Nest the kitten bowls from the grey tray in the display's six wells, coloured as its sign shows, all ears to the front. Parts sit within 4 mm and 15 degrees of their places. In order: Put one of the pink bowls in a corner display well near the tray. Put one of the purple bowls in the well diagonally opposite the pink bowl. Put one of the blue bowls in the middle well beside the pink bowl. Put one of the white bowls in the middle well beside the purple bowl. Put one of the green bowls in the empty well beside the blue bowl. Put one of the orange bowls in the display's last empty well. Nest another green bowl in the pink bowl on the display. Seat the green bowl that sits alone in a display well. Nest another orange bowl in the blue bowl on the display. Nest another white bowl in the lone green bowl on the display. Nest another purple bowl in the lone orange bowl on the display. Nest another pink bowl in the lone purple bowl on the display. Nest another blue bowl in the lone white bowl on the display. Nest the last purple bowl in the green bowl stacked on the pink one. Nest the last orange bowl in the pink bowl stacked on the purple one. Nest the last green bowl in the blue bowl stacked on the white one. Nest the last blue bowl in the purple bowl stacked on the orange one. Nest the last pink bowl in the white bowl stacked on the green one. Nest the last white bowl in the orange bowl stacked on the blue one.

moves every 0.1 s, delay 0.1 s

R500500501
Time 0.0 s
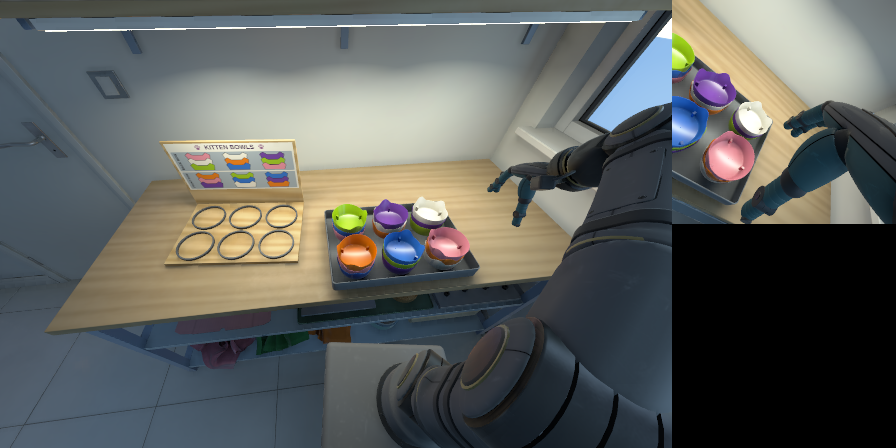C548 R584573332500600500504500600080t513490603i518589604m503590605e533542251

B500503501
B501510502
B503521504
B504533507
B505543509
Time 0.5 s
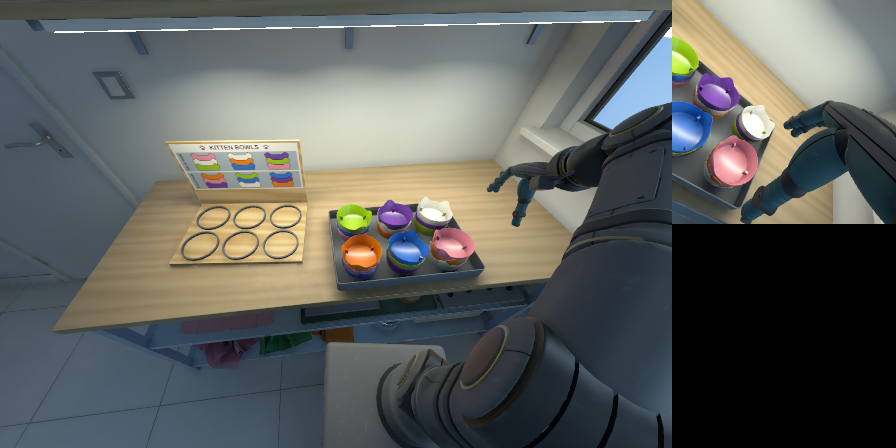C548 R584573332500600500504500600080t513490603i518589604m503590605e534542251

B505552511
B506559513
B507566514
B508570515
R500500501 B508573516
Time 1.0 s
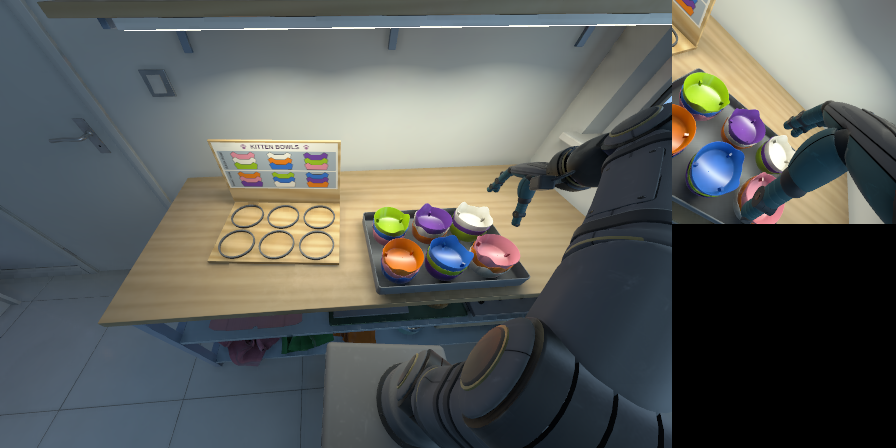C548 R584573332500600500504500600080t513490603i518589604m503590605e536542251

B508573516
B508572515
B507570515
B507565514
B506559513
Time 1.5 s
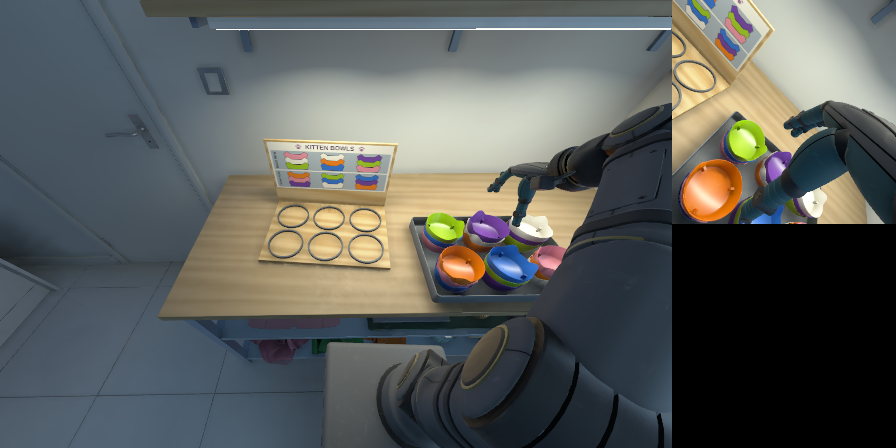C548 R584572332500600500504500600080t513490603i518589604m503590605e533542251

B506551511
B505542509
B504531507
B502521504
hold
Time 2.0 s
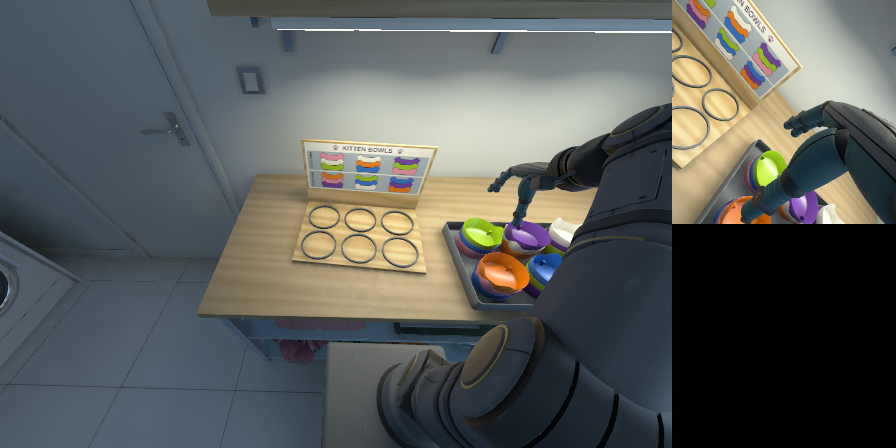C548 R584573332500600500504500600080t513490603i518589604m503590605e533542251

hold
hold
hold
hold
hold
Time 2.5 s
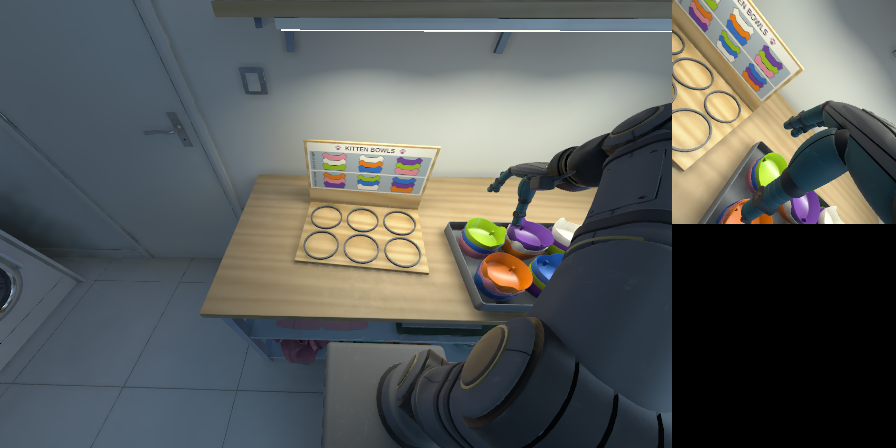C548 R584573332500600500504500600080t513490603i518589604m503590605e533542251

hold
R510504499501503500500t500502501i500498501m500498500
R520509498502506500500t500507501i500493501m500492500
R533516496504510500500t500511501i500489501m500488500
R541521495506512499500t500513500i500488500m500488500
R550525493507514499500t500512500i500489500m500488500
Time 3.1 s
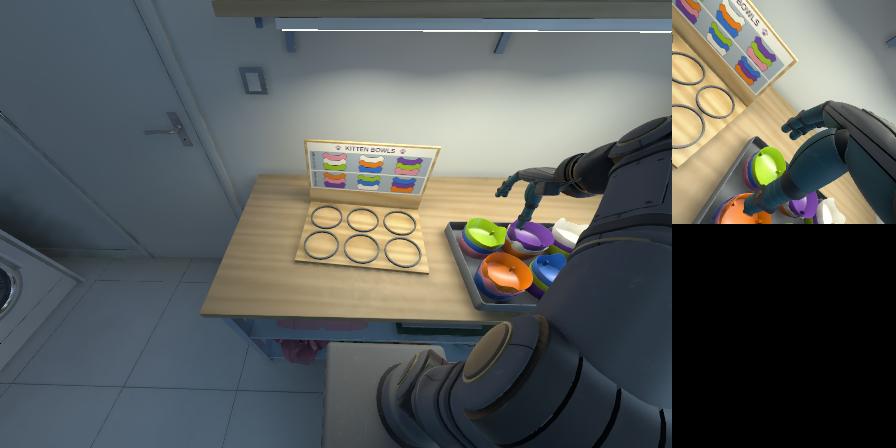C548 R591576331500600503512497599068t513499605i518579606m503580605e534542252

R555528492507516498500t500512500i500489500m500488500
R558530492507517498500t500513500i500488500m500488500
R558531493507517497500t500506500i500494500m500495500
R558531493507517497500t500504500i500495500m500495500
R558532492507518496500t500499500i500499500m500499500
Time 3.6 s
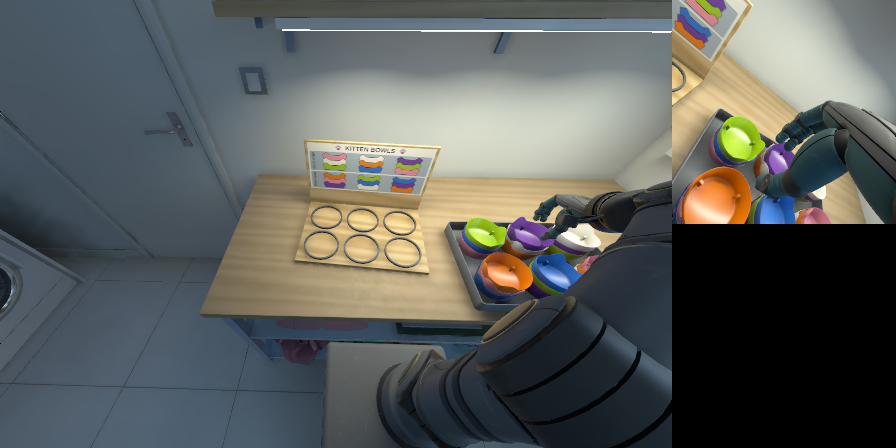C548 R613587328504599513533486594038t513514605i518564606m503565605e539542256

R557532492507518496500t500507499i500494499m500497499
R556533492507517496500t500501500i500499500m500498500
R556532493507517496500t500505499i500496499
R556533494506517495500t500499500i500501500
R556533494506517494500
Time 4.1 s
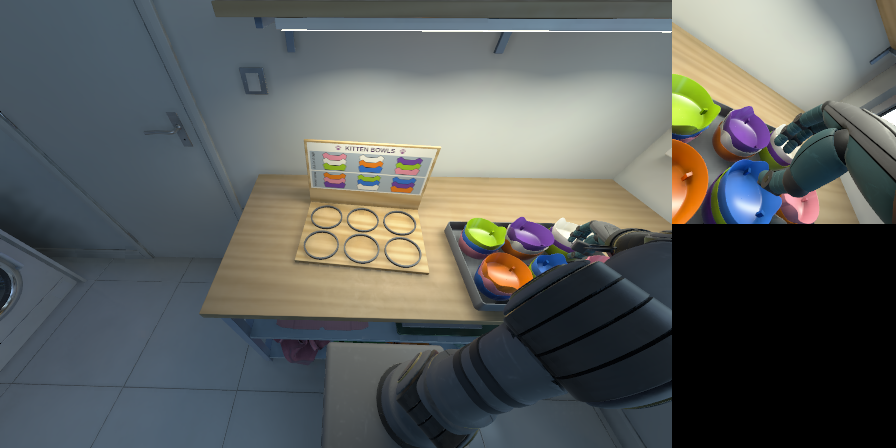C548 R641603324515597522557474578030t513518604i518560605m504562605e553544267

R556534494506517494500
R555534494506517494500
R554534494505517494500
R549531495504515494500
R542527496504513495500
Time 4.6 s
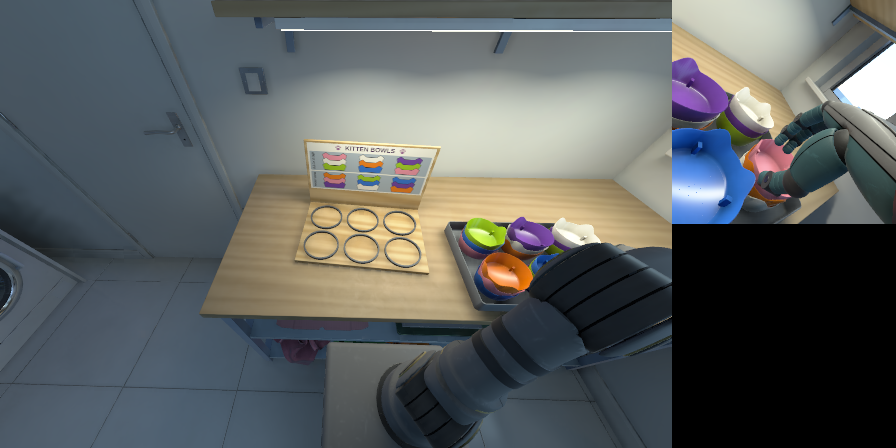C548 R666618320528593523572463559032t513517604i518561605m504562605e569552275

R532520498503510496500
R523513499502507497500
R513507500
hold
hold
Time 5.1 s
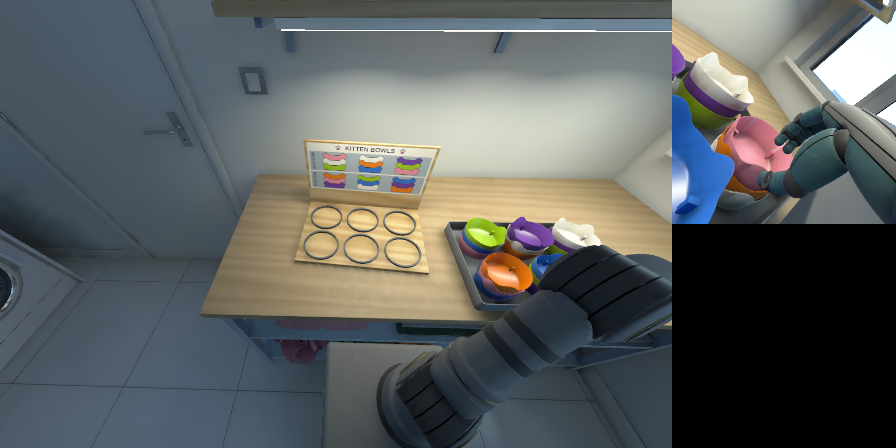C548 R678626319535591522577459549032t513517604i518561605m504562605e576557278

hold
hold
hold
R500499501
R500499502
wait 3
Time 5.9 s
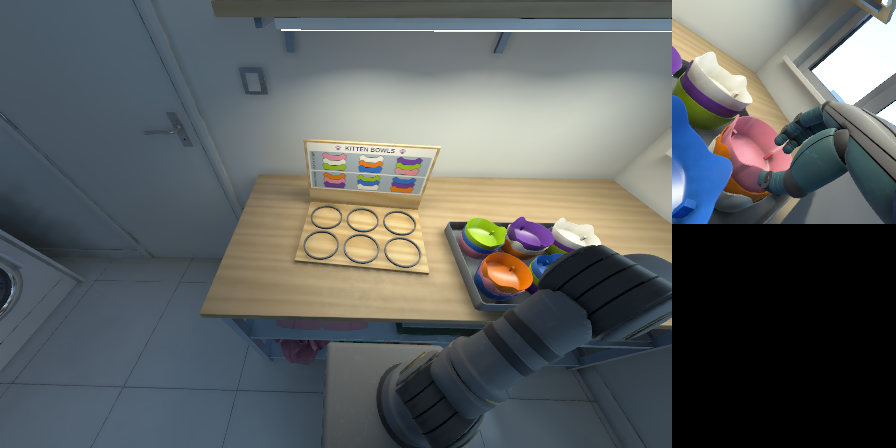C548 R678626319535591522577458549032t513517604i518561605m504562605e576557278

R499506500500501499500t500502500i500498500m500497500
R498512499500502499500t500504500i500496500m500495500
R498518500500502499500t500504500i500496500m500495500
R499517501t500504500i500496500m500495500
R500514501500501500500t500503500i500496500m500495500
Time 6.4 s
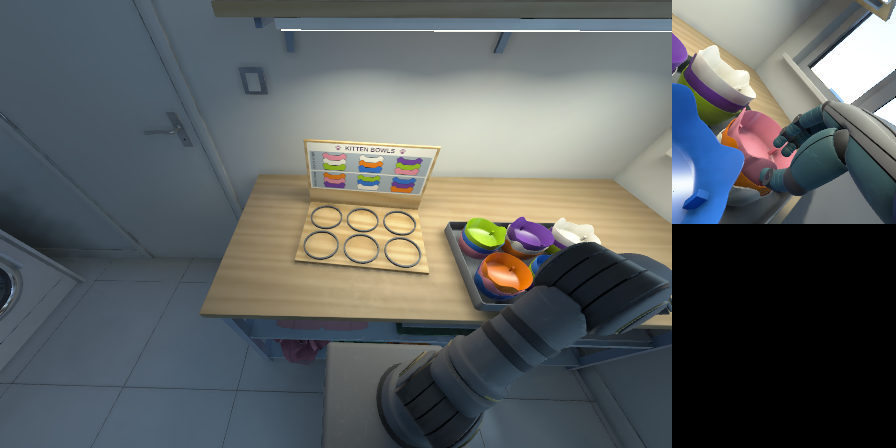C548 R678631319537590522577457547023t513521604i518557605m504556605e576559281

R501510501t500503500i500496500m500495500e504504502
R501505501t500504500i500496500m500495500e503502500
Ri500496500m500494500e502501499
Rt500504500i500496500m500494499
Rt500504500i500495500m500500499
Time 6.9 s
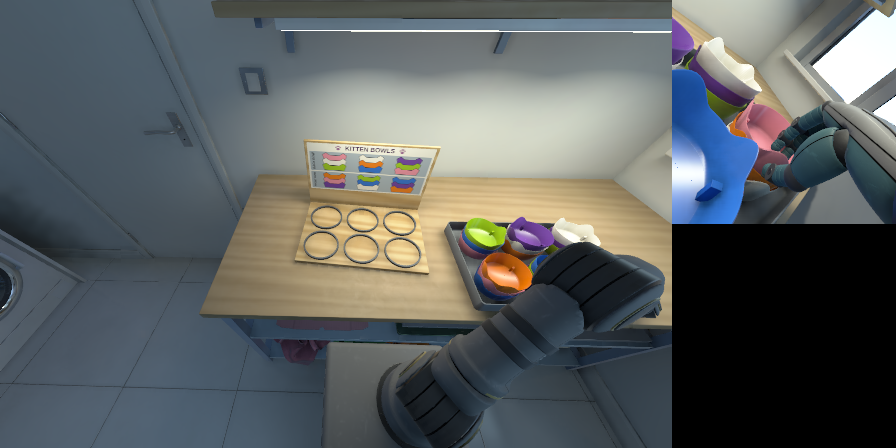C548 R678634319537591522578458547012t513525604i518551605m504549606e577560281

Rt500504500i500495500
R499499500t500504500i500495500
R499495500501500499500t500504500i500499500
R499489500t500504500
R499479501502500497500t499504500
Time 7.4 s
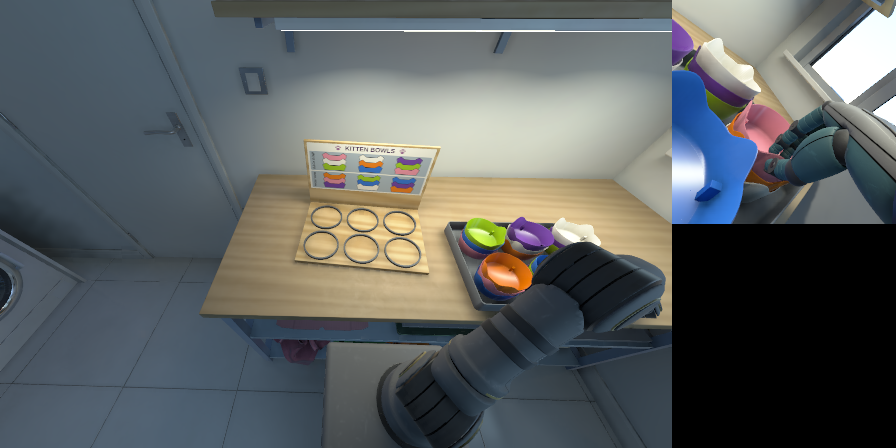C548 R678632319537590522577457546004t513532604i518547606m504550605e577560281

R499470501502500496500t499504500i500501500
R496461502503499495500t500504500
R491457504503496496500t500502499i500496499m500499500
R477462511502490497500t500501500i500497500
R463472519501484498500t500501500i500495500m500496500
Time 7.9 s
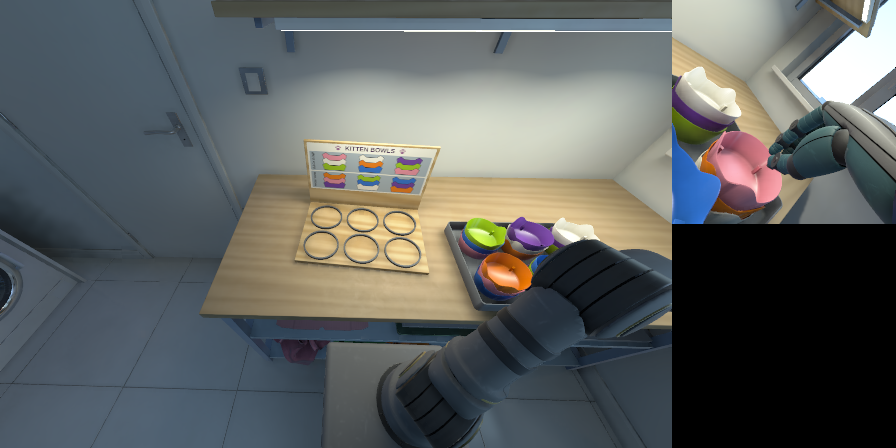C548 R675616321541587527572450548000t513536604i518546605m504550605e570553277

R452484526500480499500
R449492528500478500500m500496500
R448497529500477500500m500496500
R448499528500477500500m500496501
R448499528500477501500t501504499i500496499m500501500
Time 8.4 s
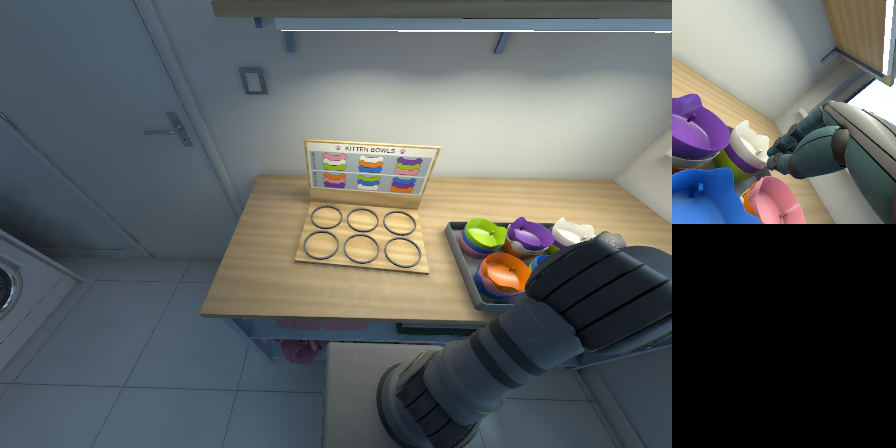C548 R653612333532586540553449568000t512535605i518544606m504544605e561548272

R448499528500477501500t501506498i499495498m500501499
R448499529500477501500
R448500529500477500500
R448499529500477500500
R448500529500477500500m500499500
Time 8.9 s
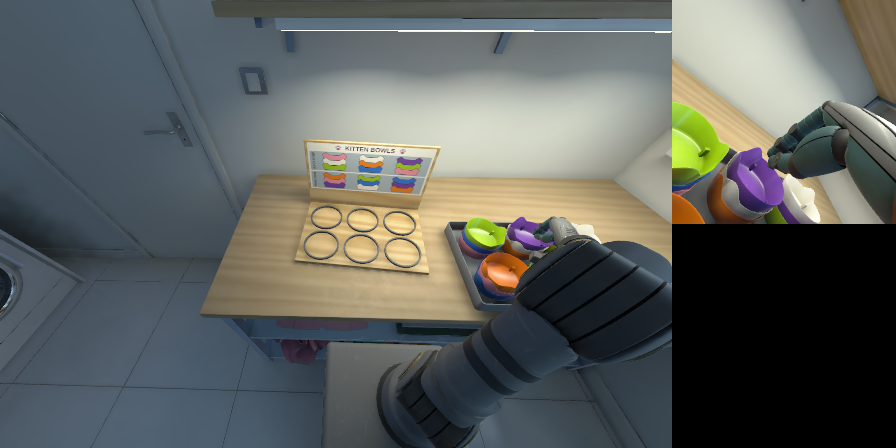C548 R632611345518586547529449581000t512536604i517543606m504545604e557546271

R449500528500478501500
R449500528500478501500t501504499i500496499
R449500528500478501500
R449502529500477500500
R449507529500477500500
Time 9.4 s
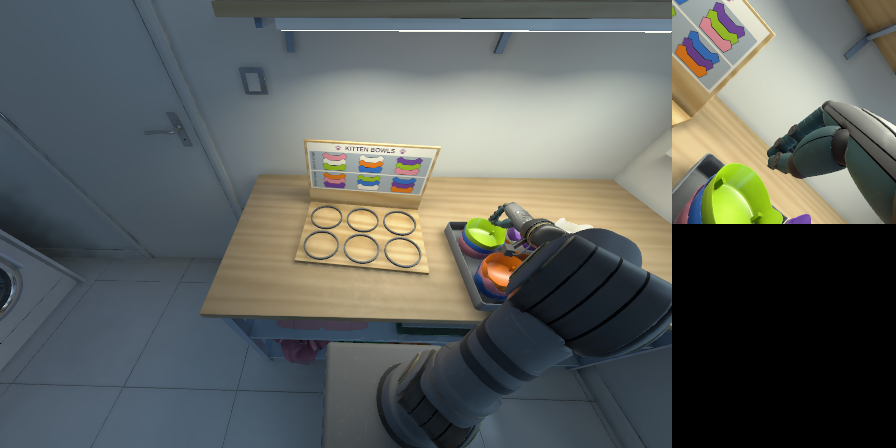C548 R606612359499586550498450586000t512536604i518543606m504544605e555546273

R450514529500477500500
R451522528500479500500i500497499e512509517
R452529528500479500500
R454532527500480501500t501504498
R454533527500480501500
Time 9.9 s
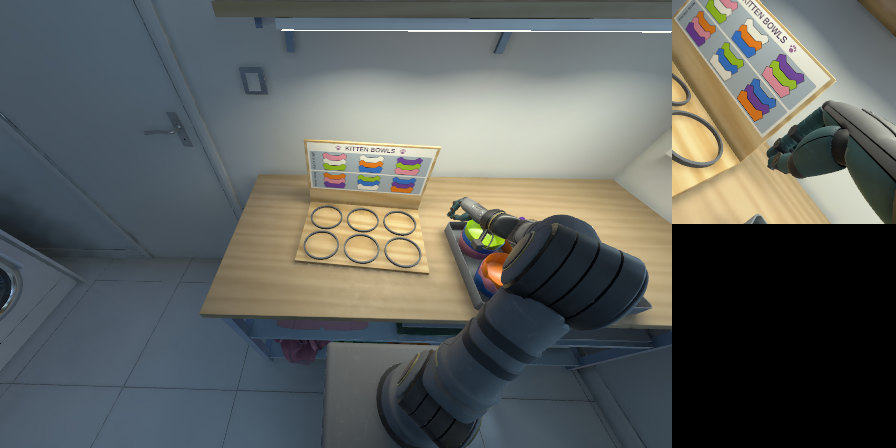C548 R584621371483587547469450581000t512536604i518543606m504544605e560550281

R458531524500482501500
R464527520500484500500
R473520515500488500500
R481513511500491500500i500498499
R489507506
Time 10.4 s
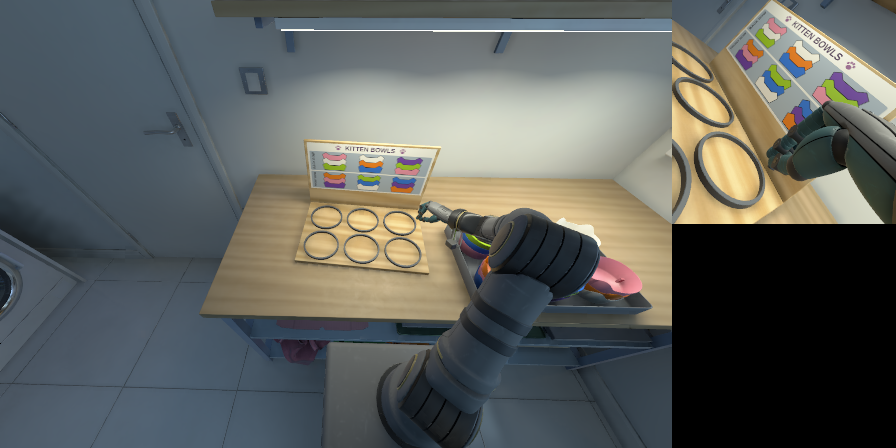C548 R568632380472586542452450572000t512536604i518542605m504544605e564557291

hold
Rt501504499
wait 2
Rt501504498
hold
R501500500
hold
Ri500501500
hold
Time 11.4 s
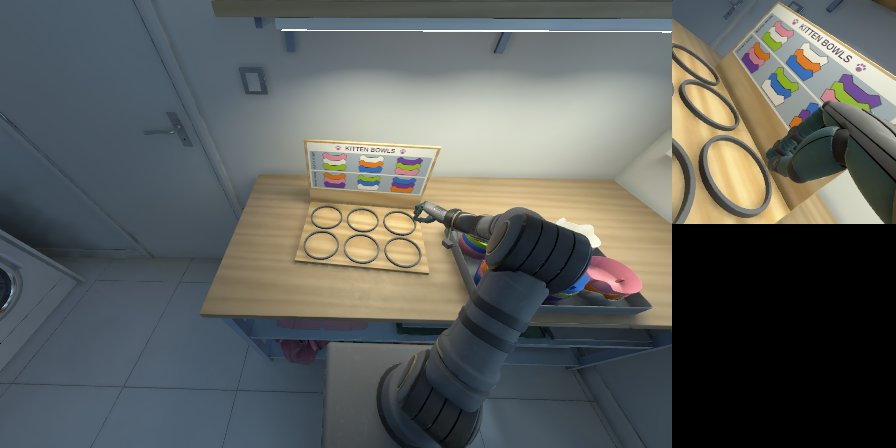C548 R567633380471586541451450571000t511535604i518541605m504544604e564558292

hold
R509497495500504500500t500502499i501503500m500502500
R518494490500508500500t500493500i502511502m500508501
R530490483500513499500t500483501i502519502m500515501
R538488478499516499500t501482500i501520501m500515500
R545486474499519499500i500515499m500510500
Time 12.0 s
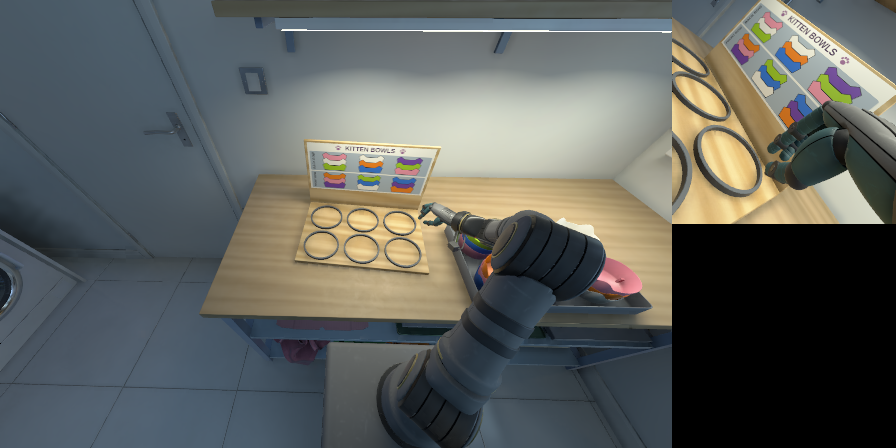C548 R576631375477587544460450577022t511521604i520556607m503557605e563554287

R551485471499522500500t501494500i499507498
R553484470499523500500t500498500
R554485470499524500500i499500499
R553486470498524500500t500501500i499500500
R553488471498524500500
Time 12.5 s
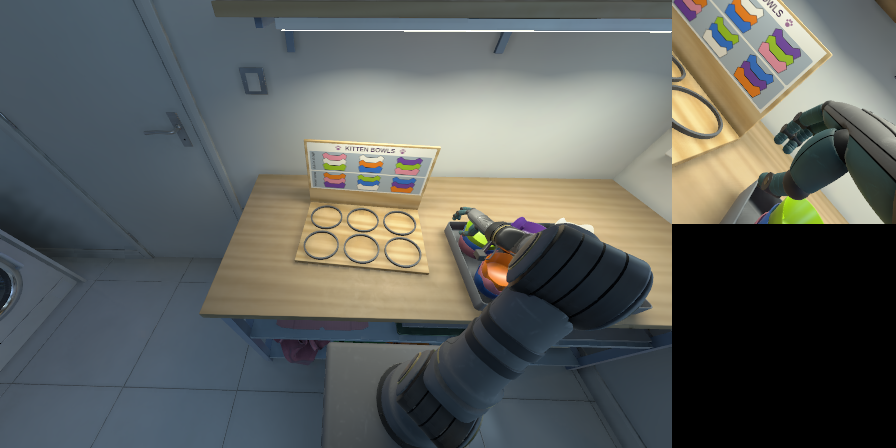C548 R597625363492587548486451586033t512516604i519562605m503561605e561550279

R554491471498523500500i499499500
R554495471499523499500
R554499471499523500500
R554500470498524500500t501500500
R554501471498524500500
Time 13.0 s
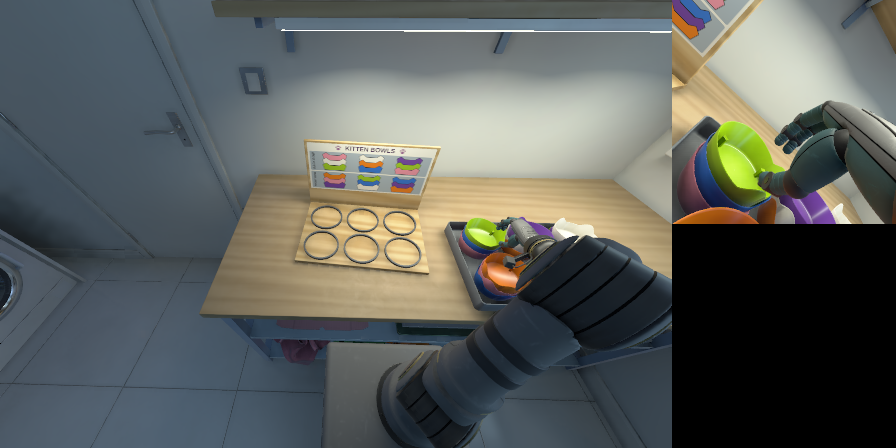C548 R622622350509588546517453587032t512517604i518561605m503561605e560548274

R554500471498524500500
R553501471499524500500
R553501471499524500500
R553502471499524500500
R554502472499523500500
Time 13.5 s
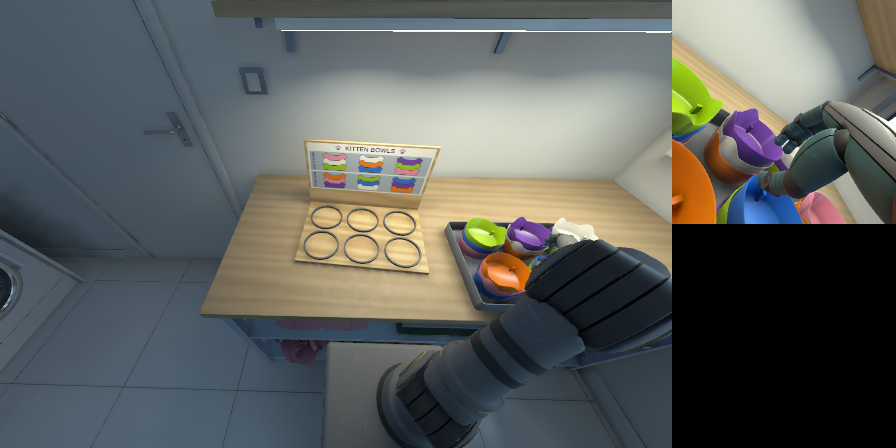C548 R648622335525589537551455574032t513516604i517561605m503561605e564549274

R554502472499523501500
R554503472499523501500
R548504475499522501500
R542505478499519500500
R531506484499514500500
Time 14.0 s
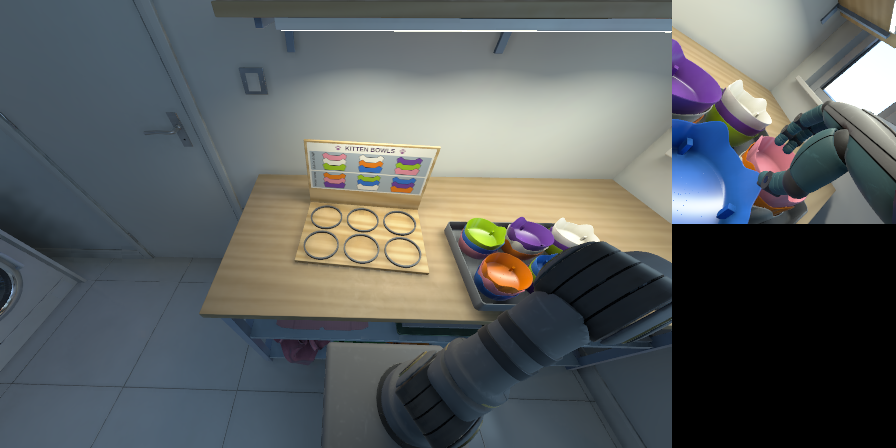C548 R669624323533590527572457555032t513516604i517561605m503561605e570553276

R523506489499510500500
R512504494
R505501498
hold
hold
hold
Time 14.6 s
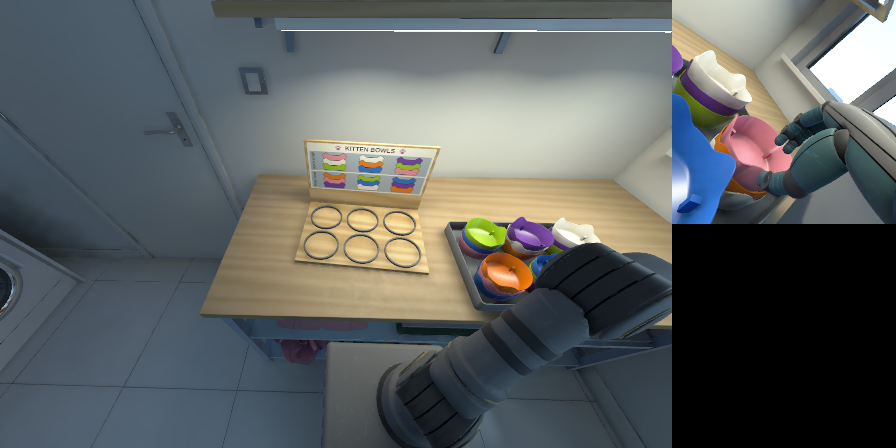C548 R677626319536591522578458547032t513517604i517561605m503561605e574557278

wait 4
R499506501
R498512500
R499518500
R500518501
R501515501
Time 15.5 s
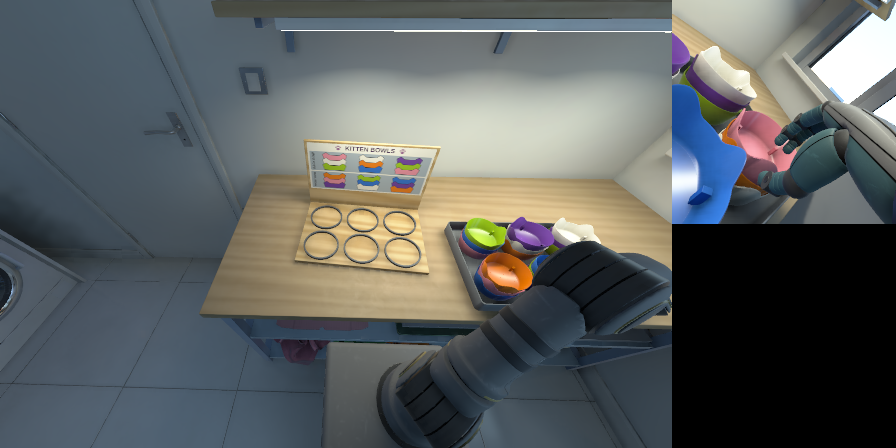C548 R676631319536591522578458547032t513517604i517561605m503561605e575558281

R501510501
R500505501
hold
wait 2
Rt500502500i500497500m500497500
Rt500504500i500495500m500495500
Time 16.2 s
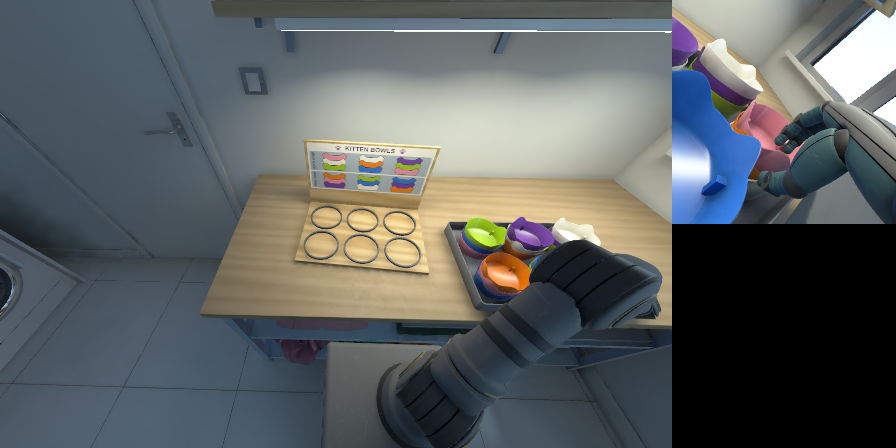C548 R677634319536591522578458547032t513516604i517561605m503561605e576560282

Ri500495500m500495500
Rt500504500i500495500m500495500
Rt500503500i500495500m500495500
Rt500503500i500495500m500495500
Rt500503500i500495500m500495500
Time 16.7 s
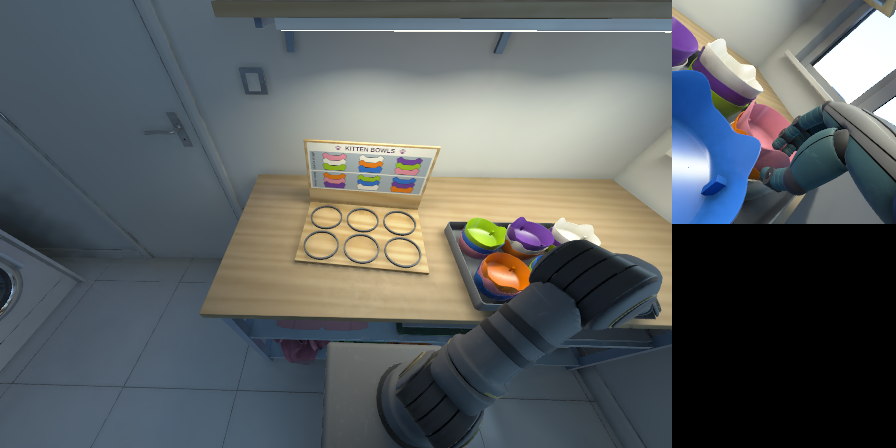C548 R677634319536591522578458547019t513522604i517554605m503554605e576560282

Rt500504500i500495500m500495500
Ri500494500m500495500
Rt499504501i500494500m500494500
Rt499504501i500495500m500500499
Rt500505500i500500499m500501499
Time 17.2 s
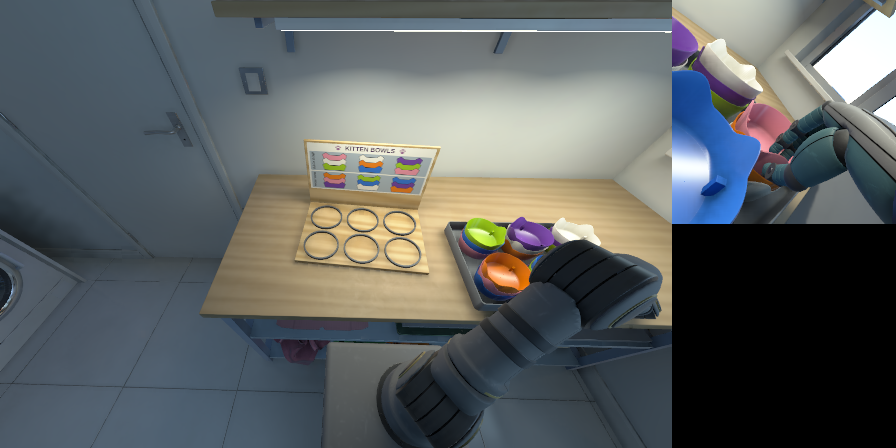C548 R677634319536591522578458547007t513526605i518546606m503547606e576560282

Rt500507499
Rt500507499
hold
Rt500504500
Rt500501499i500498499
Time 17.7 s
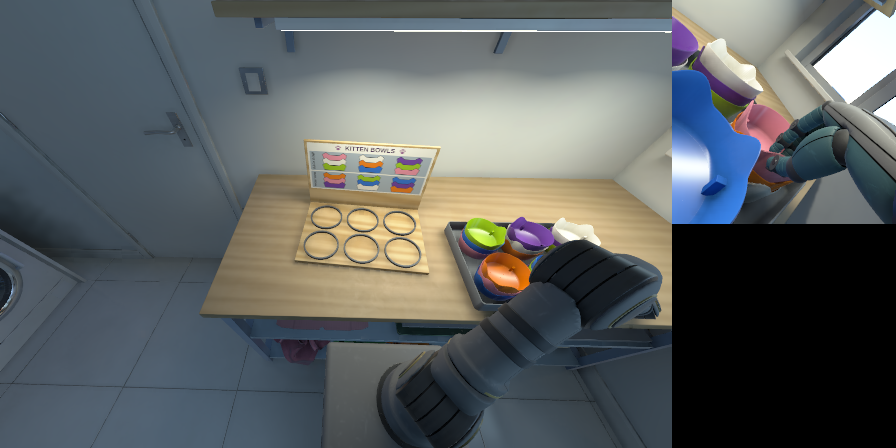C548 R677634319536591522578458547001t513534604i518547605m503548605e576560282

Rt501505498i500495499m500498500
hold
Rm500498499
Rt500505498
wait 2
R500496500501500499500
R500491500501499498500
R500483499502499497500e496493492
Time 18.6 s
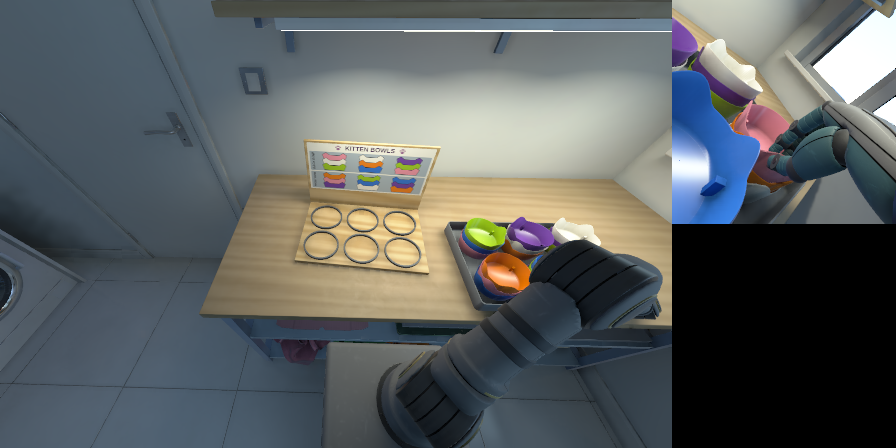C548 R677633319537590522577457547000t513535604i518546605m503548605e576559282

R500475499502500497500
R499467500503500496500
R499463500502500496500
R499467500502500496500
R500475500502500497500
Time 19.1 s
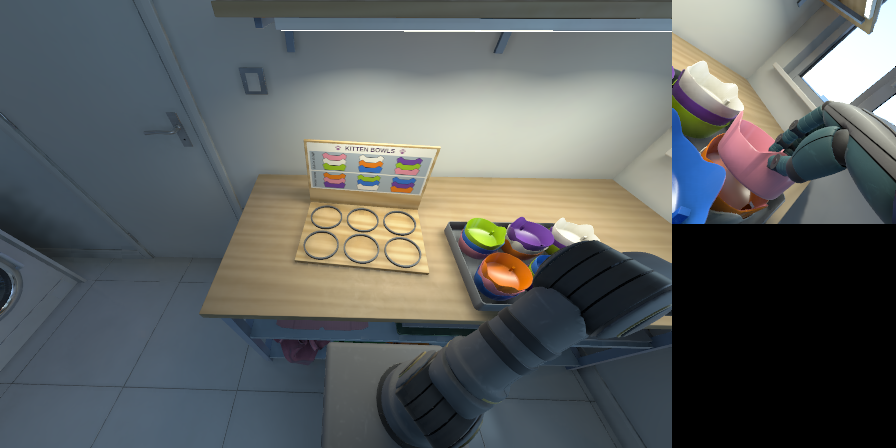C548 R677619319542587525574451546000t513535604i518547606m503548605e572555278

R500486501t501504499i499495498m500497499
R500493501
hold
hold
hold
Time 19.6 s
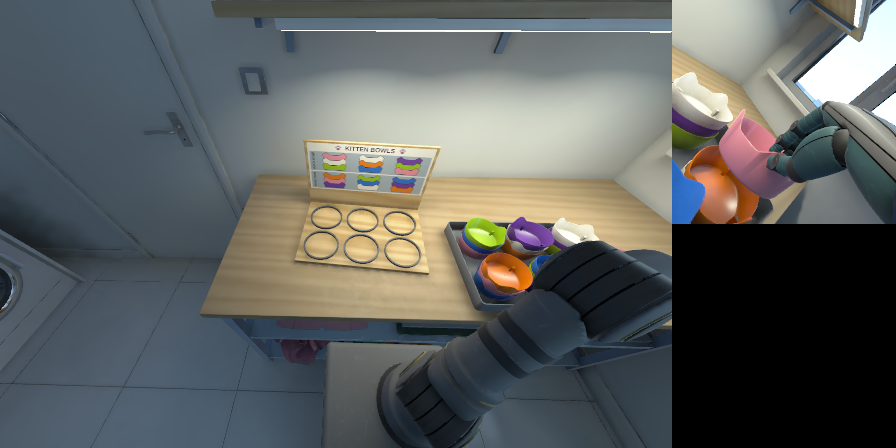C548 R677616319543586527574449545000t513535604i517546605m503547605e571554277

R500492500t501508497i500494497
R500483500t501509497i500493497m500497499
R500476500
R499476501
R500484501
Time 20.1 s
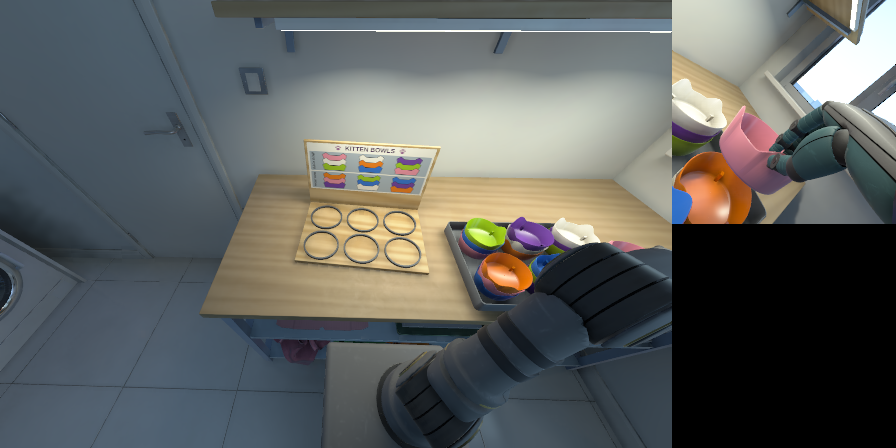C548 R677610319543586527574449545000t513535604i518546605m503548605e569552275

Rm501496498
hold
hold
R491500505500496499500
R481499510500492499500
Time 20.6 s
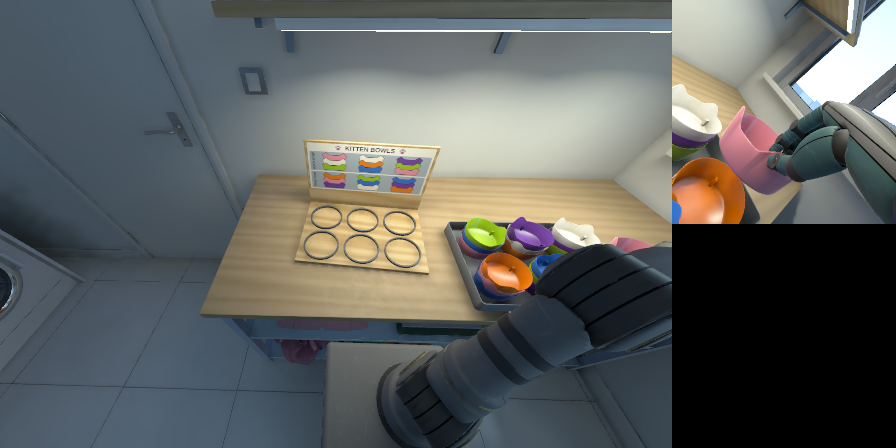C548 R677607319543586527574449545000t513535604i518546605m504547605e568551274

R468499517500487499500
R460499521501484499500
R452500525501480499500
R448500528502478498500
R445501530502477499500
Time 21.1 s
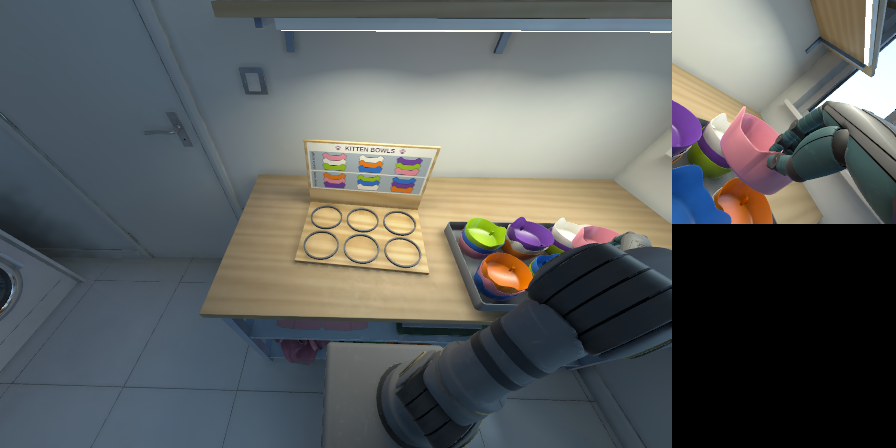C548 R659607329537585538558447562000t513535604i518546605m504547605e561547271

R444502531502476499500
R444502531502476499500
R444502530502476499500
R444502530502476499500
R444502531502476500500
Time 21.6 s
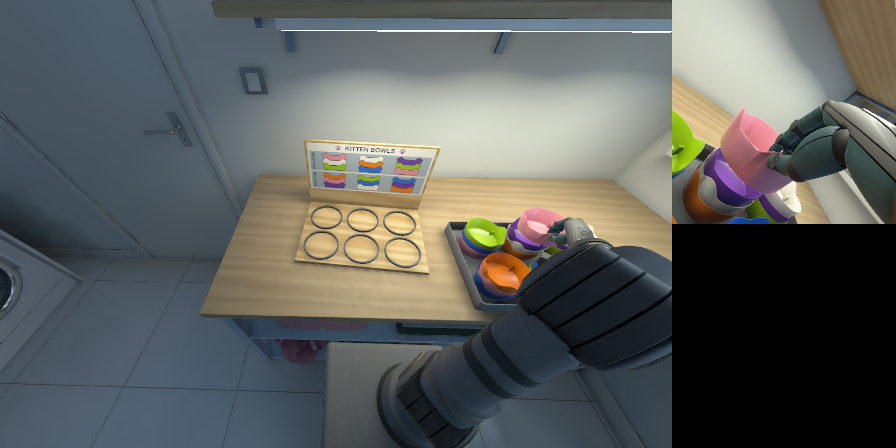C548 R634608343522583551532444576000t513535604i518546605m504547605e556545269

R445503531502476500500
R445503531502476500500
R446504531502476500500
R446505531503476500500
R446509531503476501500
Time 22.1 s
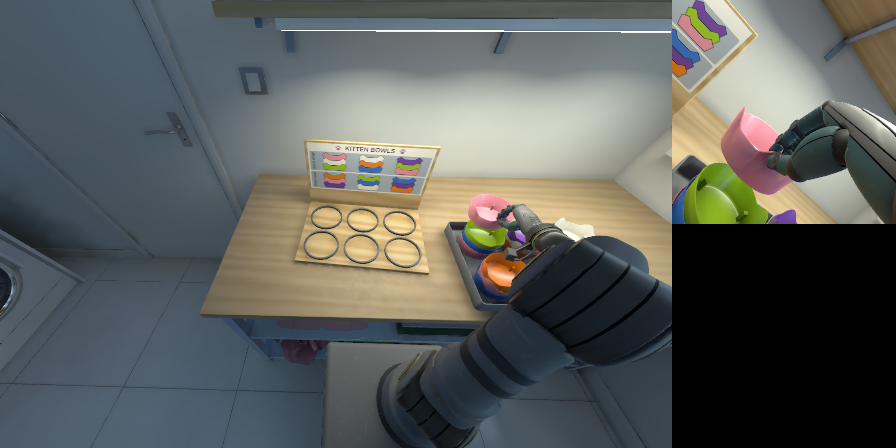C548 R609609357502581558503442581000t513535604i518546605m504547605e555545272

R446515531503477501500
R448523530502478501500e514510518
R450530529502478500500
R451534528502479500500
R452535528502479501500
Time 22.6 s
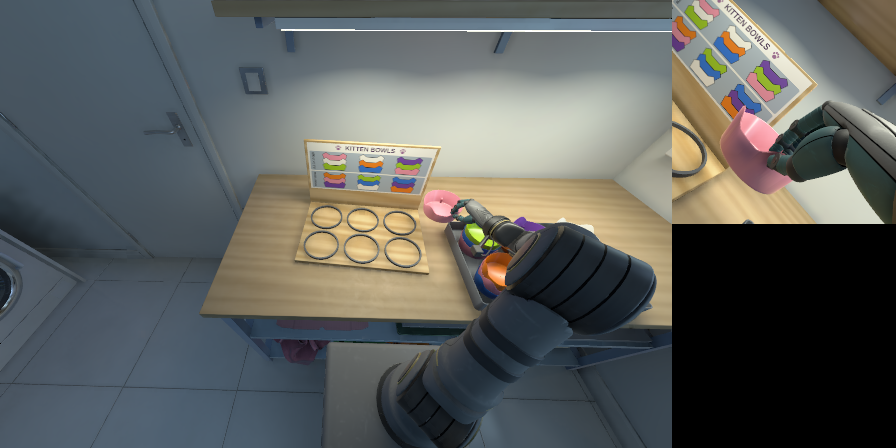C548 R585620370482579558475439575000t513535604i518546605m504547605e561550280

R456532526502481501500
R463528522502484501500
R472521516501488501500
R480515511501491501500
R489507506
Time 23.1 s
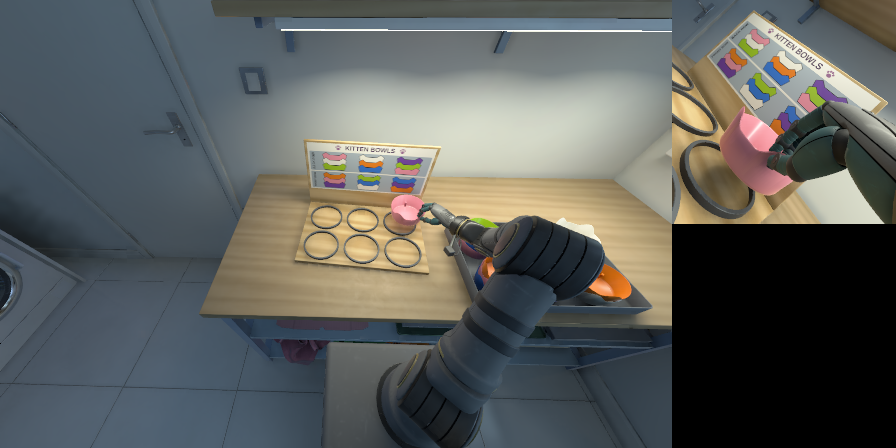C548 R569631379467578554460437566000t513535604i518546605m504547605e566558291

hold
hold
hold
hold
R500500500
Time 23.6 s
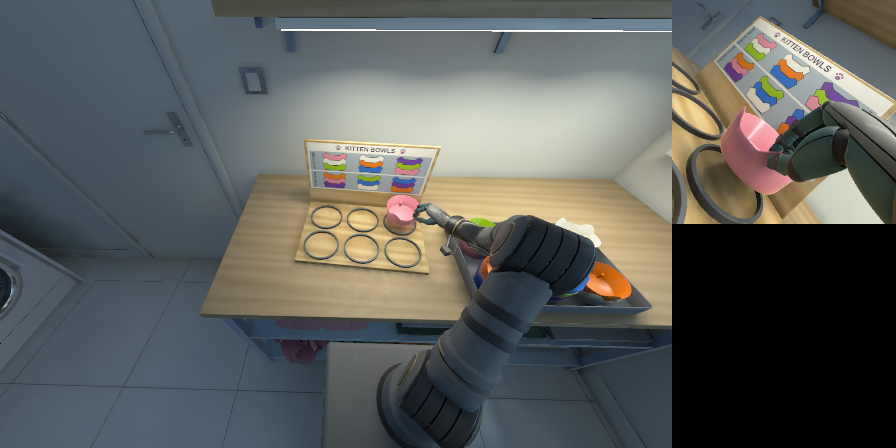C548 R568632380466577554459437565000t513535604i518546605m504547605e566559292

hold
R501503500498500499500
R502506499496499498500
R502508499494499498500
R502509499494499498500
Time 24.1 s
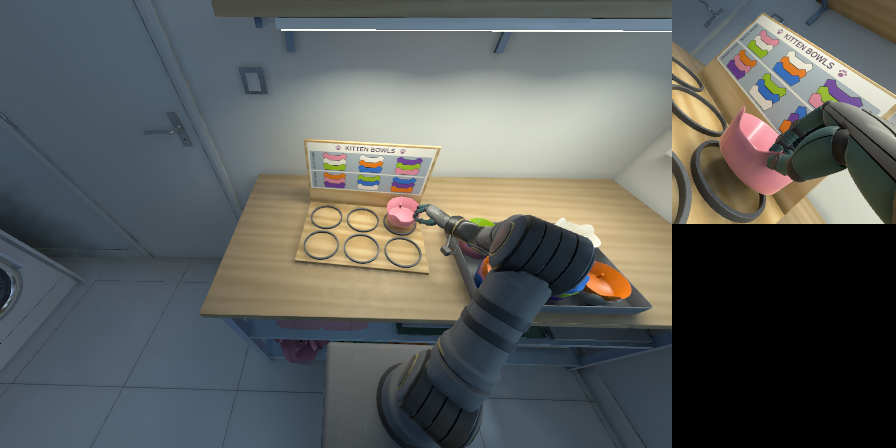C548 R568634379467580550457440567000t513535604i518546605m504547605e566559292

R501510499
R501511499498499499500
R500512499
R501511500
R501509500
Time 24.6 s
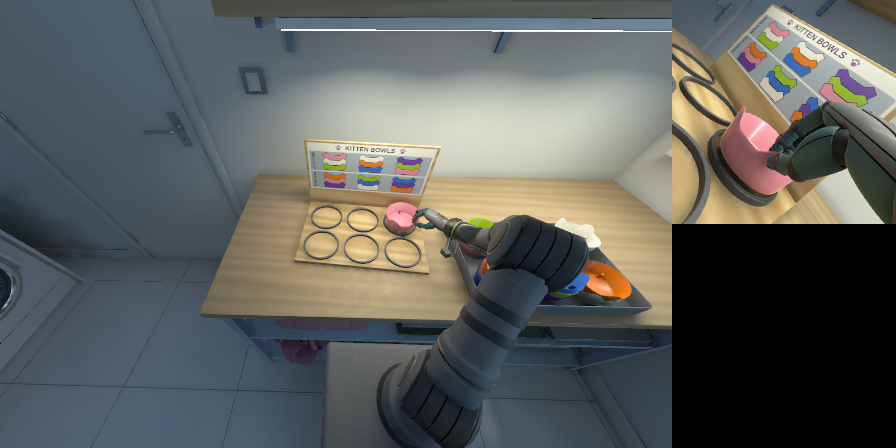C548 R568639379468582547456443569000t513535604i518546605m504547605e567561294

R501506500
R500504499
hold
R500502500t500507498m500495498
hold
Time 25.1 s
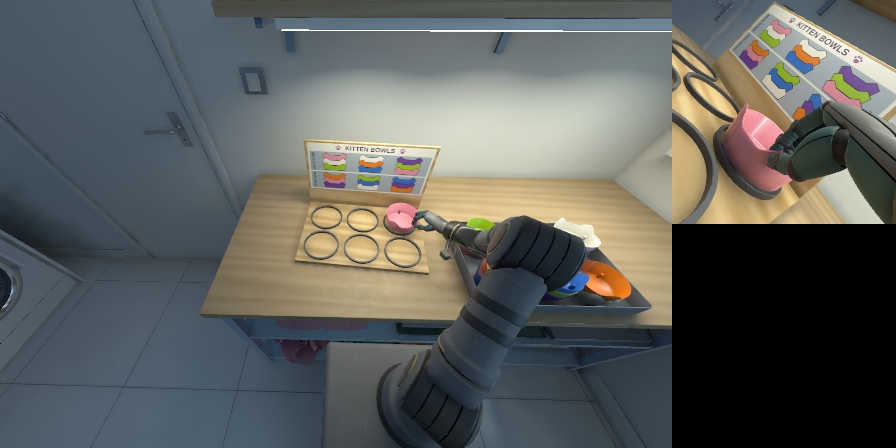C548 R569640379468582547456443569000t513536604i518546605m504547605e568561295

hold
R498501501500502500500
R496500501500505500500
R494500501500506500500
R494502501500506500500
R496504501500504500500
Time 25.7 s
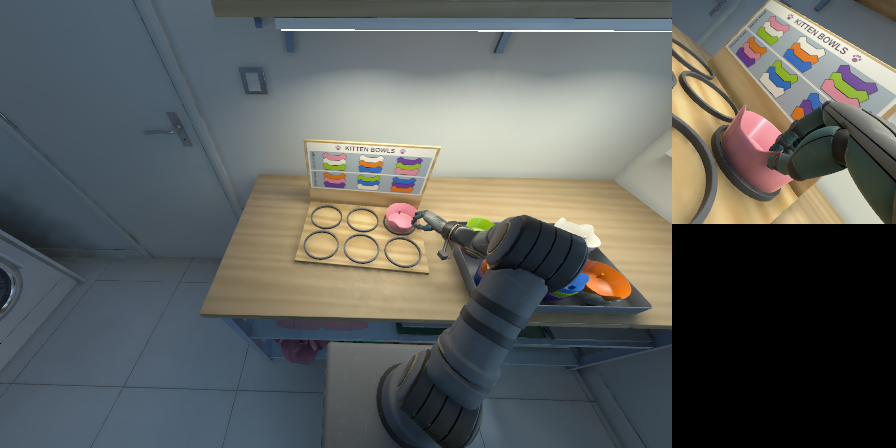C548 R568640379470582549459443571000t513535604i518546605m504547605e567560294

R499505501
R500505500
R500504500
hold
hold
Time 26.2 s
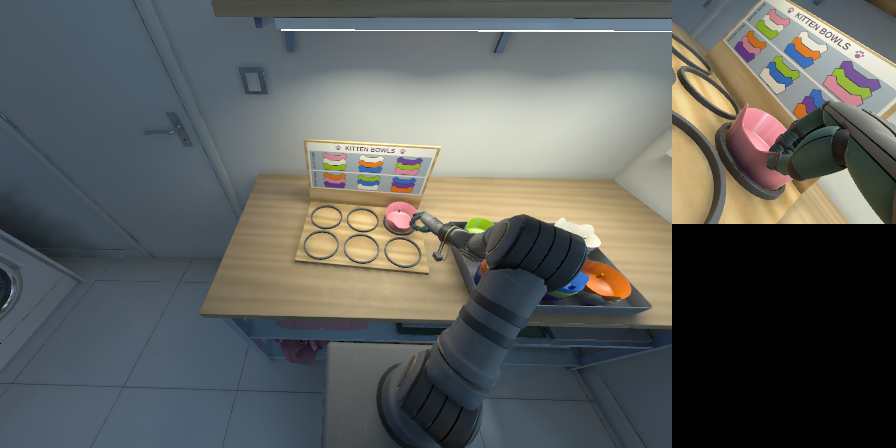C548 R567642379471582550461443572000t513535604i518545605m504547605e566560294

hold
R500500499
R501498498499500500500
R501498499497500499500
R501497501496501499500
R500497503494500499500
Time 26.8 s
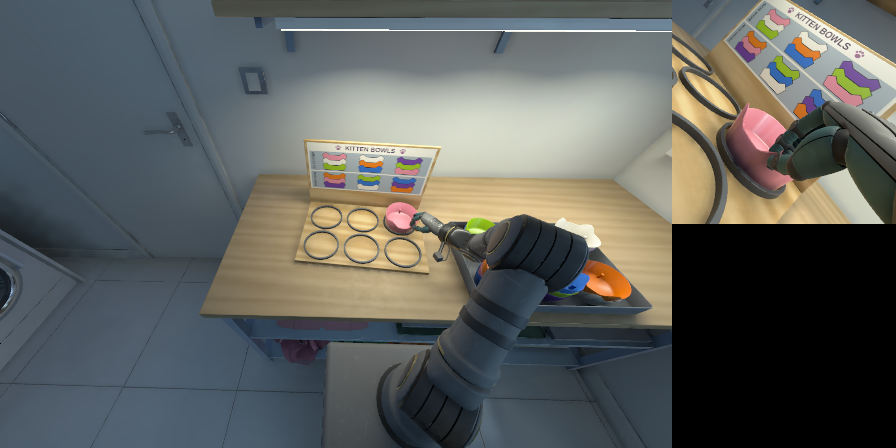C548 R567642378472583549461444573000t513535604i518545605m504546605e566560293

R499498503494500499500i500495498
R499500502494500498500
R499501501496500498500
R500501501
R500501501
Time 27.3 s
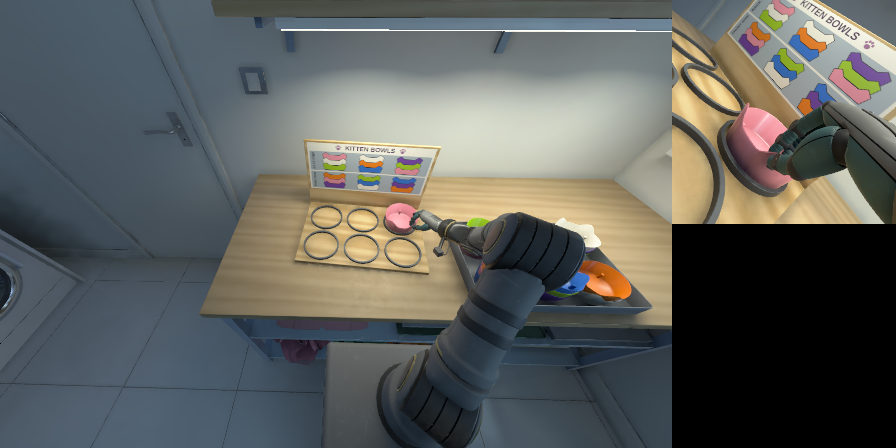C548 R567642379474587541460451578000t513535604i518546605m504546605e564558293

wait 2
Rt500504499i500497499m500498499
R500500500t500499500i500499500m500499500
R500499500i500501500m500501500
R500498500t500498500i500502500m500502500
Rt500498500i500502500m500503500
R500496500t500497500i500503500m500503500
R500491500t500490500i500508500m500508500
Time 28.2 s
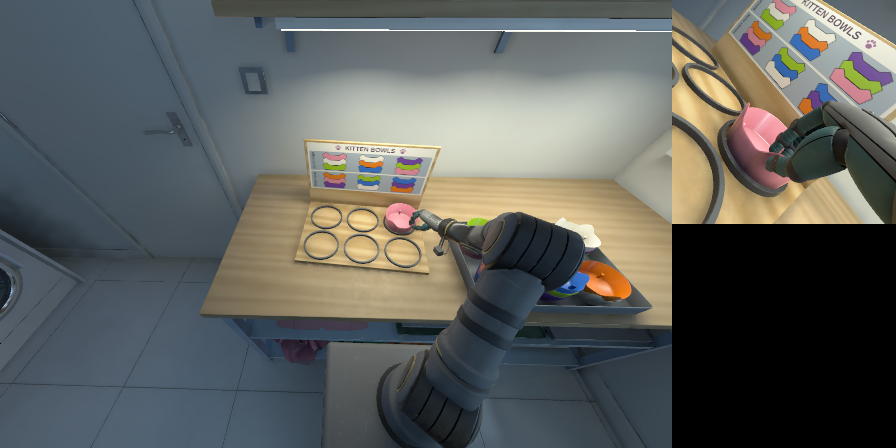C548 R567641379474587541460452578004t513532604i518548605m504549605e564558293

R501484500t500485500i500514500m500513500
R506475498499502500500i500511500m500510500
R515469495499505500500
R532471489499512499500
R548477484499517499500
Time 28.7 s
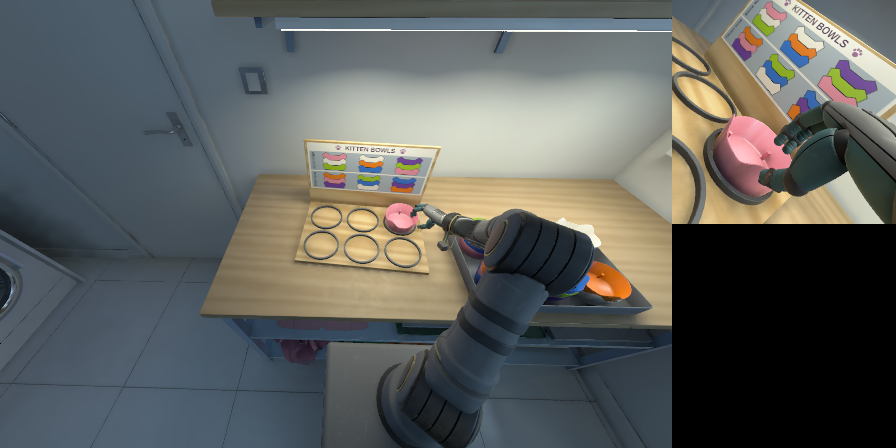C548 R570632378476588541463452580031t513518604i518561605m504561605e560553288

R559484481499521499500
R562487480499522499500
R563489479499522499500
R563490479499522499500
R564493479498523499500
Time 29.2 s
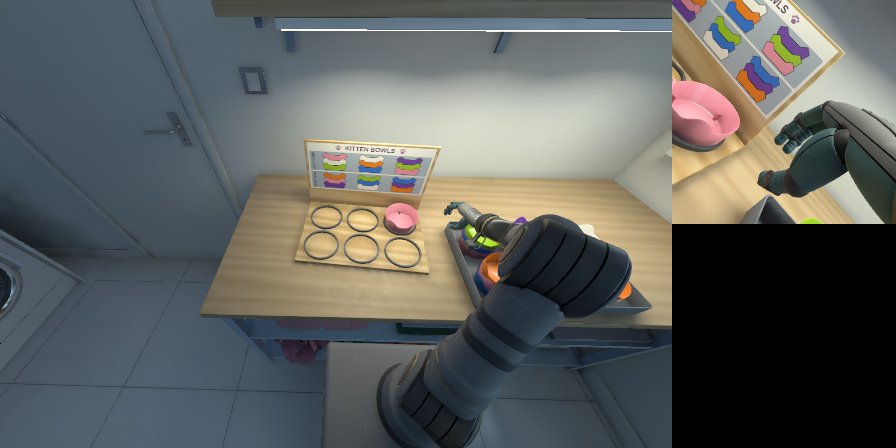C548 R596625369491589545489454588032t513517604i518562605m504562605e561550281

R564495480498523499500
R563497480498523499500
R563501479498523499500
R563503480498523499500
R563505480498522499500
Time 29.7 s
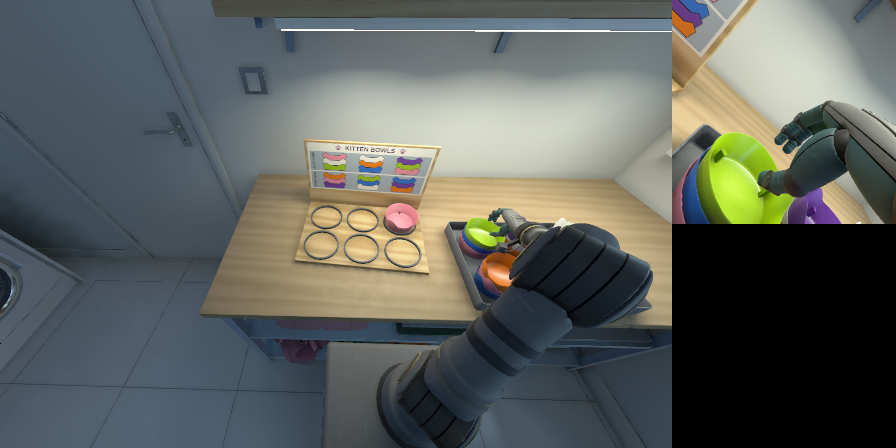C548 R622624361506590544516456588032t513517604i518562605m504562605e563551280

R557506483499520499500
R549507485499517499500
R536506489499514499500
R526504492499510500500
R514502496
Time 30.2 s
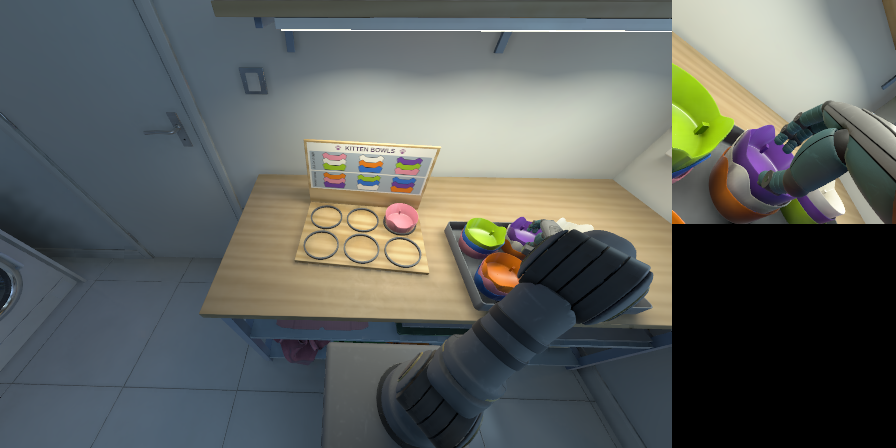C548 R647627352519591538542458580032t513517604i518562605m504562605e570555282

R506501498500502500500
hold
hold
hold
R499507502500502499500t500503500i500498500m500497500
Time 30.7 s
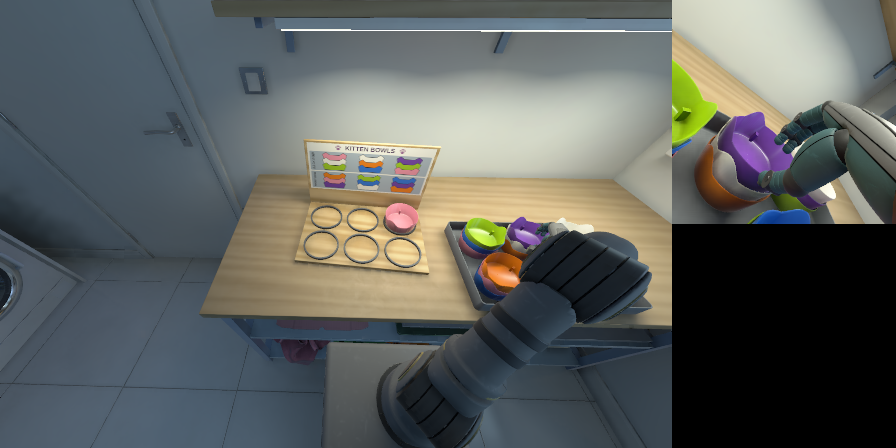C548 R650627351520591537545458579032t513517604i518562605m504562605e571556283

R499515503500504499500t500506500i500496500m500495500
R499522504i500496500m500495500
R500523503500503500500t500505500i500496500m500495500
R500518502t500504500i500496500m500495500
R500513502t500504500i500496500m500495500
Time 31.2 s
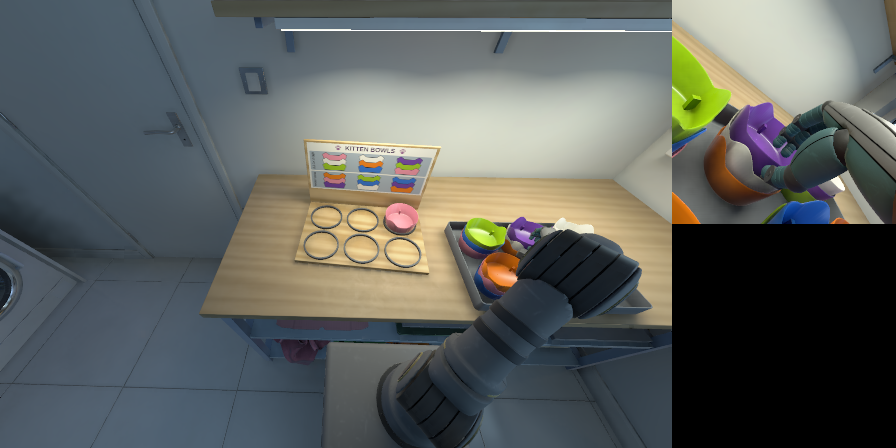C548 R650634352522591536548458577020t513524604i518557605m504555605e572558285

R500506502t500504500i500496500m500495500
Rt500504500i500496500m500495500
Rt500504500i500496500m500495500
Rt500504500i500495500m500495500
Rt500504500i500495500m500495500
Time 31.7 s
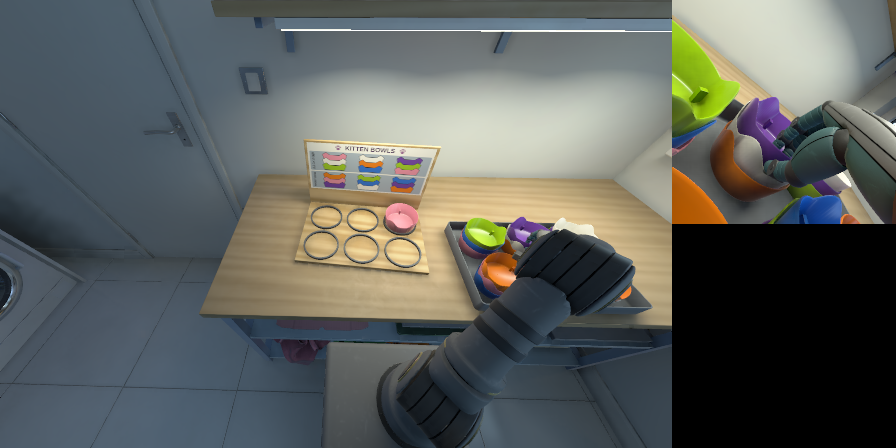C548 R650637352522591536548458577006t513530605i518550605m504547605e573559286

R500499500t500505500i500495500m500495500
R500495500500500499500t500505500i500495500
R500489500501500499500t500499500i500495500m500500499
R500479500502500498500t500504498i499498499m500497498
R499470500504500498500t500508497i499497498m500496498
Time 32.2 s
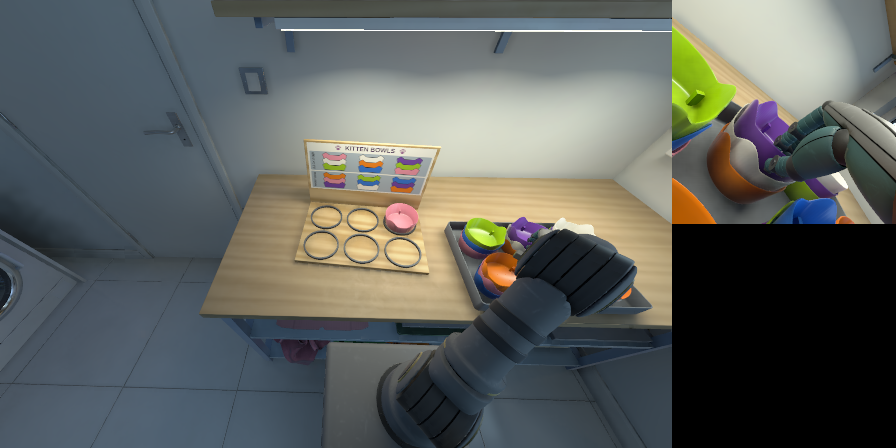C548 R650634352524590537548456576001t513531605i518544606m504544606e572558285

R496460500505498497500t501509497i499498498
R490456500505496497500
R476462501504490498500t500508498i500496499
R462473503502483499500
R452486505501478500500
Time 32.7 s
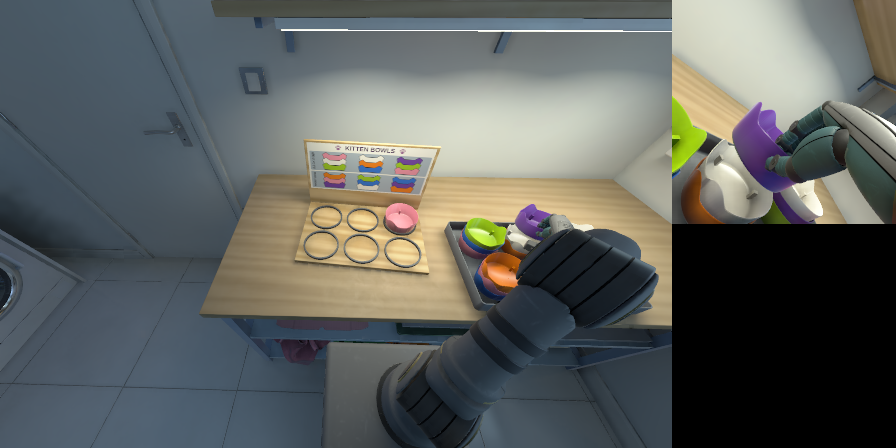C548 R643617353523587545538450578000t513533605i518545606m504544606e565551279

R450493506500477500500
R449497506500477500500
R449498506500477500500
R449499505500477501500
R449499505500477501500
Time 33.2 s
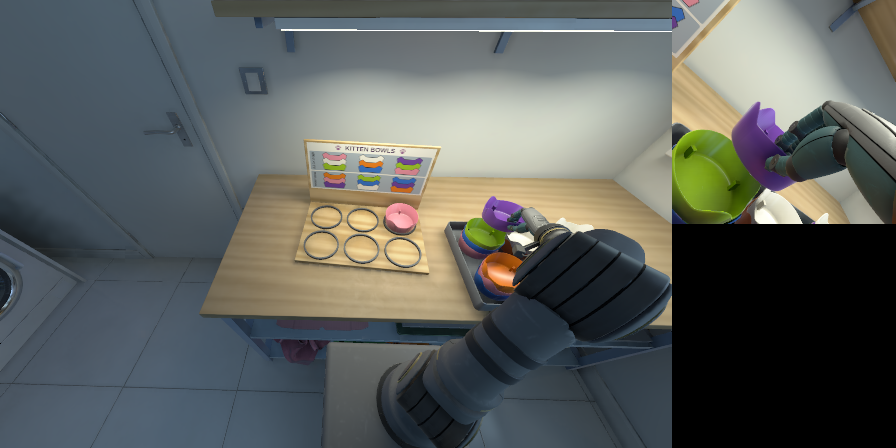C548 R620615356506586550509450586000t513533605i518545606m504544606e560548275

R449499506500477500500
R449499506500476500500
R450500506500477500500
R450501506500477501500
R449504506500477501500
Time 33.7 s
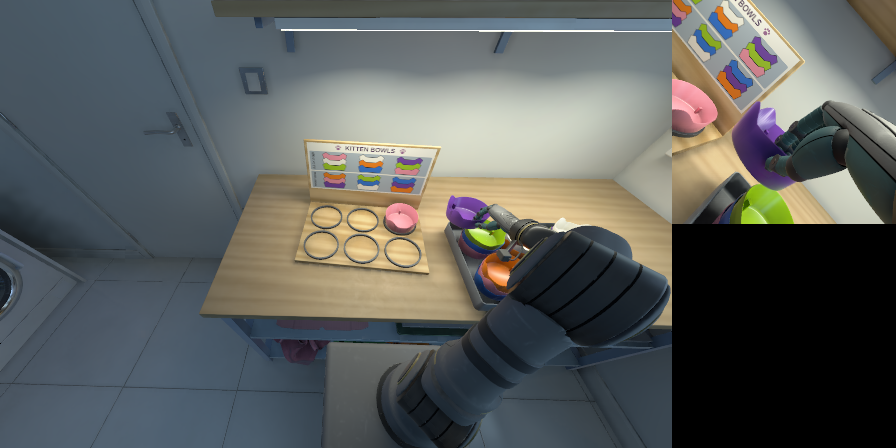C548 R597615358489586549479450584000t513533605i518545606m504544606e557547275

R450506506500477500500
R450508506500477500500
R450509507500477500500
R449509507500477501500
R450509507500477500500
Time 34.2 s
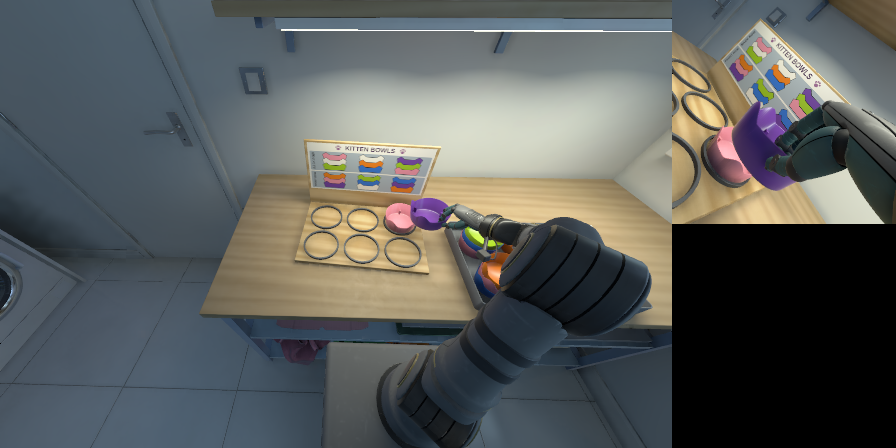C548 R576618361474586543454450573000t513533605i518545606m504544606e556547277

R450509506500477500500
R450509507500477500500
R449510507500477501500
R449511507500478500500
R449512506500478500500
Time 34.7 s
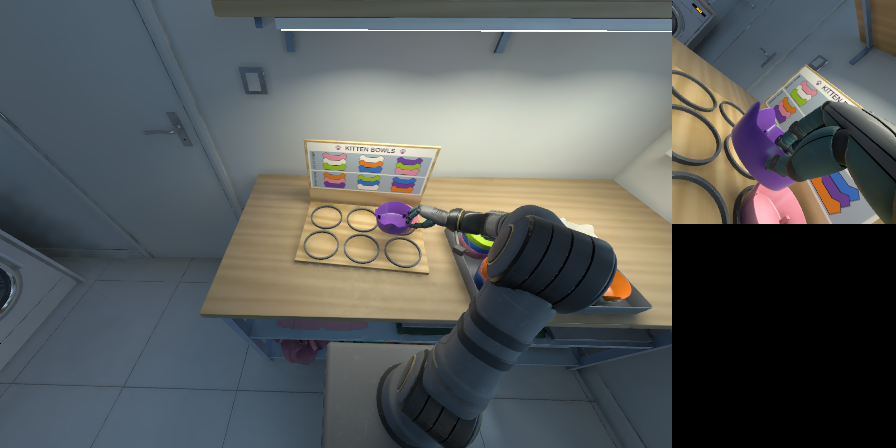C548 R551623364460587530429450550000t513533605i518545606m504544606e556550285

R449512507500478500500
R450513507500477500500
R449513507500477500500
R449513507500477500500
R449513507500478501500
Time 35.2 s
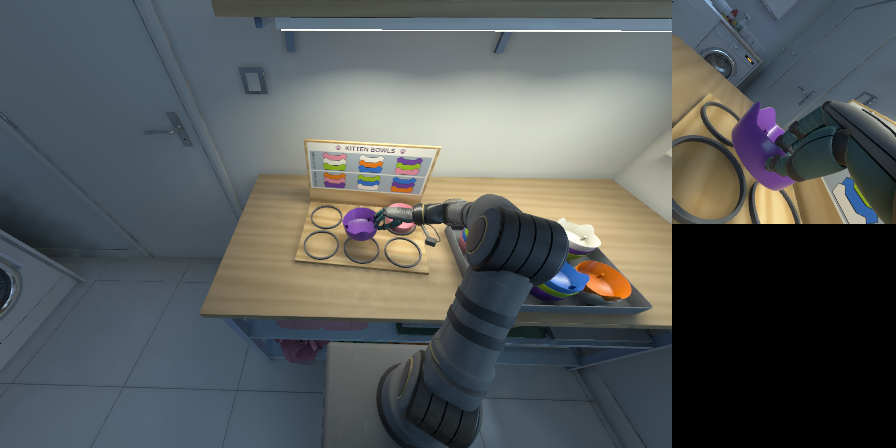C548 R528629366452587514416450523000t513533605i518545606m504544606e555556295

R449514507500478501500t499507497
R450514507500478500500
R454513506500480500500
R460511505500483500500
R470508503500487500500
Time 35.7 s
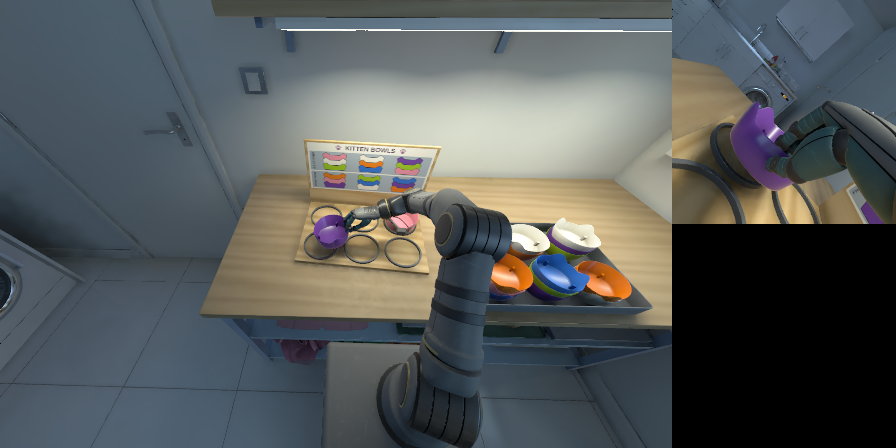C548 R506635369450587497414450495000t513533604i518545605m504544606e551567308

R479505502500491500500
R489502501
hold
hold
hold
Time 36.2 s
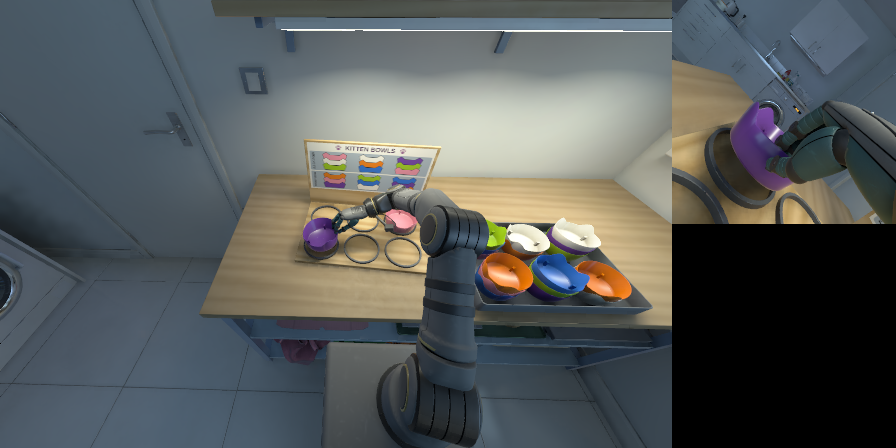C548 R501636369451587493414450488000t513533604i518545605m504544606e549570311

hold
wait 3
R501502500501497502500
R502505500501495504500
R502507501501493506500
R501508501501493506500
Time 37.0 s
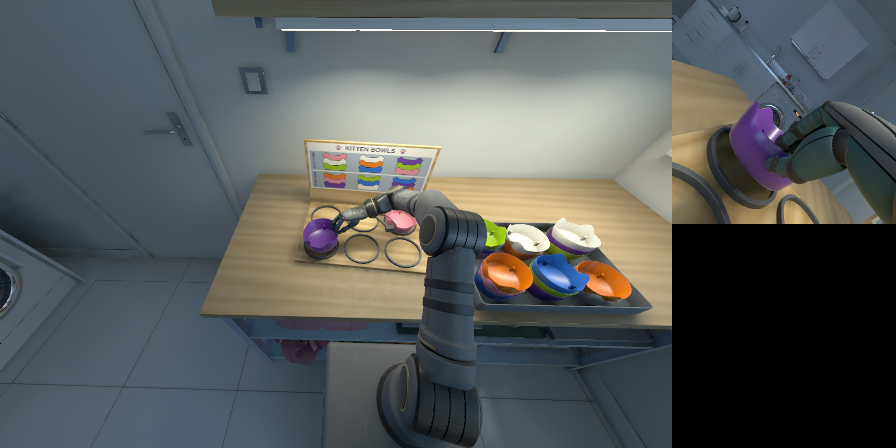C548 R501637369449585492416448485000t513533604i518545605m504544606e549571312

R500509501
R500511500501498502500
R501511500
R501511500
R501509500
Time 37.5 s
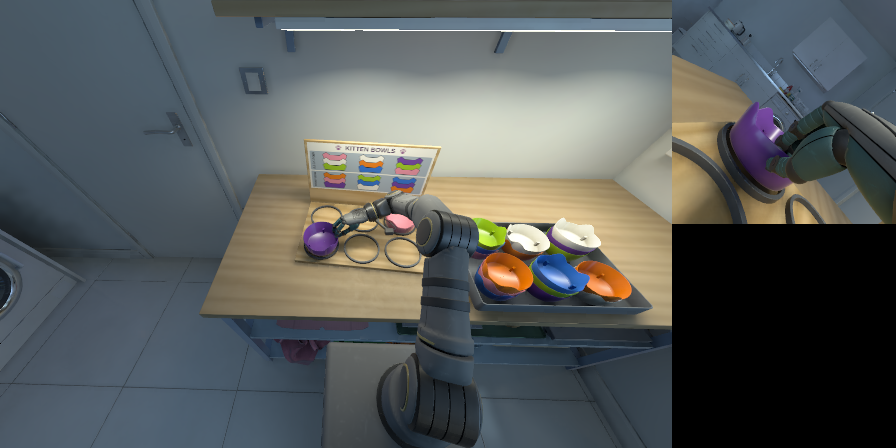C548 R501643369445583491419444480000t513533604i518545605m504544606e550578315

R501506500
hold
R501501500
hold
hold
hold
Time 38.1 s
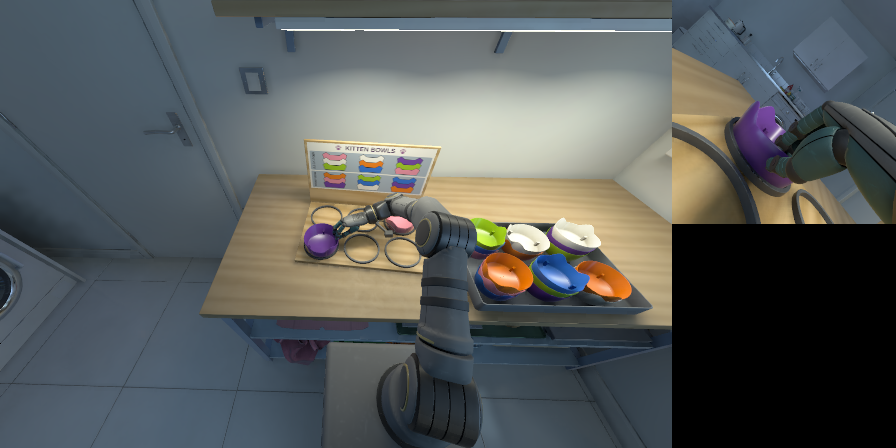C548 R501644369445583491419445480000t513533604i518545605m504544606e550579316

Rt500505499i500497499m500497499
R501498500t500502500i500499500m500499500
R501497500t500499500i500501500m500501500
Ri500501500
R500497499t500498499i500502499m500502499
R500497499t500498500i500503500m500503500
R500492500t500494500i500506500m500507500
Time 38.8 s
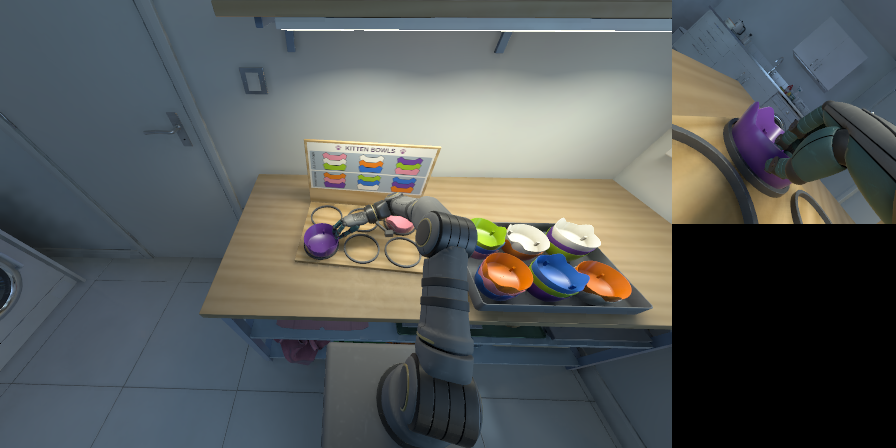C548 R501644369445583491419445480003t513530604i518547605m503546606e550578315

R501487500t500489500i500511500m500512500
R501477500t500485500i500515500m500512499
R502469498500499500500t500485500i500515500m500515499
R508464490500497499500t500491500
R517464480500494497500
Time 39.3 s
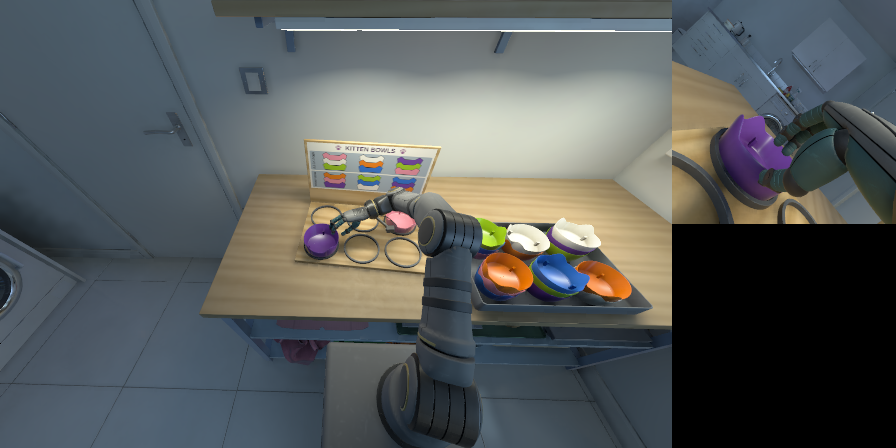C548 R501637369445583491419445480033t513516605i518562606m503561605e550575314

R526472469500491495500
R532480462500489494500t500499500
R535489458500488493500
R535492458501487493500
R532495461501488494500
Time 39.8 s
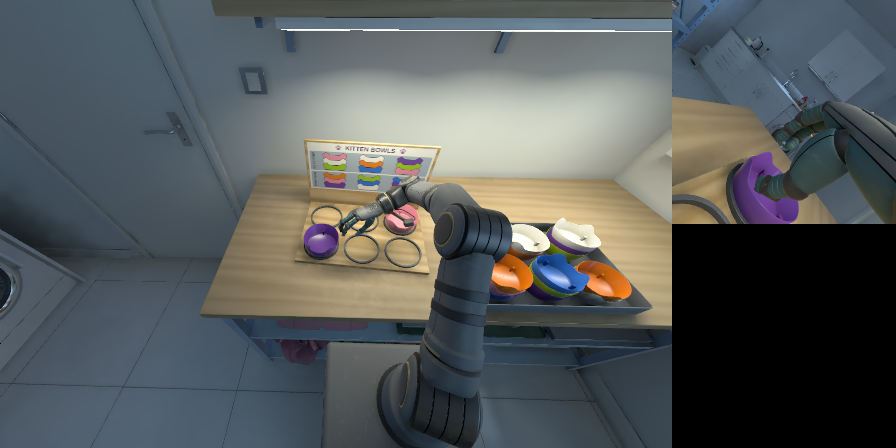C548 R513625354454587484419451468043t512511605i518567605m503567605e552561302

R528497466501489495500
R522499474500492496500
R516500482500494497500
R509500490
hold
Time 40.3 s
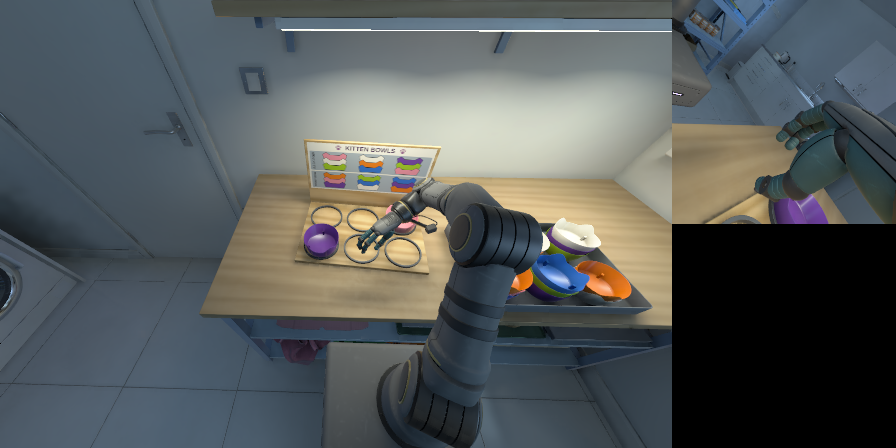C548 R523624342462590480421457457043t512511605i518567605m503567605e552556297

hold
hold
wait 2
B500498500
B500493500
B500486500
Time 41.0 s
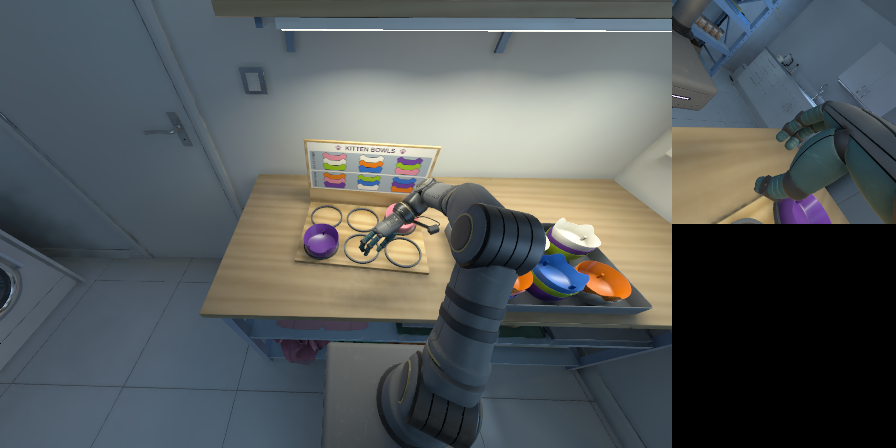C548 R524624341463591480421457456043t512511605i518567605m503567605e553556297

B500477500
B500469500
B500461500
B500454501
B500448501
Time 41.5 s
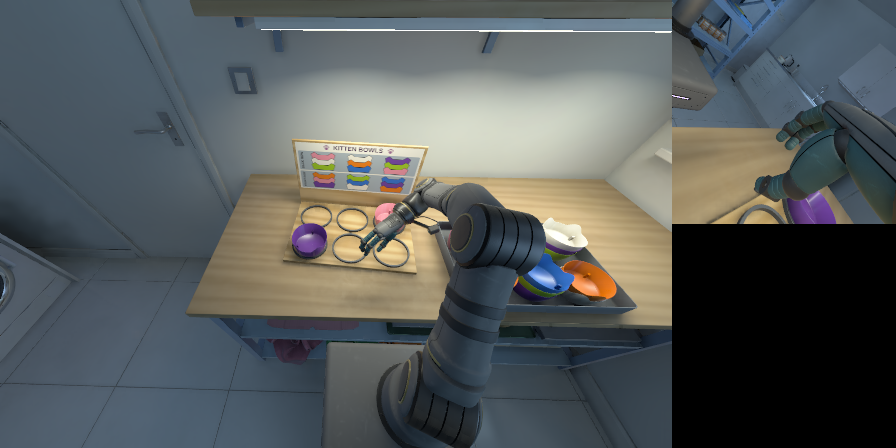C548 R525624341463591480421458456043t512511605i518567605m503567605e555556296

B500442500
B500437500
B500432500
B500428501
B500425501
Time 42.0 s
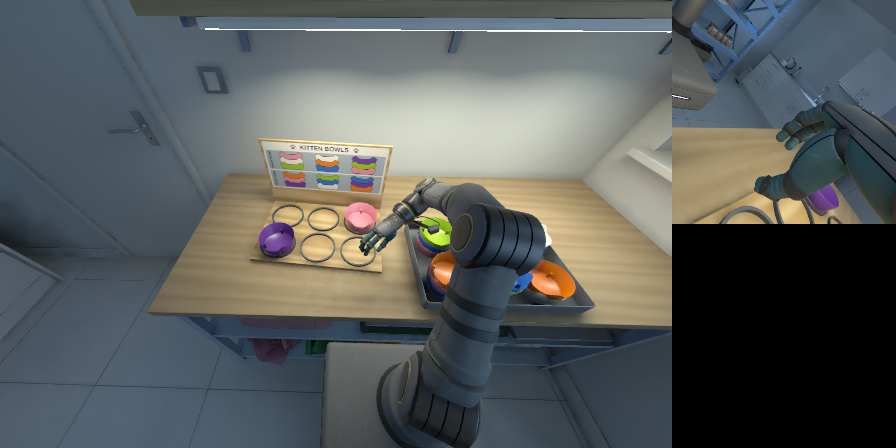C548 R524624341463591479421457456043t512511605i518567605m503567605e556556296

B500423501
B500422500
B500422500
B500423500
B500424501
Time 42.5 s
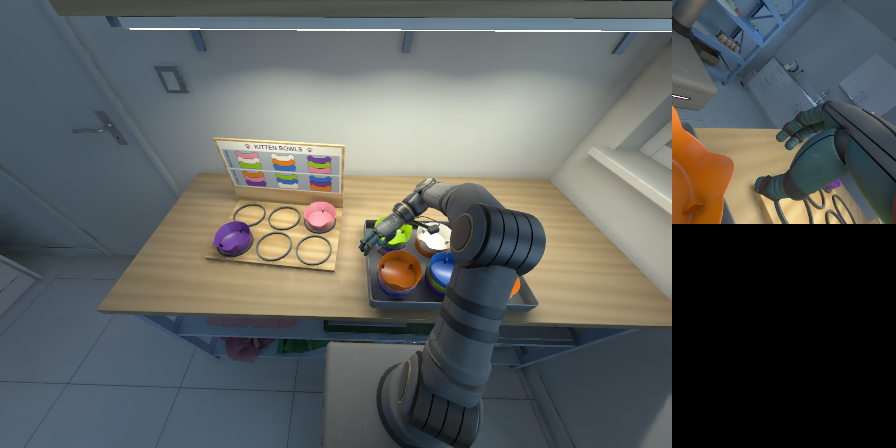C548 R524624341463590480421457456043t512511605i518567605m503567605e556556296

B500426501
B500429501
B500433500
B500438500
B500443500
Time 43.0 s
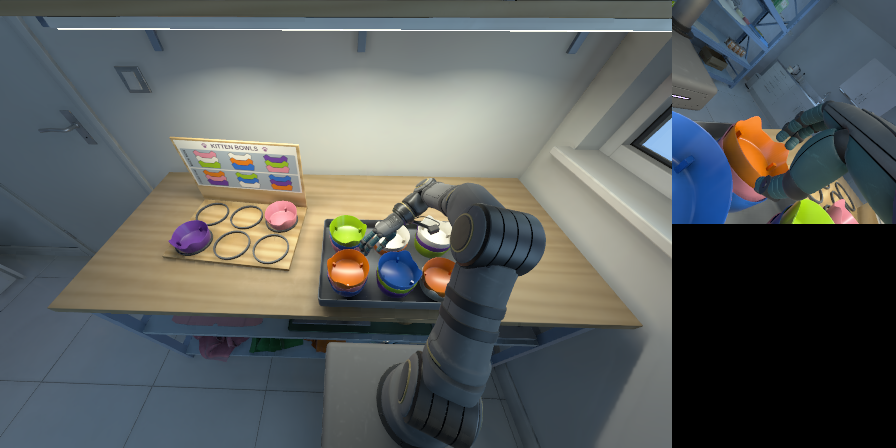C548 R524624341463590480421457456043t512511605i518567605m503567605e555556296

B500449501
B500456500
B500463500
B500470500
B500478501
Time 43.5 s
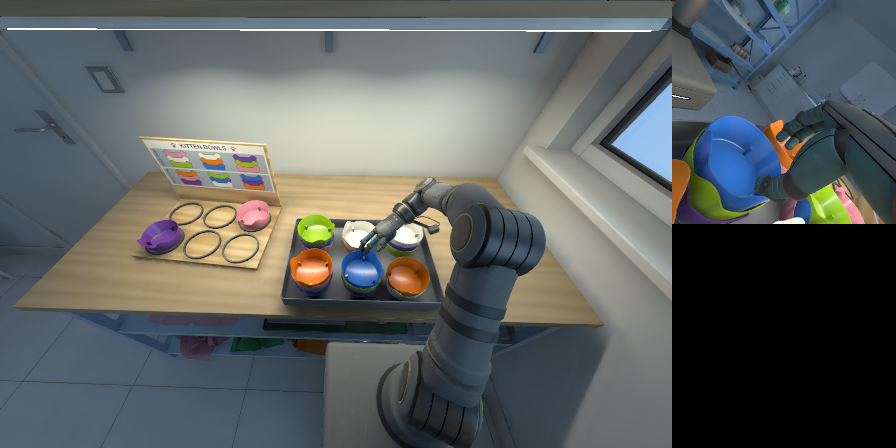C548 R524624341463590480421457456043t512511605i518567605m503567605e553556297

B500487500
hold
hold
hold
hold
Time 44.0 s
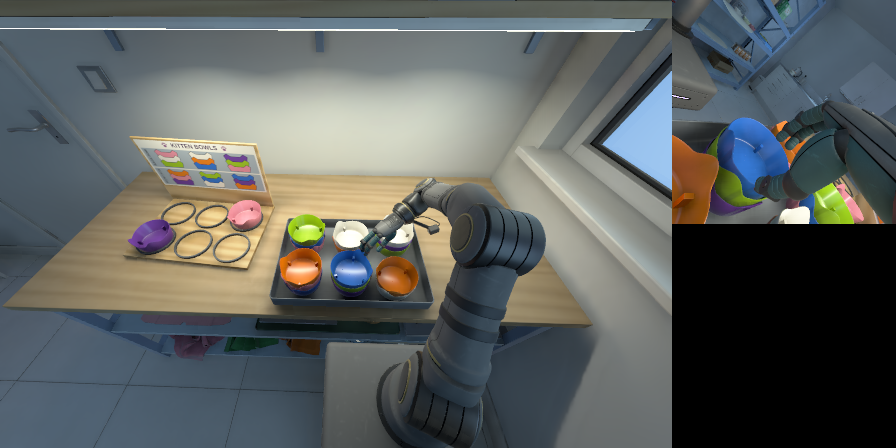C548 R524624341463590480421457456043t512511605i518567605m503567605e552556297

hold
R499499502500497500500t500504500i500497500m500497500
R498499503500494500500t500505500i500495500m500495500
R496500505500490500500t500505500i500495500
R495502507500487500500t500502500i500498500m500500501
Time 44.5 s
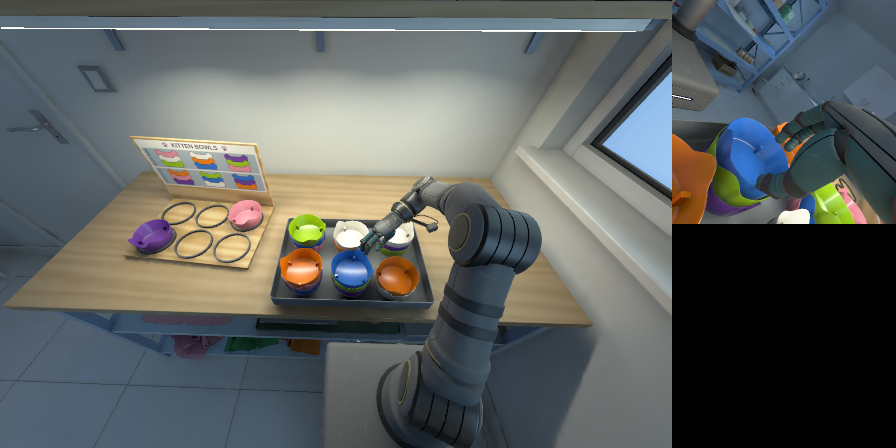C548 R524624342464590477424457451035t513515605i518563605m503563605e552558298

R494504508500486500500t500507499i500496499m500499500
R494505507500487500500t500501500i500499500
R495505505500490500500t500504499i500496499m500497499
R497504504500492500500t500498500i500501500m500499500
hold
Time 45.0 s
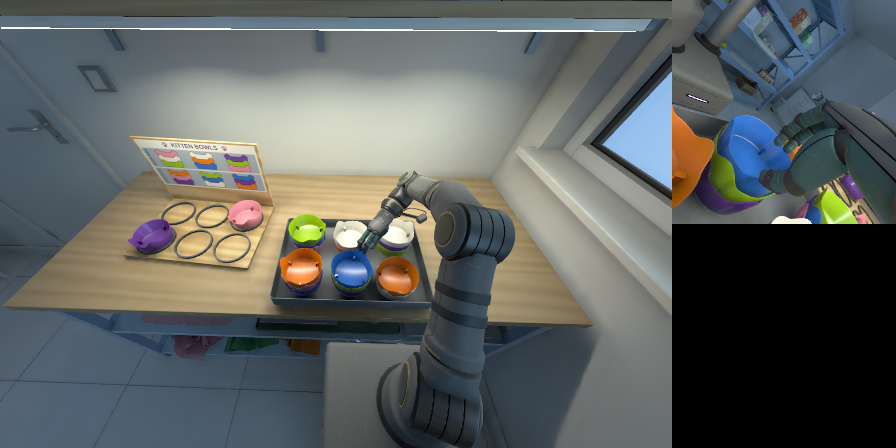C548 R521626344469590471434457438028t513519604i518559605m503561605e550563305

hold
hold
hold
R500509500t500504500i500496500m500495500
R501518499501501499500
R500525499t500504500i500496500m500495500
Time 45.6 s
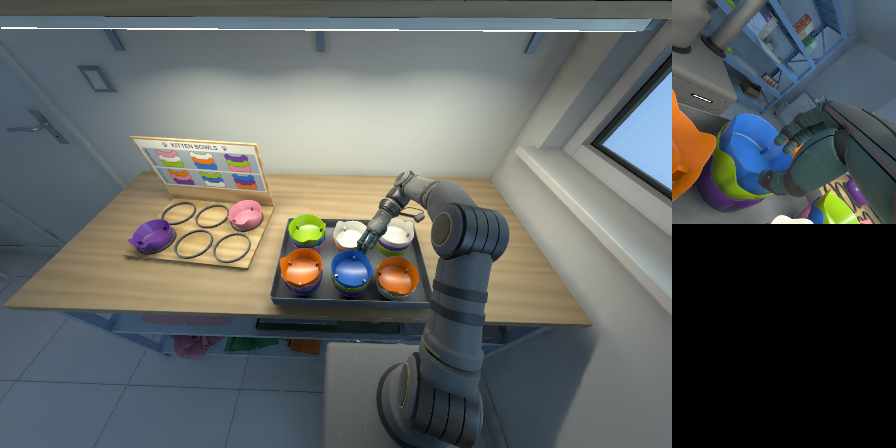C548 R521629344469591471435458437026t513520604i518559605m503558605e551565306

R500525498t500503500i500496500m500495500
R499520498500501500500t500503500i500496500m500495500
R499514499t500503500i500496500m500495500
R499507499t500503500i500496500m500495500
Rt500503500i500496500m500495500
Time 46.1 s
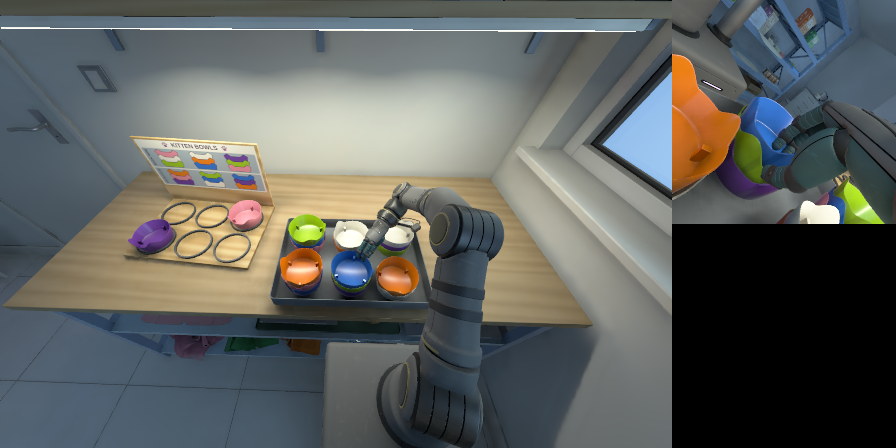C548 R521637344469591471434458438015t513524604i518553605m504551605e551567308

Rt500504500i500496500m500495500
Rt500504500i500496500m500495500
Rt500504500i500496500m500495500
R501499500t500504500i500496500m500495500
R501495500499500501500t500504500i500496500m500500499
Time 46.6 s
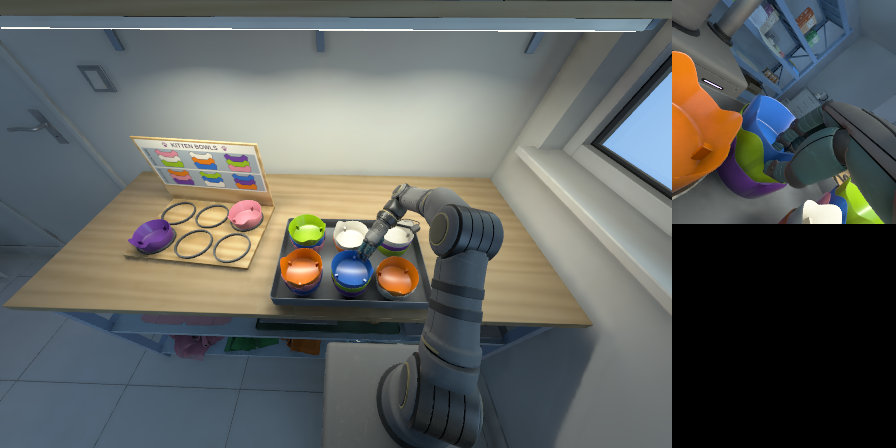C548 R521637344470591472434458438003t513530604i518547605m503544606e551567308

R501489500t500504500i500495500
R501479501498500502500t500501500i500498500m500498499
R500470501497500503500t500503498i499498498m500495499
R498460500496501504500t500506498i499497498
R494454500496504504500t500507498
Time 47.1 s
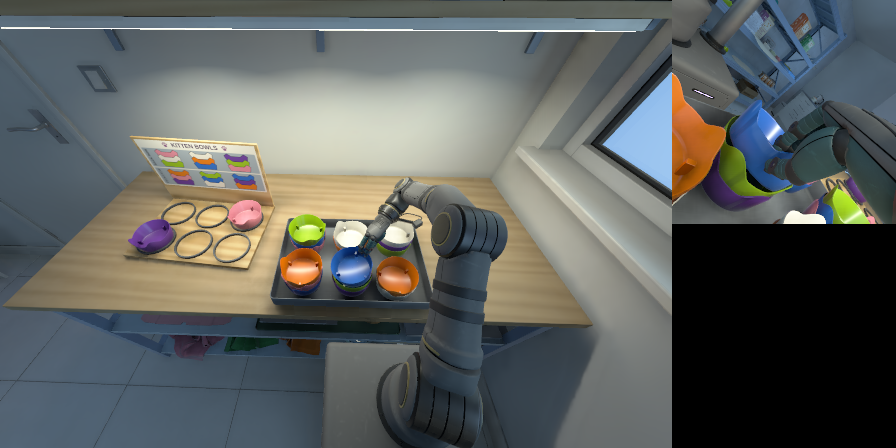C548 R520628344466589469435454440001t513531604i517544605m503543605e551565306

R480453500497509504500
R466457501498515503500i500496499
R453465504499520501500
R447473507500522500500
R443479512500523500500
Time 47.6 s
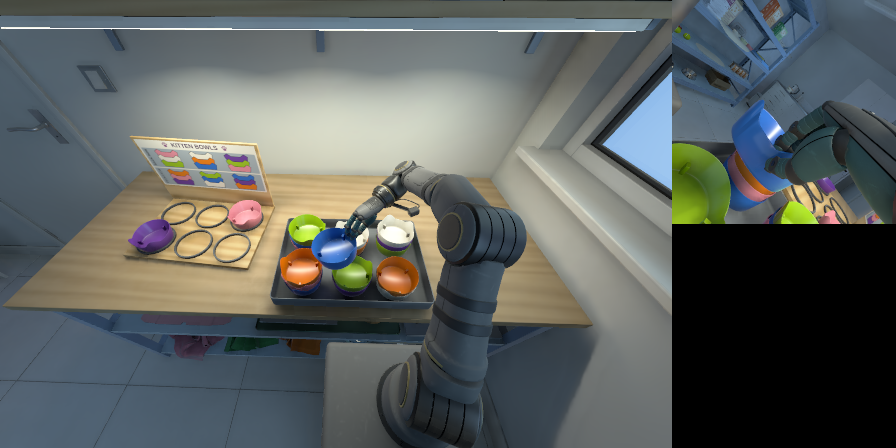C548 R508611345458587474426451454000t513531604i518544605m503543605e549558300

R442483516500523501500
R441485519500523501500
R441488521500523501500
R441490522500523501500
R441493524501523501500
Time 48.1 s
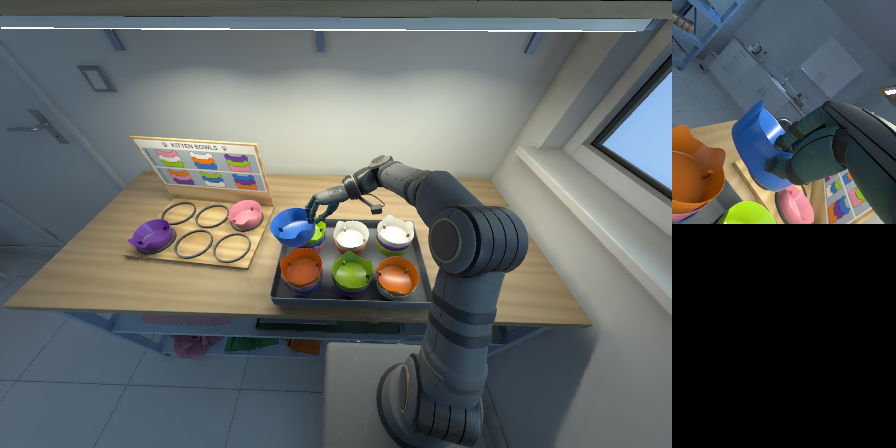C548 R479604354451587491414451485000t513531604i518544605m503543605e541552293

R442495525501524500500
R444497526501524500500
R446500525501524500500
R448504525501523500500
R450507525501523500500
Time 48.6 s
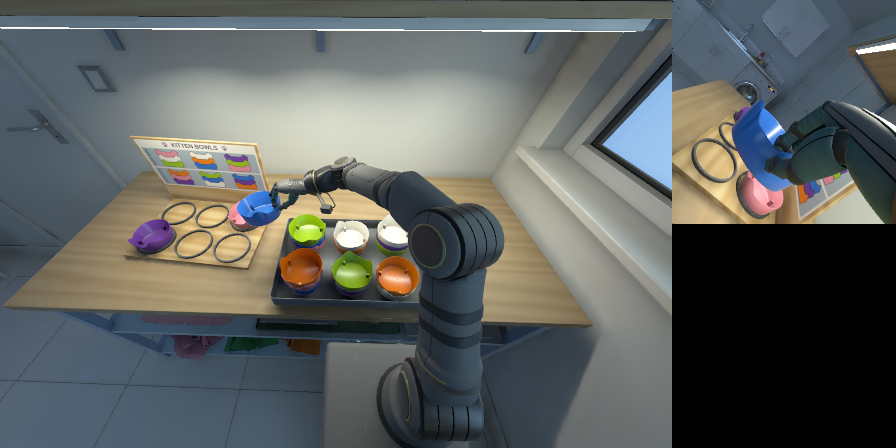C548 R454603366452587508414451515000t513531604i518544605m503543605e534553294

R453509524500523501500
R456510523501524501500
R459511521501524500500
R462512520501524500500
R465513518501523500500
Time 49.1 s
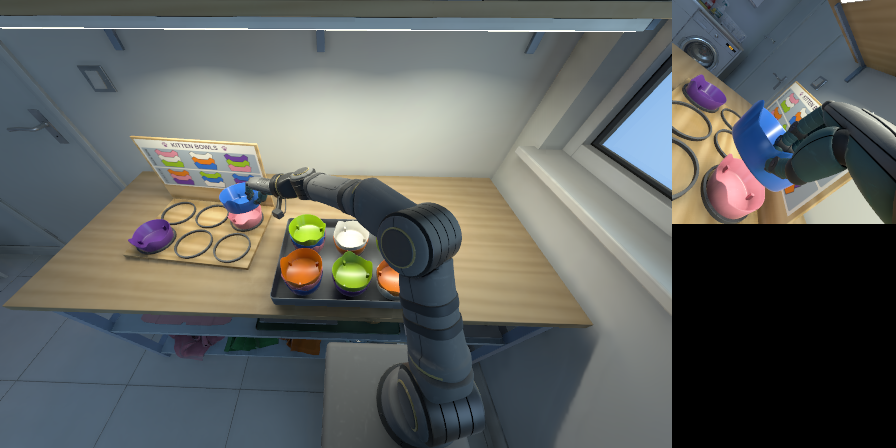C548 R436607375456587523423451541000t513531604i518544605m503543605e527556297

R470515517501523500500
R473516515501523500500
R477517513501524500500e459515492
R481518510501524500500e461516491
R485519507501523499500
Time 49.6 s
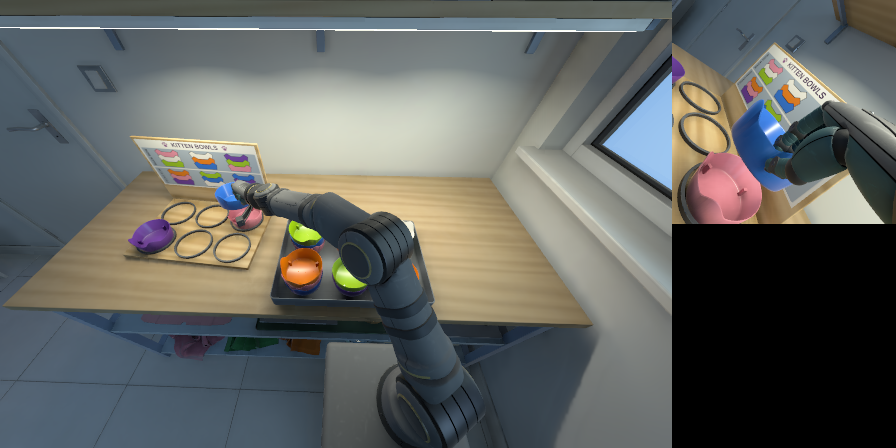C548 R424614382466587536442451565000t513531604i518544605m503543605e513562298

R490520505500523499500
R495519502500521499500
R498517500501518500500
R500513499501513500500
R501509499501509500500
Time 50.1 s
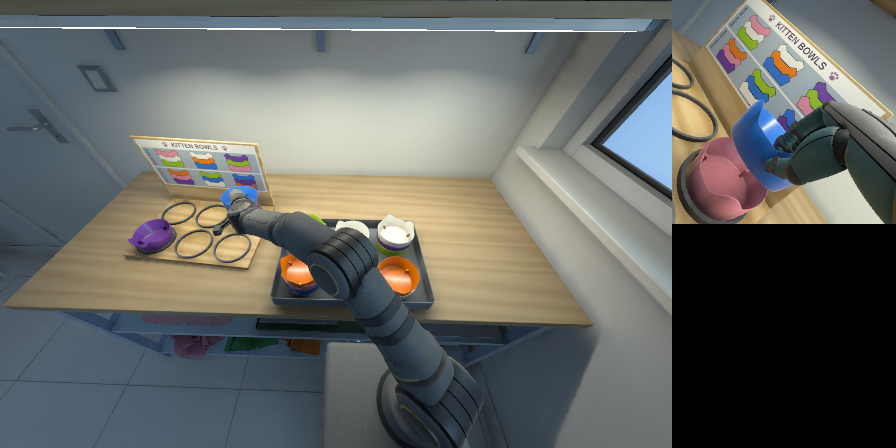C548 R421623384481587546467450580000t513531604i518544605m503543605e500570296

R501505499500505500500
hold
Rt499506498
hold
hold
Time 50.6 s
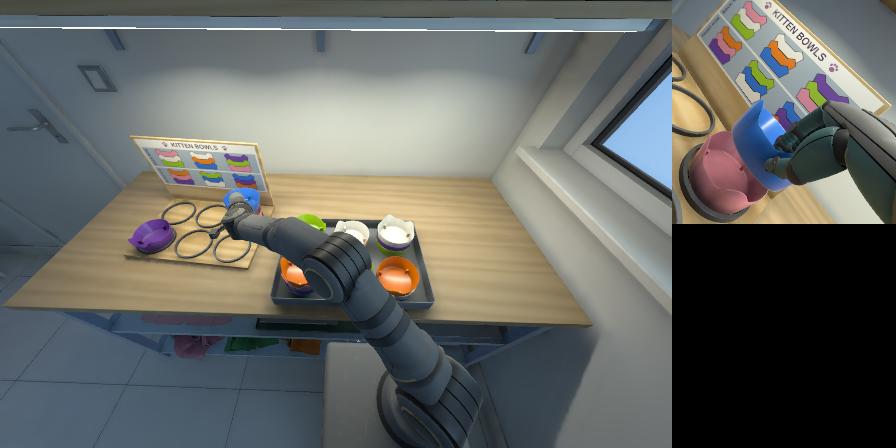C548 R421624383483587546470450582000t513531604i518544605m503543605e499571296

B500504500
B500515500
B500531499
B500547499
B500557499
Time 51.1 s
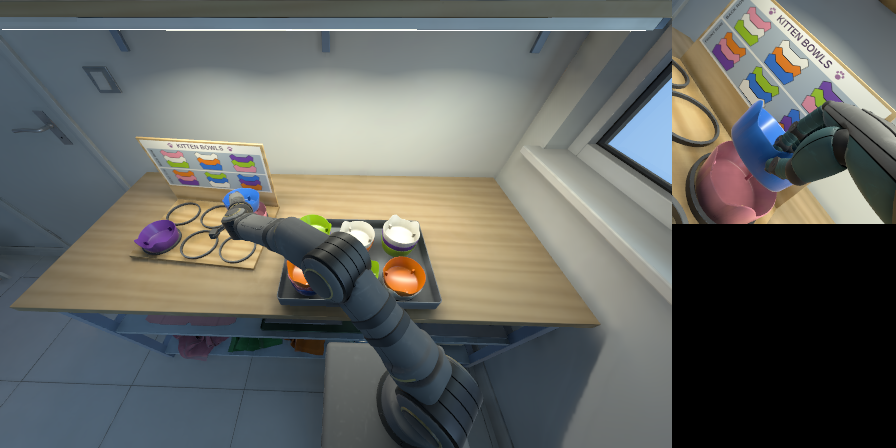C548 R421624383483587546470450582000t513531604i518544605m503543605e498572296

B500560499
B500557499
B500548499
B500535500
B500518500
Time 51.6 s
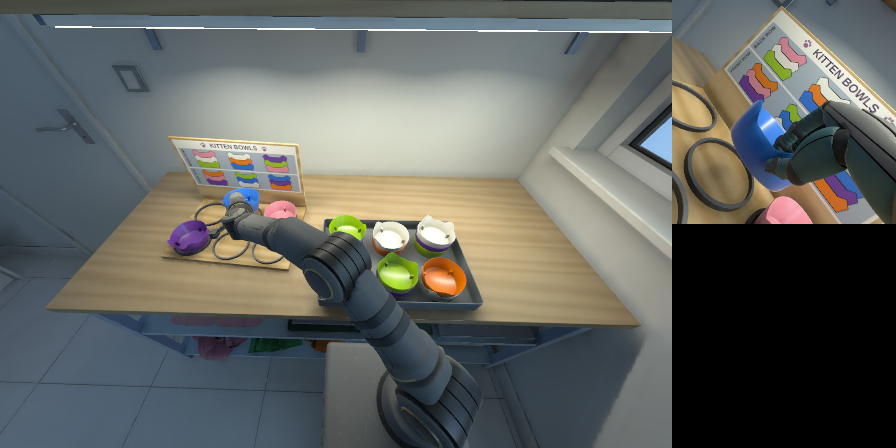C548 R422624383483587546470451582000t513531604i518544605m503543605e500571296

hold
hold
hold
hold
R500500500
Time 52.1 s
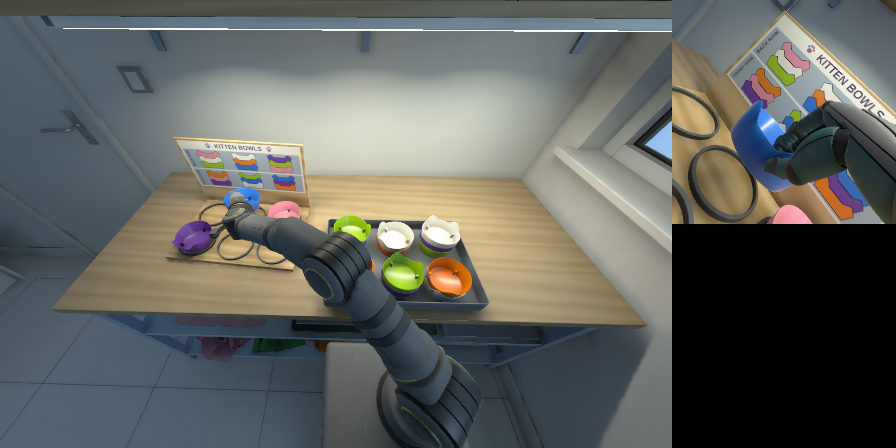C548 R421624383483587546470450582000t513531604i518544605m503543605e499571296

hold
hold
R501507503503499500500
R501516505506497499500
R501525508508496498500
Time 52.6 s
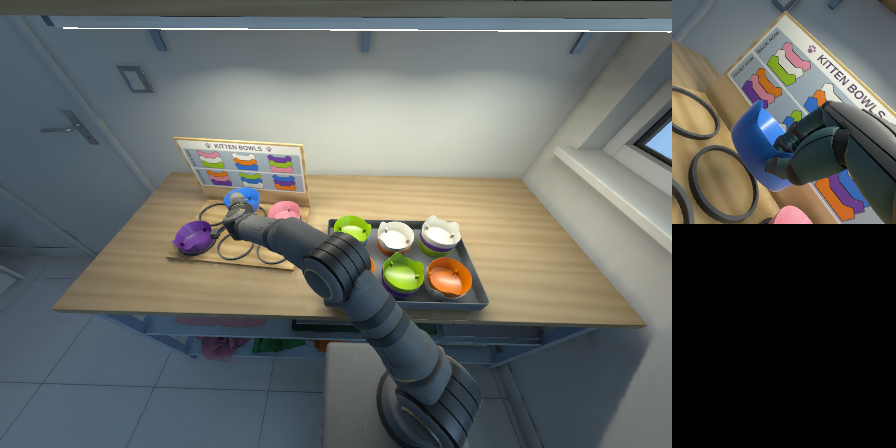C548 R421626384483586548470449581000t513531604i518544605m503543605e499572296

R501526509509495498500
R501526508508496499500
R502523506506497500500
R501517503504499500500
R501512502
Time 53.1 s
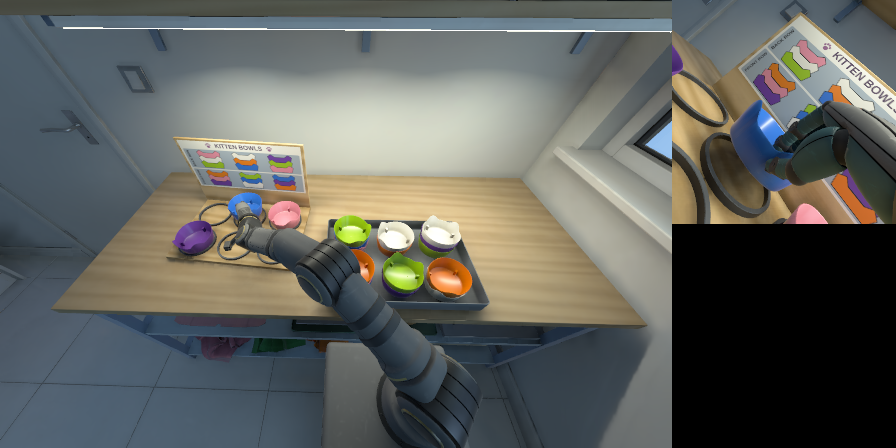C548 R421637388481580557464441572000t513531604i518544605m503543606e495579298

R501506500
hold
hold
hold
R501501501501500500500
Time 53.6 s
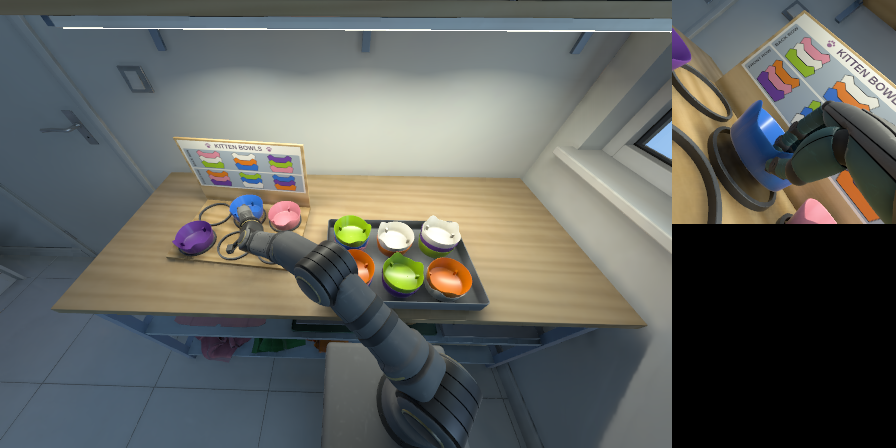C548 R421639388482580557464440572000t513531604i518544605m503543606e494580298

R501504501502500499500
R501507501
R501509500
R501510499
R500510499
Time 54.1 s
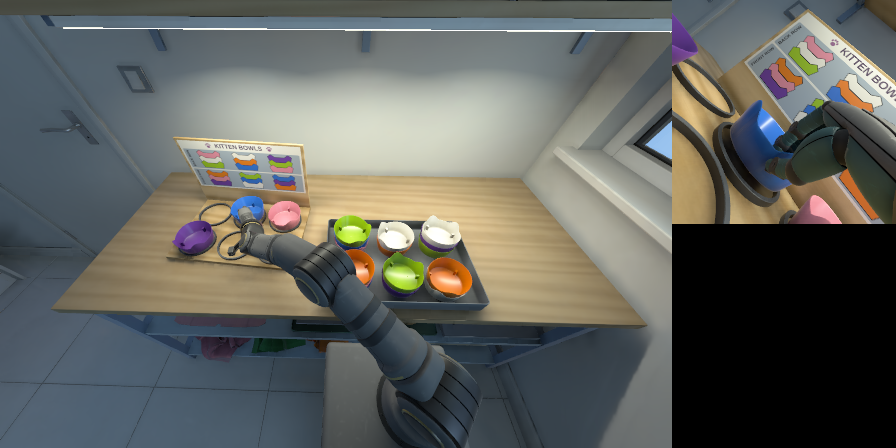C548 R421642388483579559463440571000t513531604i518544605m503543606e494582298

R500508499
R500505500
R501502500
hold
hold
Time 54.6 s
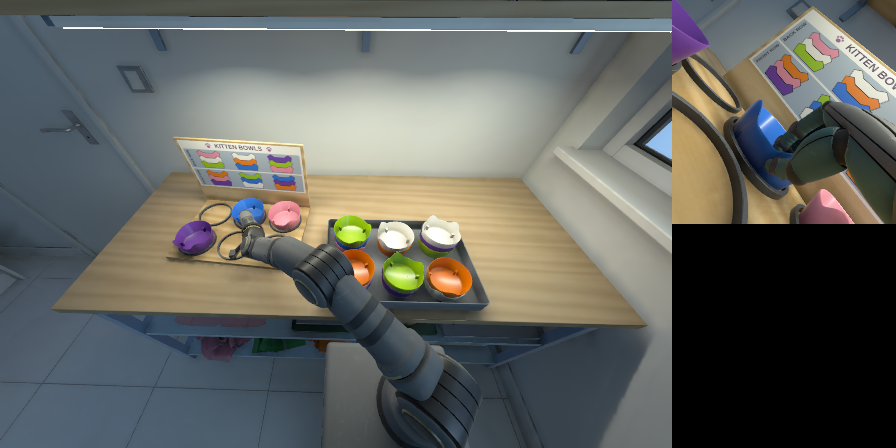C548 R421645388482579559463439571000t512531604i518544605m503543605e493583299

hold
R501498500t500505498i500498499m500498499
Rt500502500i500499500m500499500
R501497500t500499500i500501500m500501500
R501497500t500499500i500501500m500501500
R501497500t500498500i500502500m500502500
R501496500t500498500i500503500m500503500
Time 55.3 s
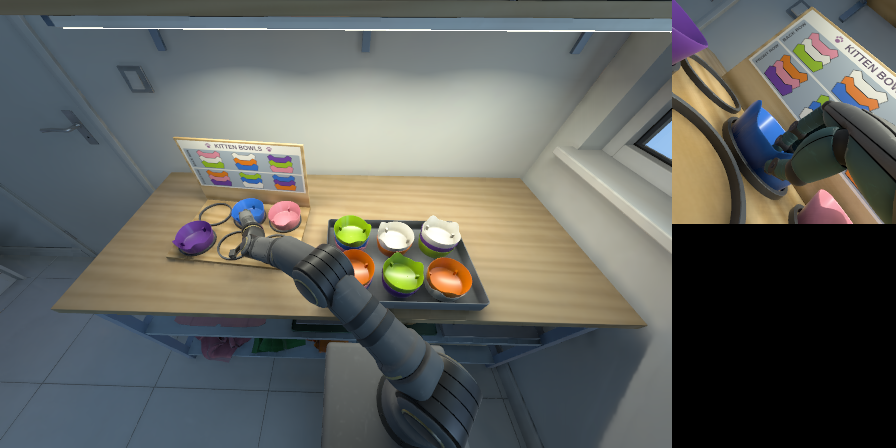C548 R421644388482579559463439571003t513530605i518545605m503544606e493583299

R501491500t500495500i500507500m500507500
R501484500t500490500i500512500m500513500
R501473500t500488500i500513500m500514500
R504464500500502500500t500492500
R516463499500508500500i500505500
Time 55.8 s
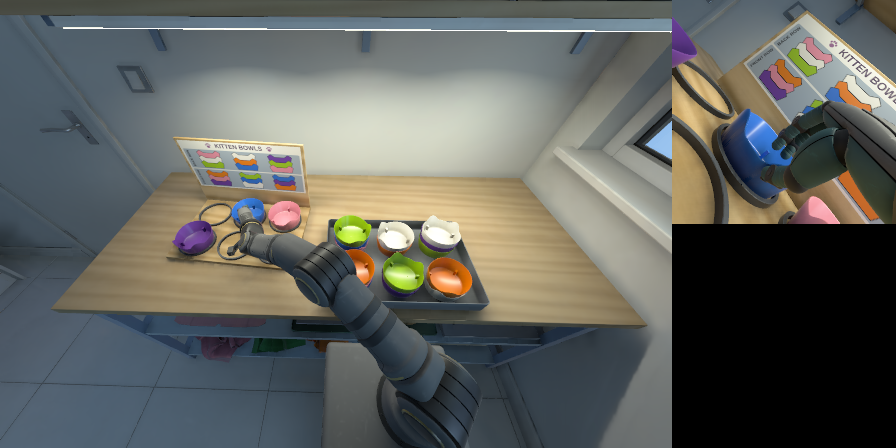C548 R421638388482579559463439571027t512519605i518558605m503559606e495578297

R530468497499514500500
R542479496498519500500
R547487495497522500500
R549493496497524500500
R549495496498524500500
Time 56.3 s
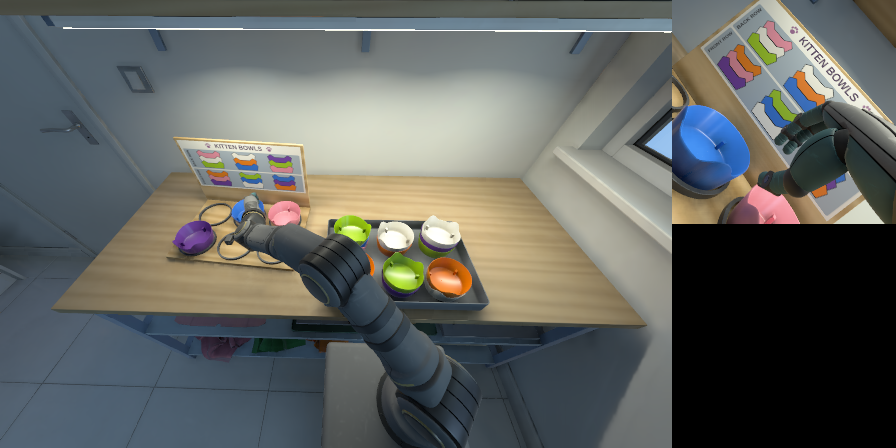C548 R436627386496580560481441578032t512516605i518562605m503561606e499568293

R550496496498524501500
R550496496498524501500
R550496496498524501500
R550497496498524501500
R550496497498524501500
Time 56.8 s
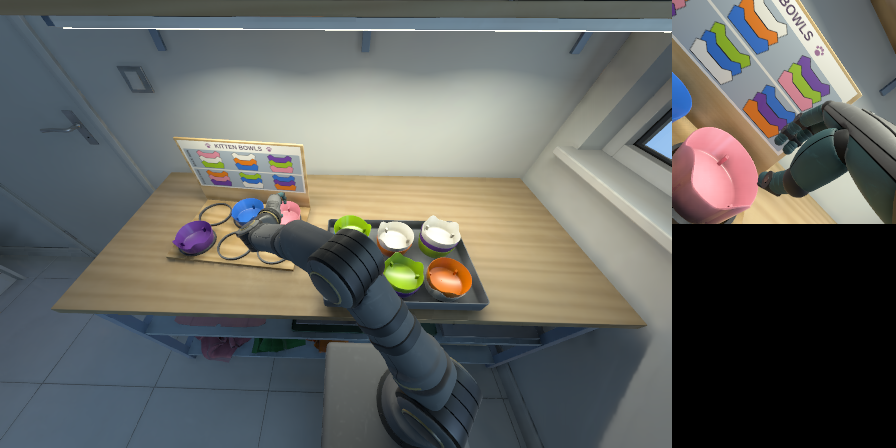C548 R458625384516582555511443582032t512516605i518562605m503561606e503563291

R551497497498524501500
R551496497498524501500
R550497497498524501500
R550496497498523501500
R549496497499523502500
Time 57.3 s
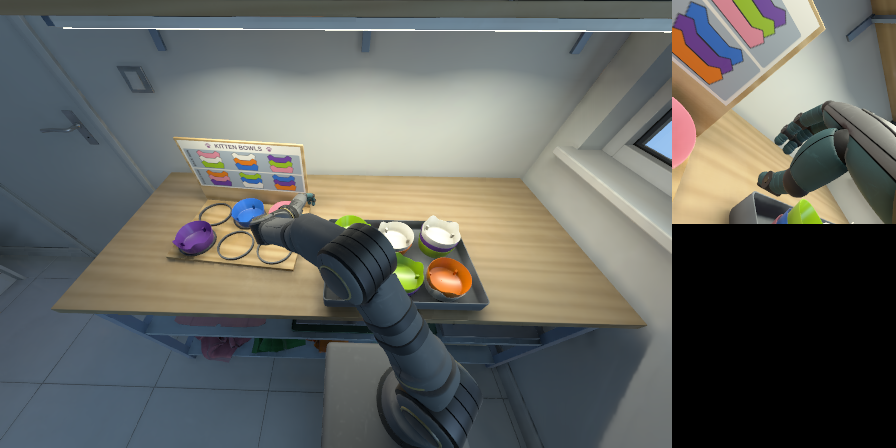C548 R480624382532584544541446574032t512516605i518562605m503561606e506561292

R550497497499523502500
R550498497499524502500
R551498498499524502500
R551498497499523502500e506501506
R551499497499523502500e506501506
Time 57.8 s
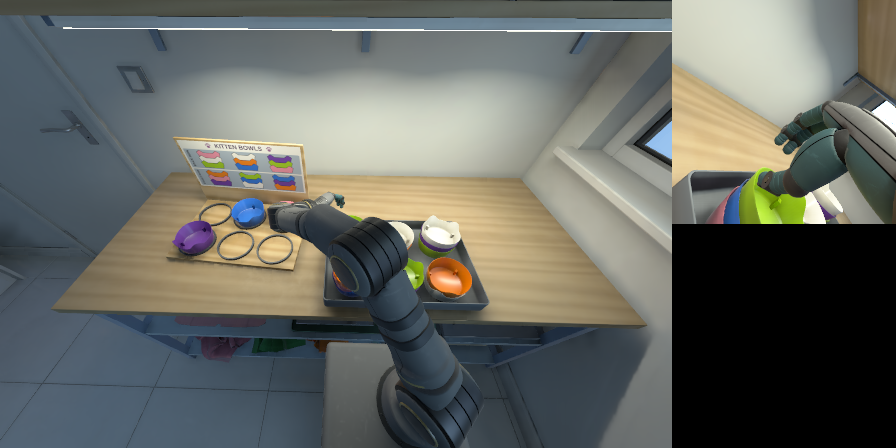C548 R503623380542586529566449555032t512516605i518562605m503561606e510560294

R550500497499523502500
R550500498500523502500
R551501498500523502500
R551501497500523502500
R551501497500523502500
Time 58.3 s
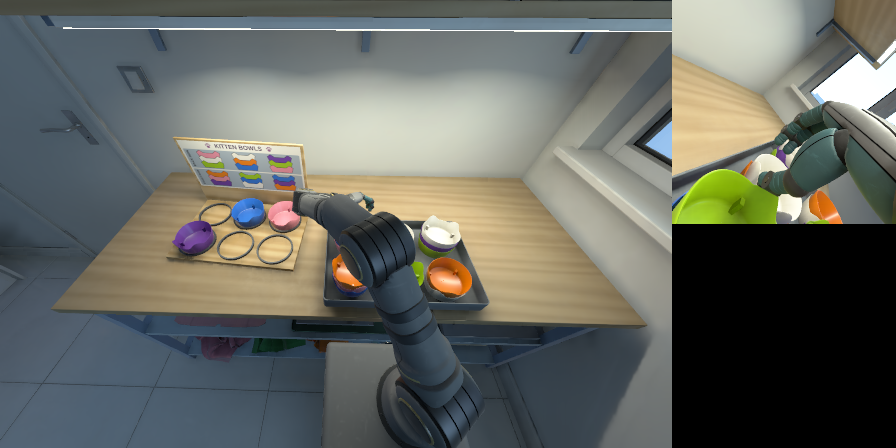C548 R525623378547587513583451529032t512516605i518562605m503561606e514561298

R551502497500523502500
R551503497501523502500
R551503497501523502500
R551503497501523502500
R551503497501523502500
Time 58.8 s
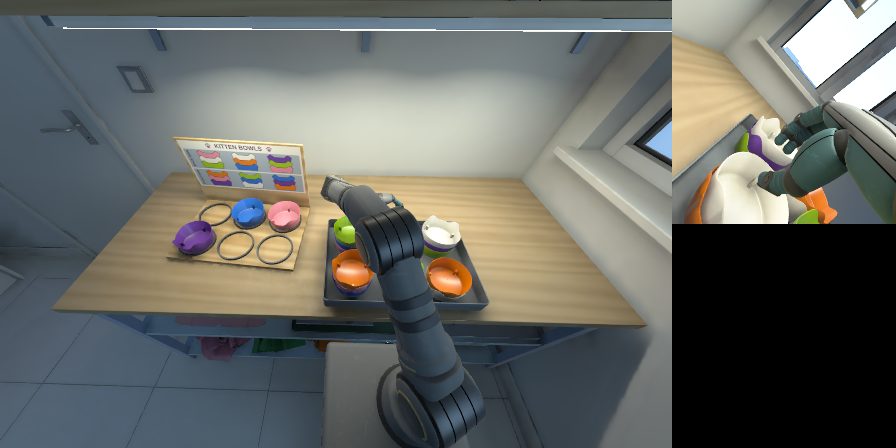C548 R547624375546589497589454497032t512516605i518562605m503561606e521565305

R551503497501523502500
R546503497501521502500
R540503497501518501500
R530502498501513501500
R522501498501509500500
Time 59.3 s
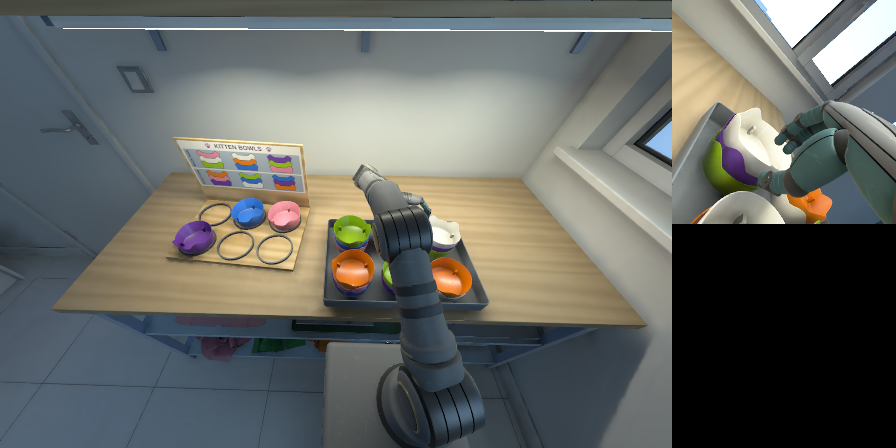C548 R565626373541590485585457470032t512516605i518562605m503561606e527571311

R512500499
R505500499500502500500
R501500500
hold
hold
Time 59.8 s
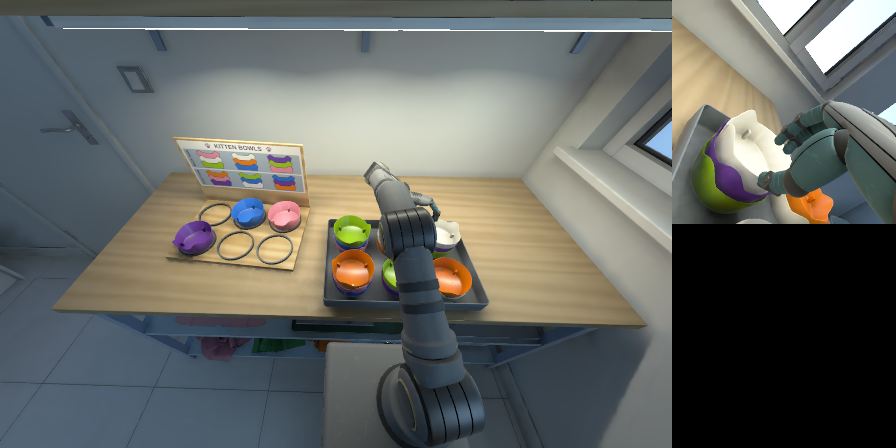C548 R571626373539590482582457463032t512516605i518562605m503561606e530573313

R500507498500494500500t500504500i500497500m500496499e494492494
R499515495500489500500t500506500i500495500m500494499e492486489
R499522494501487501500t500506500i500495500
R501522495501491501500t500505500i500495500m500495500
R502518497500495501500t500505500i500495500m500496500
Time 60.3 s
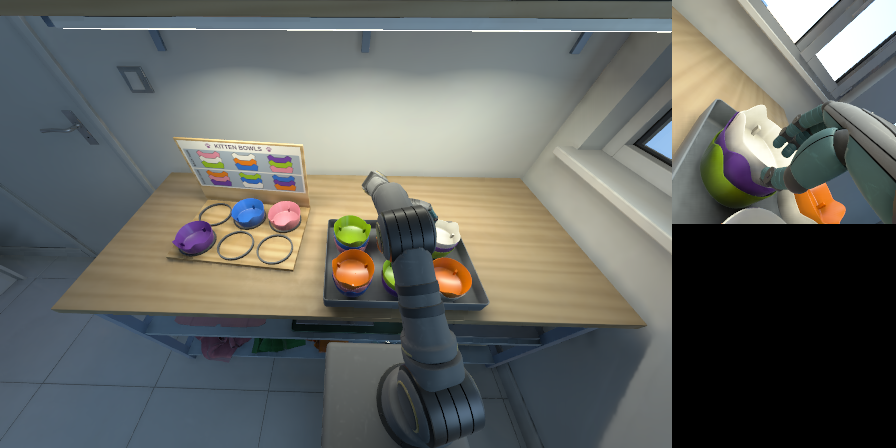C548 R571632372540591488587458473020t512523605i518556605m503555605e528569310

R502512499500498500500t500504500i500495500m500496500
R501507499t500505500i500495500m500495500
Rt500505500i500495500m500495500
R501500500t500505500i500495500m500495500
Rt500505500i500494500m500495500
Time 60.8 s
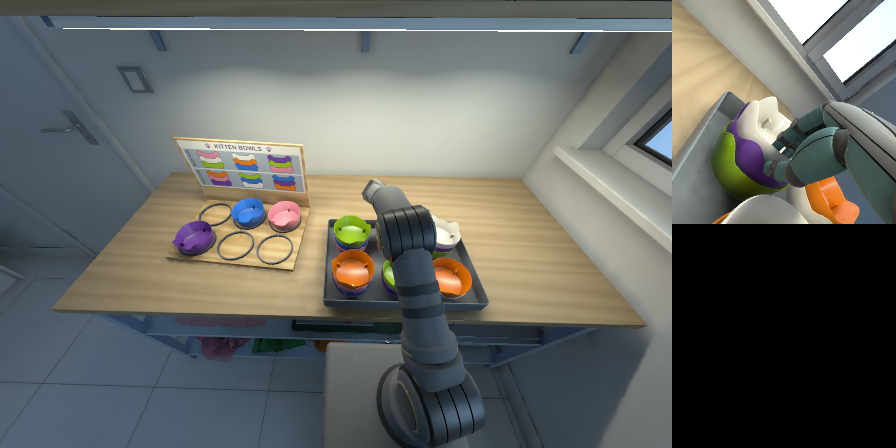C548 R571636371541591489587458475007t513529605i518549606m503549605e528569310

Rt500505500i500494500m500495500
Rt500505500i500495500m500495500
Rt500503499i500498499m501499500
Rt501508497i499496498m501499499
R501496500500500499500i499496497m501499498
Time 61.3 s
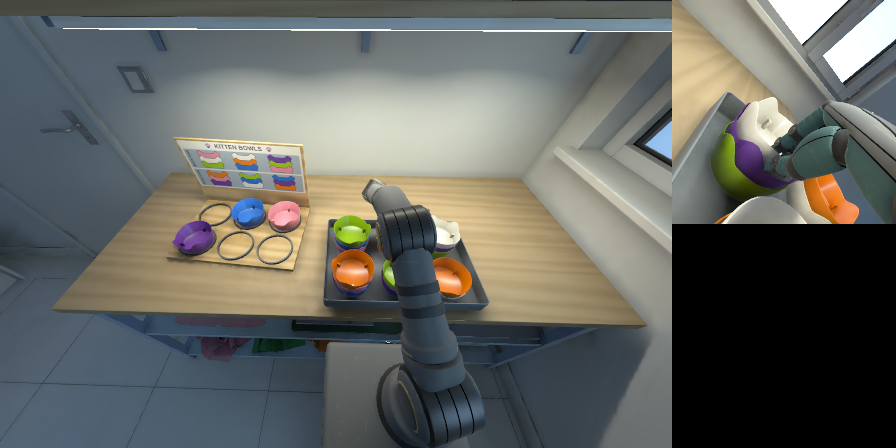C548 R571636371541591489587458475000t513531605i518544606m504545606e528569310

R500489500499500498500i500497498
R500478500499500497500i500497498
R499469500499499496500
R496460499499497495500
R492457499498494494500t500505498m500496498
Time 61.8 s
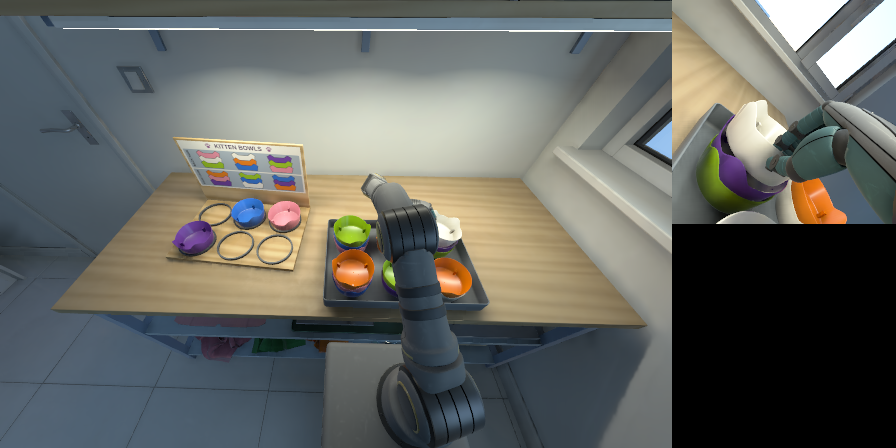C548 R571626371545589488585454477000t513533604i518545606m504547605e527566308

R482466498499488496500
R474480498499482497500
R468492498500478499500
R467496498500477499500
R467497498500477500500
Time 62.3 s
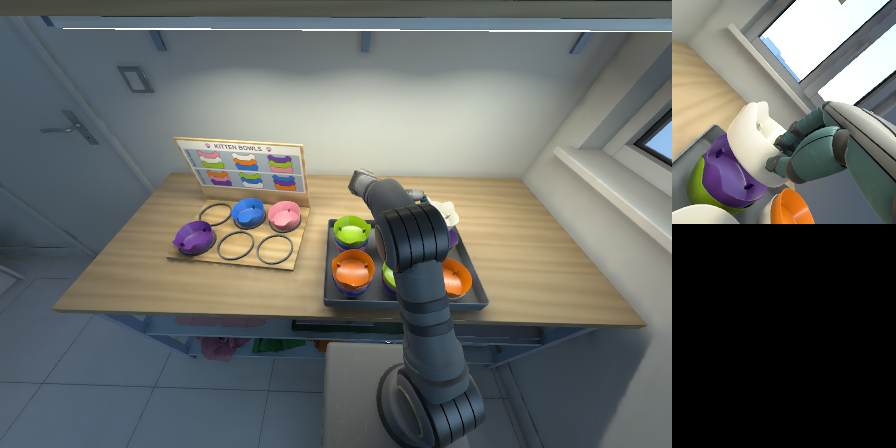C548 R560617371550586500586450499000t513533604i518545606m504546605e525557298

R467497497500477500500
R467496497500477500500
R467496497500477500500
R468497498500477500500
R468497498500477501500
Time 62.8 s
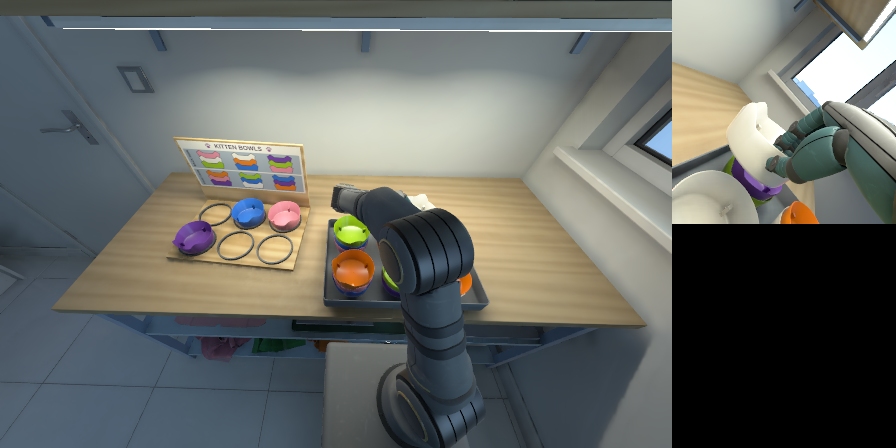C548 R545615370547586518581449530000t513533604i518545606m504546605e525550287

R468497498500477501500
R468497497499477500500
R468498497500477500500
R469498498500477500500
R468498498500477500500
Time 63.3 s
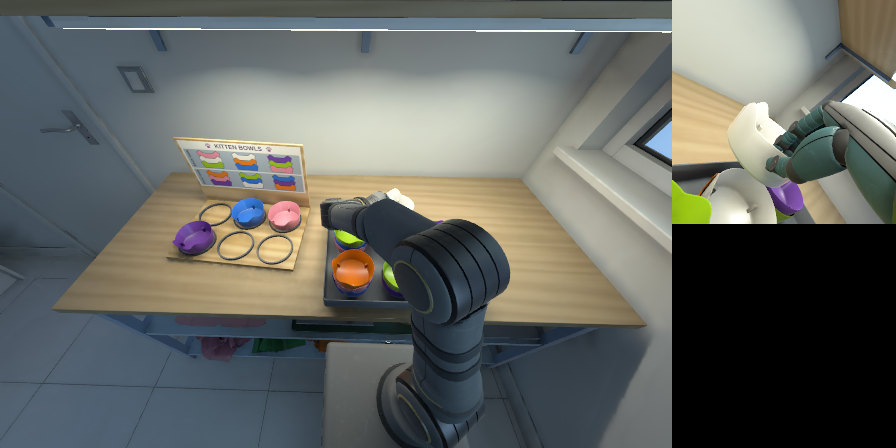C548 R530614370538586533565450556000t513533604i518545606m504546605e527546278

R469498499500477500500
R468499498500477500500
R469499499500476500500
R469499498500476500500
R469499499500477500500
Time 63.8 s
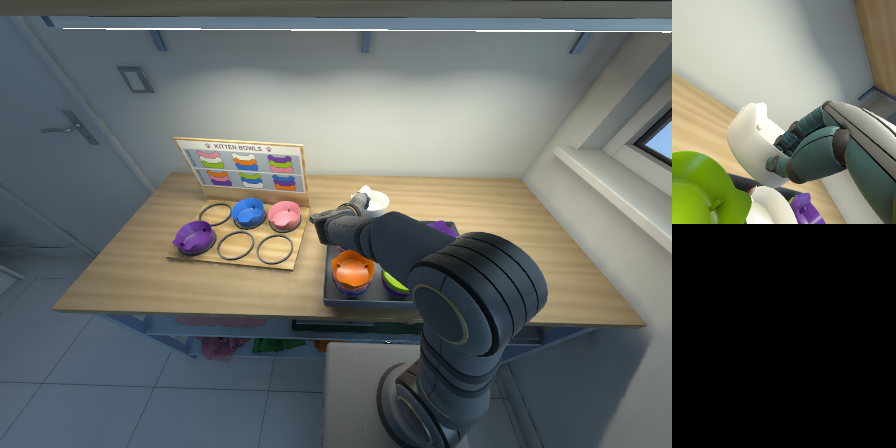C548 R515614370524586544541450576000t513533604i518545606m504546605e530544272

R469499498500477501500
R469499499500477501500
R469499499500477501500
R469500499500477500500t501506498
R469500499500477500500
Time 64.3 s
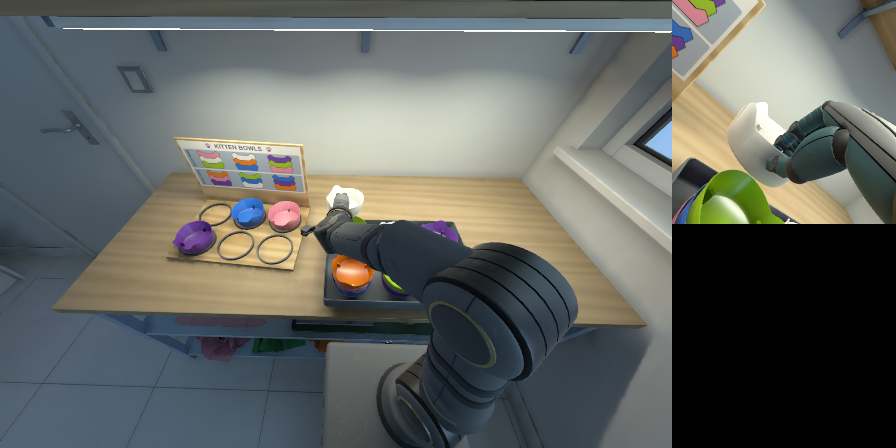C548 R502614370509586549515450585000t513533604i518545606m504546605e532543269

R470500500500476500500
R470500500500476501500
R469501500500476500500
R469502499500477500500
R469503500500477500500
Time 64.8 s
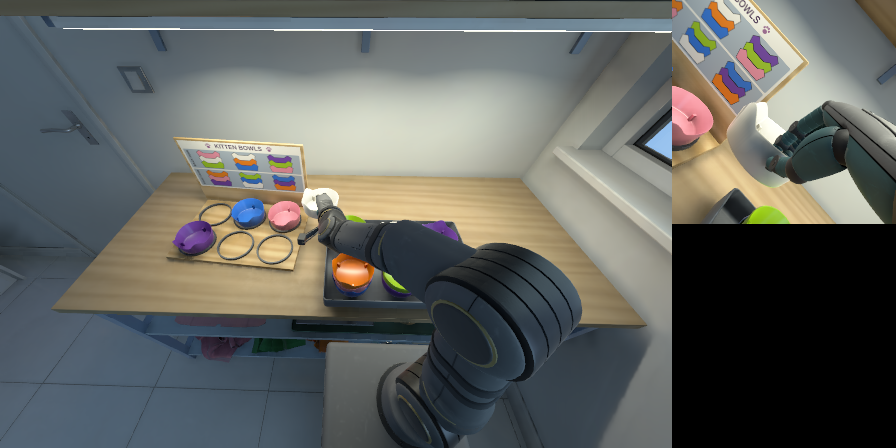C548 R486614369489587549481450584000t513533604i518545606m504546605e532543269

R470504500500477501500
R469505500500476500500
R468504500500476500500
R468505500500476500500
R469505500500477501500
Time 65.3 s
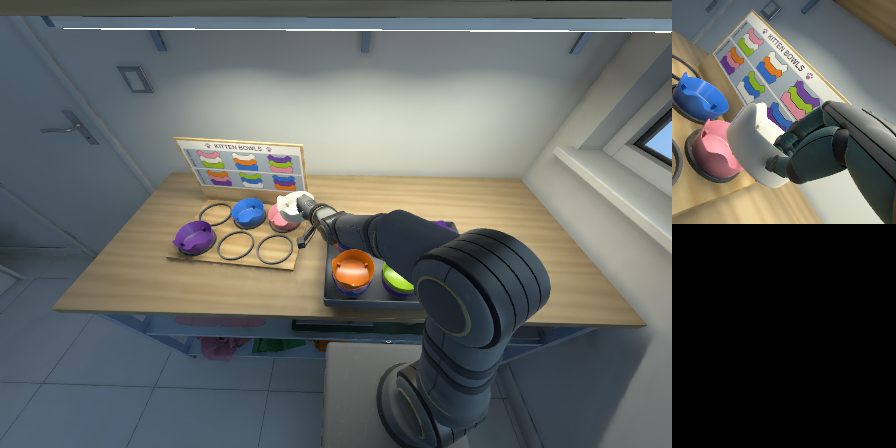C548 R471616369473587542452450572000t513533604i518545606m504546605e531545276

R469505500500476501500e500509526
R468505500500476501500
R467505500500476500500
R468505500500476500500
R468505501500476501500
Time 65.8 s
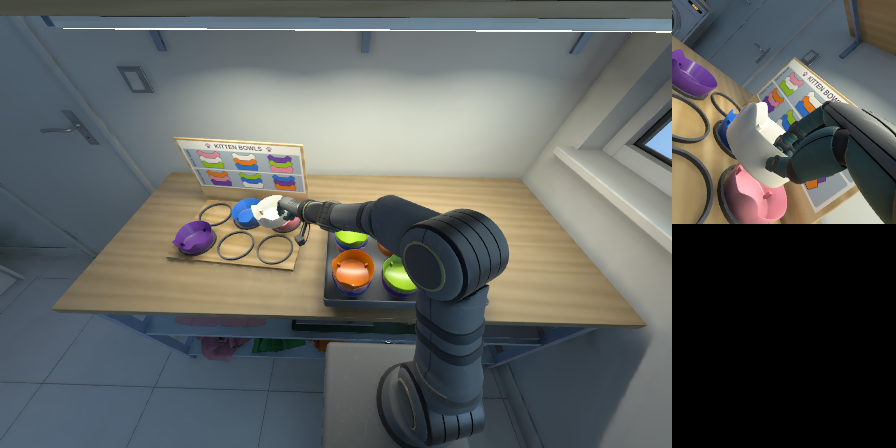C548 R456619369460587529430450551000t513533604i518545606m504546605e531550288

R468505501500476501500
R468506501500477501500
R468505500501477500500
R468506500501477500500
R468507500500476500500
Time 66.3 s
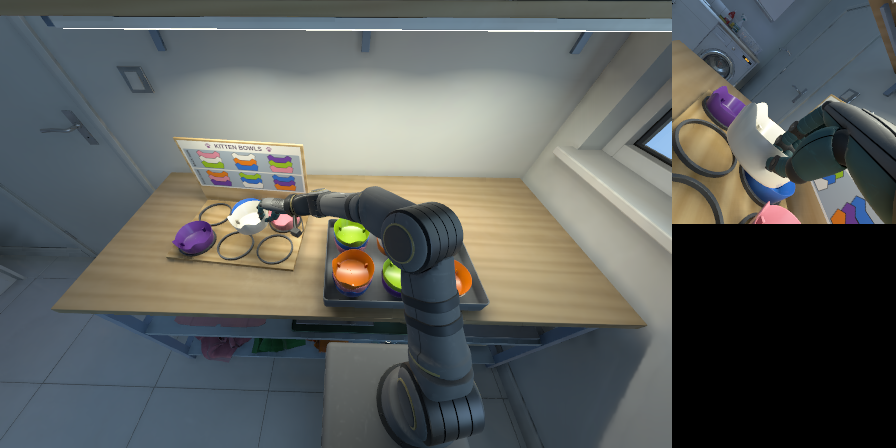C548 R441621369452587514417450523000t513533604i518545606m504546605e527560302

R468509501500477500500
R471513501500479500500
R475515501500482501500
R482515501500486501500
R488512500500491501500
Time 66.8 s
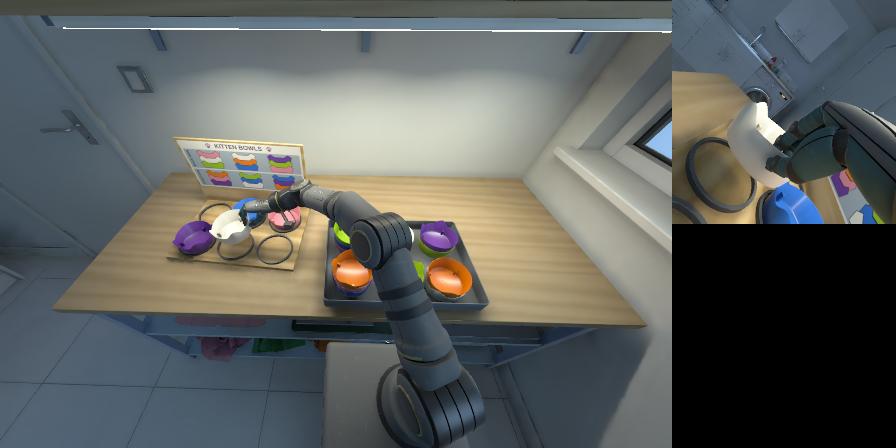C548 R429627369450587498413450498000t513533604i518545606m504546605e518574310

R494506500501495501500
R498502500
hold
hold
hold
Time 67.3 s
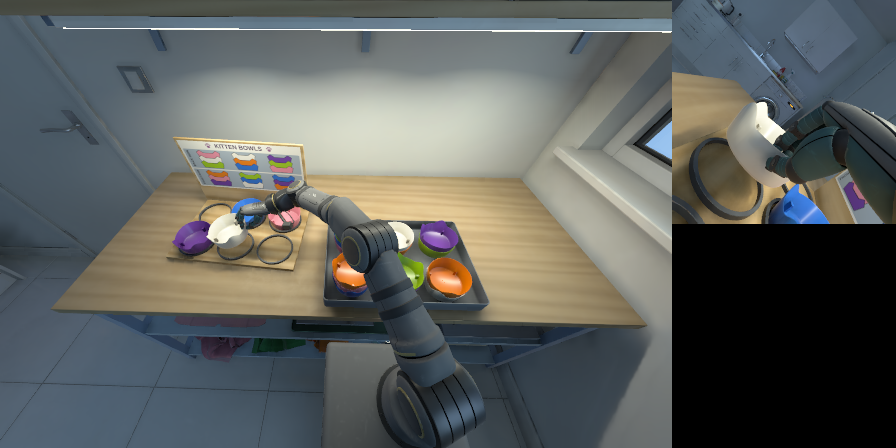C548 R427630369450586496414450492000t513533604i518545606m504546605e514581313

R501510499500501502500
R502521499500502503500
R502526499500503503500
R501522500500502503500
R501516500
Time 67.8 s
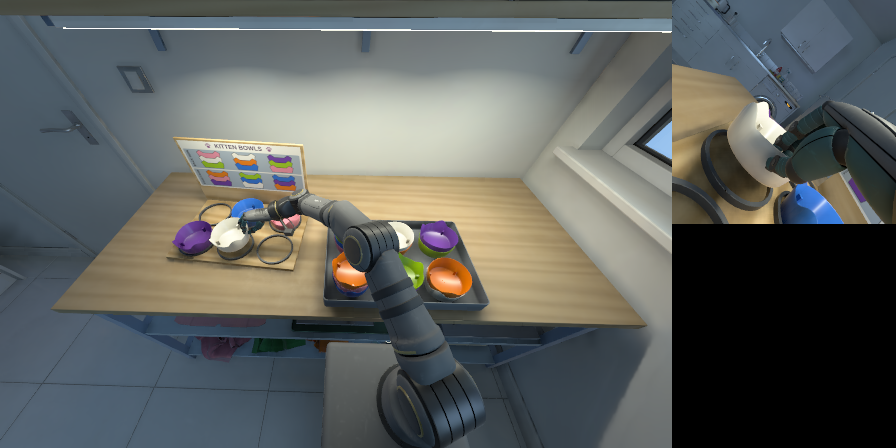C548 R427637368447585497415447494000t513533604i518545606m504546605e515583314

R501513500
R501511500
R501511500
R502509500
R502506499t501505499
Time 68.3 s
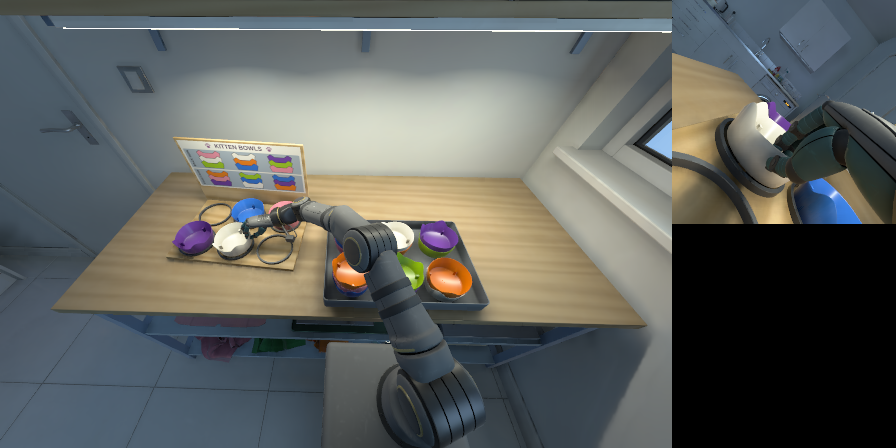C548 R427643368446584497416446495000t513533604i518545606m504546605e515586315

hold
hold
R501499500
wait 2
Rt501503499i500498499m500498499
R501498500t500499500i500499500m500499500
R501497500i500501500m500501500
Rt500498500i500502500m500502500
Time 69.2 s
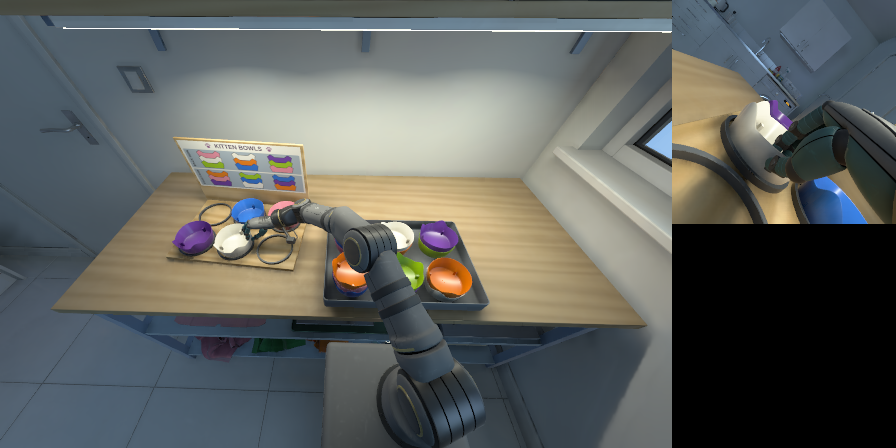C548 R427644368446584497416446495002t513531605i518546606m504547605e515586316

R501497500t500498500i500503500m500503500
R501496500t500497500i500503500m500503500
R501491500t500492500i500509500m500508500
R501485500t500488500i500513500m500513500
R502474500i500512500
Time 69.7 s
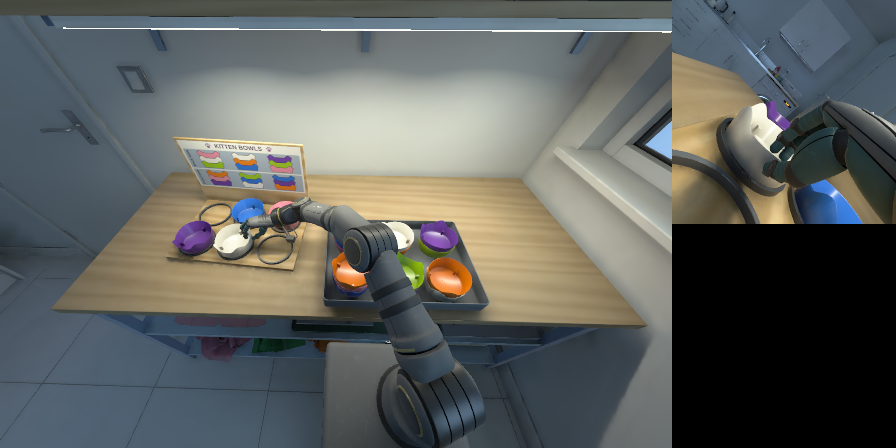C548 R427642368446584497416446495014t513526605i518552606m504553605e515586315

R506466500i500507500
R522465500
R540470501500500499500
R555478502500500498500t500499500
R561485502500500497500e532473492
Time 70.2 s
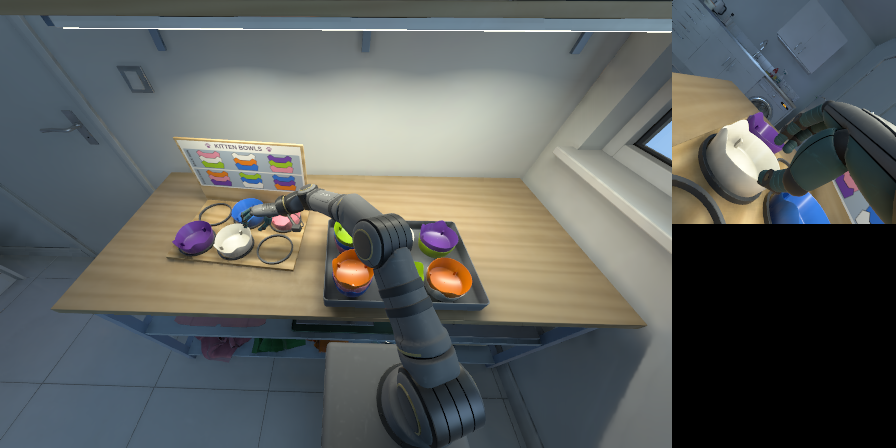C548 R438628369447585498415447495031t513518605i518562606m504562605e522573311

R564491502
R565493503500499497500
R565493503
R565494502500499497500
R565495502
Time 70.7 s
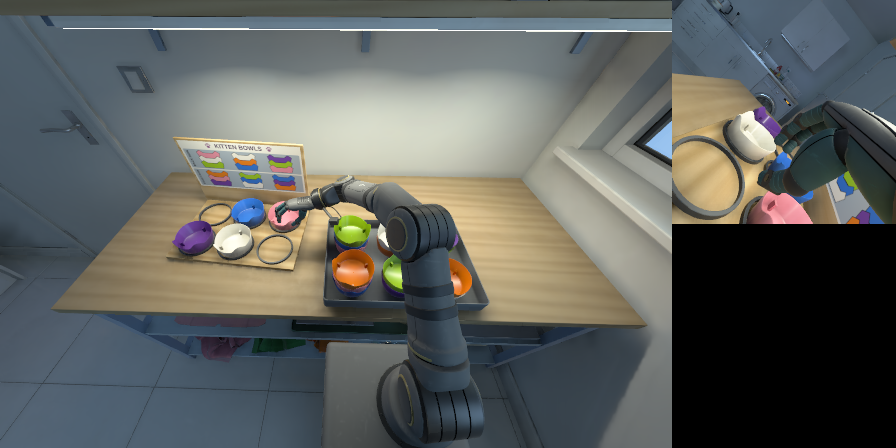C548 R466624369450587498413450494032t513517605i518562606m504562605e535564307

R565495502500499497500
R564496503
R564497502500499497500
R564500502499499497500
R564502502499499497500
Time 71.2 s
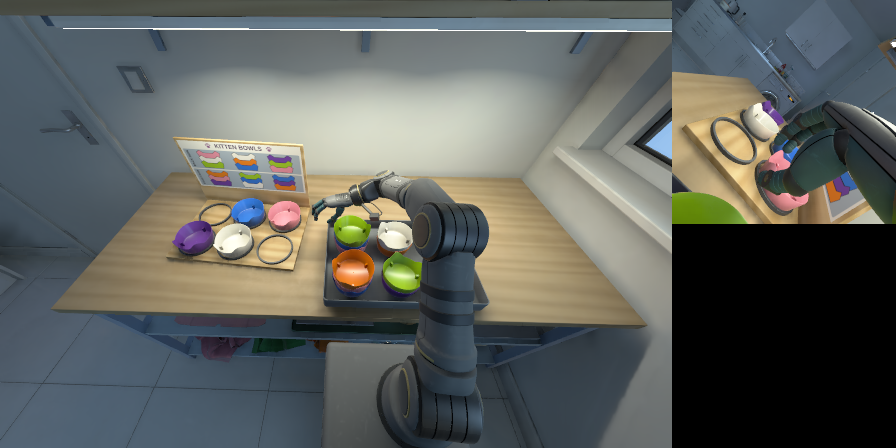C548 R494623370454589498412454493032t513517605i518562606m504562605e543562305

R565503503500499497500
R564504503
R557505502500500498500
R549506501500500498500e519509504
R536507501
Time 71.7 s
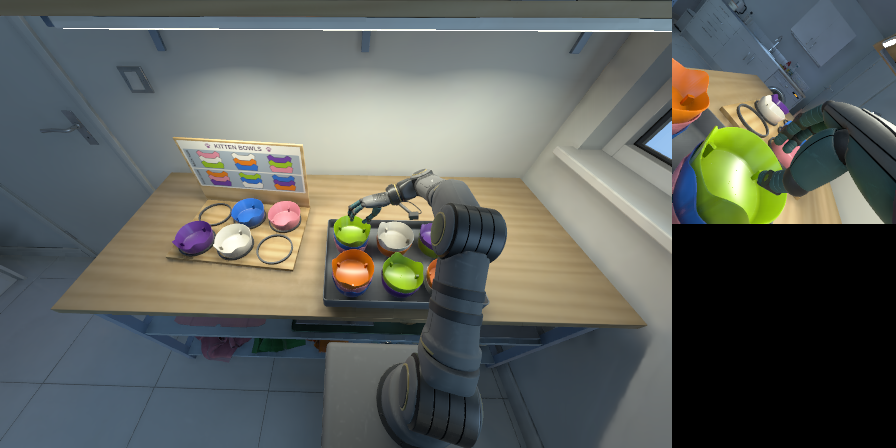C548 R521625371457590497410456493032t513517605i518562606m504562605e551565306

R526506501
R513504501
R506501501
R501500500
hold
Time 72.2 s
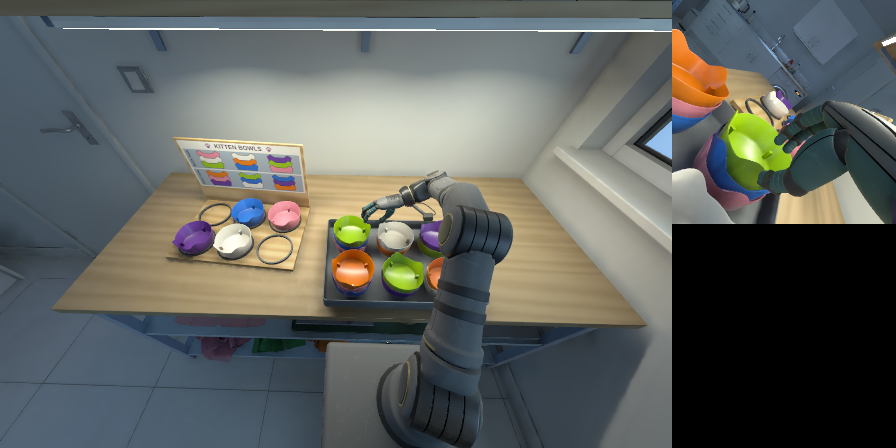C548 R528627371457590497410457493032t513517605i518562606m504562605e554567307

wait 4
R500500500
hold
hold
R500506499499500499500t500506500i500494500m500495500
R499512499499499499500
R499518499i500494500m500495500
R498518500t500505500i500494500m500495500
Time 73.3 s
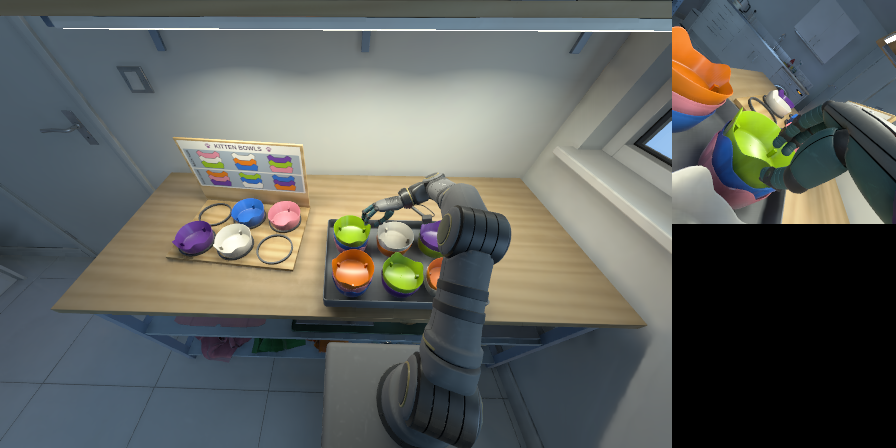C548 R527629371458591496410458493023t513522605i518557606m504558605e554567307

R499514500t500504500i500494500m500495500
R499510500t500505500i500493500m500495500
R500505500t500505500i500493500m500495500
Rt500505500i500493500m500495500
Rt500505500i500493500m500494500
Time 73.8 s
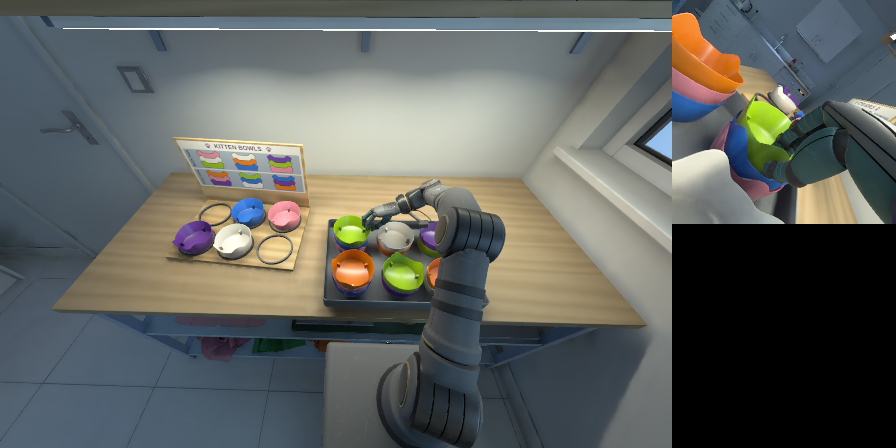C548 R527635370458591496410458492008t513529605i518547606m504550606e554569309

Rt500505500m500494500
Rt500506500m500494500
R500499500t500504498i499496498m500499499
R500495500t501508497i499494498m500500499
R500489500500500501500t501510496i499494498
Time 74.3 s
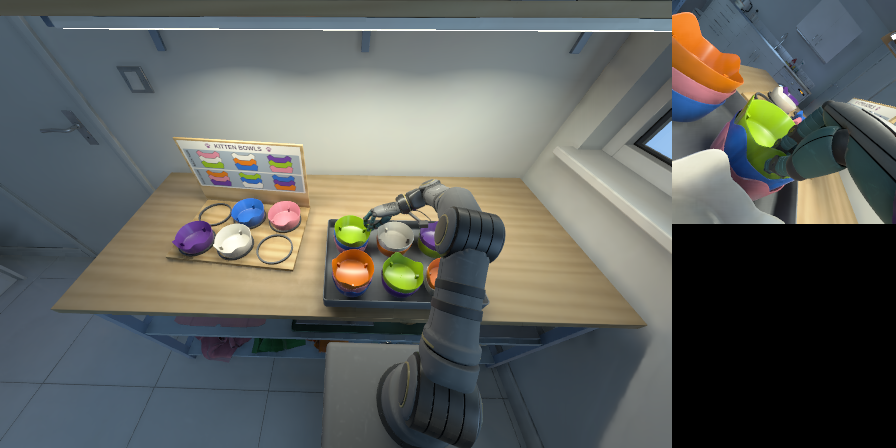C548 R527634370458591496410458492000t513531605i518542605m504544605e554569309

R501479500500500503500m500499499
R501471500499500504500
R498462500499501506500
R491459500499504506500
R475466501500510505500
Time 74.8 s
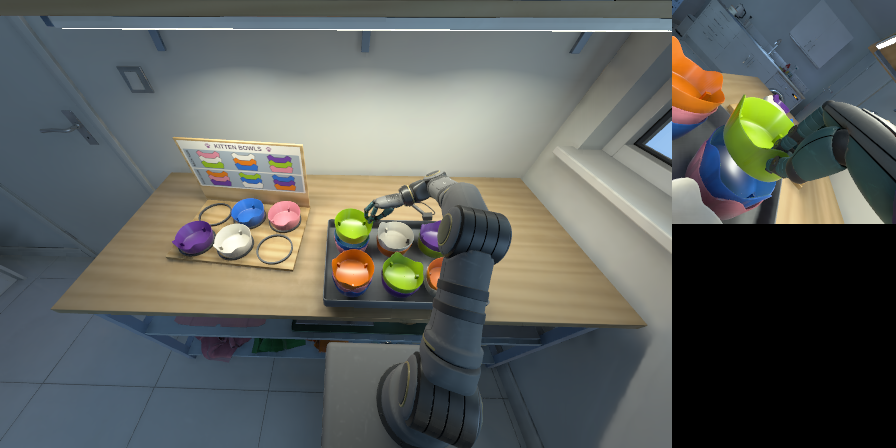C548 R526622371453588496412453494000t512532605i518542605m504545605e554565306

R458479502500515503500
R446491504500519502500
R443496505500521501500
R444499507500522500500
R445499508500522500500
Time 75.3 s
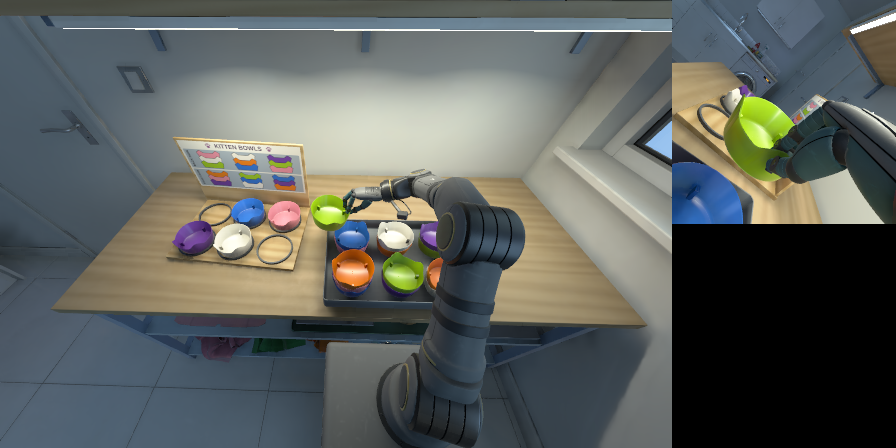C548 R504616373451587510415450518000t512532605i518542605m504545605e546555297

R446500510500522500500
R447501511500522500500
R447501513501522500500
R447502514501522500500
R446503516501522501500
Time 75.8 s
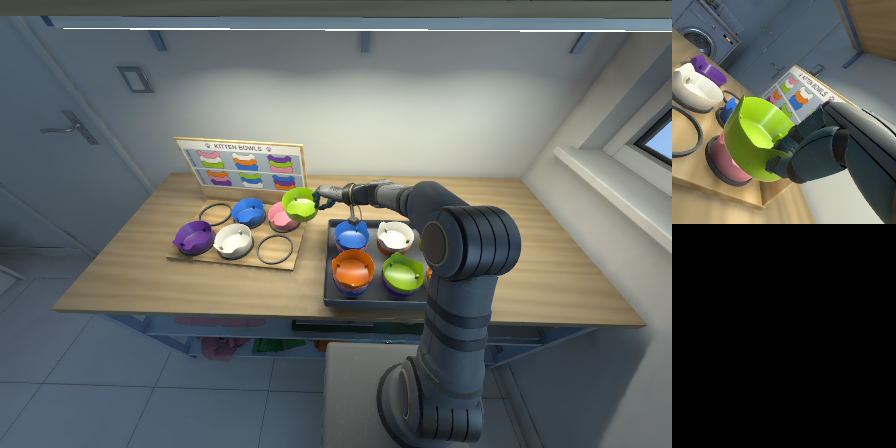C548 R480617379457587525426451545000t512532605i518542605m504545605e538551292

R444504516501522501500
R442505515500522500500
R442507513500520500500
R446508509499517500500t503509497i500496498m500497498
R452508505500514500500
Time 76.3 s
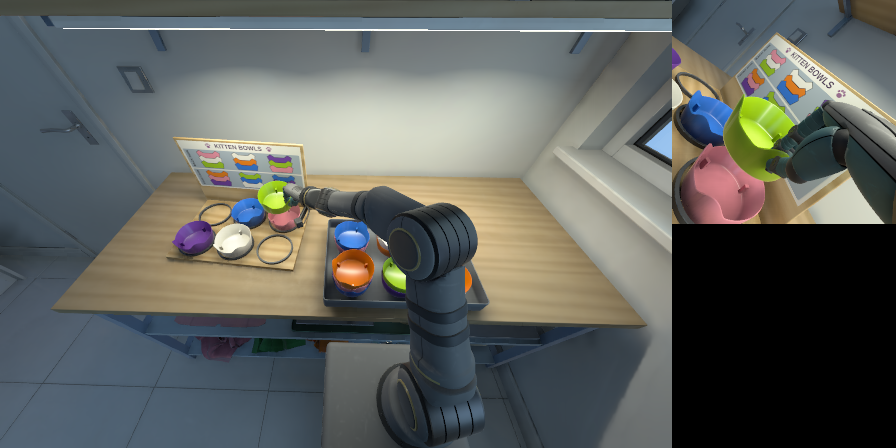C548 R456620386467587536443451566000t512532605i518542605m504545605e525555295

R463504503501510500500
R474502501502506500500
R487500501
R495499501501502500500
hold
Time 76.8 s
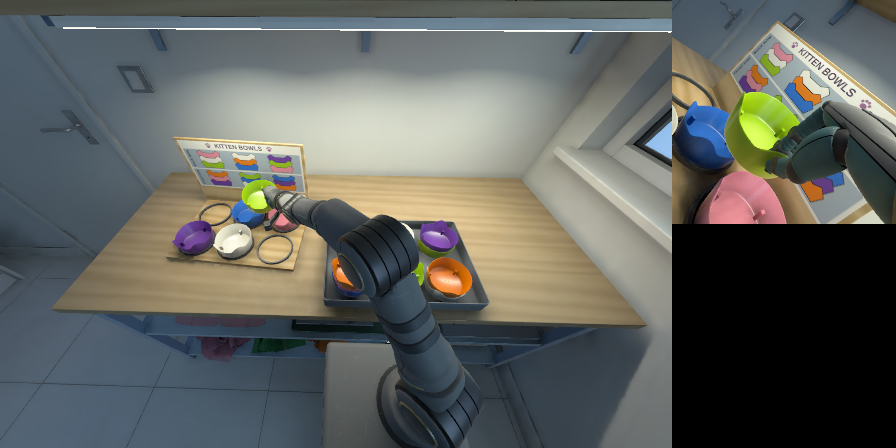C548 R445621386471587540450450571000t512531605i518540605m504545604e511558292

hold
hold
Ri499498499m500498499
hold
hold
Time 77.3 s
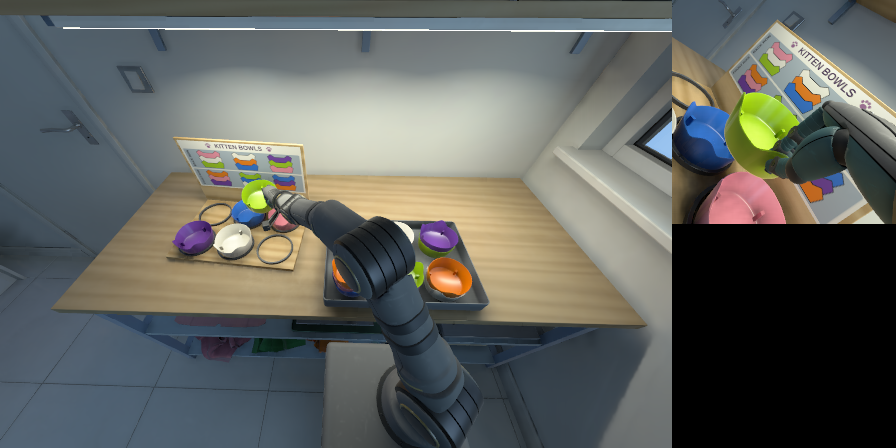C548 R445621387471587540450450571000t512531605i517541605m504545604e511558291

R502499501
hold
hold
hold
hold
B500507500
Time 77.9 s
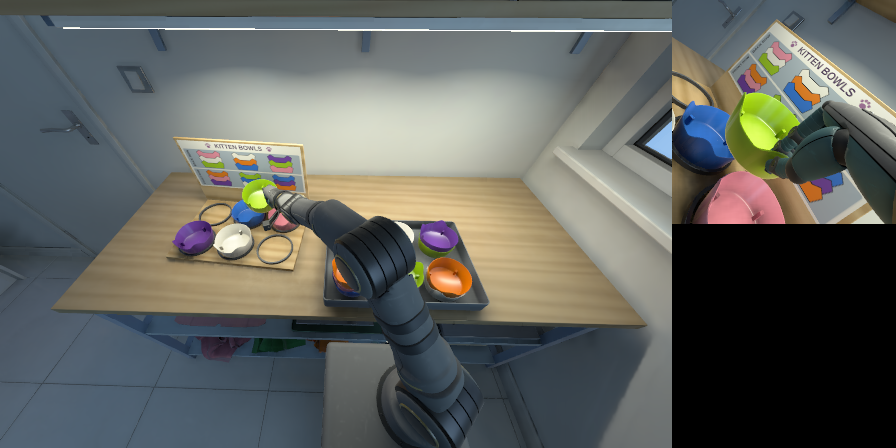C548 R445621387471587540450450571000t512531605i517541605m504545604e511558292

B500520500
Rt504511496 B500535500
B500548500
B500558499
B500564499
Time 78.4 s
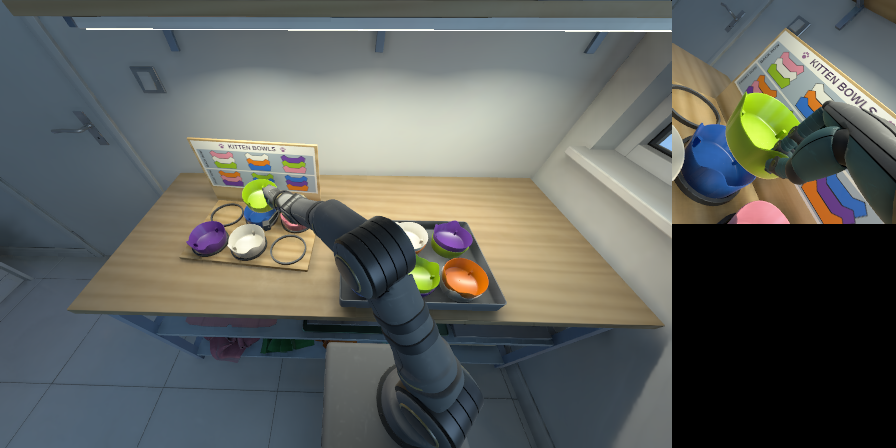C548 R445621387471587540450450571000t513531605i517541605m504545604e510558292

B500566499
R501499500 B500565500
B500560500
B500551500
B500539499
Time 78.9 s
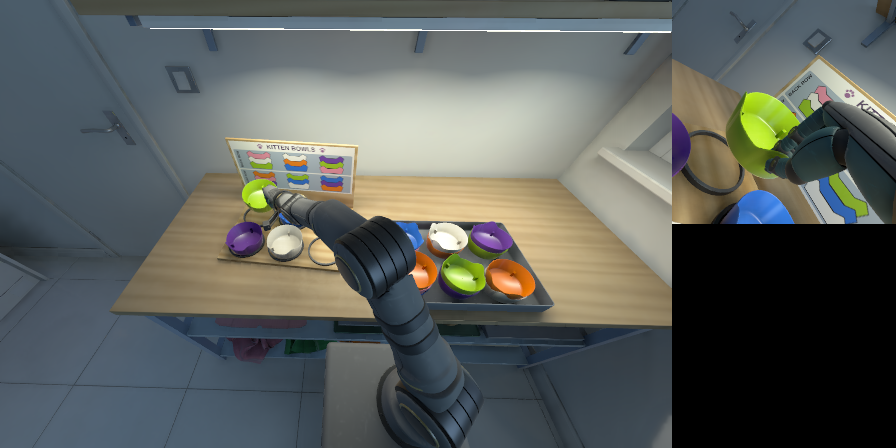C548 R445621387471587540450450571000t513531605i517541605m504545604e512558291

B500525500
hold
hold
hold
hold
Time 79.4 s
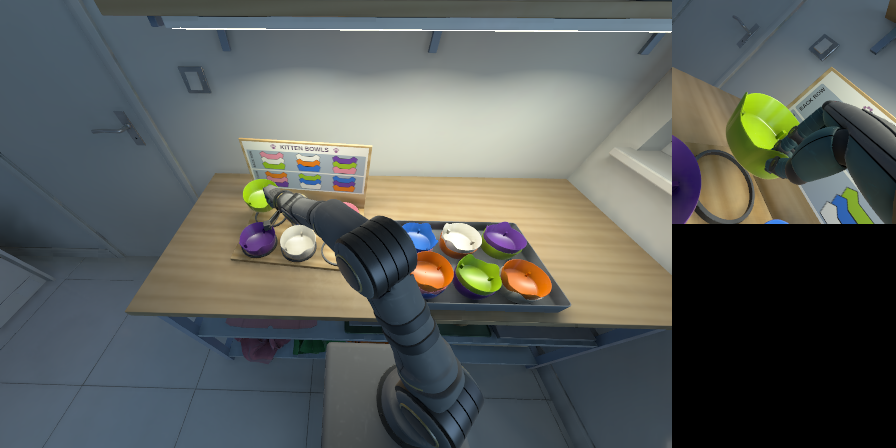C548 R445621387471587540450450571000t513531604i517541605m504545604e511558291

hold
hold
hold
R500502502498502499500
R500505504495504498500
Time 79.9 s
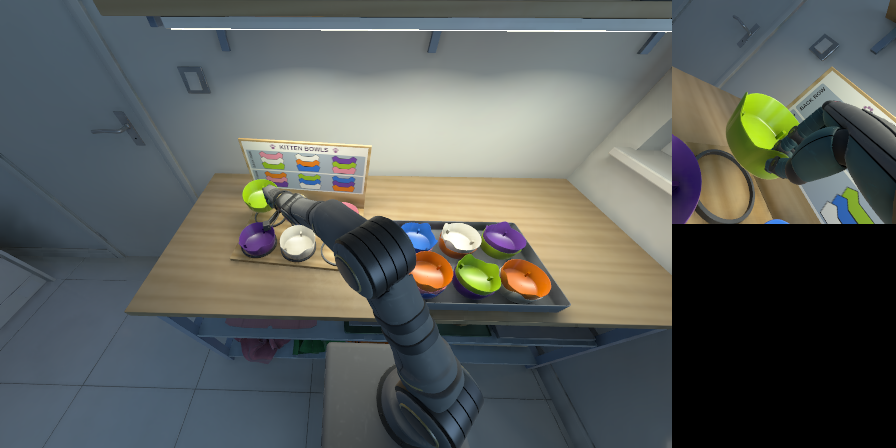C548 R445621387472587540450451572000t513531604i517541605m504545604e511558292

R499507506492505497500
R500508508491506497500
R500510509489508496500
R499512509489509495500
R498516508489508495500
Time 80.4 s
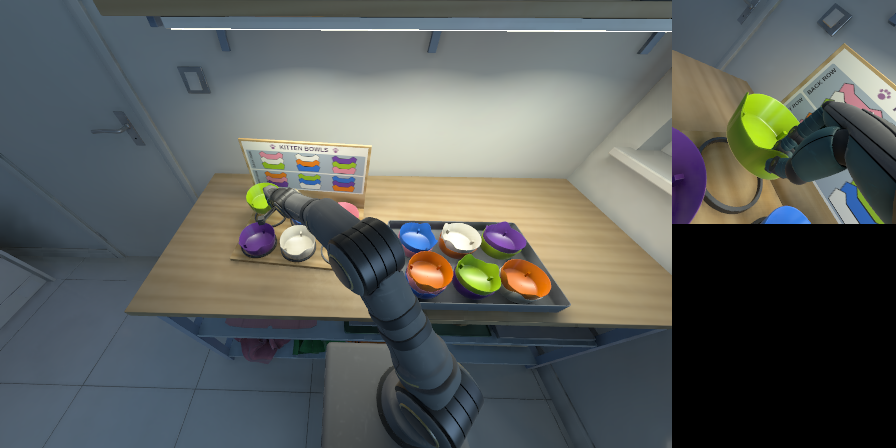C548 R444626390480594529456465583000t513532604i517541605m504545604e507563295

R499519507492506496500
R500521505495504498500
R501520502
R501517500
R501513500
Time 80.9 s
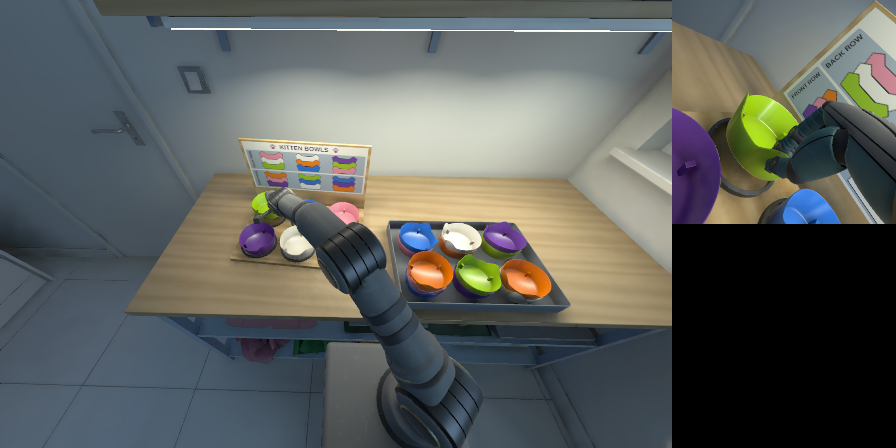C548 R444634391485596523460473588000t513532604i517541605m504545604e504568297

R501511500t502510497i500497499
R501510500
R501511500
R502511499
R502509499
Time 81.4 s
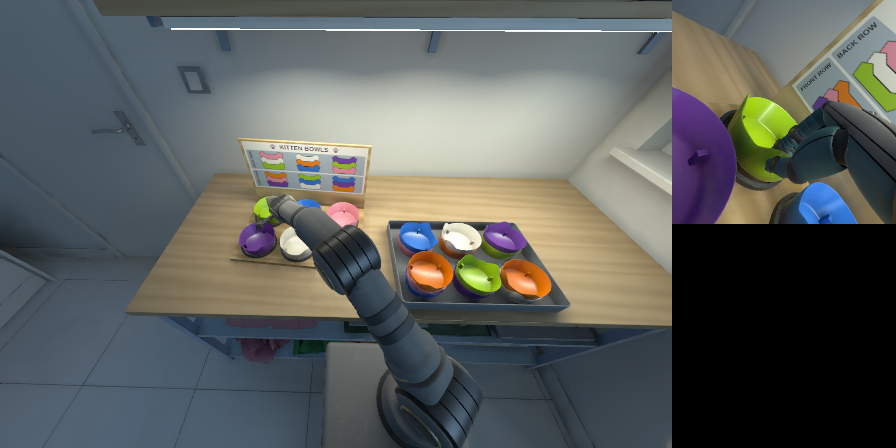C548 R444640391485596523460473588000t513532604i518542605m504545604e502570298

R501506499
hold
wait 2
Rt502507498i500497499m500499500
R501499501t501502499i500499500
R501498501t500499500i500501500m500501500
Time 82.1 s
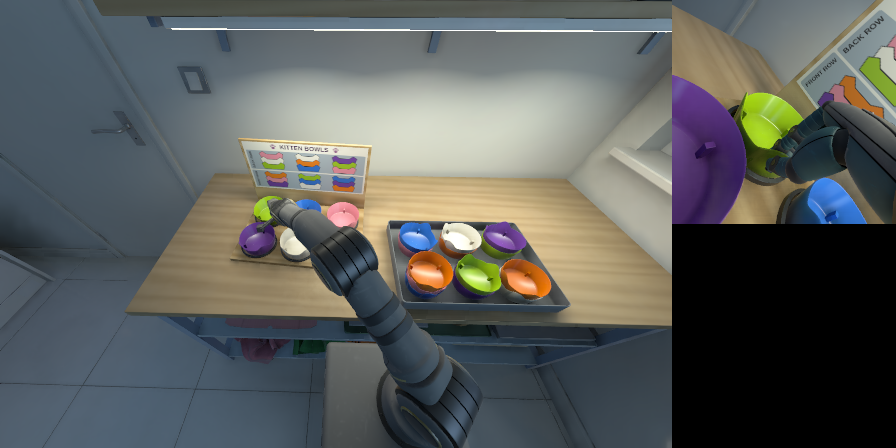C548 R444642391485596523460473588000t513532604i518542605m504545604e502571298

Rt500499500m500501500
R501497500t500499500i500502501m500502500
R501495500t500498500i500503501m500503500
R501490500t500495500i500507500m500506500
R502485500t500490500i499509499m500511500
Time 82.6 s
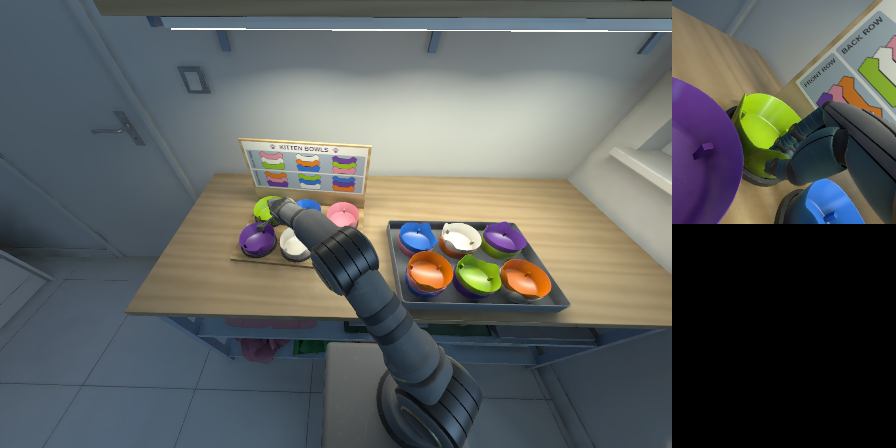C548 R444641391485596523460473588003t512530605i518545606m504547605e502570298

R506476503500499500500t500485500i500518499m500516501
R515471508t500485500i500517500m500516501
R532474516500497500500t500490500i500513500m500509500
R548482522500496501500
R559490523501495501500
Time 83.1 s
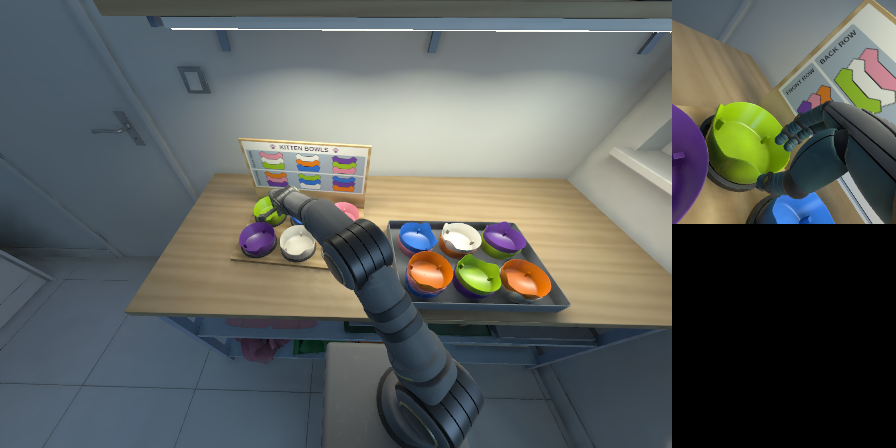C548 R451631395485596523458473587041t512512605i518565606m504567605e513565301

R564492520501494501500i500501500
R565493513502493500500
R567493508502493501500
R567494501502493501500
R568494495501493501500
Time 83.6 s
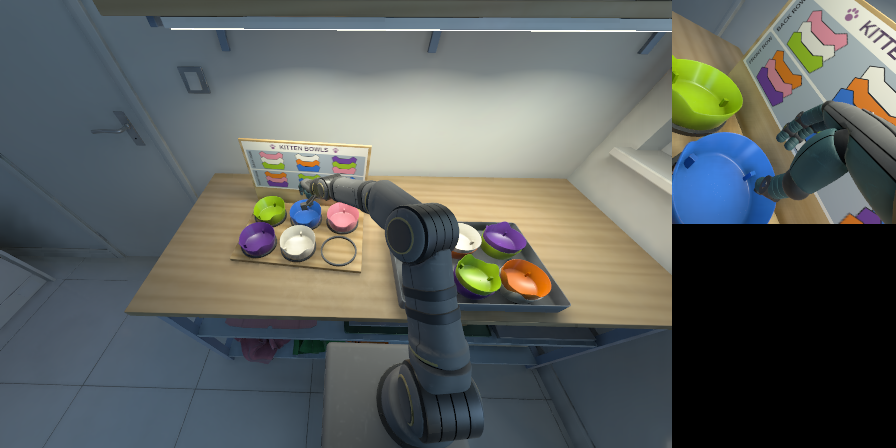C548 R476628401483596524451471582043t512511605i517567605m504567605e535563306

R567495489501493501500
R566494485501493501500
R564496480501493501500
R564496477501493501500
R562497473502492502500
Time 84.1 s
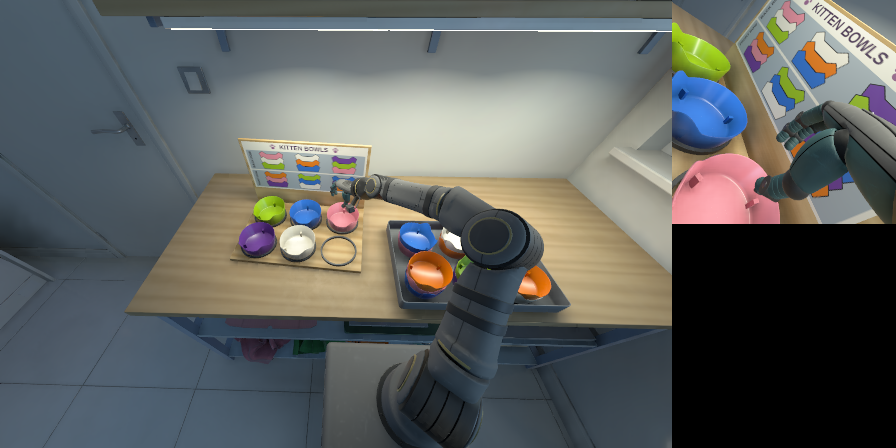C548 R507626395479595524442468575043t512511605i517567605m504567605e570566297

R561497470501492502500
R559498467501493502500
R558499465501493501500
R556500462501493501500
R555500461500493501500e532525454
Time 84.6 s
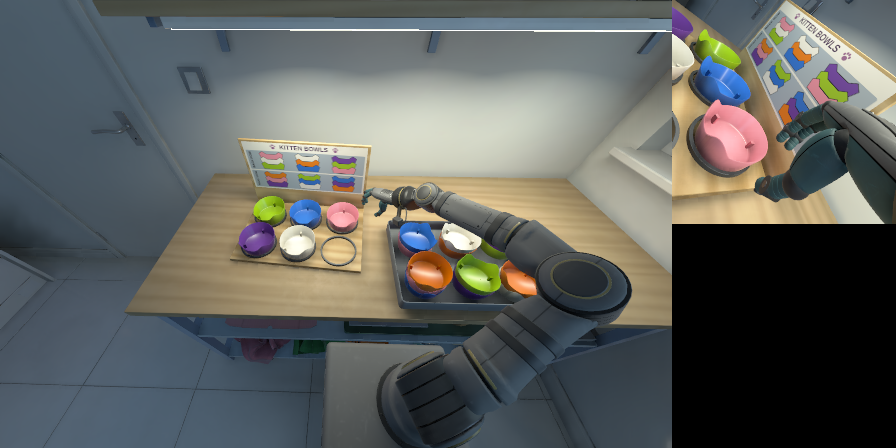C548 R530624382475594525436465568043t512511605i517567605m504567605e587572283

R553500459500493501500e527525454
R552500458500493501500e521524454
R551501457500493502500e515521455
R551501456500493502500
R549501455500493502500
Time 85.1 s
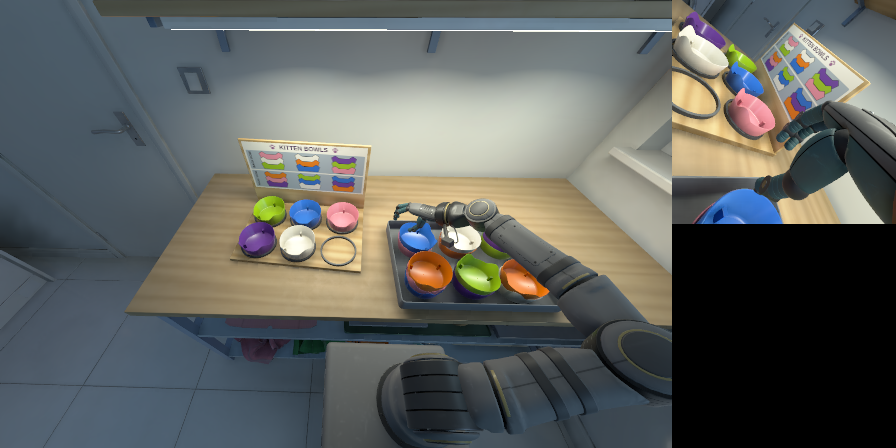C548 R556624362471593524429462559043t512511605i517567605m504567605e599584258

R548502454500493501500
R547504453500493501500
R547507453499493502500
R546509452499493502500
R544511453499493502500
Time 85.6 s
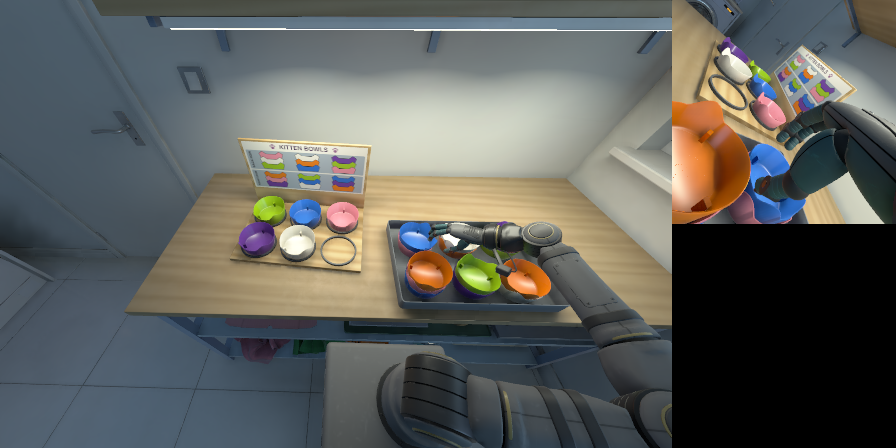C548 R574624343467592523424460551043t512511605i517567605m504567605e600590244

R539512456500494501500
R534512463499495501500
R525509472499496501500
R517507481
R509504489499498501500
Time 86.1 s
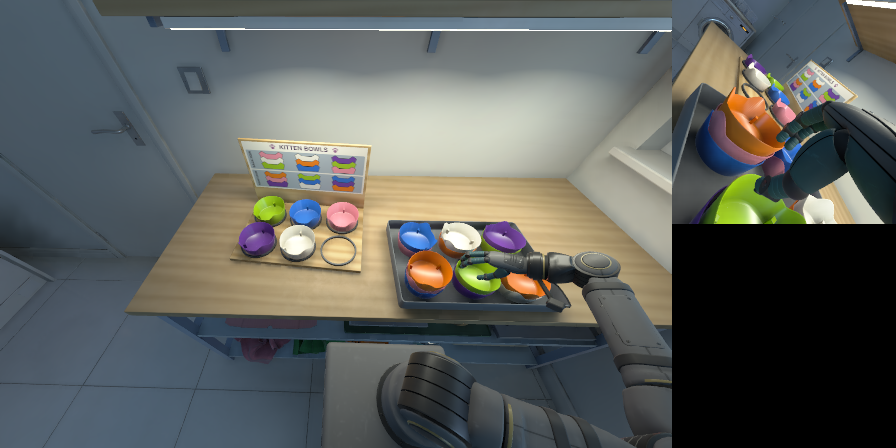C548 R592628324464591521421458544043t512511605i517567605m504567605e598595234

hold
hold
hold
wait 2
R499500501
R499501502
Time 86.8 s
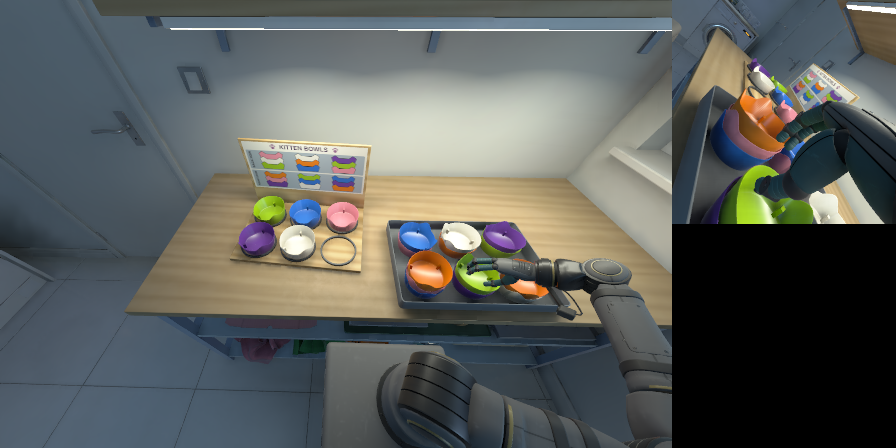C548 R593629322463591520420458543043t512511605i517567605m504567605e598596234

hold
hold
R499500501
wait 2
B500497500
B500487500
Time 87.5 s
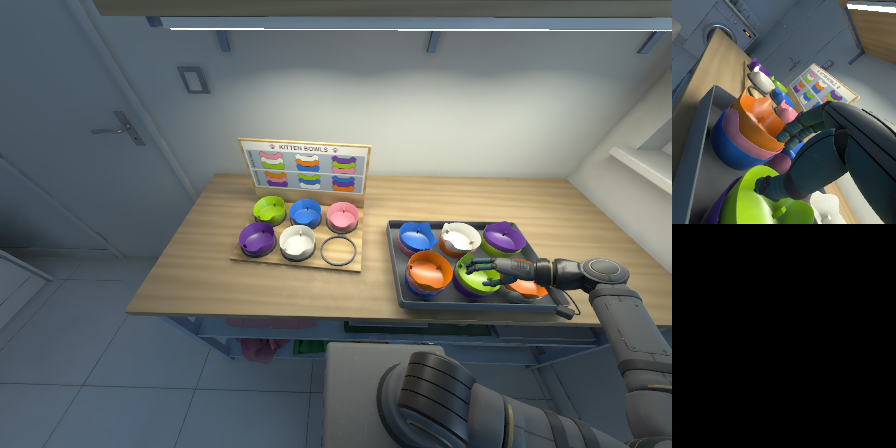C548 R593630322463591520420458543043t512511605i517567605m504567605e598596234

B500473500
B500458500
B500447500
B500438499
B500434499
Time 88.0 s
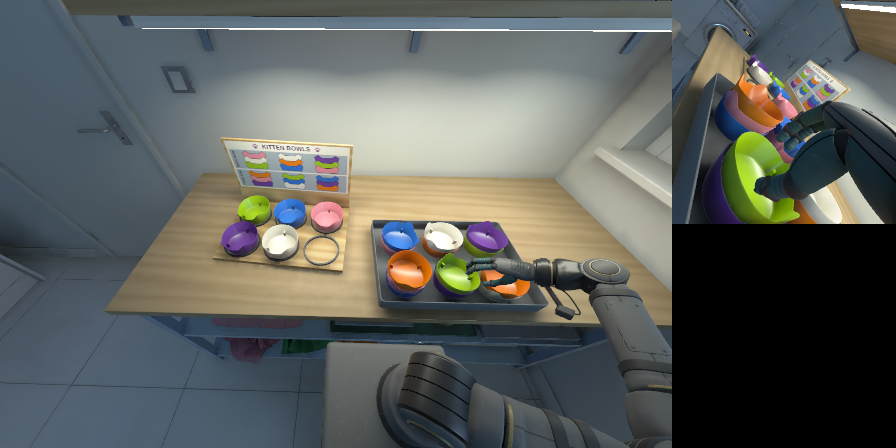C548 R593629322463591520420458544043t512511605i517567605m504567605e598596234

B500434499
B500438500
B500445500
B500456500
B500469500
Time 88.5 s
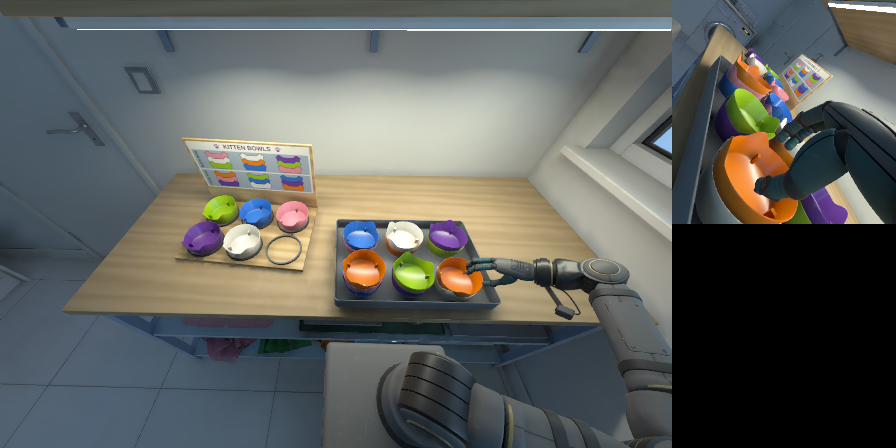C548 R592630322463591520421458543043t512511605i517567605m504567605e597596234

B500484500
hold
hold
hold
hold
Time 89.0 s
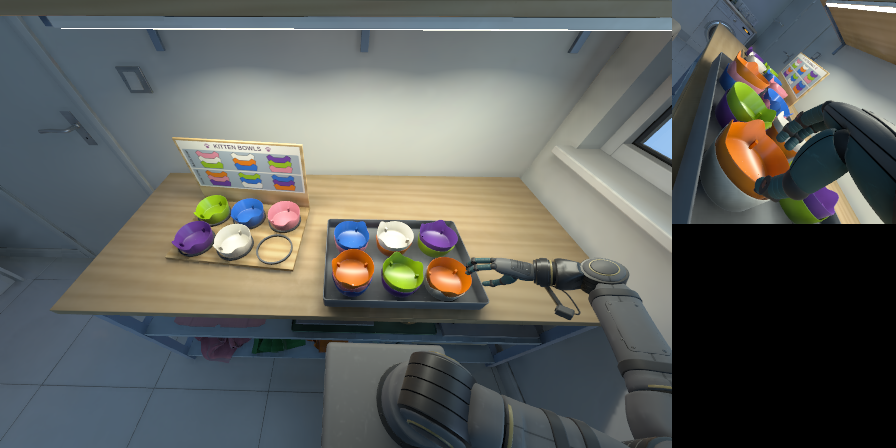C548 R593629322463591520420458543043t512511605i517567605m504567605e598596234

hold
hold
R500501501t500505500i500496500m500496500
R501503501t500506500i500495500m500495500
R502505502i500495500
R502507502t500505500i500494500m500495500
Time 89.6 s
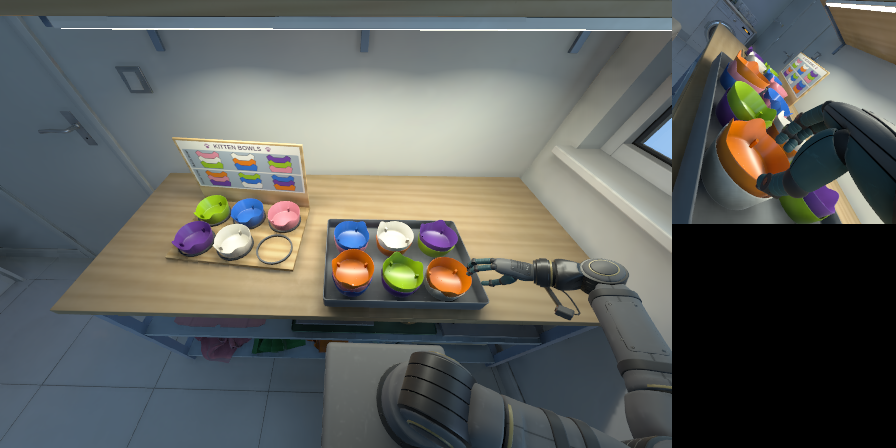C548 R593630322463591520420458543034t512516605i517562606m504562605e598596235

R501512502t500505500i500494500m500495500
R501518501t500505500i500494500m500495500
R500522501t500505500i500494500m500495500
R499522501t500505500i500494500m500495500
R498517502t500505500i500494500m500495500
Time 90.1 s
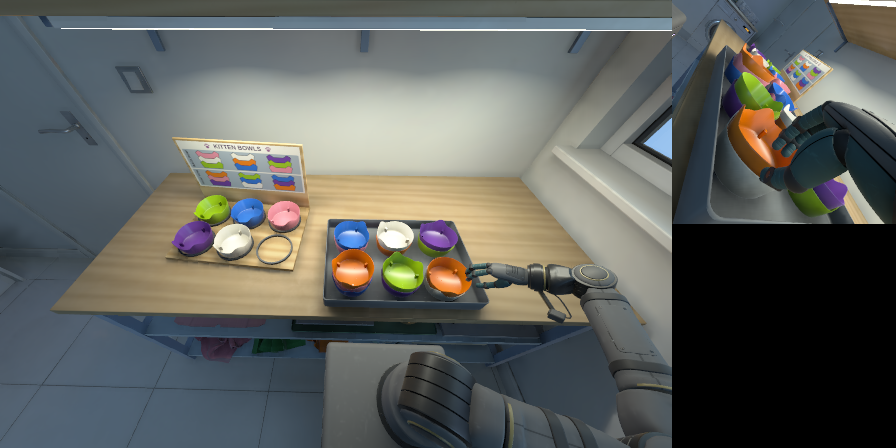C548 R593638323463591520420458543019t513523605i517553606m504555605e599599235

R498512502t500506500i500494500m500495500
Rt500506500i500494500m500495500
Rt500506500i500493500m500495500
Rt500506499i500494499m500495500
Rt500506500i500495499m500495500
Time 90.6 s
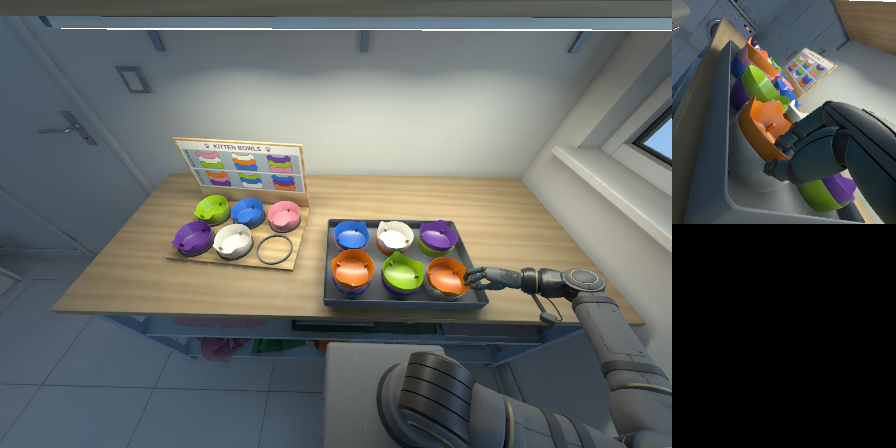C548 R593641323463591520420458543002t513531605i518545606m504547605e599600235

Rm500495500
Rt500503499i500497499m500500499
R500495500t501507497i499494498m500499499
R500489500501500501500t501509496i499493497m500499498
R500478500502500502500
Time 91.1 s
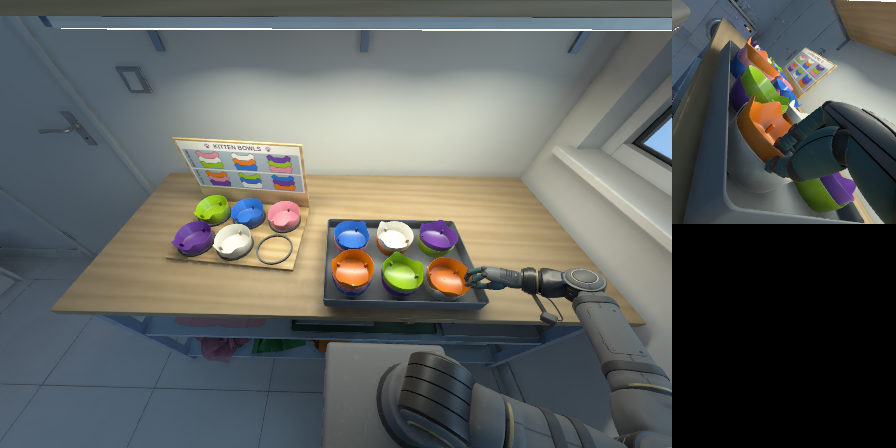C548 R593640323463591520420458543000t513532605i517543606m504546605e599600235

R500470501502499504500t501509497i500492497m500497499
R499459501502499505500i500493498m500496499
R494454503502499505500
R478458508502496504500
R460467514502493503500e501491508
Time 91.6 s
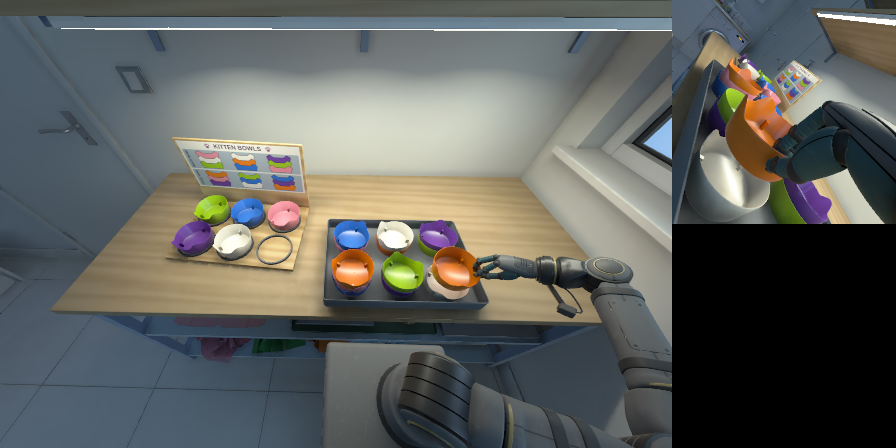C548 R591623324457588522422452541000t512532605i518542605m504546605e598595235

R445478519501490502500e503494513
R439485521500489501500e505496519
R437490522500488501500e506496524
R437491522500488501500
R437492522500488501500
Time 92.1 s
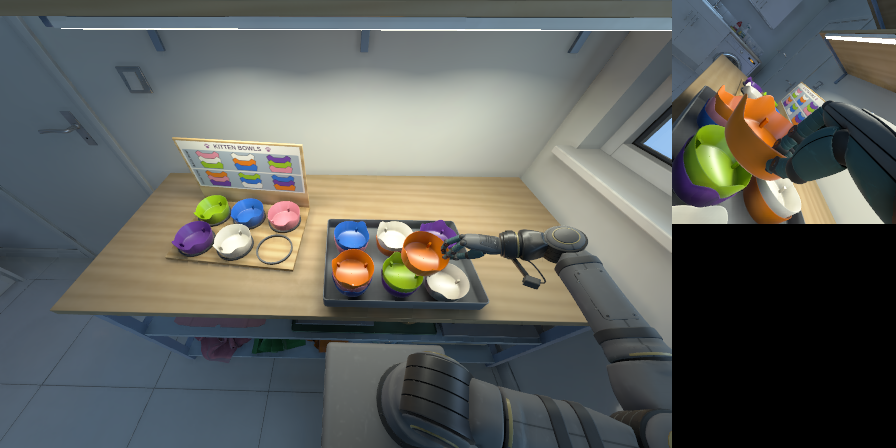C548 R567616331453587516418450528000t512532605i518542605m504545605e600593241

R437493522500489500500
R436495522501489500500
R436497522501489500500
R436498522500488501500
R437499523500488501500
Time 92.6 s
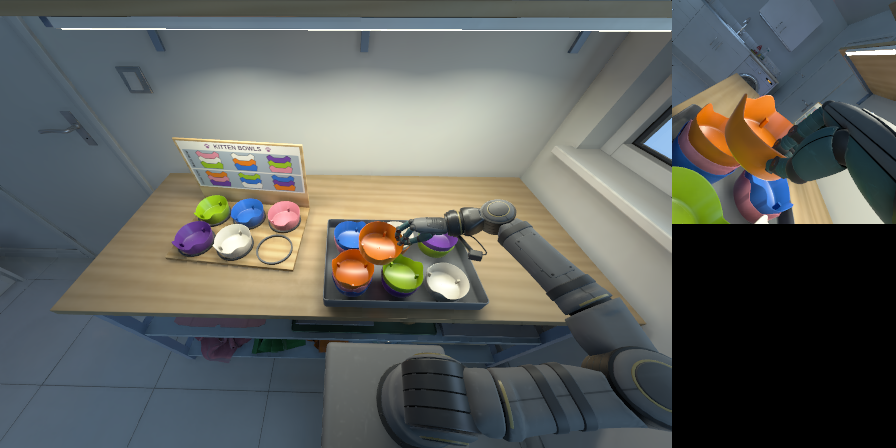C548 R536614342451587506414451511000t512532605i518542605m504545605e601589263

R437500523500489501500
R437500523501489500500
R436501522501489500500
R436503522501489500500t503510497i499495498
R437508522500489501500
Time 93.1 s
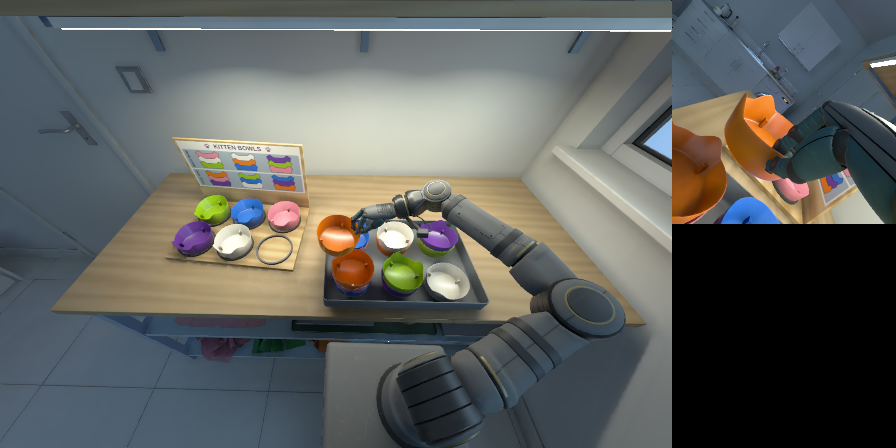C548 R508614351450587497413450495000t512532605i518542605m504545605e592587289

R439514522500489501500
R439519522500489500500
R440521522501490500500
R440522522501490500500
R442522521501490500500
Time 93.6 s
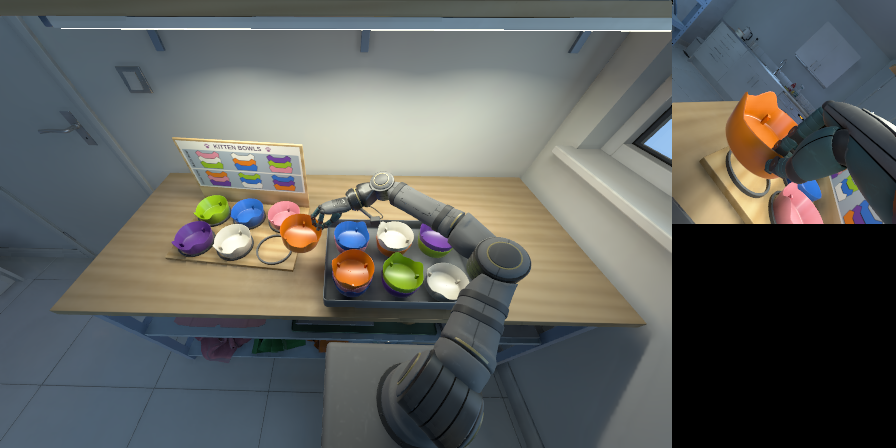C548 R481621360451587489416450481000t512531605i517541605m504545605e573592312

R446521519500491500500
R454518516500492500500
R466514513500494500500
R477510509501496500500
R487505505
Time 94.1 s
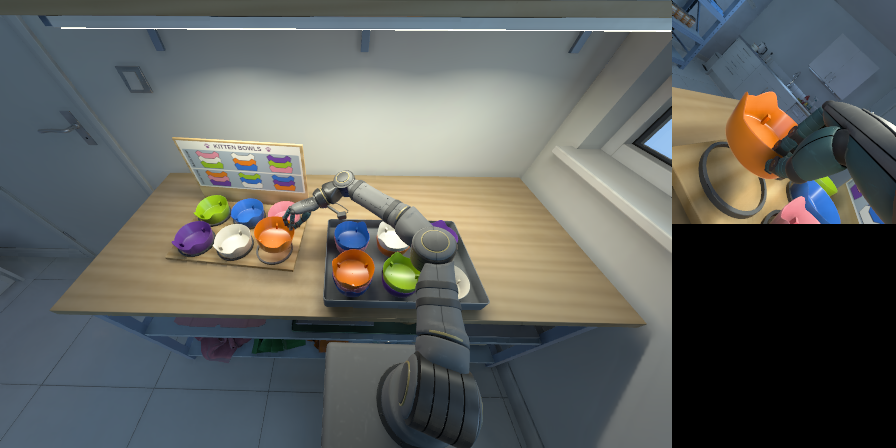C548 R462629367453587482418450471000t512531605i517541605m504545605e549599322

R495502502
hold
Ri500497499m500497498
hold
hold
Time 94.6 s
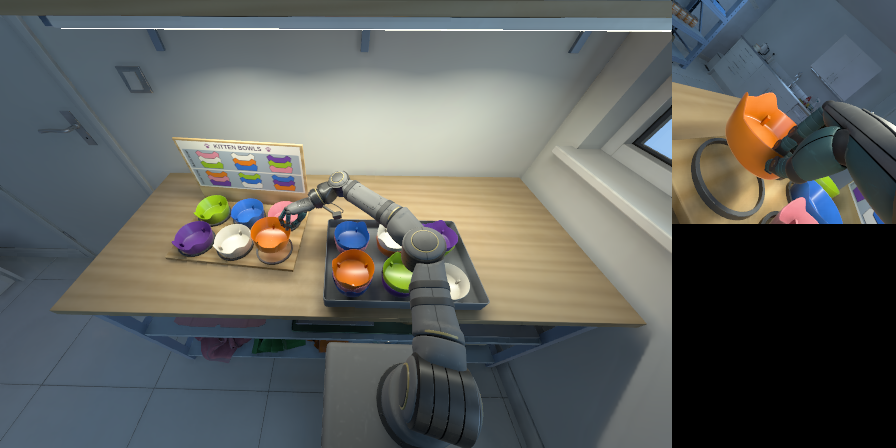C548 R460630368453587483419450470000t512531605i517541605m504545605e547599322

hold
R501498499
R502498499
hold
hold
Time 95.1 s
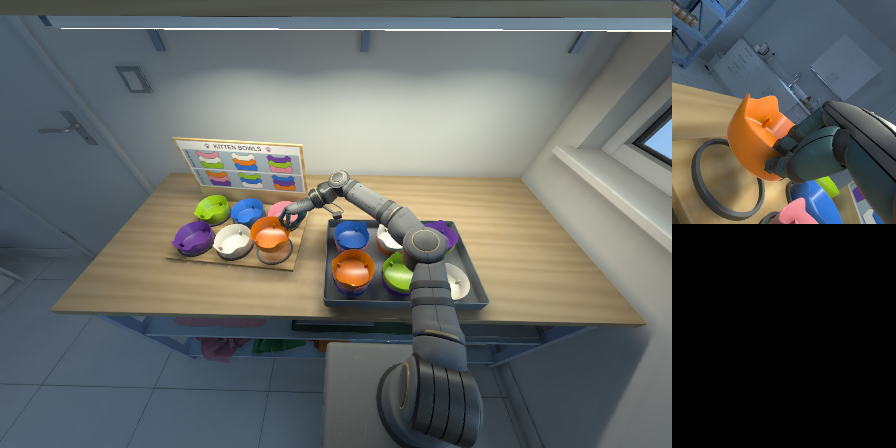C548 R461629367453587483418450470000t513531605i518542605m504545605e548599322

hold
R499506500500502497500
R498512500500504494500
R497517500500506491500
R498517501500507490500
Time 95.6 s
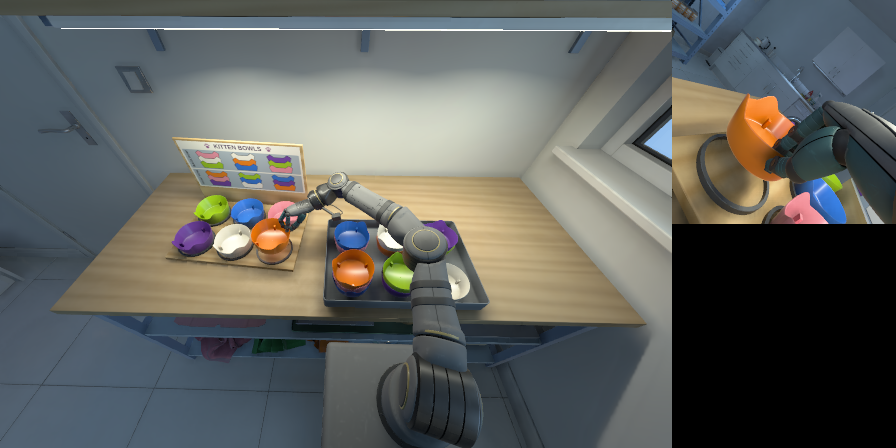C548 R460632367457589484416454472000t513531605i518542605m504545605e548599322

R498515500500506491500
R498512500500505493500
R499511500
R500510500
R501512500
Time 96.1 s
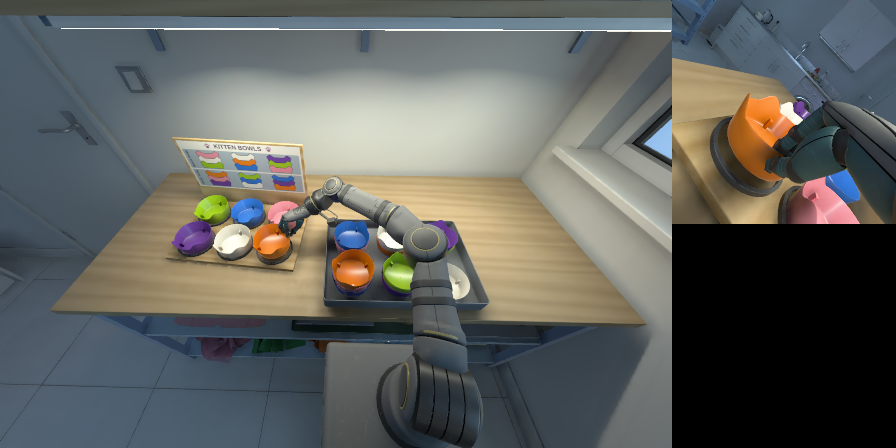C548 R459639368466593487409464479000t513532605i518542605m504545605e548597322

R501511500e501509501
R502509500
R502506500
hold
hold
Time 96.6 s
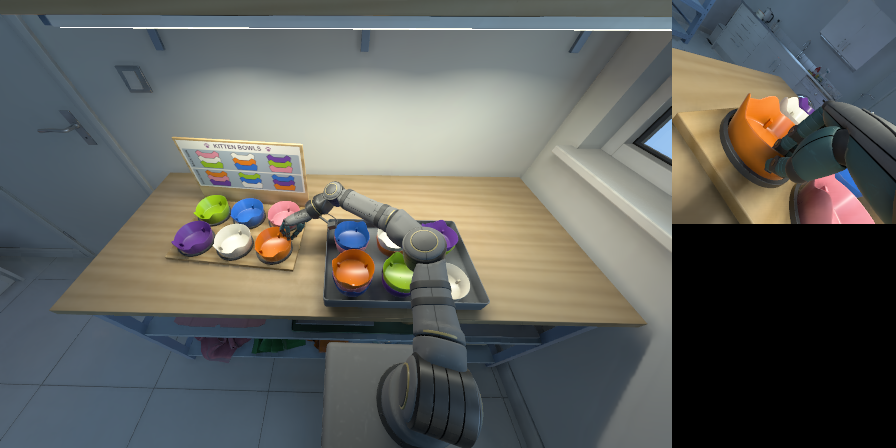C548 R460643368466593487409464479000t513532605i518542605m504545605e548599322

hold
Rt501508497m500498499
R500498500t500503500i500499500m500499500
R500497500t500499500i500501500m500501500
Rt500499500m500501500
R501497500t501499500i500502501m500502500
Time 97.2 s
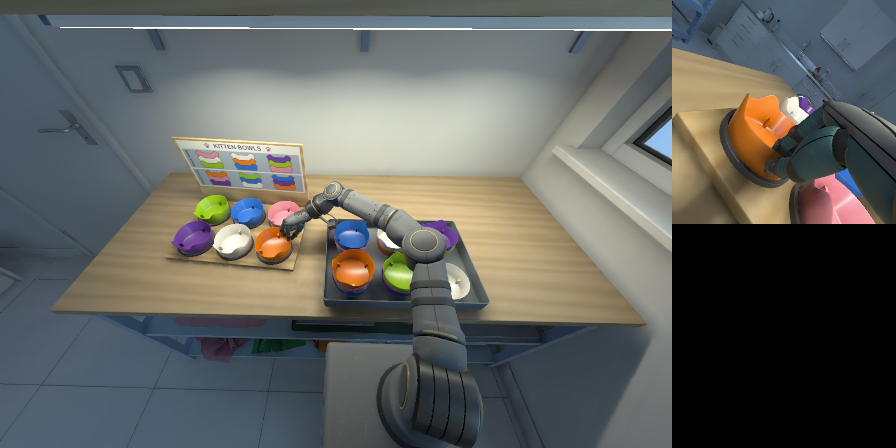C548 R460642368466593487409464479002t512529605i518542605m504546605e548599322

R501496500t501498500i500506502m500503500
R501490500t501495499i500509500m500506500
R501484500t500490499i500515500m500511500
R504474499t500488499i500516499m500513500
R510467497t500492500m500509500
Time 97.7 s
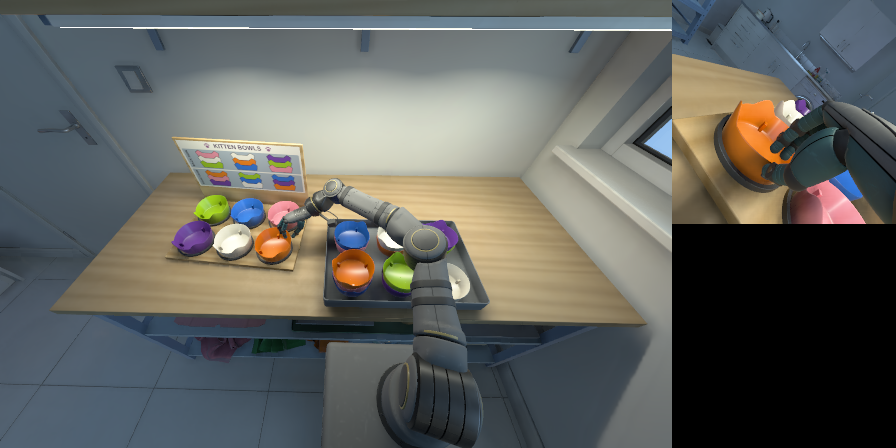C548 R460638368466593487409464479023t513521604i518556606m504557605e548597322

R527468492
R545476487500499501500i500501500
R559486484500498501500
R563491483500497501500
R564494482500498501500e550497475
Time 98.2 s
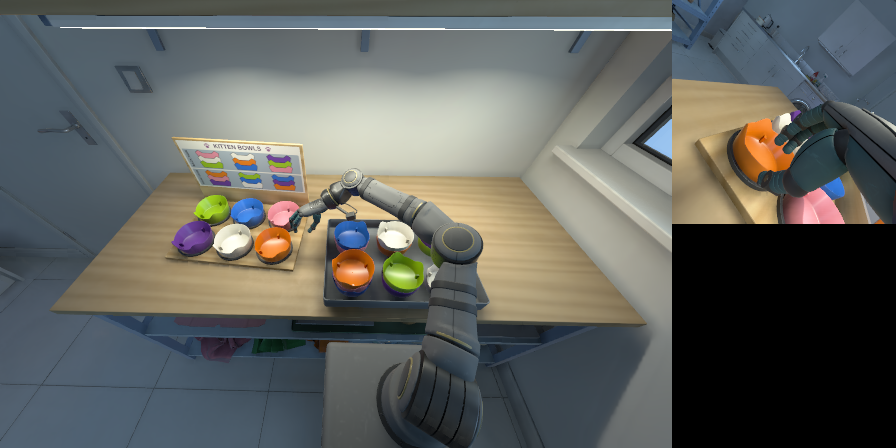C548 R478628363465593487410463478032t513517605i518561606m504561605e565589315

R565495482500498502500
R566495482500498502500
R565496482500497501500
R565497482500497501500
R565498482500497501500
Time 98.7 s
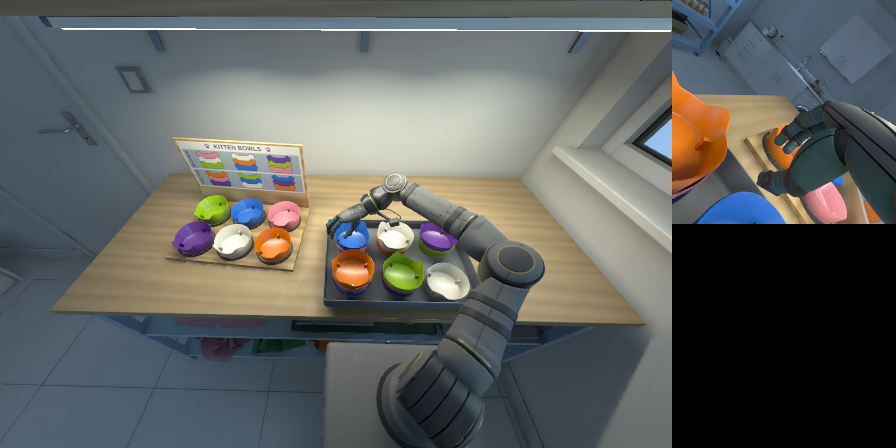C548 R507626354464592487411461475032t513517605i518561606m504561605e584589302

R565500482
R565501482500498501500
R565504483500498501500
R565506483500497502500e519510472
R564508483e516511474
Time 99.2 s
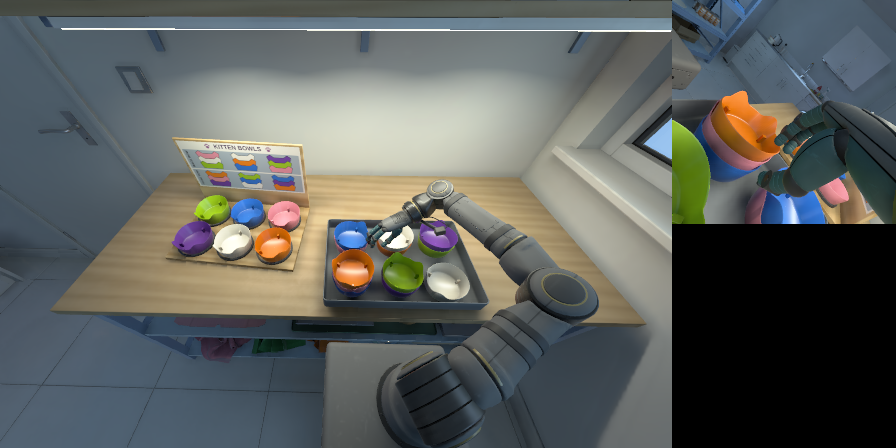C548 R535627346462591487413460472032t513517605i518561606m504561605e594590287

R563509483500498501500e514512476
R557510485500498501500e510508481
R550510486e507506487
R537509490500498501500e505507490
R526507493
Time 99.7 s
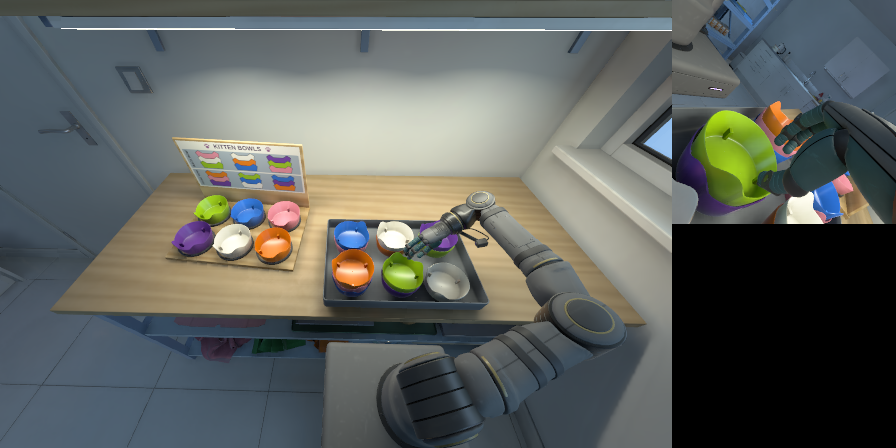C548 R559631339460591486414458470032t513517605i518561606m504561605e599594279

R514504497
hold
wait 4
R499500500
hold
R499500501
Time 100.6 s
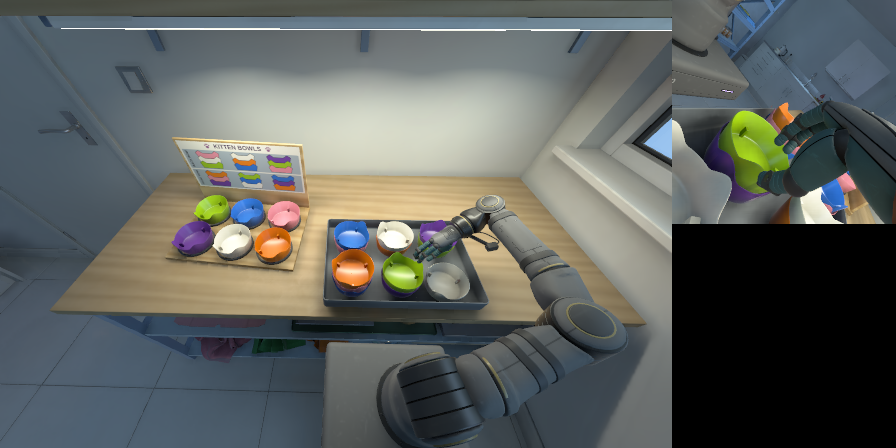C548 R562632338460591486415458469032t513517605i518561606m504561605e599595278

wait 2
R500500500
hold
R500503500t500506500i500494500m500495500
R501509499500502500500
R501515499t500506500i500494500m500495500
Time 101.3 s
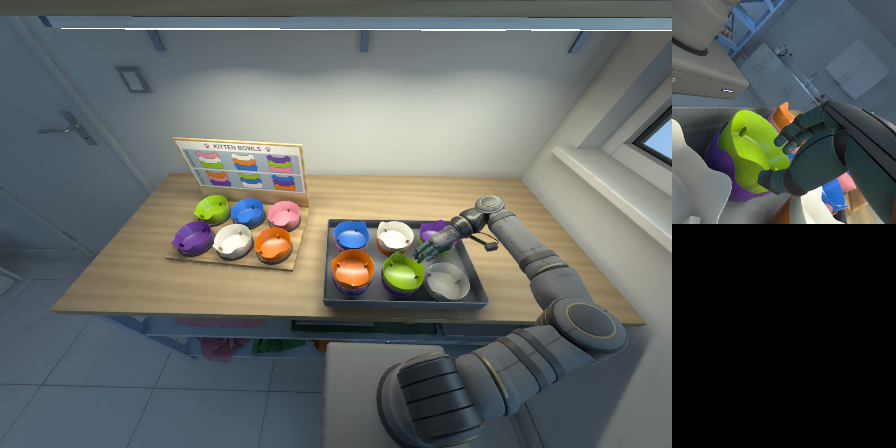C548 R562633338460591486415458470024t513521605i518557606m504558605e599596278

R501518498500502500500t500505500i500494500m500495500
R500516499500501500500t500504500i500494500m500495500
R499512499t500504500i500494500m500495500
R499507500t500505500i500493500m500495500
Rt500505500i500493500m500495500
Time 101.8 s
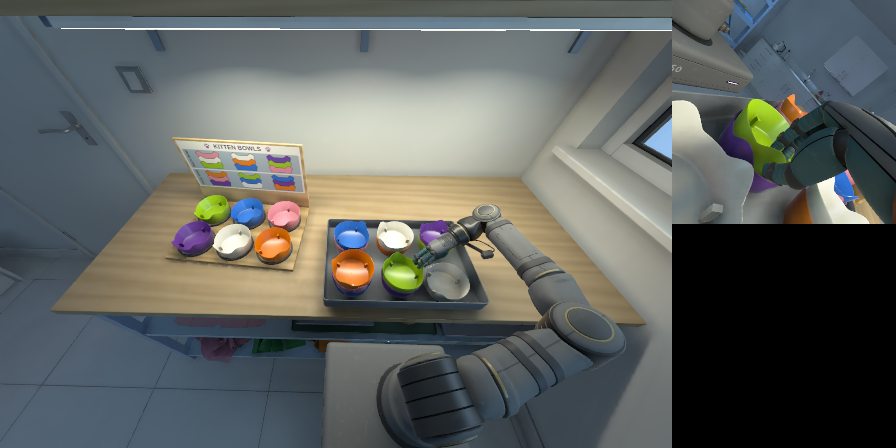C548 R562639338460591487414458471010t513527605i518548606m504551605e600598277

Rt499505500i500493499m500495500
Rt499505500i500497499m500495500
Rt500505500m500495500
Rt500502499i500498499m500500499
R500497500t501505498i499494498m500499499
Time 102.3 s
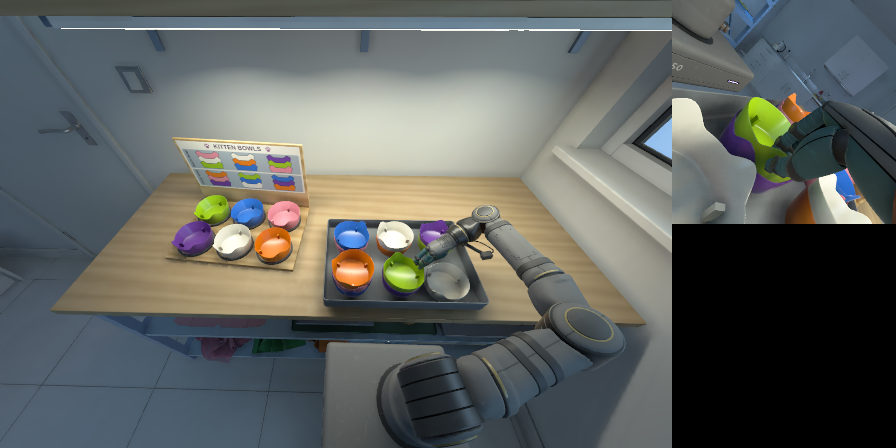C548 R562640338460591487414458471000t513532605i518544606m504545606e600598277

R500493500t501508496i499492497m500498498
R500484500499500502500t501508497
R500475501499500503500i500493498
R500465502498501505500
R499457505498503506500
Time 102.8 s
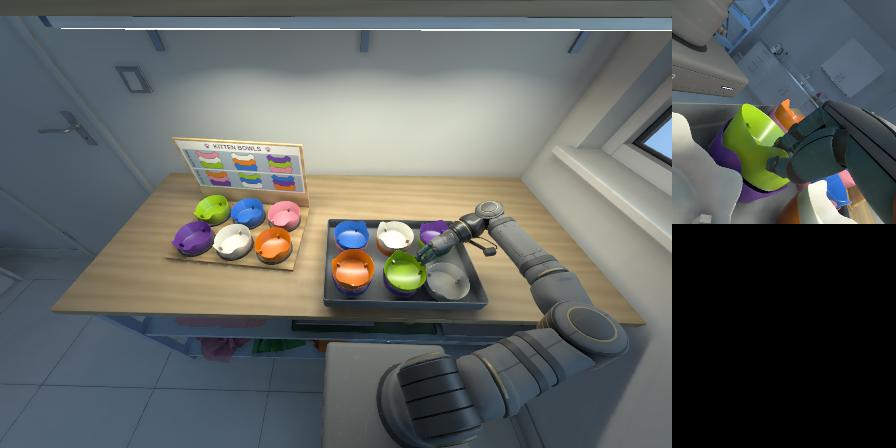C548 R562634338458590486415456472000t513533604i518543606m503545605e600597277

R497458511498507505500
R494468521499514504500
R491481529500519502500
R490491532500522501500
R490496532500523500500
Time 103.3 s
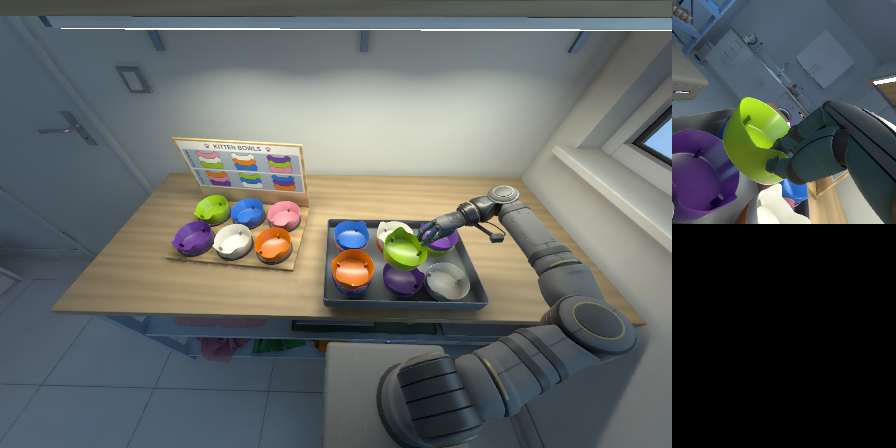C548 R559619347451587495414450490000t512532604i518542605m503545605e599591278

R490498531500523500500
R489499531500523500500
R489499530500523501500e501497493
R489499530501523500500e501497492
R489498529501524500500
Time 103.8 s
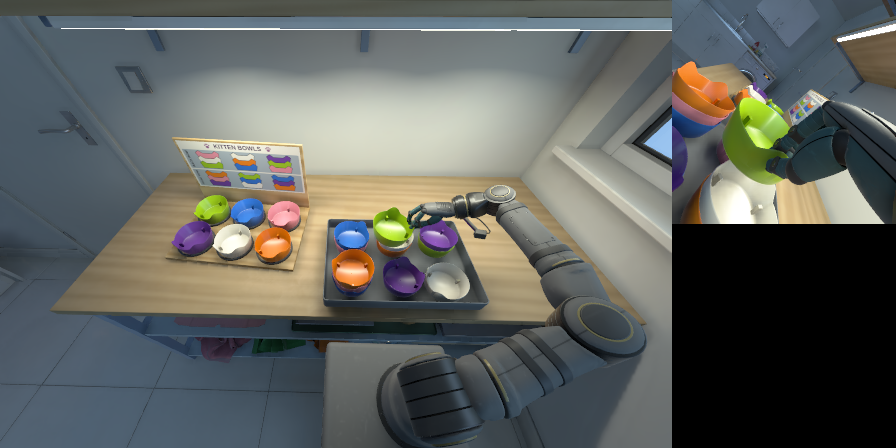C548 R555618361452587511416450521000t512532604i518542605m503545605e599589276

R488498528501523500500
R488499526500523500500
R488499526500523500500
R487499525500523500500
R486499524501523500500
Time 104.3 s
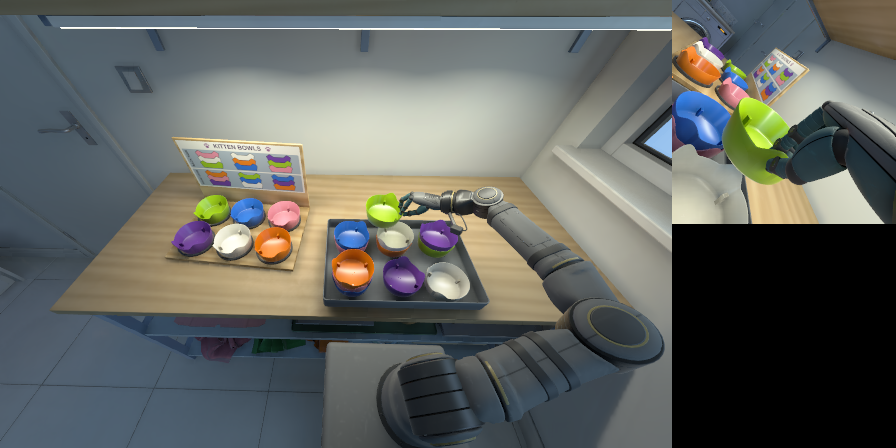C548 R550617373458587526426451546000t512532604i518542605m503545605e598586274

R486499523501523500500
R486499522501523500500
R486499521500523500500t503509498
R486499520500523500500
R486500519500523500500
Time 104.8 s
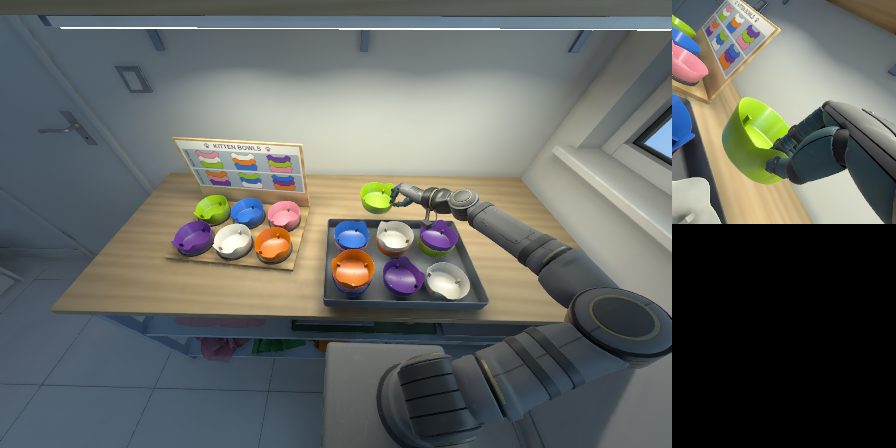C548 R544617383469587539446451568000t512532605i518542605m503545605e594577274

R485499517500523500500
R485500516500523500500
R484499514500523500500
R484500513501523500500
R484500511500523499500
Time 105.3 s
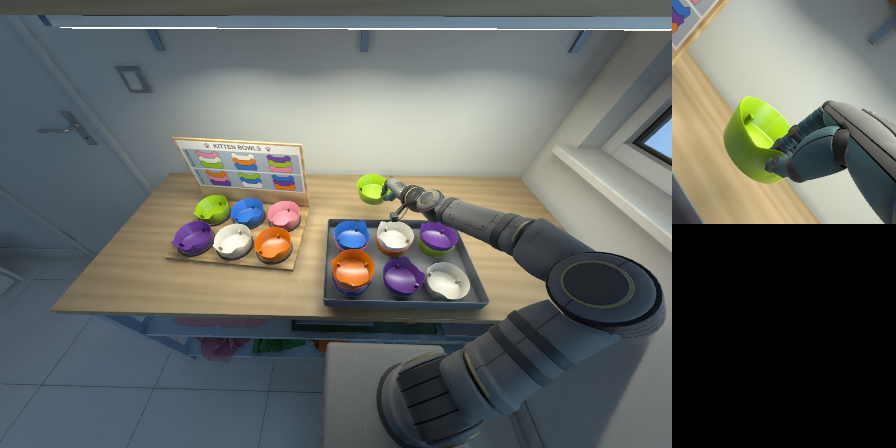C548 R538617392486587547477451584000t513532605i518542605m503545605e576558280

R484499510500522499500
R484498508500522499500
R484497506501523500500
R483497503501523500500e462493509
R482498500501523500500
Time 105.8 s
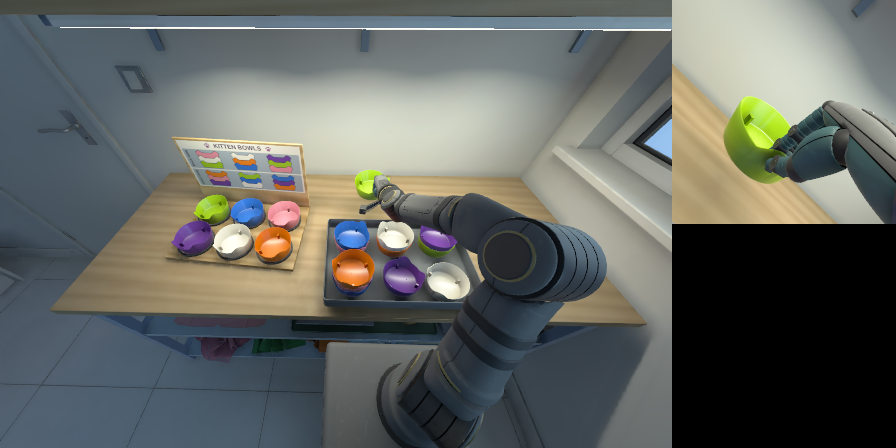C548 R531617395503587550507450586000t513532605i518542605m503545605e552549285

R482501497500523499500
R482502494499523500500
R481502490499523500500
R480502486499523500500
R479502481500523500500t503509497m500499500
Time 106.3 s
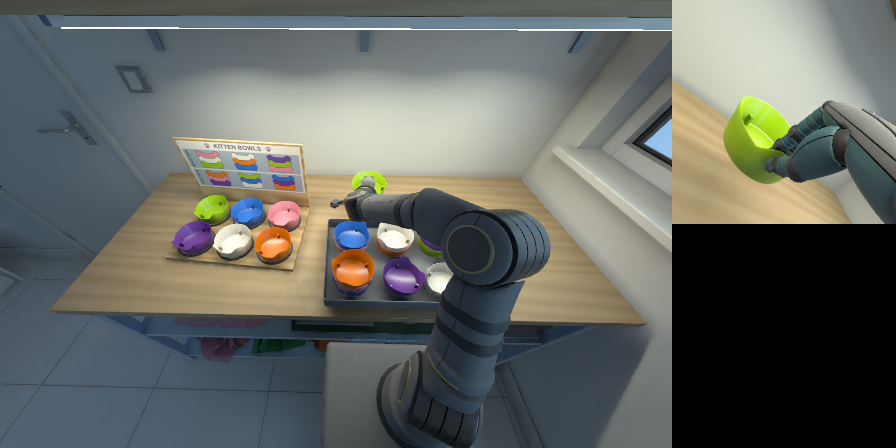C548 R524617393518587546533450580000t513532605i518542605m503545605e546550290

R479502476500523500500
R479502471500521500500
R481501469500519499500
R484501472500515499500
R489501478500512500500
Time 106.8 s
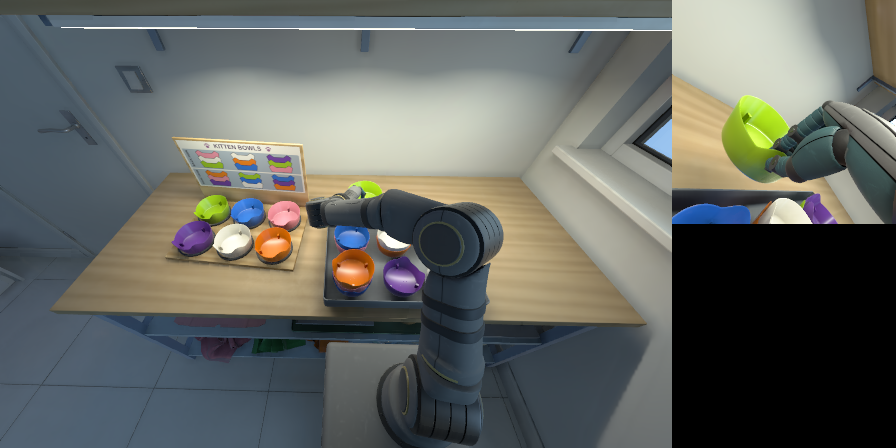C548 R515618380533587537558450564000t513532605i518542605m503546605e537554296

R493501485500508500500
hold
hold
hold
hold
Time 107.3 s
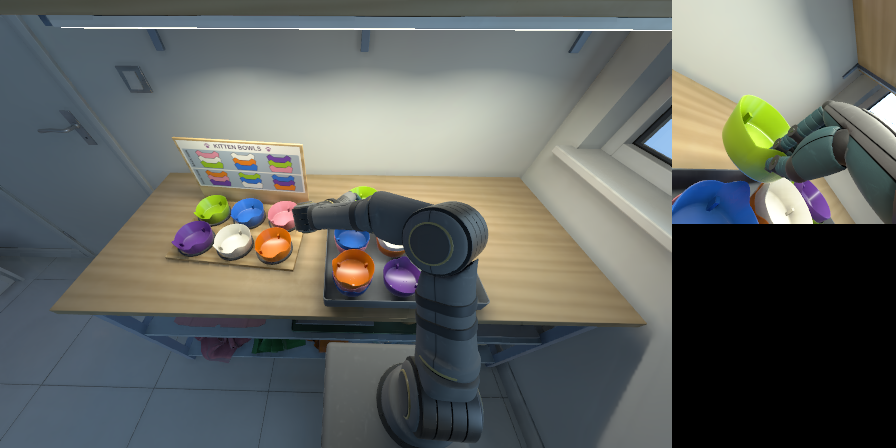C548 R513618376536587535562450560000t513532605i518542605m503546605e535555297

hold
hold
R502499501
hold
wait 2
B500501500
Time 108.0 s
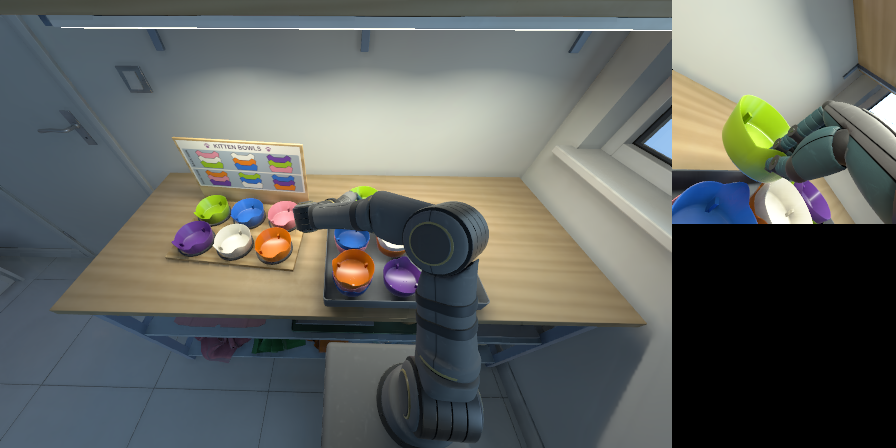C548 R513618376536587535562450560000t513532605i518542605m503546605e535555297

B500506500
B500517500
B500530500
R498500500 B500542501
B500552501
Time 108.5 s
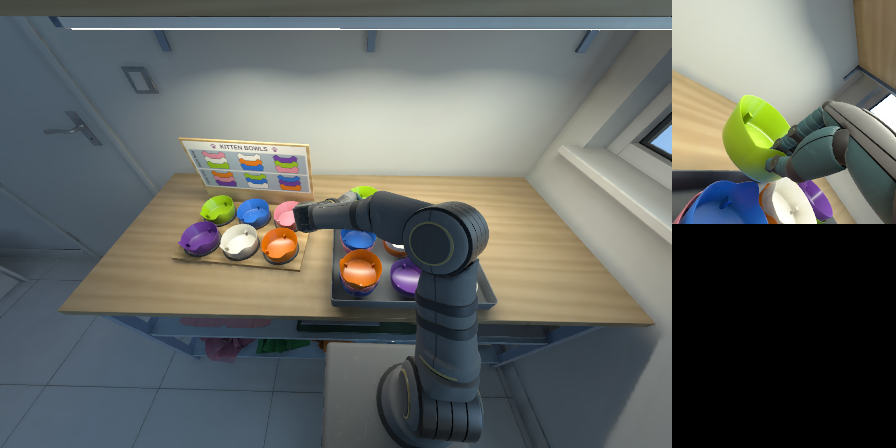C548 R513618376536587535562450560000t513532605i518542605m503546605e537555297

B500561501
B500567501
B500570501
B500570501
B500569501
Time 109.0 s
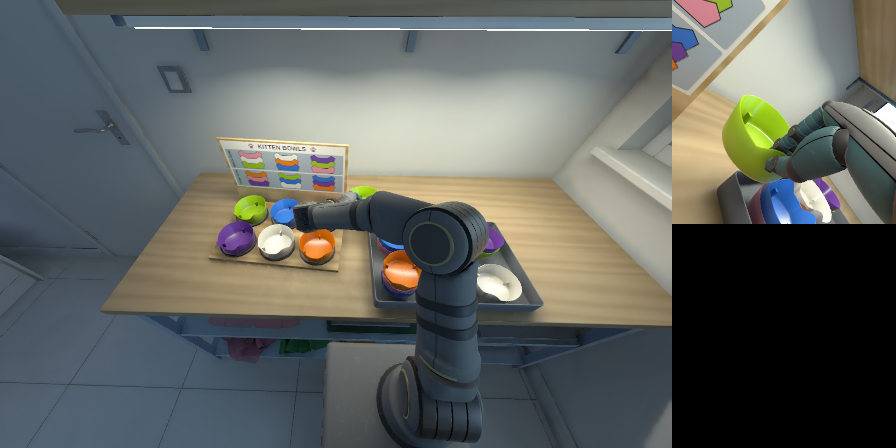C548 R513618376536587535562450560000t513532605i518542605m503546605e535555297

B499564501
Rt502509497m500497499 B499558501
B500548501
B500538500
B500525500
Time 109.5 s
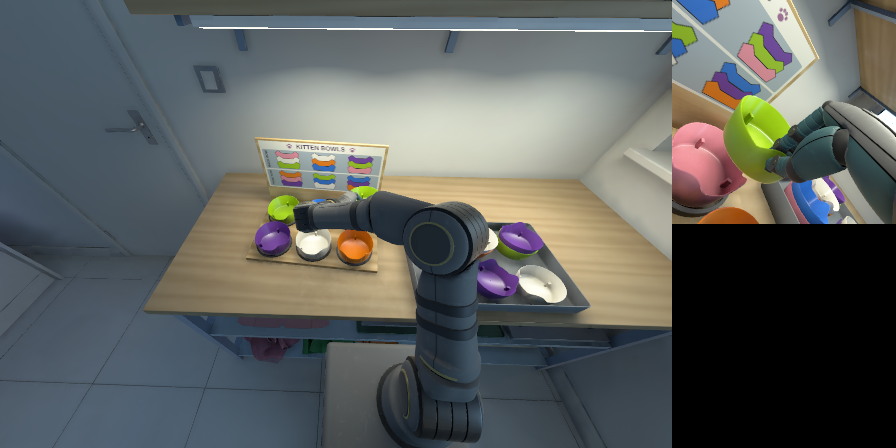C548 R514618376536587535562450560000t513532605i518542605m503545605e536554297

B500513500
hold
hold
hold
hold
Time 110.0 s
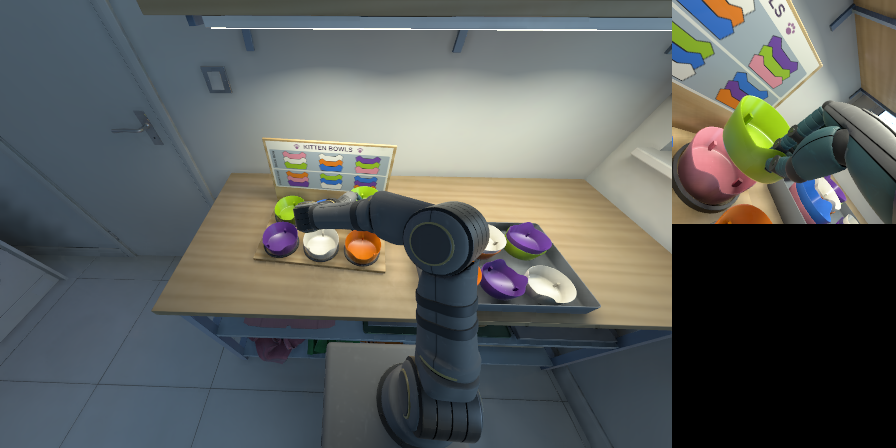C548 R513618376536587535562450560000t513532605i518542605m503545605e535555297

R502503507499503503500
R504507513499506506500
R505510518498508509500
R505511518498508509500
R504511515498507507500
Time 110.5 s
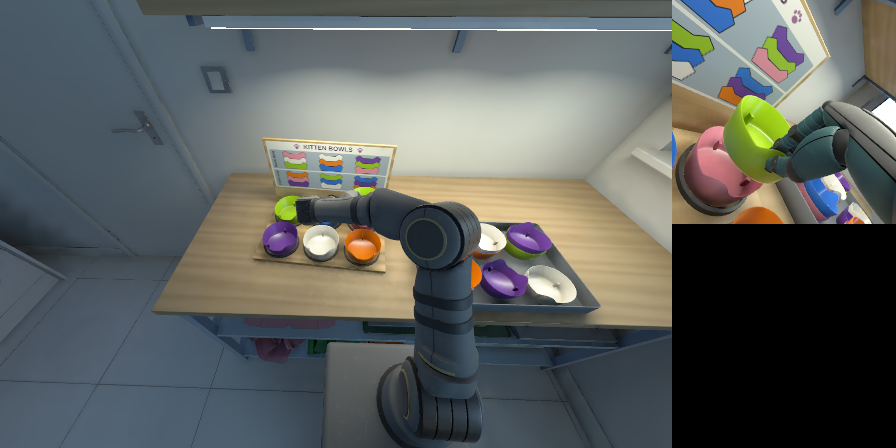C548 R514621381531590530571457556000t513532605i518542605m503545605e535558301

R504513511499506505500
R502514507
R502516503
R501518501
R501520500
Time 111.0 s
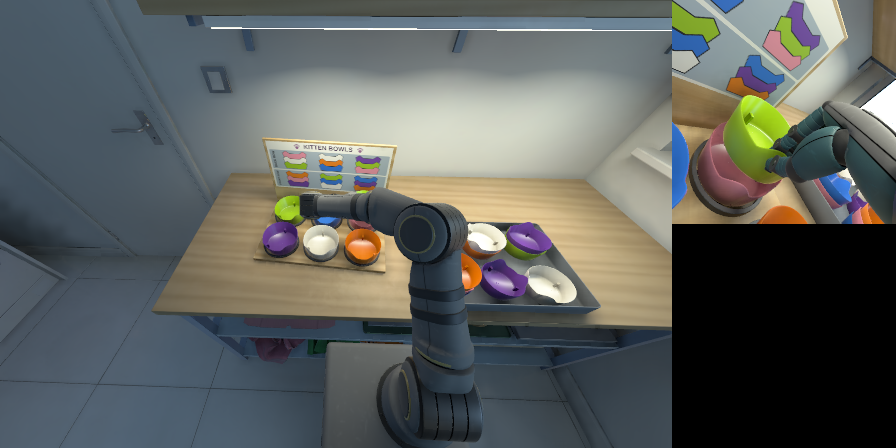C548 R515627384528592528576461552000t513532605i518542605m503545605e535562305

R500519500
R500517499
R500513499
R500510499500500501500
hold
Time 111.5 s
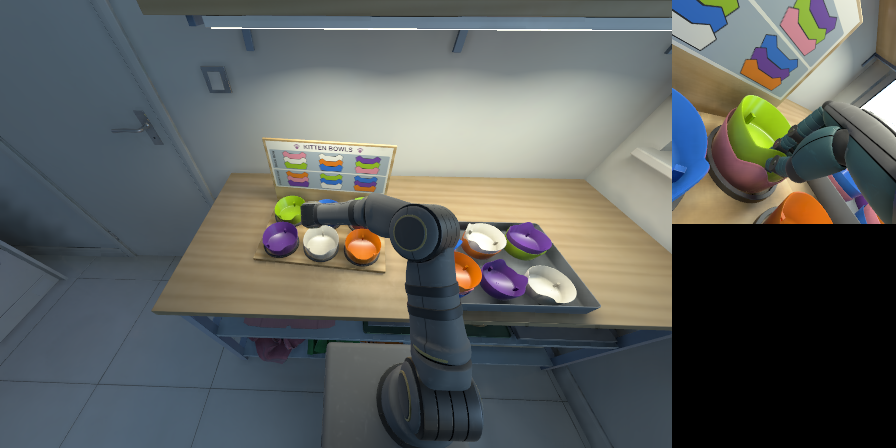C548 R515636384528592528576461552000t513532605i518542605m503545605e534565308

hold
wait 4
R501499499
hold
hold
hold
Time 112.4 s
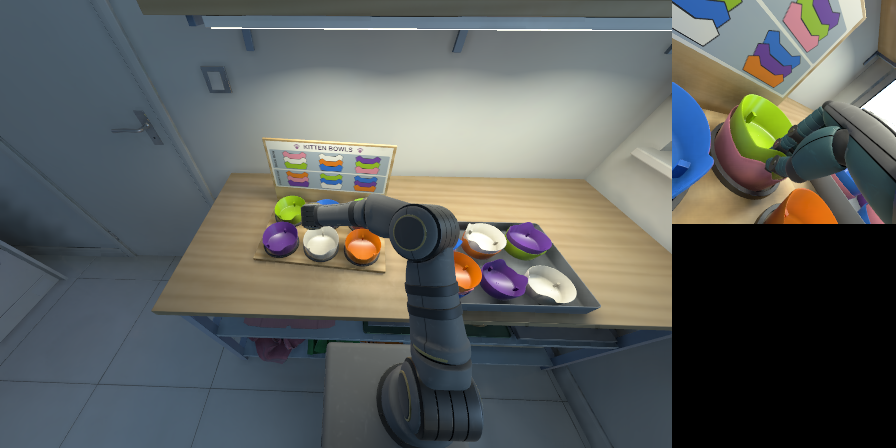C548 R515636383528592528576461552000t513532605i518542605m503545605e534565308

Rt502507498i499496499
R501498500t501502499i500499499m500499499
Rt500499500i500501500m500501500
R501497500t500499500m500502500
R500497500t500499500i500503501m500503500
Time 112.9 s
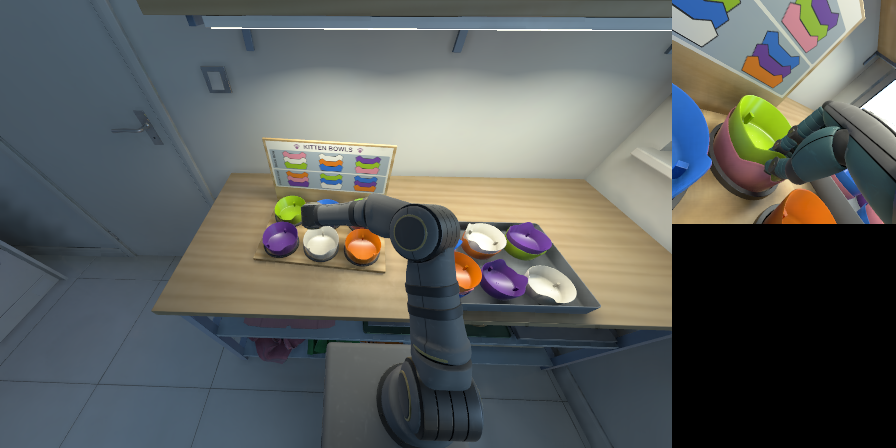C548 R515636383528592528576461552001t512530605i518541605m503546605e534565308

R500496500t500499500i500507502m500503500
R500491500t501496499i500510501m500506500
R500485500t501491499i500514500m500510500
R498476500500497500500t500487499i500515499m500513500
R494471501500494499500t500491500i500509498
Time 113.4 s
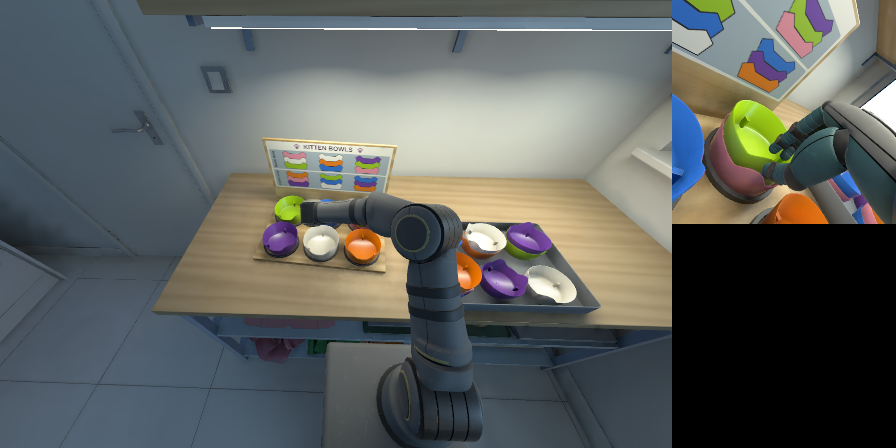C548 R514631383528592528576461553022t513521604i518555607m503557605e535563306

R486477501499487499500i500507499
R479488502499482498500
R475497502499478498500
R474501503499477498500
R473502502499477498500
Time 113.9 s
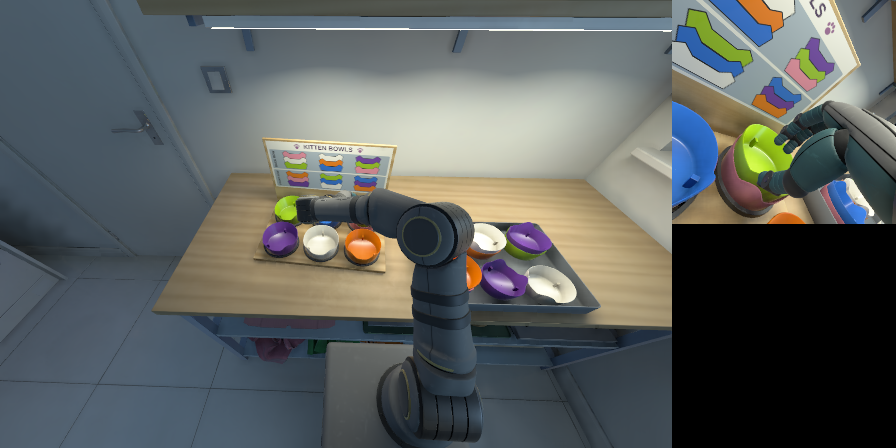C548 R505625385522592533558460571033t513517604i518562606m503562605e535559302

R473502502499477498500
R473502502500477498500e505498498
R474503502500477498500
R474504502500477499500
R474504503500477498500
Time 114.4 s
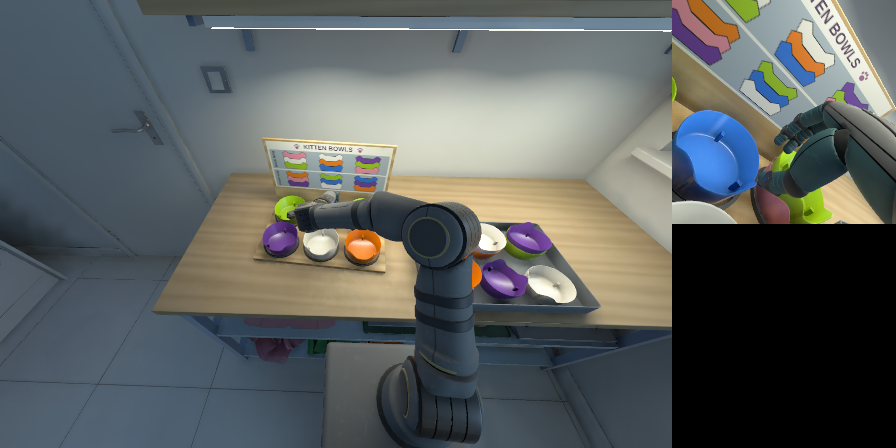C548 R493627386513591539528459587033t513517604i518562606m503562605e537558301

R474503503500477498500
R474504503500477498500
R474504503500477499500
R474505503500477499500
R474505503501477498500
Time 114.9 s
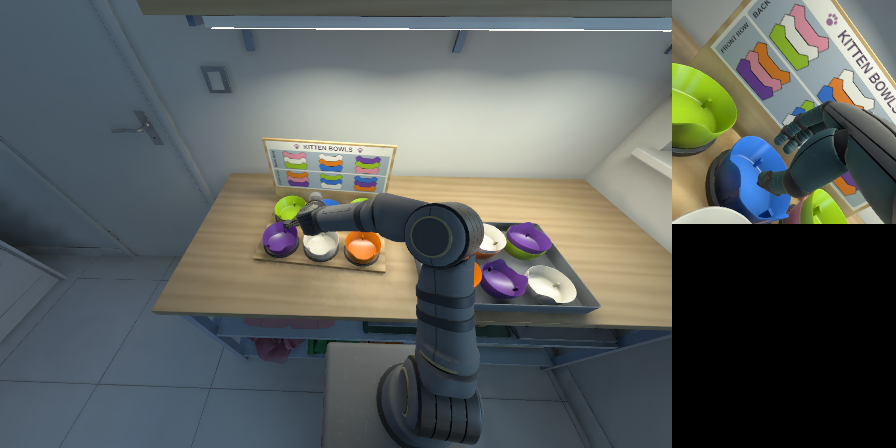C548 R480629387501591541495459591033t513517604i518562606m503562605e538558302

R474505503501477498500
R474506502501476498500
R475506502501477499500
R477506503501479499500
R481505503501482499500e505512511
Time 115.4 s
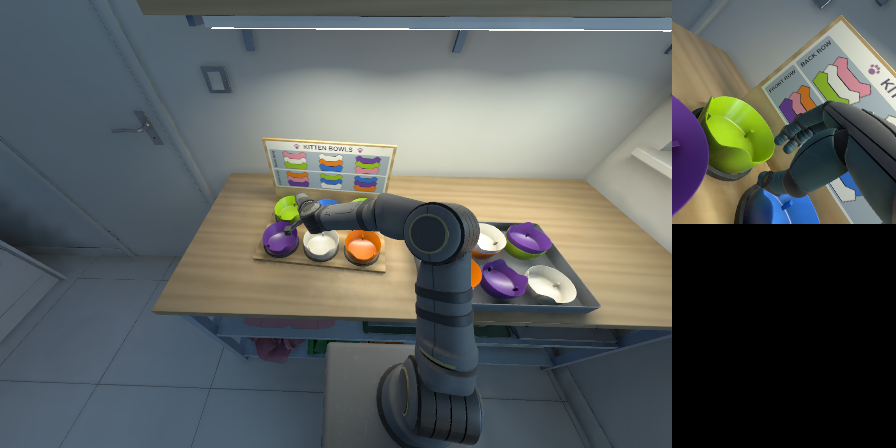C548 R468631388490591541463459583033t513517604i518562606m503562605e539562305

R485504502501486500500
R490502501501490500500
hold
hold
R500500500
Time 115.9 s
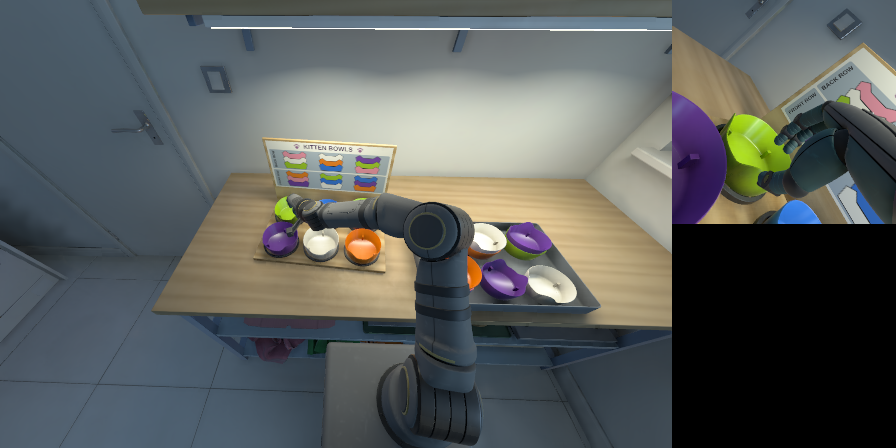C548 R463633389485590540451458576033t513517604i518562606m503562605e540564308

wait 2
R502507501500499500500t500506500i500494500m500495500
R503514502500498500500
R503520503499498500500t500505500i500493500m500495500
R502519503t500504500i500493500m500495500
R501515503500499500500t500504500i500493500m500495500
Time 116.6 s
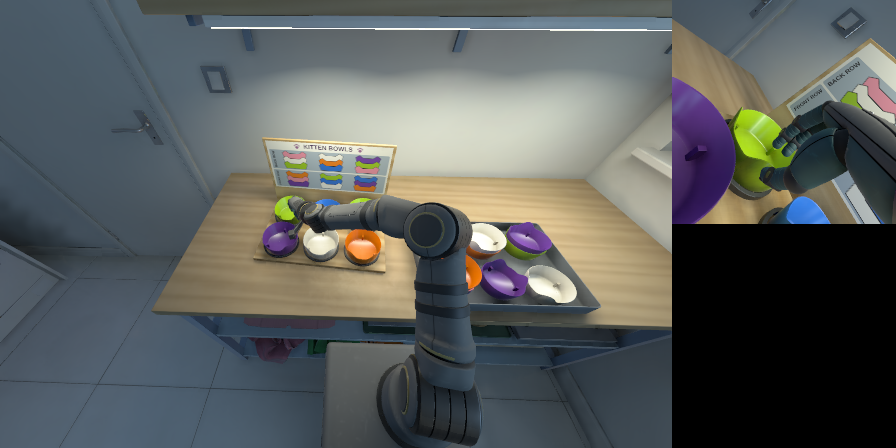C548 R464637389484591539450458576022t513522604i518556606m503557605e541567310

R501511502t500504500i500493499m500495500
Rt500504500i500493499m500495500
Rt500504500i500494500m500495500
Rt500504500i500495500m500495500
Rt500505500i500496500m500495500
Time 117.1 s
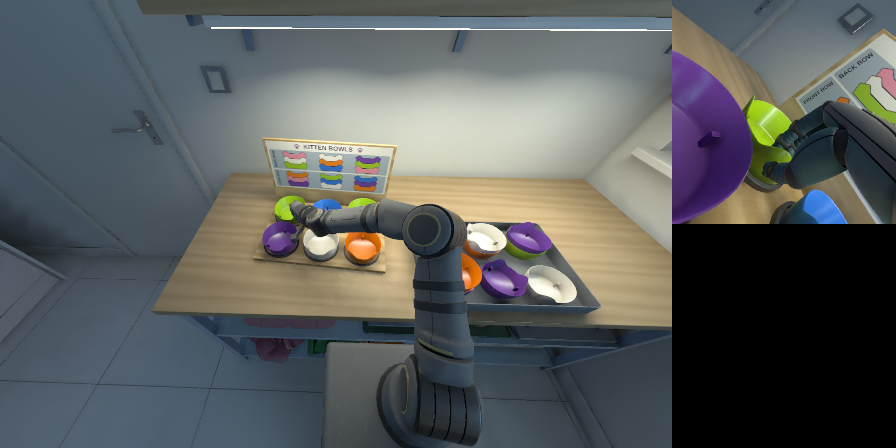C548 R464641390484591539449458575008t513527605i518546606m503550605e542571312

Rt500505500m500495500
Rt499505500m500495500
R500495500t500502499i499497499m500499499
R500488500t500506497i499494497m500499498
R500478500t501507497
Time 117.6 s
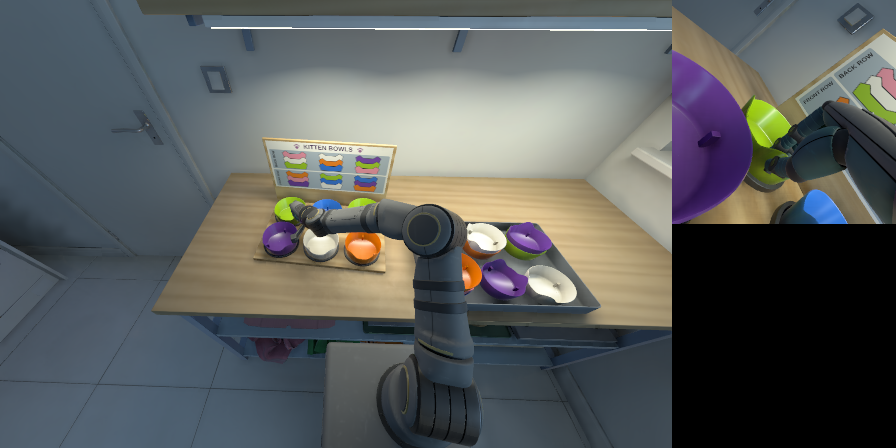C548 R464641390484591539449458575000t513531605i518543606m503544605e541570312

R501468500t501508498i500494498m500498499
R502459498500500501500e495474479
R502455496500500502500e498474477
R504470495501500506500e511488489
R503489496503500509500
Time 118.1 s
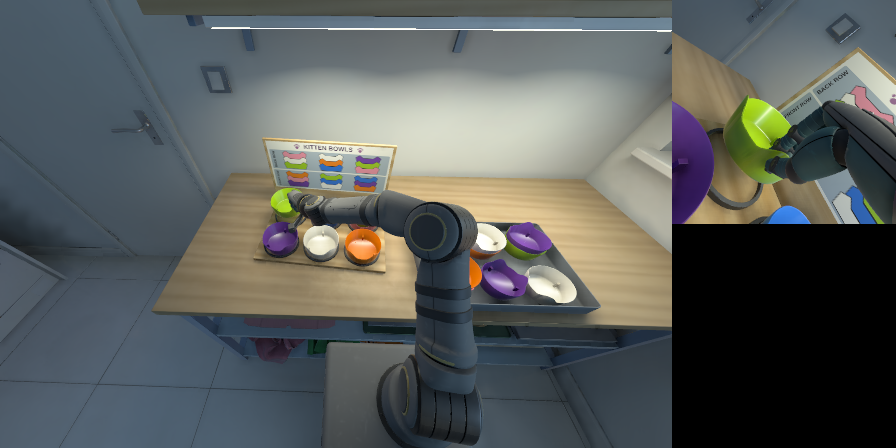C548 R464626389482590539450458575000t513531605i519541605m503544605e540560304

R501506500503500509500
R498511503503500507500
R497510504
hold
hold
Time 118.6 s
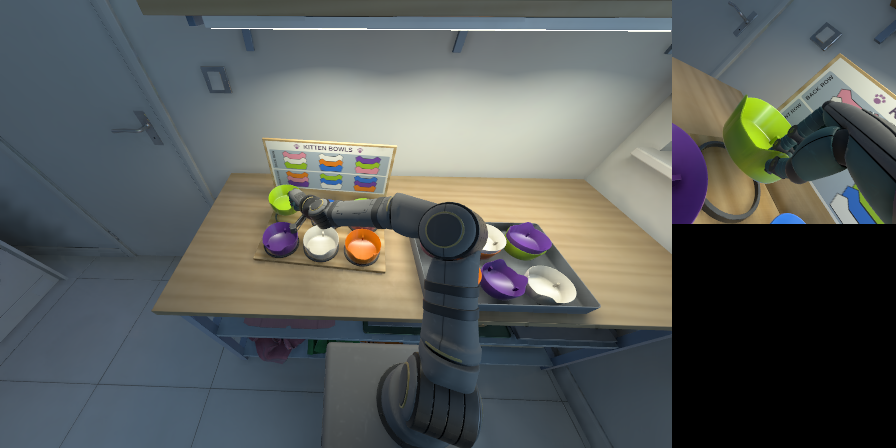C548 R463628390474587542454450574000t513531605i519541605m503544605e547567309

hold
R501504500498502499500
R501508501496504499500
R500513501495506498500
R500514502494507497500
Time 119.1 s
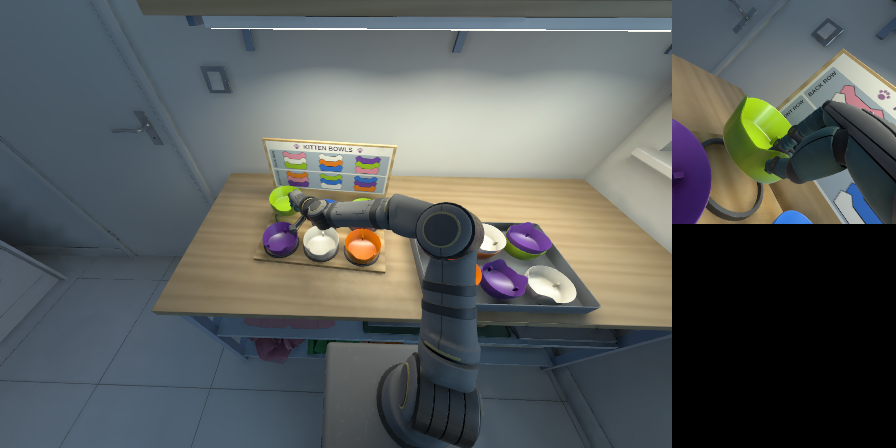C548 R463630390476588541456453576000t513531605i519541605m503544605e544567309

R500513502495507497500
R500510501495506497500
R501507501497504498500t502509497i499496498
R501505501497503499500
hold
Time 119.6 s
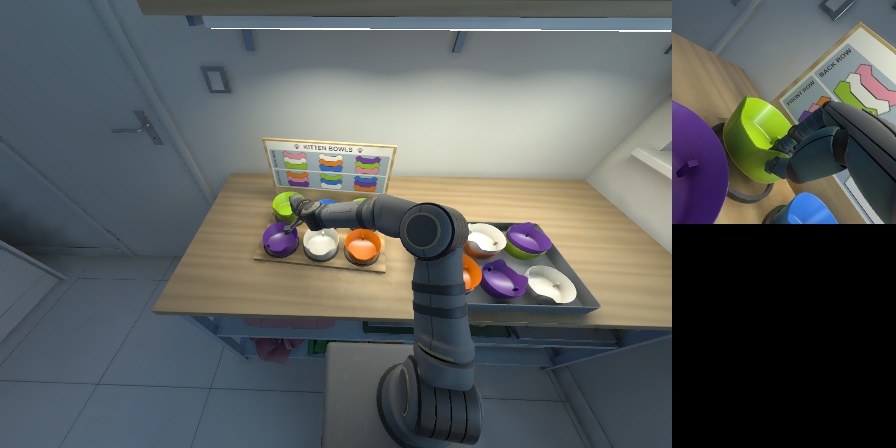C548 R463635390483592536461460583000t513531605i518541605m503544605e538566309

R501501500
hold
hold
R500500501498501498500
R500501501496502497500
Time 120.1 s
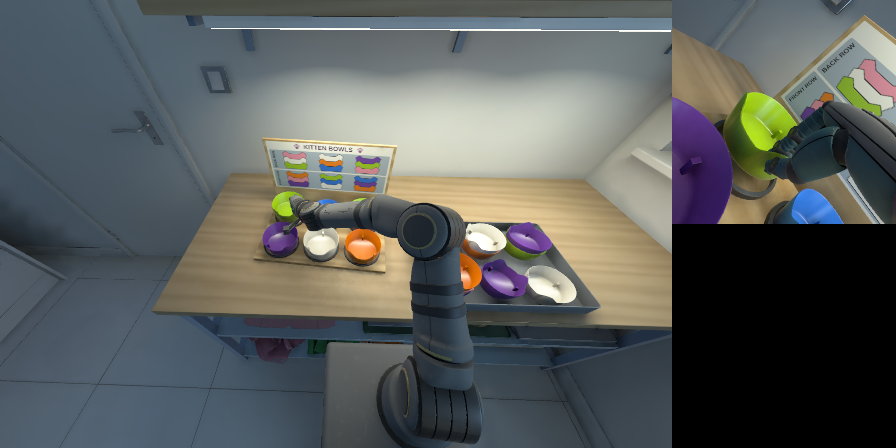C548 R463636390483592535462461584000t512531605i518540605m503544605e538566309

R499501501495503497500
R500501501495503497500
R500500501496502498500
R500500500497501498500
R501504500
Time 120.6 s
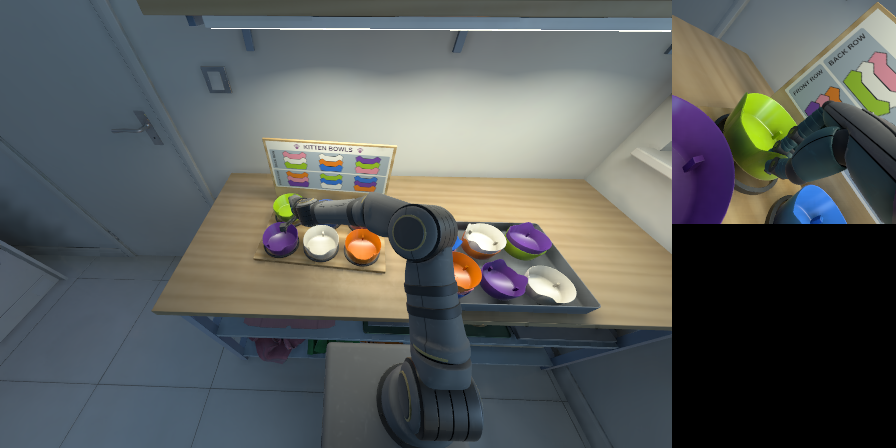C548 R463637391488595529464469588000t512531605i518540605m503544605e534566308

R501508500
R501511500t503510497i499498500
R501511500
R501509499
R501506499
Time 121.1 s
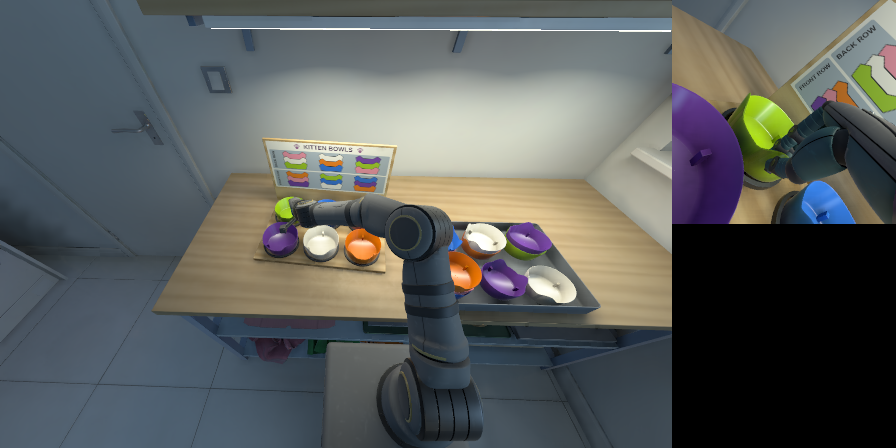C548 R463641391489595528464470588000t513532605i518542605m503544605e533568310

hold
R501501500
hold
hold
hold
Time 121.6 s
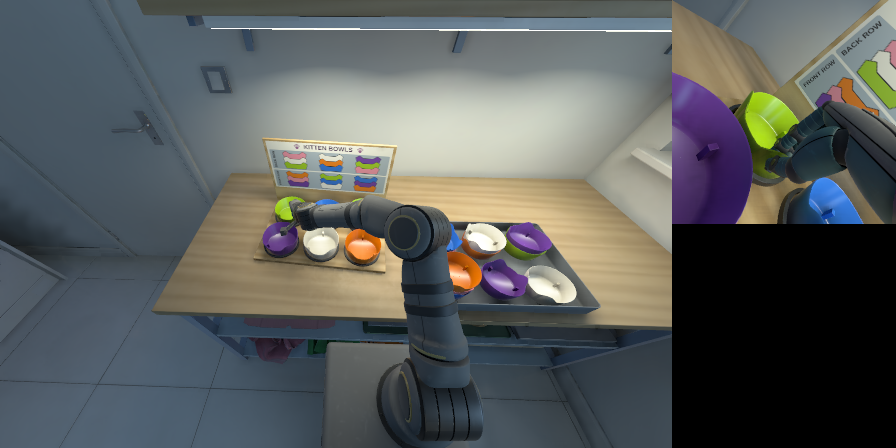C548 R463642391489595528464470588000t513532605i517542605m503545605e533568310

R501499500t501504499i500497499m500499500
R501498500t501500500i500499500m500499500
Rt500499500i500501500m500501500
R501497500t500499500i500502500m500502500
R501497500t500498500i500506501m500503500
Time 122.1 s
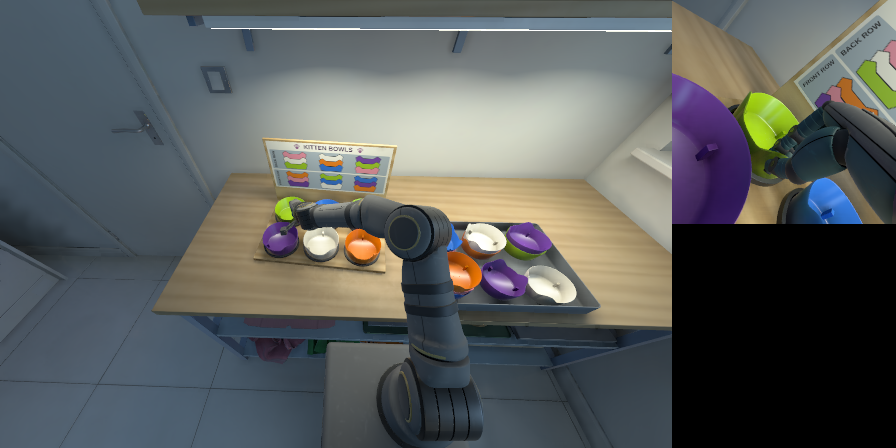C548 R463642391489595528464470588001t513530605i517542605m503546605e533568310

R501495500t500498500i500506501m500503500
R501491500t500492499i500514499m500508499
R501484500t500488500i500517500m500512500
R504475499500503500500i500515500m500512500
R510469499500506500500t500494500i500509500
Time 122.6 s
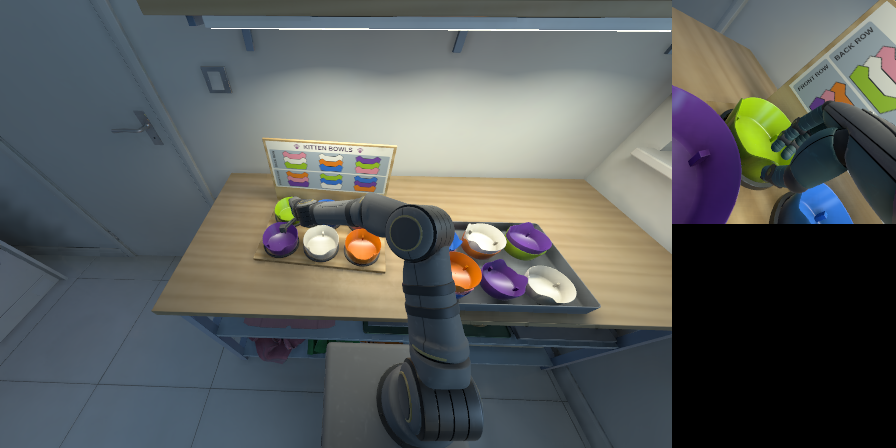C548 R464637390490595528464470588026t513519605i517558606m503558605e533565308

R520474497501513500500
R528483496501518501500m501501500
R534492495501522501500
R536495494501523500500
R537496493501524500500
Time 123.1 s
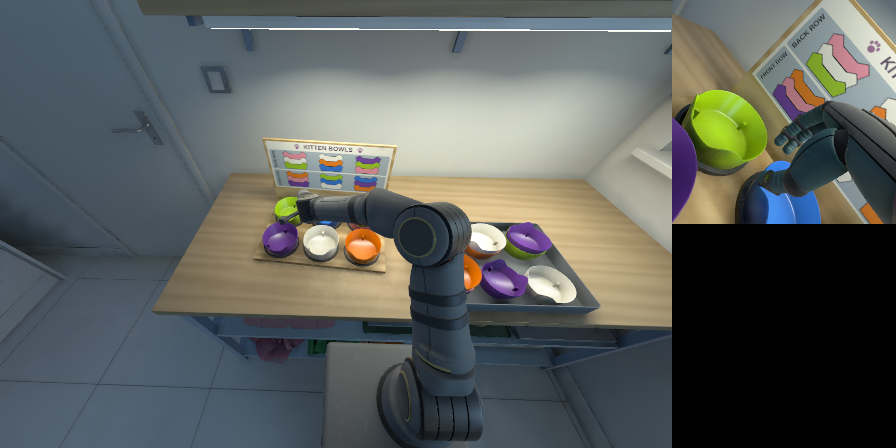C548 R475629389496595531489469594031t513517605i517561606m504561605e534558301

R537496492501523500500
R537496491501523500500
R537497490501523499500
R537497488501524499500
R537497487501524499500
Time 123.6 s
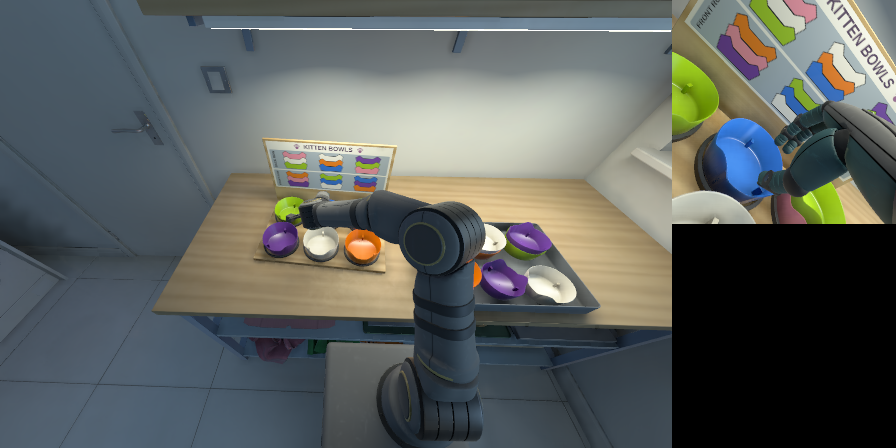C548 R492628384508594532522467592032t513517605i517561606m504561605e534554296

R538497486501523499500
R538497485501523499500
R538498484501523499500
R538498483501523499500
R538498482501523499500e504498496
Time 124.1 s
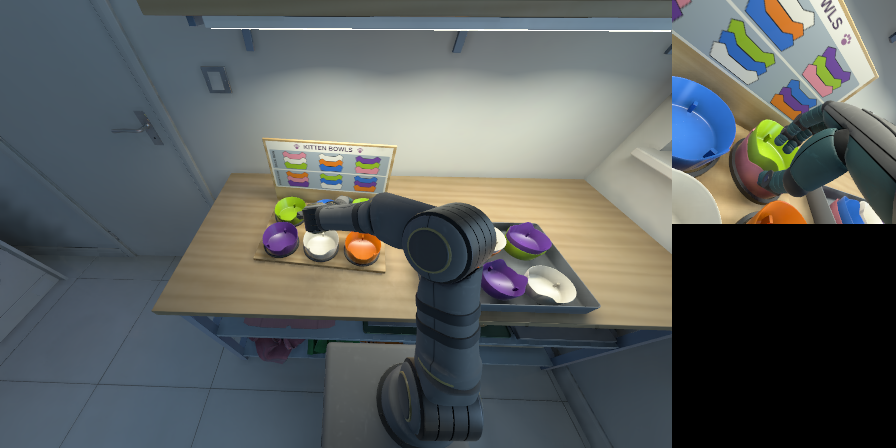C548 R509627377520594529552465577032t513517605i517561606m504561605e534552292

R539498481501523499500
R539499480501524499500
R539499479501524499500
R540499477500523499500
R541499476500523499500
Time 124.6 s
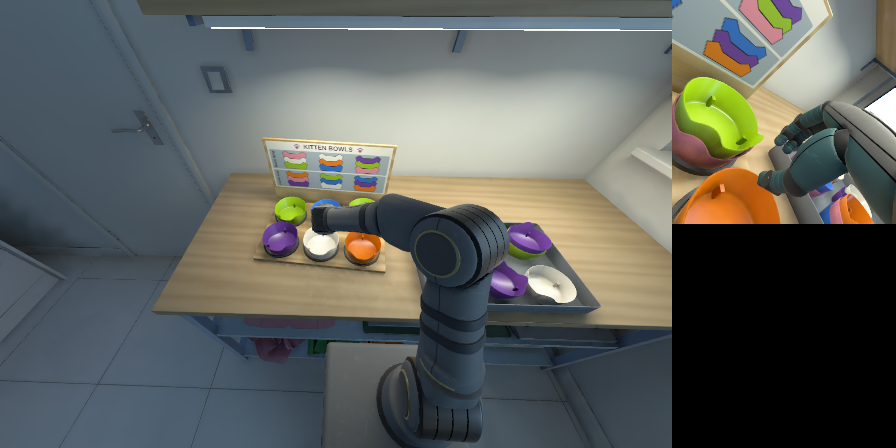C548 R526626368530593522576463553032t513517605i517561606m504561605e536550290

R541499475500523499500
R541500475500524498500
R541499474500523498500
R541500472500523498500
R541500471500523499500
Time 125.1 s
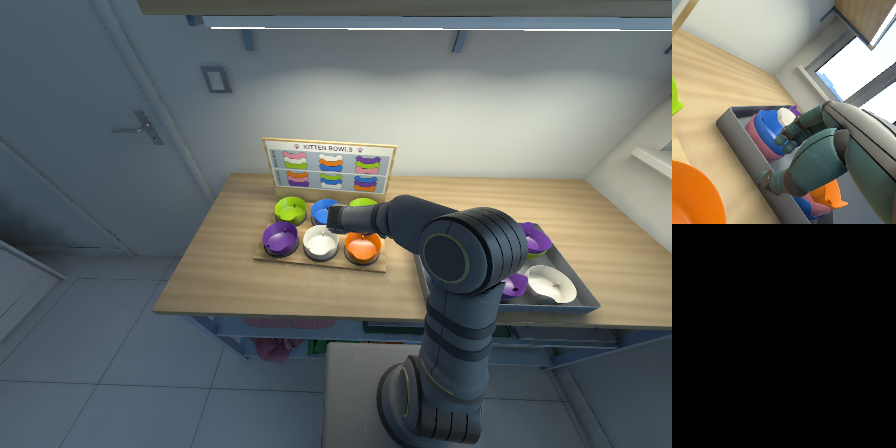C548 R542626357537592511588461527032t513517605i517561606m504561605e537549287

R542500470500524499500
R543500469500524499500
R542500468500523498500
R538501470500521498500
R533501474500518499500
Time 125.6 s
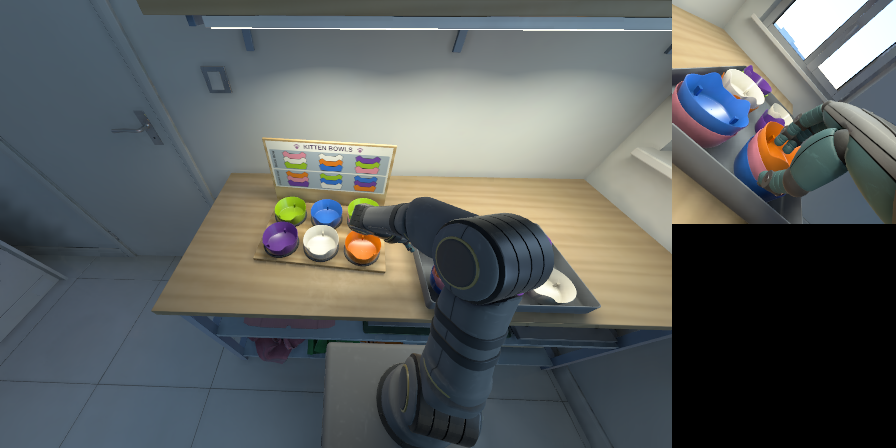C548 R562626341541591496591459491032t513517605i517561606m504561605e540547283

R526501480500514499500
R518500485499509499500
R510500492499505499500
hold
hold
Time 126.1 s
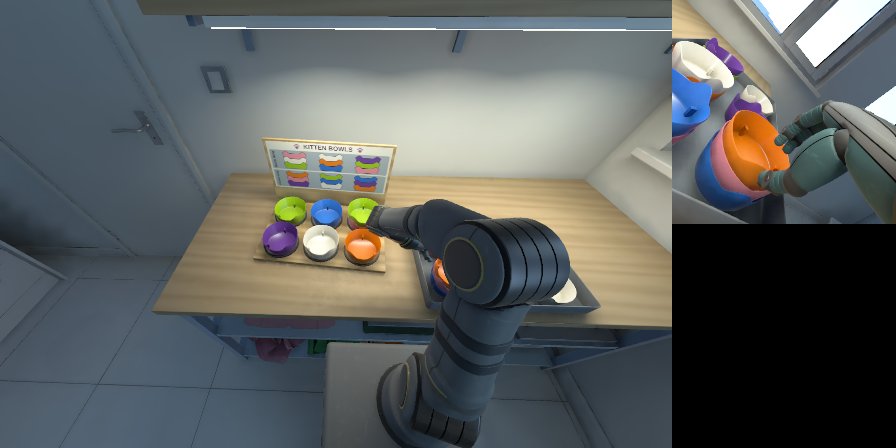C548 R570626334541591490588458479032t513517605i517561606m504561605e541546282

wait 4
R500500501
hold
hold
R501506501t500506500i500493500m500495500
R502513501
R503518501500501501500i500493500m500495500
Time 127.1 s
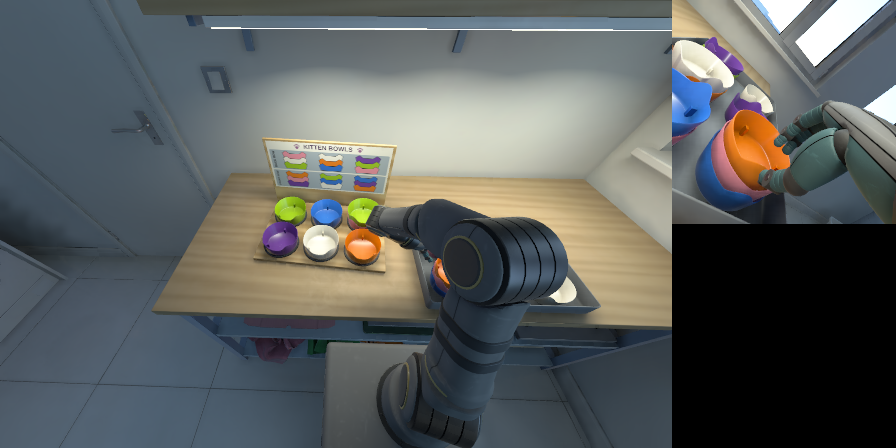C548 R570628335541591490588458479023t513521605i517556606m504558605e542547284

R503517501t500505500i500493499m500495500
R503514500t500504500i500493499m500495500
R502510500t500504500i500494500m500495500
Rt500505500i500495500m500495500
Rt500505500i500495500m500495500
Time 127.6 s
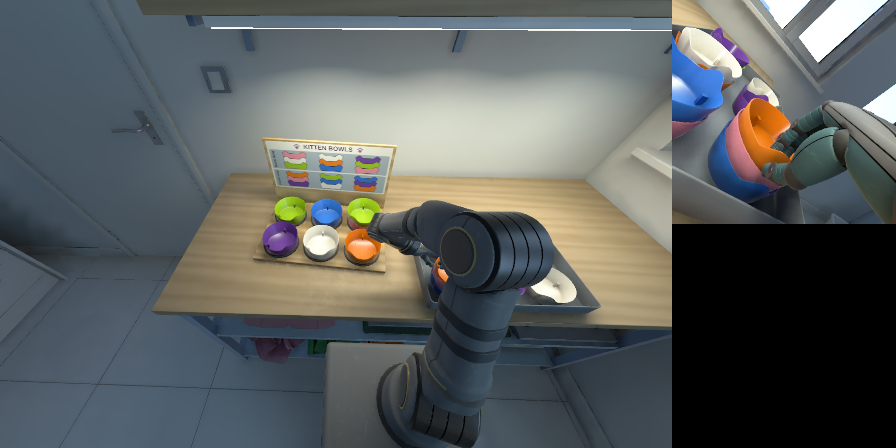C548 R571634335540591490588458478009t513527605i517547606m504550605e543549287

Rt500505500i500494500m500495500
Rt500505500m500495500
Rt500505500m500495500
Rt500502499m500499499
R500495500500500499500t500505498i500495498
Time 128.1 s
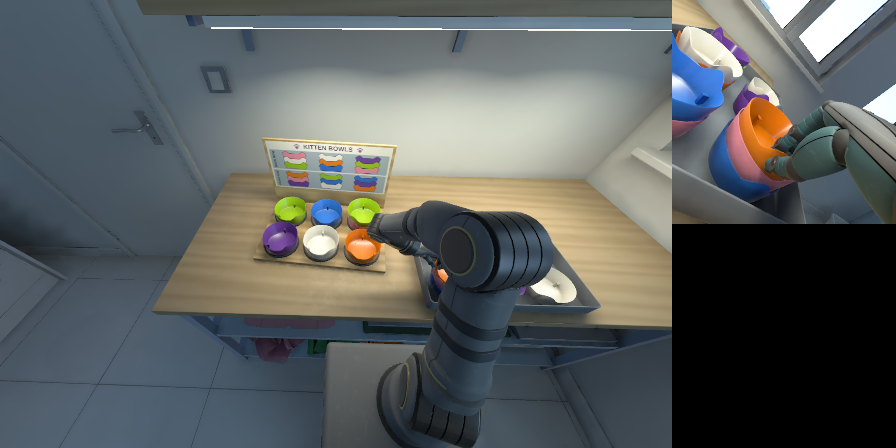C548 R571634335540591490588458478000t513532605i518544606m504545606e543549287

R500489500500500498500t500507497i500493498m500499499
R500479500499500497500
R499470501499500496500t501507498m500498499
R495461503498499495500
R488458507499496494500i499495498
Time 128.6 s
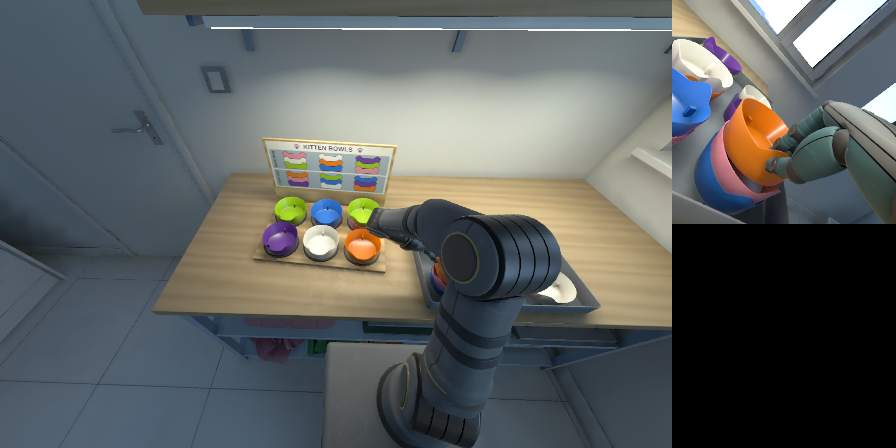C548 R570624335545589489586454479000t512532605i518542606m504545605e541547283

R473466516499492495500
R458479524500487497500
R447491530499484499500
R444496532500483500500
R444497532500483500500
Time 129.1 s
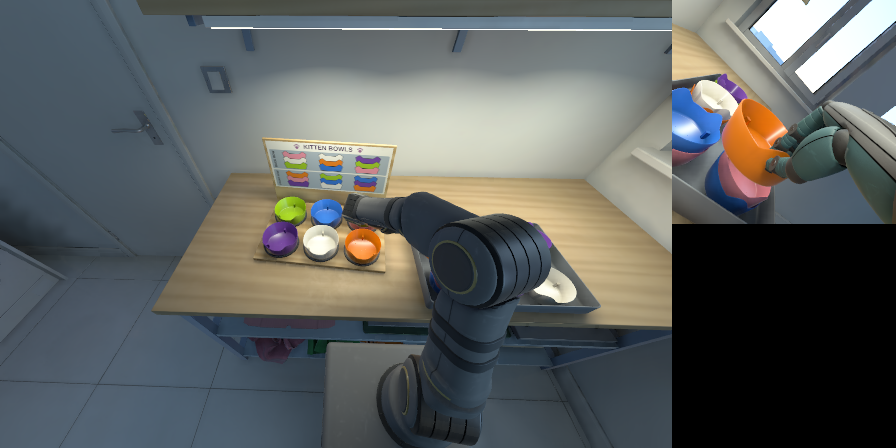C548 R553614345550587497587450495000t513532605i518542605m504545605e537547285

R444498532500483500500
R443499532500483500500
R443500532500483500500e487516526
R444500532500483500500
R445500532500482500500
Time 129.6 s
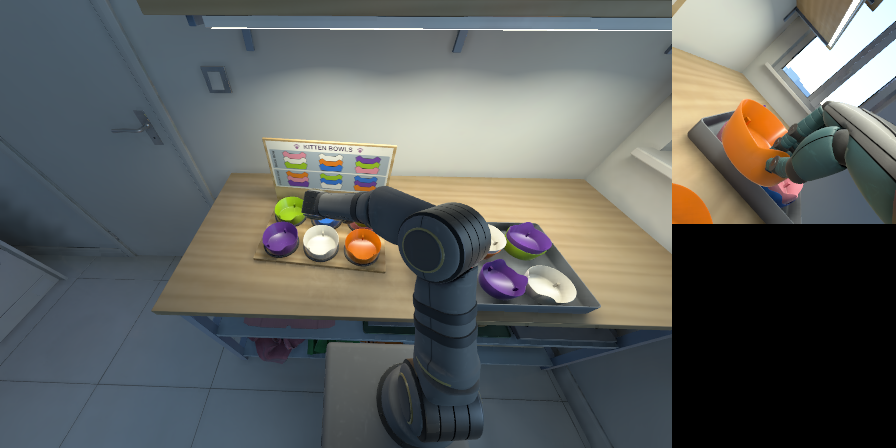C548 R527614360549587509585450518000t513532605i518542605m504545605e531554296

R445500532501482500500
R444501532501482501500
R444502532501483501500
R444502533500483500500t502508497
R445503533501482500500
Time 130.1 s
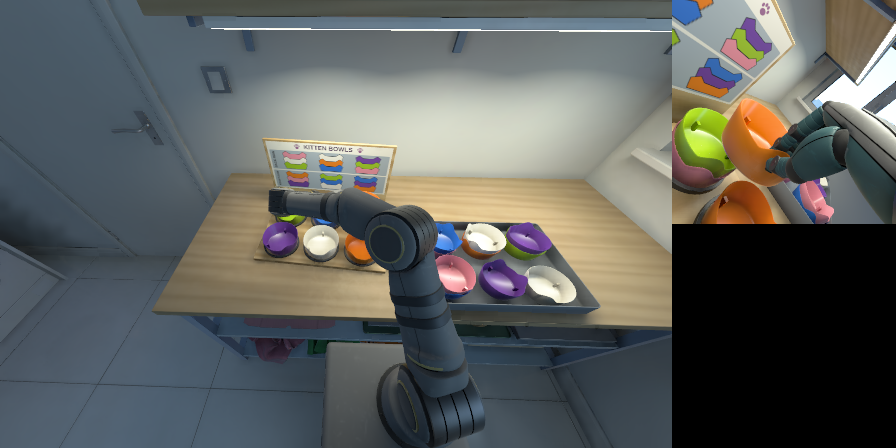C548 R505615373545587521579451537000t513532605i518542605m504545605e523562303

R446505532501482500500
R453510528501484500500
R460514524500487500500
R472515518501491500500
R482513512501493500500
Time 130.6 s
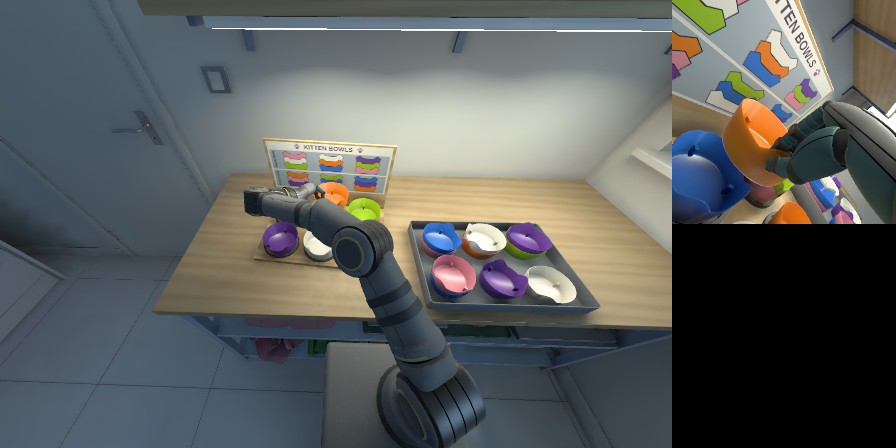C548 R482620387539587531567451555000t513532604i518542605m504545605e508578308

R492508506
hold
R501501501
hold
hold
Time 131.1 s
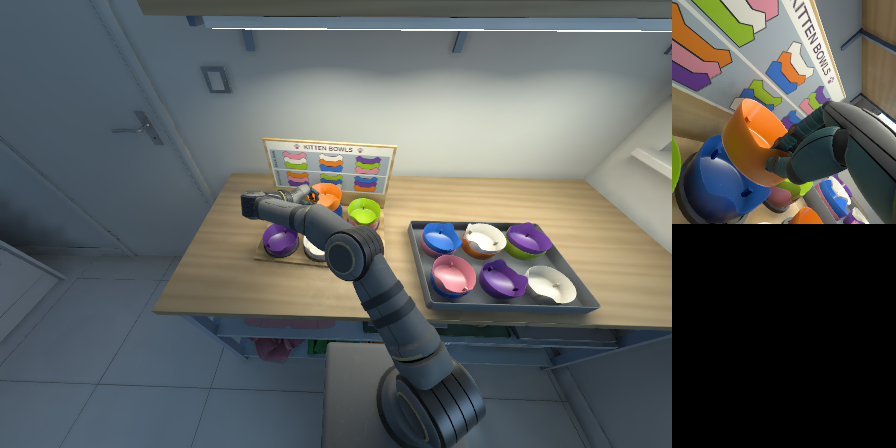C548 R479622389538587533565450557000t513532604i518542605m504545605e507580309

R501499500
hold
hold
R501498499
hold
hold
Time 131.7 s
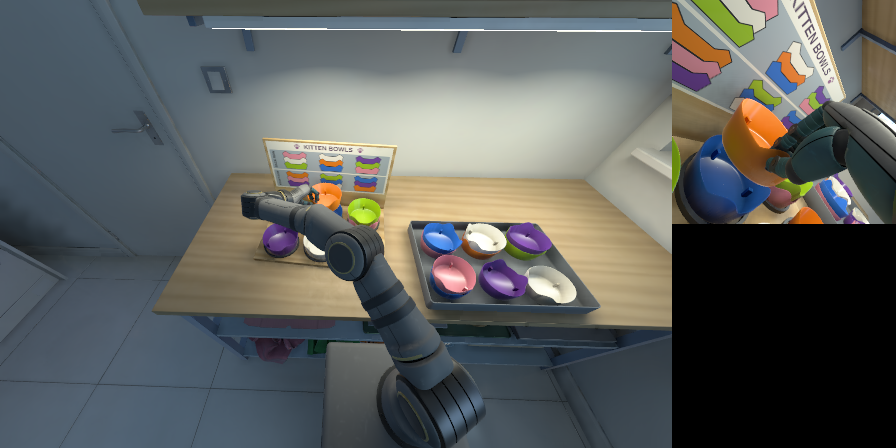C548 R479622388538587533565450557000t513532604i518542605m504545605e507580308

hold
R502504501501504503500
R502508501501507505500
R503510501501509505500
R502509501501507504500
R502510500t503507498i499494498
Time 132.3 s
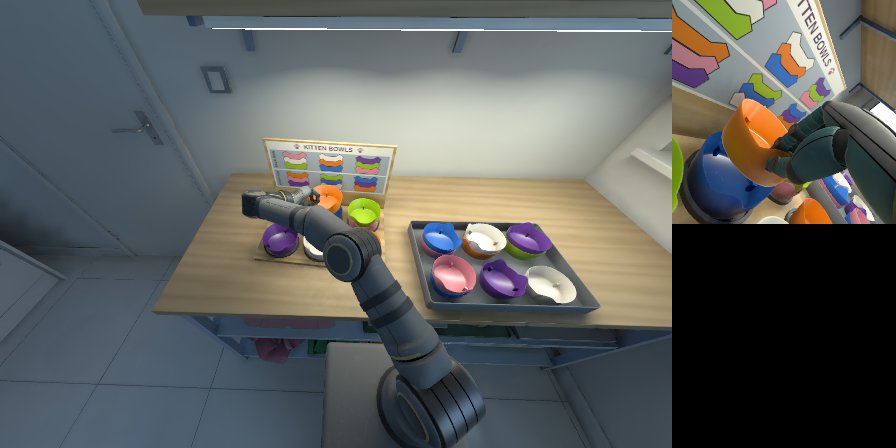C548 R480624389536588531572453551000t513532604i518542606m504545605e505584309

R501514500
R501517500
R501520500
R500519499
R500517499
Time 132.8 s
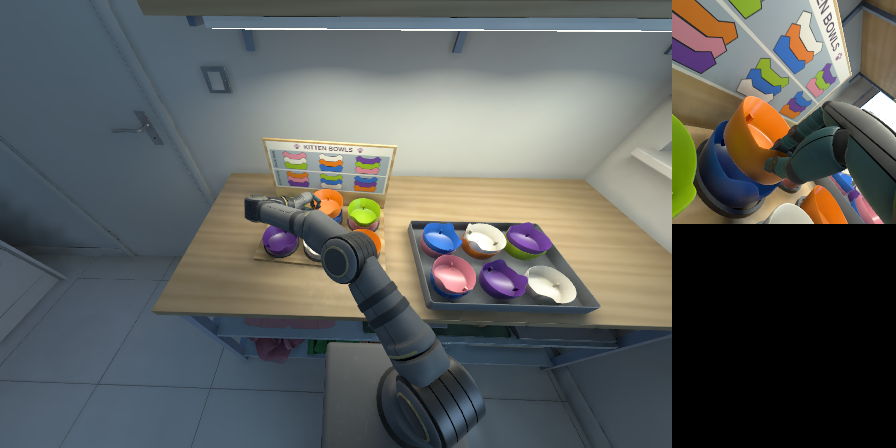C548 R480632389536588530574453549000t513532604i518542605m504545605e505587310

R500513499
R500510500
hold
R501502500
hold
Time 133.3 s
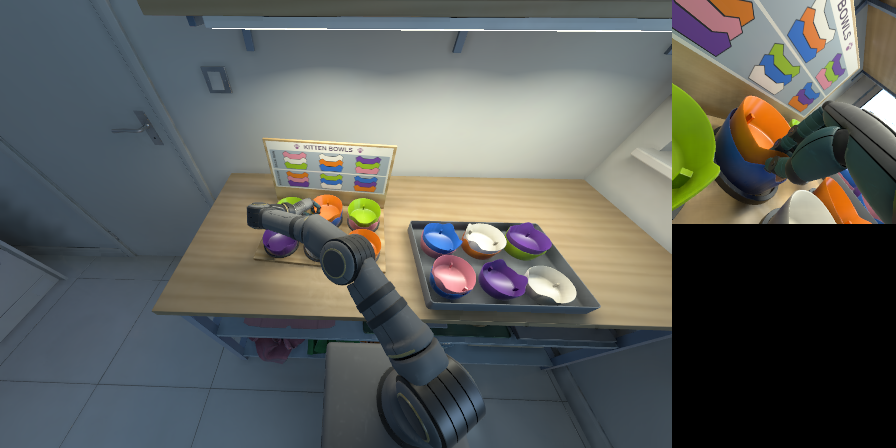C548 R479637389536588530574453549000t513532604i518542605m504545605e504589311

hold
hold
R501499500t501506499i499496499m500499500
R501498500t500502500i500499500
R501497500t500499500i500501500m500501500
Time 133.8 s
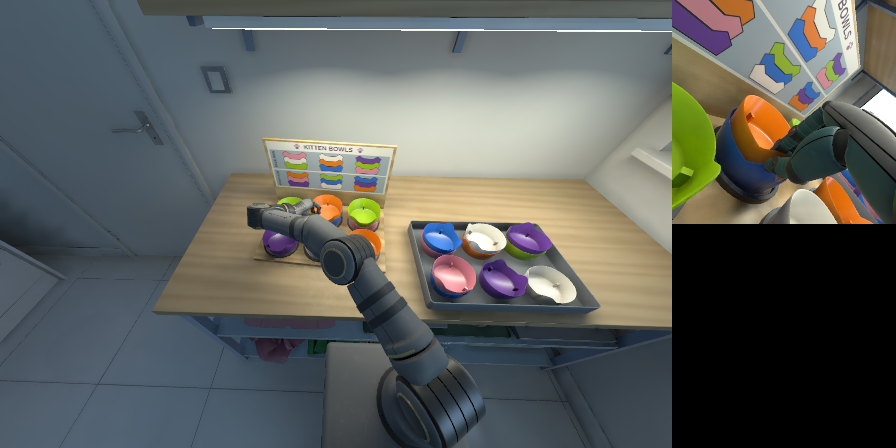C548 R480637389536588530574453549000t513531605i518542605m504545605e504589311

Rm500502500
R501497500500501501500t501498499i500502500
R501496500t501498500i500503501m500503500
R501491500t500494500i500507500m500506500
R501485500t500490500i500514500m500511500
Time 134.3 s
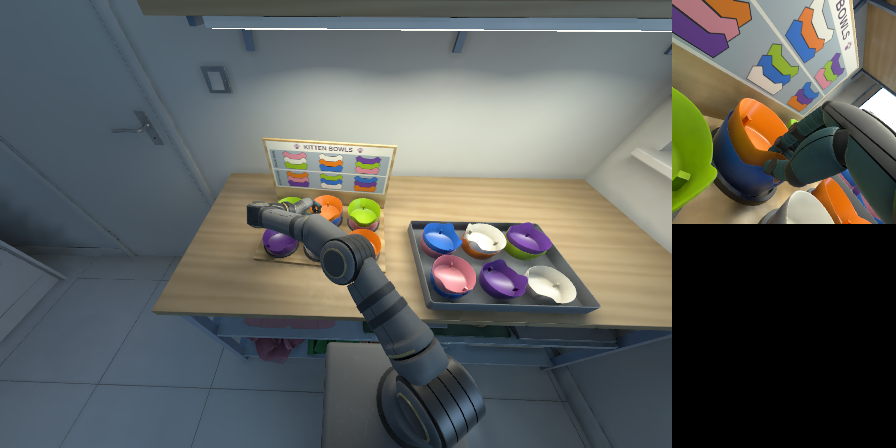C548 R480635389535589530574454549007t513528605i518546606m504549605e504588311

R505476500t499488500i500515500m500513500
R512470501t500492500i500512500m500509500
R530474503i500506499
R547482505499500500500t500499500
R560492505
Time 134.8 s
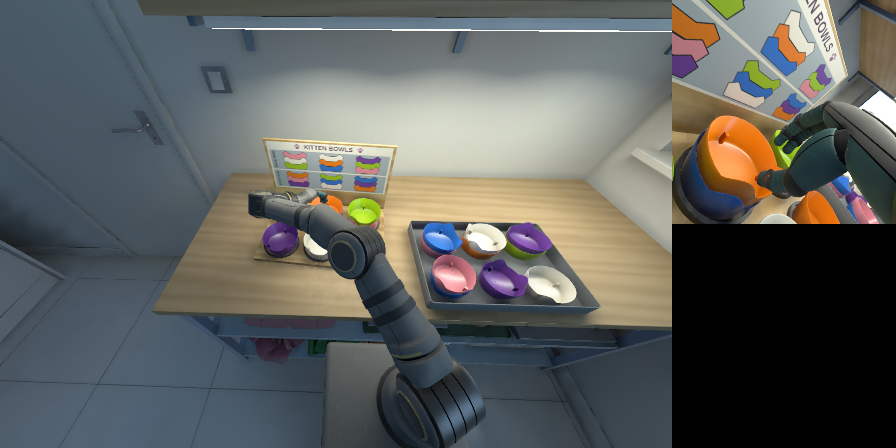C548 R488625389535589530574454549032t513517605i518561605m504561605e512578310

R564497503
R564499500499500500500
R564500499
R564500497498500500500
R564501495
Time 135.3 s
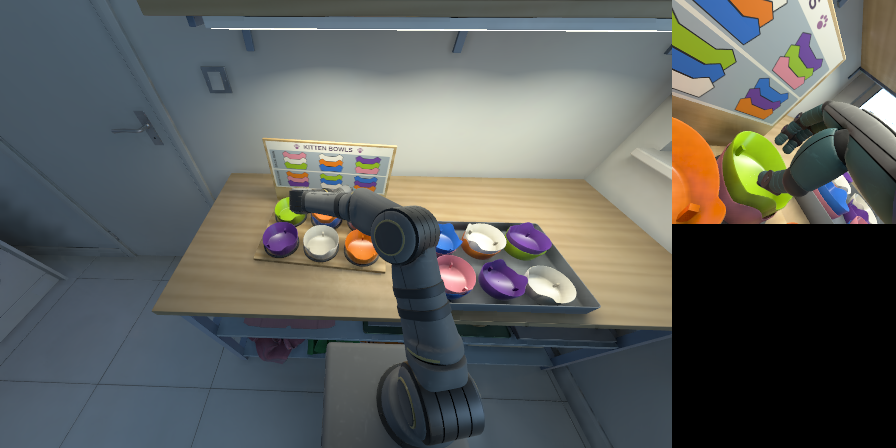C548 R516625389535589529574455550032t513517605i518562605m504561605e530564306

R564500493
R564501491499501500500
R563501489
R562502487
R562502485499500500500
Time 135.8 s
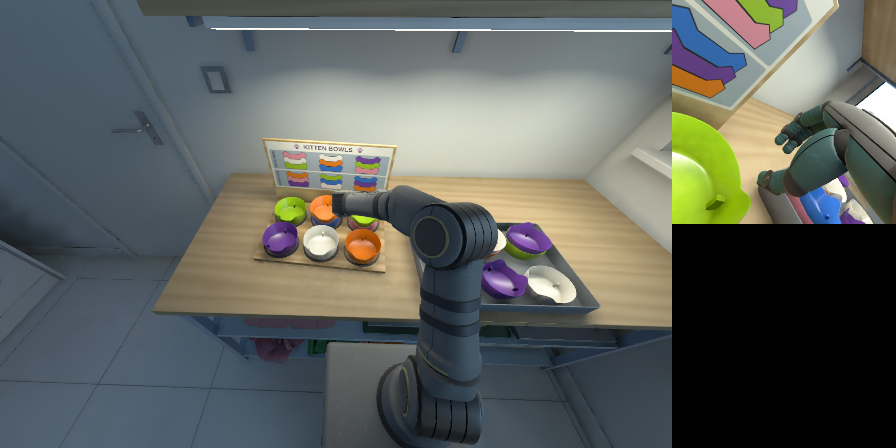C548 R544625385535590528574456550032t513517605i518562605m504561605e541555297

R562503483
R561503481498500500500
R560503480
R560503478
R559504477499501500500
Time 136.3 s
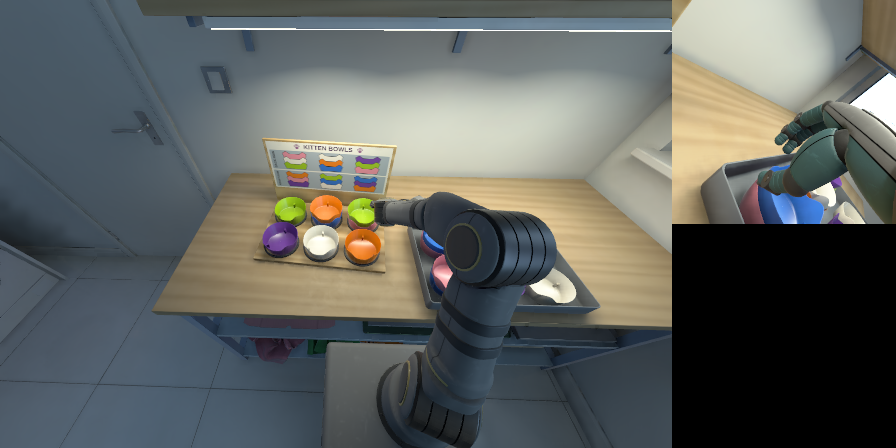C548 R571627376535590526574456551032t513517605i518562605m504561605e546549287

R559505475
R557505474
R557505472499500500500
R555505471
R550506472
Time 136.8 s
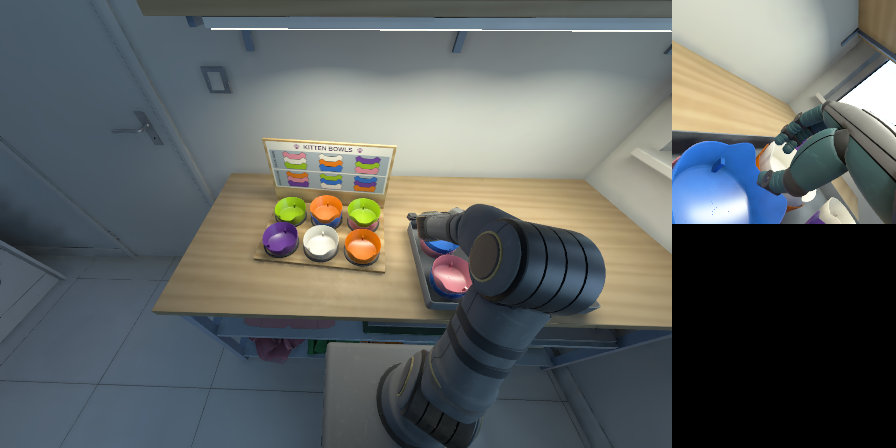C548 R594629366535590525575457551032t513517605i518562605m504561605e548547281

R542507476499501501500e511500491
R532507482
R522506487
R512503493
hold
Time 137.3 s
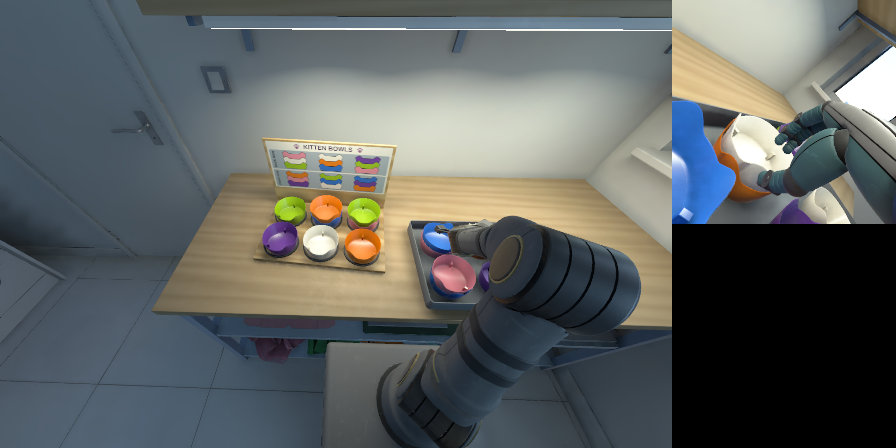C548 R609632356534591524575458551032t513517605i518562605m504561605e553546277

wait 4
R500500501
R499501502
hold
hold
hold
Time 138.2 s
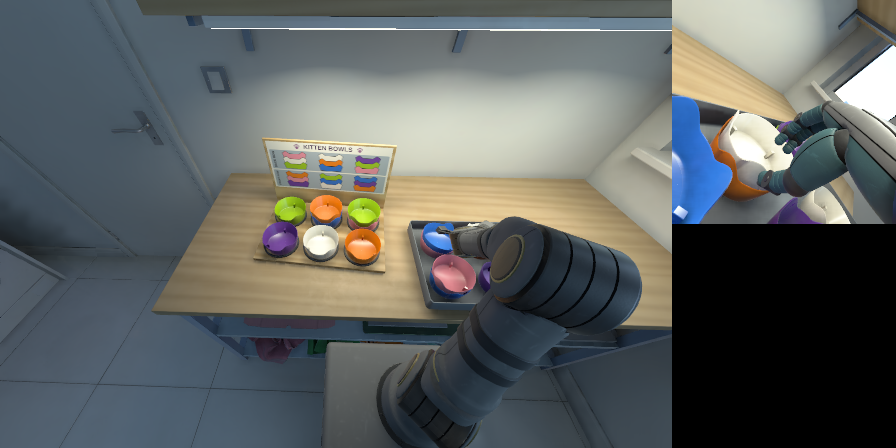C548 R609632356534591524575458551032t513517605i518562605m504561605e553546277

R501506500500500499500t500504500i500498500m500497500
R502512501t500506500i500496500m500495500
R502517501t500506500
R502517502t500505500i500496500m500495500
R502513501t500505500i500496500m500495500
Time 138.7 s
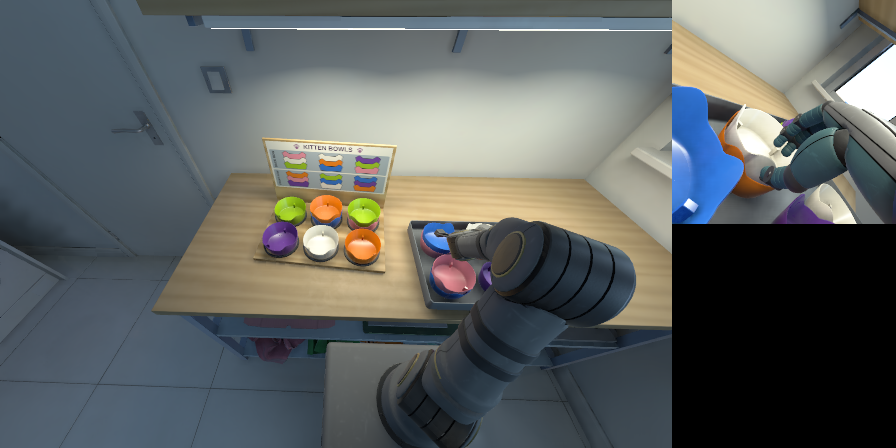C548 R610637356535591524575458551021t513523605i518558605m504556605e556548280

R502509501t500504500i500496500m500495500
R501505501t500505500i500496500m500495500
Rt500505500i500496500m500495500
Rt499505500i500496500m500495500
Rt499505500i500496500m500495500
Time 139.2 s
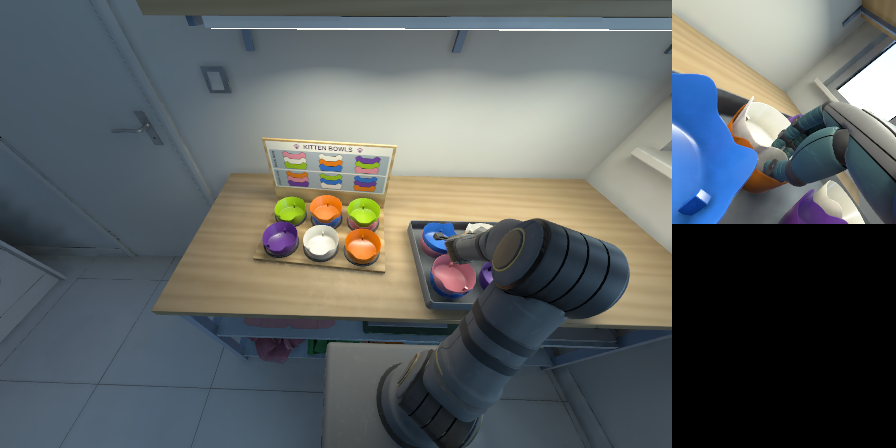C548 R610639357535591524575458551007t513530605i518551605m504548605e557549282

Rt500505500i500496500m500495500
R501499500t500506500i500496500m500495500
R500495500500500499500t500501499i500495500m500499499
R500489500501500498500i500495500m500500499
R500479500502500497500i500495500
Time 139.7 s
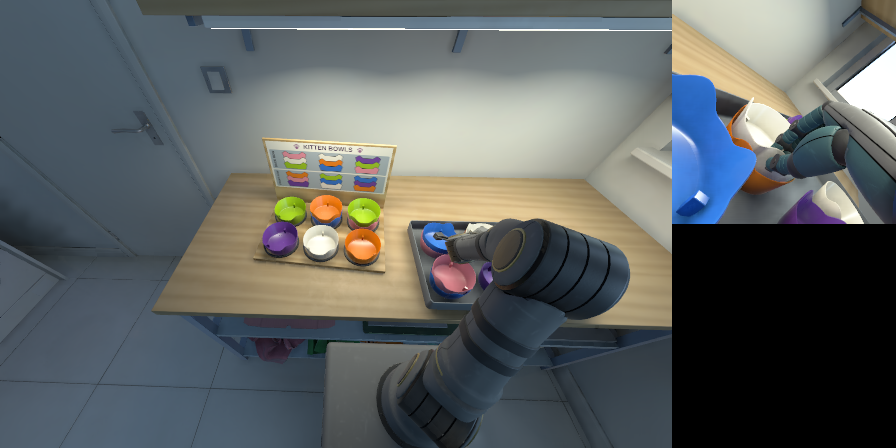C548 R610638357536590524575457551001t512533605i518546606m504546606e556549281

R499470500503500497500t501508498i500499499m500497499
R496461502503499496500t501512497i499497498m500496499
R490456505503498496500
R475462514502495496500t501509498m500495498
R459472522502491498500i500495498
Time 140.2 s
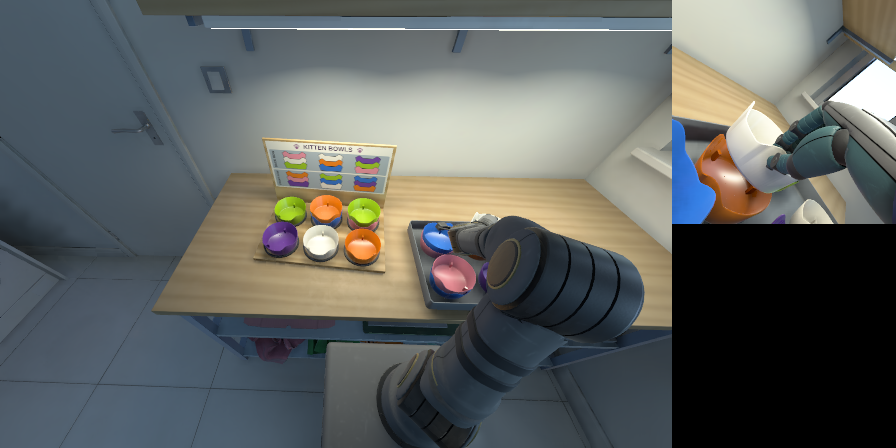C548 R608623358540587528572451550000t513535605i517547606m504545606e550545275

R446484528501488499500
R442490527500487500500
R440494525500486500500
R439495522500485500500
R438495519500484500500
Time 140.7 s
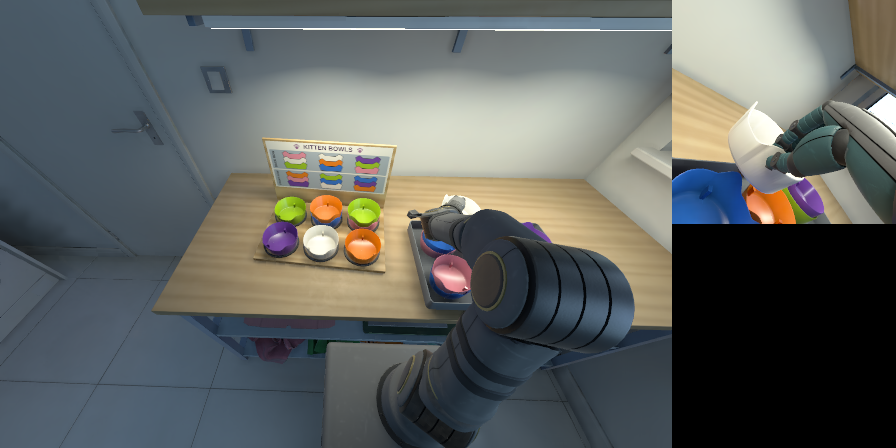C548 R585617369535586536561450562000t513535605i518547606m503545606e544544272

R437495516500483500500
R437495513500481500500
R437495510500480500500
R437495508500480500500t499508497
R437496506500479500500
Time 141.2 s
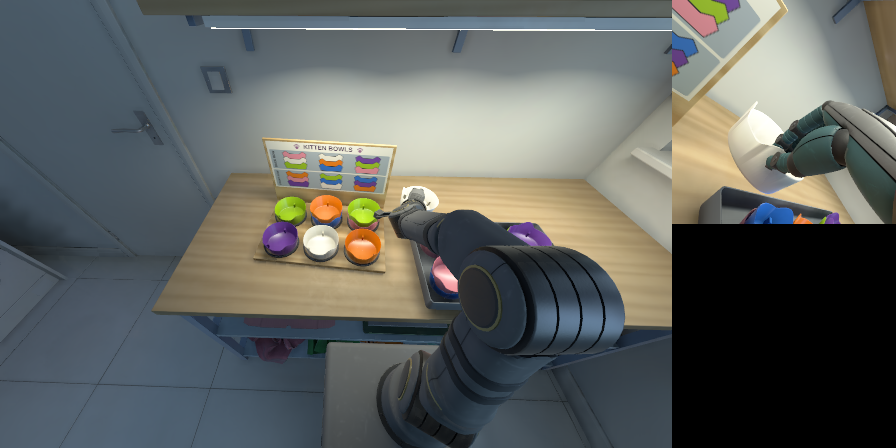C548 R553615376524586545539450577000t513535605i518547606m503545606e539543270

R436498505500479501500
R436499504500478501500
R436500503500477501500
R437500503500477500500
R437501503500477500500
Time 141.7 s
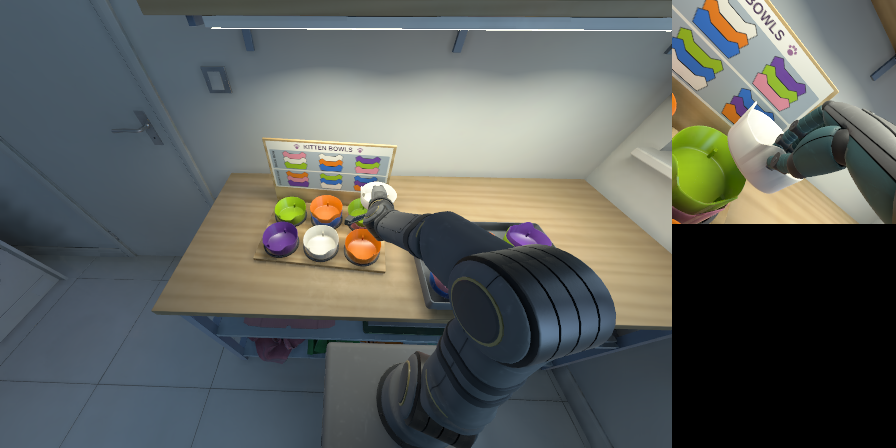C548 R527614378509586550514450585000t513535605i518547606m503545606e538543269

R438500505500477500500
R438500507500477501500
R439501508500477501500e508507525
R439501510500477501500
R439501512500477500500
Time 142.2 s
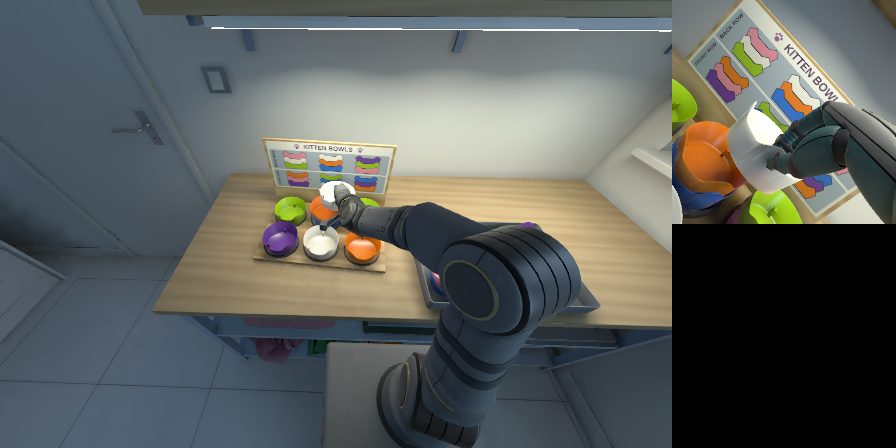C548 R496615382490587549481450585000t513535605i518547605m503545606e539545279

R438502515501477500500
R439504516501477501500
R447509517501480501500
R456513515500484501500
R469515512500489500500
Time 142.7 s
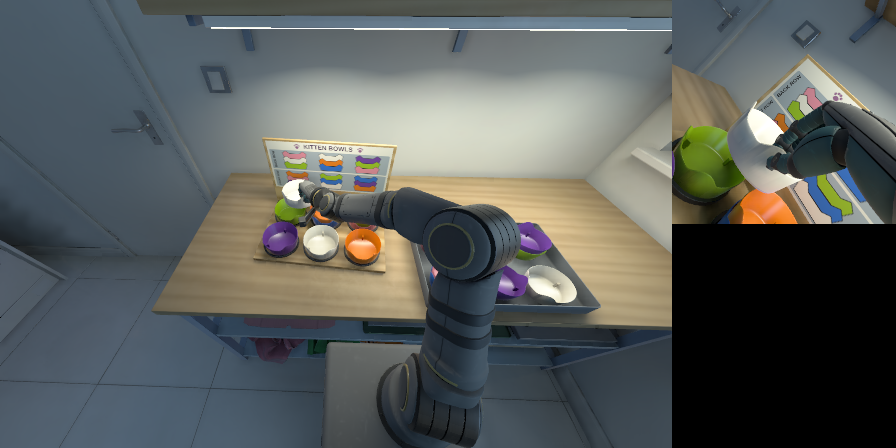C548 R470618388475587543455450574000t513535605i518547605m503545606e540554296

R480513508500492500500
R490508505
Rt499507498
hold
R501499500500500501500
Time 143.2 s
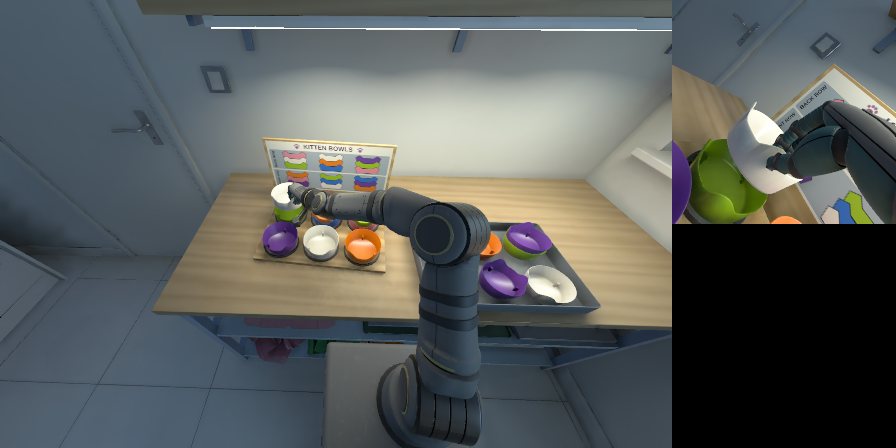C548 R464622390472587541450450571000t512534605i518546605m503545606e540559302

hold
hold
R502502500502498499500
R502504499504496498500
R502506499505494498500
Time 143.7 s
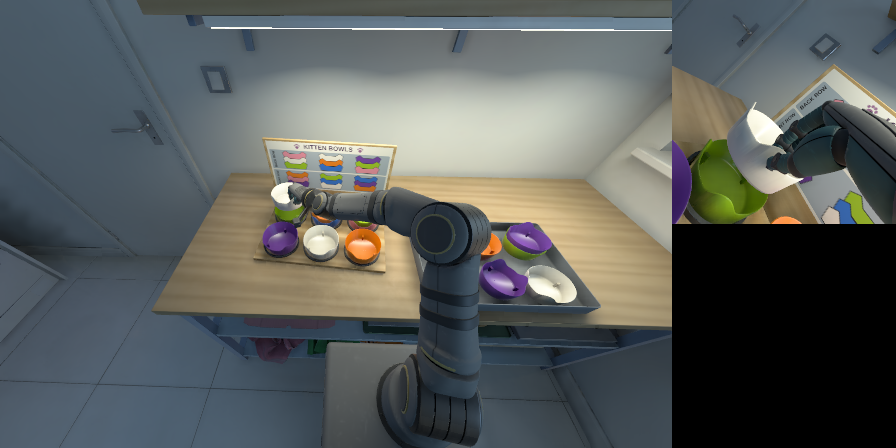C548 R464622390472586542449450570000t512534605i518546605m503545606e541559302

R501505499505494498500
R501505500504494498500
R501505500504495499500m500495497
R501508500
R501513500501499500500
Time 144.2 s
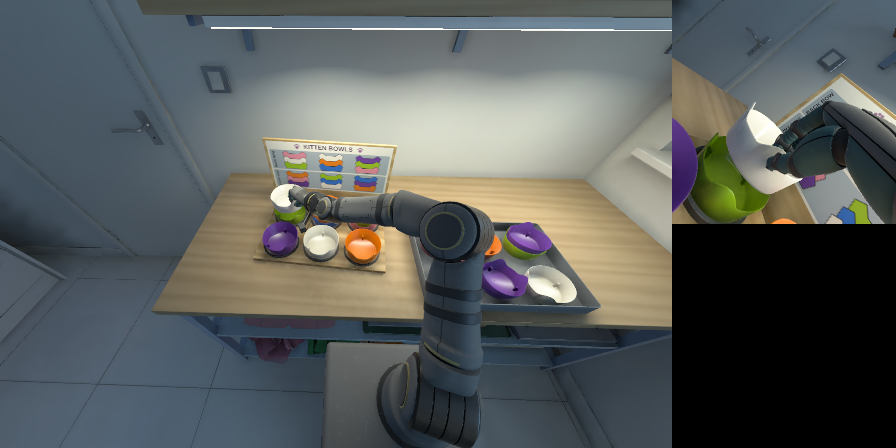C548 R464625390470584545442446561000t512534605i518546605m503544605e547564306

R500517500
R501520500
R501519499
R501517499
R501513499
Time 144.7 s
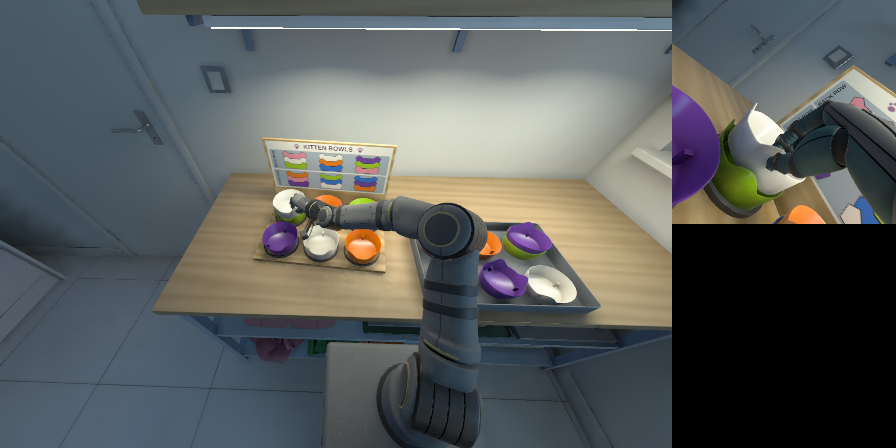C548 R464633390470584545442447561000t512534605i518546605m503544605e547568310

R501509499
R501505499
hold
hold
hold
hold
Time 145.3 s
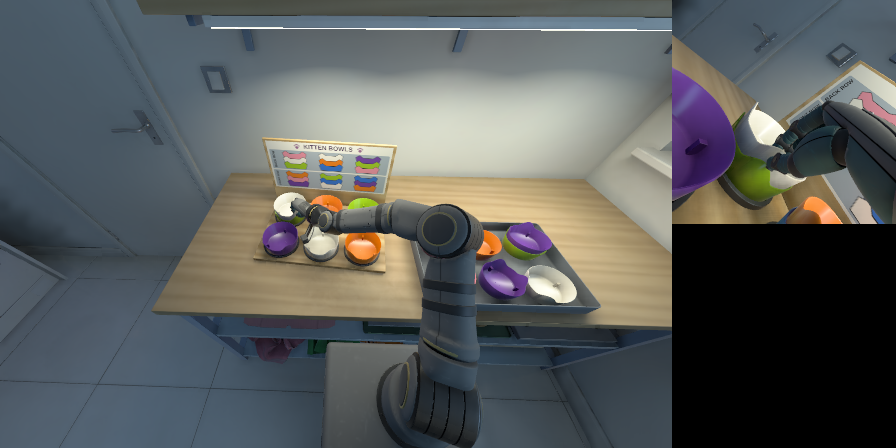C548 R465636389470584545442447561000t512534605i518546605m503544605e548570311

hold
R501499500
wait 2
R501498500t499504499i500497499m501498499
Rt500499500i500500501m500499500
R501497500i500501500m500501500
Rt500499500i500502500m500502500
R501497500t500498499i500502499m500502499
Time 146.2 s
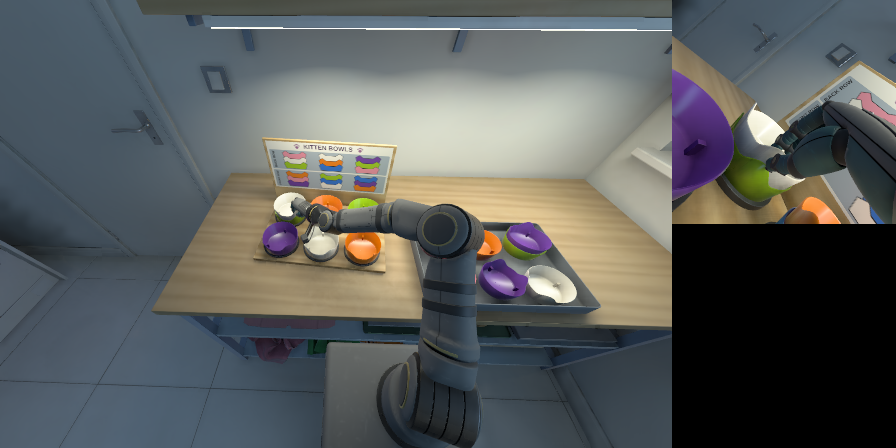C548 R465635390470584545442447561001t512533605i518547606m503545606e548570311

R501496500t500497500i500503500m500503500
R501491500t500491500i500508500m500508500
R502485500t500487500i500513500m500512500
R506476500500501500500t500488499i500512500m500512500
R514470501499502499500i500506500
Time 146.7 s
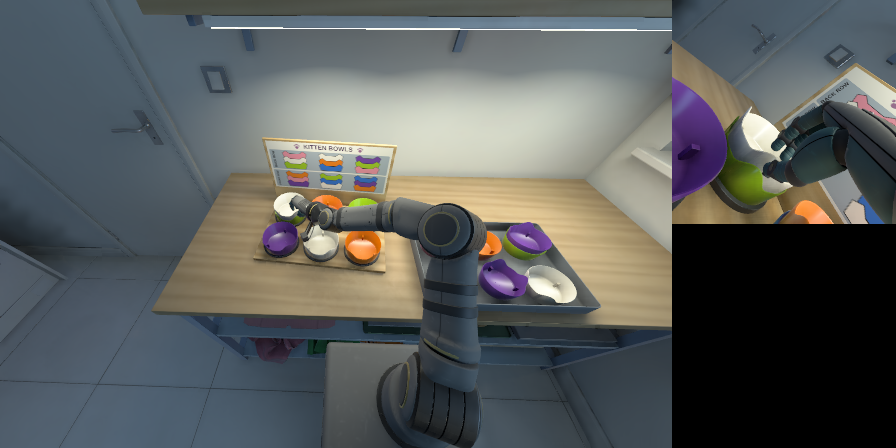C548 R465632390470584545442447561022t512523605i518558606m503556605e548567308

R532475502497505497500
R550484504494508496500
R562494504492511495500
R565497504491512494500
R565499503490512494500
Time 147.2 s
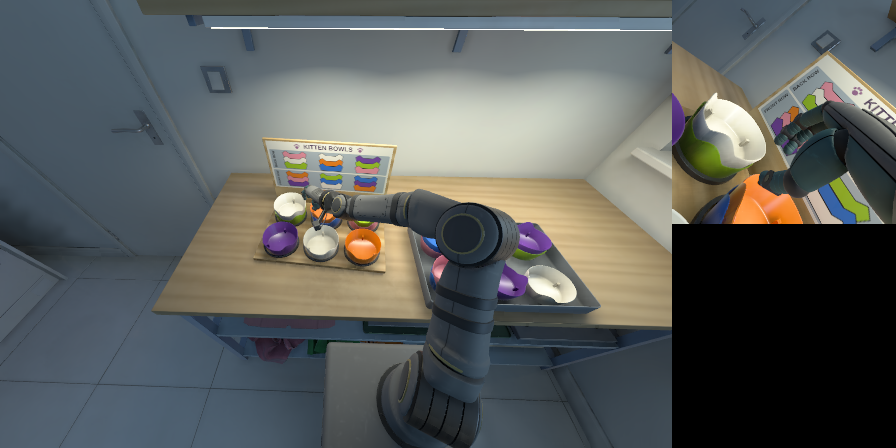C548 R483624390479588542446454571032t512517604i518562606m503561605e551556298

R566500502489512494500
R566500501489513494500
R566500500489514495500
R565500499490515495500
R566501498490515496500
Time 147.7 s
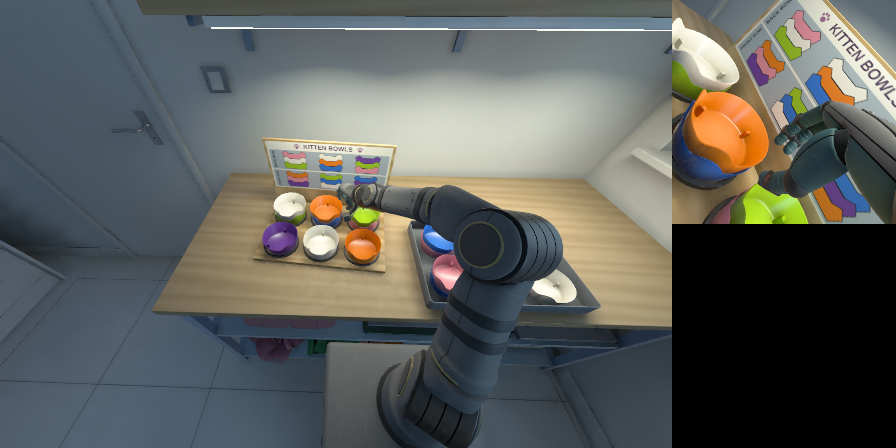C548 R512624390494595529459471586032t512517604i518562606m503561605e550550289

R565501496491515497500
R566501495492516498500
R566501494493516499500
R566502493494517499500
R566502492496517500500
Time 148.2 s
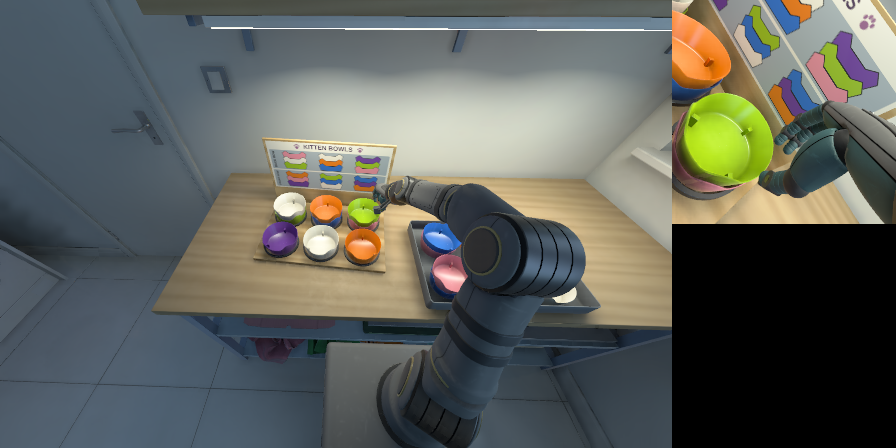C548 R539625388502598518477483596032t512517604i518562606m503561605e550549285

R566502490497518500500
R566502488499518500500
R565503487500518500500
R565503486502519500500
R564503485503519500500
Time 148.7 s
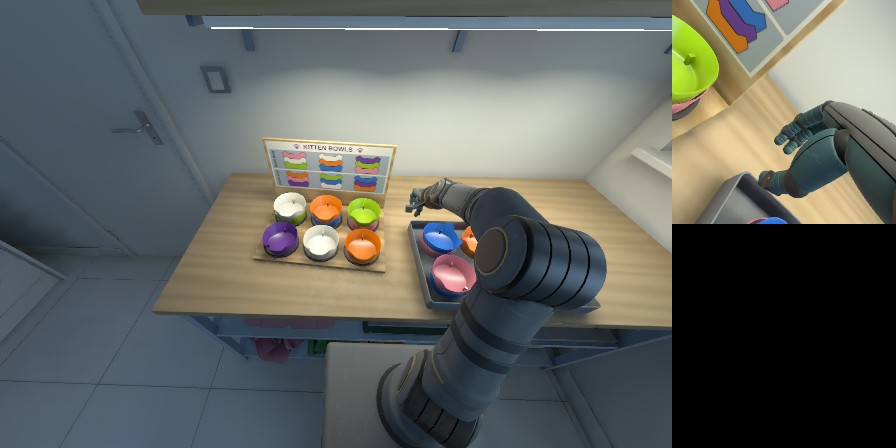C548 R568626383505599513504486599032t512517604i518562606m503561605e552548282

R564504484505520500500
R563504483506520500500
R563504481507521499500
R562504481507521498500
R560504480508521497500
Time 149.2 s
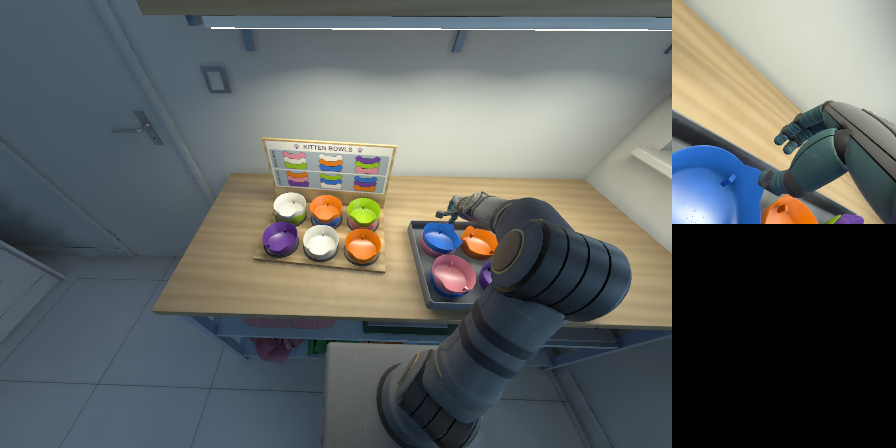C548 R596628376510598518534479592032t512517604i518562606m503561605e556548281

R559505480508521496500
R557504478508521495500
R556505479507521495500
R554505478507522495500e507507510
R553505479506521495500e508508511
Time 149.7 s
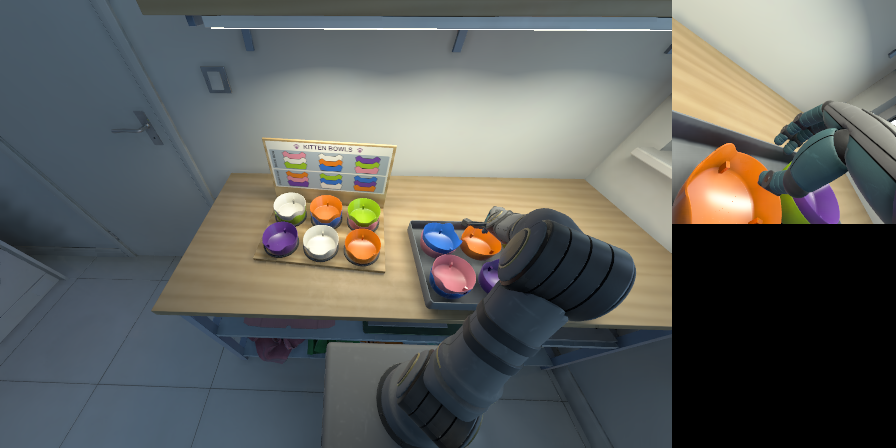C548 R625630366524594525561466571032t512517604i518562606m503561605e560551283

R548504479505520496500e508508512
R541503482503517496500e506509513
R531502487502513498500
R522502491501509498500
R512501495501505499500
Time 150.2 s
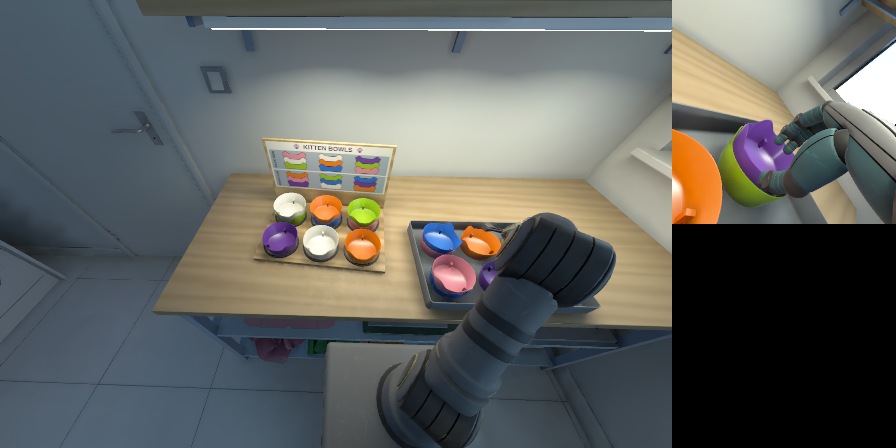C548 R644631357535591523576458550032t512517604i518562606m503561605e563554287

hold
R501500500500501500500
hold
hold
hold
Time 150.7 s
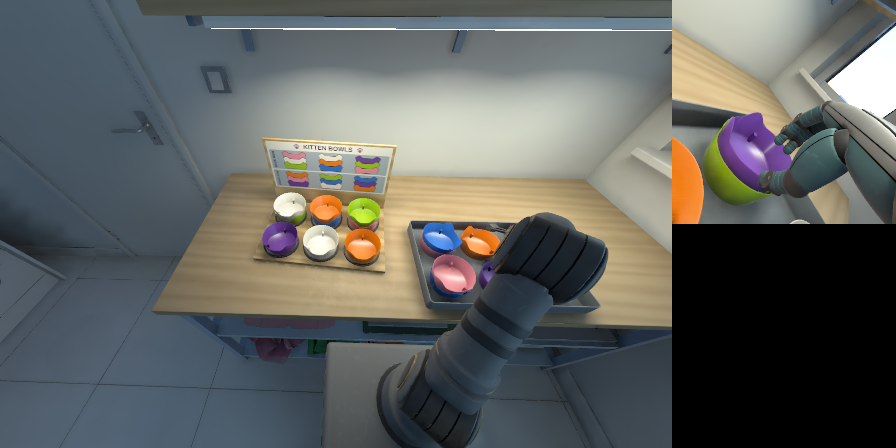C548 R646631356536591522577458547032t512517604i518562606m503561605e563555288

hold
hold
R499500500
hold
hold
R499500501
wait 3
R501508500t500505500i500493500m501495500
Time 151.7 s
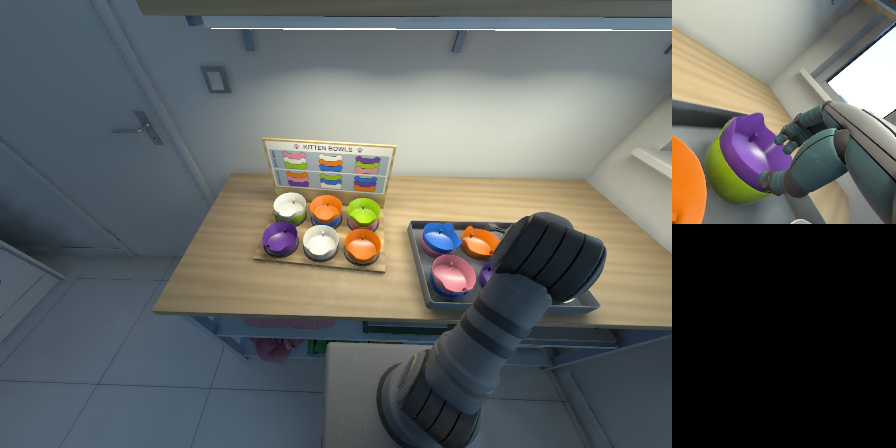C548 R646632356536591522577458547032t512517604i518562606m503561605e563555288

R501515500
R502522500500499500500t500505500i500493500m500495500
R502521501t500504500i500493499m500495500
R502518501t500504500i500493500m500495500
R501512501i500494500m500495500
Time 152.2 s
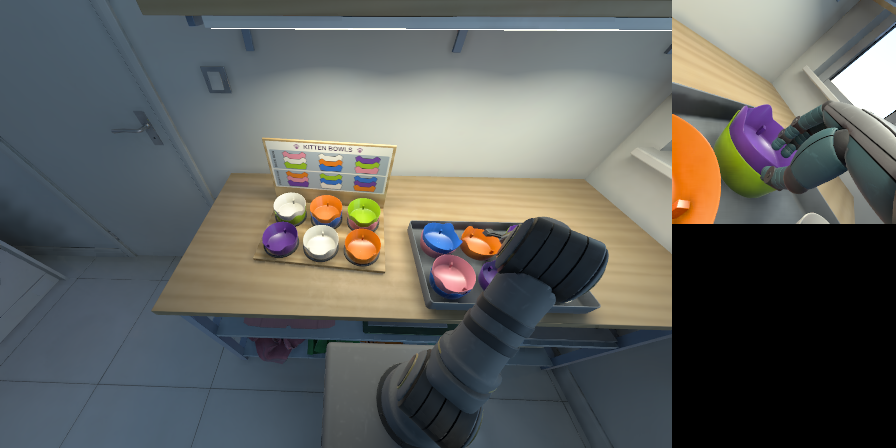C548 R646638356536591522577458548019t512523604i518553606m503555605e567557289

Rt500504500i500494500m500494500
Rt500504500i500493500m500494500
Rt500504500i500494499m500494499
Rt500504500m500494499
Rt500504500m500495500
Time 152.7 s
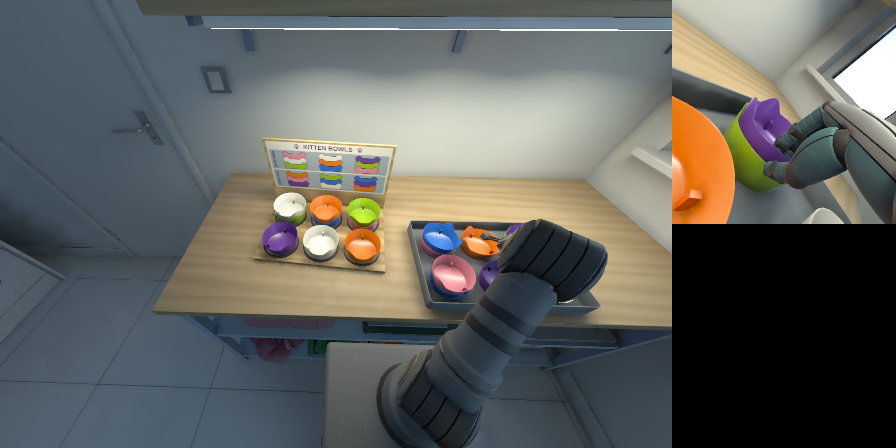C548 R647641357536591522577458548003t513529604i518543606m504546605e568559290

Rt500502499i500498499m500501500
R500495501t501506498i500496498m500501499
R500489501501500499500t501507497i499495498m500500499
R500478501502500497500t501508498i499497499
R499469500503500496500
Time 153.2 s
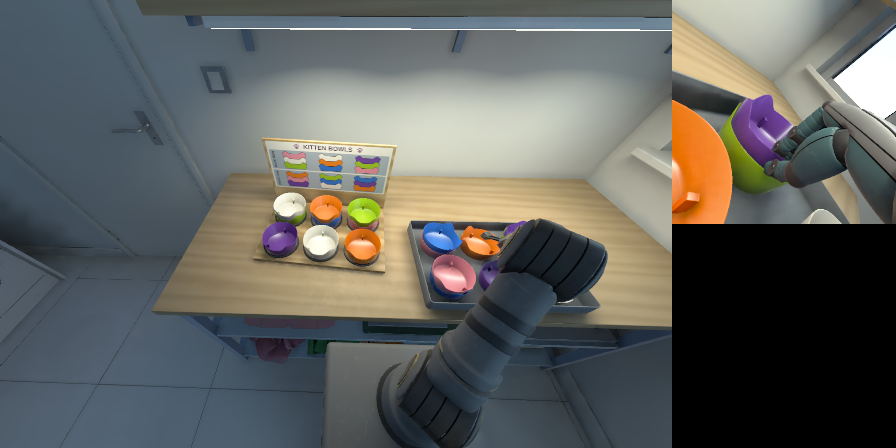C548 R647639357536590523577457548000t512529604i518538604m503544605e567557289

R494460499503498495500t502507498
R487457499503495495500
R472465500502489496500
R459477501501483498500
R451488502501478500500
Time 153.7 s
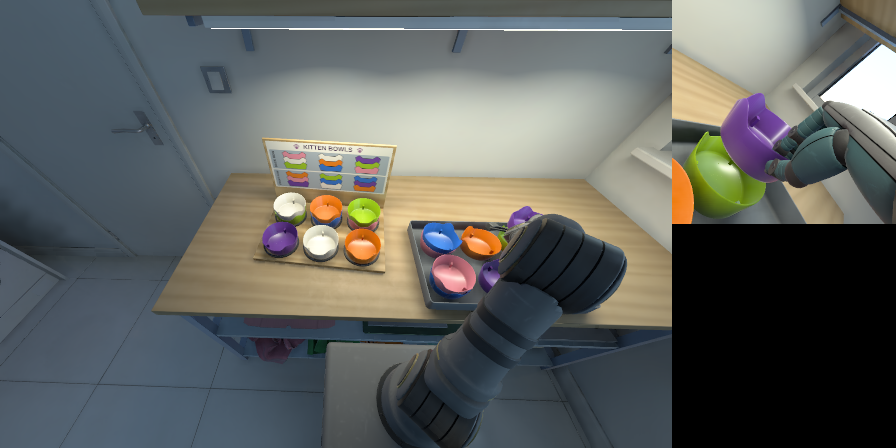C548 R641623357540587530569450552000t512530604i517540605m503544605e560549280

R451493501500476500500
R453495501500476500500
R455496502500476500500
R457496502500476501500
R459497502500476501500
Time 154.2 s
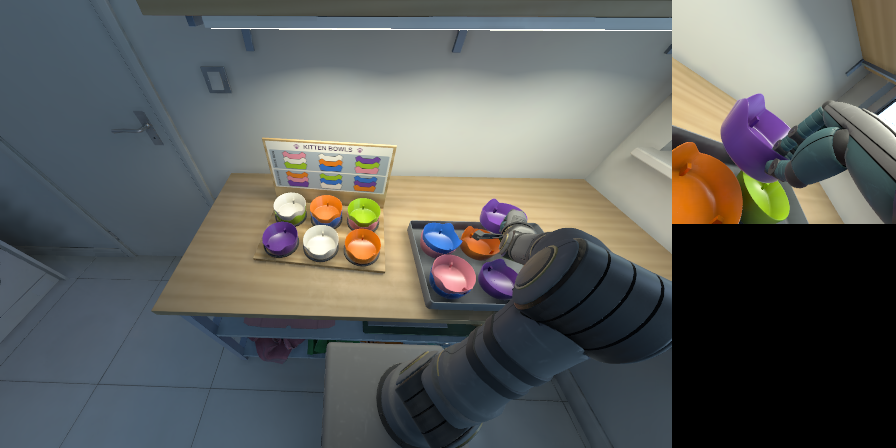C548 R621620358530586541549449571000t512530604i517540605m503544605e556546271

R461497502500476501500
R463498502500476501500
R464498502500476501500
R465498502500477501500
R466498502500477501500
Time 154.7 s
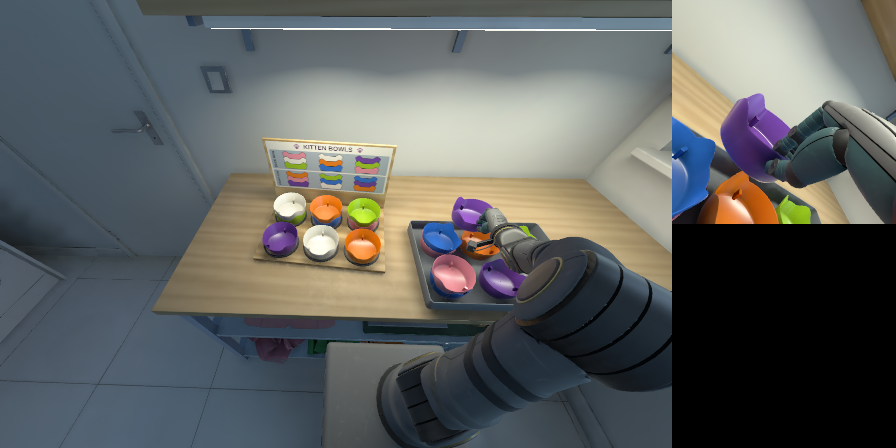C548 R602618359511586549518450585000t512530604i517540605m503544605e553544267

R468498502500476500500
R469498502500476500500
R470498502500476500500
R470498502500477501500
R471499502500477501500i500497499m500498498
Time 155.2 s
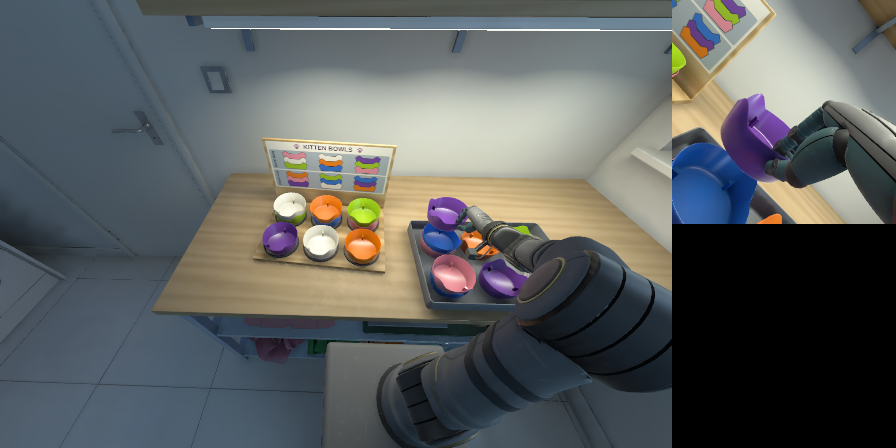C548 R587617360493587550487450586000t512530604i517540605m503544605e555545267

R472499503500477500500
R472499503500476500500
R473499503500476500500e516506505
R473498503500477501500
R475498502500477500500
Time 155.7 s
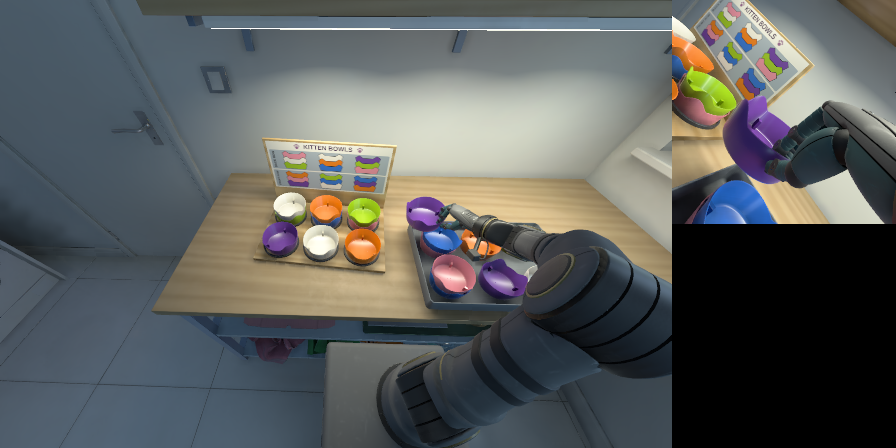C548 R573617361476587544458450576000t512530604i518540605m503544604e561547270

R474499503500477500500
R474499503500476500500
R475499503500477501500
R476499503500477501500
R476500503500477500500
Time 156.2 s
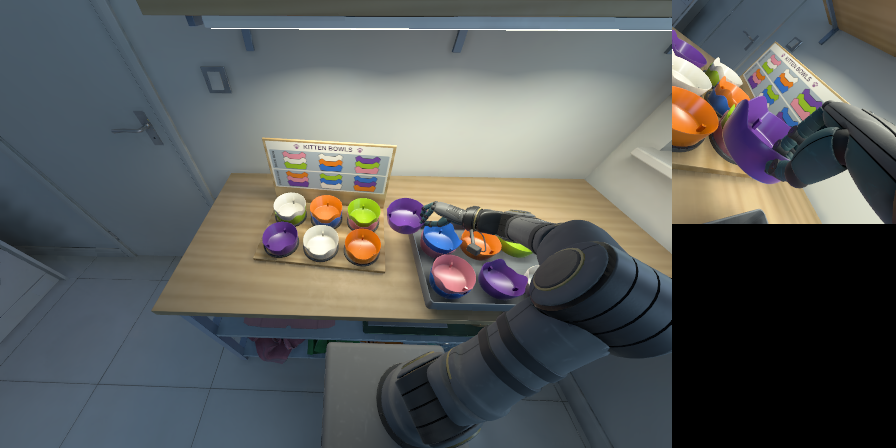C548 R561617361462587532434450556000t512530604i518540605m503544604e567551275

R476500503500477500500
R476500503500477500500
R476501503500477501500
R476501503500477501500
R476501503500477500500e508518523
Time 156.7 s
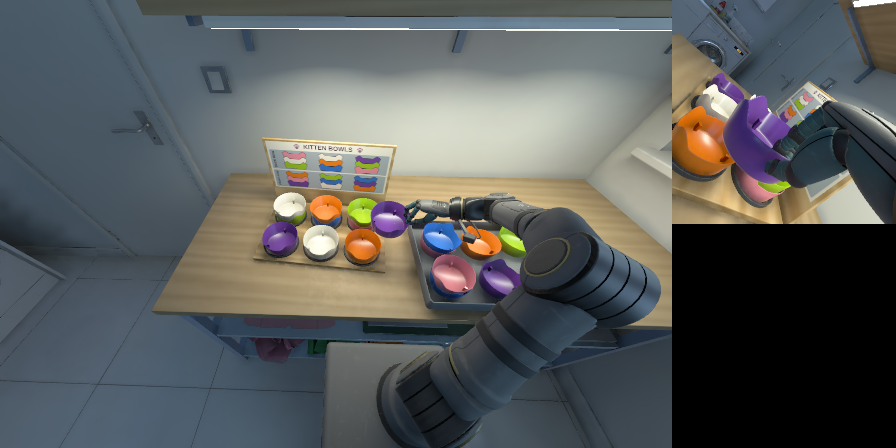C548 R550617362453587517419450529000t512530604i518540605m503544604e571557284

R477501503500477500500
R477502503500477500500
R478504503500477500500
R479507502500479500500
R482511502500482500500
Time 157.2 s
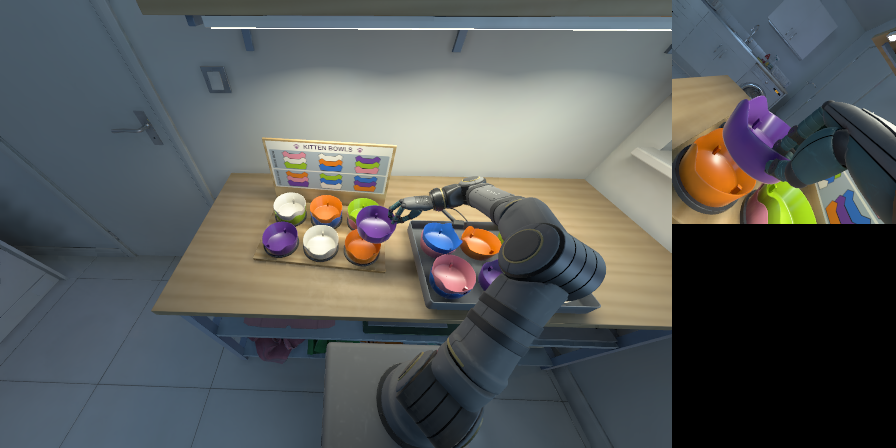C548 R540618363450587499413450499000t512530604i518540605m503544604e572565295

R487512502500487501500
R491510501500491501500t503506499
R495506500500495500500
R498502500
hold
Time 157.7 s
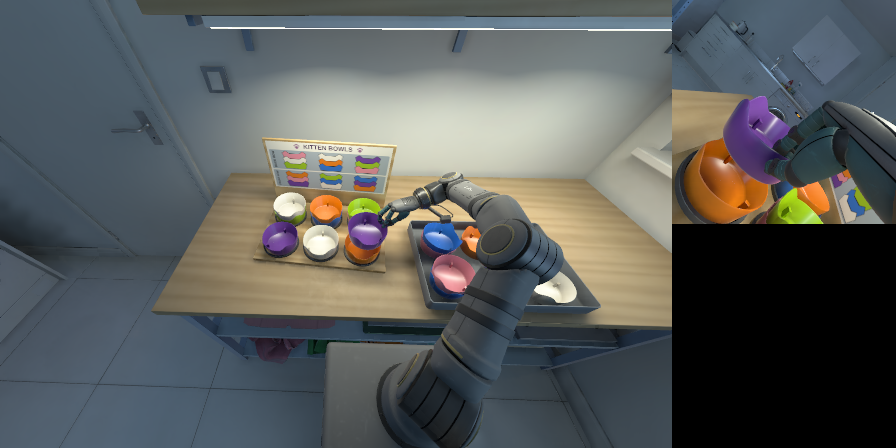C548 R535622363451587491415450484000t513530604i518540605m503544604e571570301

hold
hold
R499502500500503499500
R498505500499506497500
R498507500499508496500
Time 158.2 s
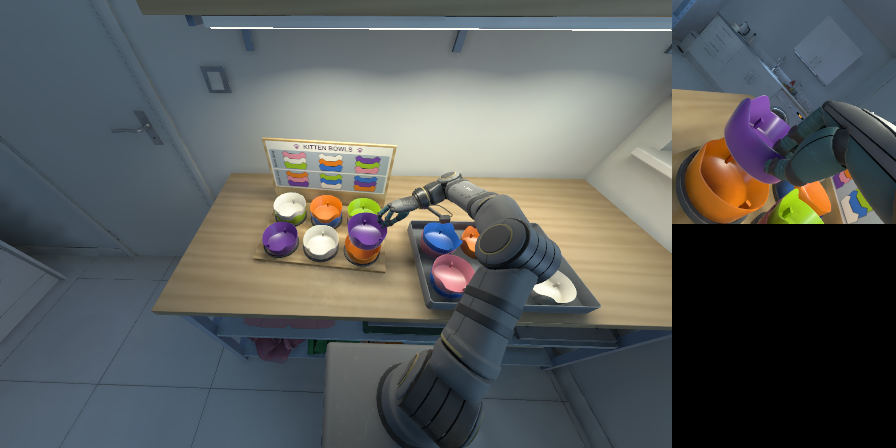C548 R535623363451587491414451485000t513530604i518540605m503544604e571569300

R498507501499508495500
R499506501499507496500
R499505500499506497500
R499509500
R500513500500502499500
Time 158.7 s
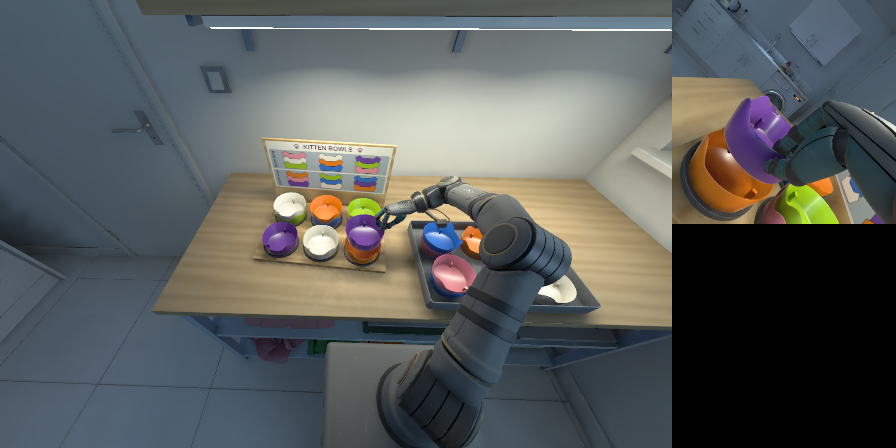C548 R534626363456590494411456495000t513530604i518540605m503544604e570566298

R500518500
R500519500t501507498m500498500e506508504
R500519500
R501517500
R501514500
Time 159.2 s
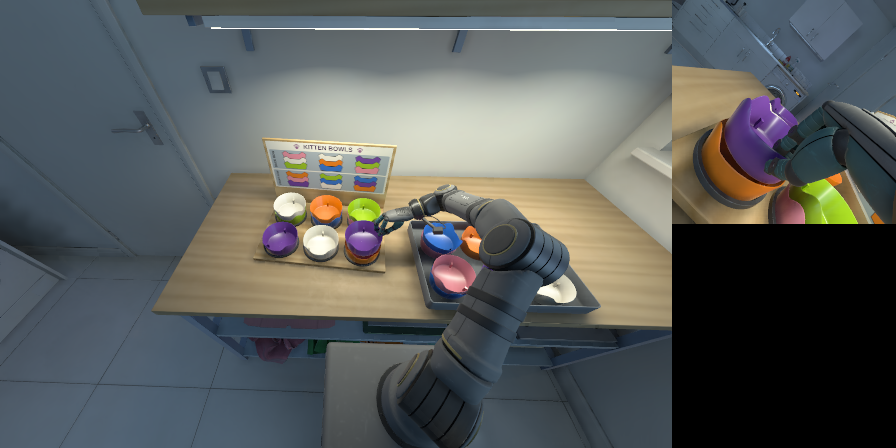C548 R534634363456590495410456497000t513530604i518541605m503544605e572570300

R501510500
hold
hold
hold
Rt501505498i500497499m500499499
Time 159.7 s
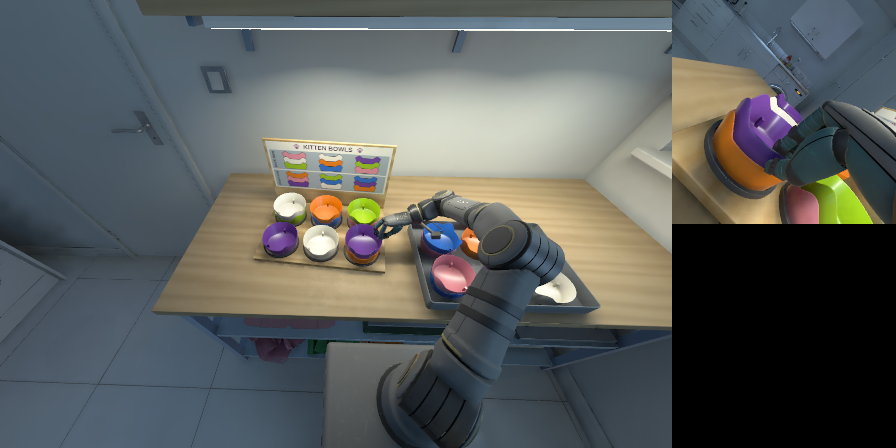C548 R534638363457590495410456497000t513530604i518540605m503544604e572571301

R500499500t500502500i500499500
R500498500t500499500i500501500m500501500
R500497500t500499500
Rt500498500i500502501m500502501
R500496500t500498500i500506502m500503500
R501492500t501495499i500510500m500507500
R501486500t501490500i500517500m500512500
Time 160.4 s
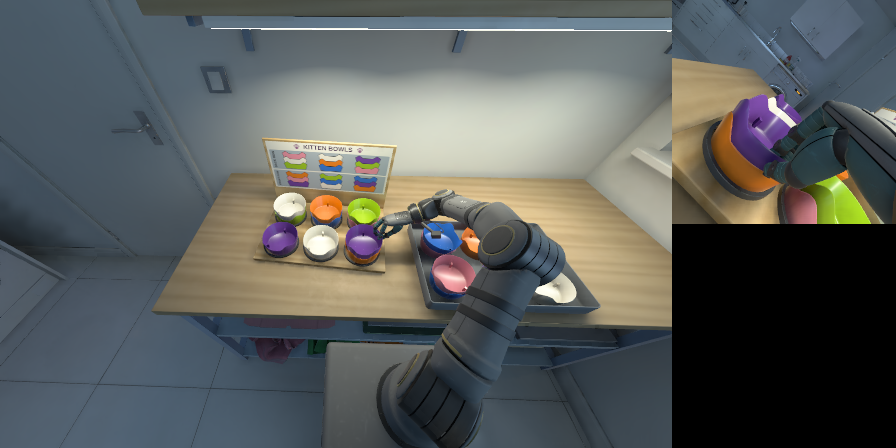C548 R534637363457590495410456497006t512526605i518543606m503547605e572570300

R501476499t500489500i500516500m500513501
R504469497500501500500t500493500i500513500m500510501
R518470489500505500500t500498500i500506500
R533477479500509500500e505478469
R545488471500513500500e508478463
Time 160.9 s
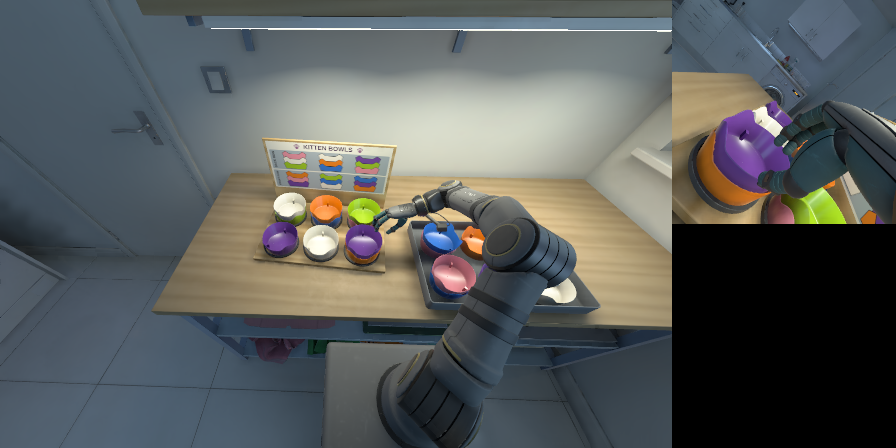C548 R538626361457590497410457500032t513516604i518561606m503561606e571563294

R549496467501515500500e508481463
R551502467501515500500
R551504467501515499500
R551505467500515499500
R551505467500515499500
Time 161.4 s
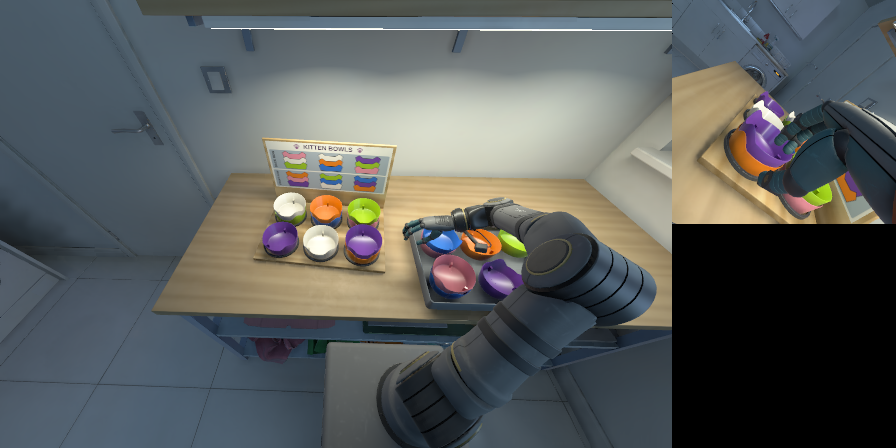C548 R560625347458590508412457519032t513517605i518562606m503562606e573556279

R551506467500515500500
R551507467500515499500
R550508467500515499500e510501480
R549509468500514499500
R544509471500513500500
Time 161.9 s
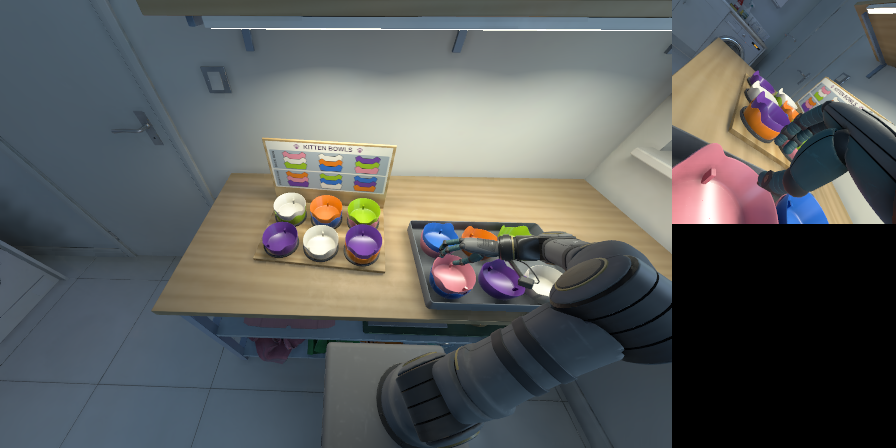C548 R582628332462590518419457540032t513517605i518562606m503562606e576555270

R538509476500511500500
R528508482500508499500
R520506487500506499500
R511504493
hold
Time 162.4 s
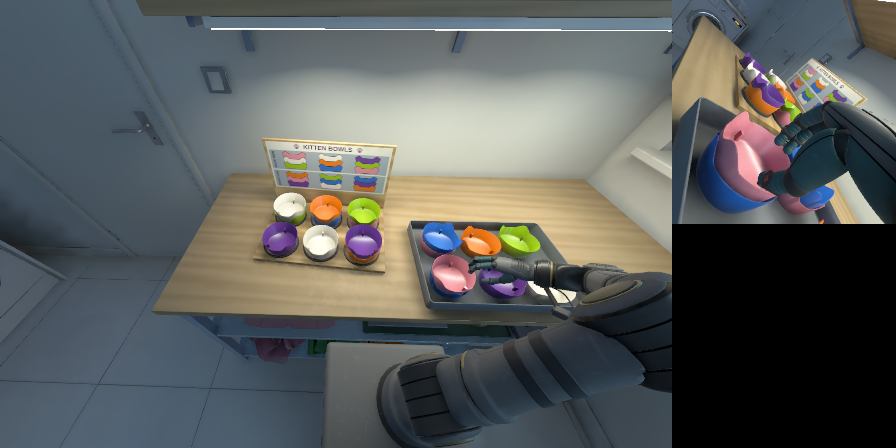C548 R596631324465590524425457550032t513517605i518562606m503562606e579557267

hold
hold
R499508500499502500500t500504500i500496500m500496500
R498516500499503500500t500506500i500494500m500494500
R498523500499504500500i500494500m500494500
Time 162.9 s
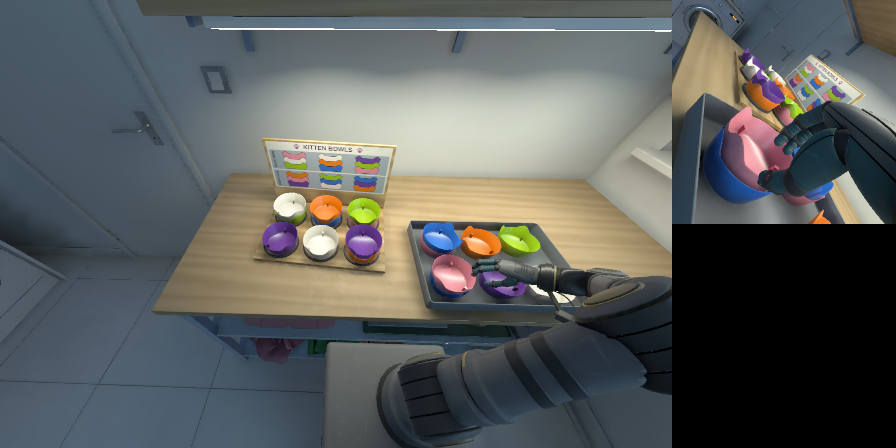C548 R597634323466591524426458553026t513520605i518558606m503558606e580558266

R497523501t500505500i500494500m500494500
R498519501t500504500i500494500m500494500
R498513501t500504500i500494500m500494500
R499507501t500505500i500493500m500494500
Rt500505500i500493500m500494500
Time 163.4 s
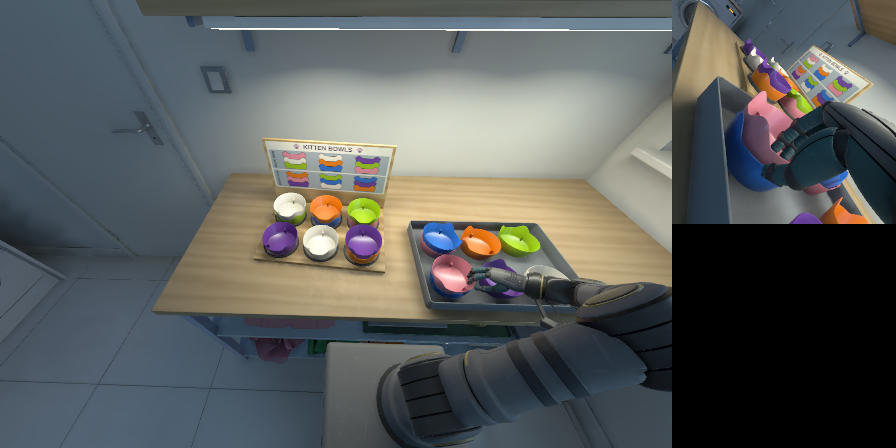C548 R596642323466591525427458554010t513526605i518549606m503549606e582560267

Rt500505500i500493500m500494500
Rt500505500i500495499m500494499
Rt500505500
R500499501t500502499m500498499
R500495501501500501500t500506498i500496499m501497499
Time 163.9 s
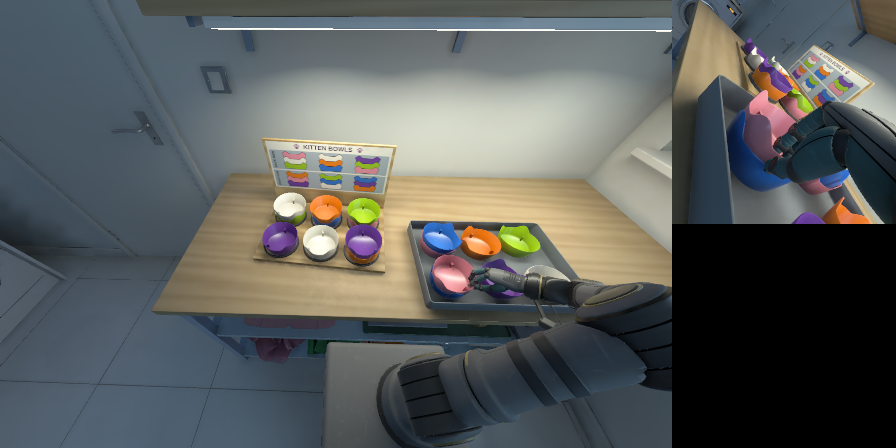C548 R596642323466591525427458554000t513531605i518543606m503544606e582560267

R500489501t500508497i499494498m501497498
R500479500502500502500
R500470500502500503500i499494498m500496499e492492493
R497461502503500505500t501508498m500496499
R492456506503499505500
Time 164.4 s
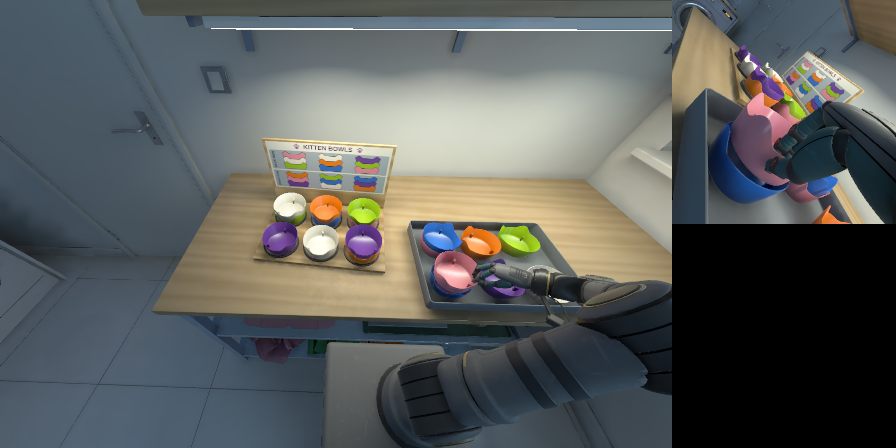C548 R596632323463589527429454553000t513531605i517543606m503543606e579557265

R476461515503498504500
R461471524502496502500
R449482531501495501500
R446488533500495501500
R444491533500495501500
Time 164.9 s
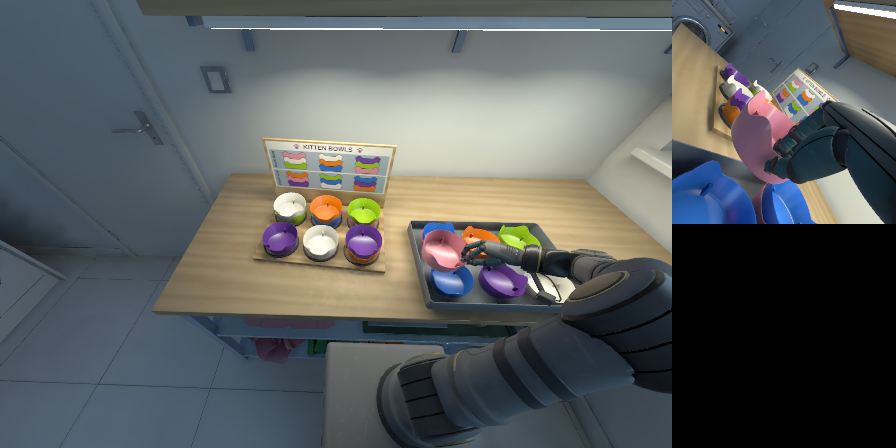C548 R579620333459587527427451548000t513531605i517542605m503543606e569550268

R443492531500495501500
R442493530500495500500
R441494529500495500500e484494505
R441496527500496500500
R441497526501496501500
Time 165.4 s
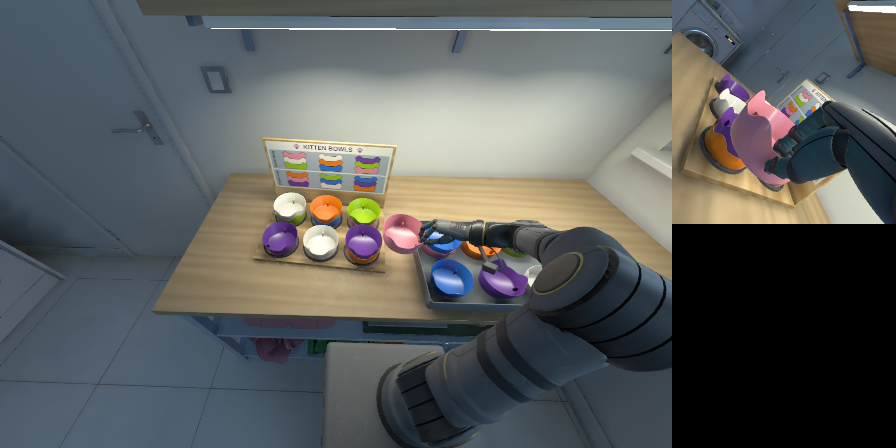C548 R554617346457587523424451543000t513531605i517542605m503543606e561547271

R440498524501496501500
R439498523501496500500
R439499521500496500500
R438499519500497500500
R438500518500497501500
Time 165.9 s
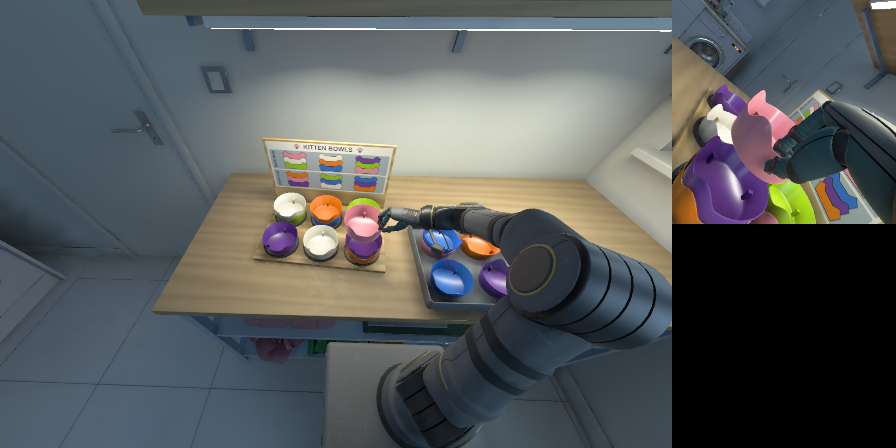C548 R529616355455587521422451538000t513531605i517542605m503543606e557546274

R437500516
R437501514501498500500t502509497i500496499m500497498e498504514
R436501512501498500500
R437502509501498500500
R437504508500498501500
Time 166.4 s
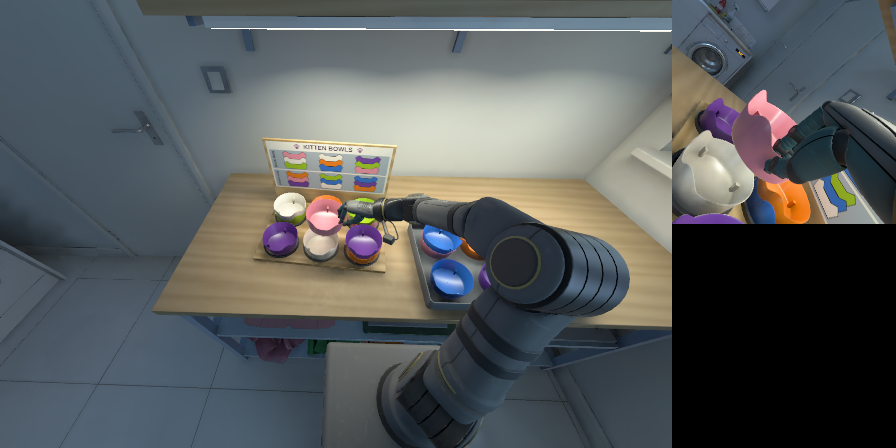C548 R498617362455587519420451535000t513531605i518542605m503543606e554548282

R437506505
R437508504500499501500
R443509501e495514526
R452510500
R465509500501500500500
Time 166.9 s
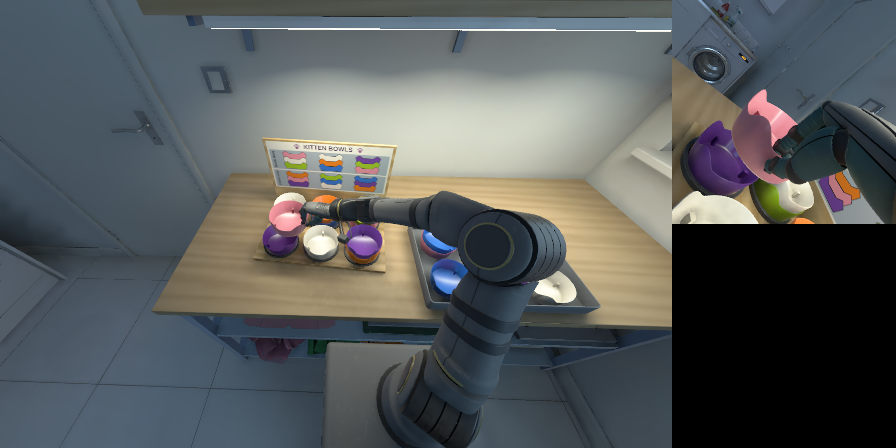C548 R471621363454587518420450533000t513531605i518542605m503543606e552553293

R476507500
R487503500
hold
hold
hold
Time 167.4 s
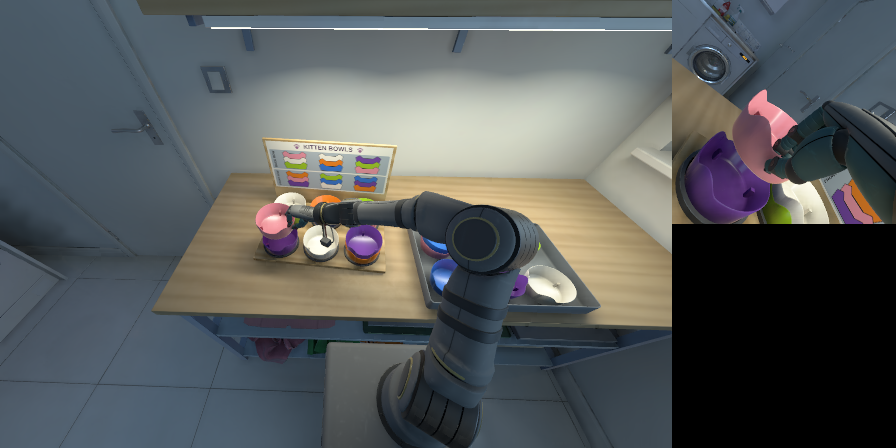C548 R465623363454587519420450533000t513531605i518542605m503543606e551556296

hold
hold
hold
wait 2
R500503500499500497500
R499506501498501494500
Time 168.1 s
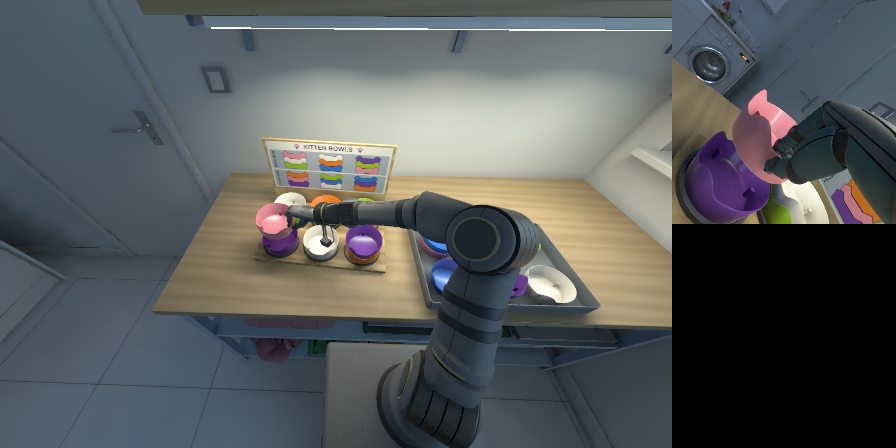C548 R465623363455587519419451533000t513531605i518542605m503543606e551555296

R498508501497501491500
R498507501498502492500
R499505500499501493500
R499504500499501495500
R500507500
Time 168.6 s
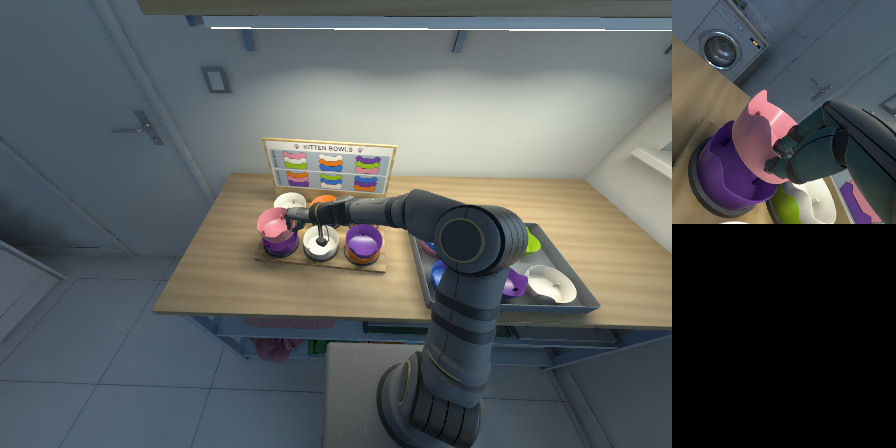C548 R464626363465592516415462536000t513531605i518542605m503543606e545554295

R500512500
R501518500
R501520500
R501520500
R501517500e510513513
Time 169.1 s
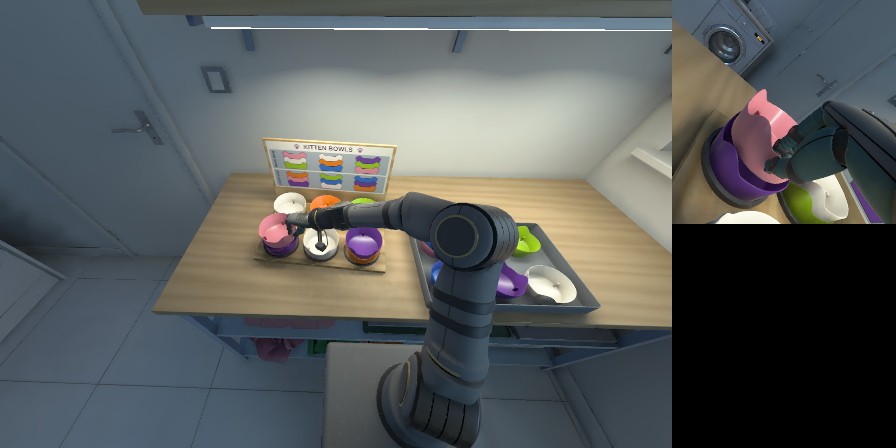C548 R464634363466593516415463536000t513531605i518542605m503543606e547558300

R501513500
R501509500
R502505500
hold
hold
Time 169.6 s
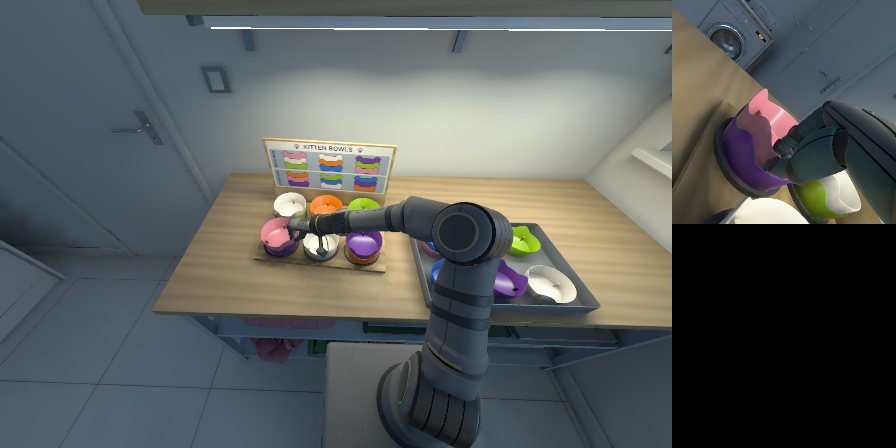C548 R464638363466593516415463536000t513531605i518542605m503543606e549561303

hold
Rt501505499i500499500m500499500
R500498500t500501500i500501500m500499500
Rt500499500m500501500
R501497500t500498499i500501500m500502499
R501497501t500498499i500502500m500503499
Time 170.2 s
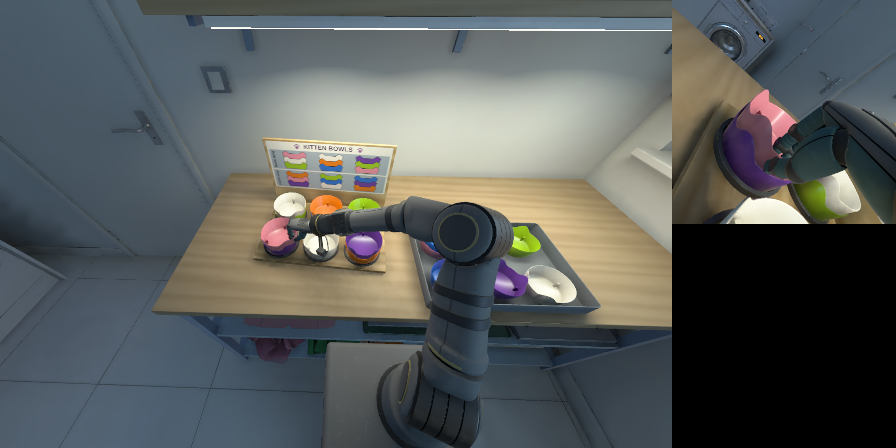C548 R464638363466593516415462536001t513530605i518543606m503543606e549561303

R501496501t500497500i500503501m500503500
R500492500t500493500i500512500m500509500
R501485500t500488500i500515500m500512500
R502475500t500489500i500515500m500512500
R507467500t500494500i500509499m500509500
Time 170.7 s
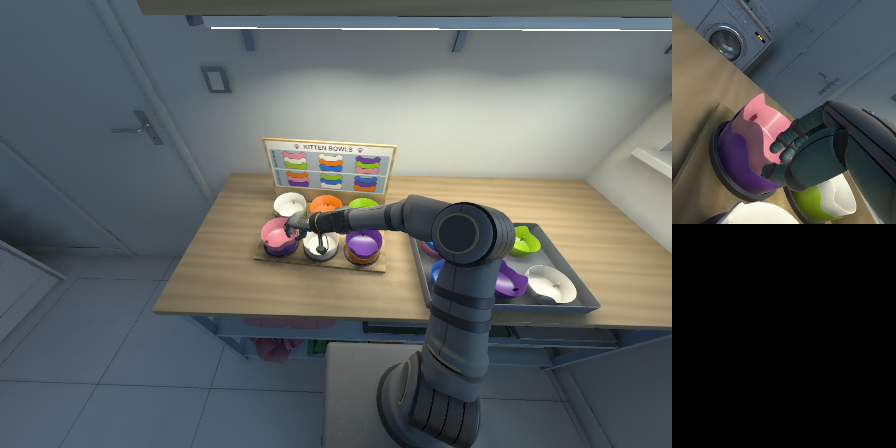C548 R464634363466593516415462536022t513520605i518556606m503555605e547557299

R523469499
R542477498
R557488498
R562495497500501500500e513489476
R564499497
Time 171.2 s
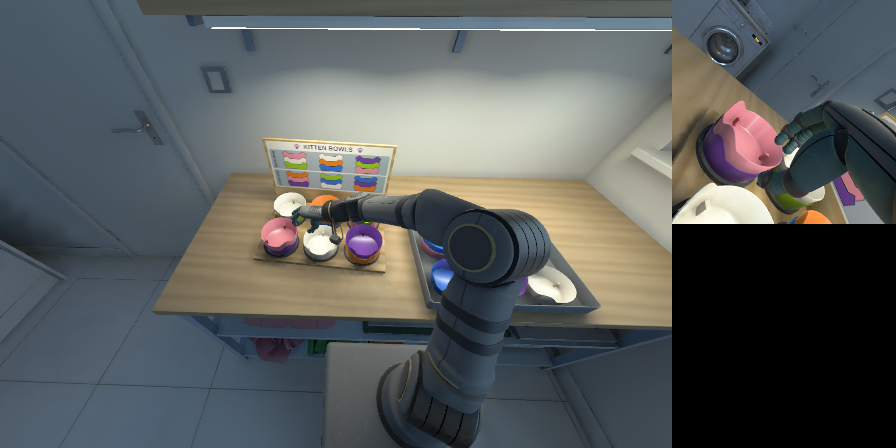C548 R476624363466593516415462536032t513516605i518562605m503561605e547550289

R564501497500501500500
R565501498500501500500
R564502497499502500500
R564502497499502501500
R564502497500503501500
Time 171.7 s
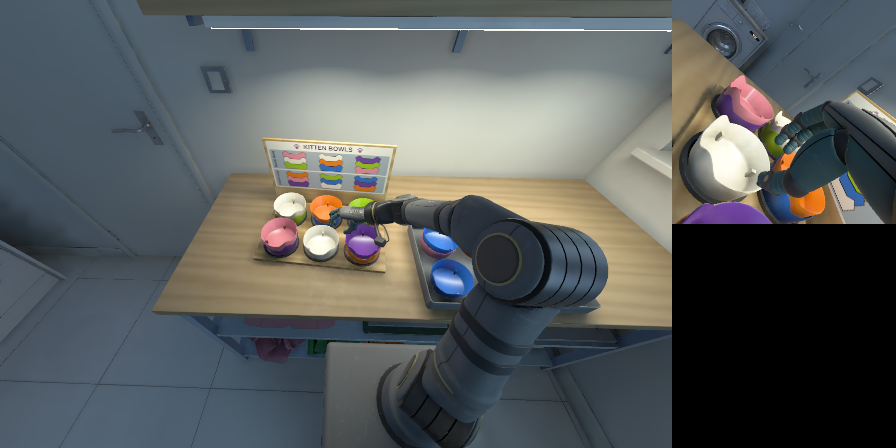C548 R504624361466592517416462538033t513516605i518562605m503562605e552547281

R564502498500503501500
R564502498500503500500e519504497
R564503498499503500500
R564504497500503500500
R564504497500504500500
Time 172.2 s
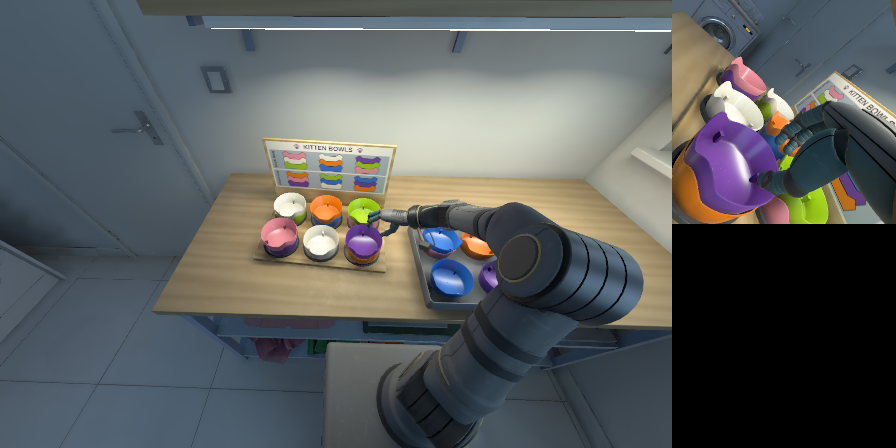C548 R535625360466592519418461542033t513516605i518562605m503562605e560549279

R564504497500504501500
R564504498500504501500
R563505498500504501500
R563505498500505500500e527517502
R563505497500506501500
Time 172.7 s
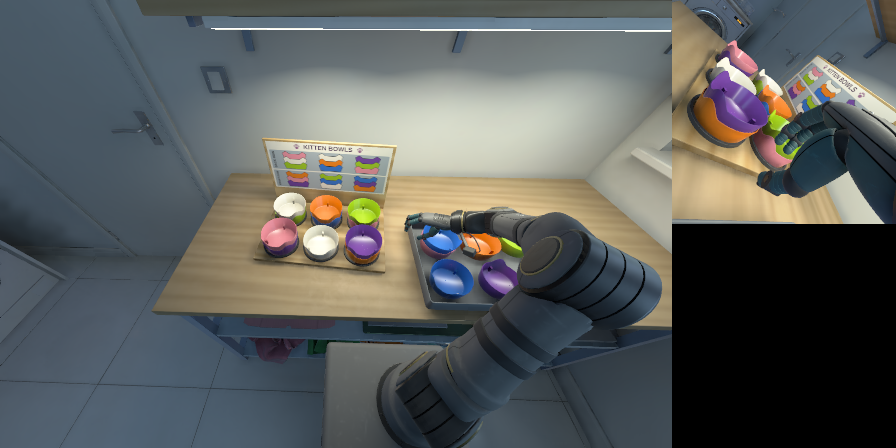C548 R564627358466591521421460547033t513516605i518562605m503562605e570555281

R564505497500506501500
R562506497500506501500
R556507498500505500500
R548508498501505501500
R536508498
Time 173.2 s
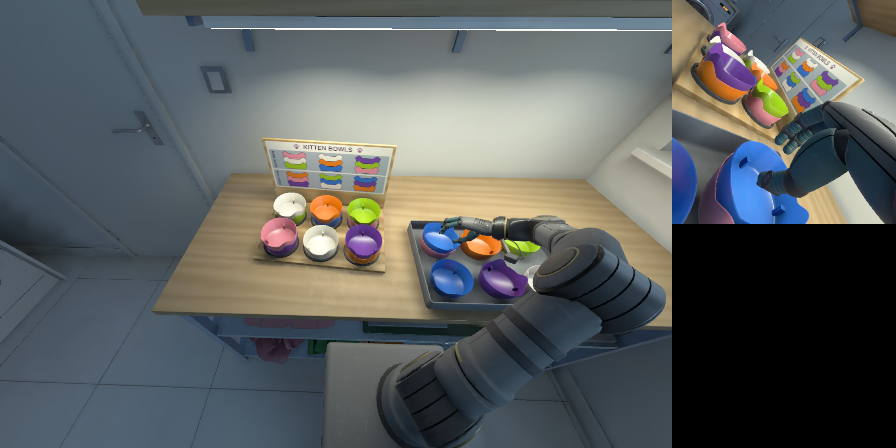C548 R591630357466591524426459553033t513516605i518562605m503562605e581565282

R525507499500503500500
R513504500
R505501501500501500500
hold
hold
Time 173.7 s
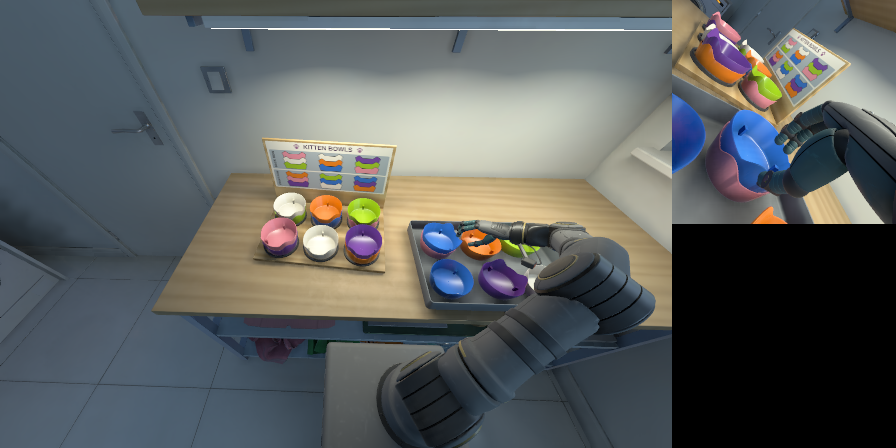C548 R599632356466591525428458555033t513516605i518562605m503562605e584568283

hold
R500500500
hold
R499500500
R499500500
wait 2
R500506500t500504500i500498500m501497500
R500512501500500499500t500507500i500496500m501495500
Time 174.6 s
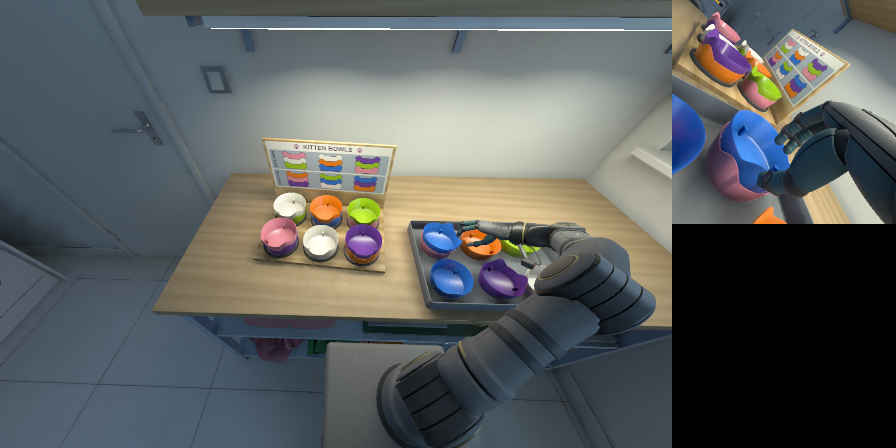C548 R599632356466591526428457555032t513516605i518562605m503561605e585568283

R499517501m500495500e506507500
R499517502t500505500i500496500m500495500
R499514501t500504500i500496500m500495500
R499510501t500504500i500496500m500495500
Rt500505500i500496500m500495500
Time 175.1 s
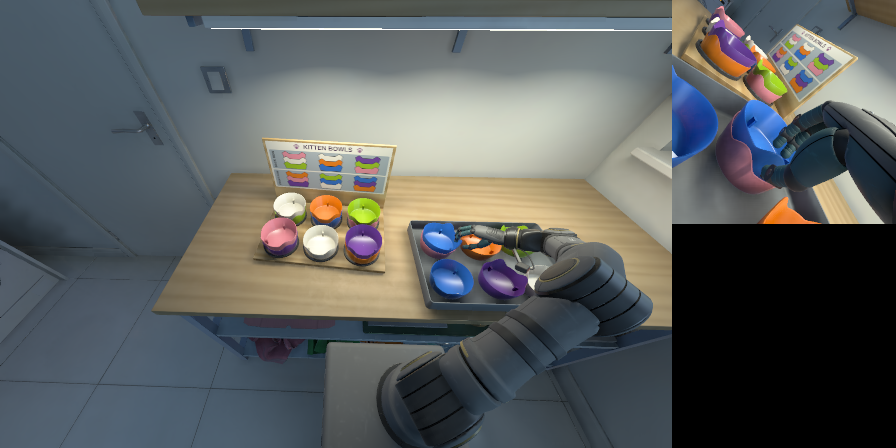C548 R599639357467591526428458555017t513525605i518556605m504554605e586571283

Rt500505500i500496500m500495500
R499500501t500505500i500496500m500495500
Rt500505500i500496500m500494500
Rt500505500i500496500m500494500
R500499500t499505499i500496500m500499499
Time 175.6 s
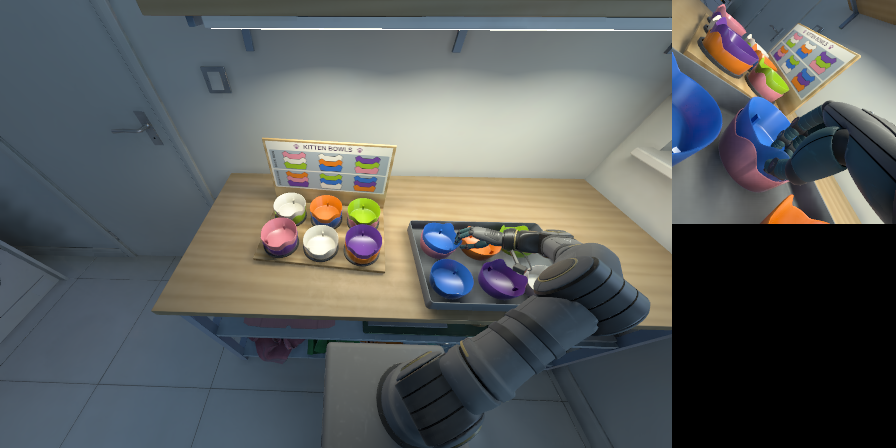C548 R598639357467591526428458555003t513532605i518550605m504546606e587571283

R500495500500500501500t499502500i500496500
R500488500501500501500t500500499i500495500
R500478500502500502500t500499500i500495500
R500469500503500503500t500504499i499499500
R498460504503502505500t501510497i499498498m500498499
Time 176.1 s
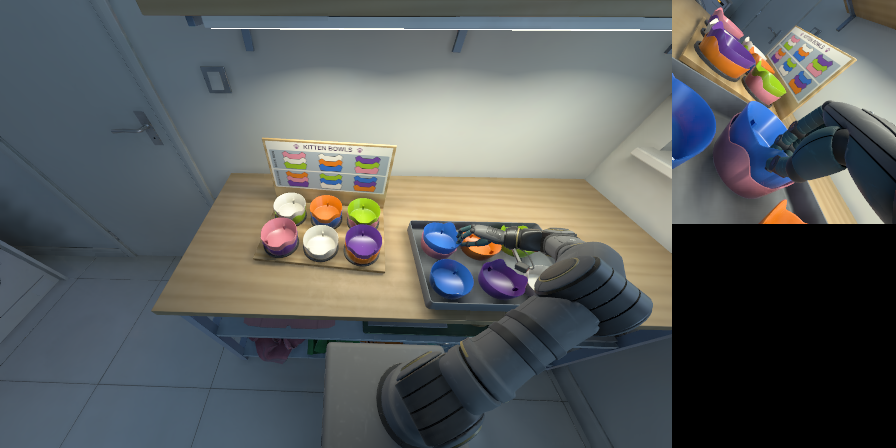C548 R598635357466590527428456554001t513532605i518545606m503546605e585569282

R494457509503506505500
R485466520503512504500i500496498m500497499
R478480528502518502500t500506498
R473491534501522501500
R474495534500524500500e477478493
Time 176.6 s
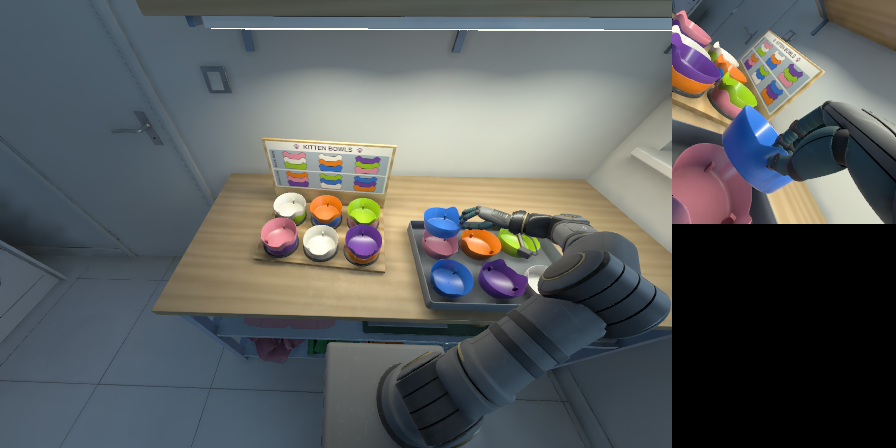C548 R594621363465587535438450561000t513535604i518546605m503547605e580562280

R475496532500524500500
R477496529500524500500
R478496527501524500500
R478496525501524500500
R479496522500523500500
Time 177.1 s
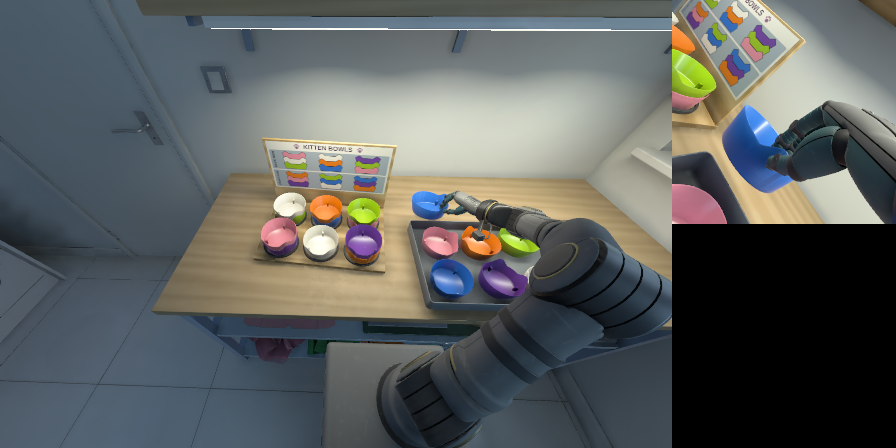C548 R583619378481587546467450580000t513535604i518546605m503547605e568552278

R480496520500523500500
R481496517500523500500
R481496515500524499500
R481497511500524500500
R481497508500524500500
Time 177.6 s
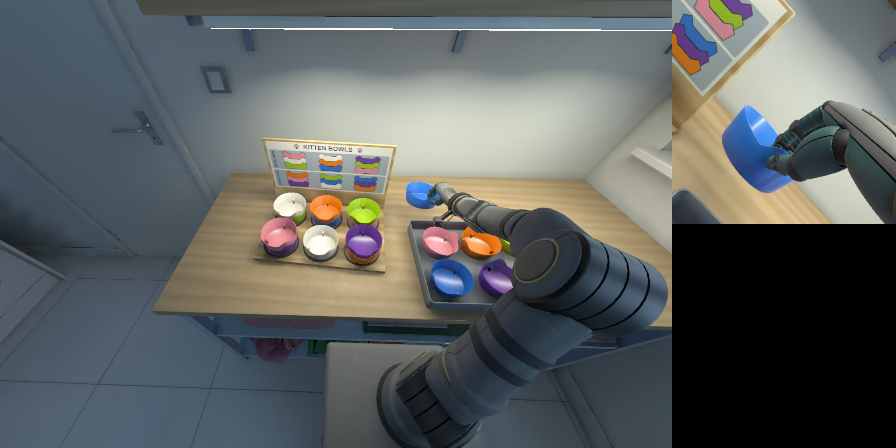C548 R575617387499587550497450587000t513535604i518546605m503547605e558548278

R481497504500522500500
R480496501500521500500e458493503
R479495497500521500500m500496498e460495500
R477494495501521500500e464496497
R473494491501521500500
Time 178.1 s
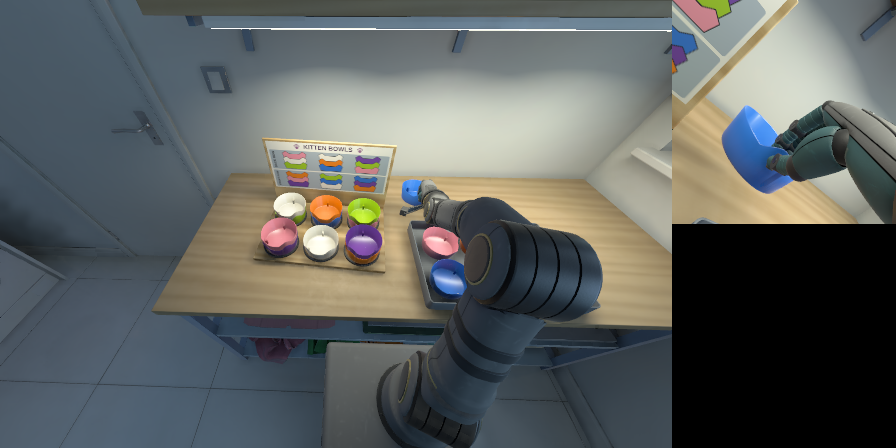C548 R566616388515587547526450583000t513535604i518546605m503546605e541545279

R466496486501522500500
R456498479500523500500
R447499473499522500500
R441500470499519500500
R439500470499515500500
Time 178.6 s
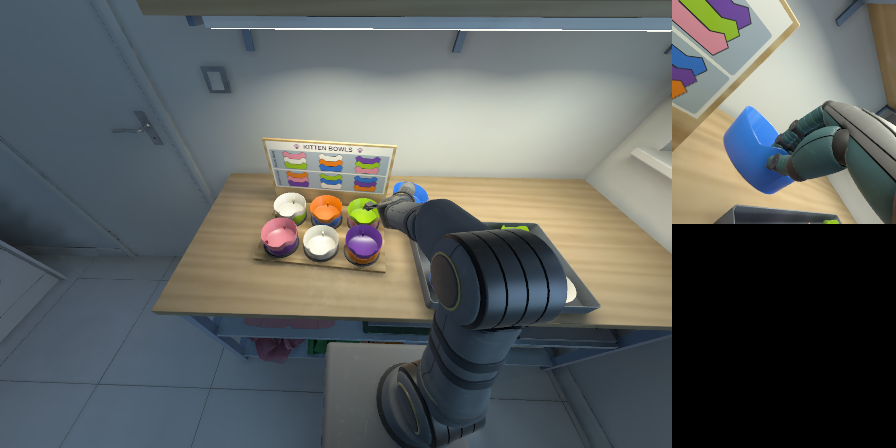C548 R549614379529586541551450570000t513534604i518546605m503546605e533544275

R438501472499512500500
R437501475499510500500
R436501477500508500500
R436502478500506500500
R436502478500505500500
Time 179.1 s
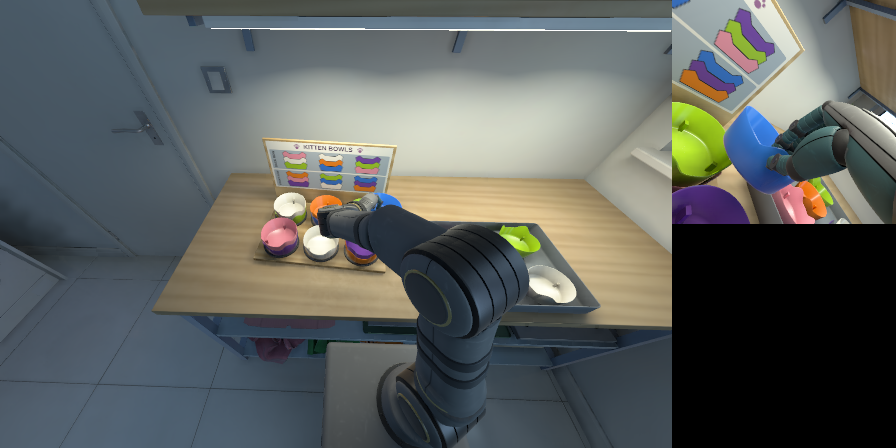C548 R521615368536587535562450561000t513534604i518546605m503546605e525546278

R435502480500504500500
R435502481500503500500
R435504482500502500500t499506498
R439508484500502500500
R446512486
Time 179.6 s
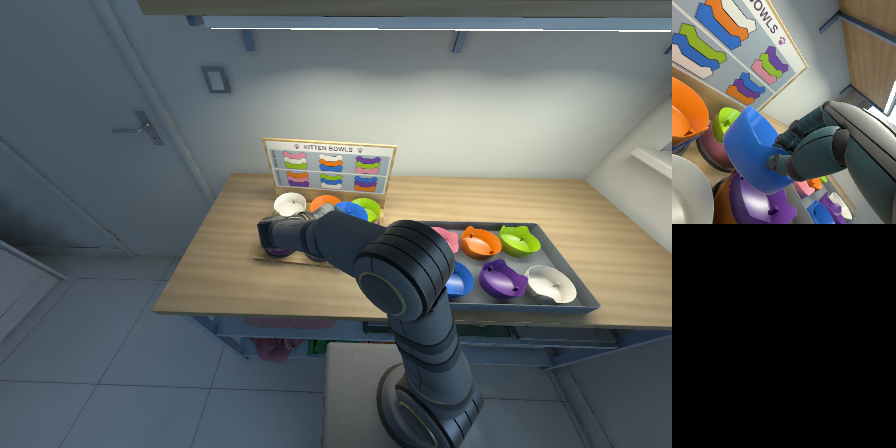C548 R492616359538587533565450558000t513534604i518546605m503546605e512553284

R456514490
R469512493
R480508496
R491504498
R497501499
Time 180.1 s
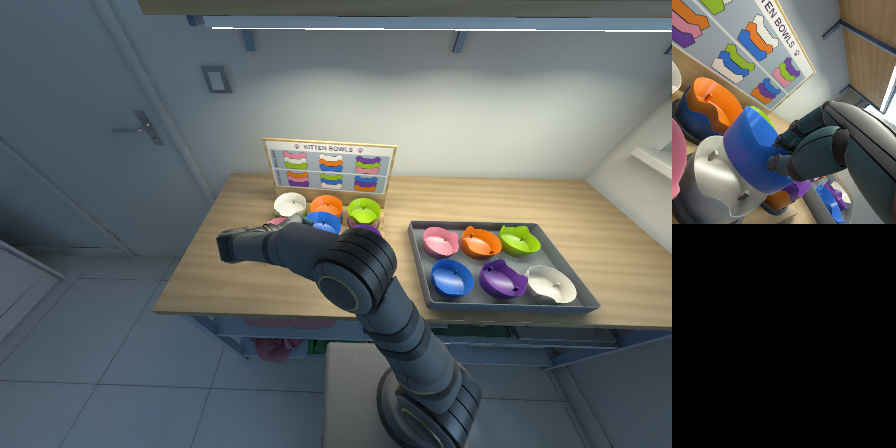C548 R476621355538587532565450557000t513534604i518546605m503546605e504560287

hold
hold
hold
hold
hold
R502499501
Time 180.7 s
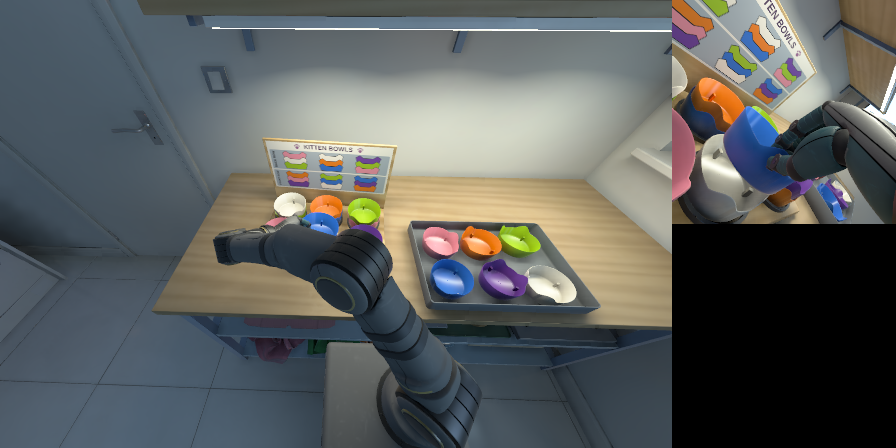C548 R475622355538587533565450557000t513534604i518546605m503546605e504560288

hold
R502499501
hold
hold
R501502500502500498500
R501504500504499495500
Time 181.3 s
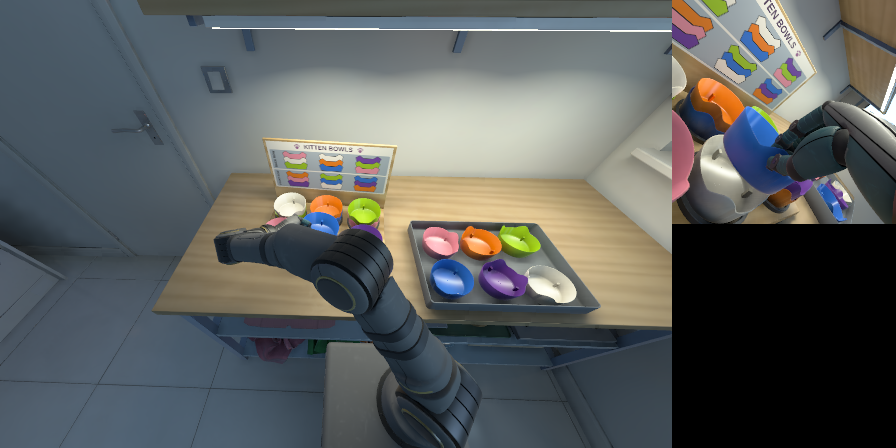C548 R475622355538586533565450557000t513534604i518546605m503546605e504560288

R501507500506498493500
R501507500506498492500
R501505500
R501502501502499497500
hold
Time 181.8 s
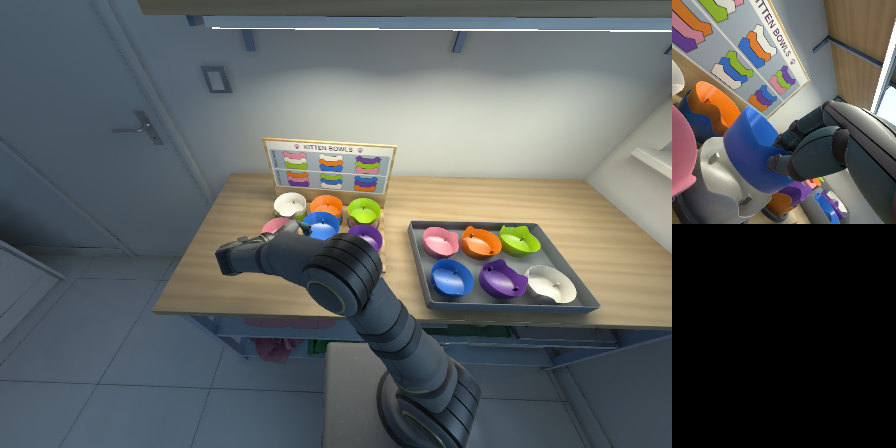C548 R475624355545580539559440555000t512534604i518546605m503546605e501563288

hold
hold
R501502500
R501505500501499500500
R501510500
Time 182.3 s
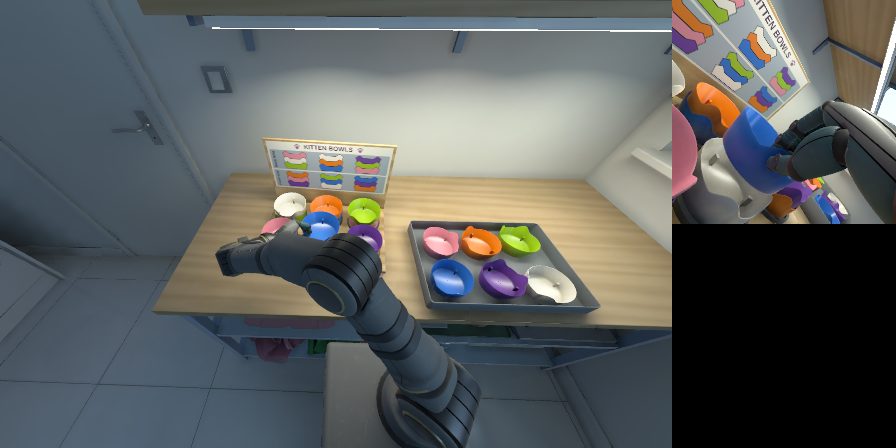C548 R475625355545580540558440555000t512534604i518546605m503546605e500563288

R501514500e494505499
R501518500
R501520500
R500519500
R500518500
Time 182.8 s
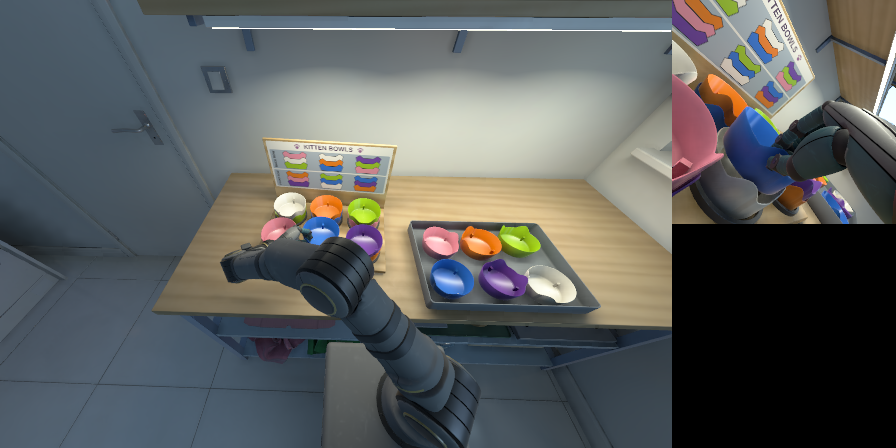C548 R475632355545580541558439555000t512534604i518546605m503546605e498565288

R500513499
R500510499
hold
hold
hold
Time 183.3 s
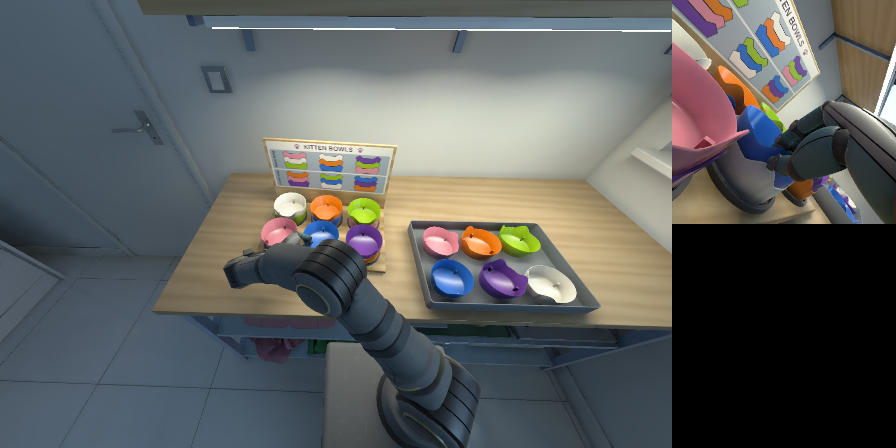C548 R475637355545580541558439555000t512534604i518546605m503546605e496568290

Rt500504499
R501499501t500501500i500499500m500499500
R501498501t500499500i500501500m500501500
Rt500499500i500502500m500502500
R501497500t500498500i500502500m500502500
R501496500t500498500i500503500m500503500
R501490500t500494500i500505500m500505500
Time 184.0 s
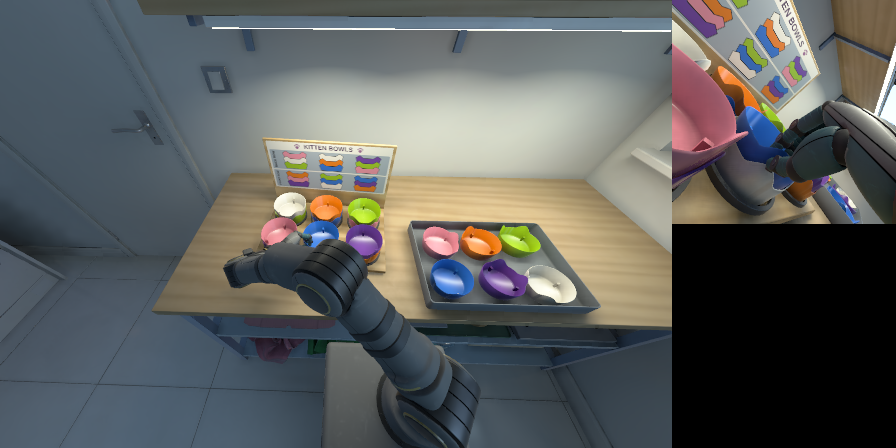C548 R475636355545580541558439555003t512532605i518548605m503548605e497568289

R502484501t500489500i500510500m500510500
R506474500499502500500t500487500i500511500m500511500
R513468500499505501500
R530472499499511501500
R548483498499517502500
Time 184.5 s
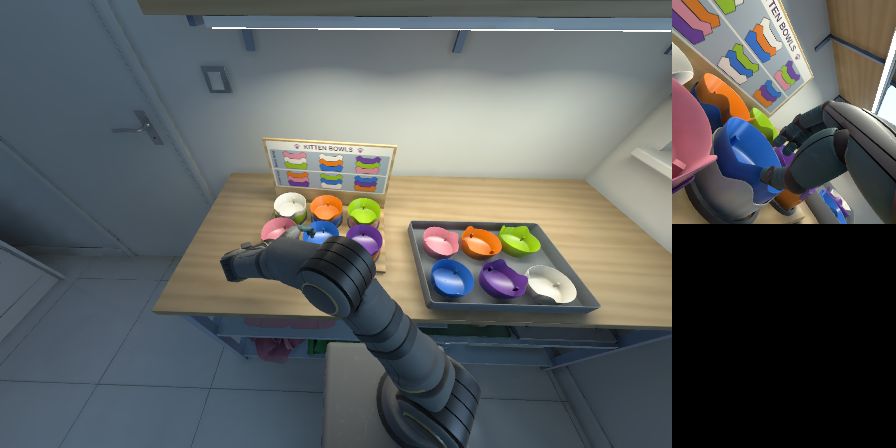C548 R477627355545580539560440553029t512519605i518560605m503561605e501562288

R561493498499522502500
R565497497498524502500
R565499497498524502500
R565500497499524503500
R566501497499524503500
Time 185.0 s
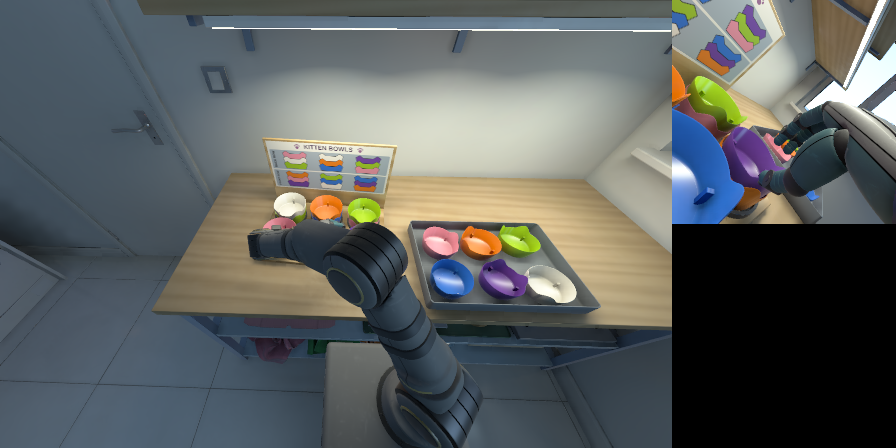C548 R504624353553582521576443532031t512518605i518561605m503561605e511557289

R566500497499524503500
R566501497499524502500
R565501497500523502500
R566503497500523503500
R566504497500523503500
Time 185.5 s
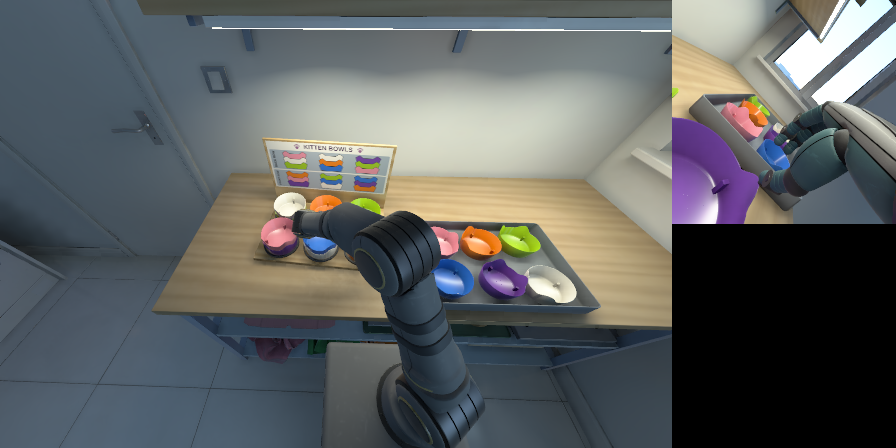C548 R530624350554584503584446505031t512518605i518561605m503561605e518554291

R566506497500524503500
R566508497500524503500e514505513
R566508496501524503500
R566508496501523502500
R566509496501523502500
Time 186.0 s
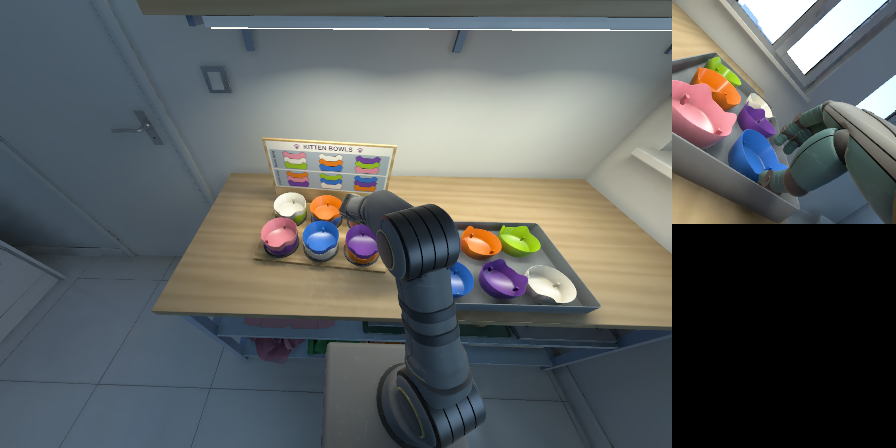C548 R561628348546587483582451471031t512518605i518561605m503561605e527556297

R567510497501523502500
R567510497502523502500
R567510496502523502500
R566510496503523502500
R565510495502523502500
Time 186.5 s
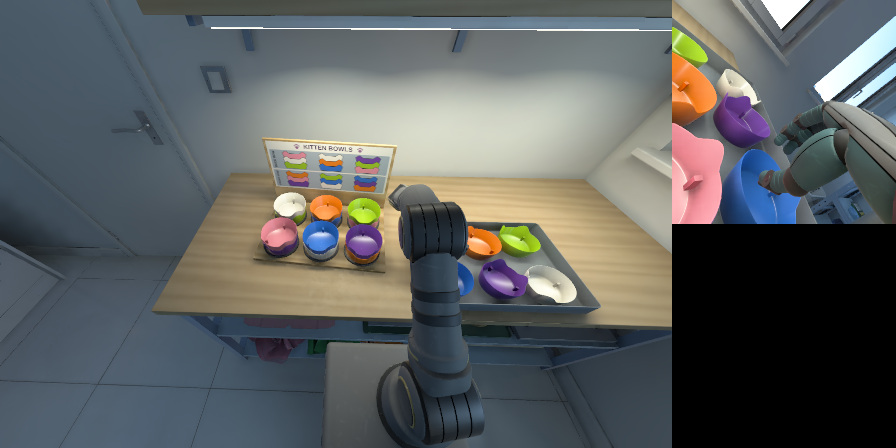C548 R587632345536589471570454445031t512518605i518561605m503561605e536562306

R559510496502520502500
R552509496502517501500
R539507497502513501500
R527504498501509500500
R515502499501505500500
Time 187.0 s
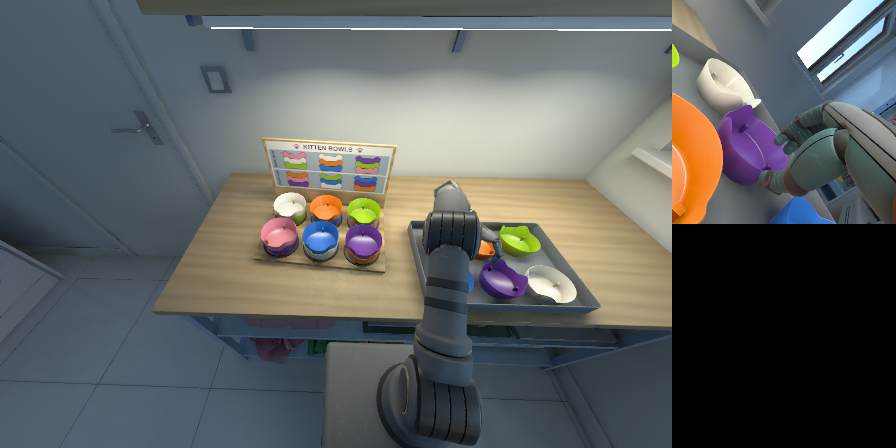C548 R613636343522591464550458424031t512518605i518561605m503561605e553577314

hold
hold
hold
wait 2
R499500500
hold
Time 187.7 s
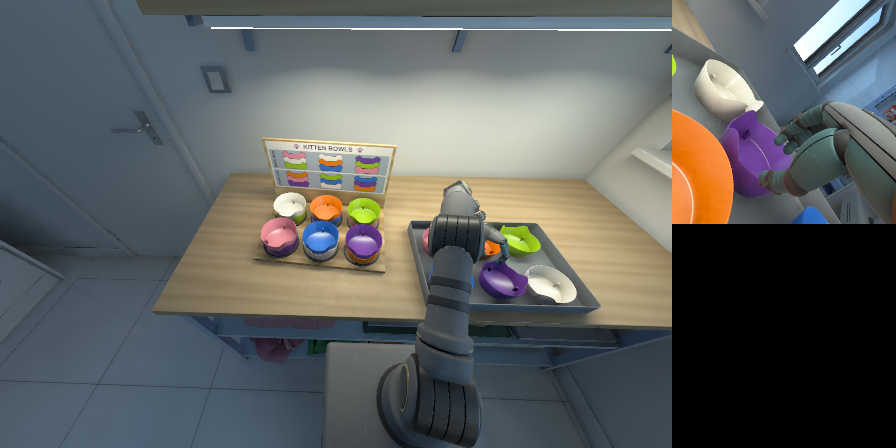C548 R616637343522591464547458423031t512518605i518561605m503561605e554578314

hold
hold
R499508500t501504500i500497500m501497500
R499517500500499500500t501506500i500495500m501495500
R499524499t500506500i500495500m500495500
R501524498t500505500i500495500m500495500
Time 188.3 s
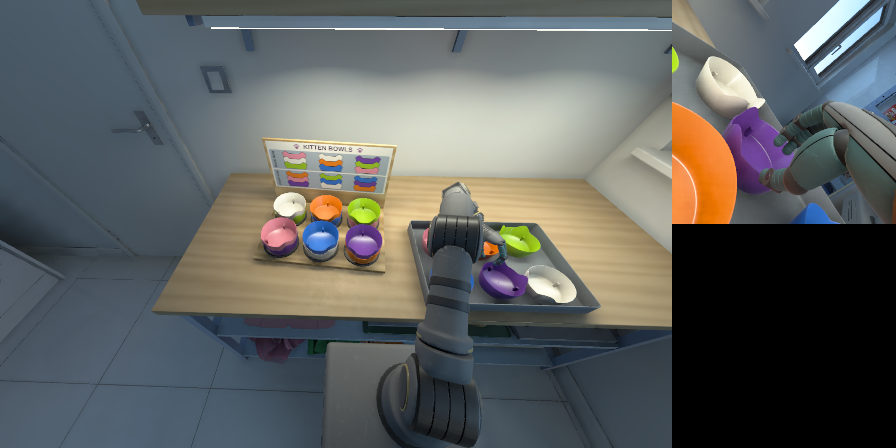C548 R615640343522591464548458423023t513522605i518558605m504558605e554580315

R501519498t500504500i500495500m500495500
R501514498t500505500i500495500m500495500e498507504
R501507499t500505500i500494500m500495500
Rt500505500i500494500m500495500
Rt500505500i500494500m500495500
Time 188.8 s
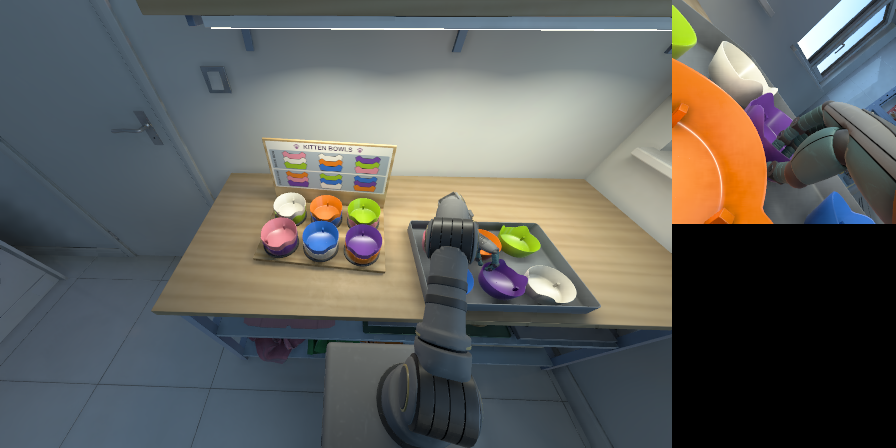C548 R615647342522591464548458423009t513529605i518550606m504550605e554582316

Rt500505500i500494500m500495500
Rt500505500i500494500m500495500
Rt500502499i499497499m500499499
Rt500505498i499496498m500499499
Rt501508497i499496498
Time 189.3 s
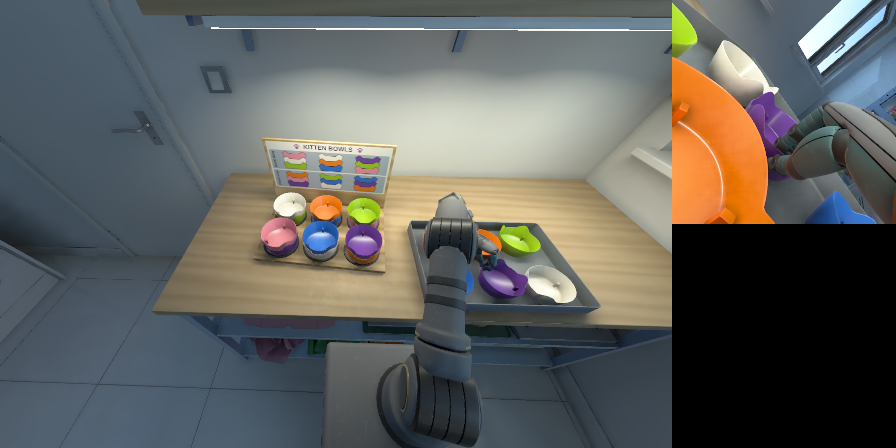C548 R615647342522591465548458423000t513532605i518543606m503545605e554582316

R500495500499499499500i500499499
R500489501498499498500i500500499m500498499
R500478501497499498500i500500499
R500469501497500498500
R501458500496500498500
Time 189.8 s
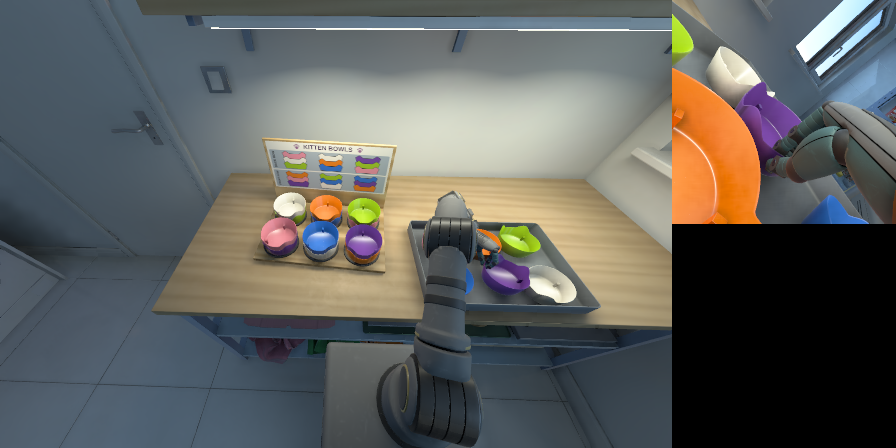C548 R615643342524590463548456424000t512532605i517542605m503546605e553580316

R502453501496499497500
R508456505496493497500
R515464509497487497500
R521478512498481498500
R522488513499479499500
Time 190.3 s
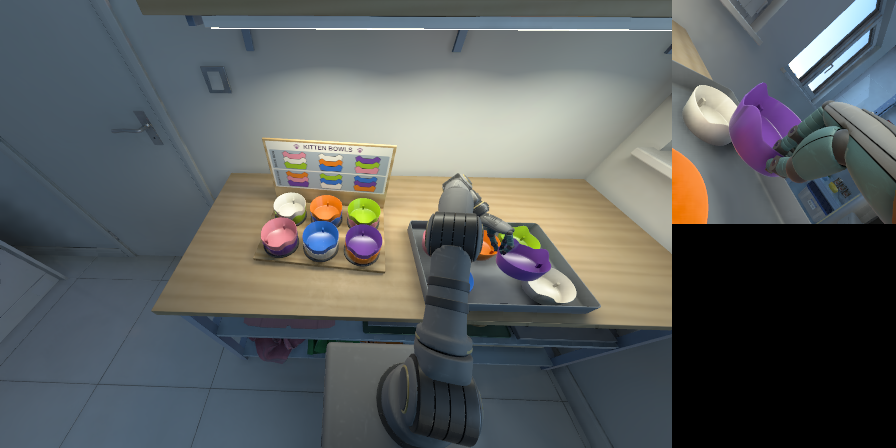C548 R619625344531587461553450432000t512532605i517542605m503546605e552574313

R516497509499484500500
R508499505
hold
hold
hold
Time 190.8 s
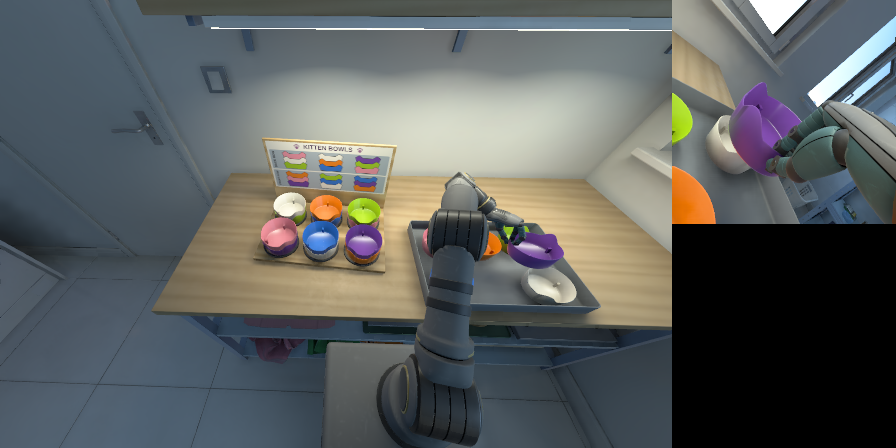C548 R624623347537586466564449442000t512532605i517542605m503546605e551572311

R503499501501497500500
R506498503501493500500
R510498506501488500500
R512498509500484500500
R513497511500481500500e494487492
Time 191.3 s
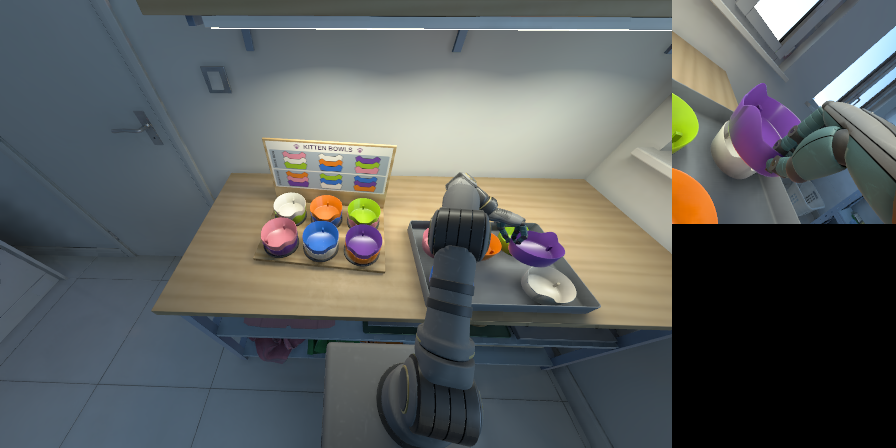C548 R626623348540587469568450446000t512532605i517542605m503546605e551570310

R513497511500478500500e493485490
R512497511500477500500
R510497511500477500500
R508497511500477500500
R505497510500477500500
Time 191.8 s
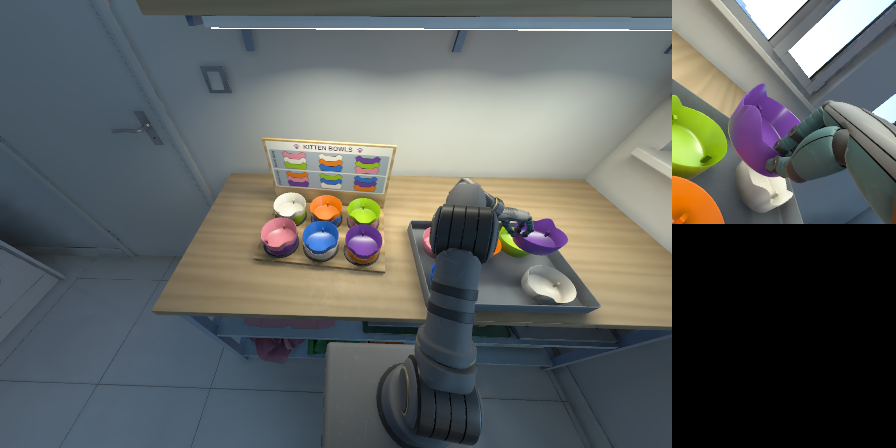C548 R632622354547587485583450474000t512532605i517542605m503546605e548562304

R503498510501477500500
R501497509501477500500
R500497509500477500500
R498497509500477500500
R495498508500477500500
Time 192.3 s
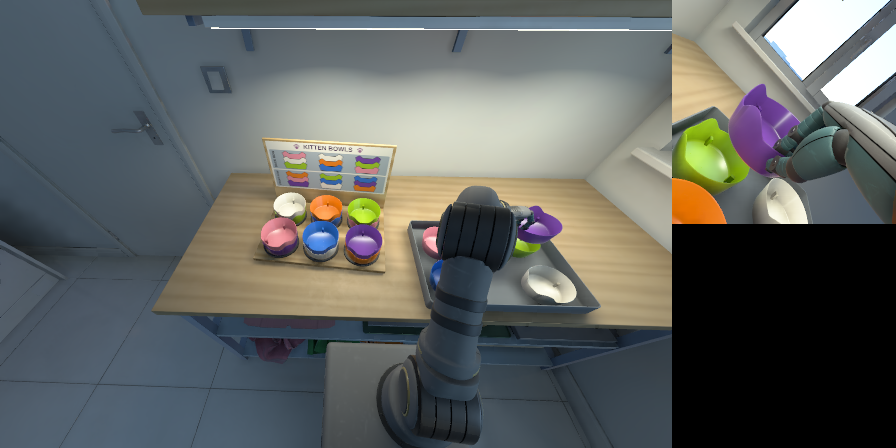C548 R634621359550587502587450504000t512532605i517542605m503546605e547556297

R493498508501477500500
R492498507500477500500
R490498507500476500500
R488498507500477500500t503508497
R486498507500477500500
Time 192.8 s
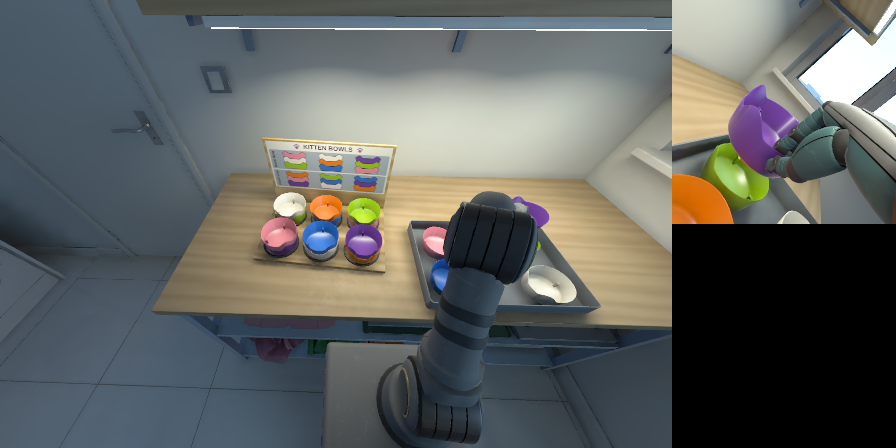C548 R631620363546587518581450532000t512532605i517542606m503546605e546552292

R485498507500477500500
R483498506500476500500
R481497506500476500500
R480497506500477500500
R478497507500477500500
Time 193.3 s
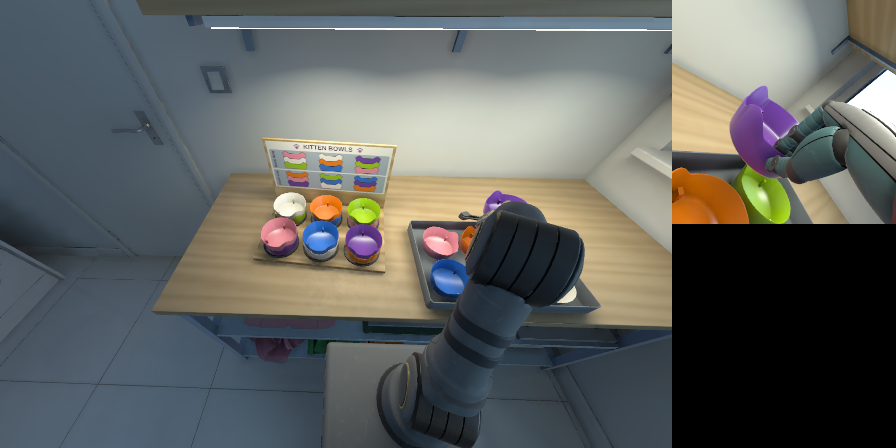C548 R622619367536587535563450560000t513532604i517543606m503546605e551547282

R477498507500477500500
R475497507500476500500
R474498507501476500500
R473498507501476500500
R471498507501476500500
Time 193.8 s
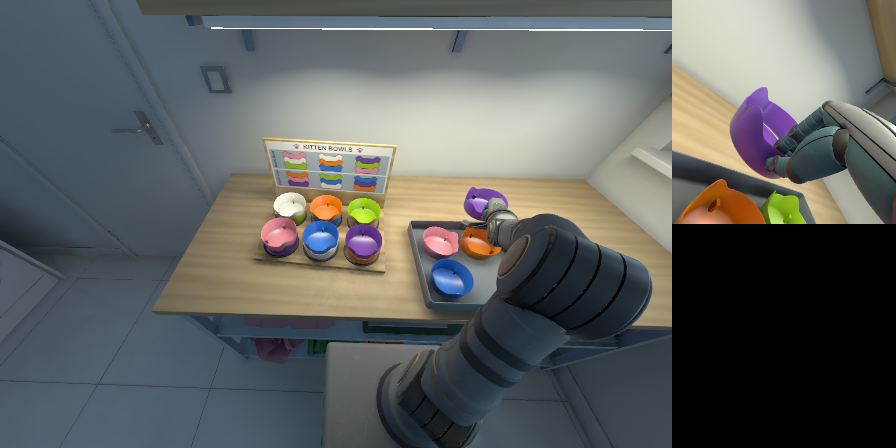C548 R611619370522587545538450578000t513533604i517543606m503546605e556546275

R470499507500476500500
R469499506500476500500
R468499506500476500500
R467499506500476500500
R466499507500477500500
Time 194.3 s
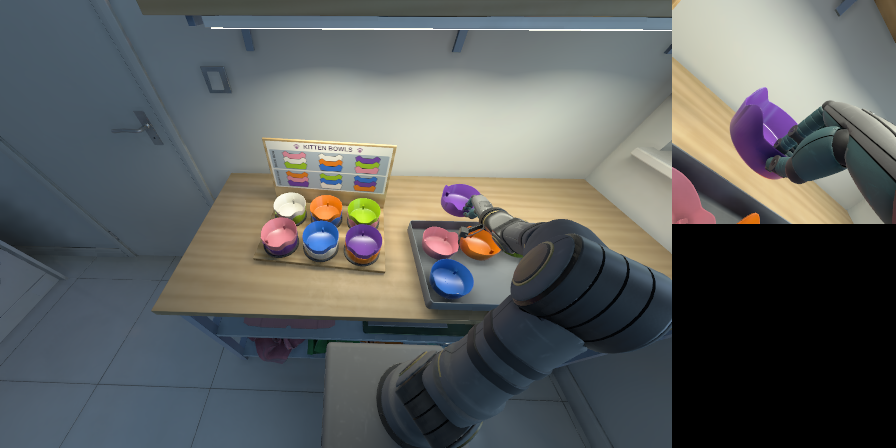C548 R597618373505586550508450586000t513533604i517543606m503546605e558547274

R466499507499477500500
R465498507500477500500
R465499507500476501500
R466499507500476501500
R465499508500476501500
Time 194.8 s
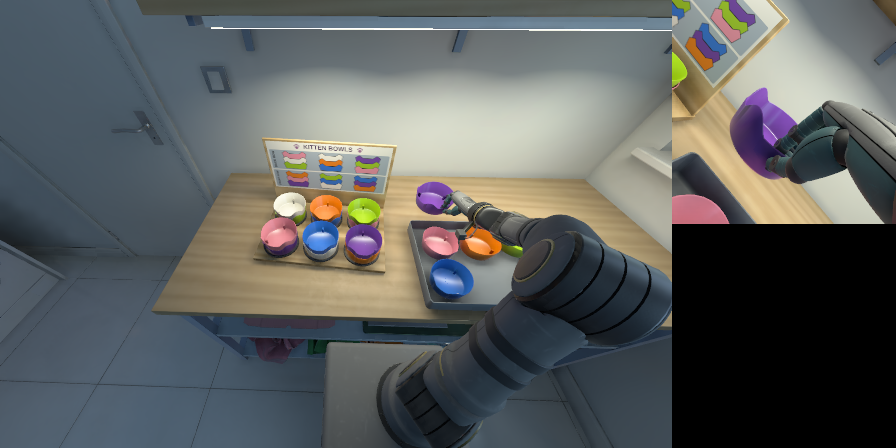C548 R583618375489587549480450584000t513533604i517543606m503546605e560548276

R465499508500477500500
R465499509500477500500
R466499509500477500500
R467500510500477500500
R467501510500477500500
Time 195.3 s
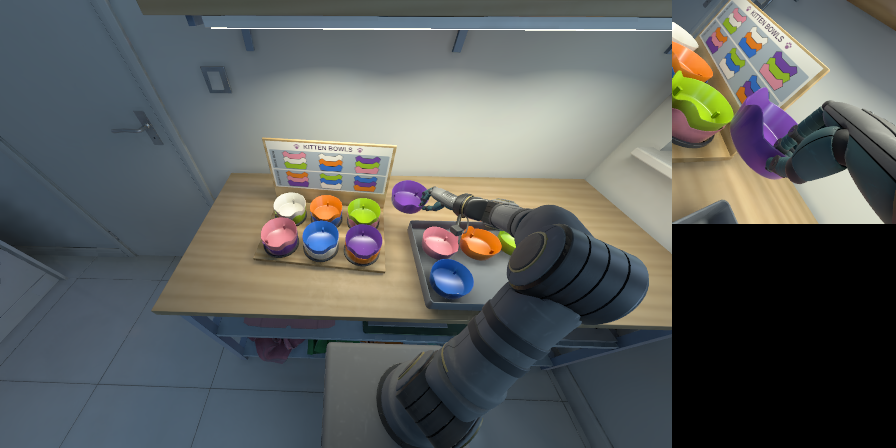C548 R566617379472587541451451572000t513533604i517543606m503546605e563552282

R468501510500477500500
R469501511500477501500
R471501512500477501500
R472501513500477501500
R474501513501477500500t501508497i500498498m500499499
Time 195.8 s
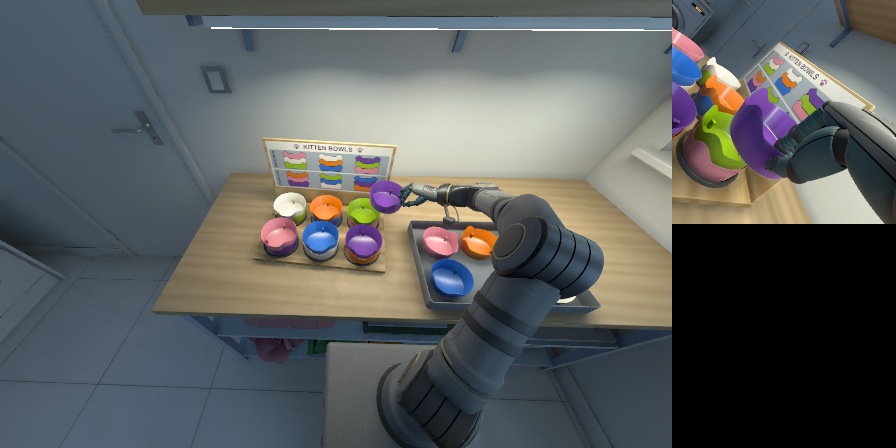C548 R551618384458587527428450548000t513533604i517543606m503545605e567561295

R477501515501477500500
R480501516501478501500
R484501515500480501500
R488501513500483501500
R493500510500487500500
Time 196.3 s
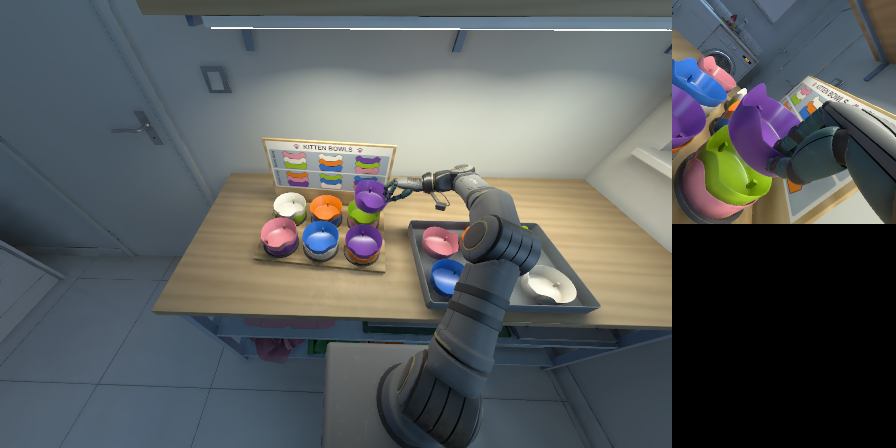C548 R541618389451587512416450521000t512532604i518542605m503546605e566577309

R496500507500491500500
R498499504500495500500
hold
hold
hold
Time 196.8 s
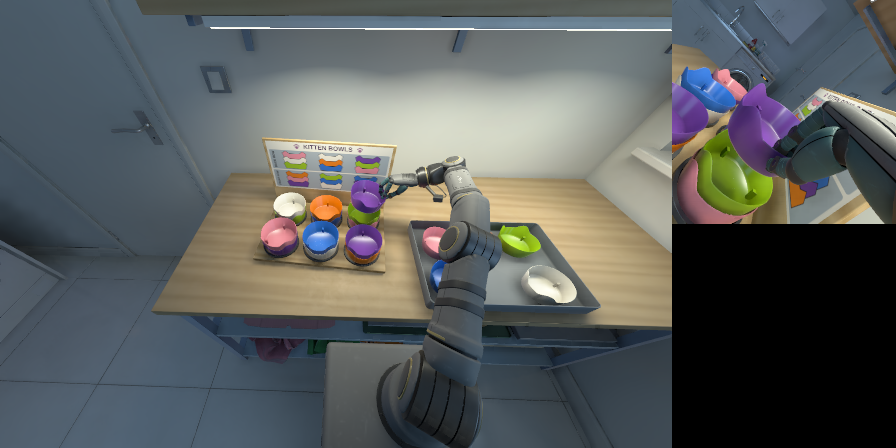C548 R539619392450587506414450511000t512532604i518542605m503546605e564586314

R500501500499503497500
R499503500498506494500
R498504500496509491500
R497505500496510490500
R497504500496509490500
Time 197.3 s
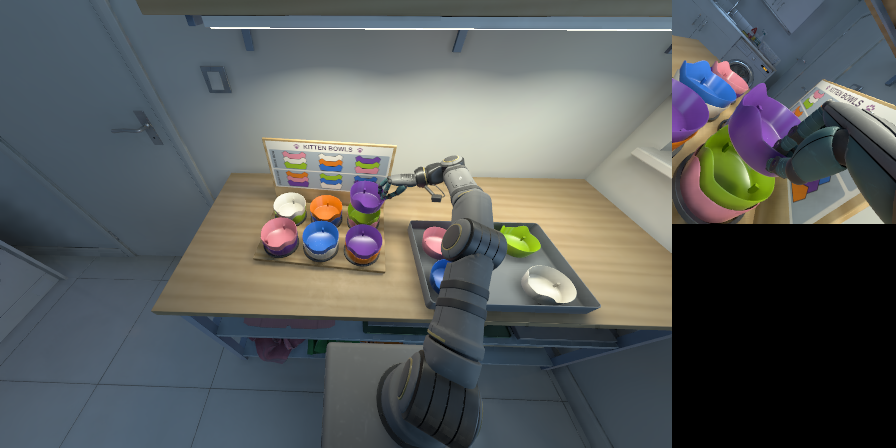C548 R539620392457590506412457519000t512532604i518542605m503546605e563578312

R498503500497508492500
R499502500497506494500
R499503500498504496500
R499507500499502497500
R500512499
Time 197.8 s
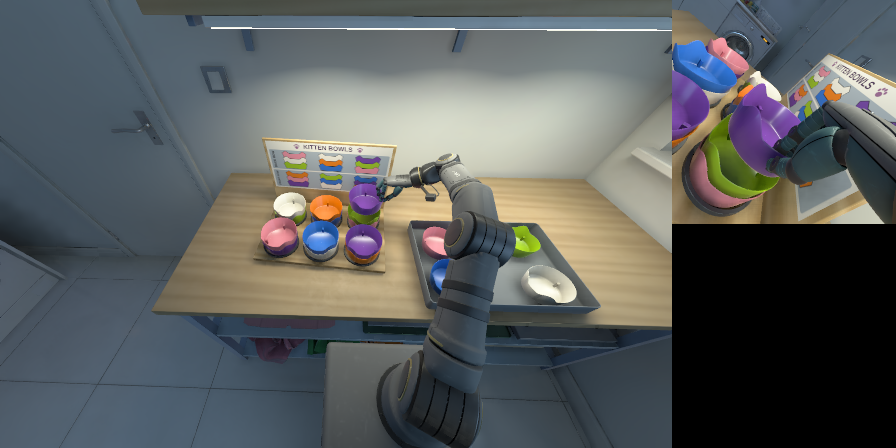C548 R538622392468595506410468530000t512532604i518542605m503546605e560573309

R500517500
R501520500e506506501
R501520500
R501517500
R501513499
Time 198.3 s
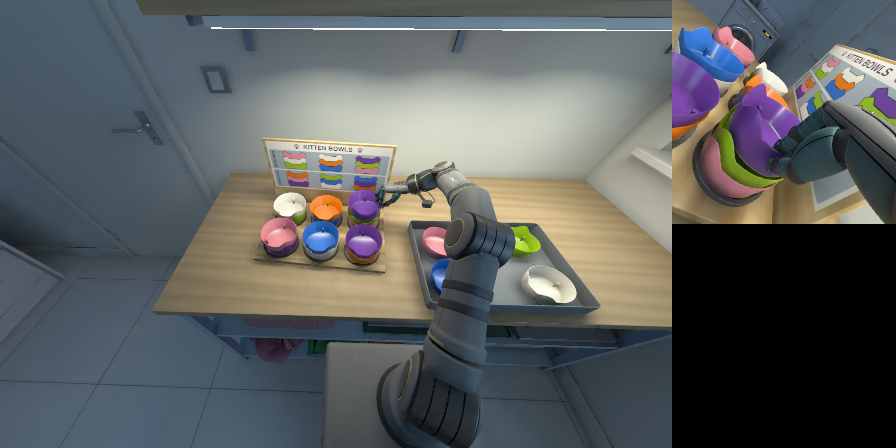C548 R538630392469595506410468530000t512532604i518542605m503546605e562575310

R501509500
R501505500
hold
hold
hold
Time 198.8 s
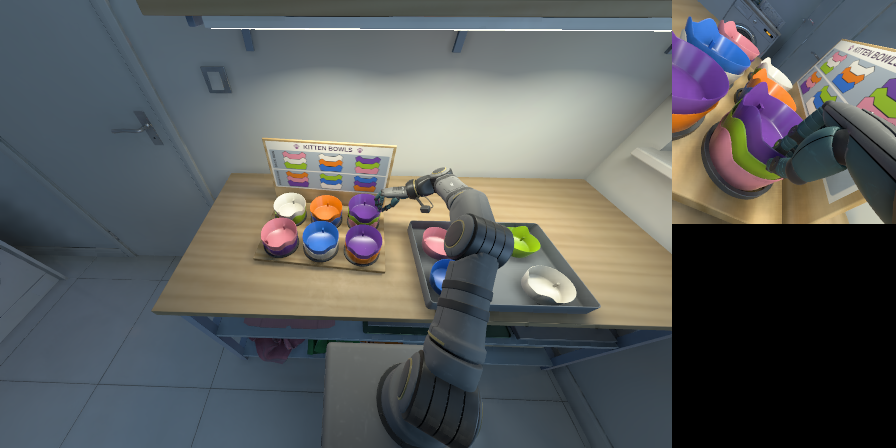C548 R539634392469595506410468530000t512532604i518542605m503546605e562576311

Rt501504499i500499500m500499500
R500498499t500499500i500501500m500499500
Rm500501500
R500497500t500498500i500501501m500502500
R501497500t500498500i500502501m500503500
R501496500t500497500i500503500m500503500
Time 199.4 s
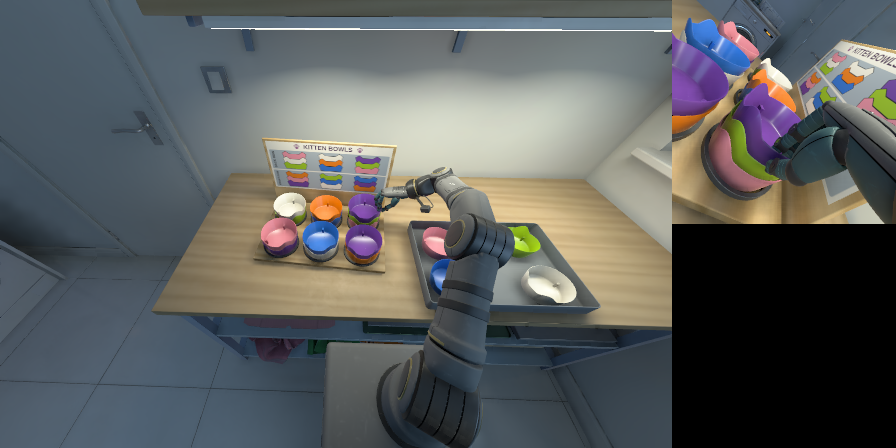C548 R539633392469595506410468530003t512530604i518544606m503548605e562576310

R501492500t500492500i499511500m500508500
R500485500t501487500i500516500m500513500
R501474500500501500500i500515499
R504467498500503500500t501494500
R517470491501508501500t500498500
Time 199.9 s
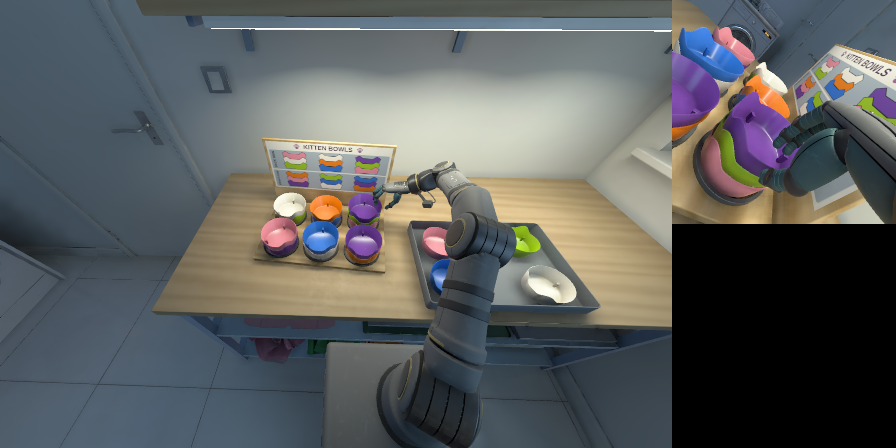C548 R539625392469595506410468531030t513518604i517560606m503561605e561573309

R531480483501515501500
R542493477501520502500
R545501475501522501500
R545506475501522501500e509476466
R545507475502522501500
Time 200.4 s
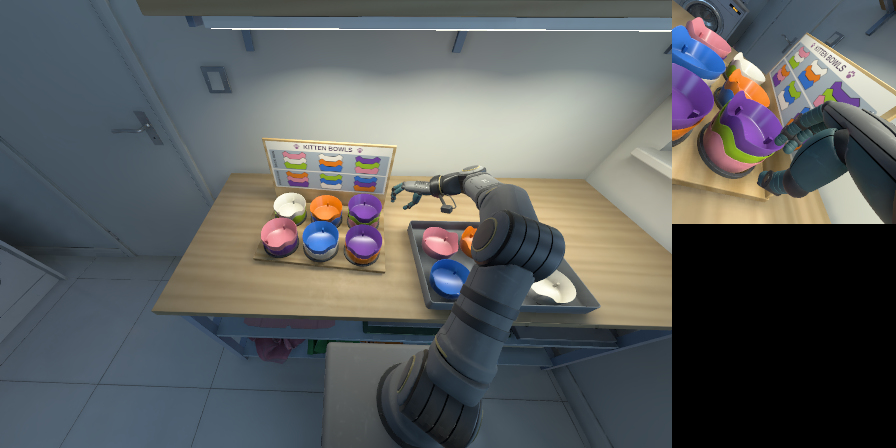C548 R555621383470594517423466554032t513517604i517562606m503562605e564560295

R545508475502522501500
R545508475502522501500
R545509476501522500500
R545509476501522501500
R545510476501522500500
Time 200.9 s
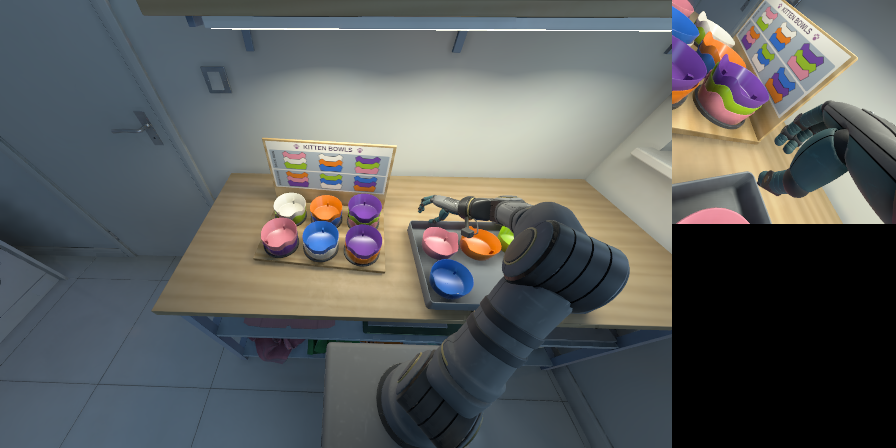C548 R576625372477593529446463576032t513517604i517562606m503562605e565553284

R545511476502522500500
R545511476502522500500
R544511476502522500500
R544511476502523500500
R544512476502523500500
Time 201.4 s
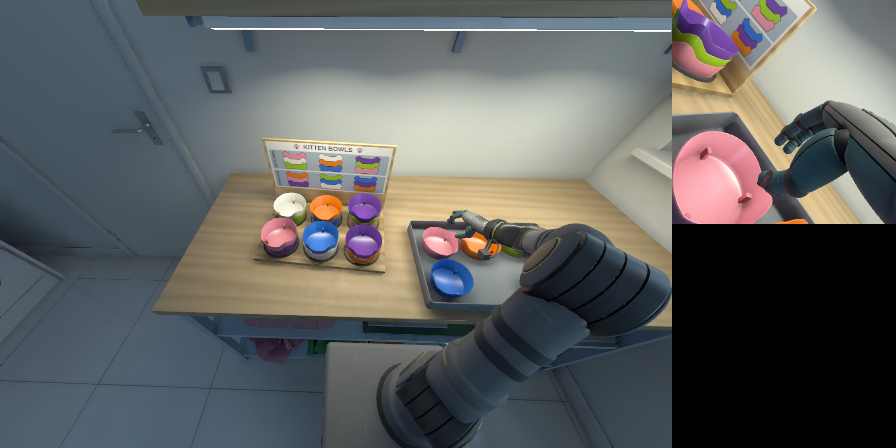C548 R596630362488592538475460588032t513517604i517562606m503562605e566551277

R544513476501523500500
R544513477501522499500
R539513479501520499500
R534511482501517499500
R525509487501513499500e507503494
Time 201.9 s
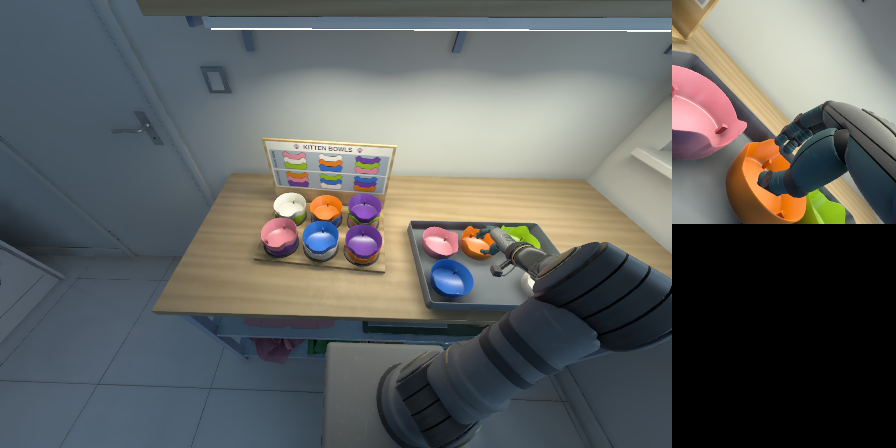C548 R613635352501591542502458591032t513517604i517562606m503562605e568551275

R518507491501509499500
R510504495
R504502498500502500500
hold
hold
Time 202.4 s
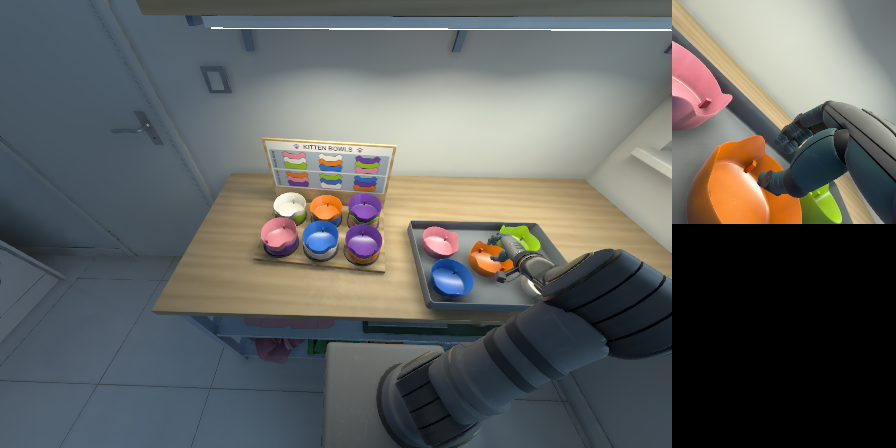C548 R619637349506591542512457590032t513517604i517562606m503562605e570552273

hold
R500492497
R501486491
R501486479
R502494468500501500500
R502503463
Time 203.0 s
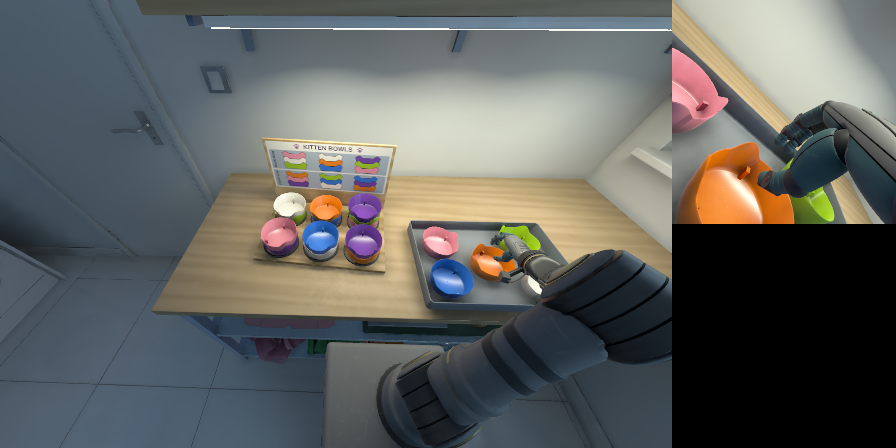C548 R619634346506591542512458590032t513517604i517562606m503562605e567550271

R502509464
R501510472
R501509480
R501505490
R500503496
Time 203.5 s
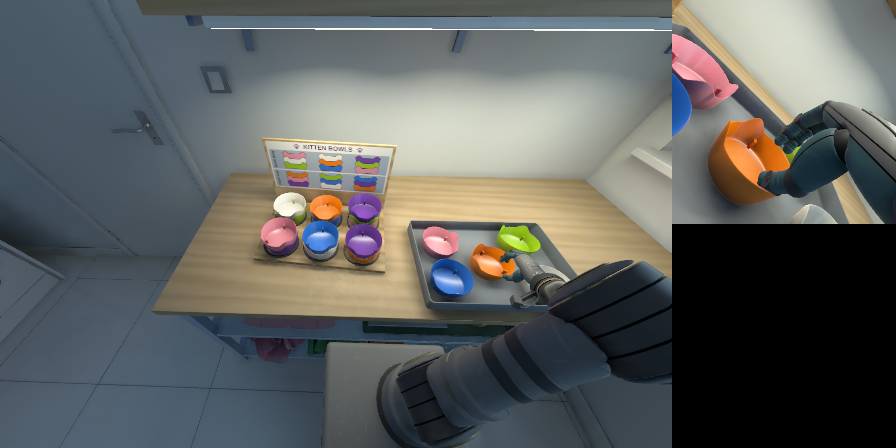C548 R620636331506590542513457590032t513517604i517562606m503562605e567549267

hold
hold
hold
R501508500499500501500t500504500i500496499m500498500
R501516500t500506500i500493499m500495500
R501523501i500494500
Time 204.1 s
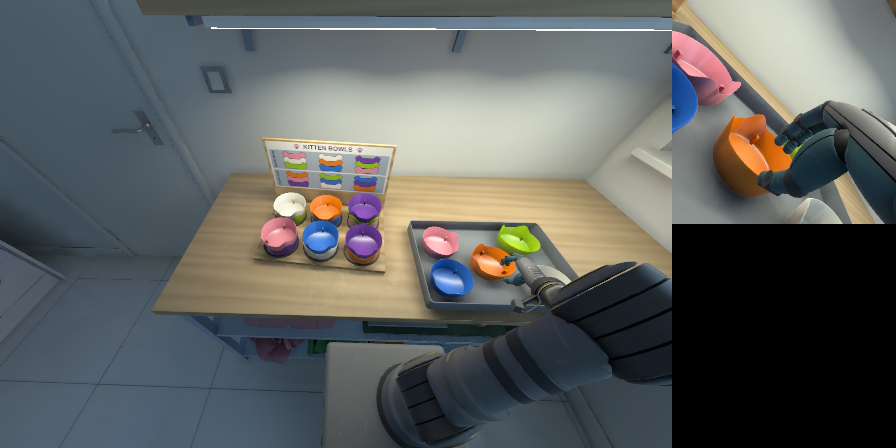C548 R620637331506591542512458590031t513518604i517561606m503561605e567549267

R500523502t500505500i500496500m500495500
R500518502500499500500t500504500i500496500m500495500
R500513502t500504500i500495500m500495500
Rt500504500m500495500
Rt500504500i500495500m500495500
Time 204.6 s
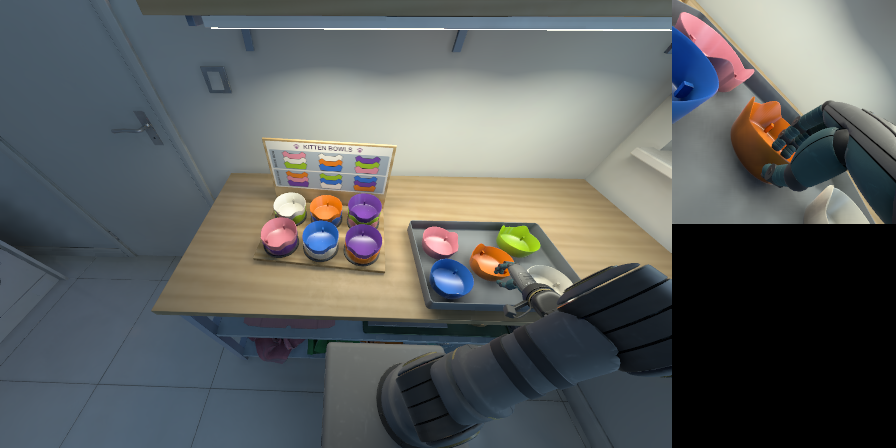C548 R620647331505591542512458590014t513526604i517552605m503553605e574553269

Rt500504500i500495500m500495500
Rt500504500i500495500m500495500
Rt500505500i500495500m500495500
Rt500505500i500495500m500495500
R500495500t500505500m500496500
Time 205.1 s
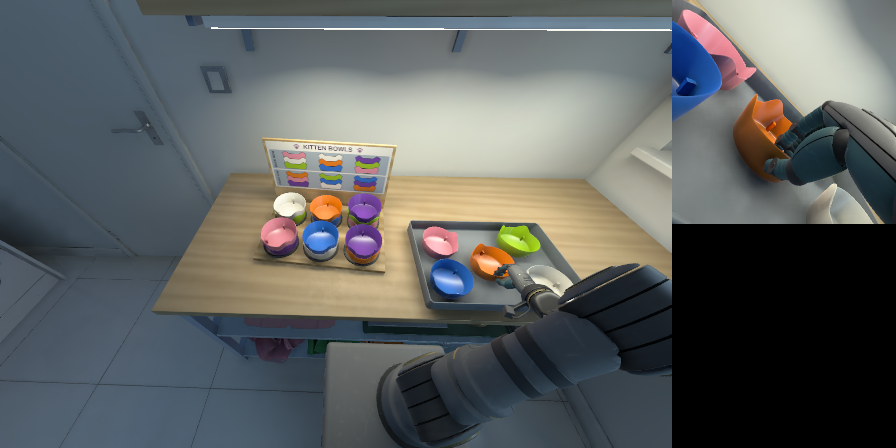C548 R620647331505591542512458590001t513532605i517545606m503546606e574553269

R500489500501500500500t500503499i500497499m500499499
R500478500502500499500t501507497i500495497m500498498
R500469501504500499500
R499458501505500499500t501509497i500494498m501496499
R495453503506498500500
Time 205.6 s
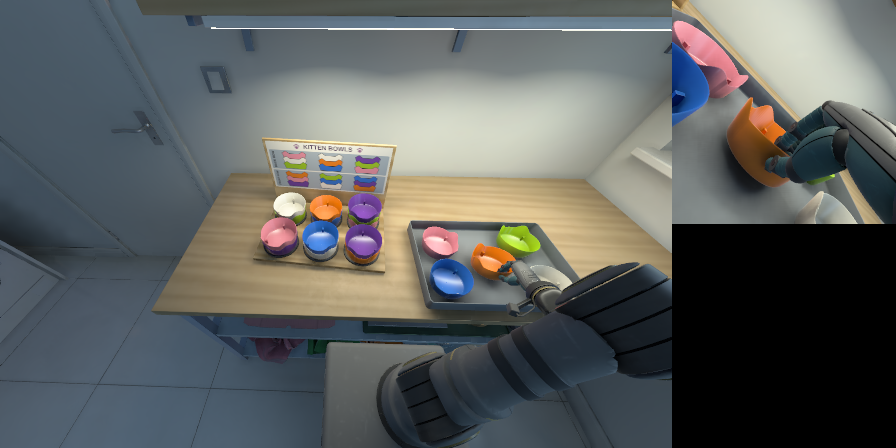C548 R620639331506589544512455589000t513532604i518544605m503545605e568550268

R480456511505493500500
R464465521503486500500
R450475529501481500500
R445481531501479500500
R442485531501478501500
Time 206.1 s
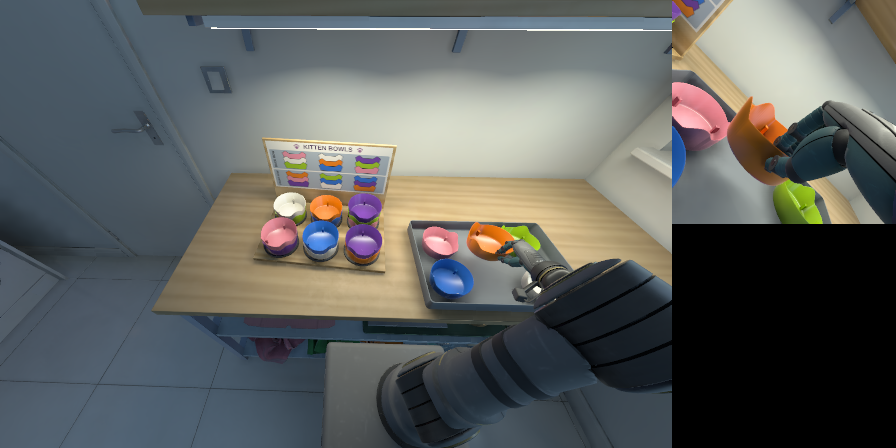C548 R607622338498587549497451587000t513532605i519543606m504544606e557545266

R442487530501477501500
R441487529500477500500
R441487528500477500500
R440487527500477500500
R440487526500477501500
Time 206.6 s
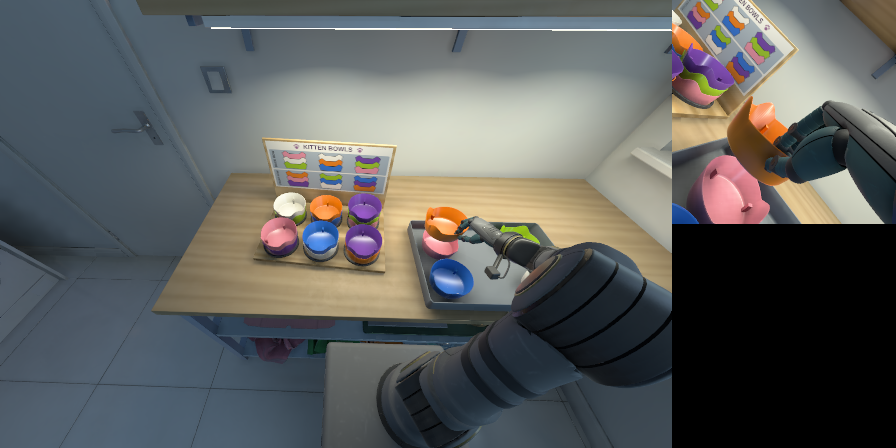C548 R581616351482587546467451581000t513532605i519543606m504544606e552544268

R439487525500477501500
R439487523500477500500
R438490521500476500500
R438492520501476500500e506504514
R438496519501476501500
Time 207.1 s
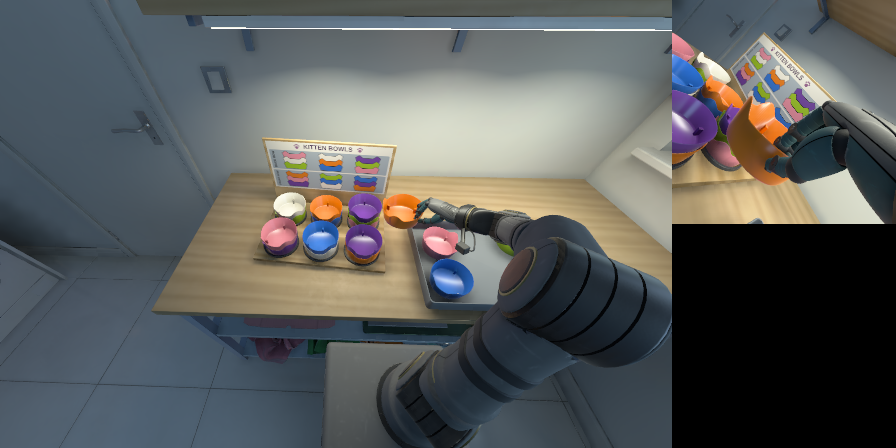C548 R553611362467587536441451564000t513532605i519543606m504544606e552545273

R438498518500477501500
R437500516500477501500
R437500515500477500500
R438502513501477500500
R438503512500477500500
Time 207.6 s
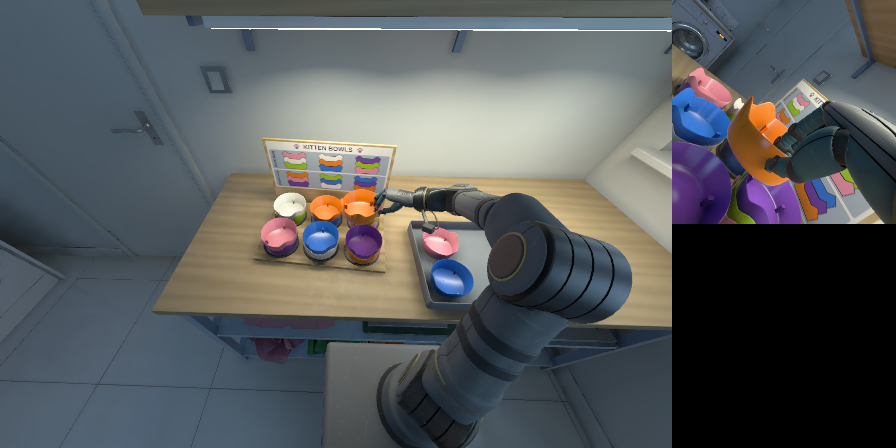C548 R524611369456587521422451539000t513532605i519543606m504544606e555549284

R437506511500477501500t502509497m500496497
R436507509500477501500
R437508507501477501500e493527540
R437508506501477500500e487530540
R437508504500477500500
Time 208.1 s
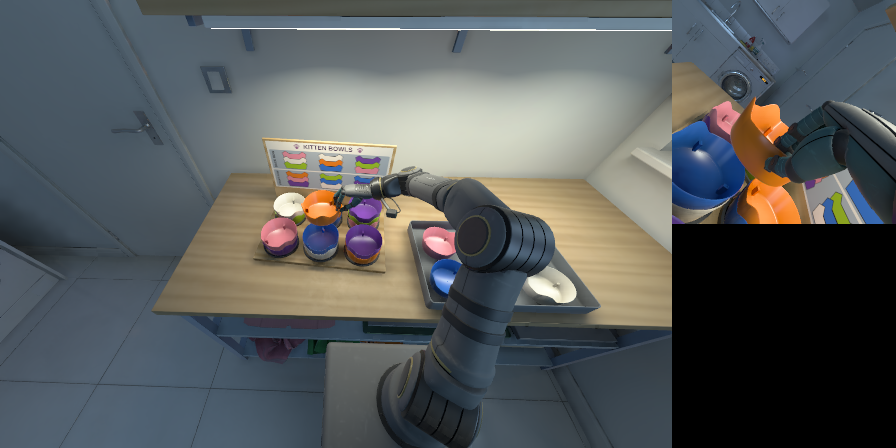C548 R496614372451587504413451509000t514532605i519543606m504544605e553560301

R437508503500477500500
R442508501500479501500
R451506501501482501500
R463505500500487501500
R475503500500491500500
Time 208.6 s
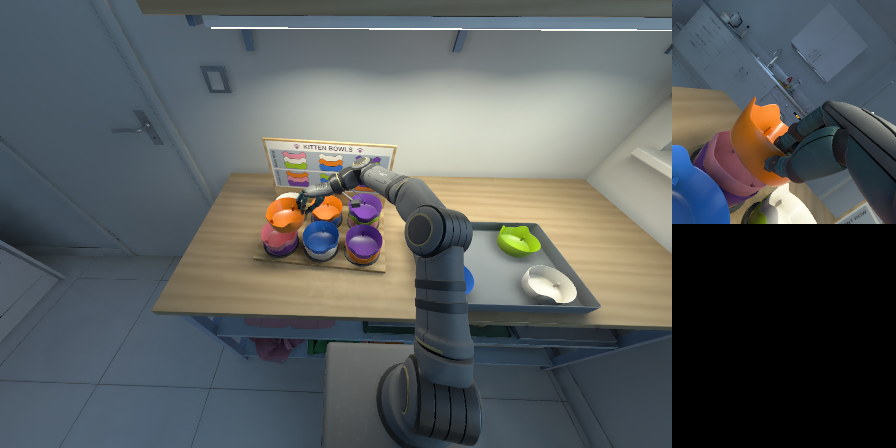C548 R471617373452587488415451480000t514532605i519543606m504544605e539576315

R486501499500495500500
hold
hold
hold
hold
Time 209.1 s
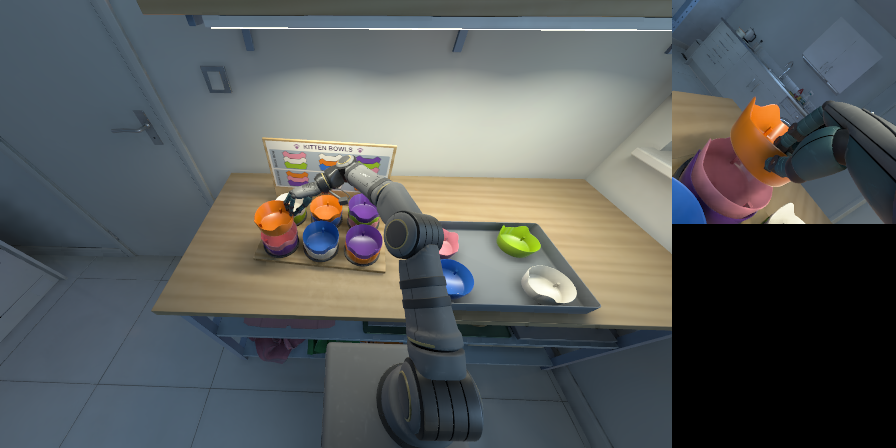C548 R465618373453587485417451475000t514532605i519543606m504544605e535579317

hold
R502499500m500497499
hold
hold
hold
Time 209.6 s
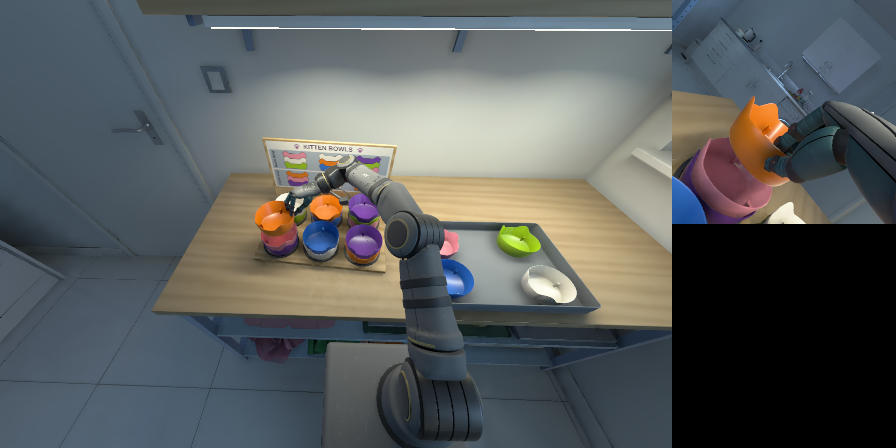C548 R466618373453587485417451475000t514532605i519543606m504544605e536579317

R499504501501500498500
R497509501502500497500
R497514501502500497500
R499516500
R501518500
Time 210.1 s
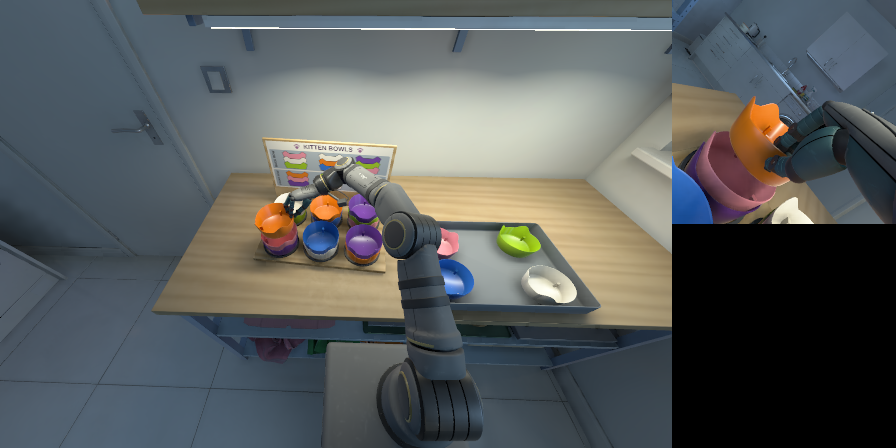C548 R465622373456589487415454474000t514532605i519543606m504544605e535580317

R501520500
R501519500
R501517500
R501513500e503507504
R502510500
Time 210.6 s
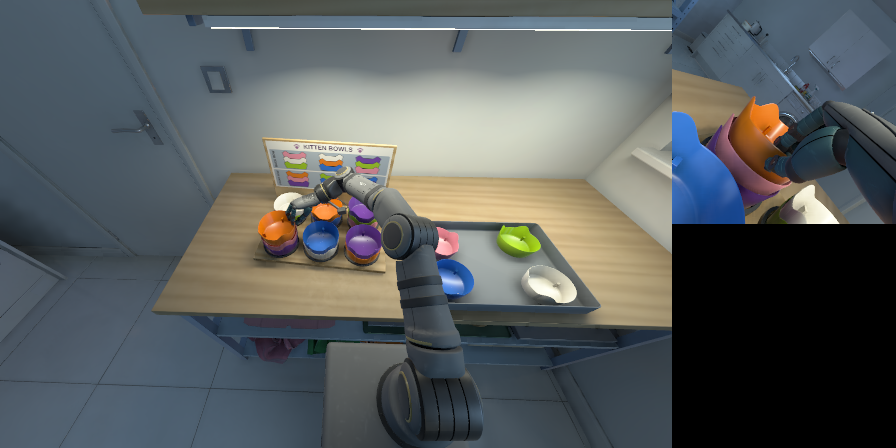C548 R465631373456589487415454474000t514532605i519543606m504544605e535583319

hold
hold
hold
Rt501507498i499496498m500498499
R500498500t500502500i500499500m500499500
Rt500499500i500501500m500501500
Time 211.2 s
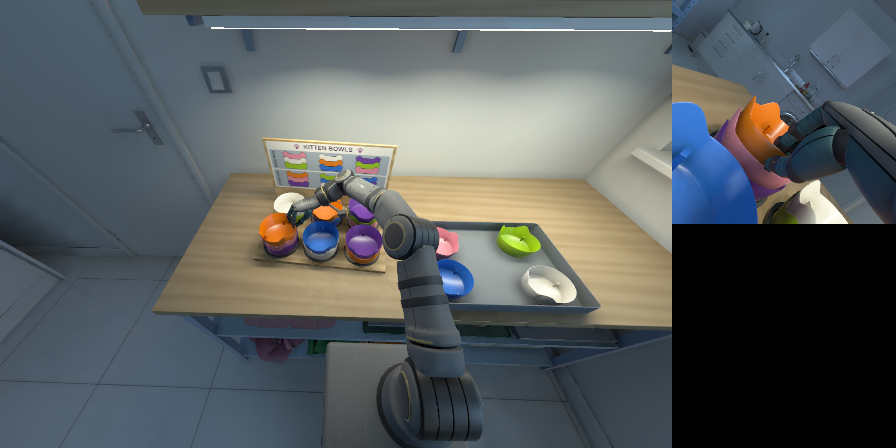C548 R465632373456589487415454474000t514532605i518544606m504544606e536583319

R500497500t500499500i500501500m500501500
R501497500t500498499i500504500m500502499
R501495500t500499499i500504500m500503500
R501491499t500496499i501509500m500507500
R501484500t500489500i500515499m500511500
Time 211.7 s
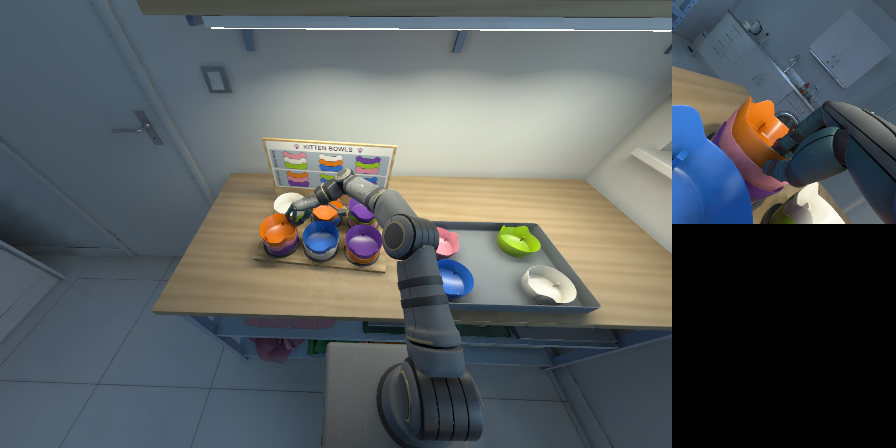C548 R465631373456589487415454474006t513528604i518546607m504548605e535583319

R503473500t500487500i500516500m500512500
R508465503500502500500t500492500i499512499m500510500
R523469508500509500500
R539479515500517500500
R550490518500522500500
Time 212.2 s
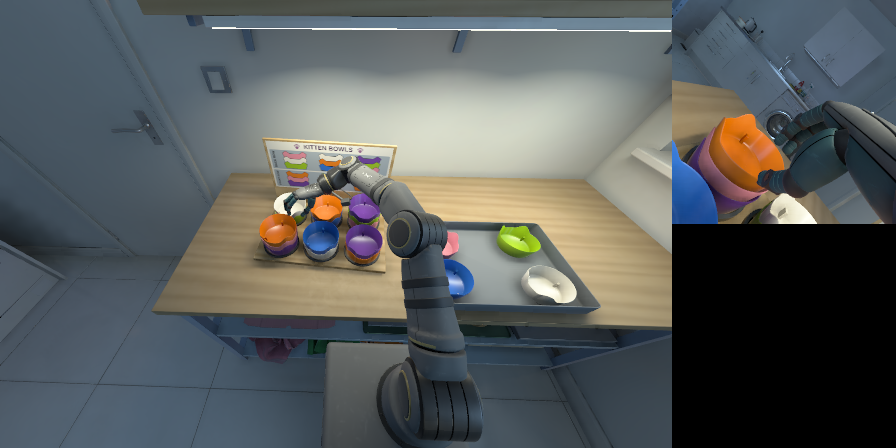C548 R472619376455589491413454482032t513517604i518562605m504561605e539575315

R553496519500523499500e533476482
R553499517500523499500
R553500516500524499500
R553501515500524500500
R553501514500524500500
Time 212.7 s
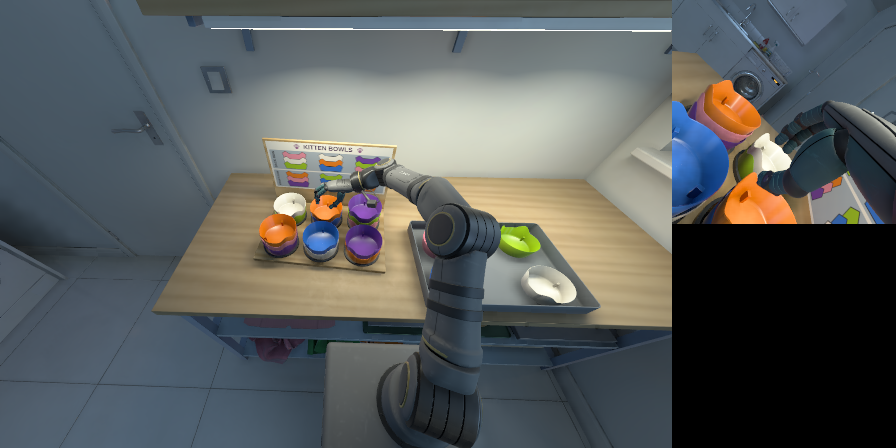C548 R492618383455589506411455511032t513517604i518562605m504562605e550567308

R553501513500523500500
R552501511499523500500
R551501509499523500500
R551501508500524499500
R551501507500524499500e510488480
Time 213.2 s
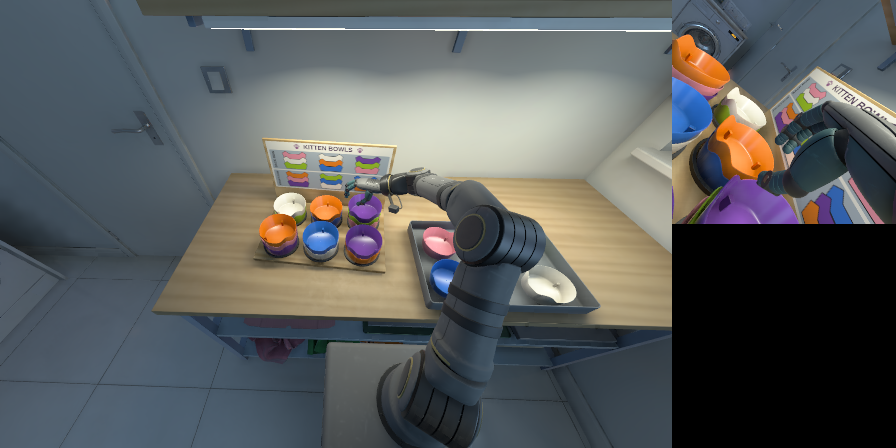C548 R516619389460589521421455542032t513517604i518562605m504562605e556560299

R550501506500524499500
R550502504500523500500
R550502503500523500500
R550504501499523500500
R549505501499524499500
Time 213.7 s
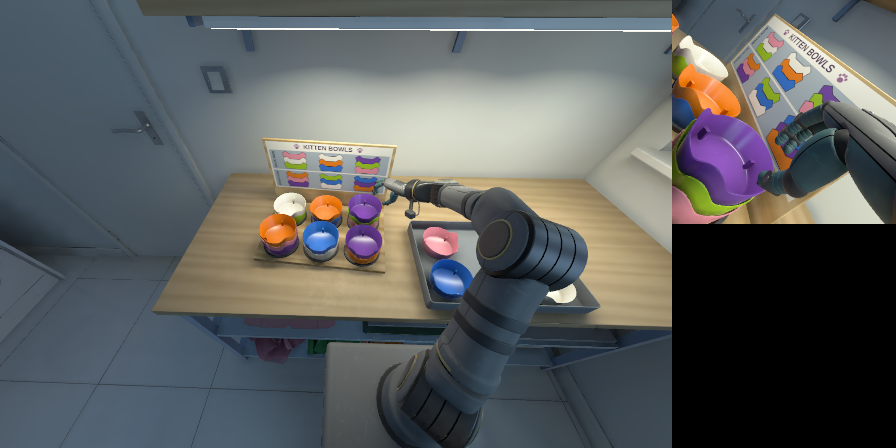C548 R540620391472589535444455570032t513517604i518562605m504562605e560554290

R549506499499524499500
R549506498500524499500
R549507496500523500500
R548507496500523500500
R548508494500523500500e505498490
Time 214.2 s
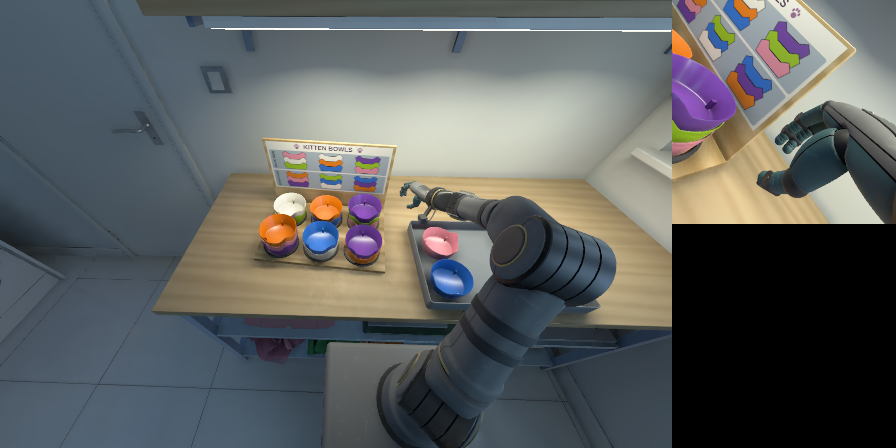C548 R560623390484590541469456584032t513517604i518562605m504562605e560552286

R547507493499524500500e505498491
R548508491499524500500
R547507490499524500500
R547508489500524499500
R546508488500523499500
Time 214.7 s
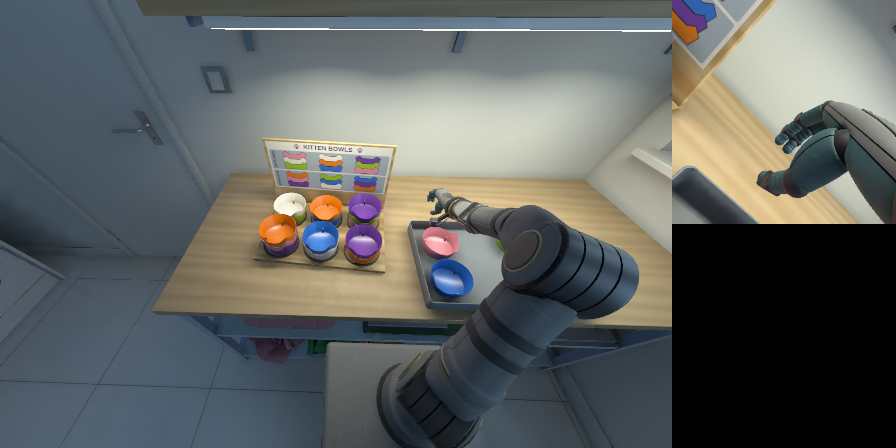C548 R584626386502590543505457590032t513517604i518562605m504562605e562551282

R547508487500523500500
R547508486499524500500
R547507484499524500500
R546507483500524500500
R546507482500524500500
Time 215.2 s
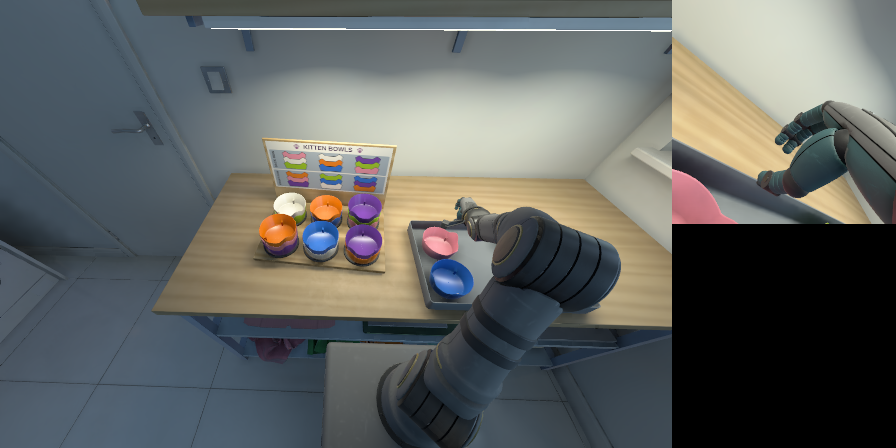C548 R605630379517590539536457583032t513517604i518562605m504562605e559551285

R546508481500524500500
R546509479500524500500
R547509478500524500500
R547509477500524500500
R545508476499524500500
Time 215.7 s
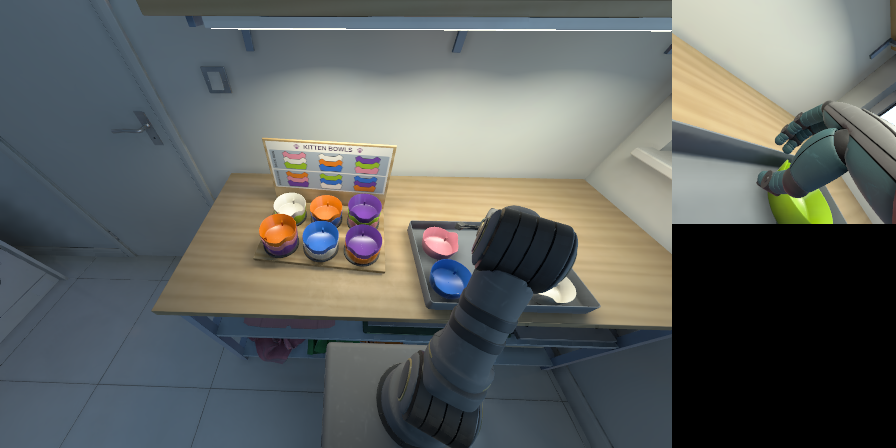C548 R624634370528591532562458567032t513517604i518562605m504562605e556553290

R541508477499522500500
R535507479500519499500
R527505484500514499500
R519504488500510500500
R510502494
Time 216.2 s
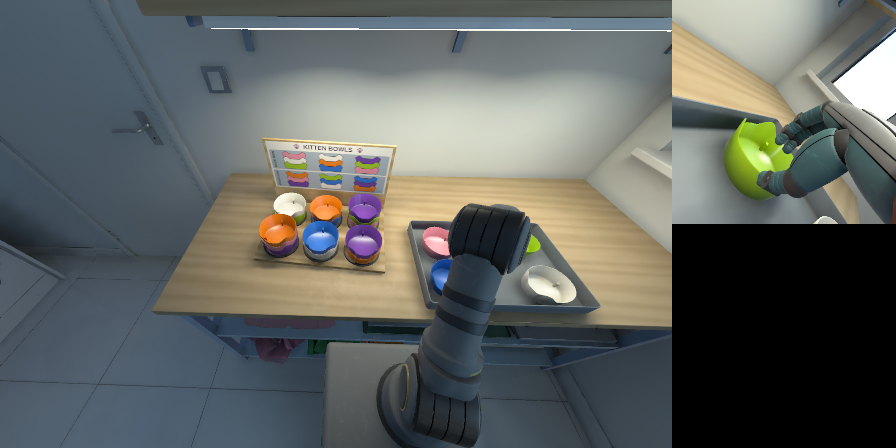C548 R641637360536591522579458545032t513517604i518562605m504562605e553559300

hold
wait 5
R500501500
hold
hold
hold
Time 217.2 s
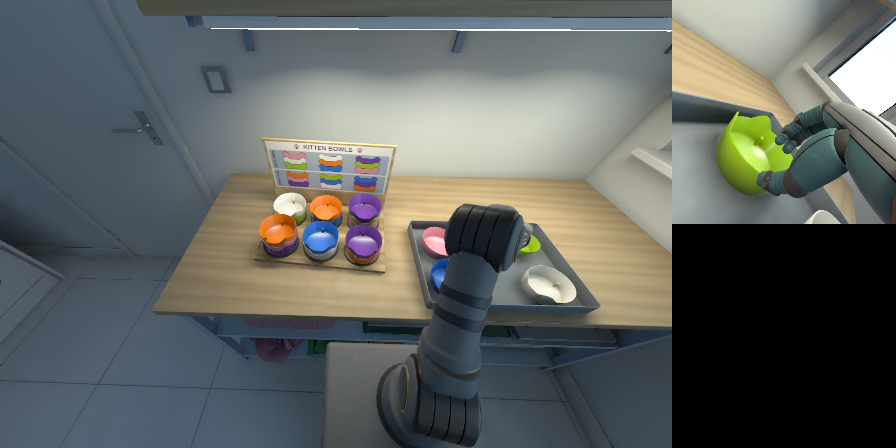C548 R642638360536591521579458544032t513517604i518562605m504562605e553560301

R500507501500501499500t499503500i500498500m500497500
R500515501500502499500t499505500i500496500m500495500
R501521502t500505500m500495500
R502521502t500505500i500496500m500495500
R502517502500501500500t500504500i500496500m500495500
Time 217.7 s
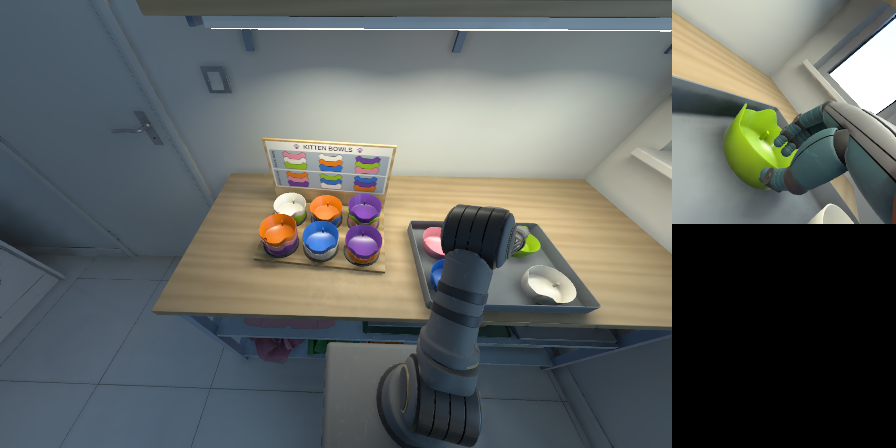C548 R642643360537591520580458543024t513521604i518558605m504557605e553563304

R502511501t500504500i500496500m500495500
R500506501t500504500i500496500m500495500
Rt500504500i500496500m500495500
Rt500504500i500496500m500495500
R500500500t500504500i500496500m500495500
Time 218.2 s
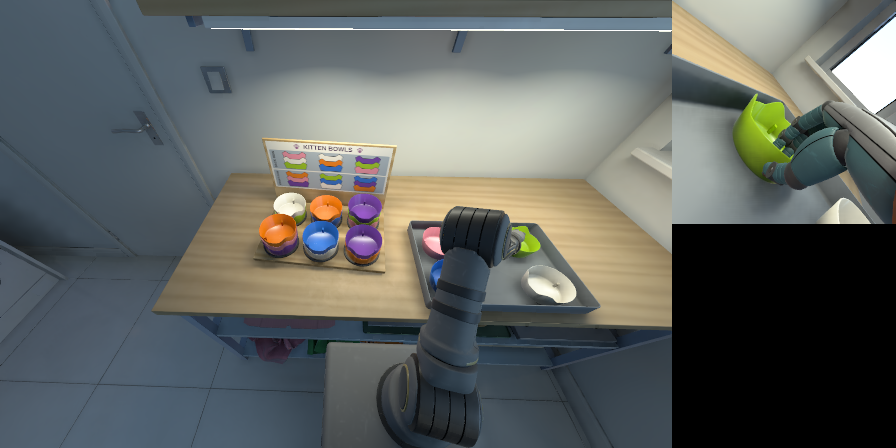C548 R643647360538590520580457542011t513527604i518552605m504549606e554566306

Rt500504500i500496500m500494500
Rt500504500i500496500m500495500
Rt500504500i500495500
R500499500t500499500i500495500m500500499
R501495500500499499500t500499500i500495500
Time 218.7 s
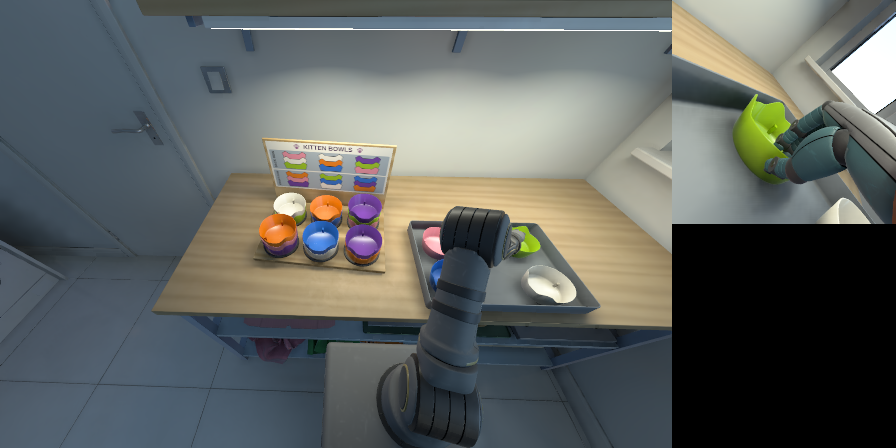C548 R643647360538590520580457542001t513531605i518545605m504544606e554565306

R501489500t500505498i500499499m500496498
R501478500501499498500t500510497i500497498m500495498
R500468500501500497500i500498498
R499458500502499496500
R496453501502498495500t500507498
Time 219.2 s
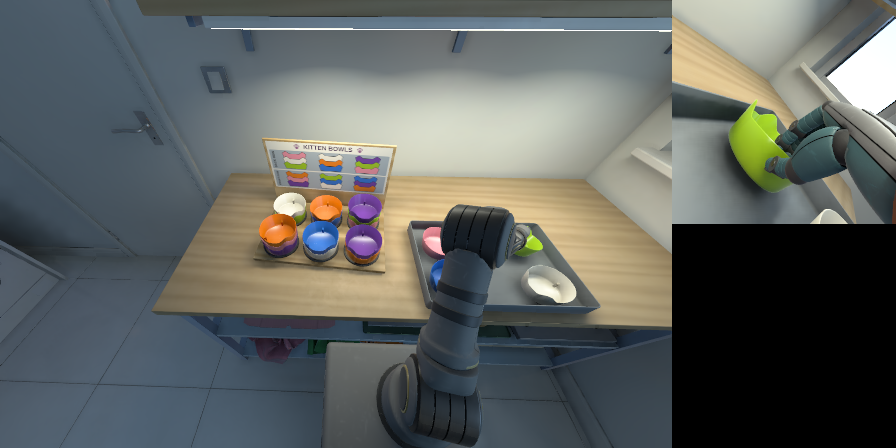C548 R643637360540589521578454542000t513532604i518545605m504544606e551561303

R487458504503491496500i499496498
R477468508502485497500
R470480511501479499500
R467487513500477499500
R466490513500476500500
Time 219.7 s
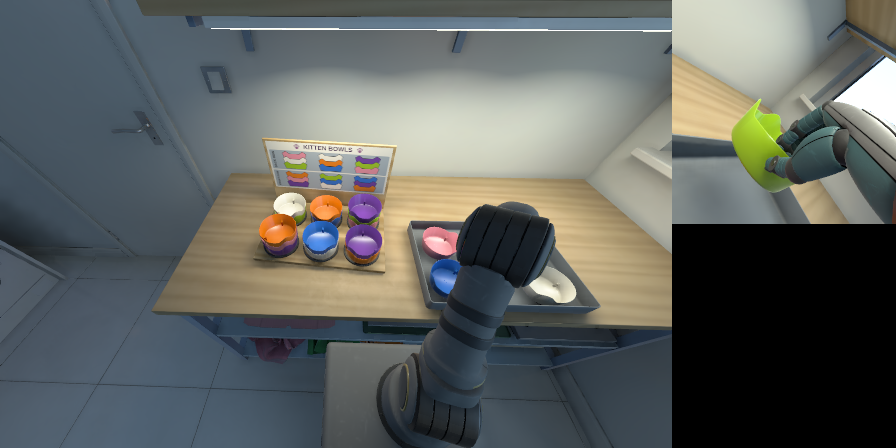C548 R635624363539587531567450555000t513532604i517545605m504544606e551553292

R465491512500476500500
R465492511500476501500
R465493510500476501500
R465493510501476501500
R465493510501476500500
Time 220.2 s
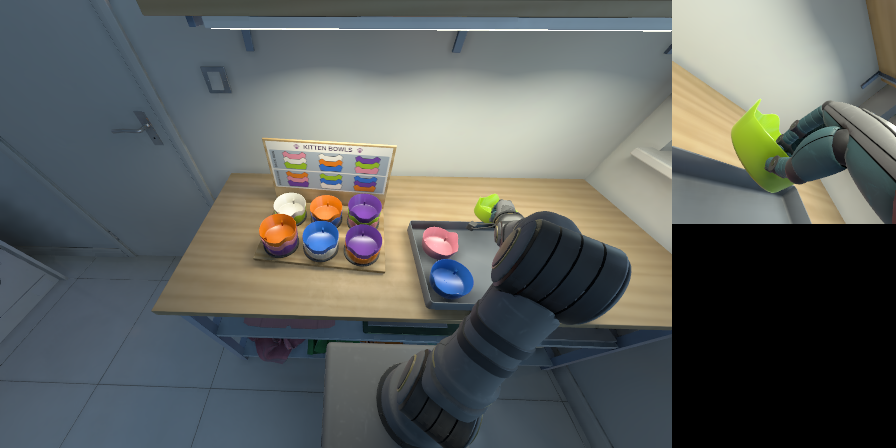C548 R618619369524587544540450577000t513532604i517545605m504544606e556548279

R465494509500476500500
R465494509500476500500
R465493508500476501500
R465494507500476501500
R465494506500476501500t499506498i500496499m500495497
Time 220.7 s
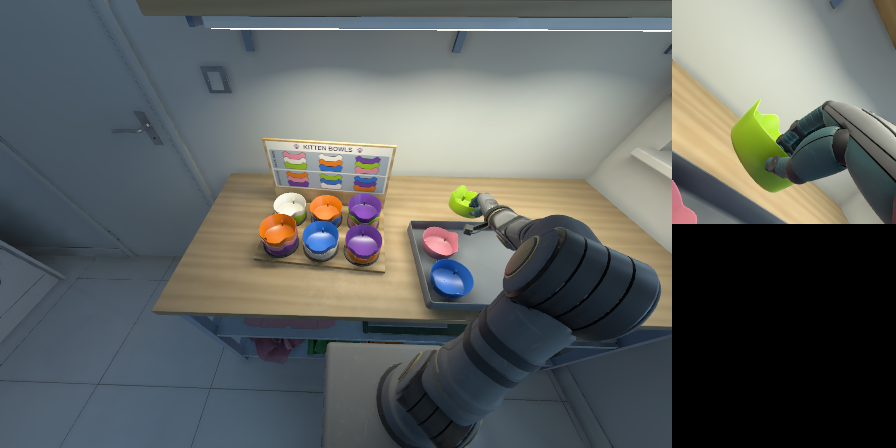C548 R601616373507586550510450586000t513532604i517545605m504544606e557547276

R465494506500476500500
R464493506500477500500
R464494506500477500500
R464494505500476500500
R464494505500476500500
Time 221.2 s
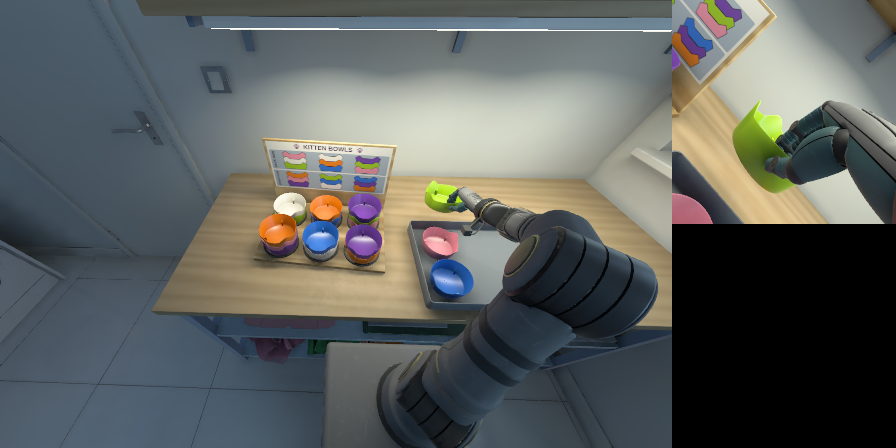C548 R585614376489587549479450584000t513532604i517545605m503543605e558548277

R464494504500476500500
R464494504500477500500
R463494503500477501500
R463494503500477501500
R462495502500476501500
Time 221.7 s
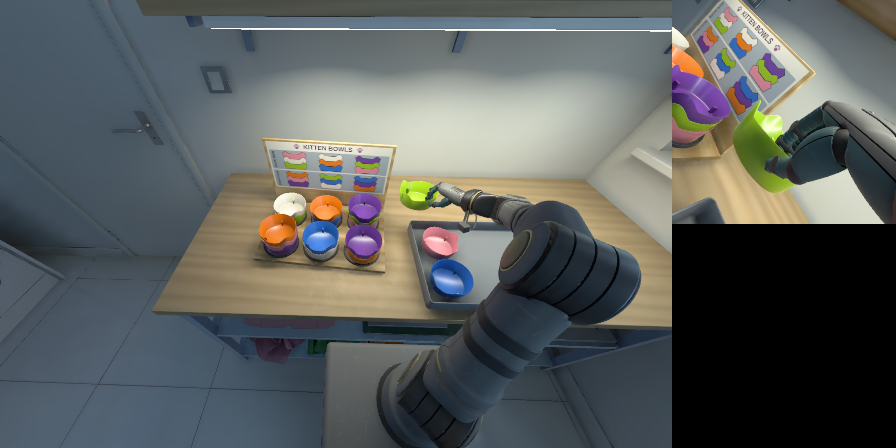C548 R570612377474587543453450573000t513532604i517545605m503543605e559549280

R462497501500476500500
R463499501500476500500
R462500500500477500500
R462500500500477500500
R461500499500477500500
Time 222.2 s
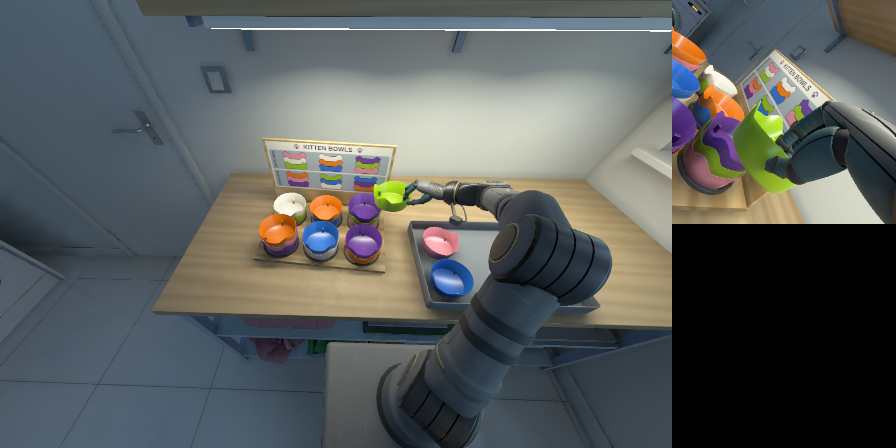C548 R552611377461587530430450552000t513532604i517545605m503543605e560552286

R461500499500476500500
R461501498500476501500
R461501498500477501500
R461501497500477501500
R460501496500477500500
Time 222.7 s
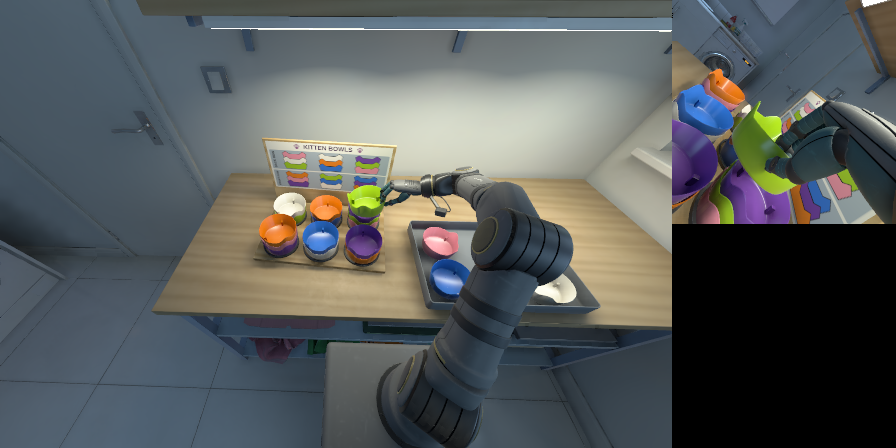C548 R533611376452587512416450521000t513532604i517545605m503543605e559558296

R459501496500476500500
R459503495500477500500
R459506495500477501500
R459509494500477501500
R459511493500477501500
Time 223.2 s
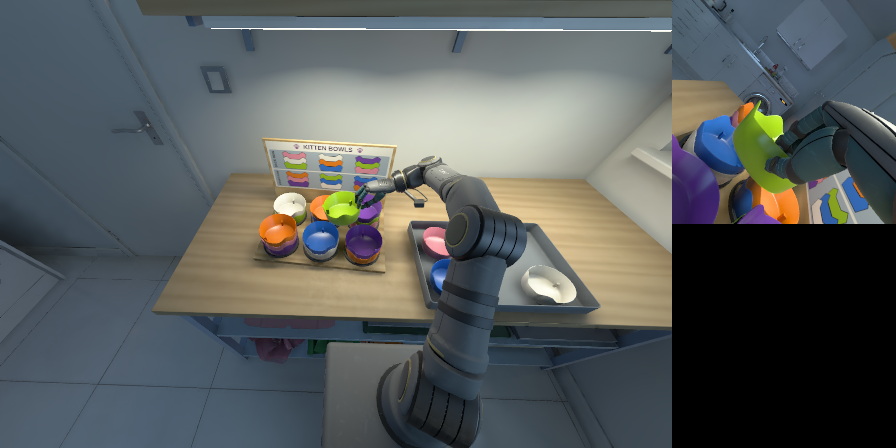C548 R514613373450586494414450490000t513532604i517545605m503543605e555566306

R463512493500479500500
R468510494500482500500
R476508495500487500500
R483505496500491500500
R491502498500495500500
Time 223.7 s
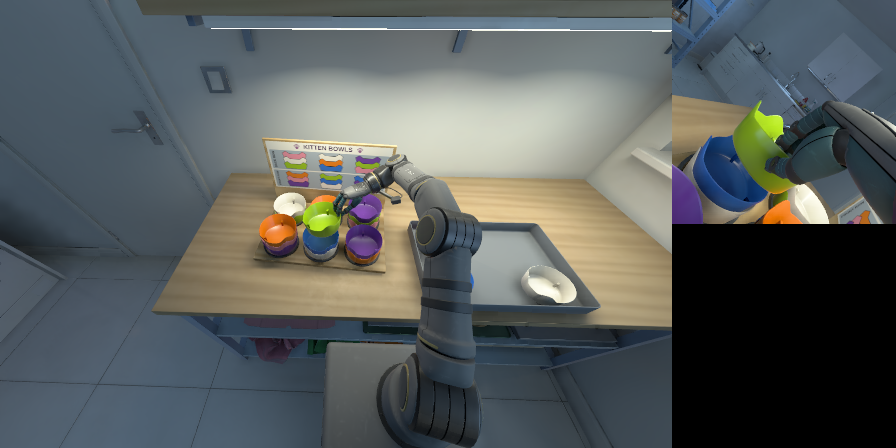C548 R502618370453587482419450469000t513532604i517545605m503543605e549574313

hold
R500500500t498507498i500497499
hold
hold
hold
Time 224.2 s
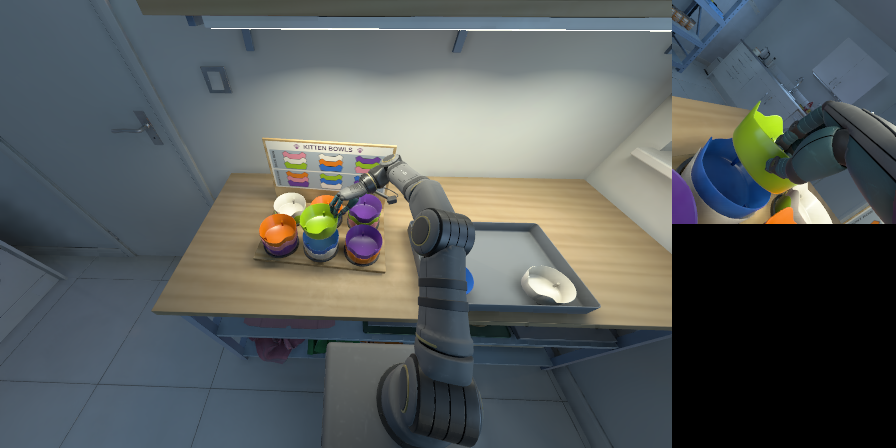C548 R500618370454587481420450466000t512532605i517545605m503543605e547575314

hold
R501499500
R501498500
hold
hold
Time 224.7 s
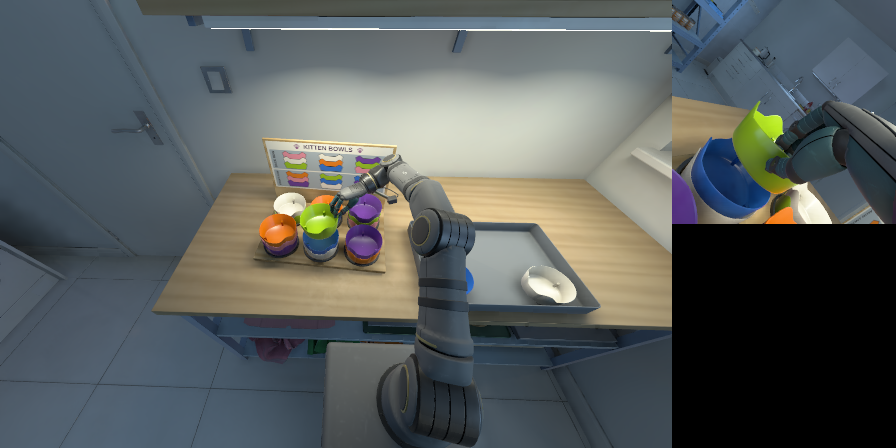C548 R500618370454587481420450466000t512532605i517545605m503543605e547575314

hold
R500503499501497502500
R500506499502494503500
R500509498502492504500
R500509498502492504500
R500511498
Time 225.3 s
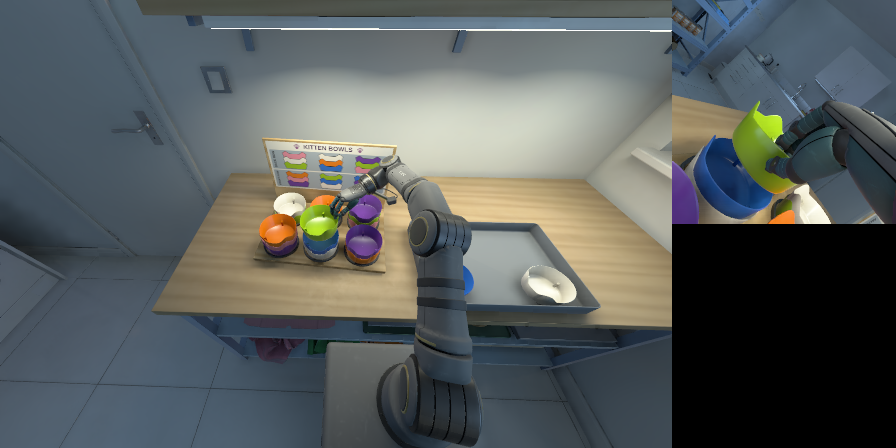C548 R500620370453586479424448460000t512532605i517545605m503543605e546579316

R500514499e502510506
R500518500e503509504
R501520500e503509504
R501519500500500500500
R501517500
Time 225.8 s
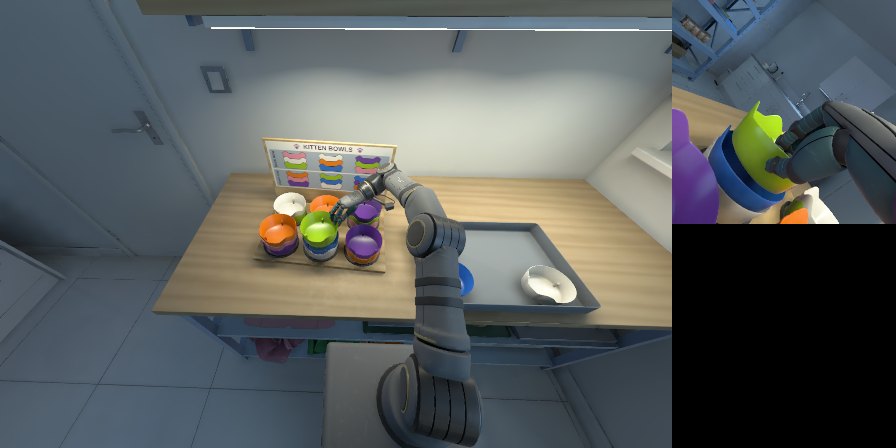C548 R499626369452585478427447457000t512532605i517545605m503543605e547582318

R501513500
R501510500
hold
hold
hold
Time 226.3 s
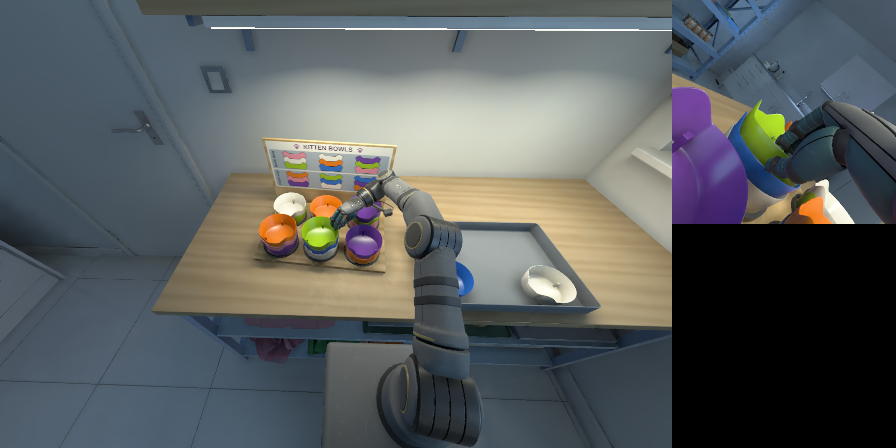C548 R500632369452585478427447457000t512532604i517545605m503543605e547585319

Rt499505498i500497499m500496498
R500499500t500502500i500499500m500499500
R500498500t500499500i500501500m500501500
Rt500499500i500501500m500501500
R501497500t500498500i500502500m500502500
R501496500t500497500i500503500m500502500
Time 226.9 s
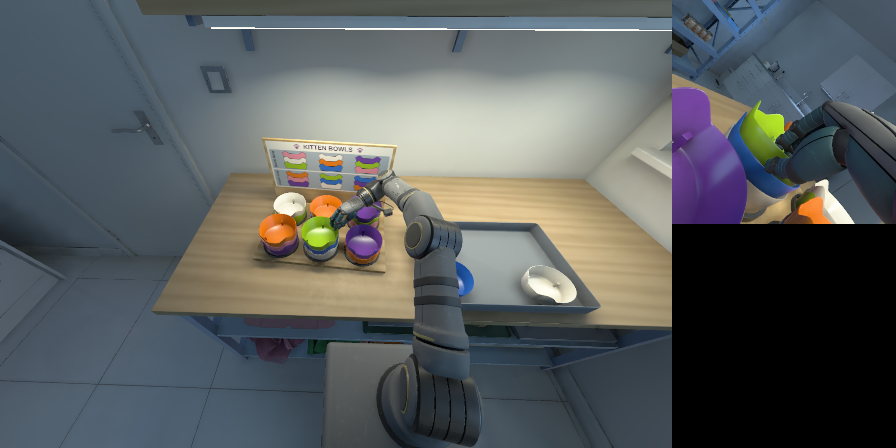C548 R500632369452585478427447457003t513531605i518547605m503545606e547585319

R501491500t500494500i500506500m500507500
R501485500t500490500i500511500m500511500
R502475500t500489500i500512500m500514500
R506468499500501500500
R523471499500507499500
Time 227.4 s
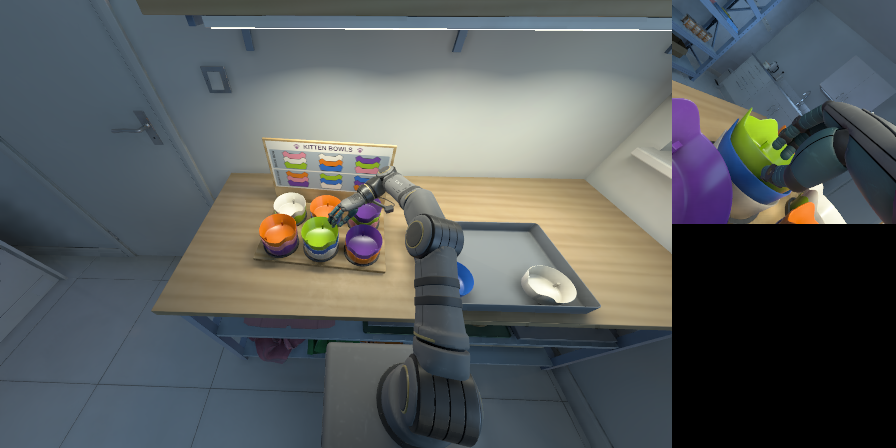C548 R500626369452585478427447457026t512520605i518559605m503558606e547581317

R542480497500513499500
R557493495500517498500e532470476
R562502492500519498500e533474475
R562507489500519498500
R563509486499519498500
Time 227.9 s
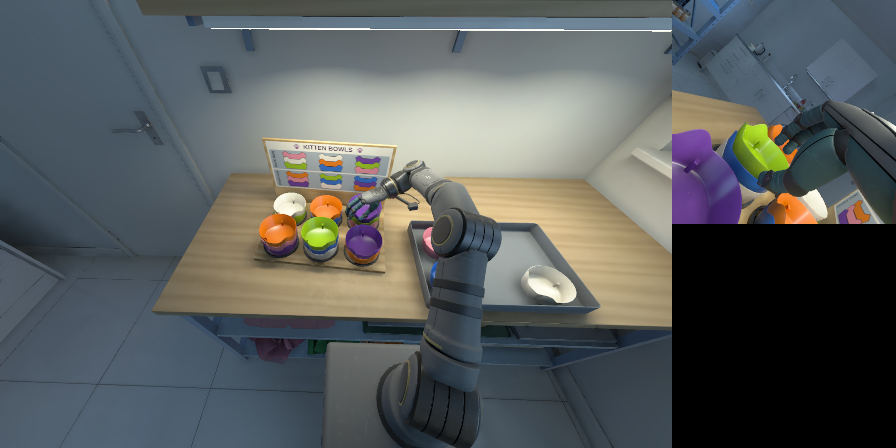C548 R520620368450586489418449474032t512517605i518562605m503561606e559569307

R562509483499519498500
R561510480499519497500
R558510477499519497500
R557510474499518497500
R556511471499518498500
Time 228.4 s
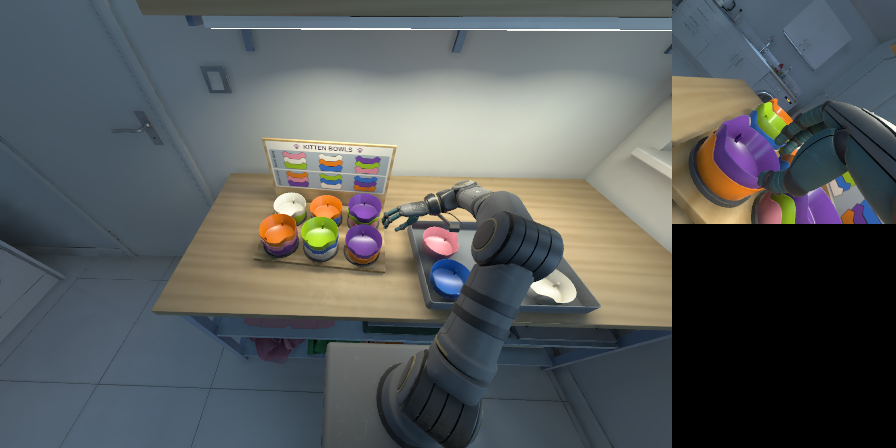C548 R547625360452588503412452500032t512517605i518562605m503561606e566561295

R555511470499517498500
R554511467499517498500
R552511466498517498500e513494477
R551512463498517498500
R550512462498516499500
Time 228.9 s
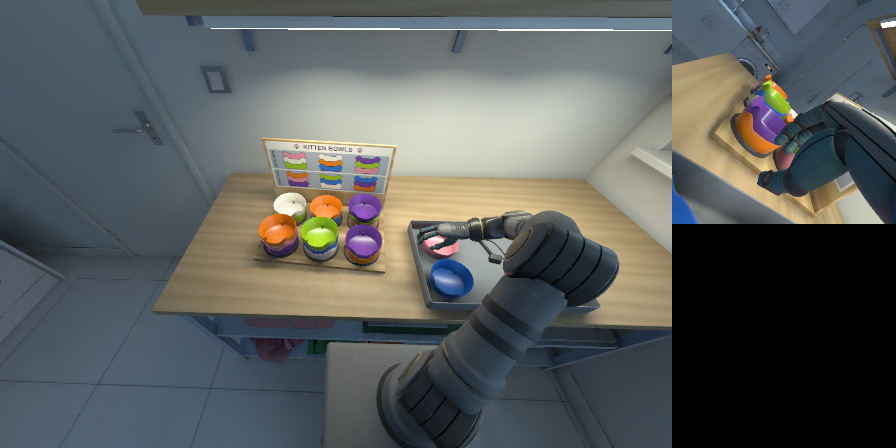C548 R571630346457589514414454525032t512517605i518562605m503561606e572558285

R548512460499516499500
R546512460498515499500
R541511462498514498500
R535510467498511498500
R526508475499509499500
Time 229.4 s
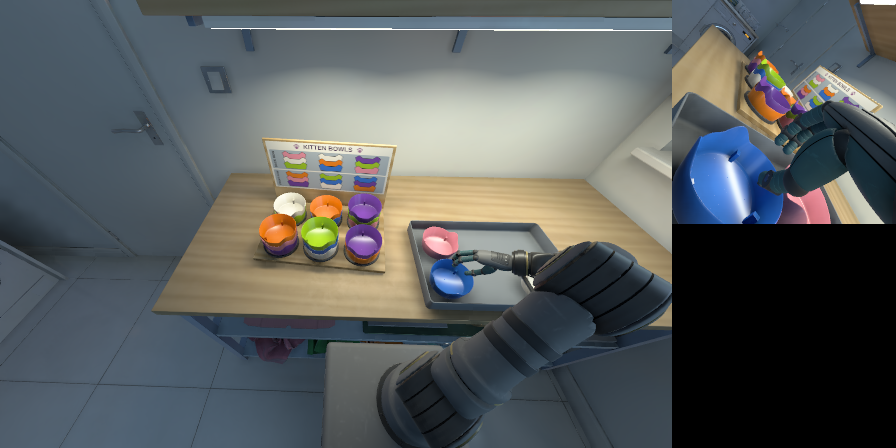C548 R591635328463590522422457545032t512517605i518562605m503561606e576558278

R517506483499506500500
R509503491
hold
hold
hold
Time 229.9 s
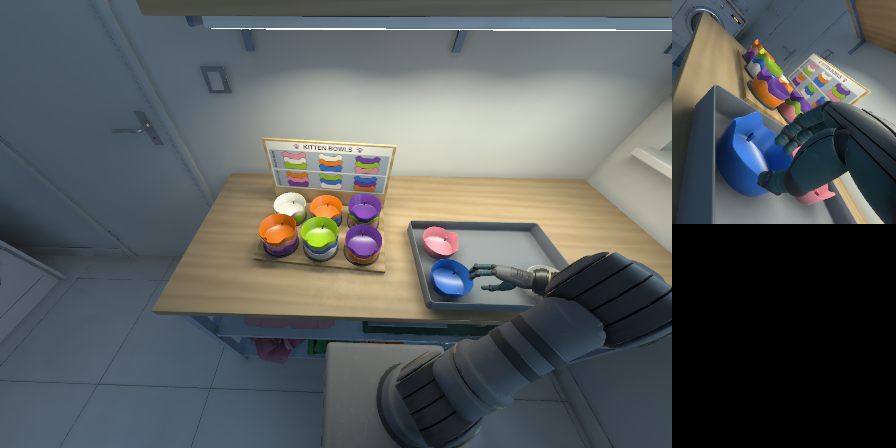C548 R597637322464590524425457551032t512517605i518562605m503561606e578559277

hold
hold
R500500501
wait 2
R499508501500501499500t500506500i500495500m500494500
R499517501
R498523502500502499500t500506500i500495500m500494500
R498523502t500505500i500495500m500494500
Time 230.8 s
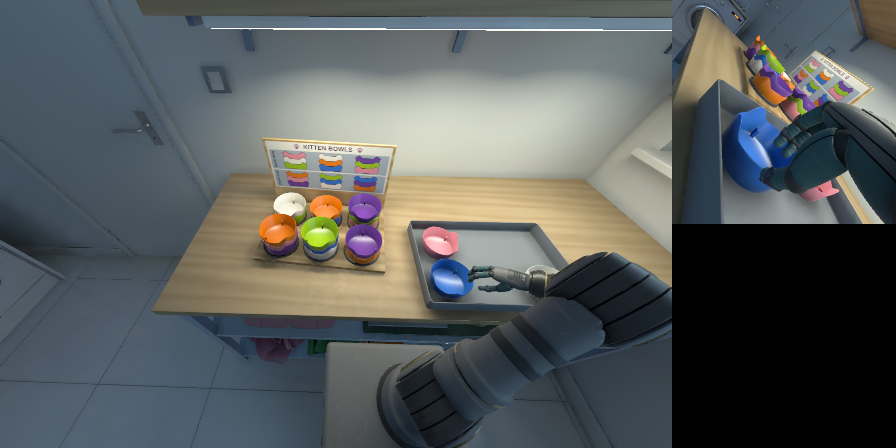C548 R597642323466591524425458552021t513522605i518557605m503556606e579560277

R498518502t500505500i500495500m500494500
R498513501t500505500i500494500m500494500
R499507501t500505500i500494500m500494500
Rt500505500i500494500m500494500
Rt500505500i500494500m500494500
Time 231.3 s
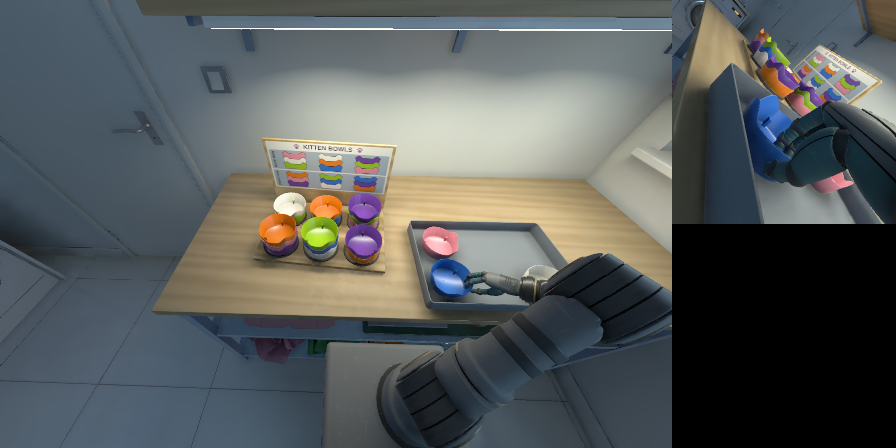C548 R596647323466591524426458552007t513529605i518549606m503547606e581562278

Rt500506500i500494500
Rt500502499i500497499m501498499
R500499500t501506498i500497498m501497498
R500495500501500501500t501507497i500496497m501496497
R500490500t501509497i500499498m500497498
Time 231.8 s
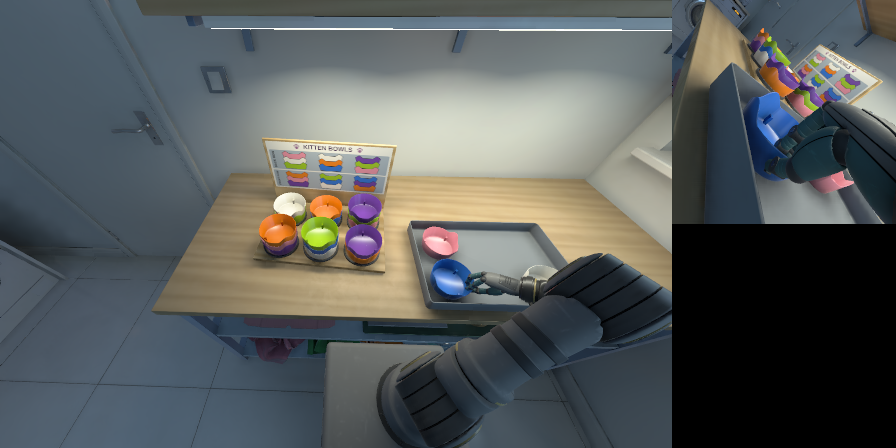C548 R596647323466591524426458552000t513531605i517543606m504544606e581562279

R500480501502500502500t501507498
R500472501502500503500t500505498i500499499m500498499
R500462500502500504500t500504499i500497499
R498457501503499504500
R487456508503496504500t500505499i499496499e485486492
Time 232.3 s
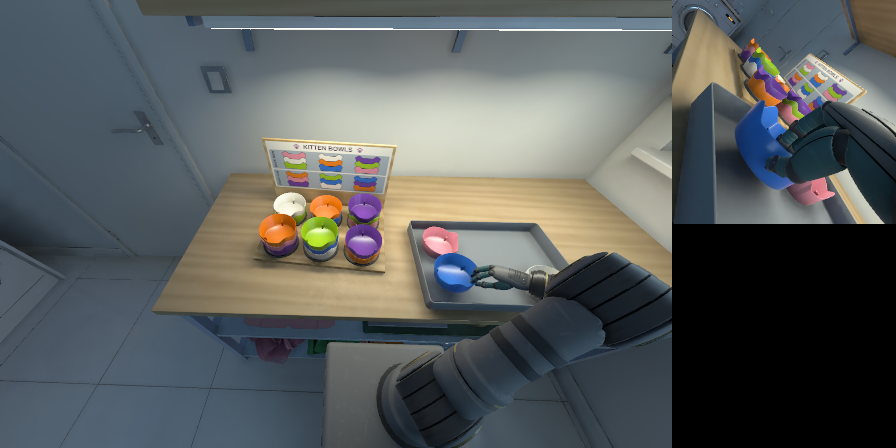C548 R596634323462588527428453551000t513532604i518545605m504544605e577558276

R474461517502491503500t500506498m500497499
R461470525501487503500
R454478530500485501500i500495498
R451484532500484501500
R450487533500483500500
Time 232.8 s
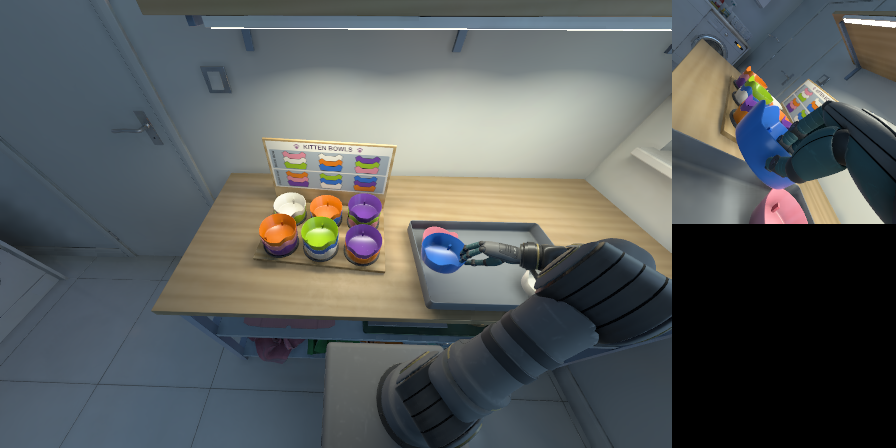C548 R580621333455587521421451536000t513533604i518545605m503544606e569553277

R449488533500483501500
R449490533500484501500
R449492533500484501500
R449495533501484500500
R449498534501483500500
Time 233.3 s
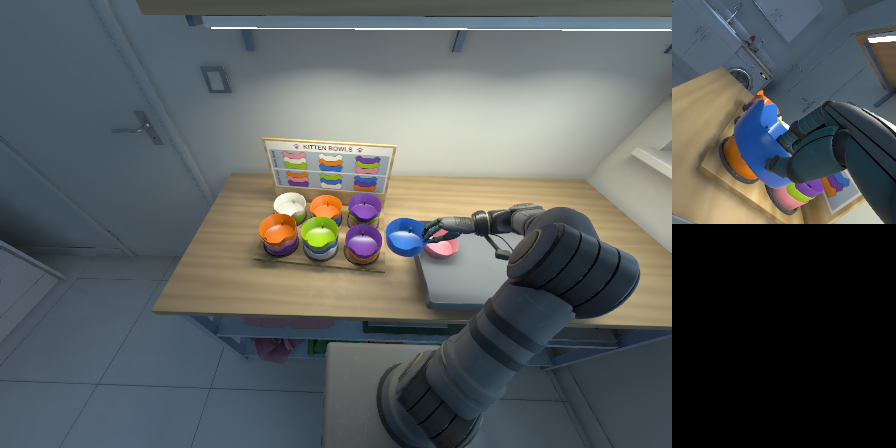C548 R560617346451587510415450517000t513532604i518545605m503544606e565553283

R449501533501483500500
R454502530500485501500t499506498i500497499m500497498
R460502525500487501500e498515524
R470502519500491500500e499513518
R479501514501494500500
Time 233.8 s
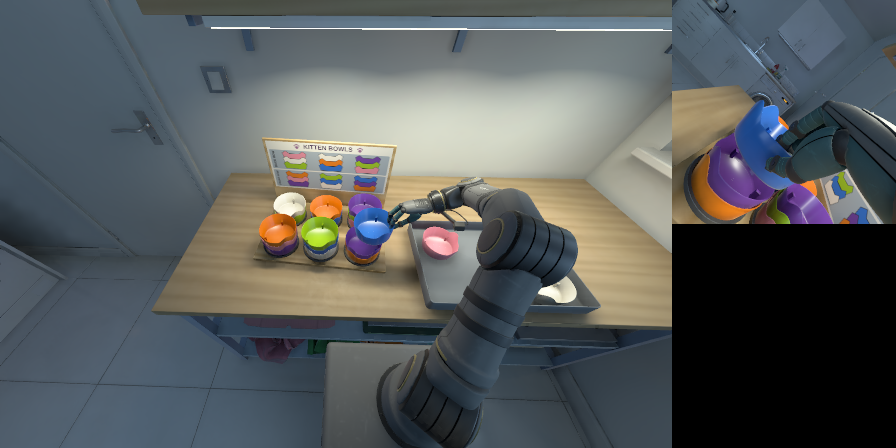C548 R538618359450587497413450495000t513533604i518545605m503544605e563560296

R489501508501497500500
hold
R499500500
hold
hold
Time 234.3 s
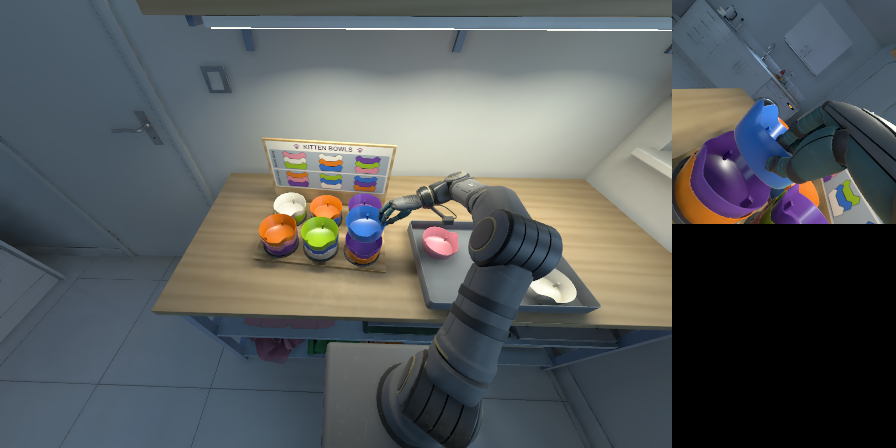C548 R535618362450587496414450492000t513533604i518545605m503544605e562562298

hold
hold
R501499499
hold
hold
R501500500
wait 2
R500503500501497501500
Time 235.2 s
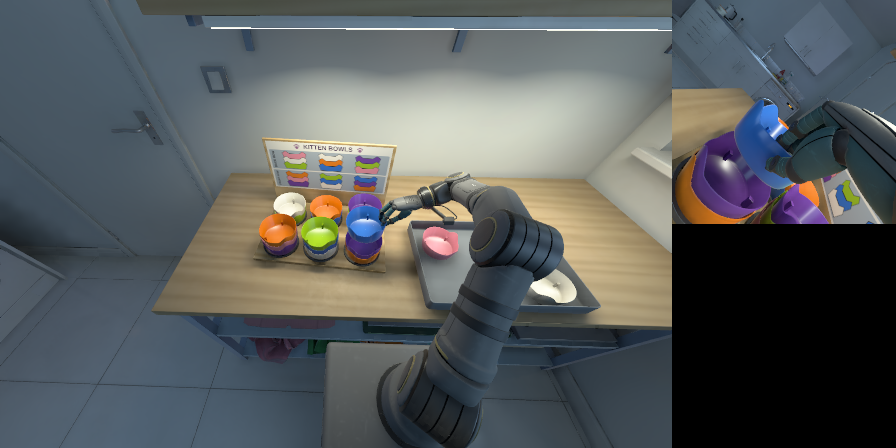C548 R535618361450587497414450492000t513533604i518545605m503544605e563561298

R499507501502494501500
R499511501503491502500
R499512501504491501500
R500513500503494501500
R500515500
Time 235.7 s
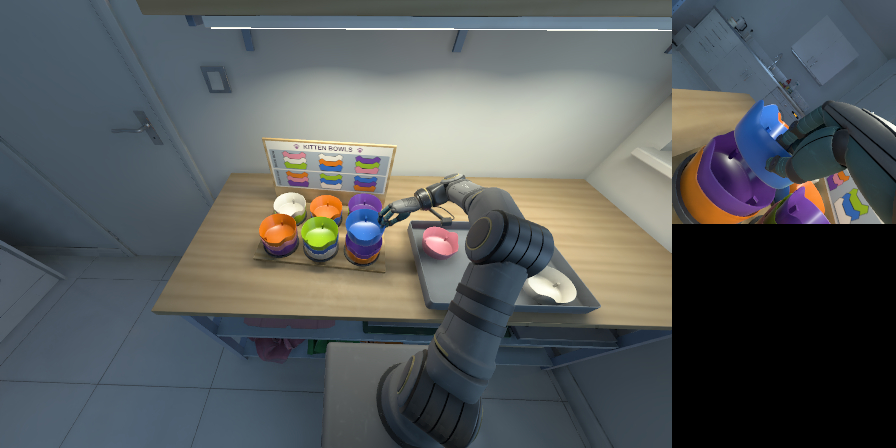C548 R535622361449586495416449482000t513533604i518545605m503544605e563566302

R500518500500499500500
R500520500
R500520500
R501517500
R501513500
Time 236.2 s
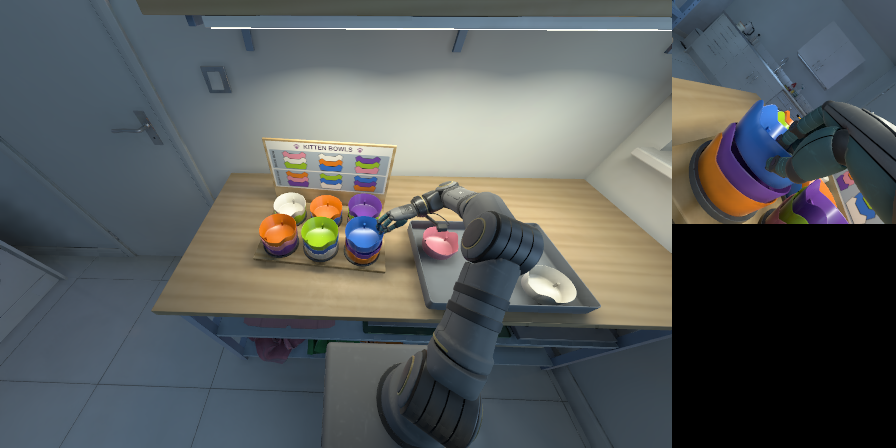C548 R535629361450586494416450480000t513533604i518545605m503544605e564568304

R501509500
R501505500
hold
hold
R500501500
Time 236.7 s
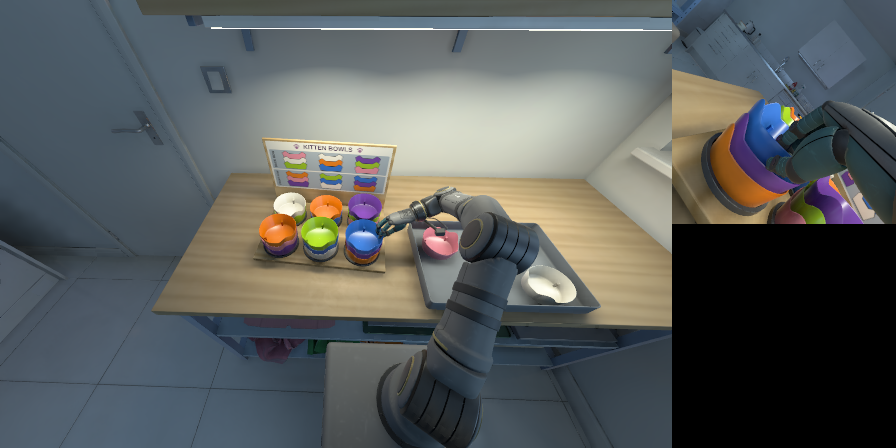C548 R535633361450586494416450480000t513533604i518545605m503544605e565570305

hold
Rt500504499i500498499
R500500500t500501500i500499500m500499500
R500499500t500499500i500501500m500501500
Rt500498500i500501500m500501500
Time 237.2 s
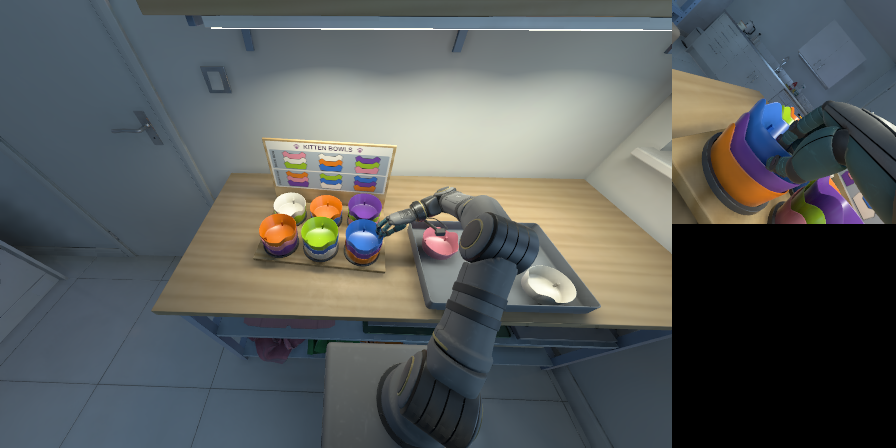C548 R535633362450586494416450480000t513533604i518546606m503545606e565570305

R499498500t500497500i500502500m500502500
R500498500t500497500i500502500m500503500
R500496500t500493500i500506499m500507499
R500492500t500488500i500511499m500512499
R500484500t500487500i500512500m500513500
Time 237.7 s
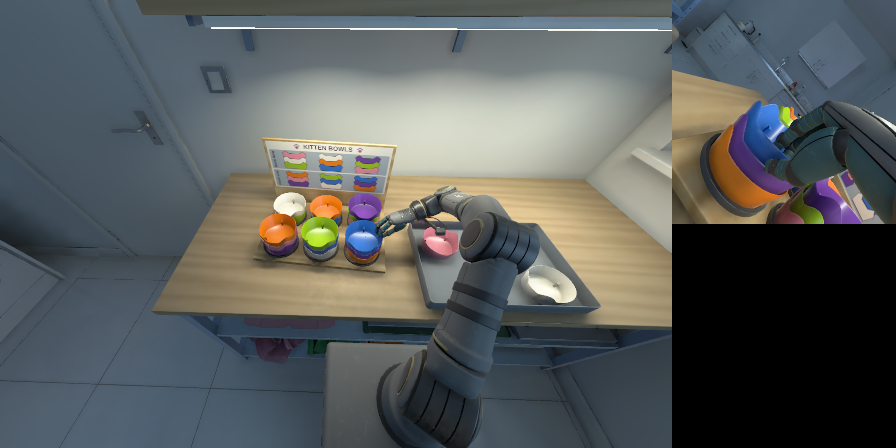C548 R535632361450586494416450480010t513528604i518551605m503550605e564569304

R501474500t500491500
R504466499500502500500
R514470497500508500500i500502500
R525480495500515499500
R534494493499521499500
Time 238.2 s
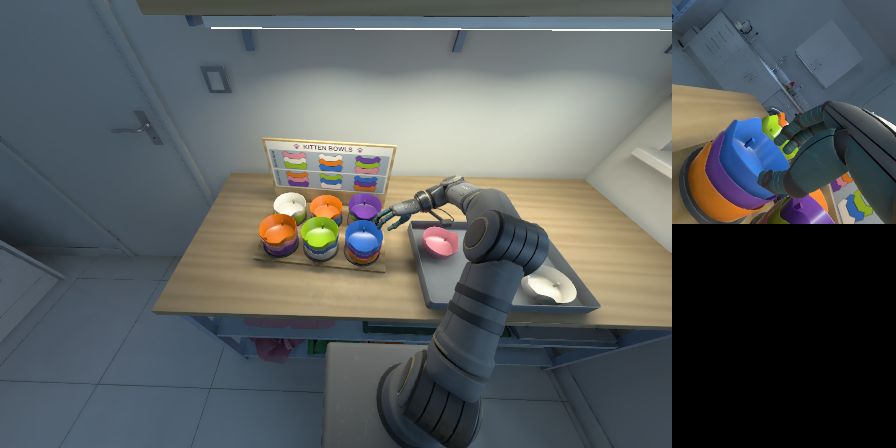C548 R538621361450586497415450485032t513517604i518561605m503562605e564563299

R537502493499523499500
R538508493499523499500e510489478
R537509493499522498500
R538510493499522498500
R537510493498522498500
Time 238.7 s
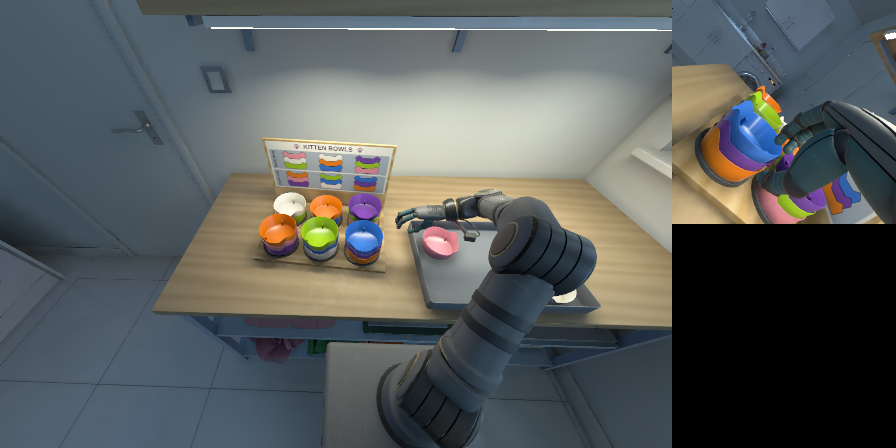C548 R554623358453587513414452516032t513517604i518562605m503562605e567558290

R537511493498523499500
R536511493498523499500
R537511493499523499500
R537512493499522499500
R537512493498522499500
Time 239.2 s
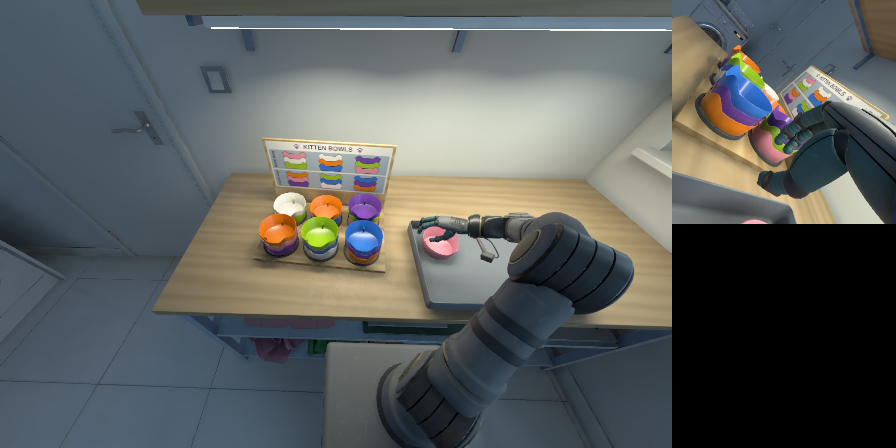C548 R571628355462589526424454546032t513517604i518562605m503562605e568555284

R536513493498523499500
R536513493498523499500
R535514494498522499500
R533513495498520499500
R528513495498518500500
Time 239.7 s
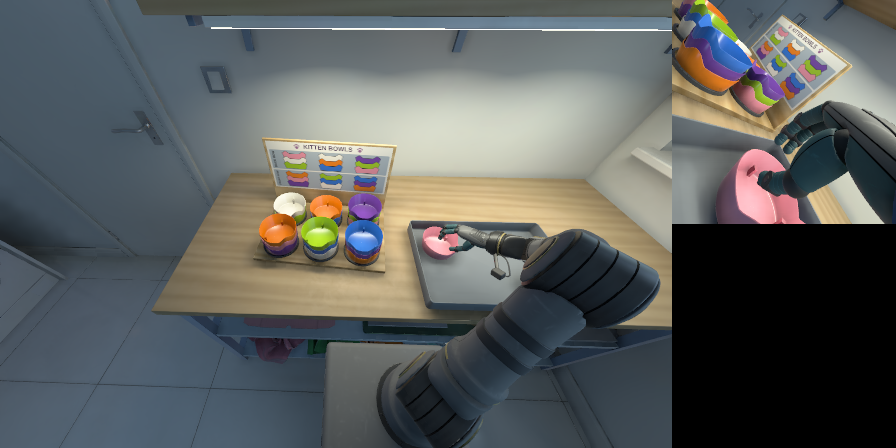C548 R587634353473590535444456570032t513517604i518562605m503562605e570555281

R521510496499514500500
R514508497499509500500
R508505499500505499500
hold
hold
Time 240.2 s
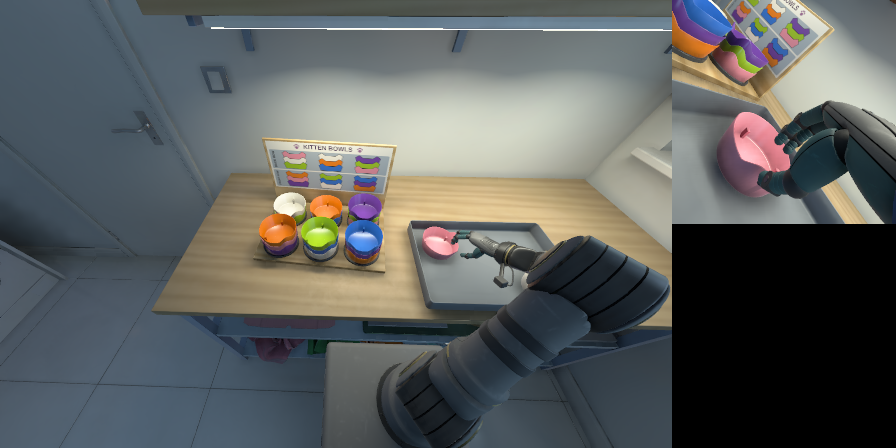C548 R595638351480590537456457579032t513517604i518562605m503562605e571555280

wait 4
R499499501
hold
hold
R500500501
hold
hold
R501506501t500505500i500496500m500495500
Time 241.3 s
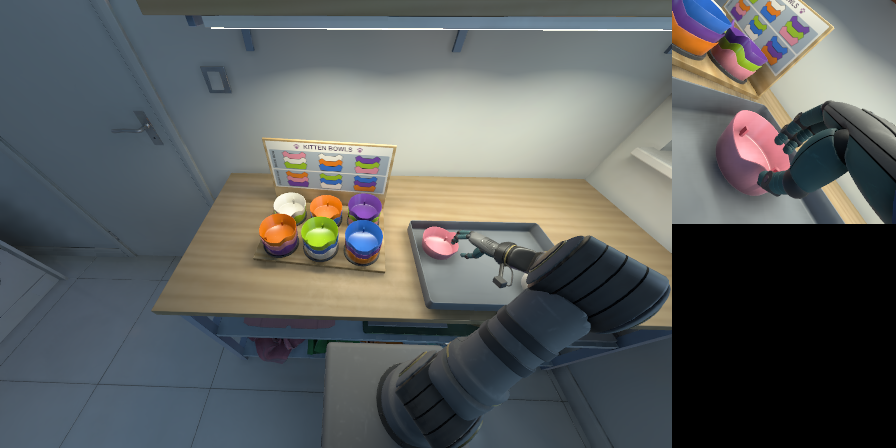C548 R595637351480590538456457579032t513517604i518562605m503562605e571555280

R501512502499499501500
R501517503i500496500m500495500
R500516503t500503500i500496500m500494500
R500514502t500503500i500496500m500495500
R499509502i500496500m500494499
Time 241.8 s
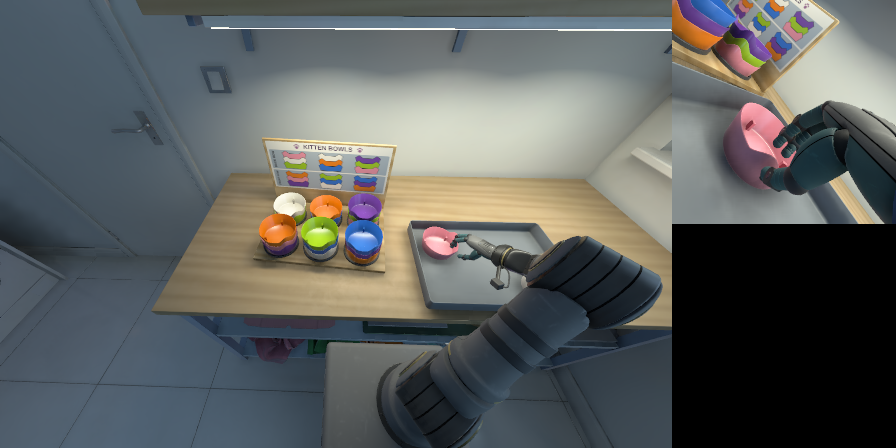C548 R595643352479591537456458579020t513522604i518556605m503554606e574558282

R500505501t500503500i500495500m500494499
Rt500503500i500495500m500495500
Rt500503500i500495500m500496500
Rt499504500i500495500m500496500
Ri500495500m500495500
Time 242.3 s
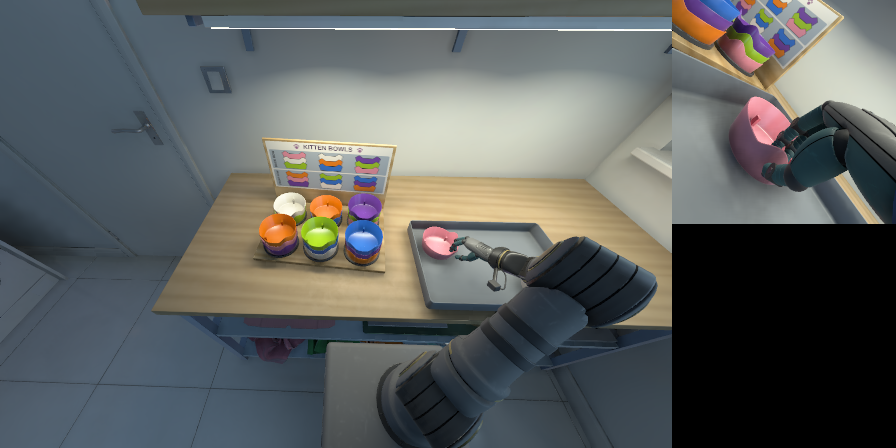C548 R595645352479591537456458579009t513526604i518549605m503547605e575559283

R500499500t500504500i500495500
R500495500t500504500i500495500
R500489500501500500500t500504500
R500478500502500501500t500501499
R500468500504500502500t501505498i499496498m501497498e492489488
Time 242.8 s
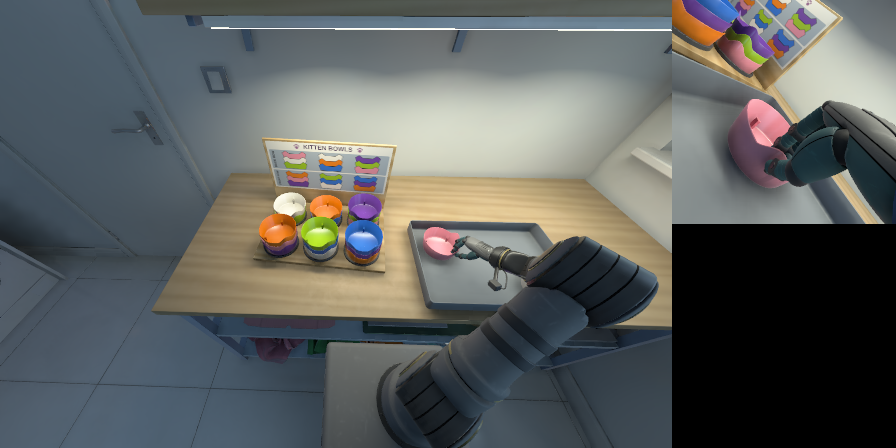C548 R595643352479591537456457579001t513530605i518543606m503543606e574558282

R499458501504500503500
R498451504505500503500t501507498i499496498m500496499
R490447514504500502500t501507498
R481448525503501502500i500496499
R471452533502502501500
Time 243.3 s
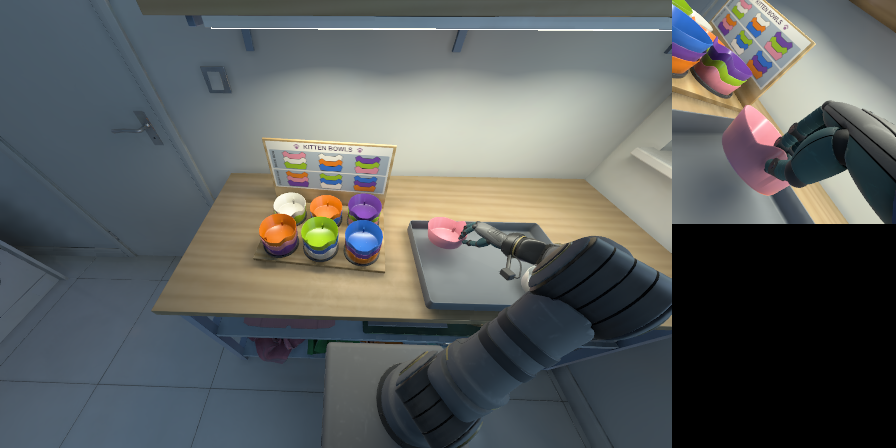C548 R593623355476587543458451576000t513530604i517543605m503542606e566551277

R464456536501503501500t500507498
R457459534501504500500
R452460531500506500500
R447463526500507500500
R445466521500509500500
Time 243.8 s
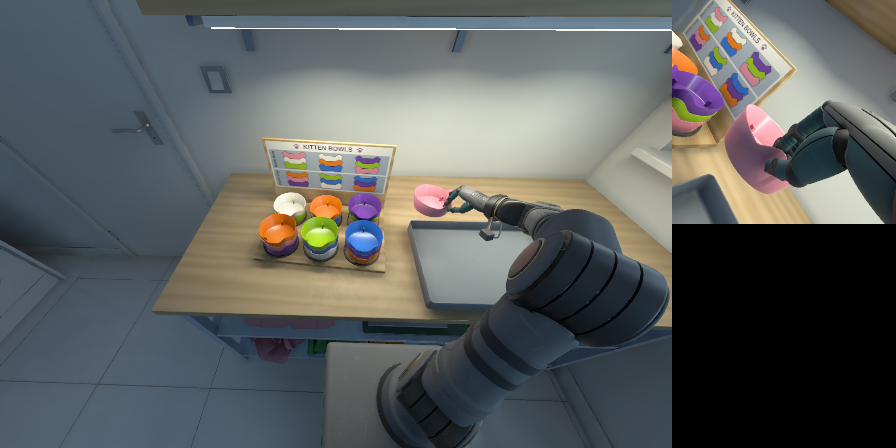C548 R578606369478587544462450578000t513530604i518542606m503542606e555546274

R441470517501510500500
R438475514501512500500
R435482512501513500500
R433488509500515500500
R432494507500517500500
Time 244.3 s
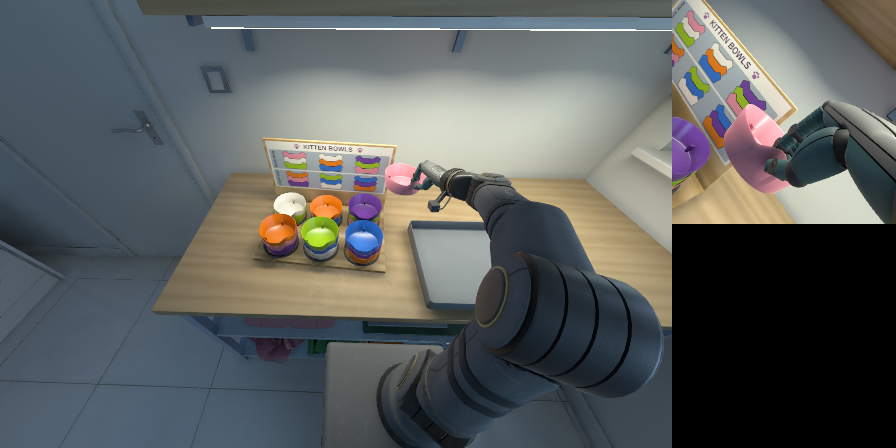C548 R549593377486587548477450583000t513530604i518542606m503542606e538542263

R434497504500519500500
R447500503501517500500e486500490
R462500501501513500500e482501495
R474502500500510500500e473503498
R477503500500509500500e466505498
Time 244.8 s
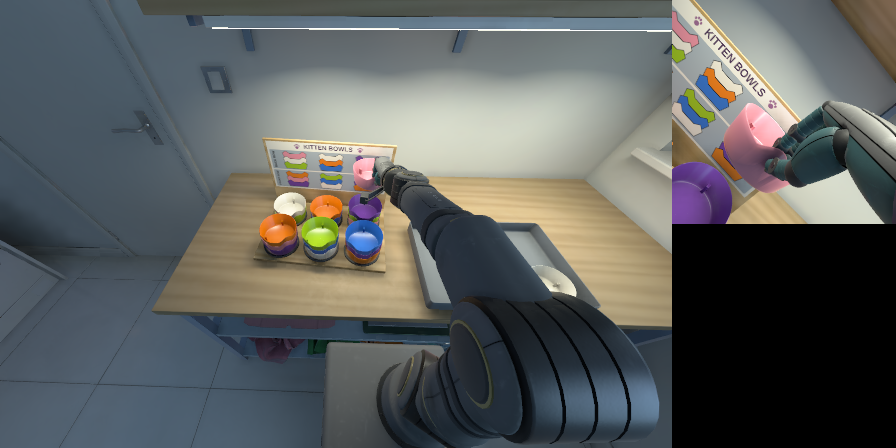C548 R525592379498586550497450586000t513530604i518542606m503542606e530542258

R475504501500510500500e464508499
R468507502500513500500e459511501
R461510503500518500500e456515504
R458514504500521500500e455518509
R461516504500523501500
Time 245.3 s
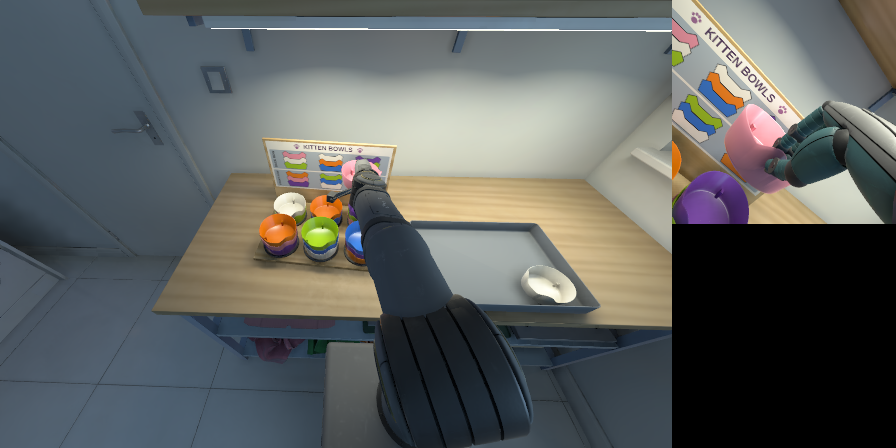C548 R512595380509586550516450585000t513530604i518542605m503542606e512547259

R468517505500523501500
R474518506500524500500
R480520508500523500500
R485521510500523500500
R491520510500521500500m501497498
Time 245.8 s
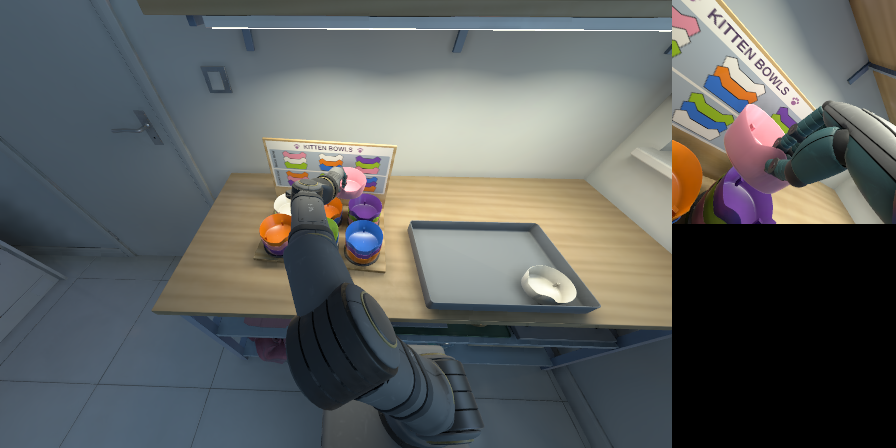C548 R500603382526586543545450574000t513530604i518542605m503542606e496559268

R496517510500519500500
R499513508500514500500
R500509506500510500500
hold
R501502501500502500500
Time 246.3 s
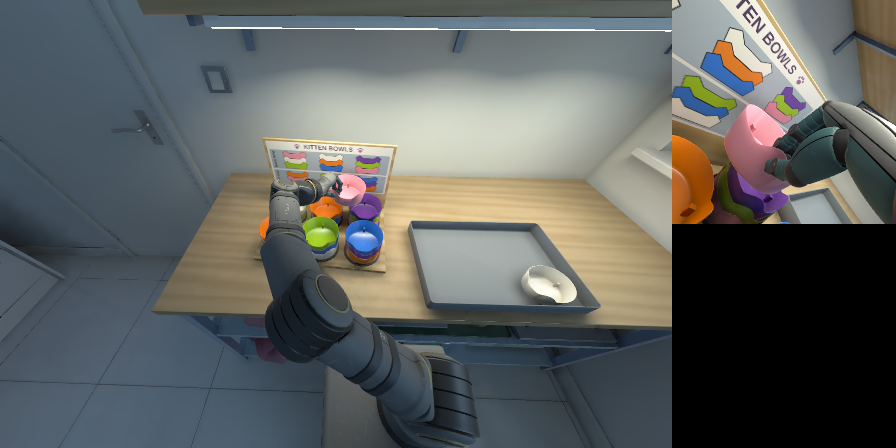C548 R498609386536586536561450561000t513530604i518542605m504541605e489568277

hold
hold
hold
hold
R502498500
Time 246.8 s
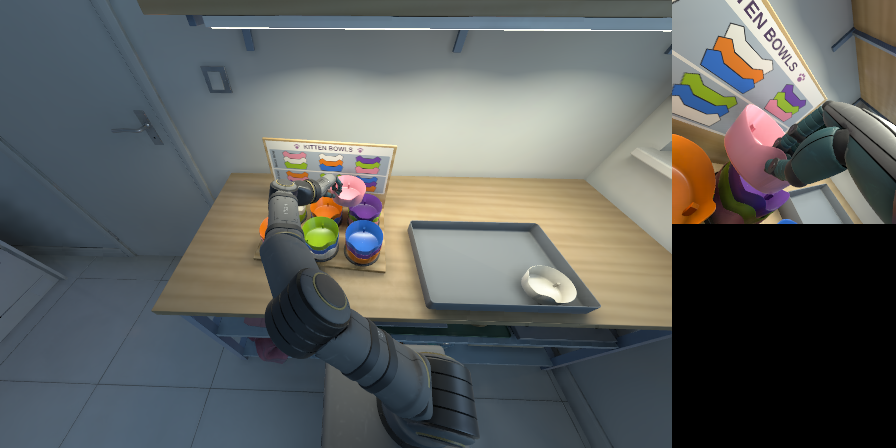C548 R498610386536586535562450560000t513530604i518542605m504541605e489568277

hold
hold
hold
hold
B500506500
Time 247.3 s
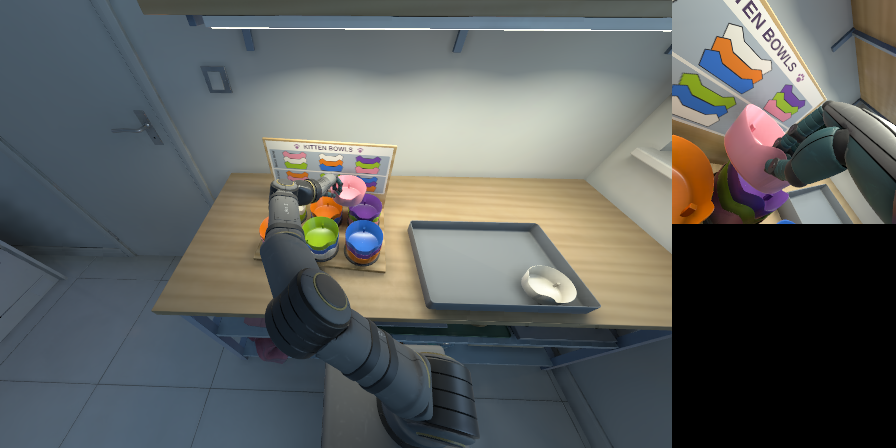C548 R499610386536586535562450560000t513530604i518542605m504541605e490568277

B500519500
B500534500
B500547500
B500557499
B501564499
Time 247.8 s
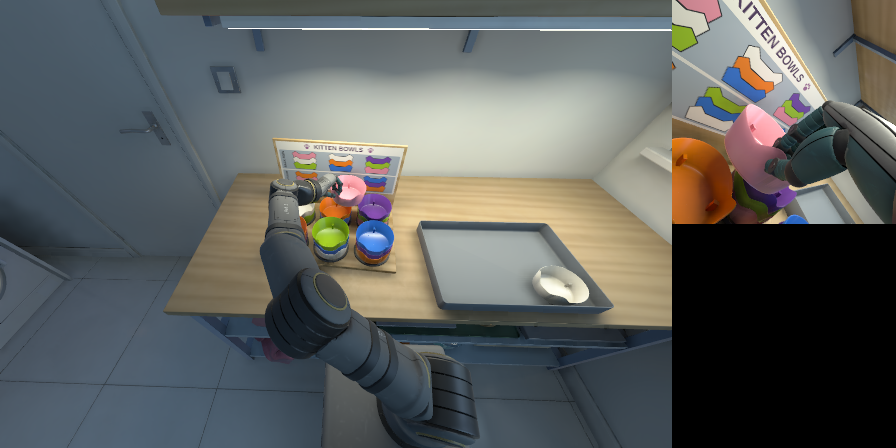C548 R498610386536586535562450560000t513530604i518542606m504541605e486568277

B501566499
B501564500
B500559500
B500550500
B500537499
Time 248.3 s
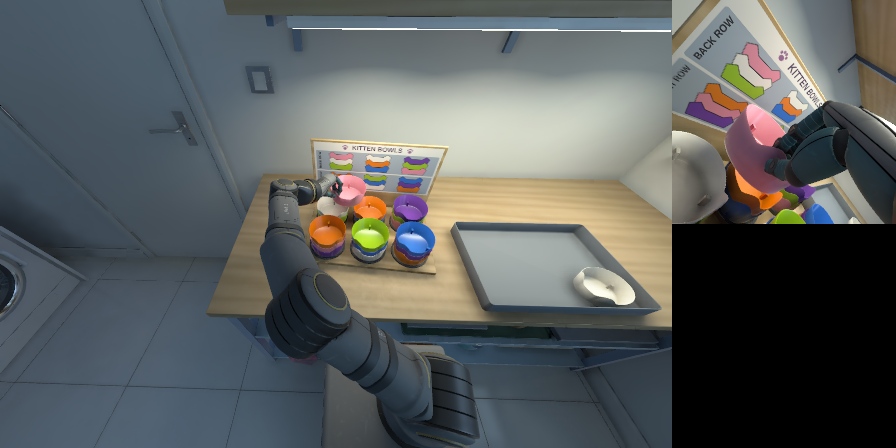C548 R499610386536586535562450560000t513530604i518542605m504541605e488568277

B500522499
hold
hold
hold
hold
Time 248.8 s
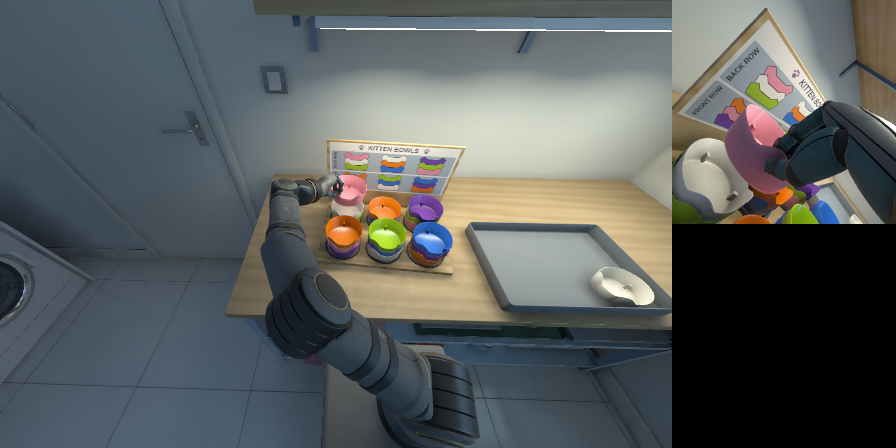C548 R499609386536586535562450560000t513530604i518542606m504541605e490568277

hold
hold
hold
R500508506500498500500
R500517511500497499500
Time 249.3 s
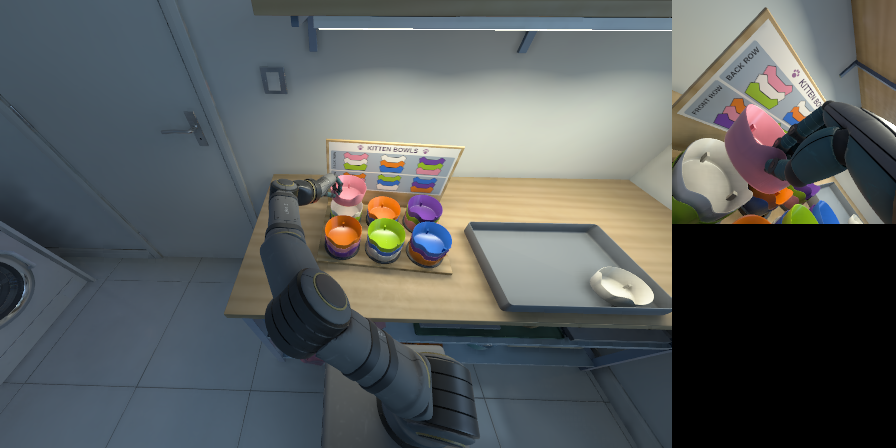C548 R499610386536586535562450560000t513530604i518542605m504541605e490568277

R500525514500496499500
R500527512501496499500
R501524508
R501521504
R501519501500500500500
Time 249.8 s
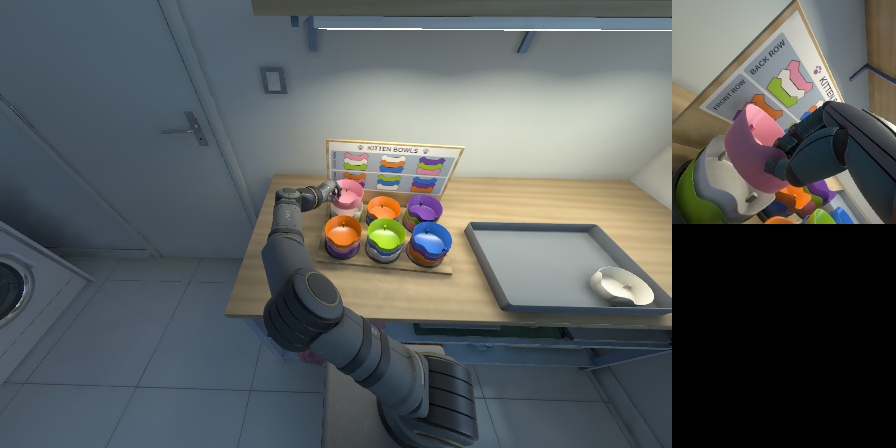C548 R498620391535586538558448563000t513530604i518542606m504541605e486574281

R501520500
R500520500
R501518500
R500513499
R500509499e500502502
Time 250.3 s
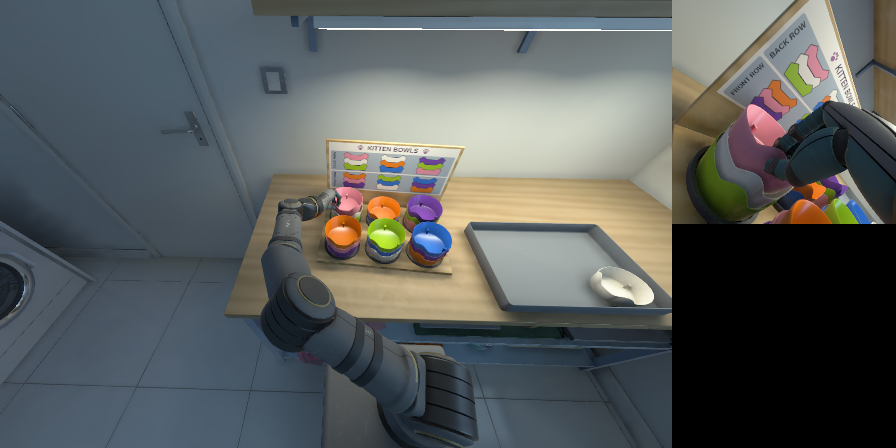C548 R498629391535586538558448563000t513530604i518542606m504541605e484579281

Re501500502
R501502500
R501500500
hold
hold
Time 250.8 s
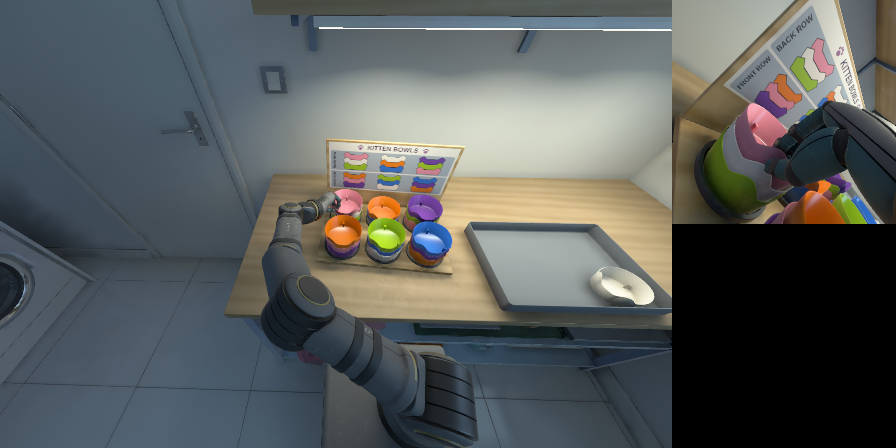C548 R498630390535586538558448563000t513530604i518542605m504541605e484579282

Rt500503499i500498499m500499499
R501498500t500501500i500499500m500499500
Rt500499500i500501500m500501500
R501497500t500498500i500502500m500502500
R501497500t500498500i500503500m500503500
R501496500t500498500i500507501m500503500
R501491500t500492500i501515500m500511500
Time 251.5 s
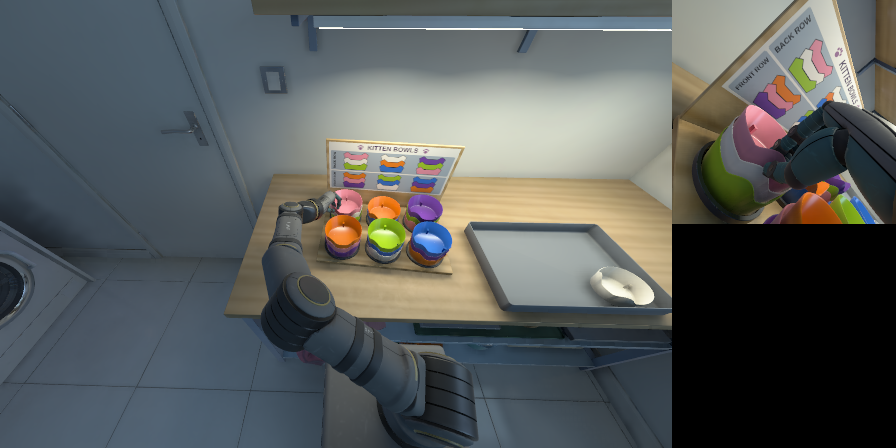C548 R498629390535586538558448563005t513526605i518543606m504544605e485578281

R501485500t500486500i500519499m500517500
R503475499t500483500i500519498m500520500
R508467495499500501500t500489500i499514499
R523466486498501502500t500496500
R538471476496503504500t500501500e520463479
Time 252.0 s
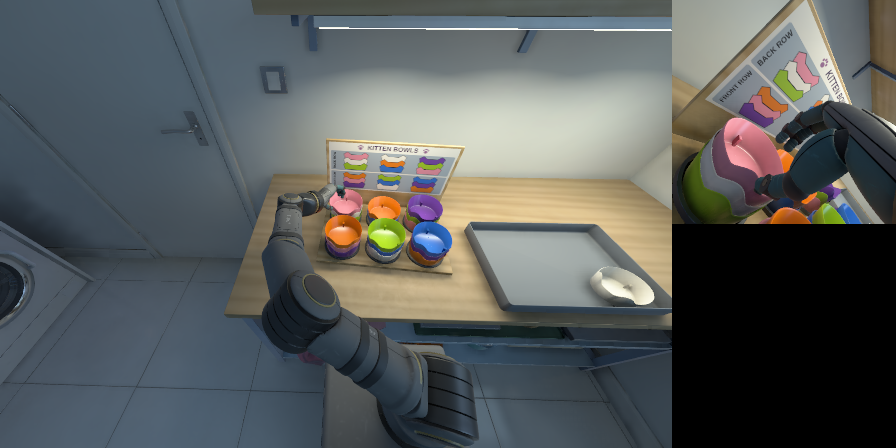C548 R501619388534586537559450563044t512510605i518567605m504566605e488571278

R551479469494504505500m500501500e526459477
R556485467493505507500t500501500e531460478
R558489468492506508500e535463481
R559490470491507508500e540466485
R560491471491508509500e543469489
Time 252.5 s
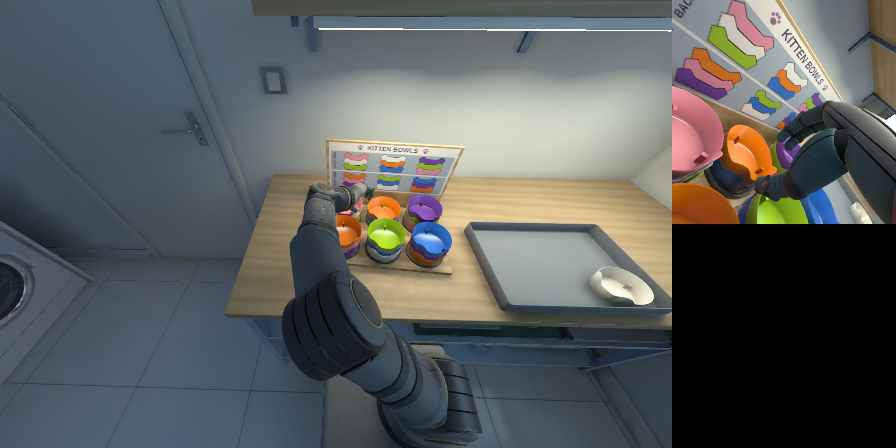C548 R521612375528592527567461563043t513511605i517567605m504567605e498557270

R561492473491509509500e545473490
R562494475492510509500e544478492
R562495477493511508500e543483494
R563496478494512507500e538487495
R564497479495513507500e530491497
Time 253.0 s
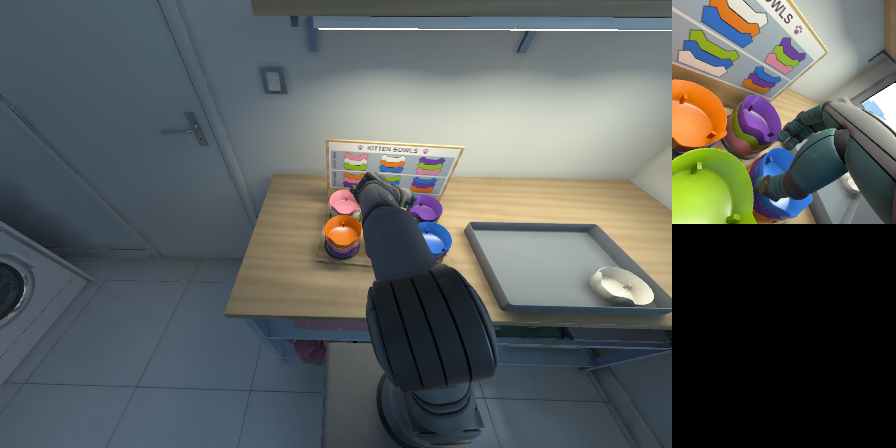C548 R550609362517598512581480555043t513511605i517567605m504567605e521545265

R564499480496513505500e523494500
R564501481497514504500e520496503
R564502483499515502500e522497506
R564503484499517501500
R563504485500517499500e561499502
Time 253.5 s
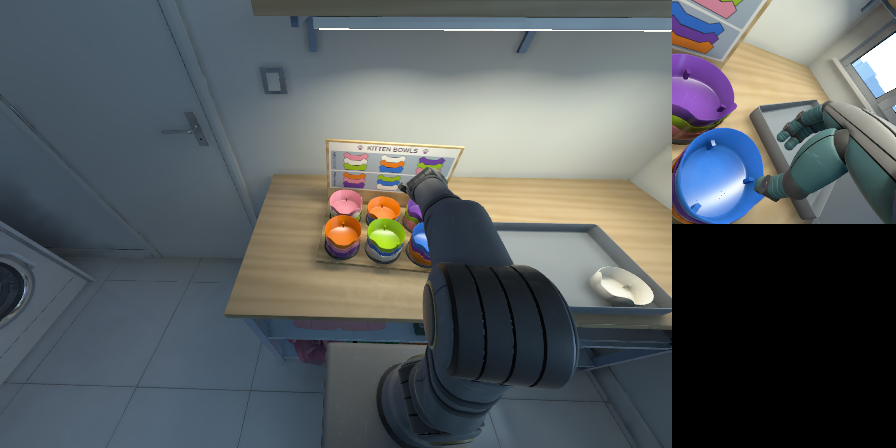C548 R575610354512599505591487539043t513511605i517567605m504567605e529543266

R562506486501518498500e571503500
R562511487502518496500e566509503
R561515488501518494500e553513509
R561519488501519493500e545515512
R561519488501519492500e540517515
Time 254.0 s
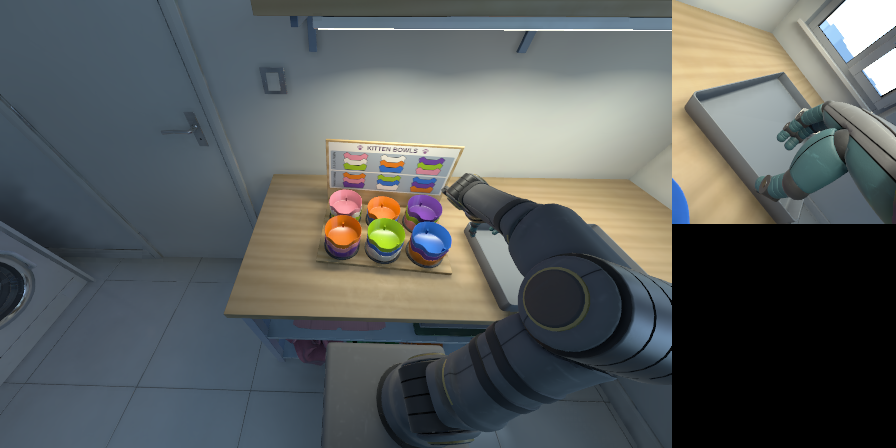C548 R606615347518598502598482510043t513511605i517567605m504567605e559546268

R560520487500520491500e538520517
R560521487499520490500e536523519
R559521487499521490500e534527521
R559522487499521490500e532530523
R558522486498521490500e530533524
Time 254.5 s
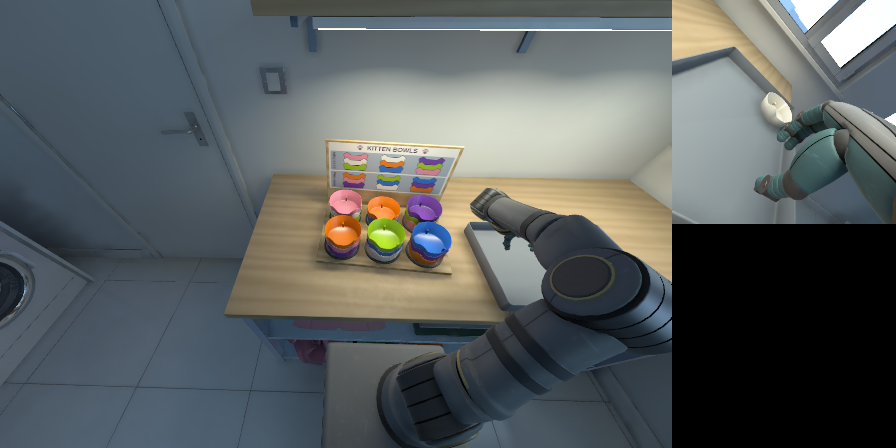C548 R633624340531595493593469480043t513511605i517567605m504567605e575557277

R558523486497521491500e528536524
R553521487497519493500e524536523
R546518488498516495500e520535520
R535513491499512497500
R525509493500509498500
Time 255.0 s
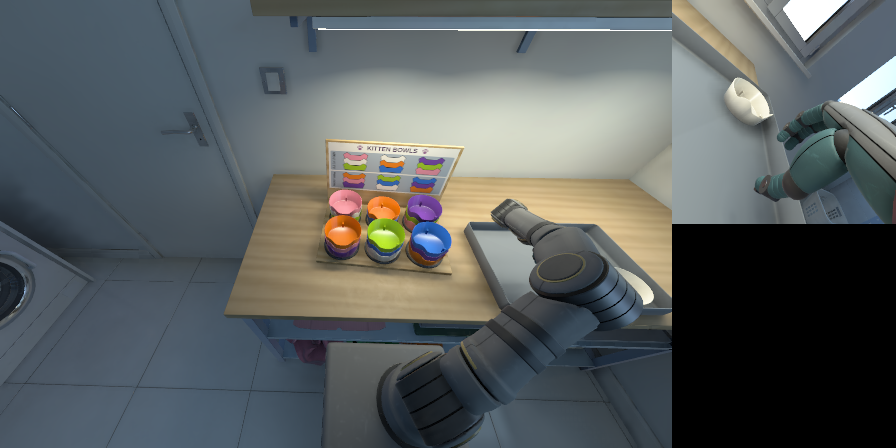C548 R655633334536591480580459457043t513511605i517567605m504567605e586572286

R514505497
R506502499500502499500
hold
hold
hold
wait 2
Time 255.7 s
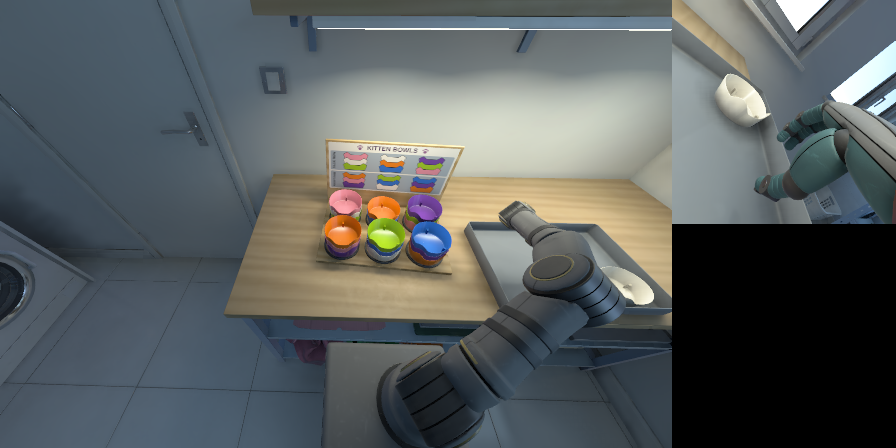C548 R659634333536591478578458453043t513511605i517567605m504567605e587575288

R499500500
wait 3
B500497500
B500486500
R500500501 B500470500
B501454500
B501444500
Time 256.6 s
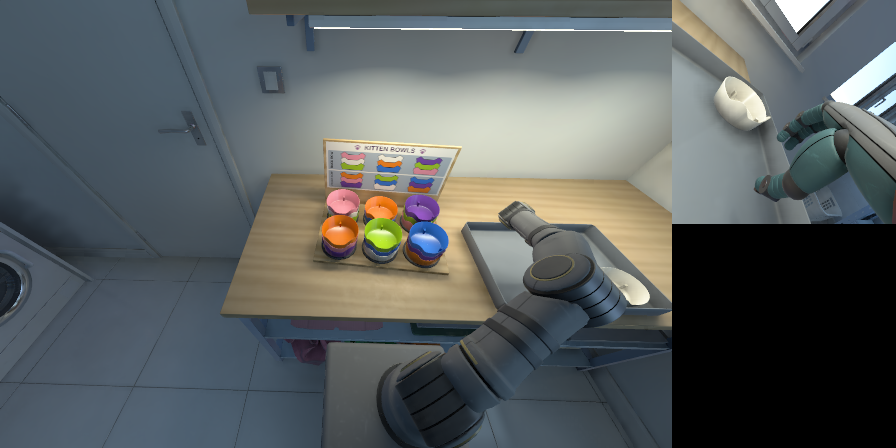C548 R659634333536591478578458453043t513511605i517567605m504567605e591575287

B501441500
B500445501
B500455501
B500470500
B501487500
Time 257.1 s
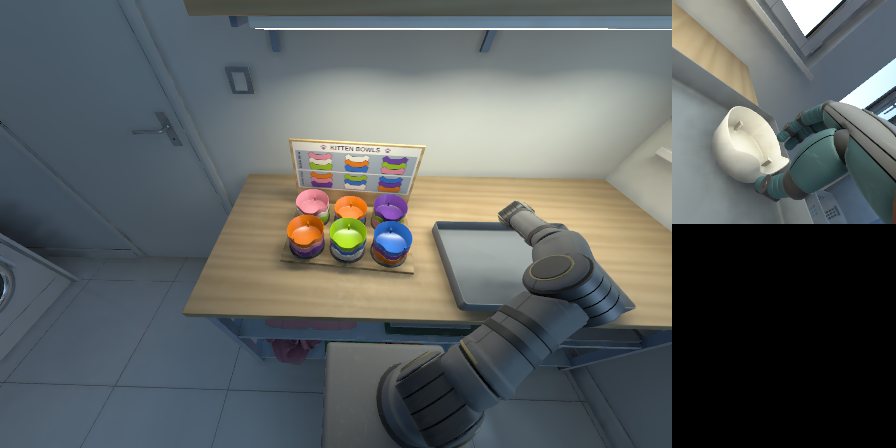C548 R658635333536591478578458453043t513511605i517567605m504567605e587575288

hold
hold
hold
hold
hold
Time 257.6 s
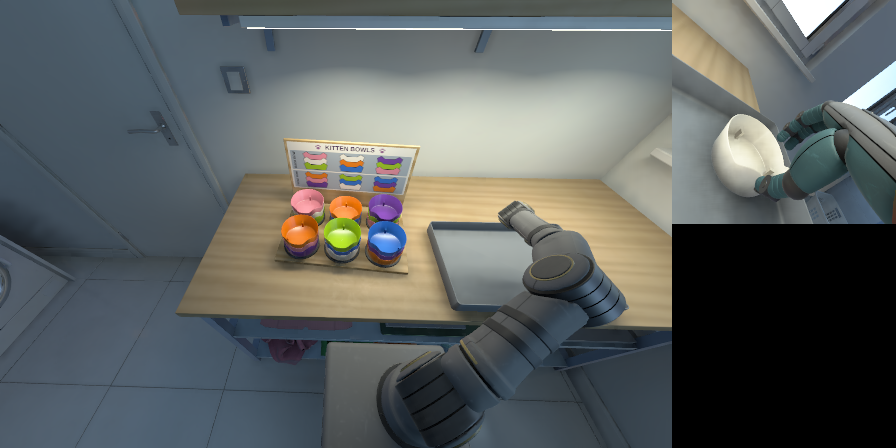C548 R658634333536591478578458453043t513511605i517567605m504567605e587575288

hold
R500501499500499500500t500504500i500497500m500497500
R501503498t500505500i500495500m500495500
R501505498500498500500t500505500m500495500
R501508498500498500500t500505500i500496500m500495500
R501512499t500505500i500495500m500495500
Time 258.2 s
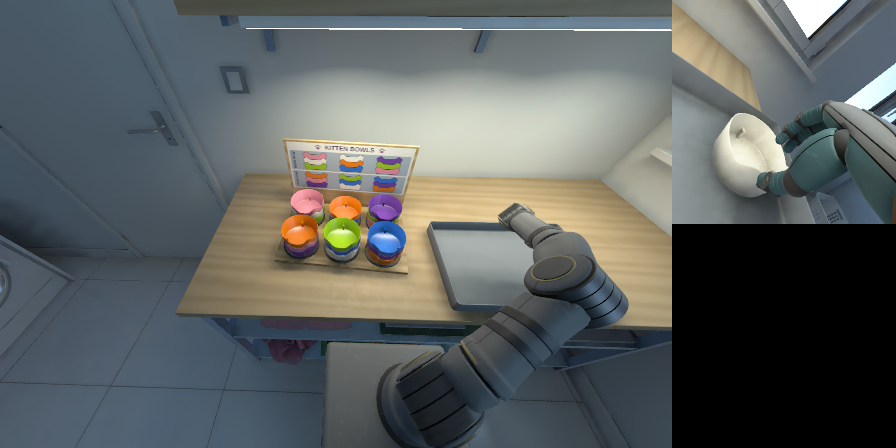C548 R659636332536591479579458455033t513517605i517563605m504562605e587575287

R501516499t500505500m500495500
R501518499t500505500i500496500m500495500
R501518499t500505500i500496500m500495500
R502514499t500505500i500496500m500495500
R501510500t500505500i500496500m500495500
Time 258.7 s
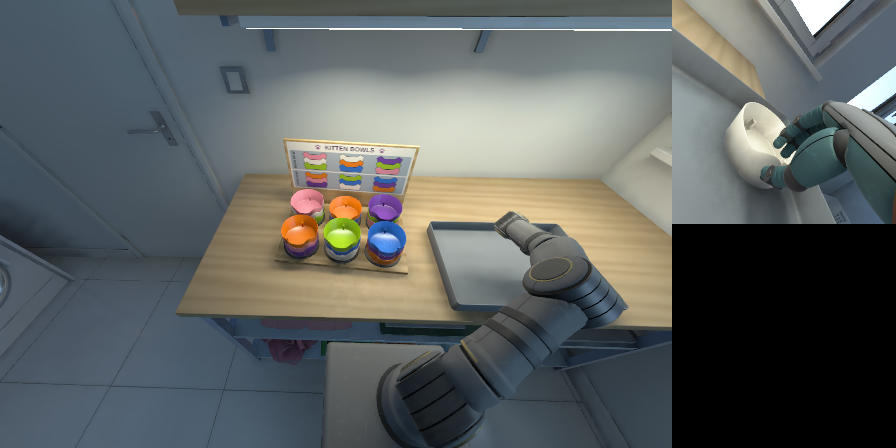C548 R659643332537591479579458455018t513524605i517556605m504554605e588578288

R501505500t500505500i500496500m500495500
Rt500505500i500496500m500495500
Rt500506500i500495500m500495500
Rt500506500i500495500m500495500
Rt500506500i500495500m500495500
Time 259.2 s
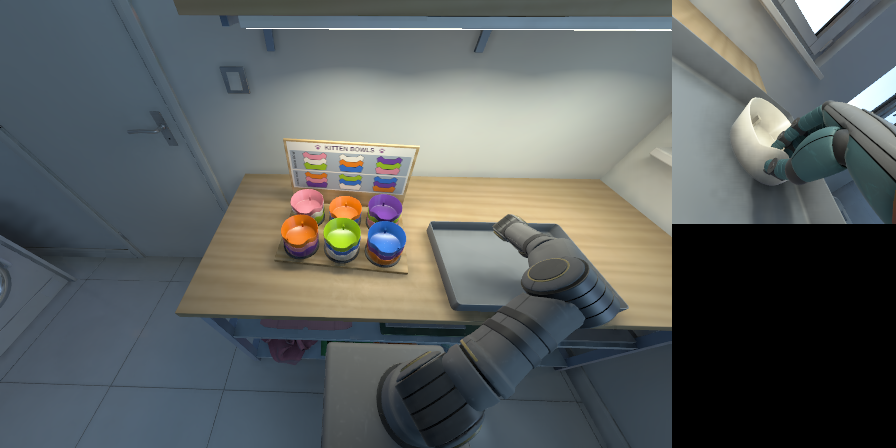C548 R660645332536591479579458455005t513531605i517550605m504547605e589579288

R500499500t500505500i500495500m500495500
R500495500500500499500t500501499i500495500m500500499
R500489500499500498500t500504499i500497500m500497499
R499478500t500509497i500498498m500496498
R499469501498500497500t501511497i500497498
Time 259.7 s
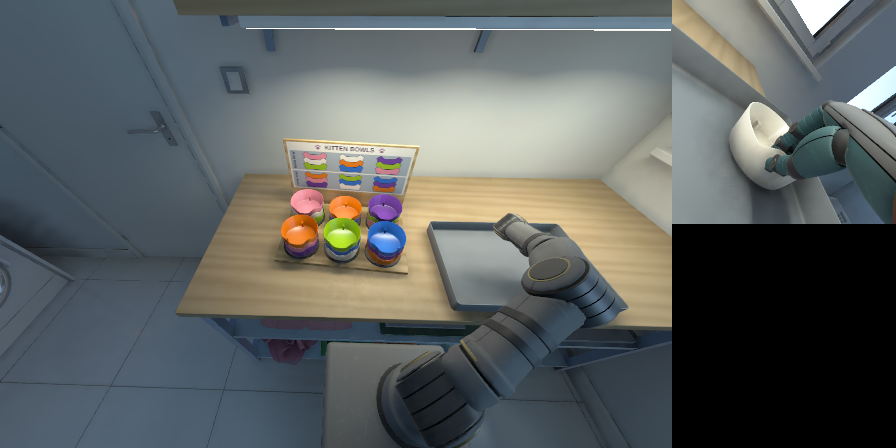C548 R660642332538590479578456456000t513533605i517545606m504544606e588577288

R498459501498500496500e493484495
R494455502497499495500t500509497i500495498e491482494
R479457507498496496500
R462466512498492497500
R447476518499489498500
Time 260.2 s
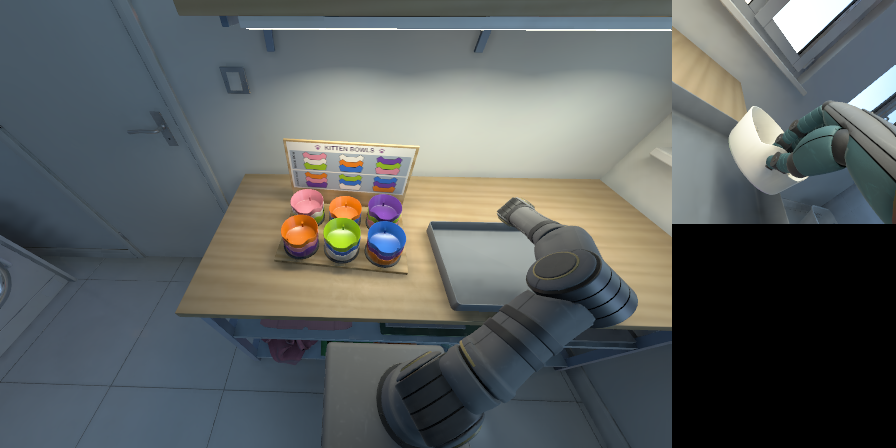C548 R656625333543587477577451459000t513535605i518547605m503545606e584570286

R440484519499487499500
R438489520500487500500e477477493
R437491519500487500500e478480494
R438491519500487500500e479484496
R438491520500487500500e478485498
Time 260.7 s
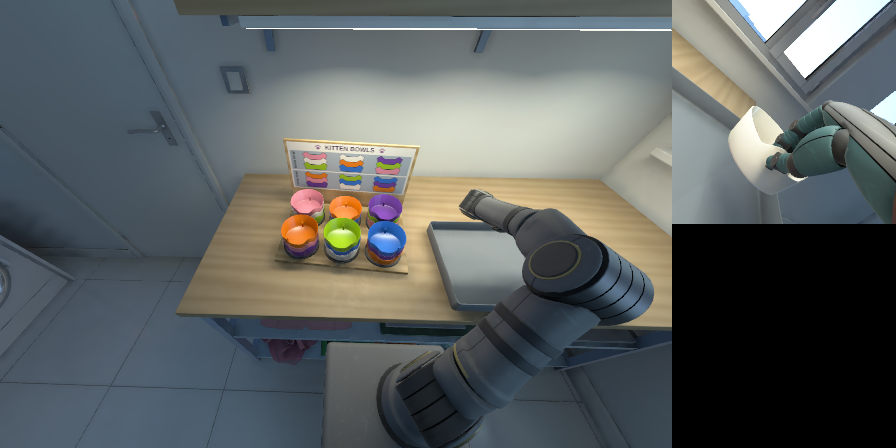C548 R627618343549586487583450477000t513535605i518547605m503545606e572557282

R438491520500487501500e479487499
R438492520499487501500e480489501
R438491520499487500500e481491502
R438492520500487500500e483494504
R439492520500487500500e484496505
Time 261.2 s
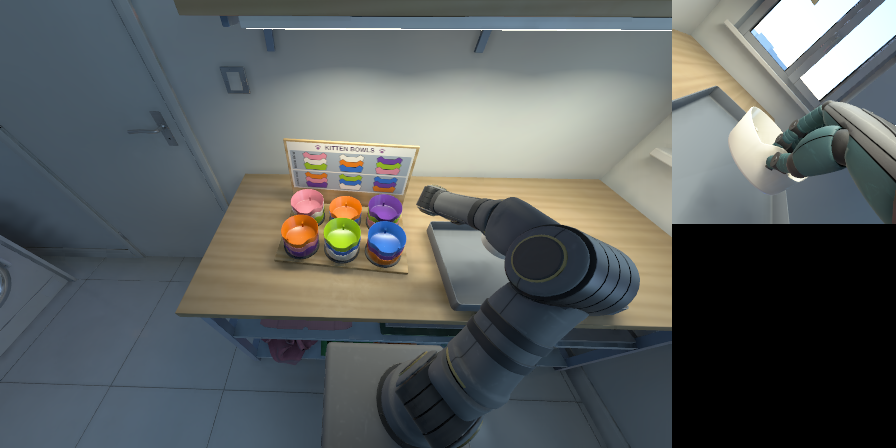C548 R599614352550586497586449495000t513535605i518547605m503545606e563552283

R439492520500487501500e486497507
R439492520500486500500e486499509
R438492520500486500500e488501511
R438494520500487500500
R439493520500487501500
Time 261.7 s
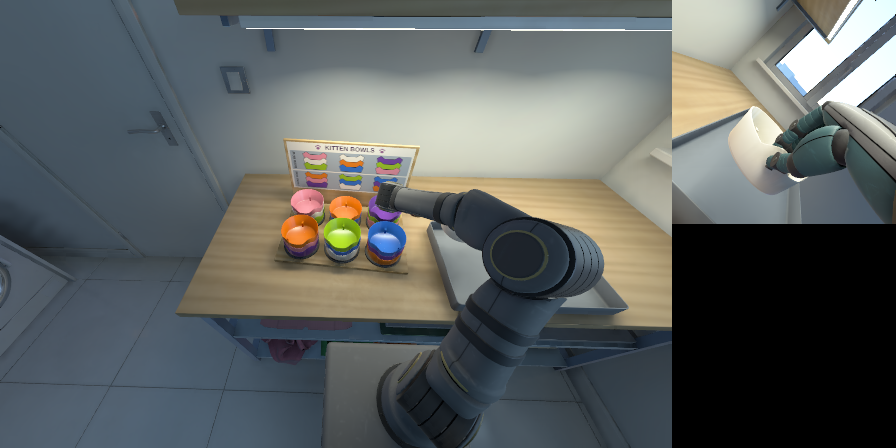C548 R572611362550586508585449513000t513535605i518547605m503545606e557552287

R439494520500487501500
R439494519500486500500e487508519
R439496519500486500500e486511523
R439498520500486500500e483513523
R439500520500487500500e474510521
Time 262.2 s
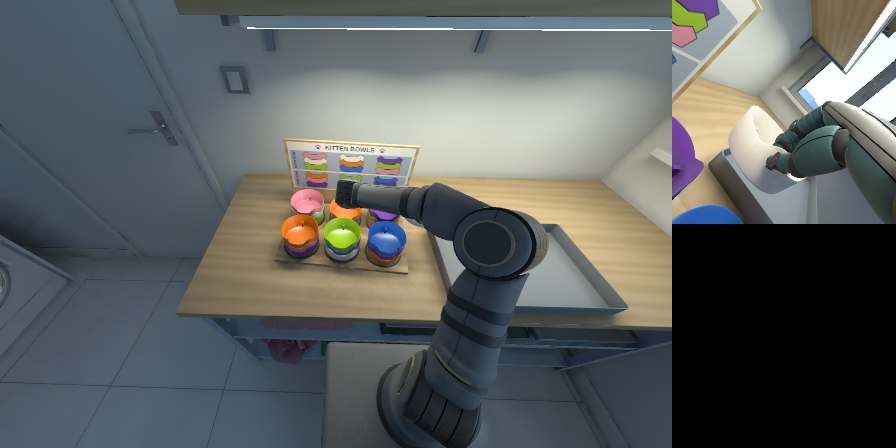C548 R544609371547587518581450530000t513535605i518547605m503545606e551555296

R439501520500487500500
R439501520500486500500
R439502520500486500500
R439502520500486500500
R440503519500487500500
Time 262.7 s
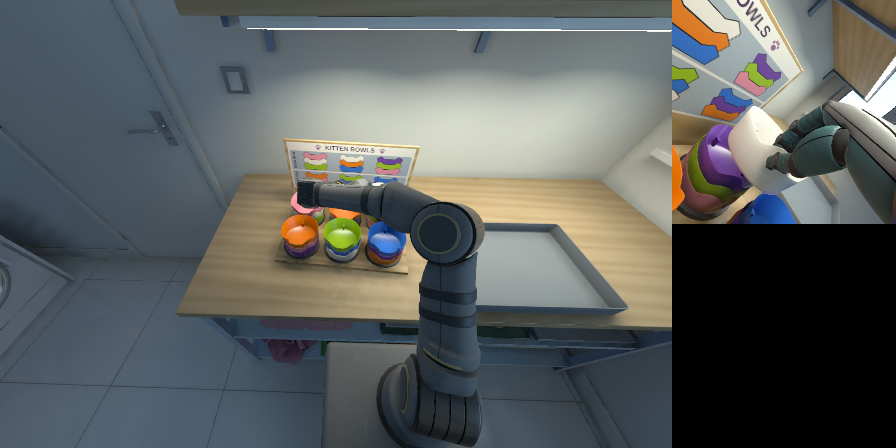C548 R517610380543587526573450546000t513535605i518547605m503545606e538562305

R447507517501488501500e473522516
R456512515501490501500
R469515511501492501500
R479513507500494500500
R490508503
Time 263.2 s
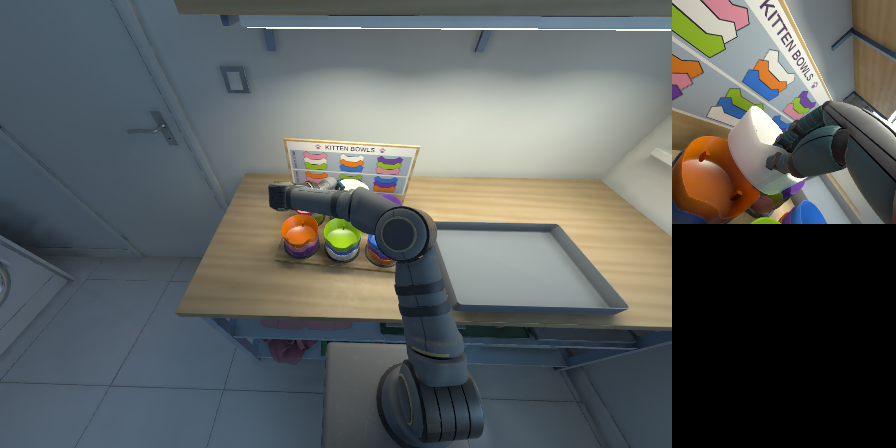C548 R498615387538587532566450556000t513535605i518547605m503545606e528570311

hold
hold
hold
hold
hold
hold
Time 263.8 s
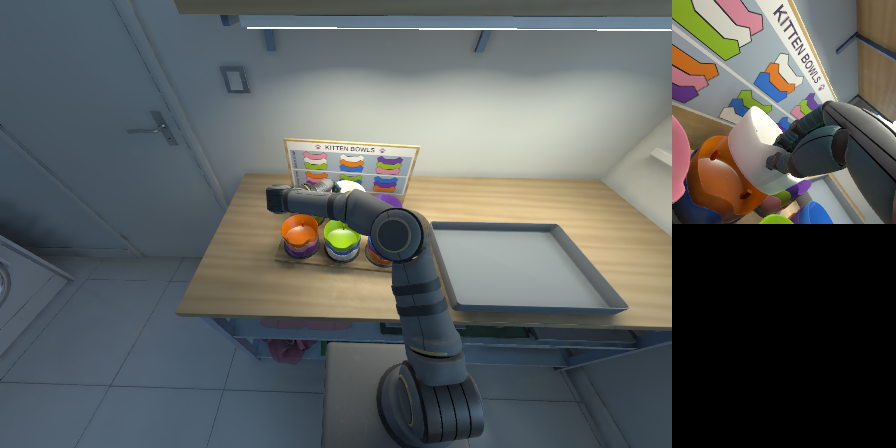C548 R497615387538587533565450557000t513535605i518547605m503545606e527571311

R502499500t499508497i499494498m500495497
hold
hold
hold
R501502500501497499500
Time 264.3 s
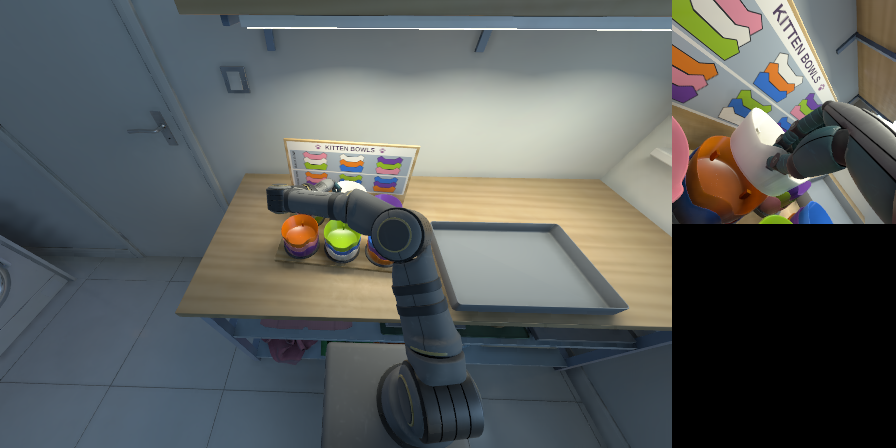C548 R497615387538587533565450557000t513534605i517546605m503544606e527570311

R500505500501493498500
R501508500501490497500
R501508500501490497500
R501507499501491497500
R500506499500493498500
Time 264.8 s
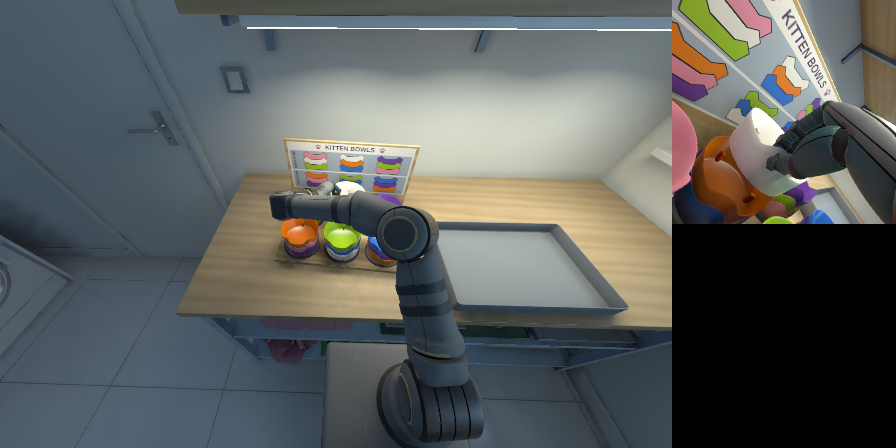C548 R497618387537585538557447563000t513534605i517546605m503544605e530568310

R500509500
R501512500
R501518500
R501519500
R500520500e499510507
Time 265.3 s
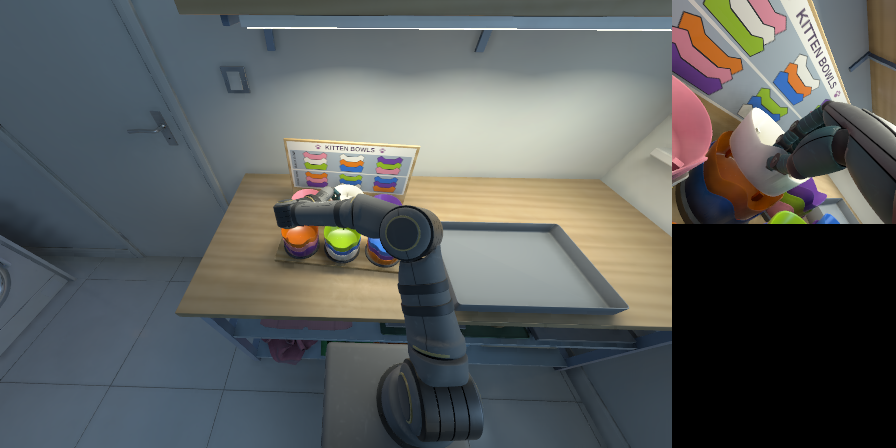C548 R497623387536585539553447566000t513534605i517546605m503544605e531569311

R500517500e500510507
R500514499
R501509499
R501505499
Rm501497499
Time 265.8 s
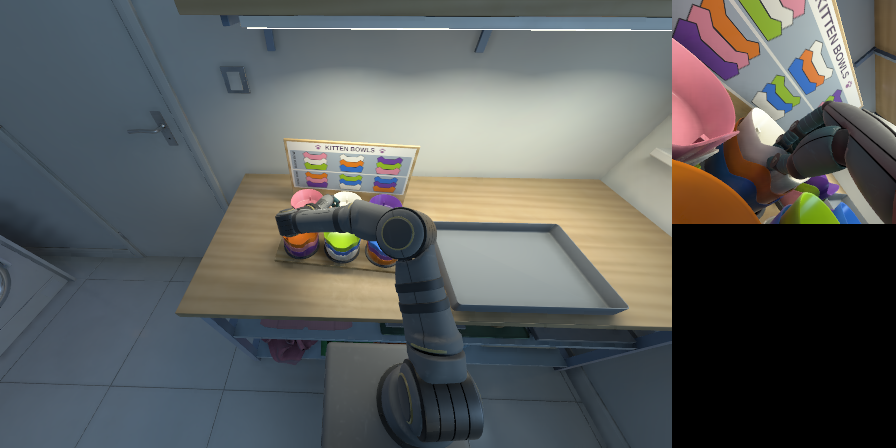C548 R497630387536585539553447566000t513534605i517546605m503544605e530573313

hold
hold
Rt500506498i500496498
R501498500t500502499i500499499m500499499
Rt500499500i500501500m500501500
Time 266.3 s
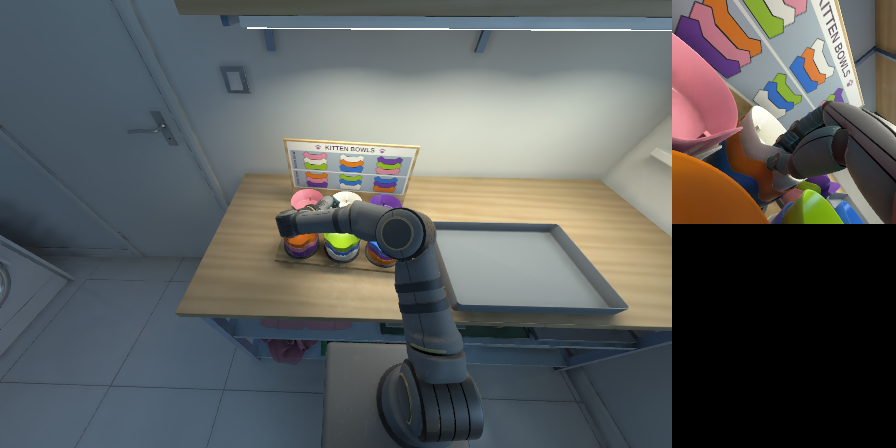C548 R497631387536585539553447566000t513534605i517546605m504544606e530573313

R501497500t500499500i500501500
Rt500498500i500502500m500502500
R500496500t500498500i500502500m500503500
R500492500t500494499i500506500m500506499
R500485500t500490499i500510500m500510499
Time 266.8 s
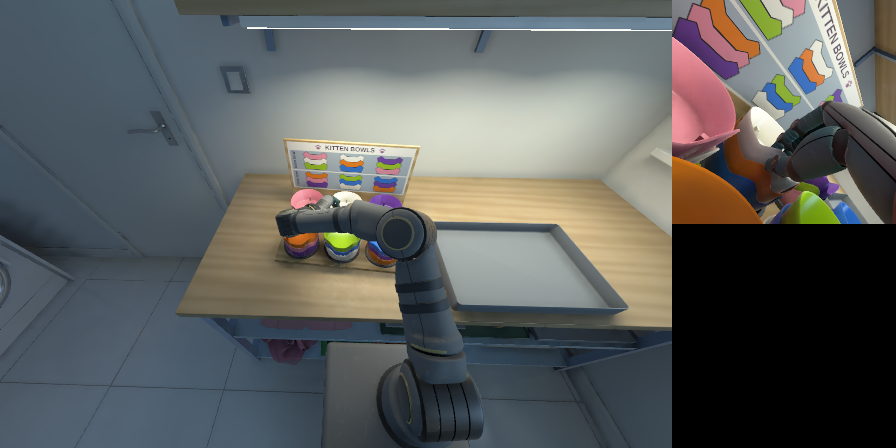C548 R496630387536585539553447566004t513531605i517549605m504548606e530572313

R500476497500499500500t500485499i500515500m500512499
R498468492500498500500t500483500i500517500m500514500
R491467478500495500500t500485500i500514500m500515500
R484471463500492500500i500507500e507474479
R479477451500490500500t500495500e507474477
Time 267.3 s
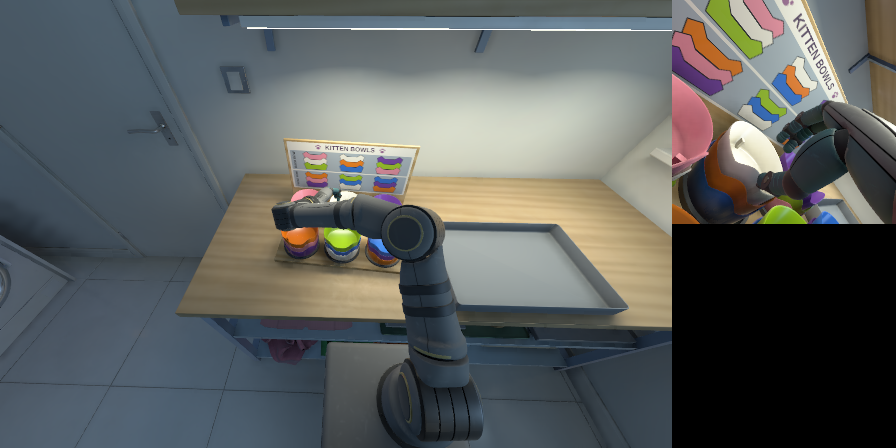C548 R494619382534585541550447568045t513511604i517570605m504567605e532564307

R477481446500489500500m500502500e505475476
R477485445500489500500e503477475
R476487444500488500500e501479474
R476489444500488500500e500482475
R476490445500488500500e498484476
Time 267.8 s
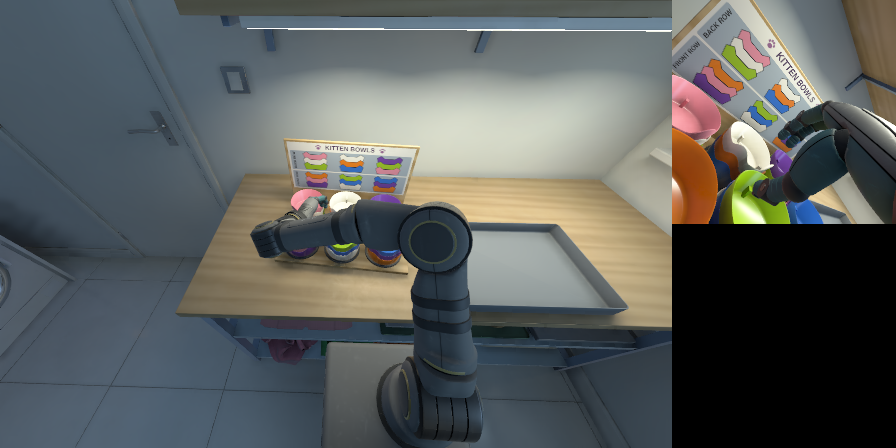C548 R485611361528584546539446575050t513508604i517571605m504571605e533556298

R478492450499489500500e497487480
R482494457499491500500e497491484
R487496467499493500500
R491498477
R495499488500498500500
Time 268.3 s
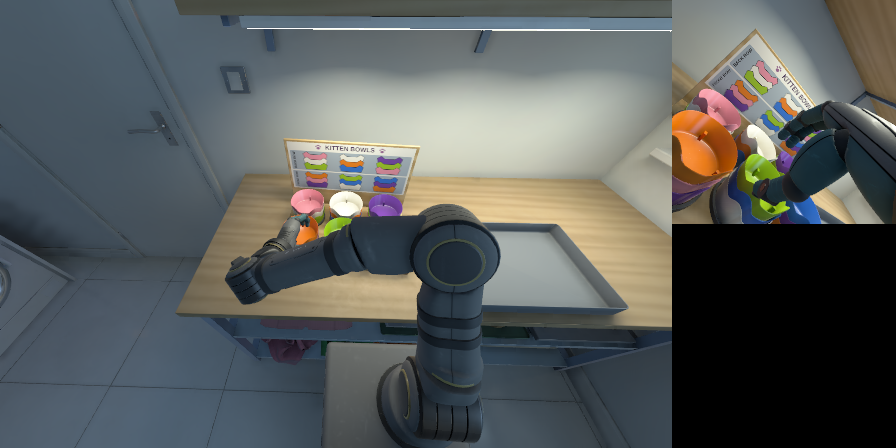C548 R474608339520584550526446580050t513508604i517571605m504571605e532550289

hold
hold
hold
R501499500
hold
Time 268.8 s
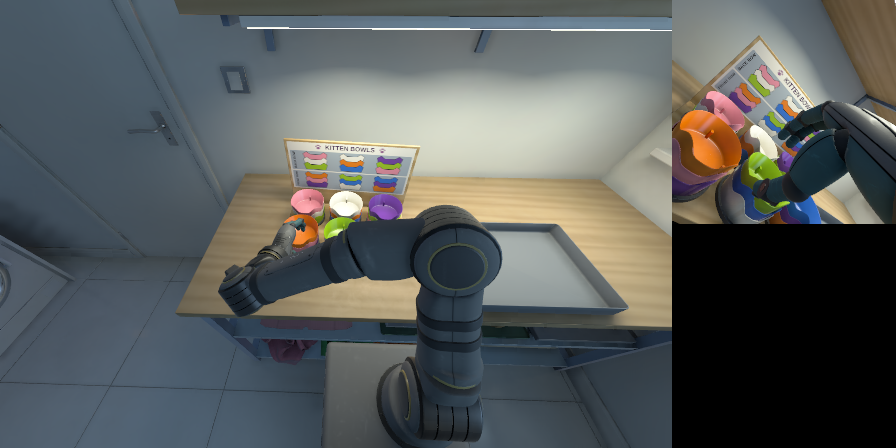C548 R473608337519584551525446580050t513508604i517571605m504571605e532550288

hold
hold
R501500501
hold
hold
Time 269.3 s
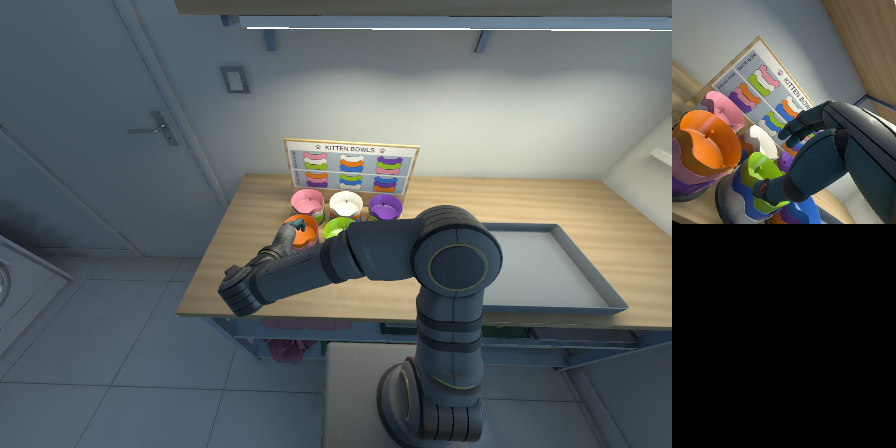C548 R473608337519584550525446580050t513508604i517571605m504571605e532549288

done
